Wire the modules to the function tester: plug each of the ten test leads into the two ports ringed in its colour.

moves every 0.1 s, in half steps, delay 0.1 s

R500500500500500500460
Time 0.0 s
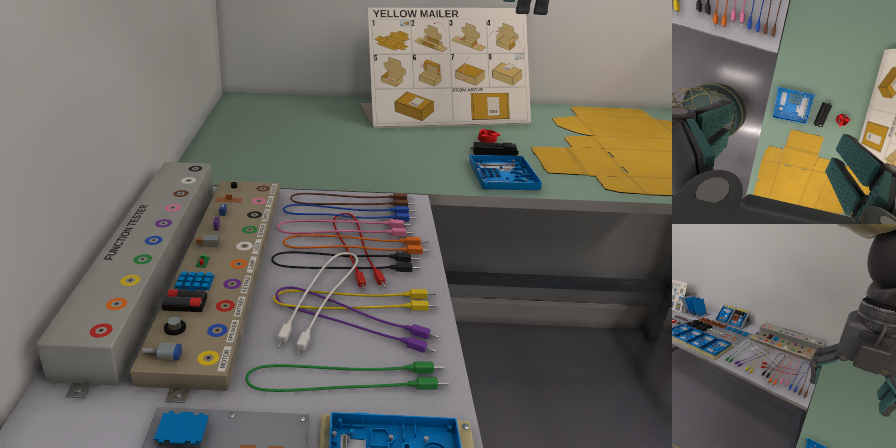C530 R584547528500600500507500600112e606418435

R493510495500500500460
R480524489500500500460
R460544483499500496460
R443560476500500490465e431546492
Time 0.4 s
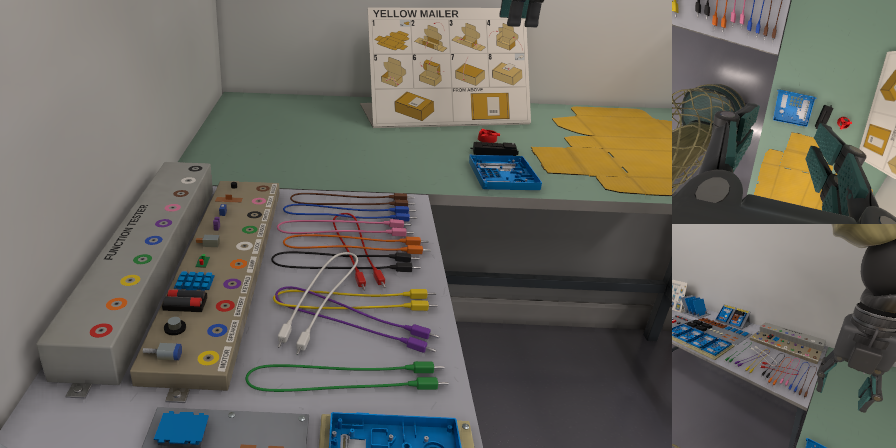C530 R581551527500600500507500600064e604418435

R428572472498500476500e411564492
R417580468497498462500e408574509
R416582473497498452500e412580528
R418584474497500448500e415586548
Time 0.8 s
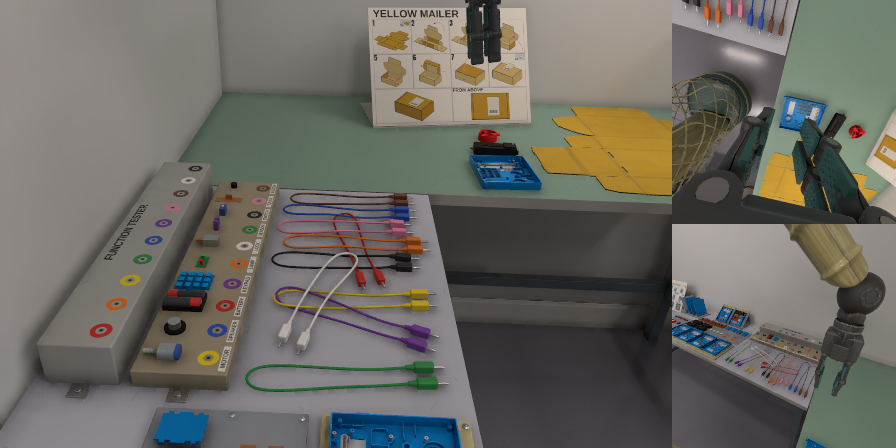C530 R565567521522597498507500600035e587431435

R423580477497500450500e424588563
R431574480498498454500e429594560
R438572481496498456500e421616533
R442574480496500456500e415638511
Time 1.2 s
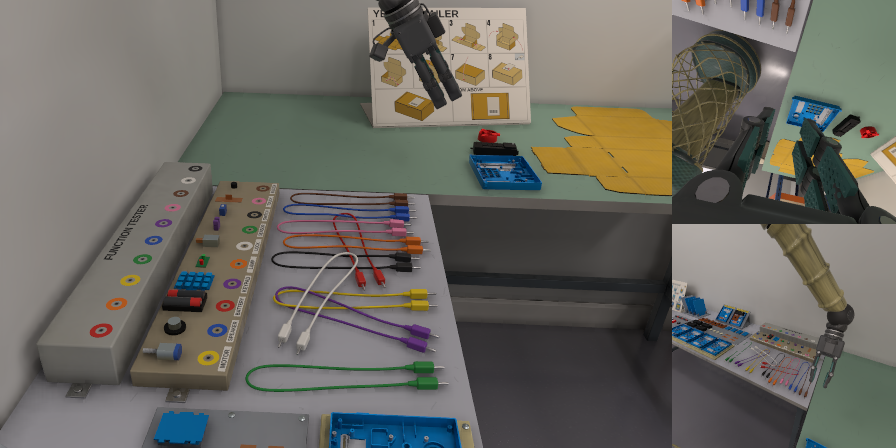C530 R549584516557582497506500600035e569451446

R441578478498500456500e425640524
R441588478498500454500e444640561
R444596482496500454500e459648589
R455594486497500460500e466652569
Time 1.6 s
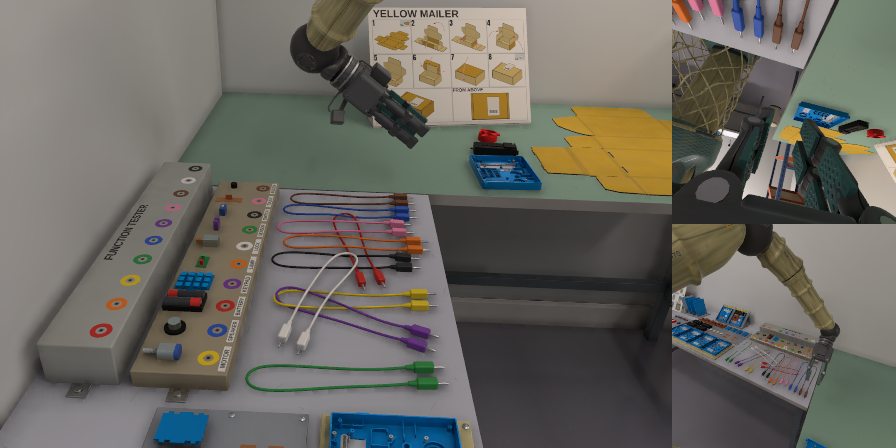C530 R536602511582557496505500600035e553481453

R466580490498500468500
R480558489498500480500
R493538493
R500518498
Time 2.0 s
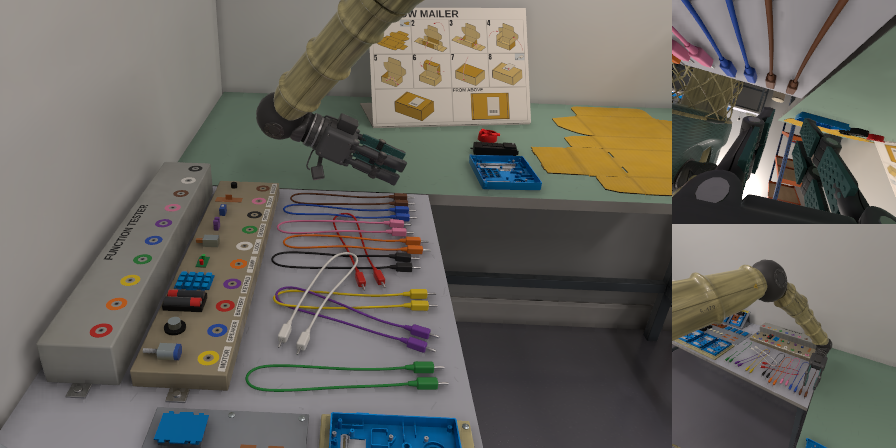C530 R529618509592538496505500600035e547511462

R502508498
hold
hold
hold
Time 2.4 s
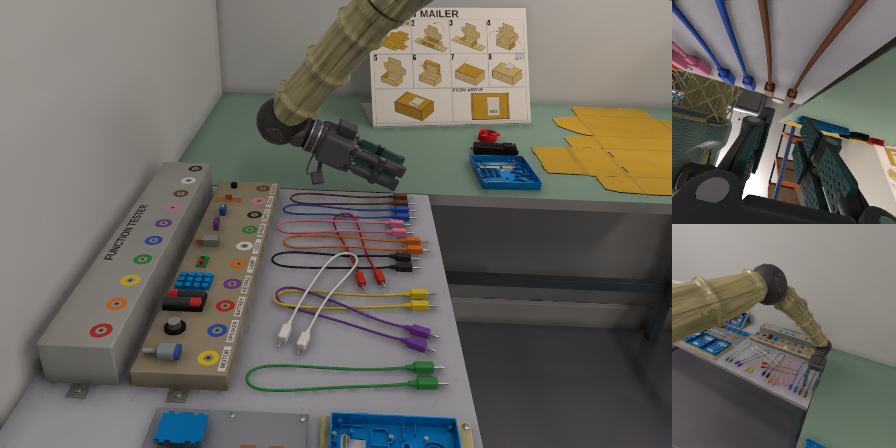C530 R529620509592539495505500600035e547514463

hold
hold
R502498500
hold
hold
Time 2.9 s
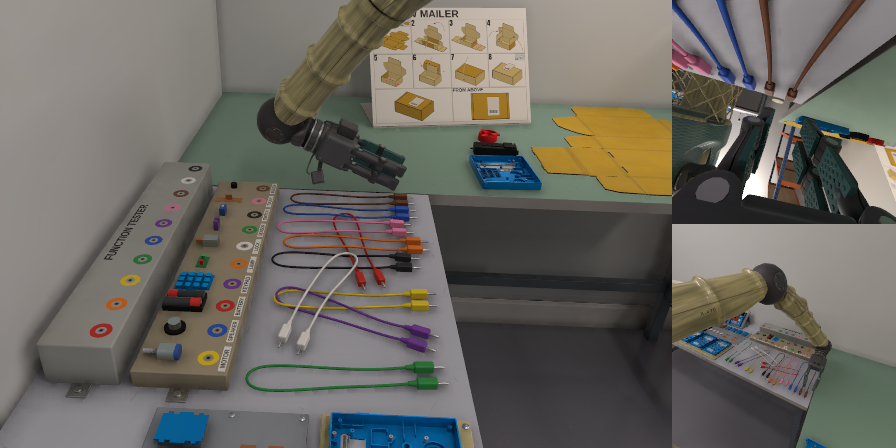C530 R529620509592539495505500600035e547513463

hold
R506510497500500500482
R511522494
R511524494
R508522497
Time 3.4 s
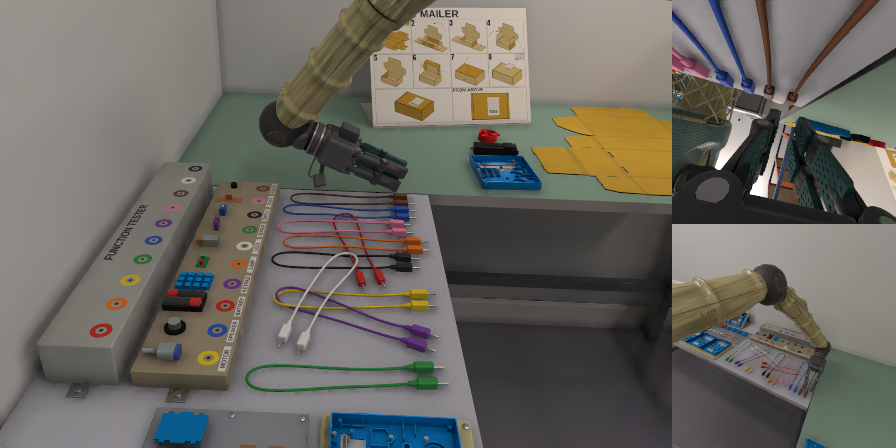C530 R530622509592539495505500600016e547514463

R504522499
R502522500
R500518498
R500512498
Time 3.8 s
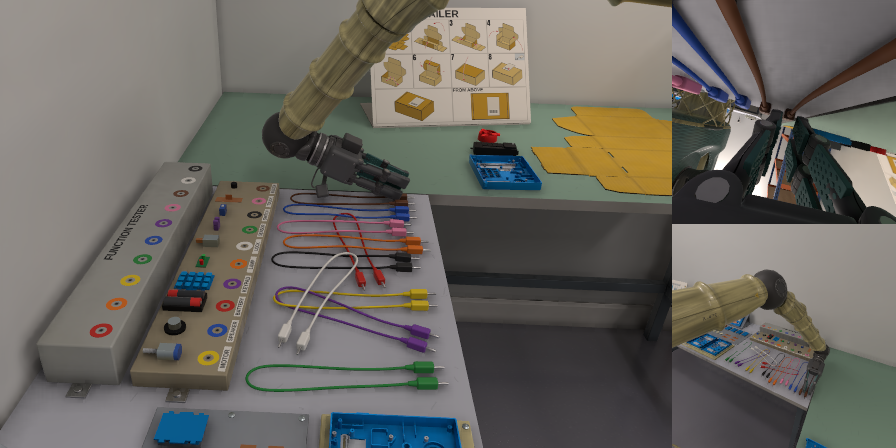C530 R531627508592539495505500600017e547518463

hold
R500510500500500502492
R500510500500500502492
R500510500500500502492
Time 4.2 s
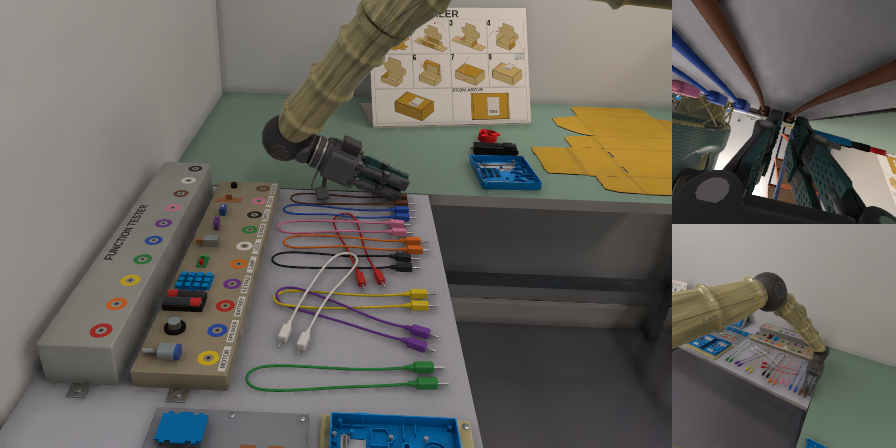C530 R531628508592539495505500600017e546519463

hold
hold
hold
R500510500500500502487
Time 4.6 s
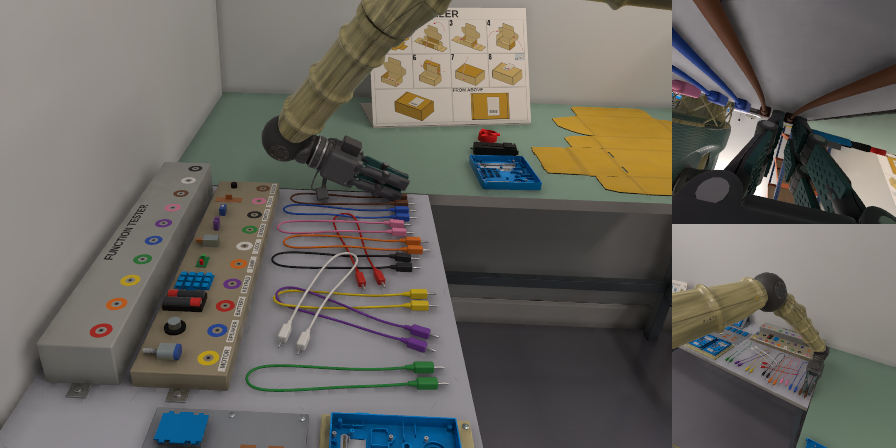C530 R531628508592538495505500600011e546519463

hold
R500506500
R496490501501500506500
R488470500502500510500
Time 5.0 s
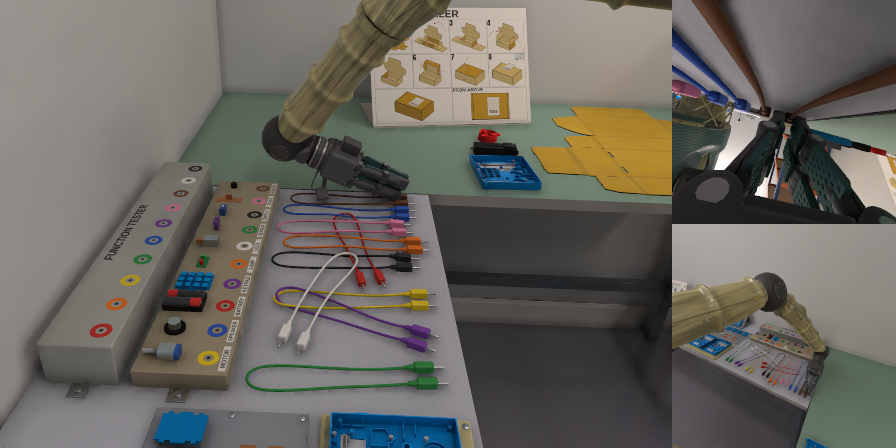C530 R531628508592539495505500600011e546519463

R473448497502500522500
R460438493502500536500
R448436493503500548500
R442446494503500552500
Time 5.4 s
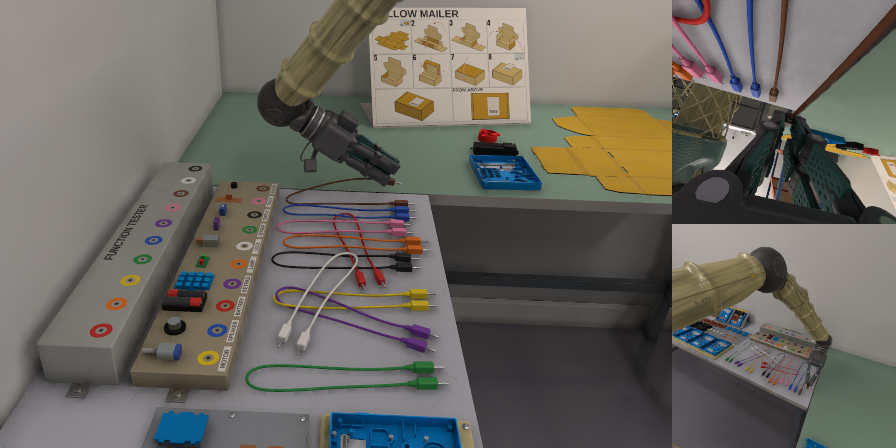C530 R524617508582557496505500600011e548504462

R438458495502500555500
R440468495502498557500
R444474494502500557500
R446478495502500557500
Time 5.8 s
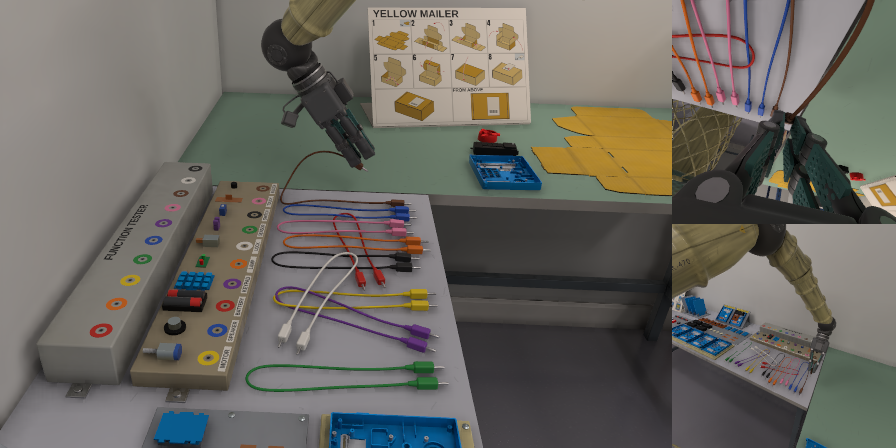C530 R511609507553585498504500600011e556481462

R446484495502500557500
R446490494504500556500
R444496494504500556500
R442502494502500557500
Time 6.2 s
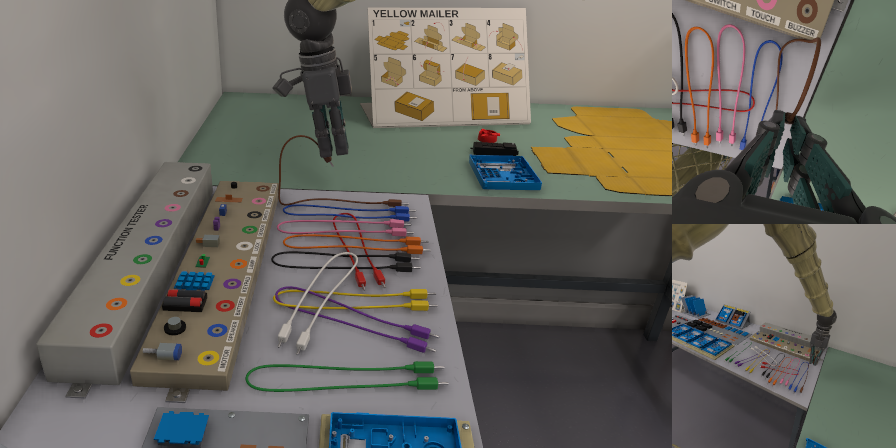C530 R499606506514599500505500600011e565464466

R438510495502500557500
R434518496502500555500
R432526494502500546500
R434534494503500538500
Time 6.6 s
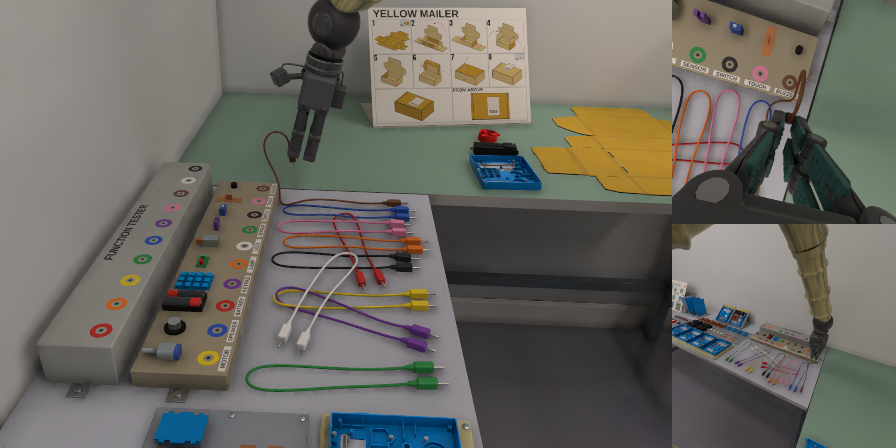C530 R485608505474597501505500600011e572459476

R449542497500500522500
R467542500499498508500
R486532499
R495518497
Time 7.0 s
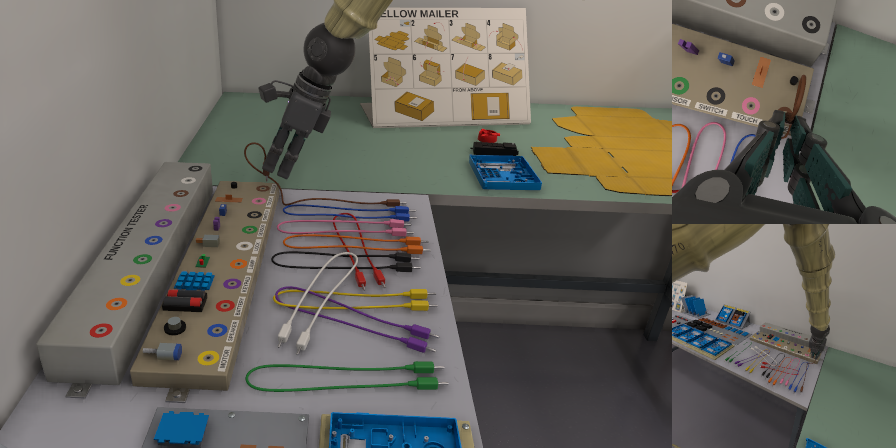C530 R475616504461592502504500600011e571468485

R502508498
hold
hold
hold
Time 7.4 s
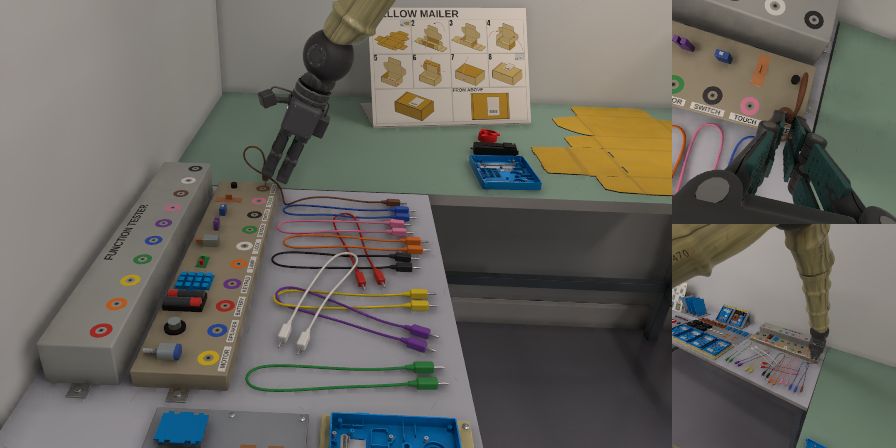C530 R475618504461592502504500600011e570470485

hold
R495494497
R491492497
R493500497
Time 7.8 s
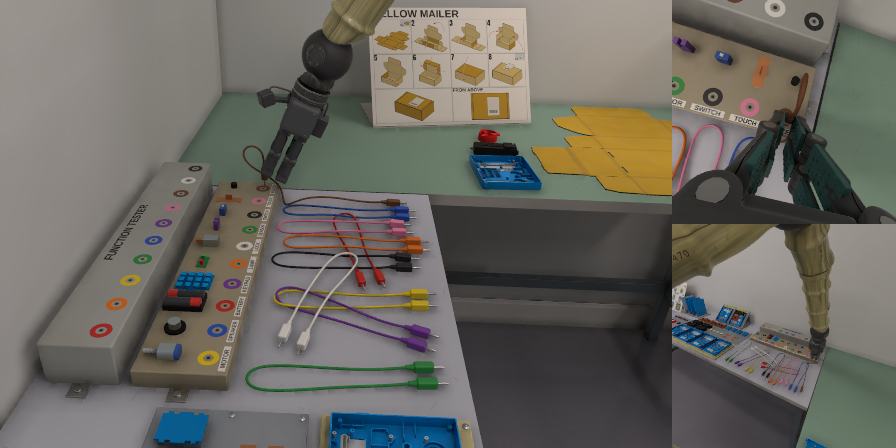C530 R475617504461592502504500600011e570470485

R498510498
R500518500
R502522500
R502526500
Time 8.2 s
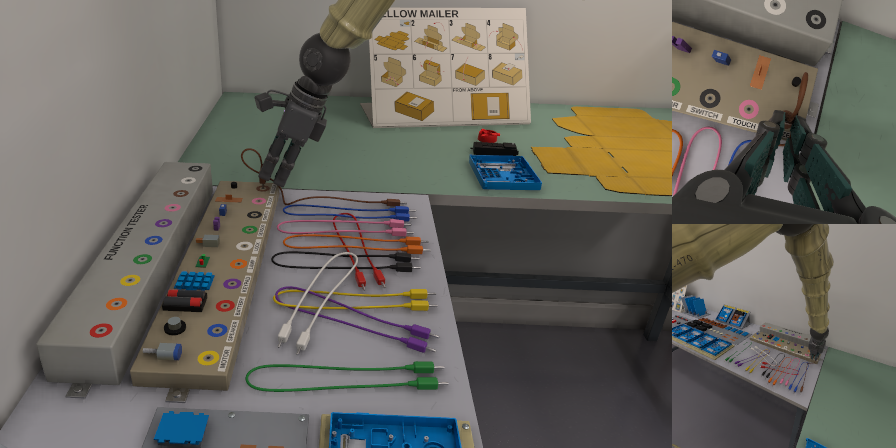C530 R474620504461592502504500600011e569471485

R502528500
R500524500
R500516500
R502502500
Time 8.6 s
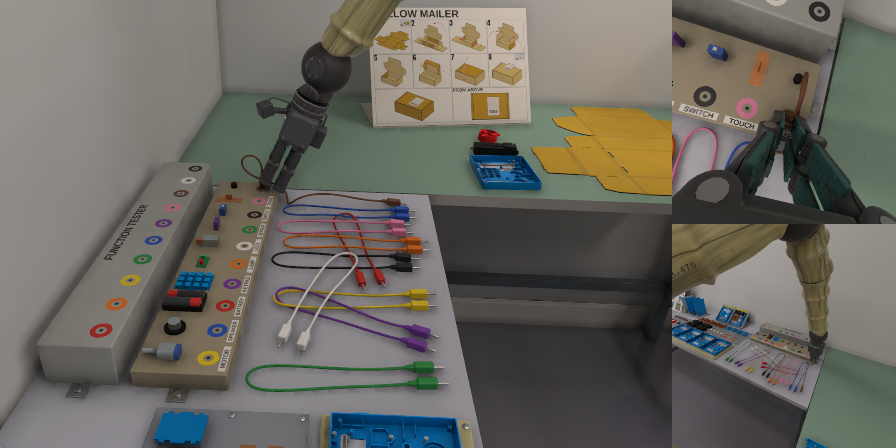C530 R474622504460592502504500600011e568474486

R502490500
R502488500
hold
R502488498
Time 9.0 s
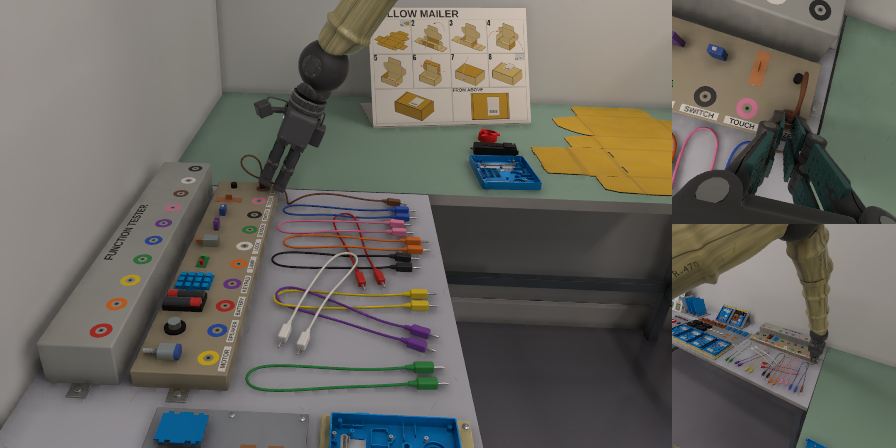C530 R474622504462592501504500600011e568473485

hold
R502488498500500502514
hold
hold
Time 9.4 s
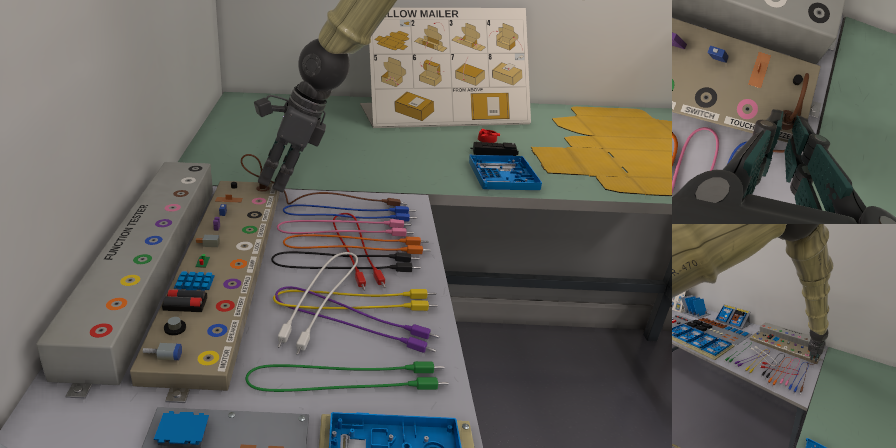C530 R474621504461592502504500600024e568473485

hold
R500500502
R506482501
R516460497500500498500
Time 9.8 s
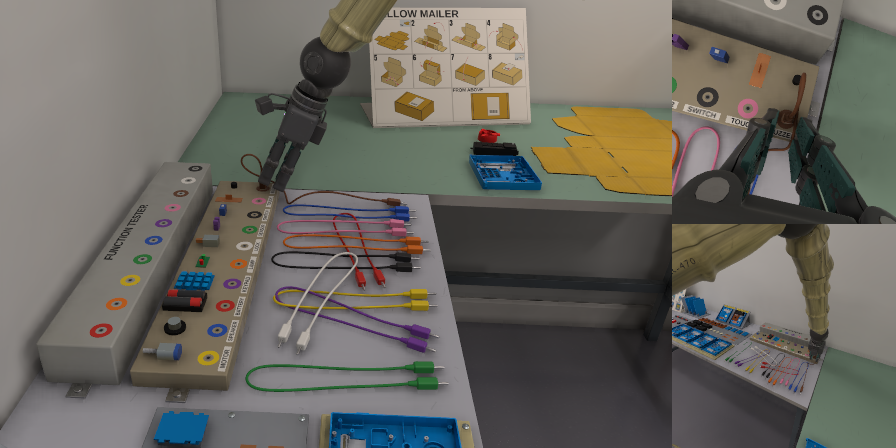C530 R474620504461592502504500600025e568472485

R528442495499500486500
R536434496499500470500e497450427
R542438496498500458500
R548448497499500449500
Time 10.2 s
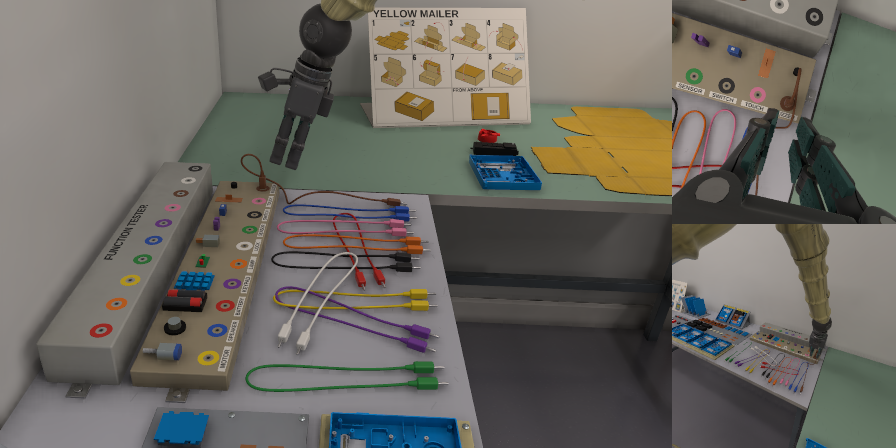C530 R481608504475597501504500600025e570463478

R553462499499500447500
R553472499498498445500
R553486499498498445500
R552494497498500445500
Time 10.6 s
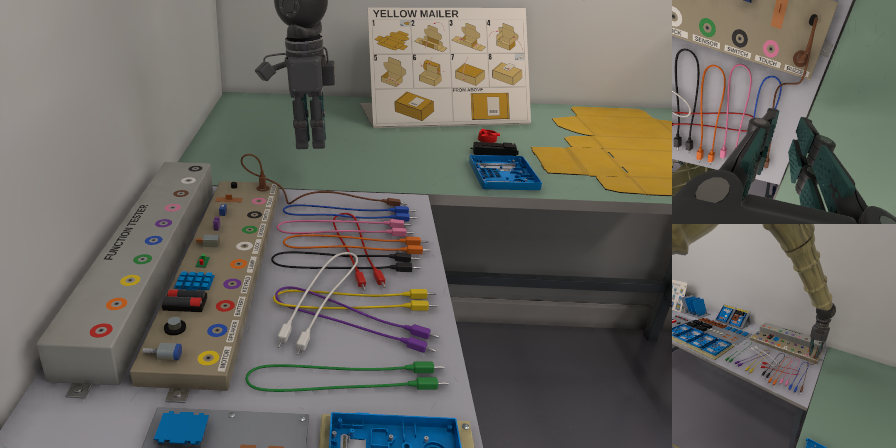C530 R492600503512599499504500600025e566462464

R552500497498500445500
R553506499498500445500
R553514499499498447500
R554520496499498447500
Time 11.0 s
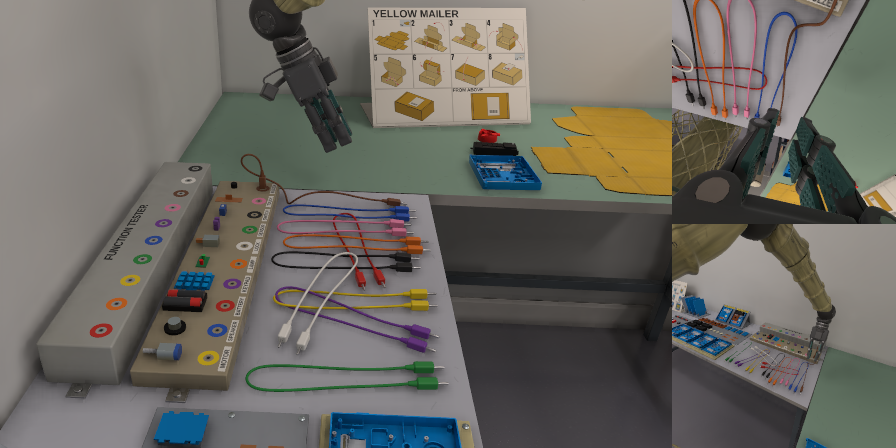C530 R503600503549587498504500600025e558473460

R558528496498500445500
R560536497498500445500
R563546499498498445500
R565552498499498447500
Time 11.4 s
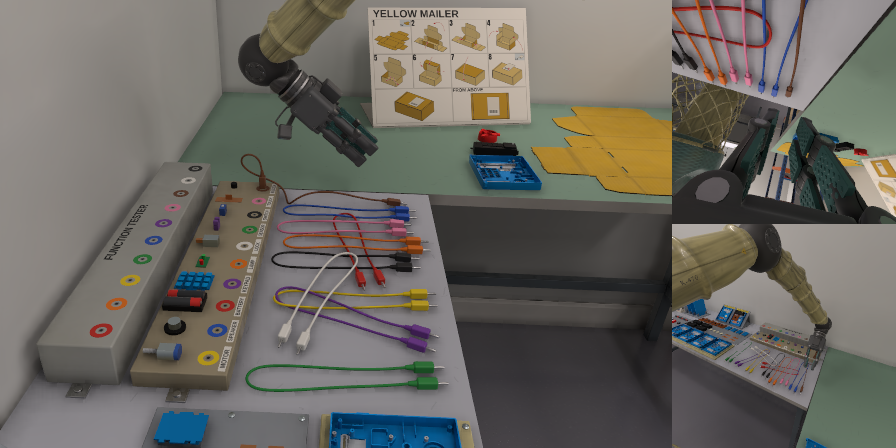C530 R515607502578562498503500600025e551491458

R560558497499500460500
R548558497499500474500
R532548496499500486500
R516534497
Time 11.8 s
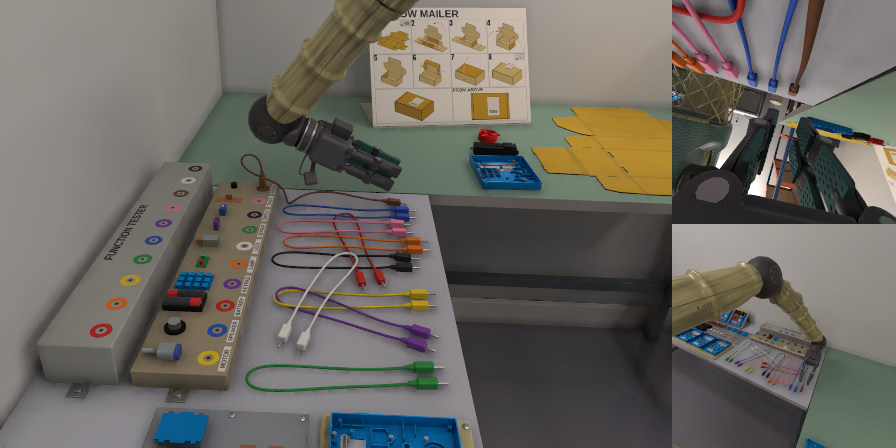C530 R527619502592540498502500600025e546509458

R506516499
R502504500
hold
hold
R500504498502494500492
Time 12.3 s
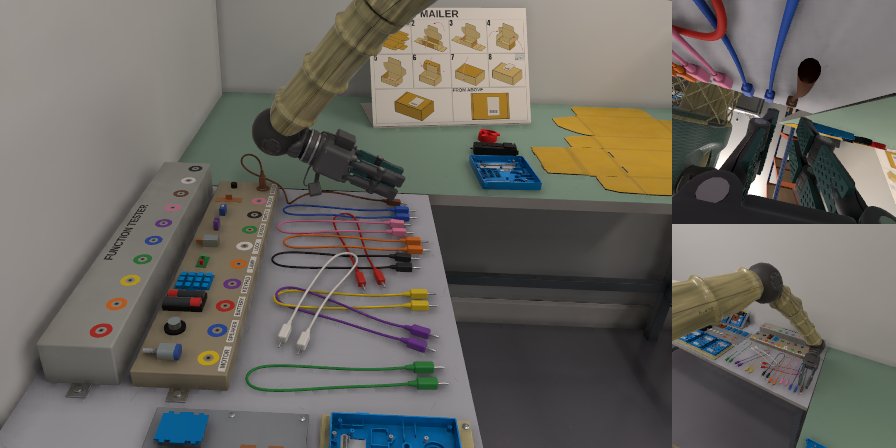C530 R528622502592539498502500600025e546513459

R500510498502490500500
R497514496500490500500
R497514496500492500500
R500514498
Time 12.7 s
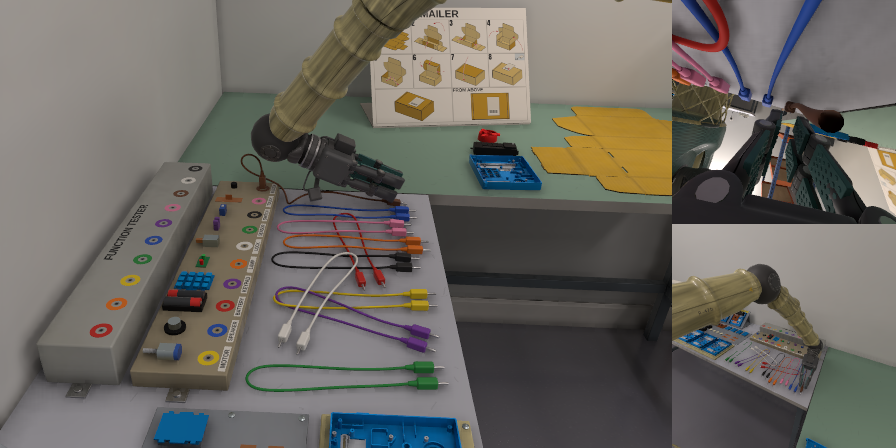C530 R528624502592539503497500600017e545515457

R500516500
R500518500
R502516500
hold
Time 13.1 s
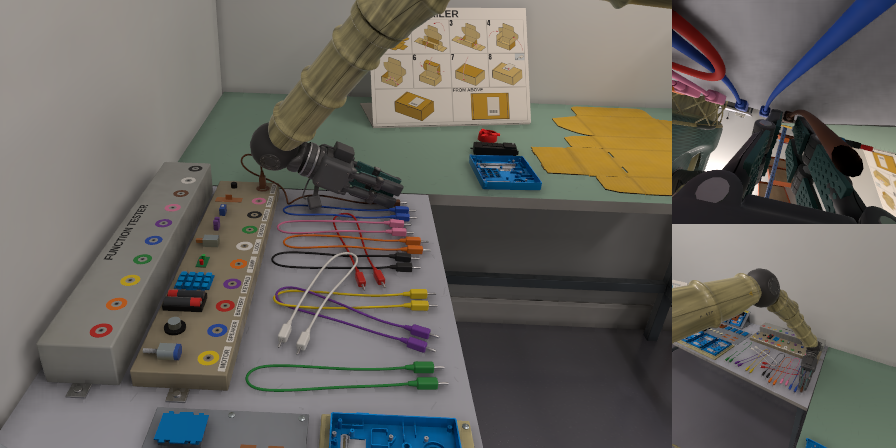C530 R527628502592539505495499600017e545518456

hold
R502510500500500500483
hold
hold
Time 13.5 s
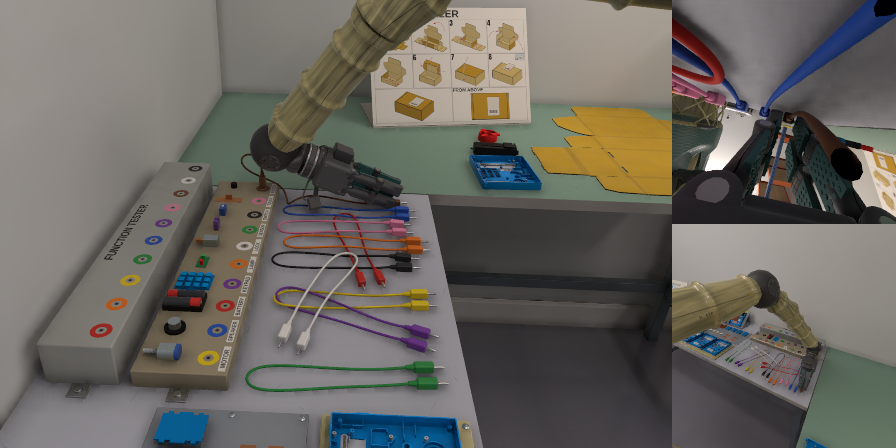C530 R527628501592538504495500600015e545519456

hold
R500498502
R498480500
R489450498501500508500
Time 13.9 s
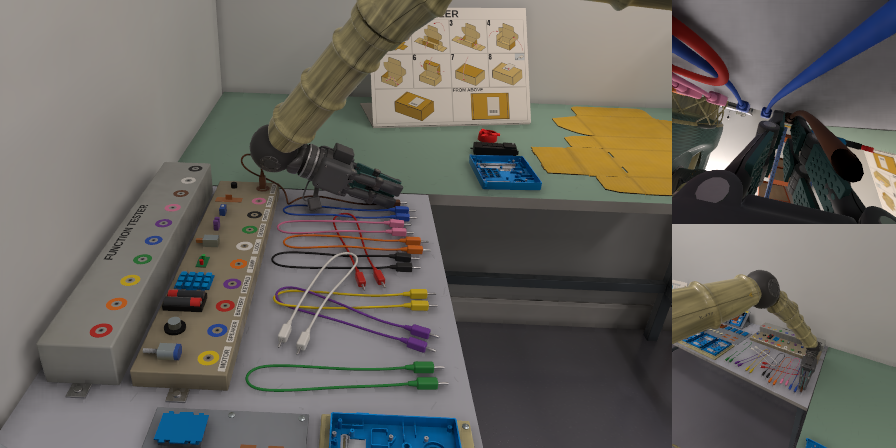C530 R527628501592538504495500600011e545518456

R478420492499500518500e510410486
R459404487499502531500e518388487
R440400484499502541500e529374493
R423402481498502547500e535376494
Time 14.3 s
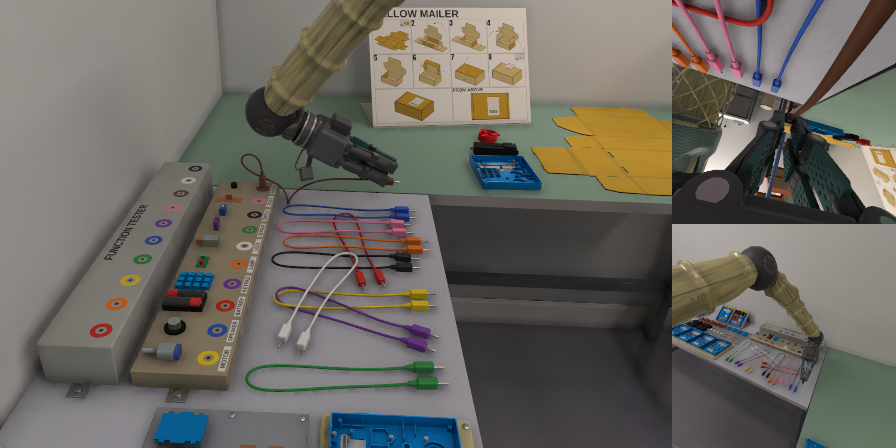C530 R522613500586550504496499600011e547501454

R413410477497504551500e539388493
R406422474498504555500
R406434474498504555500
R404446475500504557500
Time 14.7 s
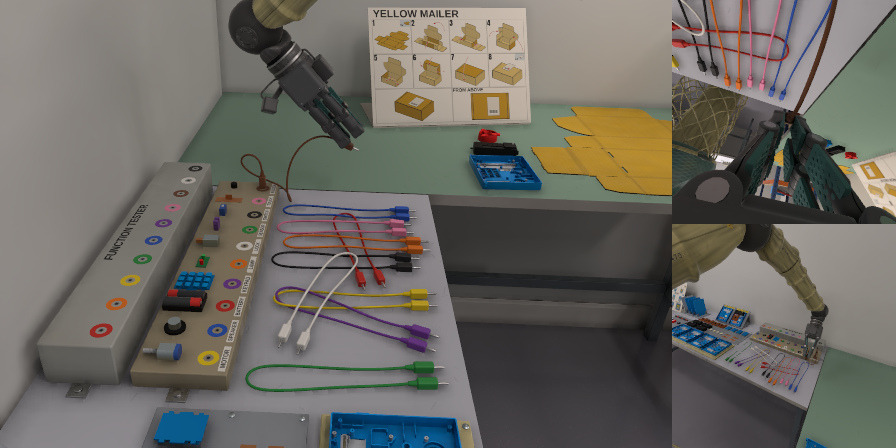C530 R504593496562579502498499600011e555476452

R404458475500502557500
R404470473500502557500
R399480471500504557500
R395492472500504557500
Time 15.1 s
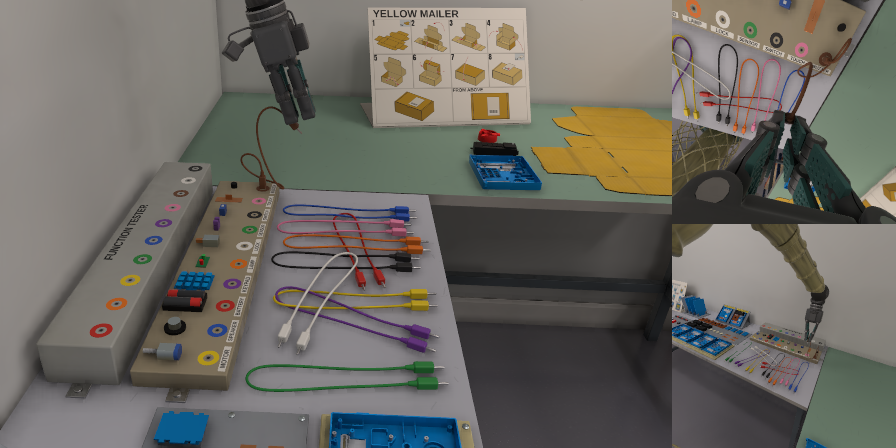C530 R483583490525597501500499600011e563462452

R393504471500502557500
R389526469500502557500
R389550469502504557500
R402572475502502546500
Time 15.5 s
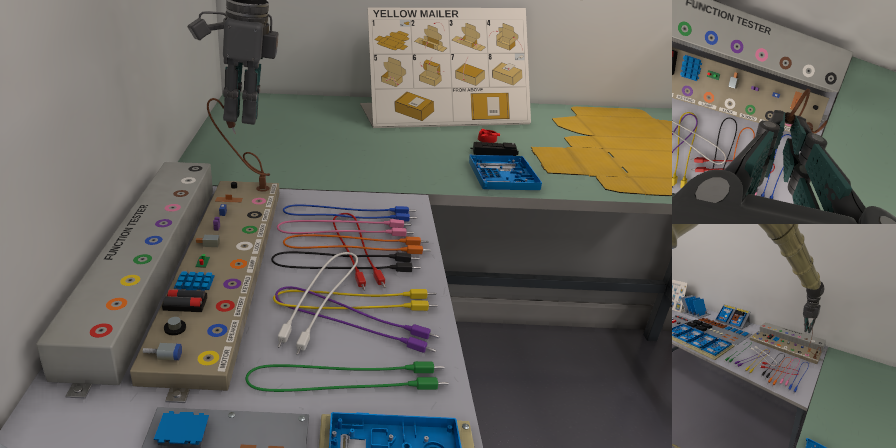C530 R460584484484599501503500600011e564460453

R425586481501502528500
R453586488501500514500
R479574494
R496552499
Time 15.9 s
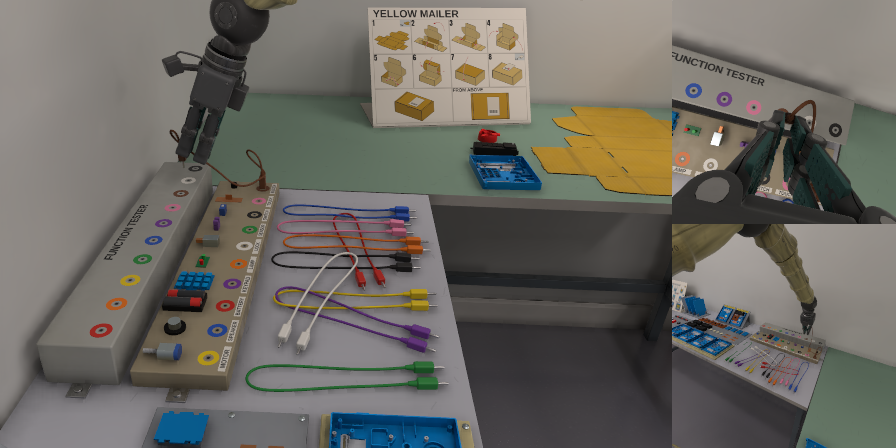C530 R443600479462593502504500600011e557473456

R502530500500500502500
R502512500
R502506500
hold
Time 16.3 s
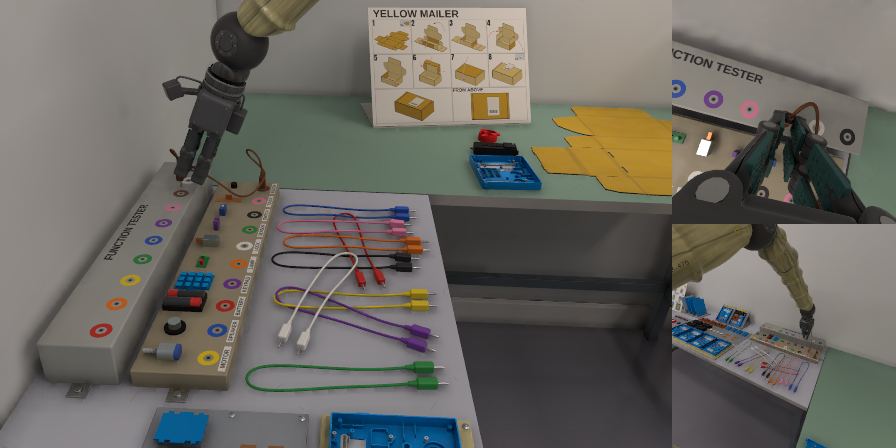C530 R442607479461592502504500600011e555478457

hold
hold
R502504498
R501506496
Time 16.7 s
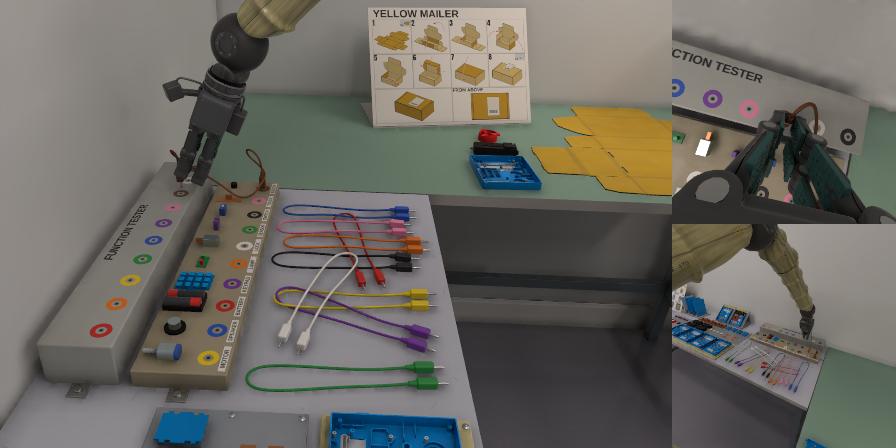C530 R442608479461592502504500600011e555478457

R501510496
R502512498
R502512500
R500510500
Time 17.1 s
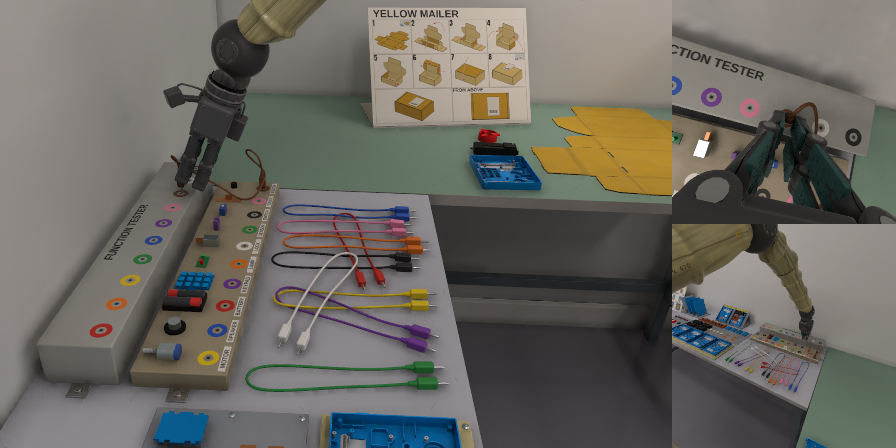C530 R442610479461592502504500600011e555480457

hold
R500510500
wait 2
R500502500
R500494500
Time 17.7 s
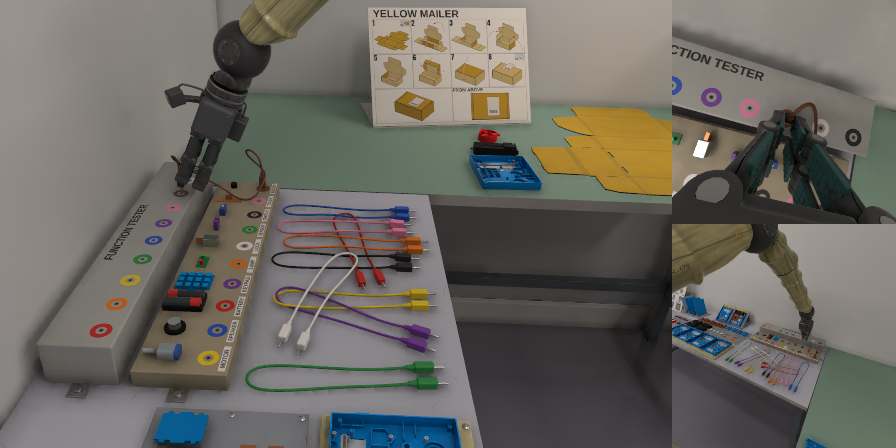C530 R442610479460592502504500600011e555480457

R500494498
R499496496
R499502496
R500508498
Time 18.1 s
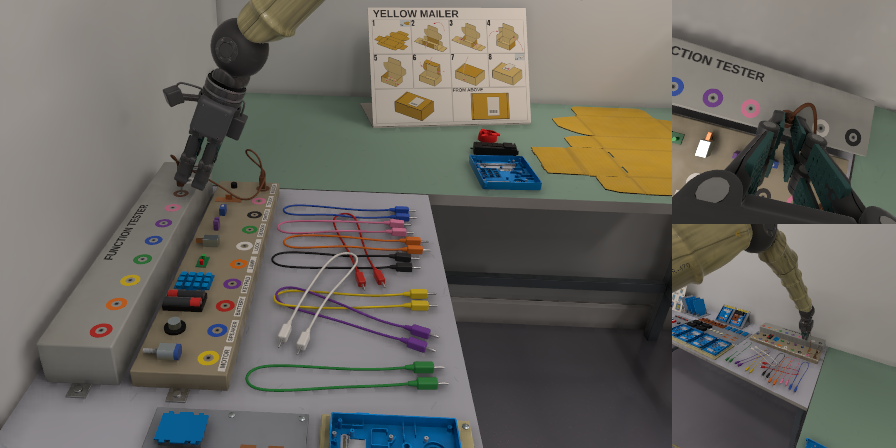C530 R442609478461592502504500600011e555479457

R500512500
R502514500
R500516500
hold
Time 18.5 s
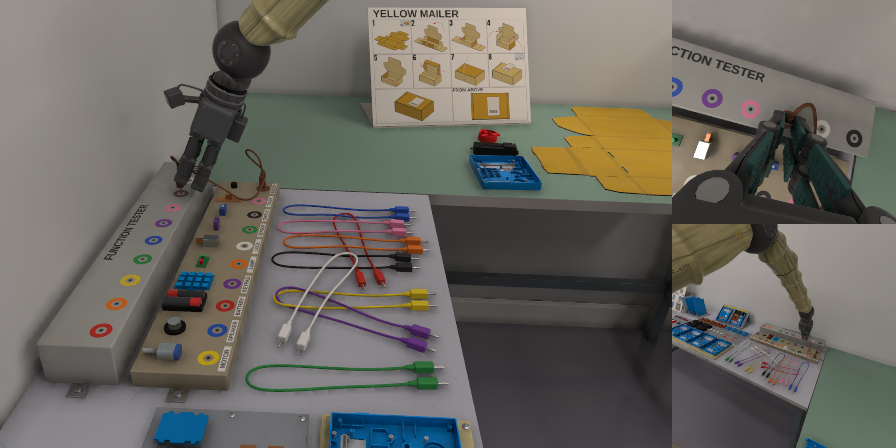C530 R442610478459591502504499600011e555480457

hold
R500504500
R502488498e500492490
R500484500
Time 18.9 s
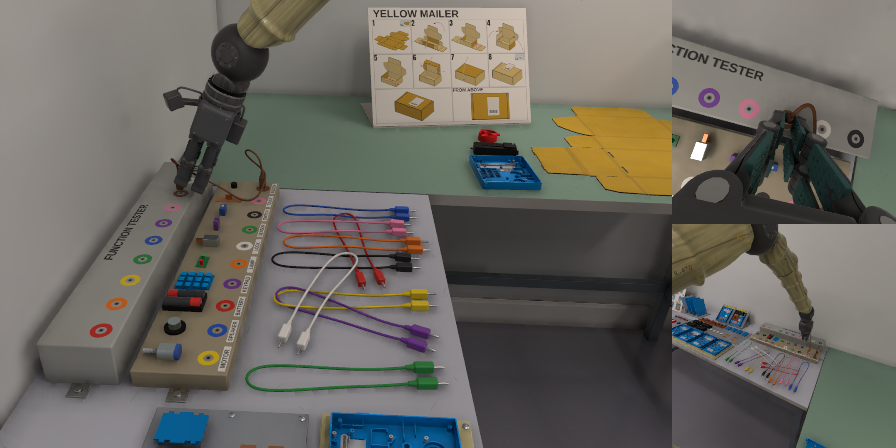C530 R442611479461592502504500600011e554480457

R498488500
R498502502
R498512502
R500514502
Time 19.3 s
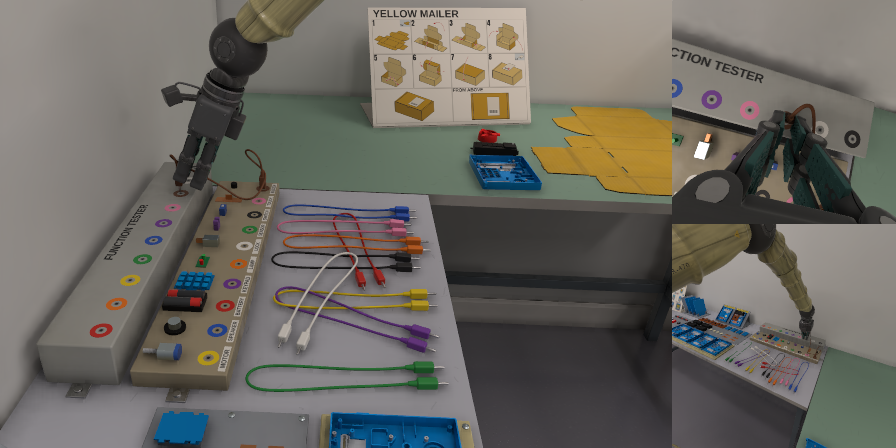C530 R441610479461592502504500600011e554480456

R502514500
hold
hold
hold
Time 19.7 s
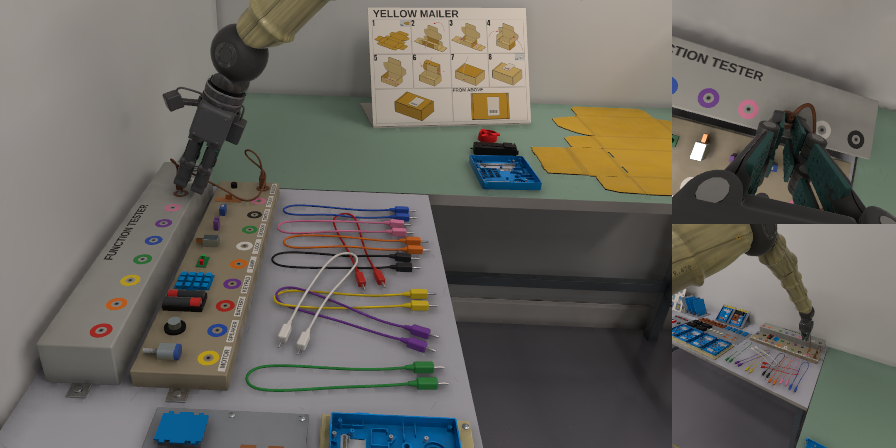C530 R441611479461592502504500600011e554481456

R500510500
R500518500
R500528500
R500534500
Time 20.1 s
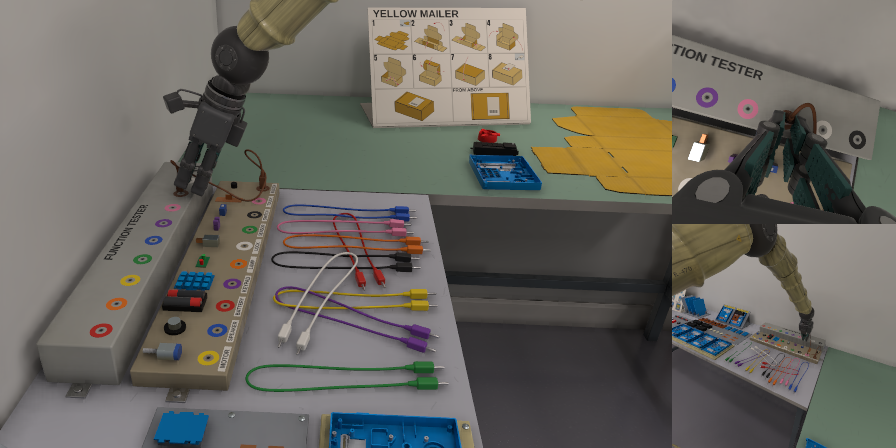C530 R441612479460592502504500600011e554482456

R500534500
R500526500
R500512500
R500500500
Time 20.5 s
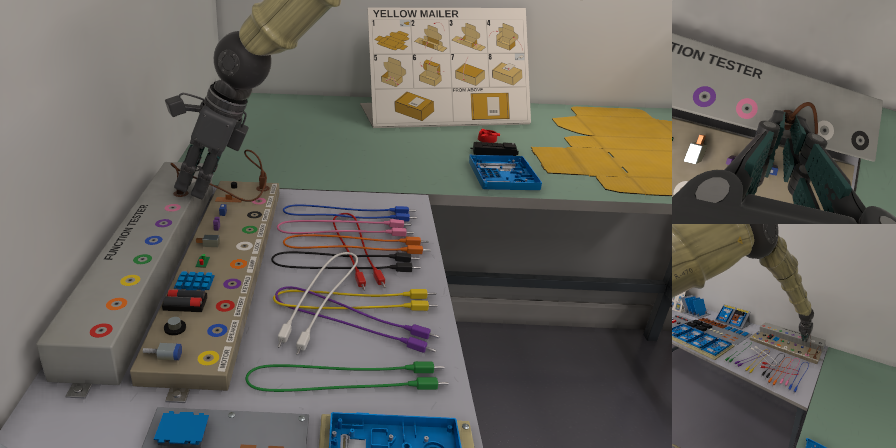C530 R441614479459591502504500600011e553483457

R500498500
hold
hold
R502498498500500500514
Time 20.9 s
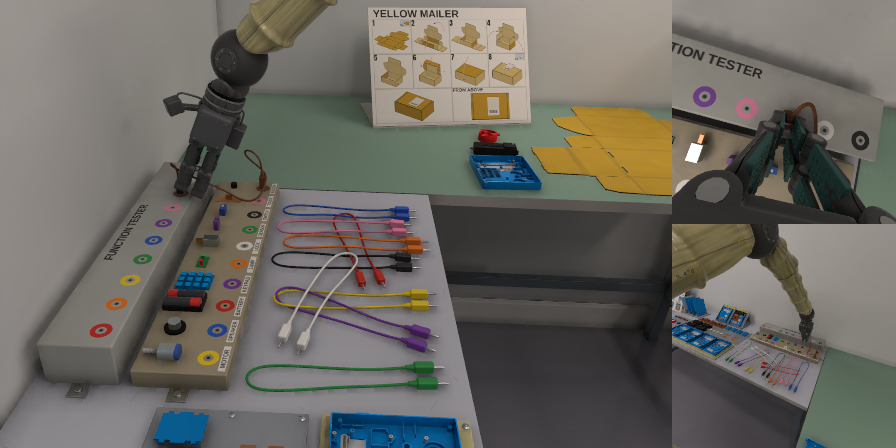C530 R441613479461592502504500600011e553483457

hold
hold
hold
R506490499
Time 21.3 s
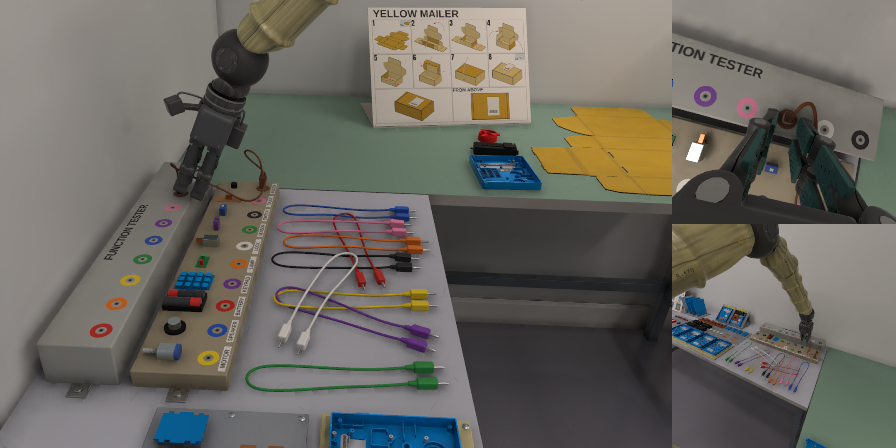C530 R442613479460592502504500600025e554482457

R518472497
R533450490500504500500
R547428477500508500500
R559422455502522498500e536408428
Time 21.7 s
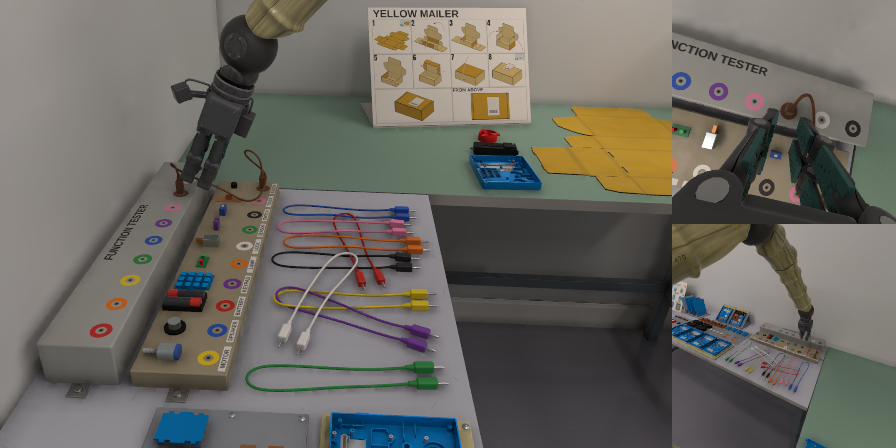C530 R446606478460592502506500600025e556475456

R567424433502546498500e537410381
R564434417499560492509e531432348
R552450417493560483500e520470342
R539466424487558474500e507498371
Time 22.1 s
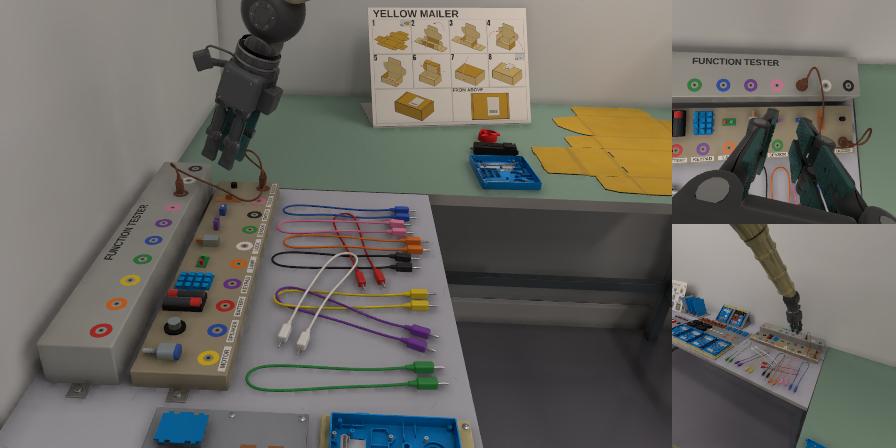C530 R460591463466593514538500592031e564457434

R530480432480556467500
R524486441473552464500
R522494443467550465500
R521500447464548468500
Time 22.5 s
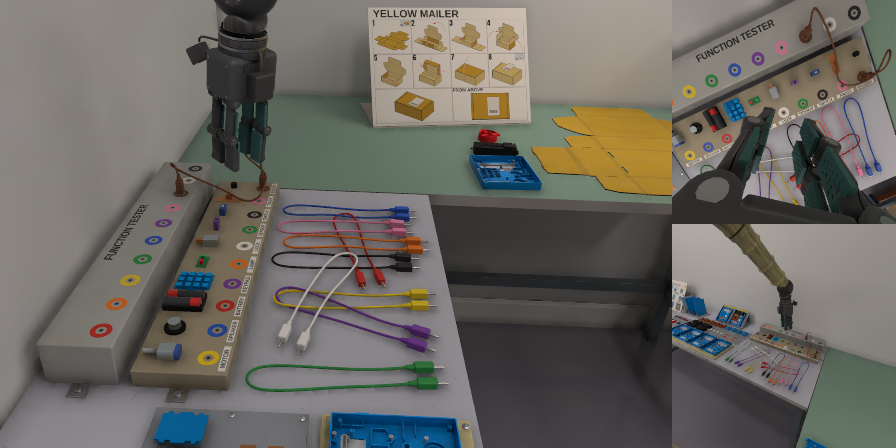C530 R467586449494600506572500569034e564458416

R519504450460546473500
R520510454459546475500
R525516457455546478500
R525520457454544484500
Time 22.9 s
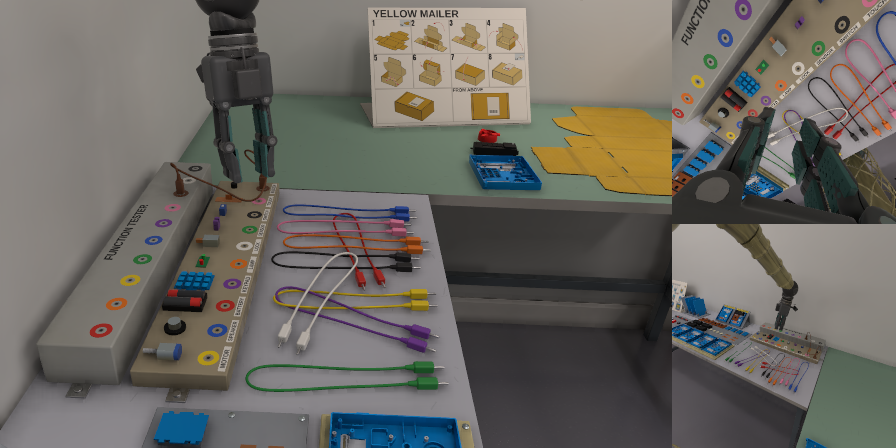C530 R471587438510597477591500541034e561462425

R527524457453544488500
R529528458453542490500
R529532458452542494500
R531538456453540498500e506516603
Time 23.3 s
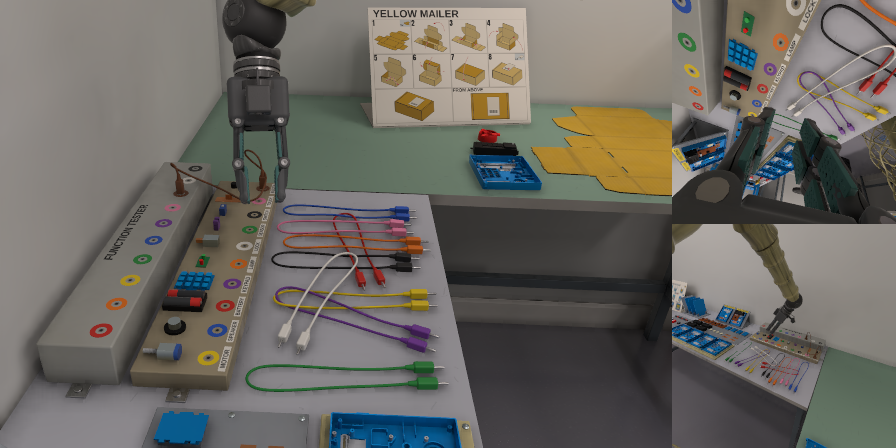C530 R477593429505582444600500510034e561463442

R533542455453538500500e507526608
R534552451454538504500e507548627
R532560452453534509500e505574637
R528568454457526508500e498598622
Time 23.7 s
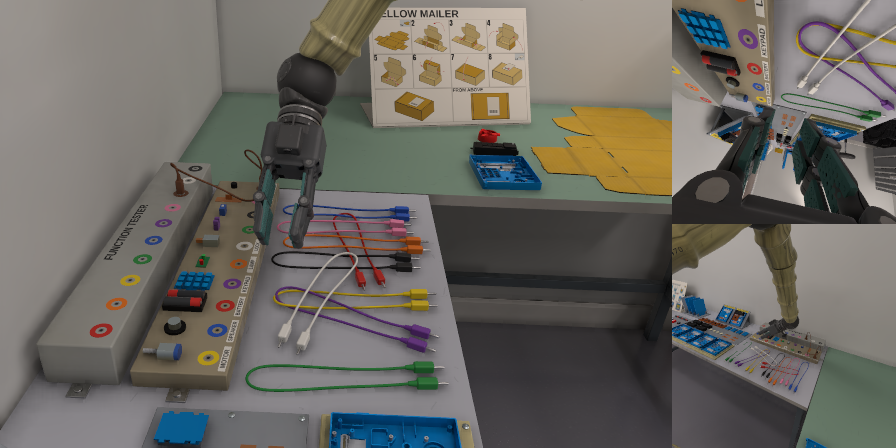C530 R484603419485559421598500481034e562469465

R517570460467512508500
R508562468477504506500
R502546477
R502526487
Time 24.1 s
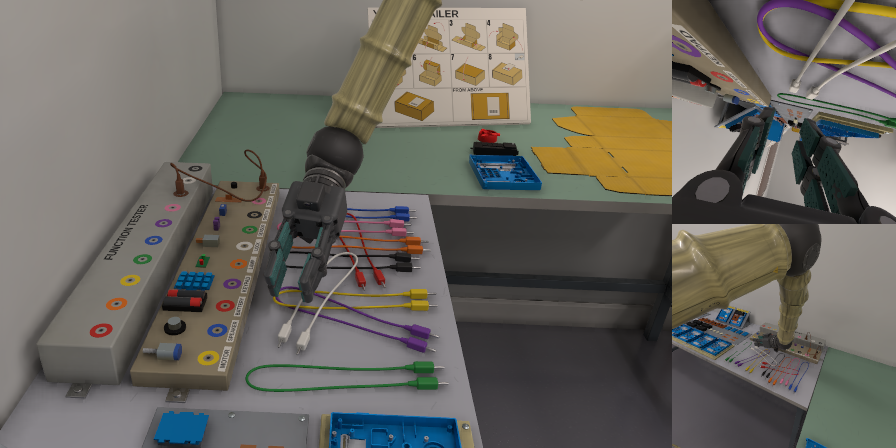C530 R487617411475539411596500473034e560489484

R501510496
hold
hold
hold
hold
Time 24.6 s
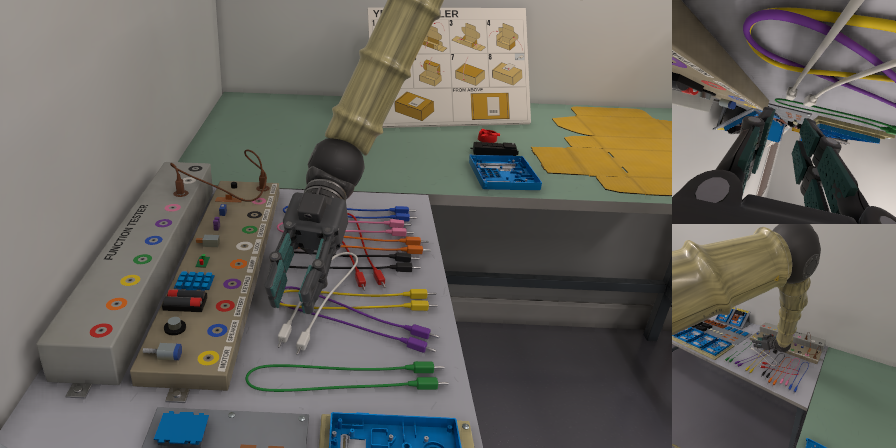C530 R487619410475539411596500473034e559493485

R497510492506498499484
R492520487510496498500
R491524485510498498500
R494522489506498499500
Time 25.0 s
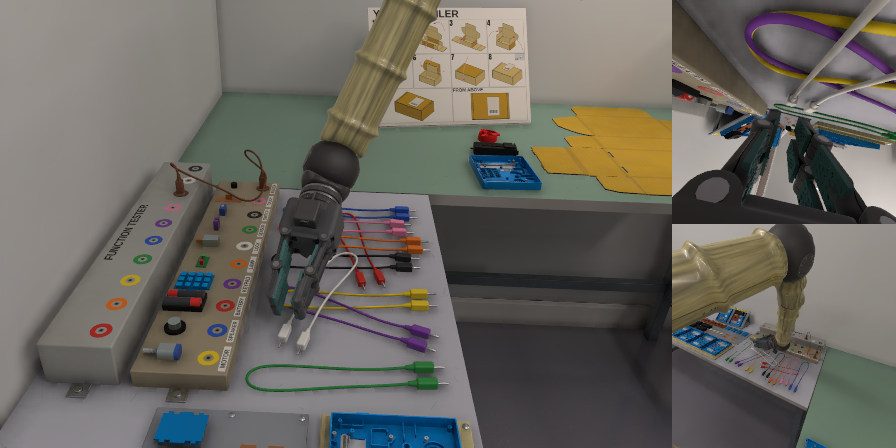C530 R486622409477543413597500475018e558493481

R497522496
R500524500
R500520500
R500514500
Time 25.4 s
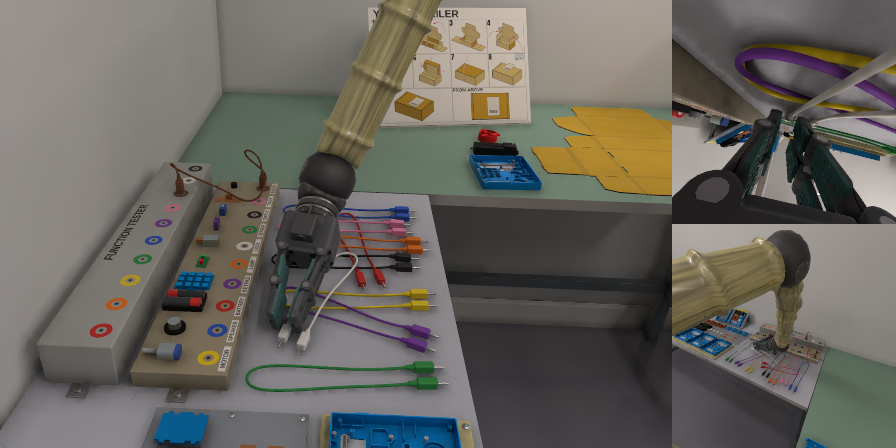C530 R486627408478544413597500475018e556497479

hold
R500506500502500500491
R500506500502500500491
R500506500502500500487
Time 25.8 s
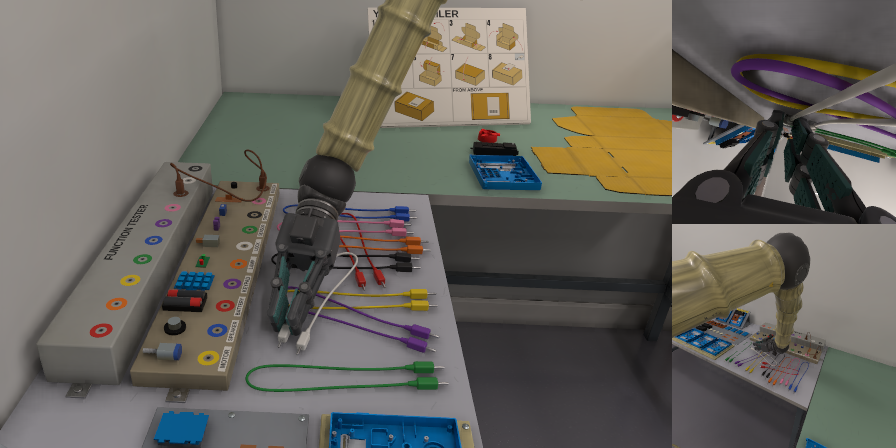C530 R486627408478544413597500476011e555498479

hold
R500502500
R500488500504502499500e499478484
R498472500509500496500e503454473
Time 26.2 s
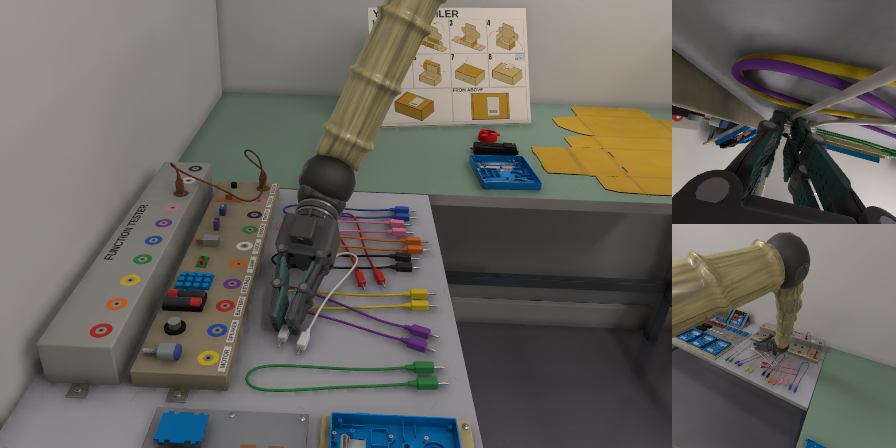C530 R486627408478545413597500475011e555498479

R494452501519492494500e503430447
R489444506530484495500
R482442511536474496500
R480448514540466495500
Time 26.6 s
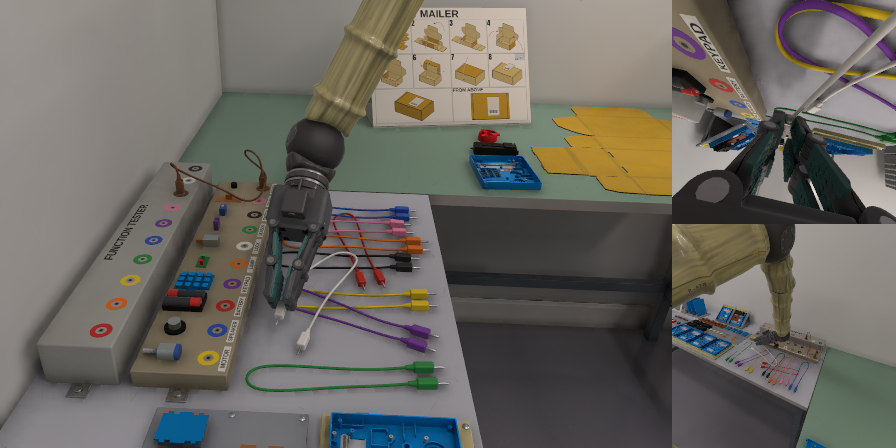C530 R484617409486559420599501483011e556484468

R479452518542462496500
R477456520543460500500
R479462520543460504500
R482468522542460507500
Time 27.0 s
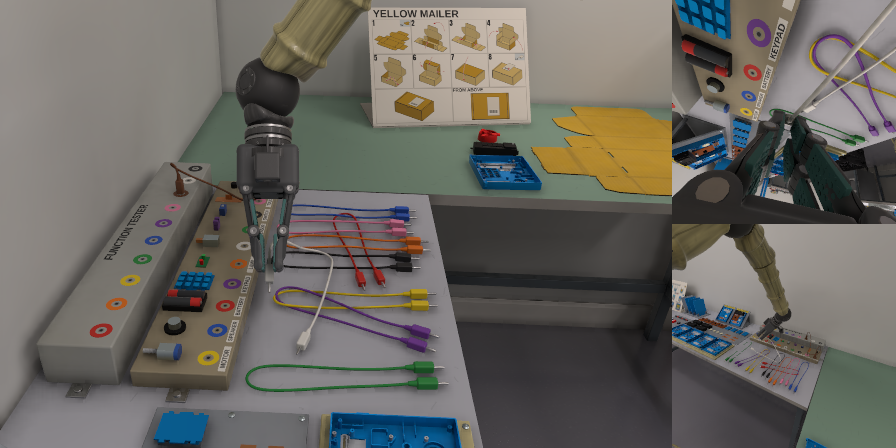C530 R479607414506581441599501512011e556472443

R486472523542458509500
R488476523543456513500e512486398
R488480523542456517500e517486405
R492484526538456520500e520478433
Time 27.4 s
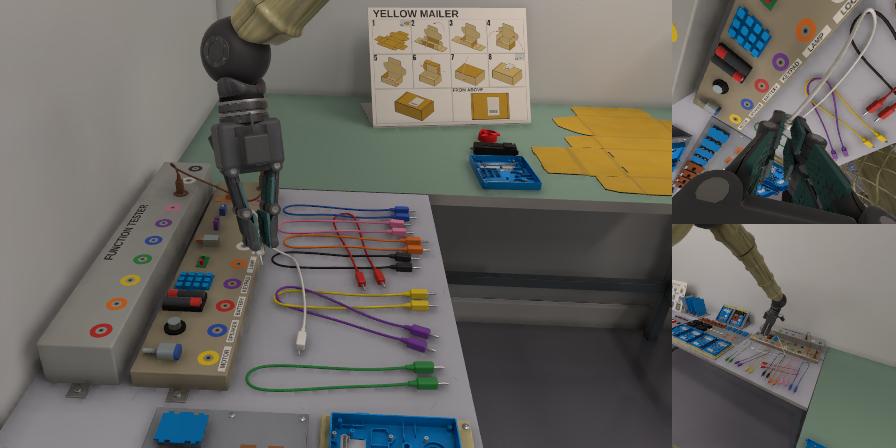C530 R476602418512595471591501542011e558468422

R495488531537454524500e522470462
R496492533535454526500e525462481
R498498535534454528500e525464483
R499500537530452531500e527466479
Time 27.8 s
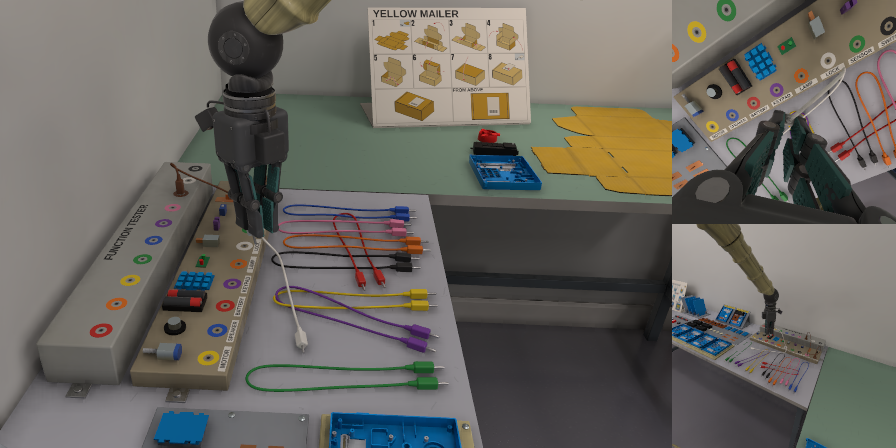C530 R475600425499600500572501570011e563462412

R502506542526452534500
R501510551523452535500
R497516562516446530500
R492528570509442525500
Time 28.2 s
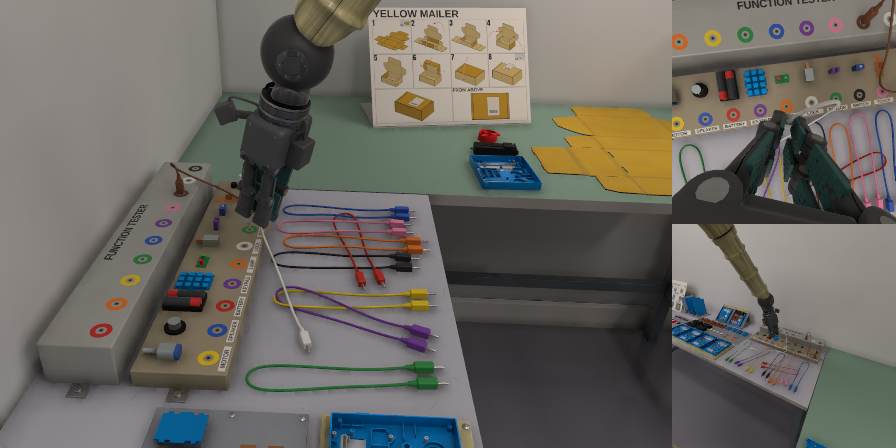C530 R475601435472595513541500591011e567455412

R487544574502446514500
R484554570501454506500
R488554547500472502500
R495546519
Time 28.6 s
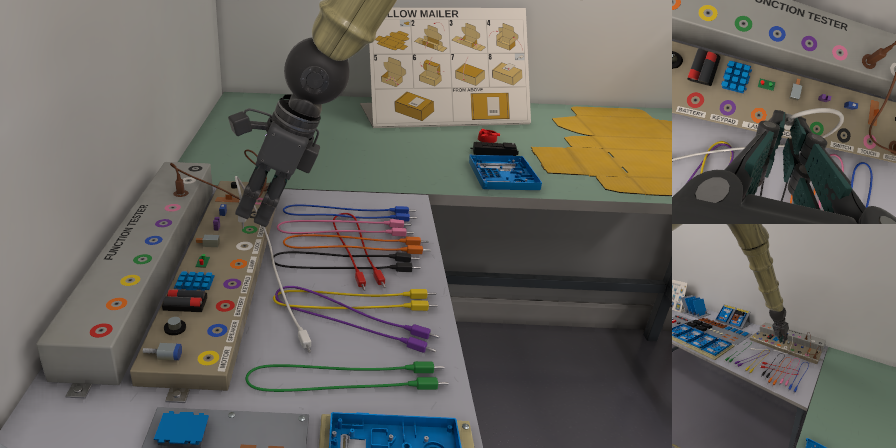C530 R472611451461592502506500600011e564458442

R500530502
R502516498
hold
hold
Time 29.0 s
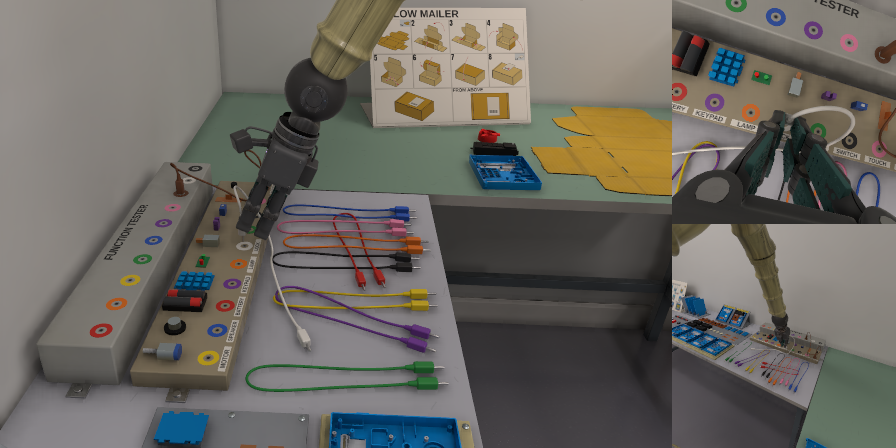C530 R471617452461592502504500600011e561464448

hold
hold
hold
R500500500
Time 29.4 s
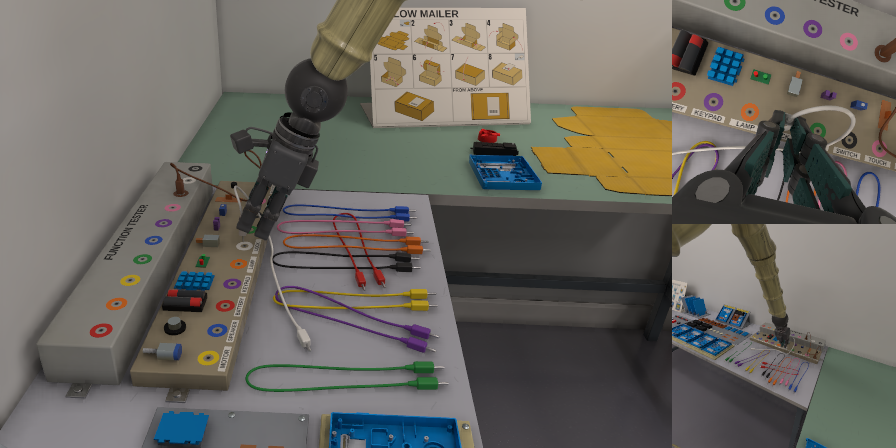C530 R471617452461592502504500600011e561464448

hold
R498500500
hold
hold
hold
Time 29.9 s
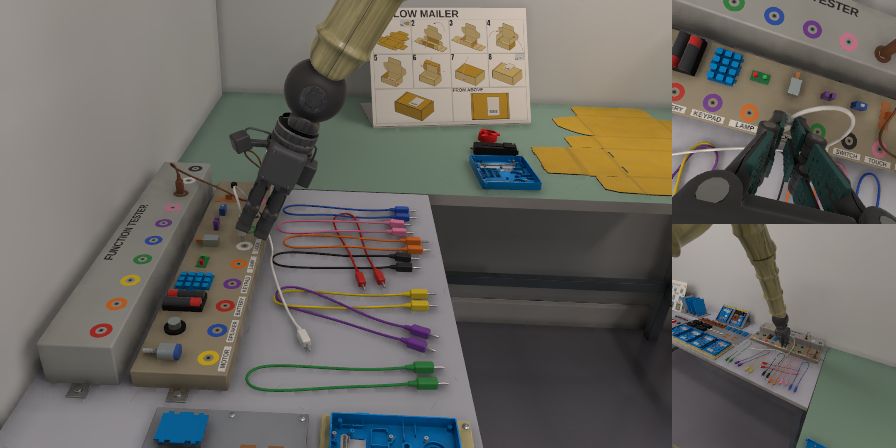C530 R471617452461592502504500600011e561464448

R504502499
R506506499
R504510499
R502514500
R500518500
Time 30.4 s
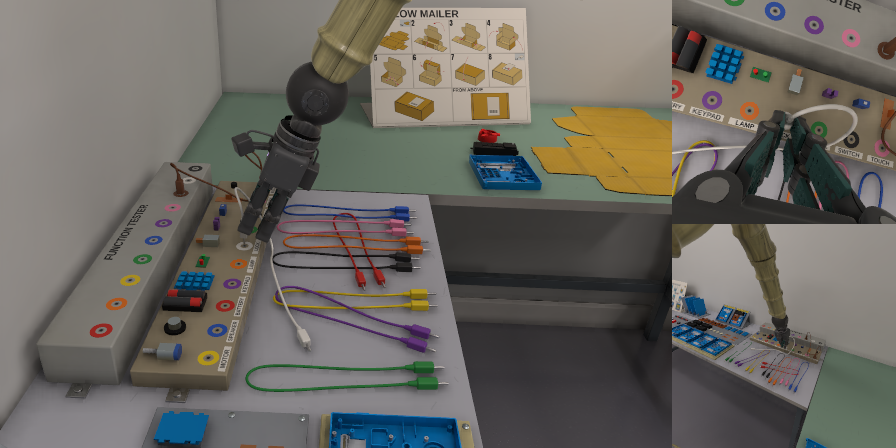C530 R472618452461592502504500600011e561465448

R500522500
R502528500
R500530500
R500528500
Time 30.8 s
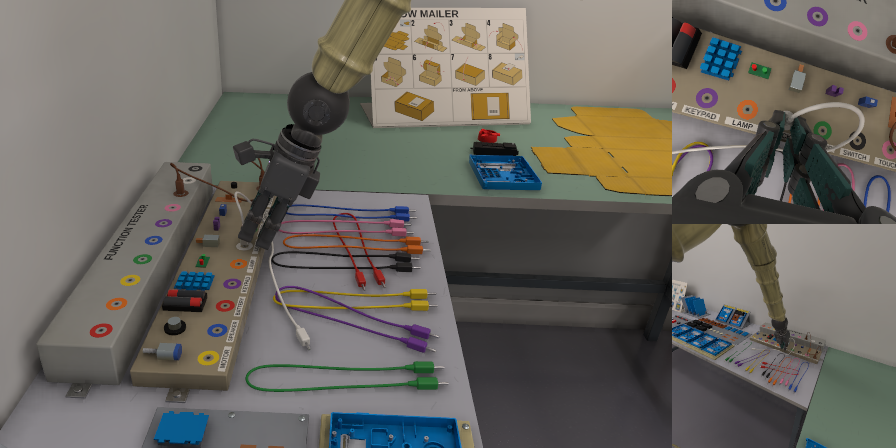C530 R472622452460591502504500600011e559467448

hold
R502508500
R502498500
R502494500
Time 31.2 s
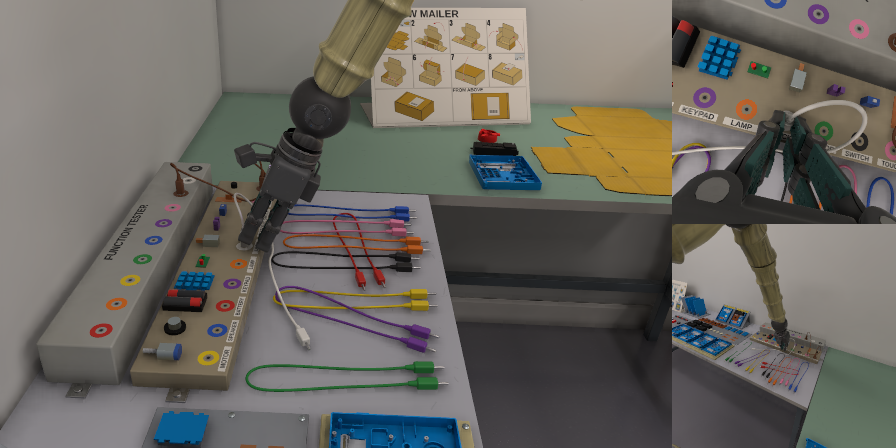C530 R472622452459591502504500600011e559468448

hold
hold
R502496500500500500514
hold
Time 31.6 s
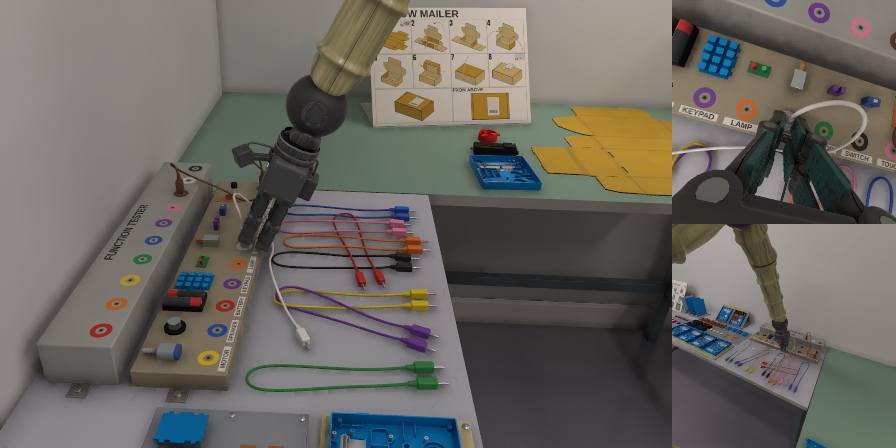C530 R472622452461592502504500600011e559468448

hold
hold
R508492497
R520476496
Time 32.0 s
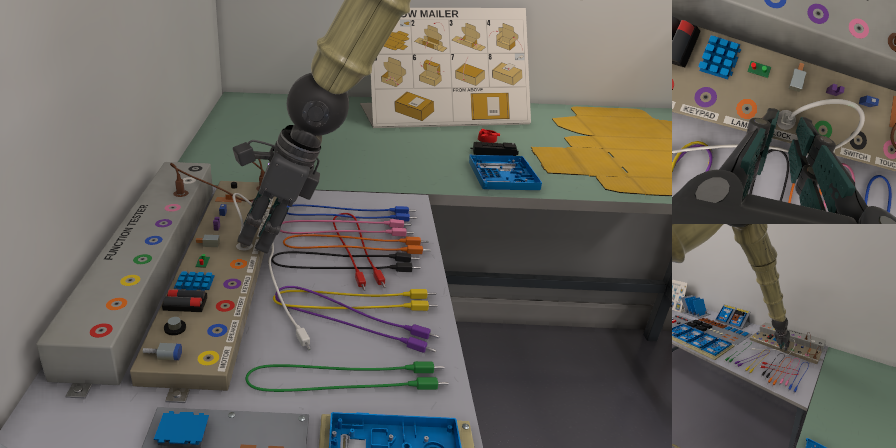C530 R472622452461592502504500600025e559467448

R535454490500504500500
R549438477500514500500
R553432458499528496500
R552430440499540492500
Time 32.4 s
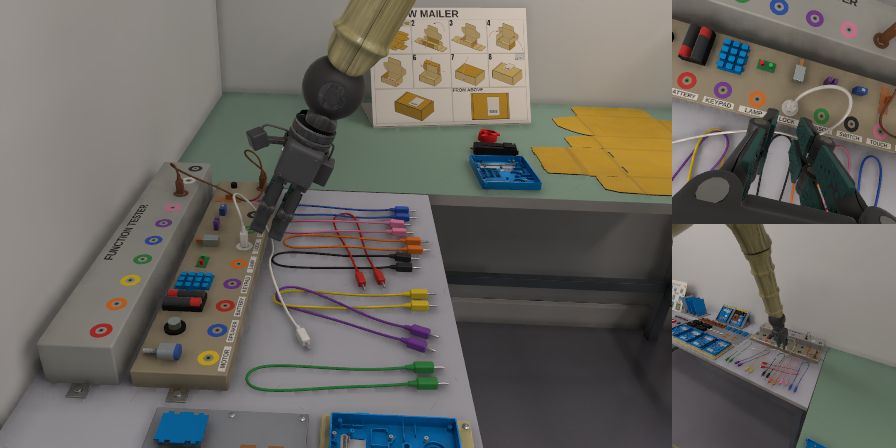C530 R479613450460592503509500600025e564458443

R541440434496546480500
R524456443490542467500
R508470452482536458500
R502480457478532457500
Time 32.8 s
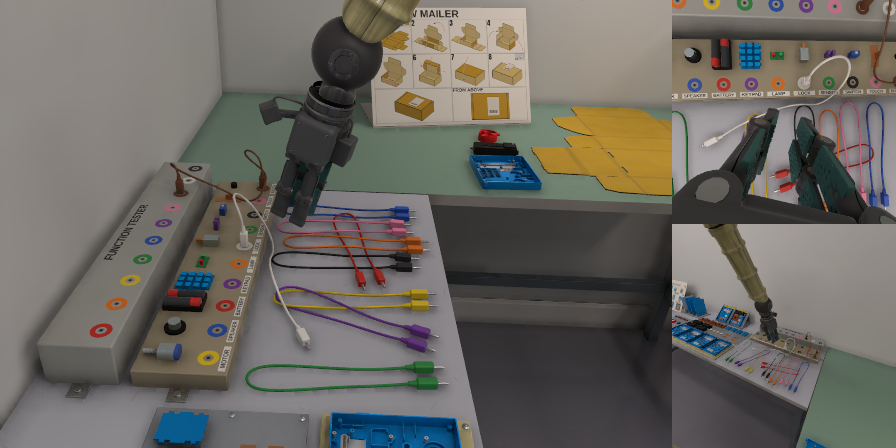C530 R488600437475596510538500592025e572448418

R501486459476532458500
R500490457474532458500
R499496460471530461500
R498504464467530463500
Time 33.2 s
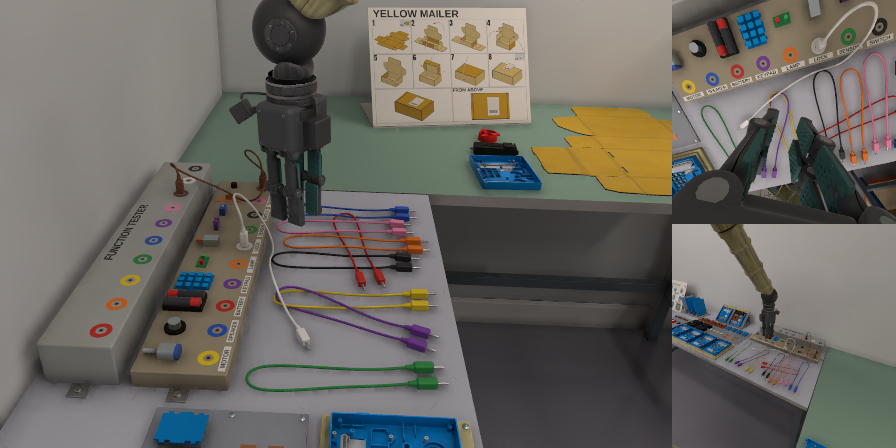C530 R488597428507600495560500580025e568453420

R498508468465530466500
R500514467463528466500
R502518467462528468500
R503524469460528471500
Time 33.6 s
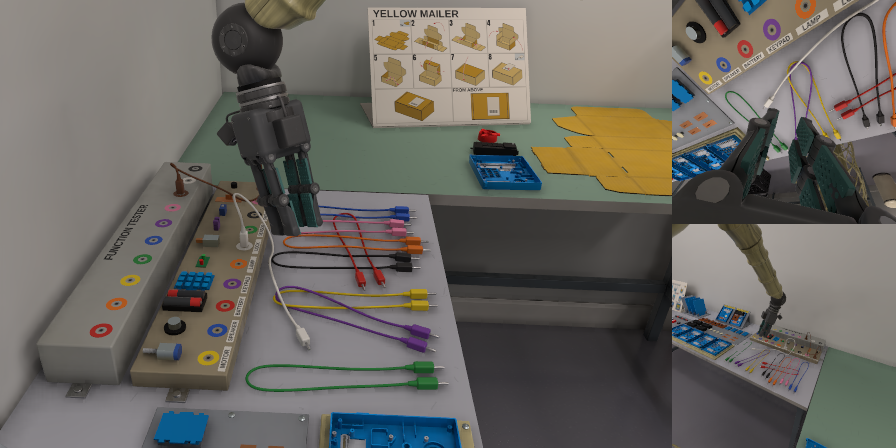C530 R488598420528590468575500566025e560464434

R503530471459526473500
R505536471459526475500
R505544471457526477500
R505550473456524480500
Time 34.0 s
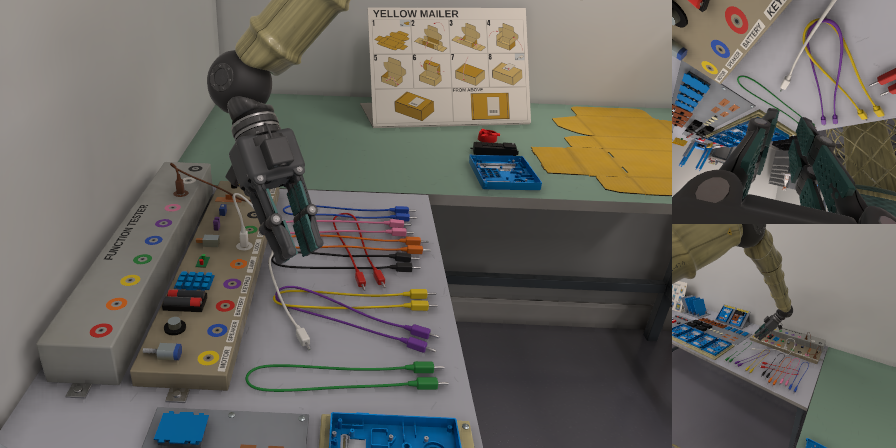C530 R489604413536570438587500550025e554479451

R508558476458518481500
R505558481465510484500
R503552481476504490500
R503540485
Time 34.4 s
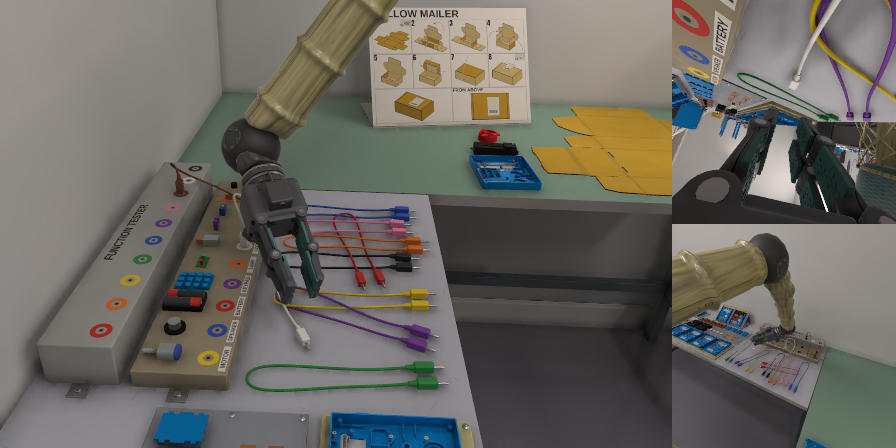C530 R490615408535544417592499539025e550500464

R503522491
R503510495
hold
R500500500
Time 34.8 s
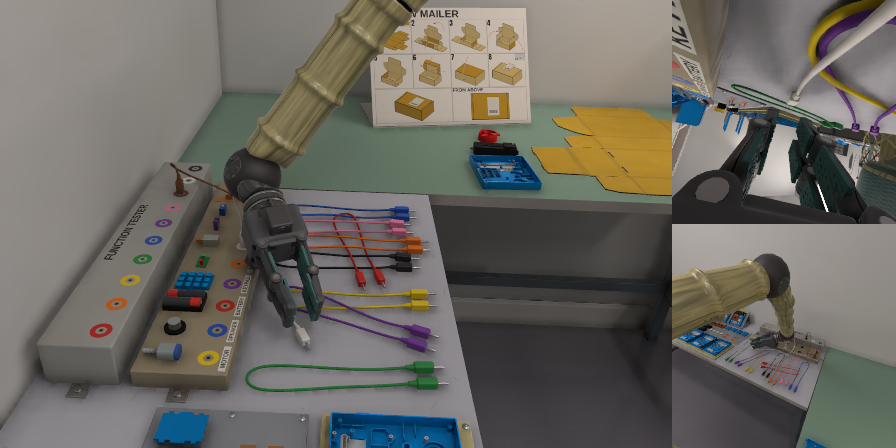C530 R491621406535539415592500538025e548508465

hold
hold
R500504500500500500494
R498510502
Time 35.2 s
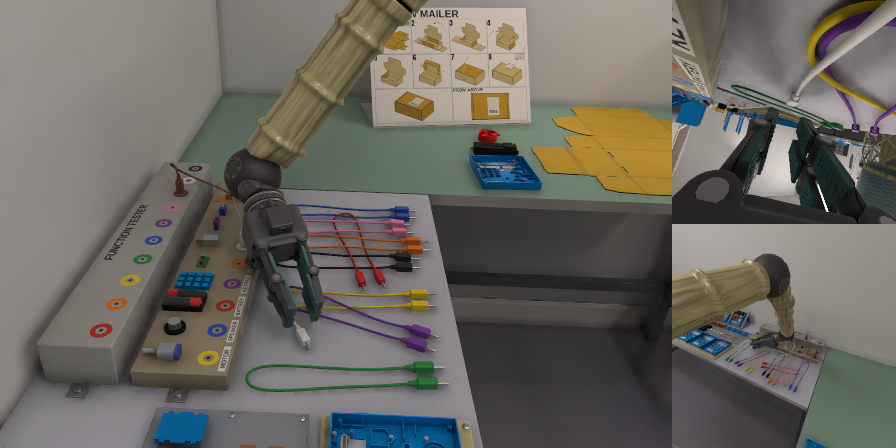C530 R491621406535539415592500538025e548508465

R498514502
R500514502
R500516500
R500520500
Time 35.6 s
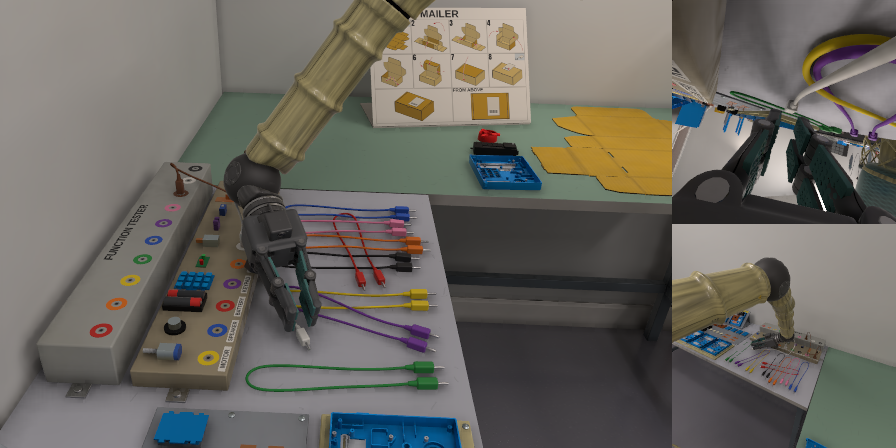C530 R490624407535539415592500538019e548510465

R500518500
R500514500
hold
R502506500500500500481
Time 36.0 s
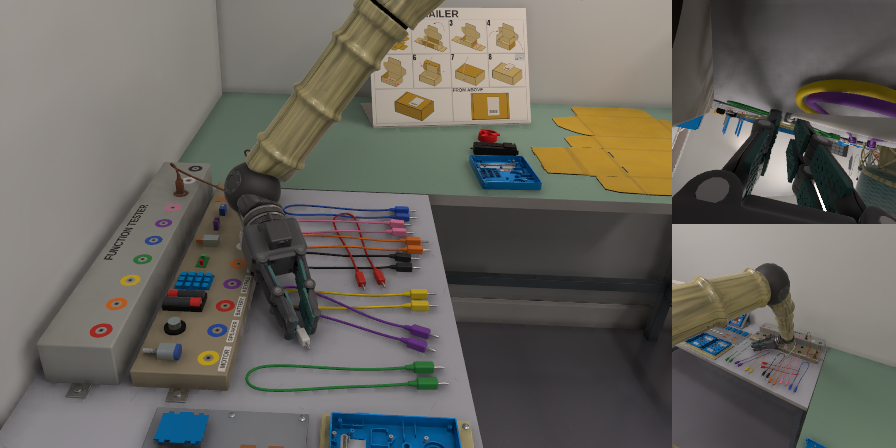C530 R490627407535539415592500538019e548513465

hold
hold
hold
hold
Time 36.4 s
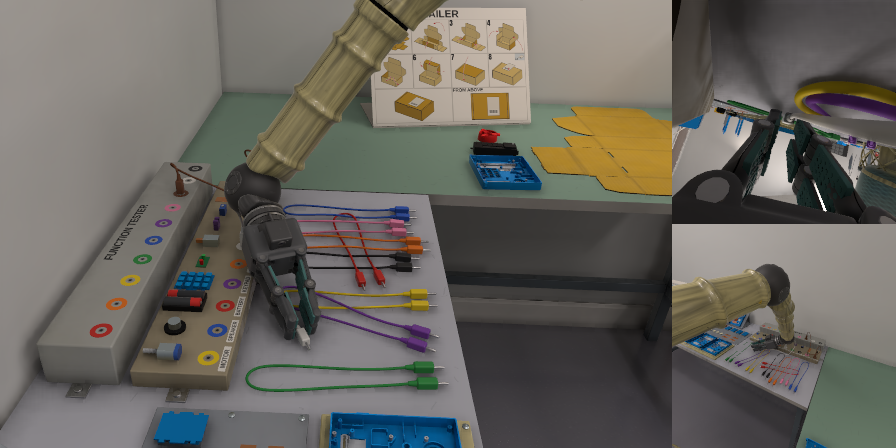C530 R490627407535538415592500538019e548514465

hold
hold
hold
R502502500
R500486500
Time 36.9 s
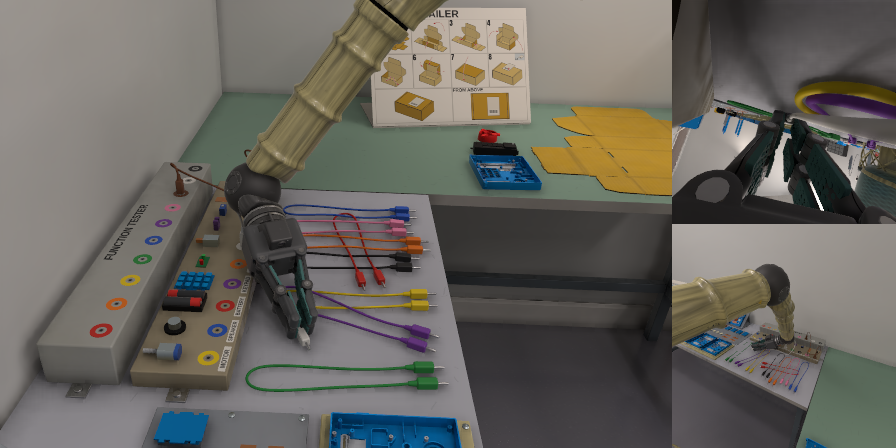C530 R490627407535539415592500538011e548514465

R497464505504500501500
R490434514513496506500
R484414523526492511500e512396467
R470406534536484518500e514388445
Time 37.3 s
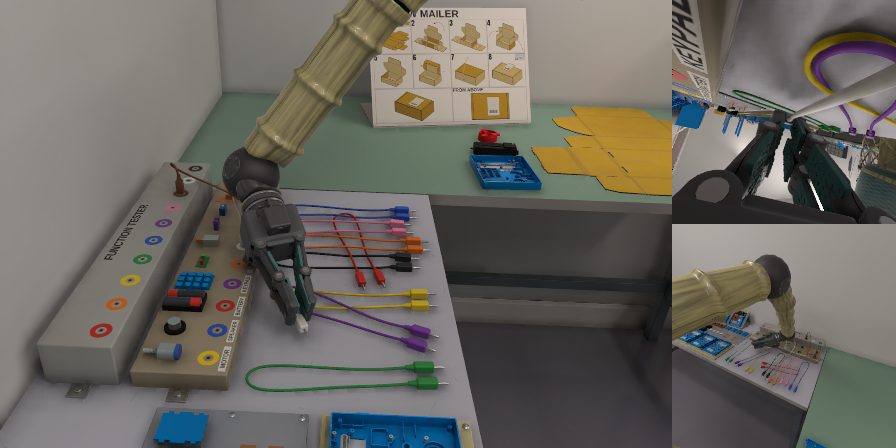C530 R489620408535543417592500539011e549505465

R461406546542476521500e516396430
R457416553543472523500
R456426559543470527500
R458442558542470529500
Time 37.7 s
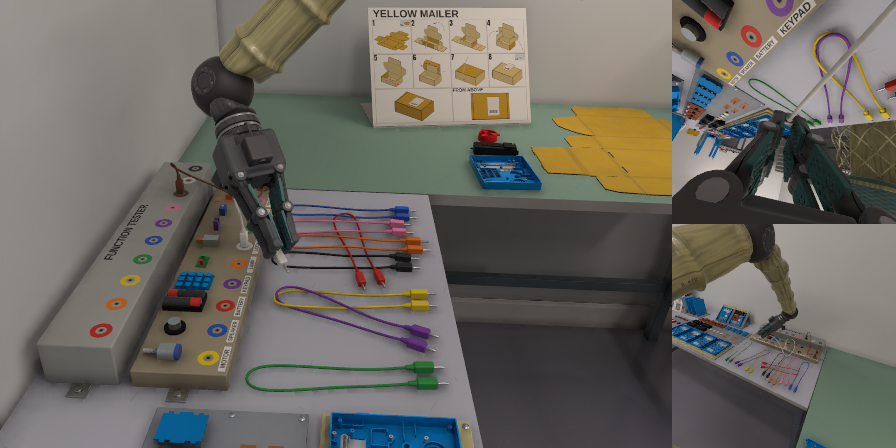C530 R482601418537569438585501552011e552483452

R458446560540468531500
R460454562539468534500
R461460564537468536500
R463468568535468538500
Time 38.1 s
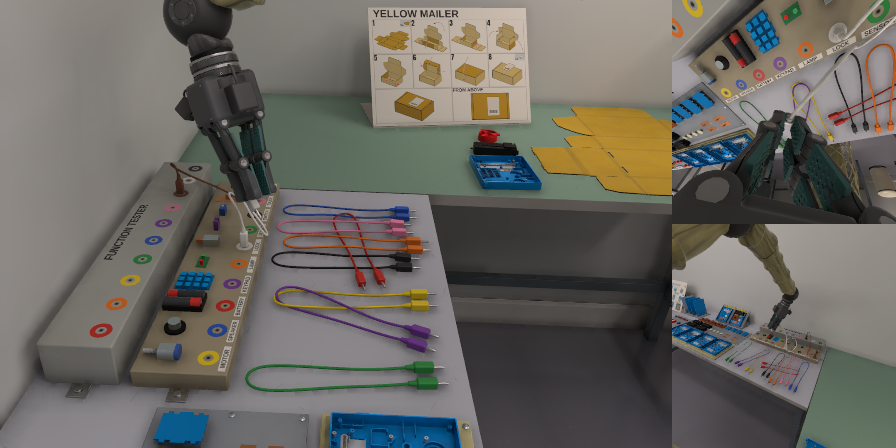C530 R473589431529591470571501571011e556471441

R464474570534468541500
R465480573530468543500
R464486582529466546500
R461494590525464546500
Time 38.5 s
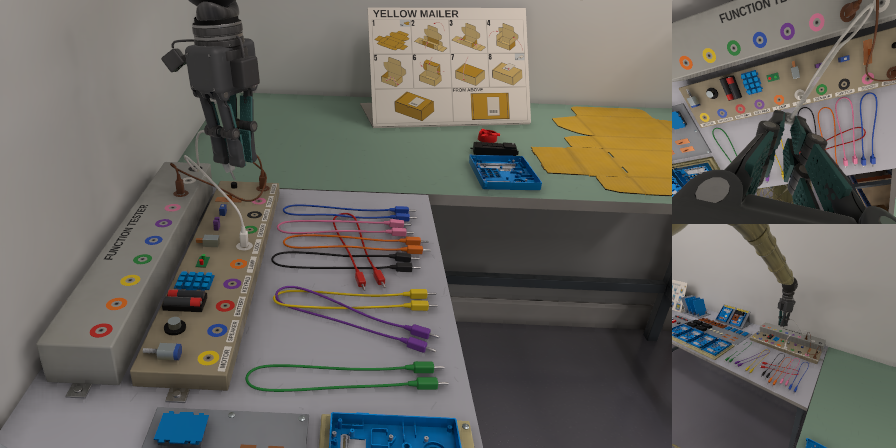C530 R465583446504600496552501585011e562460435

R458504595521464547500
R454514604516464542500
R451524611510464535500
R445540610504466522500
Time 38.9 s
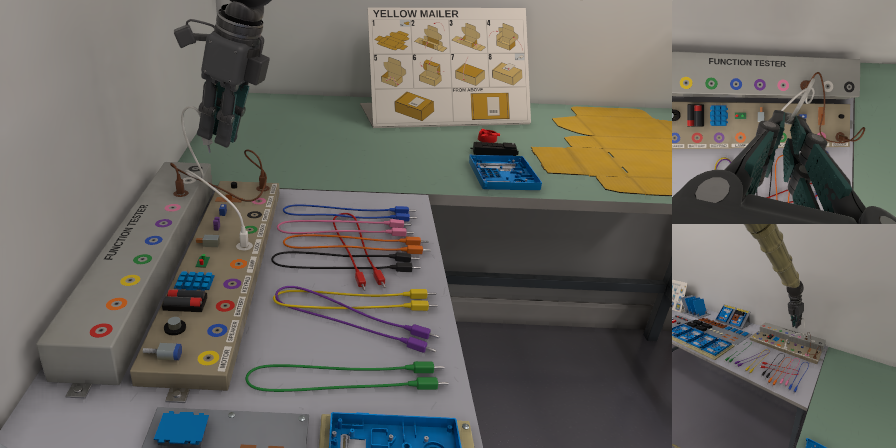C530 R456584467471595508527500596011e566455445

R445556601501470508500
R454570582500480502500
R466580559500490502500
R481570532
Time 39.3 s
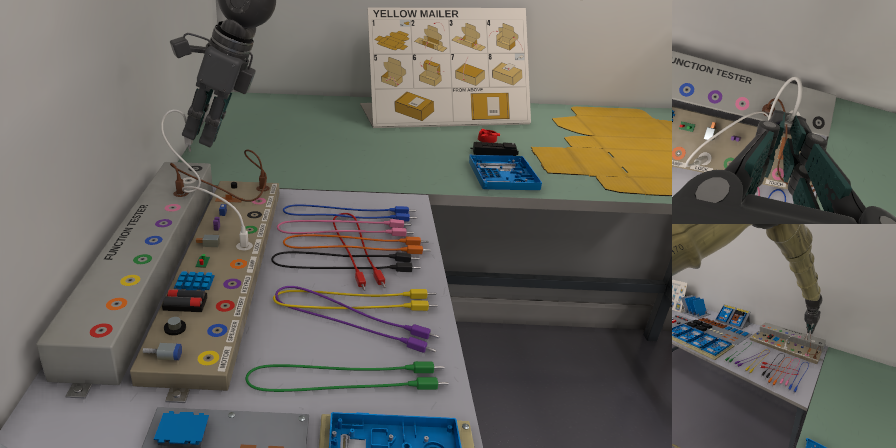C530 R444595488462593502506501600011e562471470

R494556511500498502500
R498536502
R500520500
R500506500
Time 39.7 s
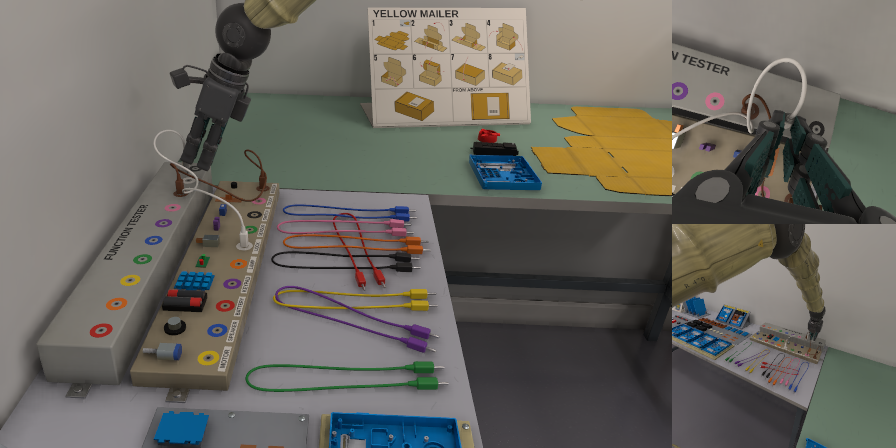C530 R442607492461592501504501600011e559482475

hold
hold
hold
R502500498
R502502498
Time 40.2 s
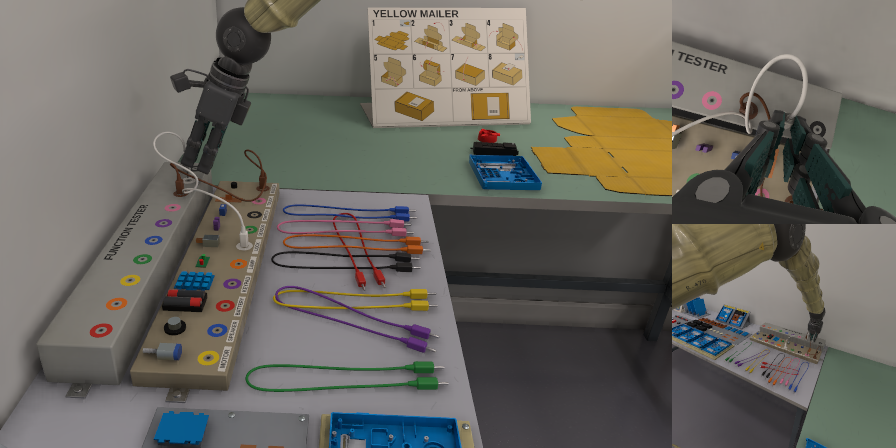C530 R442608492461592501504501600011e559482475

R502506498
R502512498
R502518498
R500522500
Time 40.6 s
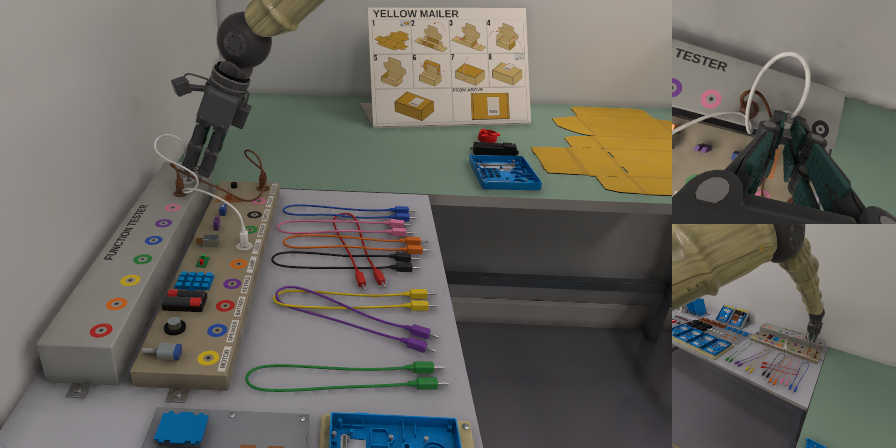C530 R442610492461592501504500600011e558483475

R500528500
R500532500
R500526500
R500520500
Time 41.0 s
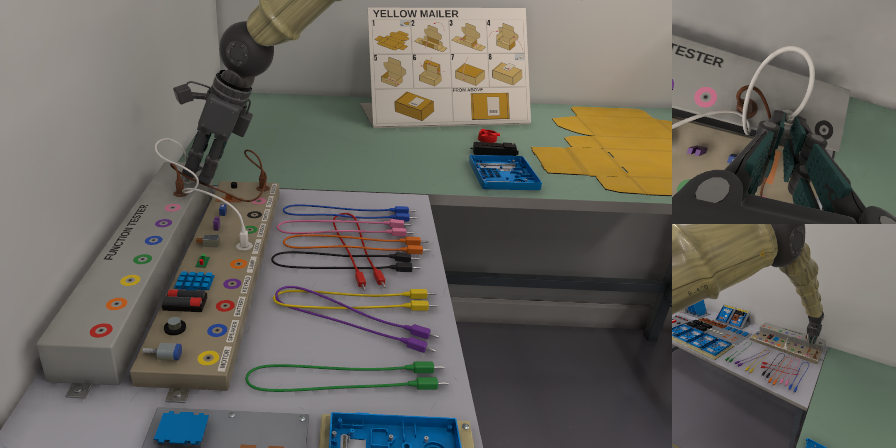C530 R442613492459591501504500600011e558486475

R500510500
R500498500
R500496500
hold
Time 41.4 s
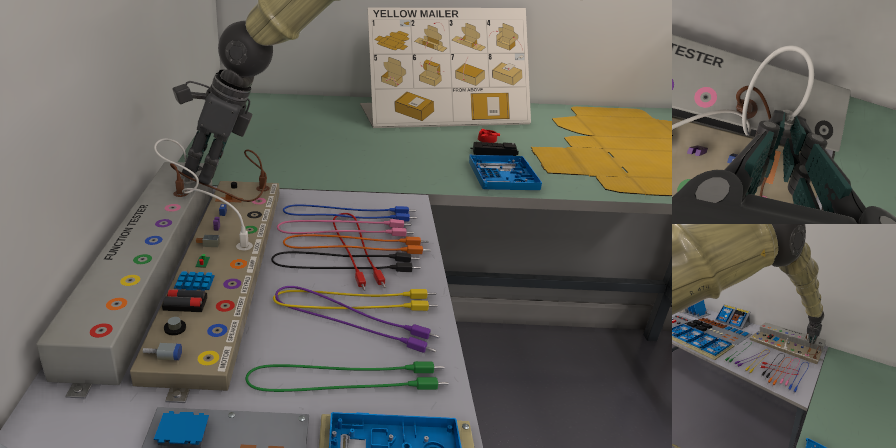C530 R442613492461592501504501600011e558485475

R502496498
hold
R502496500500500500514
hold
hold
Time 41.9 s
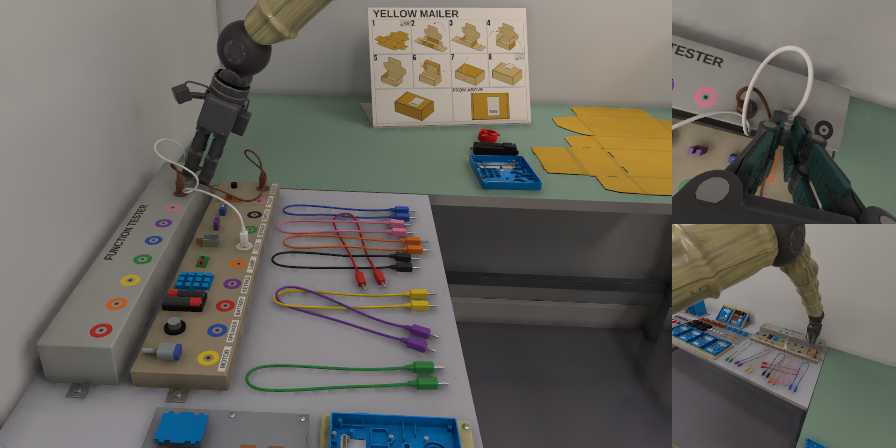C530 R442613492461592501504501600011e558485475

hold
R502496498
R506478497
R514456498
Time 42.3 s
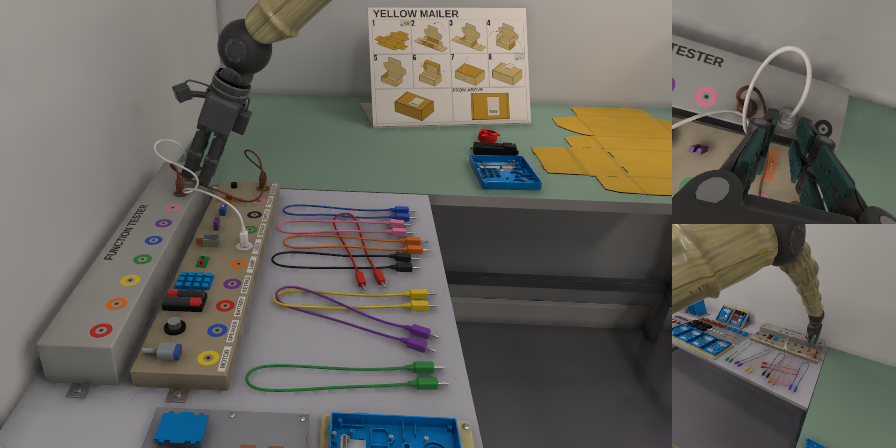C530 R442612492461592501504501600025e558485475

R530430497500500490500
R550416493500500478500
R570420491499500462500
R589436488497500450500
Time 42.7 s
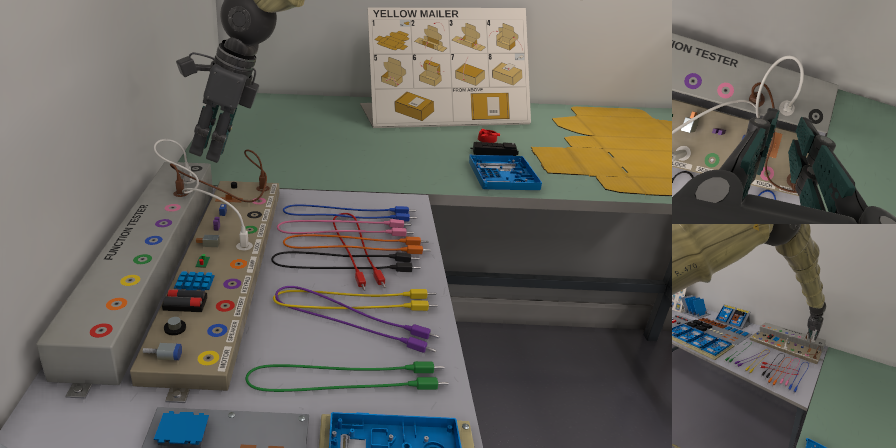C530 R448599492468595501504500600025e562473473

R593456487498500443500
R593476487498500442500
R589494488498502442500
R587506488498502442500
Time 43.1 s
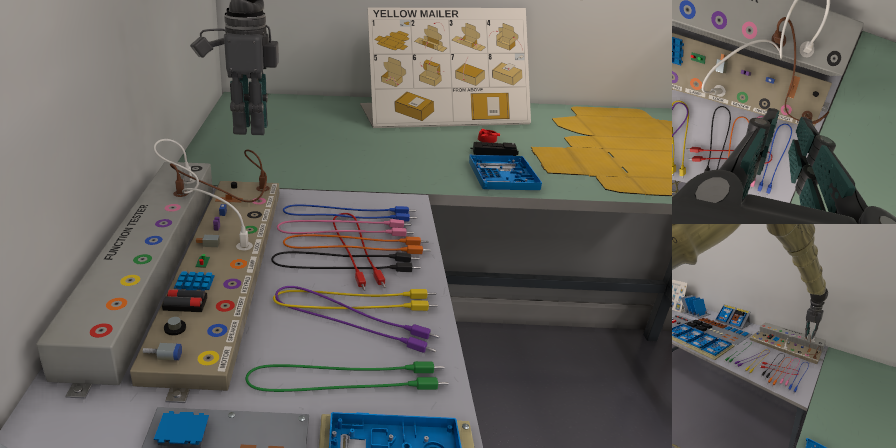C530 R468589489506600500504500600025e564467467

R587514488498500443500
R589524488498500442500
R587532488498500442500
R587540488498500442500
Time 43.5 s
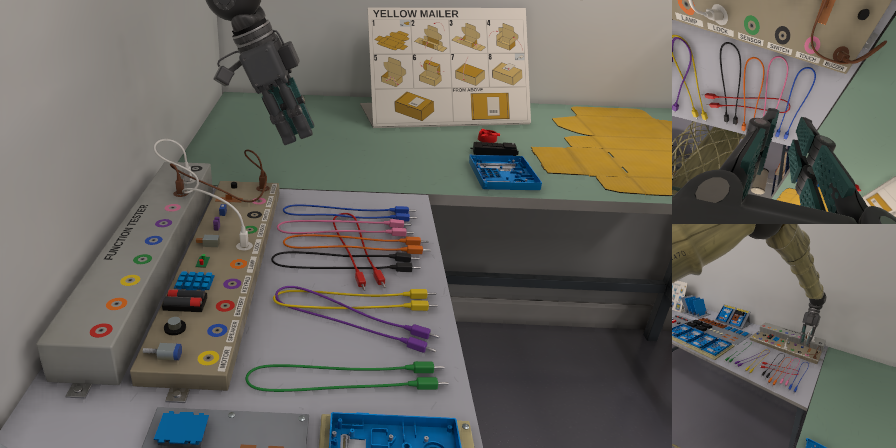C530 R487591487545589498505500600025e559474464

R592548490498500442500
R596556489498500443500
R599568486496500446500
R599578486497500448500
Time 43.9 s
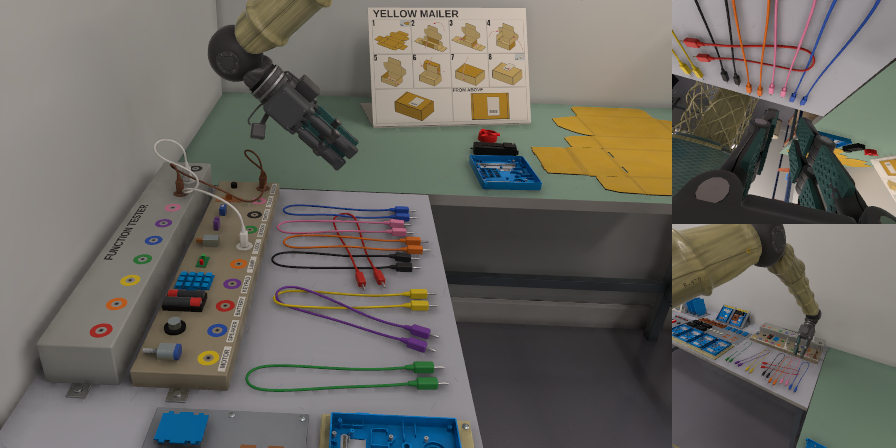C530 R507601485577563496505500600025e552489461

R584574491499500464500
R564566493500500480500
R538548495
R520534496
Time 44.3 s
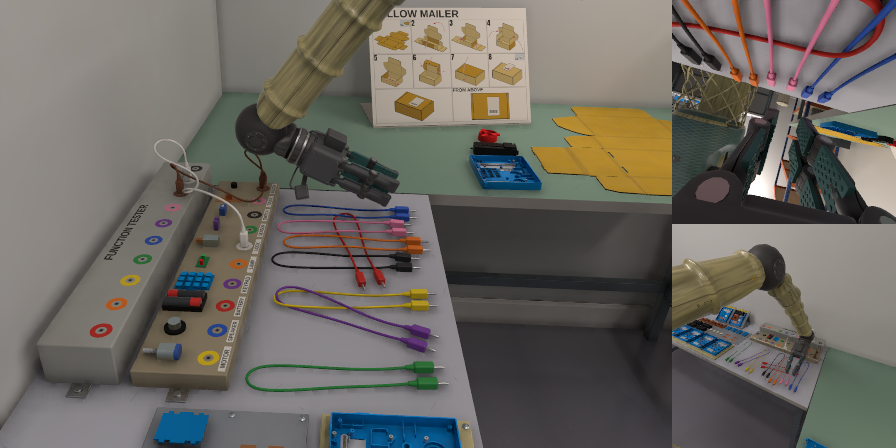C530 R524617483592540496505500600025e548504461

R506516497
hold
R500500500
hold
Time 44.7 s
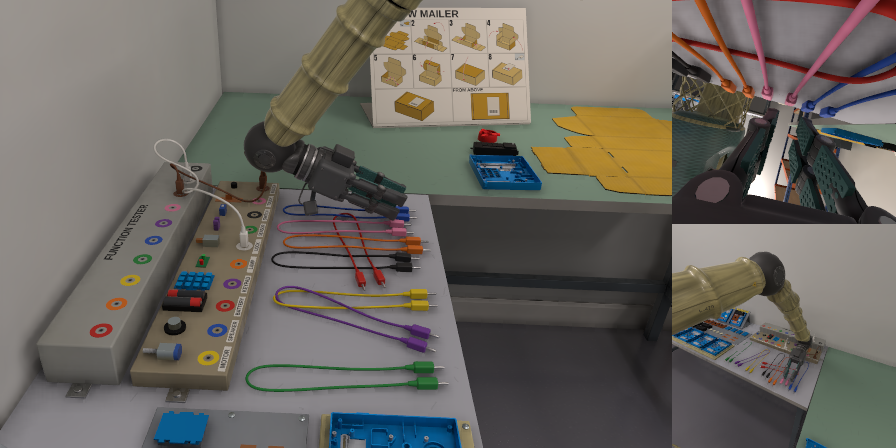C530 R527622482592539496505500600025e547507461

R500500500500500500490
R500504498498500502500
R501508496499500504500
R503508495501500506500
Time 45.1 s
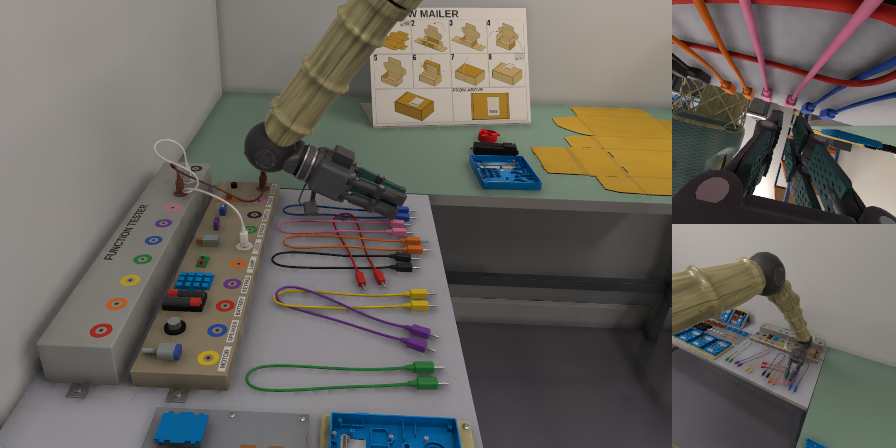C530 R527622482591540495505500600015e548507461

R501510496501500506500
R499516496
R500522498
R500520500
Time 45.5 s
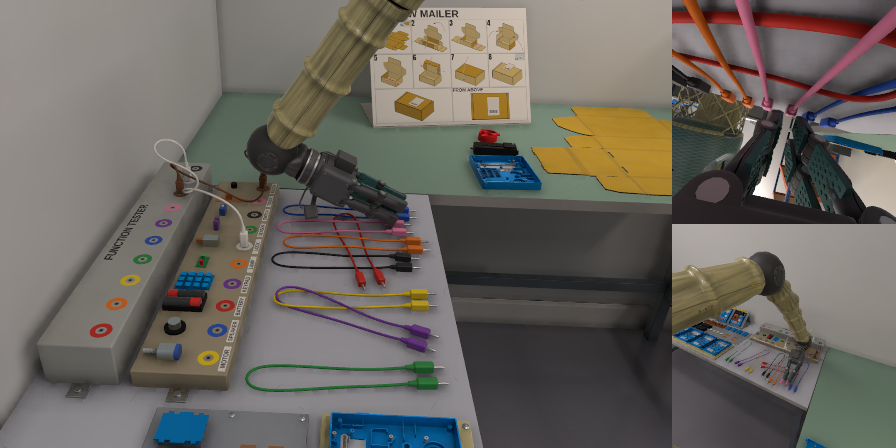C530 R527625481590543496505500600015e547507461

R500514500
hold
R502504500500500502492
R502504500500500502485
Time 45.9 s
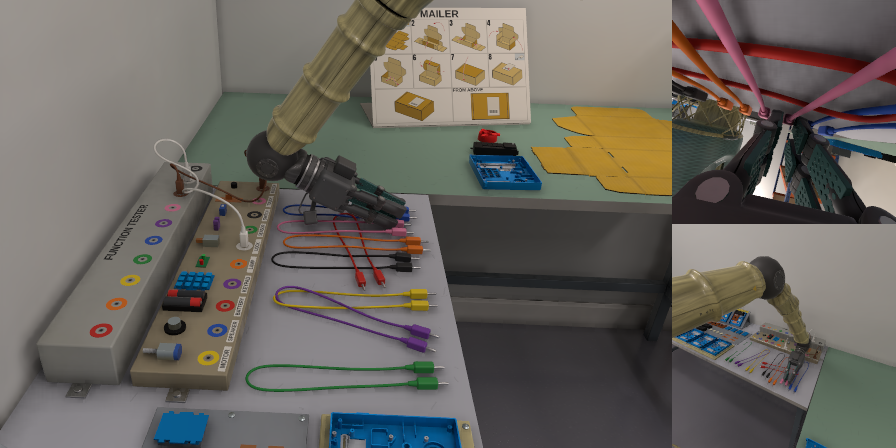C530 R527627481590543496505500600014e547509461

hold
R500504502500500500500
R500500502
R496486503501500504500
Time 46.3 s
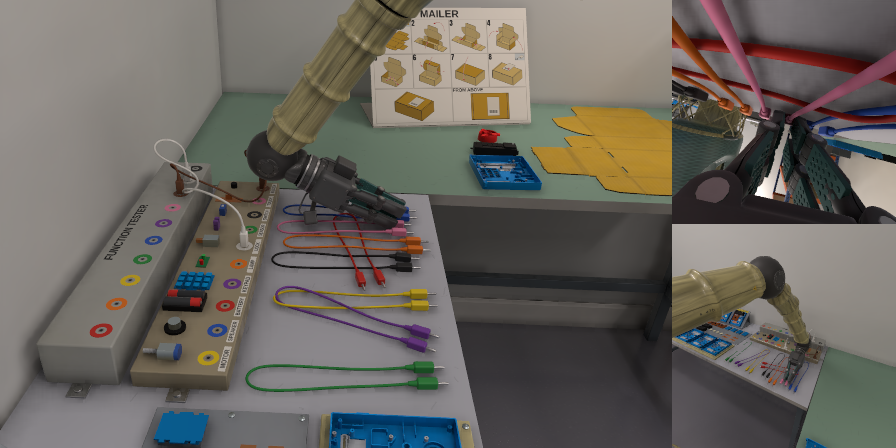C530 R527627481590543495505500600011e547509461

R490466502501500508500
R476446504502500520500
R461438507502500534500
R447438510502500546500
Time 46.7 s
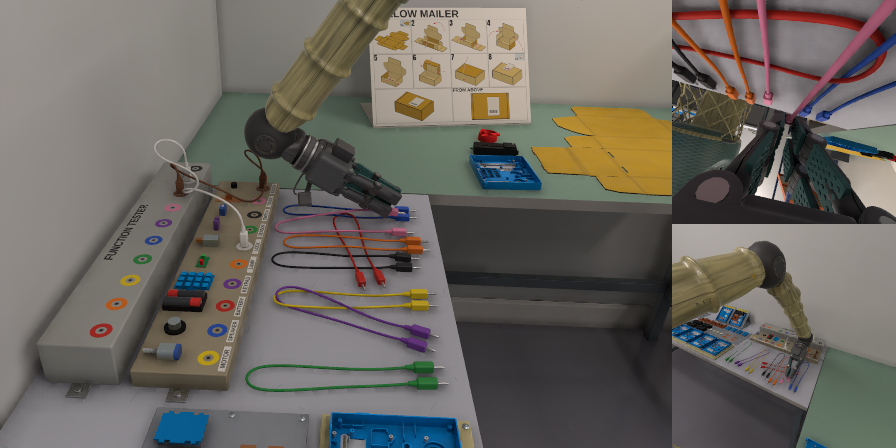C530 R523620482585553496505500600011e549501461

R441448511501500553500
R439458511502500555500
R443466510504500554500
R443472512504500554500
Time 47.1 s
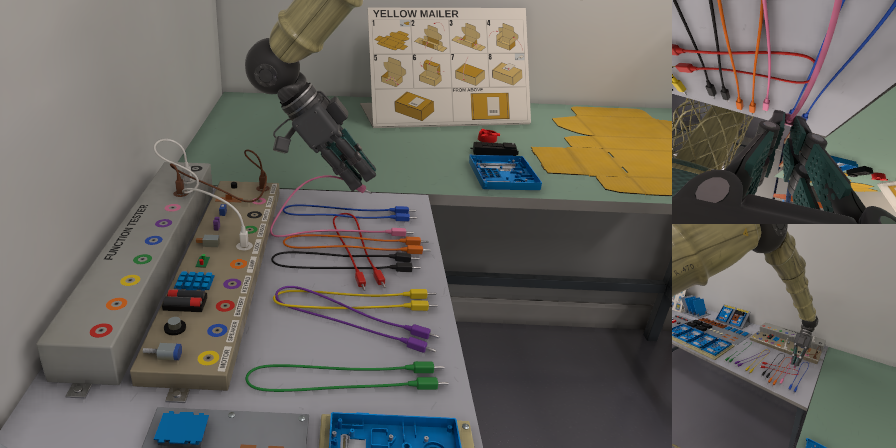C530 R510609485559581497505500600011e557479464

R445478512502500555500
R447486512502500555500
R447492512502500555500
R443496510504500556500
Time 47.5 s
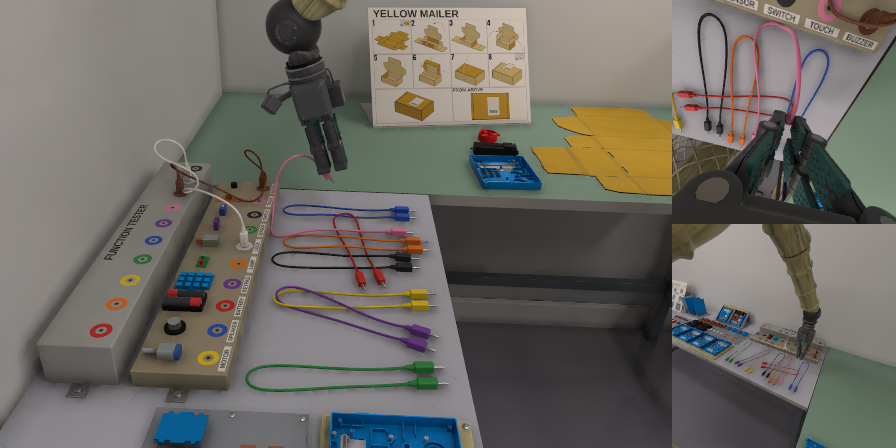C530 R498605488522597499505500600011e566464468

R441500511504500554500
R437508511502500555500
R435518514502500555500
R433528514503500548500
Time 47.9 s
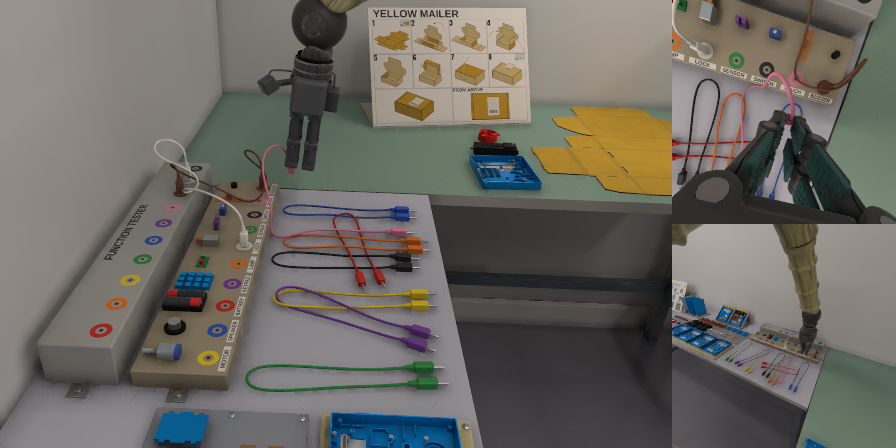C530 R485606490482598501505500600011e572458474

R433534514502500536500
R448540507502500520500
R468542504
R486532502500500502500
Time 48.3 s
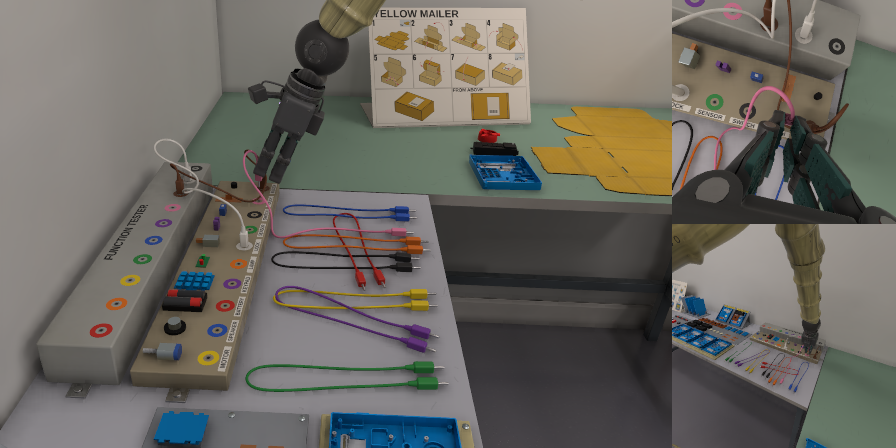C530 R472613493461592502505500600011e570465480

R498518500
R502506498
hold
R500500498
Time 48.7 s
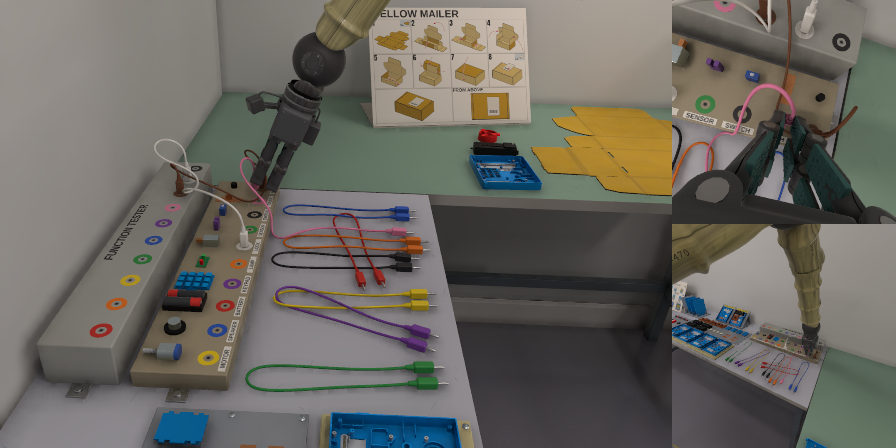C530 R471617493461592502505500600011e568469481

hold
hold
R502504498
R503506493
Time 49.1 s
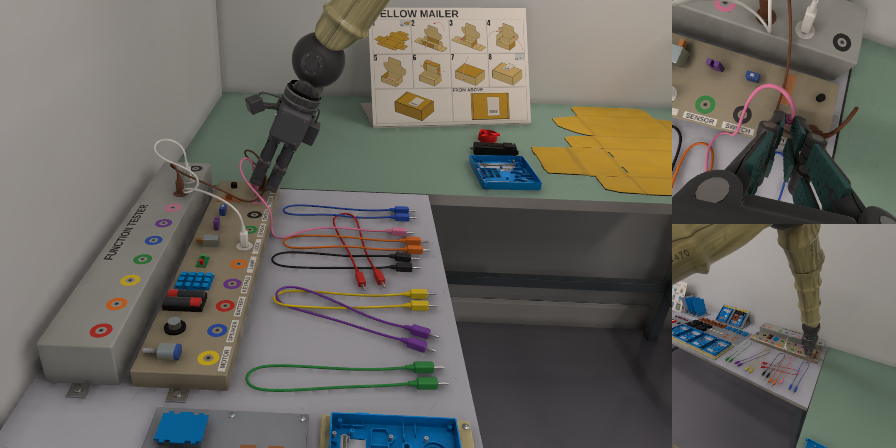C530 R471617493461592502505500600011e568469481

R508506488
R513504483
R518500476
R521498472
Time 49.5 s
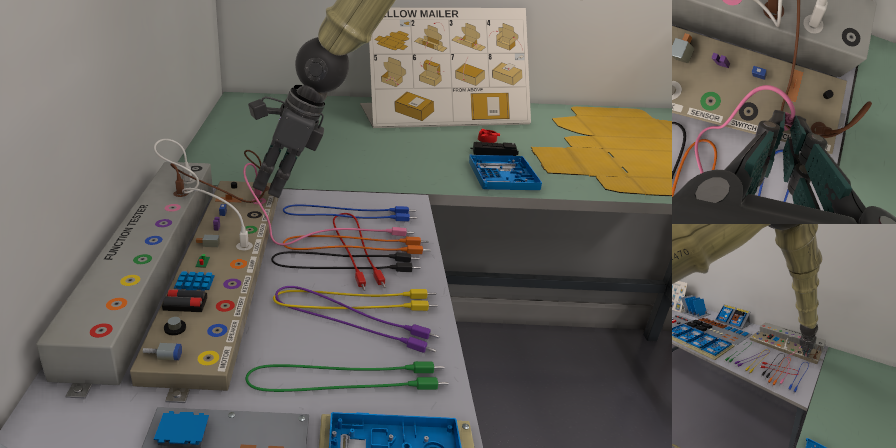C530 R473618490461592502505500600011e567469480

R519498472
R518500474
hold
R498500500
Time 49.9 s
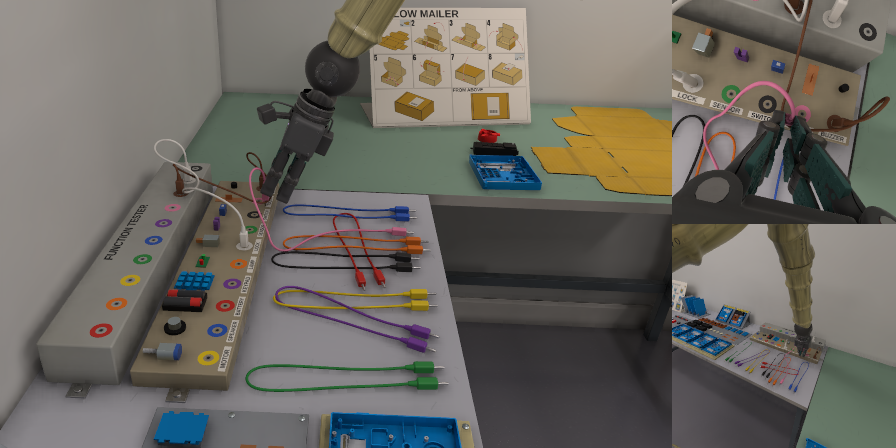C530 R477618485461592502505500600011e568466476

R489498516
R482496526
R483494528
R485494521
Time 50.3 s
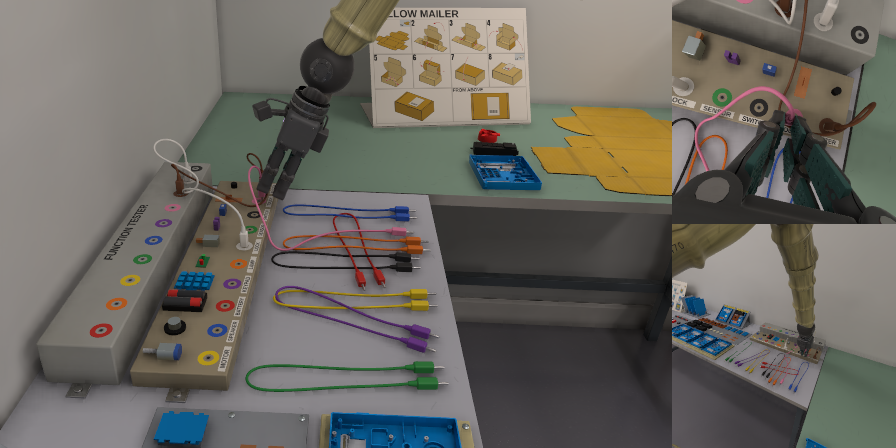C530 R474618489461592502505500600011e568467478

R492496512
hold
hold
hold
hold
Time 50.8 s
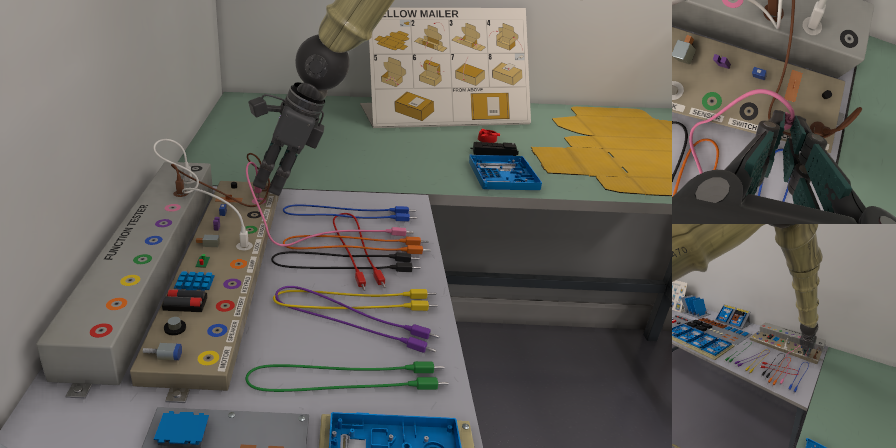C530 R473617491461592502505500600011e568468480

hold
R502500498
R501506496
R502512498
R500518500
R500522500
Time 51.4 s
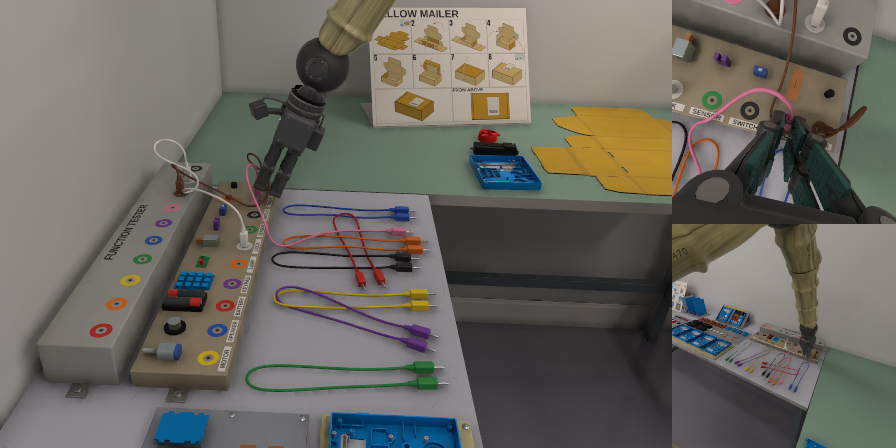C530 R473619491461592502505500600011e567469480

R502528500
R500532500
R500528500
R502520498
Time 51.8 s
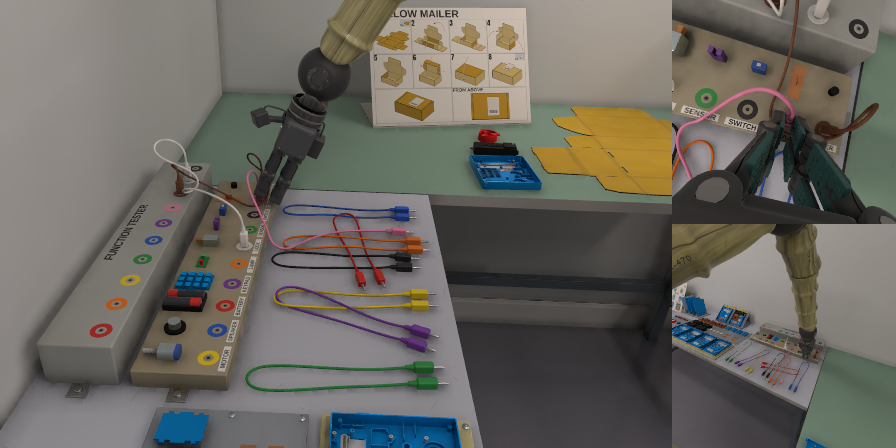C530 R473622491460591502505500600011e566472481

R502508498499500496500
R502496498
R502494498
R502494498
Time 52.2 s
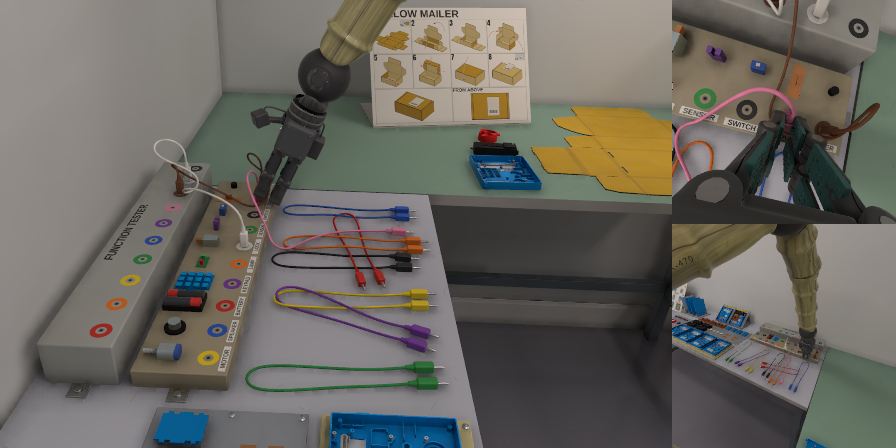C530 R473622491460592502505500600011e566471480

hold
hold
R502494498500500500514
hold
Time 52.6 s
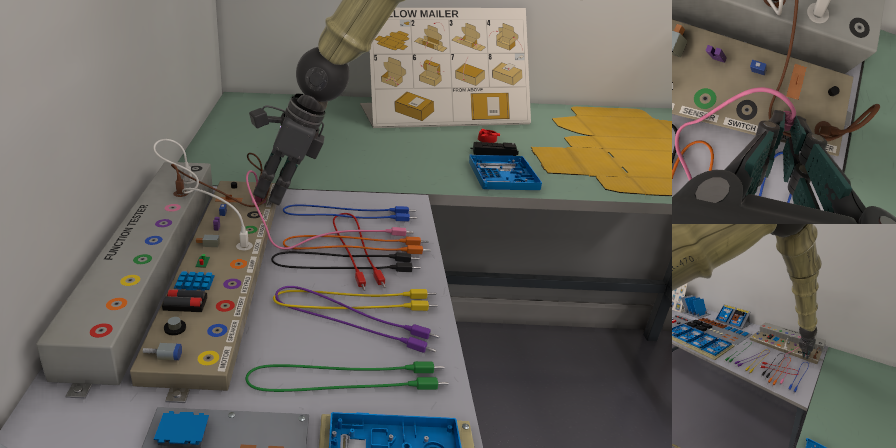C530 R473622491461592502505500600011e566471480

hold
hold
R504490499
R510472498
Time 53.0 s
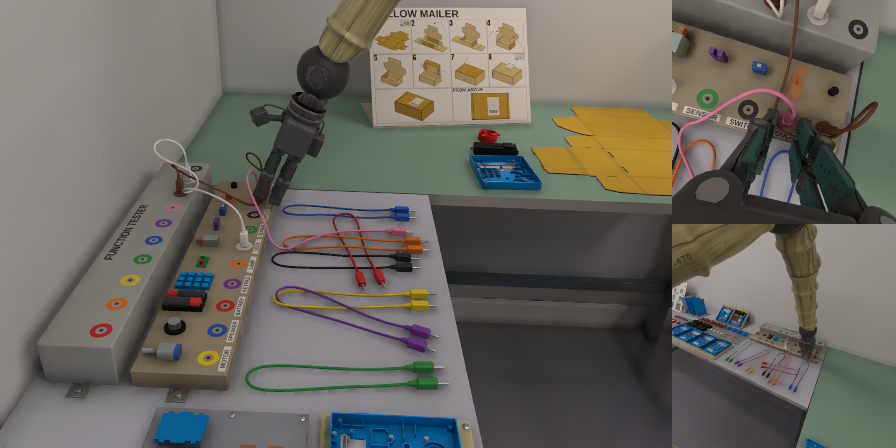C530 R473621491461592502505500600025e566471480

R522450496499500492500
R531434492498500478500
R539434489499500464500
R546442486498500454500
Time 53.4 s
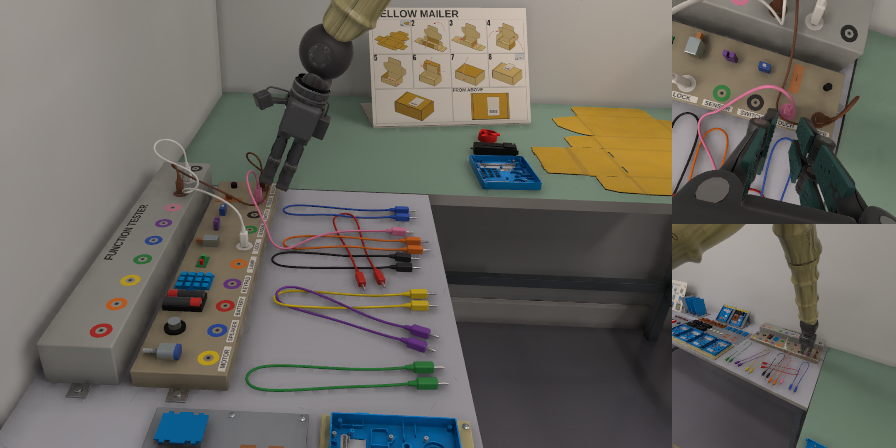C530 R478612490467595501505501600025e570463478

R550454485497500448500
R552468486499500447500
R552478484499498447500
R552486483498498445500
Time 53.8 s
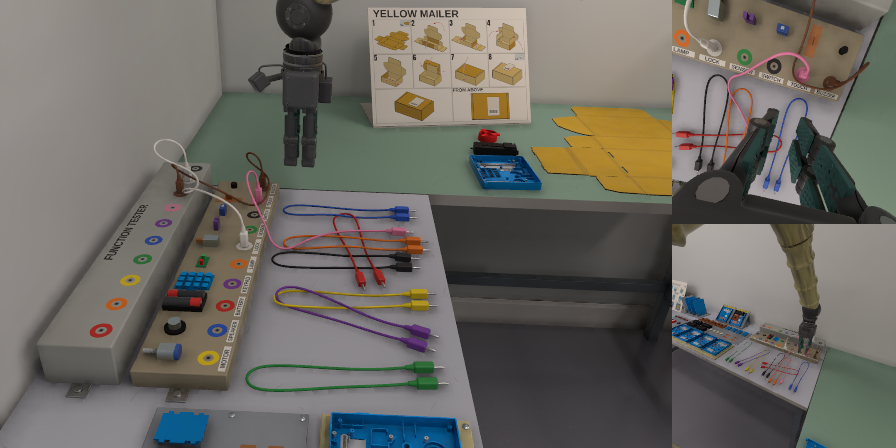C530 R488601487502600500505500600025e570458469

R552494483496500446500
R552502484496500446500
R552510484498500445500
R554516482498500445500
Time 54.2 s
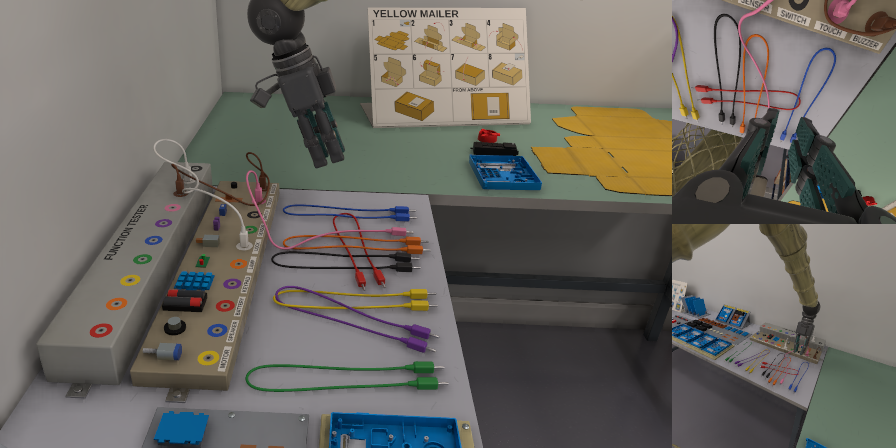C530 R500600484540592498505501600025e563466464

R556522482499500447500
R558528481496500446500
R562536483496500446500
R566548482498500445500
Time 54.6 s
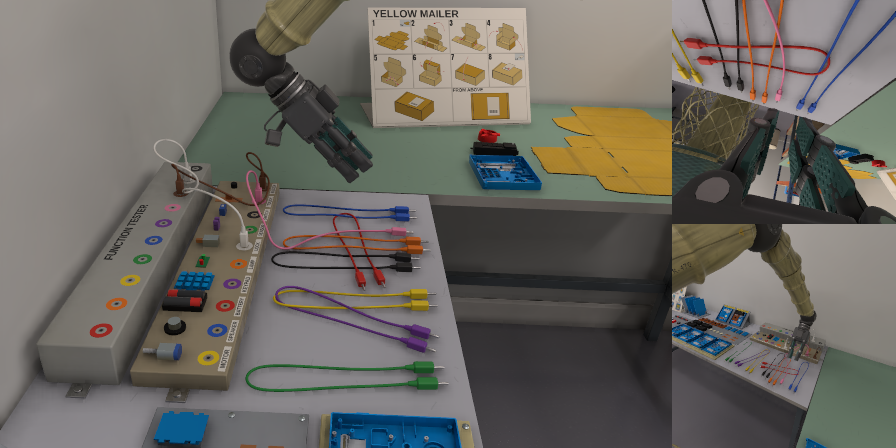C530 R511604480572570496505500600025e555481460

R562556483498500454500
R554560484498500468500
R541552489498500480500
R523540492
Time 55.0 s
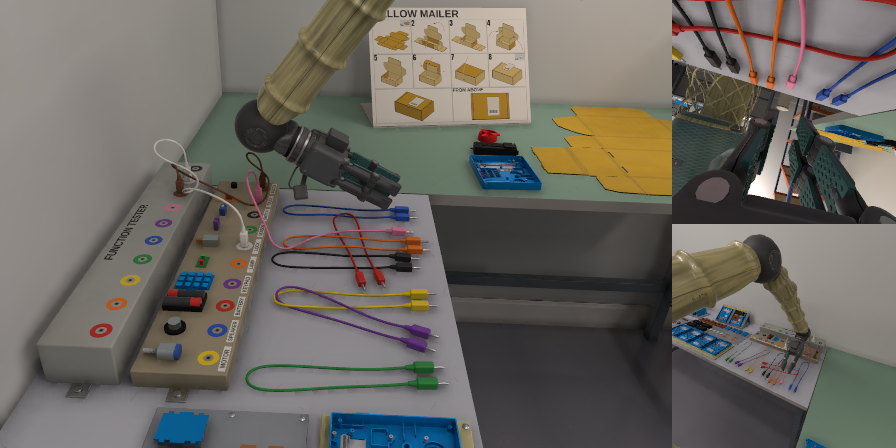C530 R524615476590543496505500600025e548500458

R509526496
hold
hold
hold
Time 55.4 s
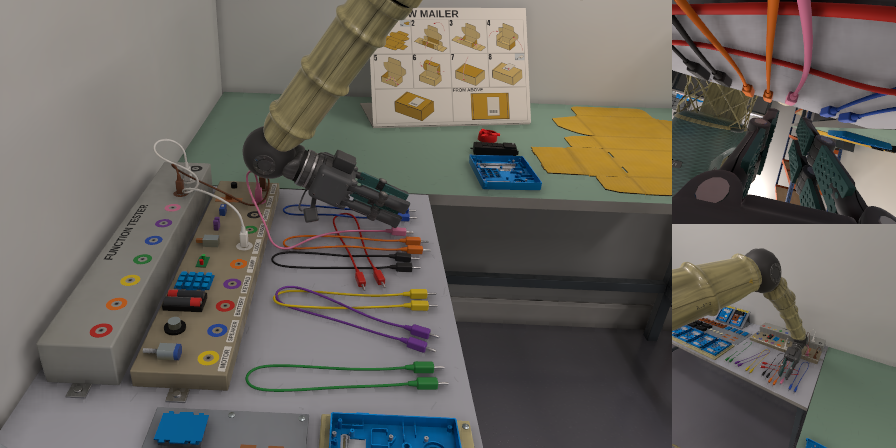C530 R527621475592539495505501600025e547505457

hold
R500506498500500502494
R499510496
R501512496503498504500
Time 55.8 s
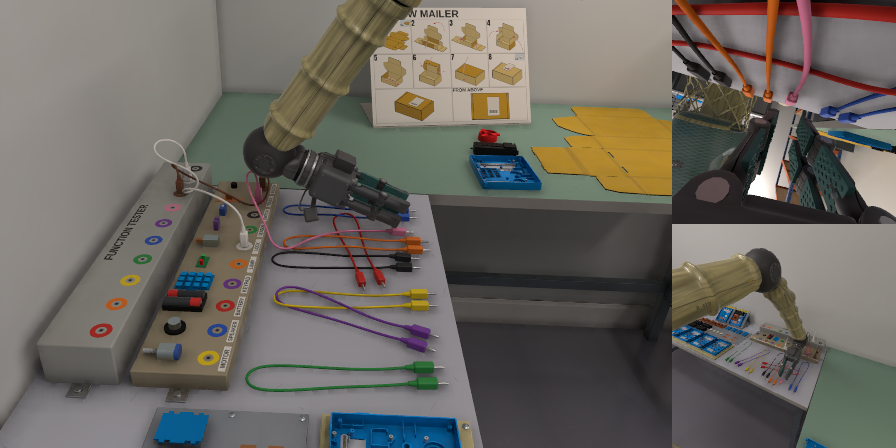C530 R527622475592540495505501600024e547505457

R501514496
R500516498500500502500
R500520500
R500520500
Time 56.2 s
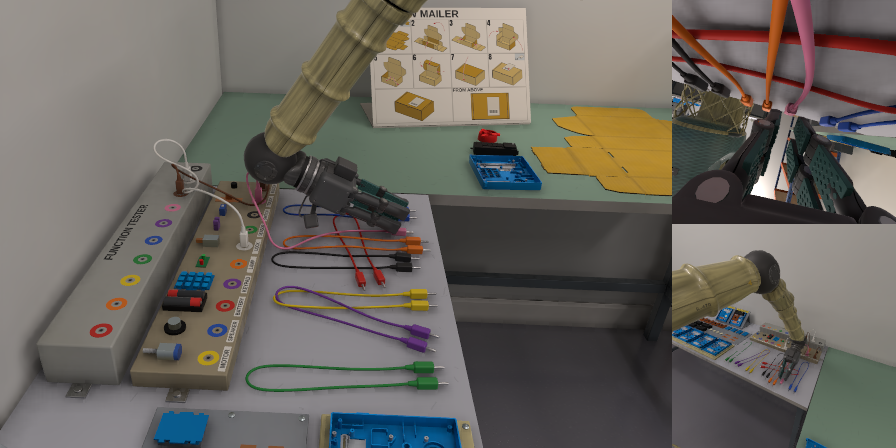C530 R527625475591541496504500600019e547507457

R500514498
hold
R500504498500500502481
hold
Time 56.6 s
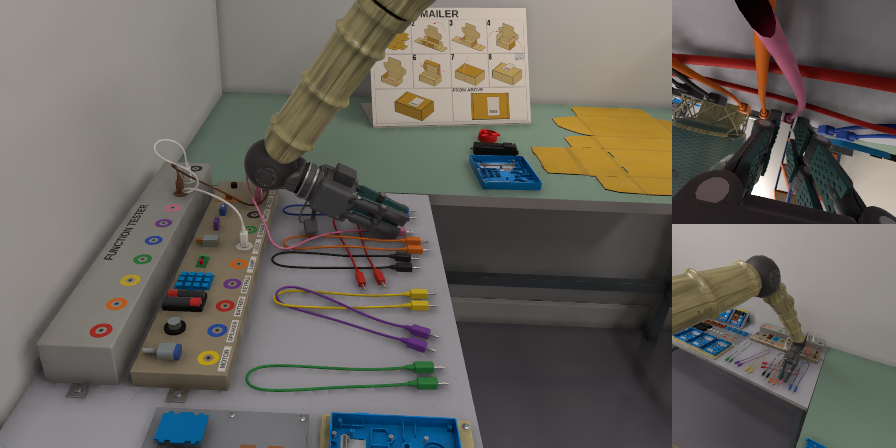C530 R527627475591541496504500600019e546509457

R500504500
hold
R500502502
R498486500
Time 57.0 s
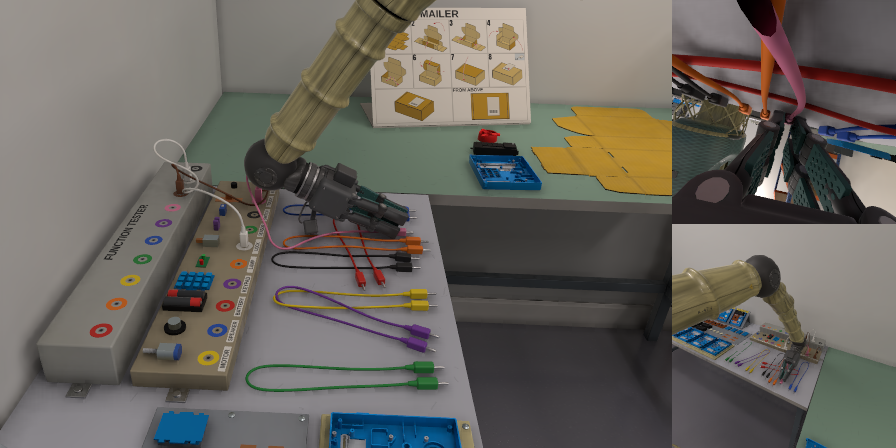C530 R527627474591542496504500600011e546509457

R494464501500500502500
R483434497500500512500
R471414495502500524500
R450400493502500536500
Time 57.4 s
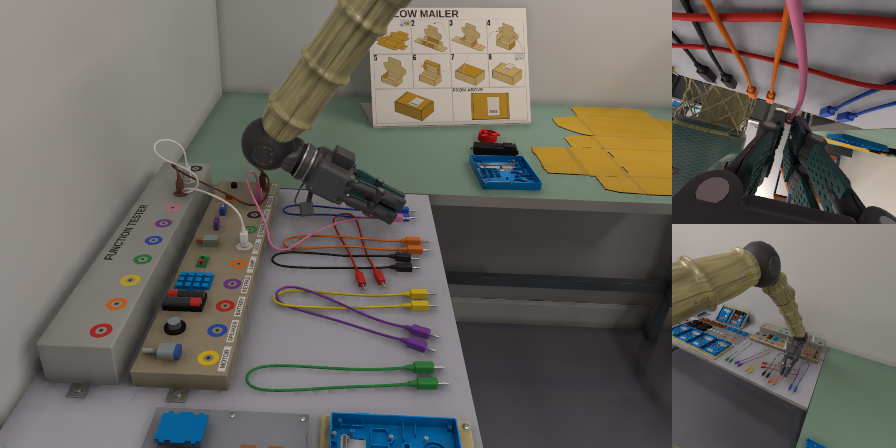C530 R524618474588547496504500600011e548501457

R430398492502500542500
R415406491503500548500
R409418490501500553500
R404430489502500555500
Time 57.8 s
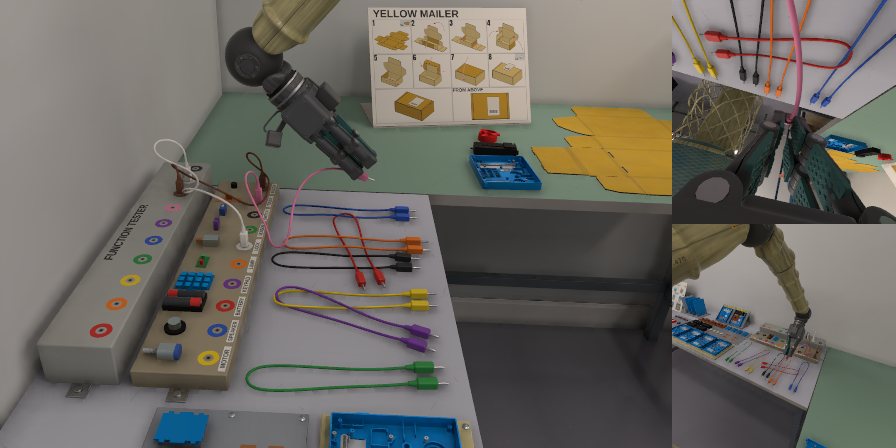C530 R509597473568574498504499600011e556476455

R403440489502500555500
R403454489502500555500
R403466489502500557500
R401476490502500557500
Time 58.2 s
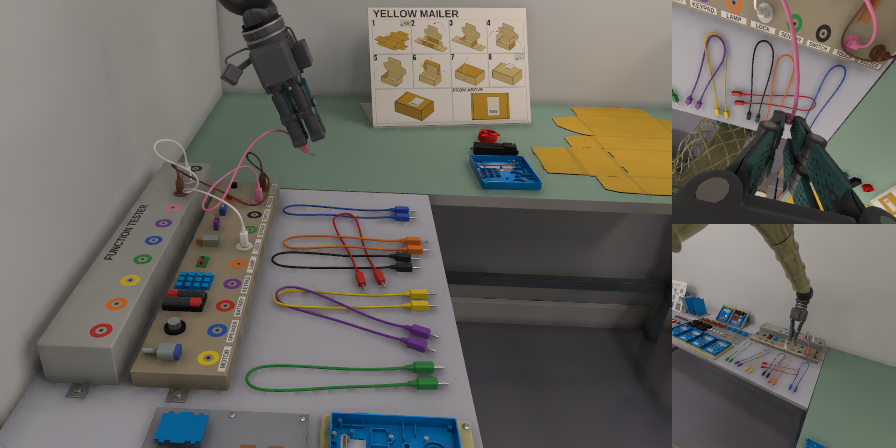C530 R487585470533594499504500600011e564461455

R396484488502500557500
R392500489504500556500
R386516488504500556500
R388542488502500555500
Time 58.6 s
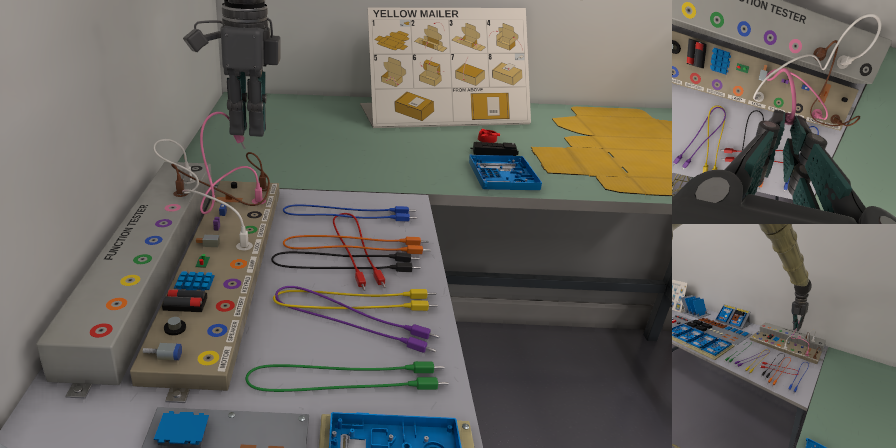C530 R465583468493600501504499600011e567456454

R392564489501500553500
R413580493501500536500
R440588495502500520500
R467580498502500510500
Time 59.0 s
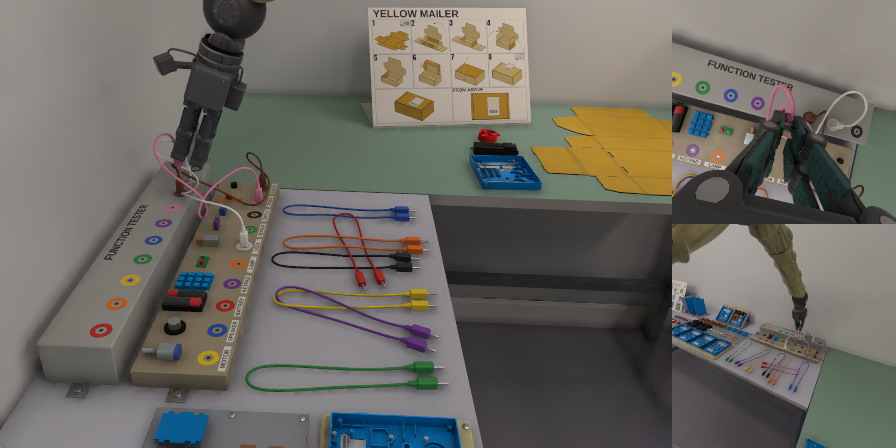C530 R444596466464593501504500600011e561467455

R487562498
R500538498
R504522499
R502508500
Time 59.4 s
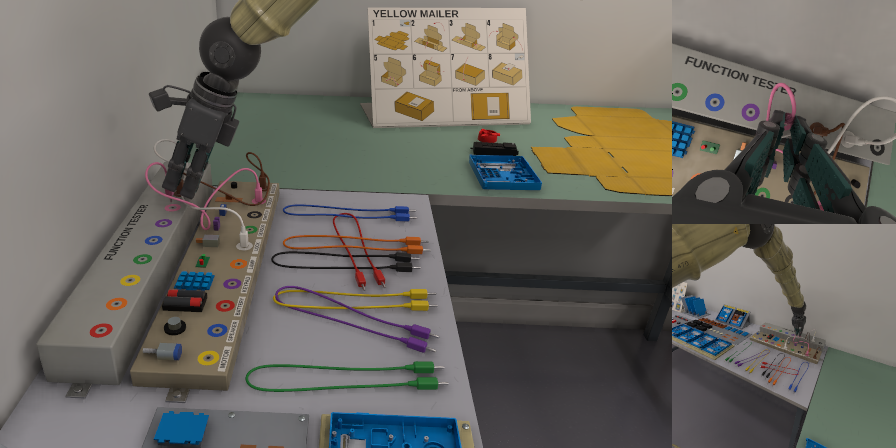C530 R440607466461592502504500600011e555477455

hold
hold
hold
hold
R502504500
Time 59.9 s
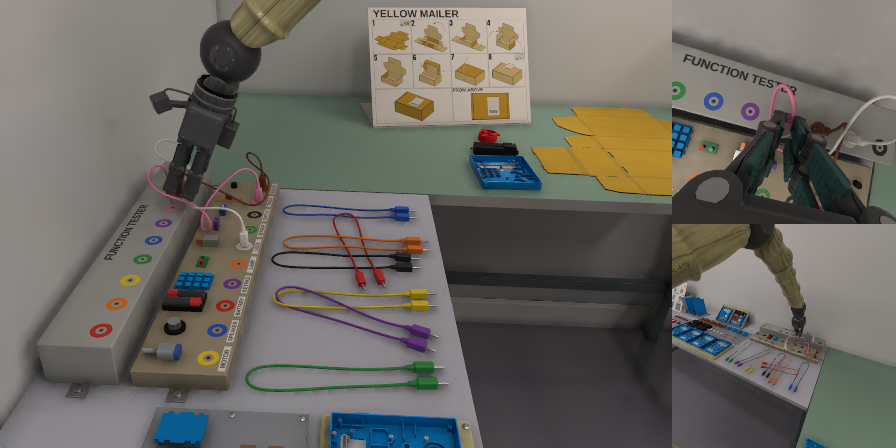C530 R441608466461592502504500600011e555478455

R502506502
R502510502
R502512500
R500518498
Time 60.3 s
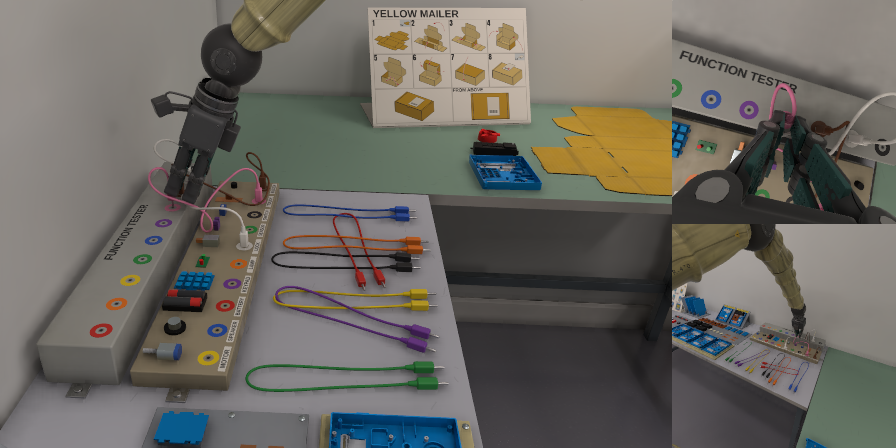C530 R441610466461592502504500600011e555478455

R500524500
R502530500
R502534500
R500534500
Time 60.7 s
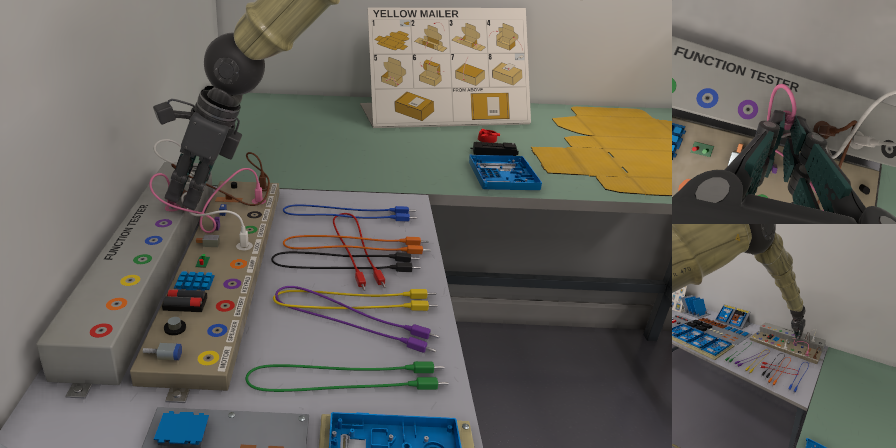C530 R441612466459591502504499600011e554480456

R500526500
R500510500
R502500500
R502498500
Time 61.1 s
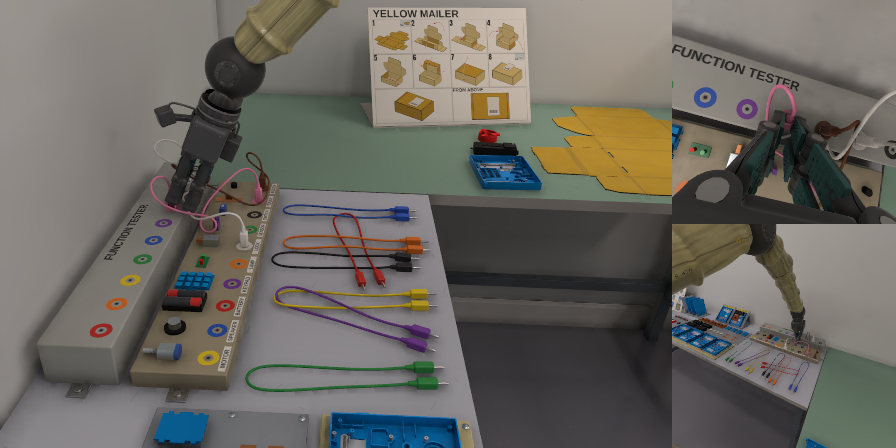C530 R441613466460591502504500600011e554481456

hold
hold
R502498498500500498514
hold
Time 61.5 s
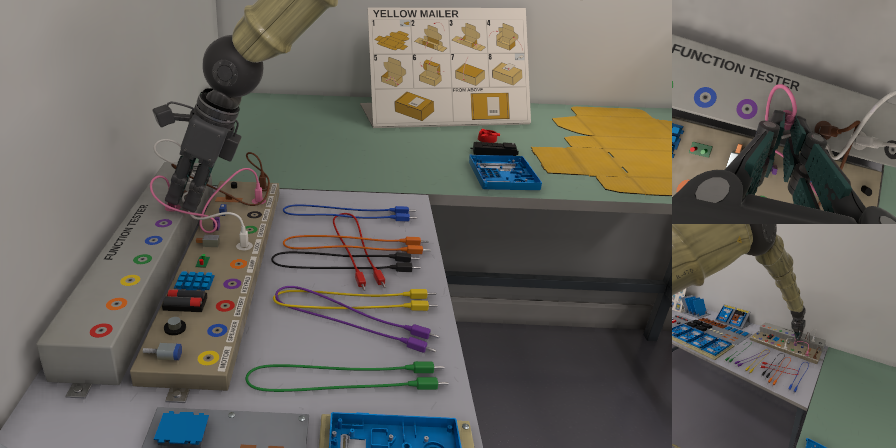C530 R441613466461592502504500600011e554481456

hold
hold
R502488500
R506470501
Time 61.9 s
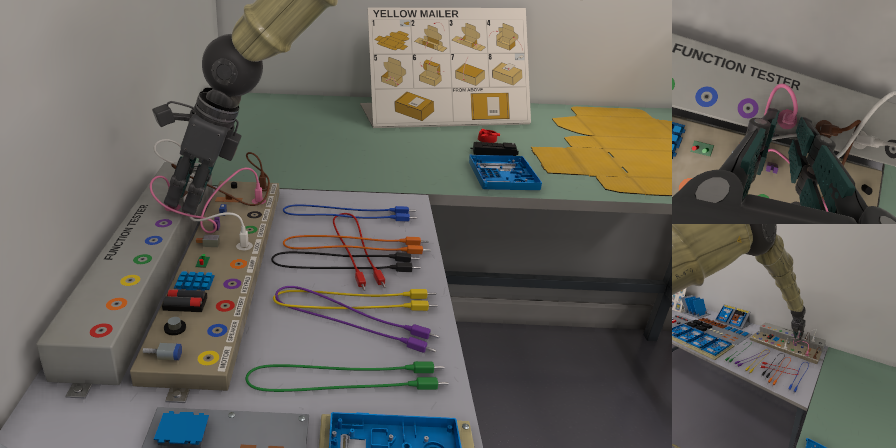C530 R441613466461592502504500600025e554481456

R520446498500500498500
R536428498500500490500
R556422496500500476500
R576428492499500462500
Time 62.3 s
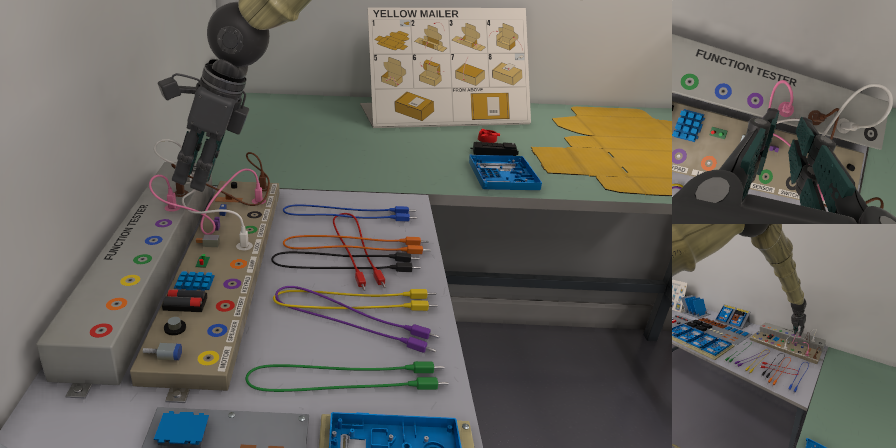C530 R447600466466594502504500600025e558471455

R588442494497498452500
R595460495497498448500
R593480495497500448500
R588492494499500447500
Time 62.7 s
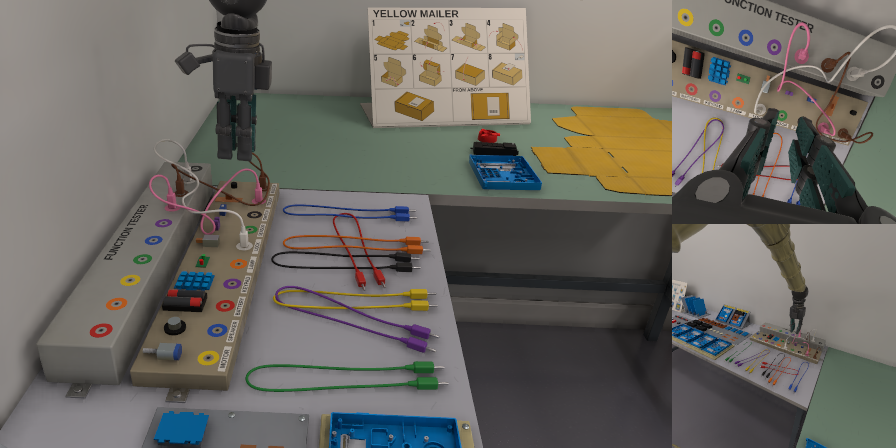C530 R466589465499600500504500600025e563462453

R586502493499500447500
R584510493499500447500
R584518495498500445500
R586528495496500446500
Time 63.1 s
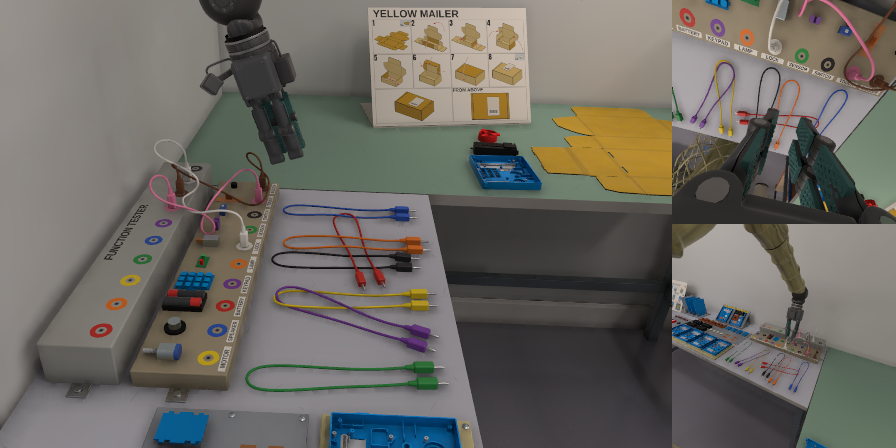C530 R484590464536593499504500600025e561464451

R584534493497500448500
R588538494499498447500
R592544493499498447500
R592552493499500447500
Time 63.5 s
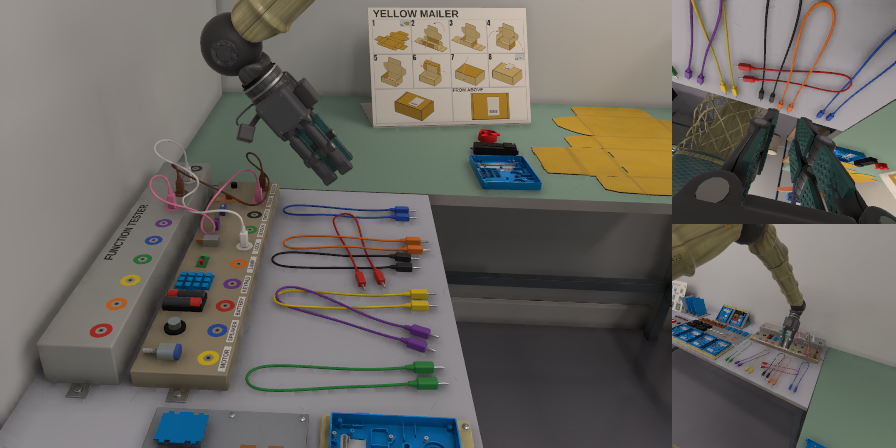C530 R503597463568574498503500600025e555475450

R596562493499500447500
R596570493497500452500
R586570493499500462500
R568562496500500480500
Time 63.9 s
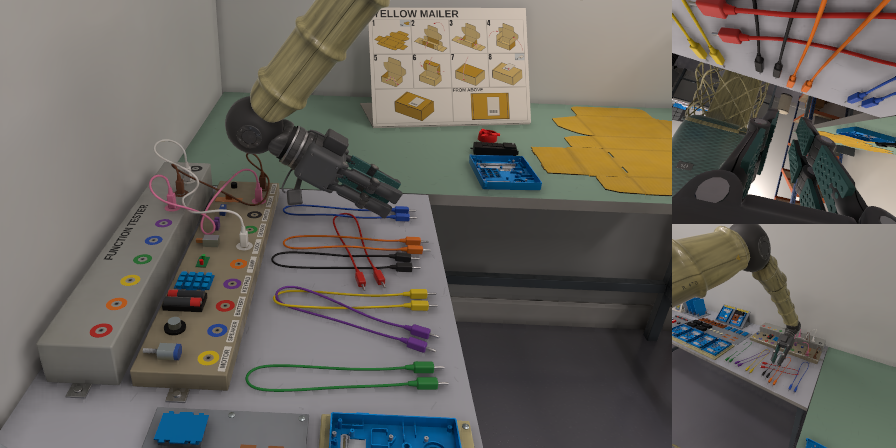C530 R524611461589545497503500600025e549491449

R546550496
R526536497500500498500
R510524498
hold
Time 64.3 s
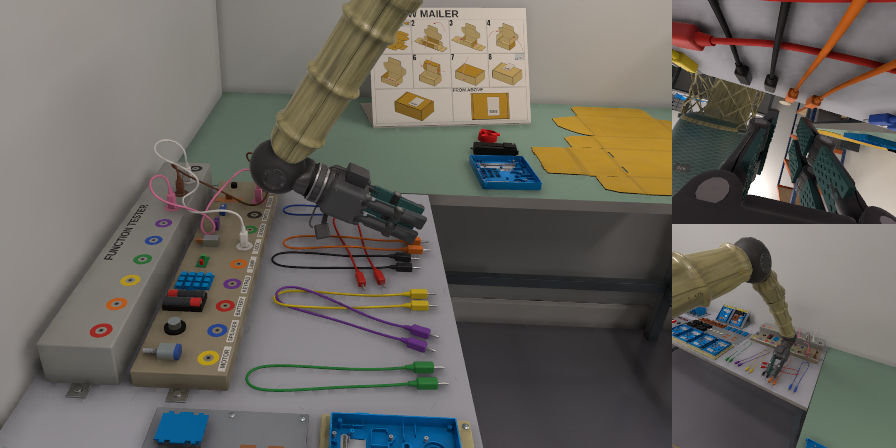C530 R532621461592539497503500600025e547499449

R500502500
R502498500
hold
hold
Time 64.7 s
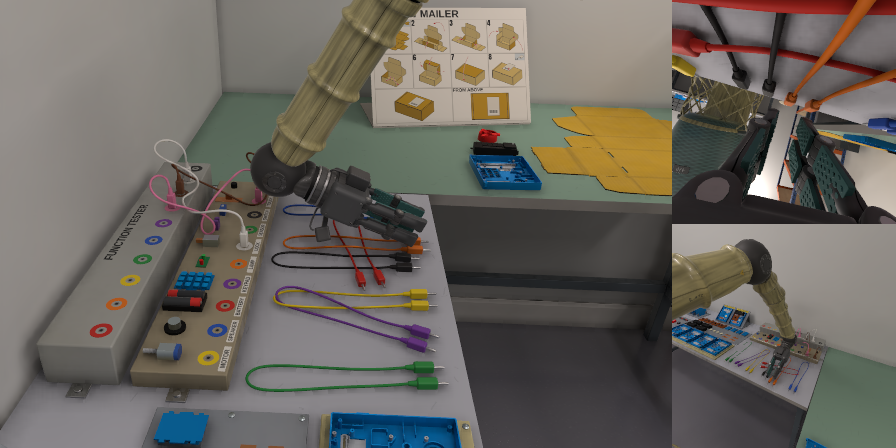C530 R532622461592539497503500600025e547500449

R500506498500500500490
R501510496
R501512496
R499512496
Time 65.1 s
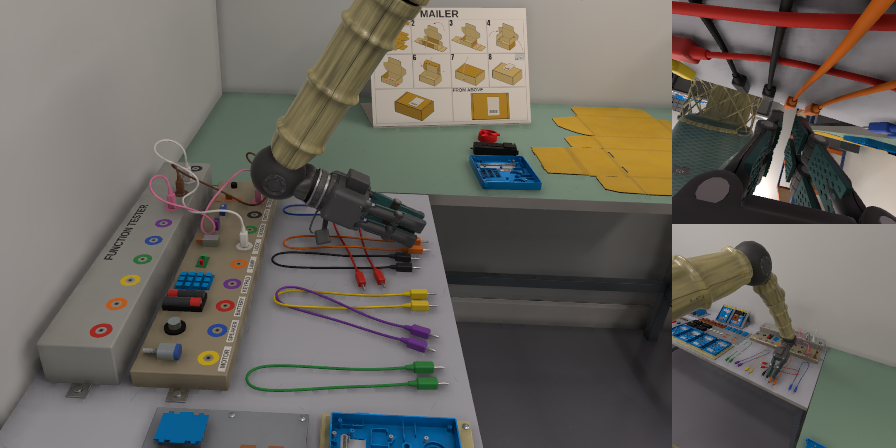C530 R532623460592539497503500600015e546501449

R500516498
R502520498
R502518500
R500512500
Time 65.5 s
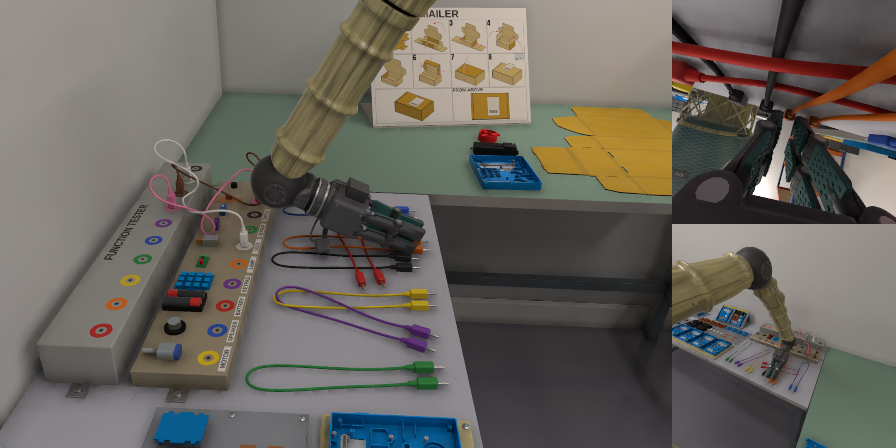C530 R532627460592539497503500600015e546505449

R500506500
R500506500500500502492
R500506500500500502492
R500506500500500502492
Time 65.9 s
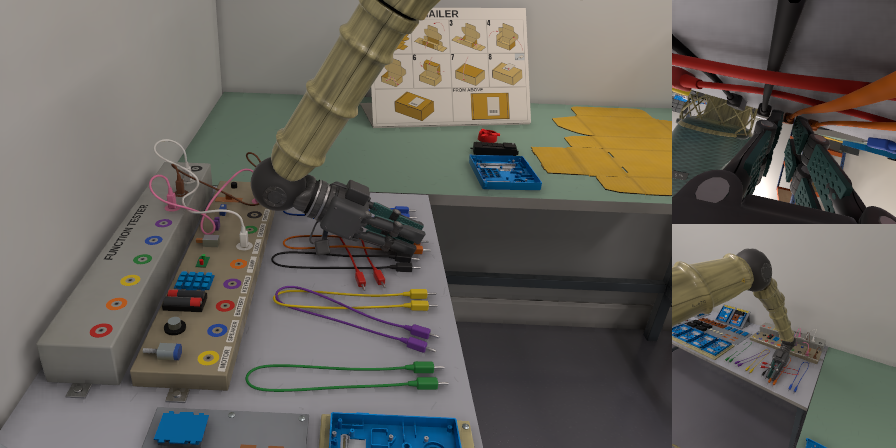C530 R532628460592539497503500600012e546506449

R500506500500500500494
R498502500500500502494
R496488499501500504494
R489470498501500506500
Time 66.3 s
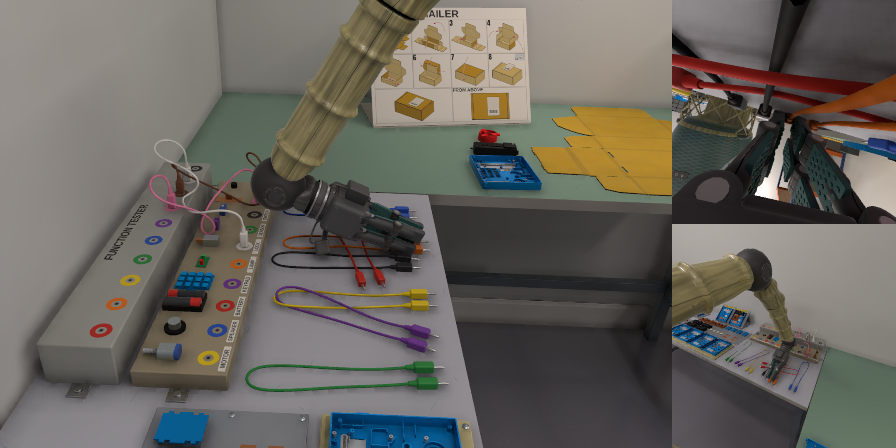C530 R532627460592539497503500600011e546506449

R474450492501500518500
R459440485500500533500
R448442481502500542500
R442450480502502546500
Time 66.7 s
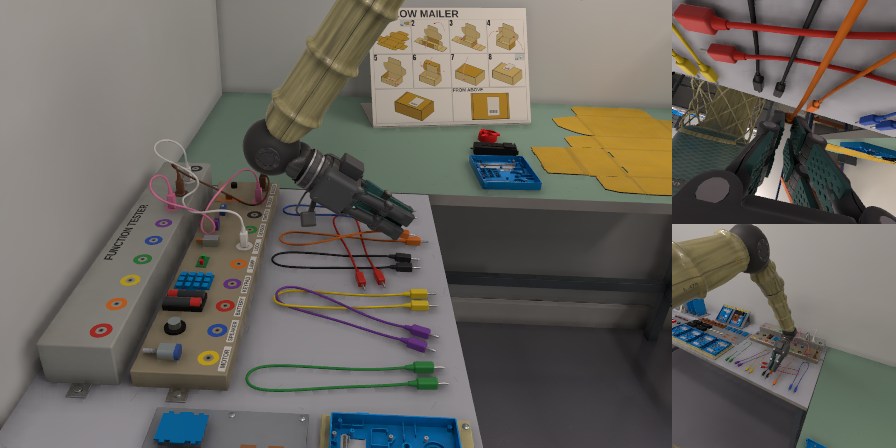C530 R525617458584555497503500600011e549492448

R439458478501502549500
R439464478501500551500
R445472479501500551500
R447478479501500551500
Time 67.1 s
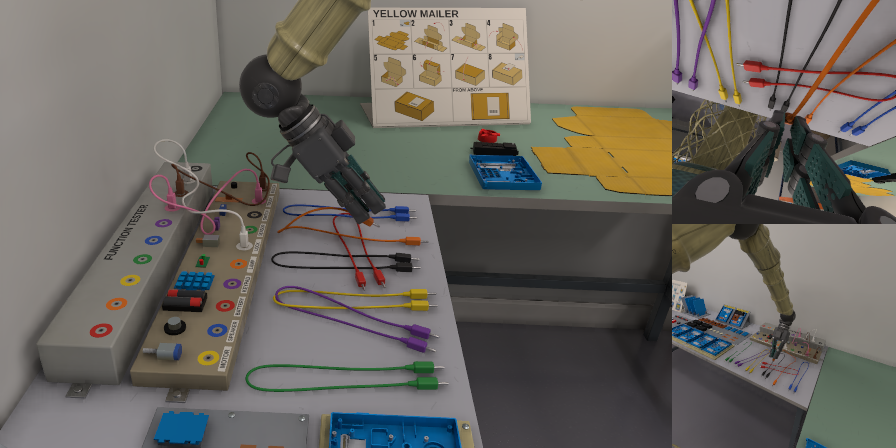C530 R512608453559581498503500600011e556473446

R447482479503500550500
R447486479503502550500
R447490479501502551500
R447494479501500551500
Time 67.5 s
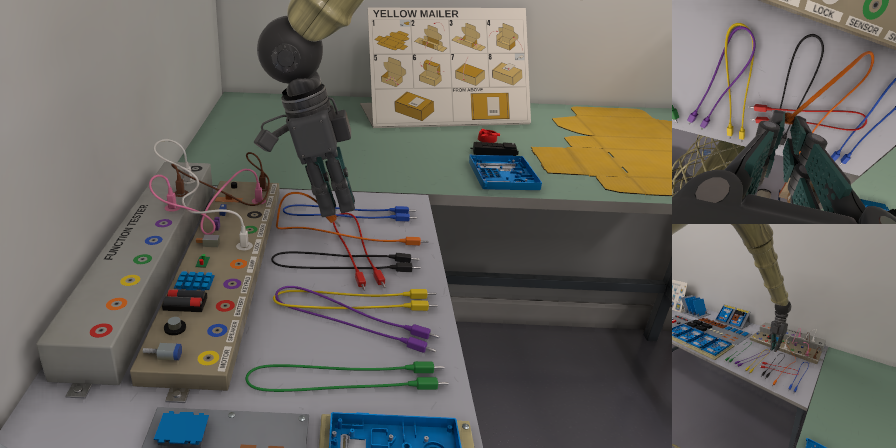C530 R501605449525597499504500600011e564459444

R445500479501500551500
R443506478503500550500
R437514477503500550500
R435518475503500548500
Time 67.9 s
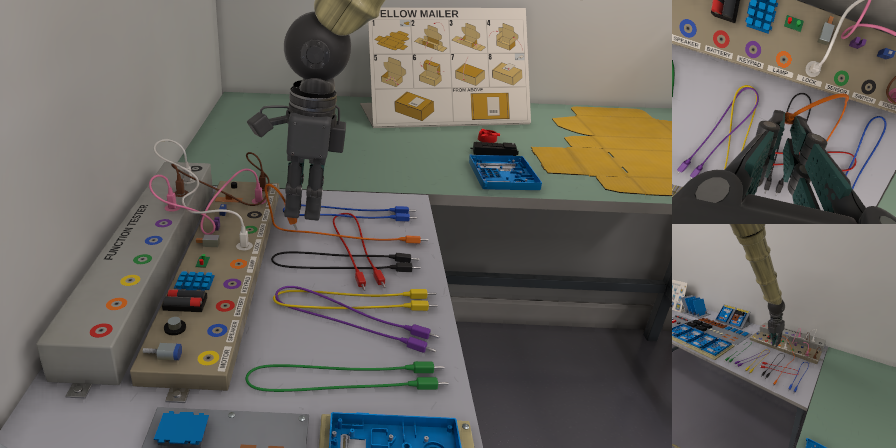C530 R488605444487599501504500600011e568452442

R433526476501500540500
R435534479501500530500
R450540485501500518500
R470540491
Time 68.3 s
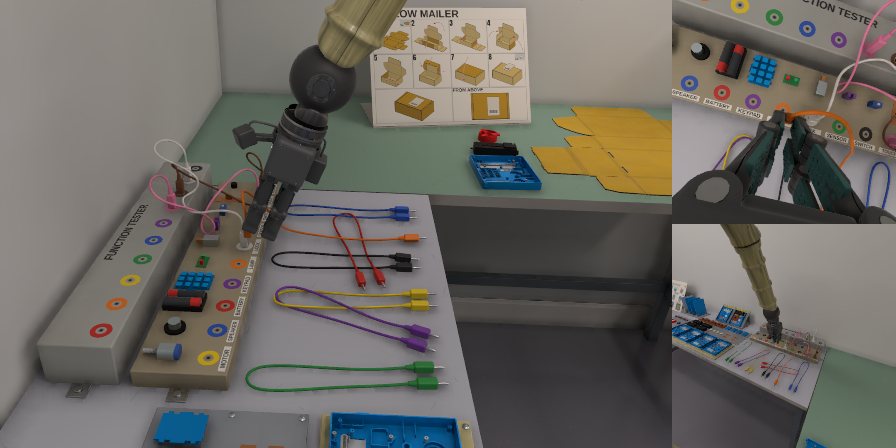C530 R474611440462592502504500600011e564457437

R487530496
R496518501
hold
R502502500
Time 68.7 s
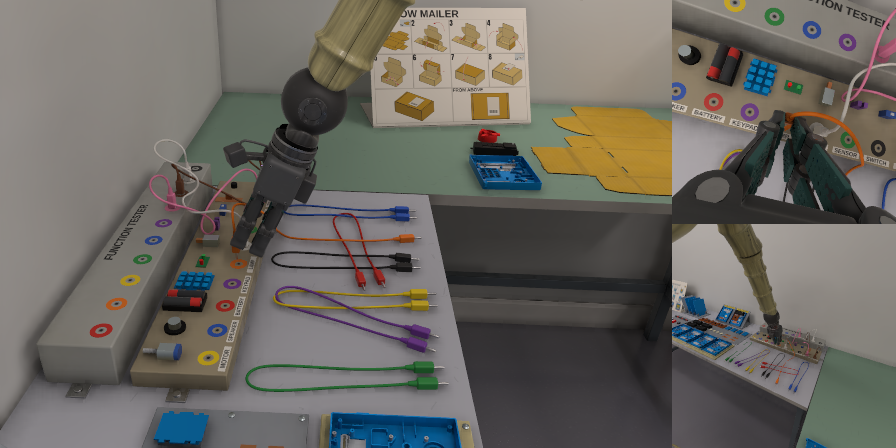C530 R471617439460592502504500600011e560463436

hold
hold
R504506499
R506510499
R504512499
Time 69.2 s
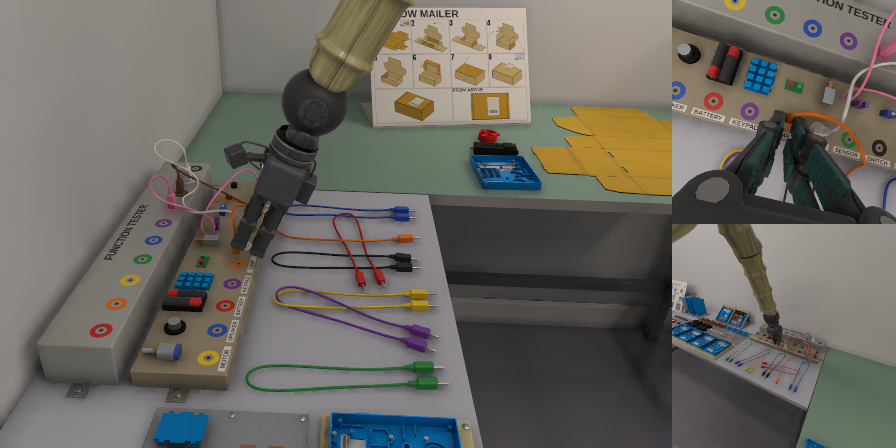C530 R471617439461592502504500600011e560464436

R500512500
R500518500
R502524500
R502530500
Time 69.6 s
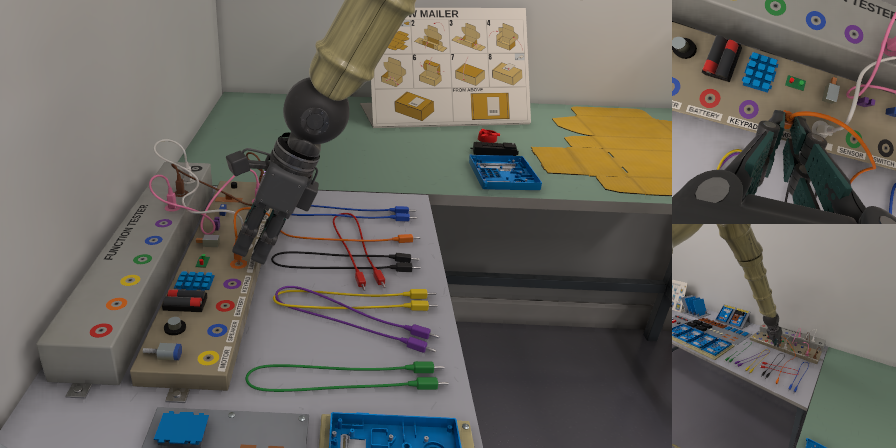C530 R472620439460592502504500600011e559465436

R502534500
R502534500
R502524500
R502510500
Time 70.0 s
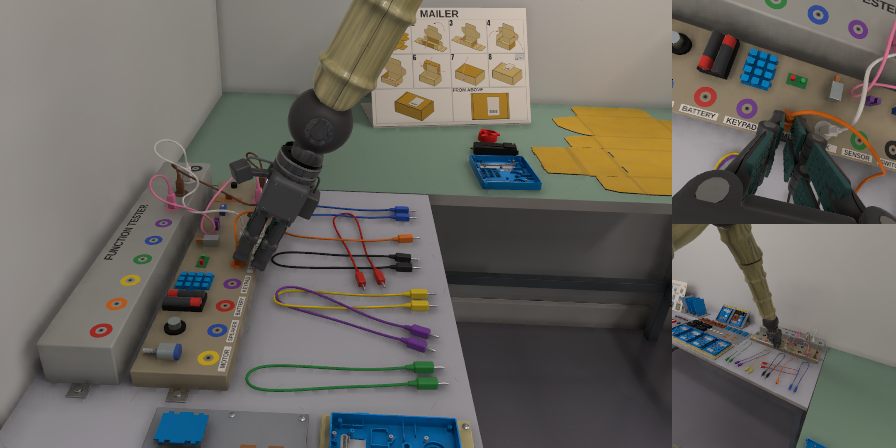C530 R472622439458591502504500600011e558467436

R502500500
R502496500
hold
hold
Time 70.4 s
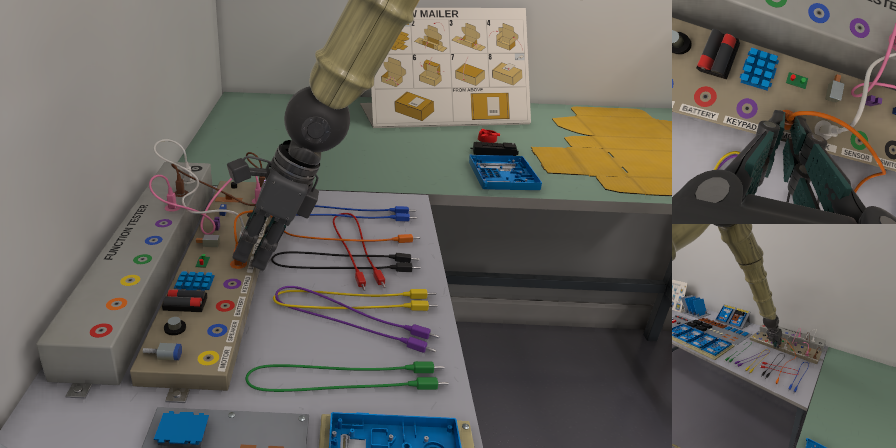C530 R471622439460592502504500600011e558467436

R502498500500500498514
hold
hold
hold
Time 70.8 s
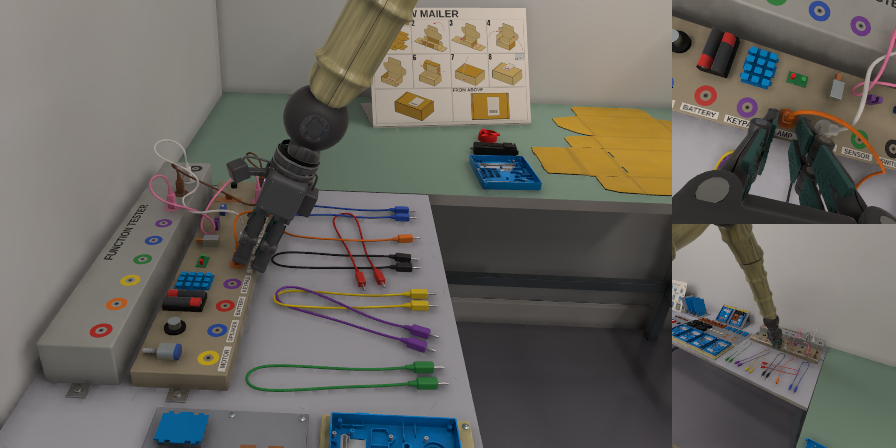C530 R472622439461592502504500600025e558467436

R504488499
R510470500
R523448506499500494500
R537434512498500480500
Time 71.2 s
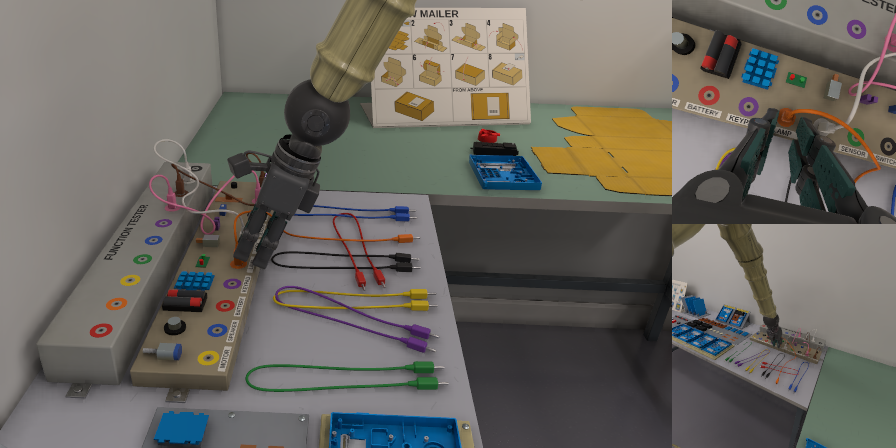C530 R473619439461592502504500600025e560464436

R546432520498500464500
R554442527498500454500
R554454531499500447500
R557466532498500445500
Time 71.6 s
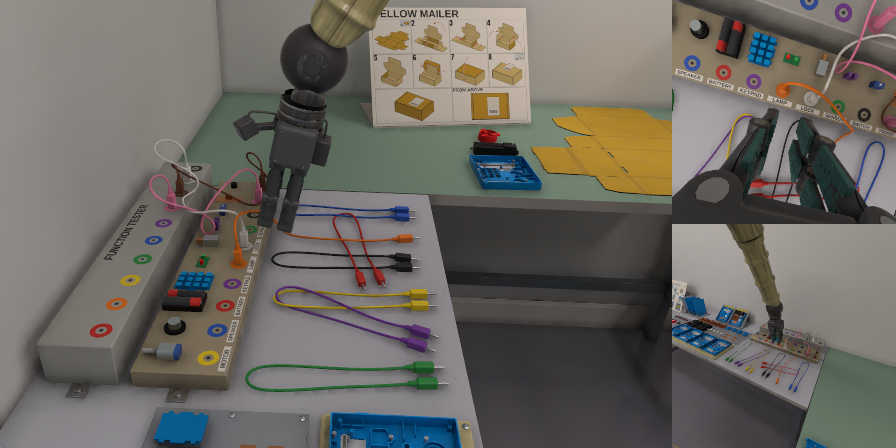C530 R482606443482598500504500600025e566454440

R555480533498500445500
R555488533498500445500
R555494533498498445500
R555502533496498446500
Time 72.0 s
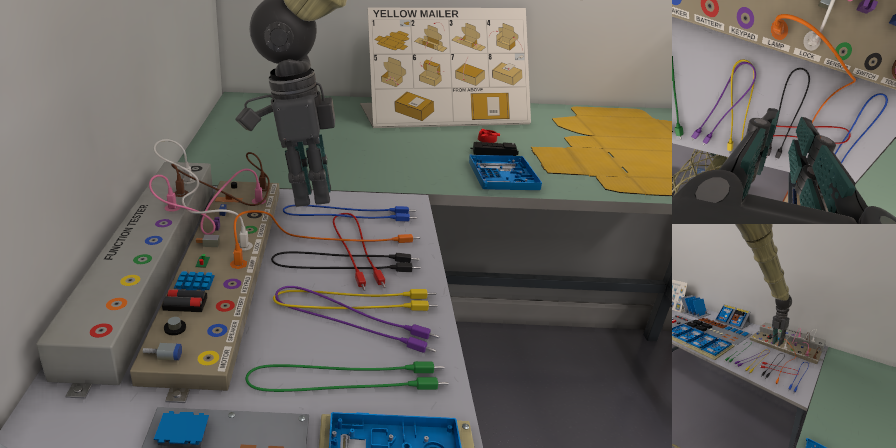C530 R494600450522598499504500600025e565457444

R555508535498500445500
R555516535498500445500
R559524534498500445500
R561530536498500445500
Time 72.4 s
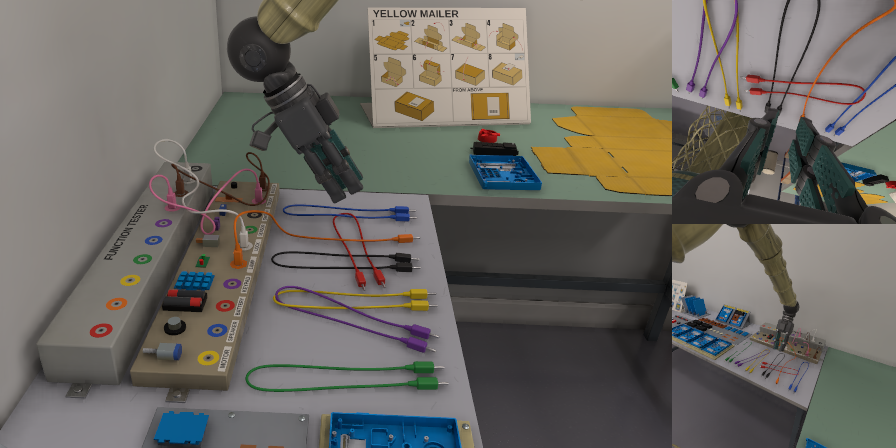C530 R506601457557582498503500600025e558469448

R566538537498500445500
R570548538498498445500
R567556535499498451500
R558558528500500467500
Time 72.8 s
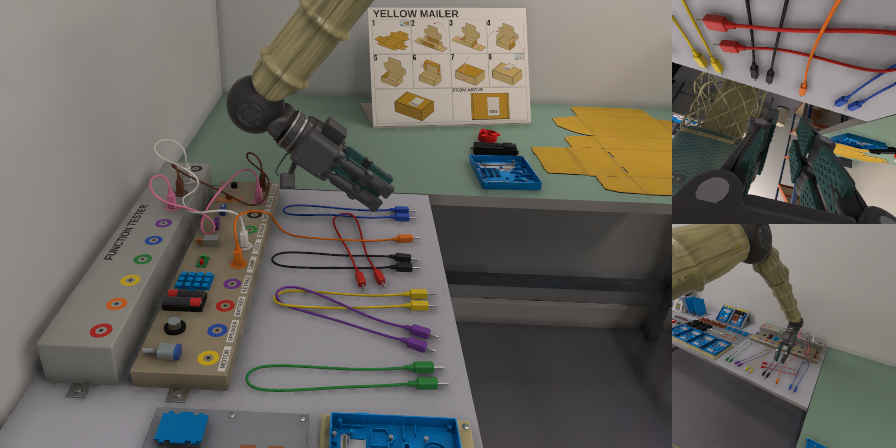C530 R520609465585553497503501600025e550489452

R544552520499500482500
R524538510
R511524502
R502510500
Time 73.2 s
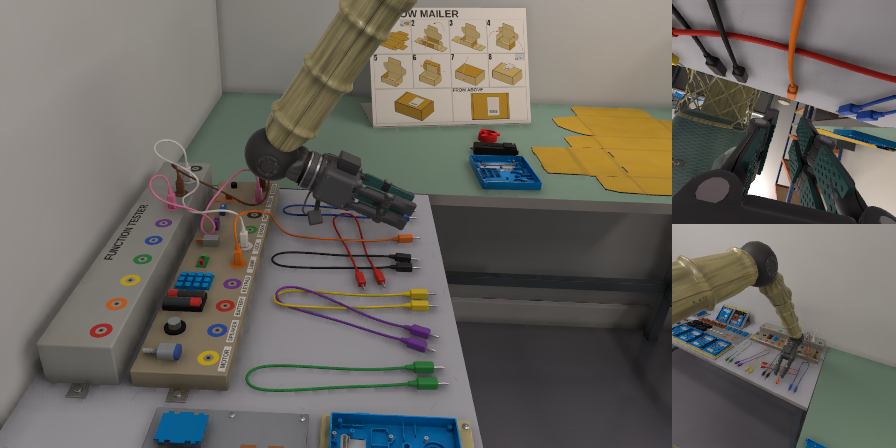C530 R529620470592539497503501600025e547502454

R500502500
hold
hold
R499502496502494500494
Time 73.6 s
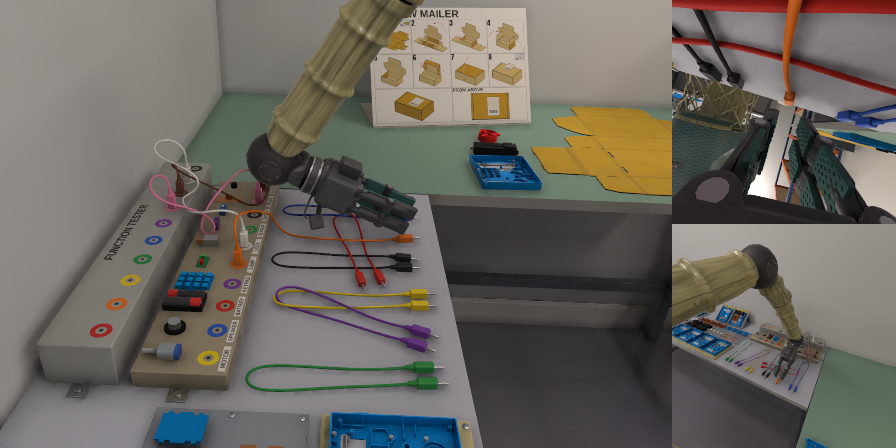C530 R530622470592539497503501600025e547503455

R499506494502488500500
R501508492500484500500
R501506492500482500500
R499508494500484500500
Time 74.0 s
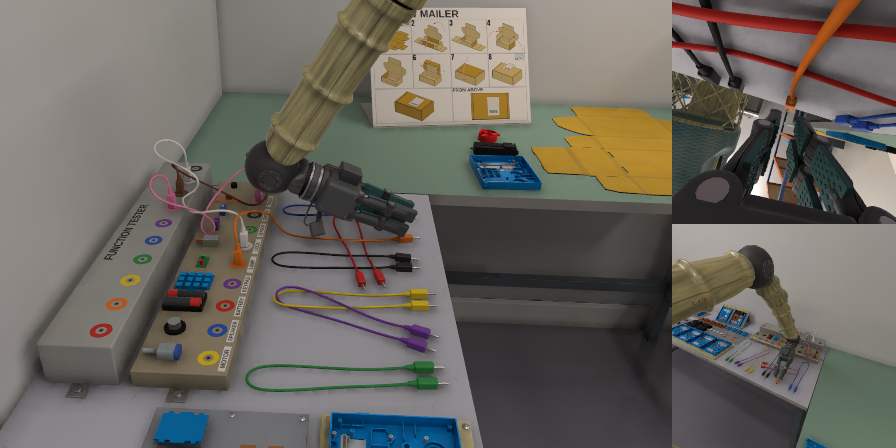C530 R529623469592539505494500600019e546503451

R499510496502490500500
R502516498500494500500
R502520500500498500500
R500518500
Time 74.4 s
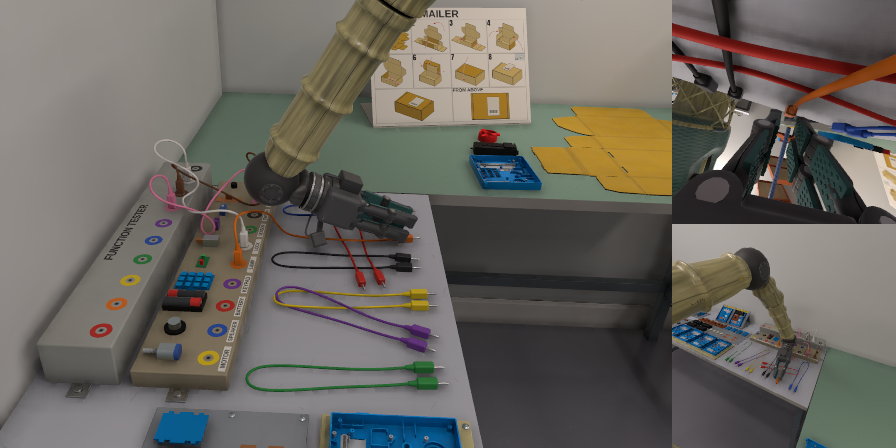C530 R529626468591539512487500599019e545505447

R500512500
hold
R500504500500500502481
hold
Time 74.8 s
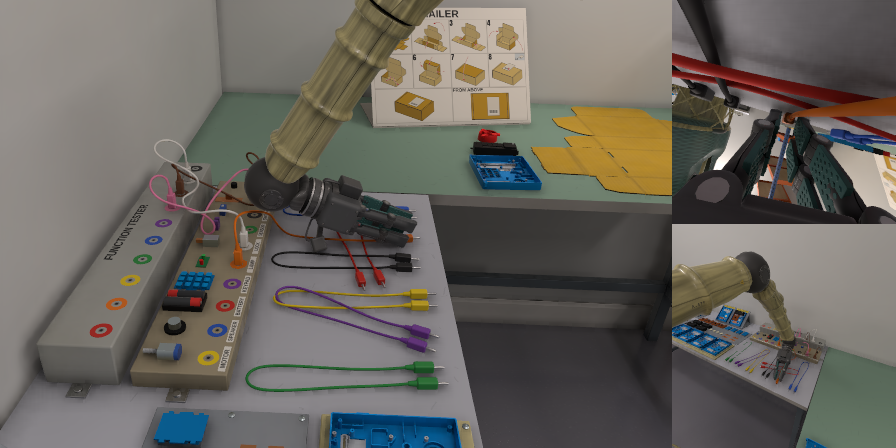C530 R529628468592538512487500599018e545507447

hold
hold
R500500502
R498486500
R493464497500500502500
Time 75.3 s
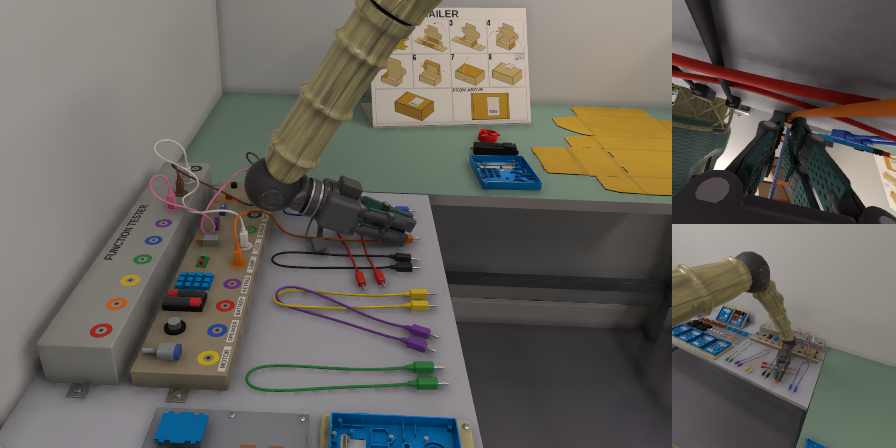C530 R529628468591539512487500599011e545507447

R481436487499500508500
R469418477497502519500
R451408464497504529500
R435406453497504537500
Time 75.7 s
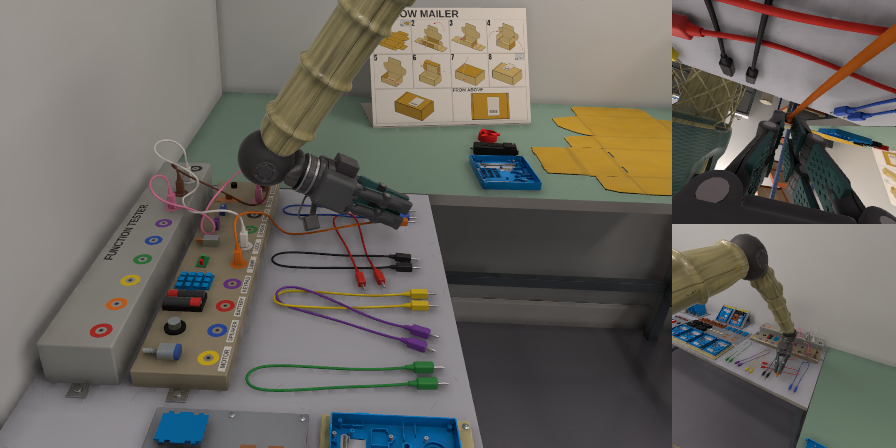C530 R525616466588545511488500599011e548495446

R423414443495504541500e537402491
R414422438494506546500
R411434437494506548500
R409442433495506552500
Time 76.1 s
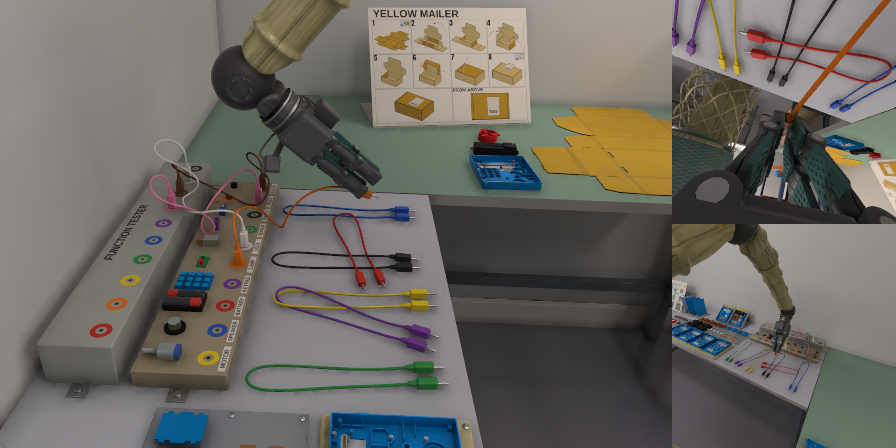C530 R509597454571570507491499600011e555473443

R406450428495506554500
R403458426498506555500
R403468426498506555500
R403478426498506555500
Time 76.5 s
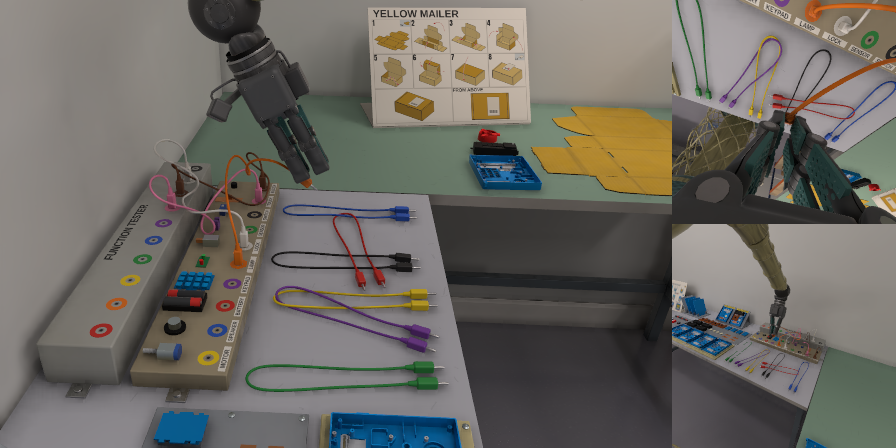C530 R489586439539592503495499600011e562460438

R401488424498506557500
R398498421498506557500
R396512419500506555500
R396526421501506551500
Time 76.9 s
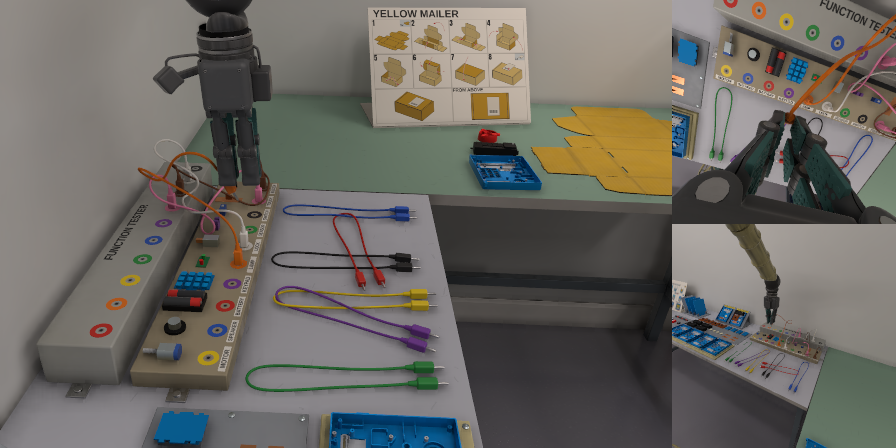C530 R468582423500600501500499600011e566455428

R401546426501506549500
R411562433500504543500
R427576446501502528500
R444582461501500514500
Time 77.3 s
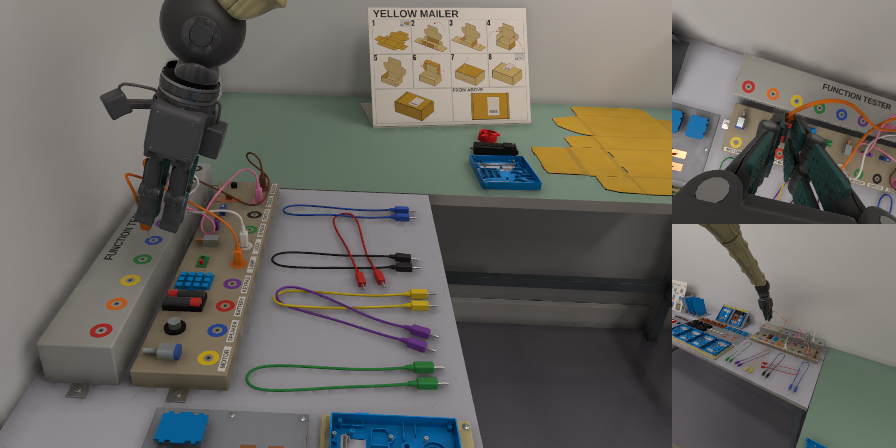C530 R446591407467594502504500600011e561464414

R468576479
R486562492
R498538498
R502520500
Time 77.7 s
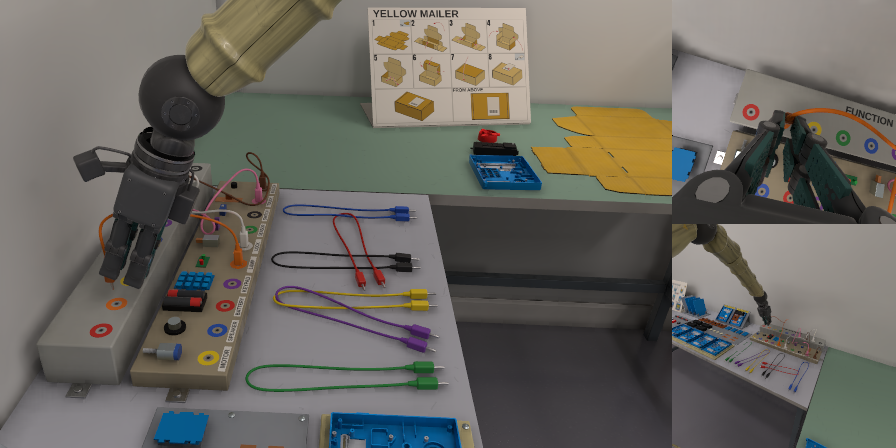C530 R438606401461592502504500600011e555478409

hold
R502504502
hold
hold
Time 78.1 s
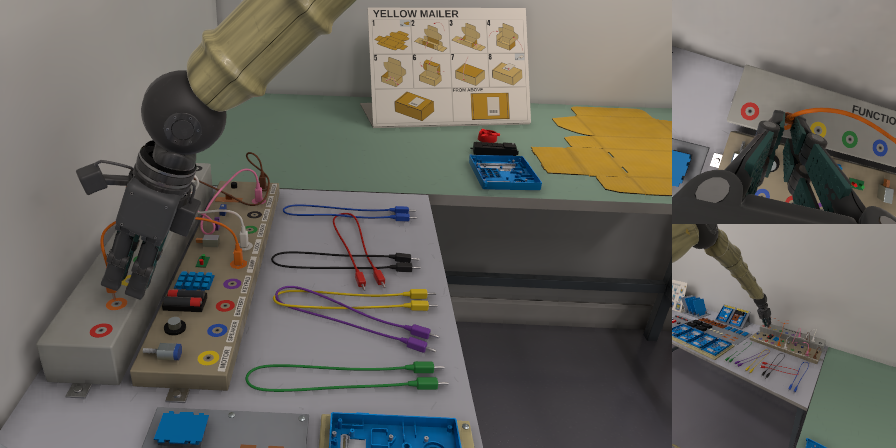C530 R438608401461592502504500600011e554480409

hold
hold
hold
R500502498
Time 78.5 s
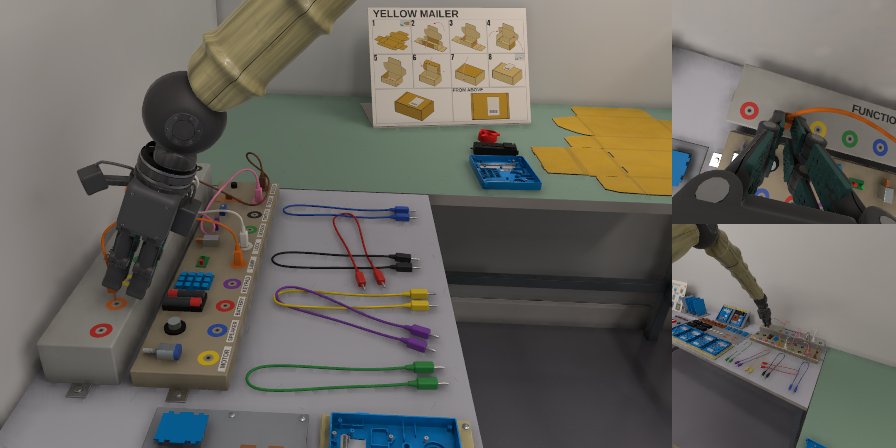C530 R438608401461592502504500600011e554480409

R502504498
R502508500
R502512500
R500518500
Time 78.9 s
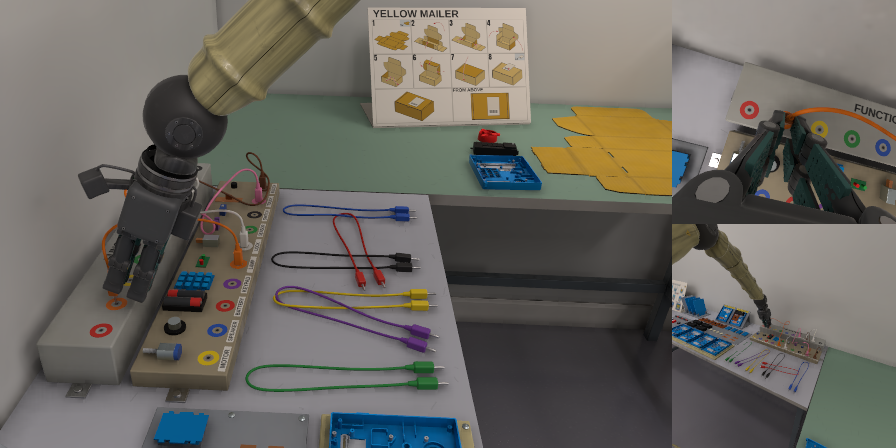C530 R439610401461592502504500600011e554480409

R500522500
R500530500
R500536500
R500532500
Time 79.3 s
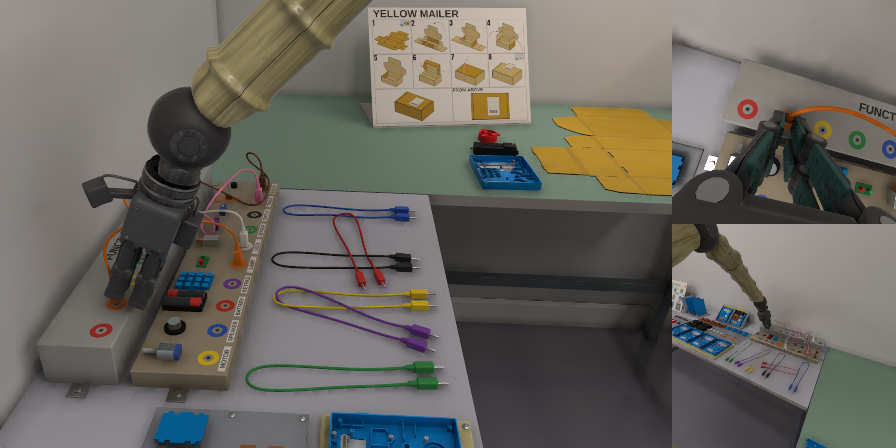C530 R439612401459591502504500600011e553482409

R500528500
R500510500
R500498500
R500496500
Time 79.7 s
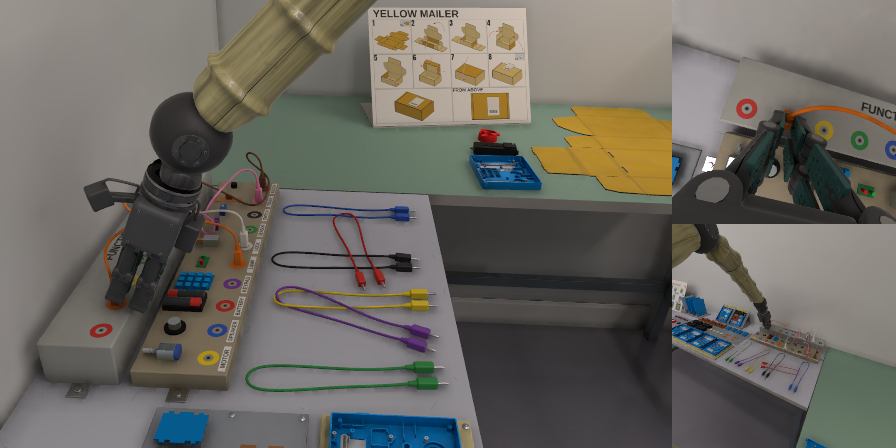C530 R439613401460591502504500600011e553483408

hold
hold
R502496500500500500514
hold
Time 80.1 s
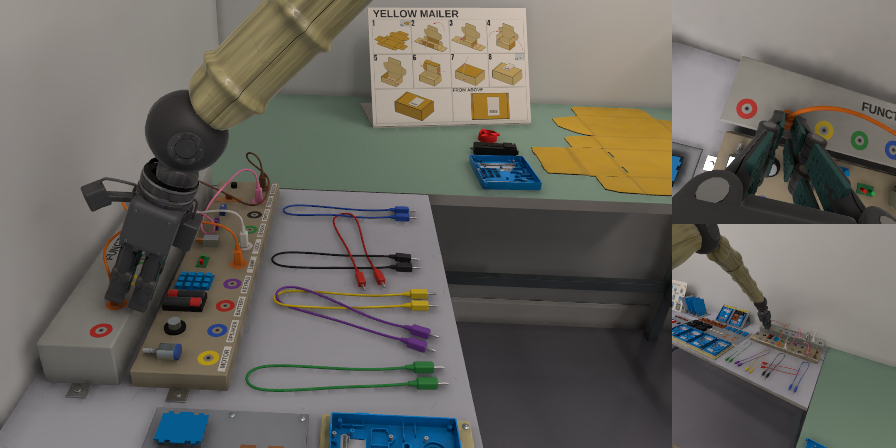C530 R438613401461592502504500600011e553483409

hold
hold
R502490500
R506470499
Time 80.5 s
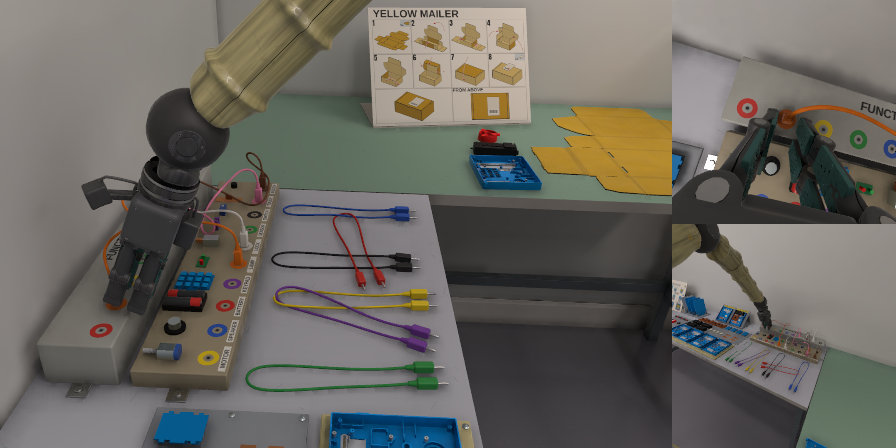C530 R439613401461592502504500600025e553482409

R520446498501502496500
R536428499500504488500
R555422498498506476500
R575426501497510460500
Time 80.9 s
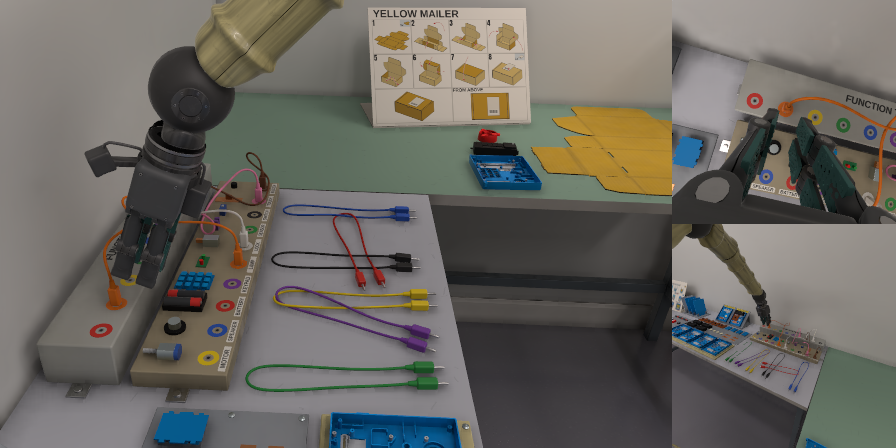C530 R444600401466594502506500600025e557474408

R586442503495512452500
R588462504493512448500
R589482506493514448500
R587494507493514448500
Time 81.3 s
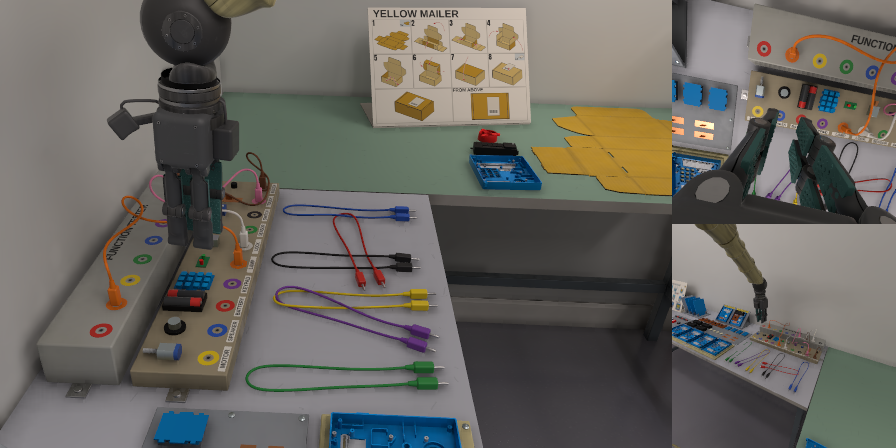C530 R463589402500600500515500599025e561464413

R585502507490512447500
R585510509488512447500
R583518511487514450500
R583524511487514450500
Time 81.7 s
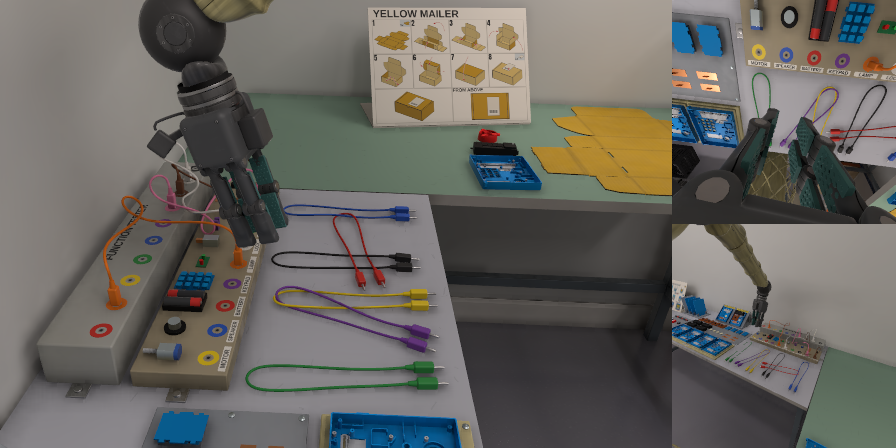C530 R481590403535593492524500597025e559467419

R585532511484512448500
R585538511483512450500
R590546512483514450500
R594554514483514450500
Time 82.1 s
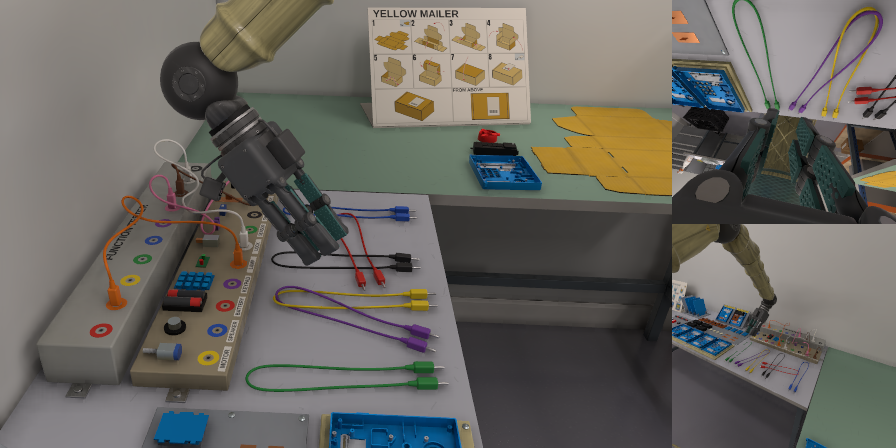C530 R499597406564573477533500594025e554475430

R594560512481512453500
R596570511480512457500
R585570511486510466500
R570562508493504481500
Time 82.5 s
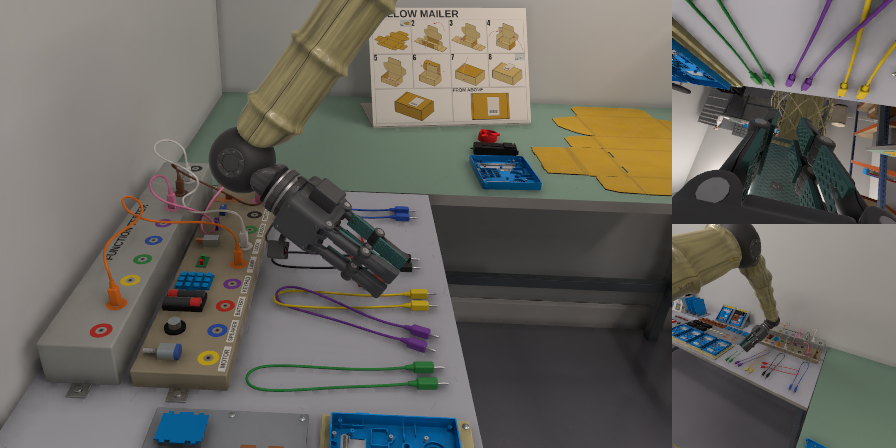C530 R519611409581545463542500591025e549490442

R549550501497502492500
R526538499
R510524500
R502510502
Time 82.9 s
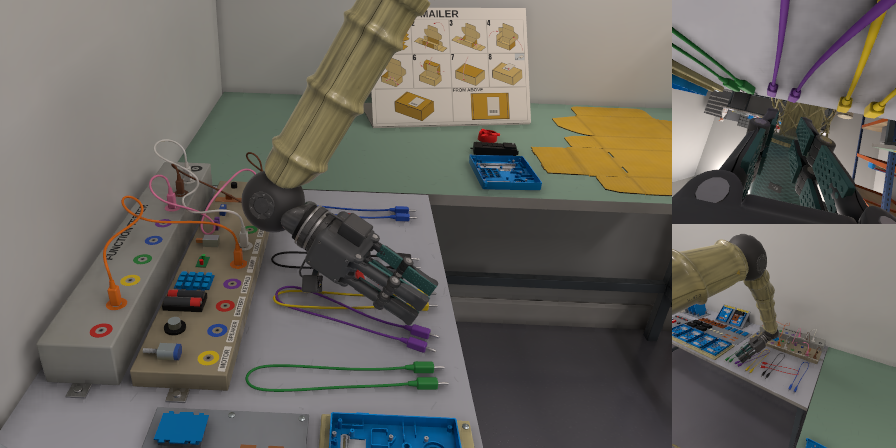C530 R528621409583539460543500590025e547498445

R500502500
hold
hold
R500504500500498500492
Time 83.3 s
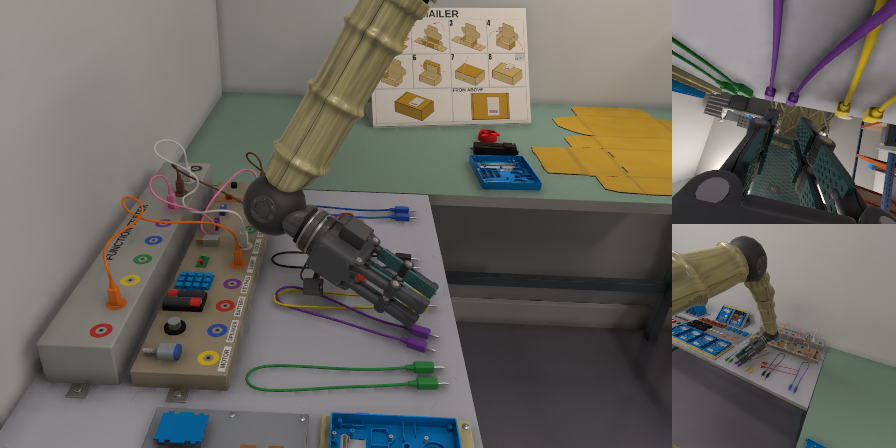C530 R528621409583539460543500590025e547499445

R502510498
R504514497
R502514498
R502516500
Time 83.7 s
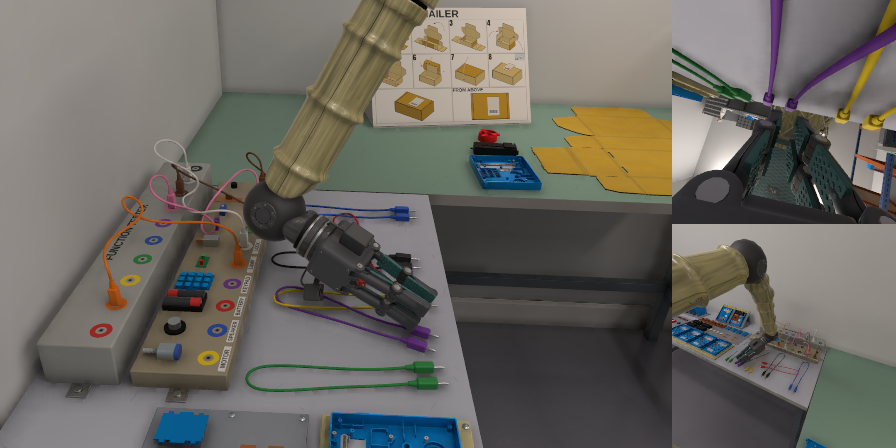C530 R529624409583539461543500590017e546501445

R502520500
R500518500
R498512498
R500506500
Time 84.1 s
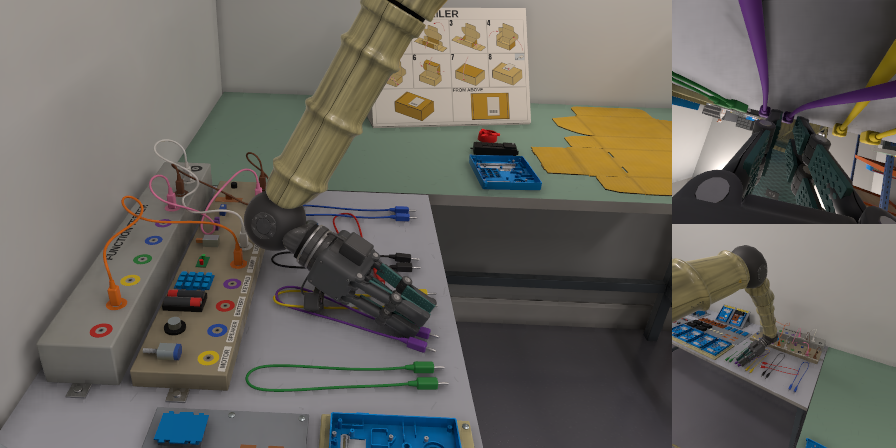C530 R528627409583539461543500590017e545504445

R502504500500500500483
hold
hold
hold
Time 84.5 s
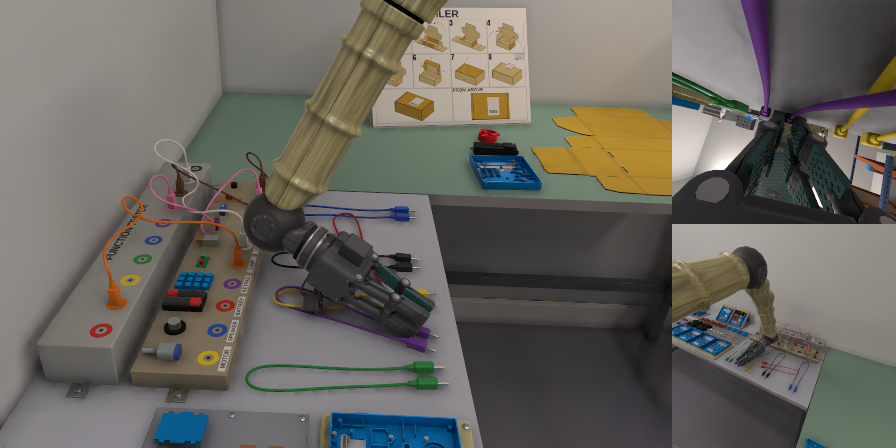C530 R528627409583539461542500591011e545505445

R500502500
R496488501500500502500
R490468502503498506500
R476450504507494517500
R463442507514492530500
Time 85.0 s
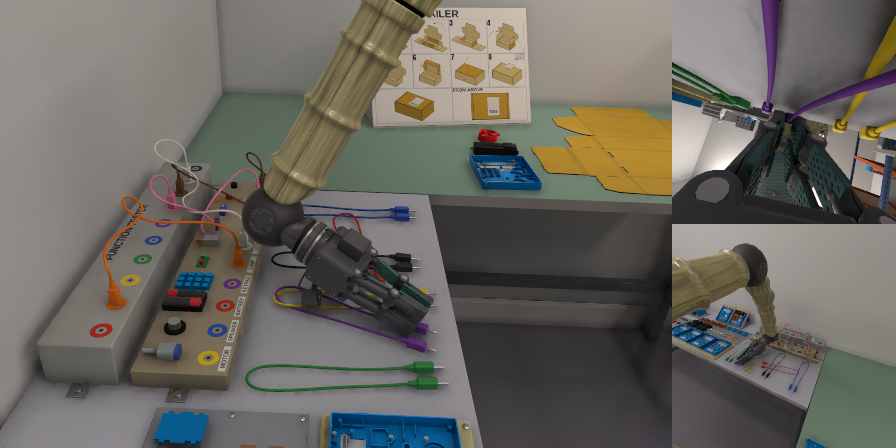C530 R527625409583540461542500591011e546501445

R451442509517490538500
R445450512518488543500
R441458513516488546500
R445466512516488546500
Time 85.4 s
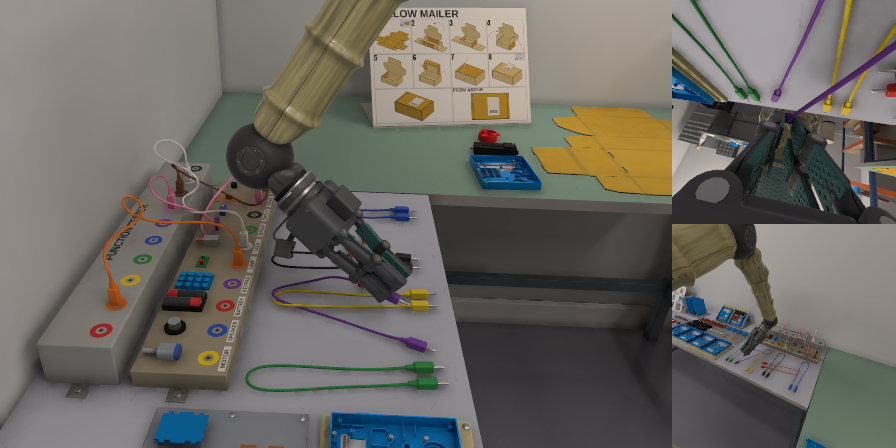C530 R517613411571565473535500594011e551482438

R445472512517486548500
R447476512515486548500
R450482513513488550500e537436459
R452486515513488548500
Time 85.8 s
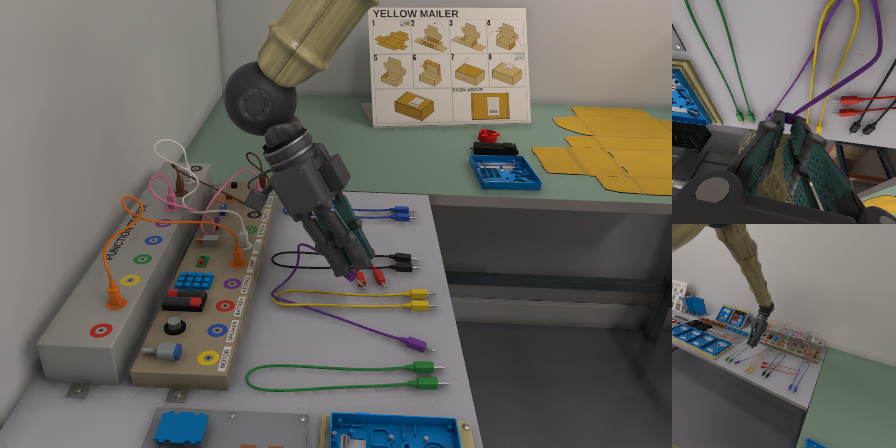C530 R505607414546588488526500597011e559466430

R452490515511488549500
R450496515509488549500
R449502519509488549500
R447506520507488552500
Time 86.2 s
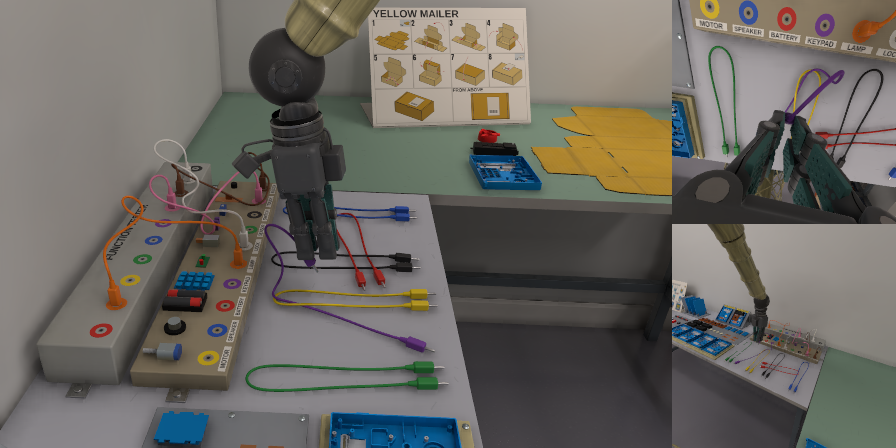C530 R494605417512599498517500599011e565456424

R445512520505488552500
R441520523505488550500
R435528524503490540500
R437536524503492530500
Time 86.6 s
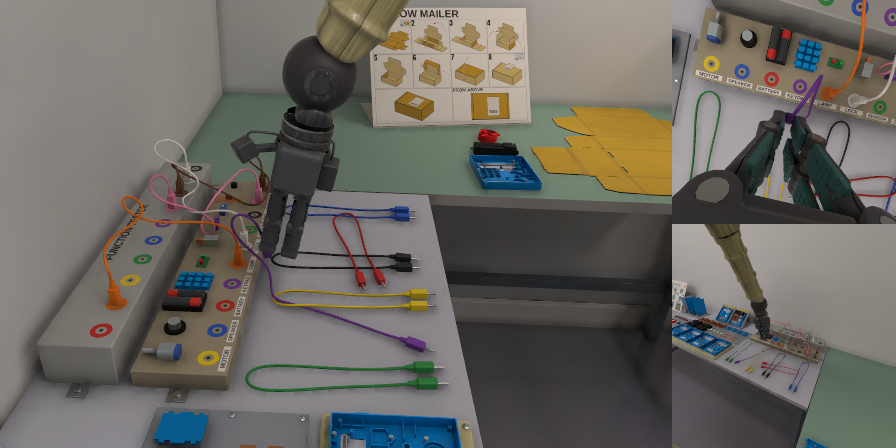C530 R482607422475597502508500600011e567454423

R452540517501496518500
R471540509
R487530504
R498520500
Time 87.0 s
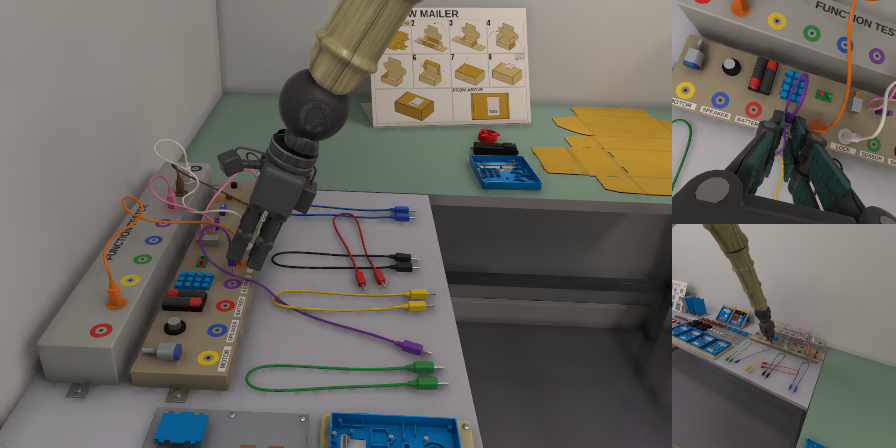C530 R471614426461592501504500600011e561462425

hold
hold
hold
hold
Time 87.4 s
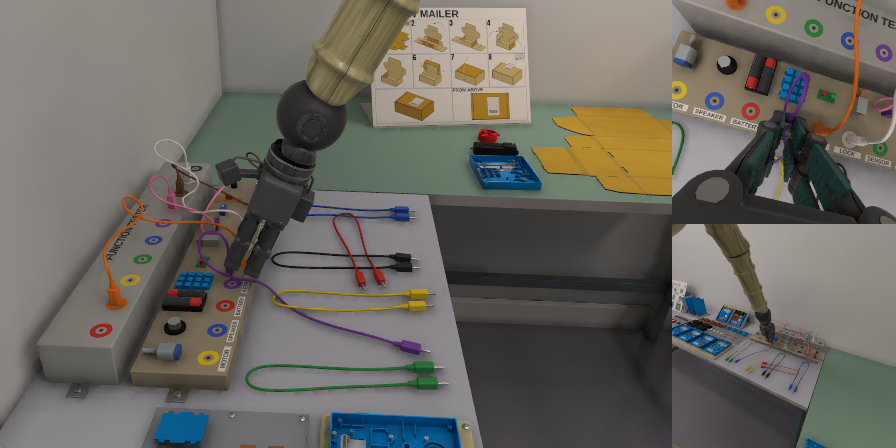C530 R471617426461592501504500600011e560464425

hold
hold
hold
hold
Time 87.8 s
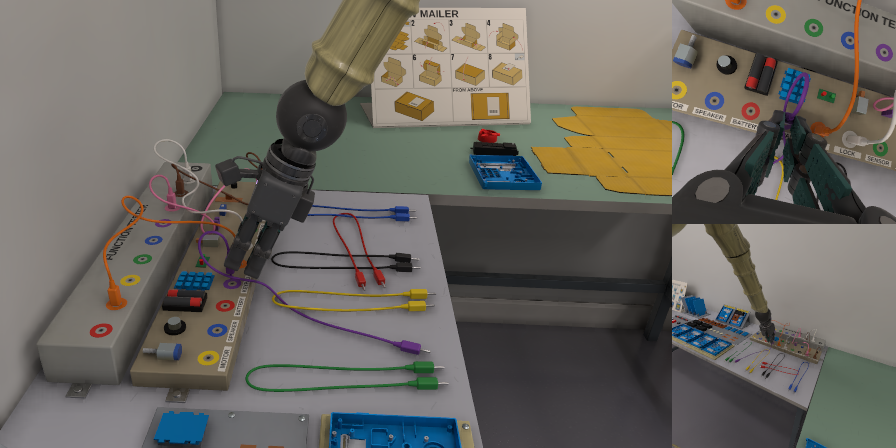C530 R471617426461592501504500600011e560464425

hold
R502504498
R501508494
R501508486
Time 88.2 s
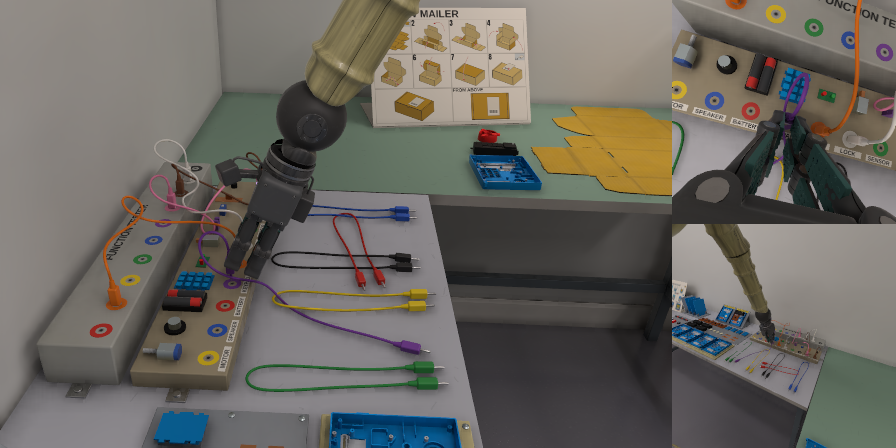C530 R471617426461592501504500600011e560464425

R502504477
R502500475
R500498480
R500498498
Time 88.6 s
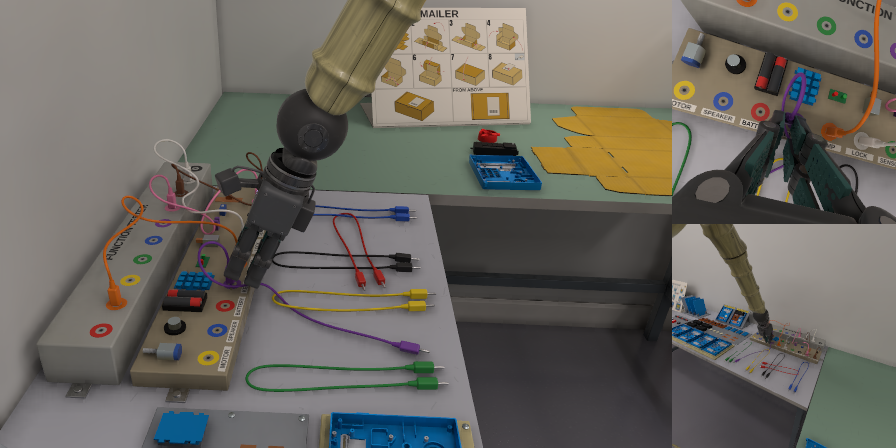C530 R471619421461592501504500600011e560465421

R501498516
R501494526
R499494527
R499496516
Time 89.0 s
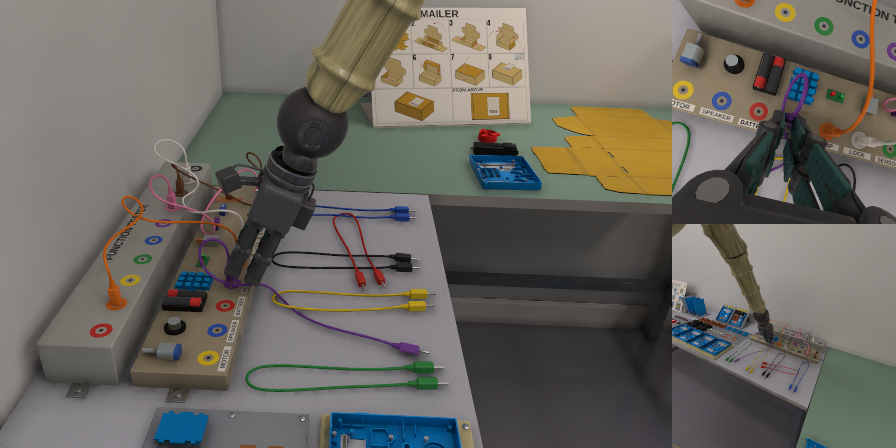C530 R471618424461592501504500600011e560464423

R501498508
hold
hold
R500500500
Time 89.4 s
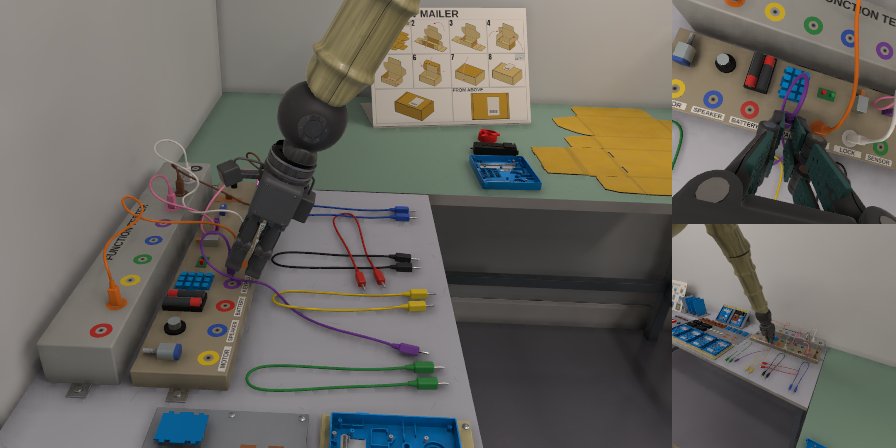C530 R471617426461592501504500600011e560464426

hold
hold
hold
hold
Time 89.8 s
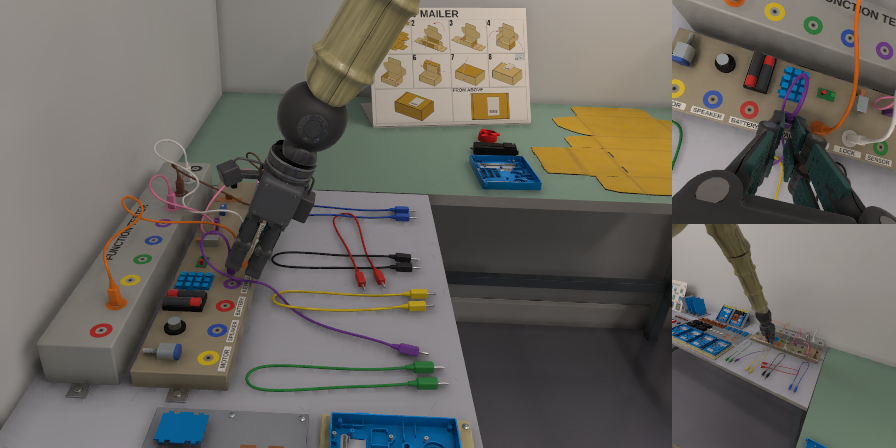C530 R471617426461592501504500600011e560464426

hold
hold
hold
hold
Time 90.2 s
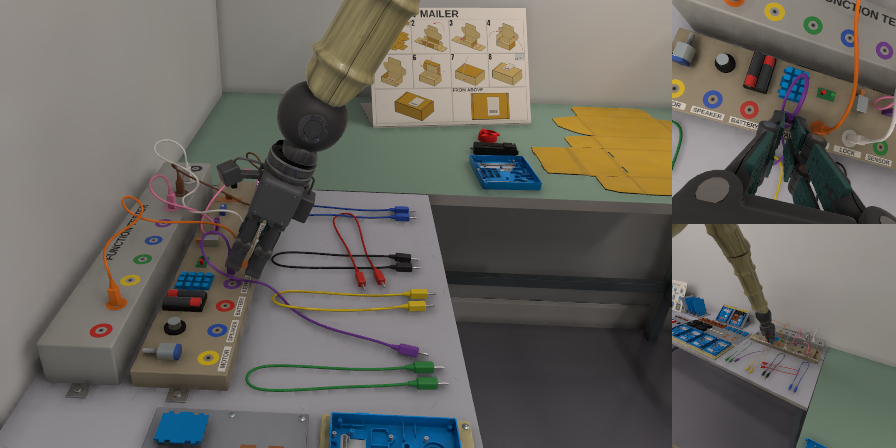C530 R471617426461592501504500600011e560464426

hold
hold
hold
hold
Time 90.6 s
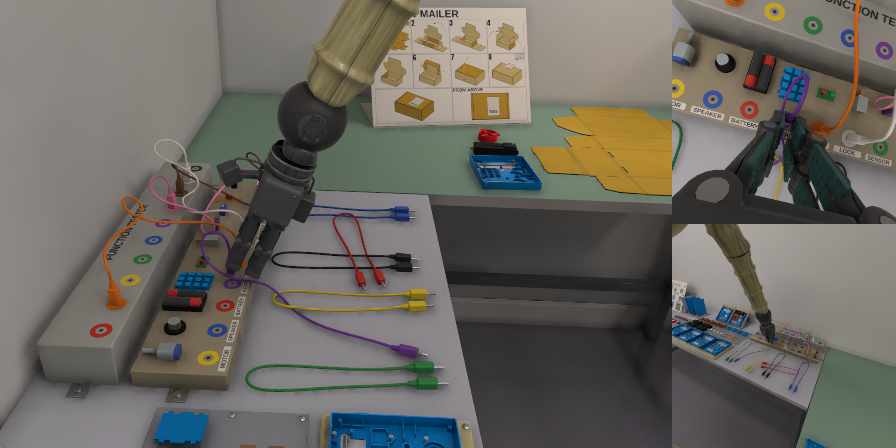C530 R471617426461592501504500600011e560464426

hold
hold
R497498507
R492498512
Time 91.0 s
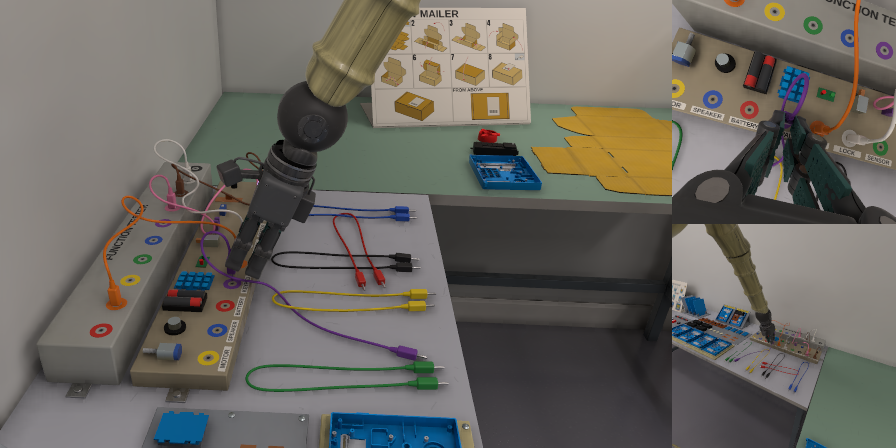C530 R471617426461592501504500600011e560464426

R490502512
R490506510
R492506503
R498504498
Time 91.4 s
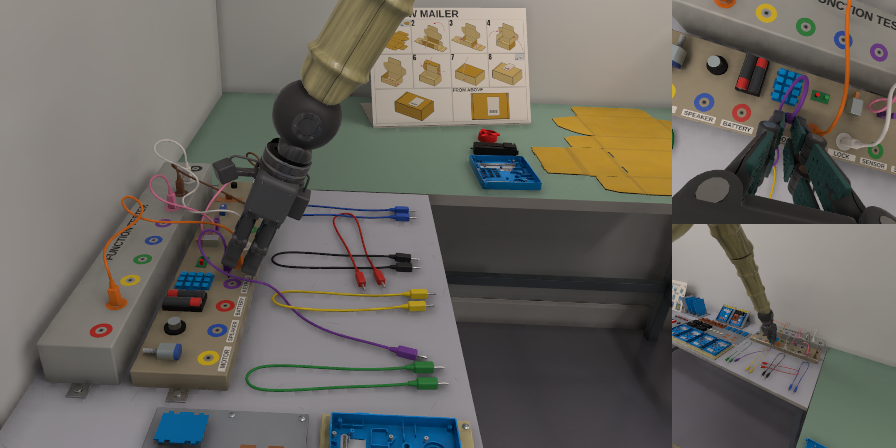C530 R469618429461592501504500600011e559465428

R505500493
R510498488
R512498488
R510500490
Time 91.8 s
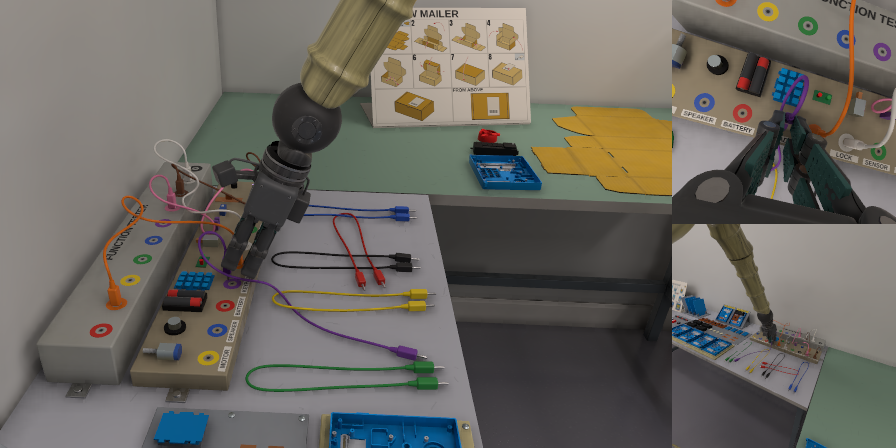C530 R470618427461592501504500600011e559465427

R505500493
hold
hold
hold
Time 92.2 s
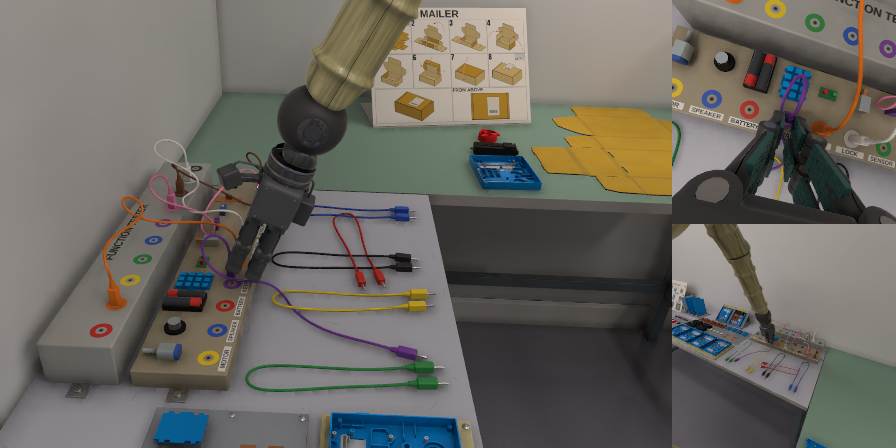C530 R471619426461592501504500600011e560465425

R501500504500486500500
R501502506500470500500
R500504510500462500500
R500502510498462500500
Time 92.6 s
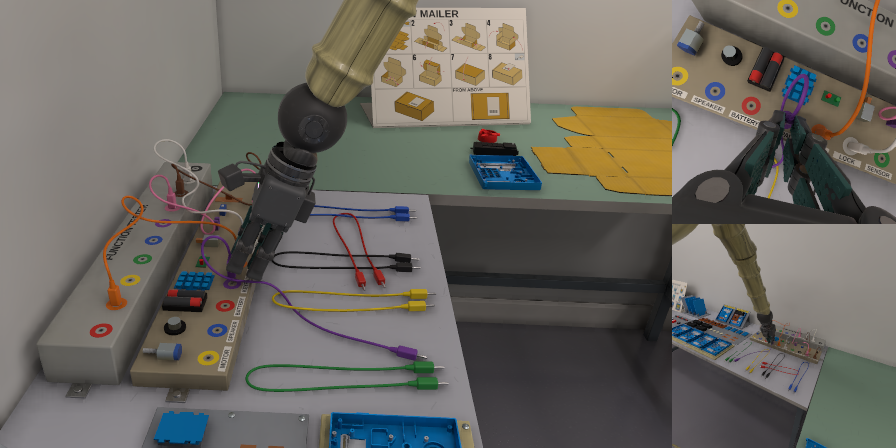C530 R471619427461592496490500599011e559465433

R499502506498468500500
R499504506500474500500
R500508502500484500500
R500510500
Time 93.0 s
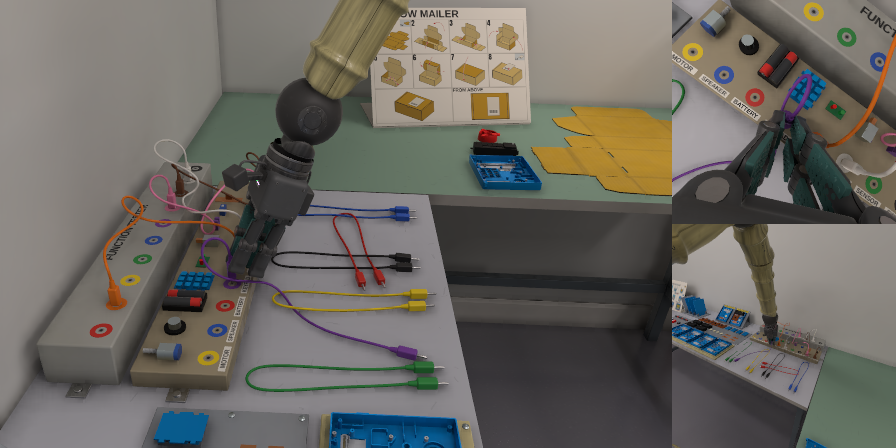C530 R471619428463592487468500595011e559468451

hold
hold
R502502500
hold
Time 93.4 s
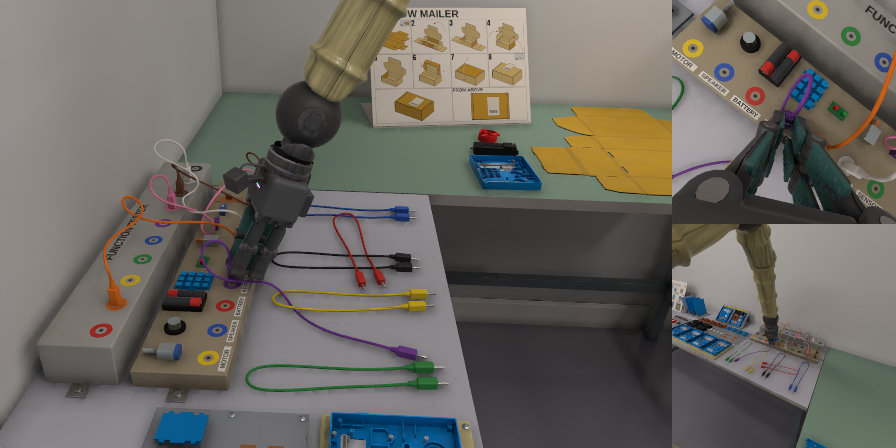C530 R471620428463592487467500594011e559469453

hold
R500506498502502498500
R502510498502506498500
R501512496500516500500
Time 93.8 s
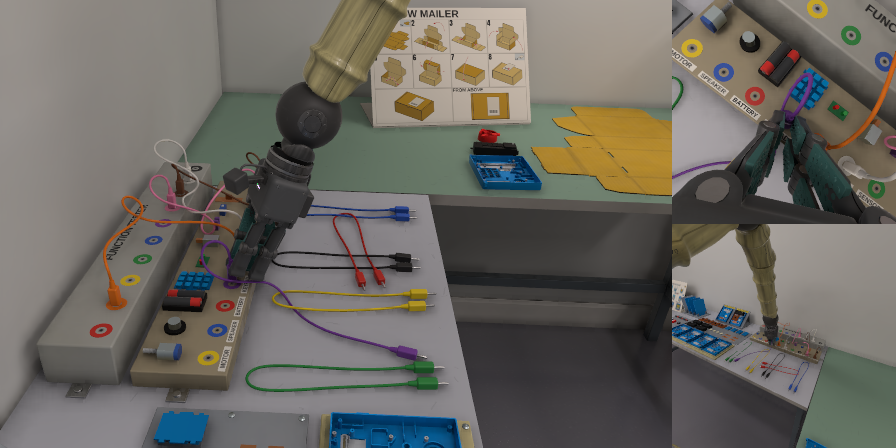C530 R471621428463592487468500595011e559469452

R501514494500528500500
R501516492502534498500
R500516490502536498500
R501518492502534498500
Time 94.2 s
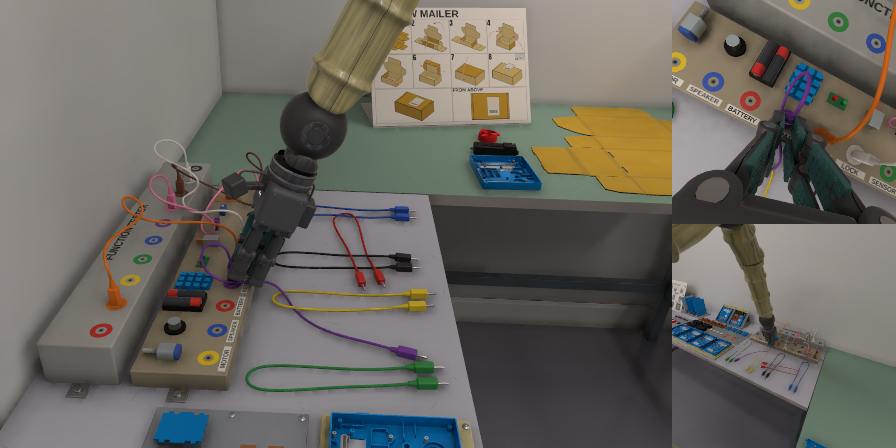C530 R471622427460592495488500599011e558468440

R501522494500528498500
R499522496497516496500
R500520498
R500508500
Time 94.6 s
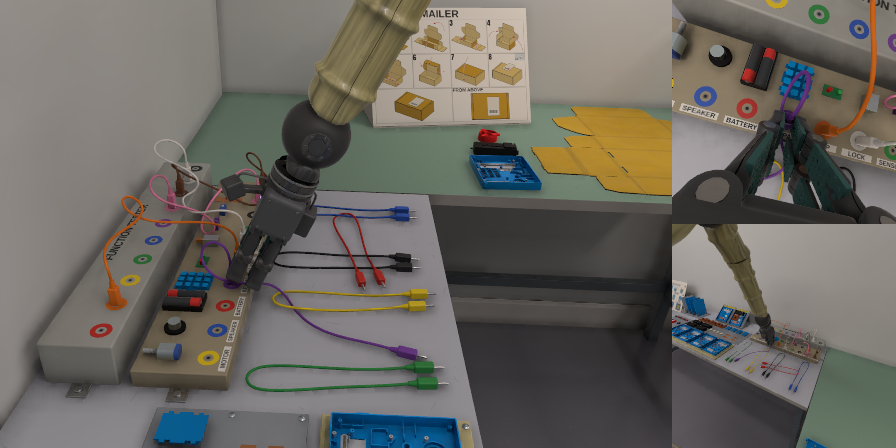C530 R471622426459591502504500600011e558468425

R500498500
R500494500
hold
hold
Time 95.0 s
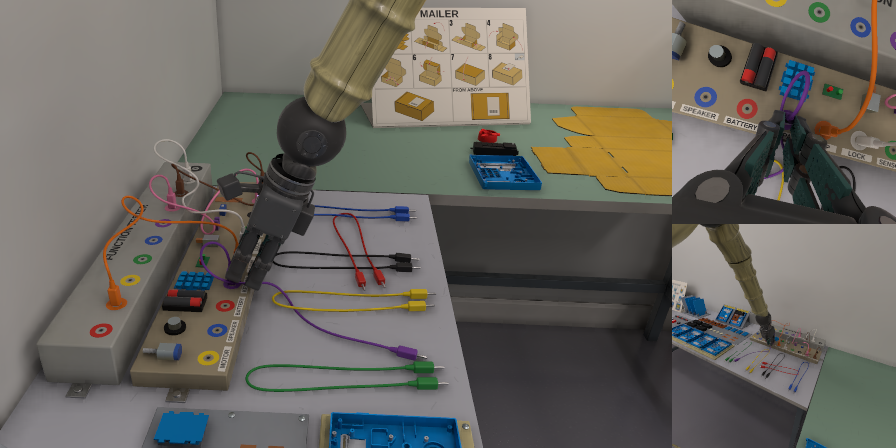C530 R471622426461592501504500600011e558467425

R502496498500500502514
hold
hold
hold
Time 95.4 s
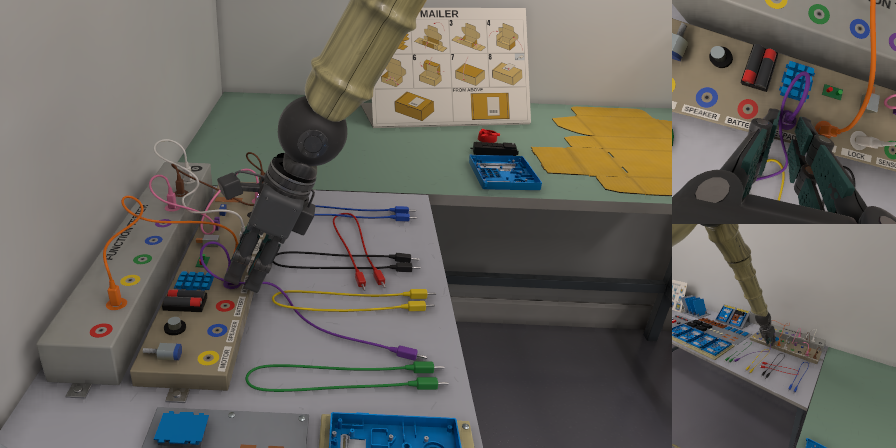C530 R471622426461592501504500600025e558467425

R504490501
R510472500
R522450498501500492500
R534434498500498478500
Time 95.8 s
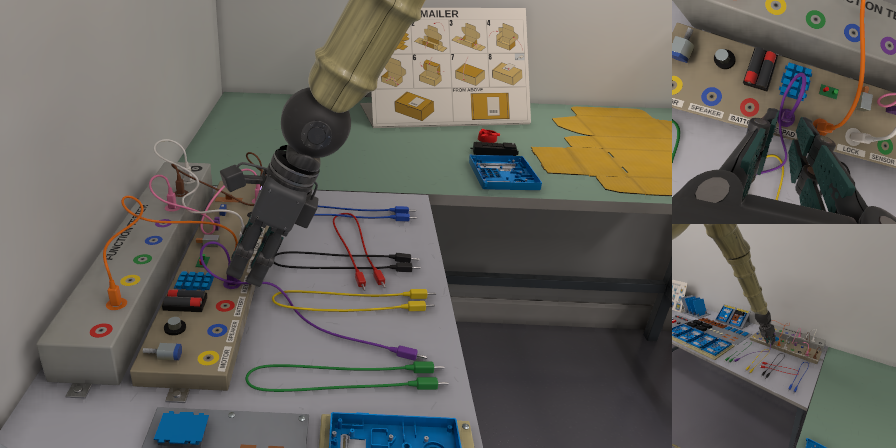C530 R473618426461592501504500600025e560464425

R542434496499498464500
R548442497498498454500
R555456498499496447500
R555466498498496445500
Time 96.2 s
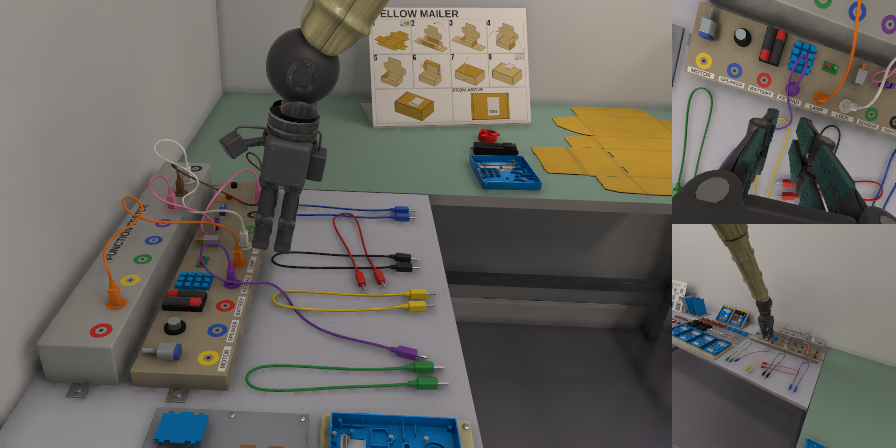C530 R482604425488599500503500600025e566455427

R554478496498496445500
R556486496500496445500
R556494496501496447500
R556502494500496445500
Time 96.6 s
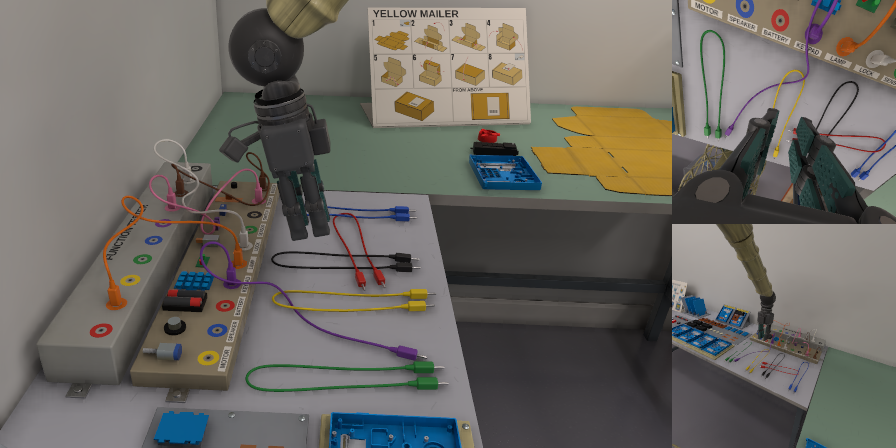C530 R494600425527596500499500600025e564457430

R554510496500496445500
R556516496502496445500
R558522496503496447500
R562528495503496447500
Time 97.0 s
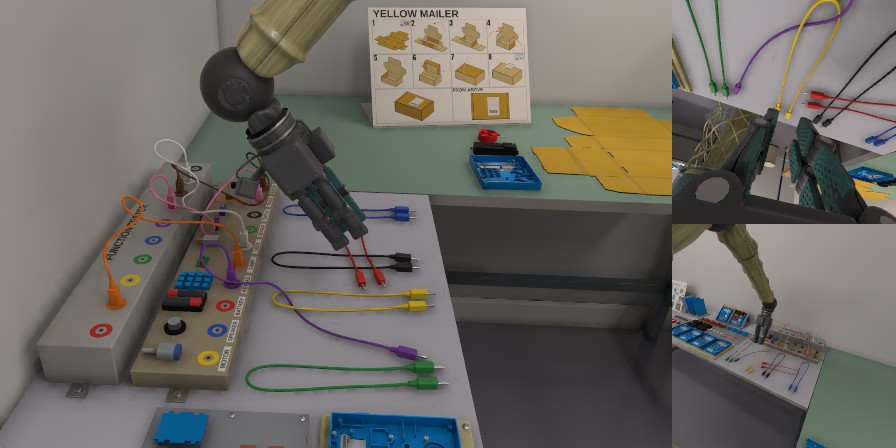C530 R506602424562579502497500600025e557469429

R566538494503498447500
R570550493503498447500
R566558494502496453500
R558560496502496465500
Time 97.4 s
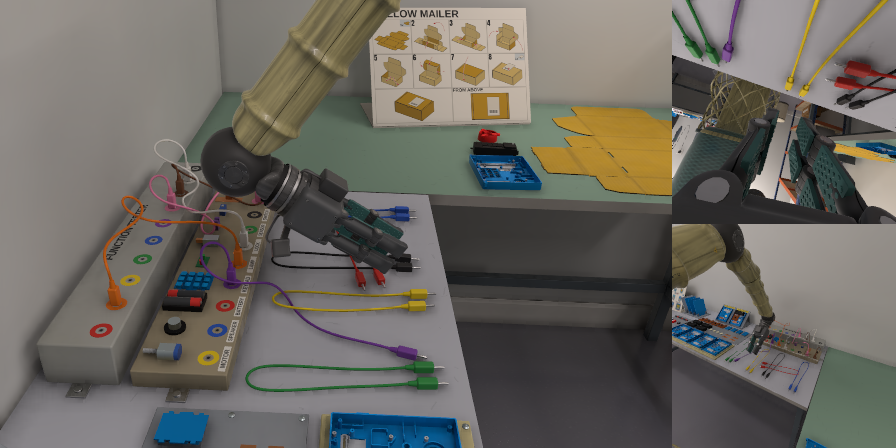C530 R520611422586550505494500600025e549487428

R542552496502498479500
R524538498
R510524500
R502510500
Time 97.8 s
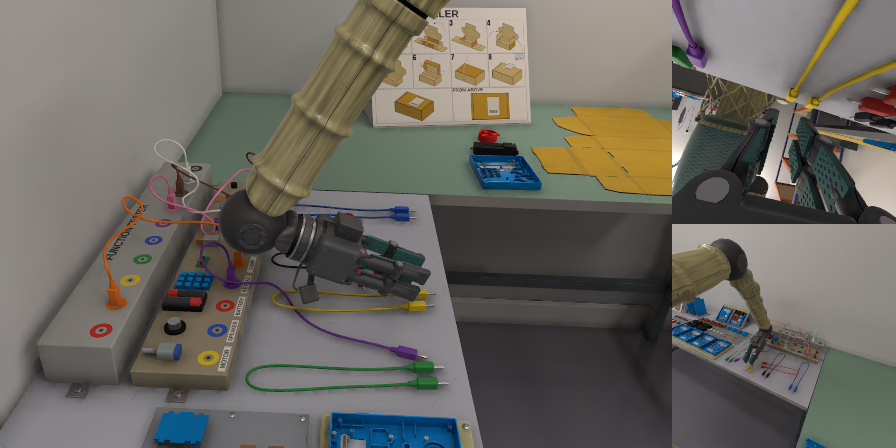C530 R528621422592539506493500600025e546501426

hold
hold
hold
R502506500500500500493
R504512497
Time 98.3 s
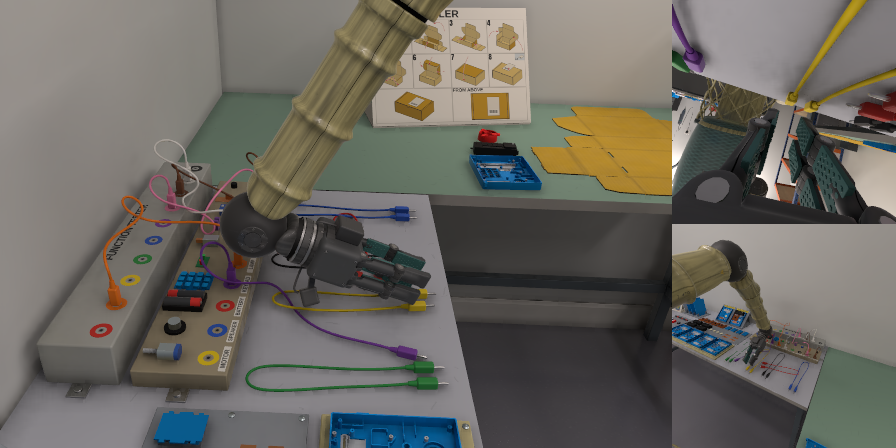C530 R528621422592539506493500600025e545502426

R504514497
R504514497500500502500
R502516498
R500520498
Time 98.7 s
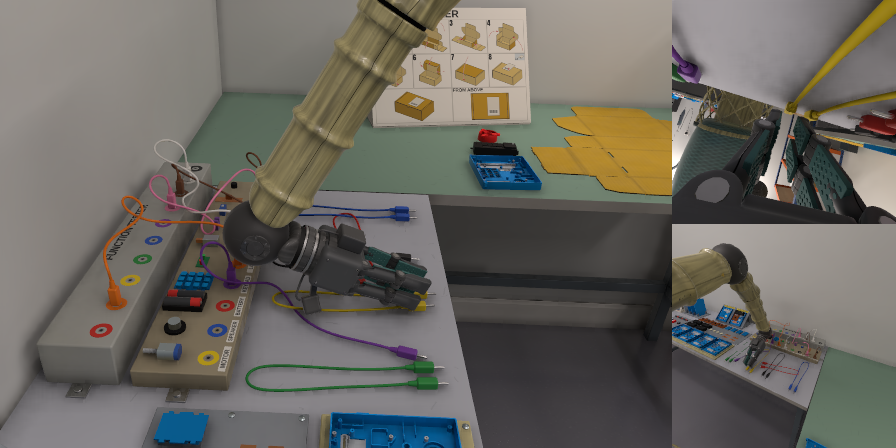C530 R529625421592539506493500600018e545504426

R500518500
R500514500
hold
R500506500500500500482
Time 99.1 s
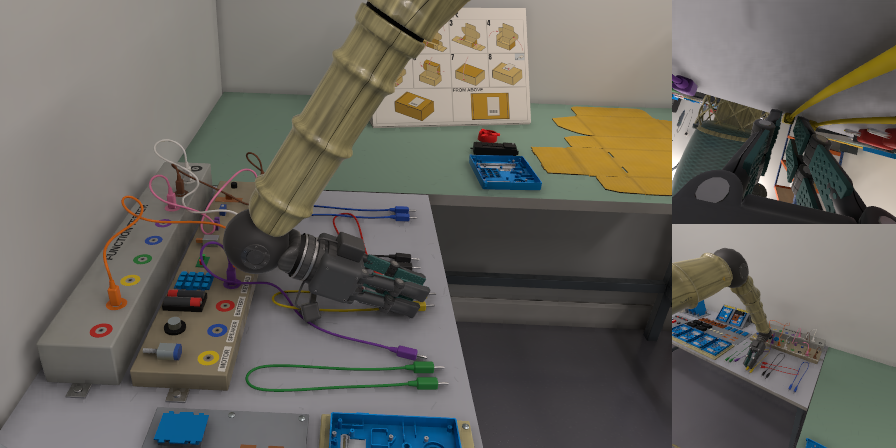C530 R528628421592539506493500600018e544506426

hold
hold
hold
hold
Re499502529
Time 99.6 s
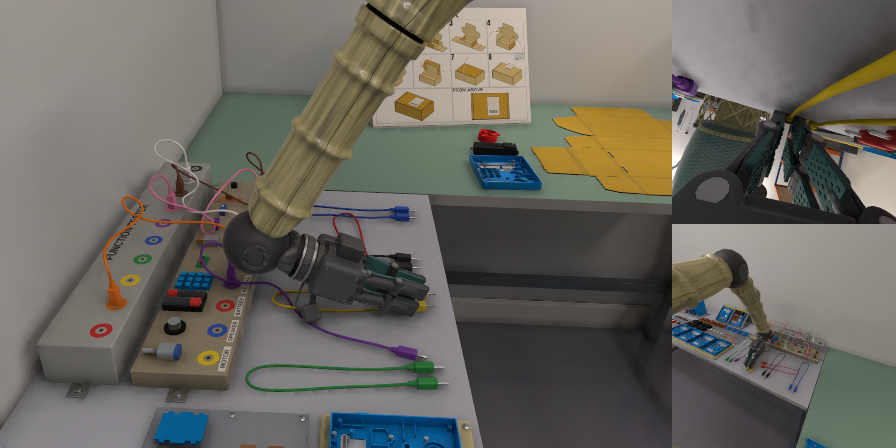C530 R528628421592539506493500600011e544507426

R502506500e498506555
Re498510569
Re500512569
Re502516569
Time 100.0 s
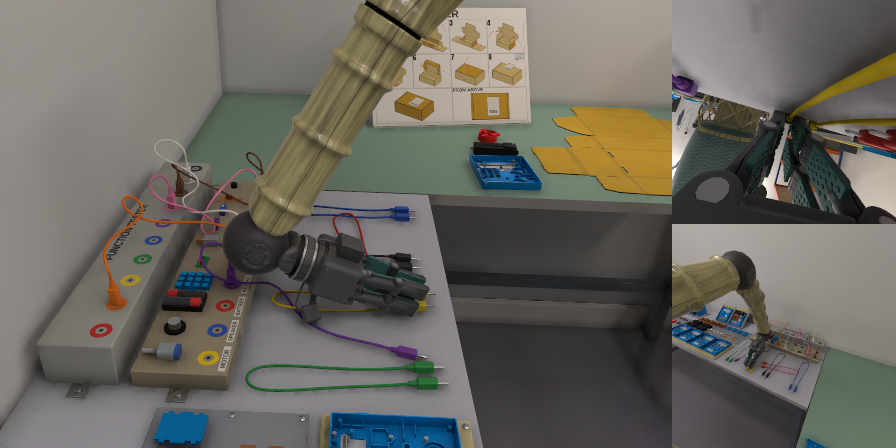C530 R528628421592539507493500600011e544508435

Re504518566
Re504524564
Re506526566
Re507528564
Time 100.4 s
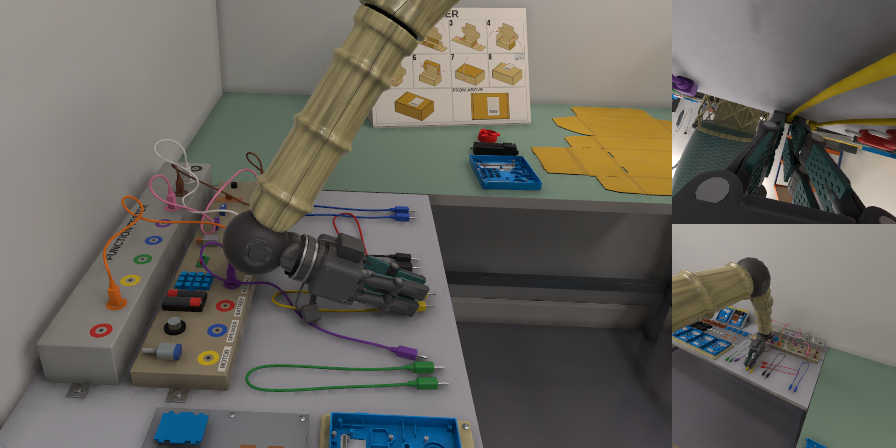C530 R528627421592539507493500600011e545512449

Re509530561
Re511534561
Re510538557
R500494498498502502500e510516543
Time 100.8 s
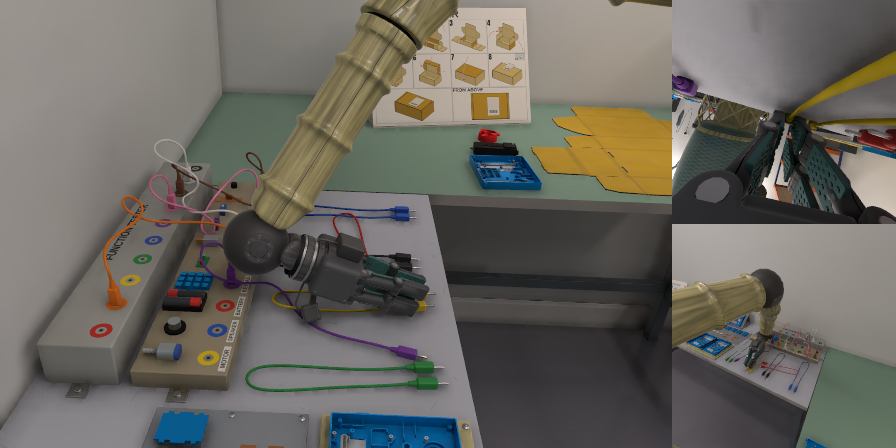C530 R528627421592539507493500600011e546518461

R493478495499502504500e506492523
R479456487501502514500
R466442482499502527500
R453440474497502539500
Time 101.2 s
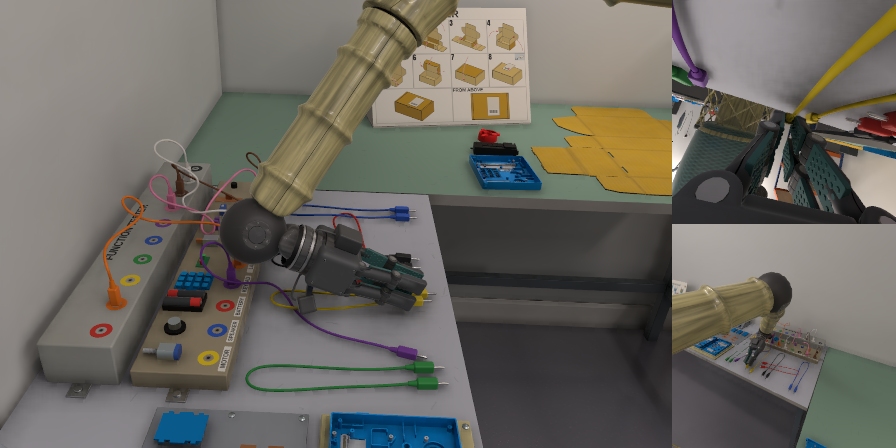C530 R526623420590543506494500600011e548516467

R444446470498504547500
R439454466497504551500e520420509
R441464466497504549500e522430510
R446472469499504549500e521434504
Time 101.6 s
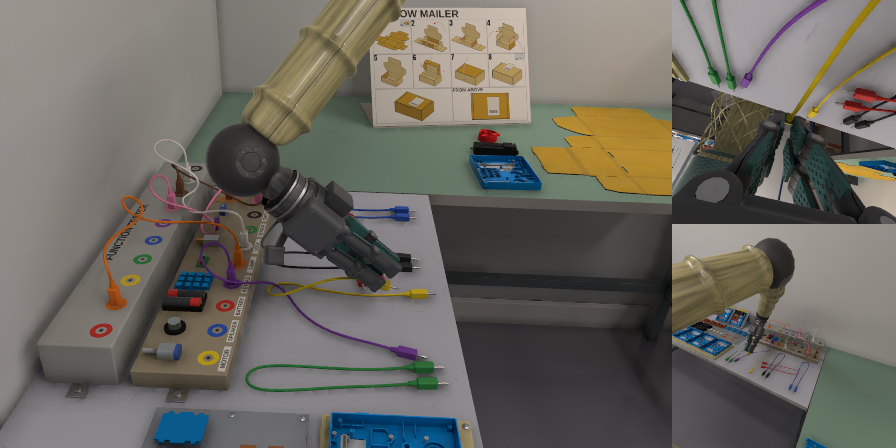C530 R515611414571570503496500600011e552498469

R448476469499504551500
R449480467499504551500
R451484466499504551500
R449490467499504551500e520442486
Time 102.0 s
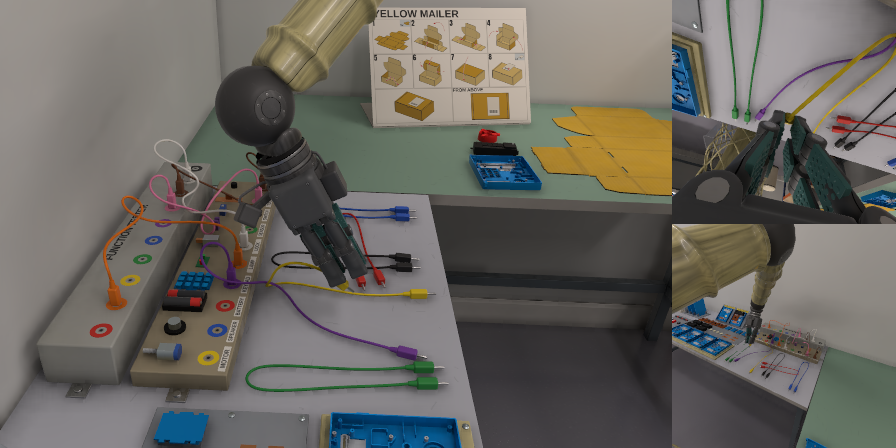C530 R503606407541591501499500600011e556484468

R450496468499504551500e518446476
R447500467499504553500e515446459
R447504465501504551500e511448437
R443508464503504550500e506450411
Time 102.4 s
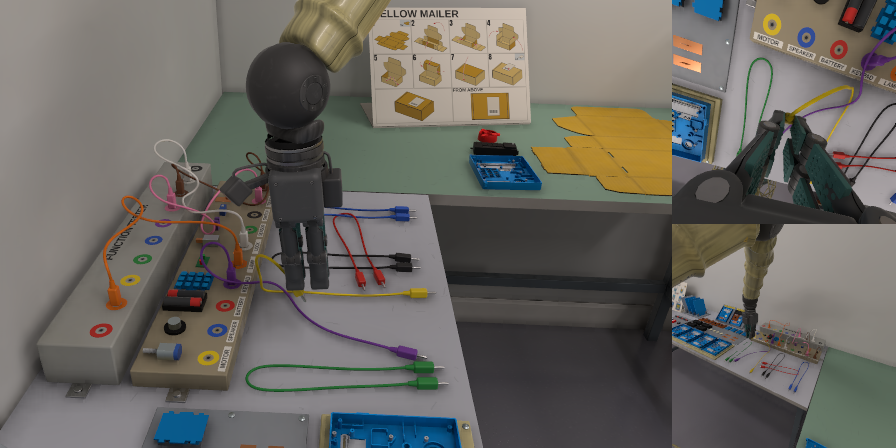C530 R492605400504600500502500600011e560472462

R441516464503504548500e505454381
R441522464502502542500e502470365
R436530463502502534500e495496363
R444534470502502522500e488518390
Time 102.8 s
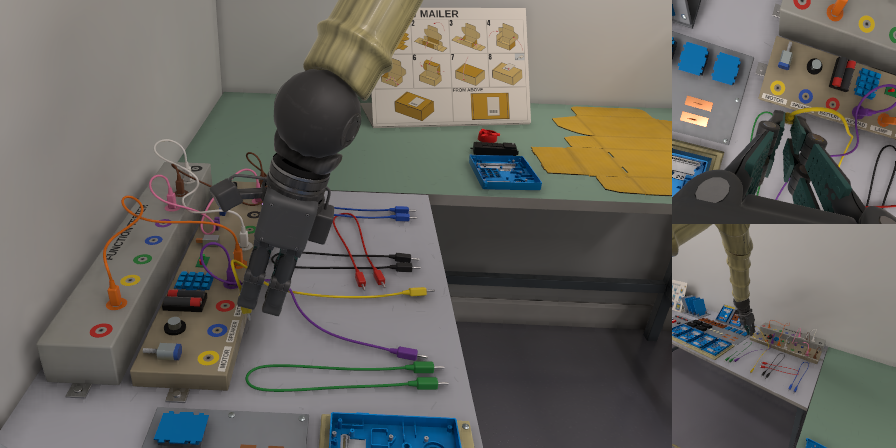C530 R479608392470595501504500600011e560463440

R460540481e484530436
R479534494
R492524501
R498510500
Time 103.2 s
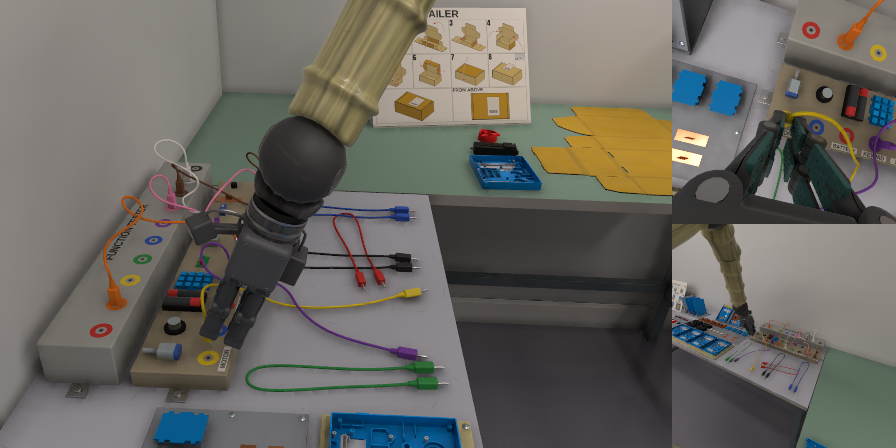C530 R470616387461592502505500600011e557469426

hold
hold
hold
hold
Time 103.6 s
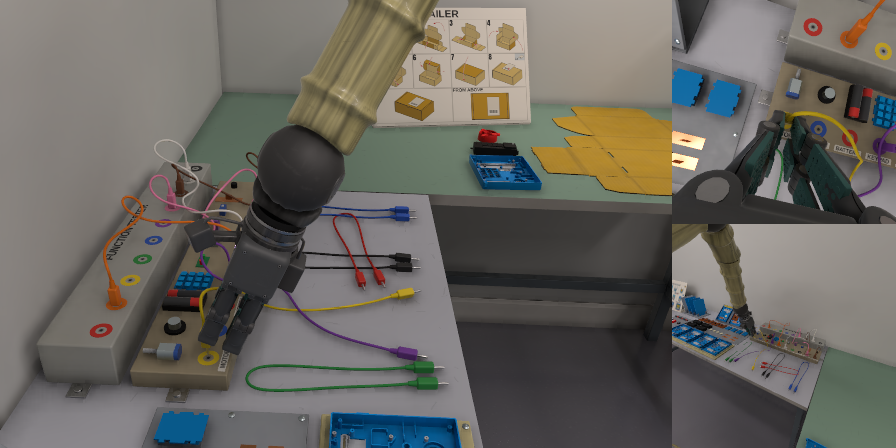C530 R469617387461592502505500600011e557470424

hold
hold
hold
R500504500
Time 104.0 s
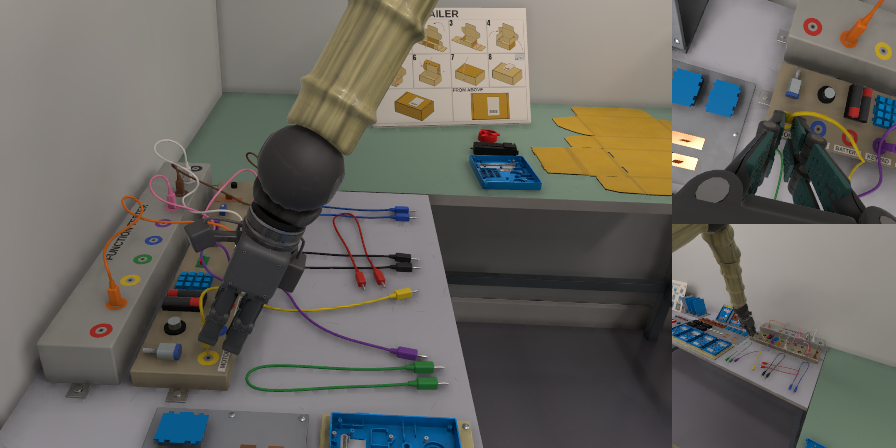C530 R469617387461592502505500600011e557470424

R500508502
R502510500
R502512500
R500518500
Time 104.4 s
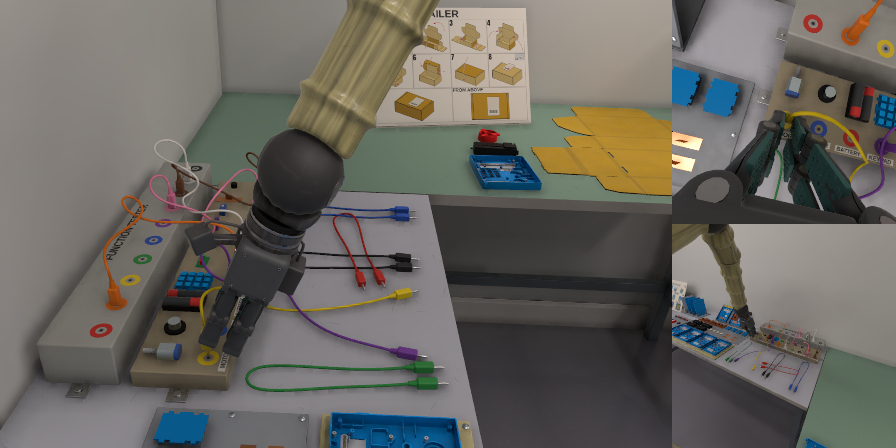C530 R469618387461592502505500600011e557470424

R500524500
R500530502
R500534500
R500532500
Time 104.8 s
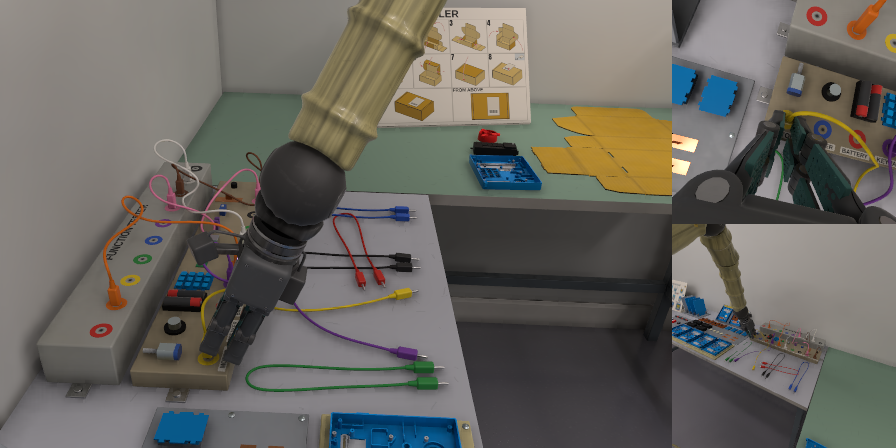C530 R469621387460592502505500600011e556472420

R502522500
R502510500e493510530
R502498500e494504536
R502496500e495502531
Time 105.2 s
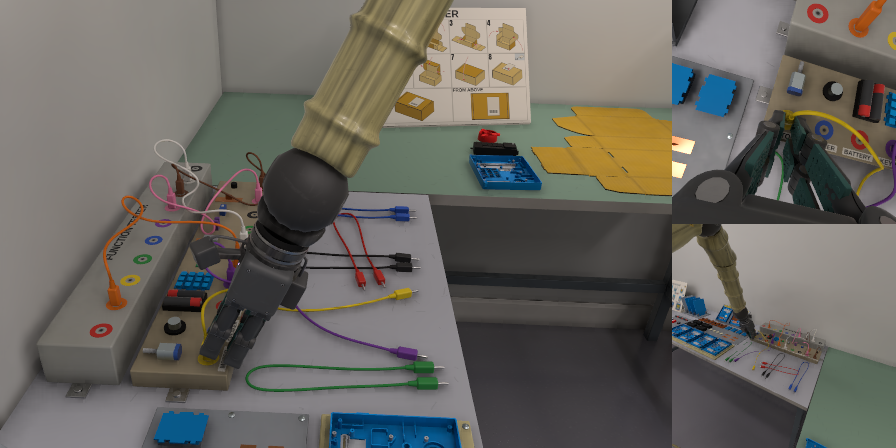C530 R469622387459591502505500600011e556472418

R502496500e497502519
R502496500e499500508
R502496500500500500500e501498504
hold
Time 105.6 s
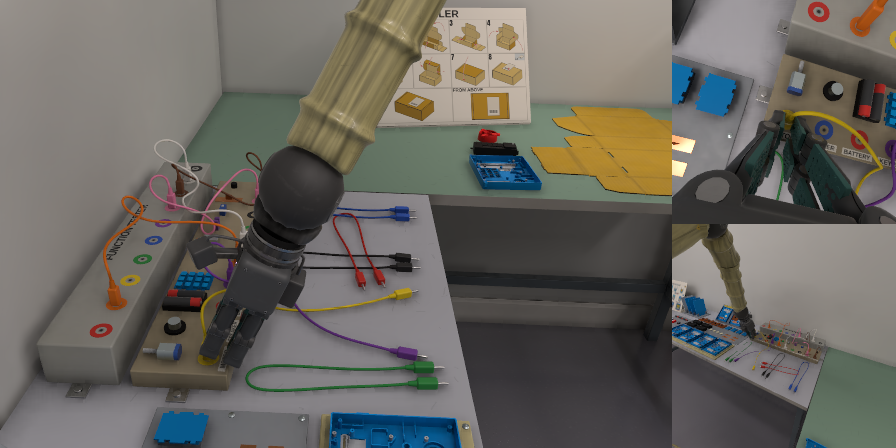C530 R469622387461592502505500600011e556473422

hold
R502496500500500500514
hold
hold
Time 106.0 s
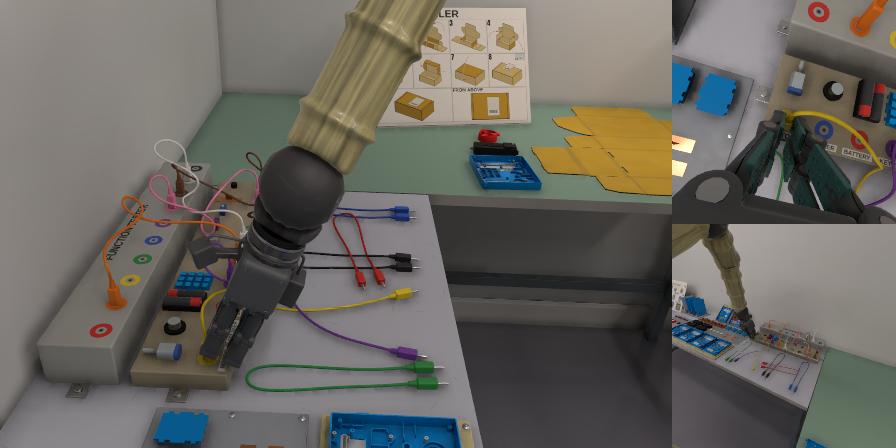C530 R469622387461592502505500600012e556473422

hold
R500496500
R506480499
R514460499500500498500
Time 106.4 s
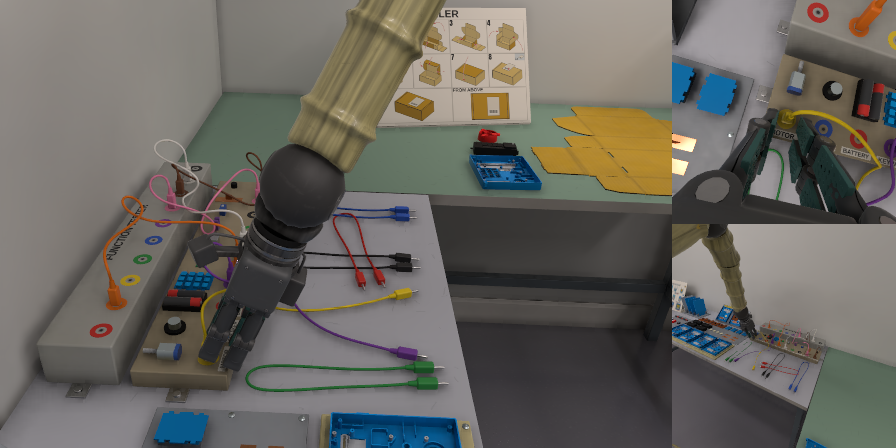C530 R470622387461592502505500600025e556472422

R525444502499504486500e511470563
R534436506499506470500e505486605
R540440507496508458500e498510624
R546450508495508450500e492530613
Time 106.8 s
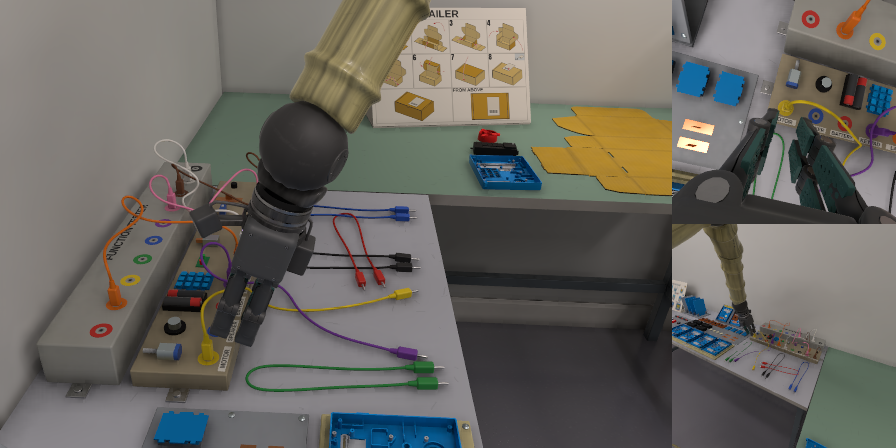C530 R475611387470595503507500600025e558467433

R550460509494508446500e490542589
R552472509492510447500
R551484511490510447500
R549492511490510447500
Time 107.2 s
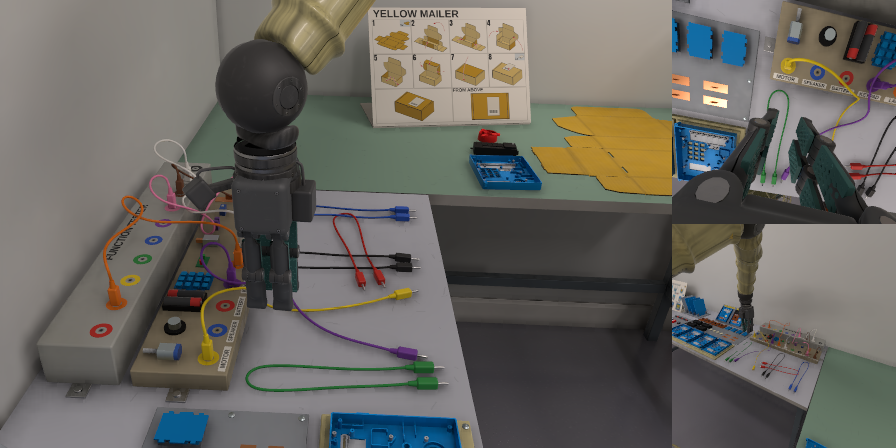C530 R485601389507600499514500599025e557474453

R549500513490508447500
R551506513490508447500e479572532
R553514515488510447500
R556520516488510447500
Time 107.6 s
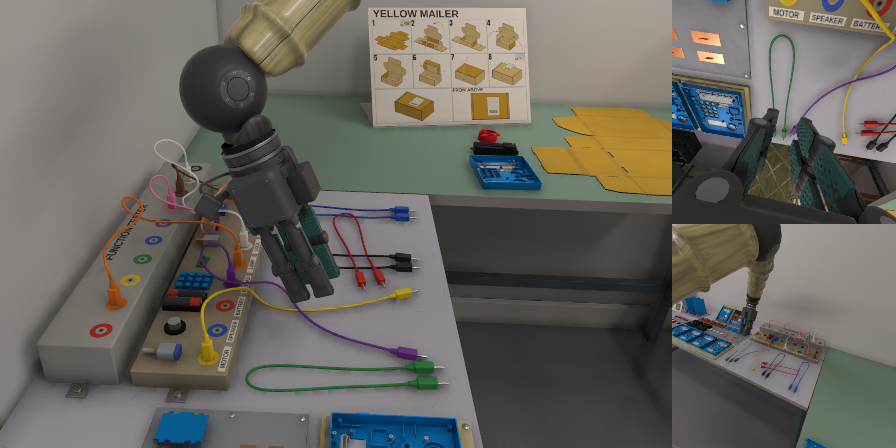C530 R496600392543590491521500598025e553486460

R558526518486510448500
R558532516486510448500
R564544515484510448500e487598531
R564554517485508452500e492602532
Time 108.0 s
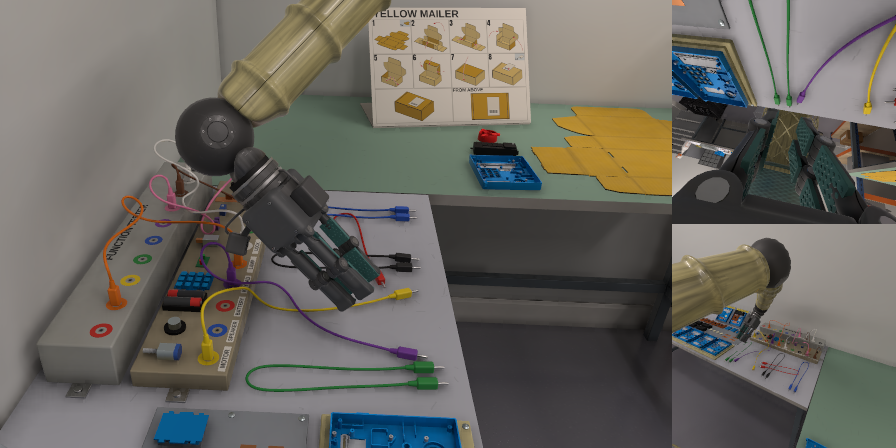C530 R508605396572566479528500596025e550502466

R558558516489506461500
R547556510491506473500
R531546505
R516536501499500496500
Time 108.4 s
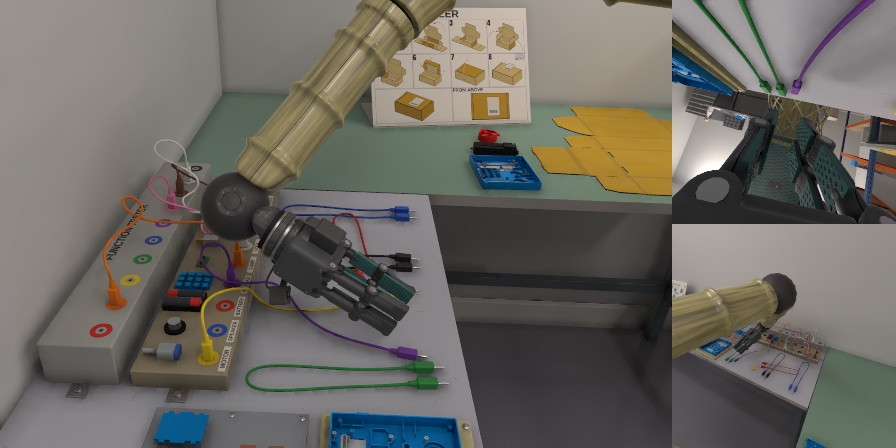C530 R520617399586541470533500594025e549520472

R504518499
hold
hold
hold
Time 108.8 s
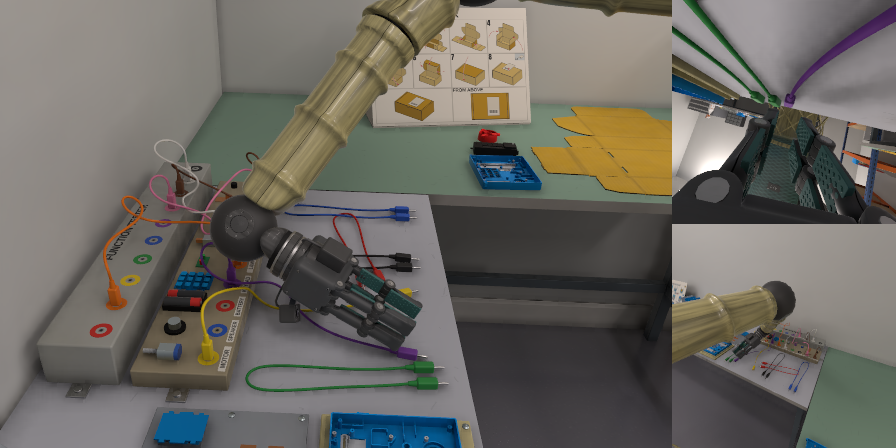C530 R522622399587539469533500594025e548524471

hold
R503504495500494502493
R505508493501490504500
R503510491503490504500
R501510494502492502500
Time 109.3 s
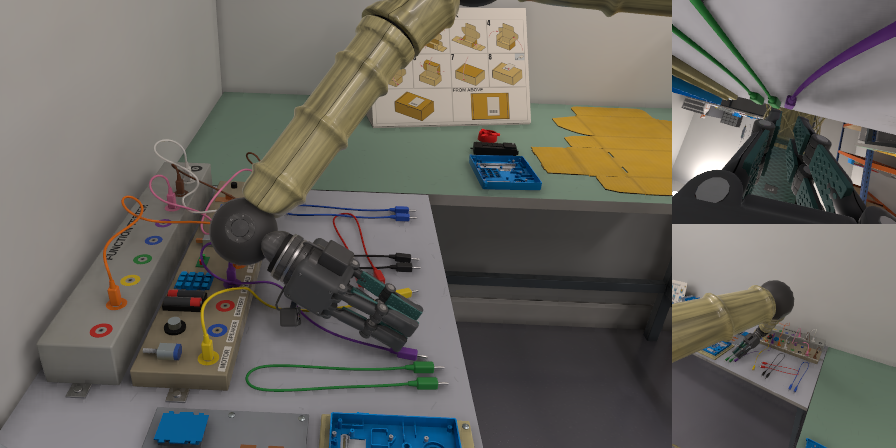C530 R523623398587540473530500596018e548523469

R501516496500494502500
R502522500
R500520500
R500512500
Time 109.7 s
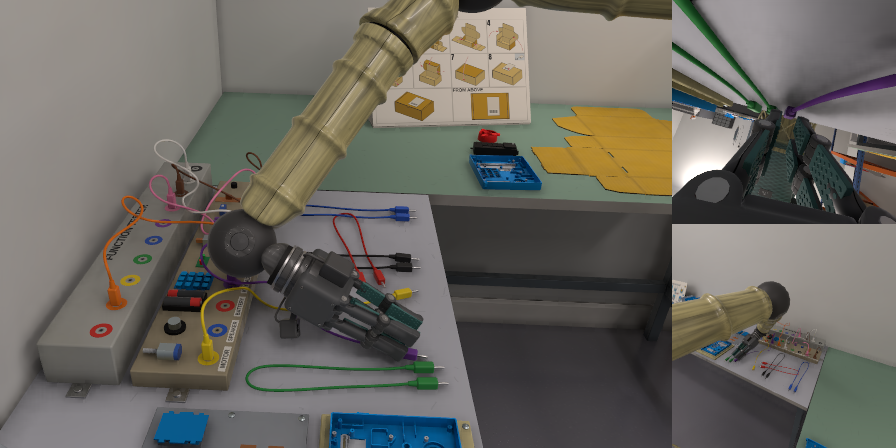C530 R523626397588542477525500597018e547525466

R500506500
R500506500500500500491
R500506500500500500491
R500506500500500500492
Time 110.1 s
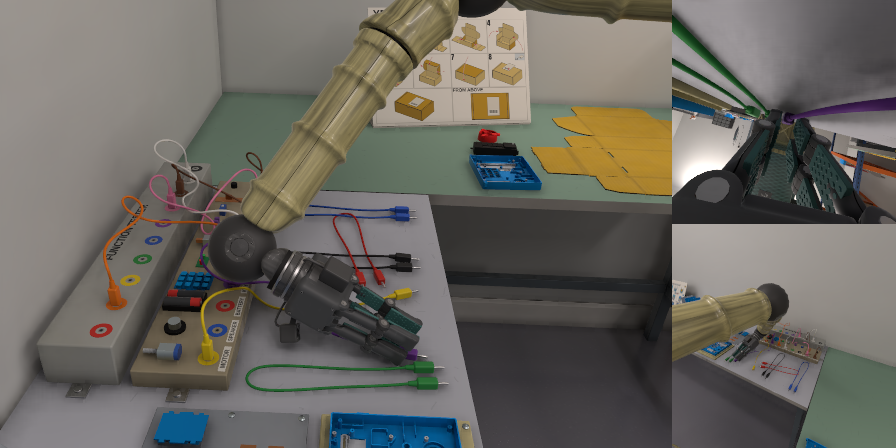C530 R523627397588541477525500597016e547527466

R500504500500500502494
R500504500500500502494
R500504500500502502494
R500502500
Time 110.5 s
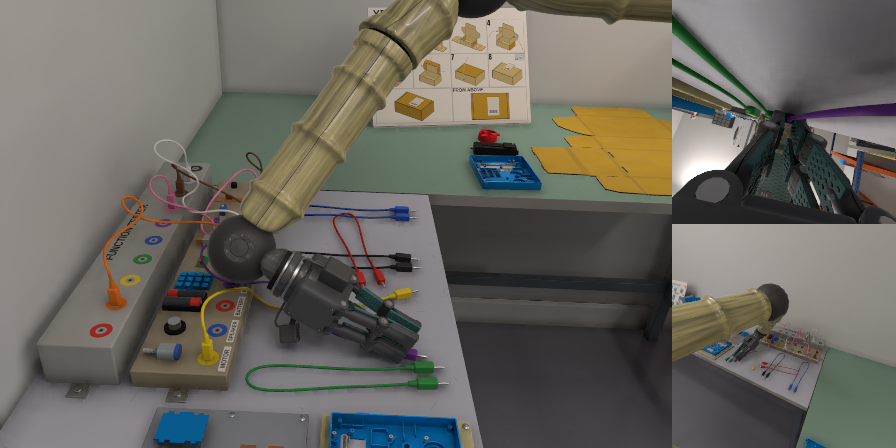C530 R523627397588541477525500597011e547527465

R498486502e502492510
R494466503e504478513
R485438509504498509500e507446515
R476420514506496519500e511420518
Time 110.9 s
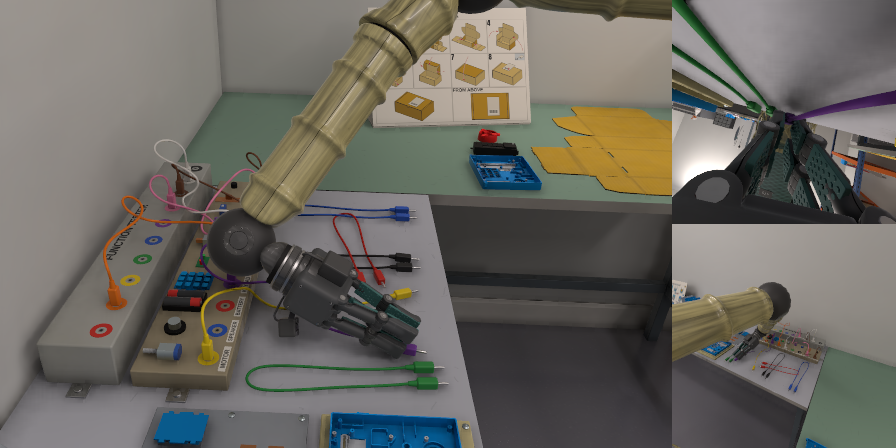C530 R522624398588542476526500597011e547524467

R458408524507496529500
R444408537508494535500
R429412545509494539500
R423420548510494543500e529408513
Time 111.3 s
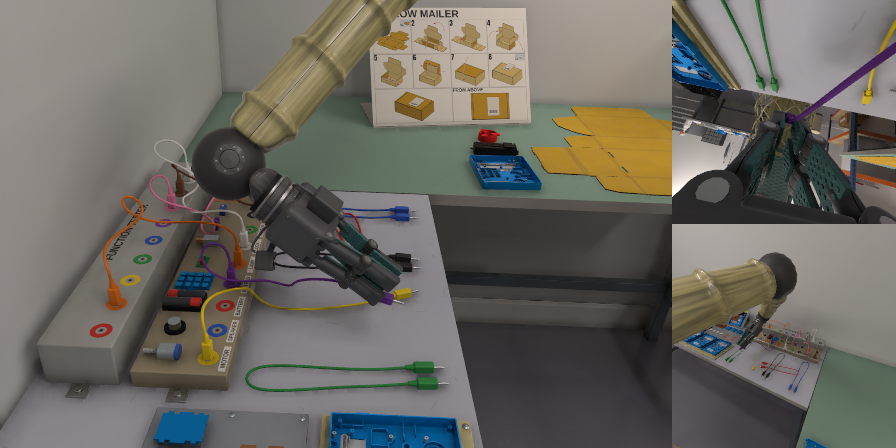C530 R513606403578560481523500597011e551504471

R418428553511492549500e531416517
R419440555511492549500
R417450558509492551500
R415460558509494551500
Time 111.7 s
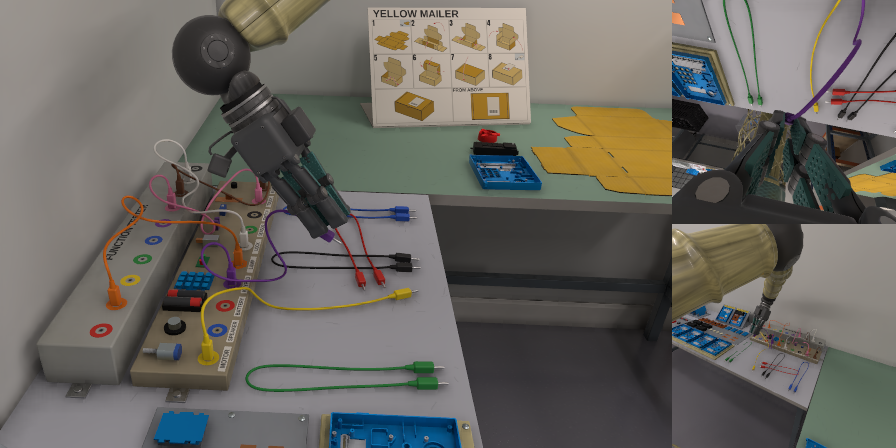C530 R496590415554584490518500598011e557486474

R415468558509494551500e531452523
R413476560510492553500
R412488563508492553500
R410496565505492552500e523480526
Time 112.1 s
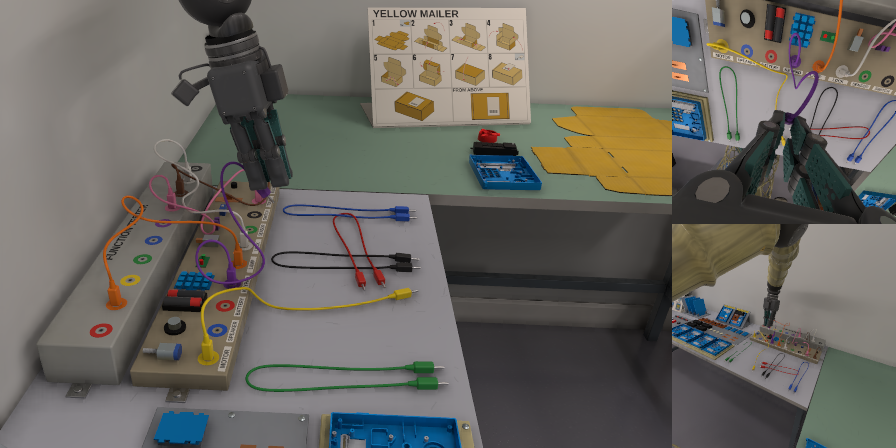C530 R477583428519598498513500599011e564475478

R407510568505494552500e516496530
R403526568505494552500e507510525
R406548566503494548500
R417564558502494542500
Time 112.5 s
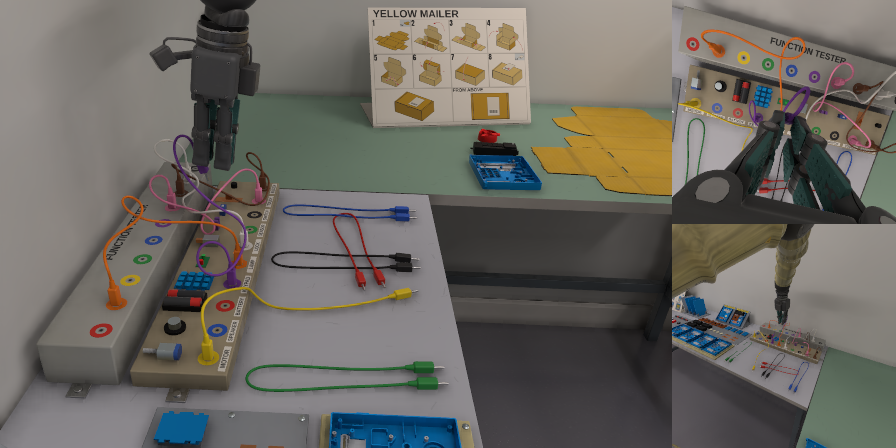C530 R457584442482598502508500600011e567474484

R435576546503496528500
R455582531502498514500
R473574517e475556496
R489556506
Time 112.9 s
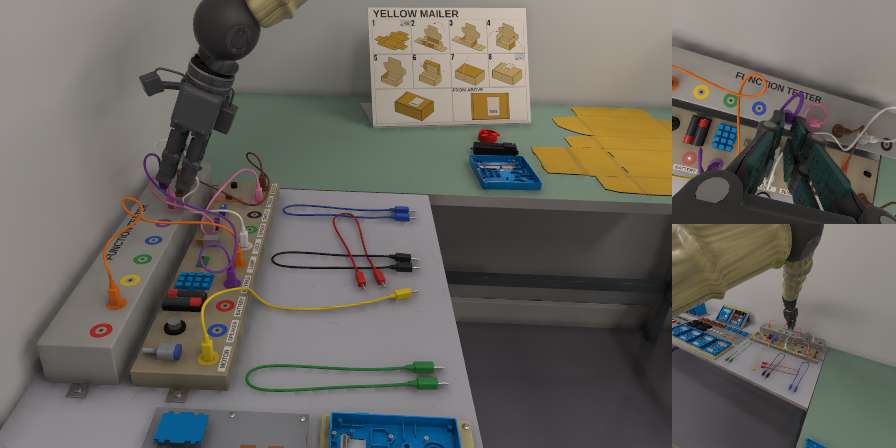C530 R442599452462592502504500600011e562484484

R500536500
R502520498
hold
hold
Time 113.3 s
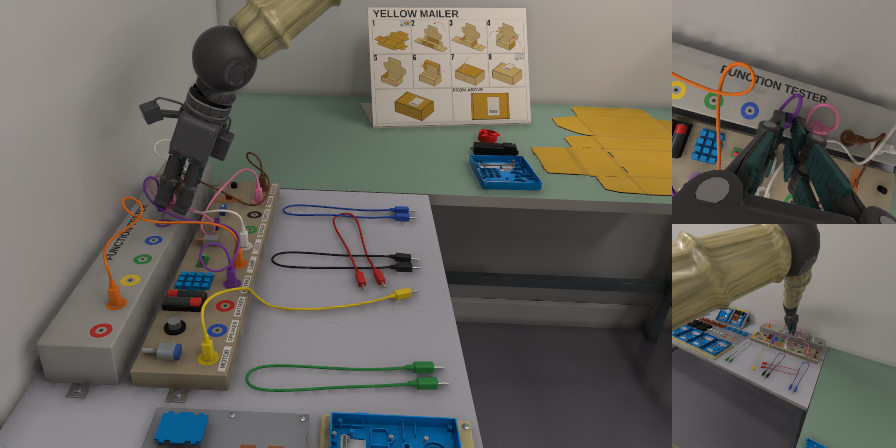C530 R440607453461592502504500600011e560489484

hold
R502504502
R502508500
R500510500
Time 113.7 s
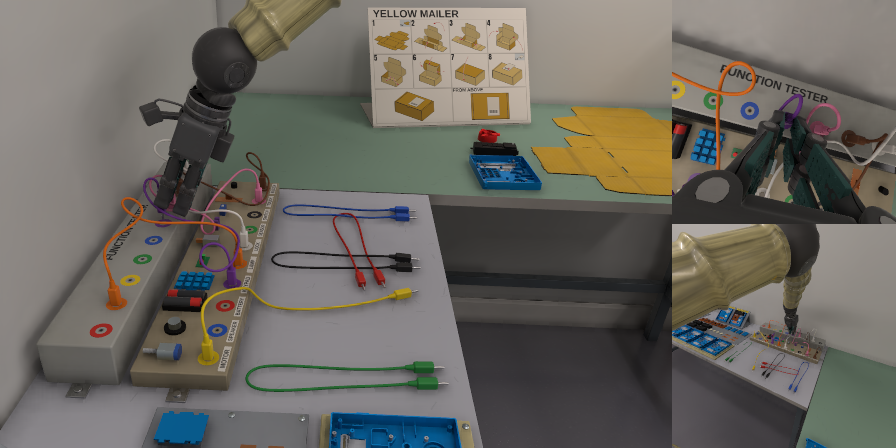C530 R440608453461592502504500600011e560490483

R500512500
R502518500
R502524500
R502530500
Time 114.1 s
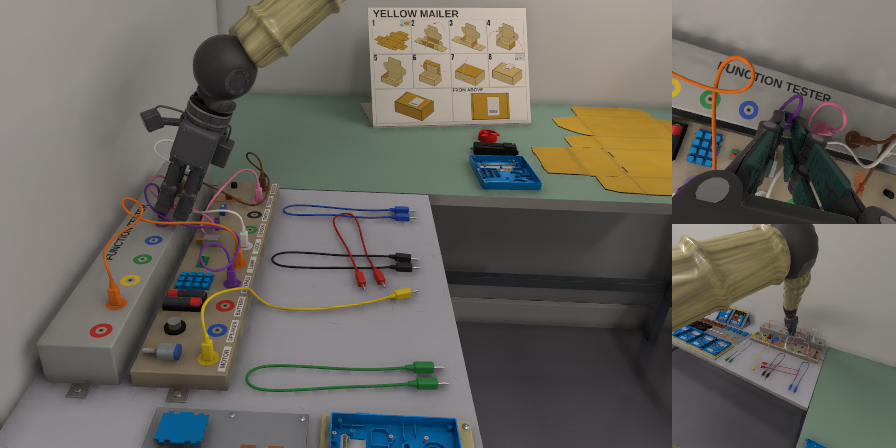C530 R440610453461592502504500600011e559491483

R502534500
R500532500
R500524500
R500510500
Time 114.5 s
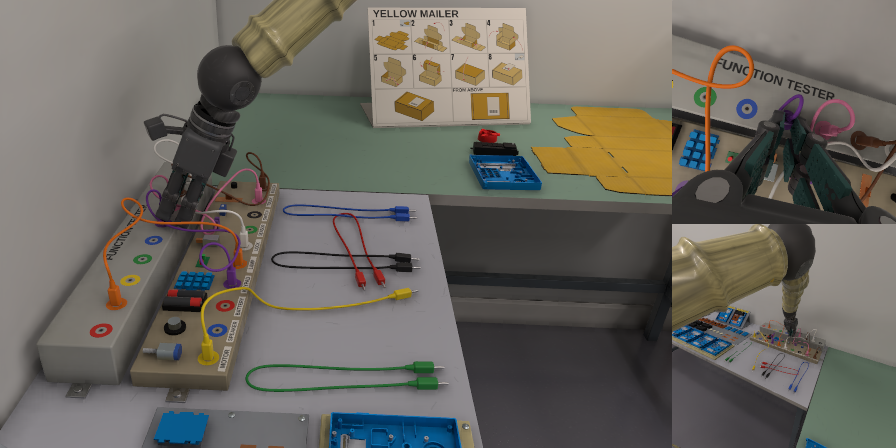C530 R440613453459591502505500600011e558492482

R500498500
R500496500
hold
hold
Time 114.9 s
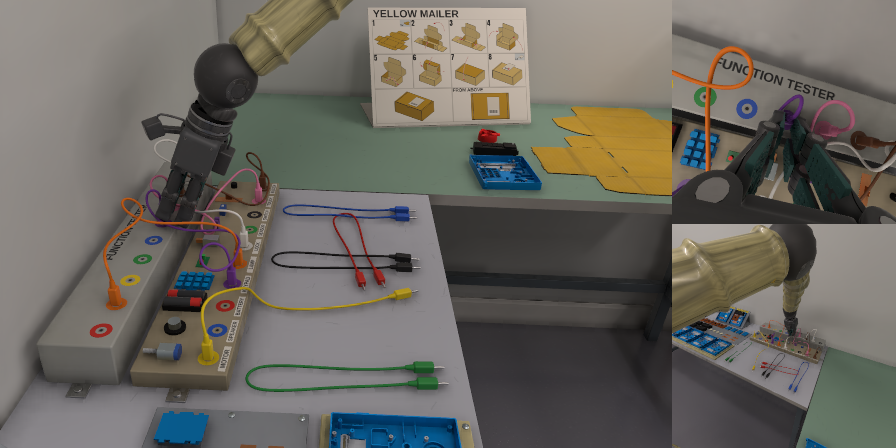C530 R440613453461592502504500600011e558492482

R502498500500500500514
hold
hold
hold
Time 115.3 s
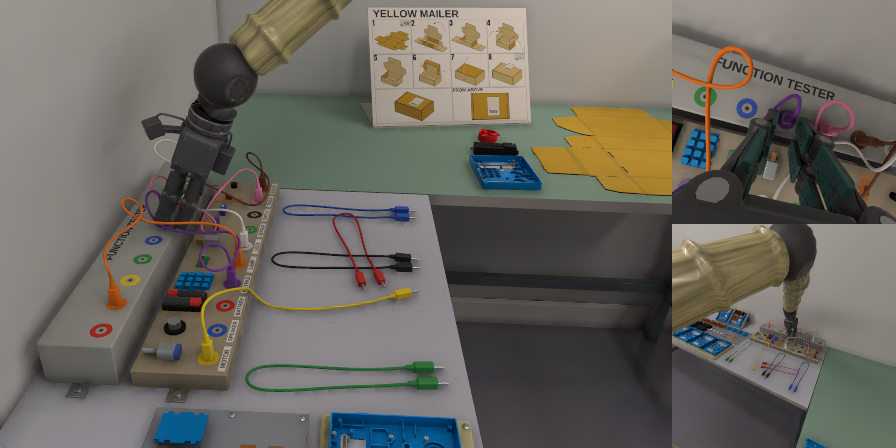C530 R441613453461592502504500600025e558492482

R502488500
R508470499e512482512
R520446496499500496500
R533428494500498488500
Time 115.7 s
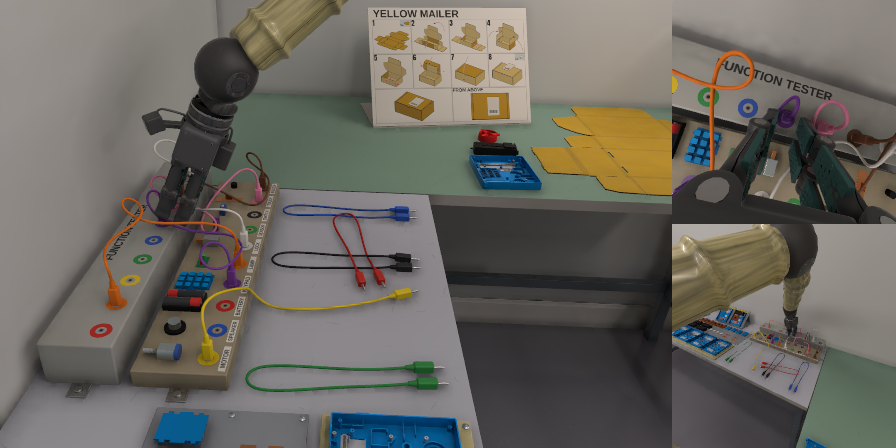C530 R441610453461592502504500600025e560490483

R550420487500494476500
R570426481499490462500e523476526
R582444479499486451500
R584462479501486447500
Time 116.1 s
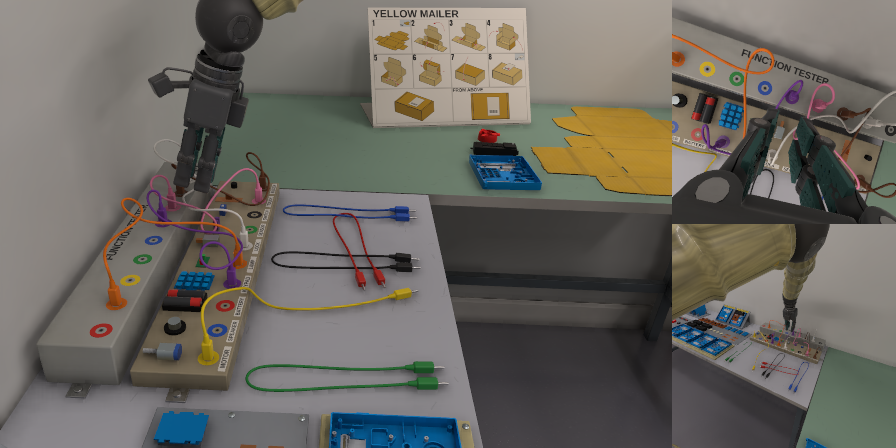C530 R452594451477597501500499600025e565482488

R583480475503486447500
R580492471503486449500e479514475
R580502471505486448500e472524468
R577512476507486448500e471528461
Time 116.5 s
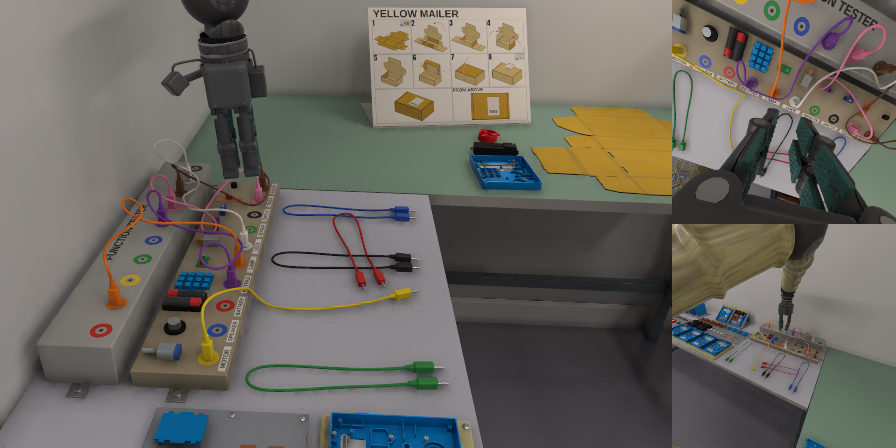C530 R470589446513599501490500599025e564481486

R577518474509488448500e465534453
R576524470509488448500e464538450
R578530470511486449500e464544450
R580538469511486449500
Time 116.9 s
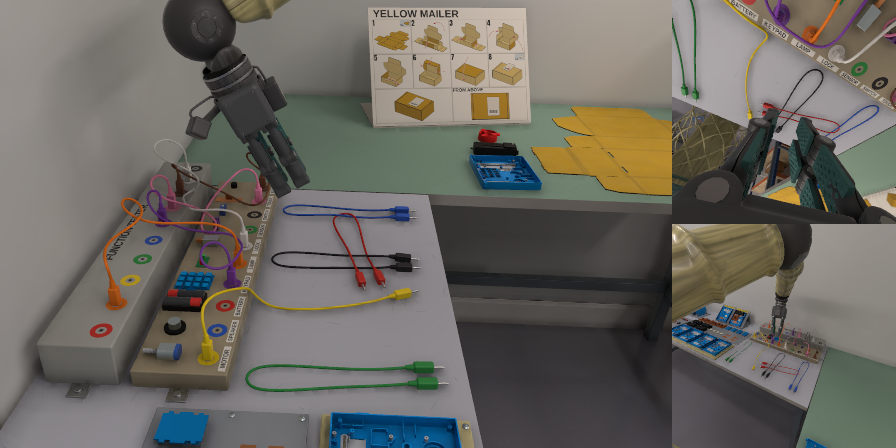C530 R486592441548587510480500598025e558487477

R582546469513486449500
R584552469513488451500
R587560466514488453500
R589568466516488454500e467556417
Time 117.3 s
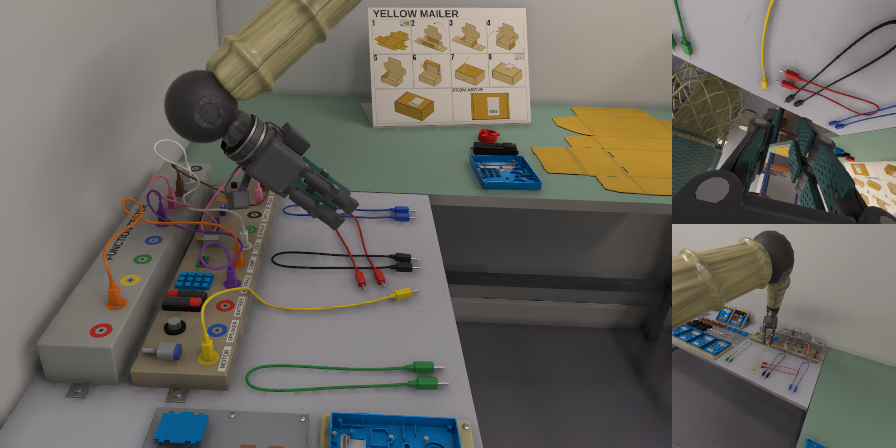C530 R504601435574563523471500596025e551498467

R578568472514490465500e473536405
R563562478507494481500e485524438
R547552488503498491500
R524538496
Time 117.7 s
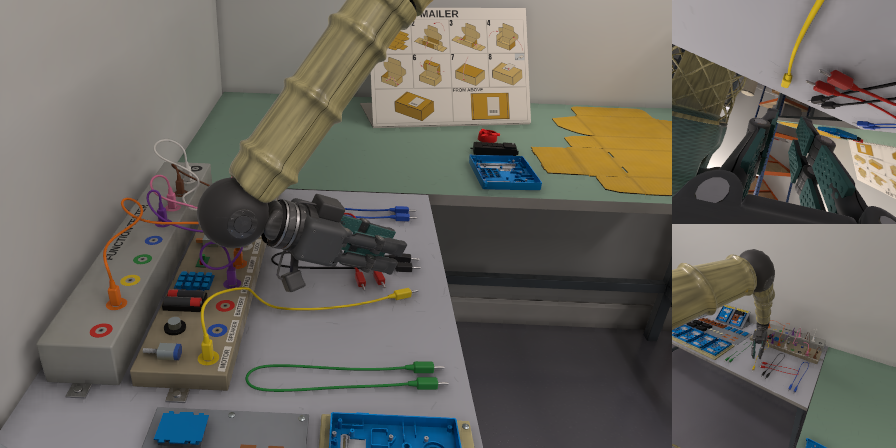C530 R520616429585540533464500593025e546507451

R510524498
hold
hold
hold
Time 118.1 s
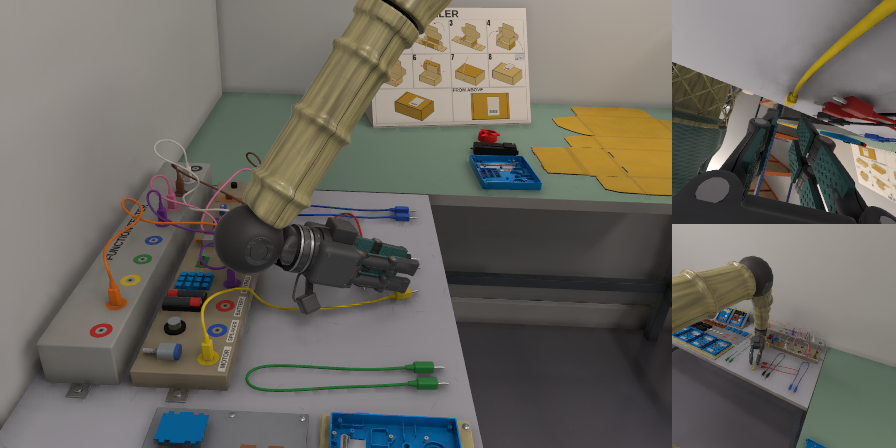C530 R524622428586539533464500593025e545510450

hold
R500506498500500500493
R501512496
R504514497
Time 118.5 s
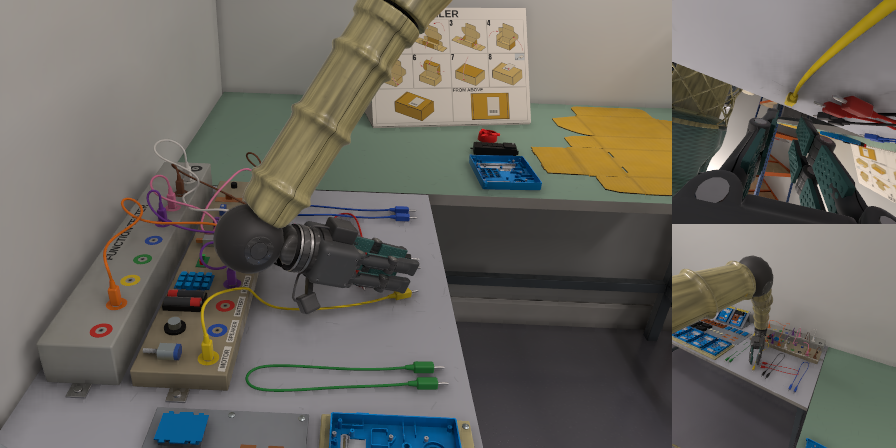C530 R524622428586539533464500593025e545510450

R502514500
R502518500
R502520498
R500518498
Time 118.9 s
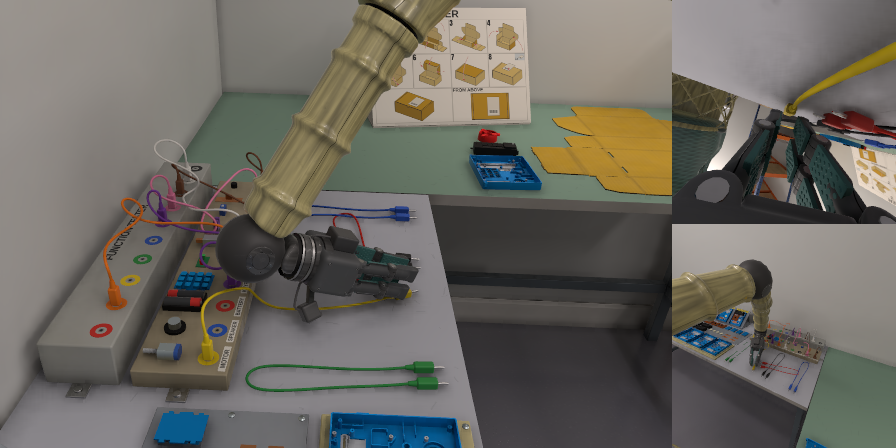C530 R524625428586539533464500593018e544513449

R500512500
hold
R500506502500500500491
R500506502500500500491
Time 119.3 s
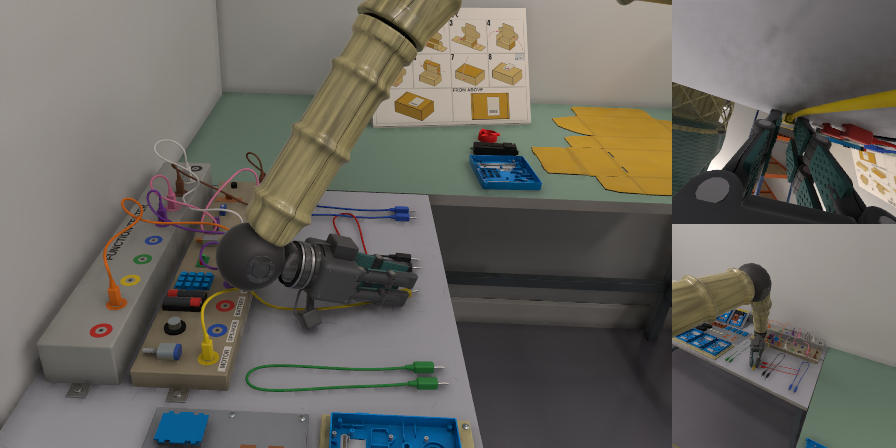C530 R524627427586539533464500593018e544515448

R500506502500500502491
R502506500500500502494
R502506500500500502494
R500506500498500500494
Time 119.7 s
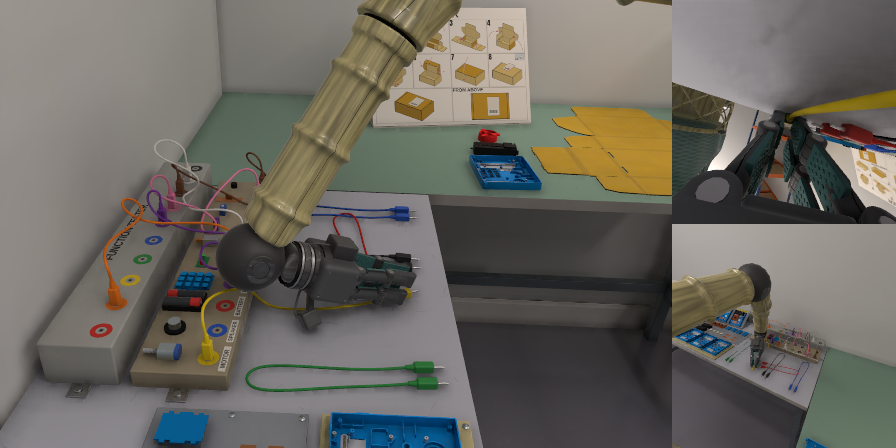C530 R524627427586539533464500593011e544515448

R500502500
R500488500500500502500
R496468501e506472513
R486440499496502511500
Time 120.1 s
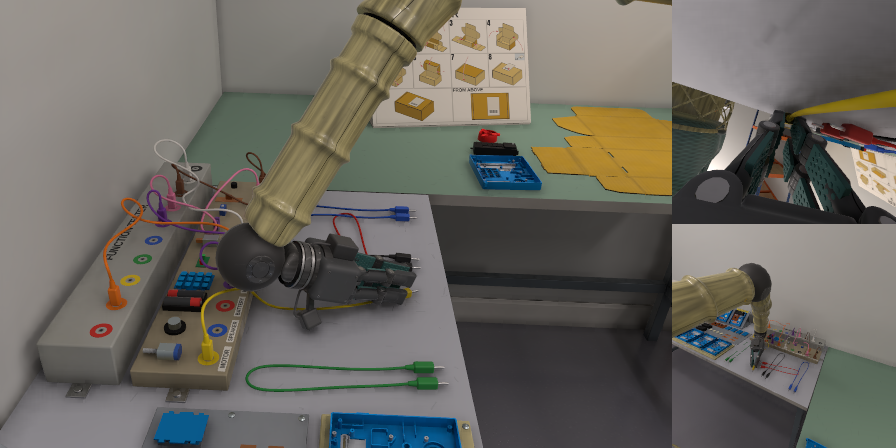C530 R524627427586539533464500593011e544514448

R473422499491506520500
R455406496489510530500
R440406495488512537500e532404541
R427410491487512541500e536412542
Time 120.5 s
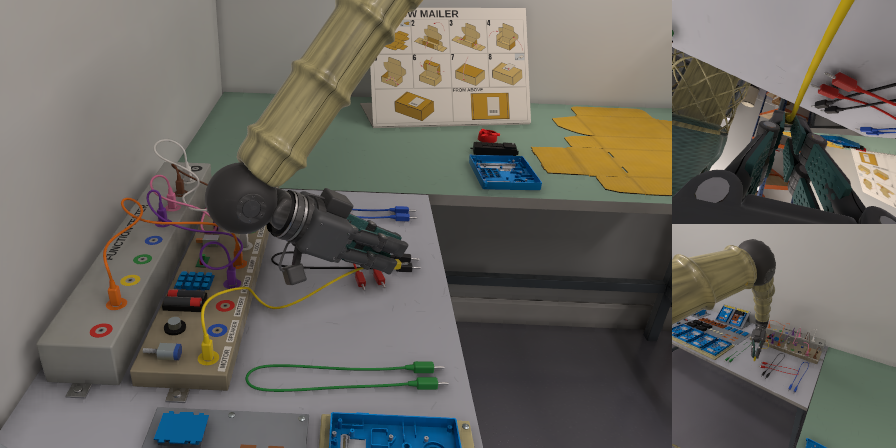C530 R518611427580552528467500595011e548498454

R419420492486512545500
R417432491486512547500
R415440489488512547500
R414452487490514548500e529452523
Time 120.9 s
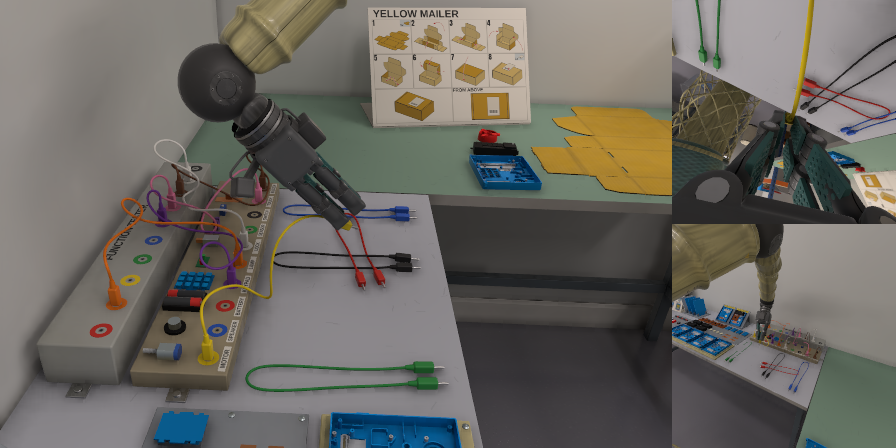C530 R501593425561578515476500597011e555480461

R414460487491514550500e527458524
R414470487491512550500e523462516
R412476485493512550500e520466509
R410486484495514552500e514474499
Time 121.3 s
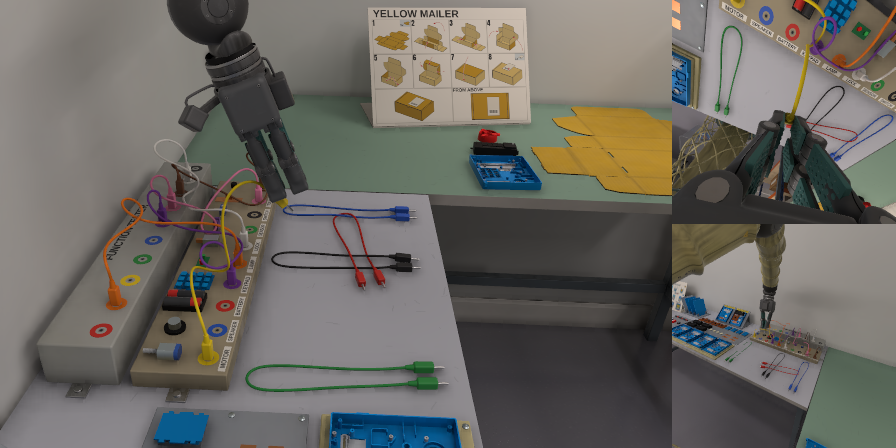C530 R482584423530595504486500599011e561471465

R407496482495514552500e508480490
R403508481497512551500e500488478
R401522479499512551500e491498461
R402548477499512551500e480512445
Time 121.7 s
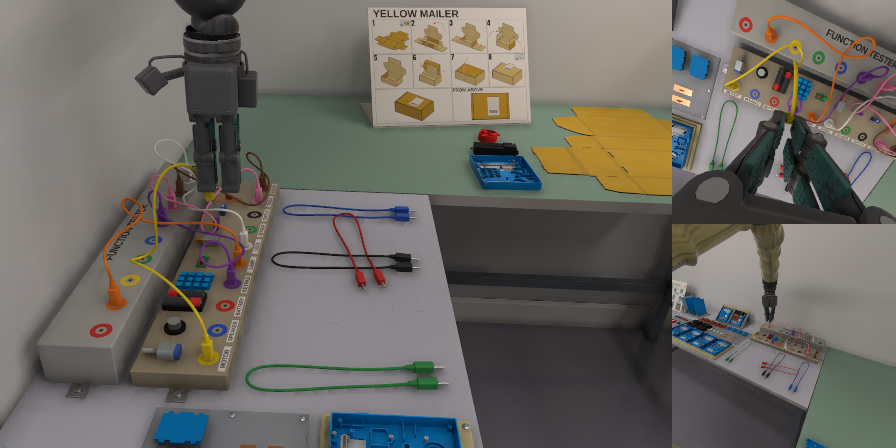C530 R462582419493600500496500600011e562467463

R409566478500512547500e471526430
R428580485502508532500e466542433
R449584489501504516500
R473574495
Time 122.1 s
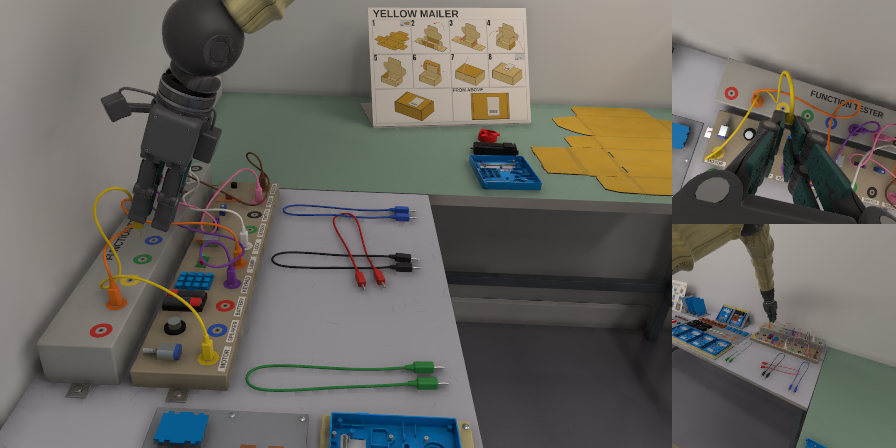C530 R443595415464593501504500600011e557473451

R489558498
R500538500
R502520500
R502508500
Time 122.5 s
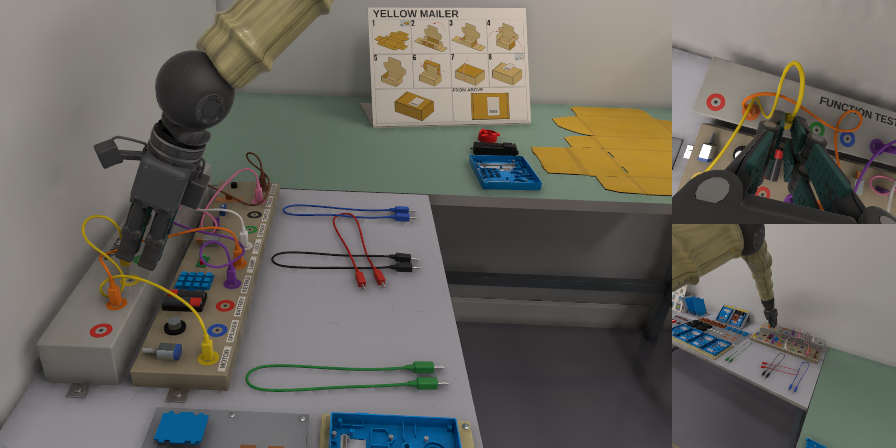C530 R439607414461592501505500600011e552482446

hold
hold
hold
R502502498
R502504498
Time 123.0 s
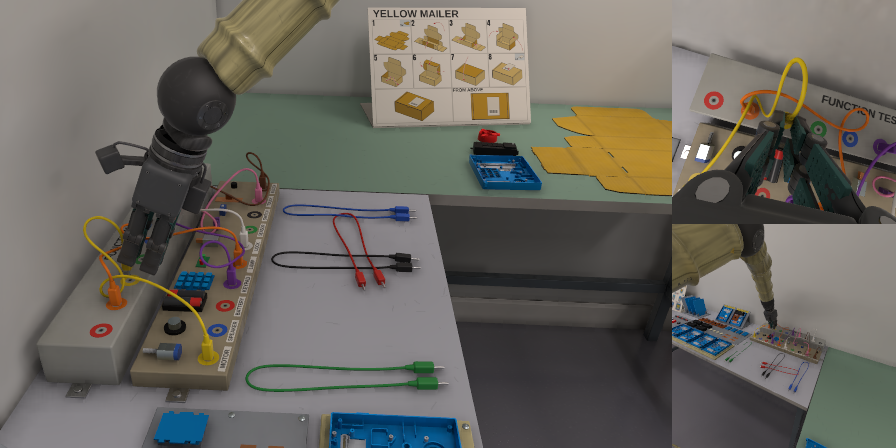C530 R439608414461592502504500600011e552482446

R502508500
R500512500
R500518500
R502524498
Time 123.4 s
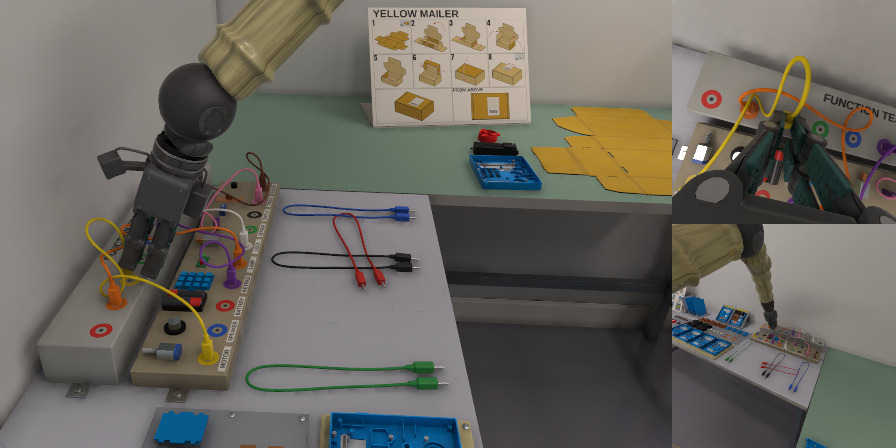C530 R439610414461592502504500600011e551483446

R502530498500500500500
R500534498
R500532500
R500524500
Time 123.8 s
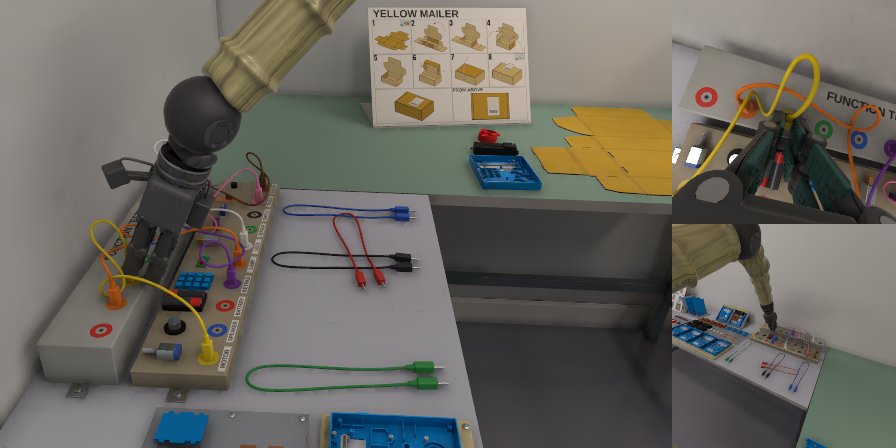C530 R439613414459591502505500600011e551485443

R502510500
R502500498
R502496498
hold
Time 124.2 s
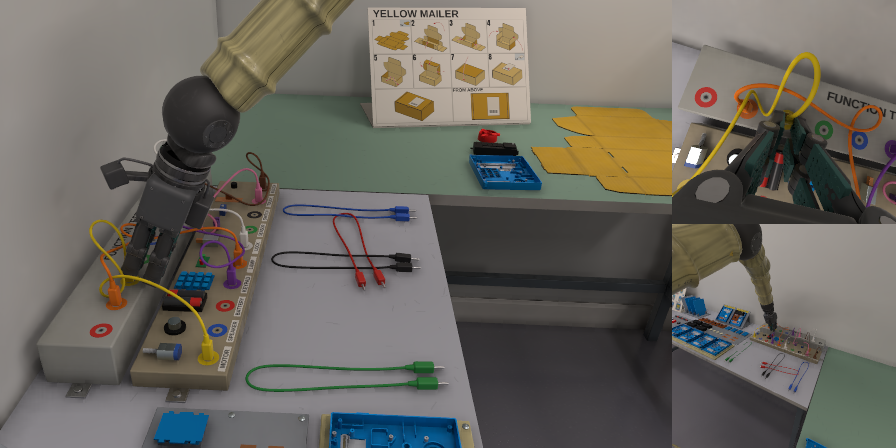C530 R439613414460592502505500600011e551484444

hold
R502498498500500500514
hold
hold
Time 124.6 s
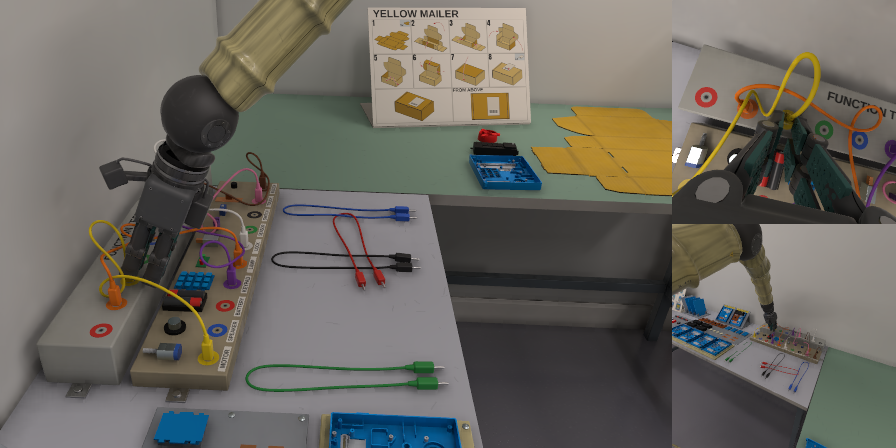C530 R439613414460592502505500600021e551484444

hold
R502490500
R508470499e509480515
R520446496499500496500e516464523
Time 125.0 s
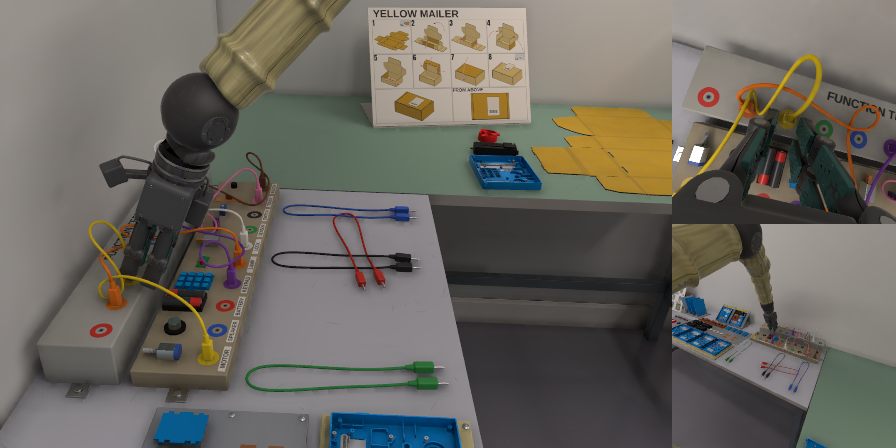C530 R439611414461592502505500600025e551484444

R535428494500498488500
R554422484500498476500
R573428477497498462500
R586442470497498452500
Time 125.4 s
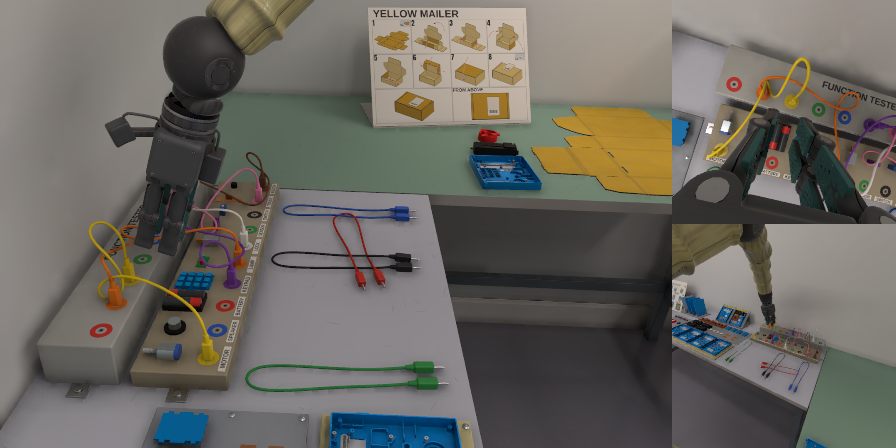C530 R449596412472596501504500600025e556474449

R590464469499498449500
R586480468499498447500e493516505
R585492466499498447500e484532501
R584504469499498447500
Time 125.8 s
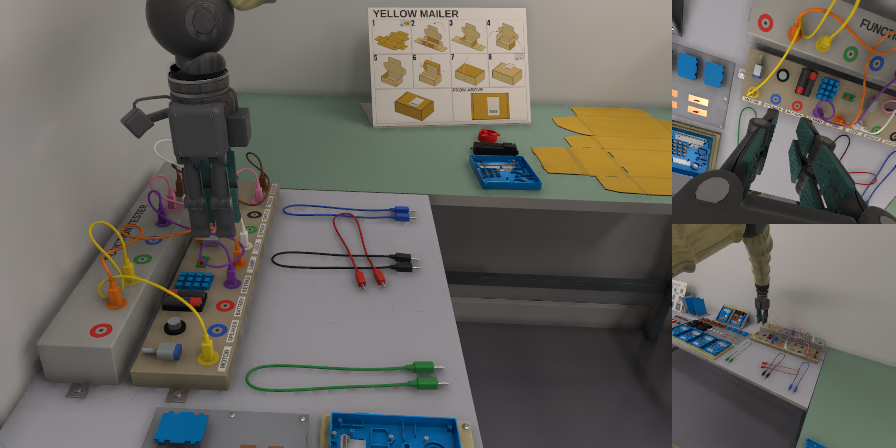C530 R468589405508600500502500600025e557472453

R582512469499498447500
R580518469499496447500
R581526467500496445500
R583534467500498445500e471570477
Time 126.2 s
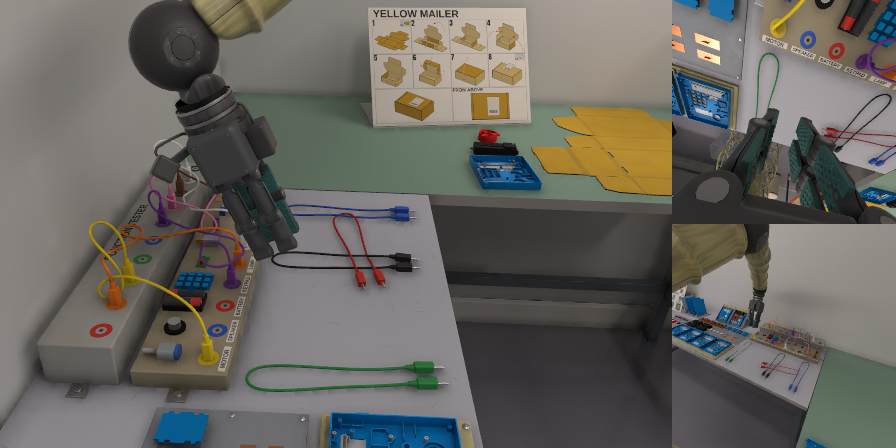C530 R485591399544590500500500600025e553480450

R583540467501498447500e472576481
R588548468501498447500
R589554466501498447500
R591562465501498449500
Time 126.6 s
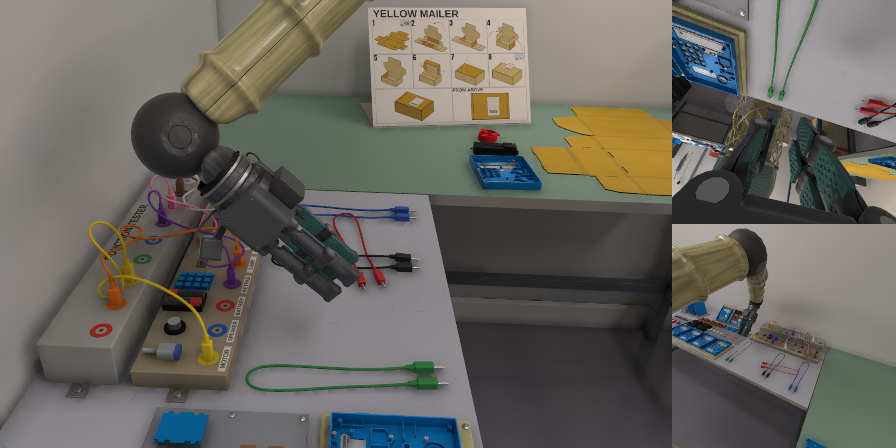C530 R503600392575566501499500600025e548495446

R592568467502498453500
R581568473499498464500e485584486
R565562478500500480500
R546552486501500492500
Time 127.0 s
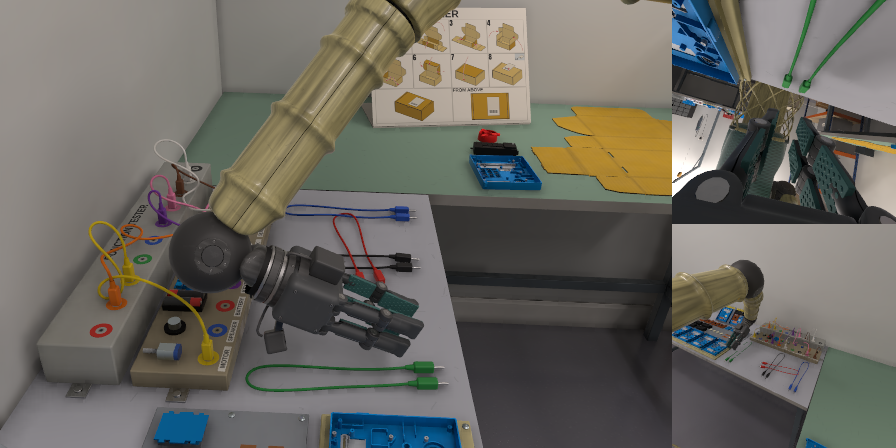C530 R522615385591541503497500600025e544513441

R525536491
R509524496
R502510500
R500502500
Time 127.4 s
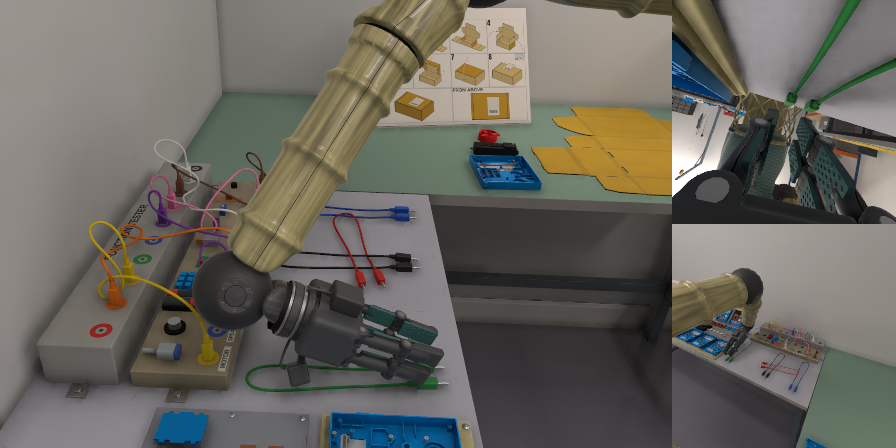C530 R526622384592539503497500600025e543519440

hold
hold
R502504498500500500492
R503508495
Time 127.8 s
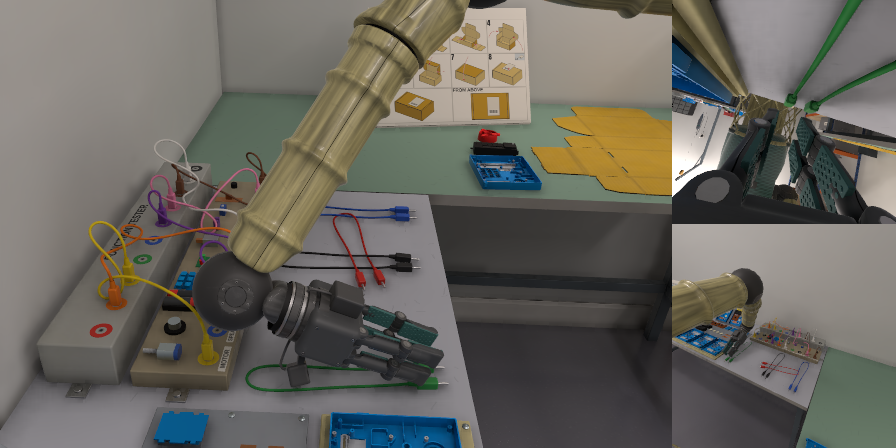C530 R526622384592539503497500600025e543519440

R505510495500502500500
R503512495
R502518498
R502522500
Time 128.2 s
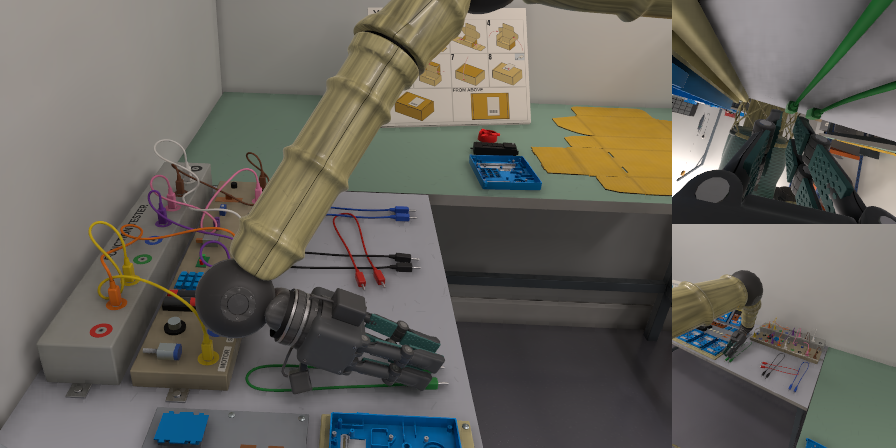C530 R527624383592539502498500600017e543520439

R500518500
R498510500
R500506500
R500504500500500502483
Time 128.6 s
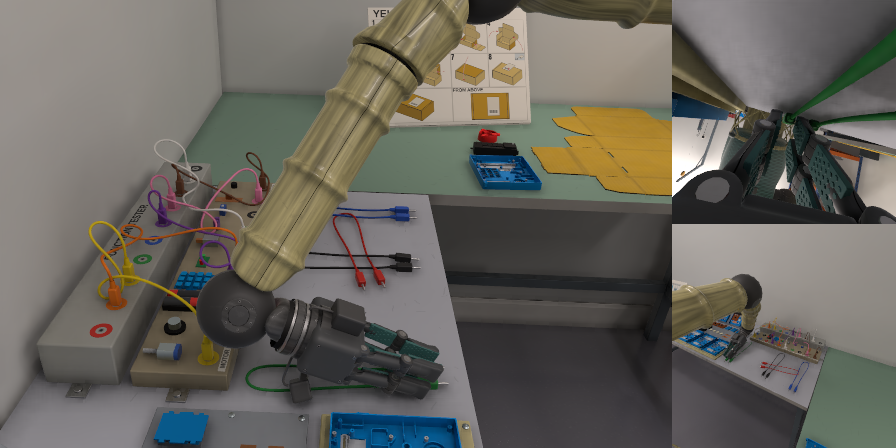C530 R527627383592539502498500600017e542523438

hold
R500504500500500500500
hold
R500502502
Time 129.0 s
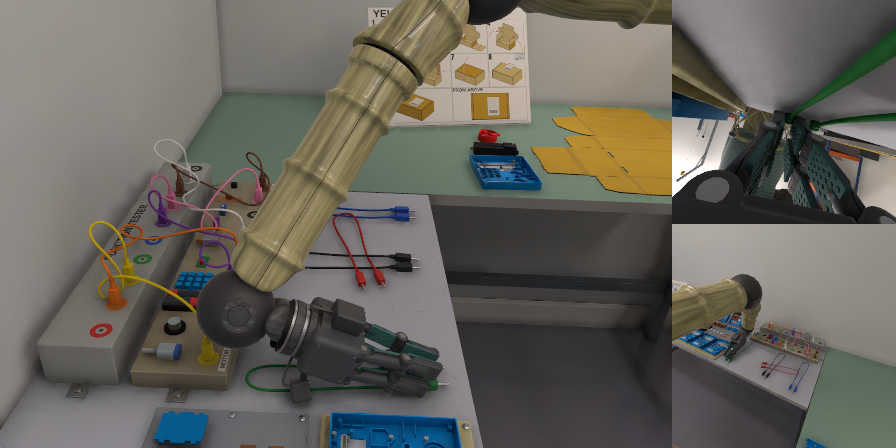C530 R527627383592539502498500600011e542523438

R497488507
R490470514501500504500
R475450531499500514500e506444533
R462442550499502529500e514416552
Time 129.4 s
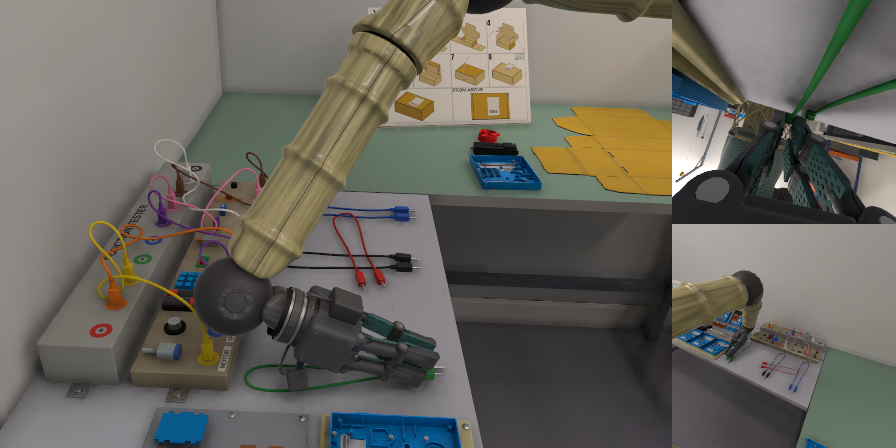C530 R525623385591541502498500600011e543520439

R452442570499502541500e522396563
R446448583501502549500e531388570
R444456585499502551500
R446464583499502553500
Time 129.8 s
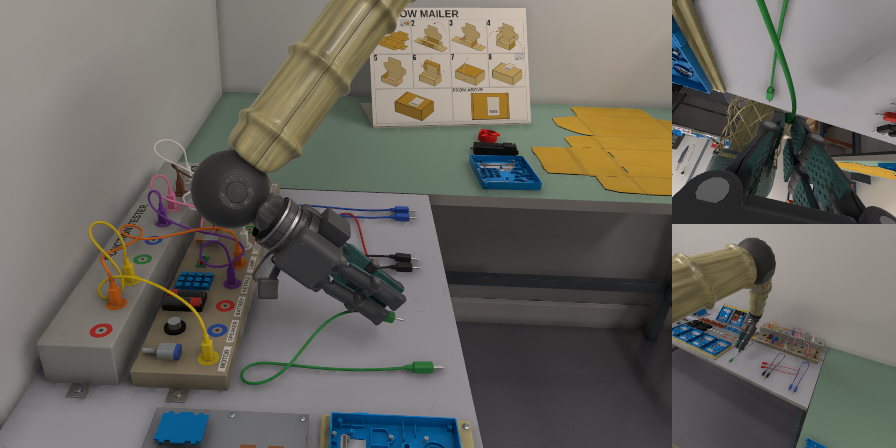C530 R514612401574568500500500600011e547500453

R449472580501502553500
R451476578501502553500
R455482577501502553500e549428560
R455486577501502553500e551436560
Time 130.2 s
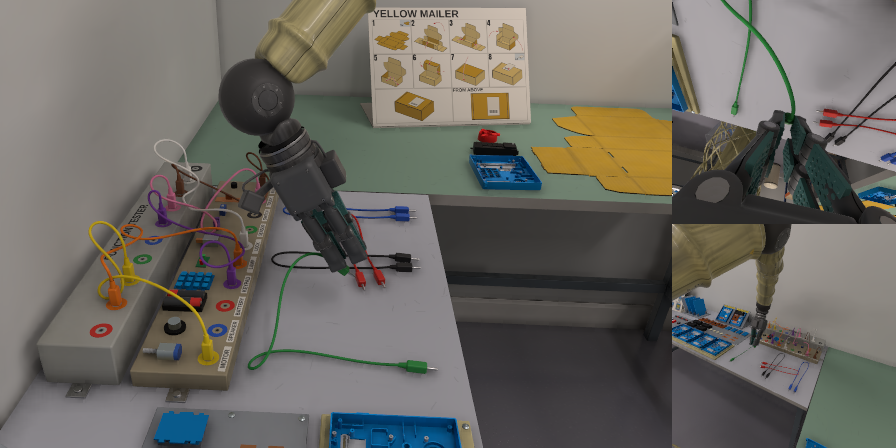C530 R503606418542591499501500600011e557479466

R453490580501502553500
R453494578501502553500
R451500578501502553500
R449508580501502553500
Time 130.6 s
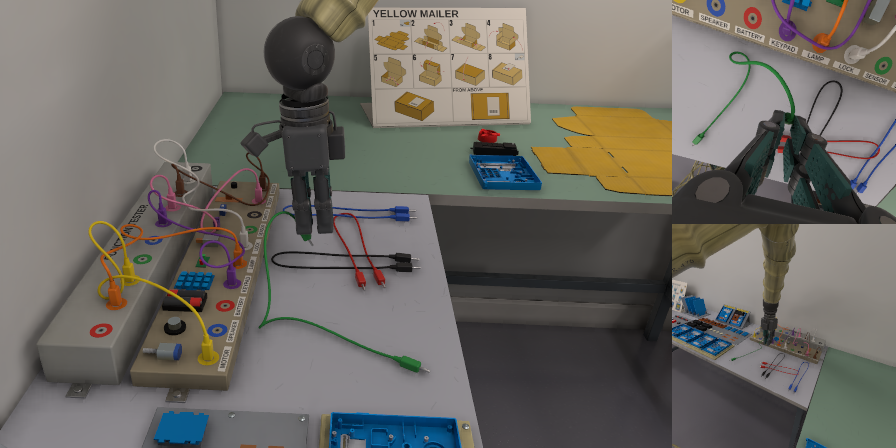C530 R493605436504600499503500600011e568467477

R445516587503504552500e519466493
R439522592503504550500e502474465
R440526586503502538500e488496466
R444530573502500524500e479520484
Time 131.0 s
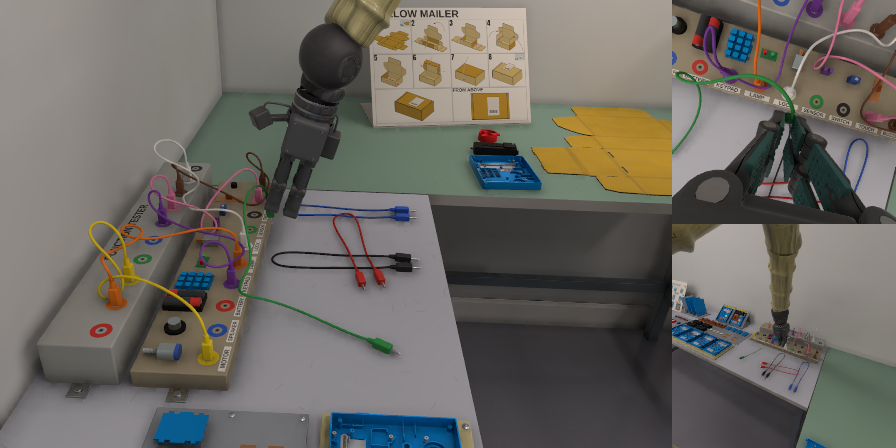C530 R480608455468595501504501600011e572460477

R457536555e477534498
R473536533501502504500e480534502
R488530514502502502500e483526497
R496516503e488512492
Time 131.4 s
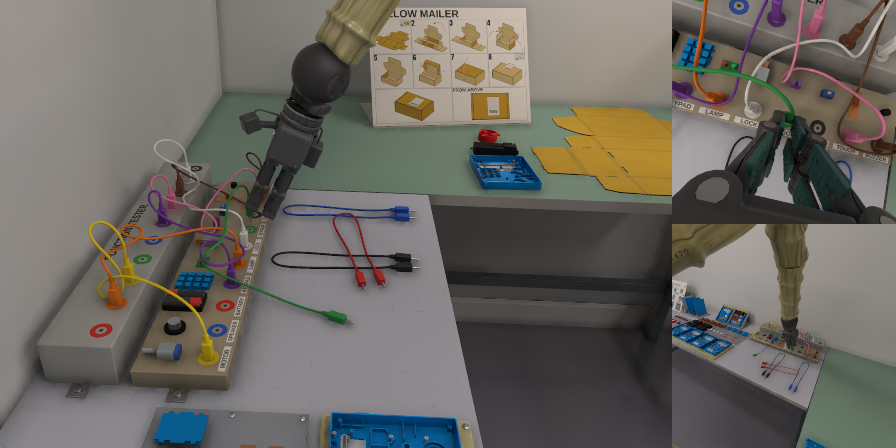C530 R473615465461592501505501600011e568466478

Re494504491
hold
hold
R500500500
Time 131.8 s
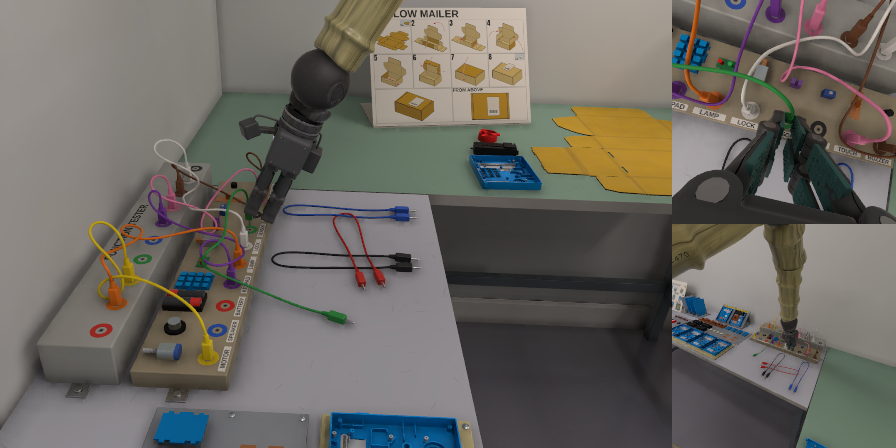C530 R472617465461592502505500600011e567468477

hold
R500502500
R500506502
R502510502
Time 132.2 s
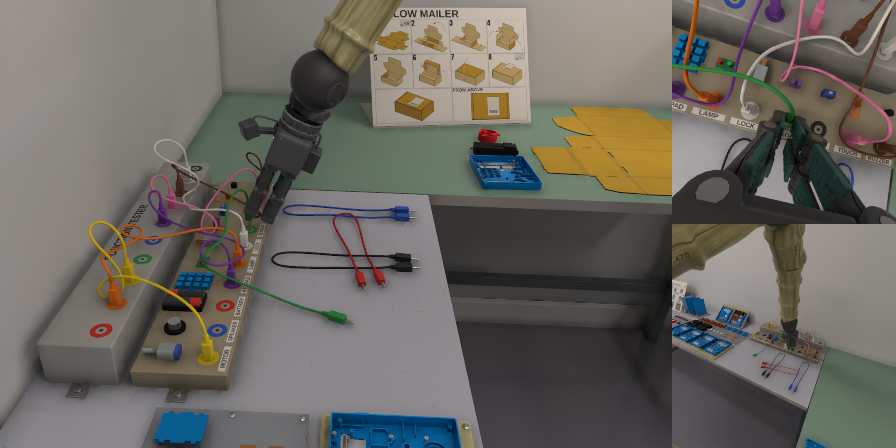C530 R472617465461592502505500600011e567468477

R502514500
R500518498
R500524498
R502532500
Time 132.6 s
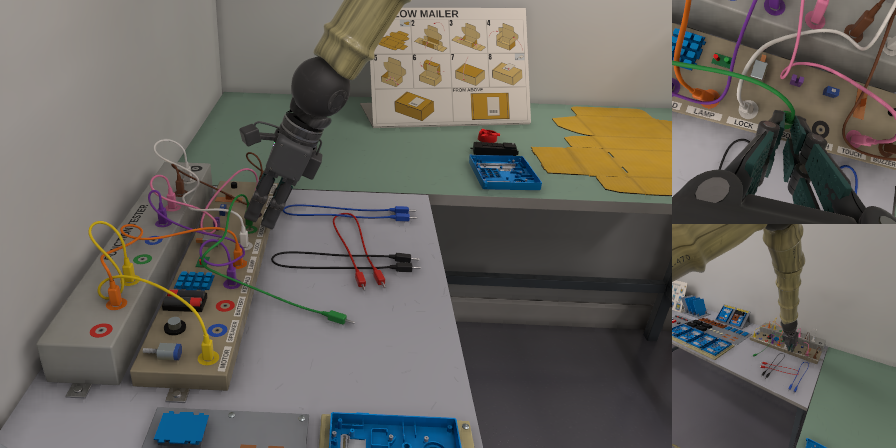C530 R472620465460592502505500600011e565469475

R502534500
R500532500
R500522500
R502510500
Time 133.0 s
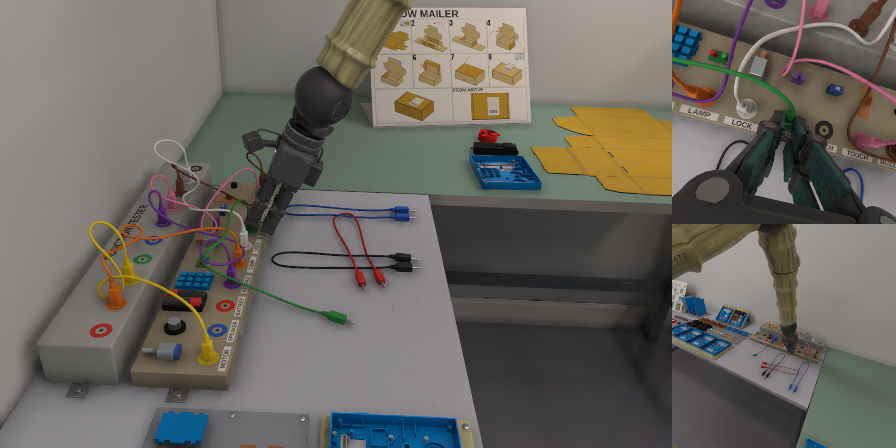C530 R472622465458591502505500600011e563470471

R502498500
R502496500
hold
hold
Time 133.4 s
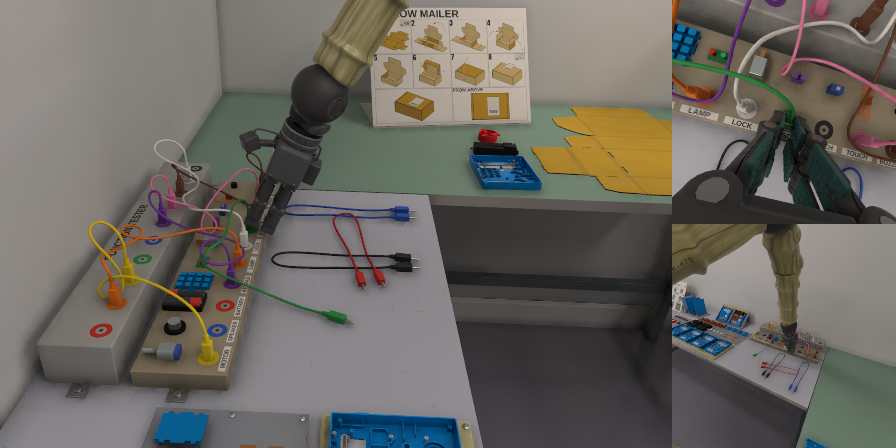C530 R472622465460592502505500600011e564470473

R502496500500500500514
hold
hold
hold
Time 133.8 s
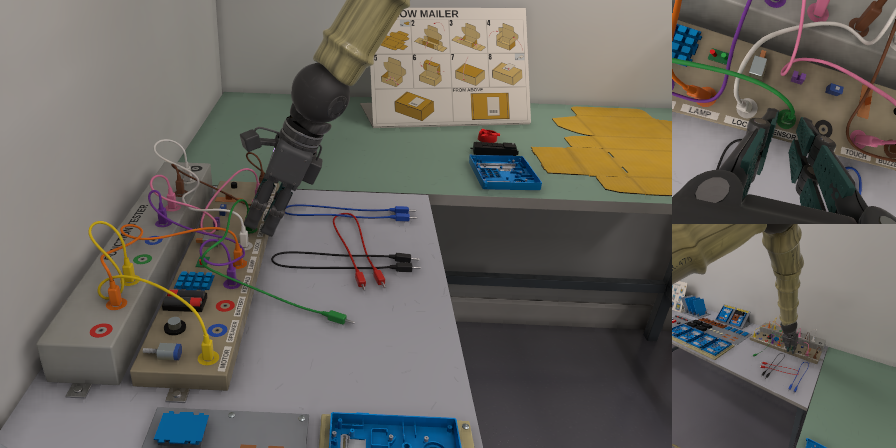C530 R473622465460592502505500600025e564470474

R502490498
R509470496
R516450487499502492500
R522432474498506478500
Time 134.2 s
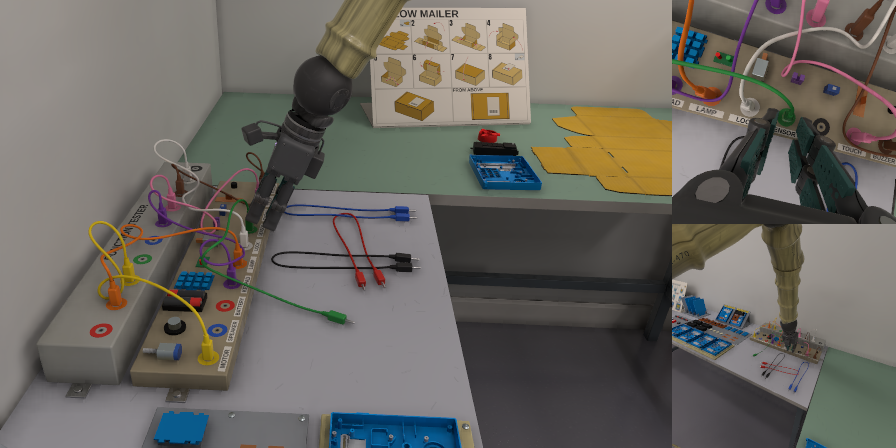C530 R474618465461592502505500600025e566468474

R527430460498510464500
R529440448496512454500
R529456438493514448500e491526516
R531470433492514447500e475536496
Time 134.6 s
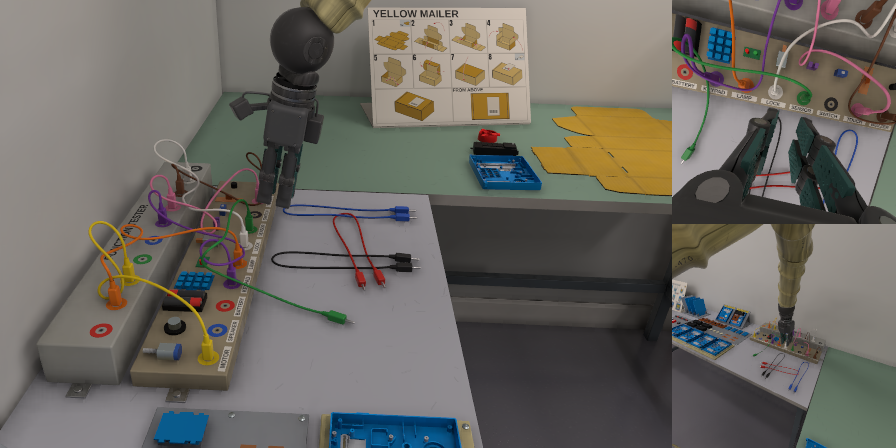C530 R480604456488599502513500599025e572466485

R531482435490514447500e464546482
R529492438488514447500e461554477
R529502438486514448500e457564473
R527510438487514450500e455572474
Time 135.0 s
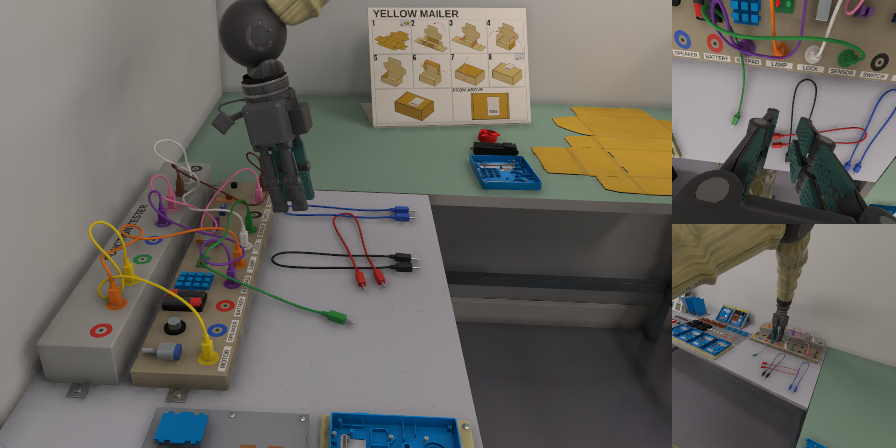C530 R487600442526596493524500597025e566474482

R529518438487514450500e455582474
R532526439485514450500
R533538437483514450500
R533548437481514453500
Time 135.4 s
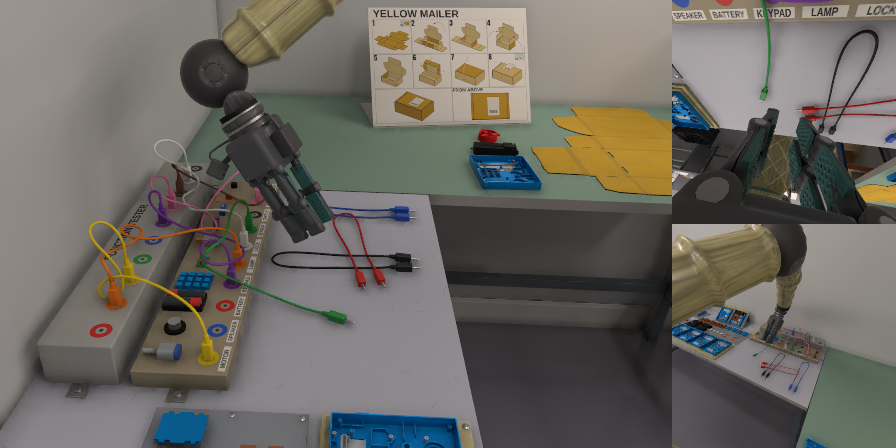C530 R493604429557579480534500594025e556491476

R532556443482514458500
R530560450486510468500
R522554465493506481500
R515542481
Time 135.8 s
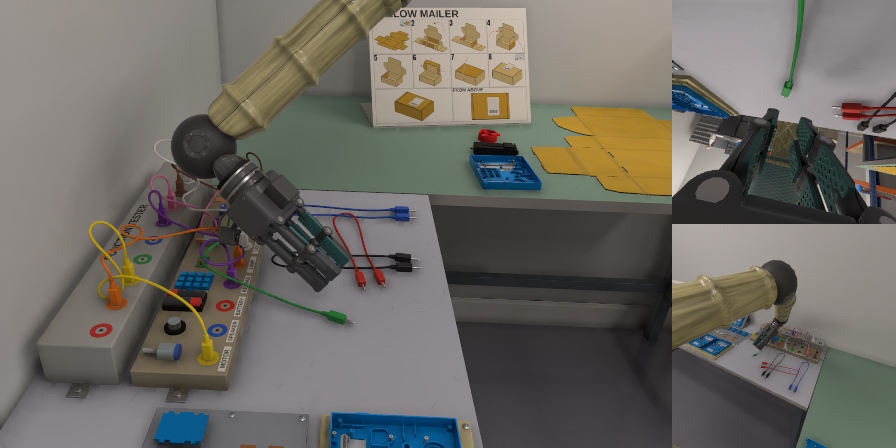C530 R500616418574558467541500591025e550511471

R505524493
R502510498
hold
hold
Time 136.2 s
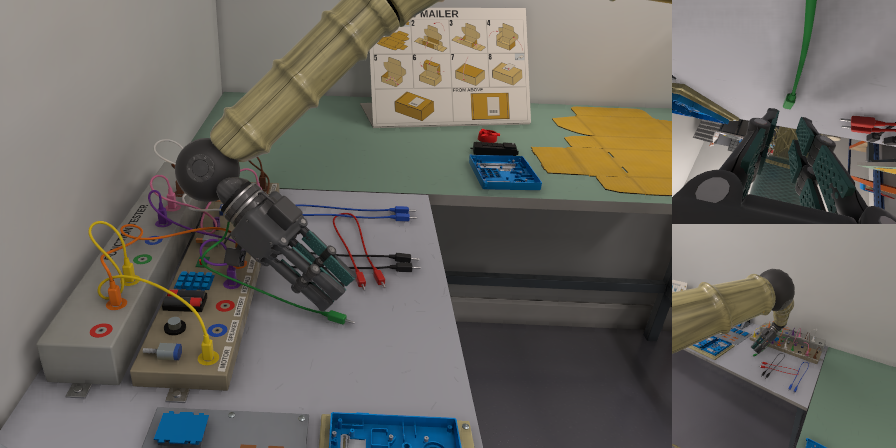C530 R501621416575557466542500591025e549516470

R502500500
hold
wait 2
R502500500
hold
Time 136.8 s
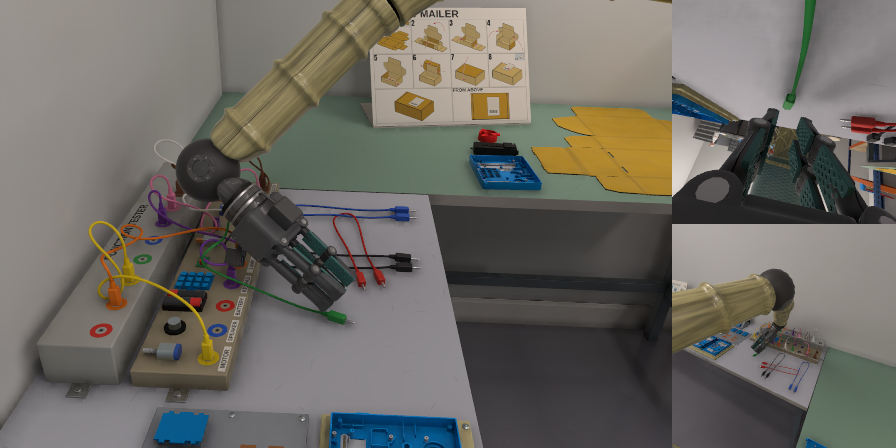C530 R501621416575557466542500591025e549516470

hold
hold
R499504496498500498494
R499510496497500496500
R499514496497500496500
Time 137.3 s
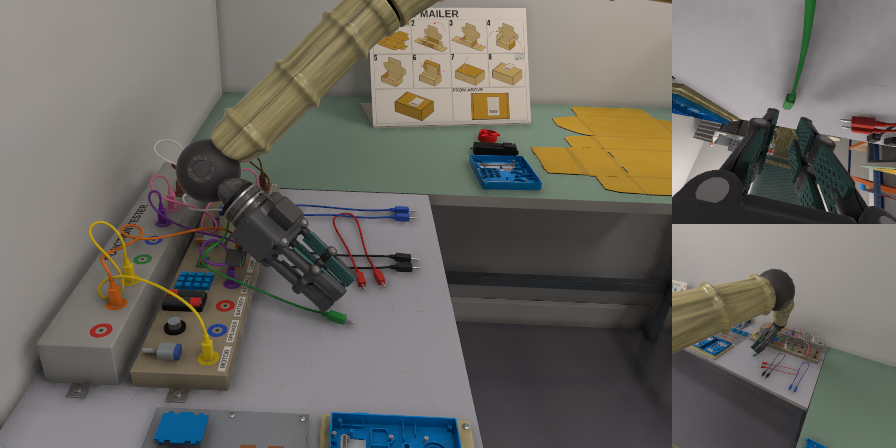C530 R501621416575557466542500591025e548517470

R499514494497500496500
R499516496
R502522498e498524500
R500520500
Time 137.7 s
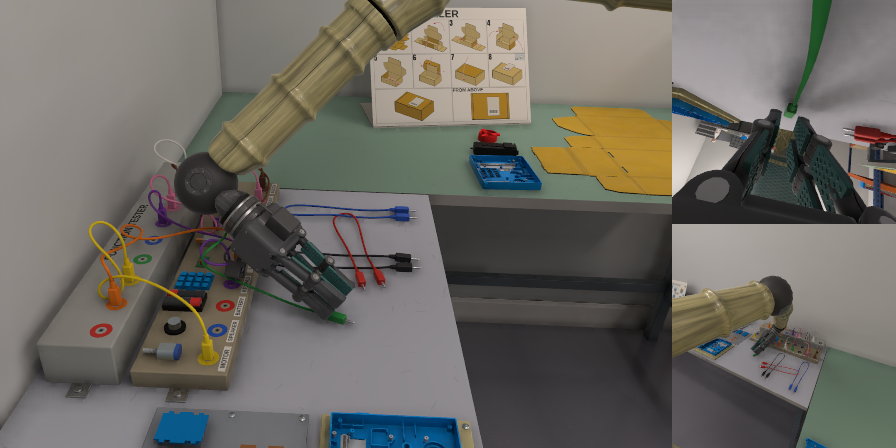C530 R501625415576554465542500591019e548521468

R500512500
hold
R500506500500498502481
hold
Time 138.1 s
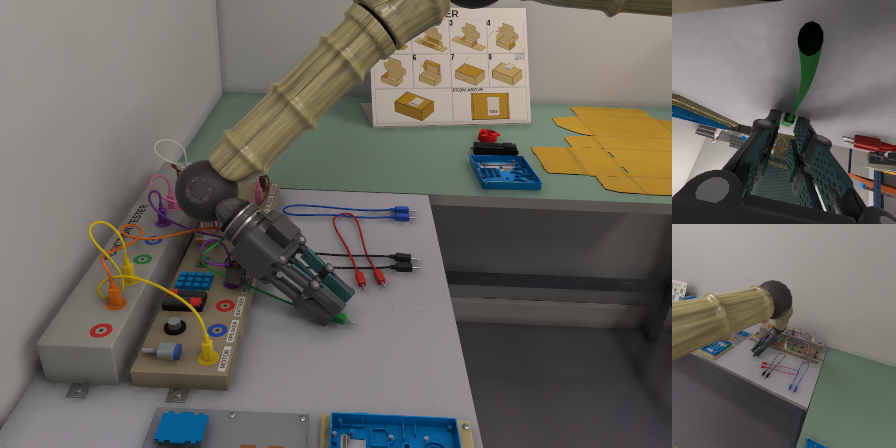C530 R501627415576554465542500591019e548524468

R500506500500500500500
hold
R500502498
R500486498
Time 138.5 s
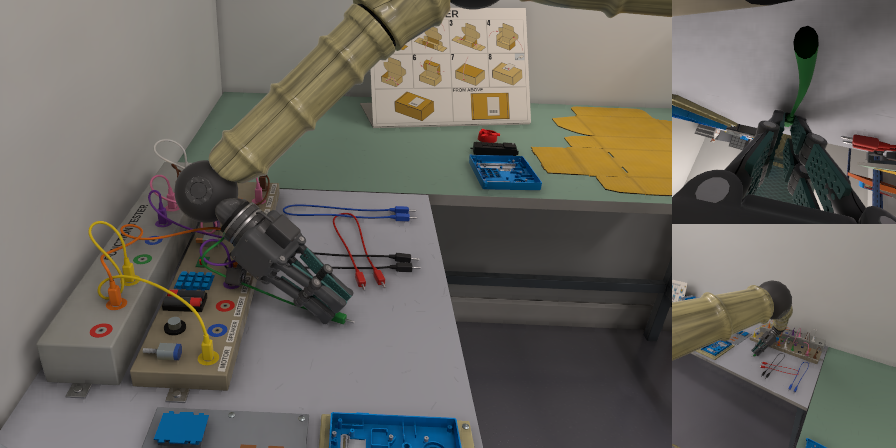C530 R501627416577554465541500591011e547524468

R498464498501500504500
R492436499507496515500
R482414499511492526500
R469402499515490538500e523376502
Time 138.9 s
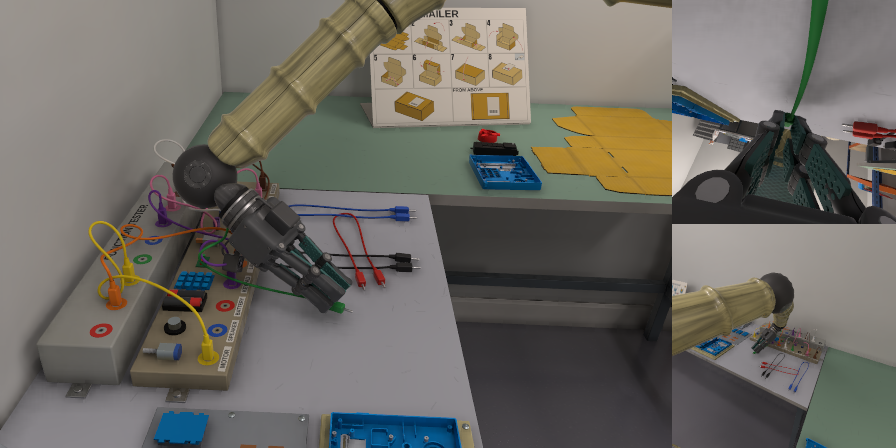C530 R500620416574558467540500591011e548515469

R458400504518488545500e528372497
R448406507519488547500
R444418506517488548500
R440434507515488550500
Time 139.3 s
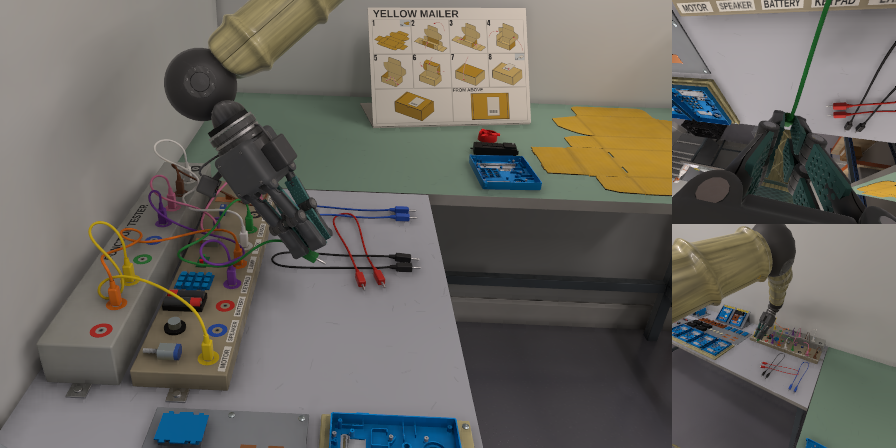C530 R491599416554582481533501595011e554489468

R437442509516488552500
R437454513513488550500e531430490
R433462514511488551500e529440491
R431474514511488551500e526450487
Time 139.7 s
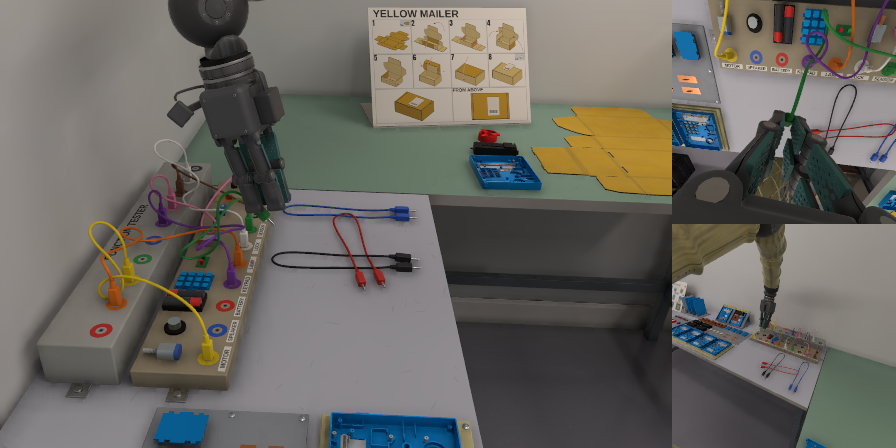C530 R478587418521598494524501597011e561470465

R428484517512488553500
R424498518510488553500
R420514521508488553500
R420540521505488552500
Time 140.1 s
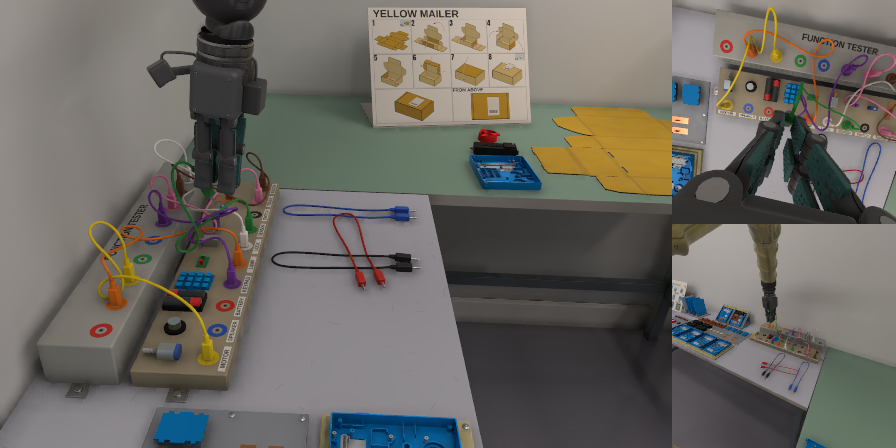C530 R462583422483599502514500599011e565462461

R424564520505488550500
R442584517503490540500
R461586511501494526500
R479576506
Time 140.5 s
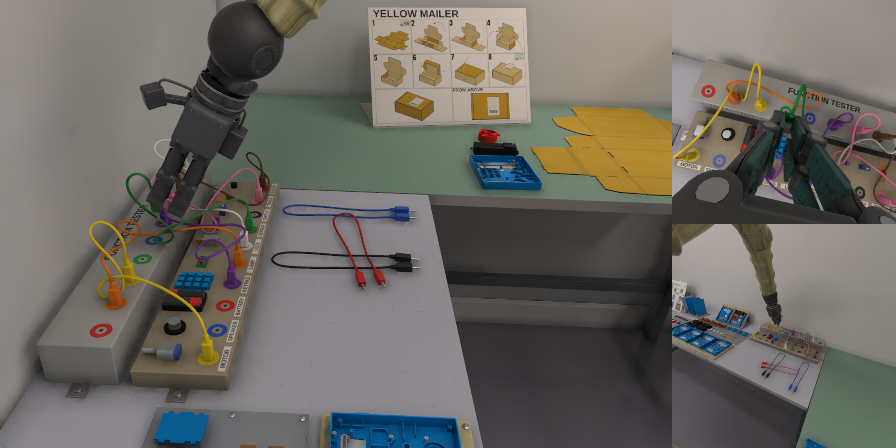C530 R446595426450587502505501600011e561464448

R491558504501500504500
R498540502
R498522498
R494510499e494512501
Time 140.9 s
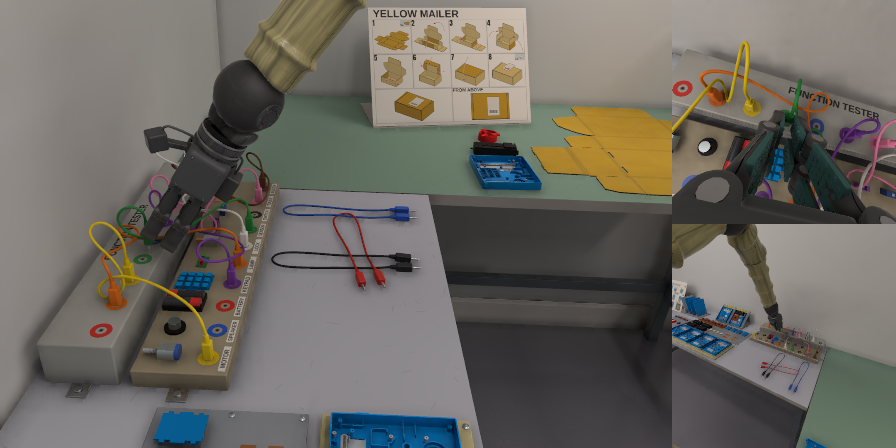C530 R443608427446584501504501600011e556472439

R488502502e494512511
R488500502e497510515
R490500500e496510511
R492500499e497506507
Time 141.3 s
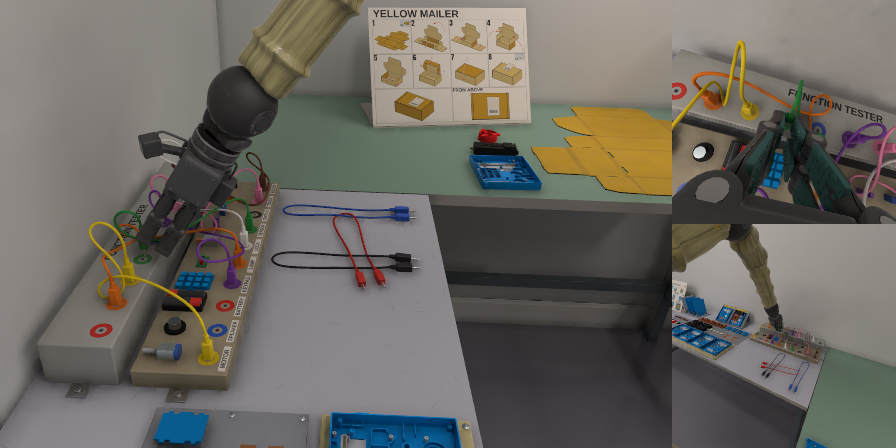C530 R441609427446584502504501600011e555474440

Re499504504
hold
R500500500
hold
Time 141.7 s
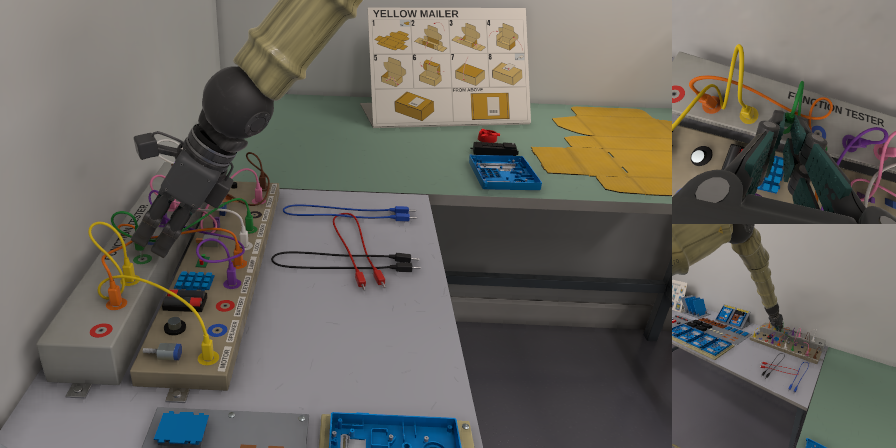C530 R440609427446584502504501600011e554475441

hold
R500500502
R503504504
R502508502
R502512500
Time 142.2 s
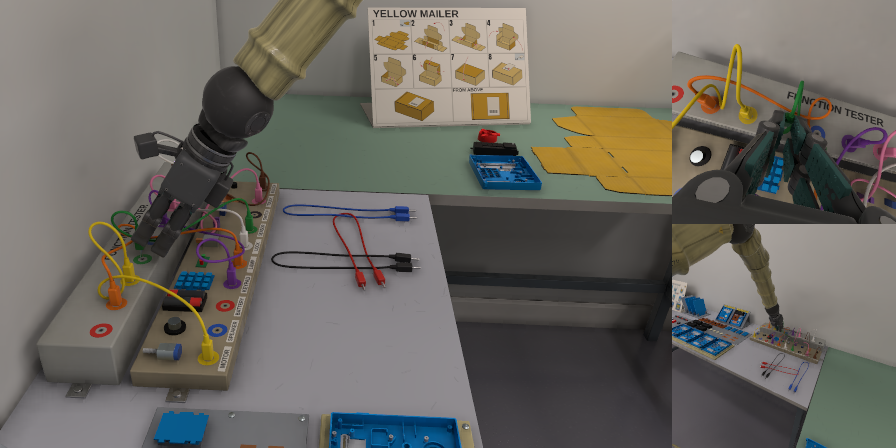C530 R440609428446584502504501600011e554475441

R500516500
R500522500
R500530500
R500536500
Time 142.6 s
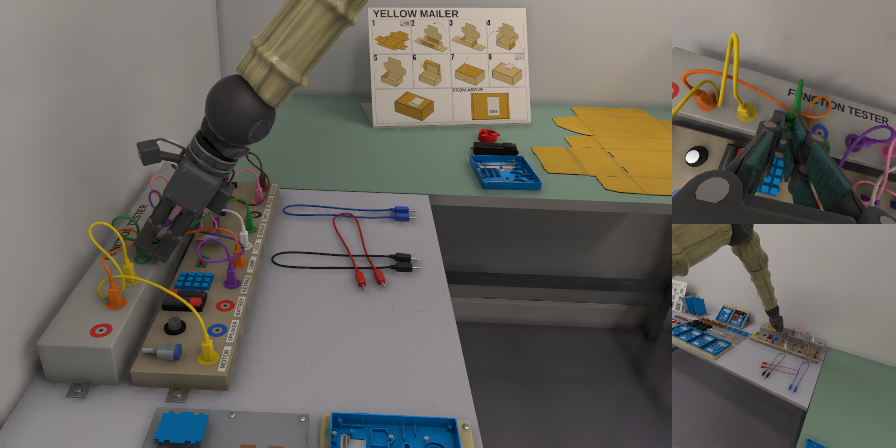C530 R440612428445583501504501600011e553477439

R502534500
R500528500
R502510502
R502498502
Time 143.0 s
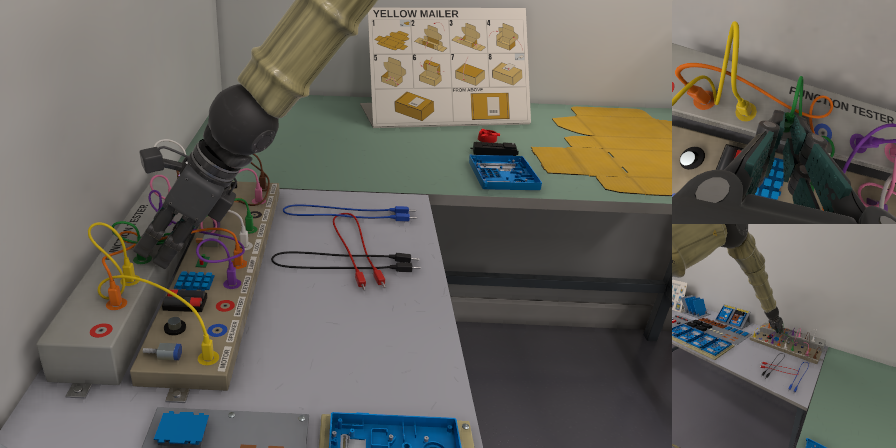C530 R440614427444583502504501600011e553478435

R502496502
hold
hold
R502496500500502500514
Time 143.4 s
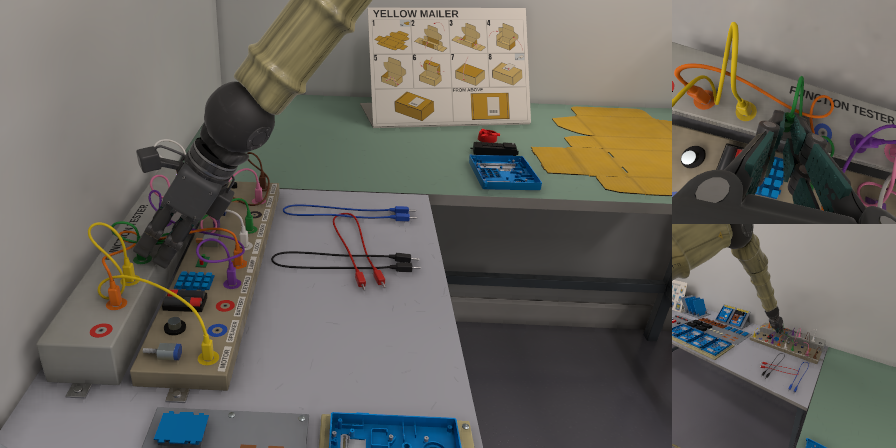C530 R440614427445584501504501600011e553478439

hold
hold
hold
R504490501e504492511
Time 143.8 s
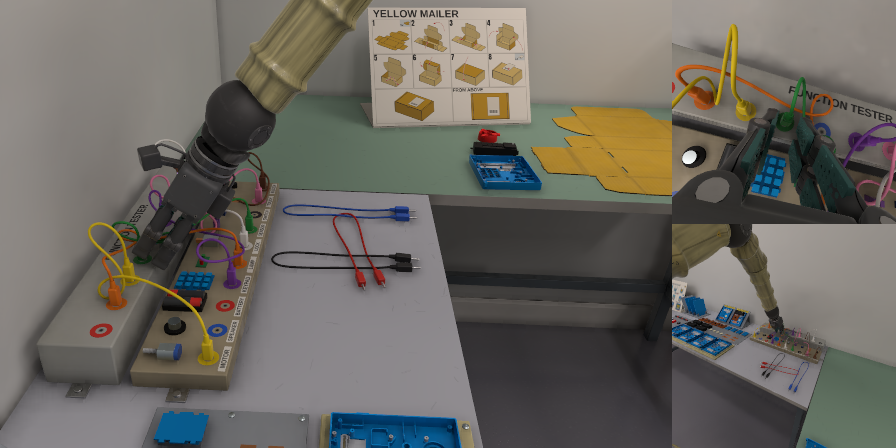C530 R440613428445584502505501600025e553477438

R511472502
R524448508500500498500
R539432515501500492500
R556428530500500480500e543444602
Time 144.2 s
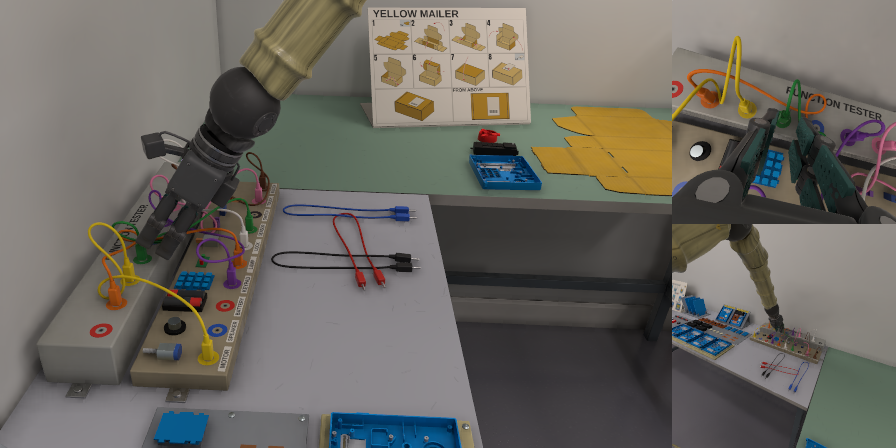C530 R442608429446584502505501600025e556472441

R571432546498500466500e546456622
R581446554496498456500e542476622
R585460556497498450500e535498616
R584472560496500446500
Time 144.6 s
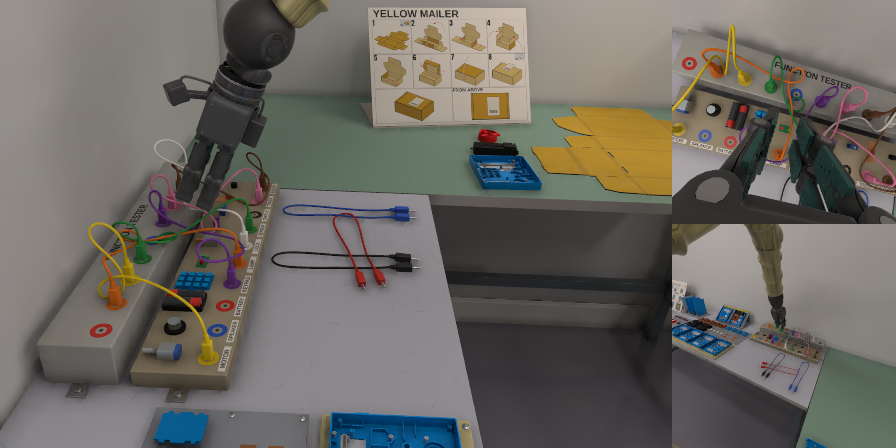C530 R457593438465594502505500600025e565462463

R580484563496500446500
R578496561496500446500
R576502559498500445500
R574508560498500445500
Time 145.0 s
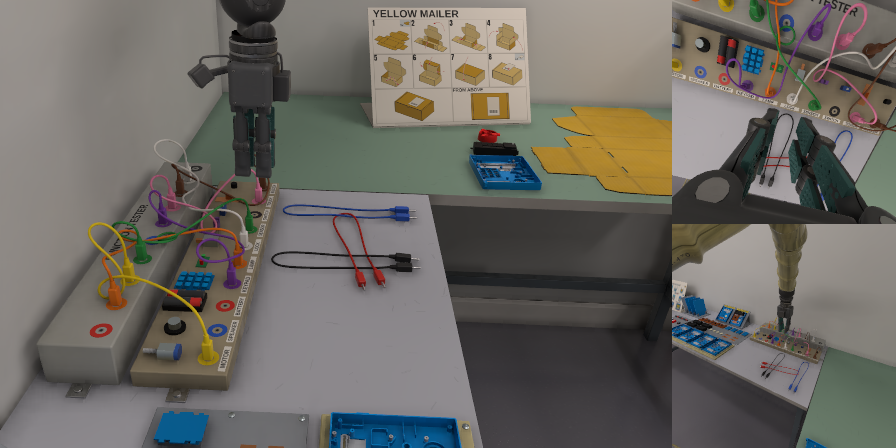C530 R474589451503600499505501600025e570465479

R574516560498500445500
R572522560498500445500e480558522
R572526560498500445500
R575532564498500445500
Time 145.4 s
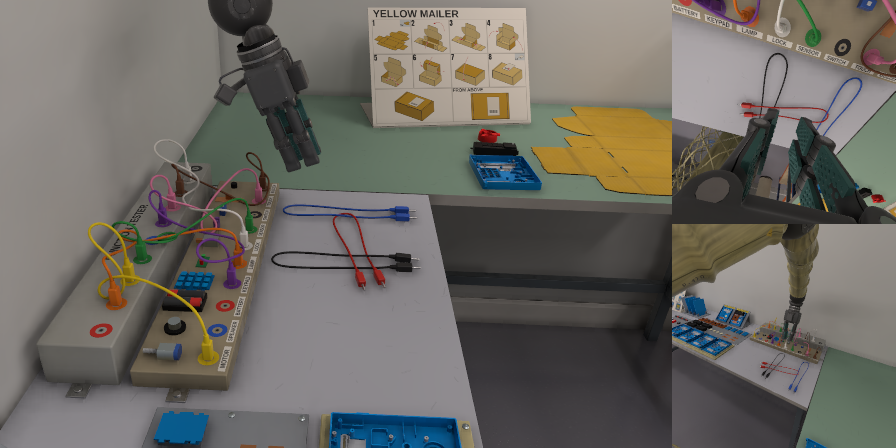C530 R490592463540592498505500600025e567475485

R576538561497500448500
R580544563498498445500
R583550566499498447500
R585558566499500449500e483586519
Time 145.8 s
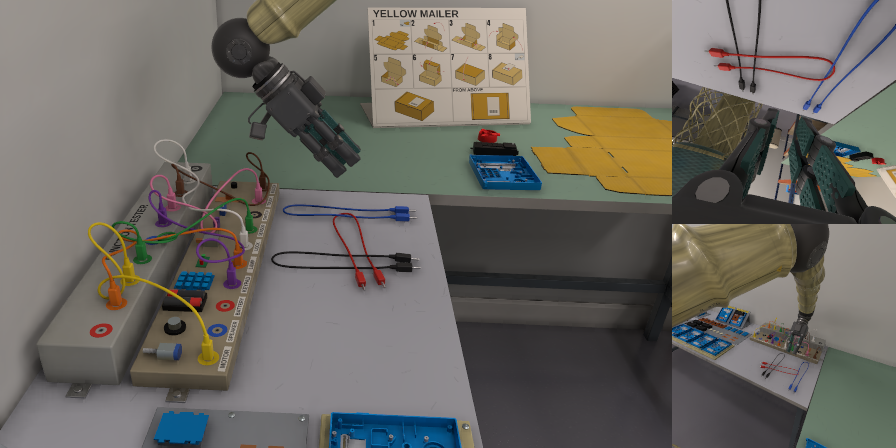C530 R507600477572569497505500600025e562489488

R587566564497500452500e485592521
R577564555498500464500e491576520
R563558544500500480500e504546522
R546546528e503528518
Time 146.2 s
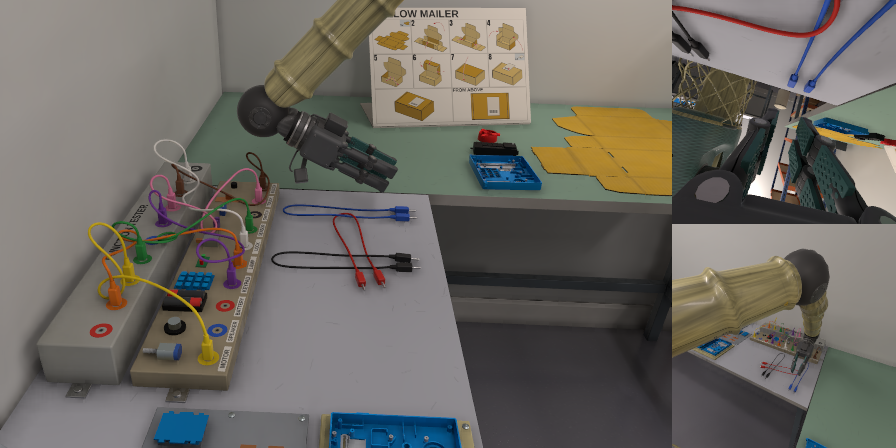C530 R524613491591542495505501600025e560506492

R527536515e504518511
R511524506
hold
R502502500
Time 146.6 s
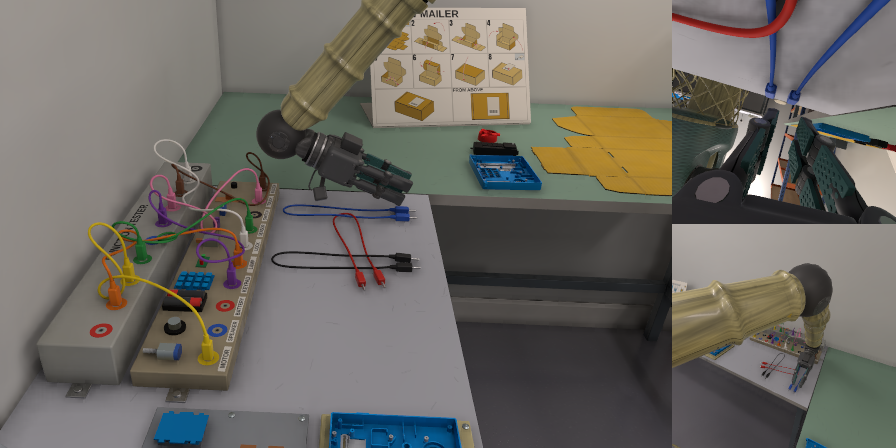C530 R531621495592539496505500600025e560511495

hold
hold
hold
hold
R498498498
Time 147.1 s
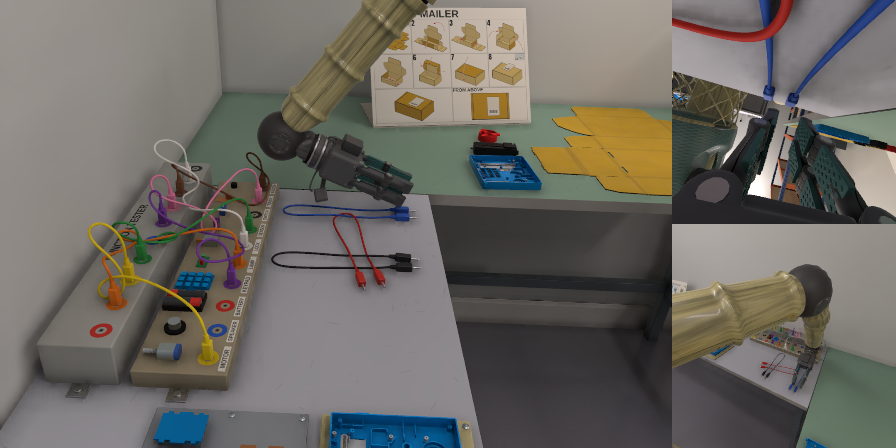C530 R531622495592539496505500600025e560511495

hold
hold
hold
R500504498500500500492
R500508498
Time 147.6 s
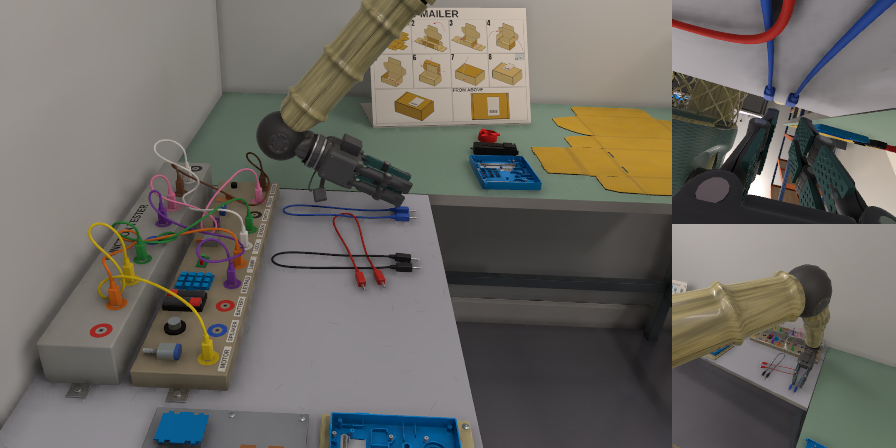C530 R530622495592539496505500600025e560511495

R500512498
R500512498500498500500
R500516498
R500518498
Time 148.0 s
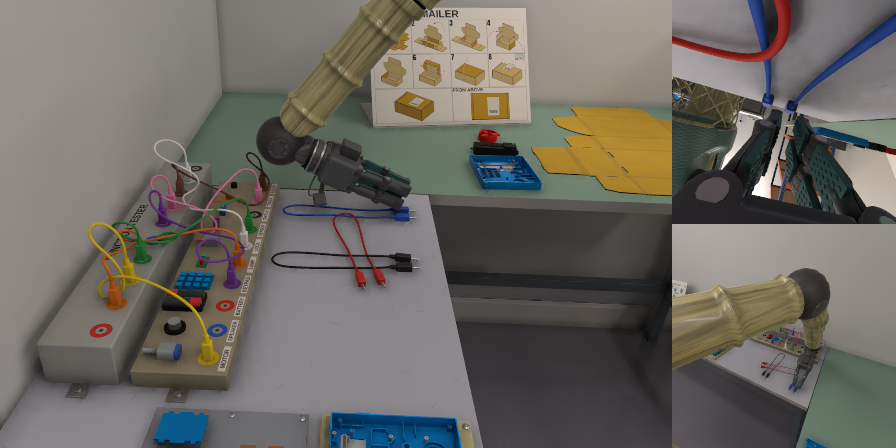C530 R530624495592539496504500600017e559513494

R500518498
R502512500
R502506500
R502504500500500500491
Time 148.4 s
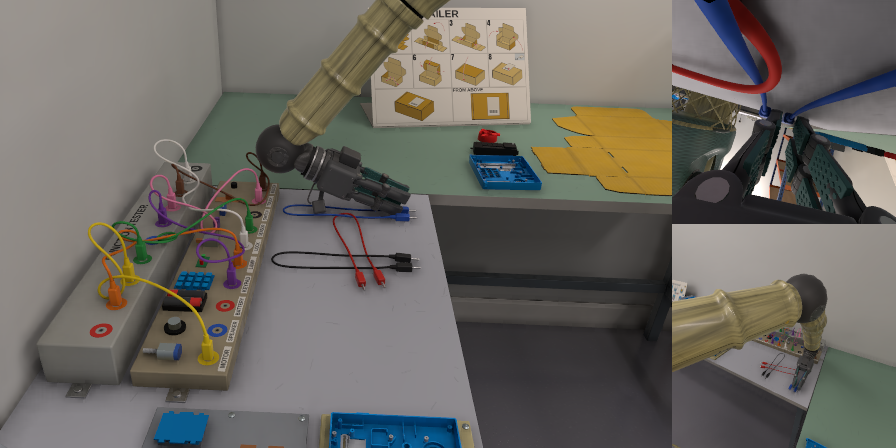C530 R530627495592539496504500600017e559516493

R502504500500500500491
R502504500500500500493
R502504500500500502494
R502504500500500502494
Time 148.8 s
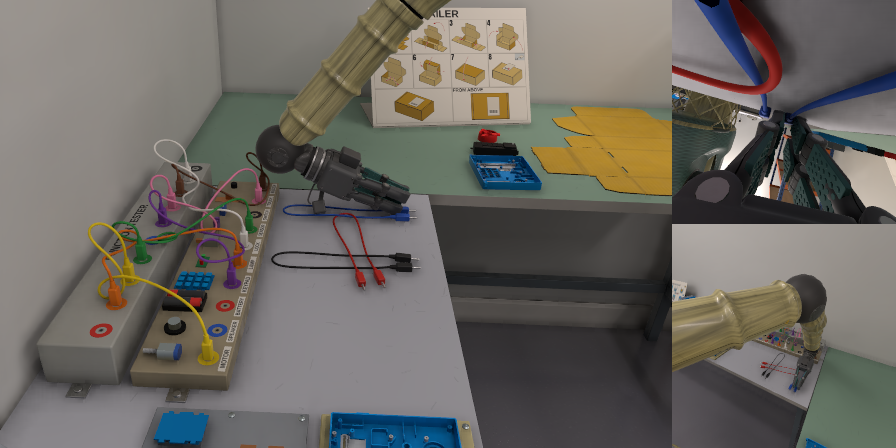C530 R530627495592539496504500600011e558516493

R502504500500500500494
R502502500
R501488492
R499472482500500502500
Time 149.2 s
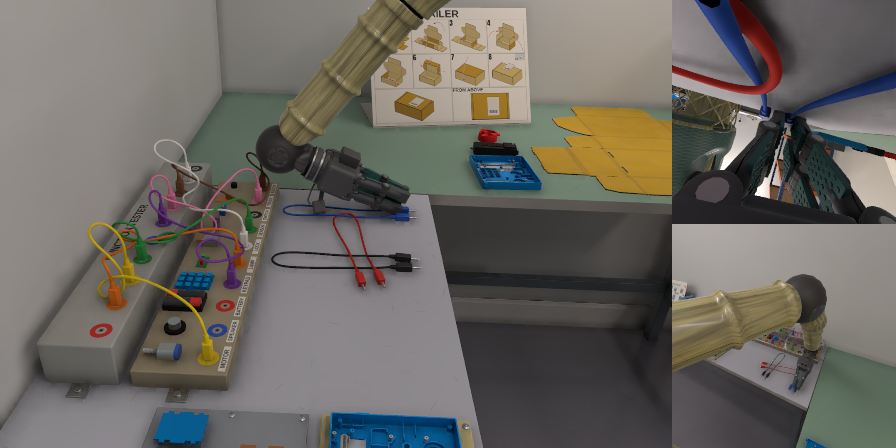C530 R530627495592539496504500600011e558516493

R493454459502500510500
R488446433502500520500e514422499
R484446409501500530500e520408498
R481448396501502538500
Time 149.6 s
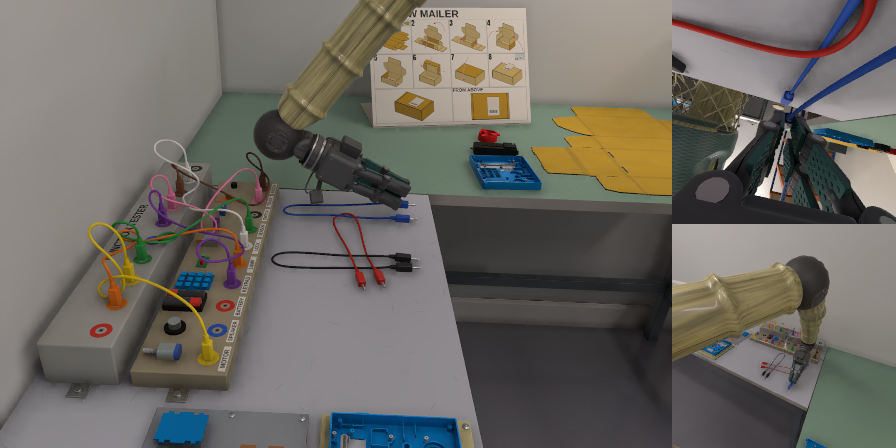C530 R529619486589546497503500600011e560505492

R476454389500502543500
R473458385500502547500e527404481
R471464383501502549500e529410479
R469468386501502551500e525416471
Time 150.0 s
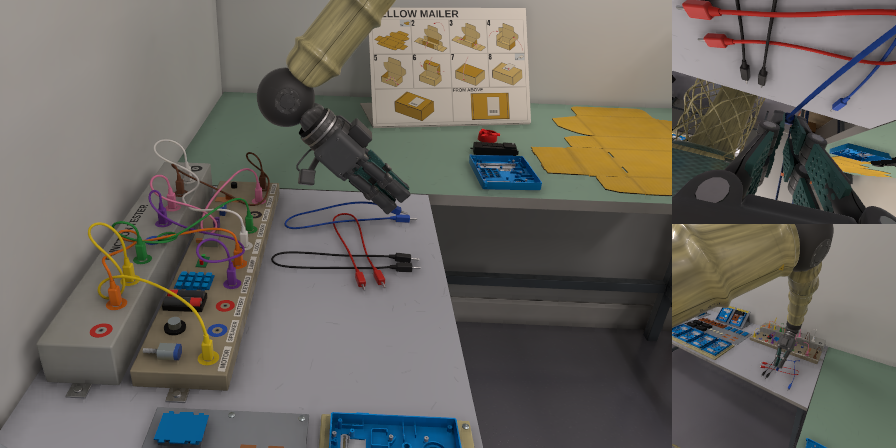C530 R524610463571571498504500600011e565483489

R463472387501500553500e524420463
R462476389501500553500e520426454
R456482390501502553500e516432442
R450486393499502553500
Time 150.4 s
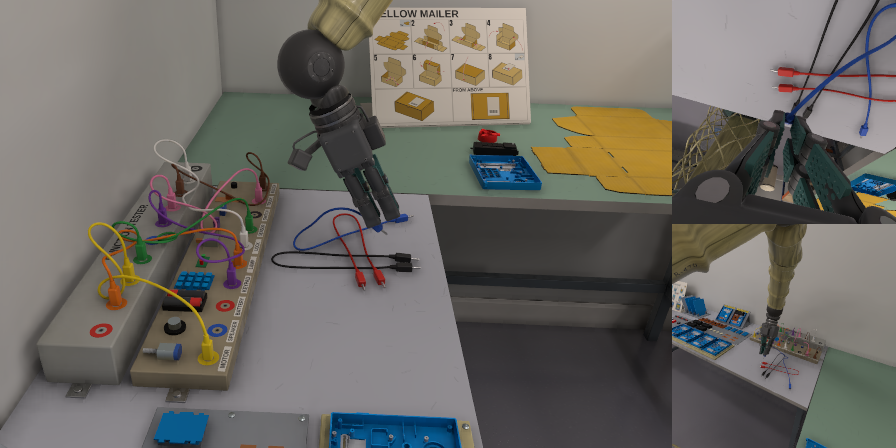C530 R517604439540592499504499600011e569466480

R443492399499500553500
R436496404501500553500
R424502408501500553500e496458365
R413508414501500553500e491476359
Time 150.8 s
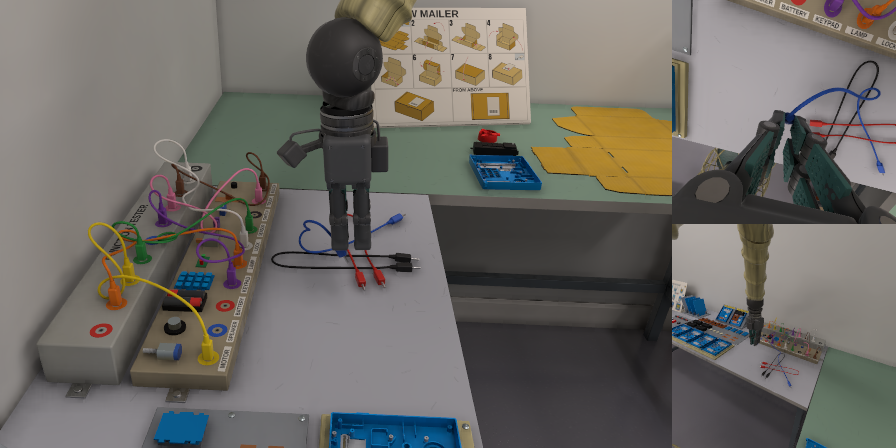C530 R505602417503600500504500600011e570454460

R404518430503500550500e484500367
R401526447502500544500e480518369
R405534466499500531500e470538404
R409538482499500516500e461556454
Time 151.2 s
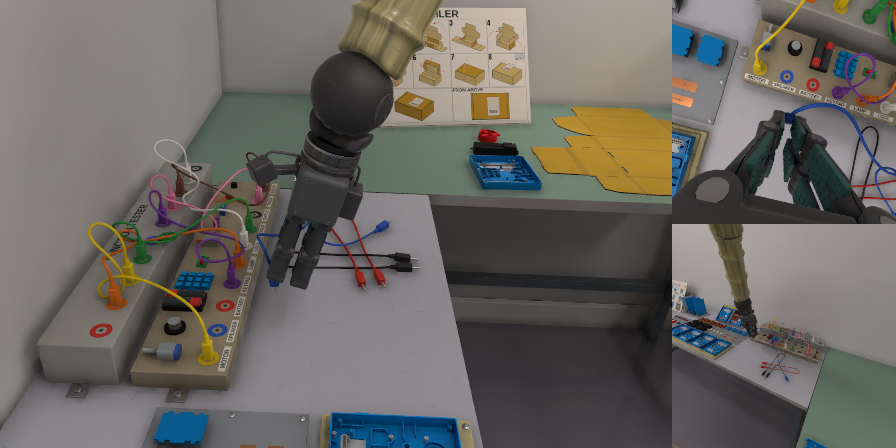C530 R485606402468595502505500600011e567453433

R431542498499500508500e464556482
R458544504e471550487
R482532503e483530485
R496518501e492516487
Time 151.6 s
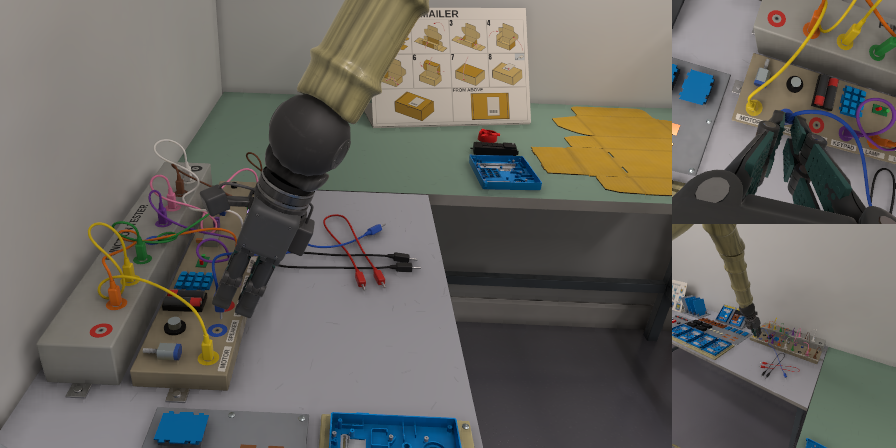C530 R471614400461592501505501600011e559465428

R498506500
hold
hold
hold
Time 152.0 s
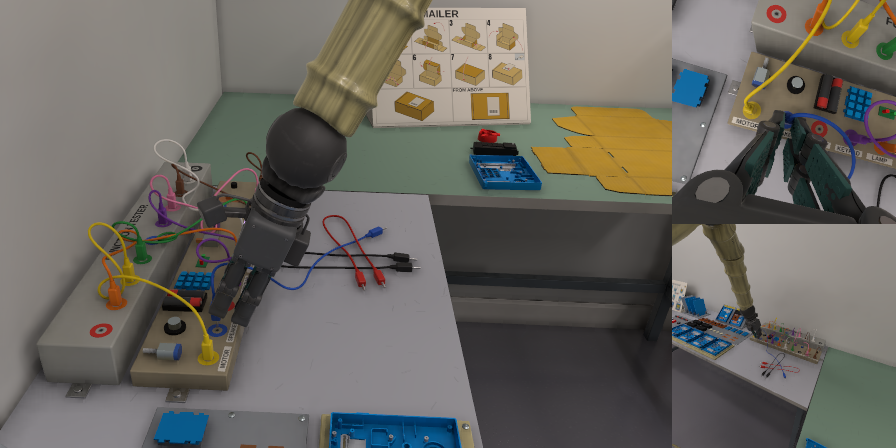C530 R470617400461592501505500600011e558467426

hold
R500504502
R499508504
R500510502
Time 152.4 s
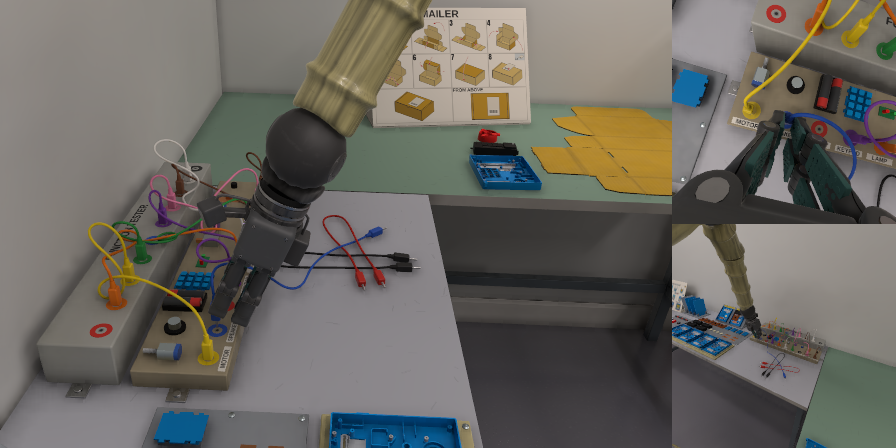C530 R470617400461592501505500600011e558467426

R500512500
R502518500
R500524500
R502530502
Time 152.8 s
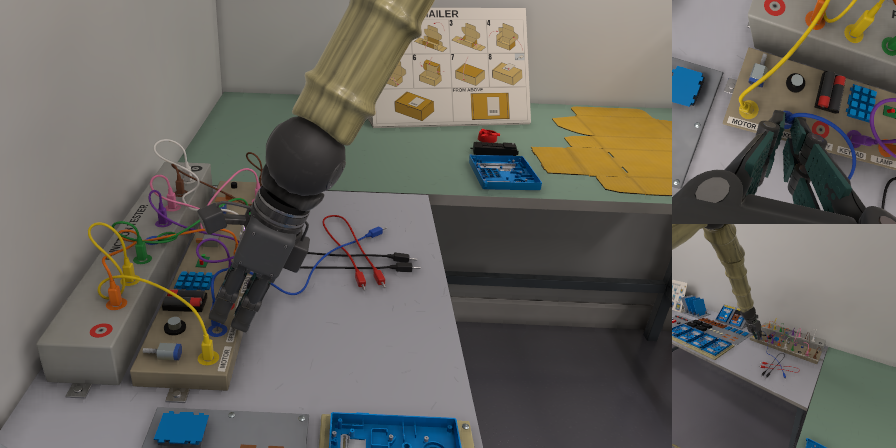C530 R470620400461592501505501600011e557469425

R502532502
R500528502502500498500
R500522502
R500510502
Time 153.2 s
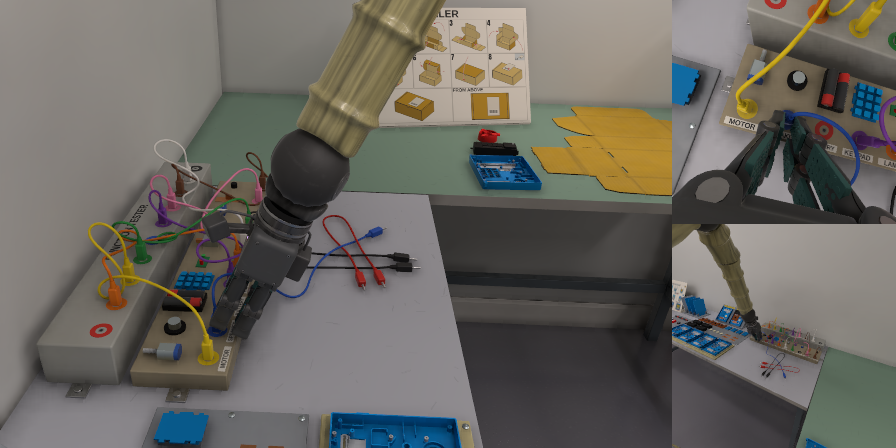C530 R470622400459591501504501600011e557470419

R502498502
R502496500
hold
hold
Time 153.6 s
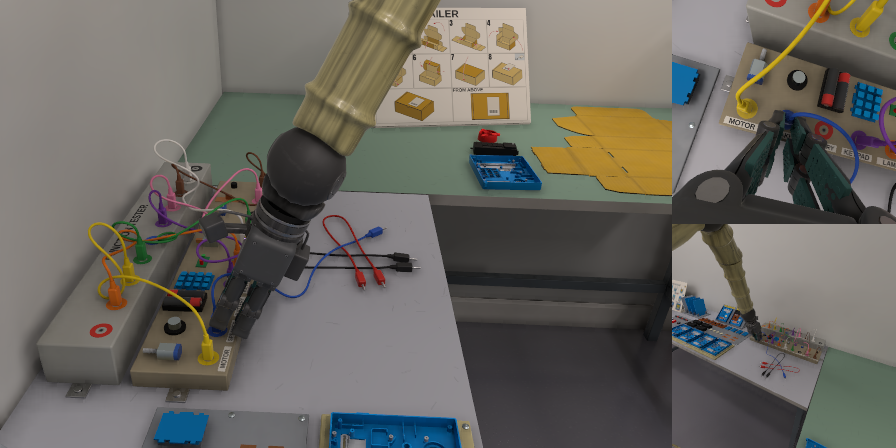C530 R470622400461592502504500600011e557470422

R502498500500500500514
hold
hold
R500498500
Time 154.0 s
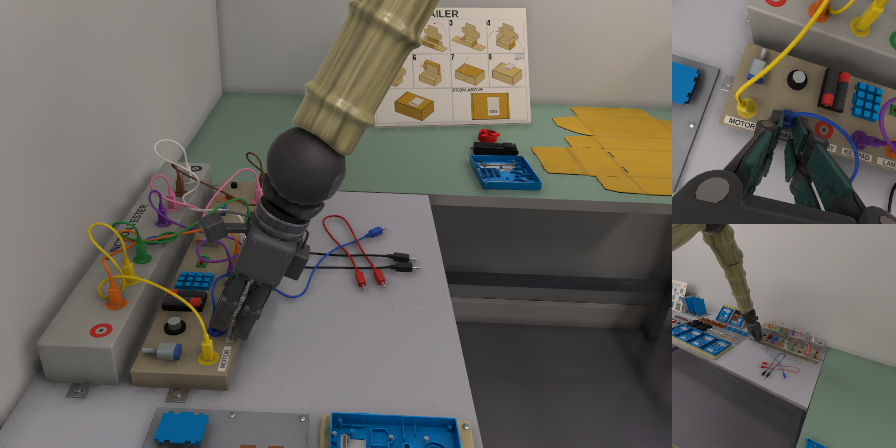C530 R470622400461592502504500600023e557470423

R506490501
R520476500
R539456501500506500500e528450489
R558440506500516500500
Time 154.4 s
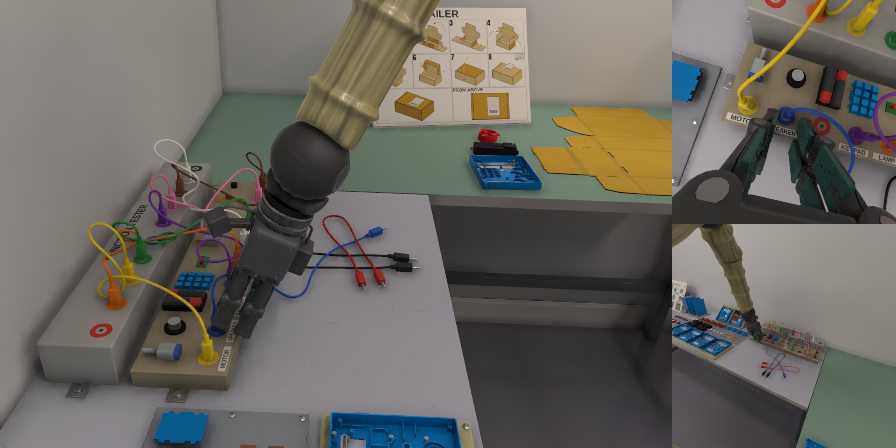C530 R472620400461592502504500600025e559467422

R567434512499530496500
R573436519498548490500
R564446527494554481500e532450553
R544460531490544469500e507480606
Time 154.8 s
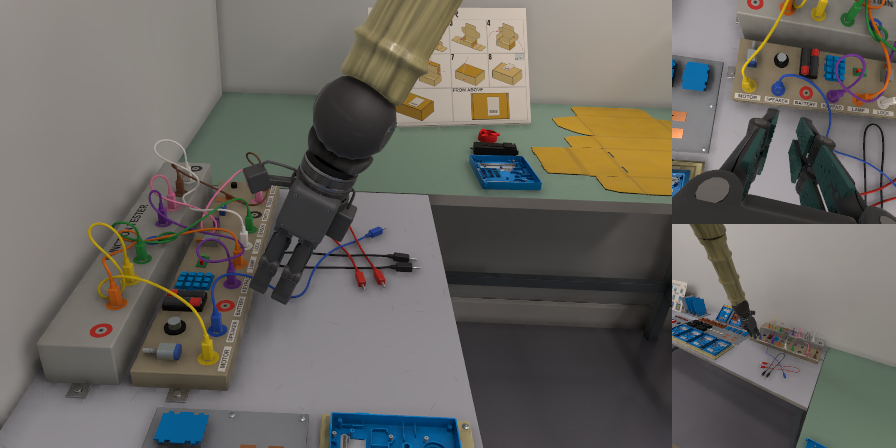C530 R486606403464593509527501596025e569451416

R530472533483536460500e494504633
R527478536476536458500
R529482535472536460500
R528488540471536463500
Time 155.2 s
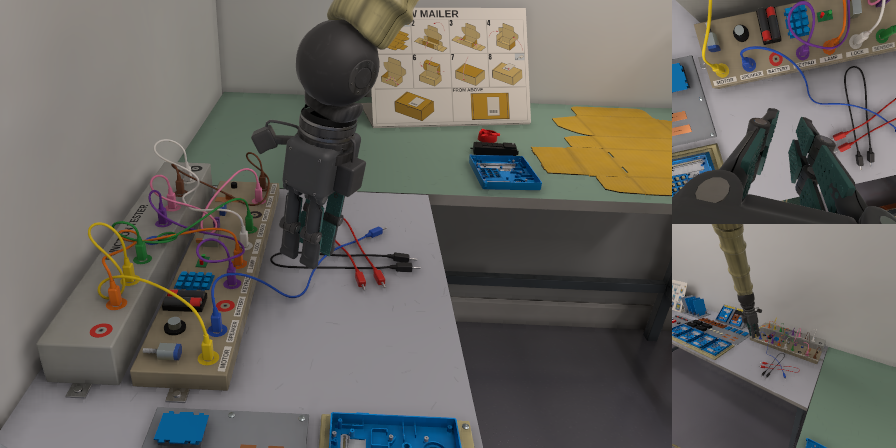C530 R494599410491599505555500584025e570450441

R526494544469534463500
R527500548465532464500
R529502550463532466500
R532508551462532470500
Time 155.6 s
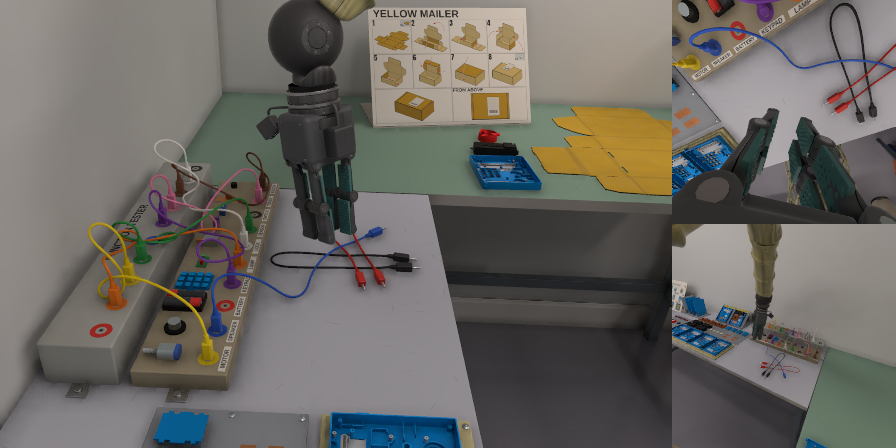C530 R500597419516597482574500567025e570460471

R531512549460532473500e525582640
R534520551459530475500
R536526550457530477500
R537534548458530479500
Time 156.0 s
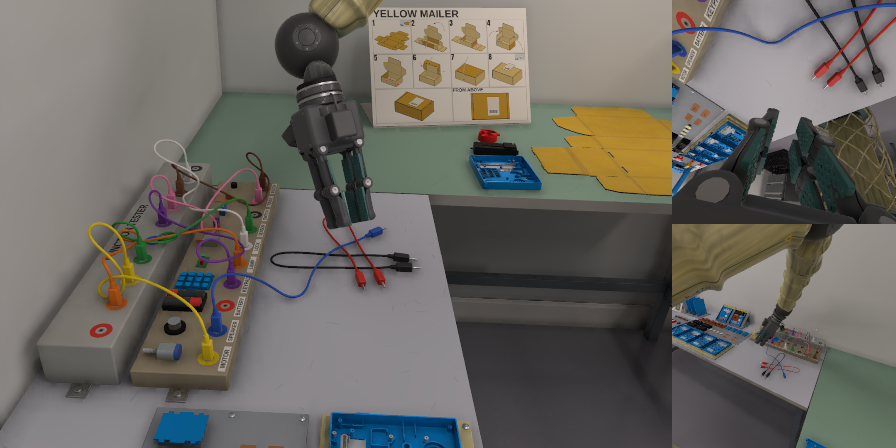C530 R507599429527582450588500548025e575476500

R536540544456528484500
R538550540455524486500
R535558534457520487500
R525562524463512488500
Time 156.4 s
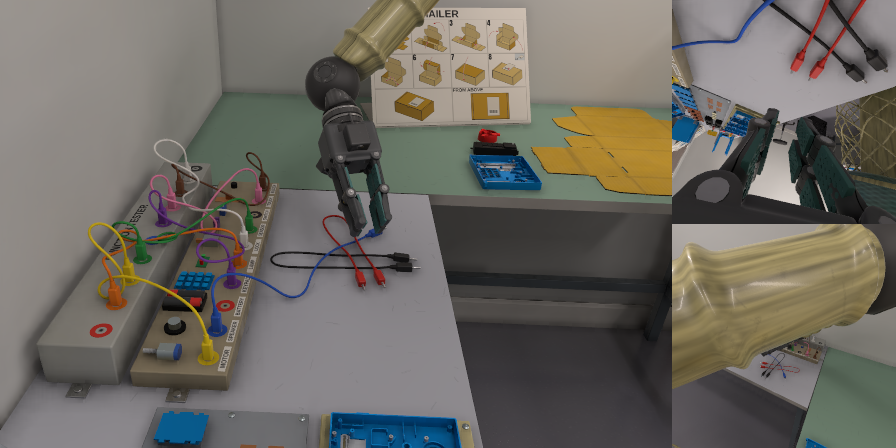C530 R515608439524558422596500529025e586497523

R516558511472504493500
R508544499487500496500
R505528495
R503512495
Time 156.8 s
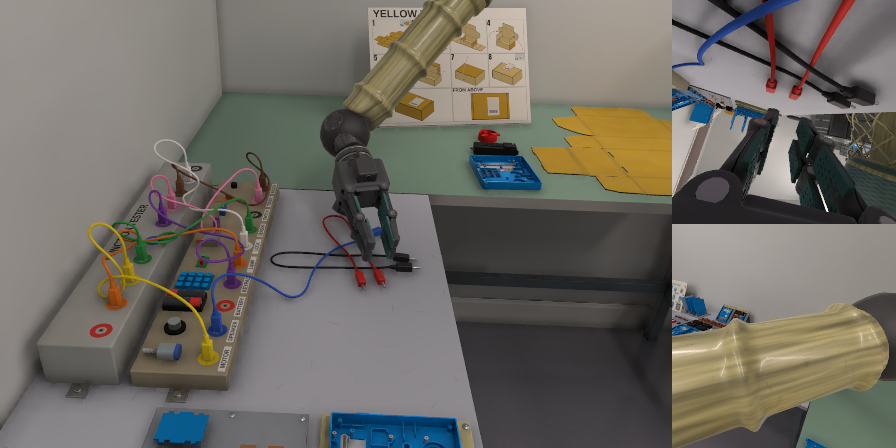C530 R518620443522539411597500524025e588515530

R502504498
hold
hold
R500504500500500500492
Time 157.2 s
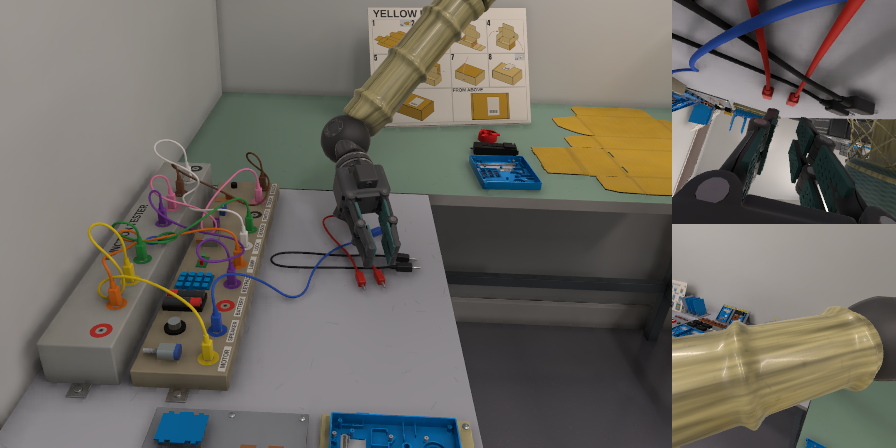C530 R519621442522540411597500524025e587516529

R498510500
R496514501498500500500e498518500
R496514499e500518502
R500516500
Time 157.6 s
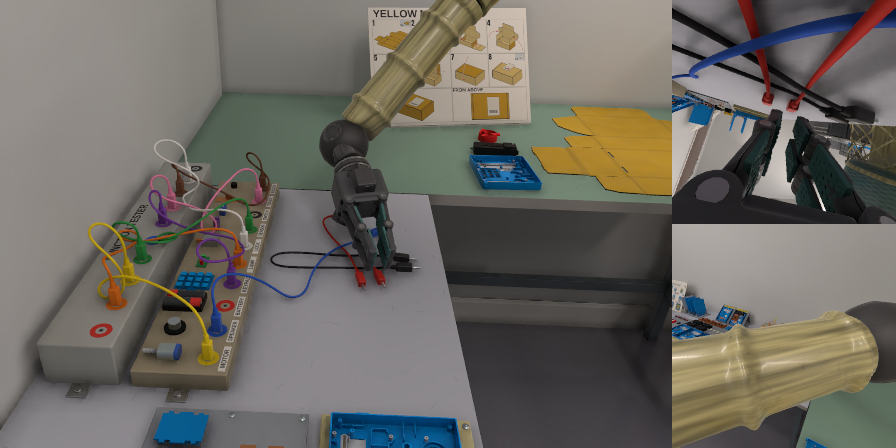C530 R518624442522539411597500524017e586518529

R502520500
R500518498
R500512498
R500506500
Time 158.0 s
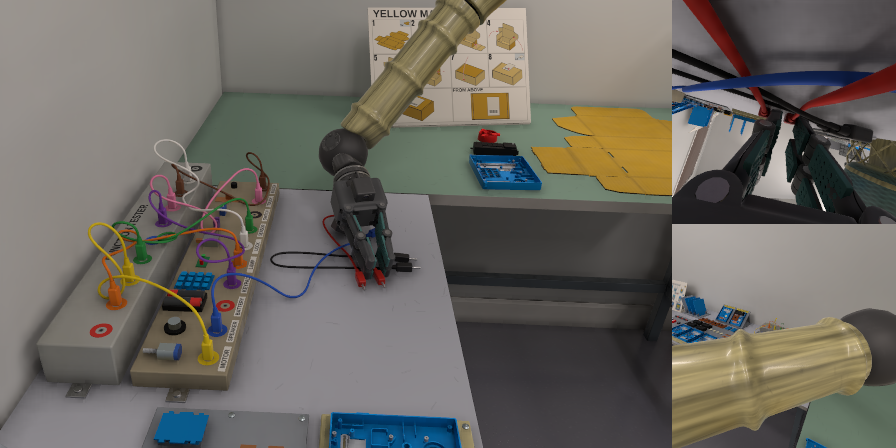C530 R518627442523539411597500524017e585521528

R502504500500500500492
R500504500502500500492
R500504500502500500492
R500504500500500500494
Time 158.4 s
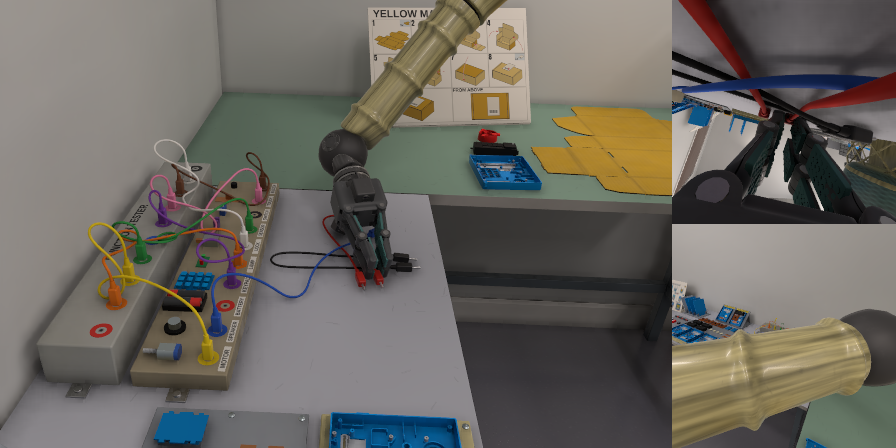C530 R518627442523539411597500524011e585522528

R502504500500500500494
R502504500502500502494
R500502500
R500488498504500501500
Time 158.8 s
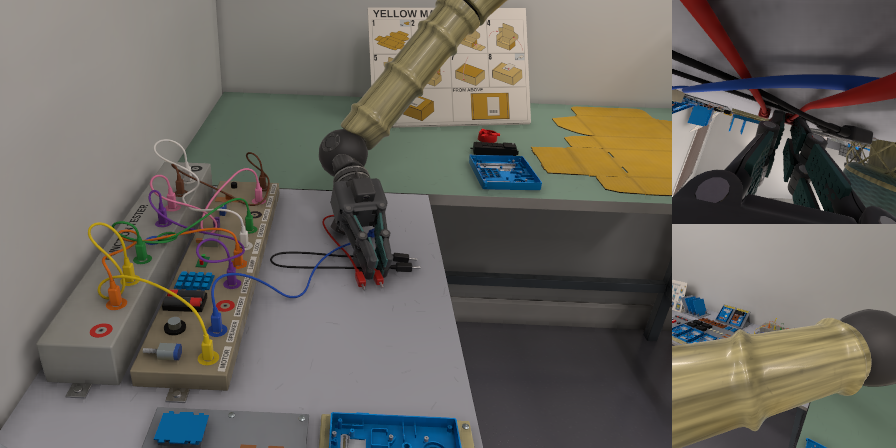C530 R518627442522539411597501525011e585522528

R495468497511500502500
R488448490521494506500
R480438481530486509500
R469438475539478511500
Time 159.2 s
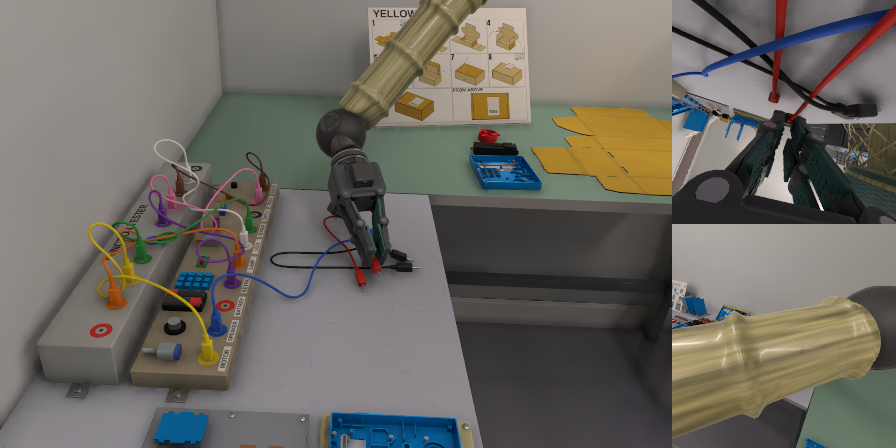C530 R516620441523549416596501527011e585513527

R460442471543472515500
R456448469544470518500e452394401
R453452466545468522500e456398392
R455460465543468525500e459408385
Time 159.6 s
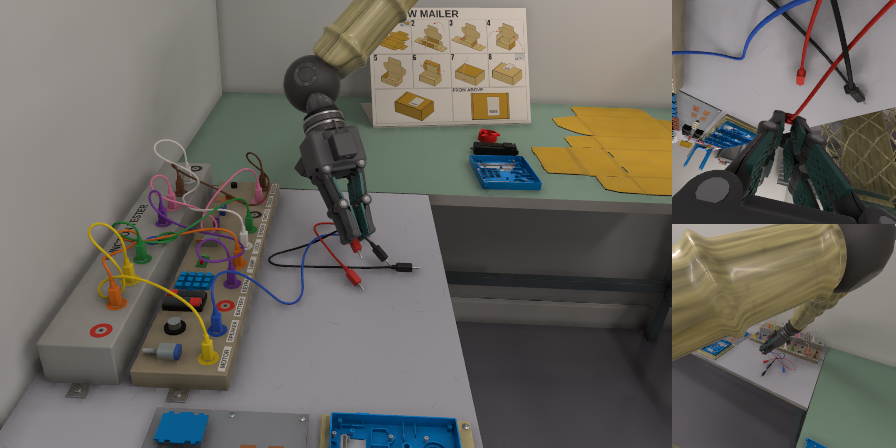C530 R508608435530575441589501546011e576491511

R457466463541468527500e465414382
R457472465540466529500e473420383
R459478467538466532500e481424382
R461484466537466534500e489430382
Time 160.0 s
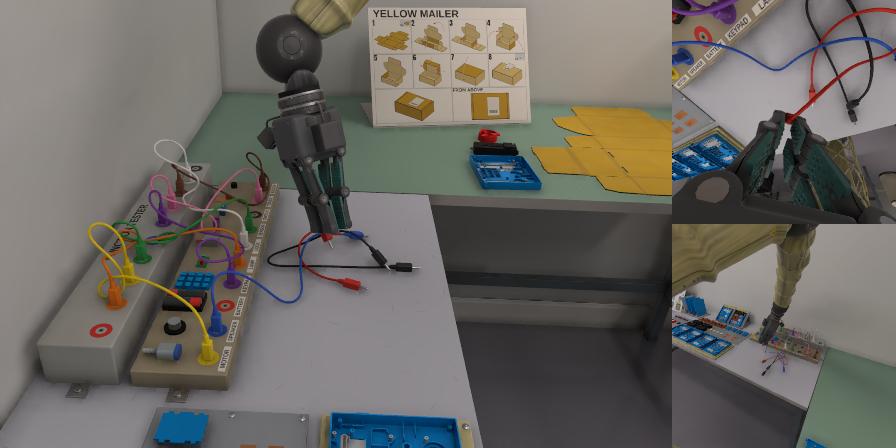C530 R498601428523593473575501567011e569472487

R461488466535466536500e495434381
R461492466531464539500e499440382
R462496470528464542500e503446384
R460502473524462544500
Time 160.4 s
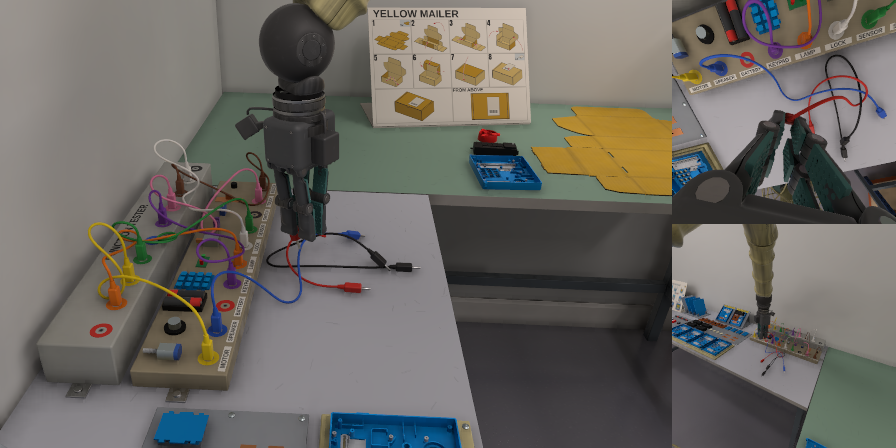C530 R490599421500600499555501584011e567459462

R457508475522460543500
R449516477518458542500
R439528478513456536500
R431542480506456521500
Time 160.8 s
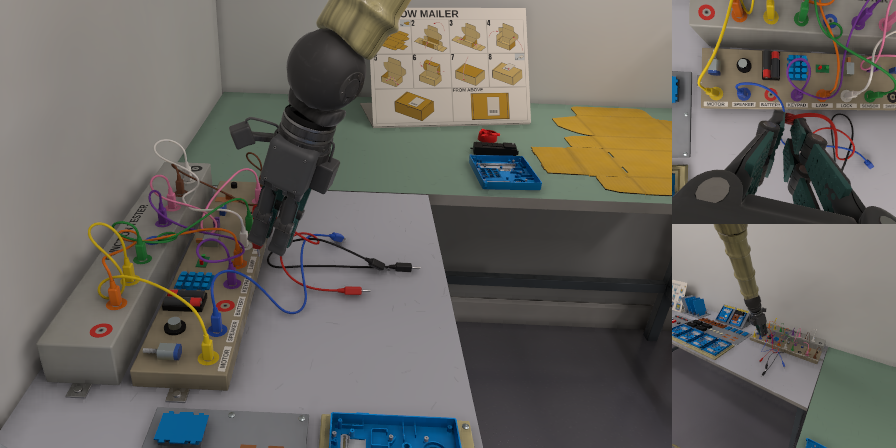C530 R479602416468594509527500596011e568451436

R430556484501462508500
R450560493498478502500
R475554496e472550511
R497534492e484528493
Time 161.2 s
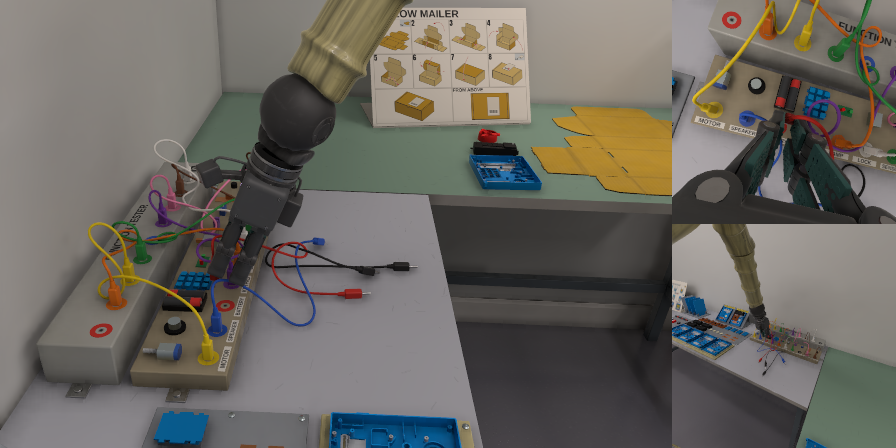C530 R467613414461592502505500600011e560463435

R505518495e494512487
R510508498e500500488
R513506502e502496489
R512502500e503494491
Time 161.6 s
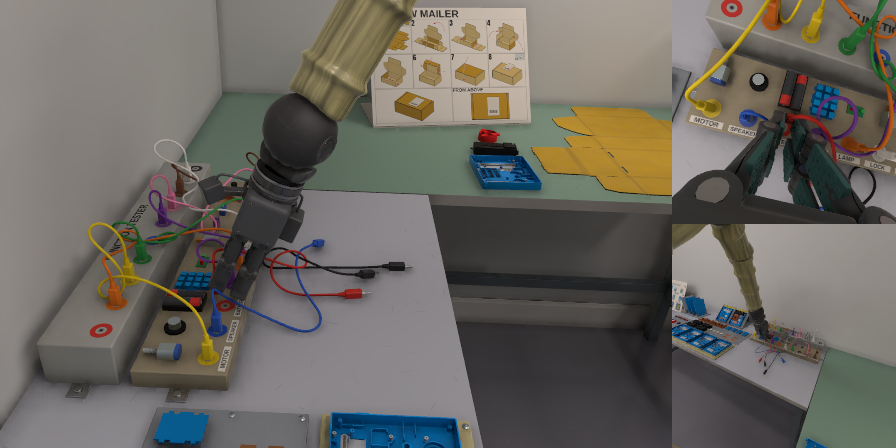C530 R468617413461592502505500600011e558467433

R512498498e503494493
R508498499e503496493
R504500499e501498496
R502500500
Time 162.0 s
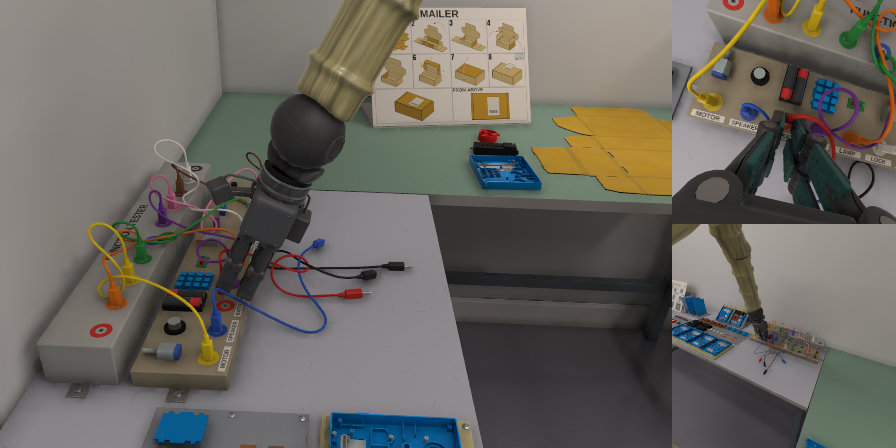C530 R470617413461592502505500600011e559465431

R502500500500498500500
hold
hold
hold
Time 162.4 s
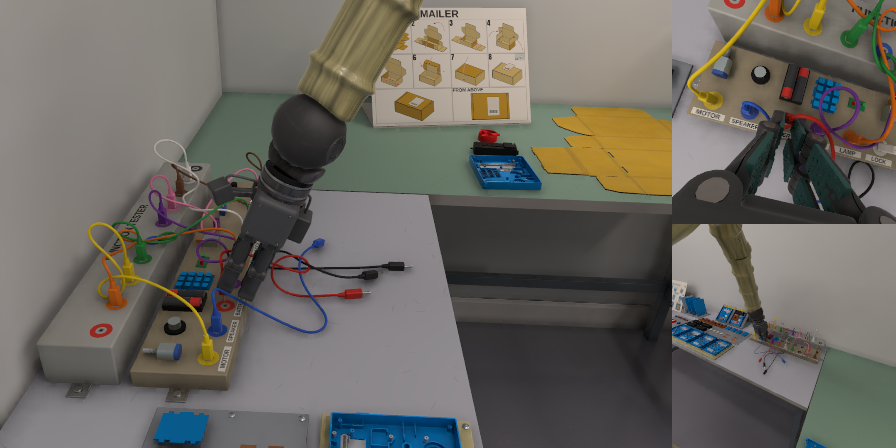C530 R470617413461592502504500600011e559465431

hold
hold
hold
hold
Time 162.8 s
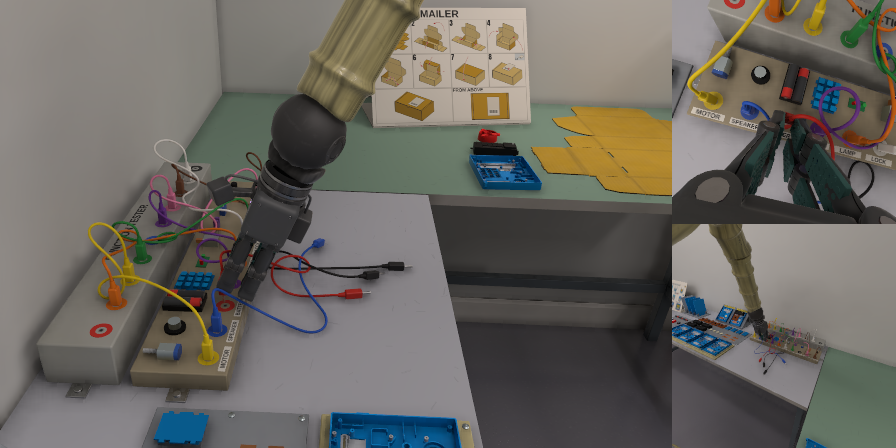C530 R470617413461592502504500600011e559465431

hold
hold
R502502500
R502506500
R502510500
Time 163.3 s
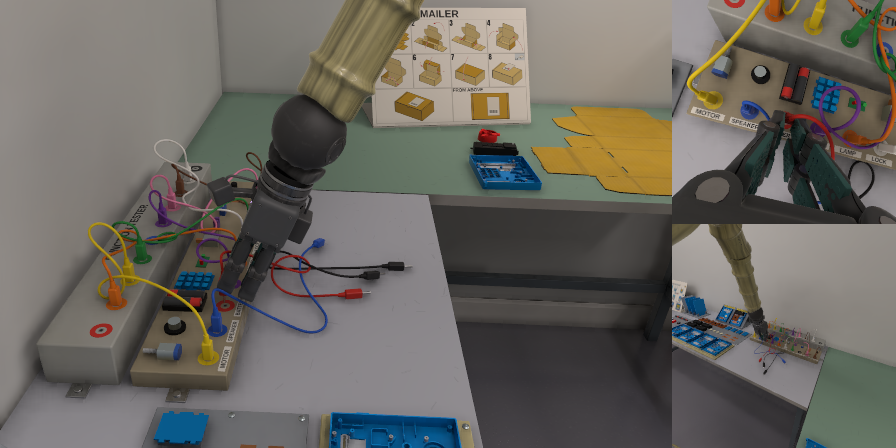C530 R470618413461592501504500600011e559465431

R500512500
R500518500
R500524502
R500532500
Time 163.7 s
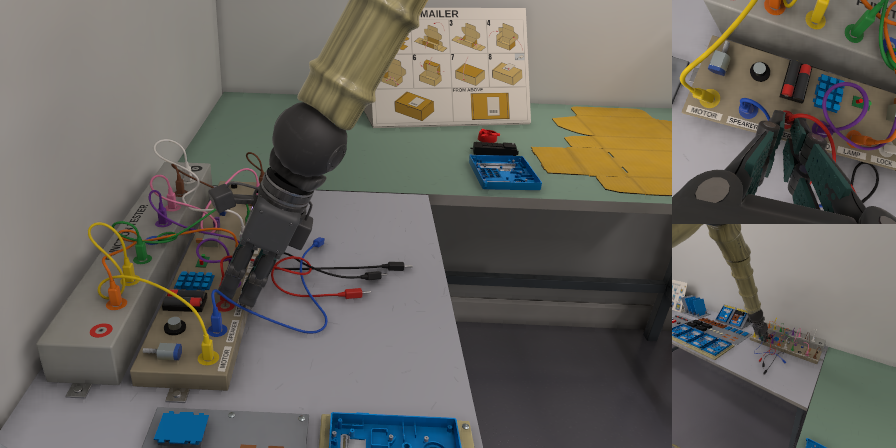C530 R470620413460592501504500600011e558467429

R500530500
R500524500
R502520500
R502508500
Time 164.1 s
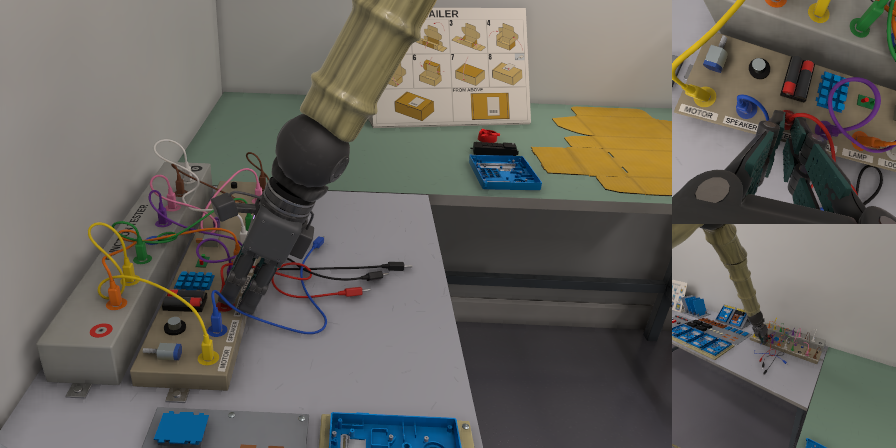C530 R470623413459591502504500600011e557469424

R502498500
R502494500
hold
hold
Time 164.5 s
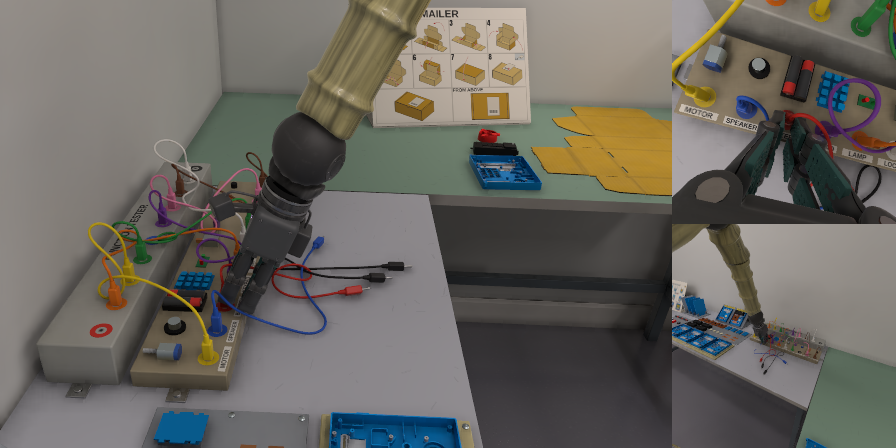C530 R470622413461592502504500600011e557468427

hold
hold
hold
hold
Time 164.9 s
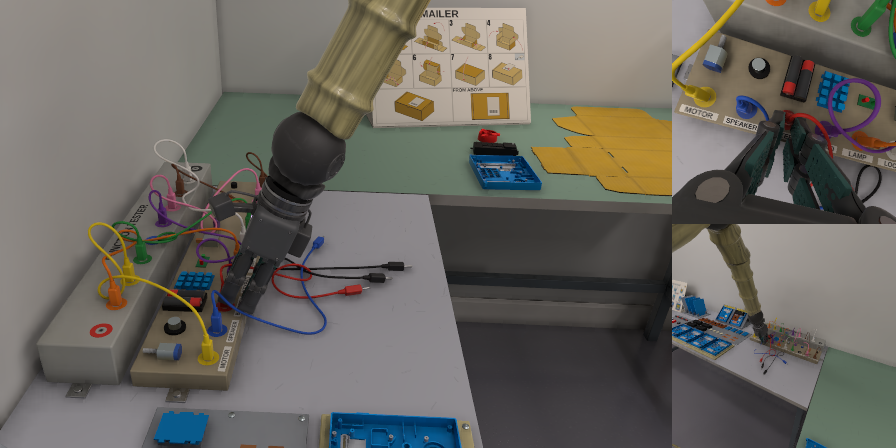C530 R470622413461592501504500600011e557469428

hold
hold
hold
hold
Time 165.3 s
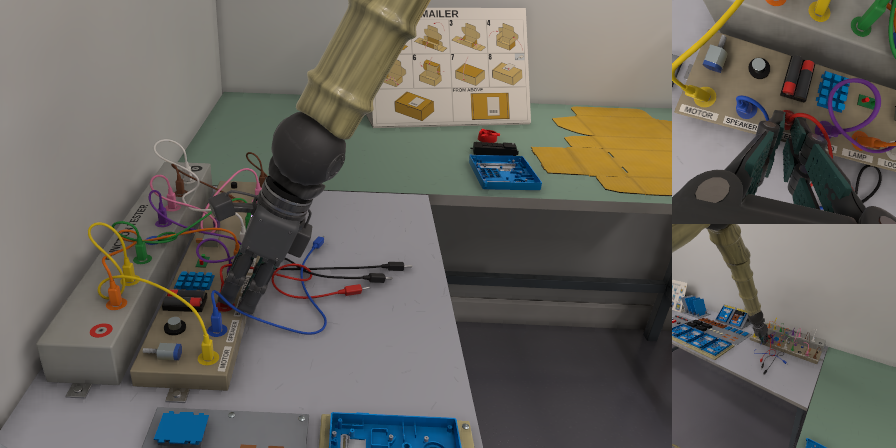C530 R470622413461592501504500600011e557469428

hold
hold
hold
hold
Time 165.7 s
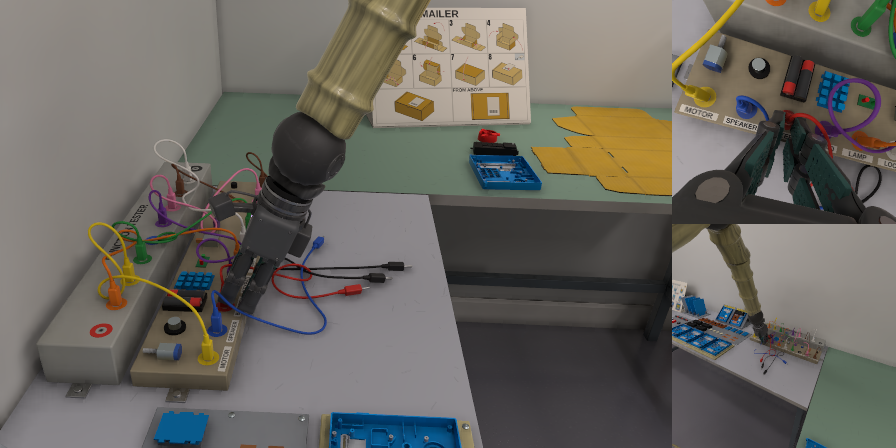C530 R470622413461592501504500600011e557469428

R502486500
R502478500
R502470500
R504468499
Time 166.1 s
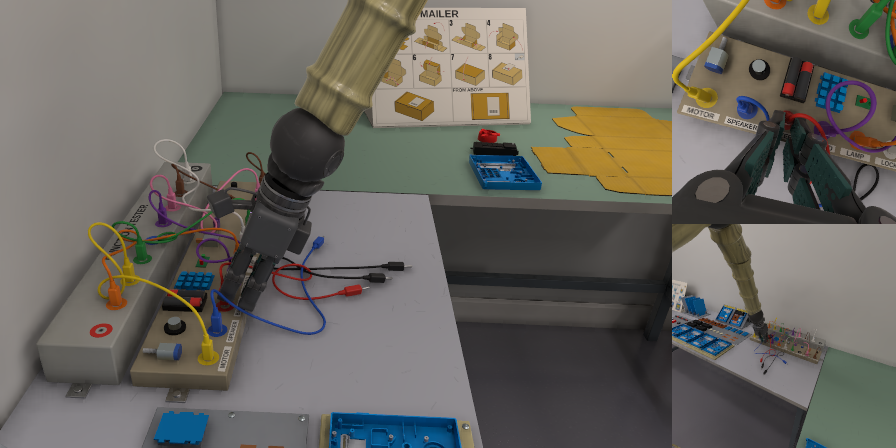C530 R470621413461592502504500600011e558468429

R504472499
R502480498
R509476496
R523468494500502498500
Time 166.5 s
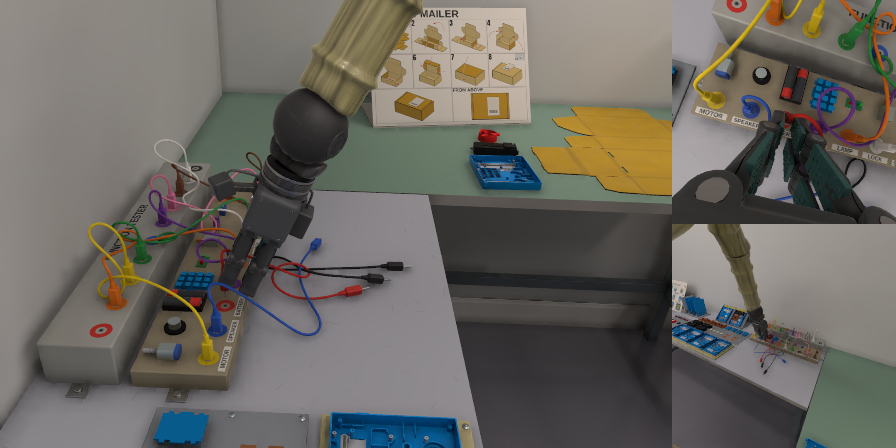C530 R471615413461592502504500600011e560464431

R538464485500506490500
R549466477498514478500
R551474477496522466500
R549478477492528455500e492526603
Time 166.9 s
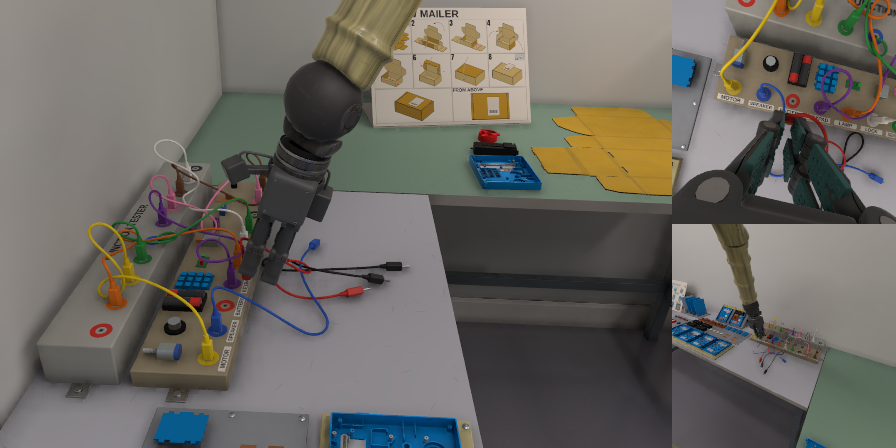C530 R480608409471596504512500599011e564457435

R545484478489530449500e485546598
R543488480485530450500e482554579
R542496482483530452500e480558567
R542500484481532453500e479562563
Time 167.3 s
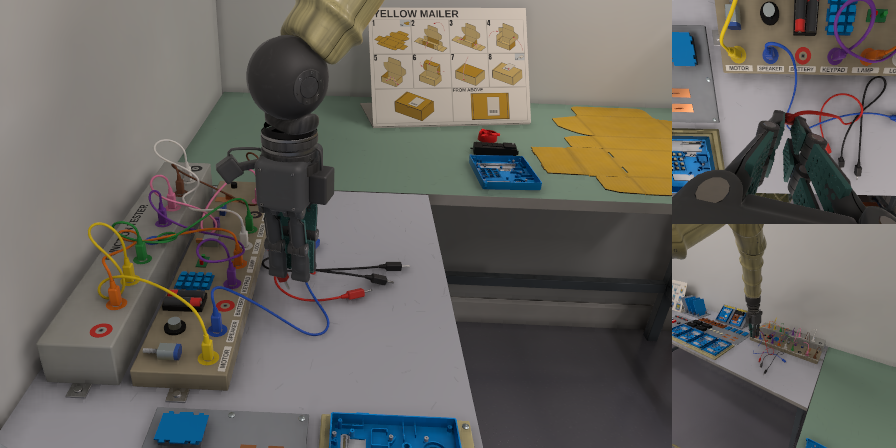C530 R489604405506600498534500594011e562464453

R541504489477532453500e481566562
R539508491473530454500
R541510493472532456500
R544514494470532459500
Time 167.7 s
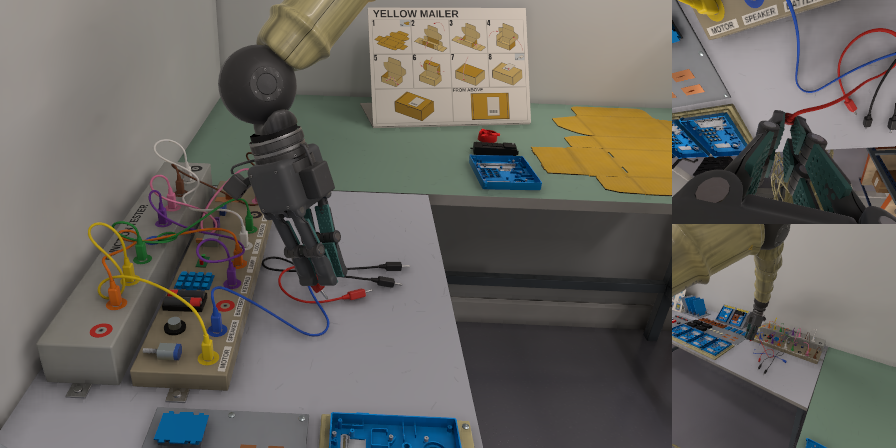C530 R498605402535591477554500584011e558477466

R548518493469530461500
R550522495467530463500
R554526494465530466500
R556528494464530468500e521592596
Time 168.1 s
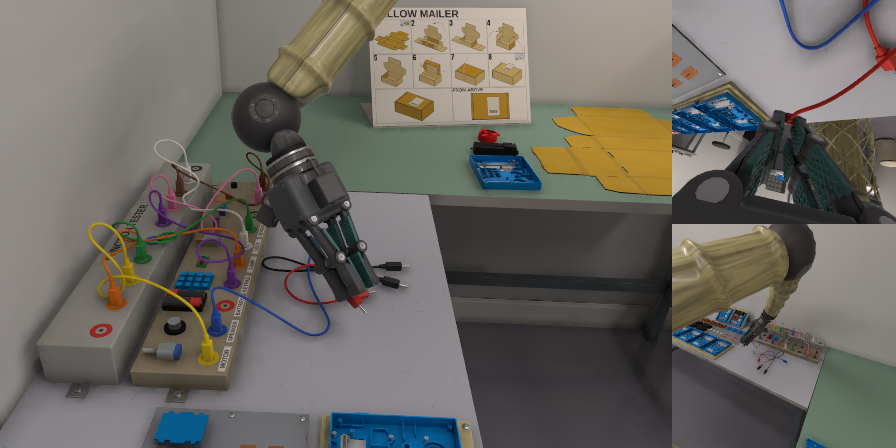C530 R508609401549570449572500569011e558492482

R562534493462530470500
R566540492462528472500
R565546486472520483500
R562550483486512490500
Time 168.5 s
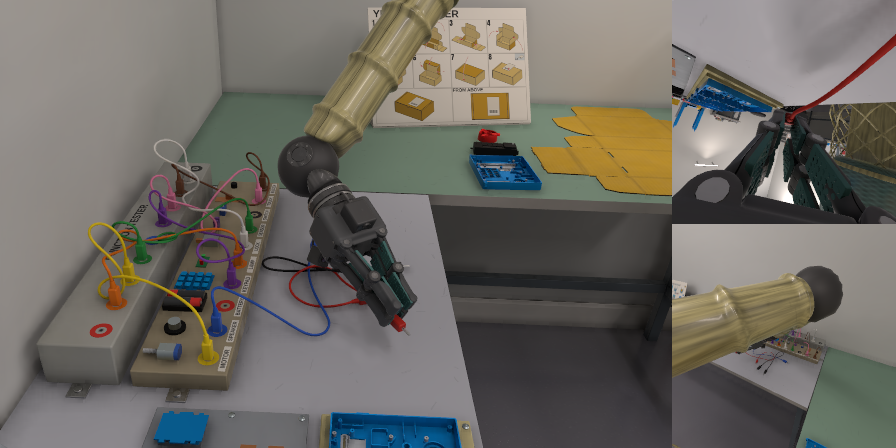C530 R522616399548543424585500553011e563511501

R544546484
R525540489
R509528496
R502514500
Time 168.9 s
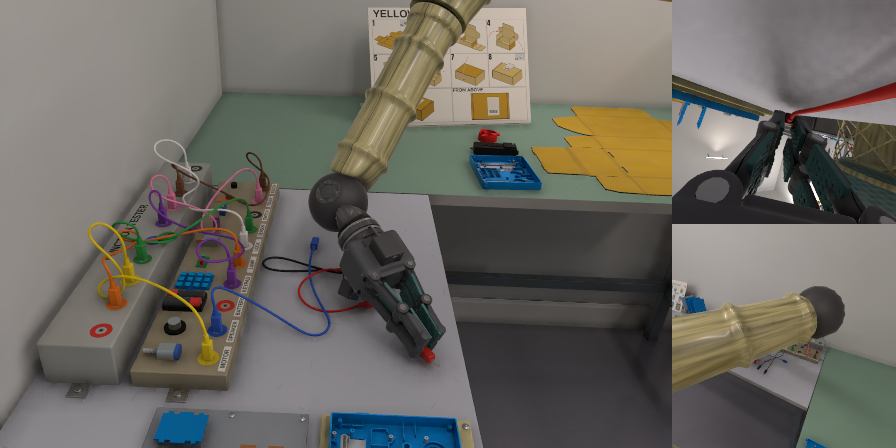C530 R530626396547539421586500551011e565520505

R500506500
hold
hold
hold
R500500500500500500514
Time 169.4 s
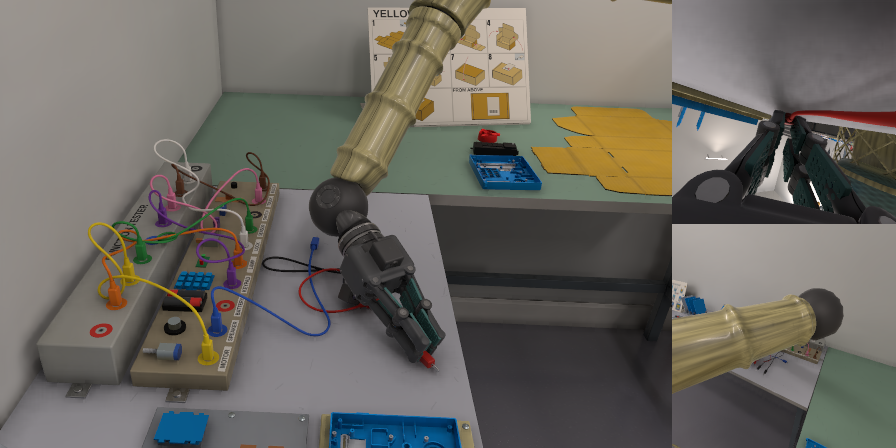C530 R530627396547539421586500551011e565521504

hold
hold
hold
R505490505
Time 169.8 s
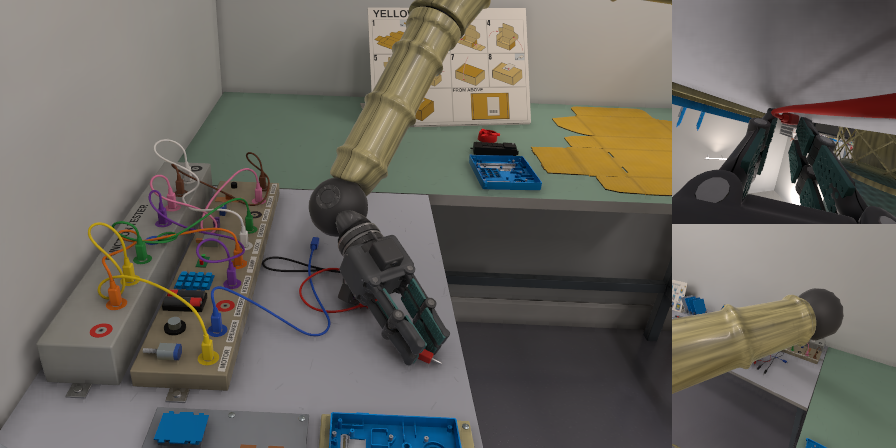C530 R530627396547539421586500551025e565521504

R511474516
R510458531500492500500e518470521
R504444546500478500500e509462506
R495442554500464500500e496464487
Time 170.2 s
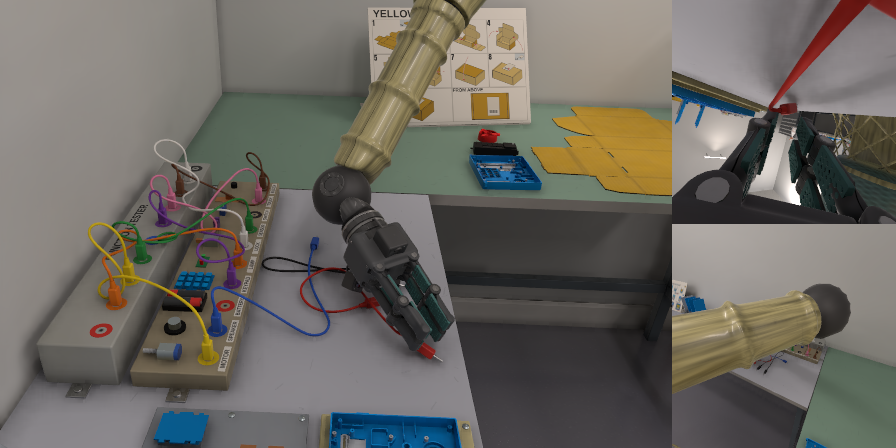C530 R531622400548539422585500552025e567518507

R484444558500454500500
R477454561500446498500
R473462562500444498500
R470476560500444500500
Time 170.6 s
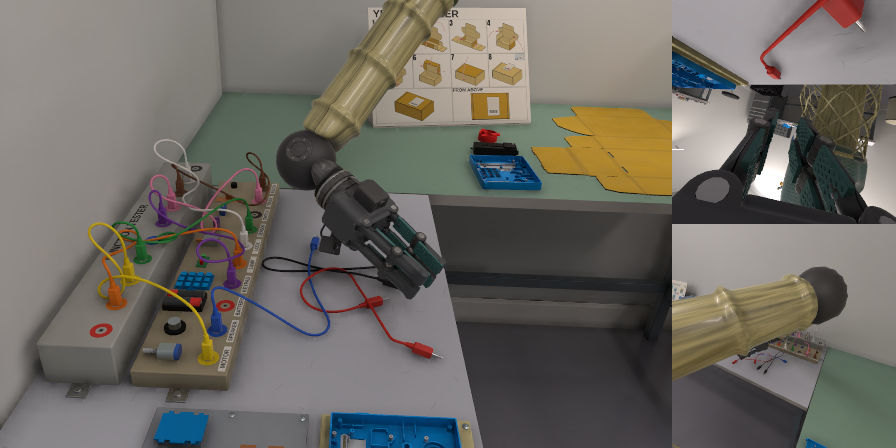C530 R528610413570539440565500576025e564511501

R471486562500442500500
R471502562502442500500e461518430
R471522562502442500500e464532433
R479540555500452500500e470538445
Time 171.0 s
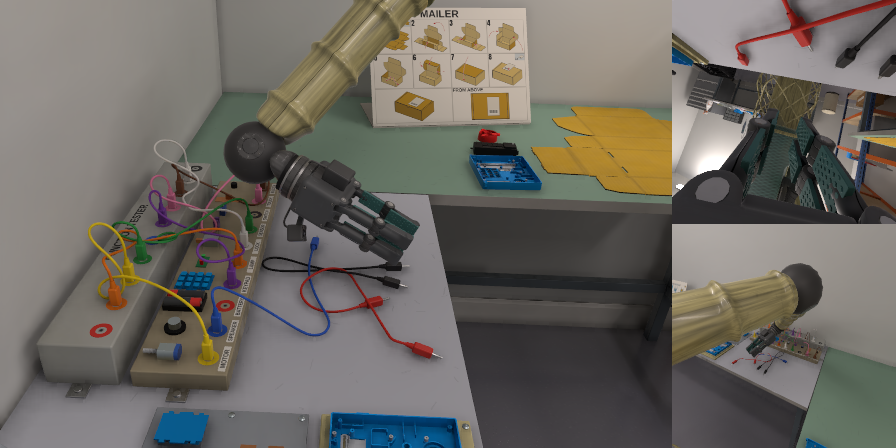C530 R522607427588540473529500596025e556512488

R493558538500468498500e479546461
R502560524502480500500e487540476
R506548511
R505528503
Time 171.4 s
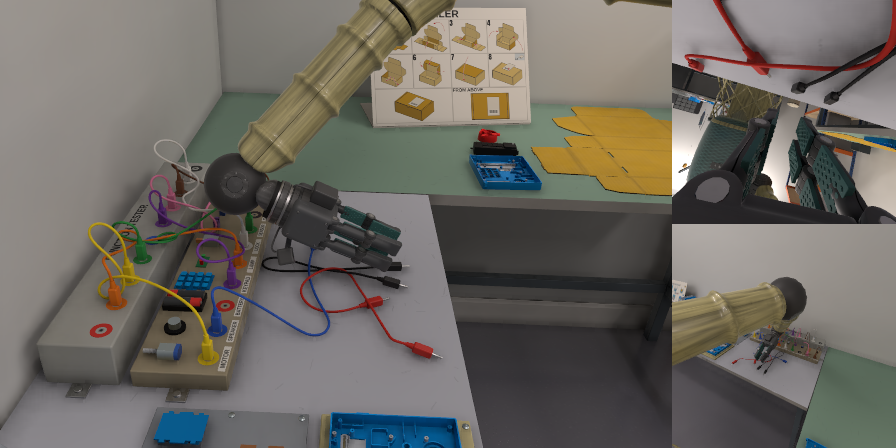C530 R519618436592539496504500600025e552521480

hold
hold
hold
R502502500500506502494
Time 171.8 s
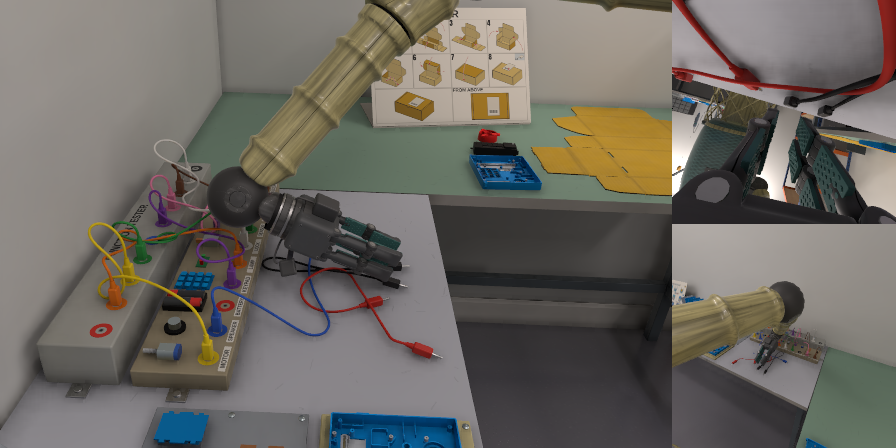C530 R520621436592539497503500600025e551523479

R504504499499514506500
R506504501499520508500
R506504501502522510500
R506506499501518508500
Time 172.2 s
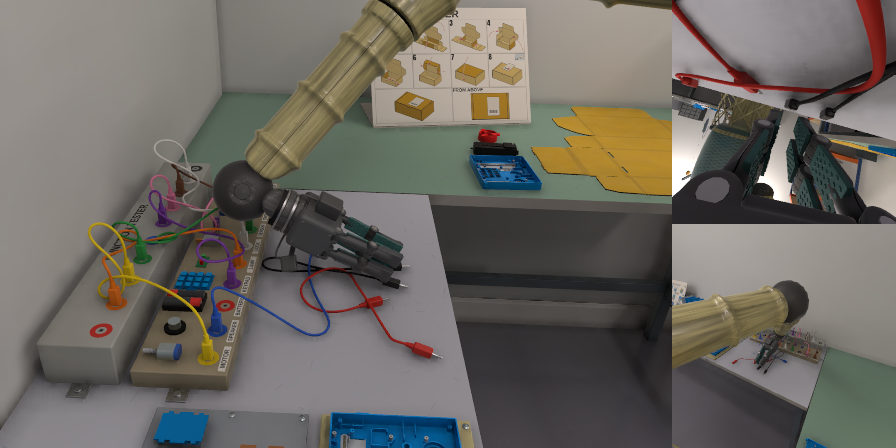C530 R521622436590543489512500599019e553521483

R504510499501512504500
R500518500500508502500
R498524500
R500520498e500516500
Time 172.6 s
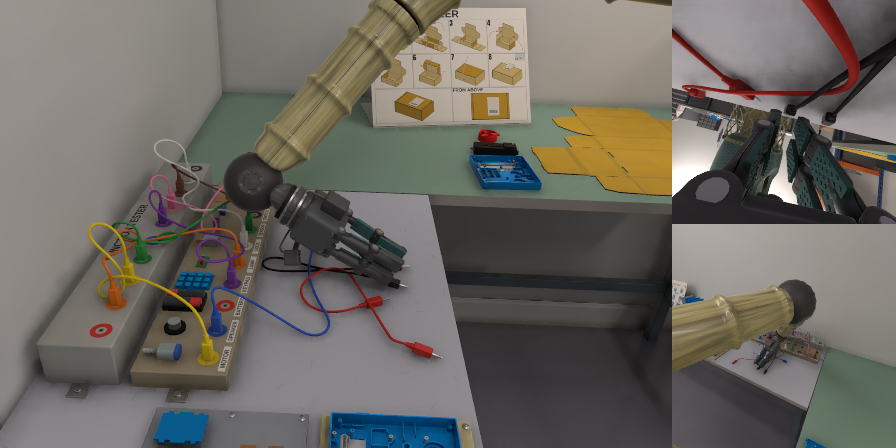C530 R521625436587546481522500598019e555521487

R500512498e500514502
R500506500
R500506500500500502490
R500506500500500500491
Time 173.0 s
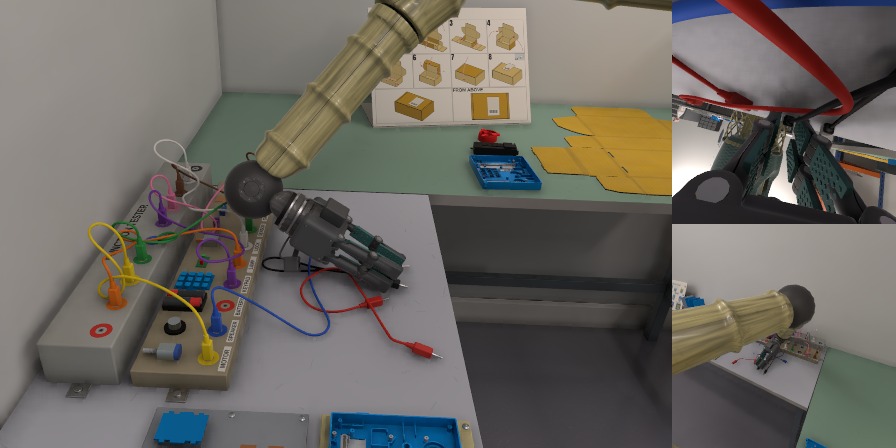C530 R521627436587546480522500598019e555523487

R500506500500500500485
hold
hold
hold
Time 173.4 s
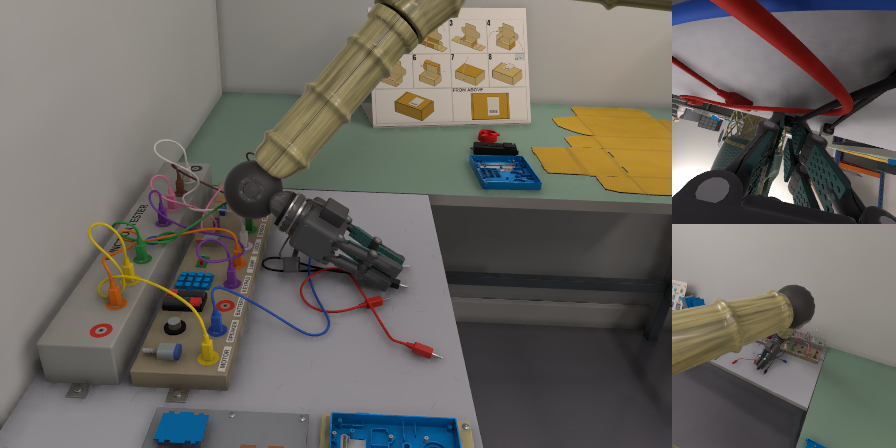C530 R521627436587546480522500598011e555523487

R500502500
R497488496
R494472491500502500500
R489460484500516500500
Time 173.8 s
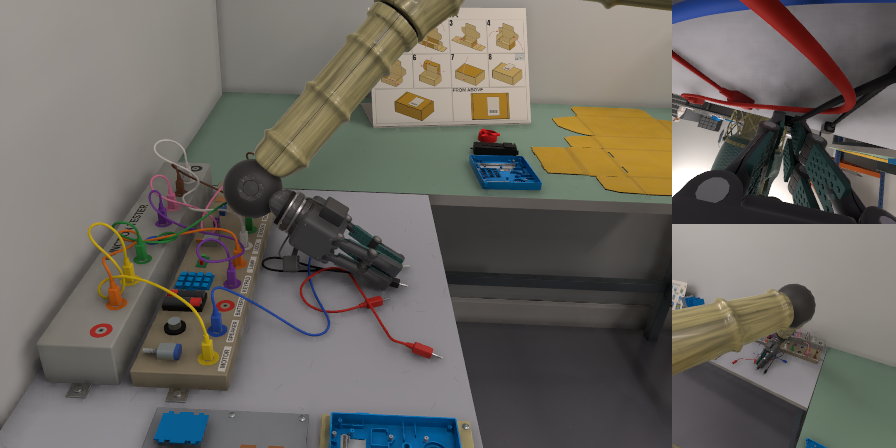C530 R521626436586546480522500598011e555523487

R486460478500532498500
R481466475497544496500
R479476471497552496500e528496552
R478484467497554496500e533504559
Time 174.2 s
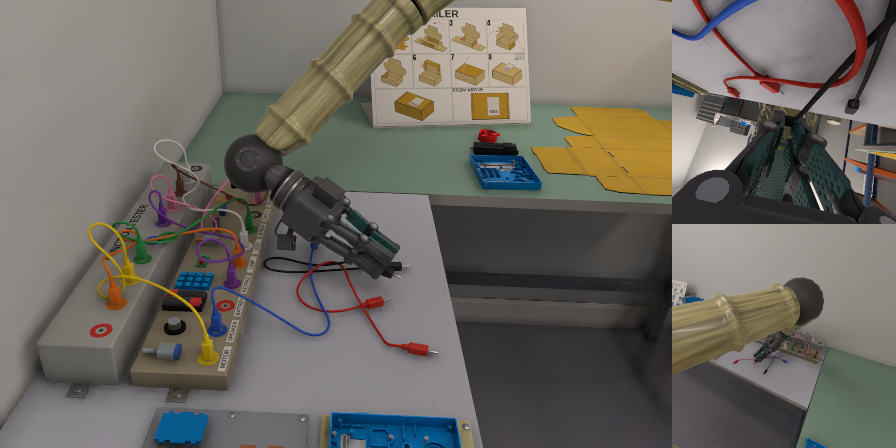C530 R517618431580545459545500589011e558518492

R480488467497556496500e535500559
R484494466495556497500e535500557
R483500464495556497500e539506560
R485508460495554497500
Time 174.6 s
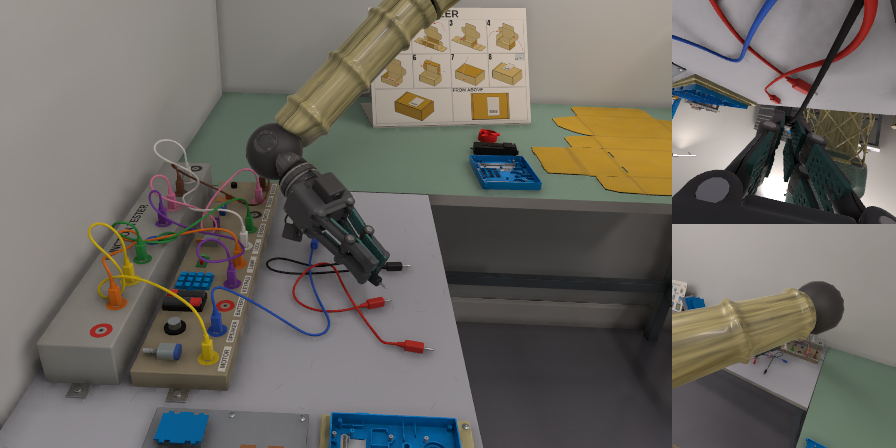C530 R513616423558542430577500564011e564518503

R484514458496554499500
R482524458498544498500
R483532462498532498500
R486536470498516500500
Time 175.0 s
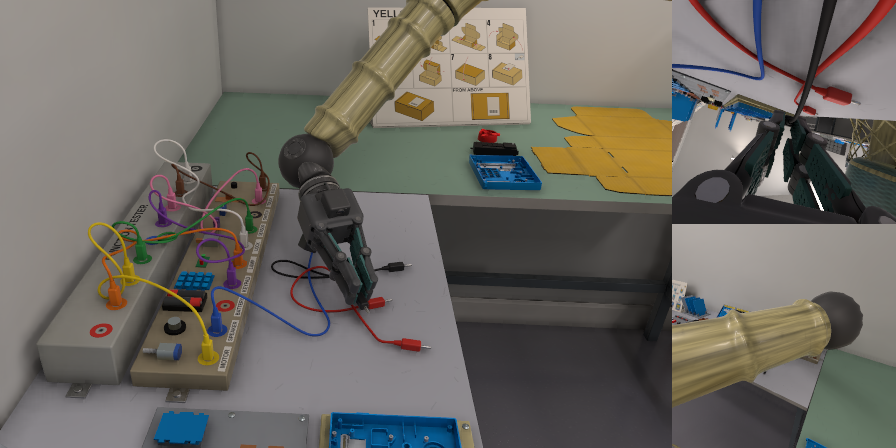C530 R509620414532539414594500535011e571521513

R493536483
R497526492500502500500
R499516496
hold
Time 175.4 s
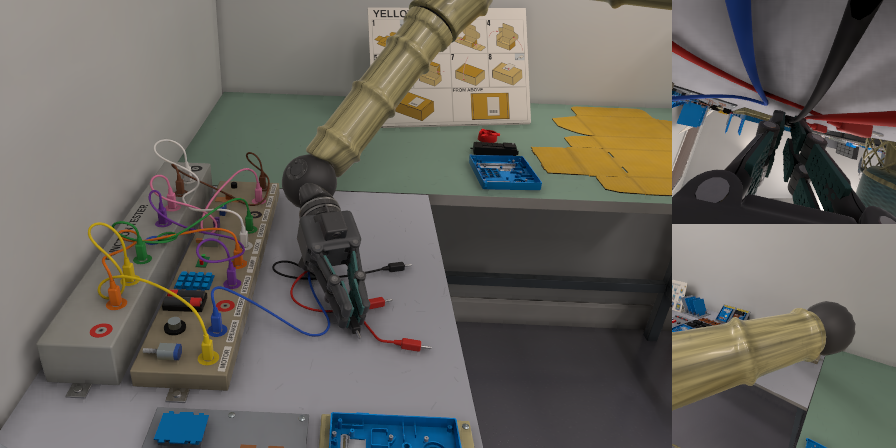C530 R508627411528538412595500530011e569526511

hold
hold
hold
hold
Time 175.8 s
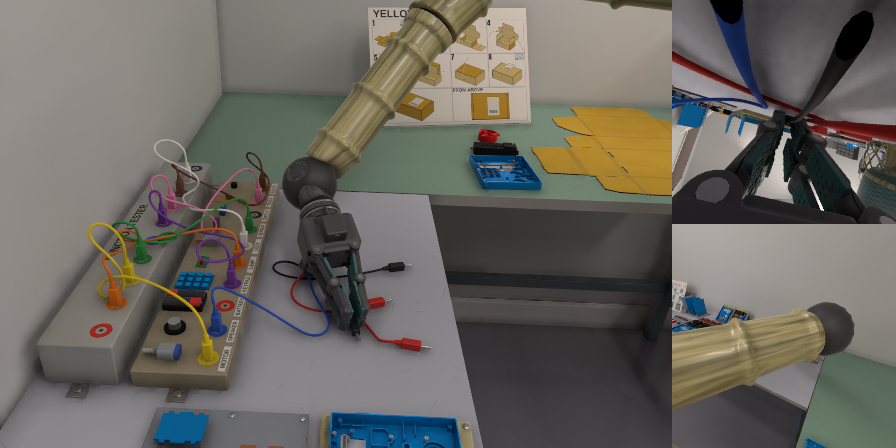C530 R508627411528538412595500530011e569527511

R500500500500500500514
hold
hold
hold
R507490505
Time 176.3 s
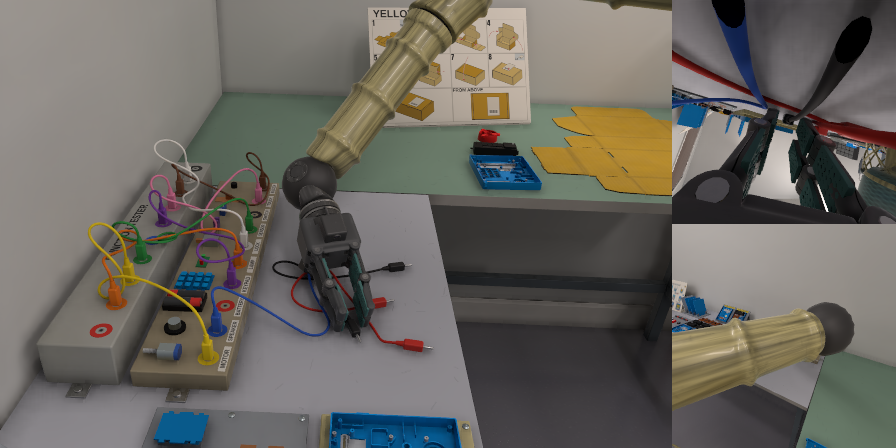C530 R507627411528538412595500530025e569527511

R515476514
R520462519500490500500
R517456517500474500500
R512452510500458500500e475472464
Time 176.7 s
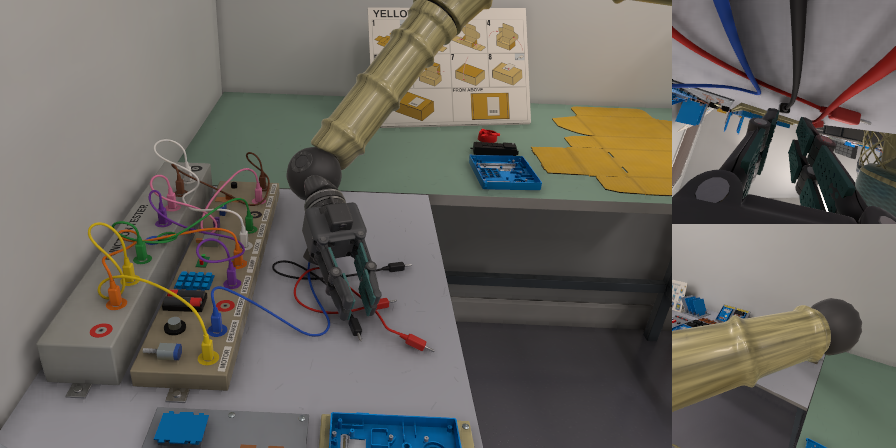C530 R510623414530538413595500533025e571523513

R513452504502448500500e464476448
R516450497502444500500
R520454488500444500500
R524464475500444500500
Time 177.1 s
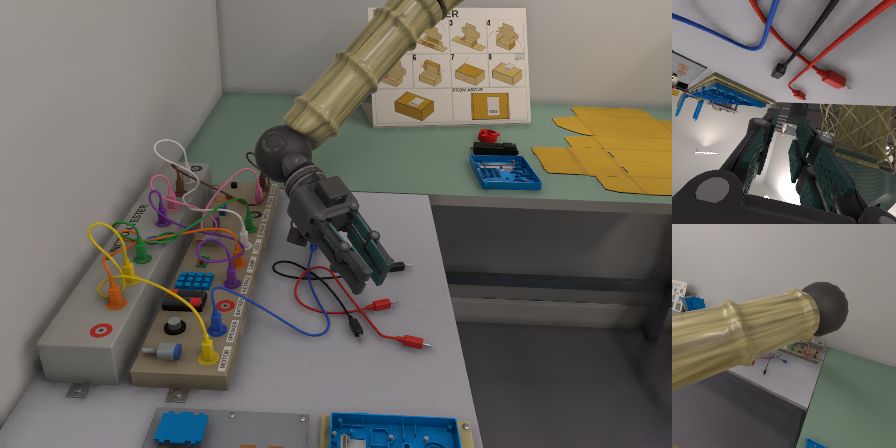C530 R513612416558539428578500563025e565517504

R528480462502444500500
R528502454502442500500e452506405
R526528453500442498500
R521546460500450498500
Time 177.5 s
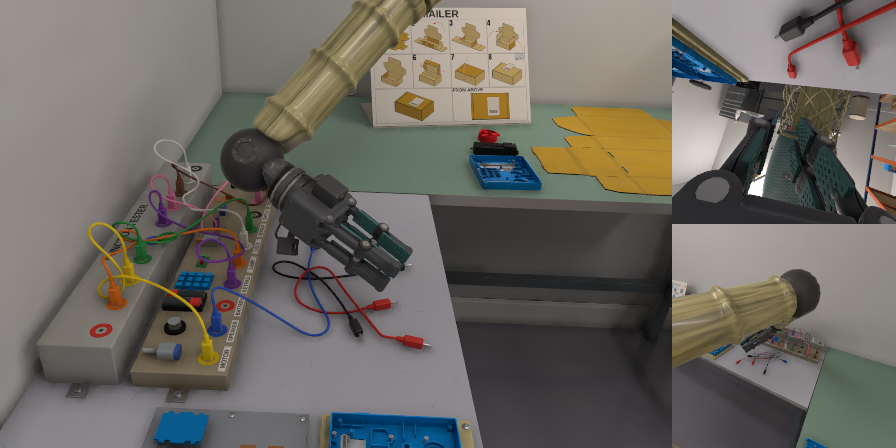C530 R519608409581540458546500589025e555515486

R519554470500462500500
R515548483500476500500
R511538492
R508524497
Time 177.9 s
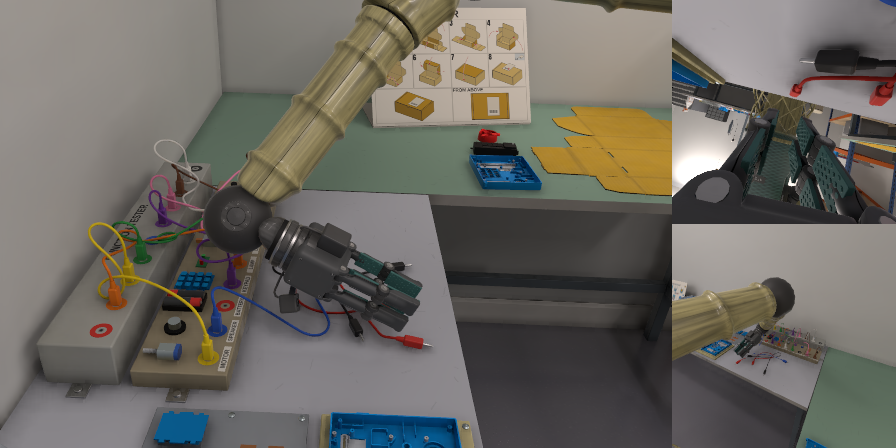C530 R523619403590539482519500598025e548522470

hold
hold
hold
R504504499503502504494
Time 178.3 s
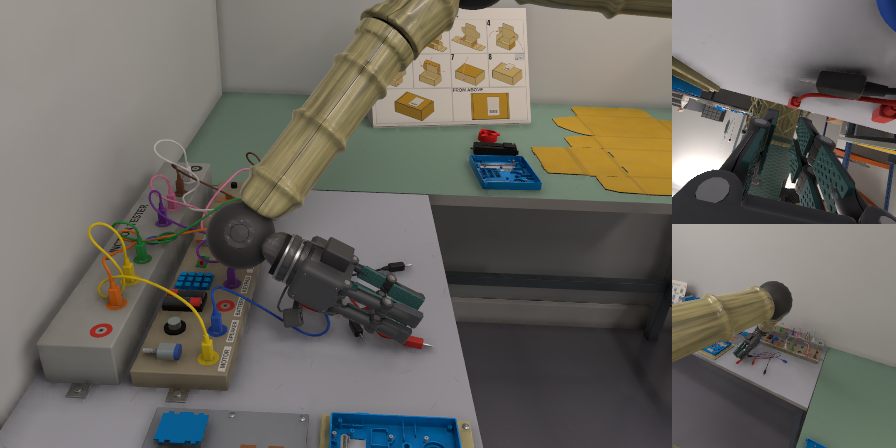C530 R524622402591539483518500598025e548524468

R508508501501502508500e505492515
R509510503501502508500e507492519
R507512503501502506500
R504518499
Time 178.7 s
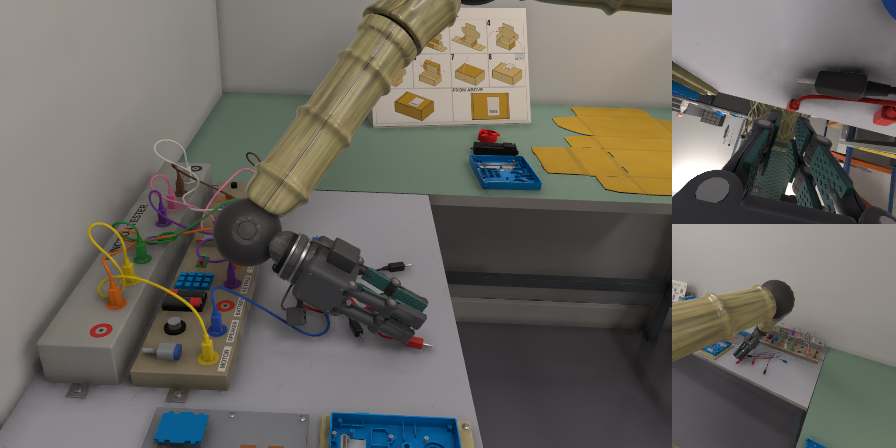C530 R525623402589543482520500598019e548523471

R500522500
R500520500
R500512500
hold
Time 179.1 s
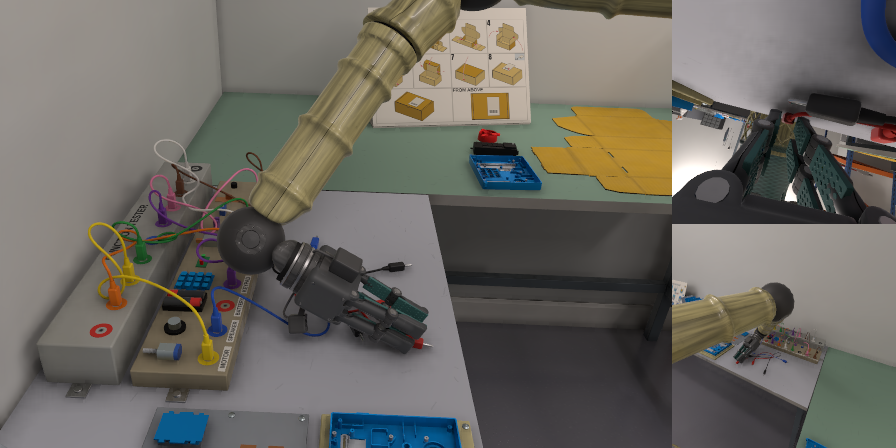C530 R525627402588544482520500598019e548525470

R500506500500502502491
R500506500502502502491
R500506500502500500486
hold
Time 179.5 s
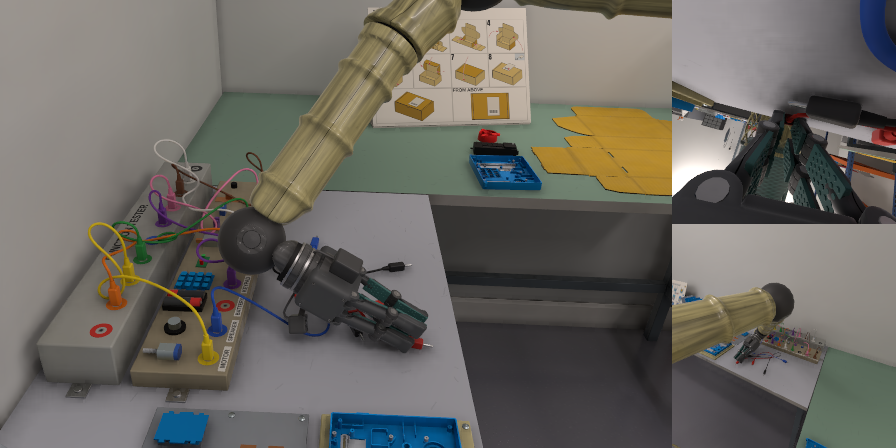C530 R525627402588544481521500598012e548525470

R500502502
R499488504500500502500
R495466507501500504500
R488438514502500510500e513442524
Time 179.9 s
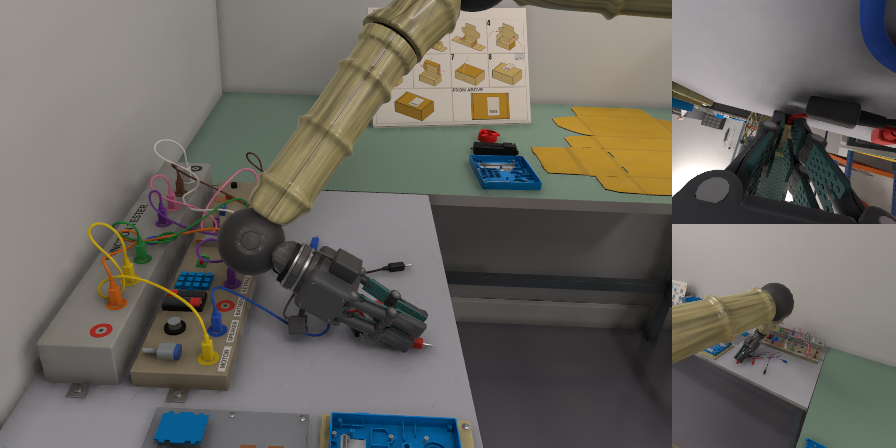C530 R525627403588544482520500598011e548525470

R484418523504498520500e518420533
R474406537505496530500e528398540
R464398547508496535500e536388540
R455398553509496539500
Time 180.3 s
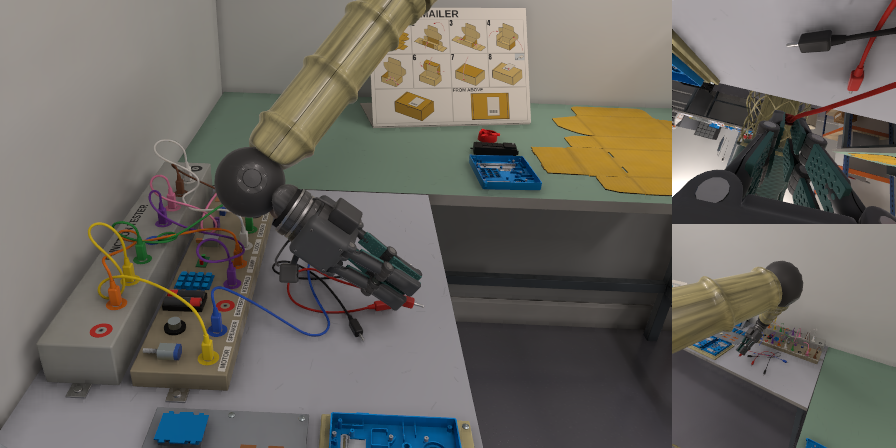C530 R521611408581556484519500598011e552508477

R449402556508494543500
R446408559507494548500
R439414558509494549500e557408536
R433422555509494551500e555422533
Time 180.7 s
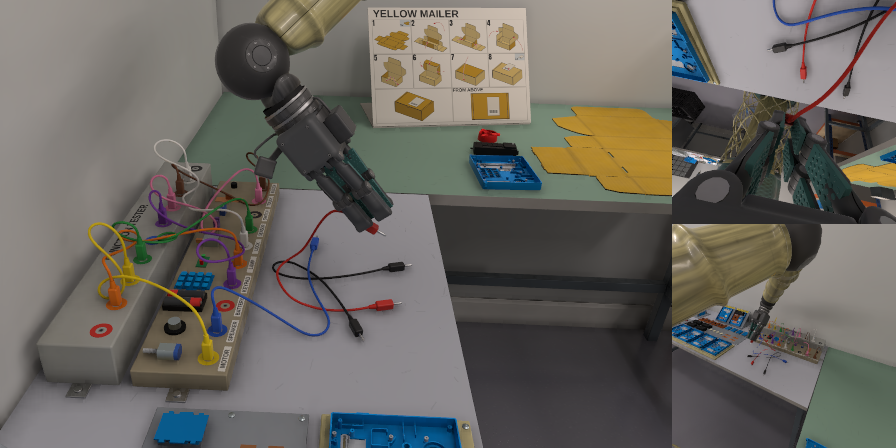C530 R511590420559580490516500599011e563483485

R428434550507494552500e549434526
R418450539507494550500e537448516
R407468527507494552500e525462504
R403500501505494552500e506478487
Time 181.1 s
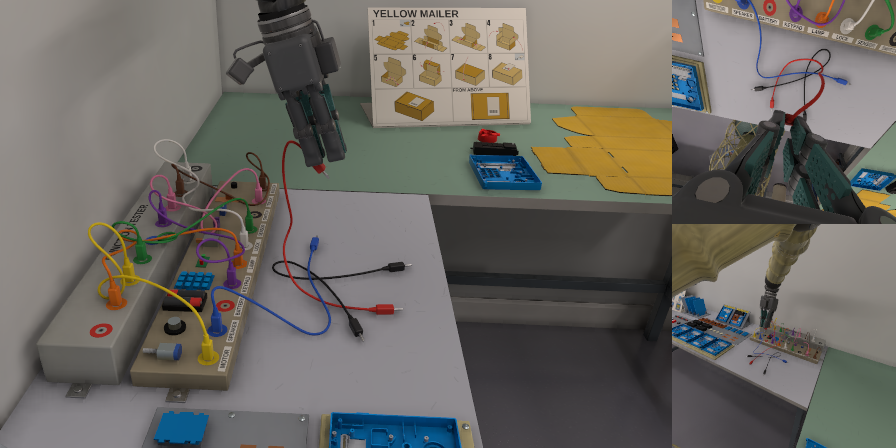C530 R495575431526597497511500599011e573469491

R408534474505494552500e488492470
R426568452505496552500e478496455
R448592438503496550500e471496438
R470604436502494544500e465494421
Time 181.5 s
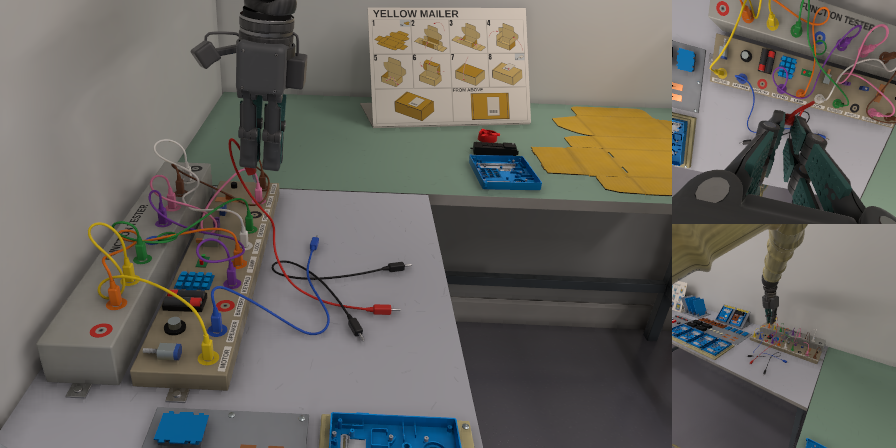C530 R476580428488599502508499600011e572467485

R485608442502496536500e462496401
R491608451500498524500e458512404
R495600462500498512500e459530422
R498578478e468532449
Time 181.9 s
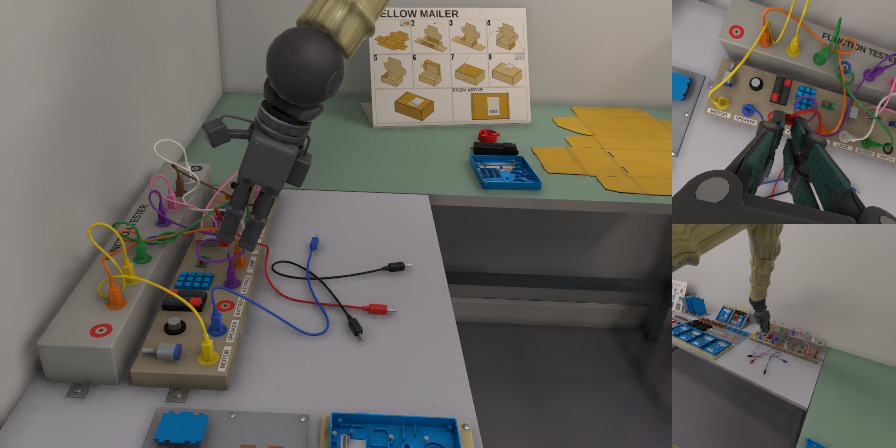C530 R470603416462593503505499600011e563467467

R500560490e476530470
R501536496e485520486
R502520498e492512491
R500508500e497504496
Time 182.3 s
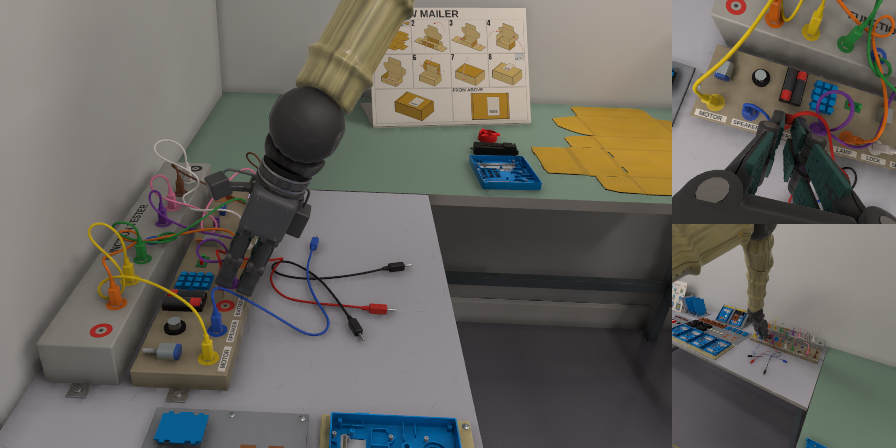C530 R470616413461592502504499600011e558473459

R502504500e500502500
hold
hold
hold
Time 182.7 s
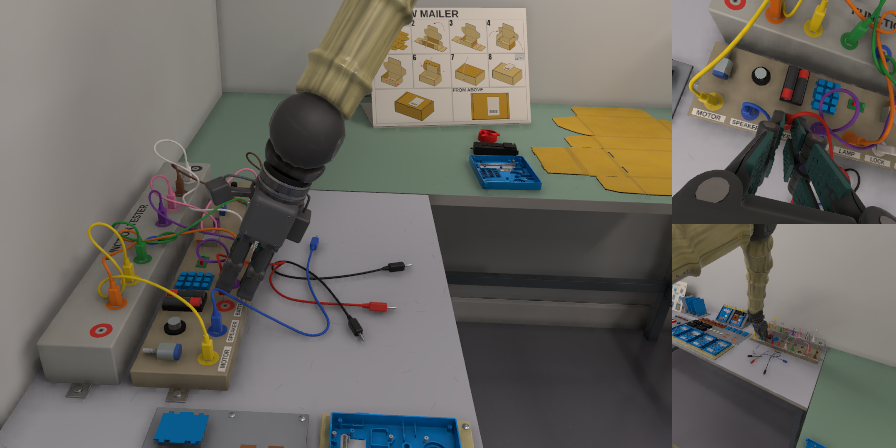C530 R470617413461592502504499600011e558474459

hold
hold
hold
hold
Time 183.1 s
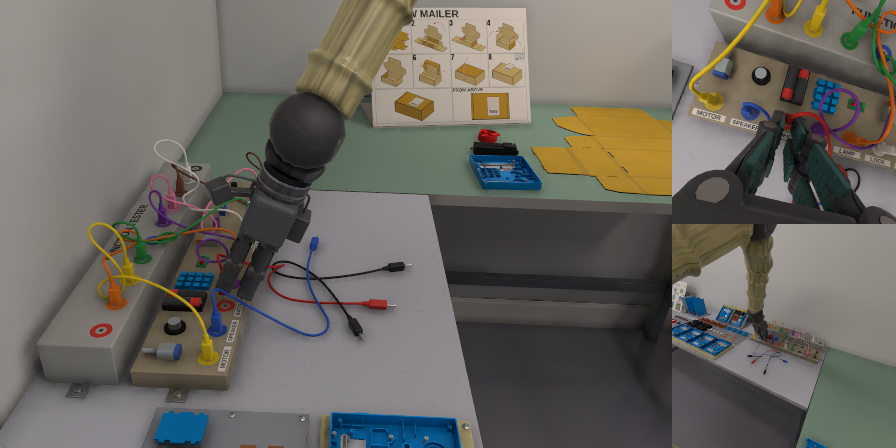C530 R470617413461592502504499600011e558474459

hold
hold
hold
hold
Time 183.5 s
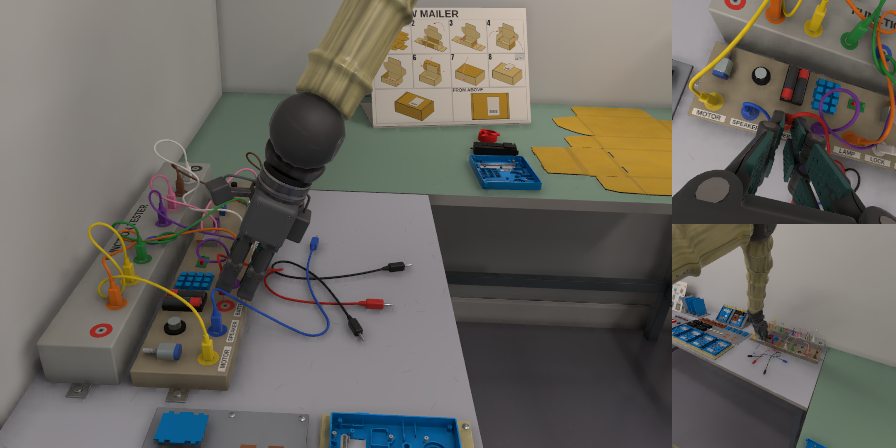C530 R470617413461592502504499600011e558474459

hold
hold
R502504500
R502508502
R502510502
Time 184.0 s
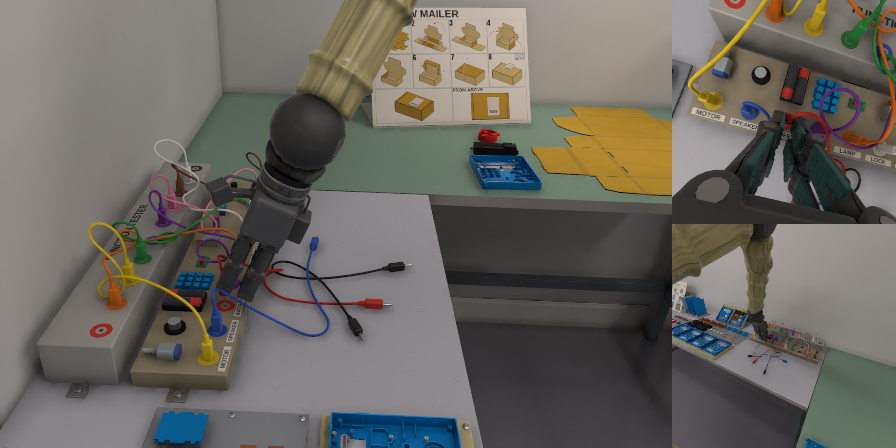C530 R470617413461592502504499600011e558474459

R500512500
R500518500
R500524500
R500528500e491518494
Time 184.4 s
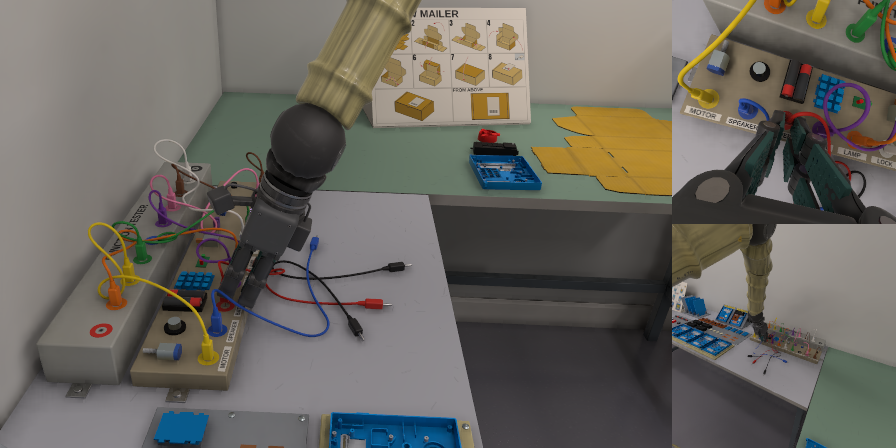C530 R470620413461592502504500600011e557475457

R500530500500500500500e489520494
R500526500e491516497
R502520500e495516505
R502510500
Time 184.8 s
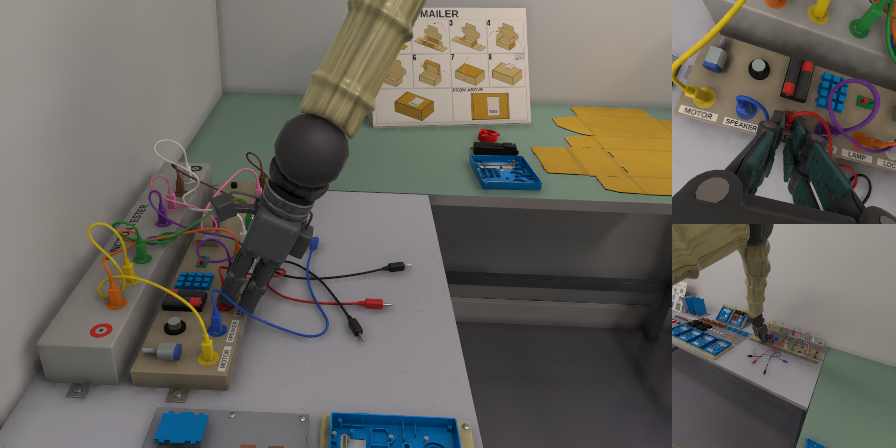C530 R470622413459591502505499600011e556476455

R502498500
R502496500
hold
R502496500
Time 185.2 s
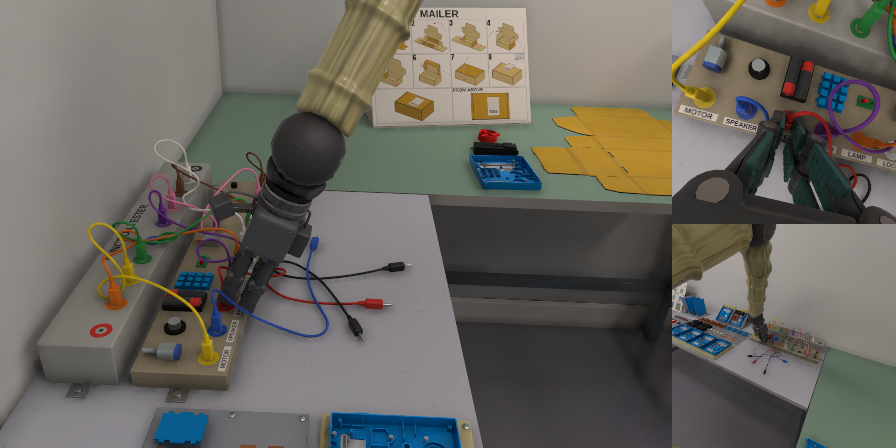C530 R470622413460592502504499600011e556476456

hold
R502496500500500500514
hold
hold
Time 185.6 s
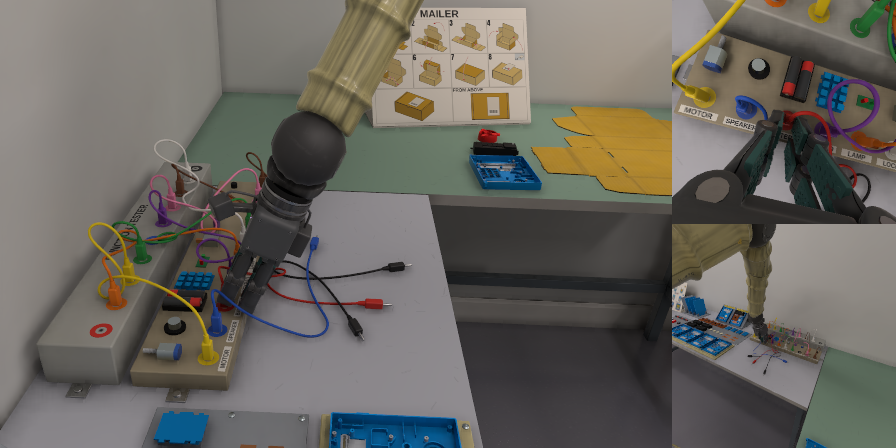C530 R470622413460592502504499600022e556476456

hold
R502496500
R514482499
R529464501500498500500
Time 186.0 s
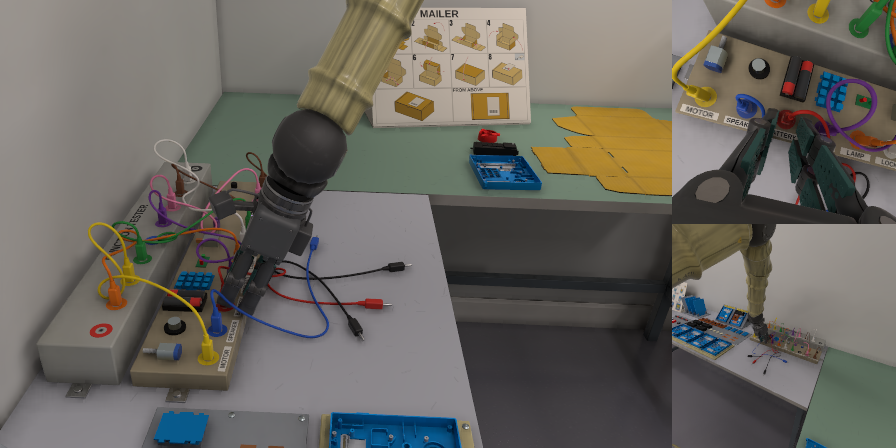C530 R471621413460592502504500600025e556476457

R543446513500488500500e535448536
R553434525500474500500e547446569
R552438539499464496500e553462602
R543448549501456492500e554492632
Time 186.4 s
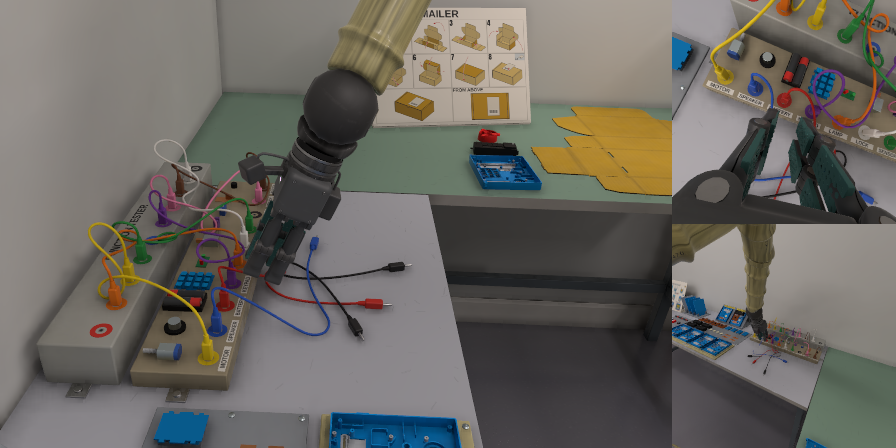C530 R480609417460592497491499600025e564465464

R534458551504454487509e549530650
R520466545508458478500e538564644
R511472541513464469500e518570598
R505478540518464462500e498542535
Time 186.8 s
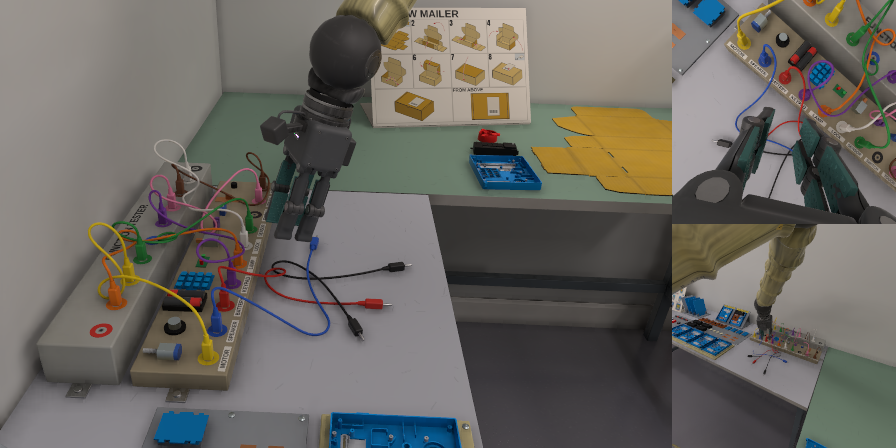C530 R487600427474596491461498592034e574469492

R505480538521462460500
R504482536525460461500
R503490538530460462500
R503496538532462464500
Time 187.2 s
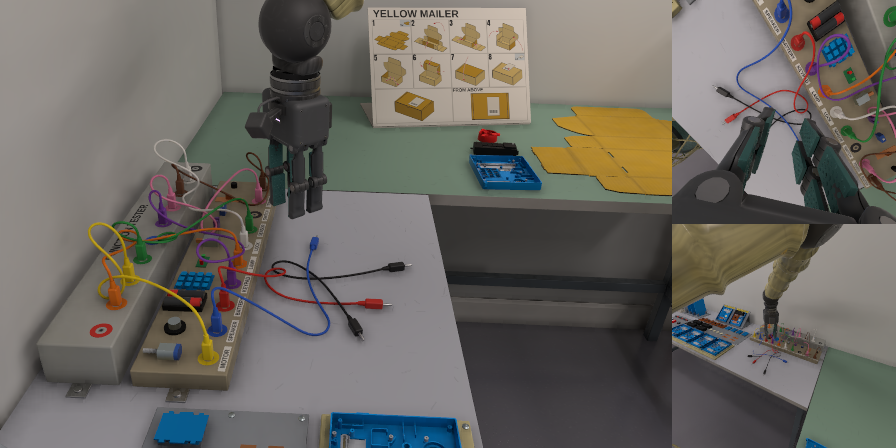C530 R488596436503600504436499577034e572476494

R502500534536464465500
R503506530539464469500e457512422
R505510530541464470500e459514420
R508516531542464474500e463512417
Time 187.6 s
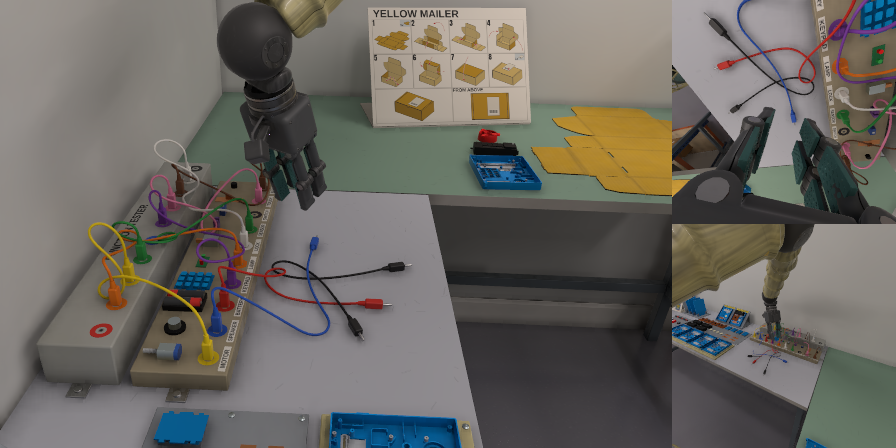C530 R489596443522592533417499556034e563478480

R508522531543466478500e464514415
R509528529545466480500e467518417
R509532529545466482500e468522414
R511542528546470486500e468532414
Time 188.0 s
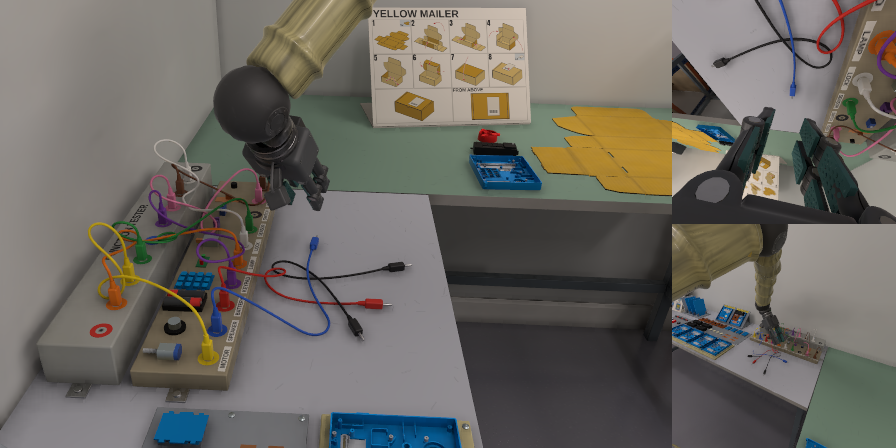C530 R490601450523572565406500533034e556481464

R514550530547472489500e469542416
R509554527543480490500e468558423
R506558521537490493500e469572432
R503550516524496496500e478562457
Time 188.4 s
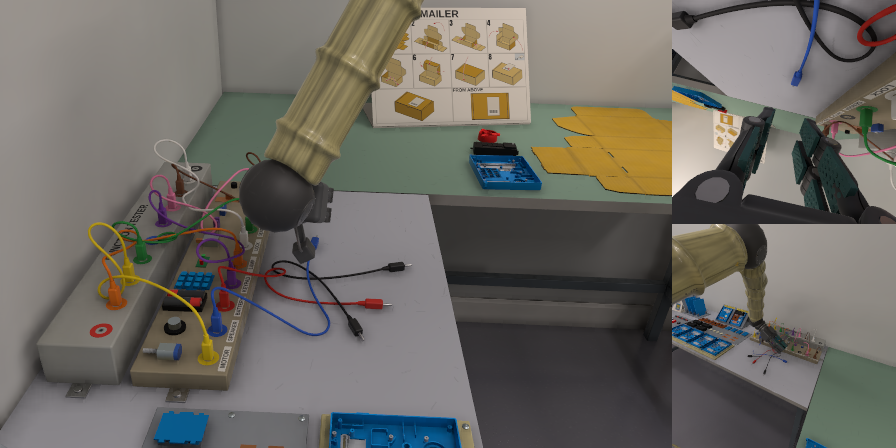C530 R492612456515546587401500517034e549489447

R502538514510500498500e487542484
R501522508e493522497
Re498508500
hold
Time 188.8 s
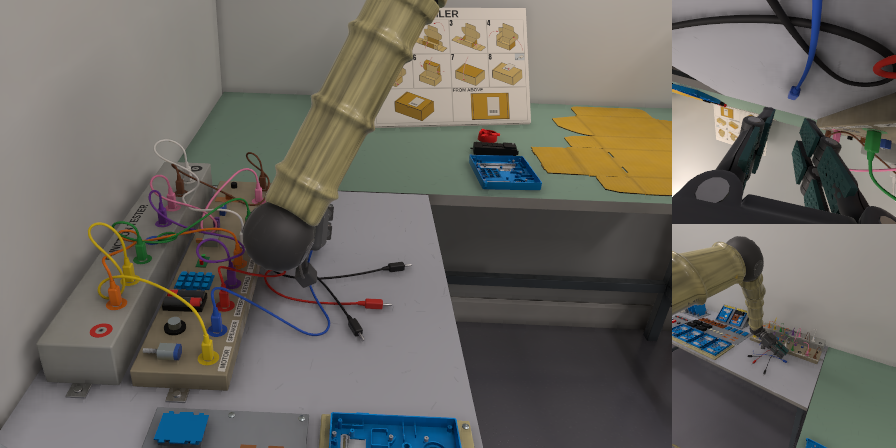C530 R493619458515540591401500517034e546499442

hold
R501508506496498501485
R502518510494498501500
R504520509494500501500
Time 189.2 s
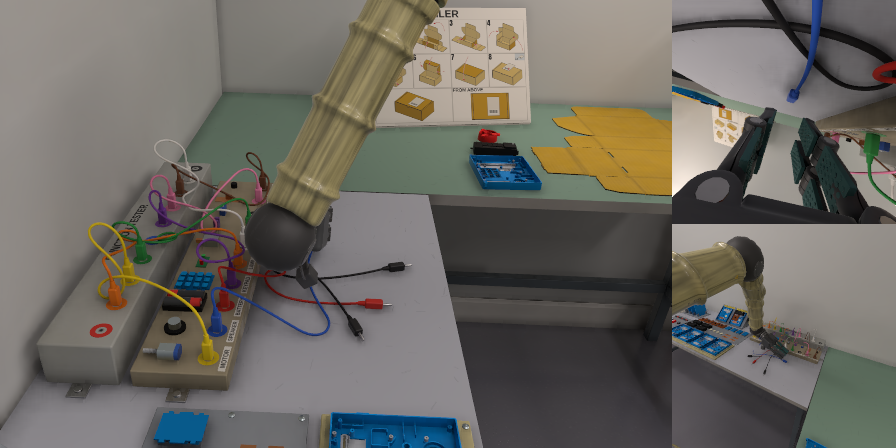C530 R493620459514541590401500516022e546499442

R501518506496500501500
R500520502
R502524500
R502520500
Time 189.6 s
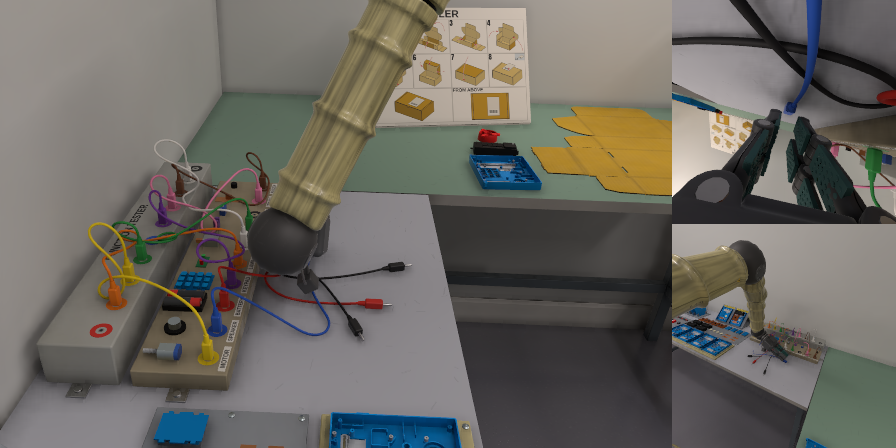C530 R493625460514543589401500516019e546501444

R500512500e499510506
R500506500
R500502500500500500481
hold
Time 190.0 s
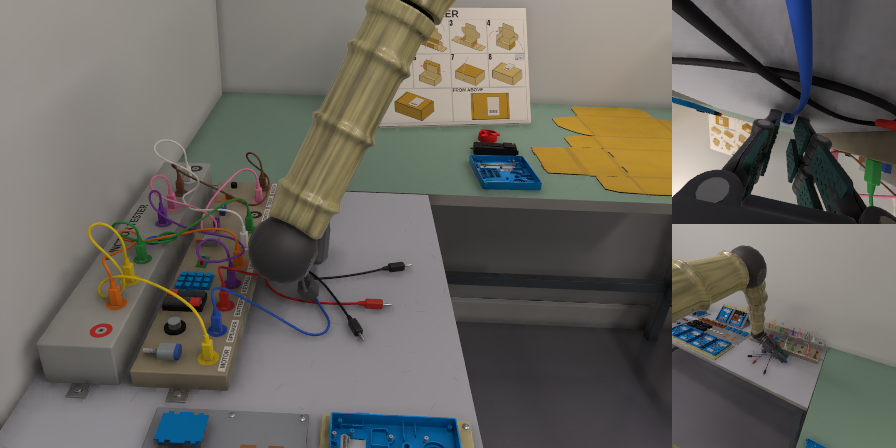C530 R493627460514543589401500516019e545504444

hold
hold
hold
hold
hold
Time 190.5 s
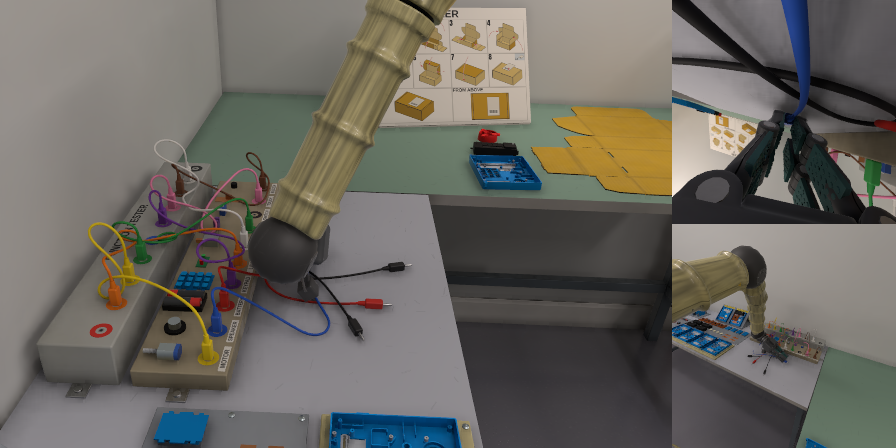C530 R493627460514543589401500516011e545504444

hold
R502498500
R502482498498500500500
R499460494496500501500
R497432484484504503500e520434531
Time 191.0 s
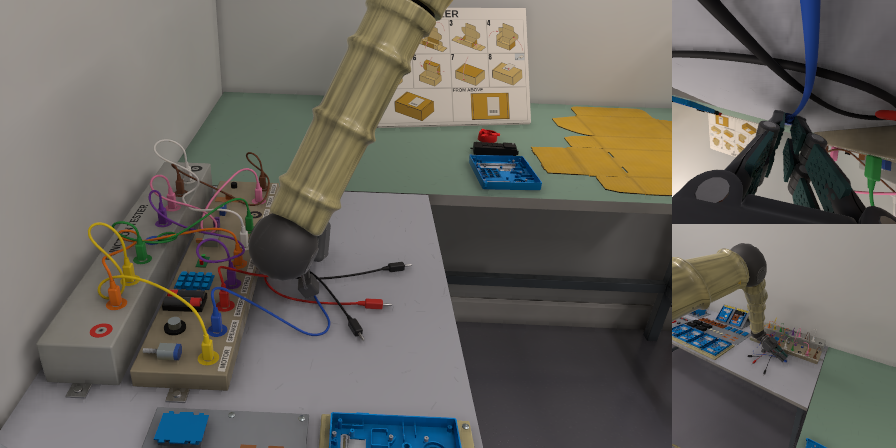C530 R493625460514544589401500516011e546503444

R495416474472510505500e530418554
R490404465463520509500e536418567
R484404456457530510500e537432571
R481410449456536514500e535448571
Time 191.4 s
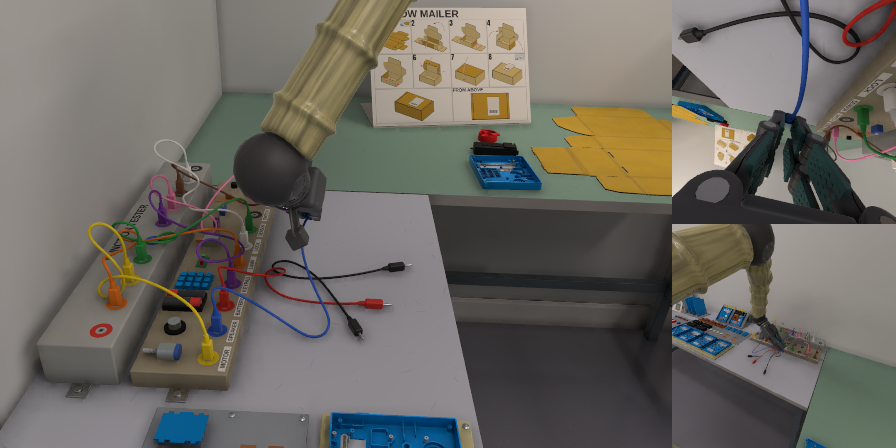C530 R492607454519563576403499526011e551487453

R478416447456538516500e535458569
R478426447457538520500e532468567
R476430447458538524500e534470565
R476438447460538526500e533476561
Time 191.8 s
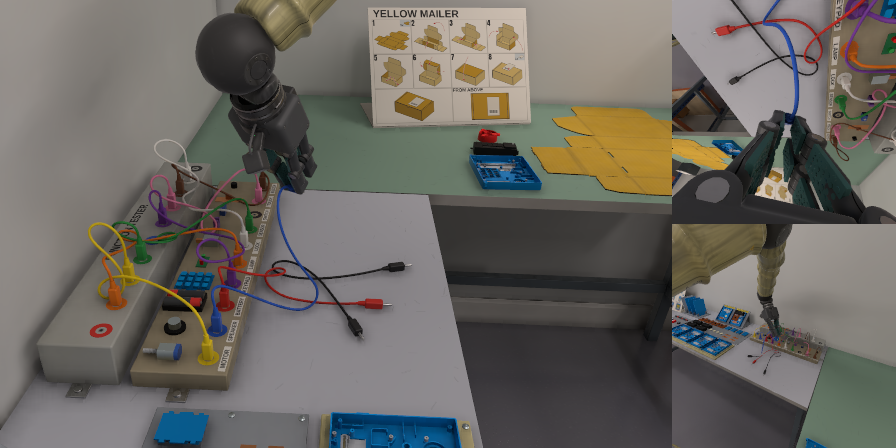C530 R487590442526585545414499551011e559477468

R470440446461540529500
R464448448463540533500
R456452449464540535500
R445460455466542539500
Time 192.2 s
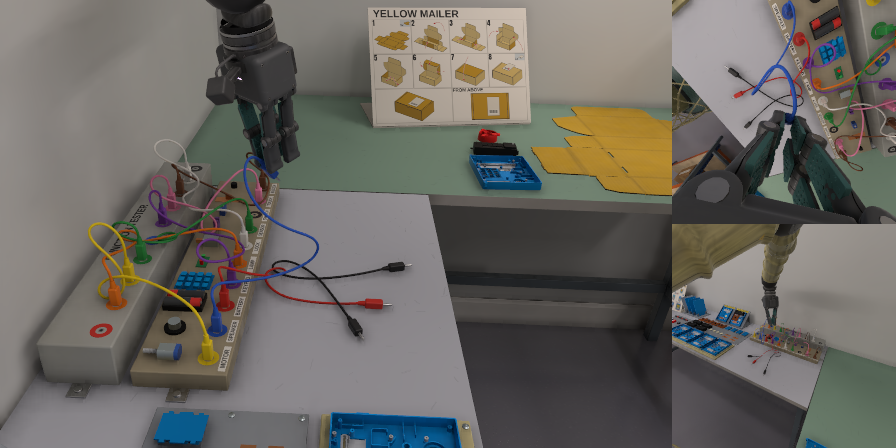C530 R480577431513598514433499574011e566471479

R435472465471542540500e520492533
R424490483475544543500e513498526
R415510503478544545500
R413532524484544544500
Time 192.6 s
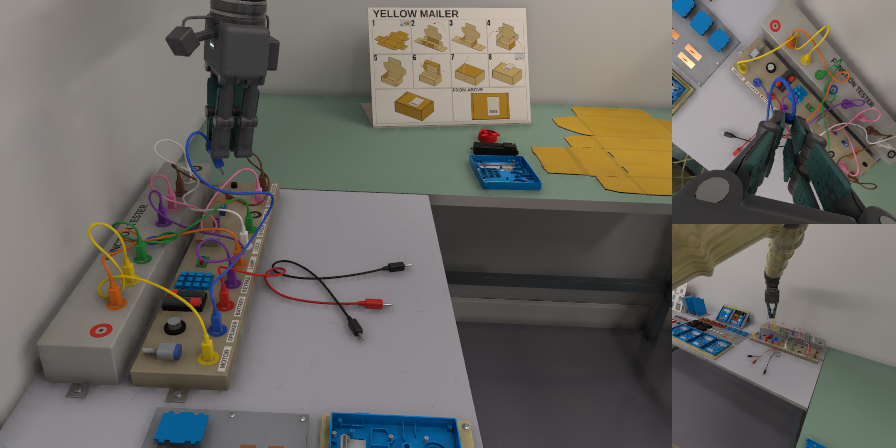C530 R465573426484599494460499592011e570469485

R414554540489546539500
R417574548494546523500e466526457
R426588550500544510500e450552450
R443596543501530504500
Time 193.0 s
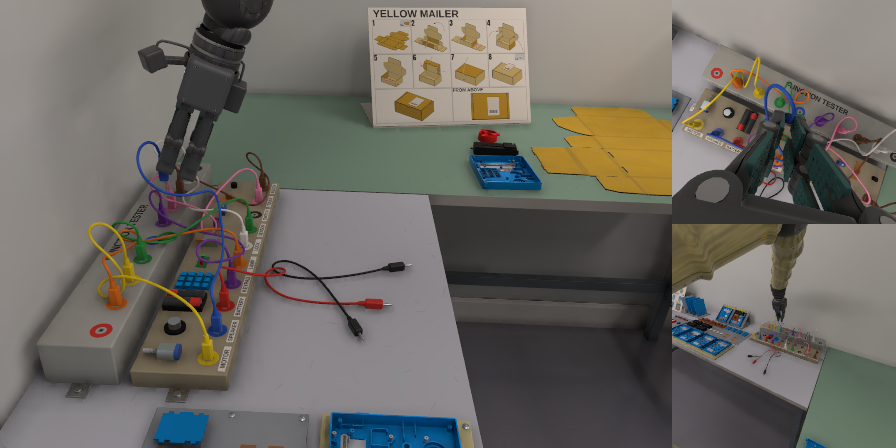C530 R447586434462592497493500600011e566472481

R463594531500516502500
R481578520
R493558507
R498536502
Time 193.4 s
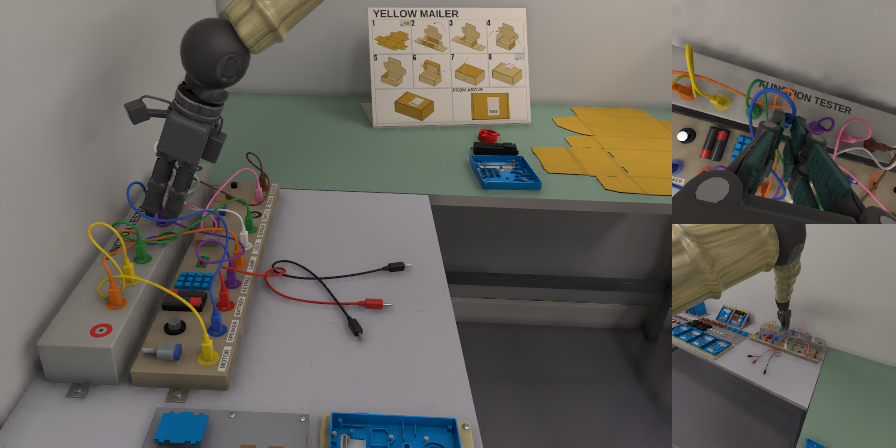C530 R440604440461592501504500600011e558485475

R500520502
hold
R500502500
hold
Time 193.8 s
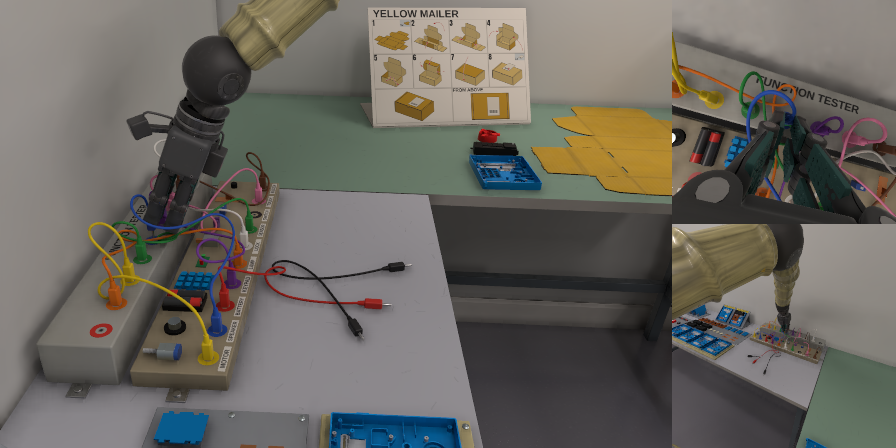C530 R440608440461592501504500600011e557487474

hold
R500502500
R498506500
R500506500
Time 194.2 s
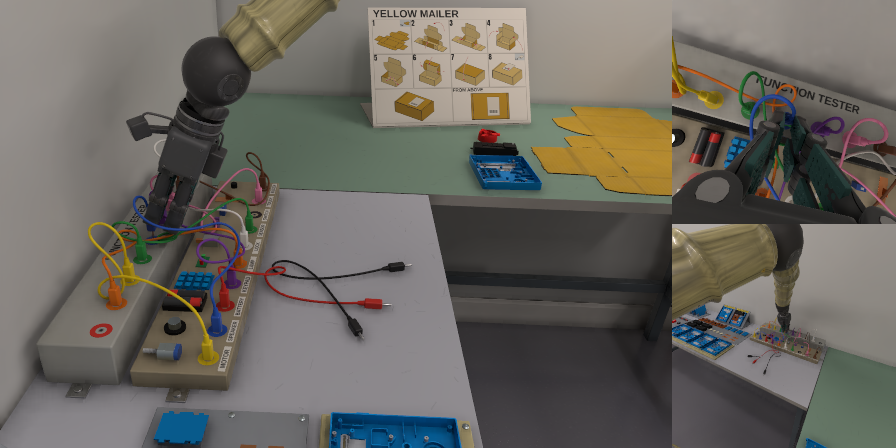C530 R440608440461592501504500600011e556488474

R504502499
R514498499e503492504
R520498500e507486507
R523500502e507486507
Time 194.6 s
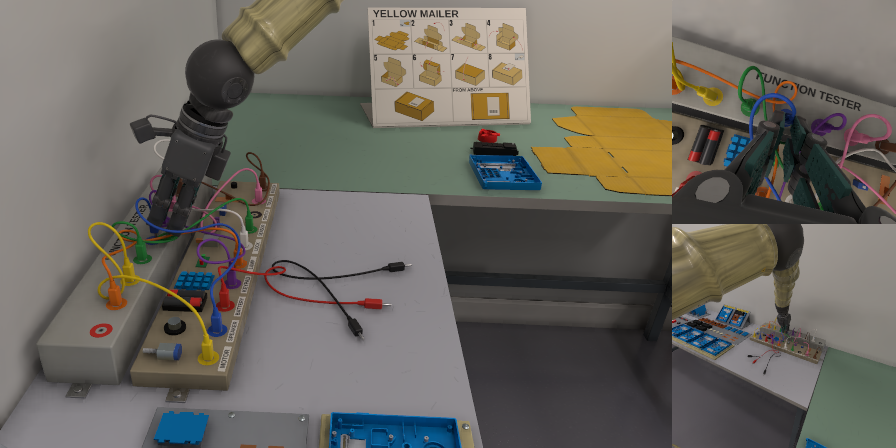C530 R441609440461592501504500600011e557487474

R521500502e507486505
R514500501e505490503
R506496501e503496504
R498492498e500500502
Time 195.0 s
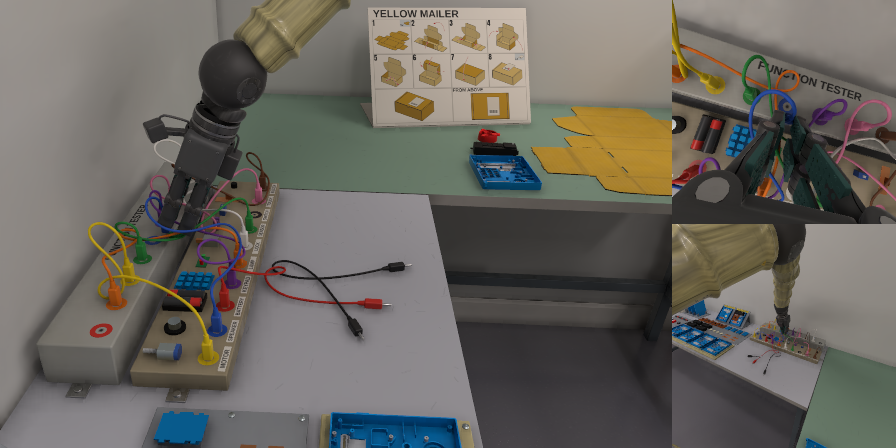C530 R445609441461592501504500600011e558484475

R491490497e500500498
R484492499e495508497
R477498498e493518497
R479500498e491518496
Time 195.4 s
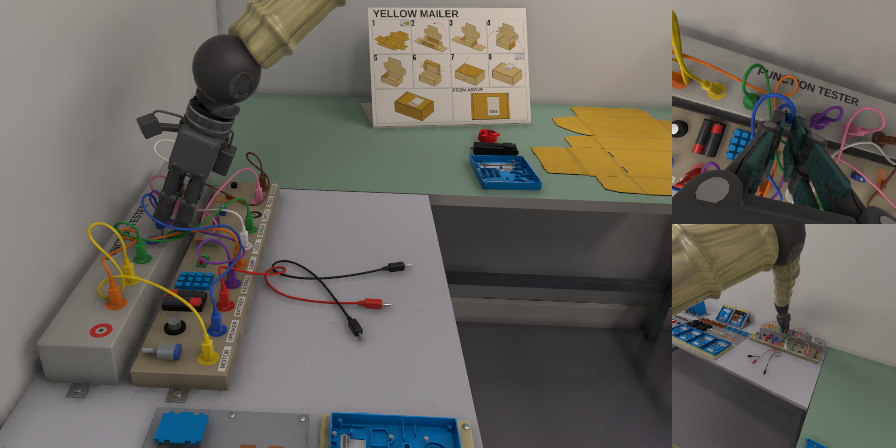C530 R442607441461592501504500600011e558485475

R486502499e493512495
R494500499e495506497
Re498502498
hold
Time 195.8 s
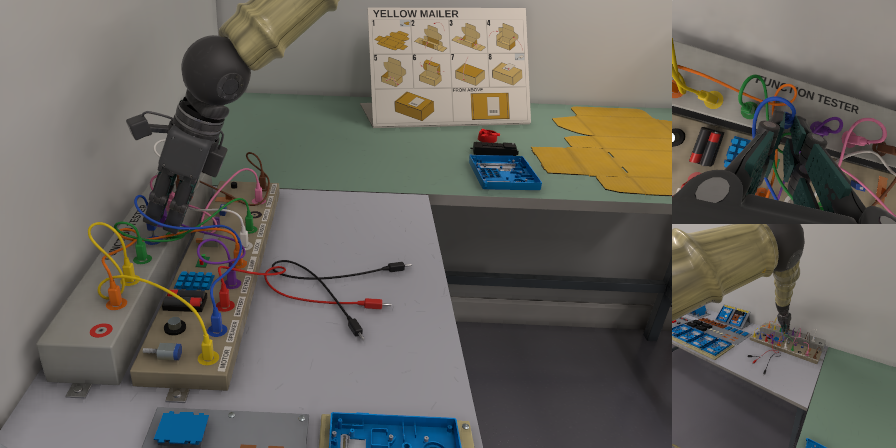C530 R440608440461592501504500600011e557488474

hold
R500502500
R500506500
R500510500
R500512500
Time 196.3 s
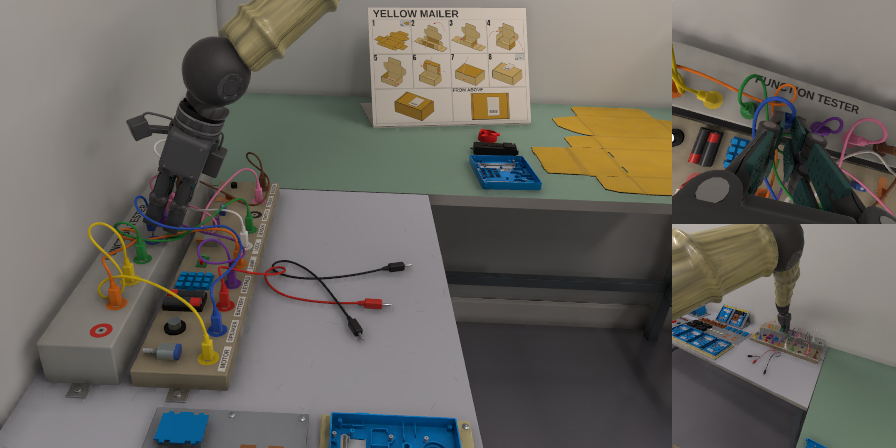C530 R440608441461592501504500600011e556488474

R500516500
R502522500
R502532500e494520499
R500538500e491524497
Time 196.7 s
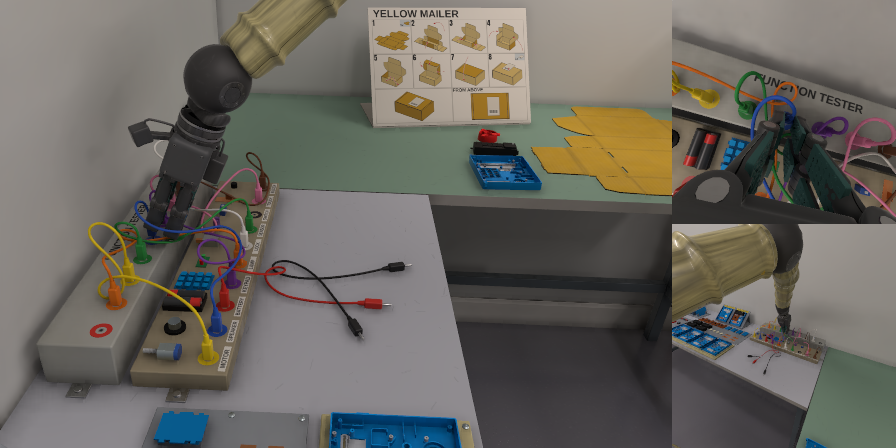C530 R440611441460592501504500600011e556489474

R502532500e491522497
R500528500e494520499
R500510500e498508500
R500498500e501504504
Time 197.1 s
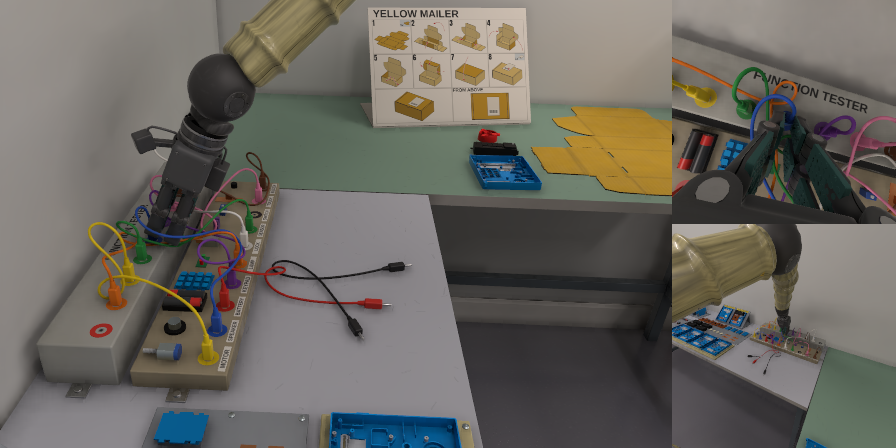C530 R440613440459591501504500600011e555490473

R502496500e499504504
Re501502504
hold
hold
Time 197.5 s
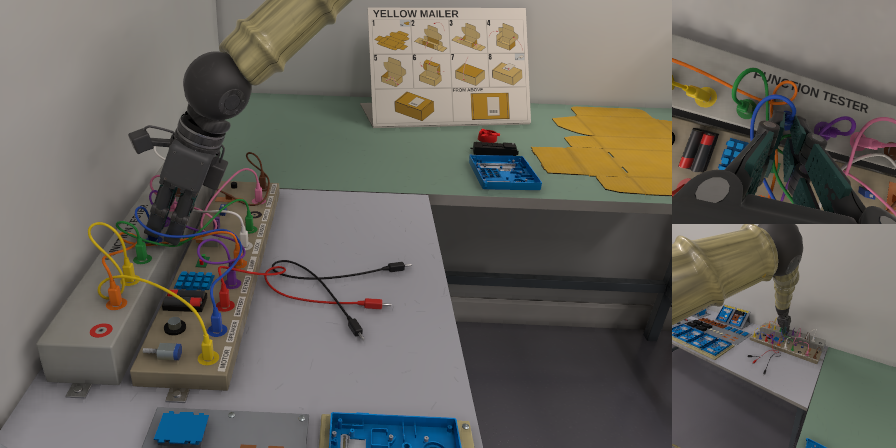C530 R440613440461592501503500600011e555491474

R502496500500502500514
hold
hold
hold
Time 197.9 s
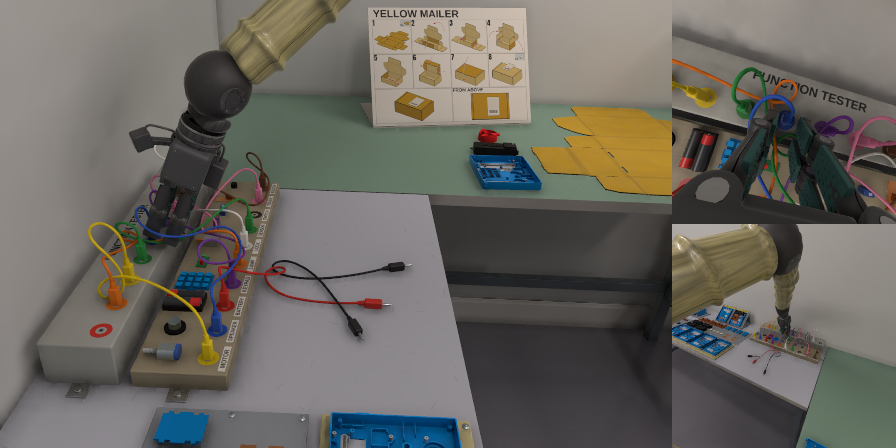C530 R440612441460592502504500600025e556490474

R502498500
R512482498
R524462496
R543440490500504500500e530432507
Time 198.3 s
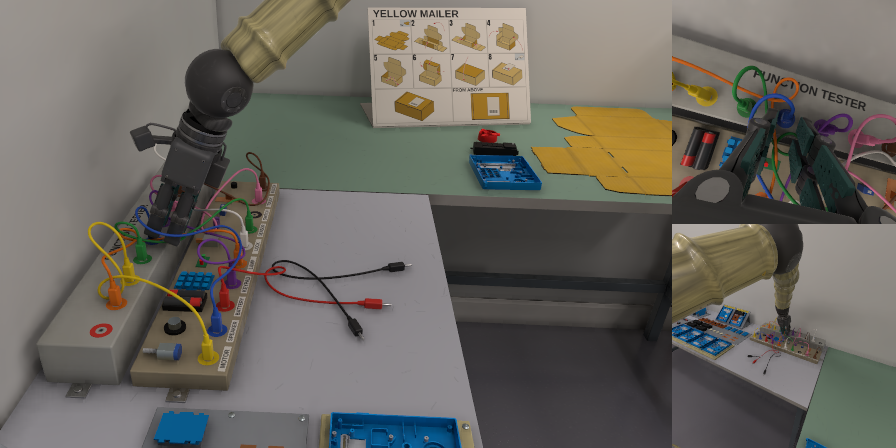C530 R441611441461592502504500600025e556488474

R562428483500510500500e535410494
R580424469500524500500e541386458
R592430459499538496500e540386432
R588444456496544480500e531426458
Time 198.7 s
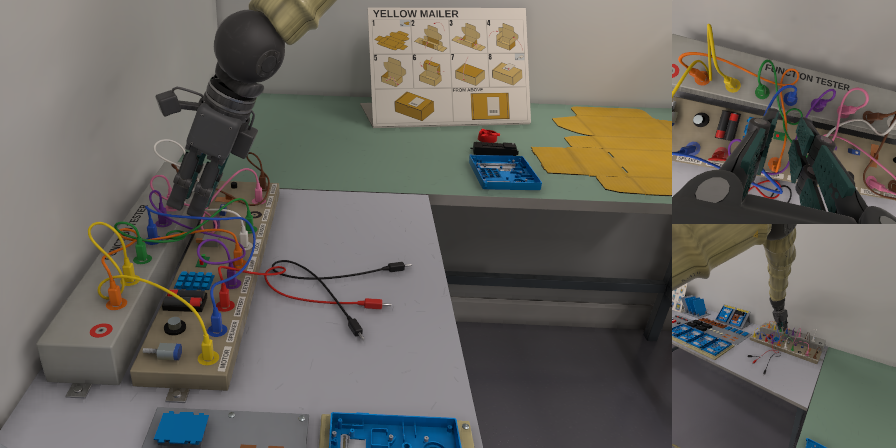C530 R453597437460592505513501599025e563469471

R574460460492542465500e514478501
R561478469484538456500e501514528
R552488472478536455500e493532540
R550494471474536456500e488544547
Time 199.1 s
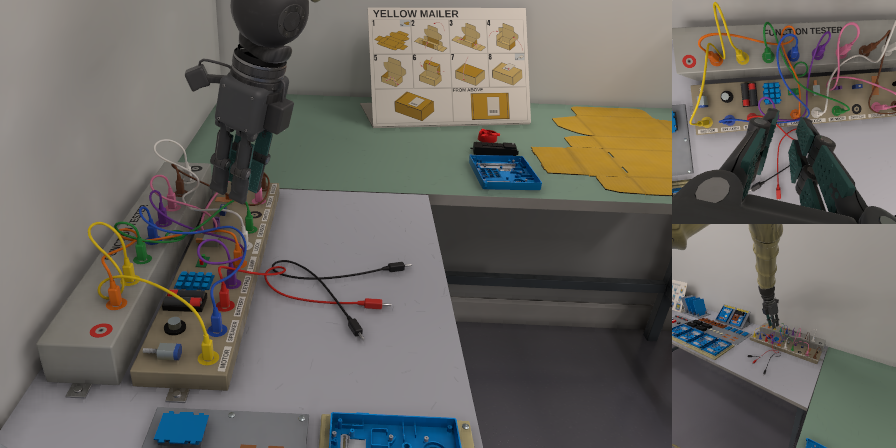C530 R470588429482598509543500590025e568460467

R550500471472534456500e486552547
R549510477468532457500e487560553
R545520482466532459500e491566561
R543524482465530462500
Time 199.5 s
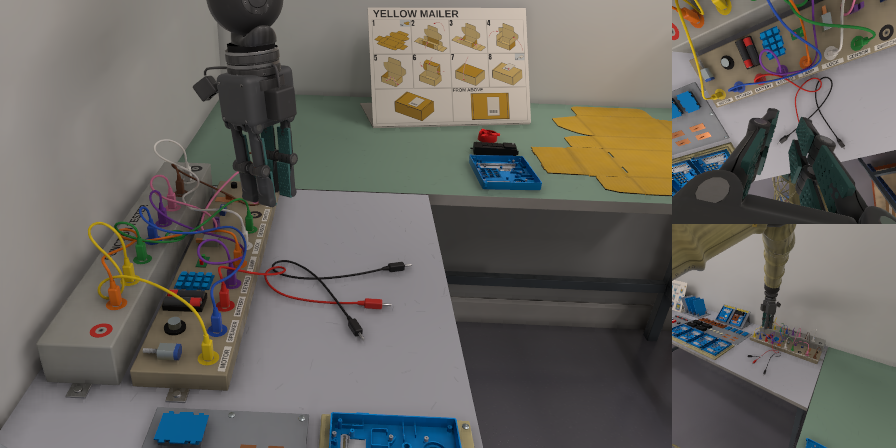C530 R481587423513599489564500576025e566470477

R545528482461530464500
R546534484459530467500
R548542485458528469500
R548550485456528471500
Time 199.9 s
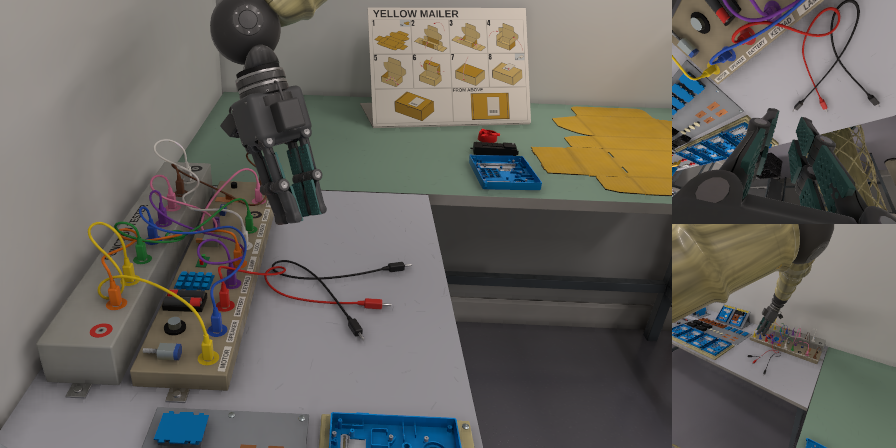C530 R491593419531585458580500560025e566484491

R548554483455528476500
R549564481453526476500e525618581
R545570482455522478500e523630569
R537574481462514482500e514616542
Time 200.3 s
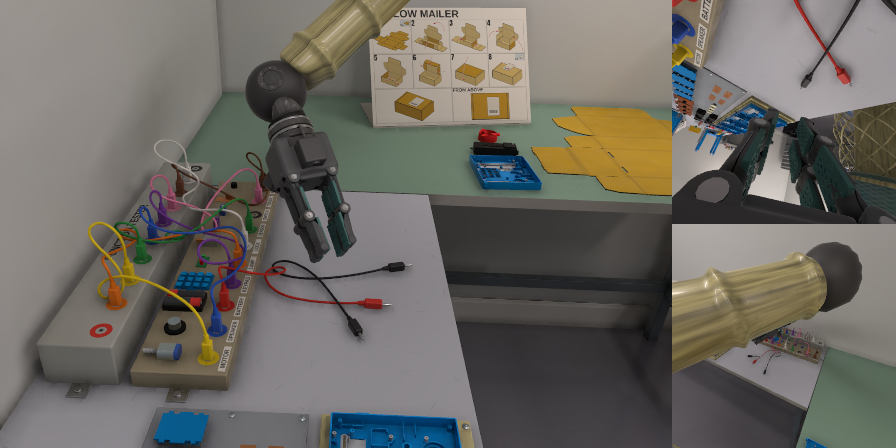C530 R501605415535560428590500543025e569505508

R527572481470506489500e506600519
R518556485483502495500
R510538490
R505516493
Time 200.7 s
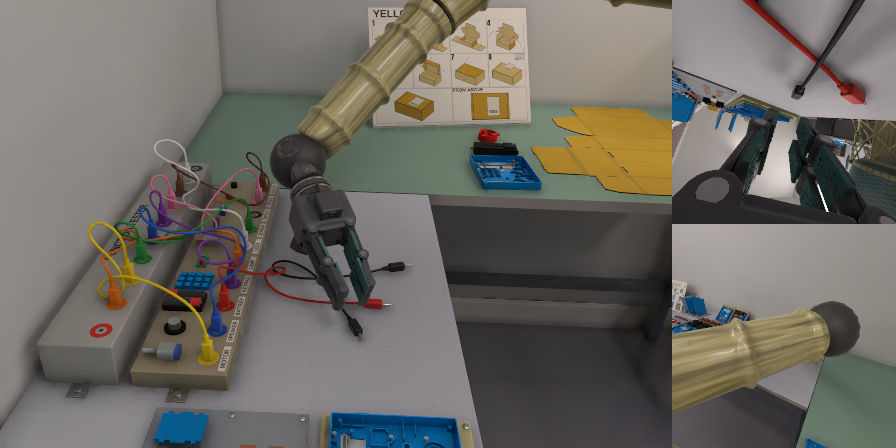C530 R507619412535540415593500538025e571526513

R502506498
hold
hold
R502504500500498498494
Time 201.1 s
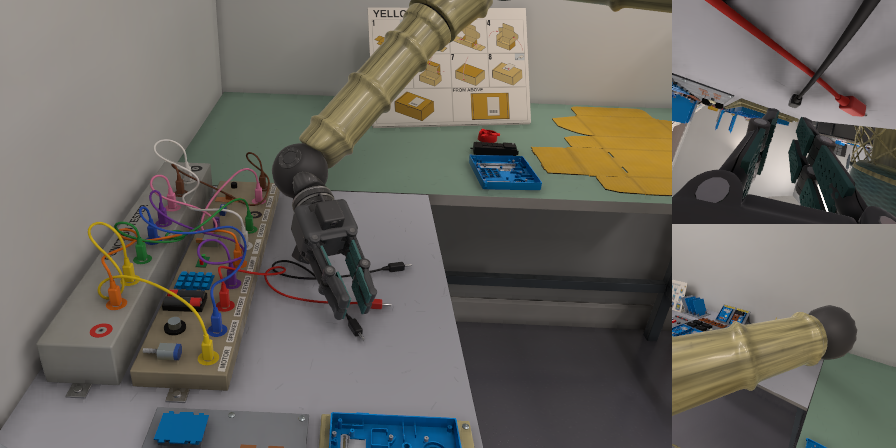C530 R508622411534540415593500538025e570528513

R502508502500496498500
R501512504500496500500
R501512504500496500500
R502516502
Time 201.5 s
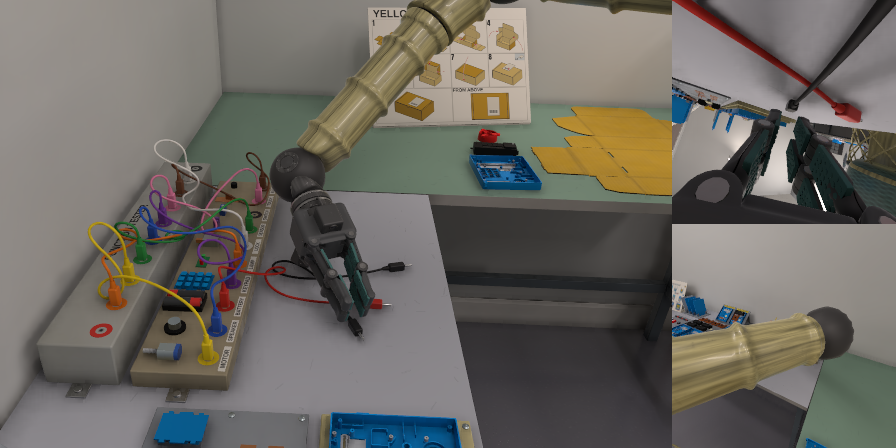C530 R508624412537539416592500540019e570529512

R500520498
R500518498
R500512498
R500506500
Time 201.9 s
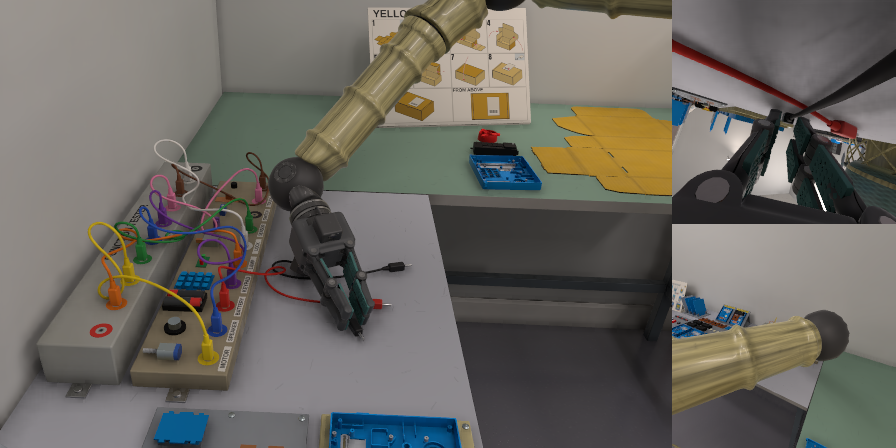C530 R508627412538539416591500541019e568531510

R502506500500500500481
hold
hold
hold
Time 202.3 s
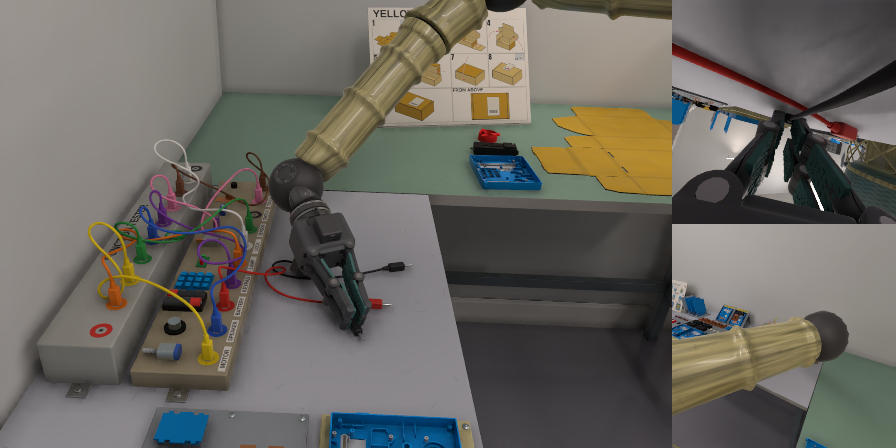C530 R508627412537538416591500541011e568532510

R502502500502500500500
R500488502504500501500
R501468506507500503500
R499442514516496507500
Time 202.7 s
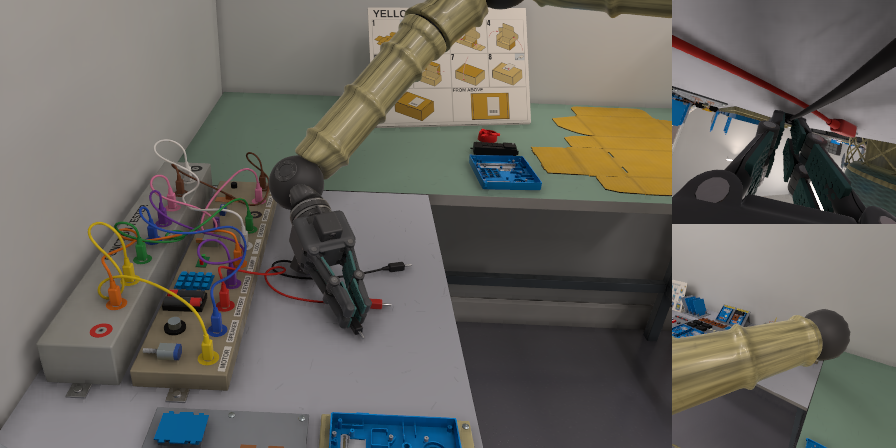C530 R508626413537540416591500540011e569531510

R496428525526490511500e509406503
R492428534536482518500
R490436545540476521500
R487446549541474523500
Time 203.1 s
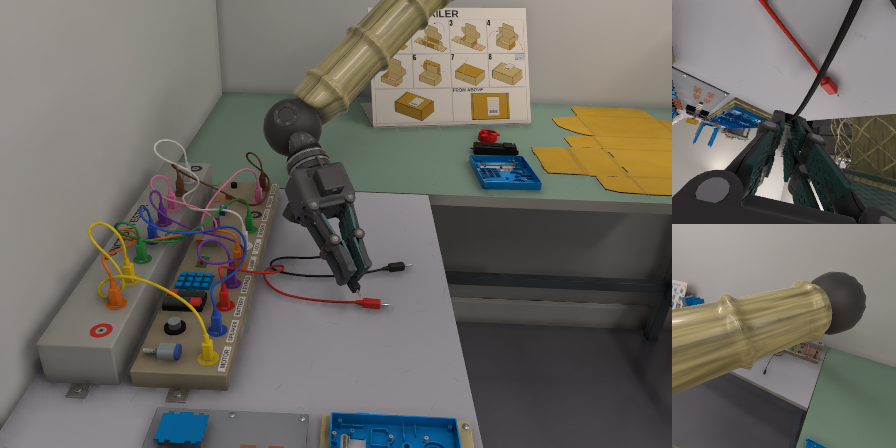C530 R507612419538560430588501548011e570512511

R485454552541472525500
R485462552540472527500
R485468552538472530500e510414468
R485472552536470532500
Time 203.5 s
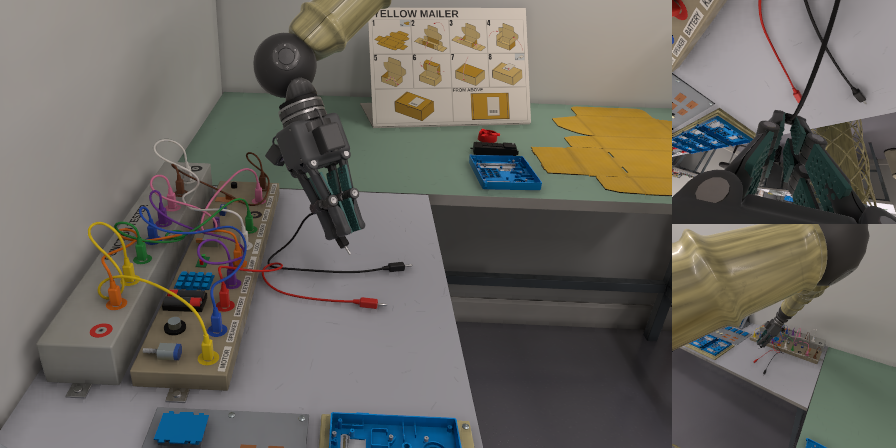C530 R504602430535584458576500564011e571490503

R485478552535470534500
R483482552533470535500
R483486552531470537500
R481490554529470539500e527436479
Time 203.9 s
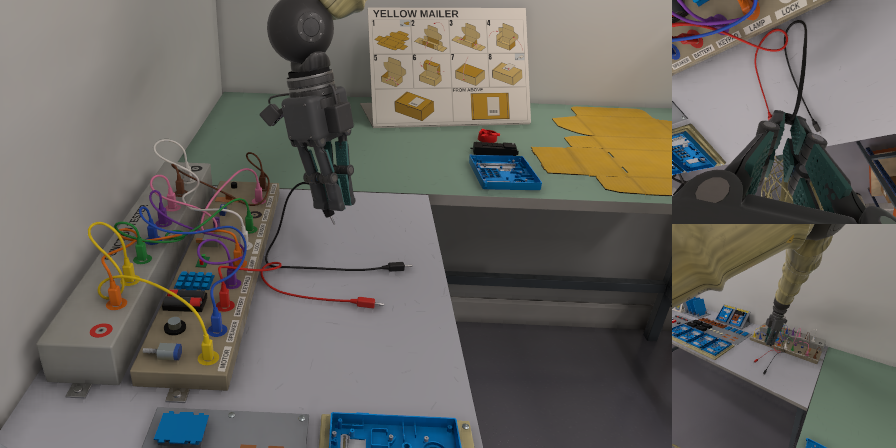C530 R500598441518597486561501580011e575473498

R478494559526470542500
R475500562522468543500
R471504564522468543500
R465510565518466545500e512456467
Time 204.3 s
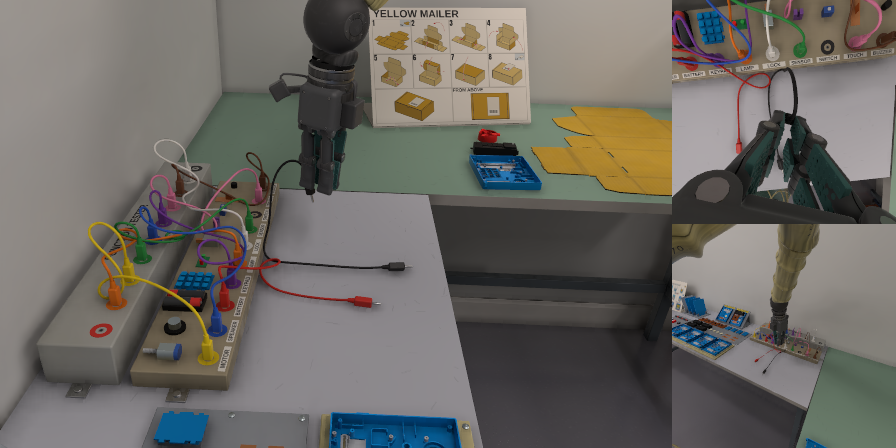C530 R495598455488599504540501591011e581461494

R458514569514466542500e505470471
R442524573507464527500e498520521
R428534574504464511500e495572574
R426552564501474506500e488594577
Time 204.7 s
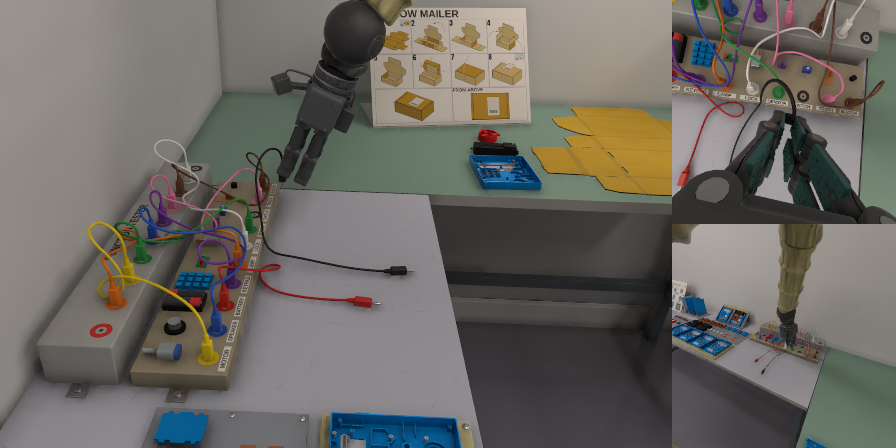C530 R484601469463593506515500599011e582457492

R439562548501484504500e476588547
R462558523500492502500e472564515
R483546505e475536494
R496530499e482518489
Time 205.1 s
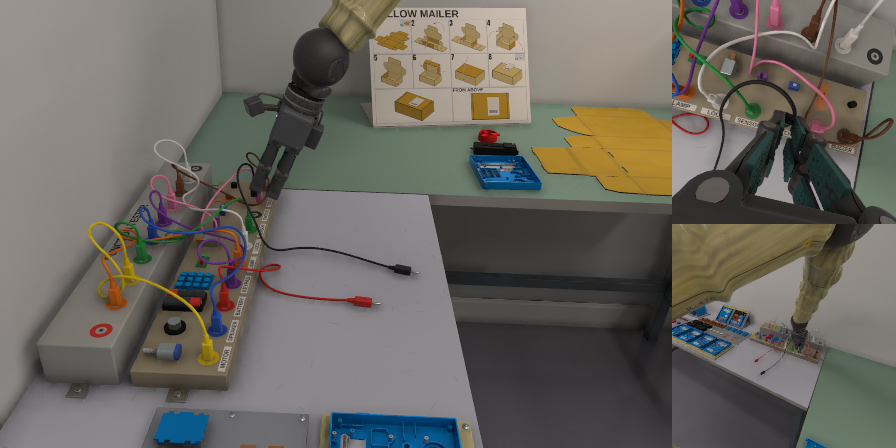C530 R473614478462592501505501600011e578476504

R498516500e491508494
R500508500e498504498
hold
hold
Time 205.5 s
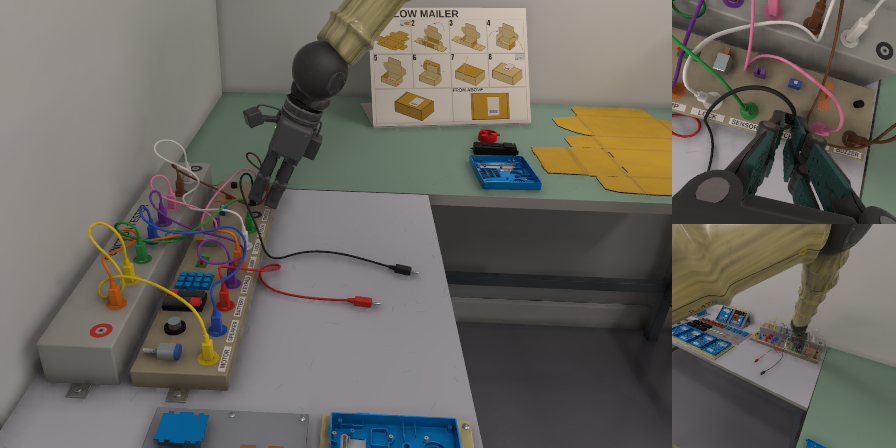C530 R473617478461592502505500600011e576478503

hold
R502500500
R502504500
R502508500
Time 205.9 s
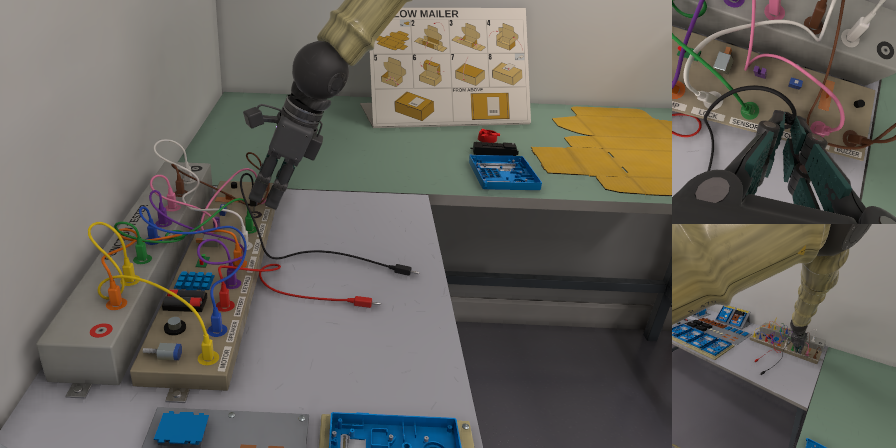C530 R473617478461592502505500600011e576478503

R502512500
R502516500
R500522498
R500528498
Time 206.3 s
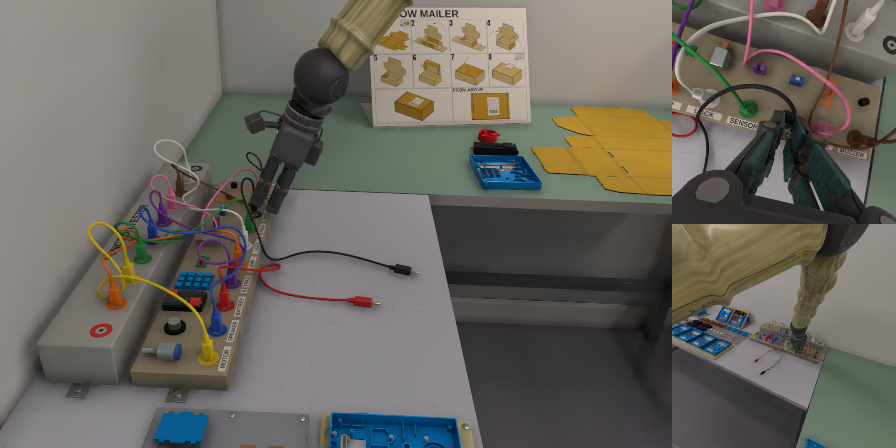C530 R473620478461592502505500600011e575479502

R500534500
R500530500
R500522500
R502508500
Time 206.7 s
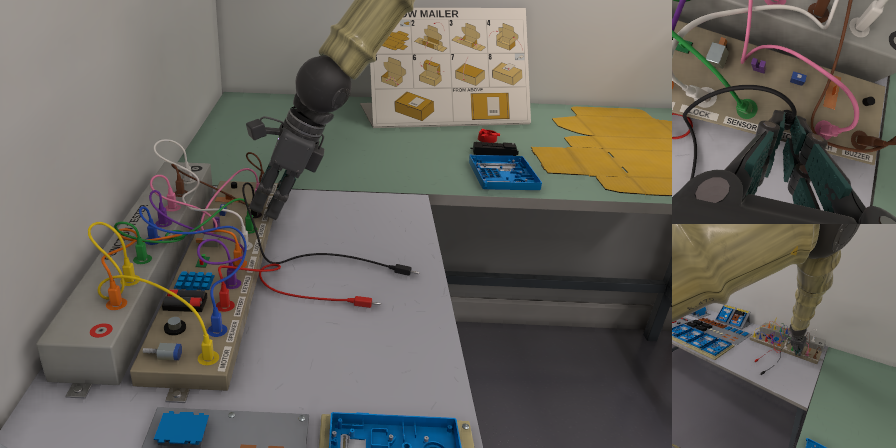C530 R473622478460591502505500600011e573480499

R502496500e509506517
R502494500e509506517
Re503502508
hold
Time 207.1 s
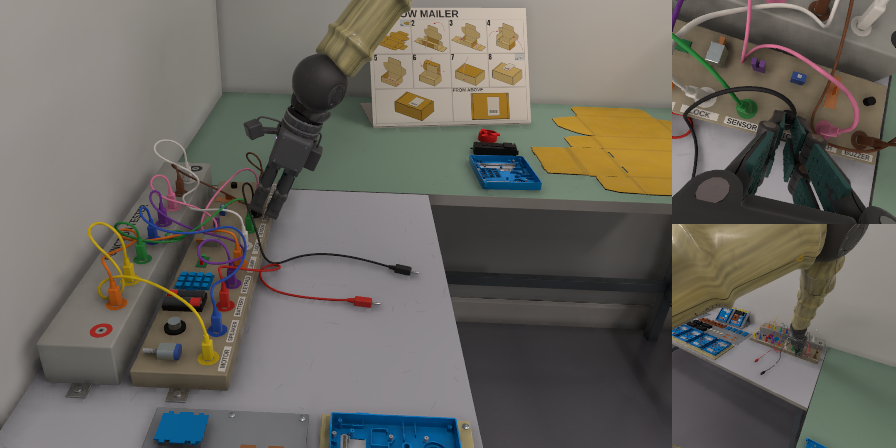C530 R473622478462592502505500600011e574480501

hold
R502494498500500500514
hold
hold
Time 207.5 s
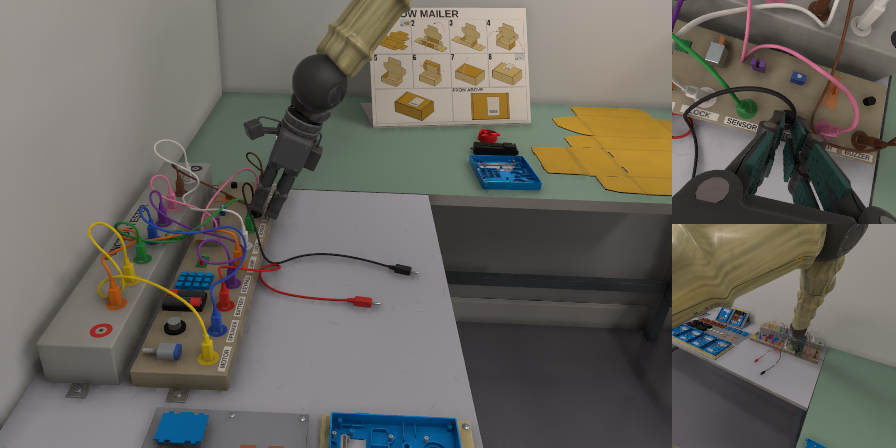C530 R473622478462592502505500600014e574480501

R502498500
R502498500
R508480499
R515460495502500498500
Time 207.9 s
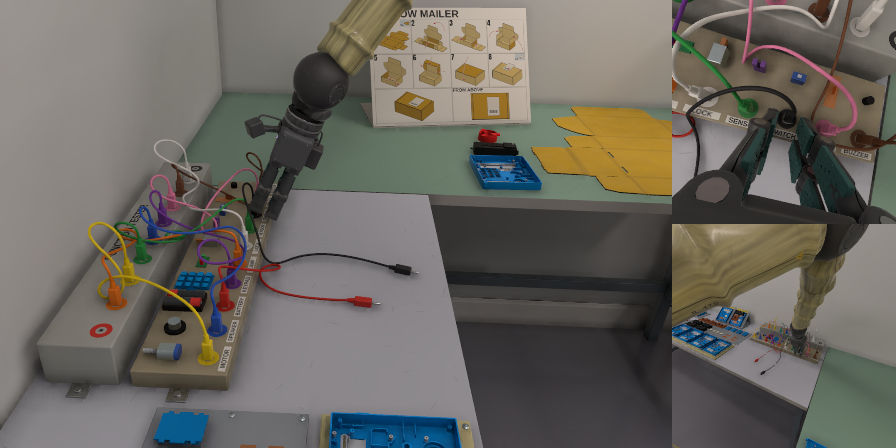C530 R473621478462592501505500600025e574480502

R526440487501502486500e533476525
R537432479499506472500e535488536
R544438472497508460500
R549448467495510452500
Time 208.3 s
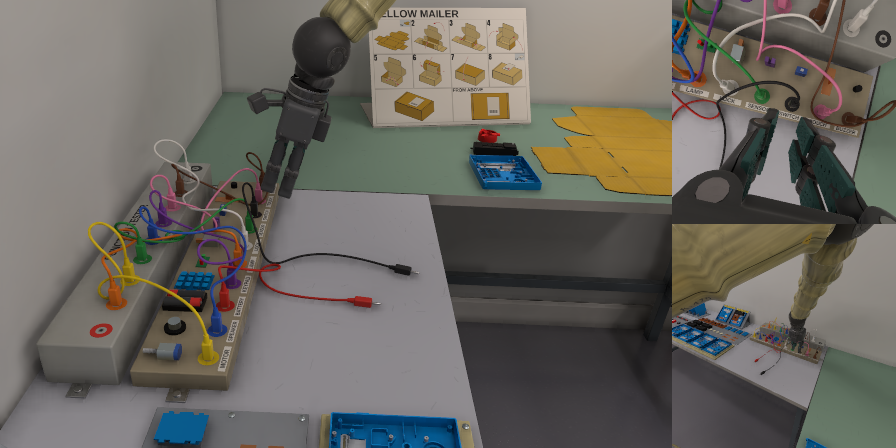C530 R480608475475597502508499600025e580475506

R552462460494510446500
R552472460492512445500e477520486
R550482462490512447500e470530483
R551492466490510447500e466536480
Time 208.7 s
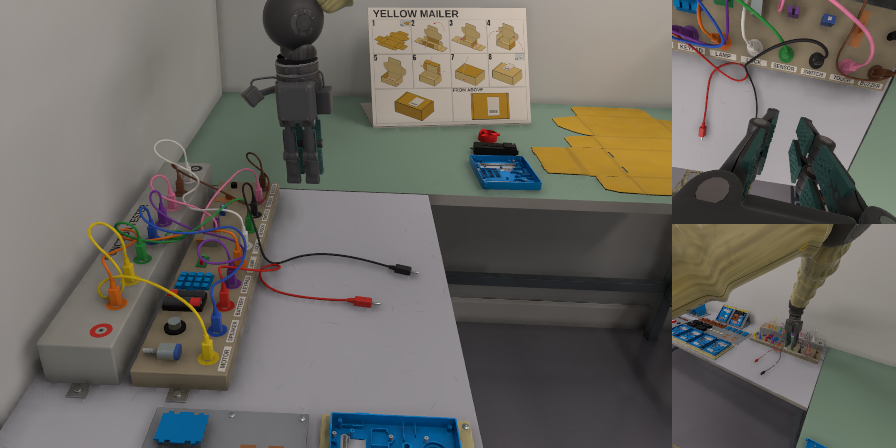C530 R491600468512599498516500599025e579476505

R551500466490510447500e462544478
R550506464488512447500e460552479
R550512464488512447500e460558479
R551518466486510448500e462564482
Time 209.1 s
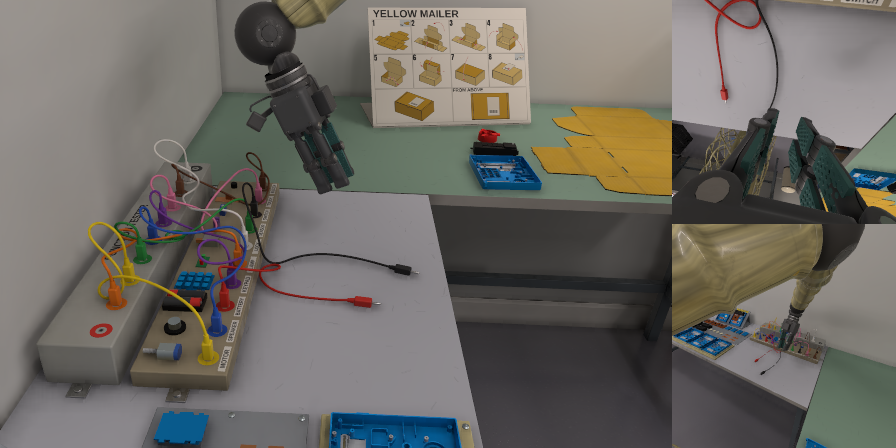C530 R502600461548587488524500597025e572484501

R557526465484510448500e465570486
R559534467484512448500e470576489
R563544464484512448500e472586493
R563552464485510452500
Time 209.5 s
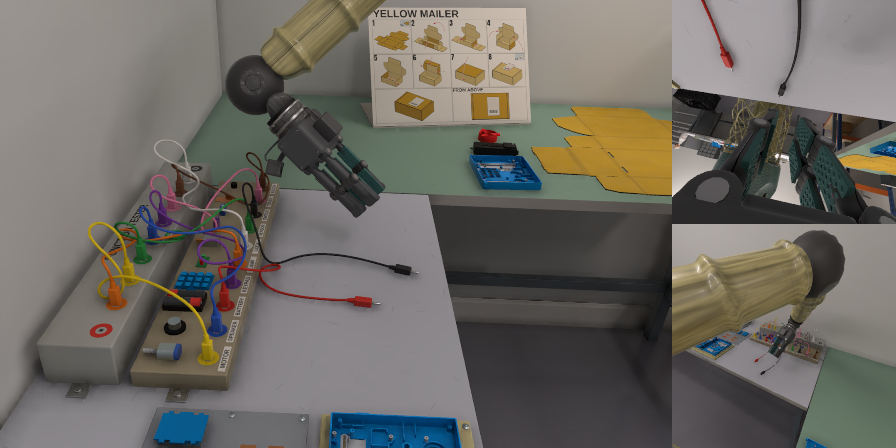C530 R514606454575561475531500595025e565498498

R557556467487508464500
R548556473491506475500
R530544484
R515534491
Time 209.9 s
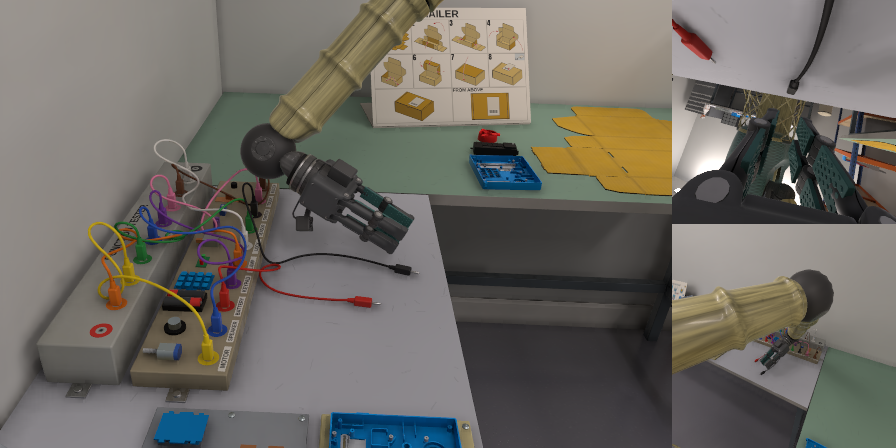C530 R525618447586540467536499593025e561513496

R506518497498500500500
hold
hold
R500498498
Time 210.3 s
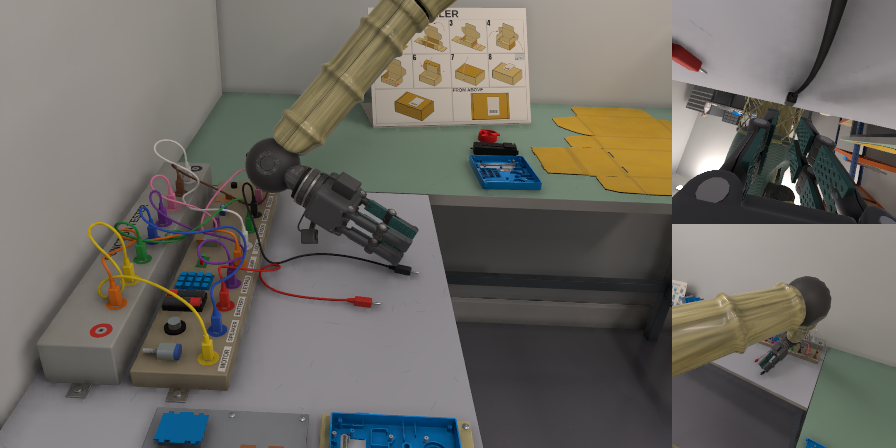C530 R526622447586539467536500593025e560517496

R500500498502500500494
R500504498
R499510496
R499512496500498500500
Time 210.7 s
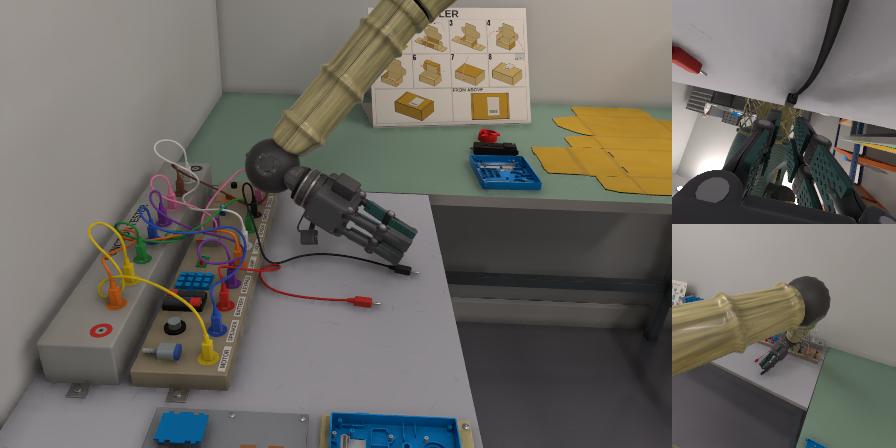C530 R526622447586539467536499593019e560517496

R499514496
R500518498e500516500
R502520500
R500518500
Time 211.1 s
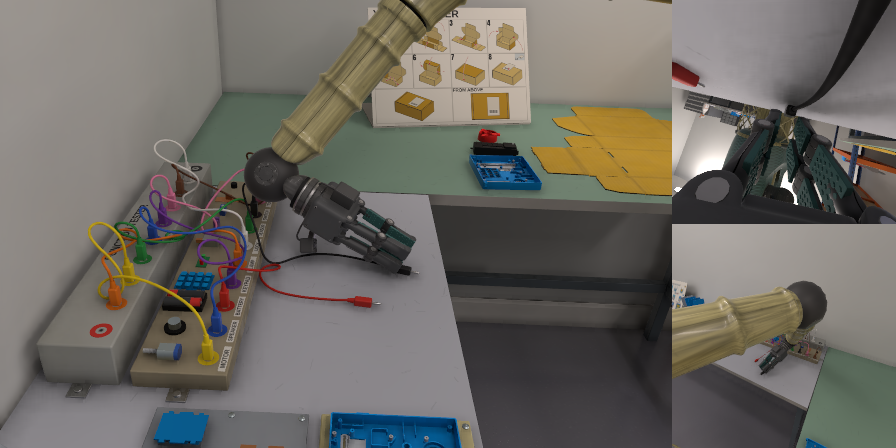C530 R526626446586539468535499594019e559520494

R500512498
hold
R502504500500500502481
hold
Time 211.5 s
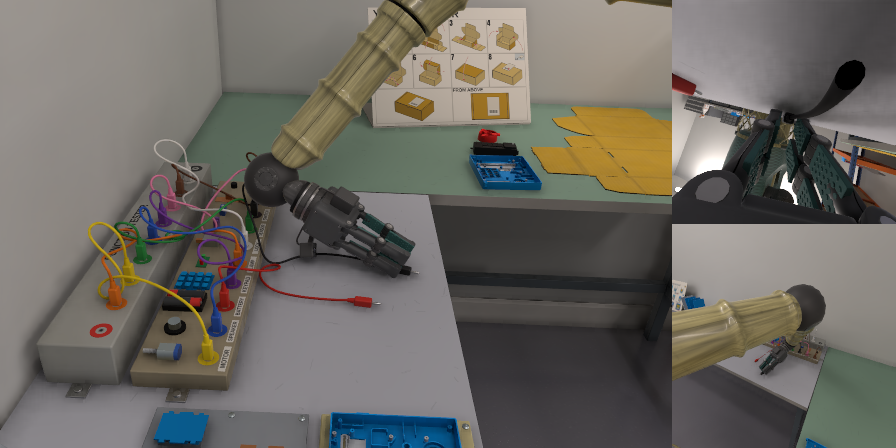C530 R526627446586539468535500594019e558522494

hold
hold
R502502500
R500486502
R499464504
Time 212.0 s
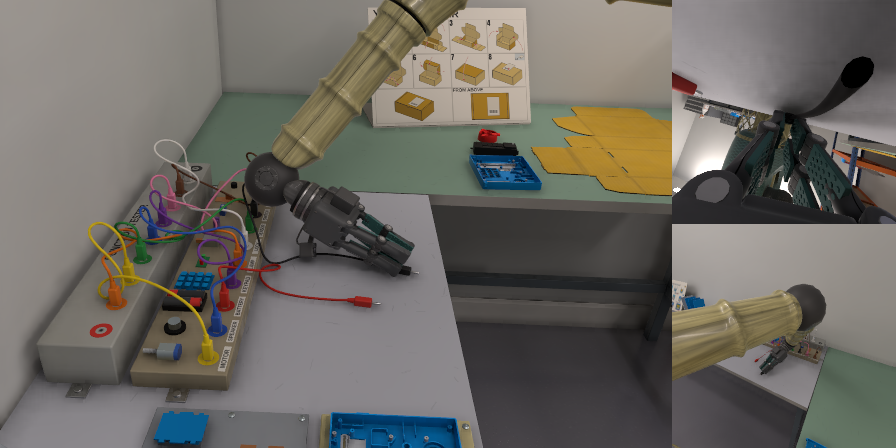C530 R526627446586540468535500594011e558521494

R494434509503498508500
R487414517507496517500e527418526
R472402534509494527500
R458400550512492534500
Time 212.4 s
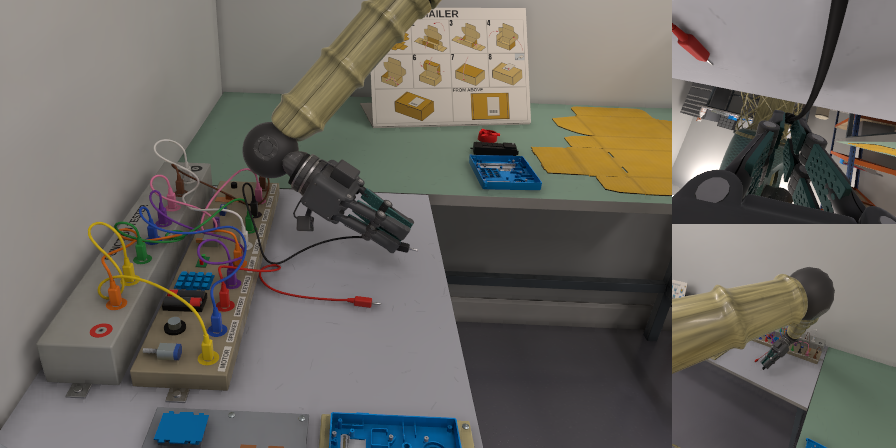C530 R524615448584546470534500594011e562510498

R442408561513492540500
R431418569514490542500e540422519
R424430573514490546500
R420440573515488550500
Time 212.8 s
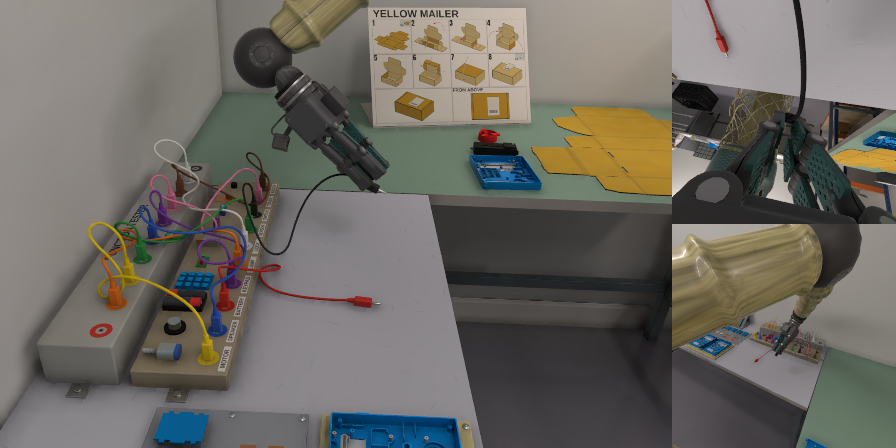C530 R512595461568570480528500596011e571489502

R414450575514488552500
R411458569512488553500e534462520
R409468567512490553500e531474523
R406478564512490553500e528480519
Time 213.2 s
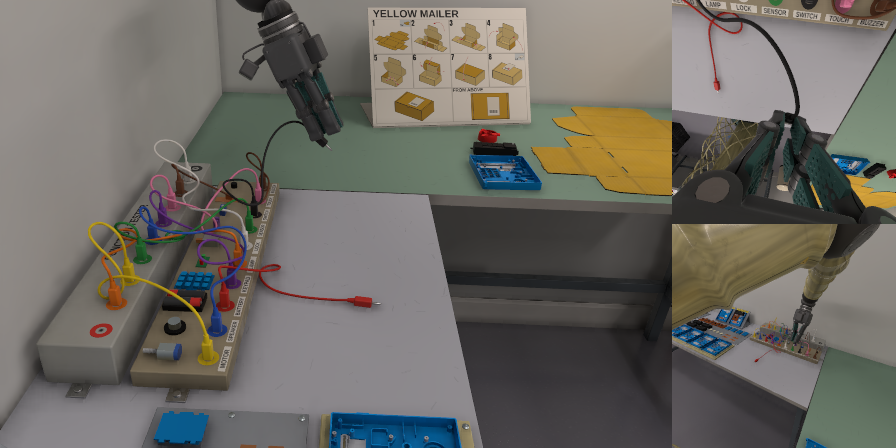C530 R494583477538592492520500598011e578478506

R400486563510488555500e522492520
R395494562508488555500e516504521
R391508558508490553500e507518519
R388524557505490552500e497534519
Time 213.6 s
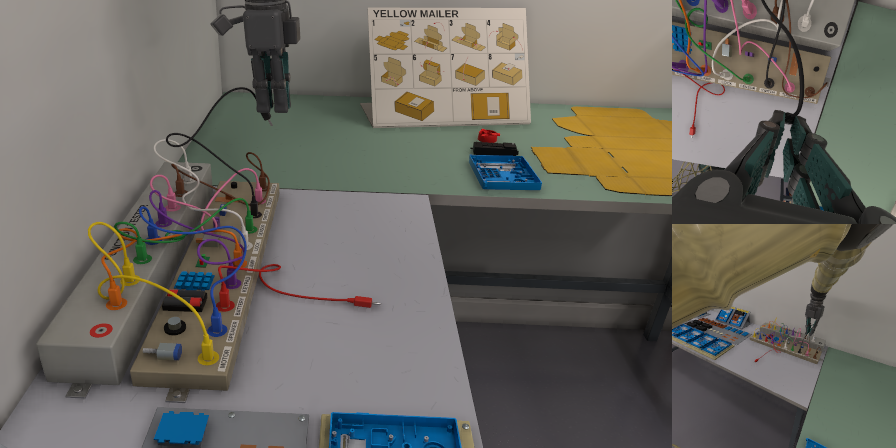C530 R473580491501600500512500599011e583477510

R391548550505490550500e486550515
R402568542504492544500e479562510
R426584528503496528500e469570499
R448588516501498514500
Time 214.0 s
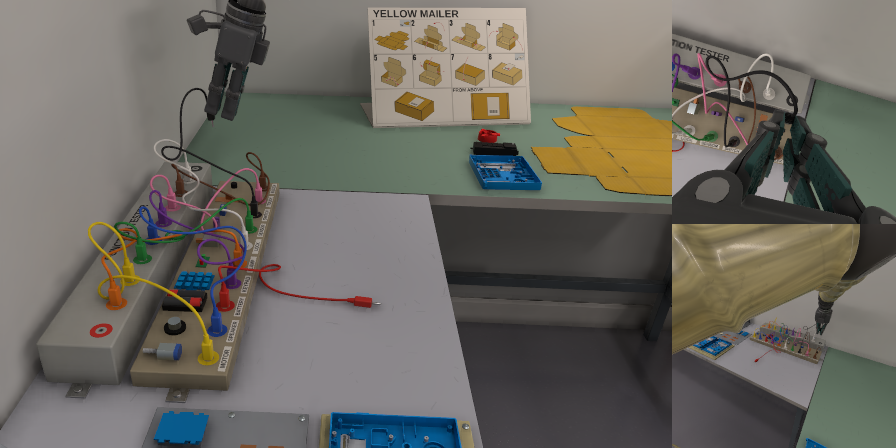C530 R450589503467594502506500600011e579487512

R473580507
R490562500501500504500
R500536498
R504518497
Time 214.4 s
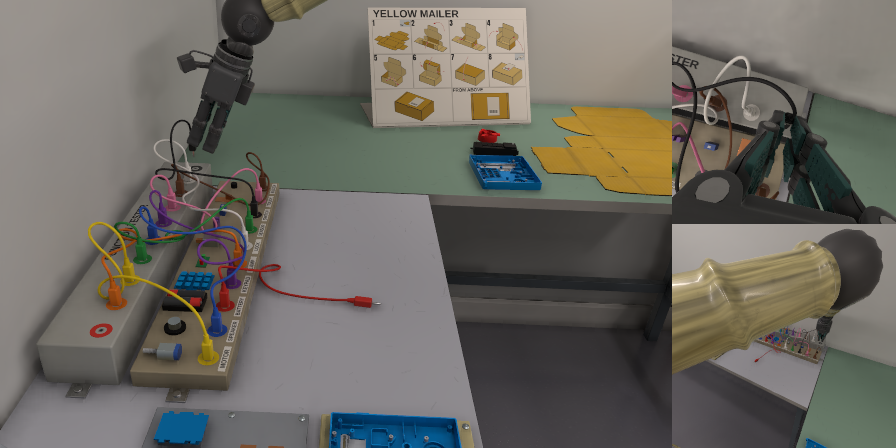C530 R442605505461592502505500600011e573499511

R502508498
hold
hold
hold
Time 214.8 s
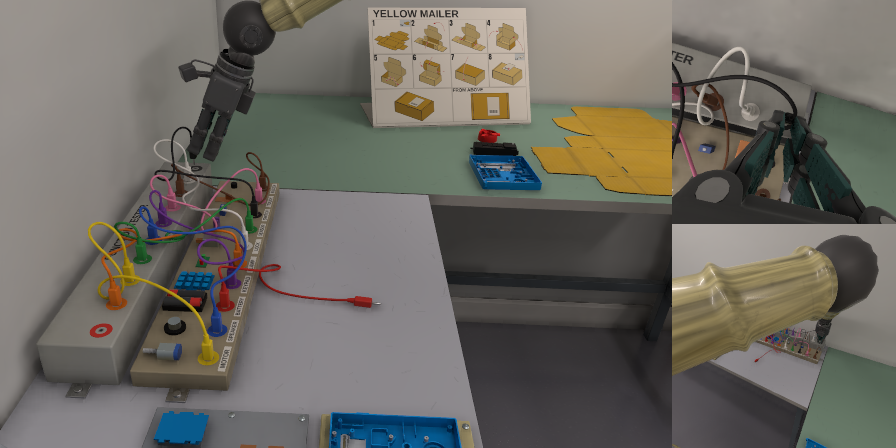C530 R442607505461592502505500600011e573500510

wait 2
R504504499
R506508501
R504510501
R502512500
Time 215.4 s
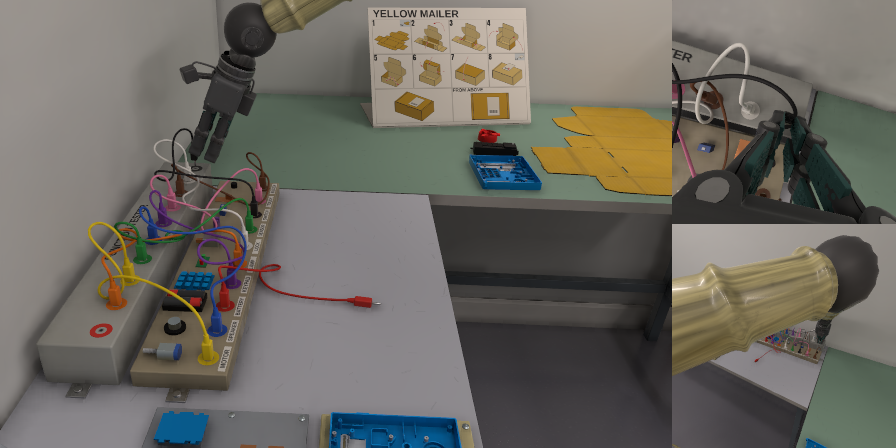C530 R443608505461592502505500600011e573500510

R500516498
R502524498
R502532500
R502532500
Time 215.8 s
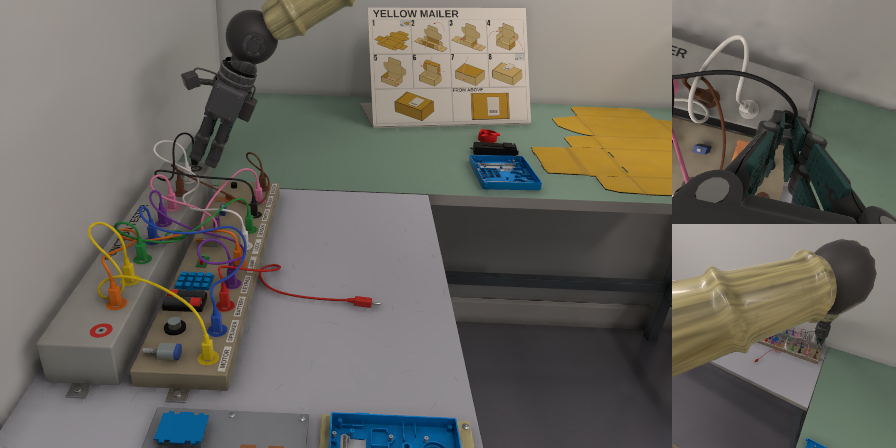C530 R443611505460591502505499600011e572502510

R502530500
R502524500
R502508500
R502498500
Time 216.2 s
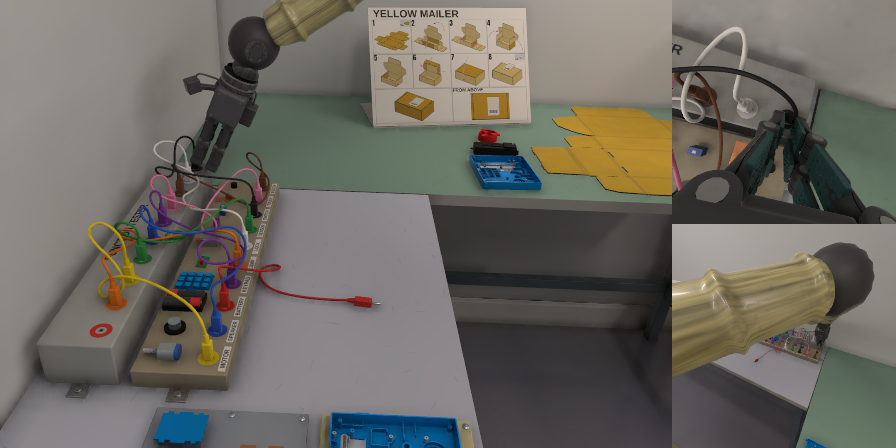C530 R443613505458591502505500600011e572502510

R502496498e500504502
R502496498
hold
hold
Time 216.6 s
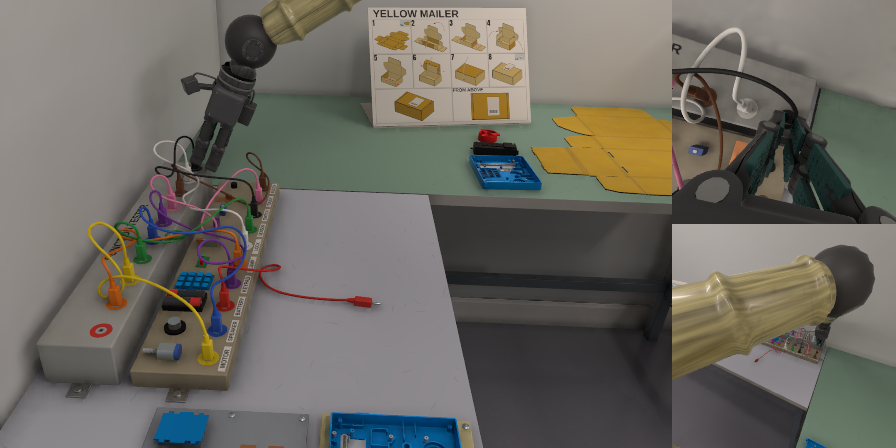C530 R443613505460592502505499600011e572503510

R504496497500500500514
hold
hold
R500498500
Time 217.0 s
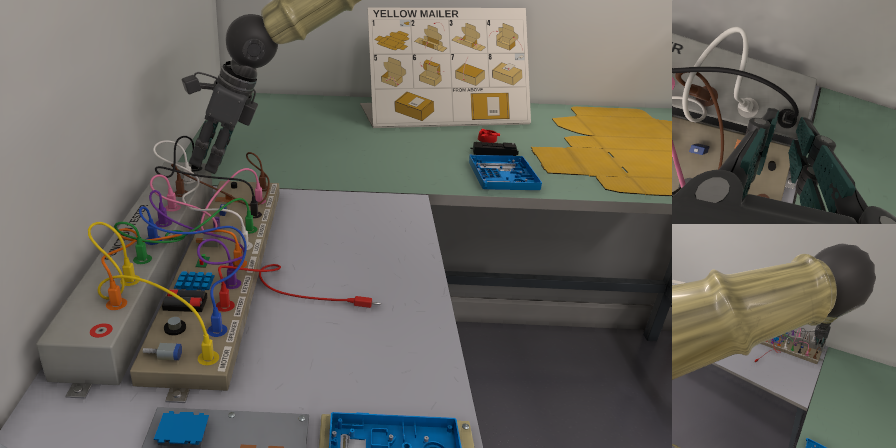C530 R443612505460592502505500600025e572502510

R502488498
R508468497
R520442486499500496500
R533422472500500488500
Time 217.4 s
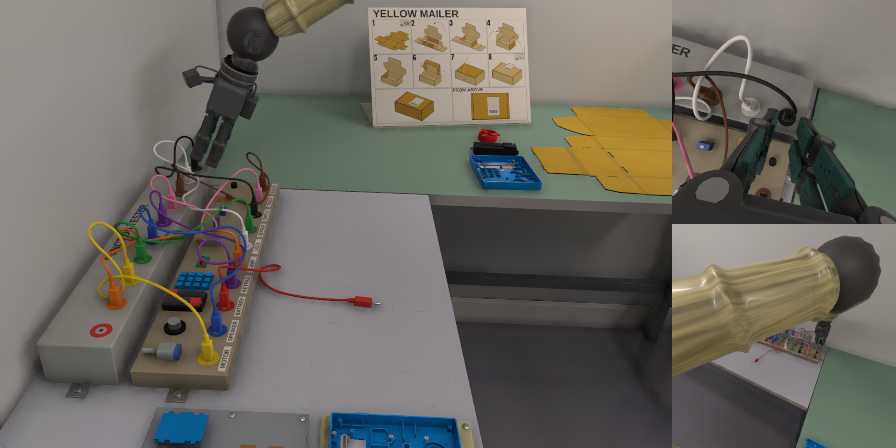C530 R444608505461592502505500600025e573500511

R550418448500502476500e515440491
R564428425497504462500
R573444412497504450500
R576464403496504446500
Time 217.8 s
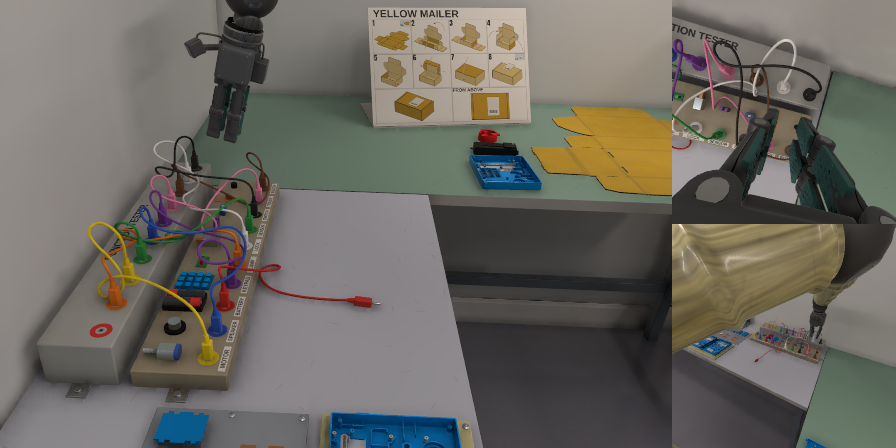C530 R456592493481598501507500600025e576487509

R575482399496504444500
R574498401493504440500e455514441
R570510404493504440500e449534442
R568522406494504442500e449544442
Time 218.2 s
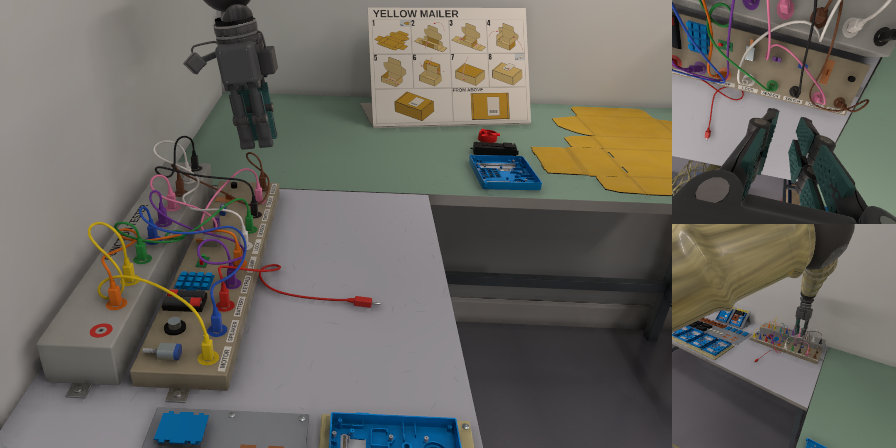C530 R472589472521598498510500600025e570484497

R568530404494504442500e449554440
R570536404494504442500e449564440
R572544406494506442500e454572445
R574554405492506445500e457582451
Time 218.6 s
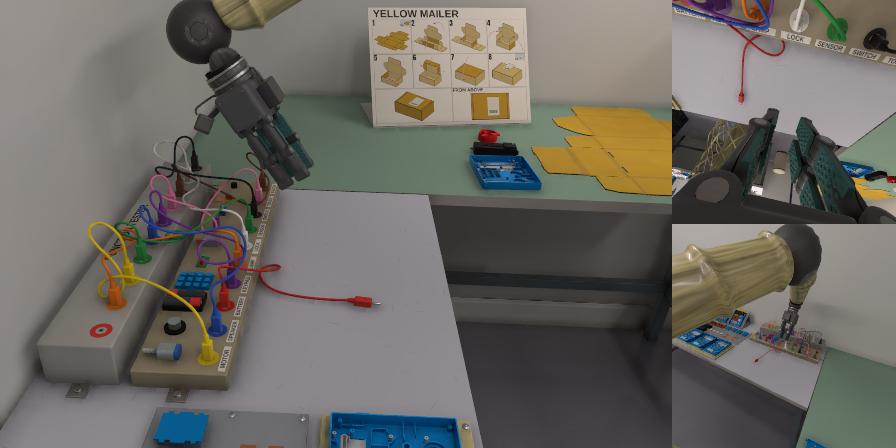C530 R487596452559581493513500599025e559494486

R573564408491504449500
R573570410491504451500
R565568419493504463500
R555566435496502478500
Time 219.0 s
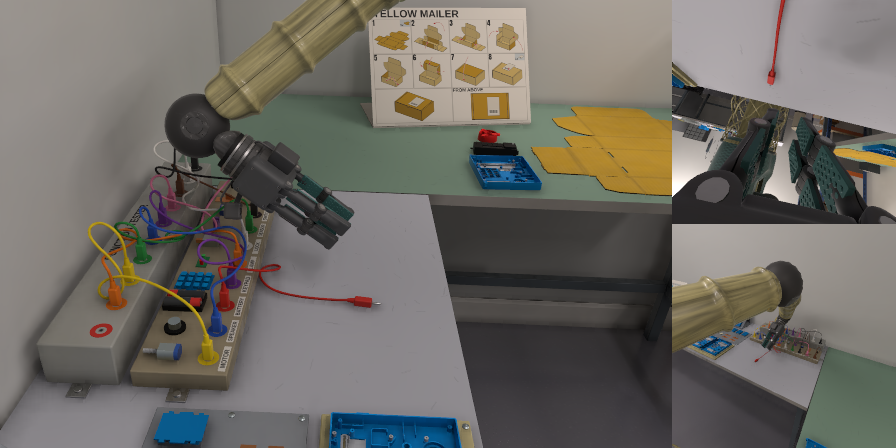C530 R503610433583554487516500599025e551511476

R539552458498500490500
R522540478
R508526488e498522500
Re501512506
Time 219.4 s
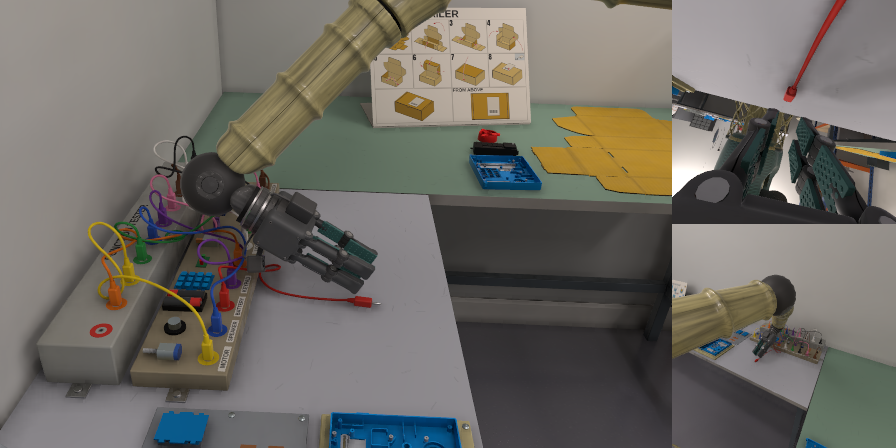C530 R510620425587548486516500599025e549520471

hold
hold
hold
R500506498500502502494
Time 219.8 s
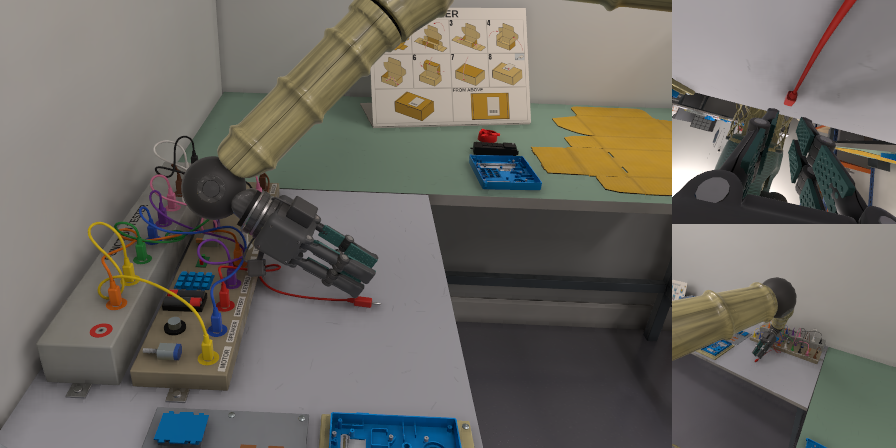C530 R510621425587548486516500599025e549521472

R500512498
R501516496
R499516494
R499518496
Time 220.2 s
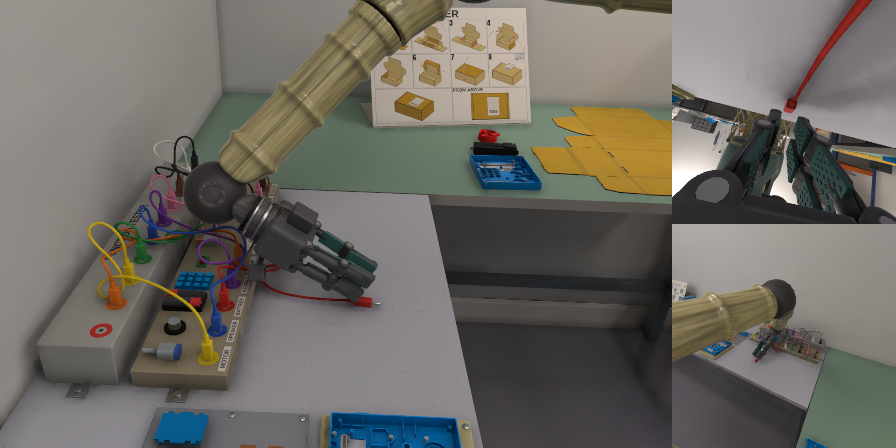C530 R510624424586549485517500599019e549522471

R502520500
R502518502
R500514500
hold
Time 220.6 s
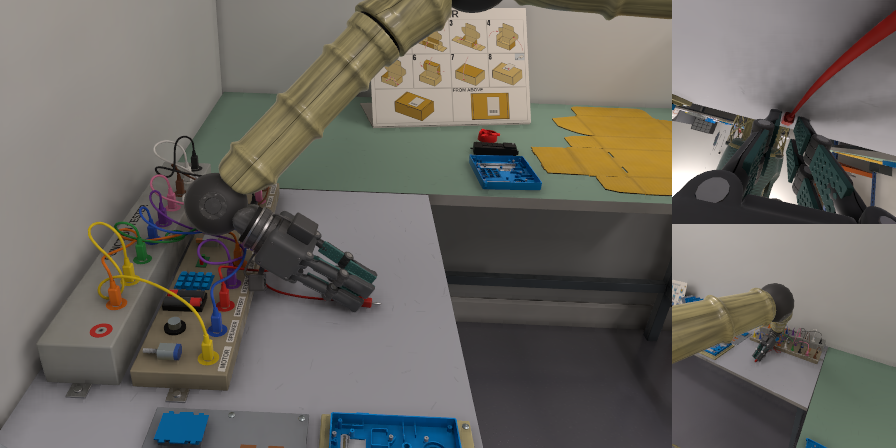C530 R510627424586548485517500599019e548525470

R500506498500500502490
R500506500500500502490
R500506500500500502490
R500506500500500500488
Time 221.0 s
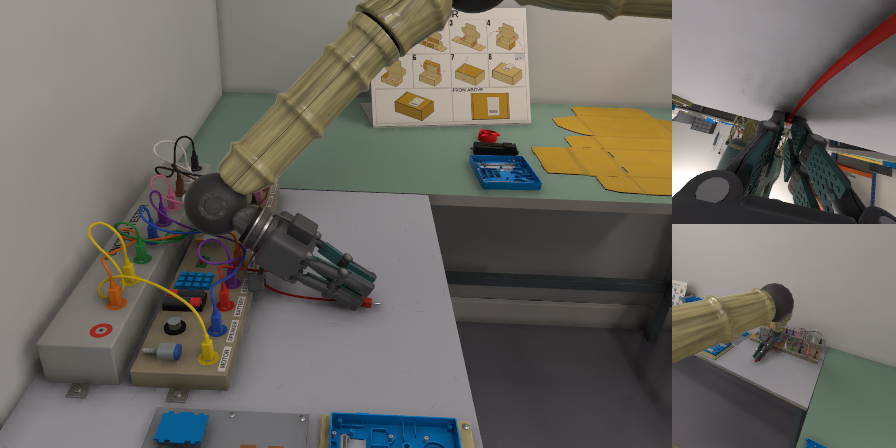C530 R510627424586549485517500599011e548526470

hold
hold
R500502500
R498488500
R498466498501500504500
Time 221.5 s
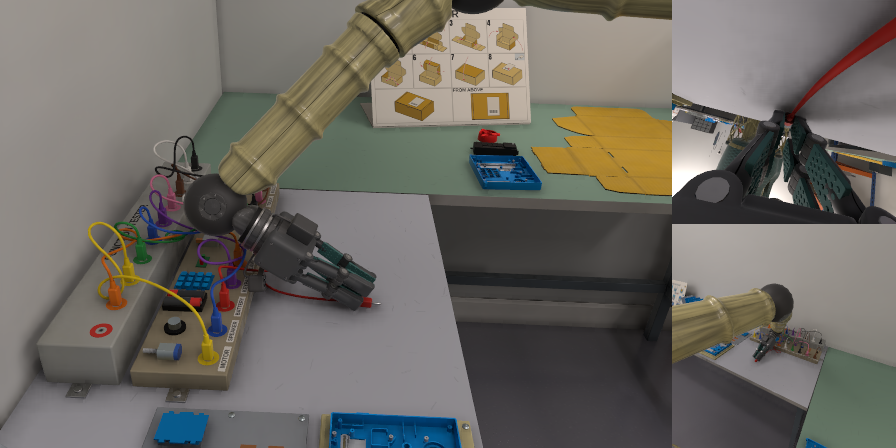C530 R510627424586548485517500599011e548526470

R493436497502500512500
R489416496504500520500e517414525
R474400492505498530500e523398524
R459394487507496537500
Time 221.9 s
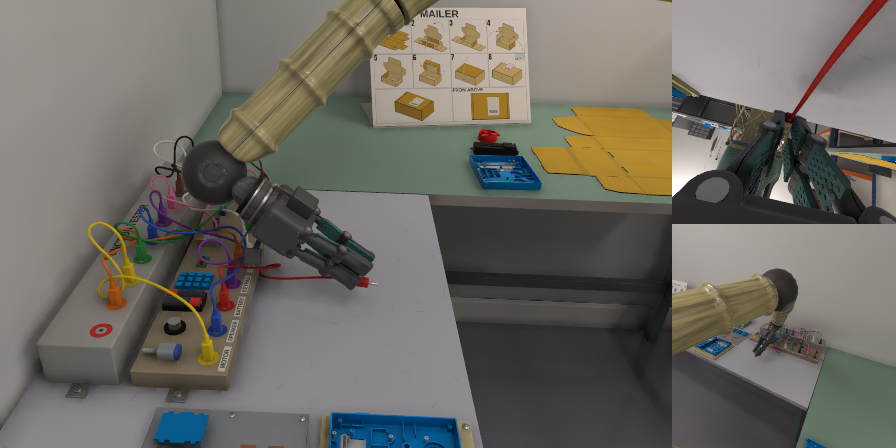C530 R508615424582556486517500599011e550513473

R442398482506496544500
R433406476506496546500
R426418471507496548500e524418486
R419430468507496550500
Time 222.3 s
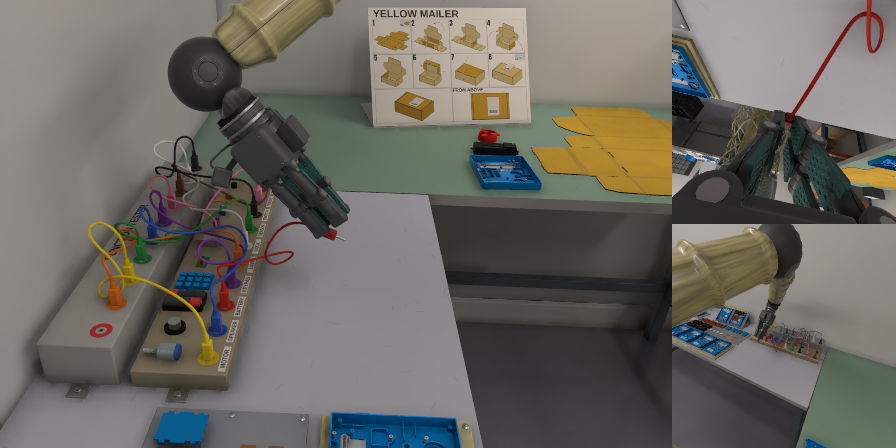C530 R497594420561579491514500599011e555490473

R419444466505496550500
R418454462505496552500
R417466458505498552500
R415476456505496552500e508462464
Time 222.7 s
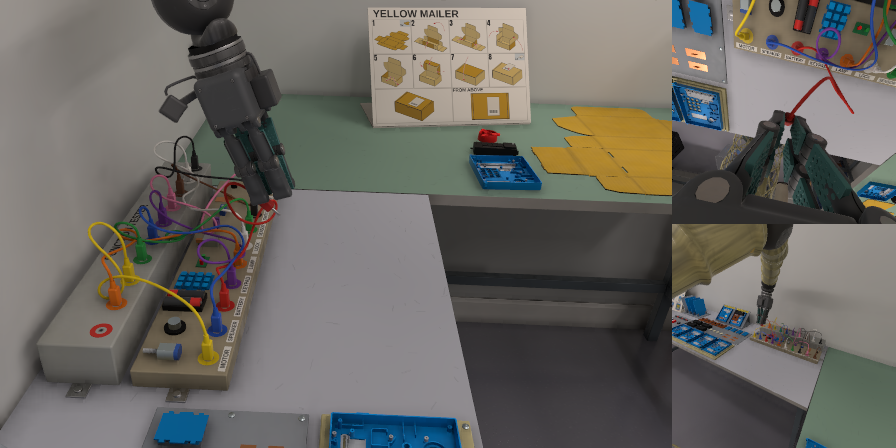C530 R479581413528596497511500599011e559476467

R412488453505496552500e503472461
R411500449505496552500e499478449
R409518445504496554500e493488438
R410538443503496552500e486500425
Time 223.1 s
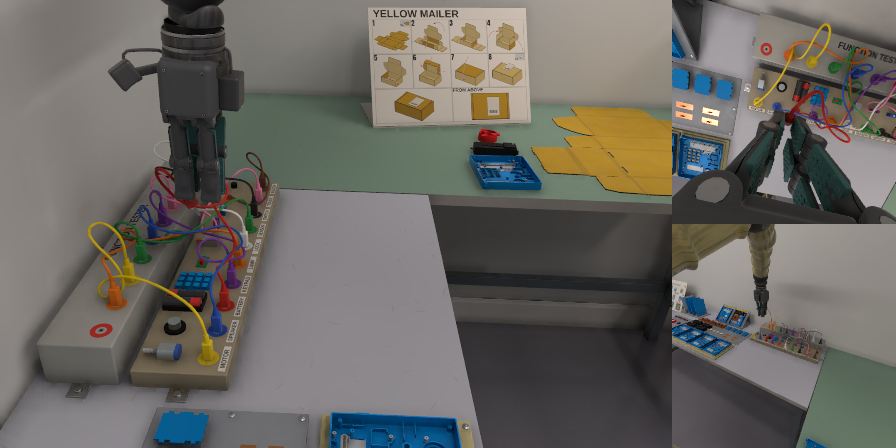C530 R460577403491600501508500600011e560469457

R421564447503496548500e480514414
R433586453502496544500e478524402
R453594466501498530500e477538417
R470592479501500516500
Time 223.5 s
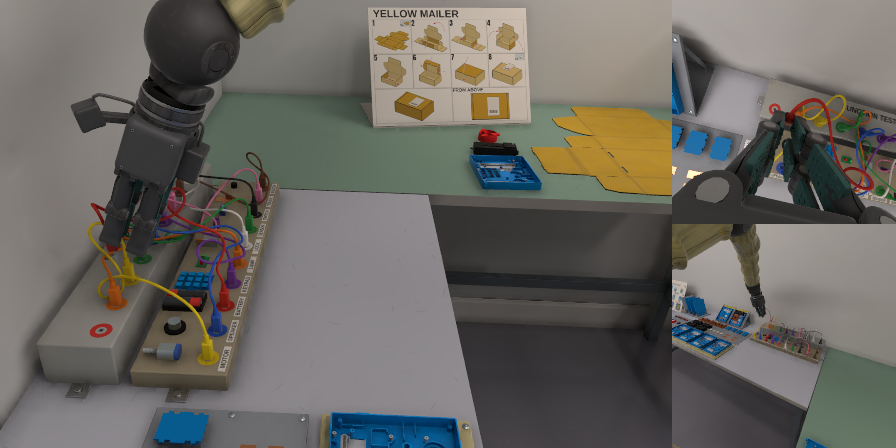C530 R442589392457590502505500600011e556472440

R486580490
R496560499
R500536500
R502520500
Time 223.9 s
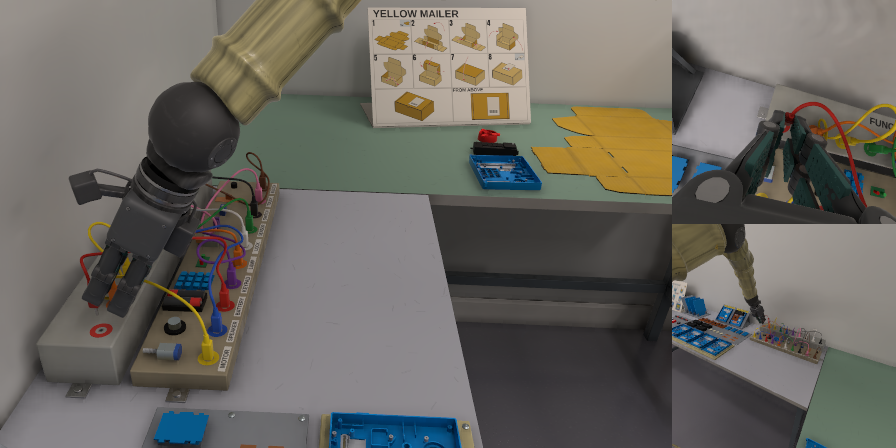C530 R438606388451587502505500600011e551481430

hold
hold
hold
hold
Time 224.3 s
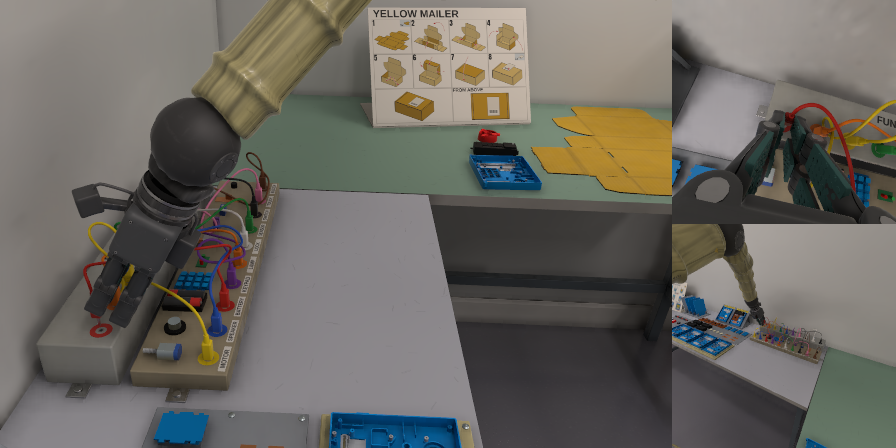C530 R438608388451587503505500600011e551483429

hold
hold
R500500500
hold
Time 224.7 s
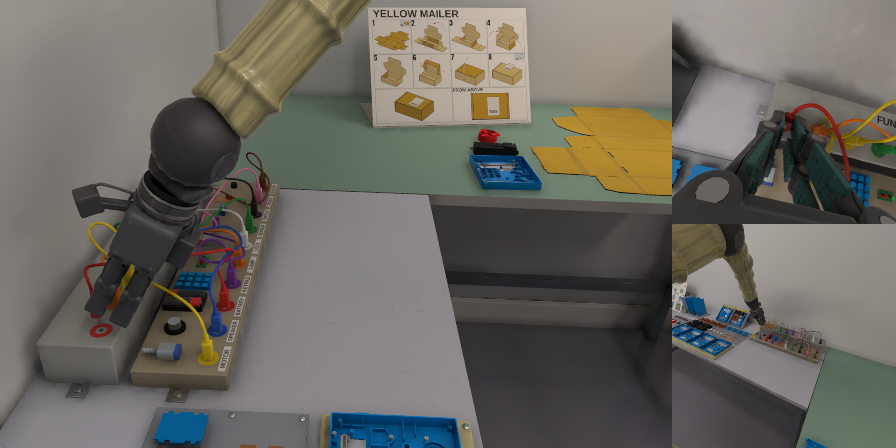C530 R438608388451587503505500600011e551483429

hold
hold
hold
hold
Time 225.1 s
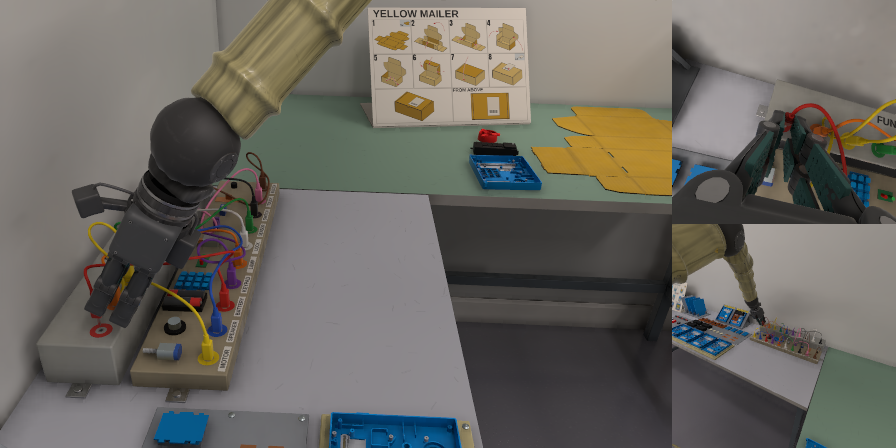C530 R438608388451587503505500600011e551483429

hold
hold
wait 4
R502504500
R502508500
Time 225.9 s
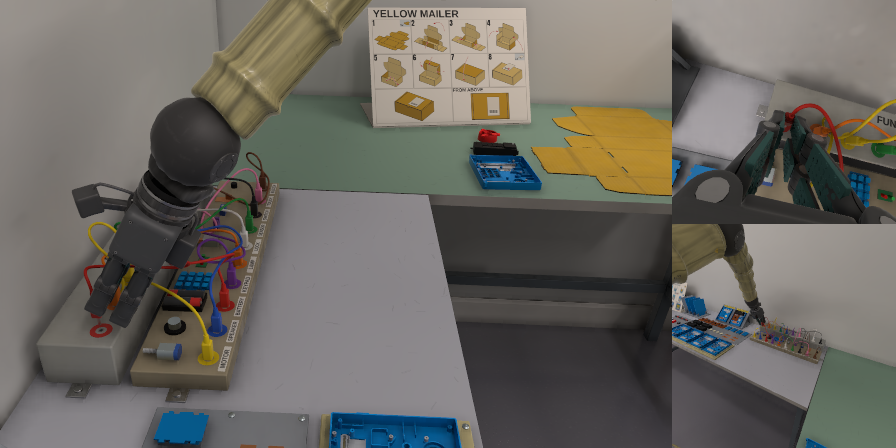C530 R438608388451587503505500600011e551483429

R502512498
R502514498
R500518500
R502522500
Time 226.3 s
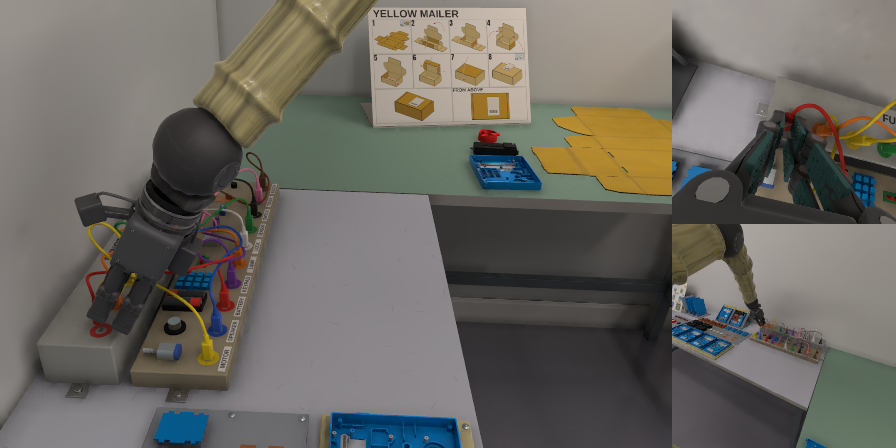C530 R438611388451587503505500600011e550484428

R502530502
R502534500
R500530500
R502522500
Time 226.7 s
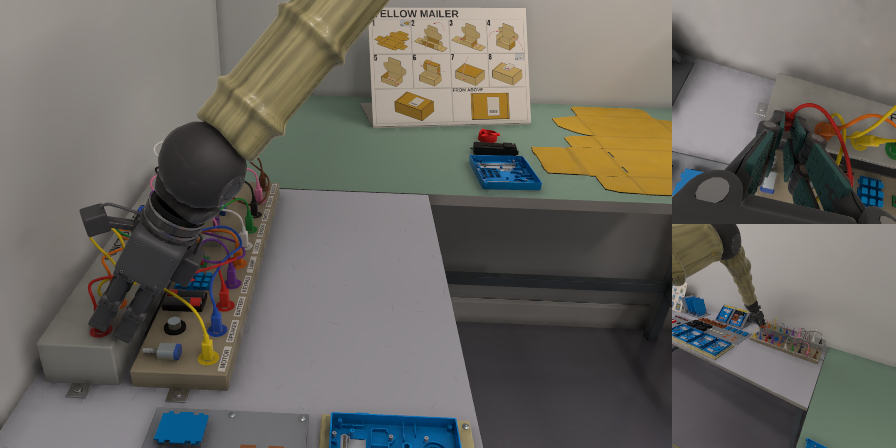C530 R438614388449586502505500600011e550486426

R502510500e496512521
R502498500
R502496500
hold
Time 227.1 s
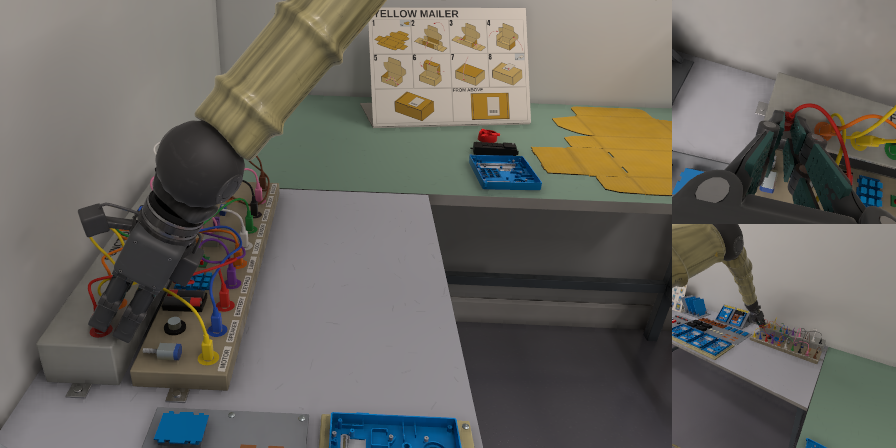C530 R438614388451587503505500600011e550486427

hold
R502496500500500500514
hold
hold
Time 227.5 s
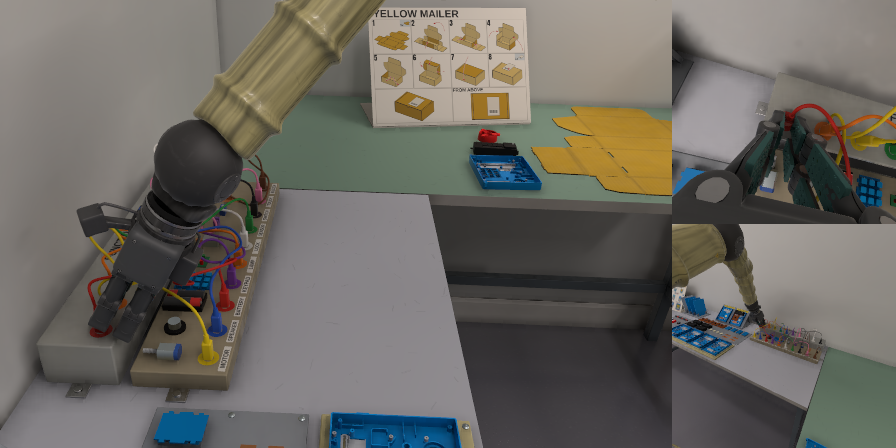C530 R438614388451587503505500600016e550486428

hold
R502492500
R506474499
R516448499
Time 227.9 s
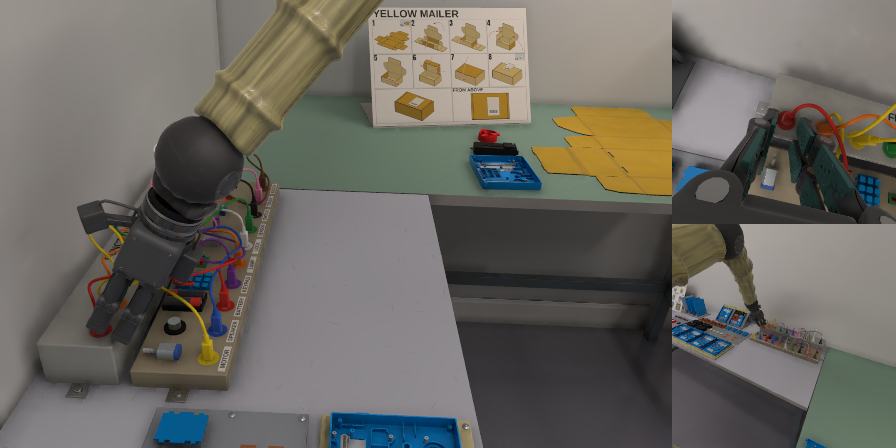C530 R439612388451587503505500600025e550485428

R528430499
R540416499e533422516
R554412496
R566412496500498498535
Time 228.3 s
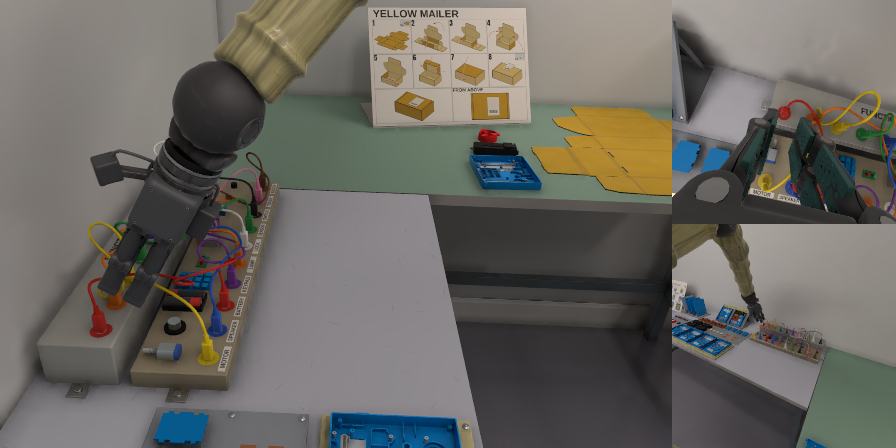C530 R446597388451587503505500600025e555472430

R578418494
R586428495e563408499
R595438495e568412492
R591452496e565424488
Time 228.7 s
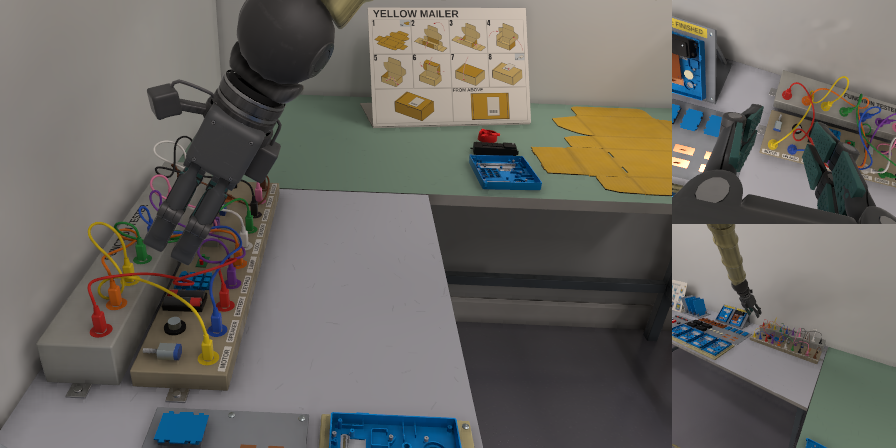C530 R463580387451587502504500600060e568451429

R581466496e556440484
R564482496e540458485
R544494496e526474489
R524498498e513488494
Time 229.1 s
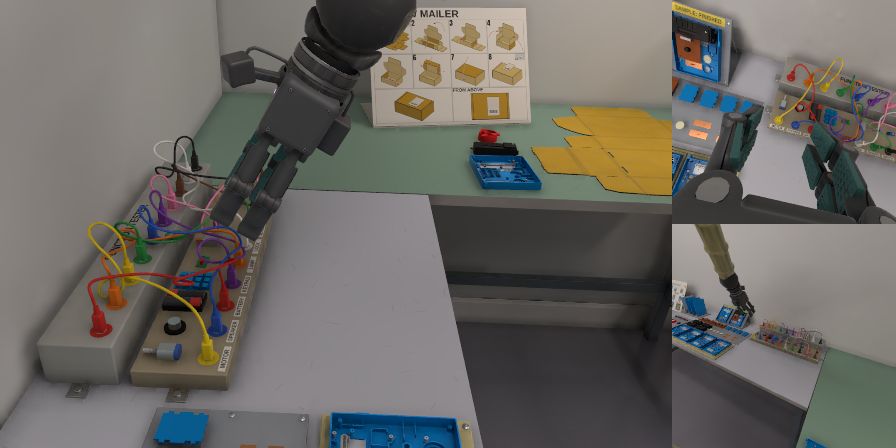C530 R479573387451587502504500600060e581437425

Re504496501
R502500500
hold
hold
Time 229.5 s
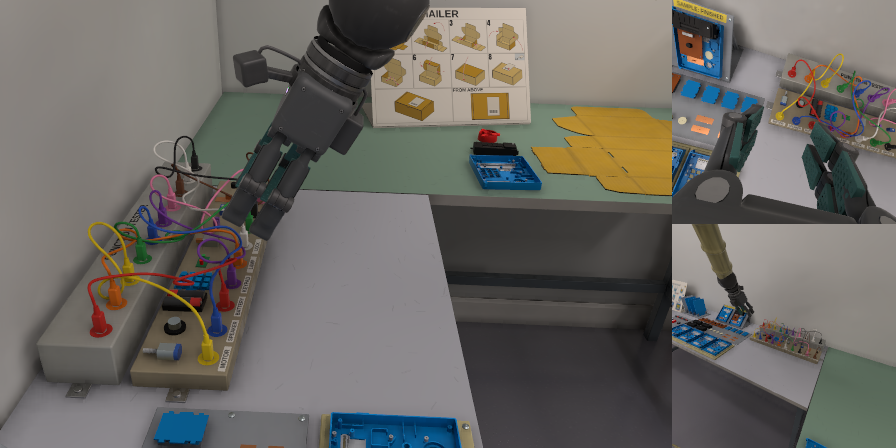C530 R481573387451587502505500600060e582436424

hold
hold
hold
hold
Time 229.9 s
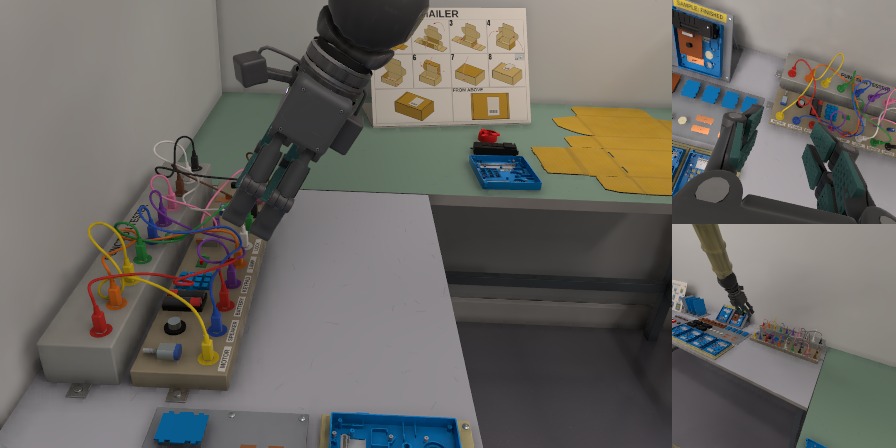C530 R481573387451587502505500600060e582436424

hold
hold
hold
hold
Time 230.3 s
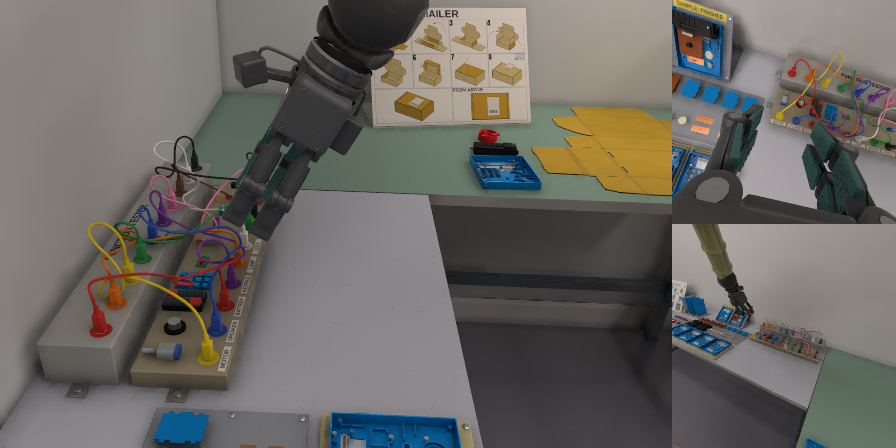C530 R481573387451587502505500600060e582436424

done
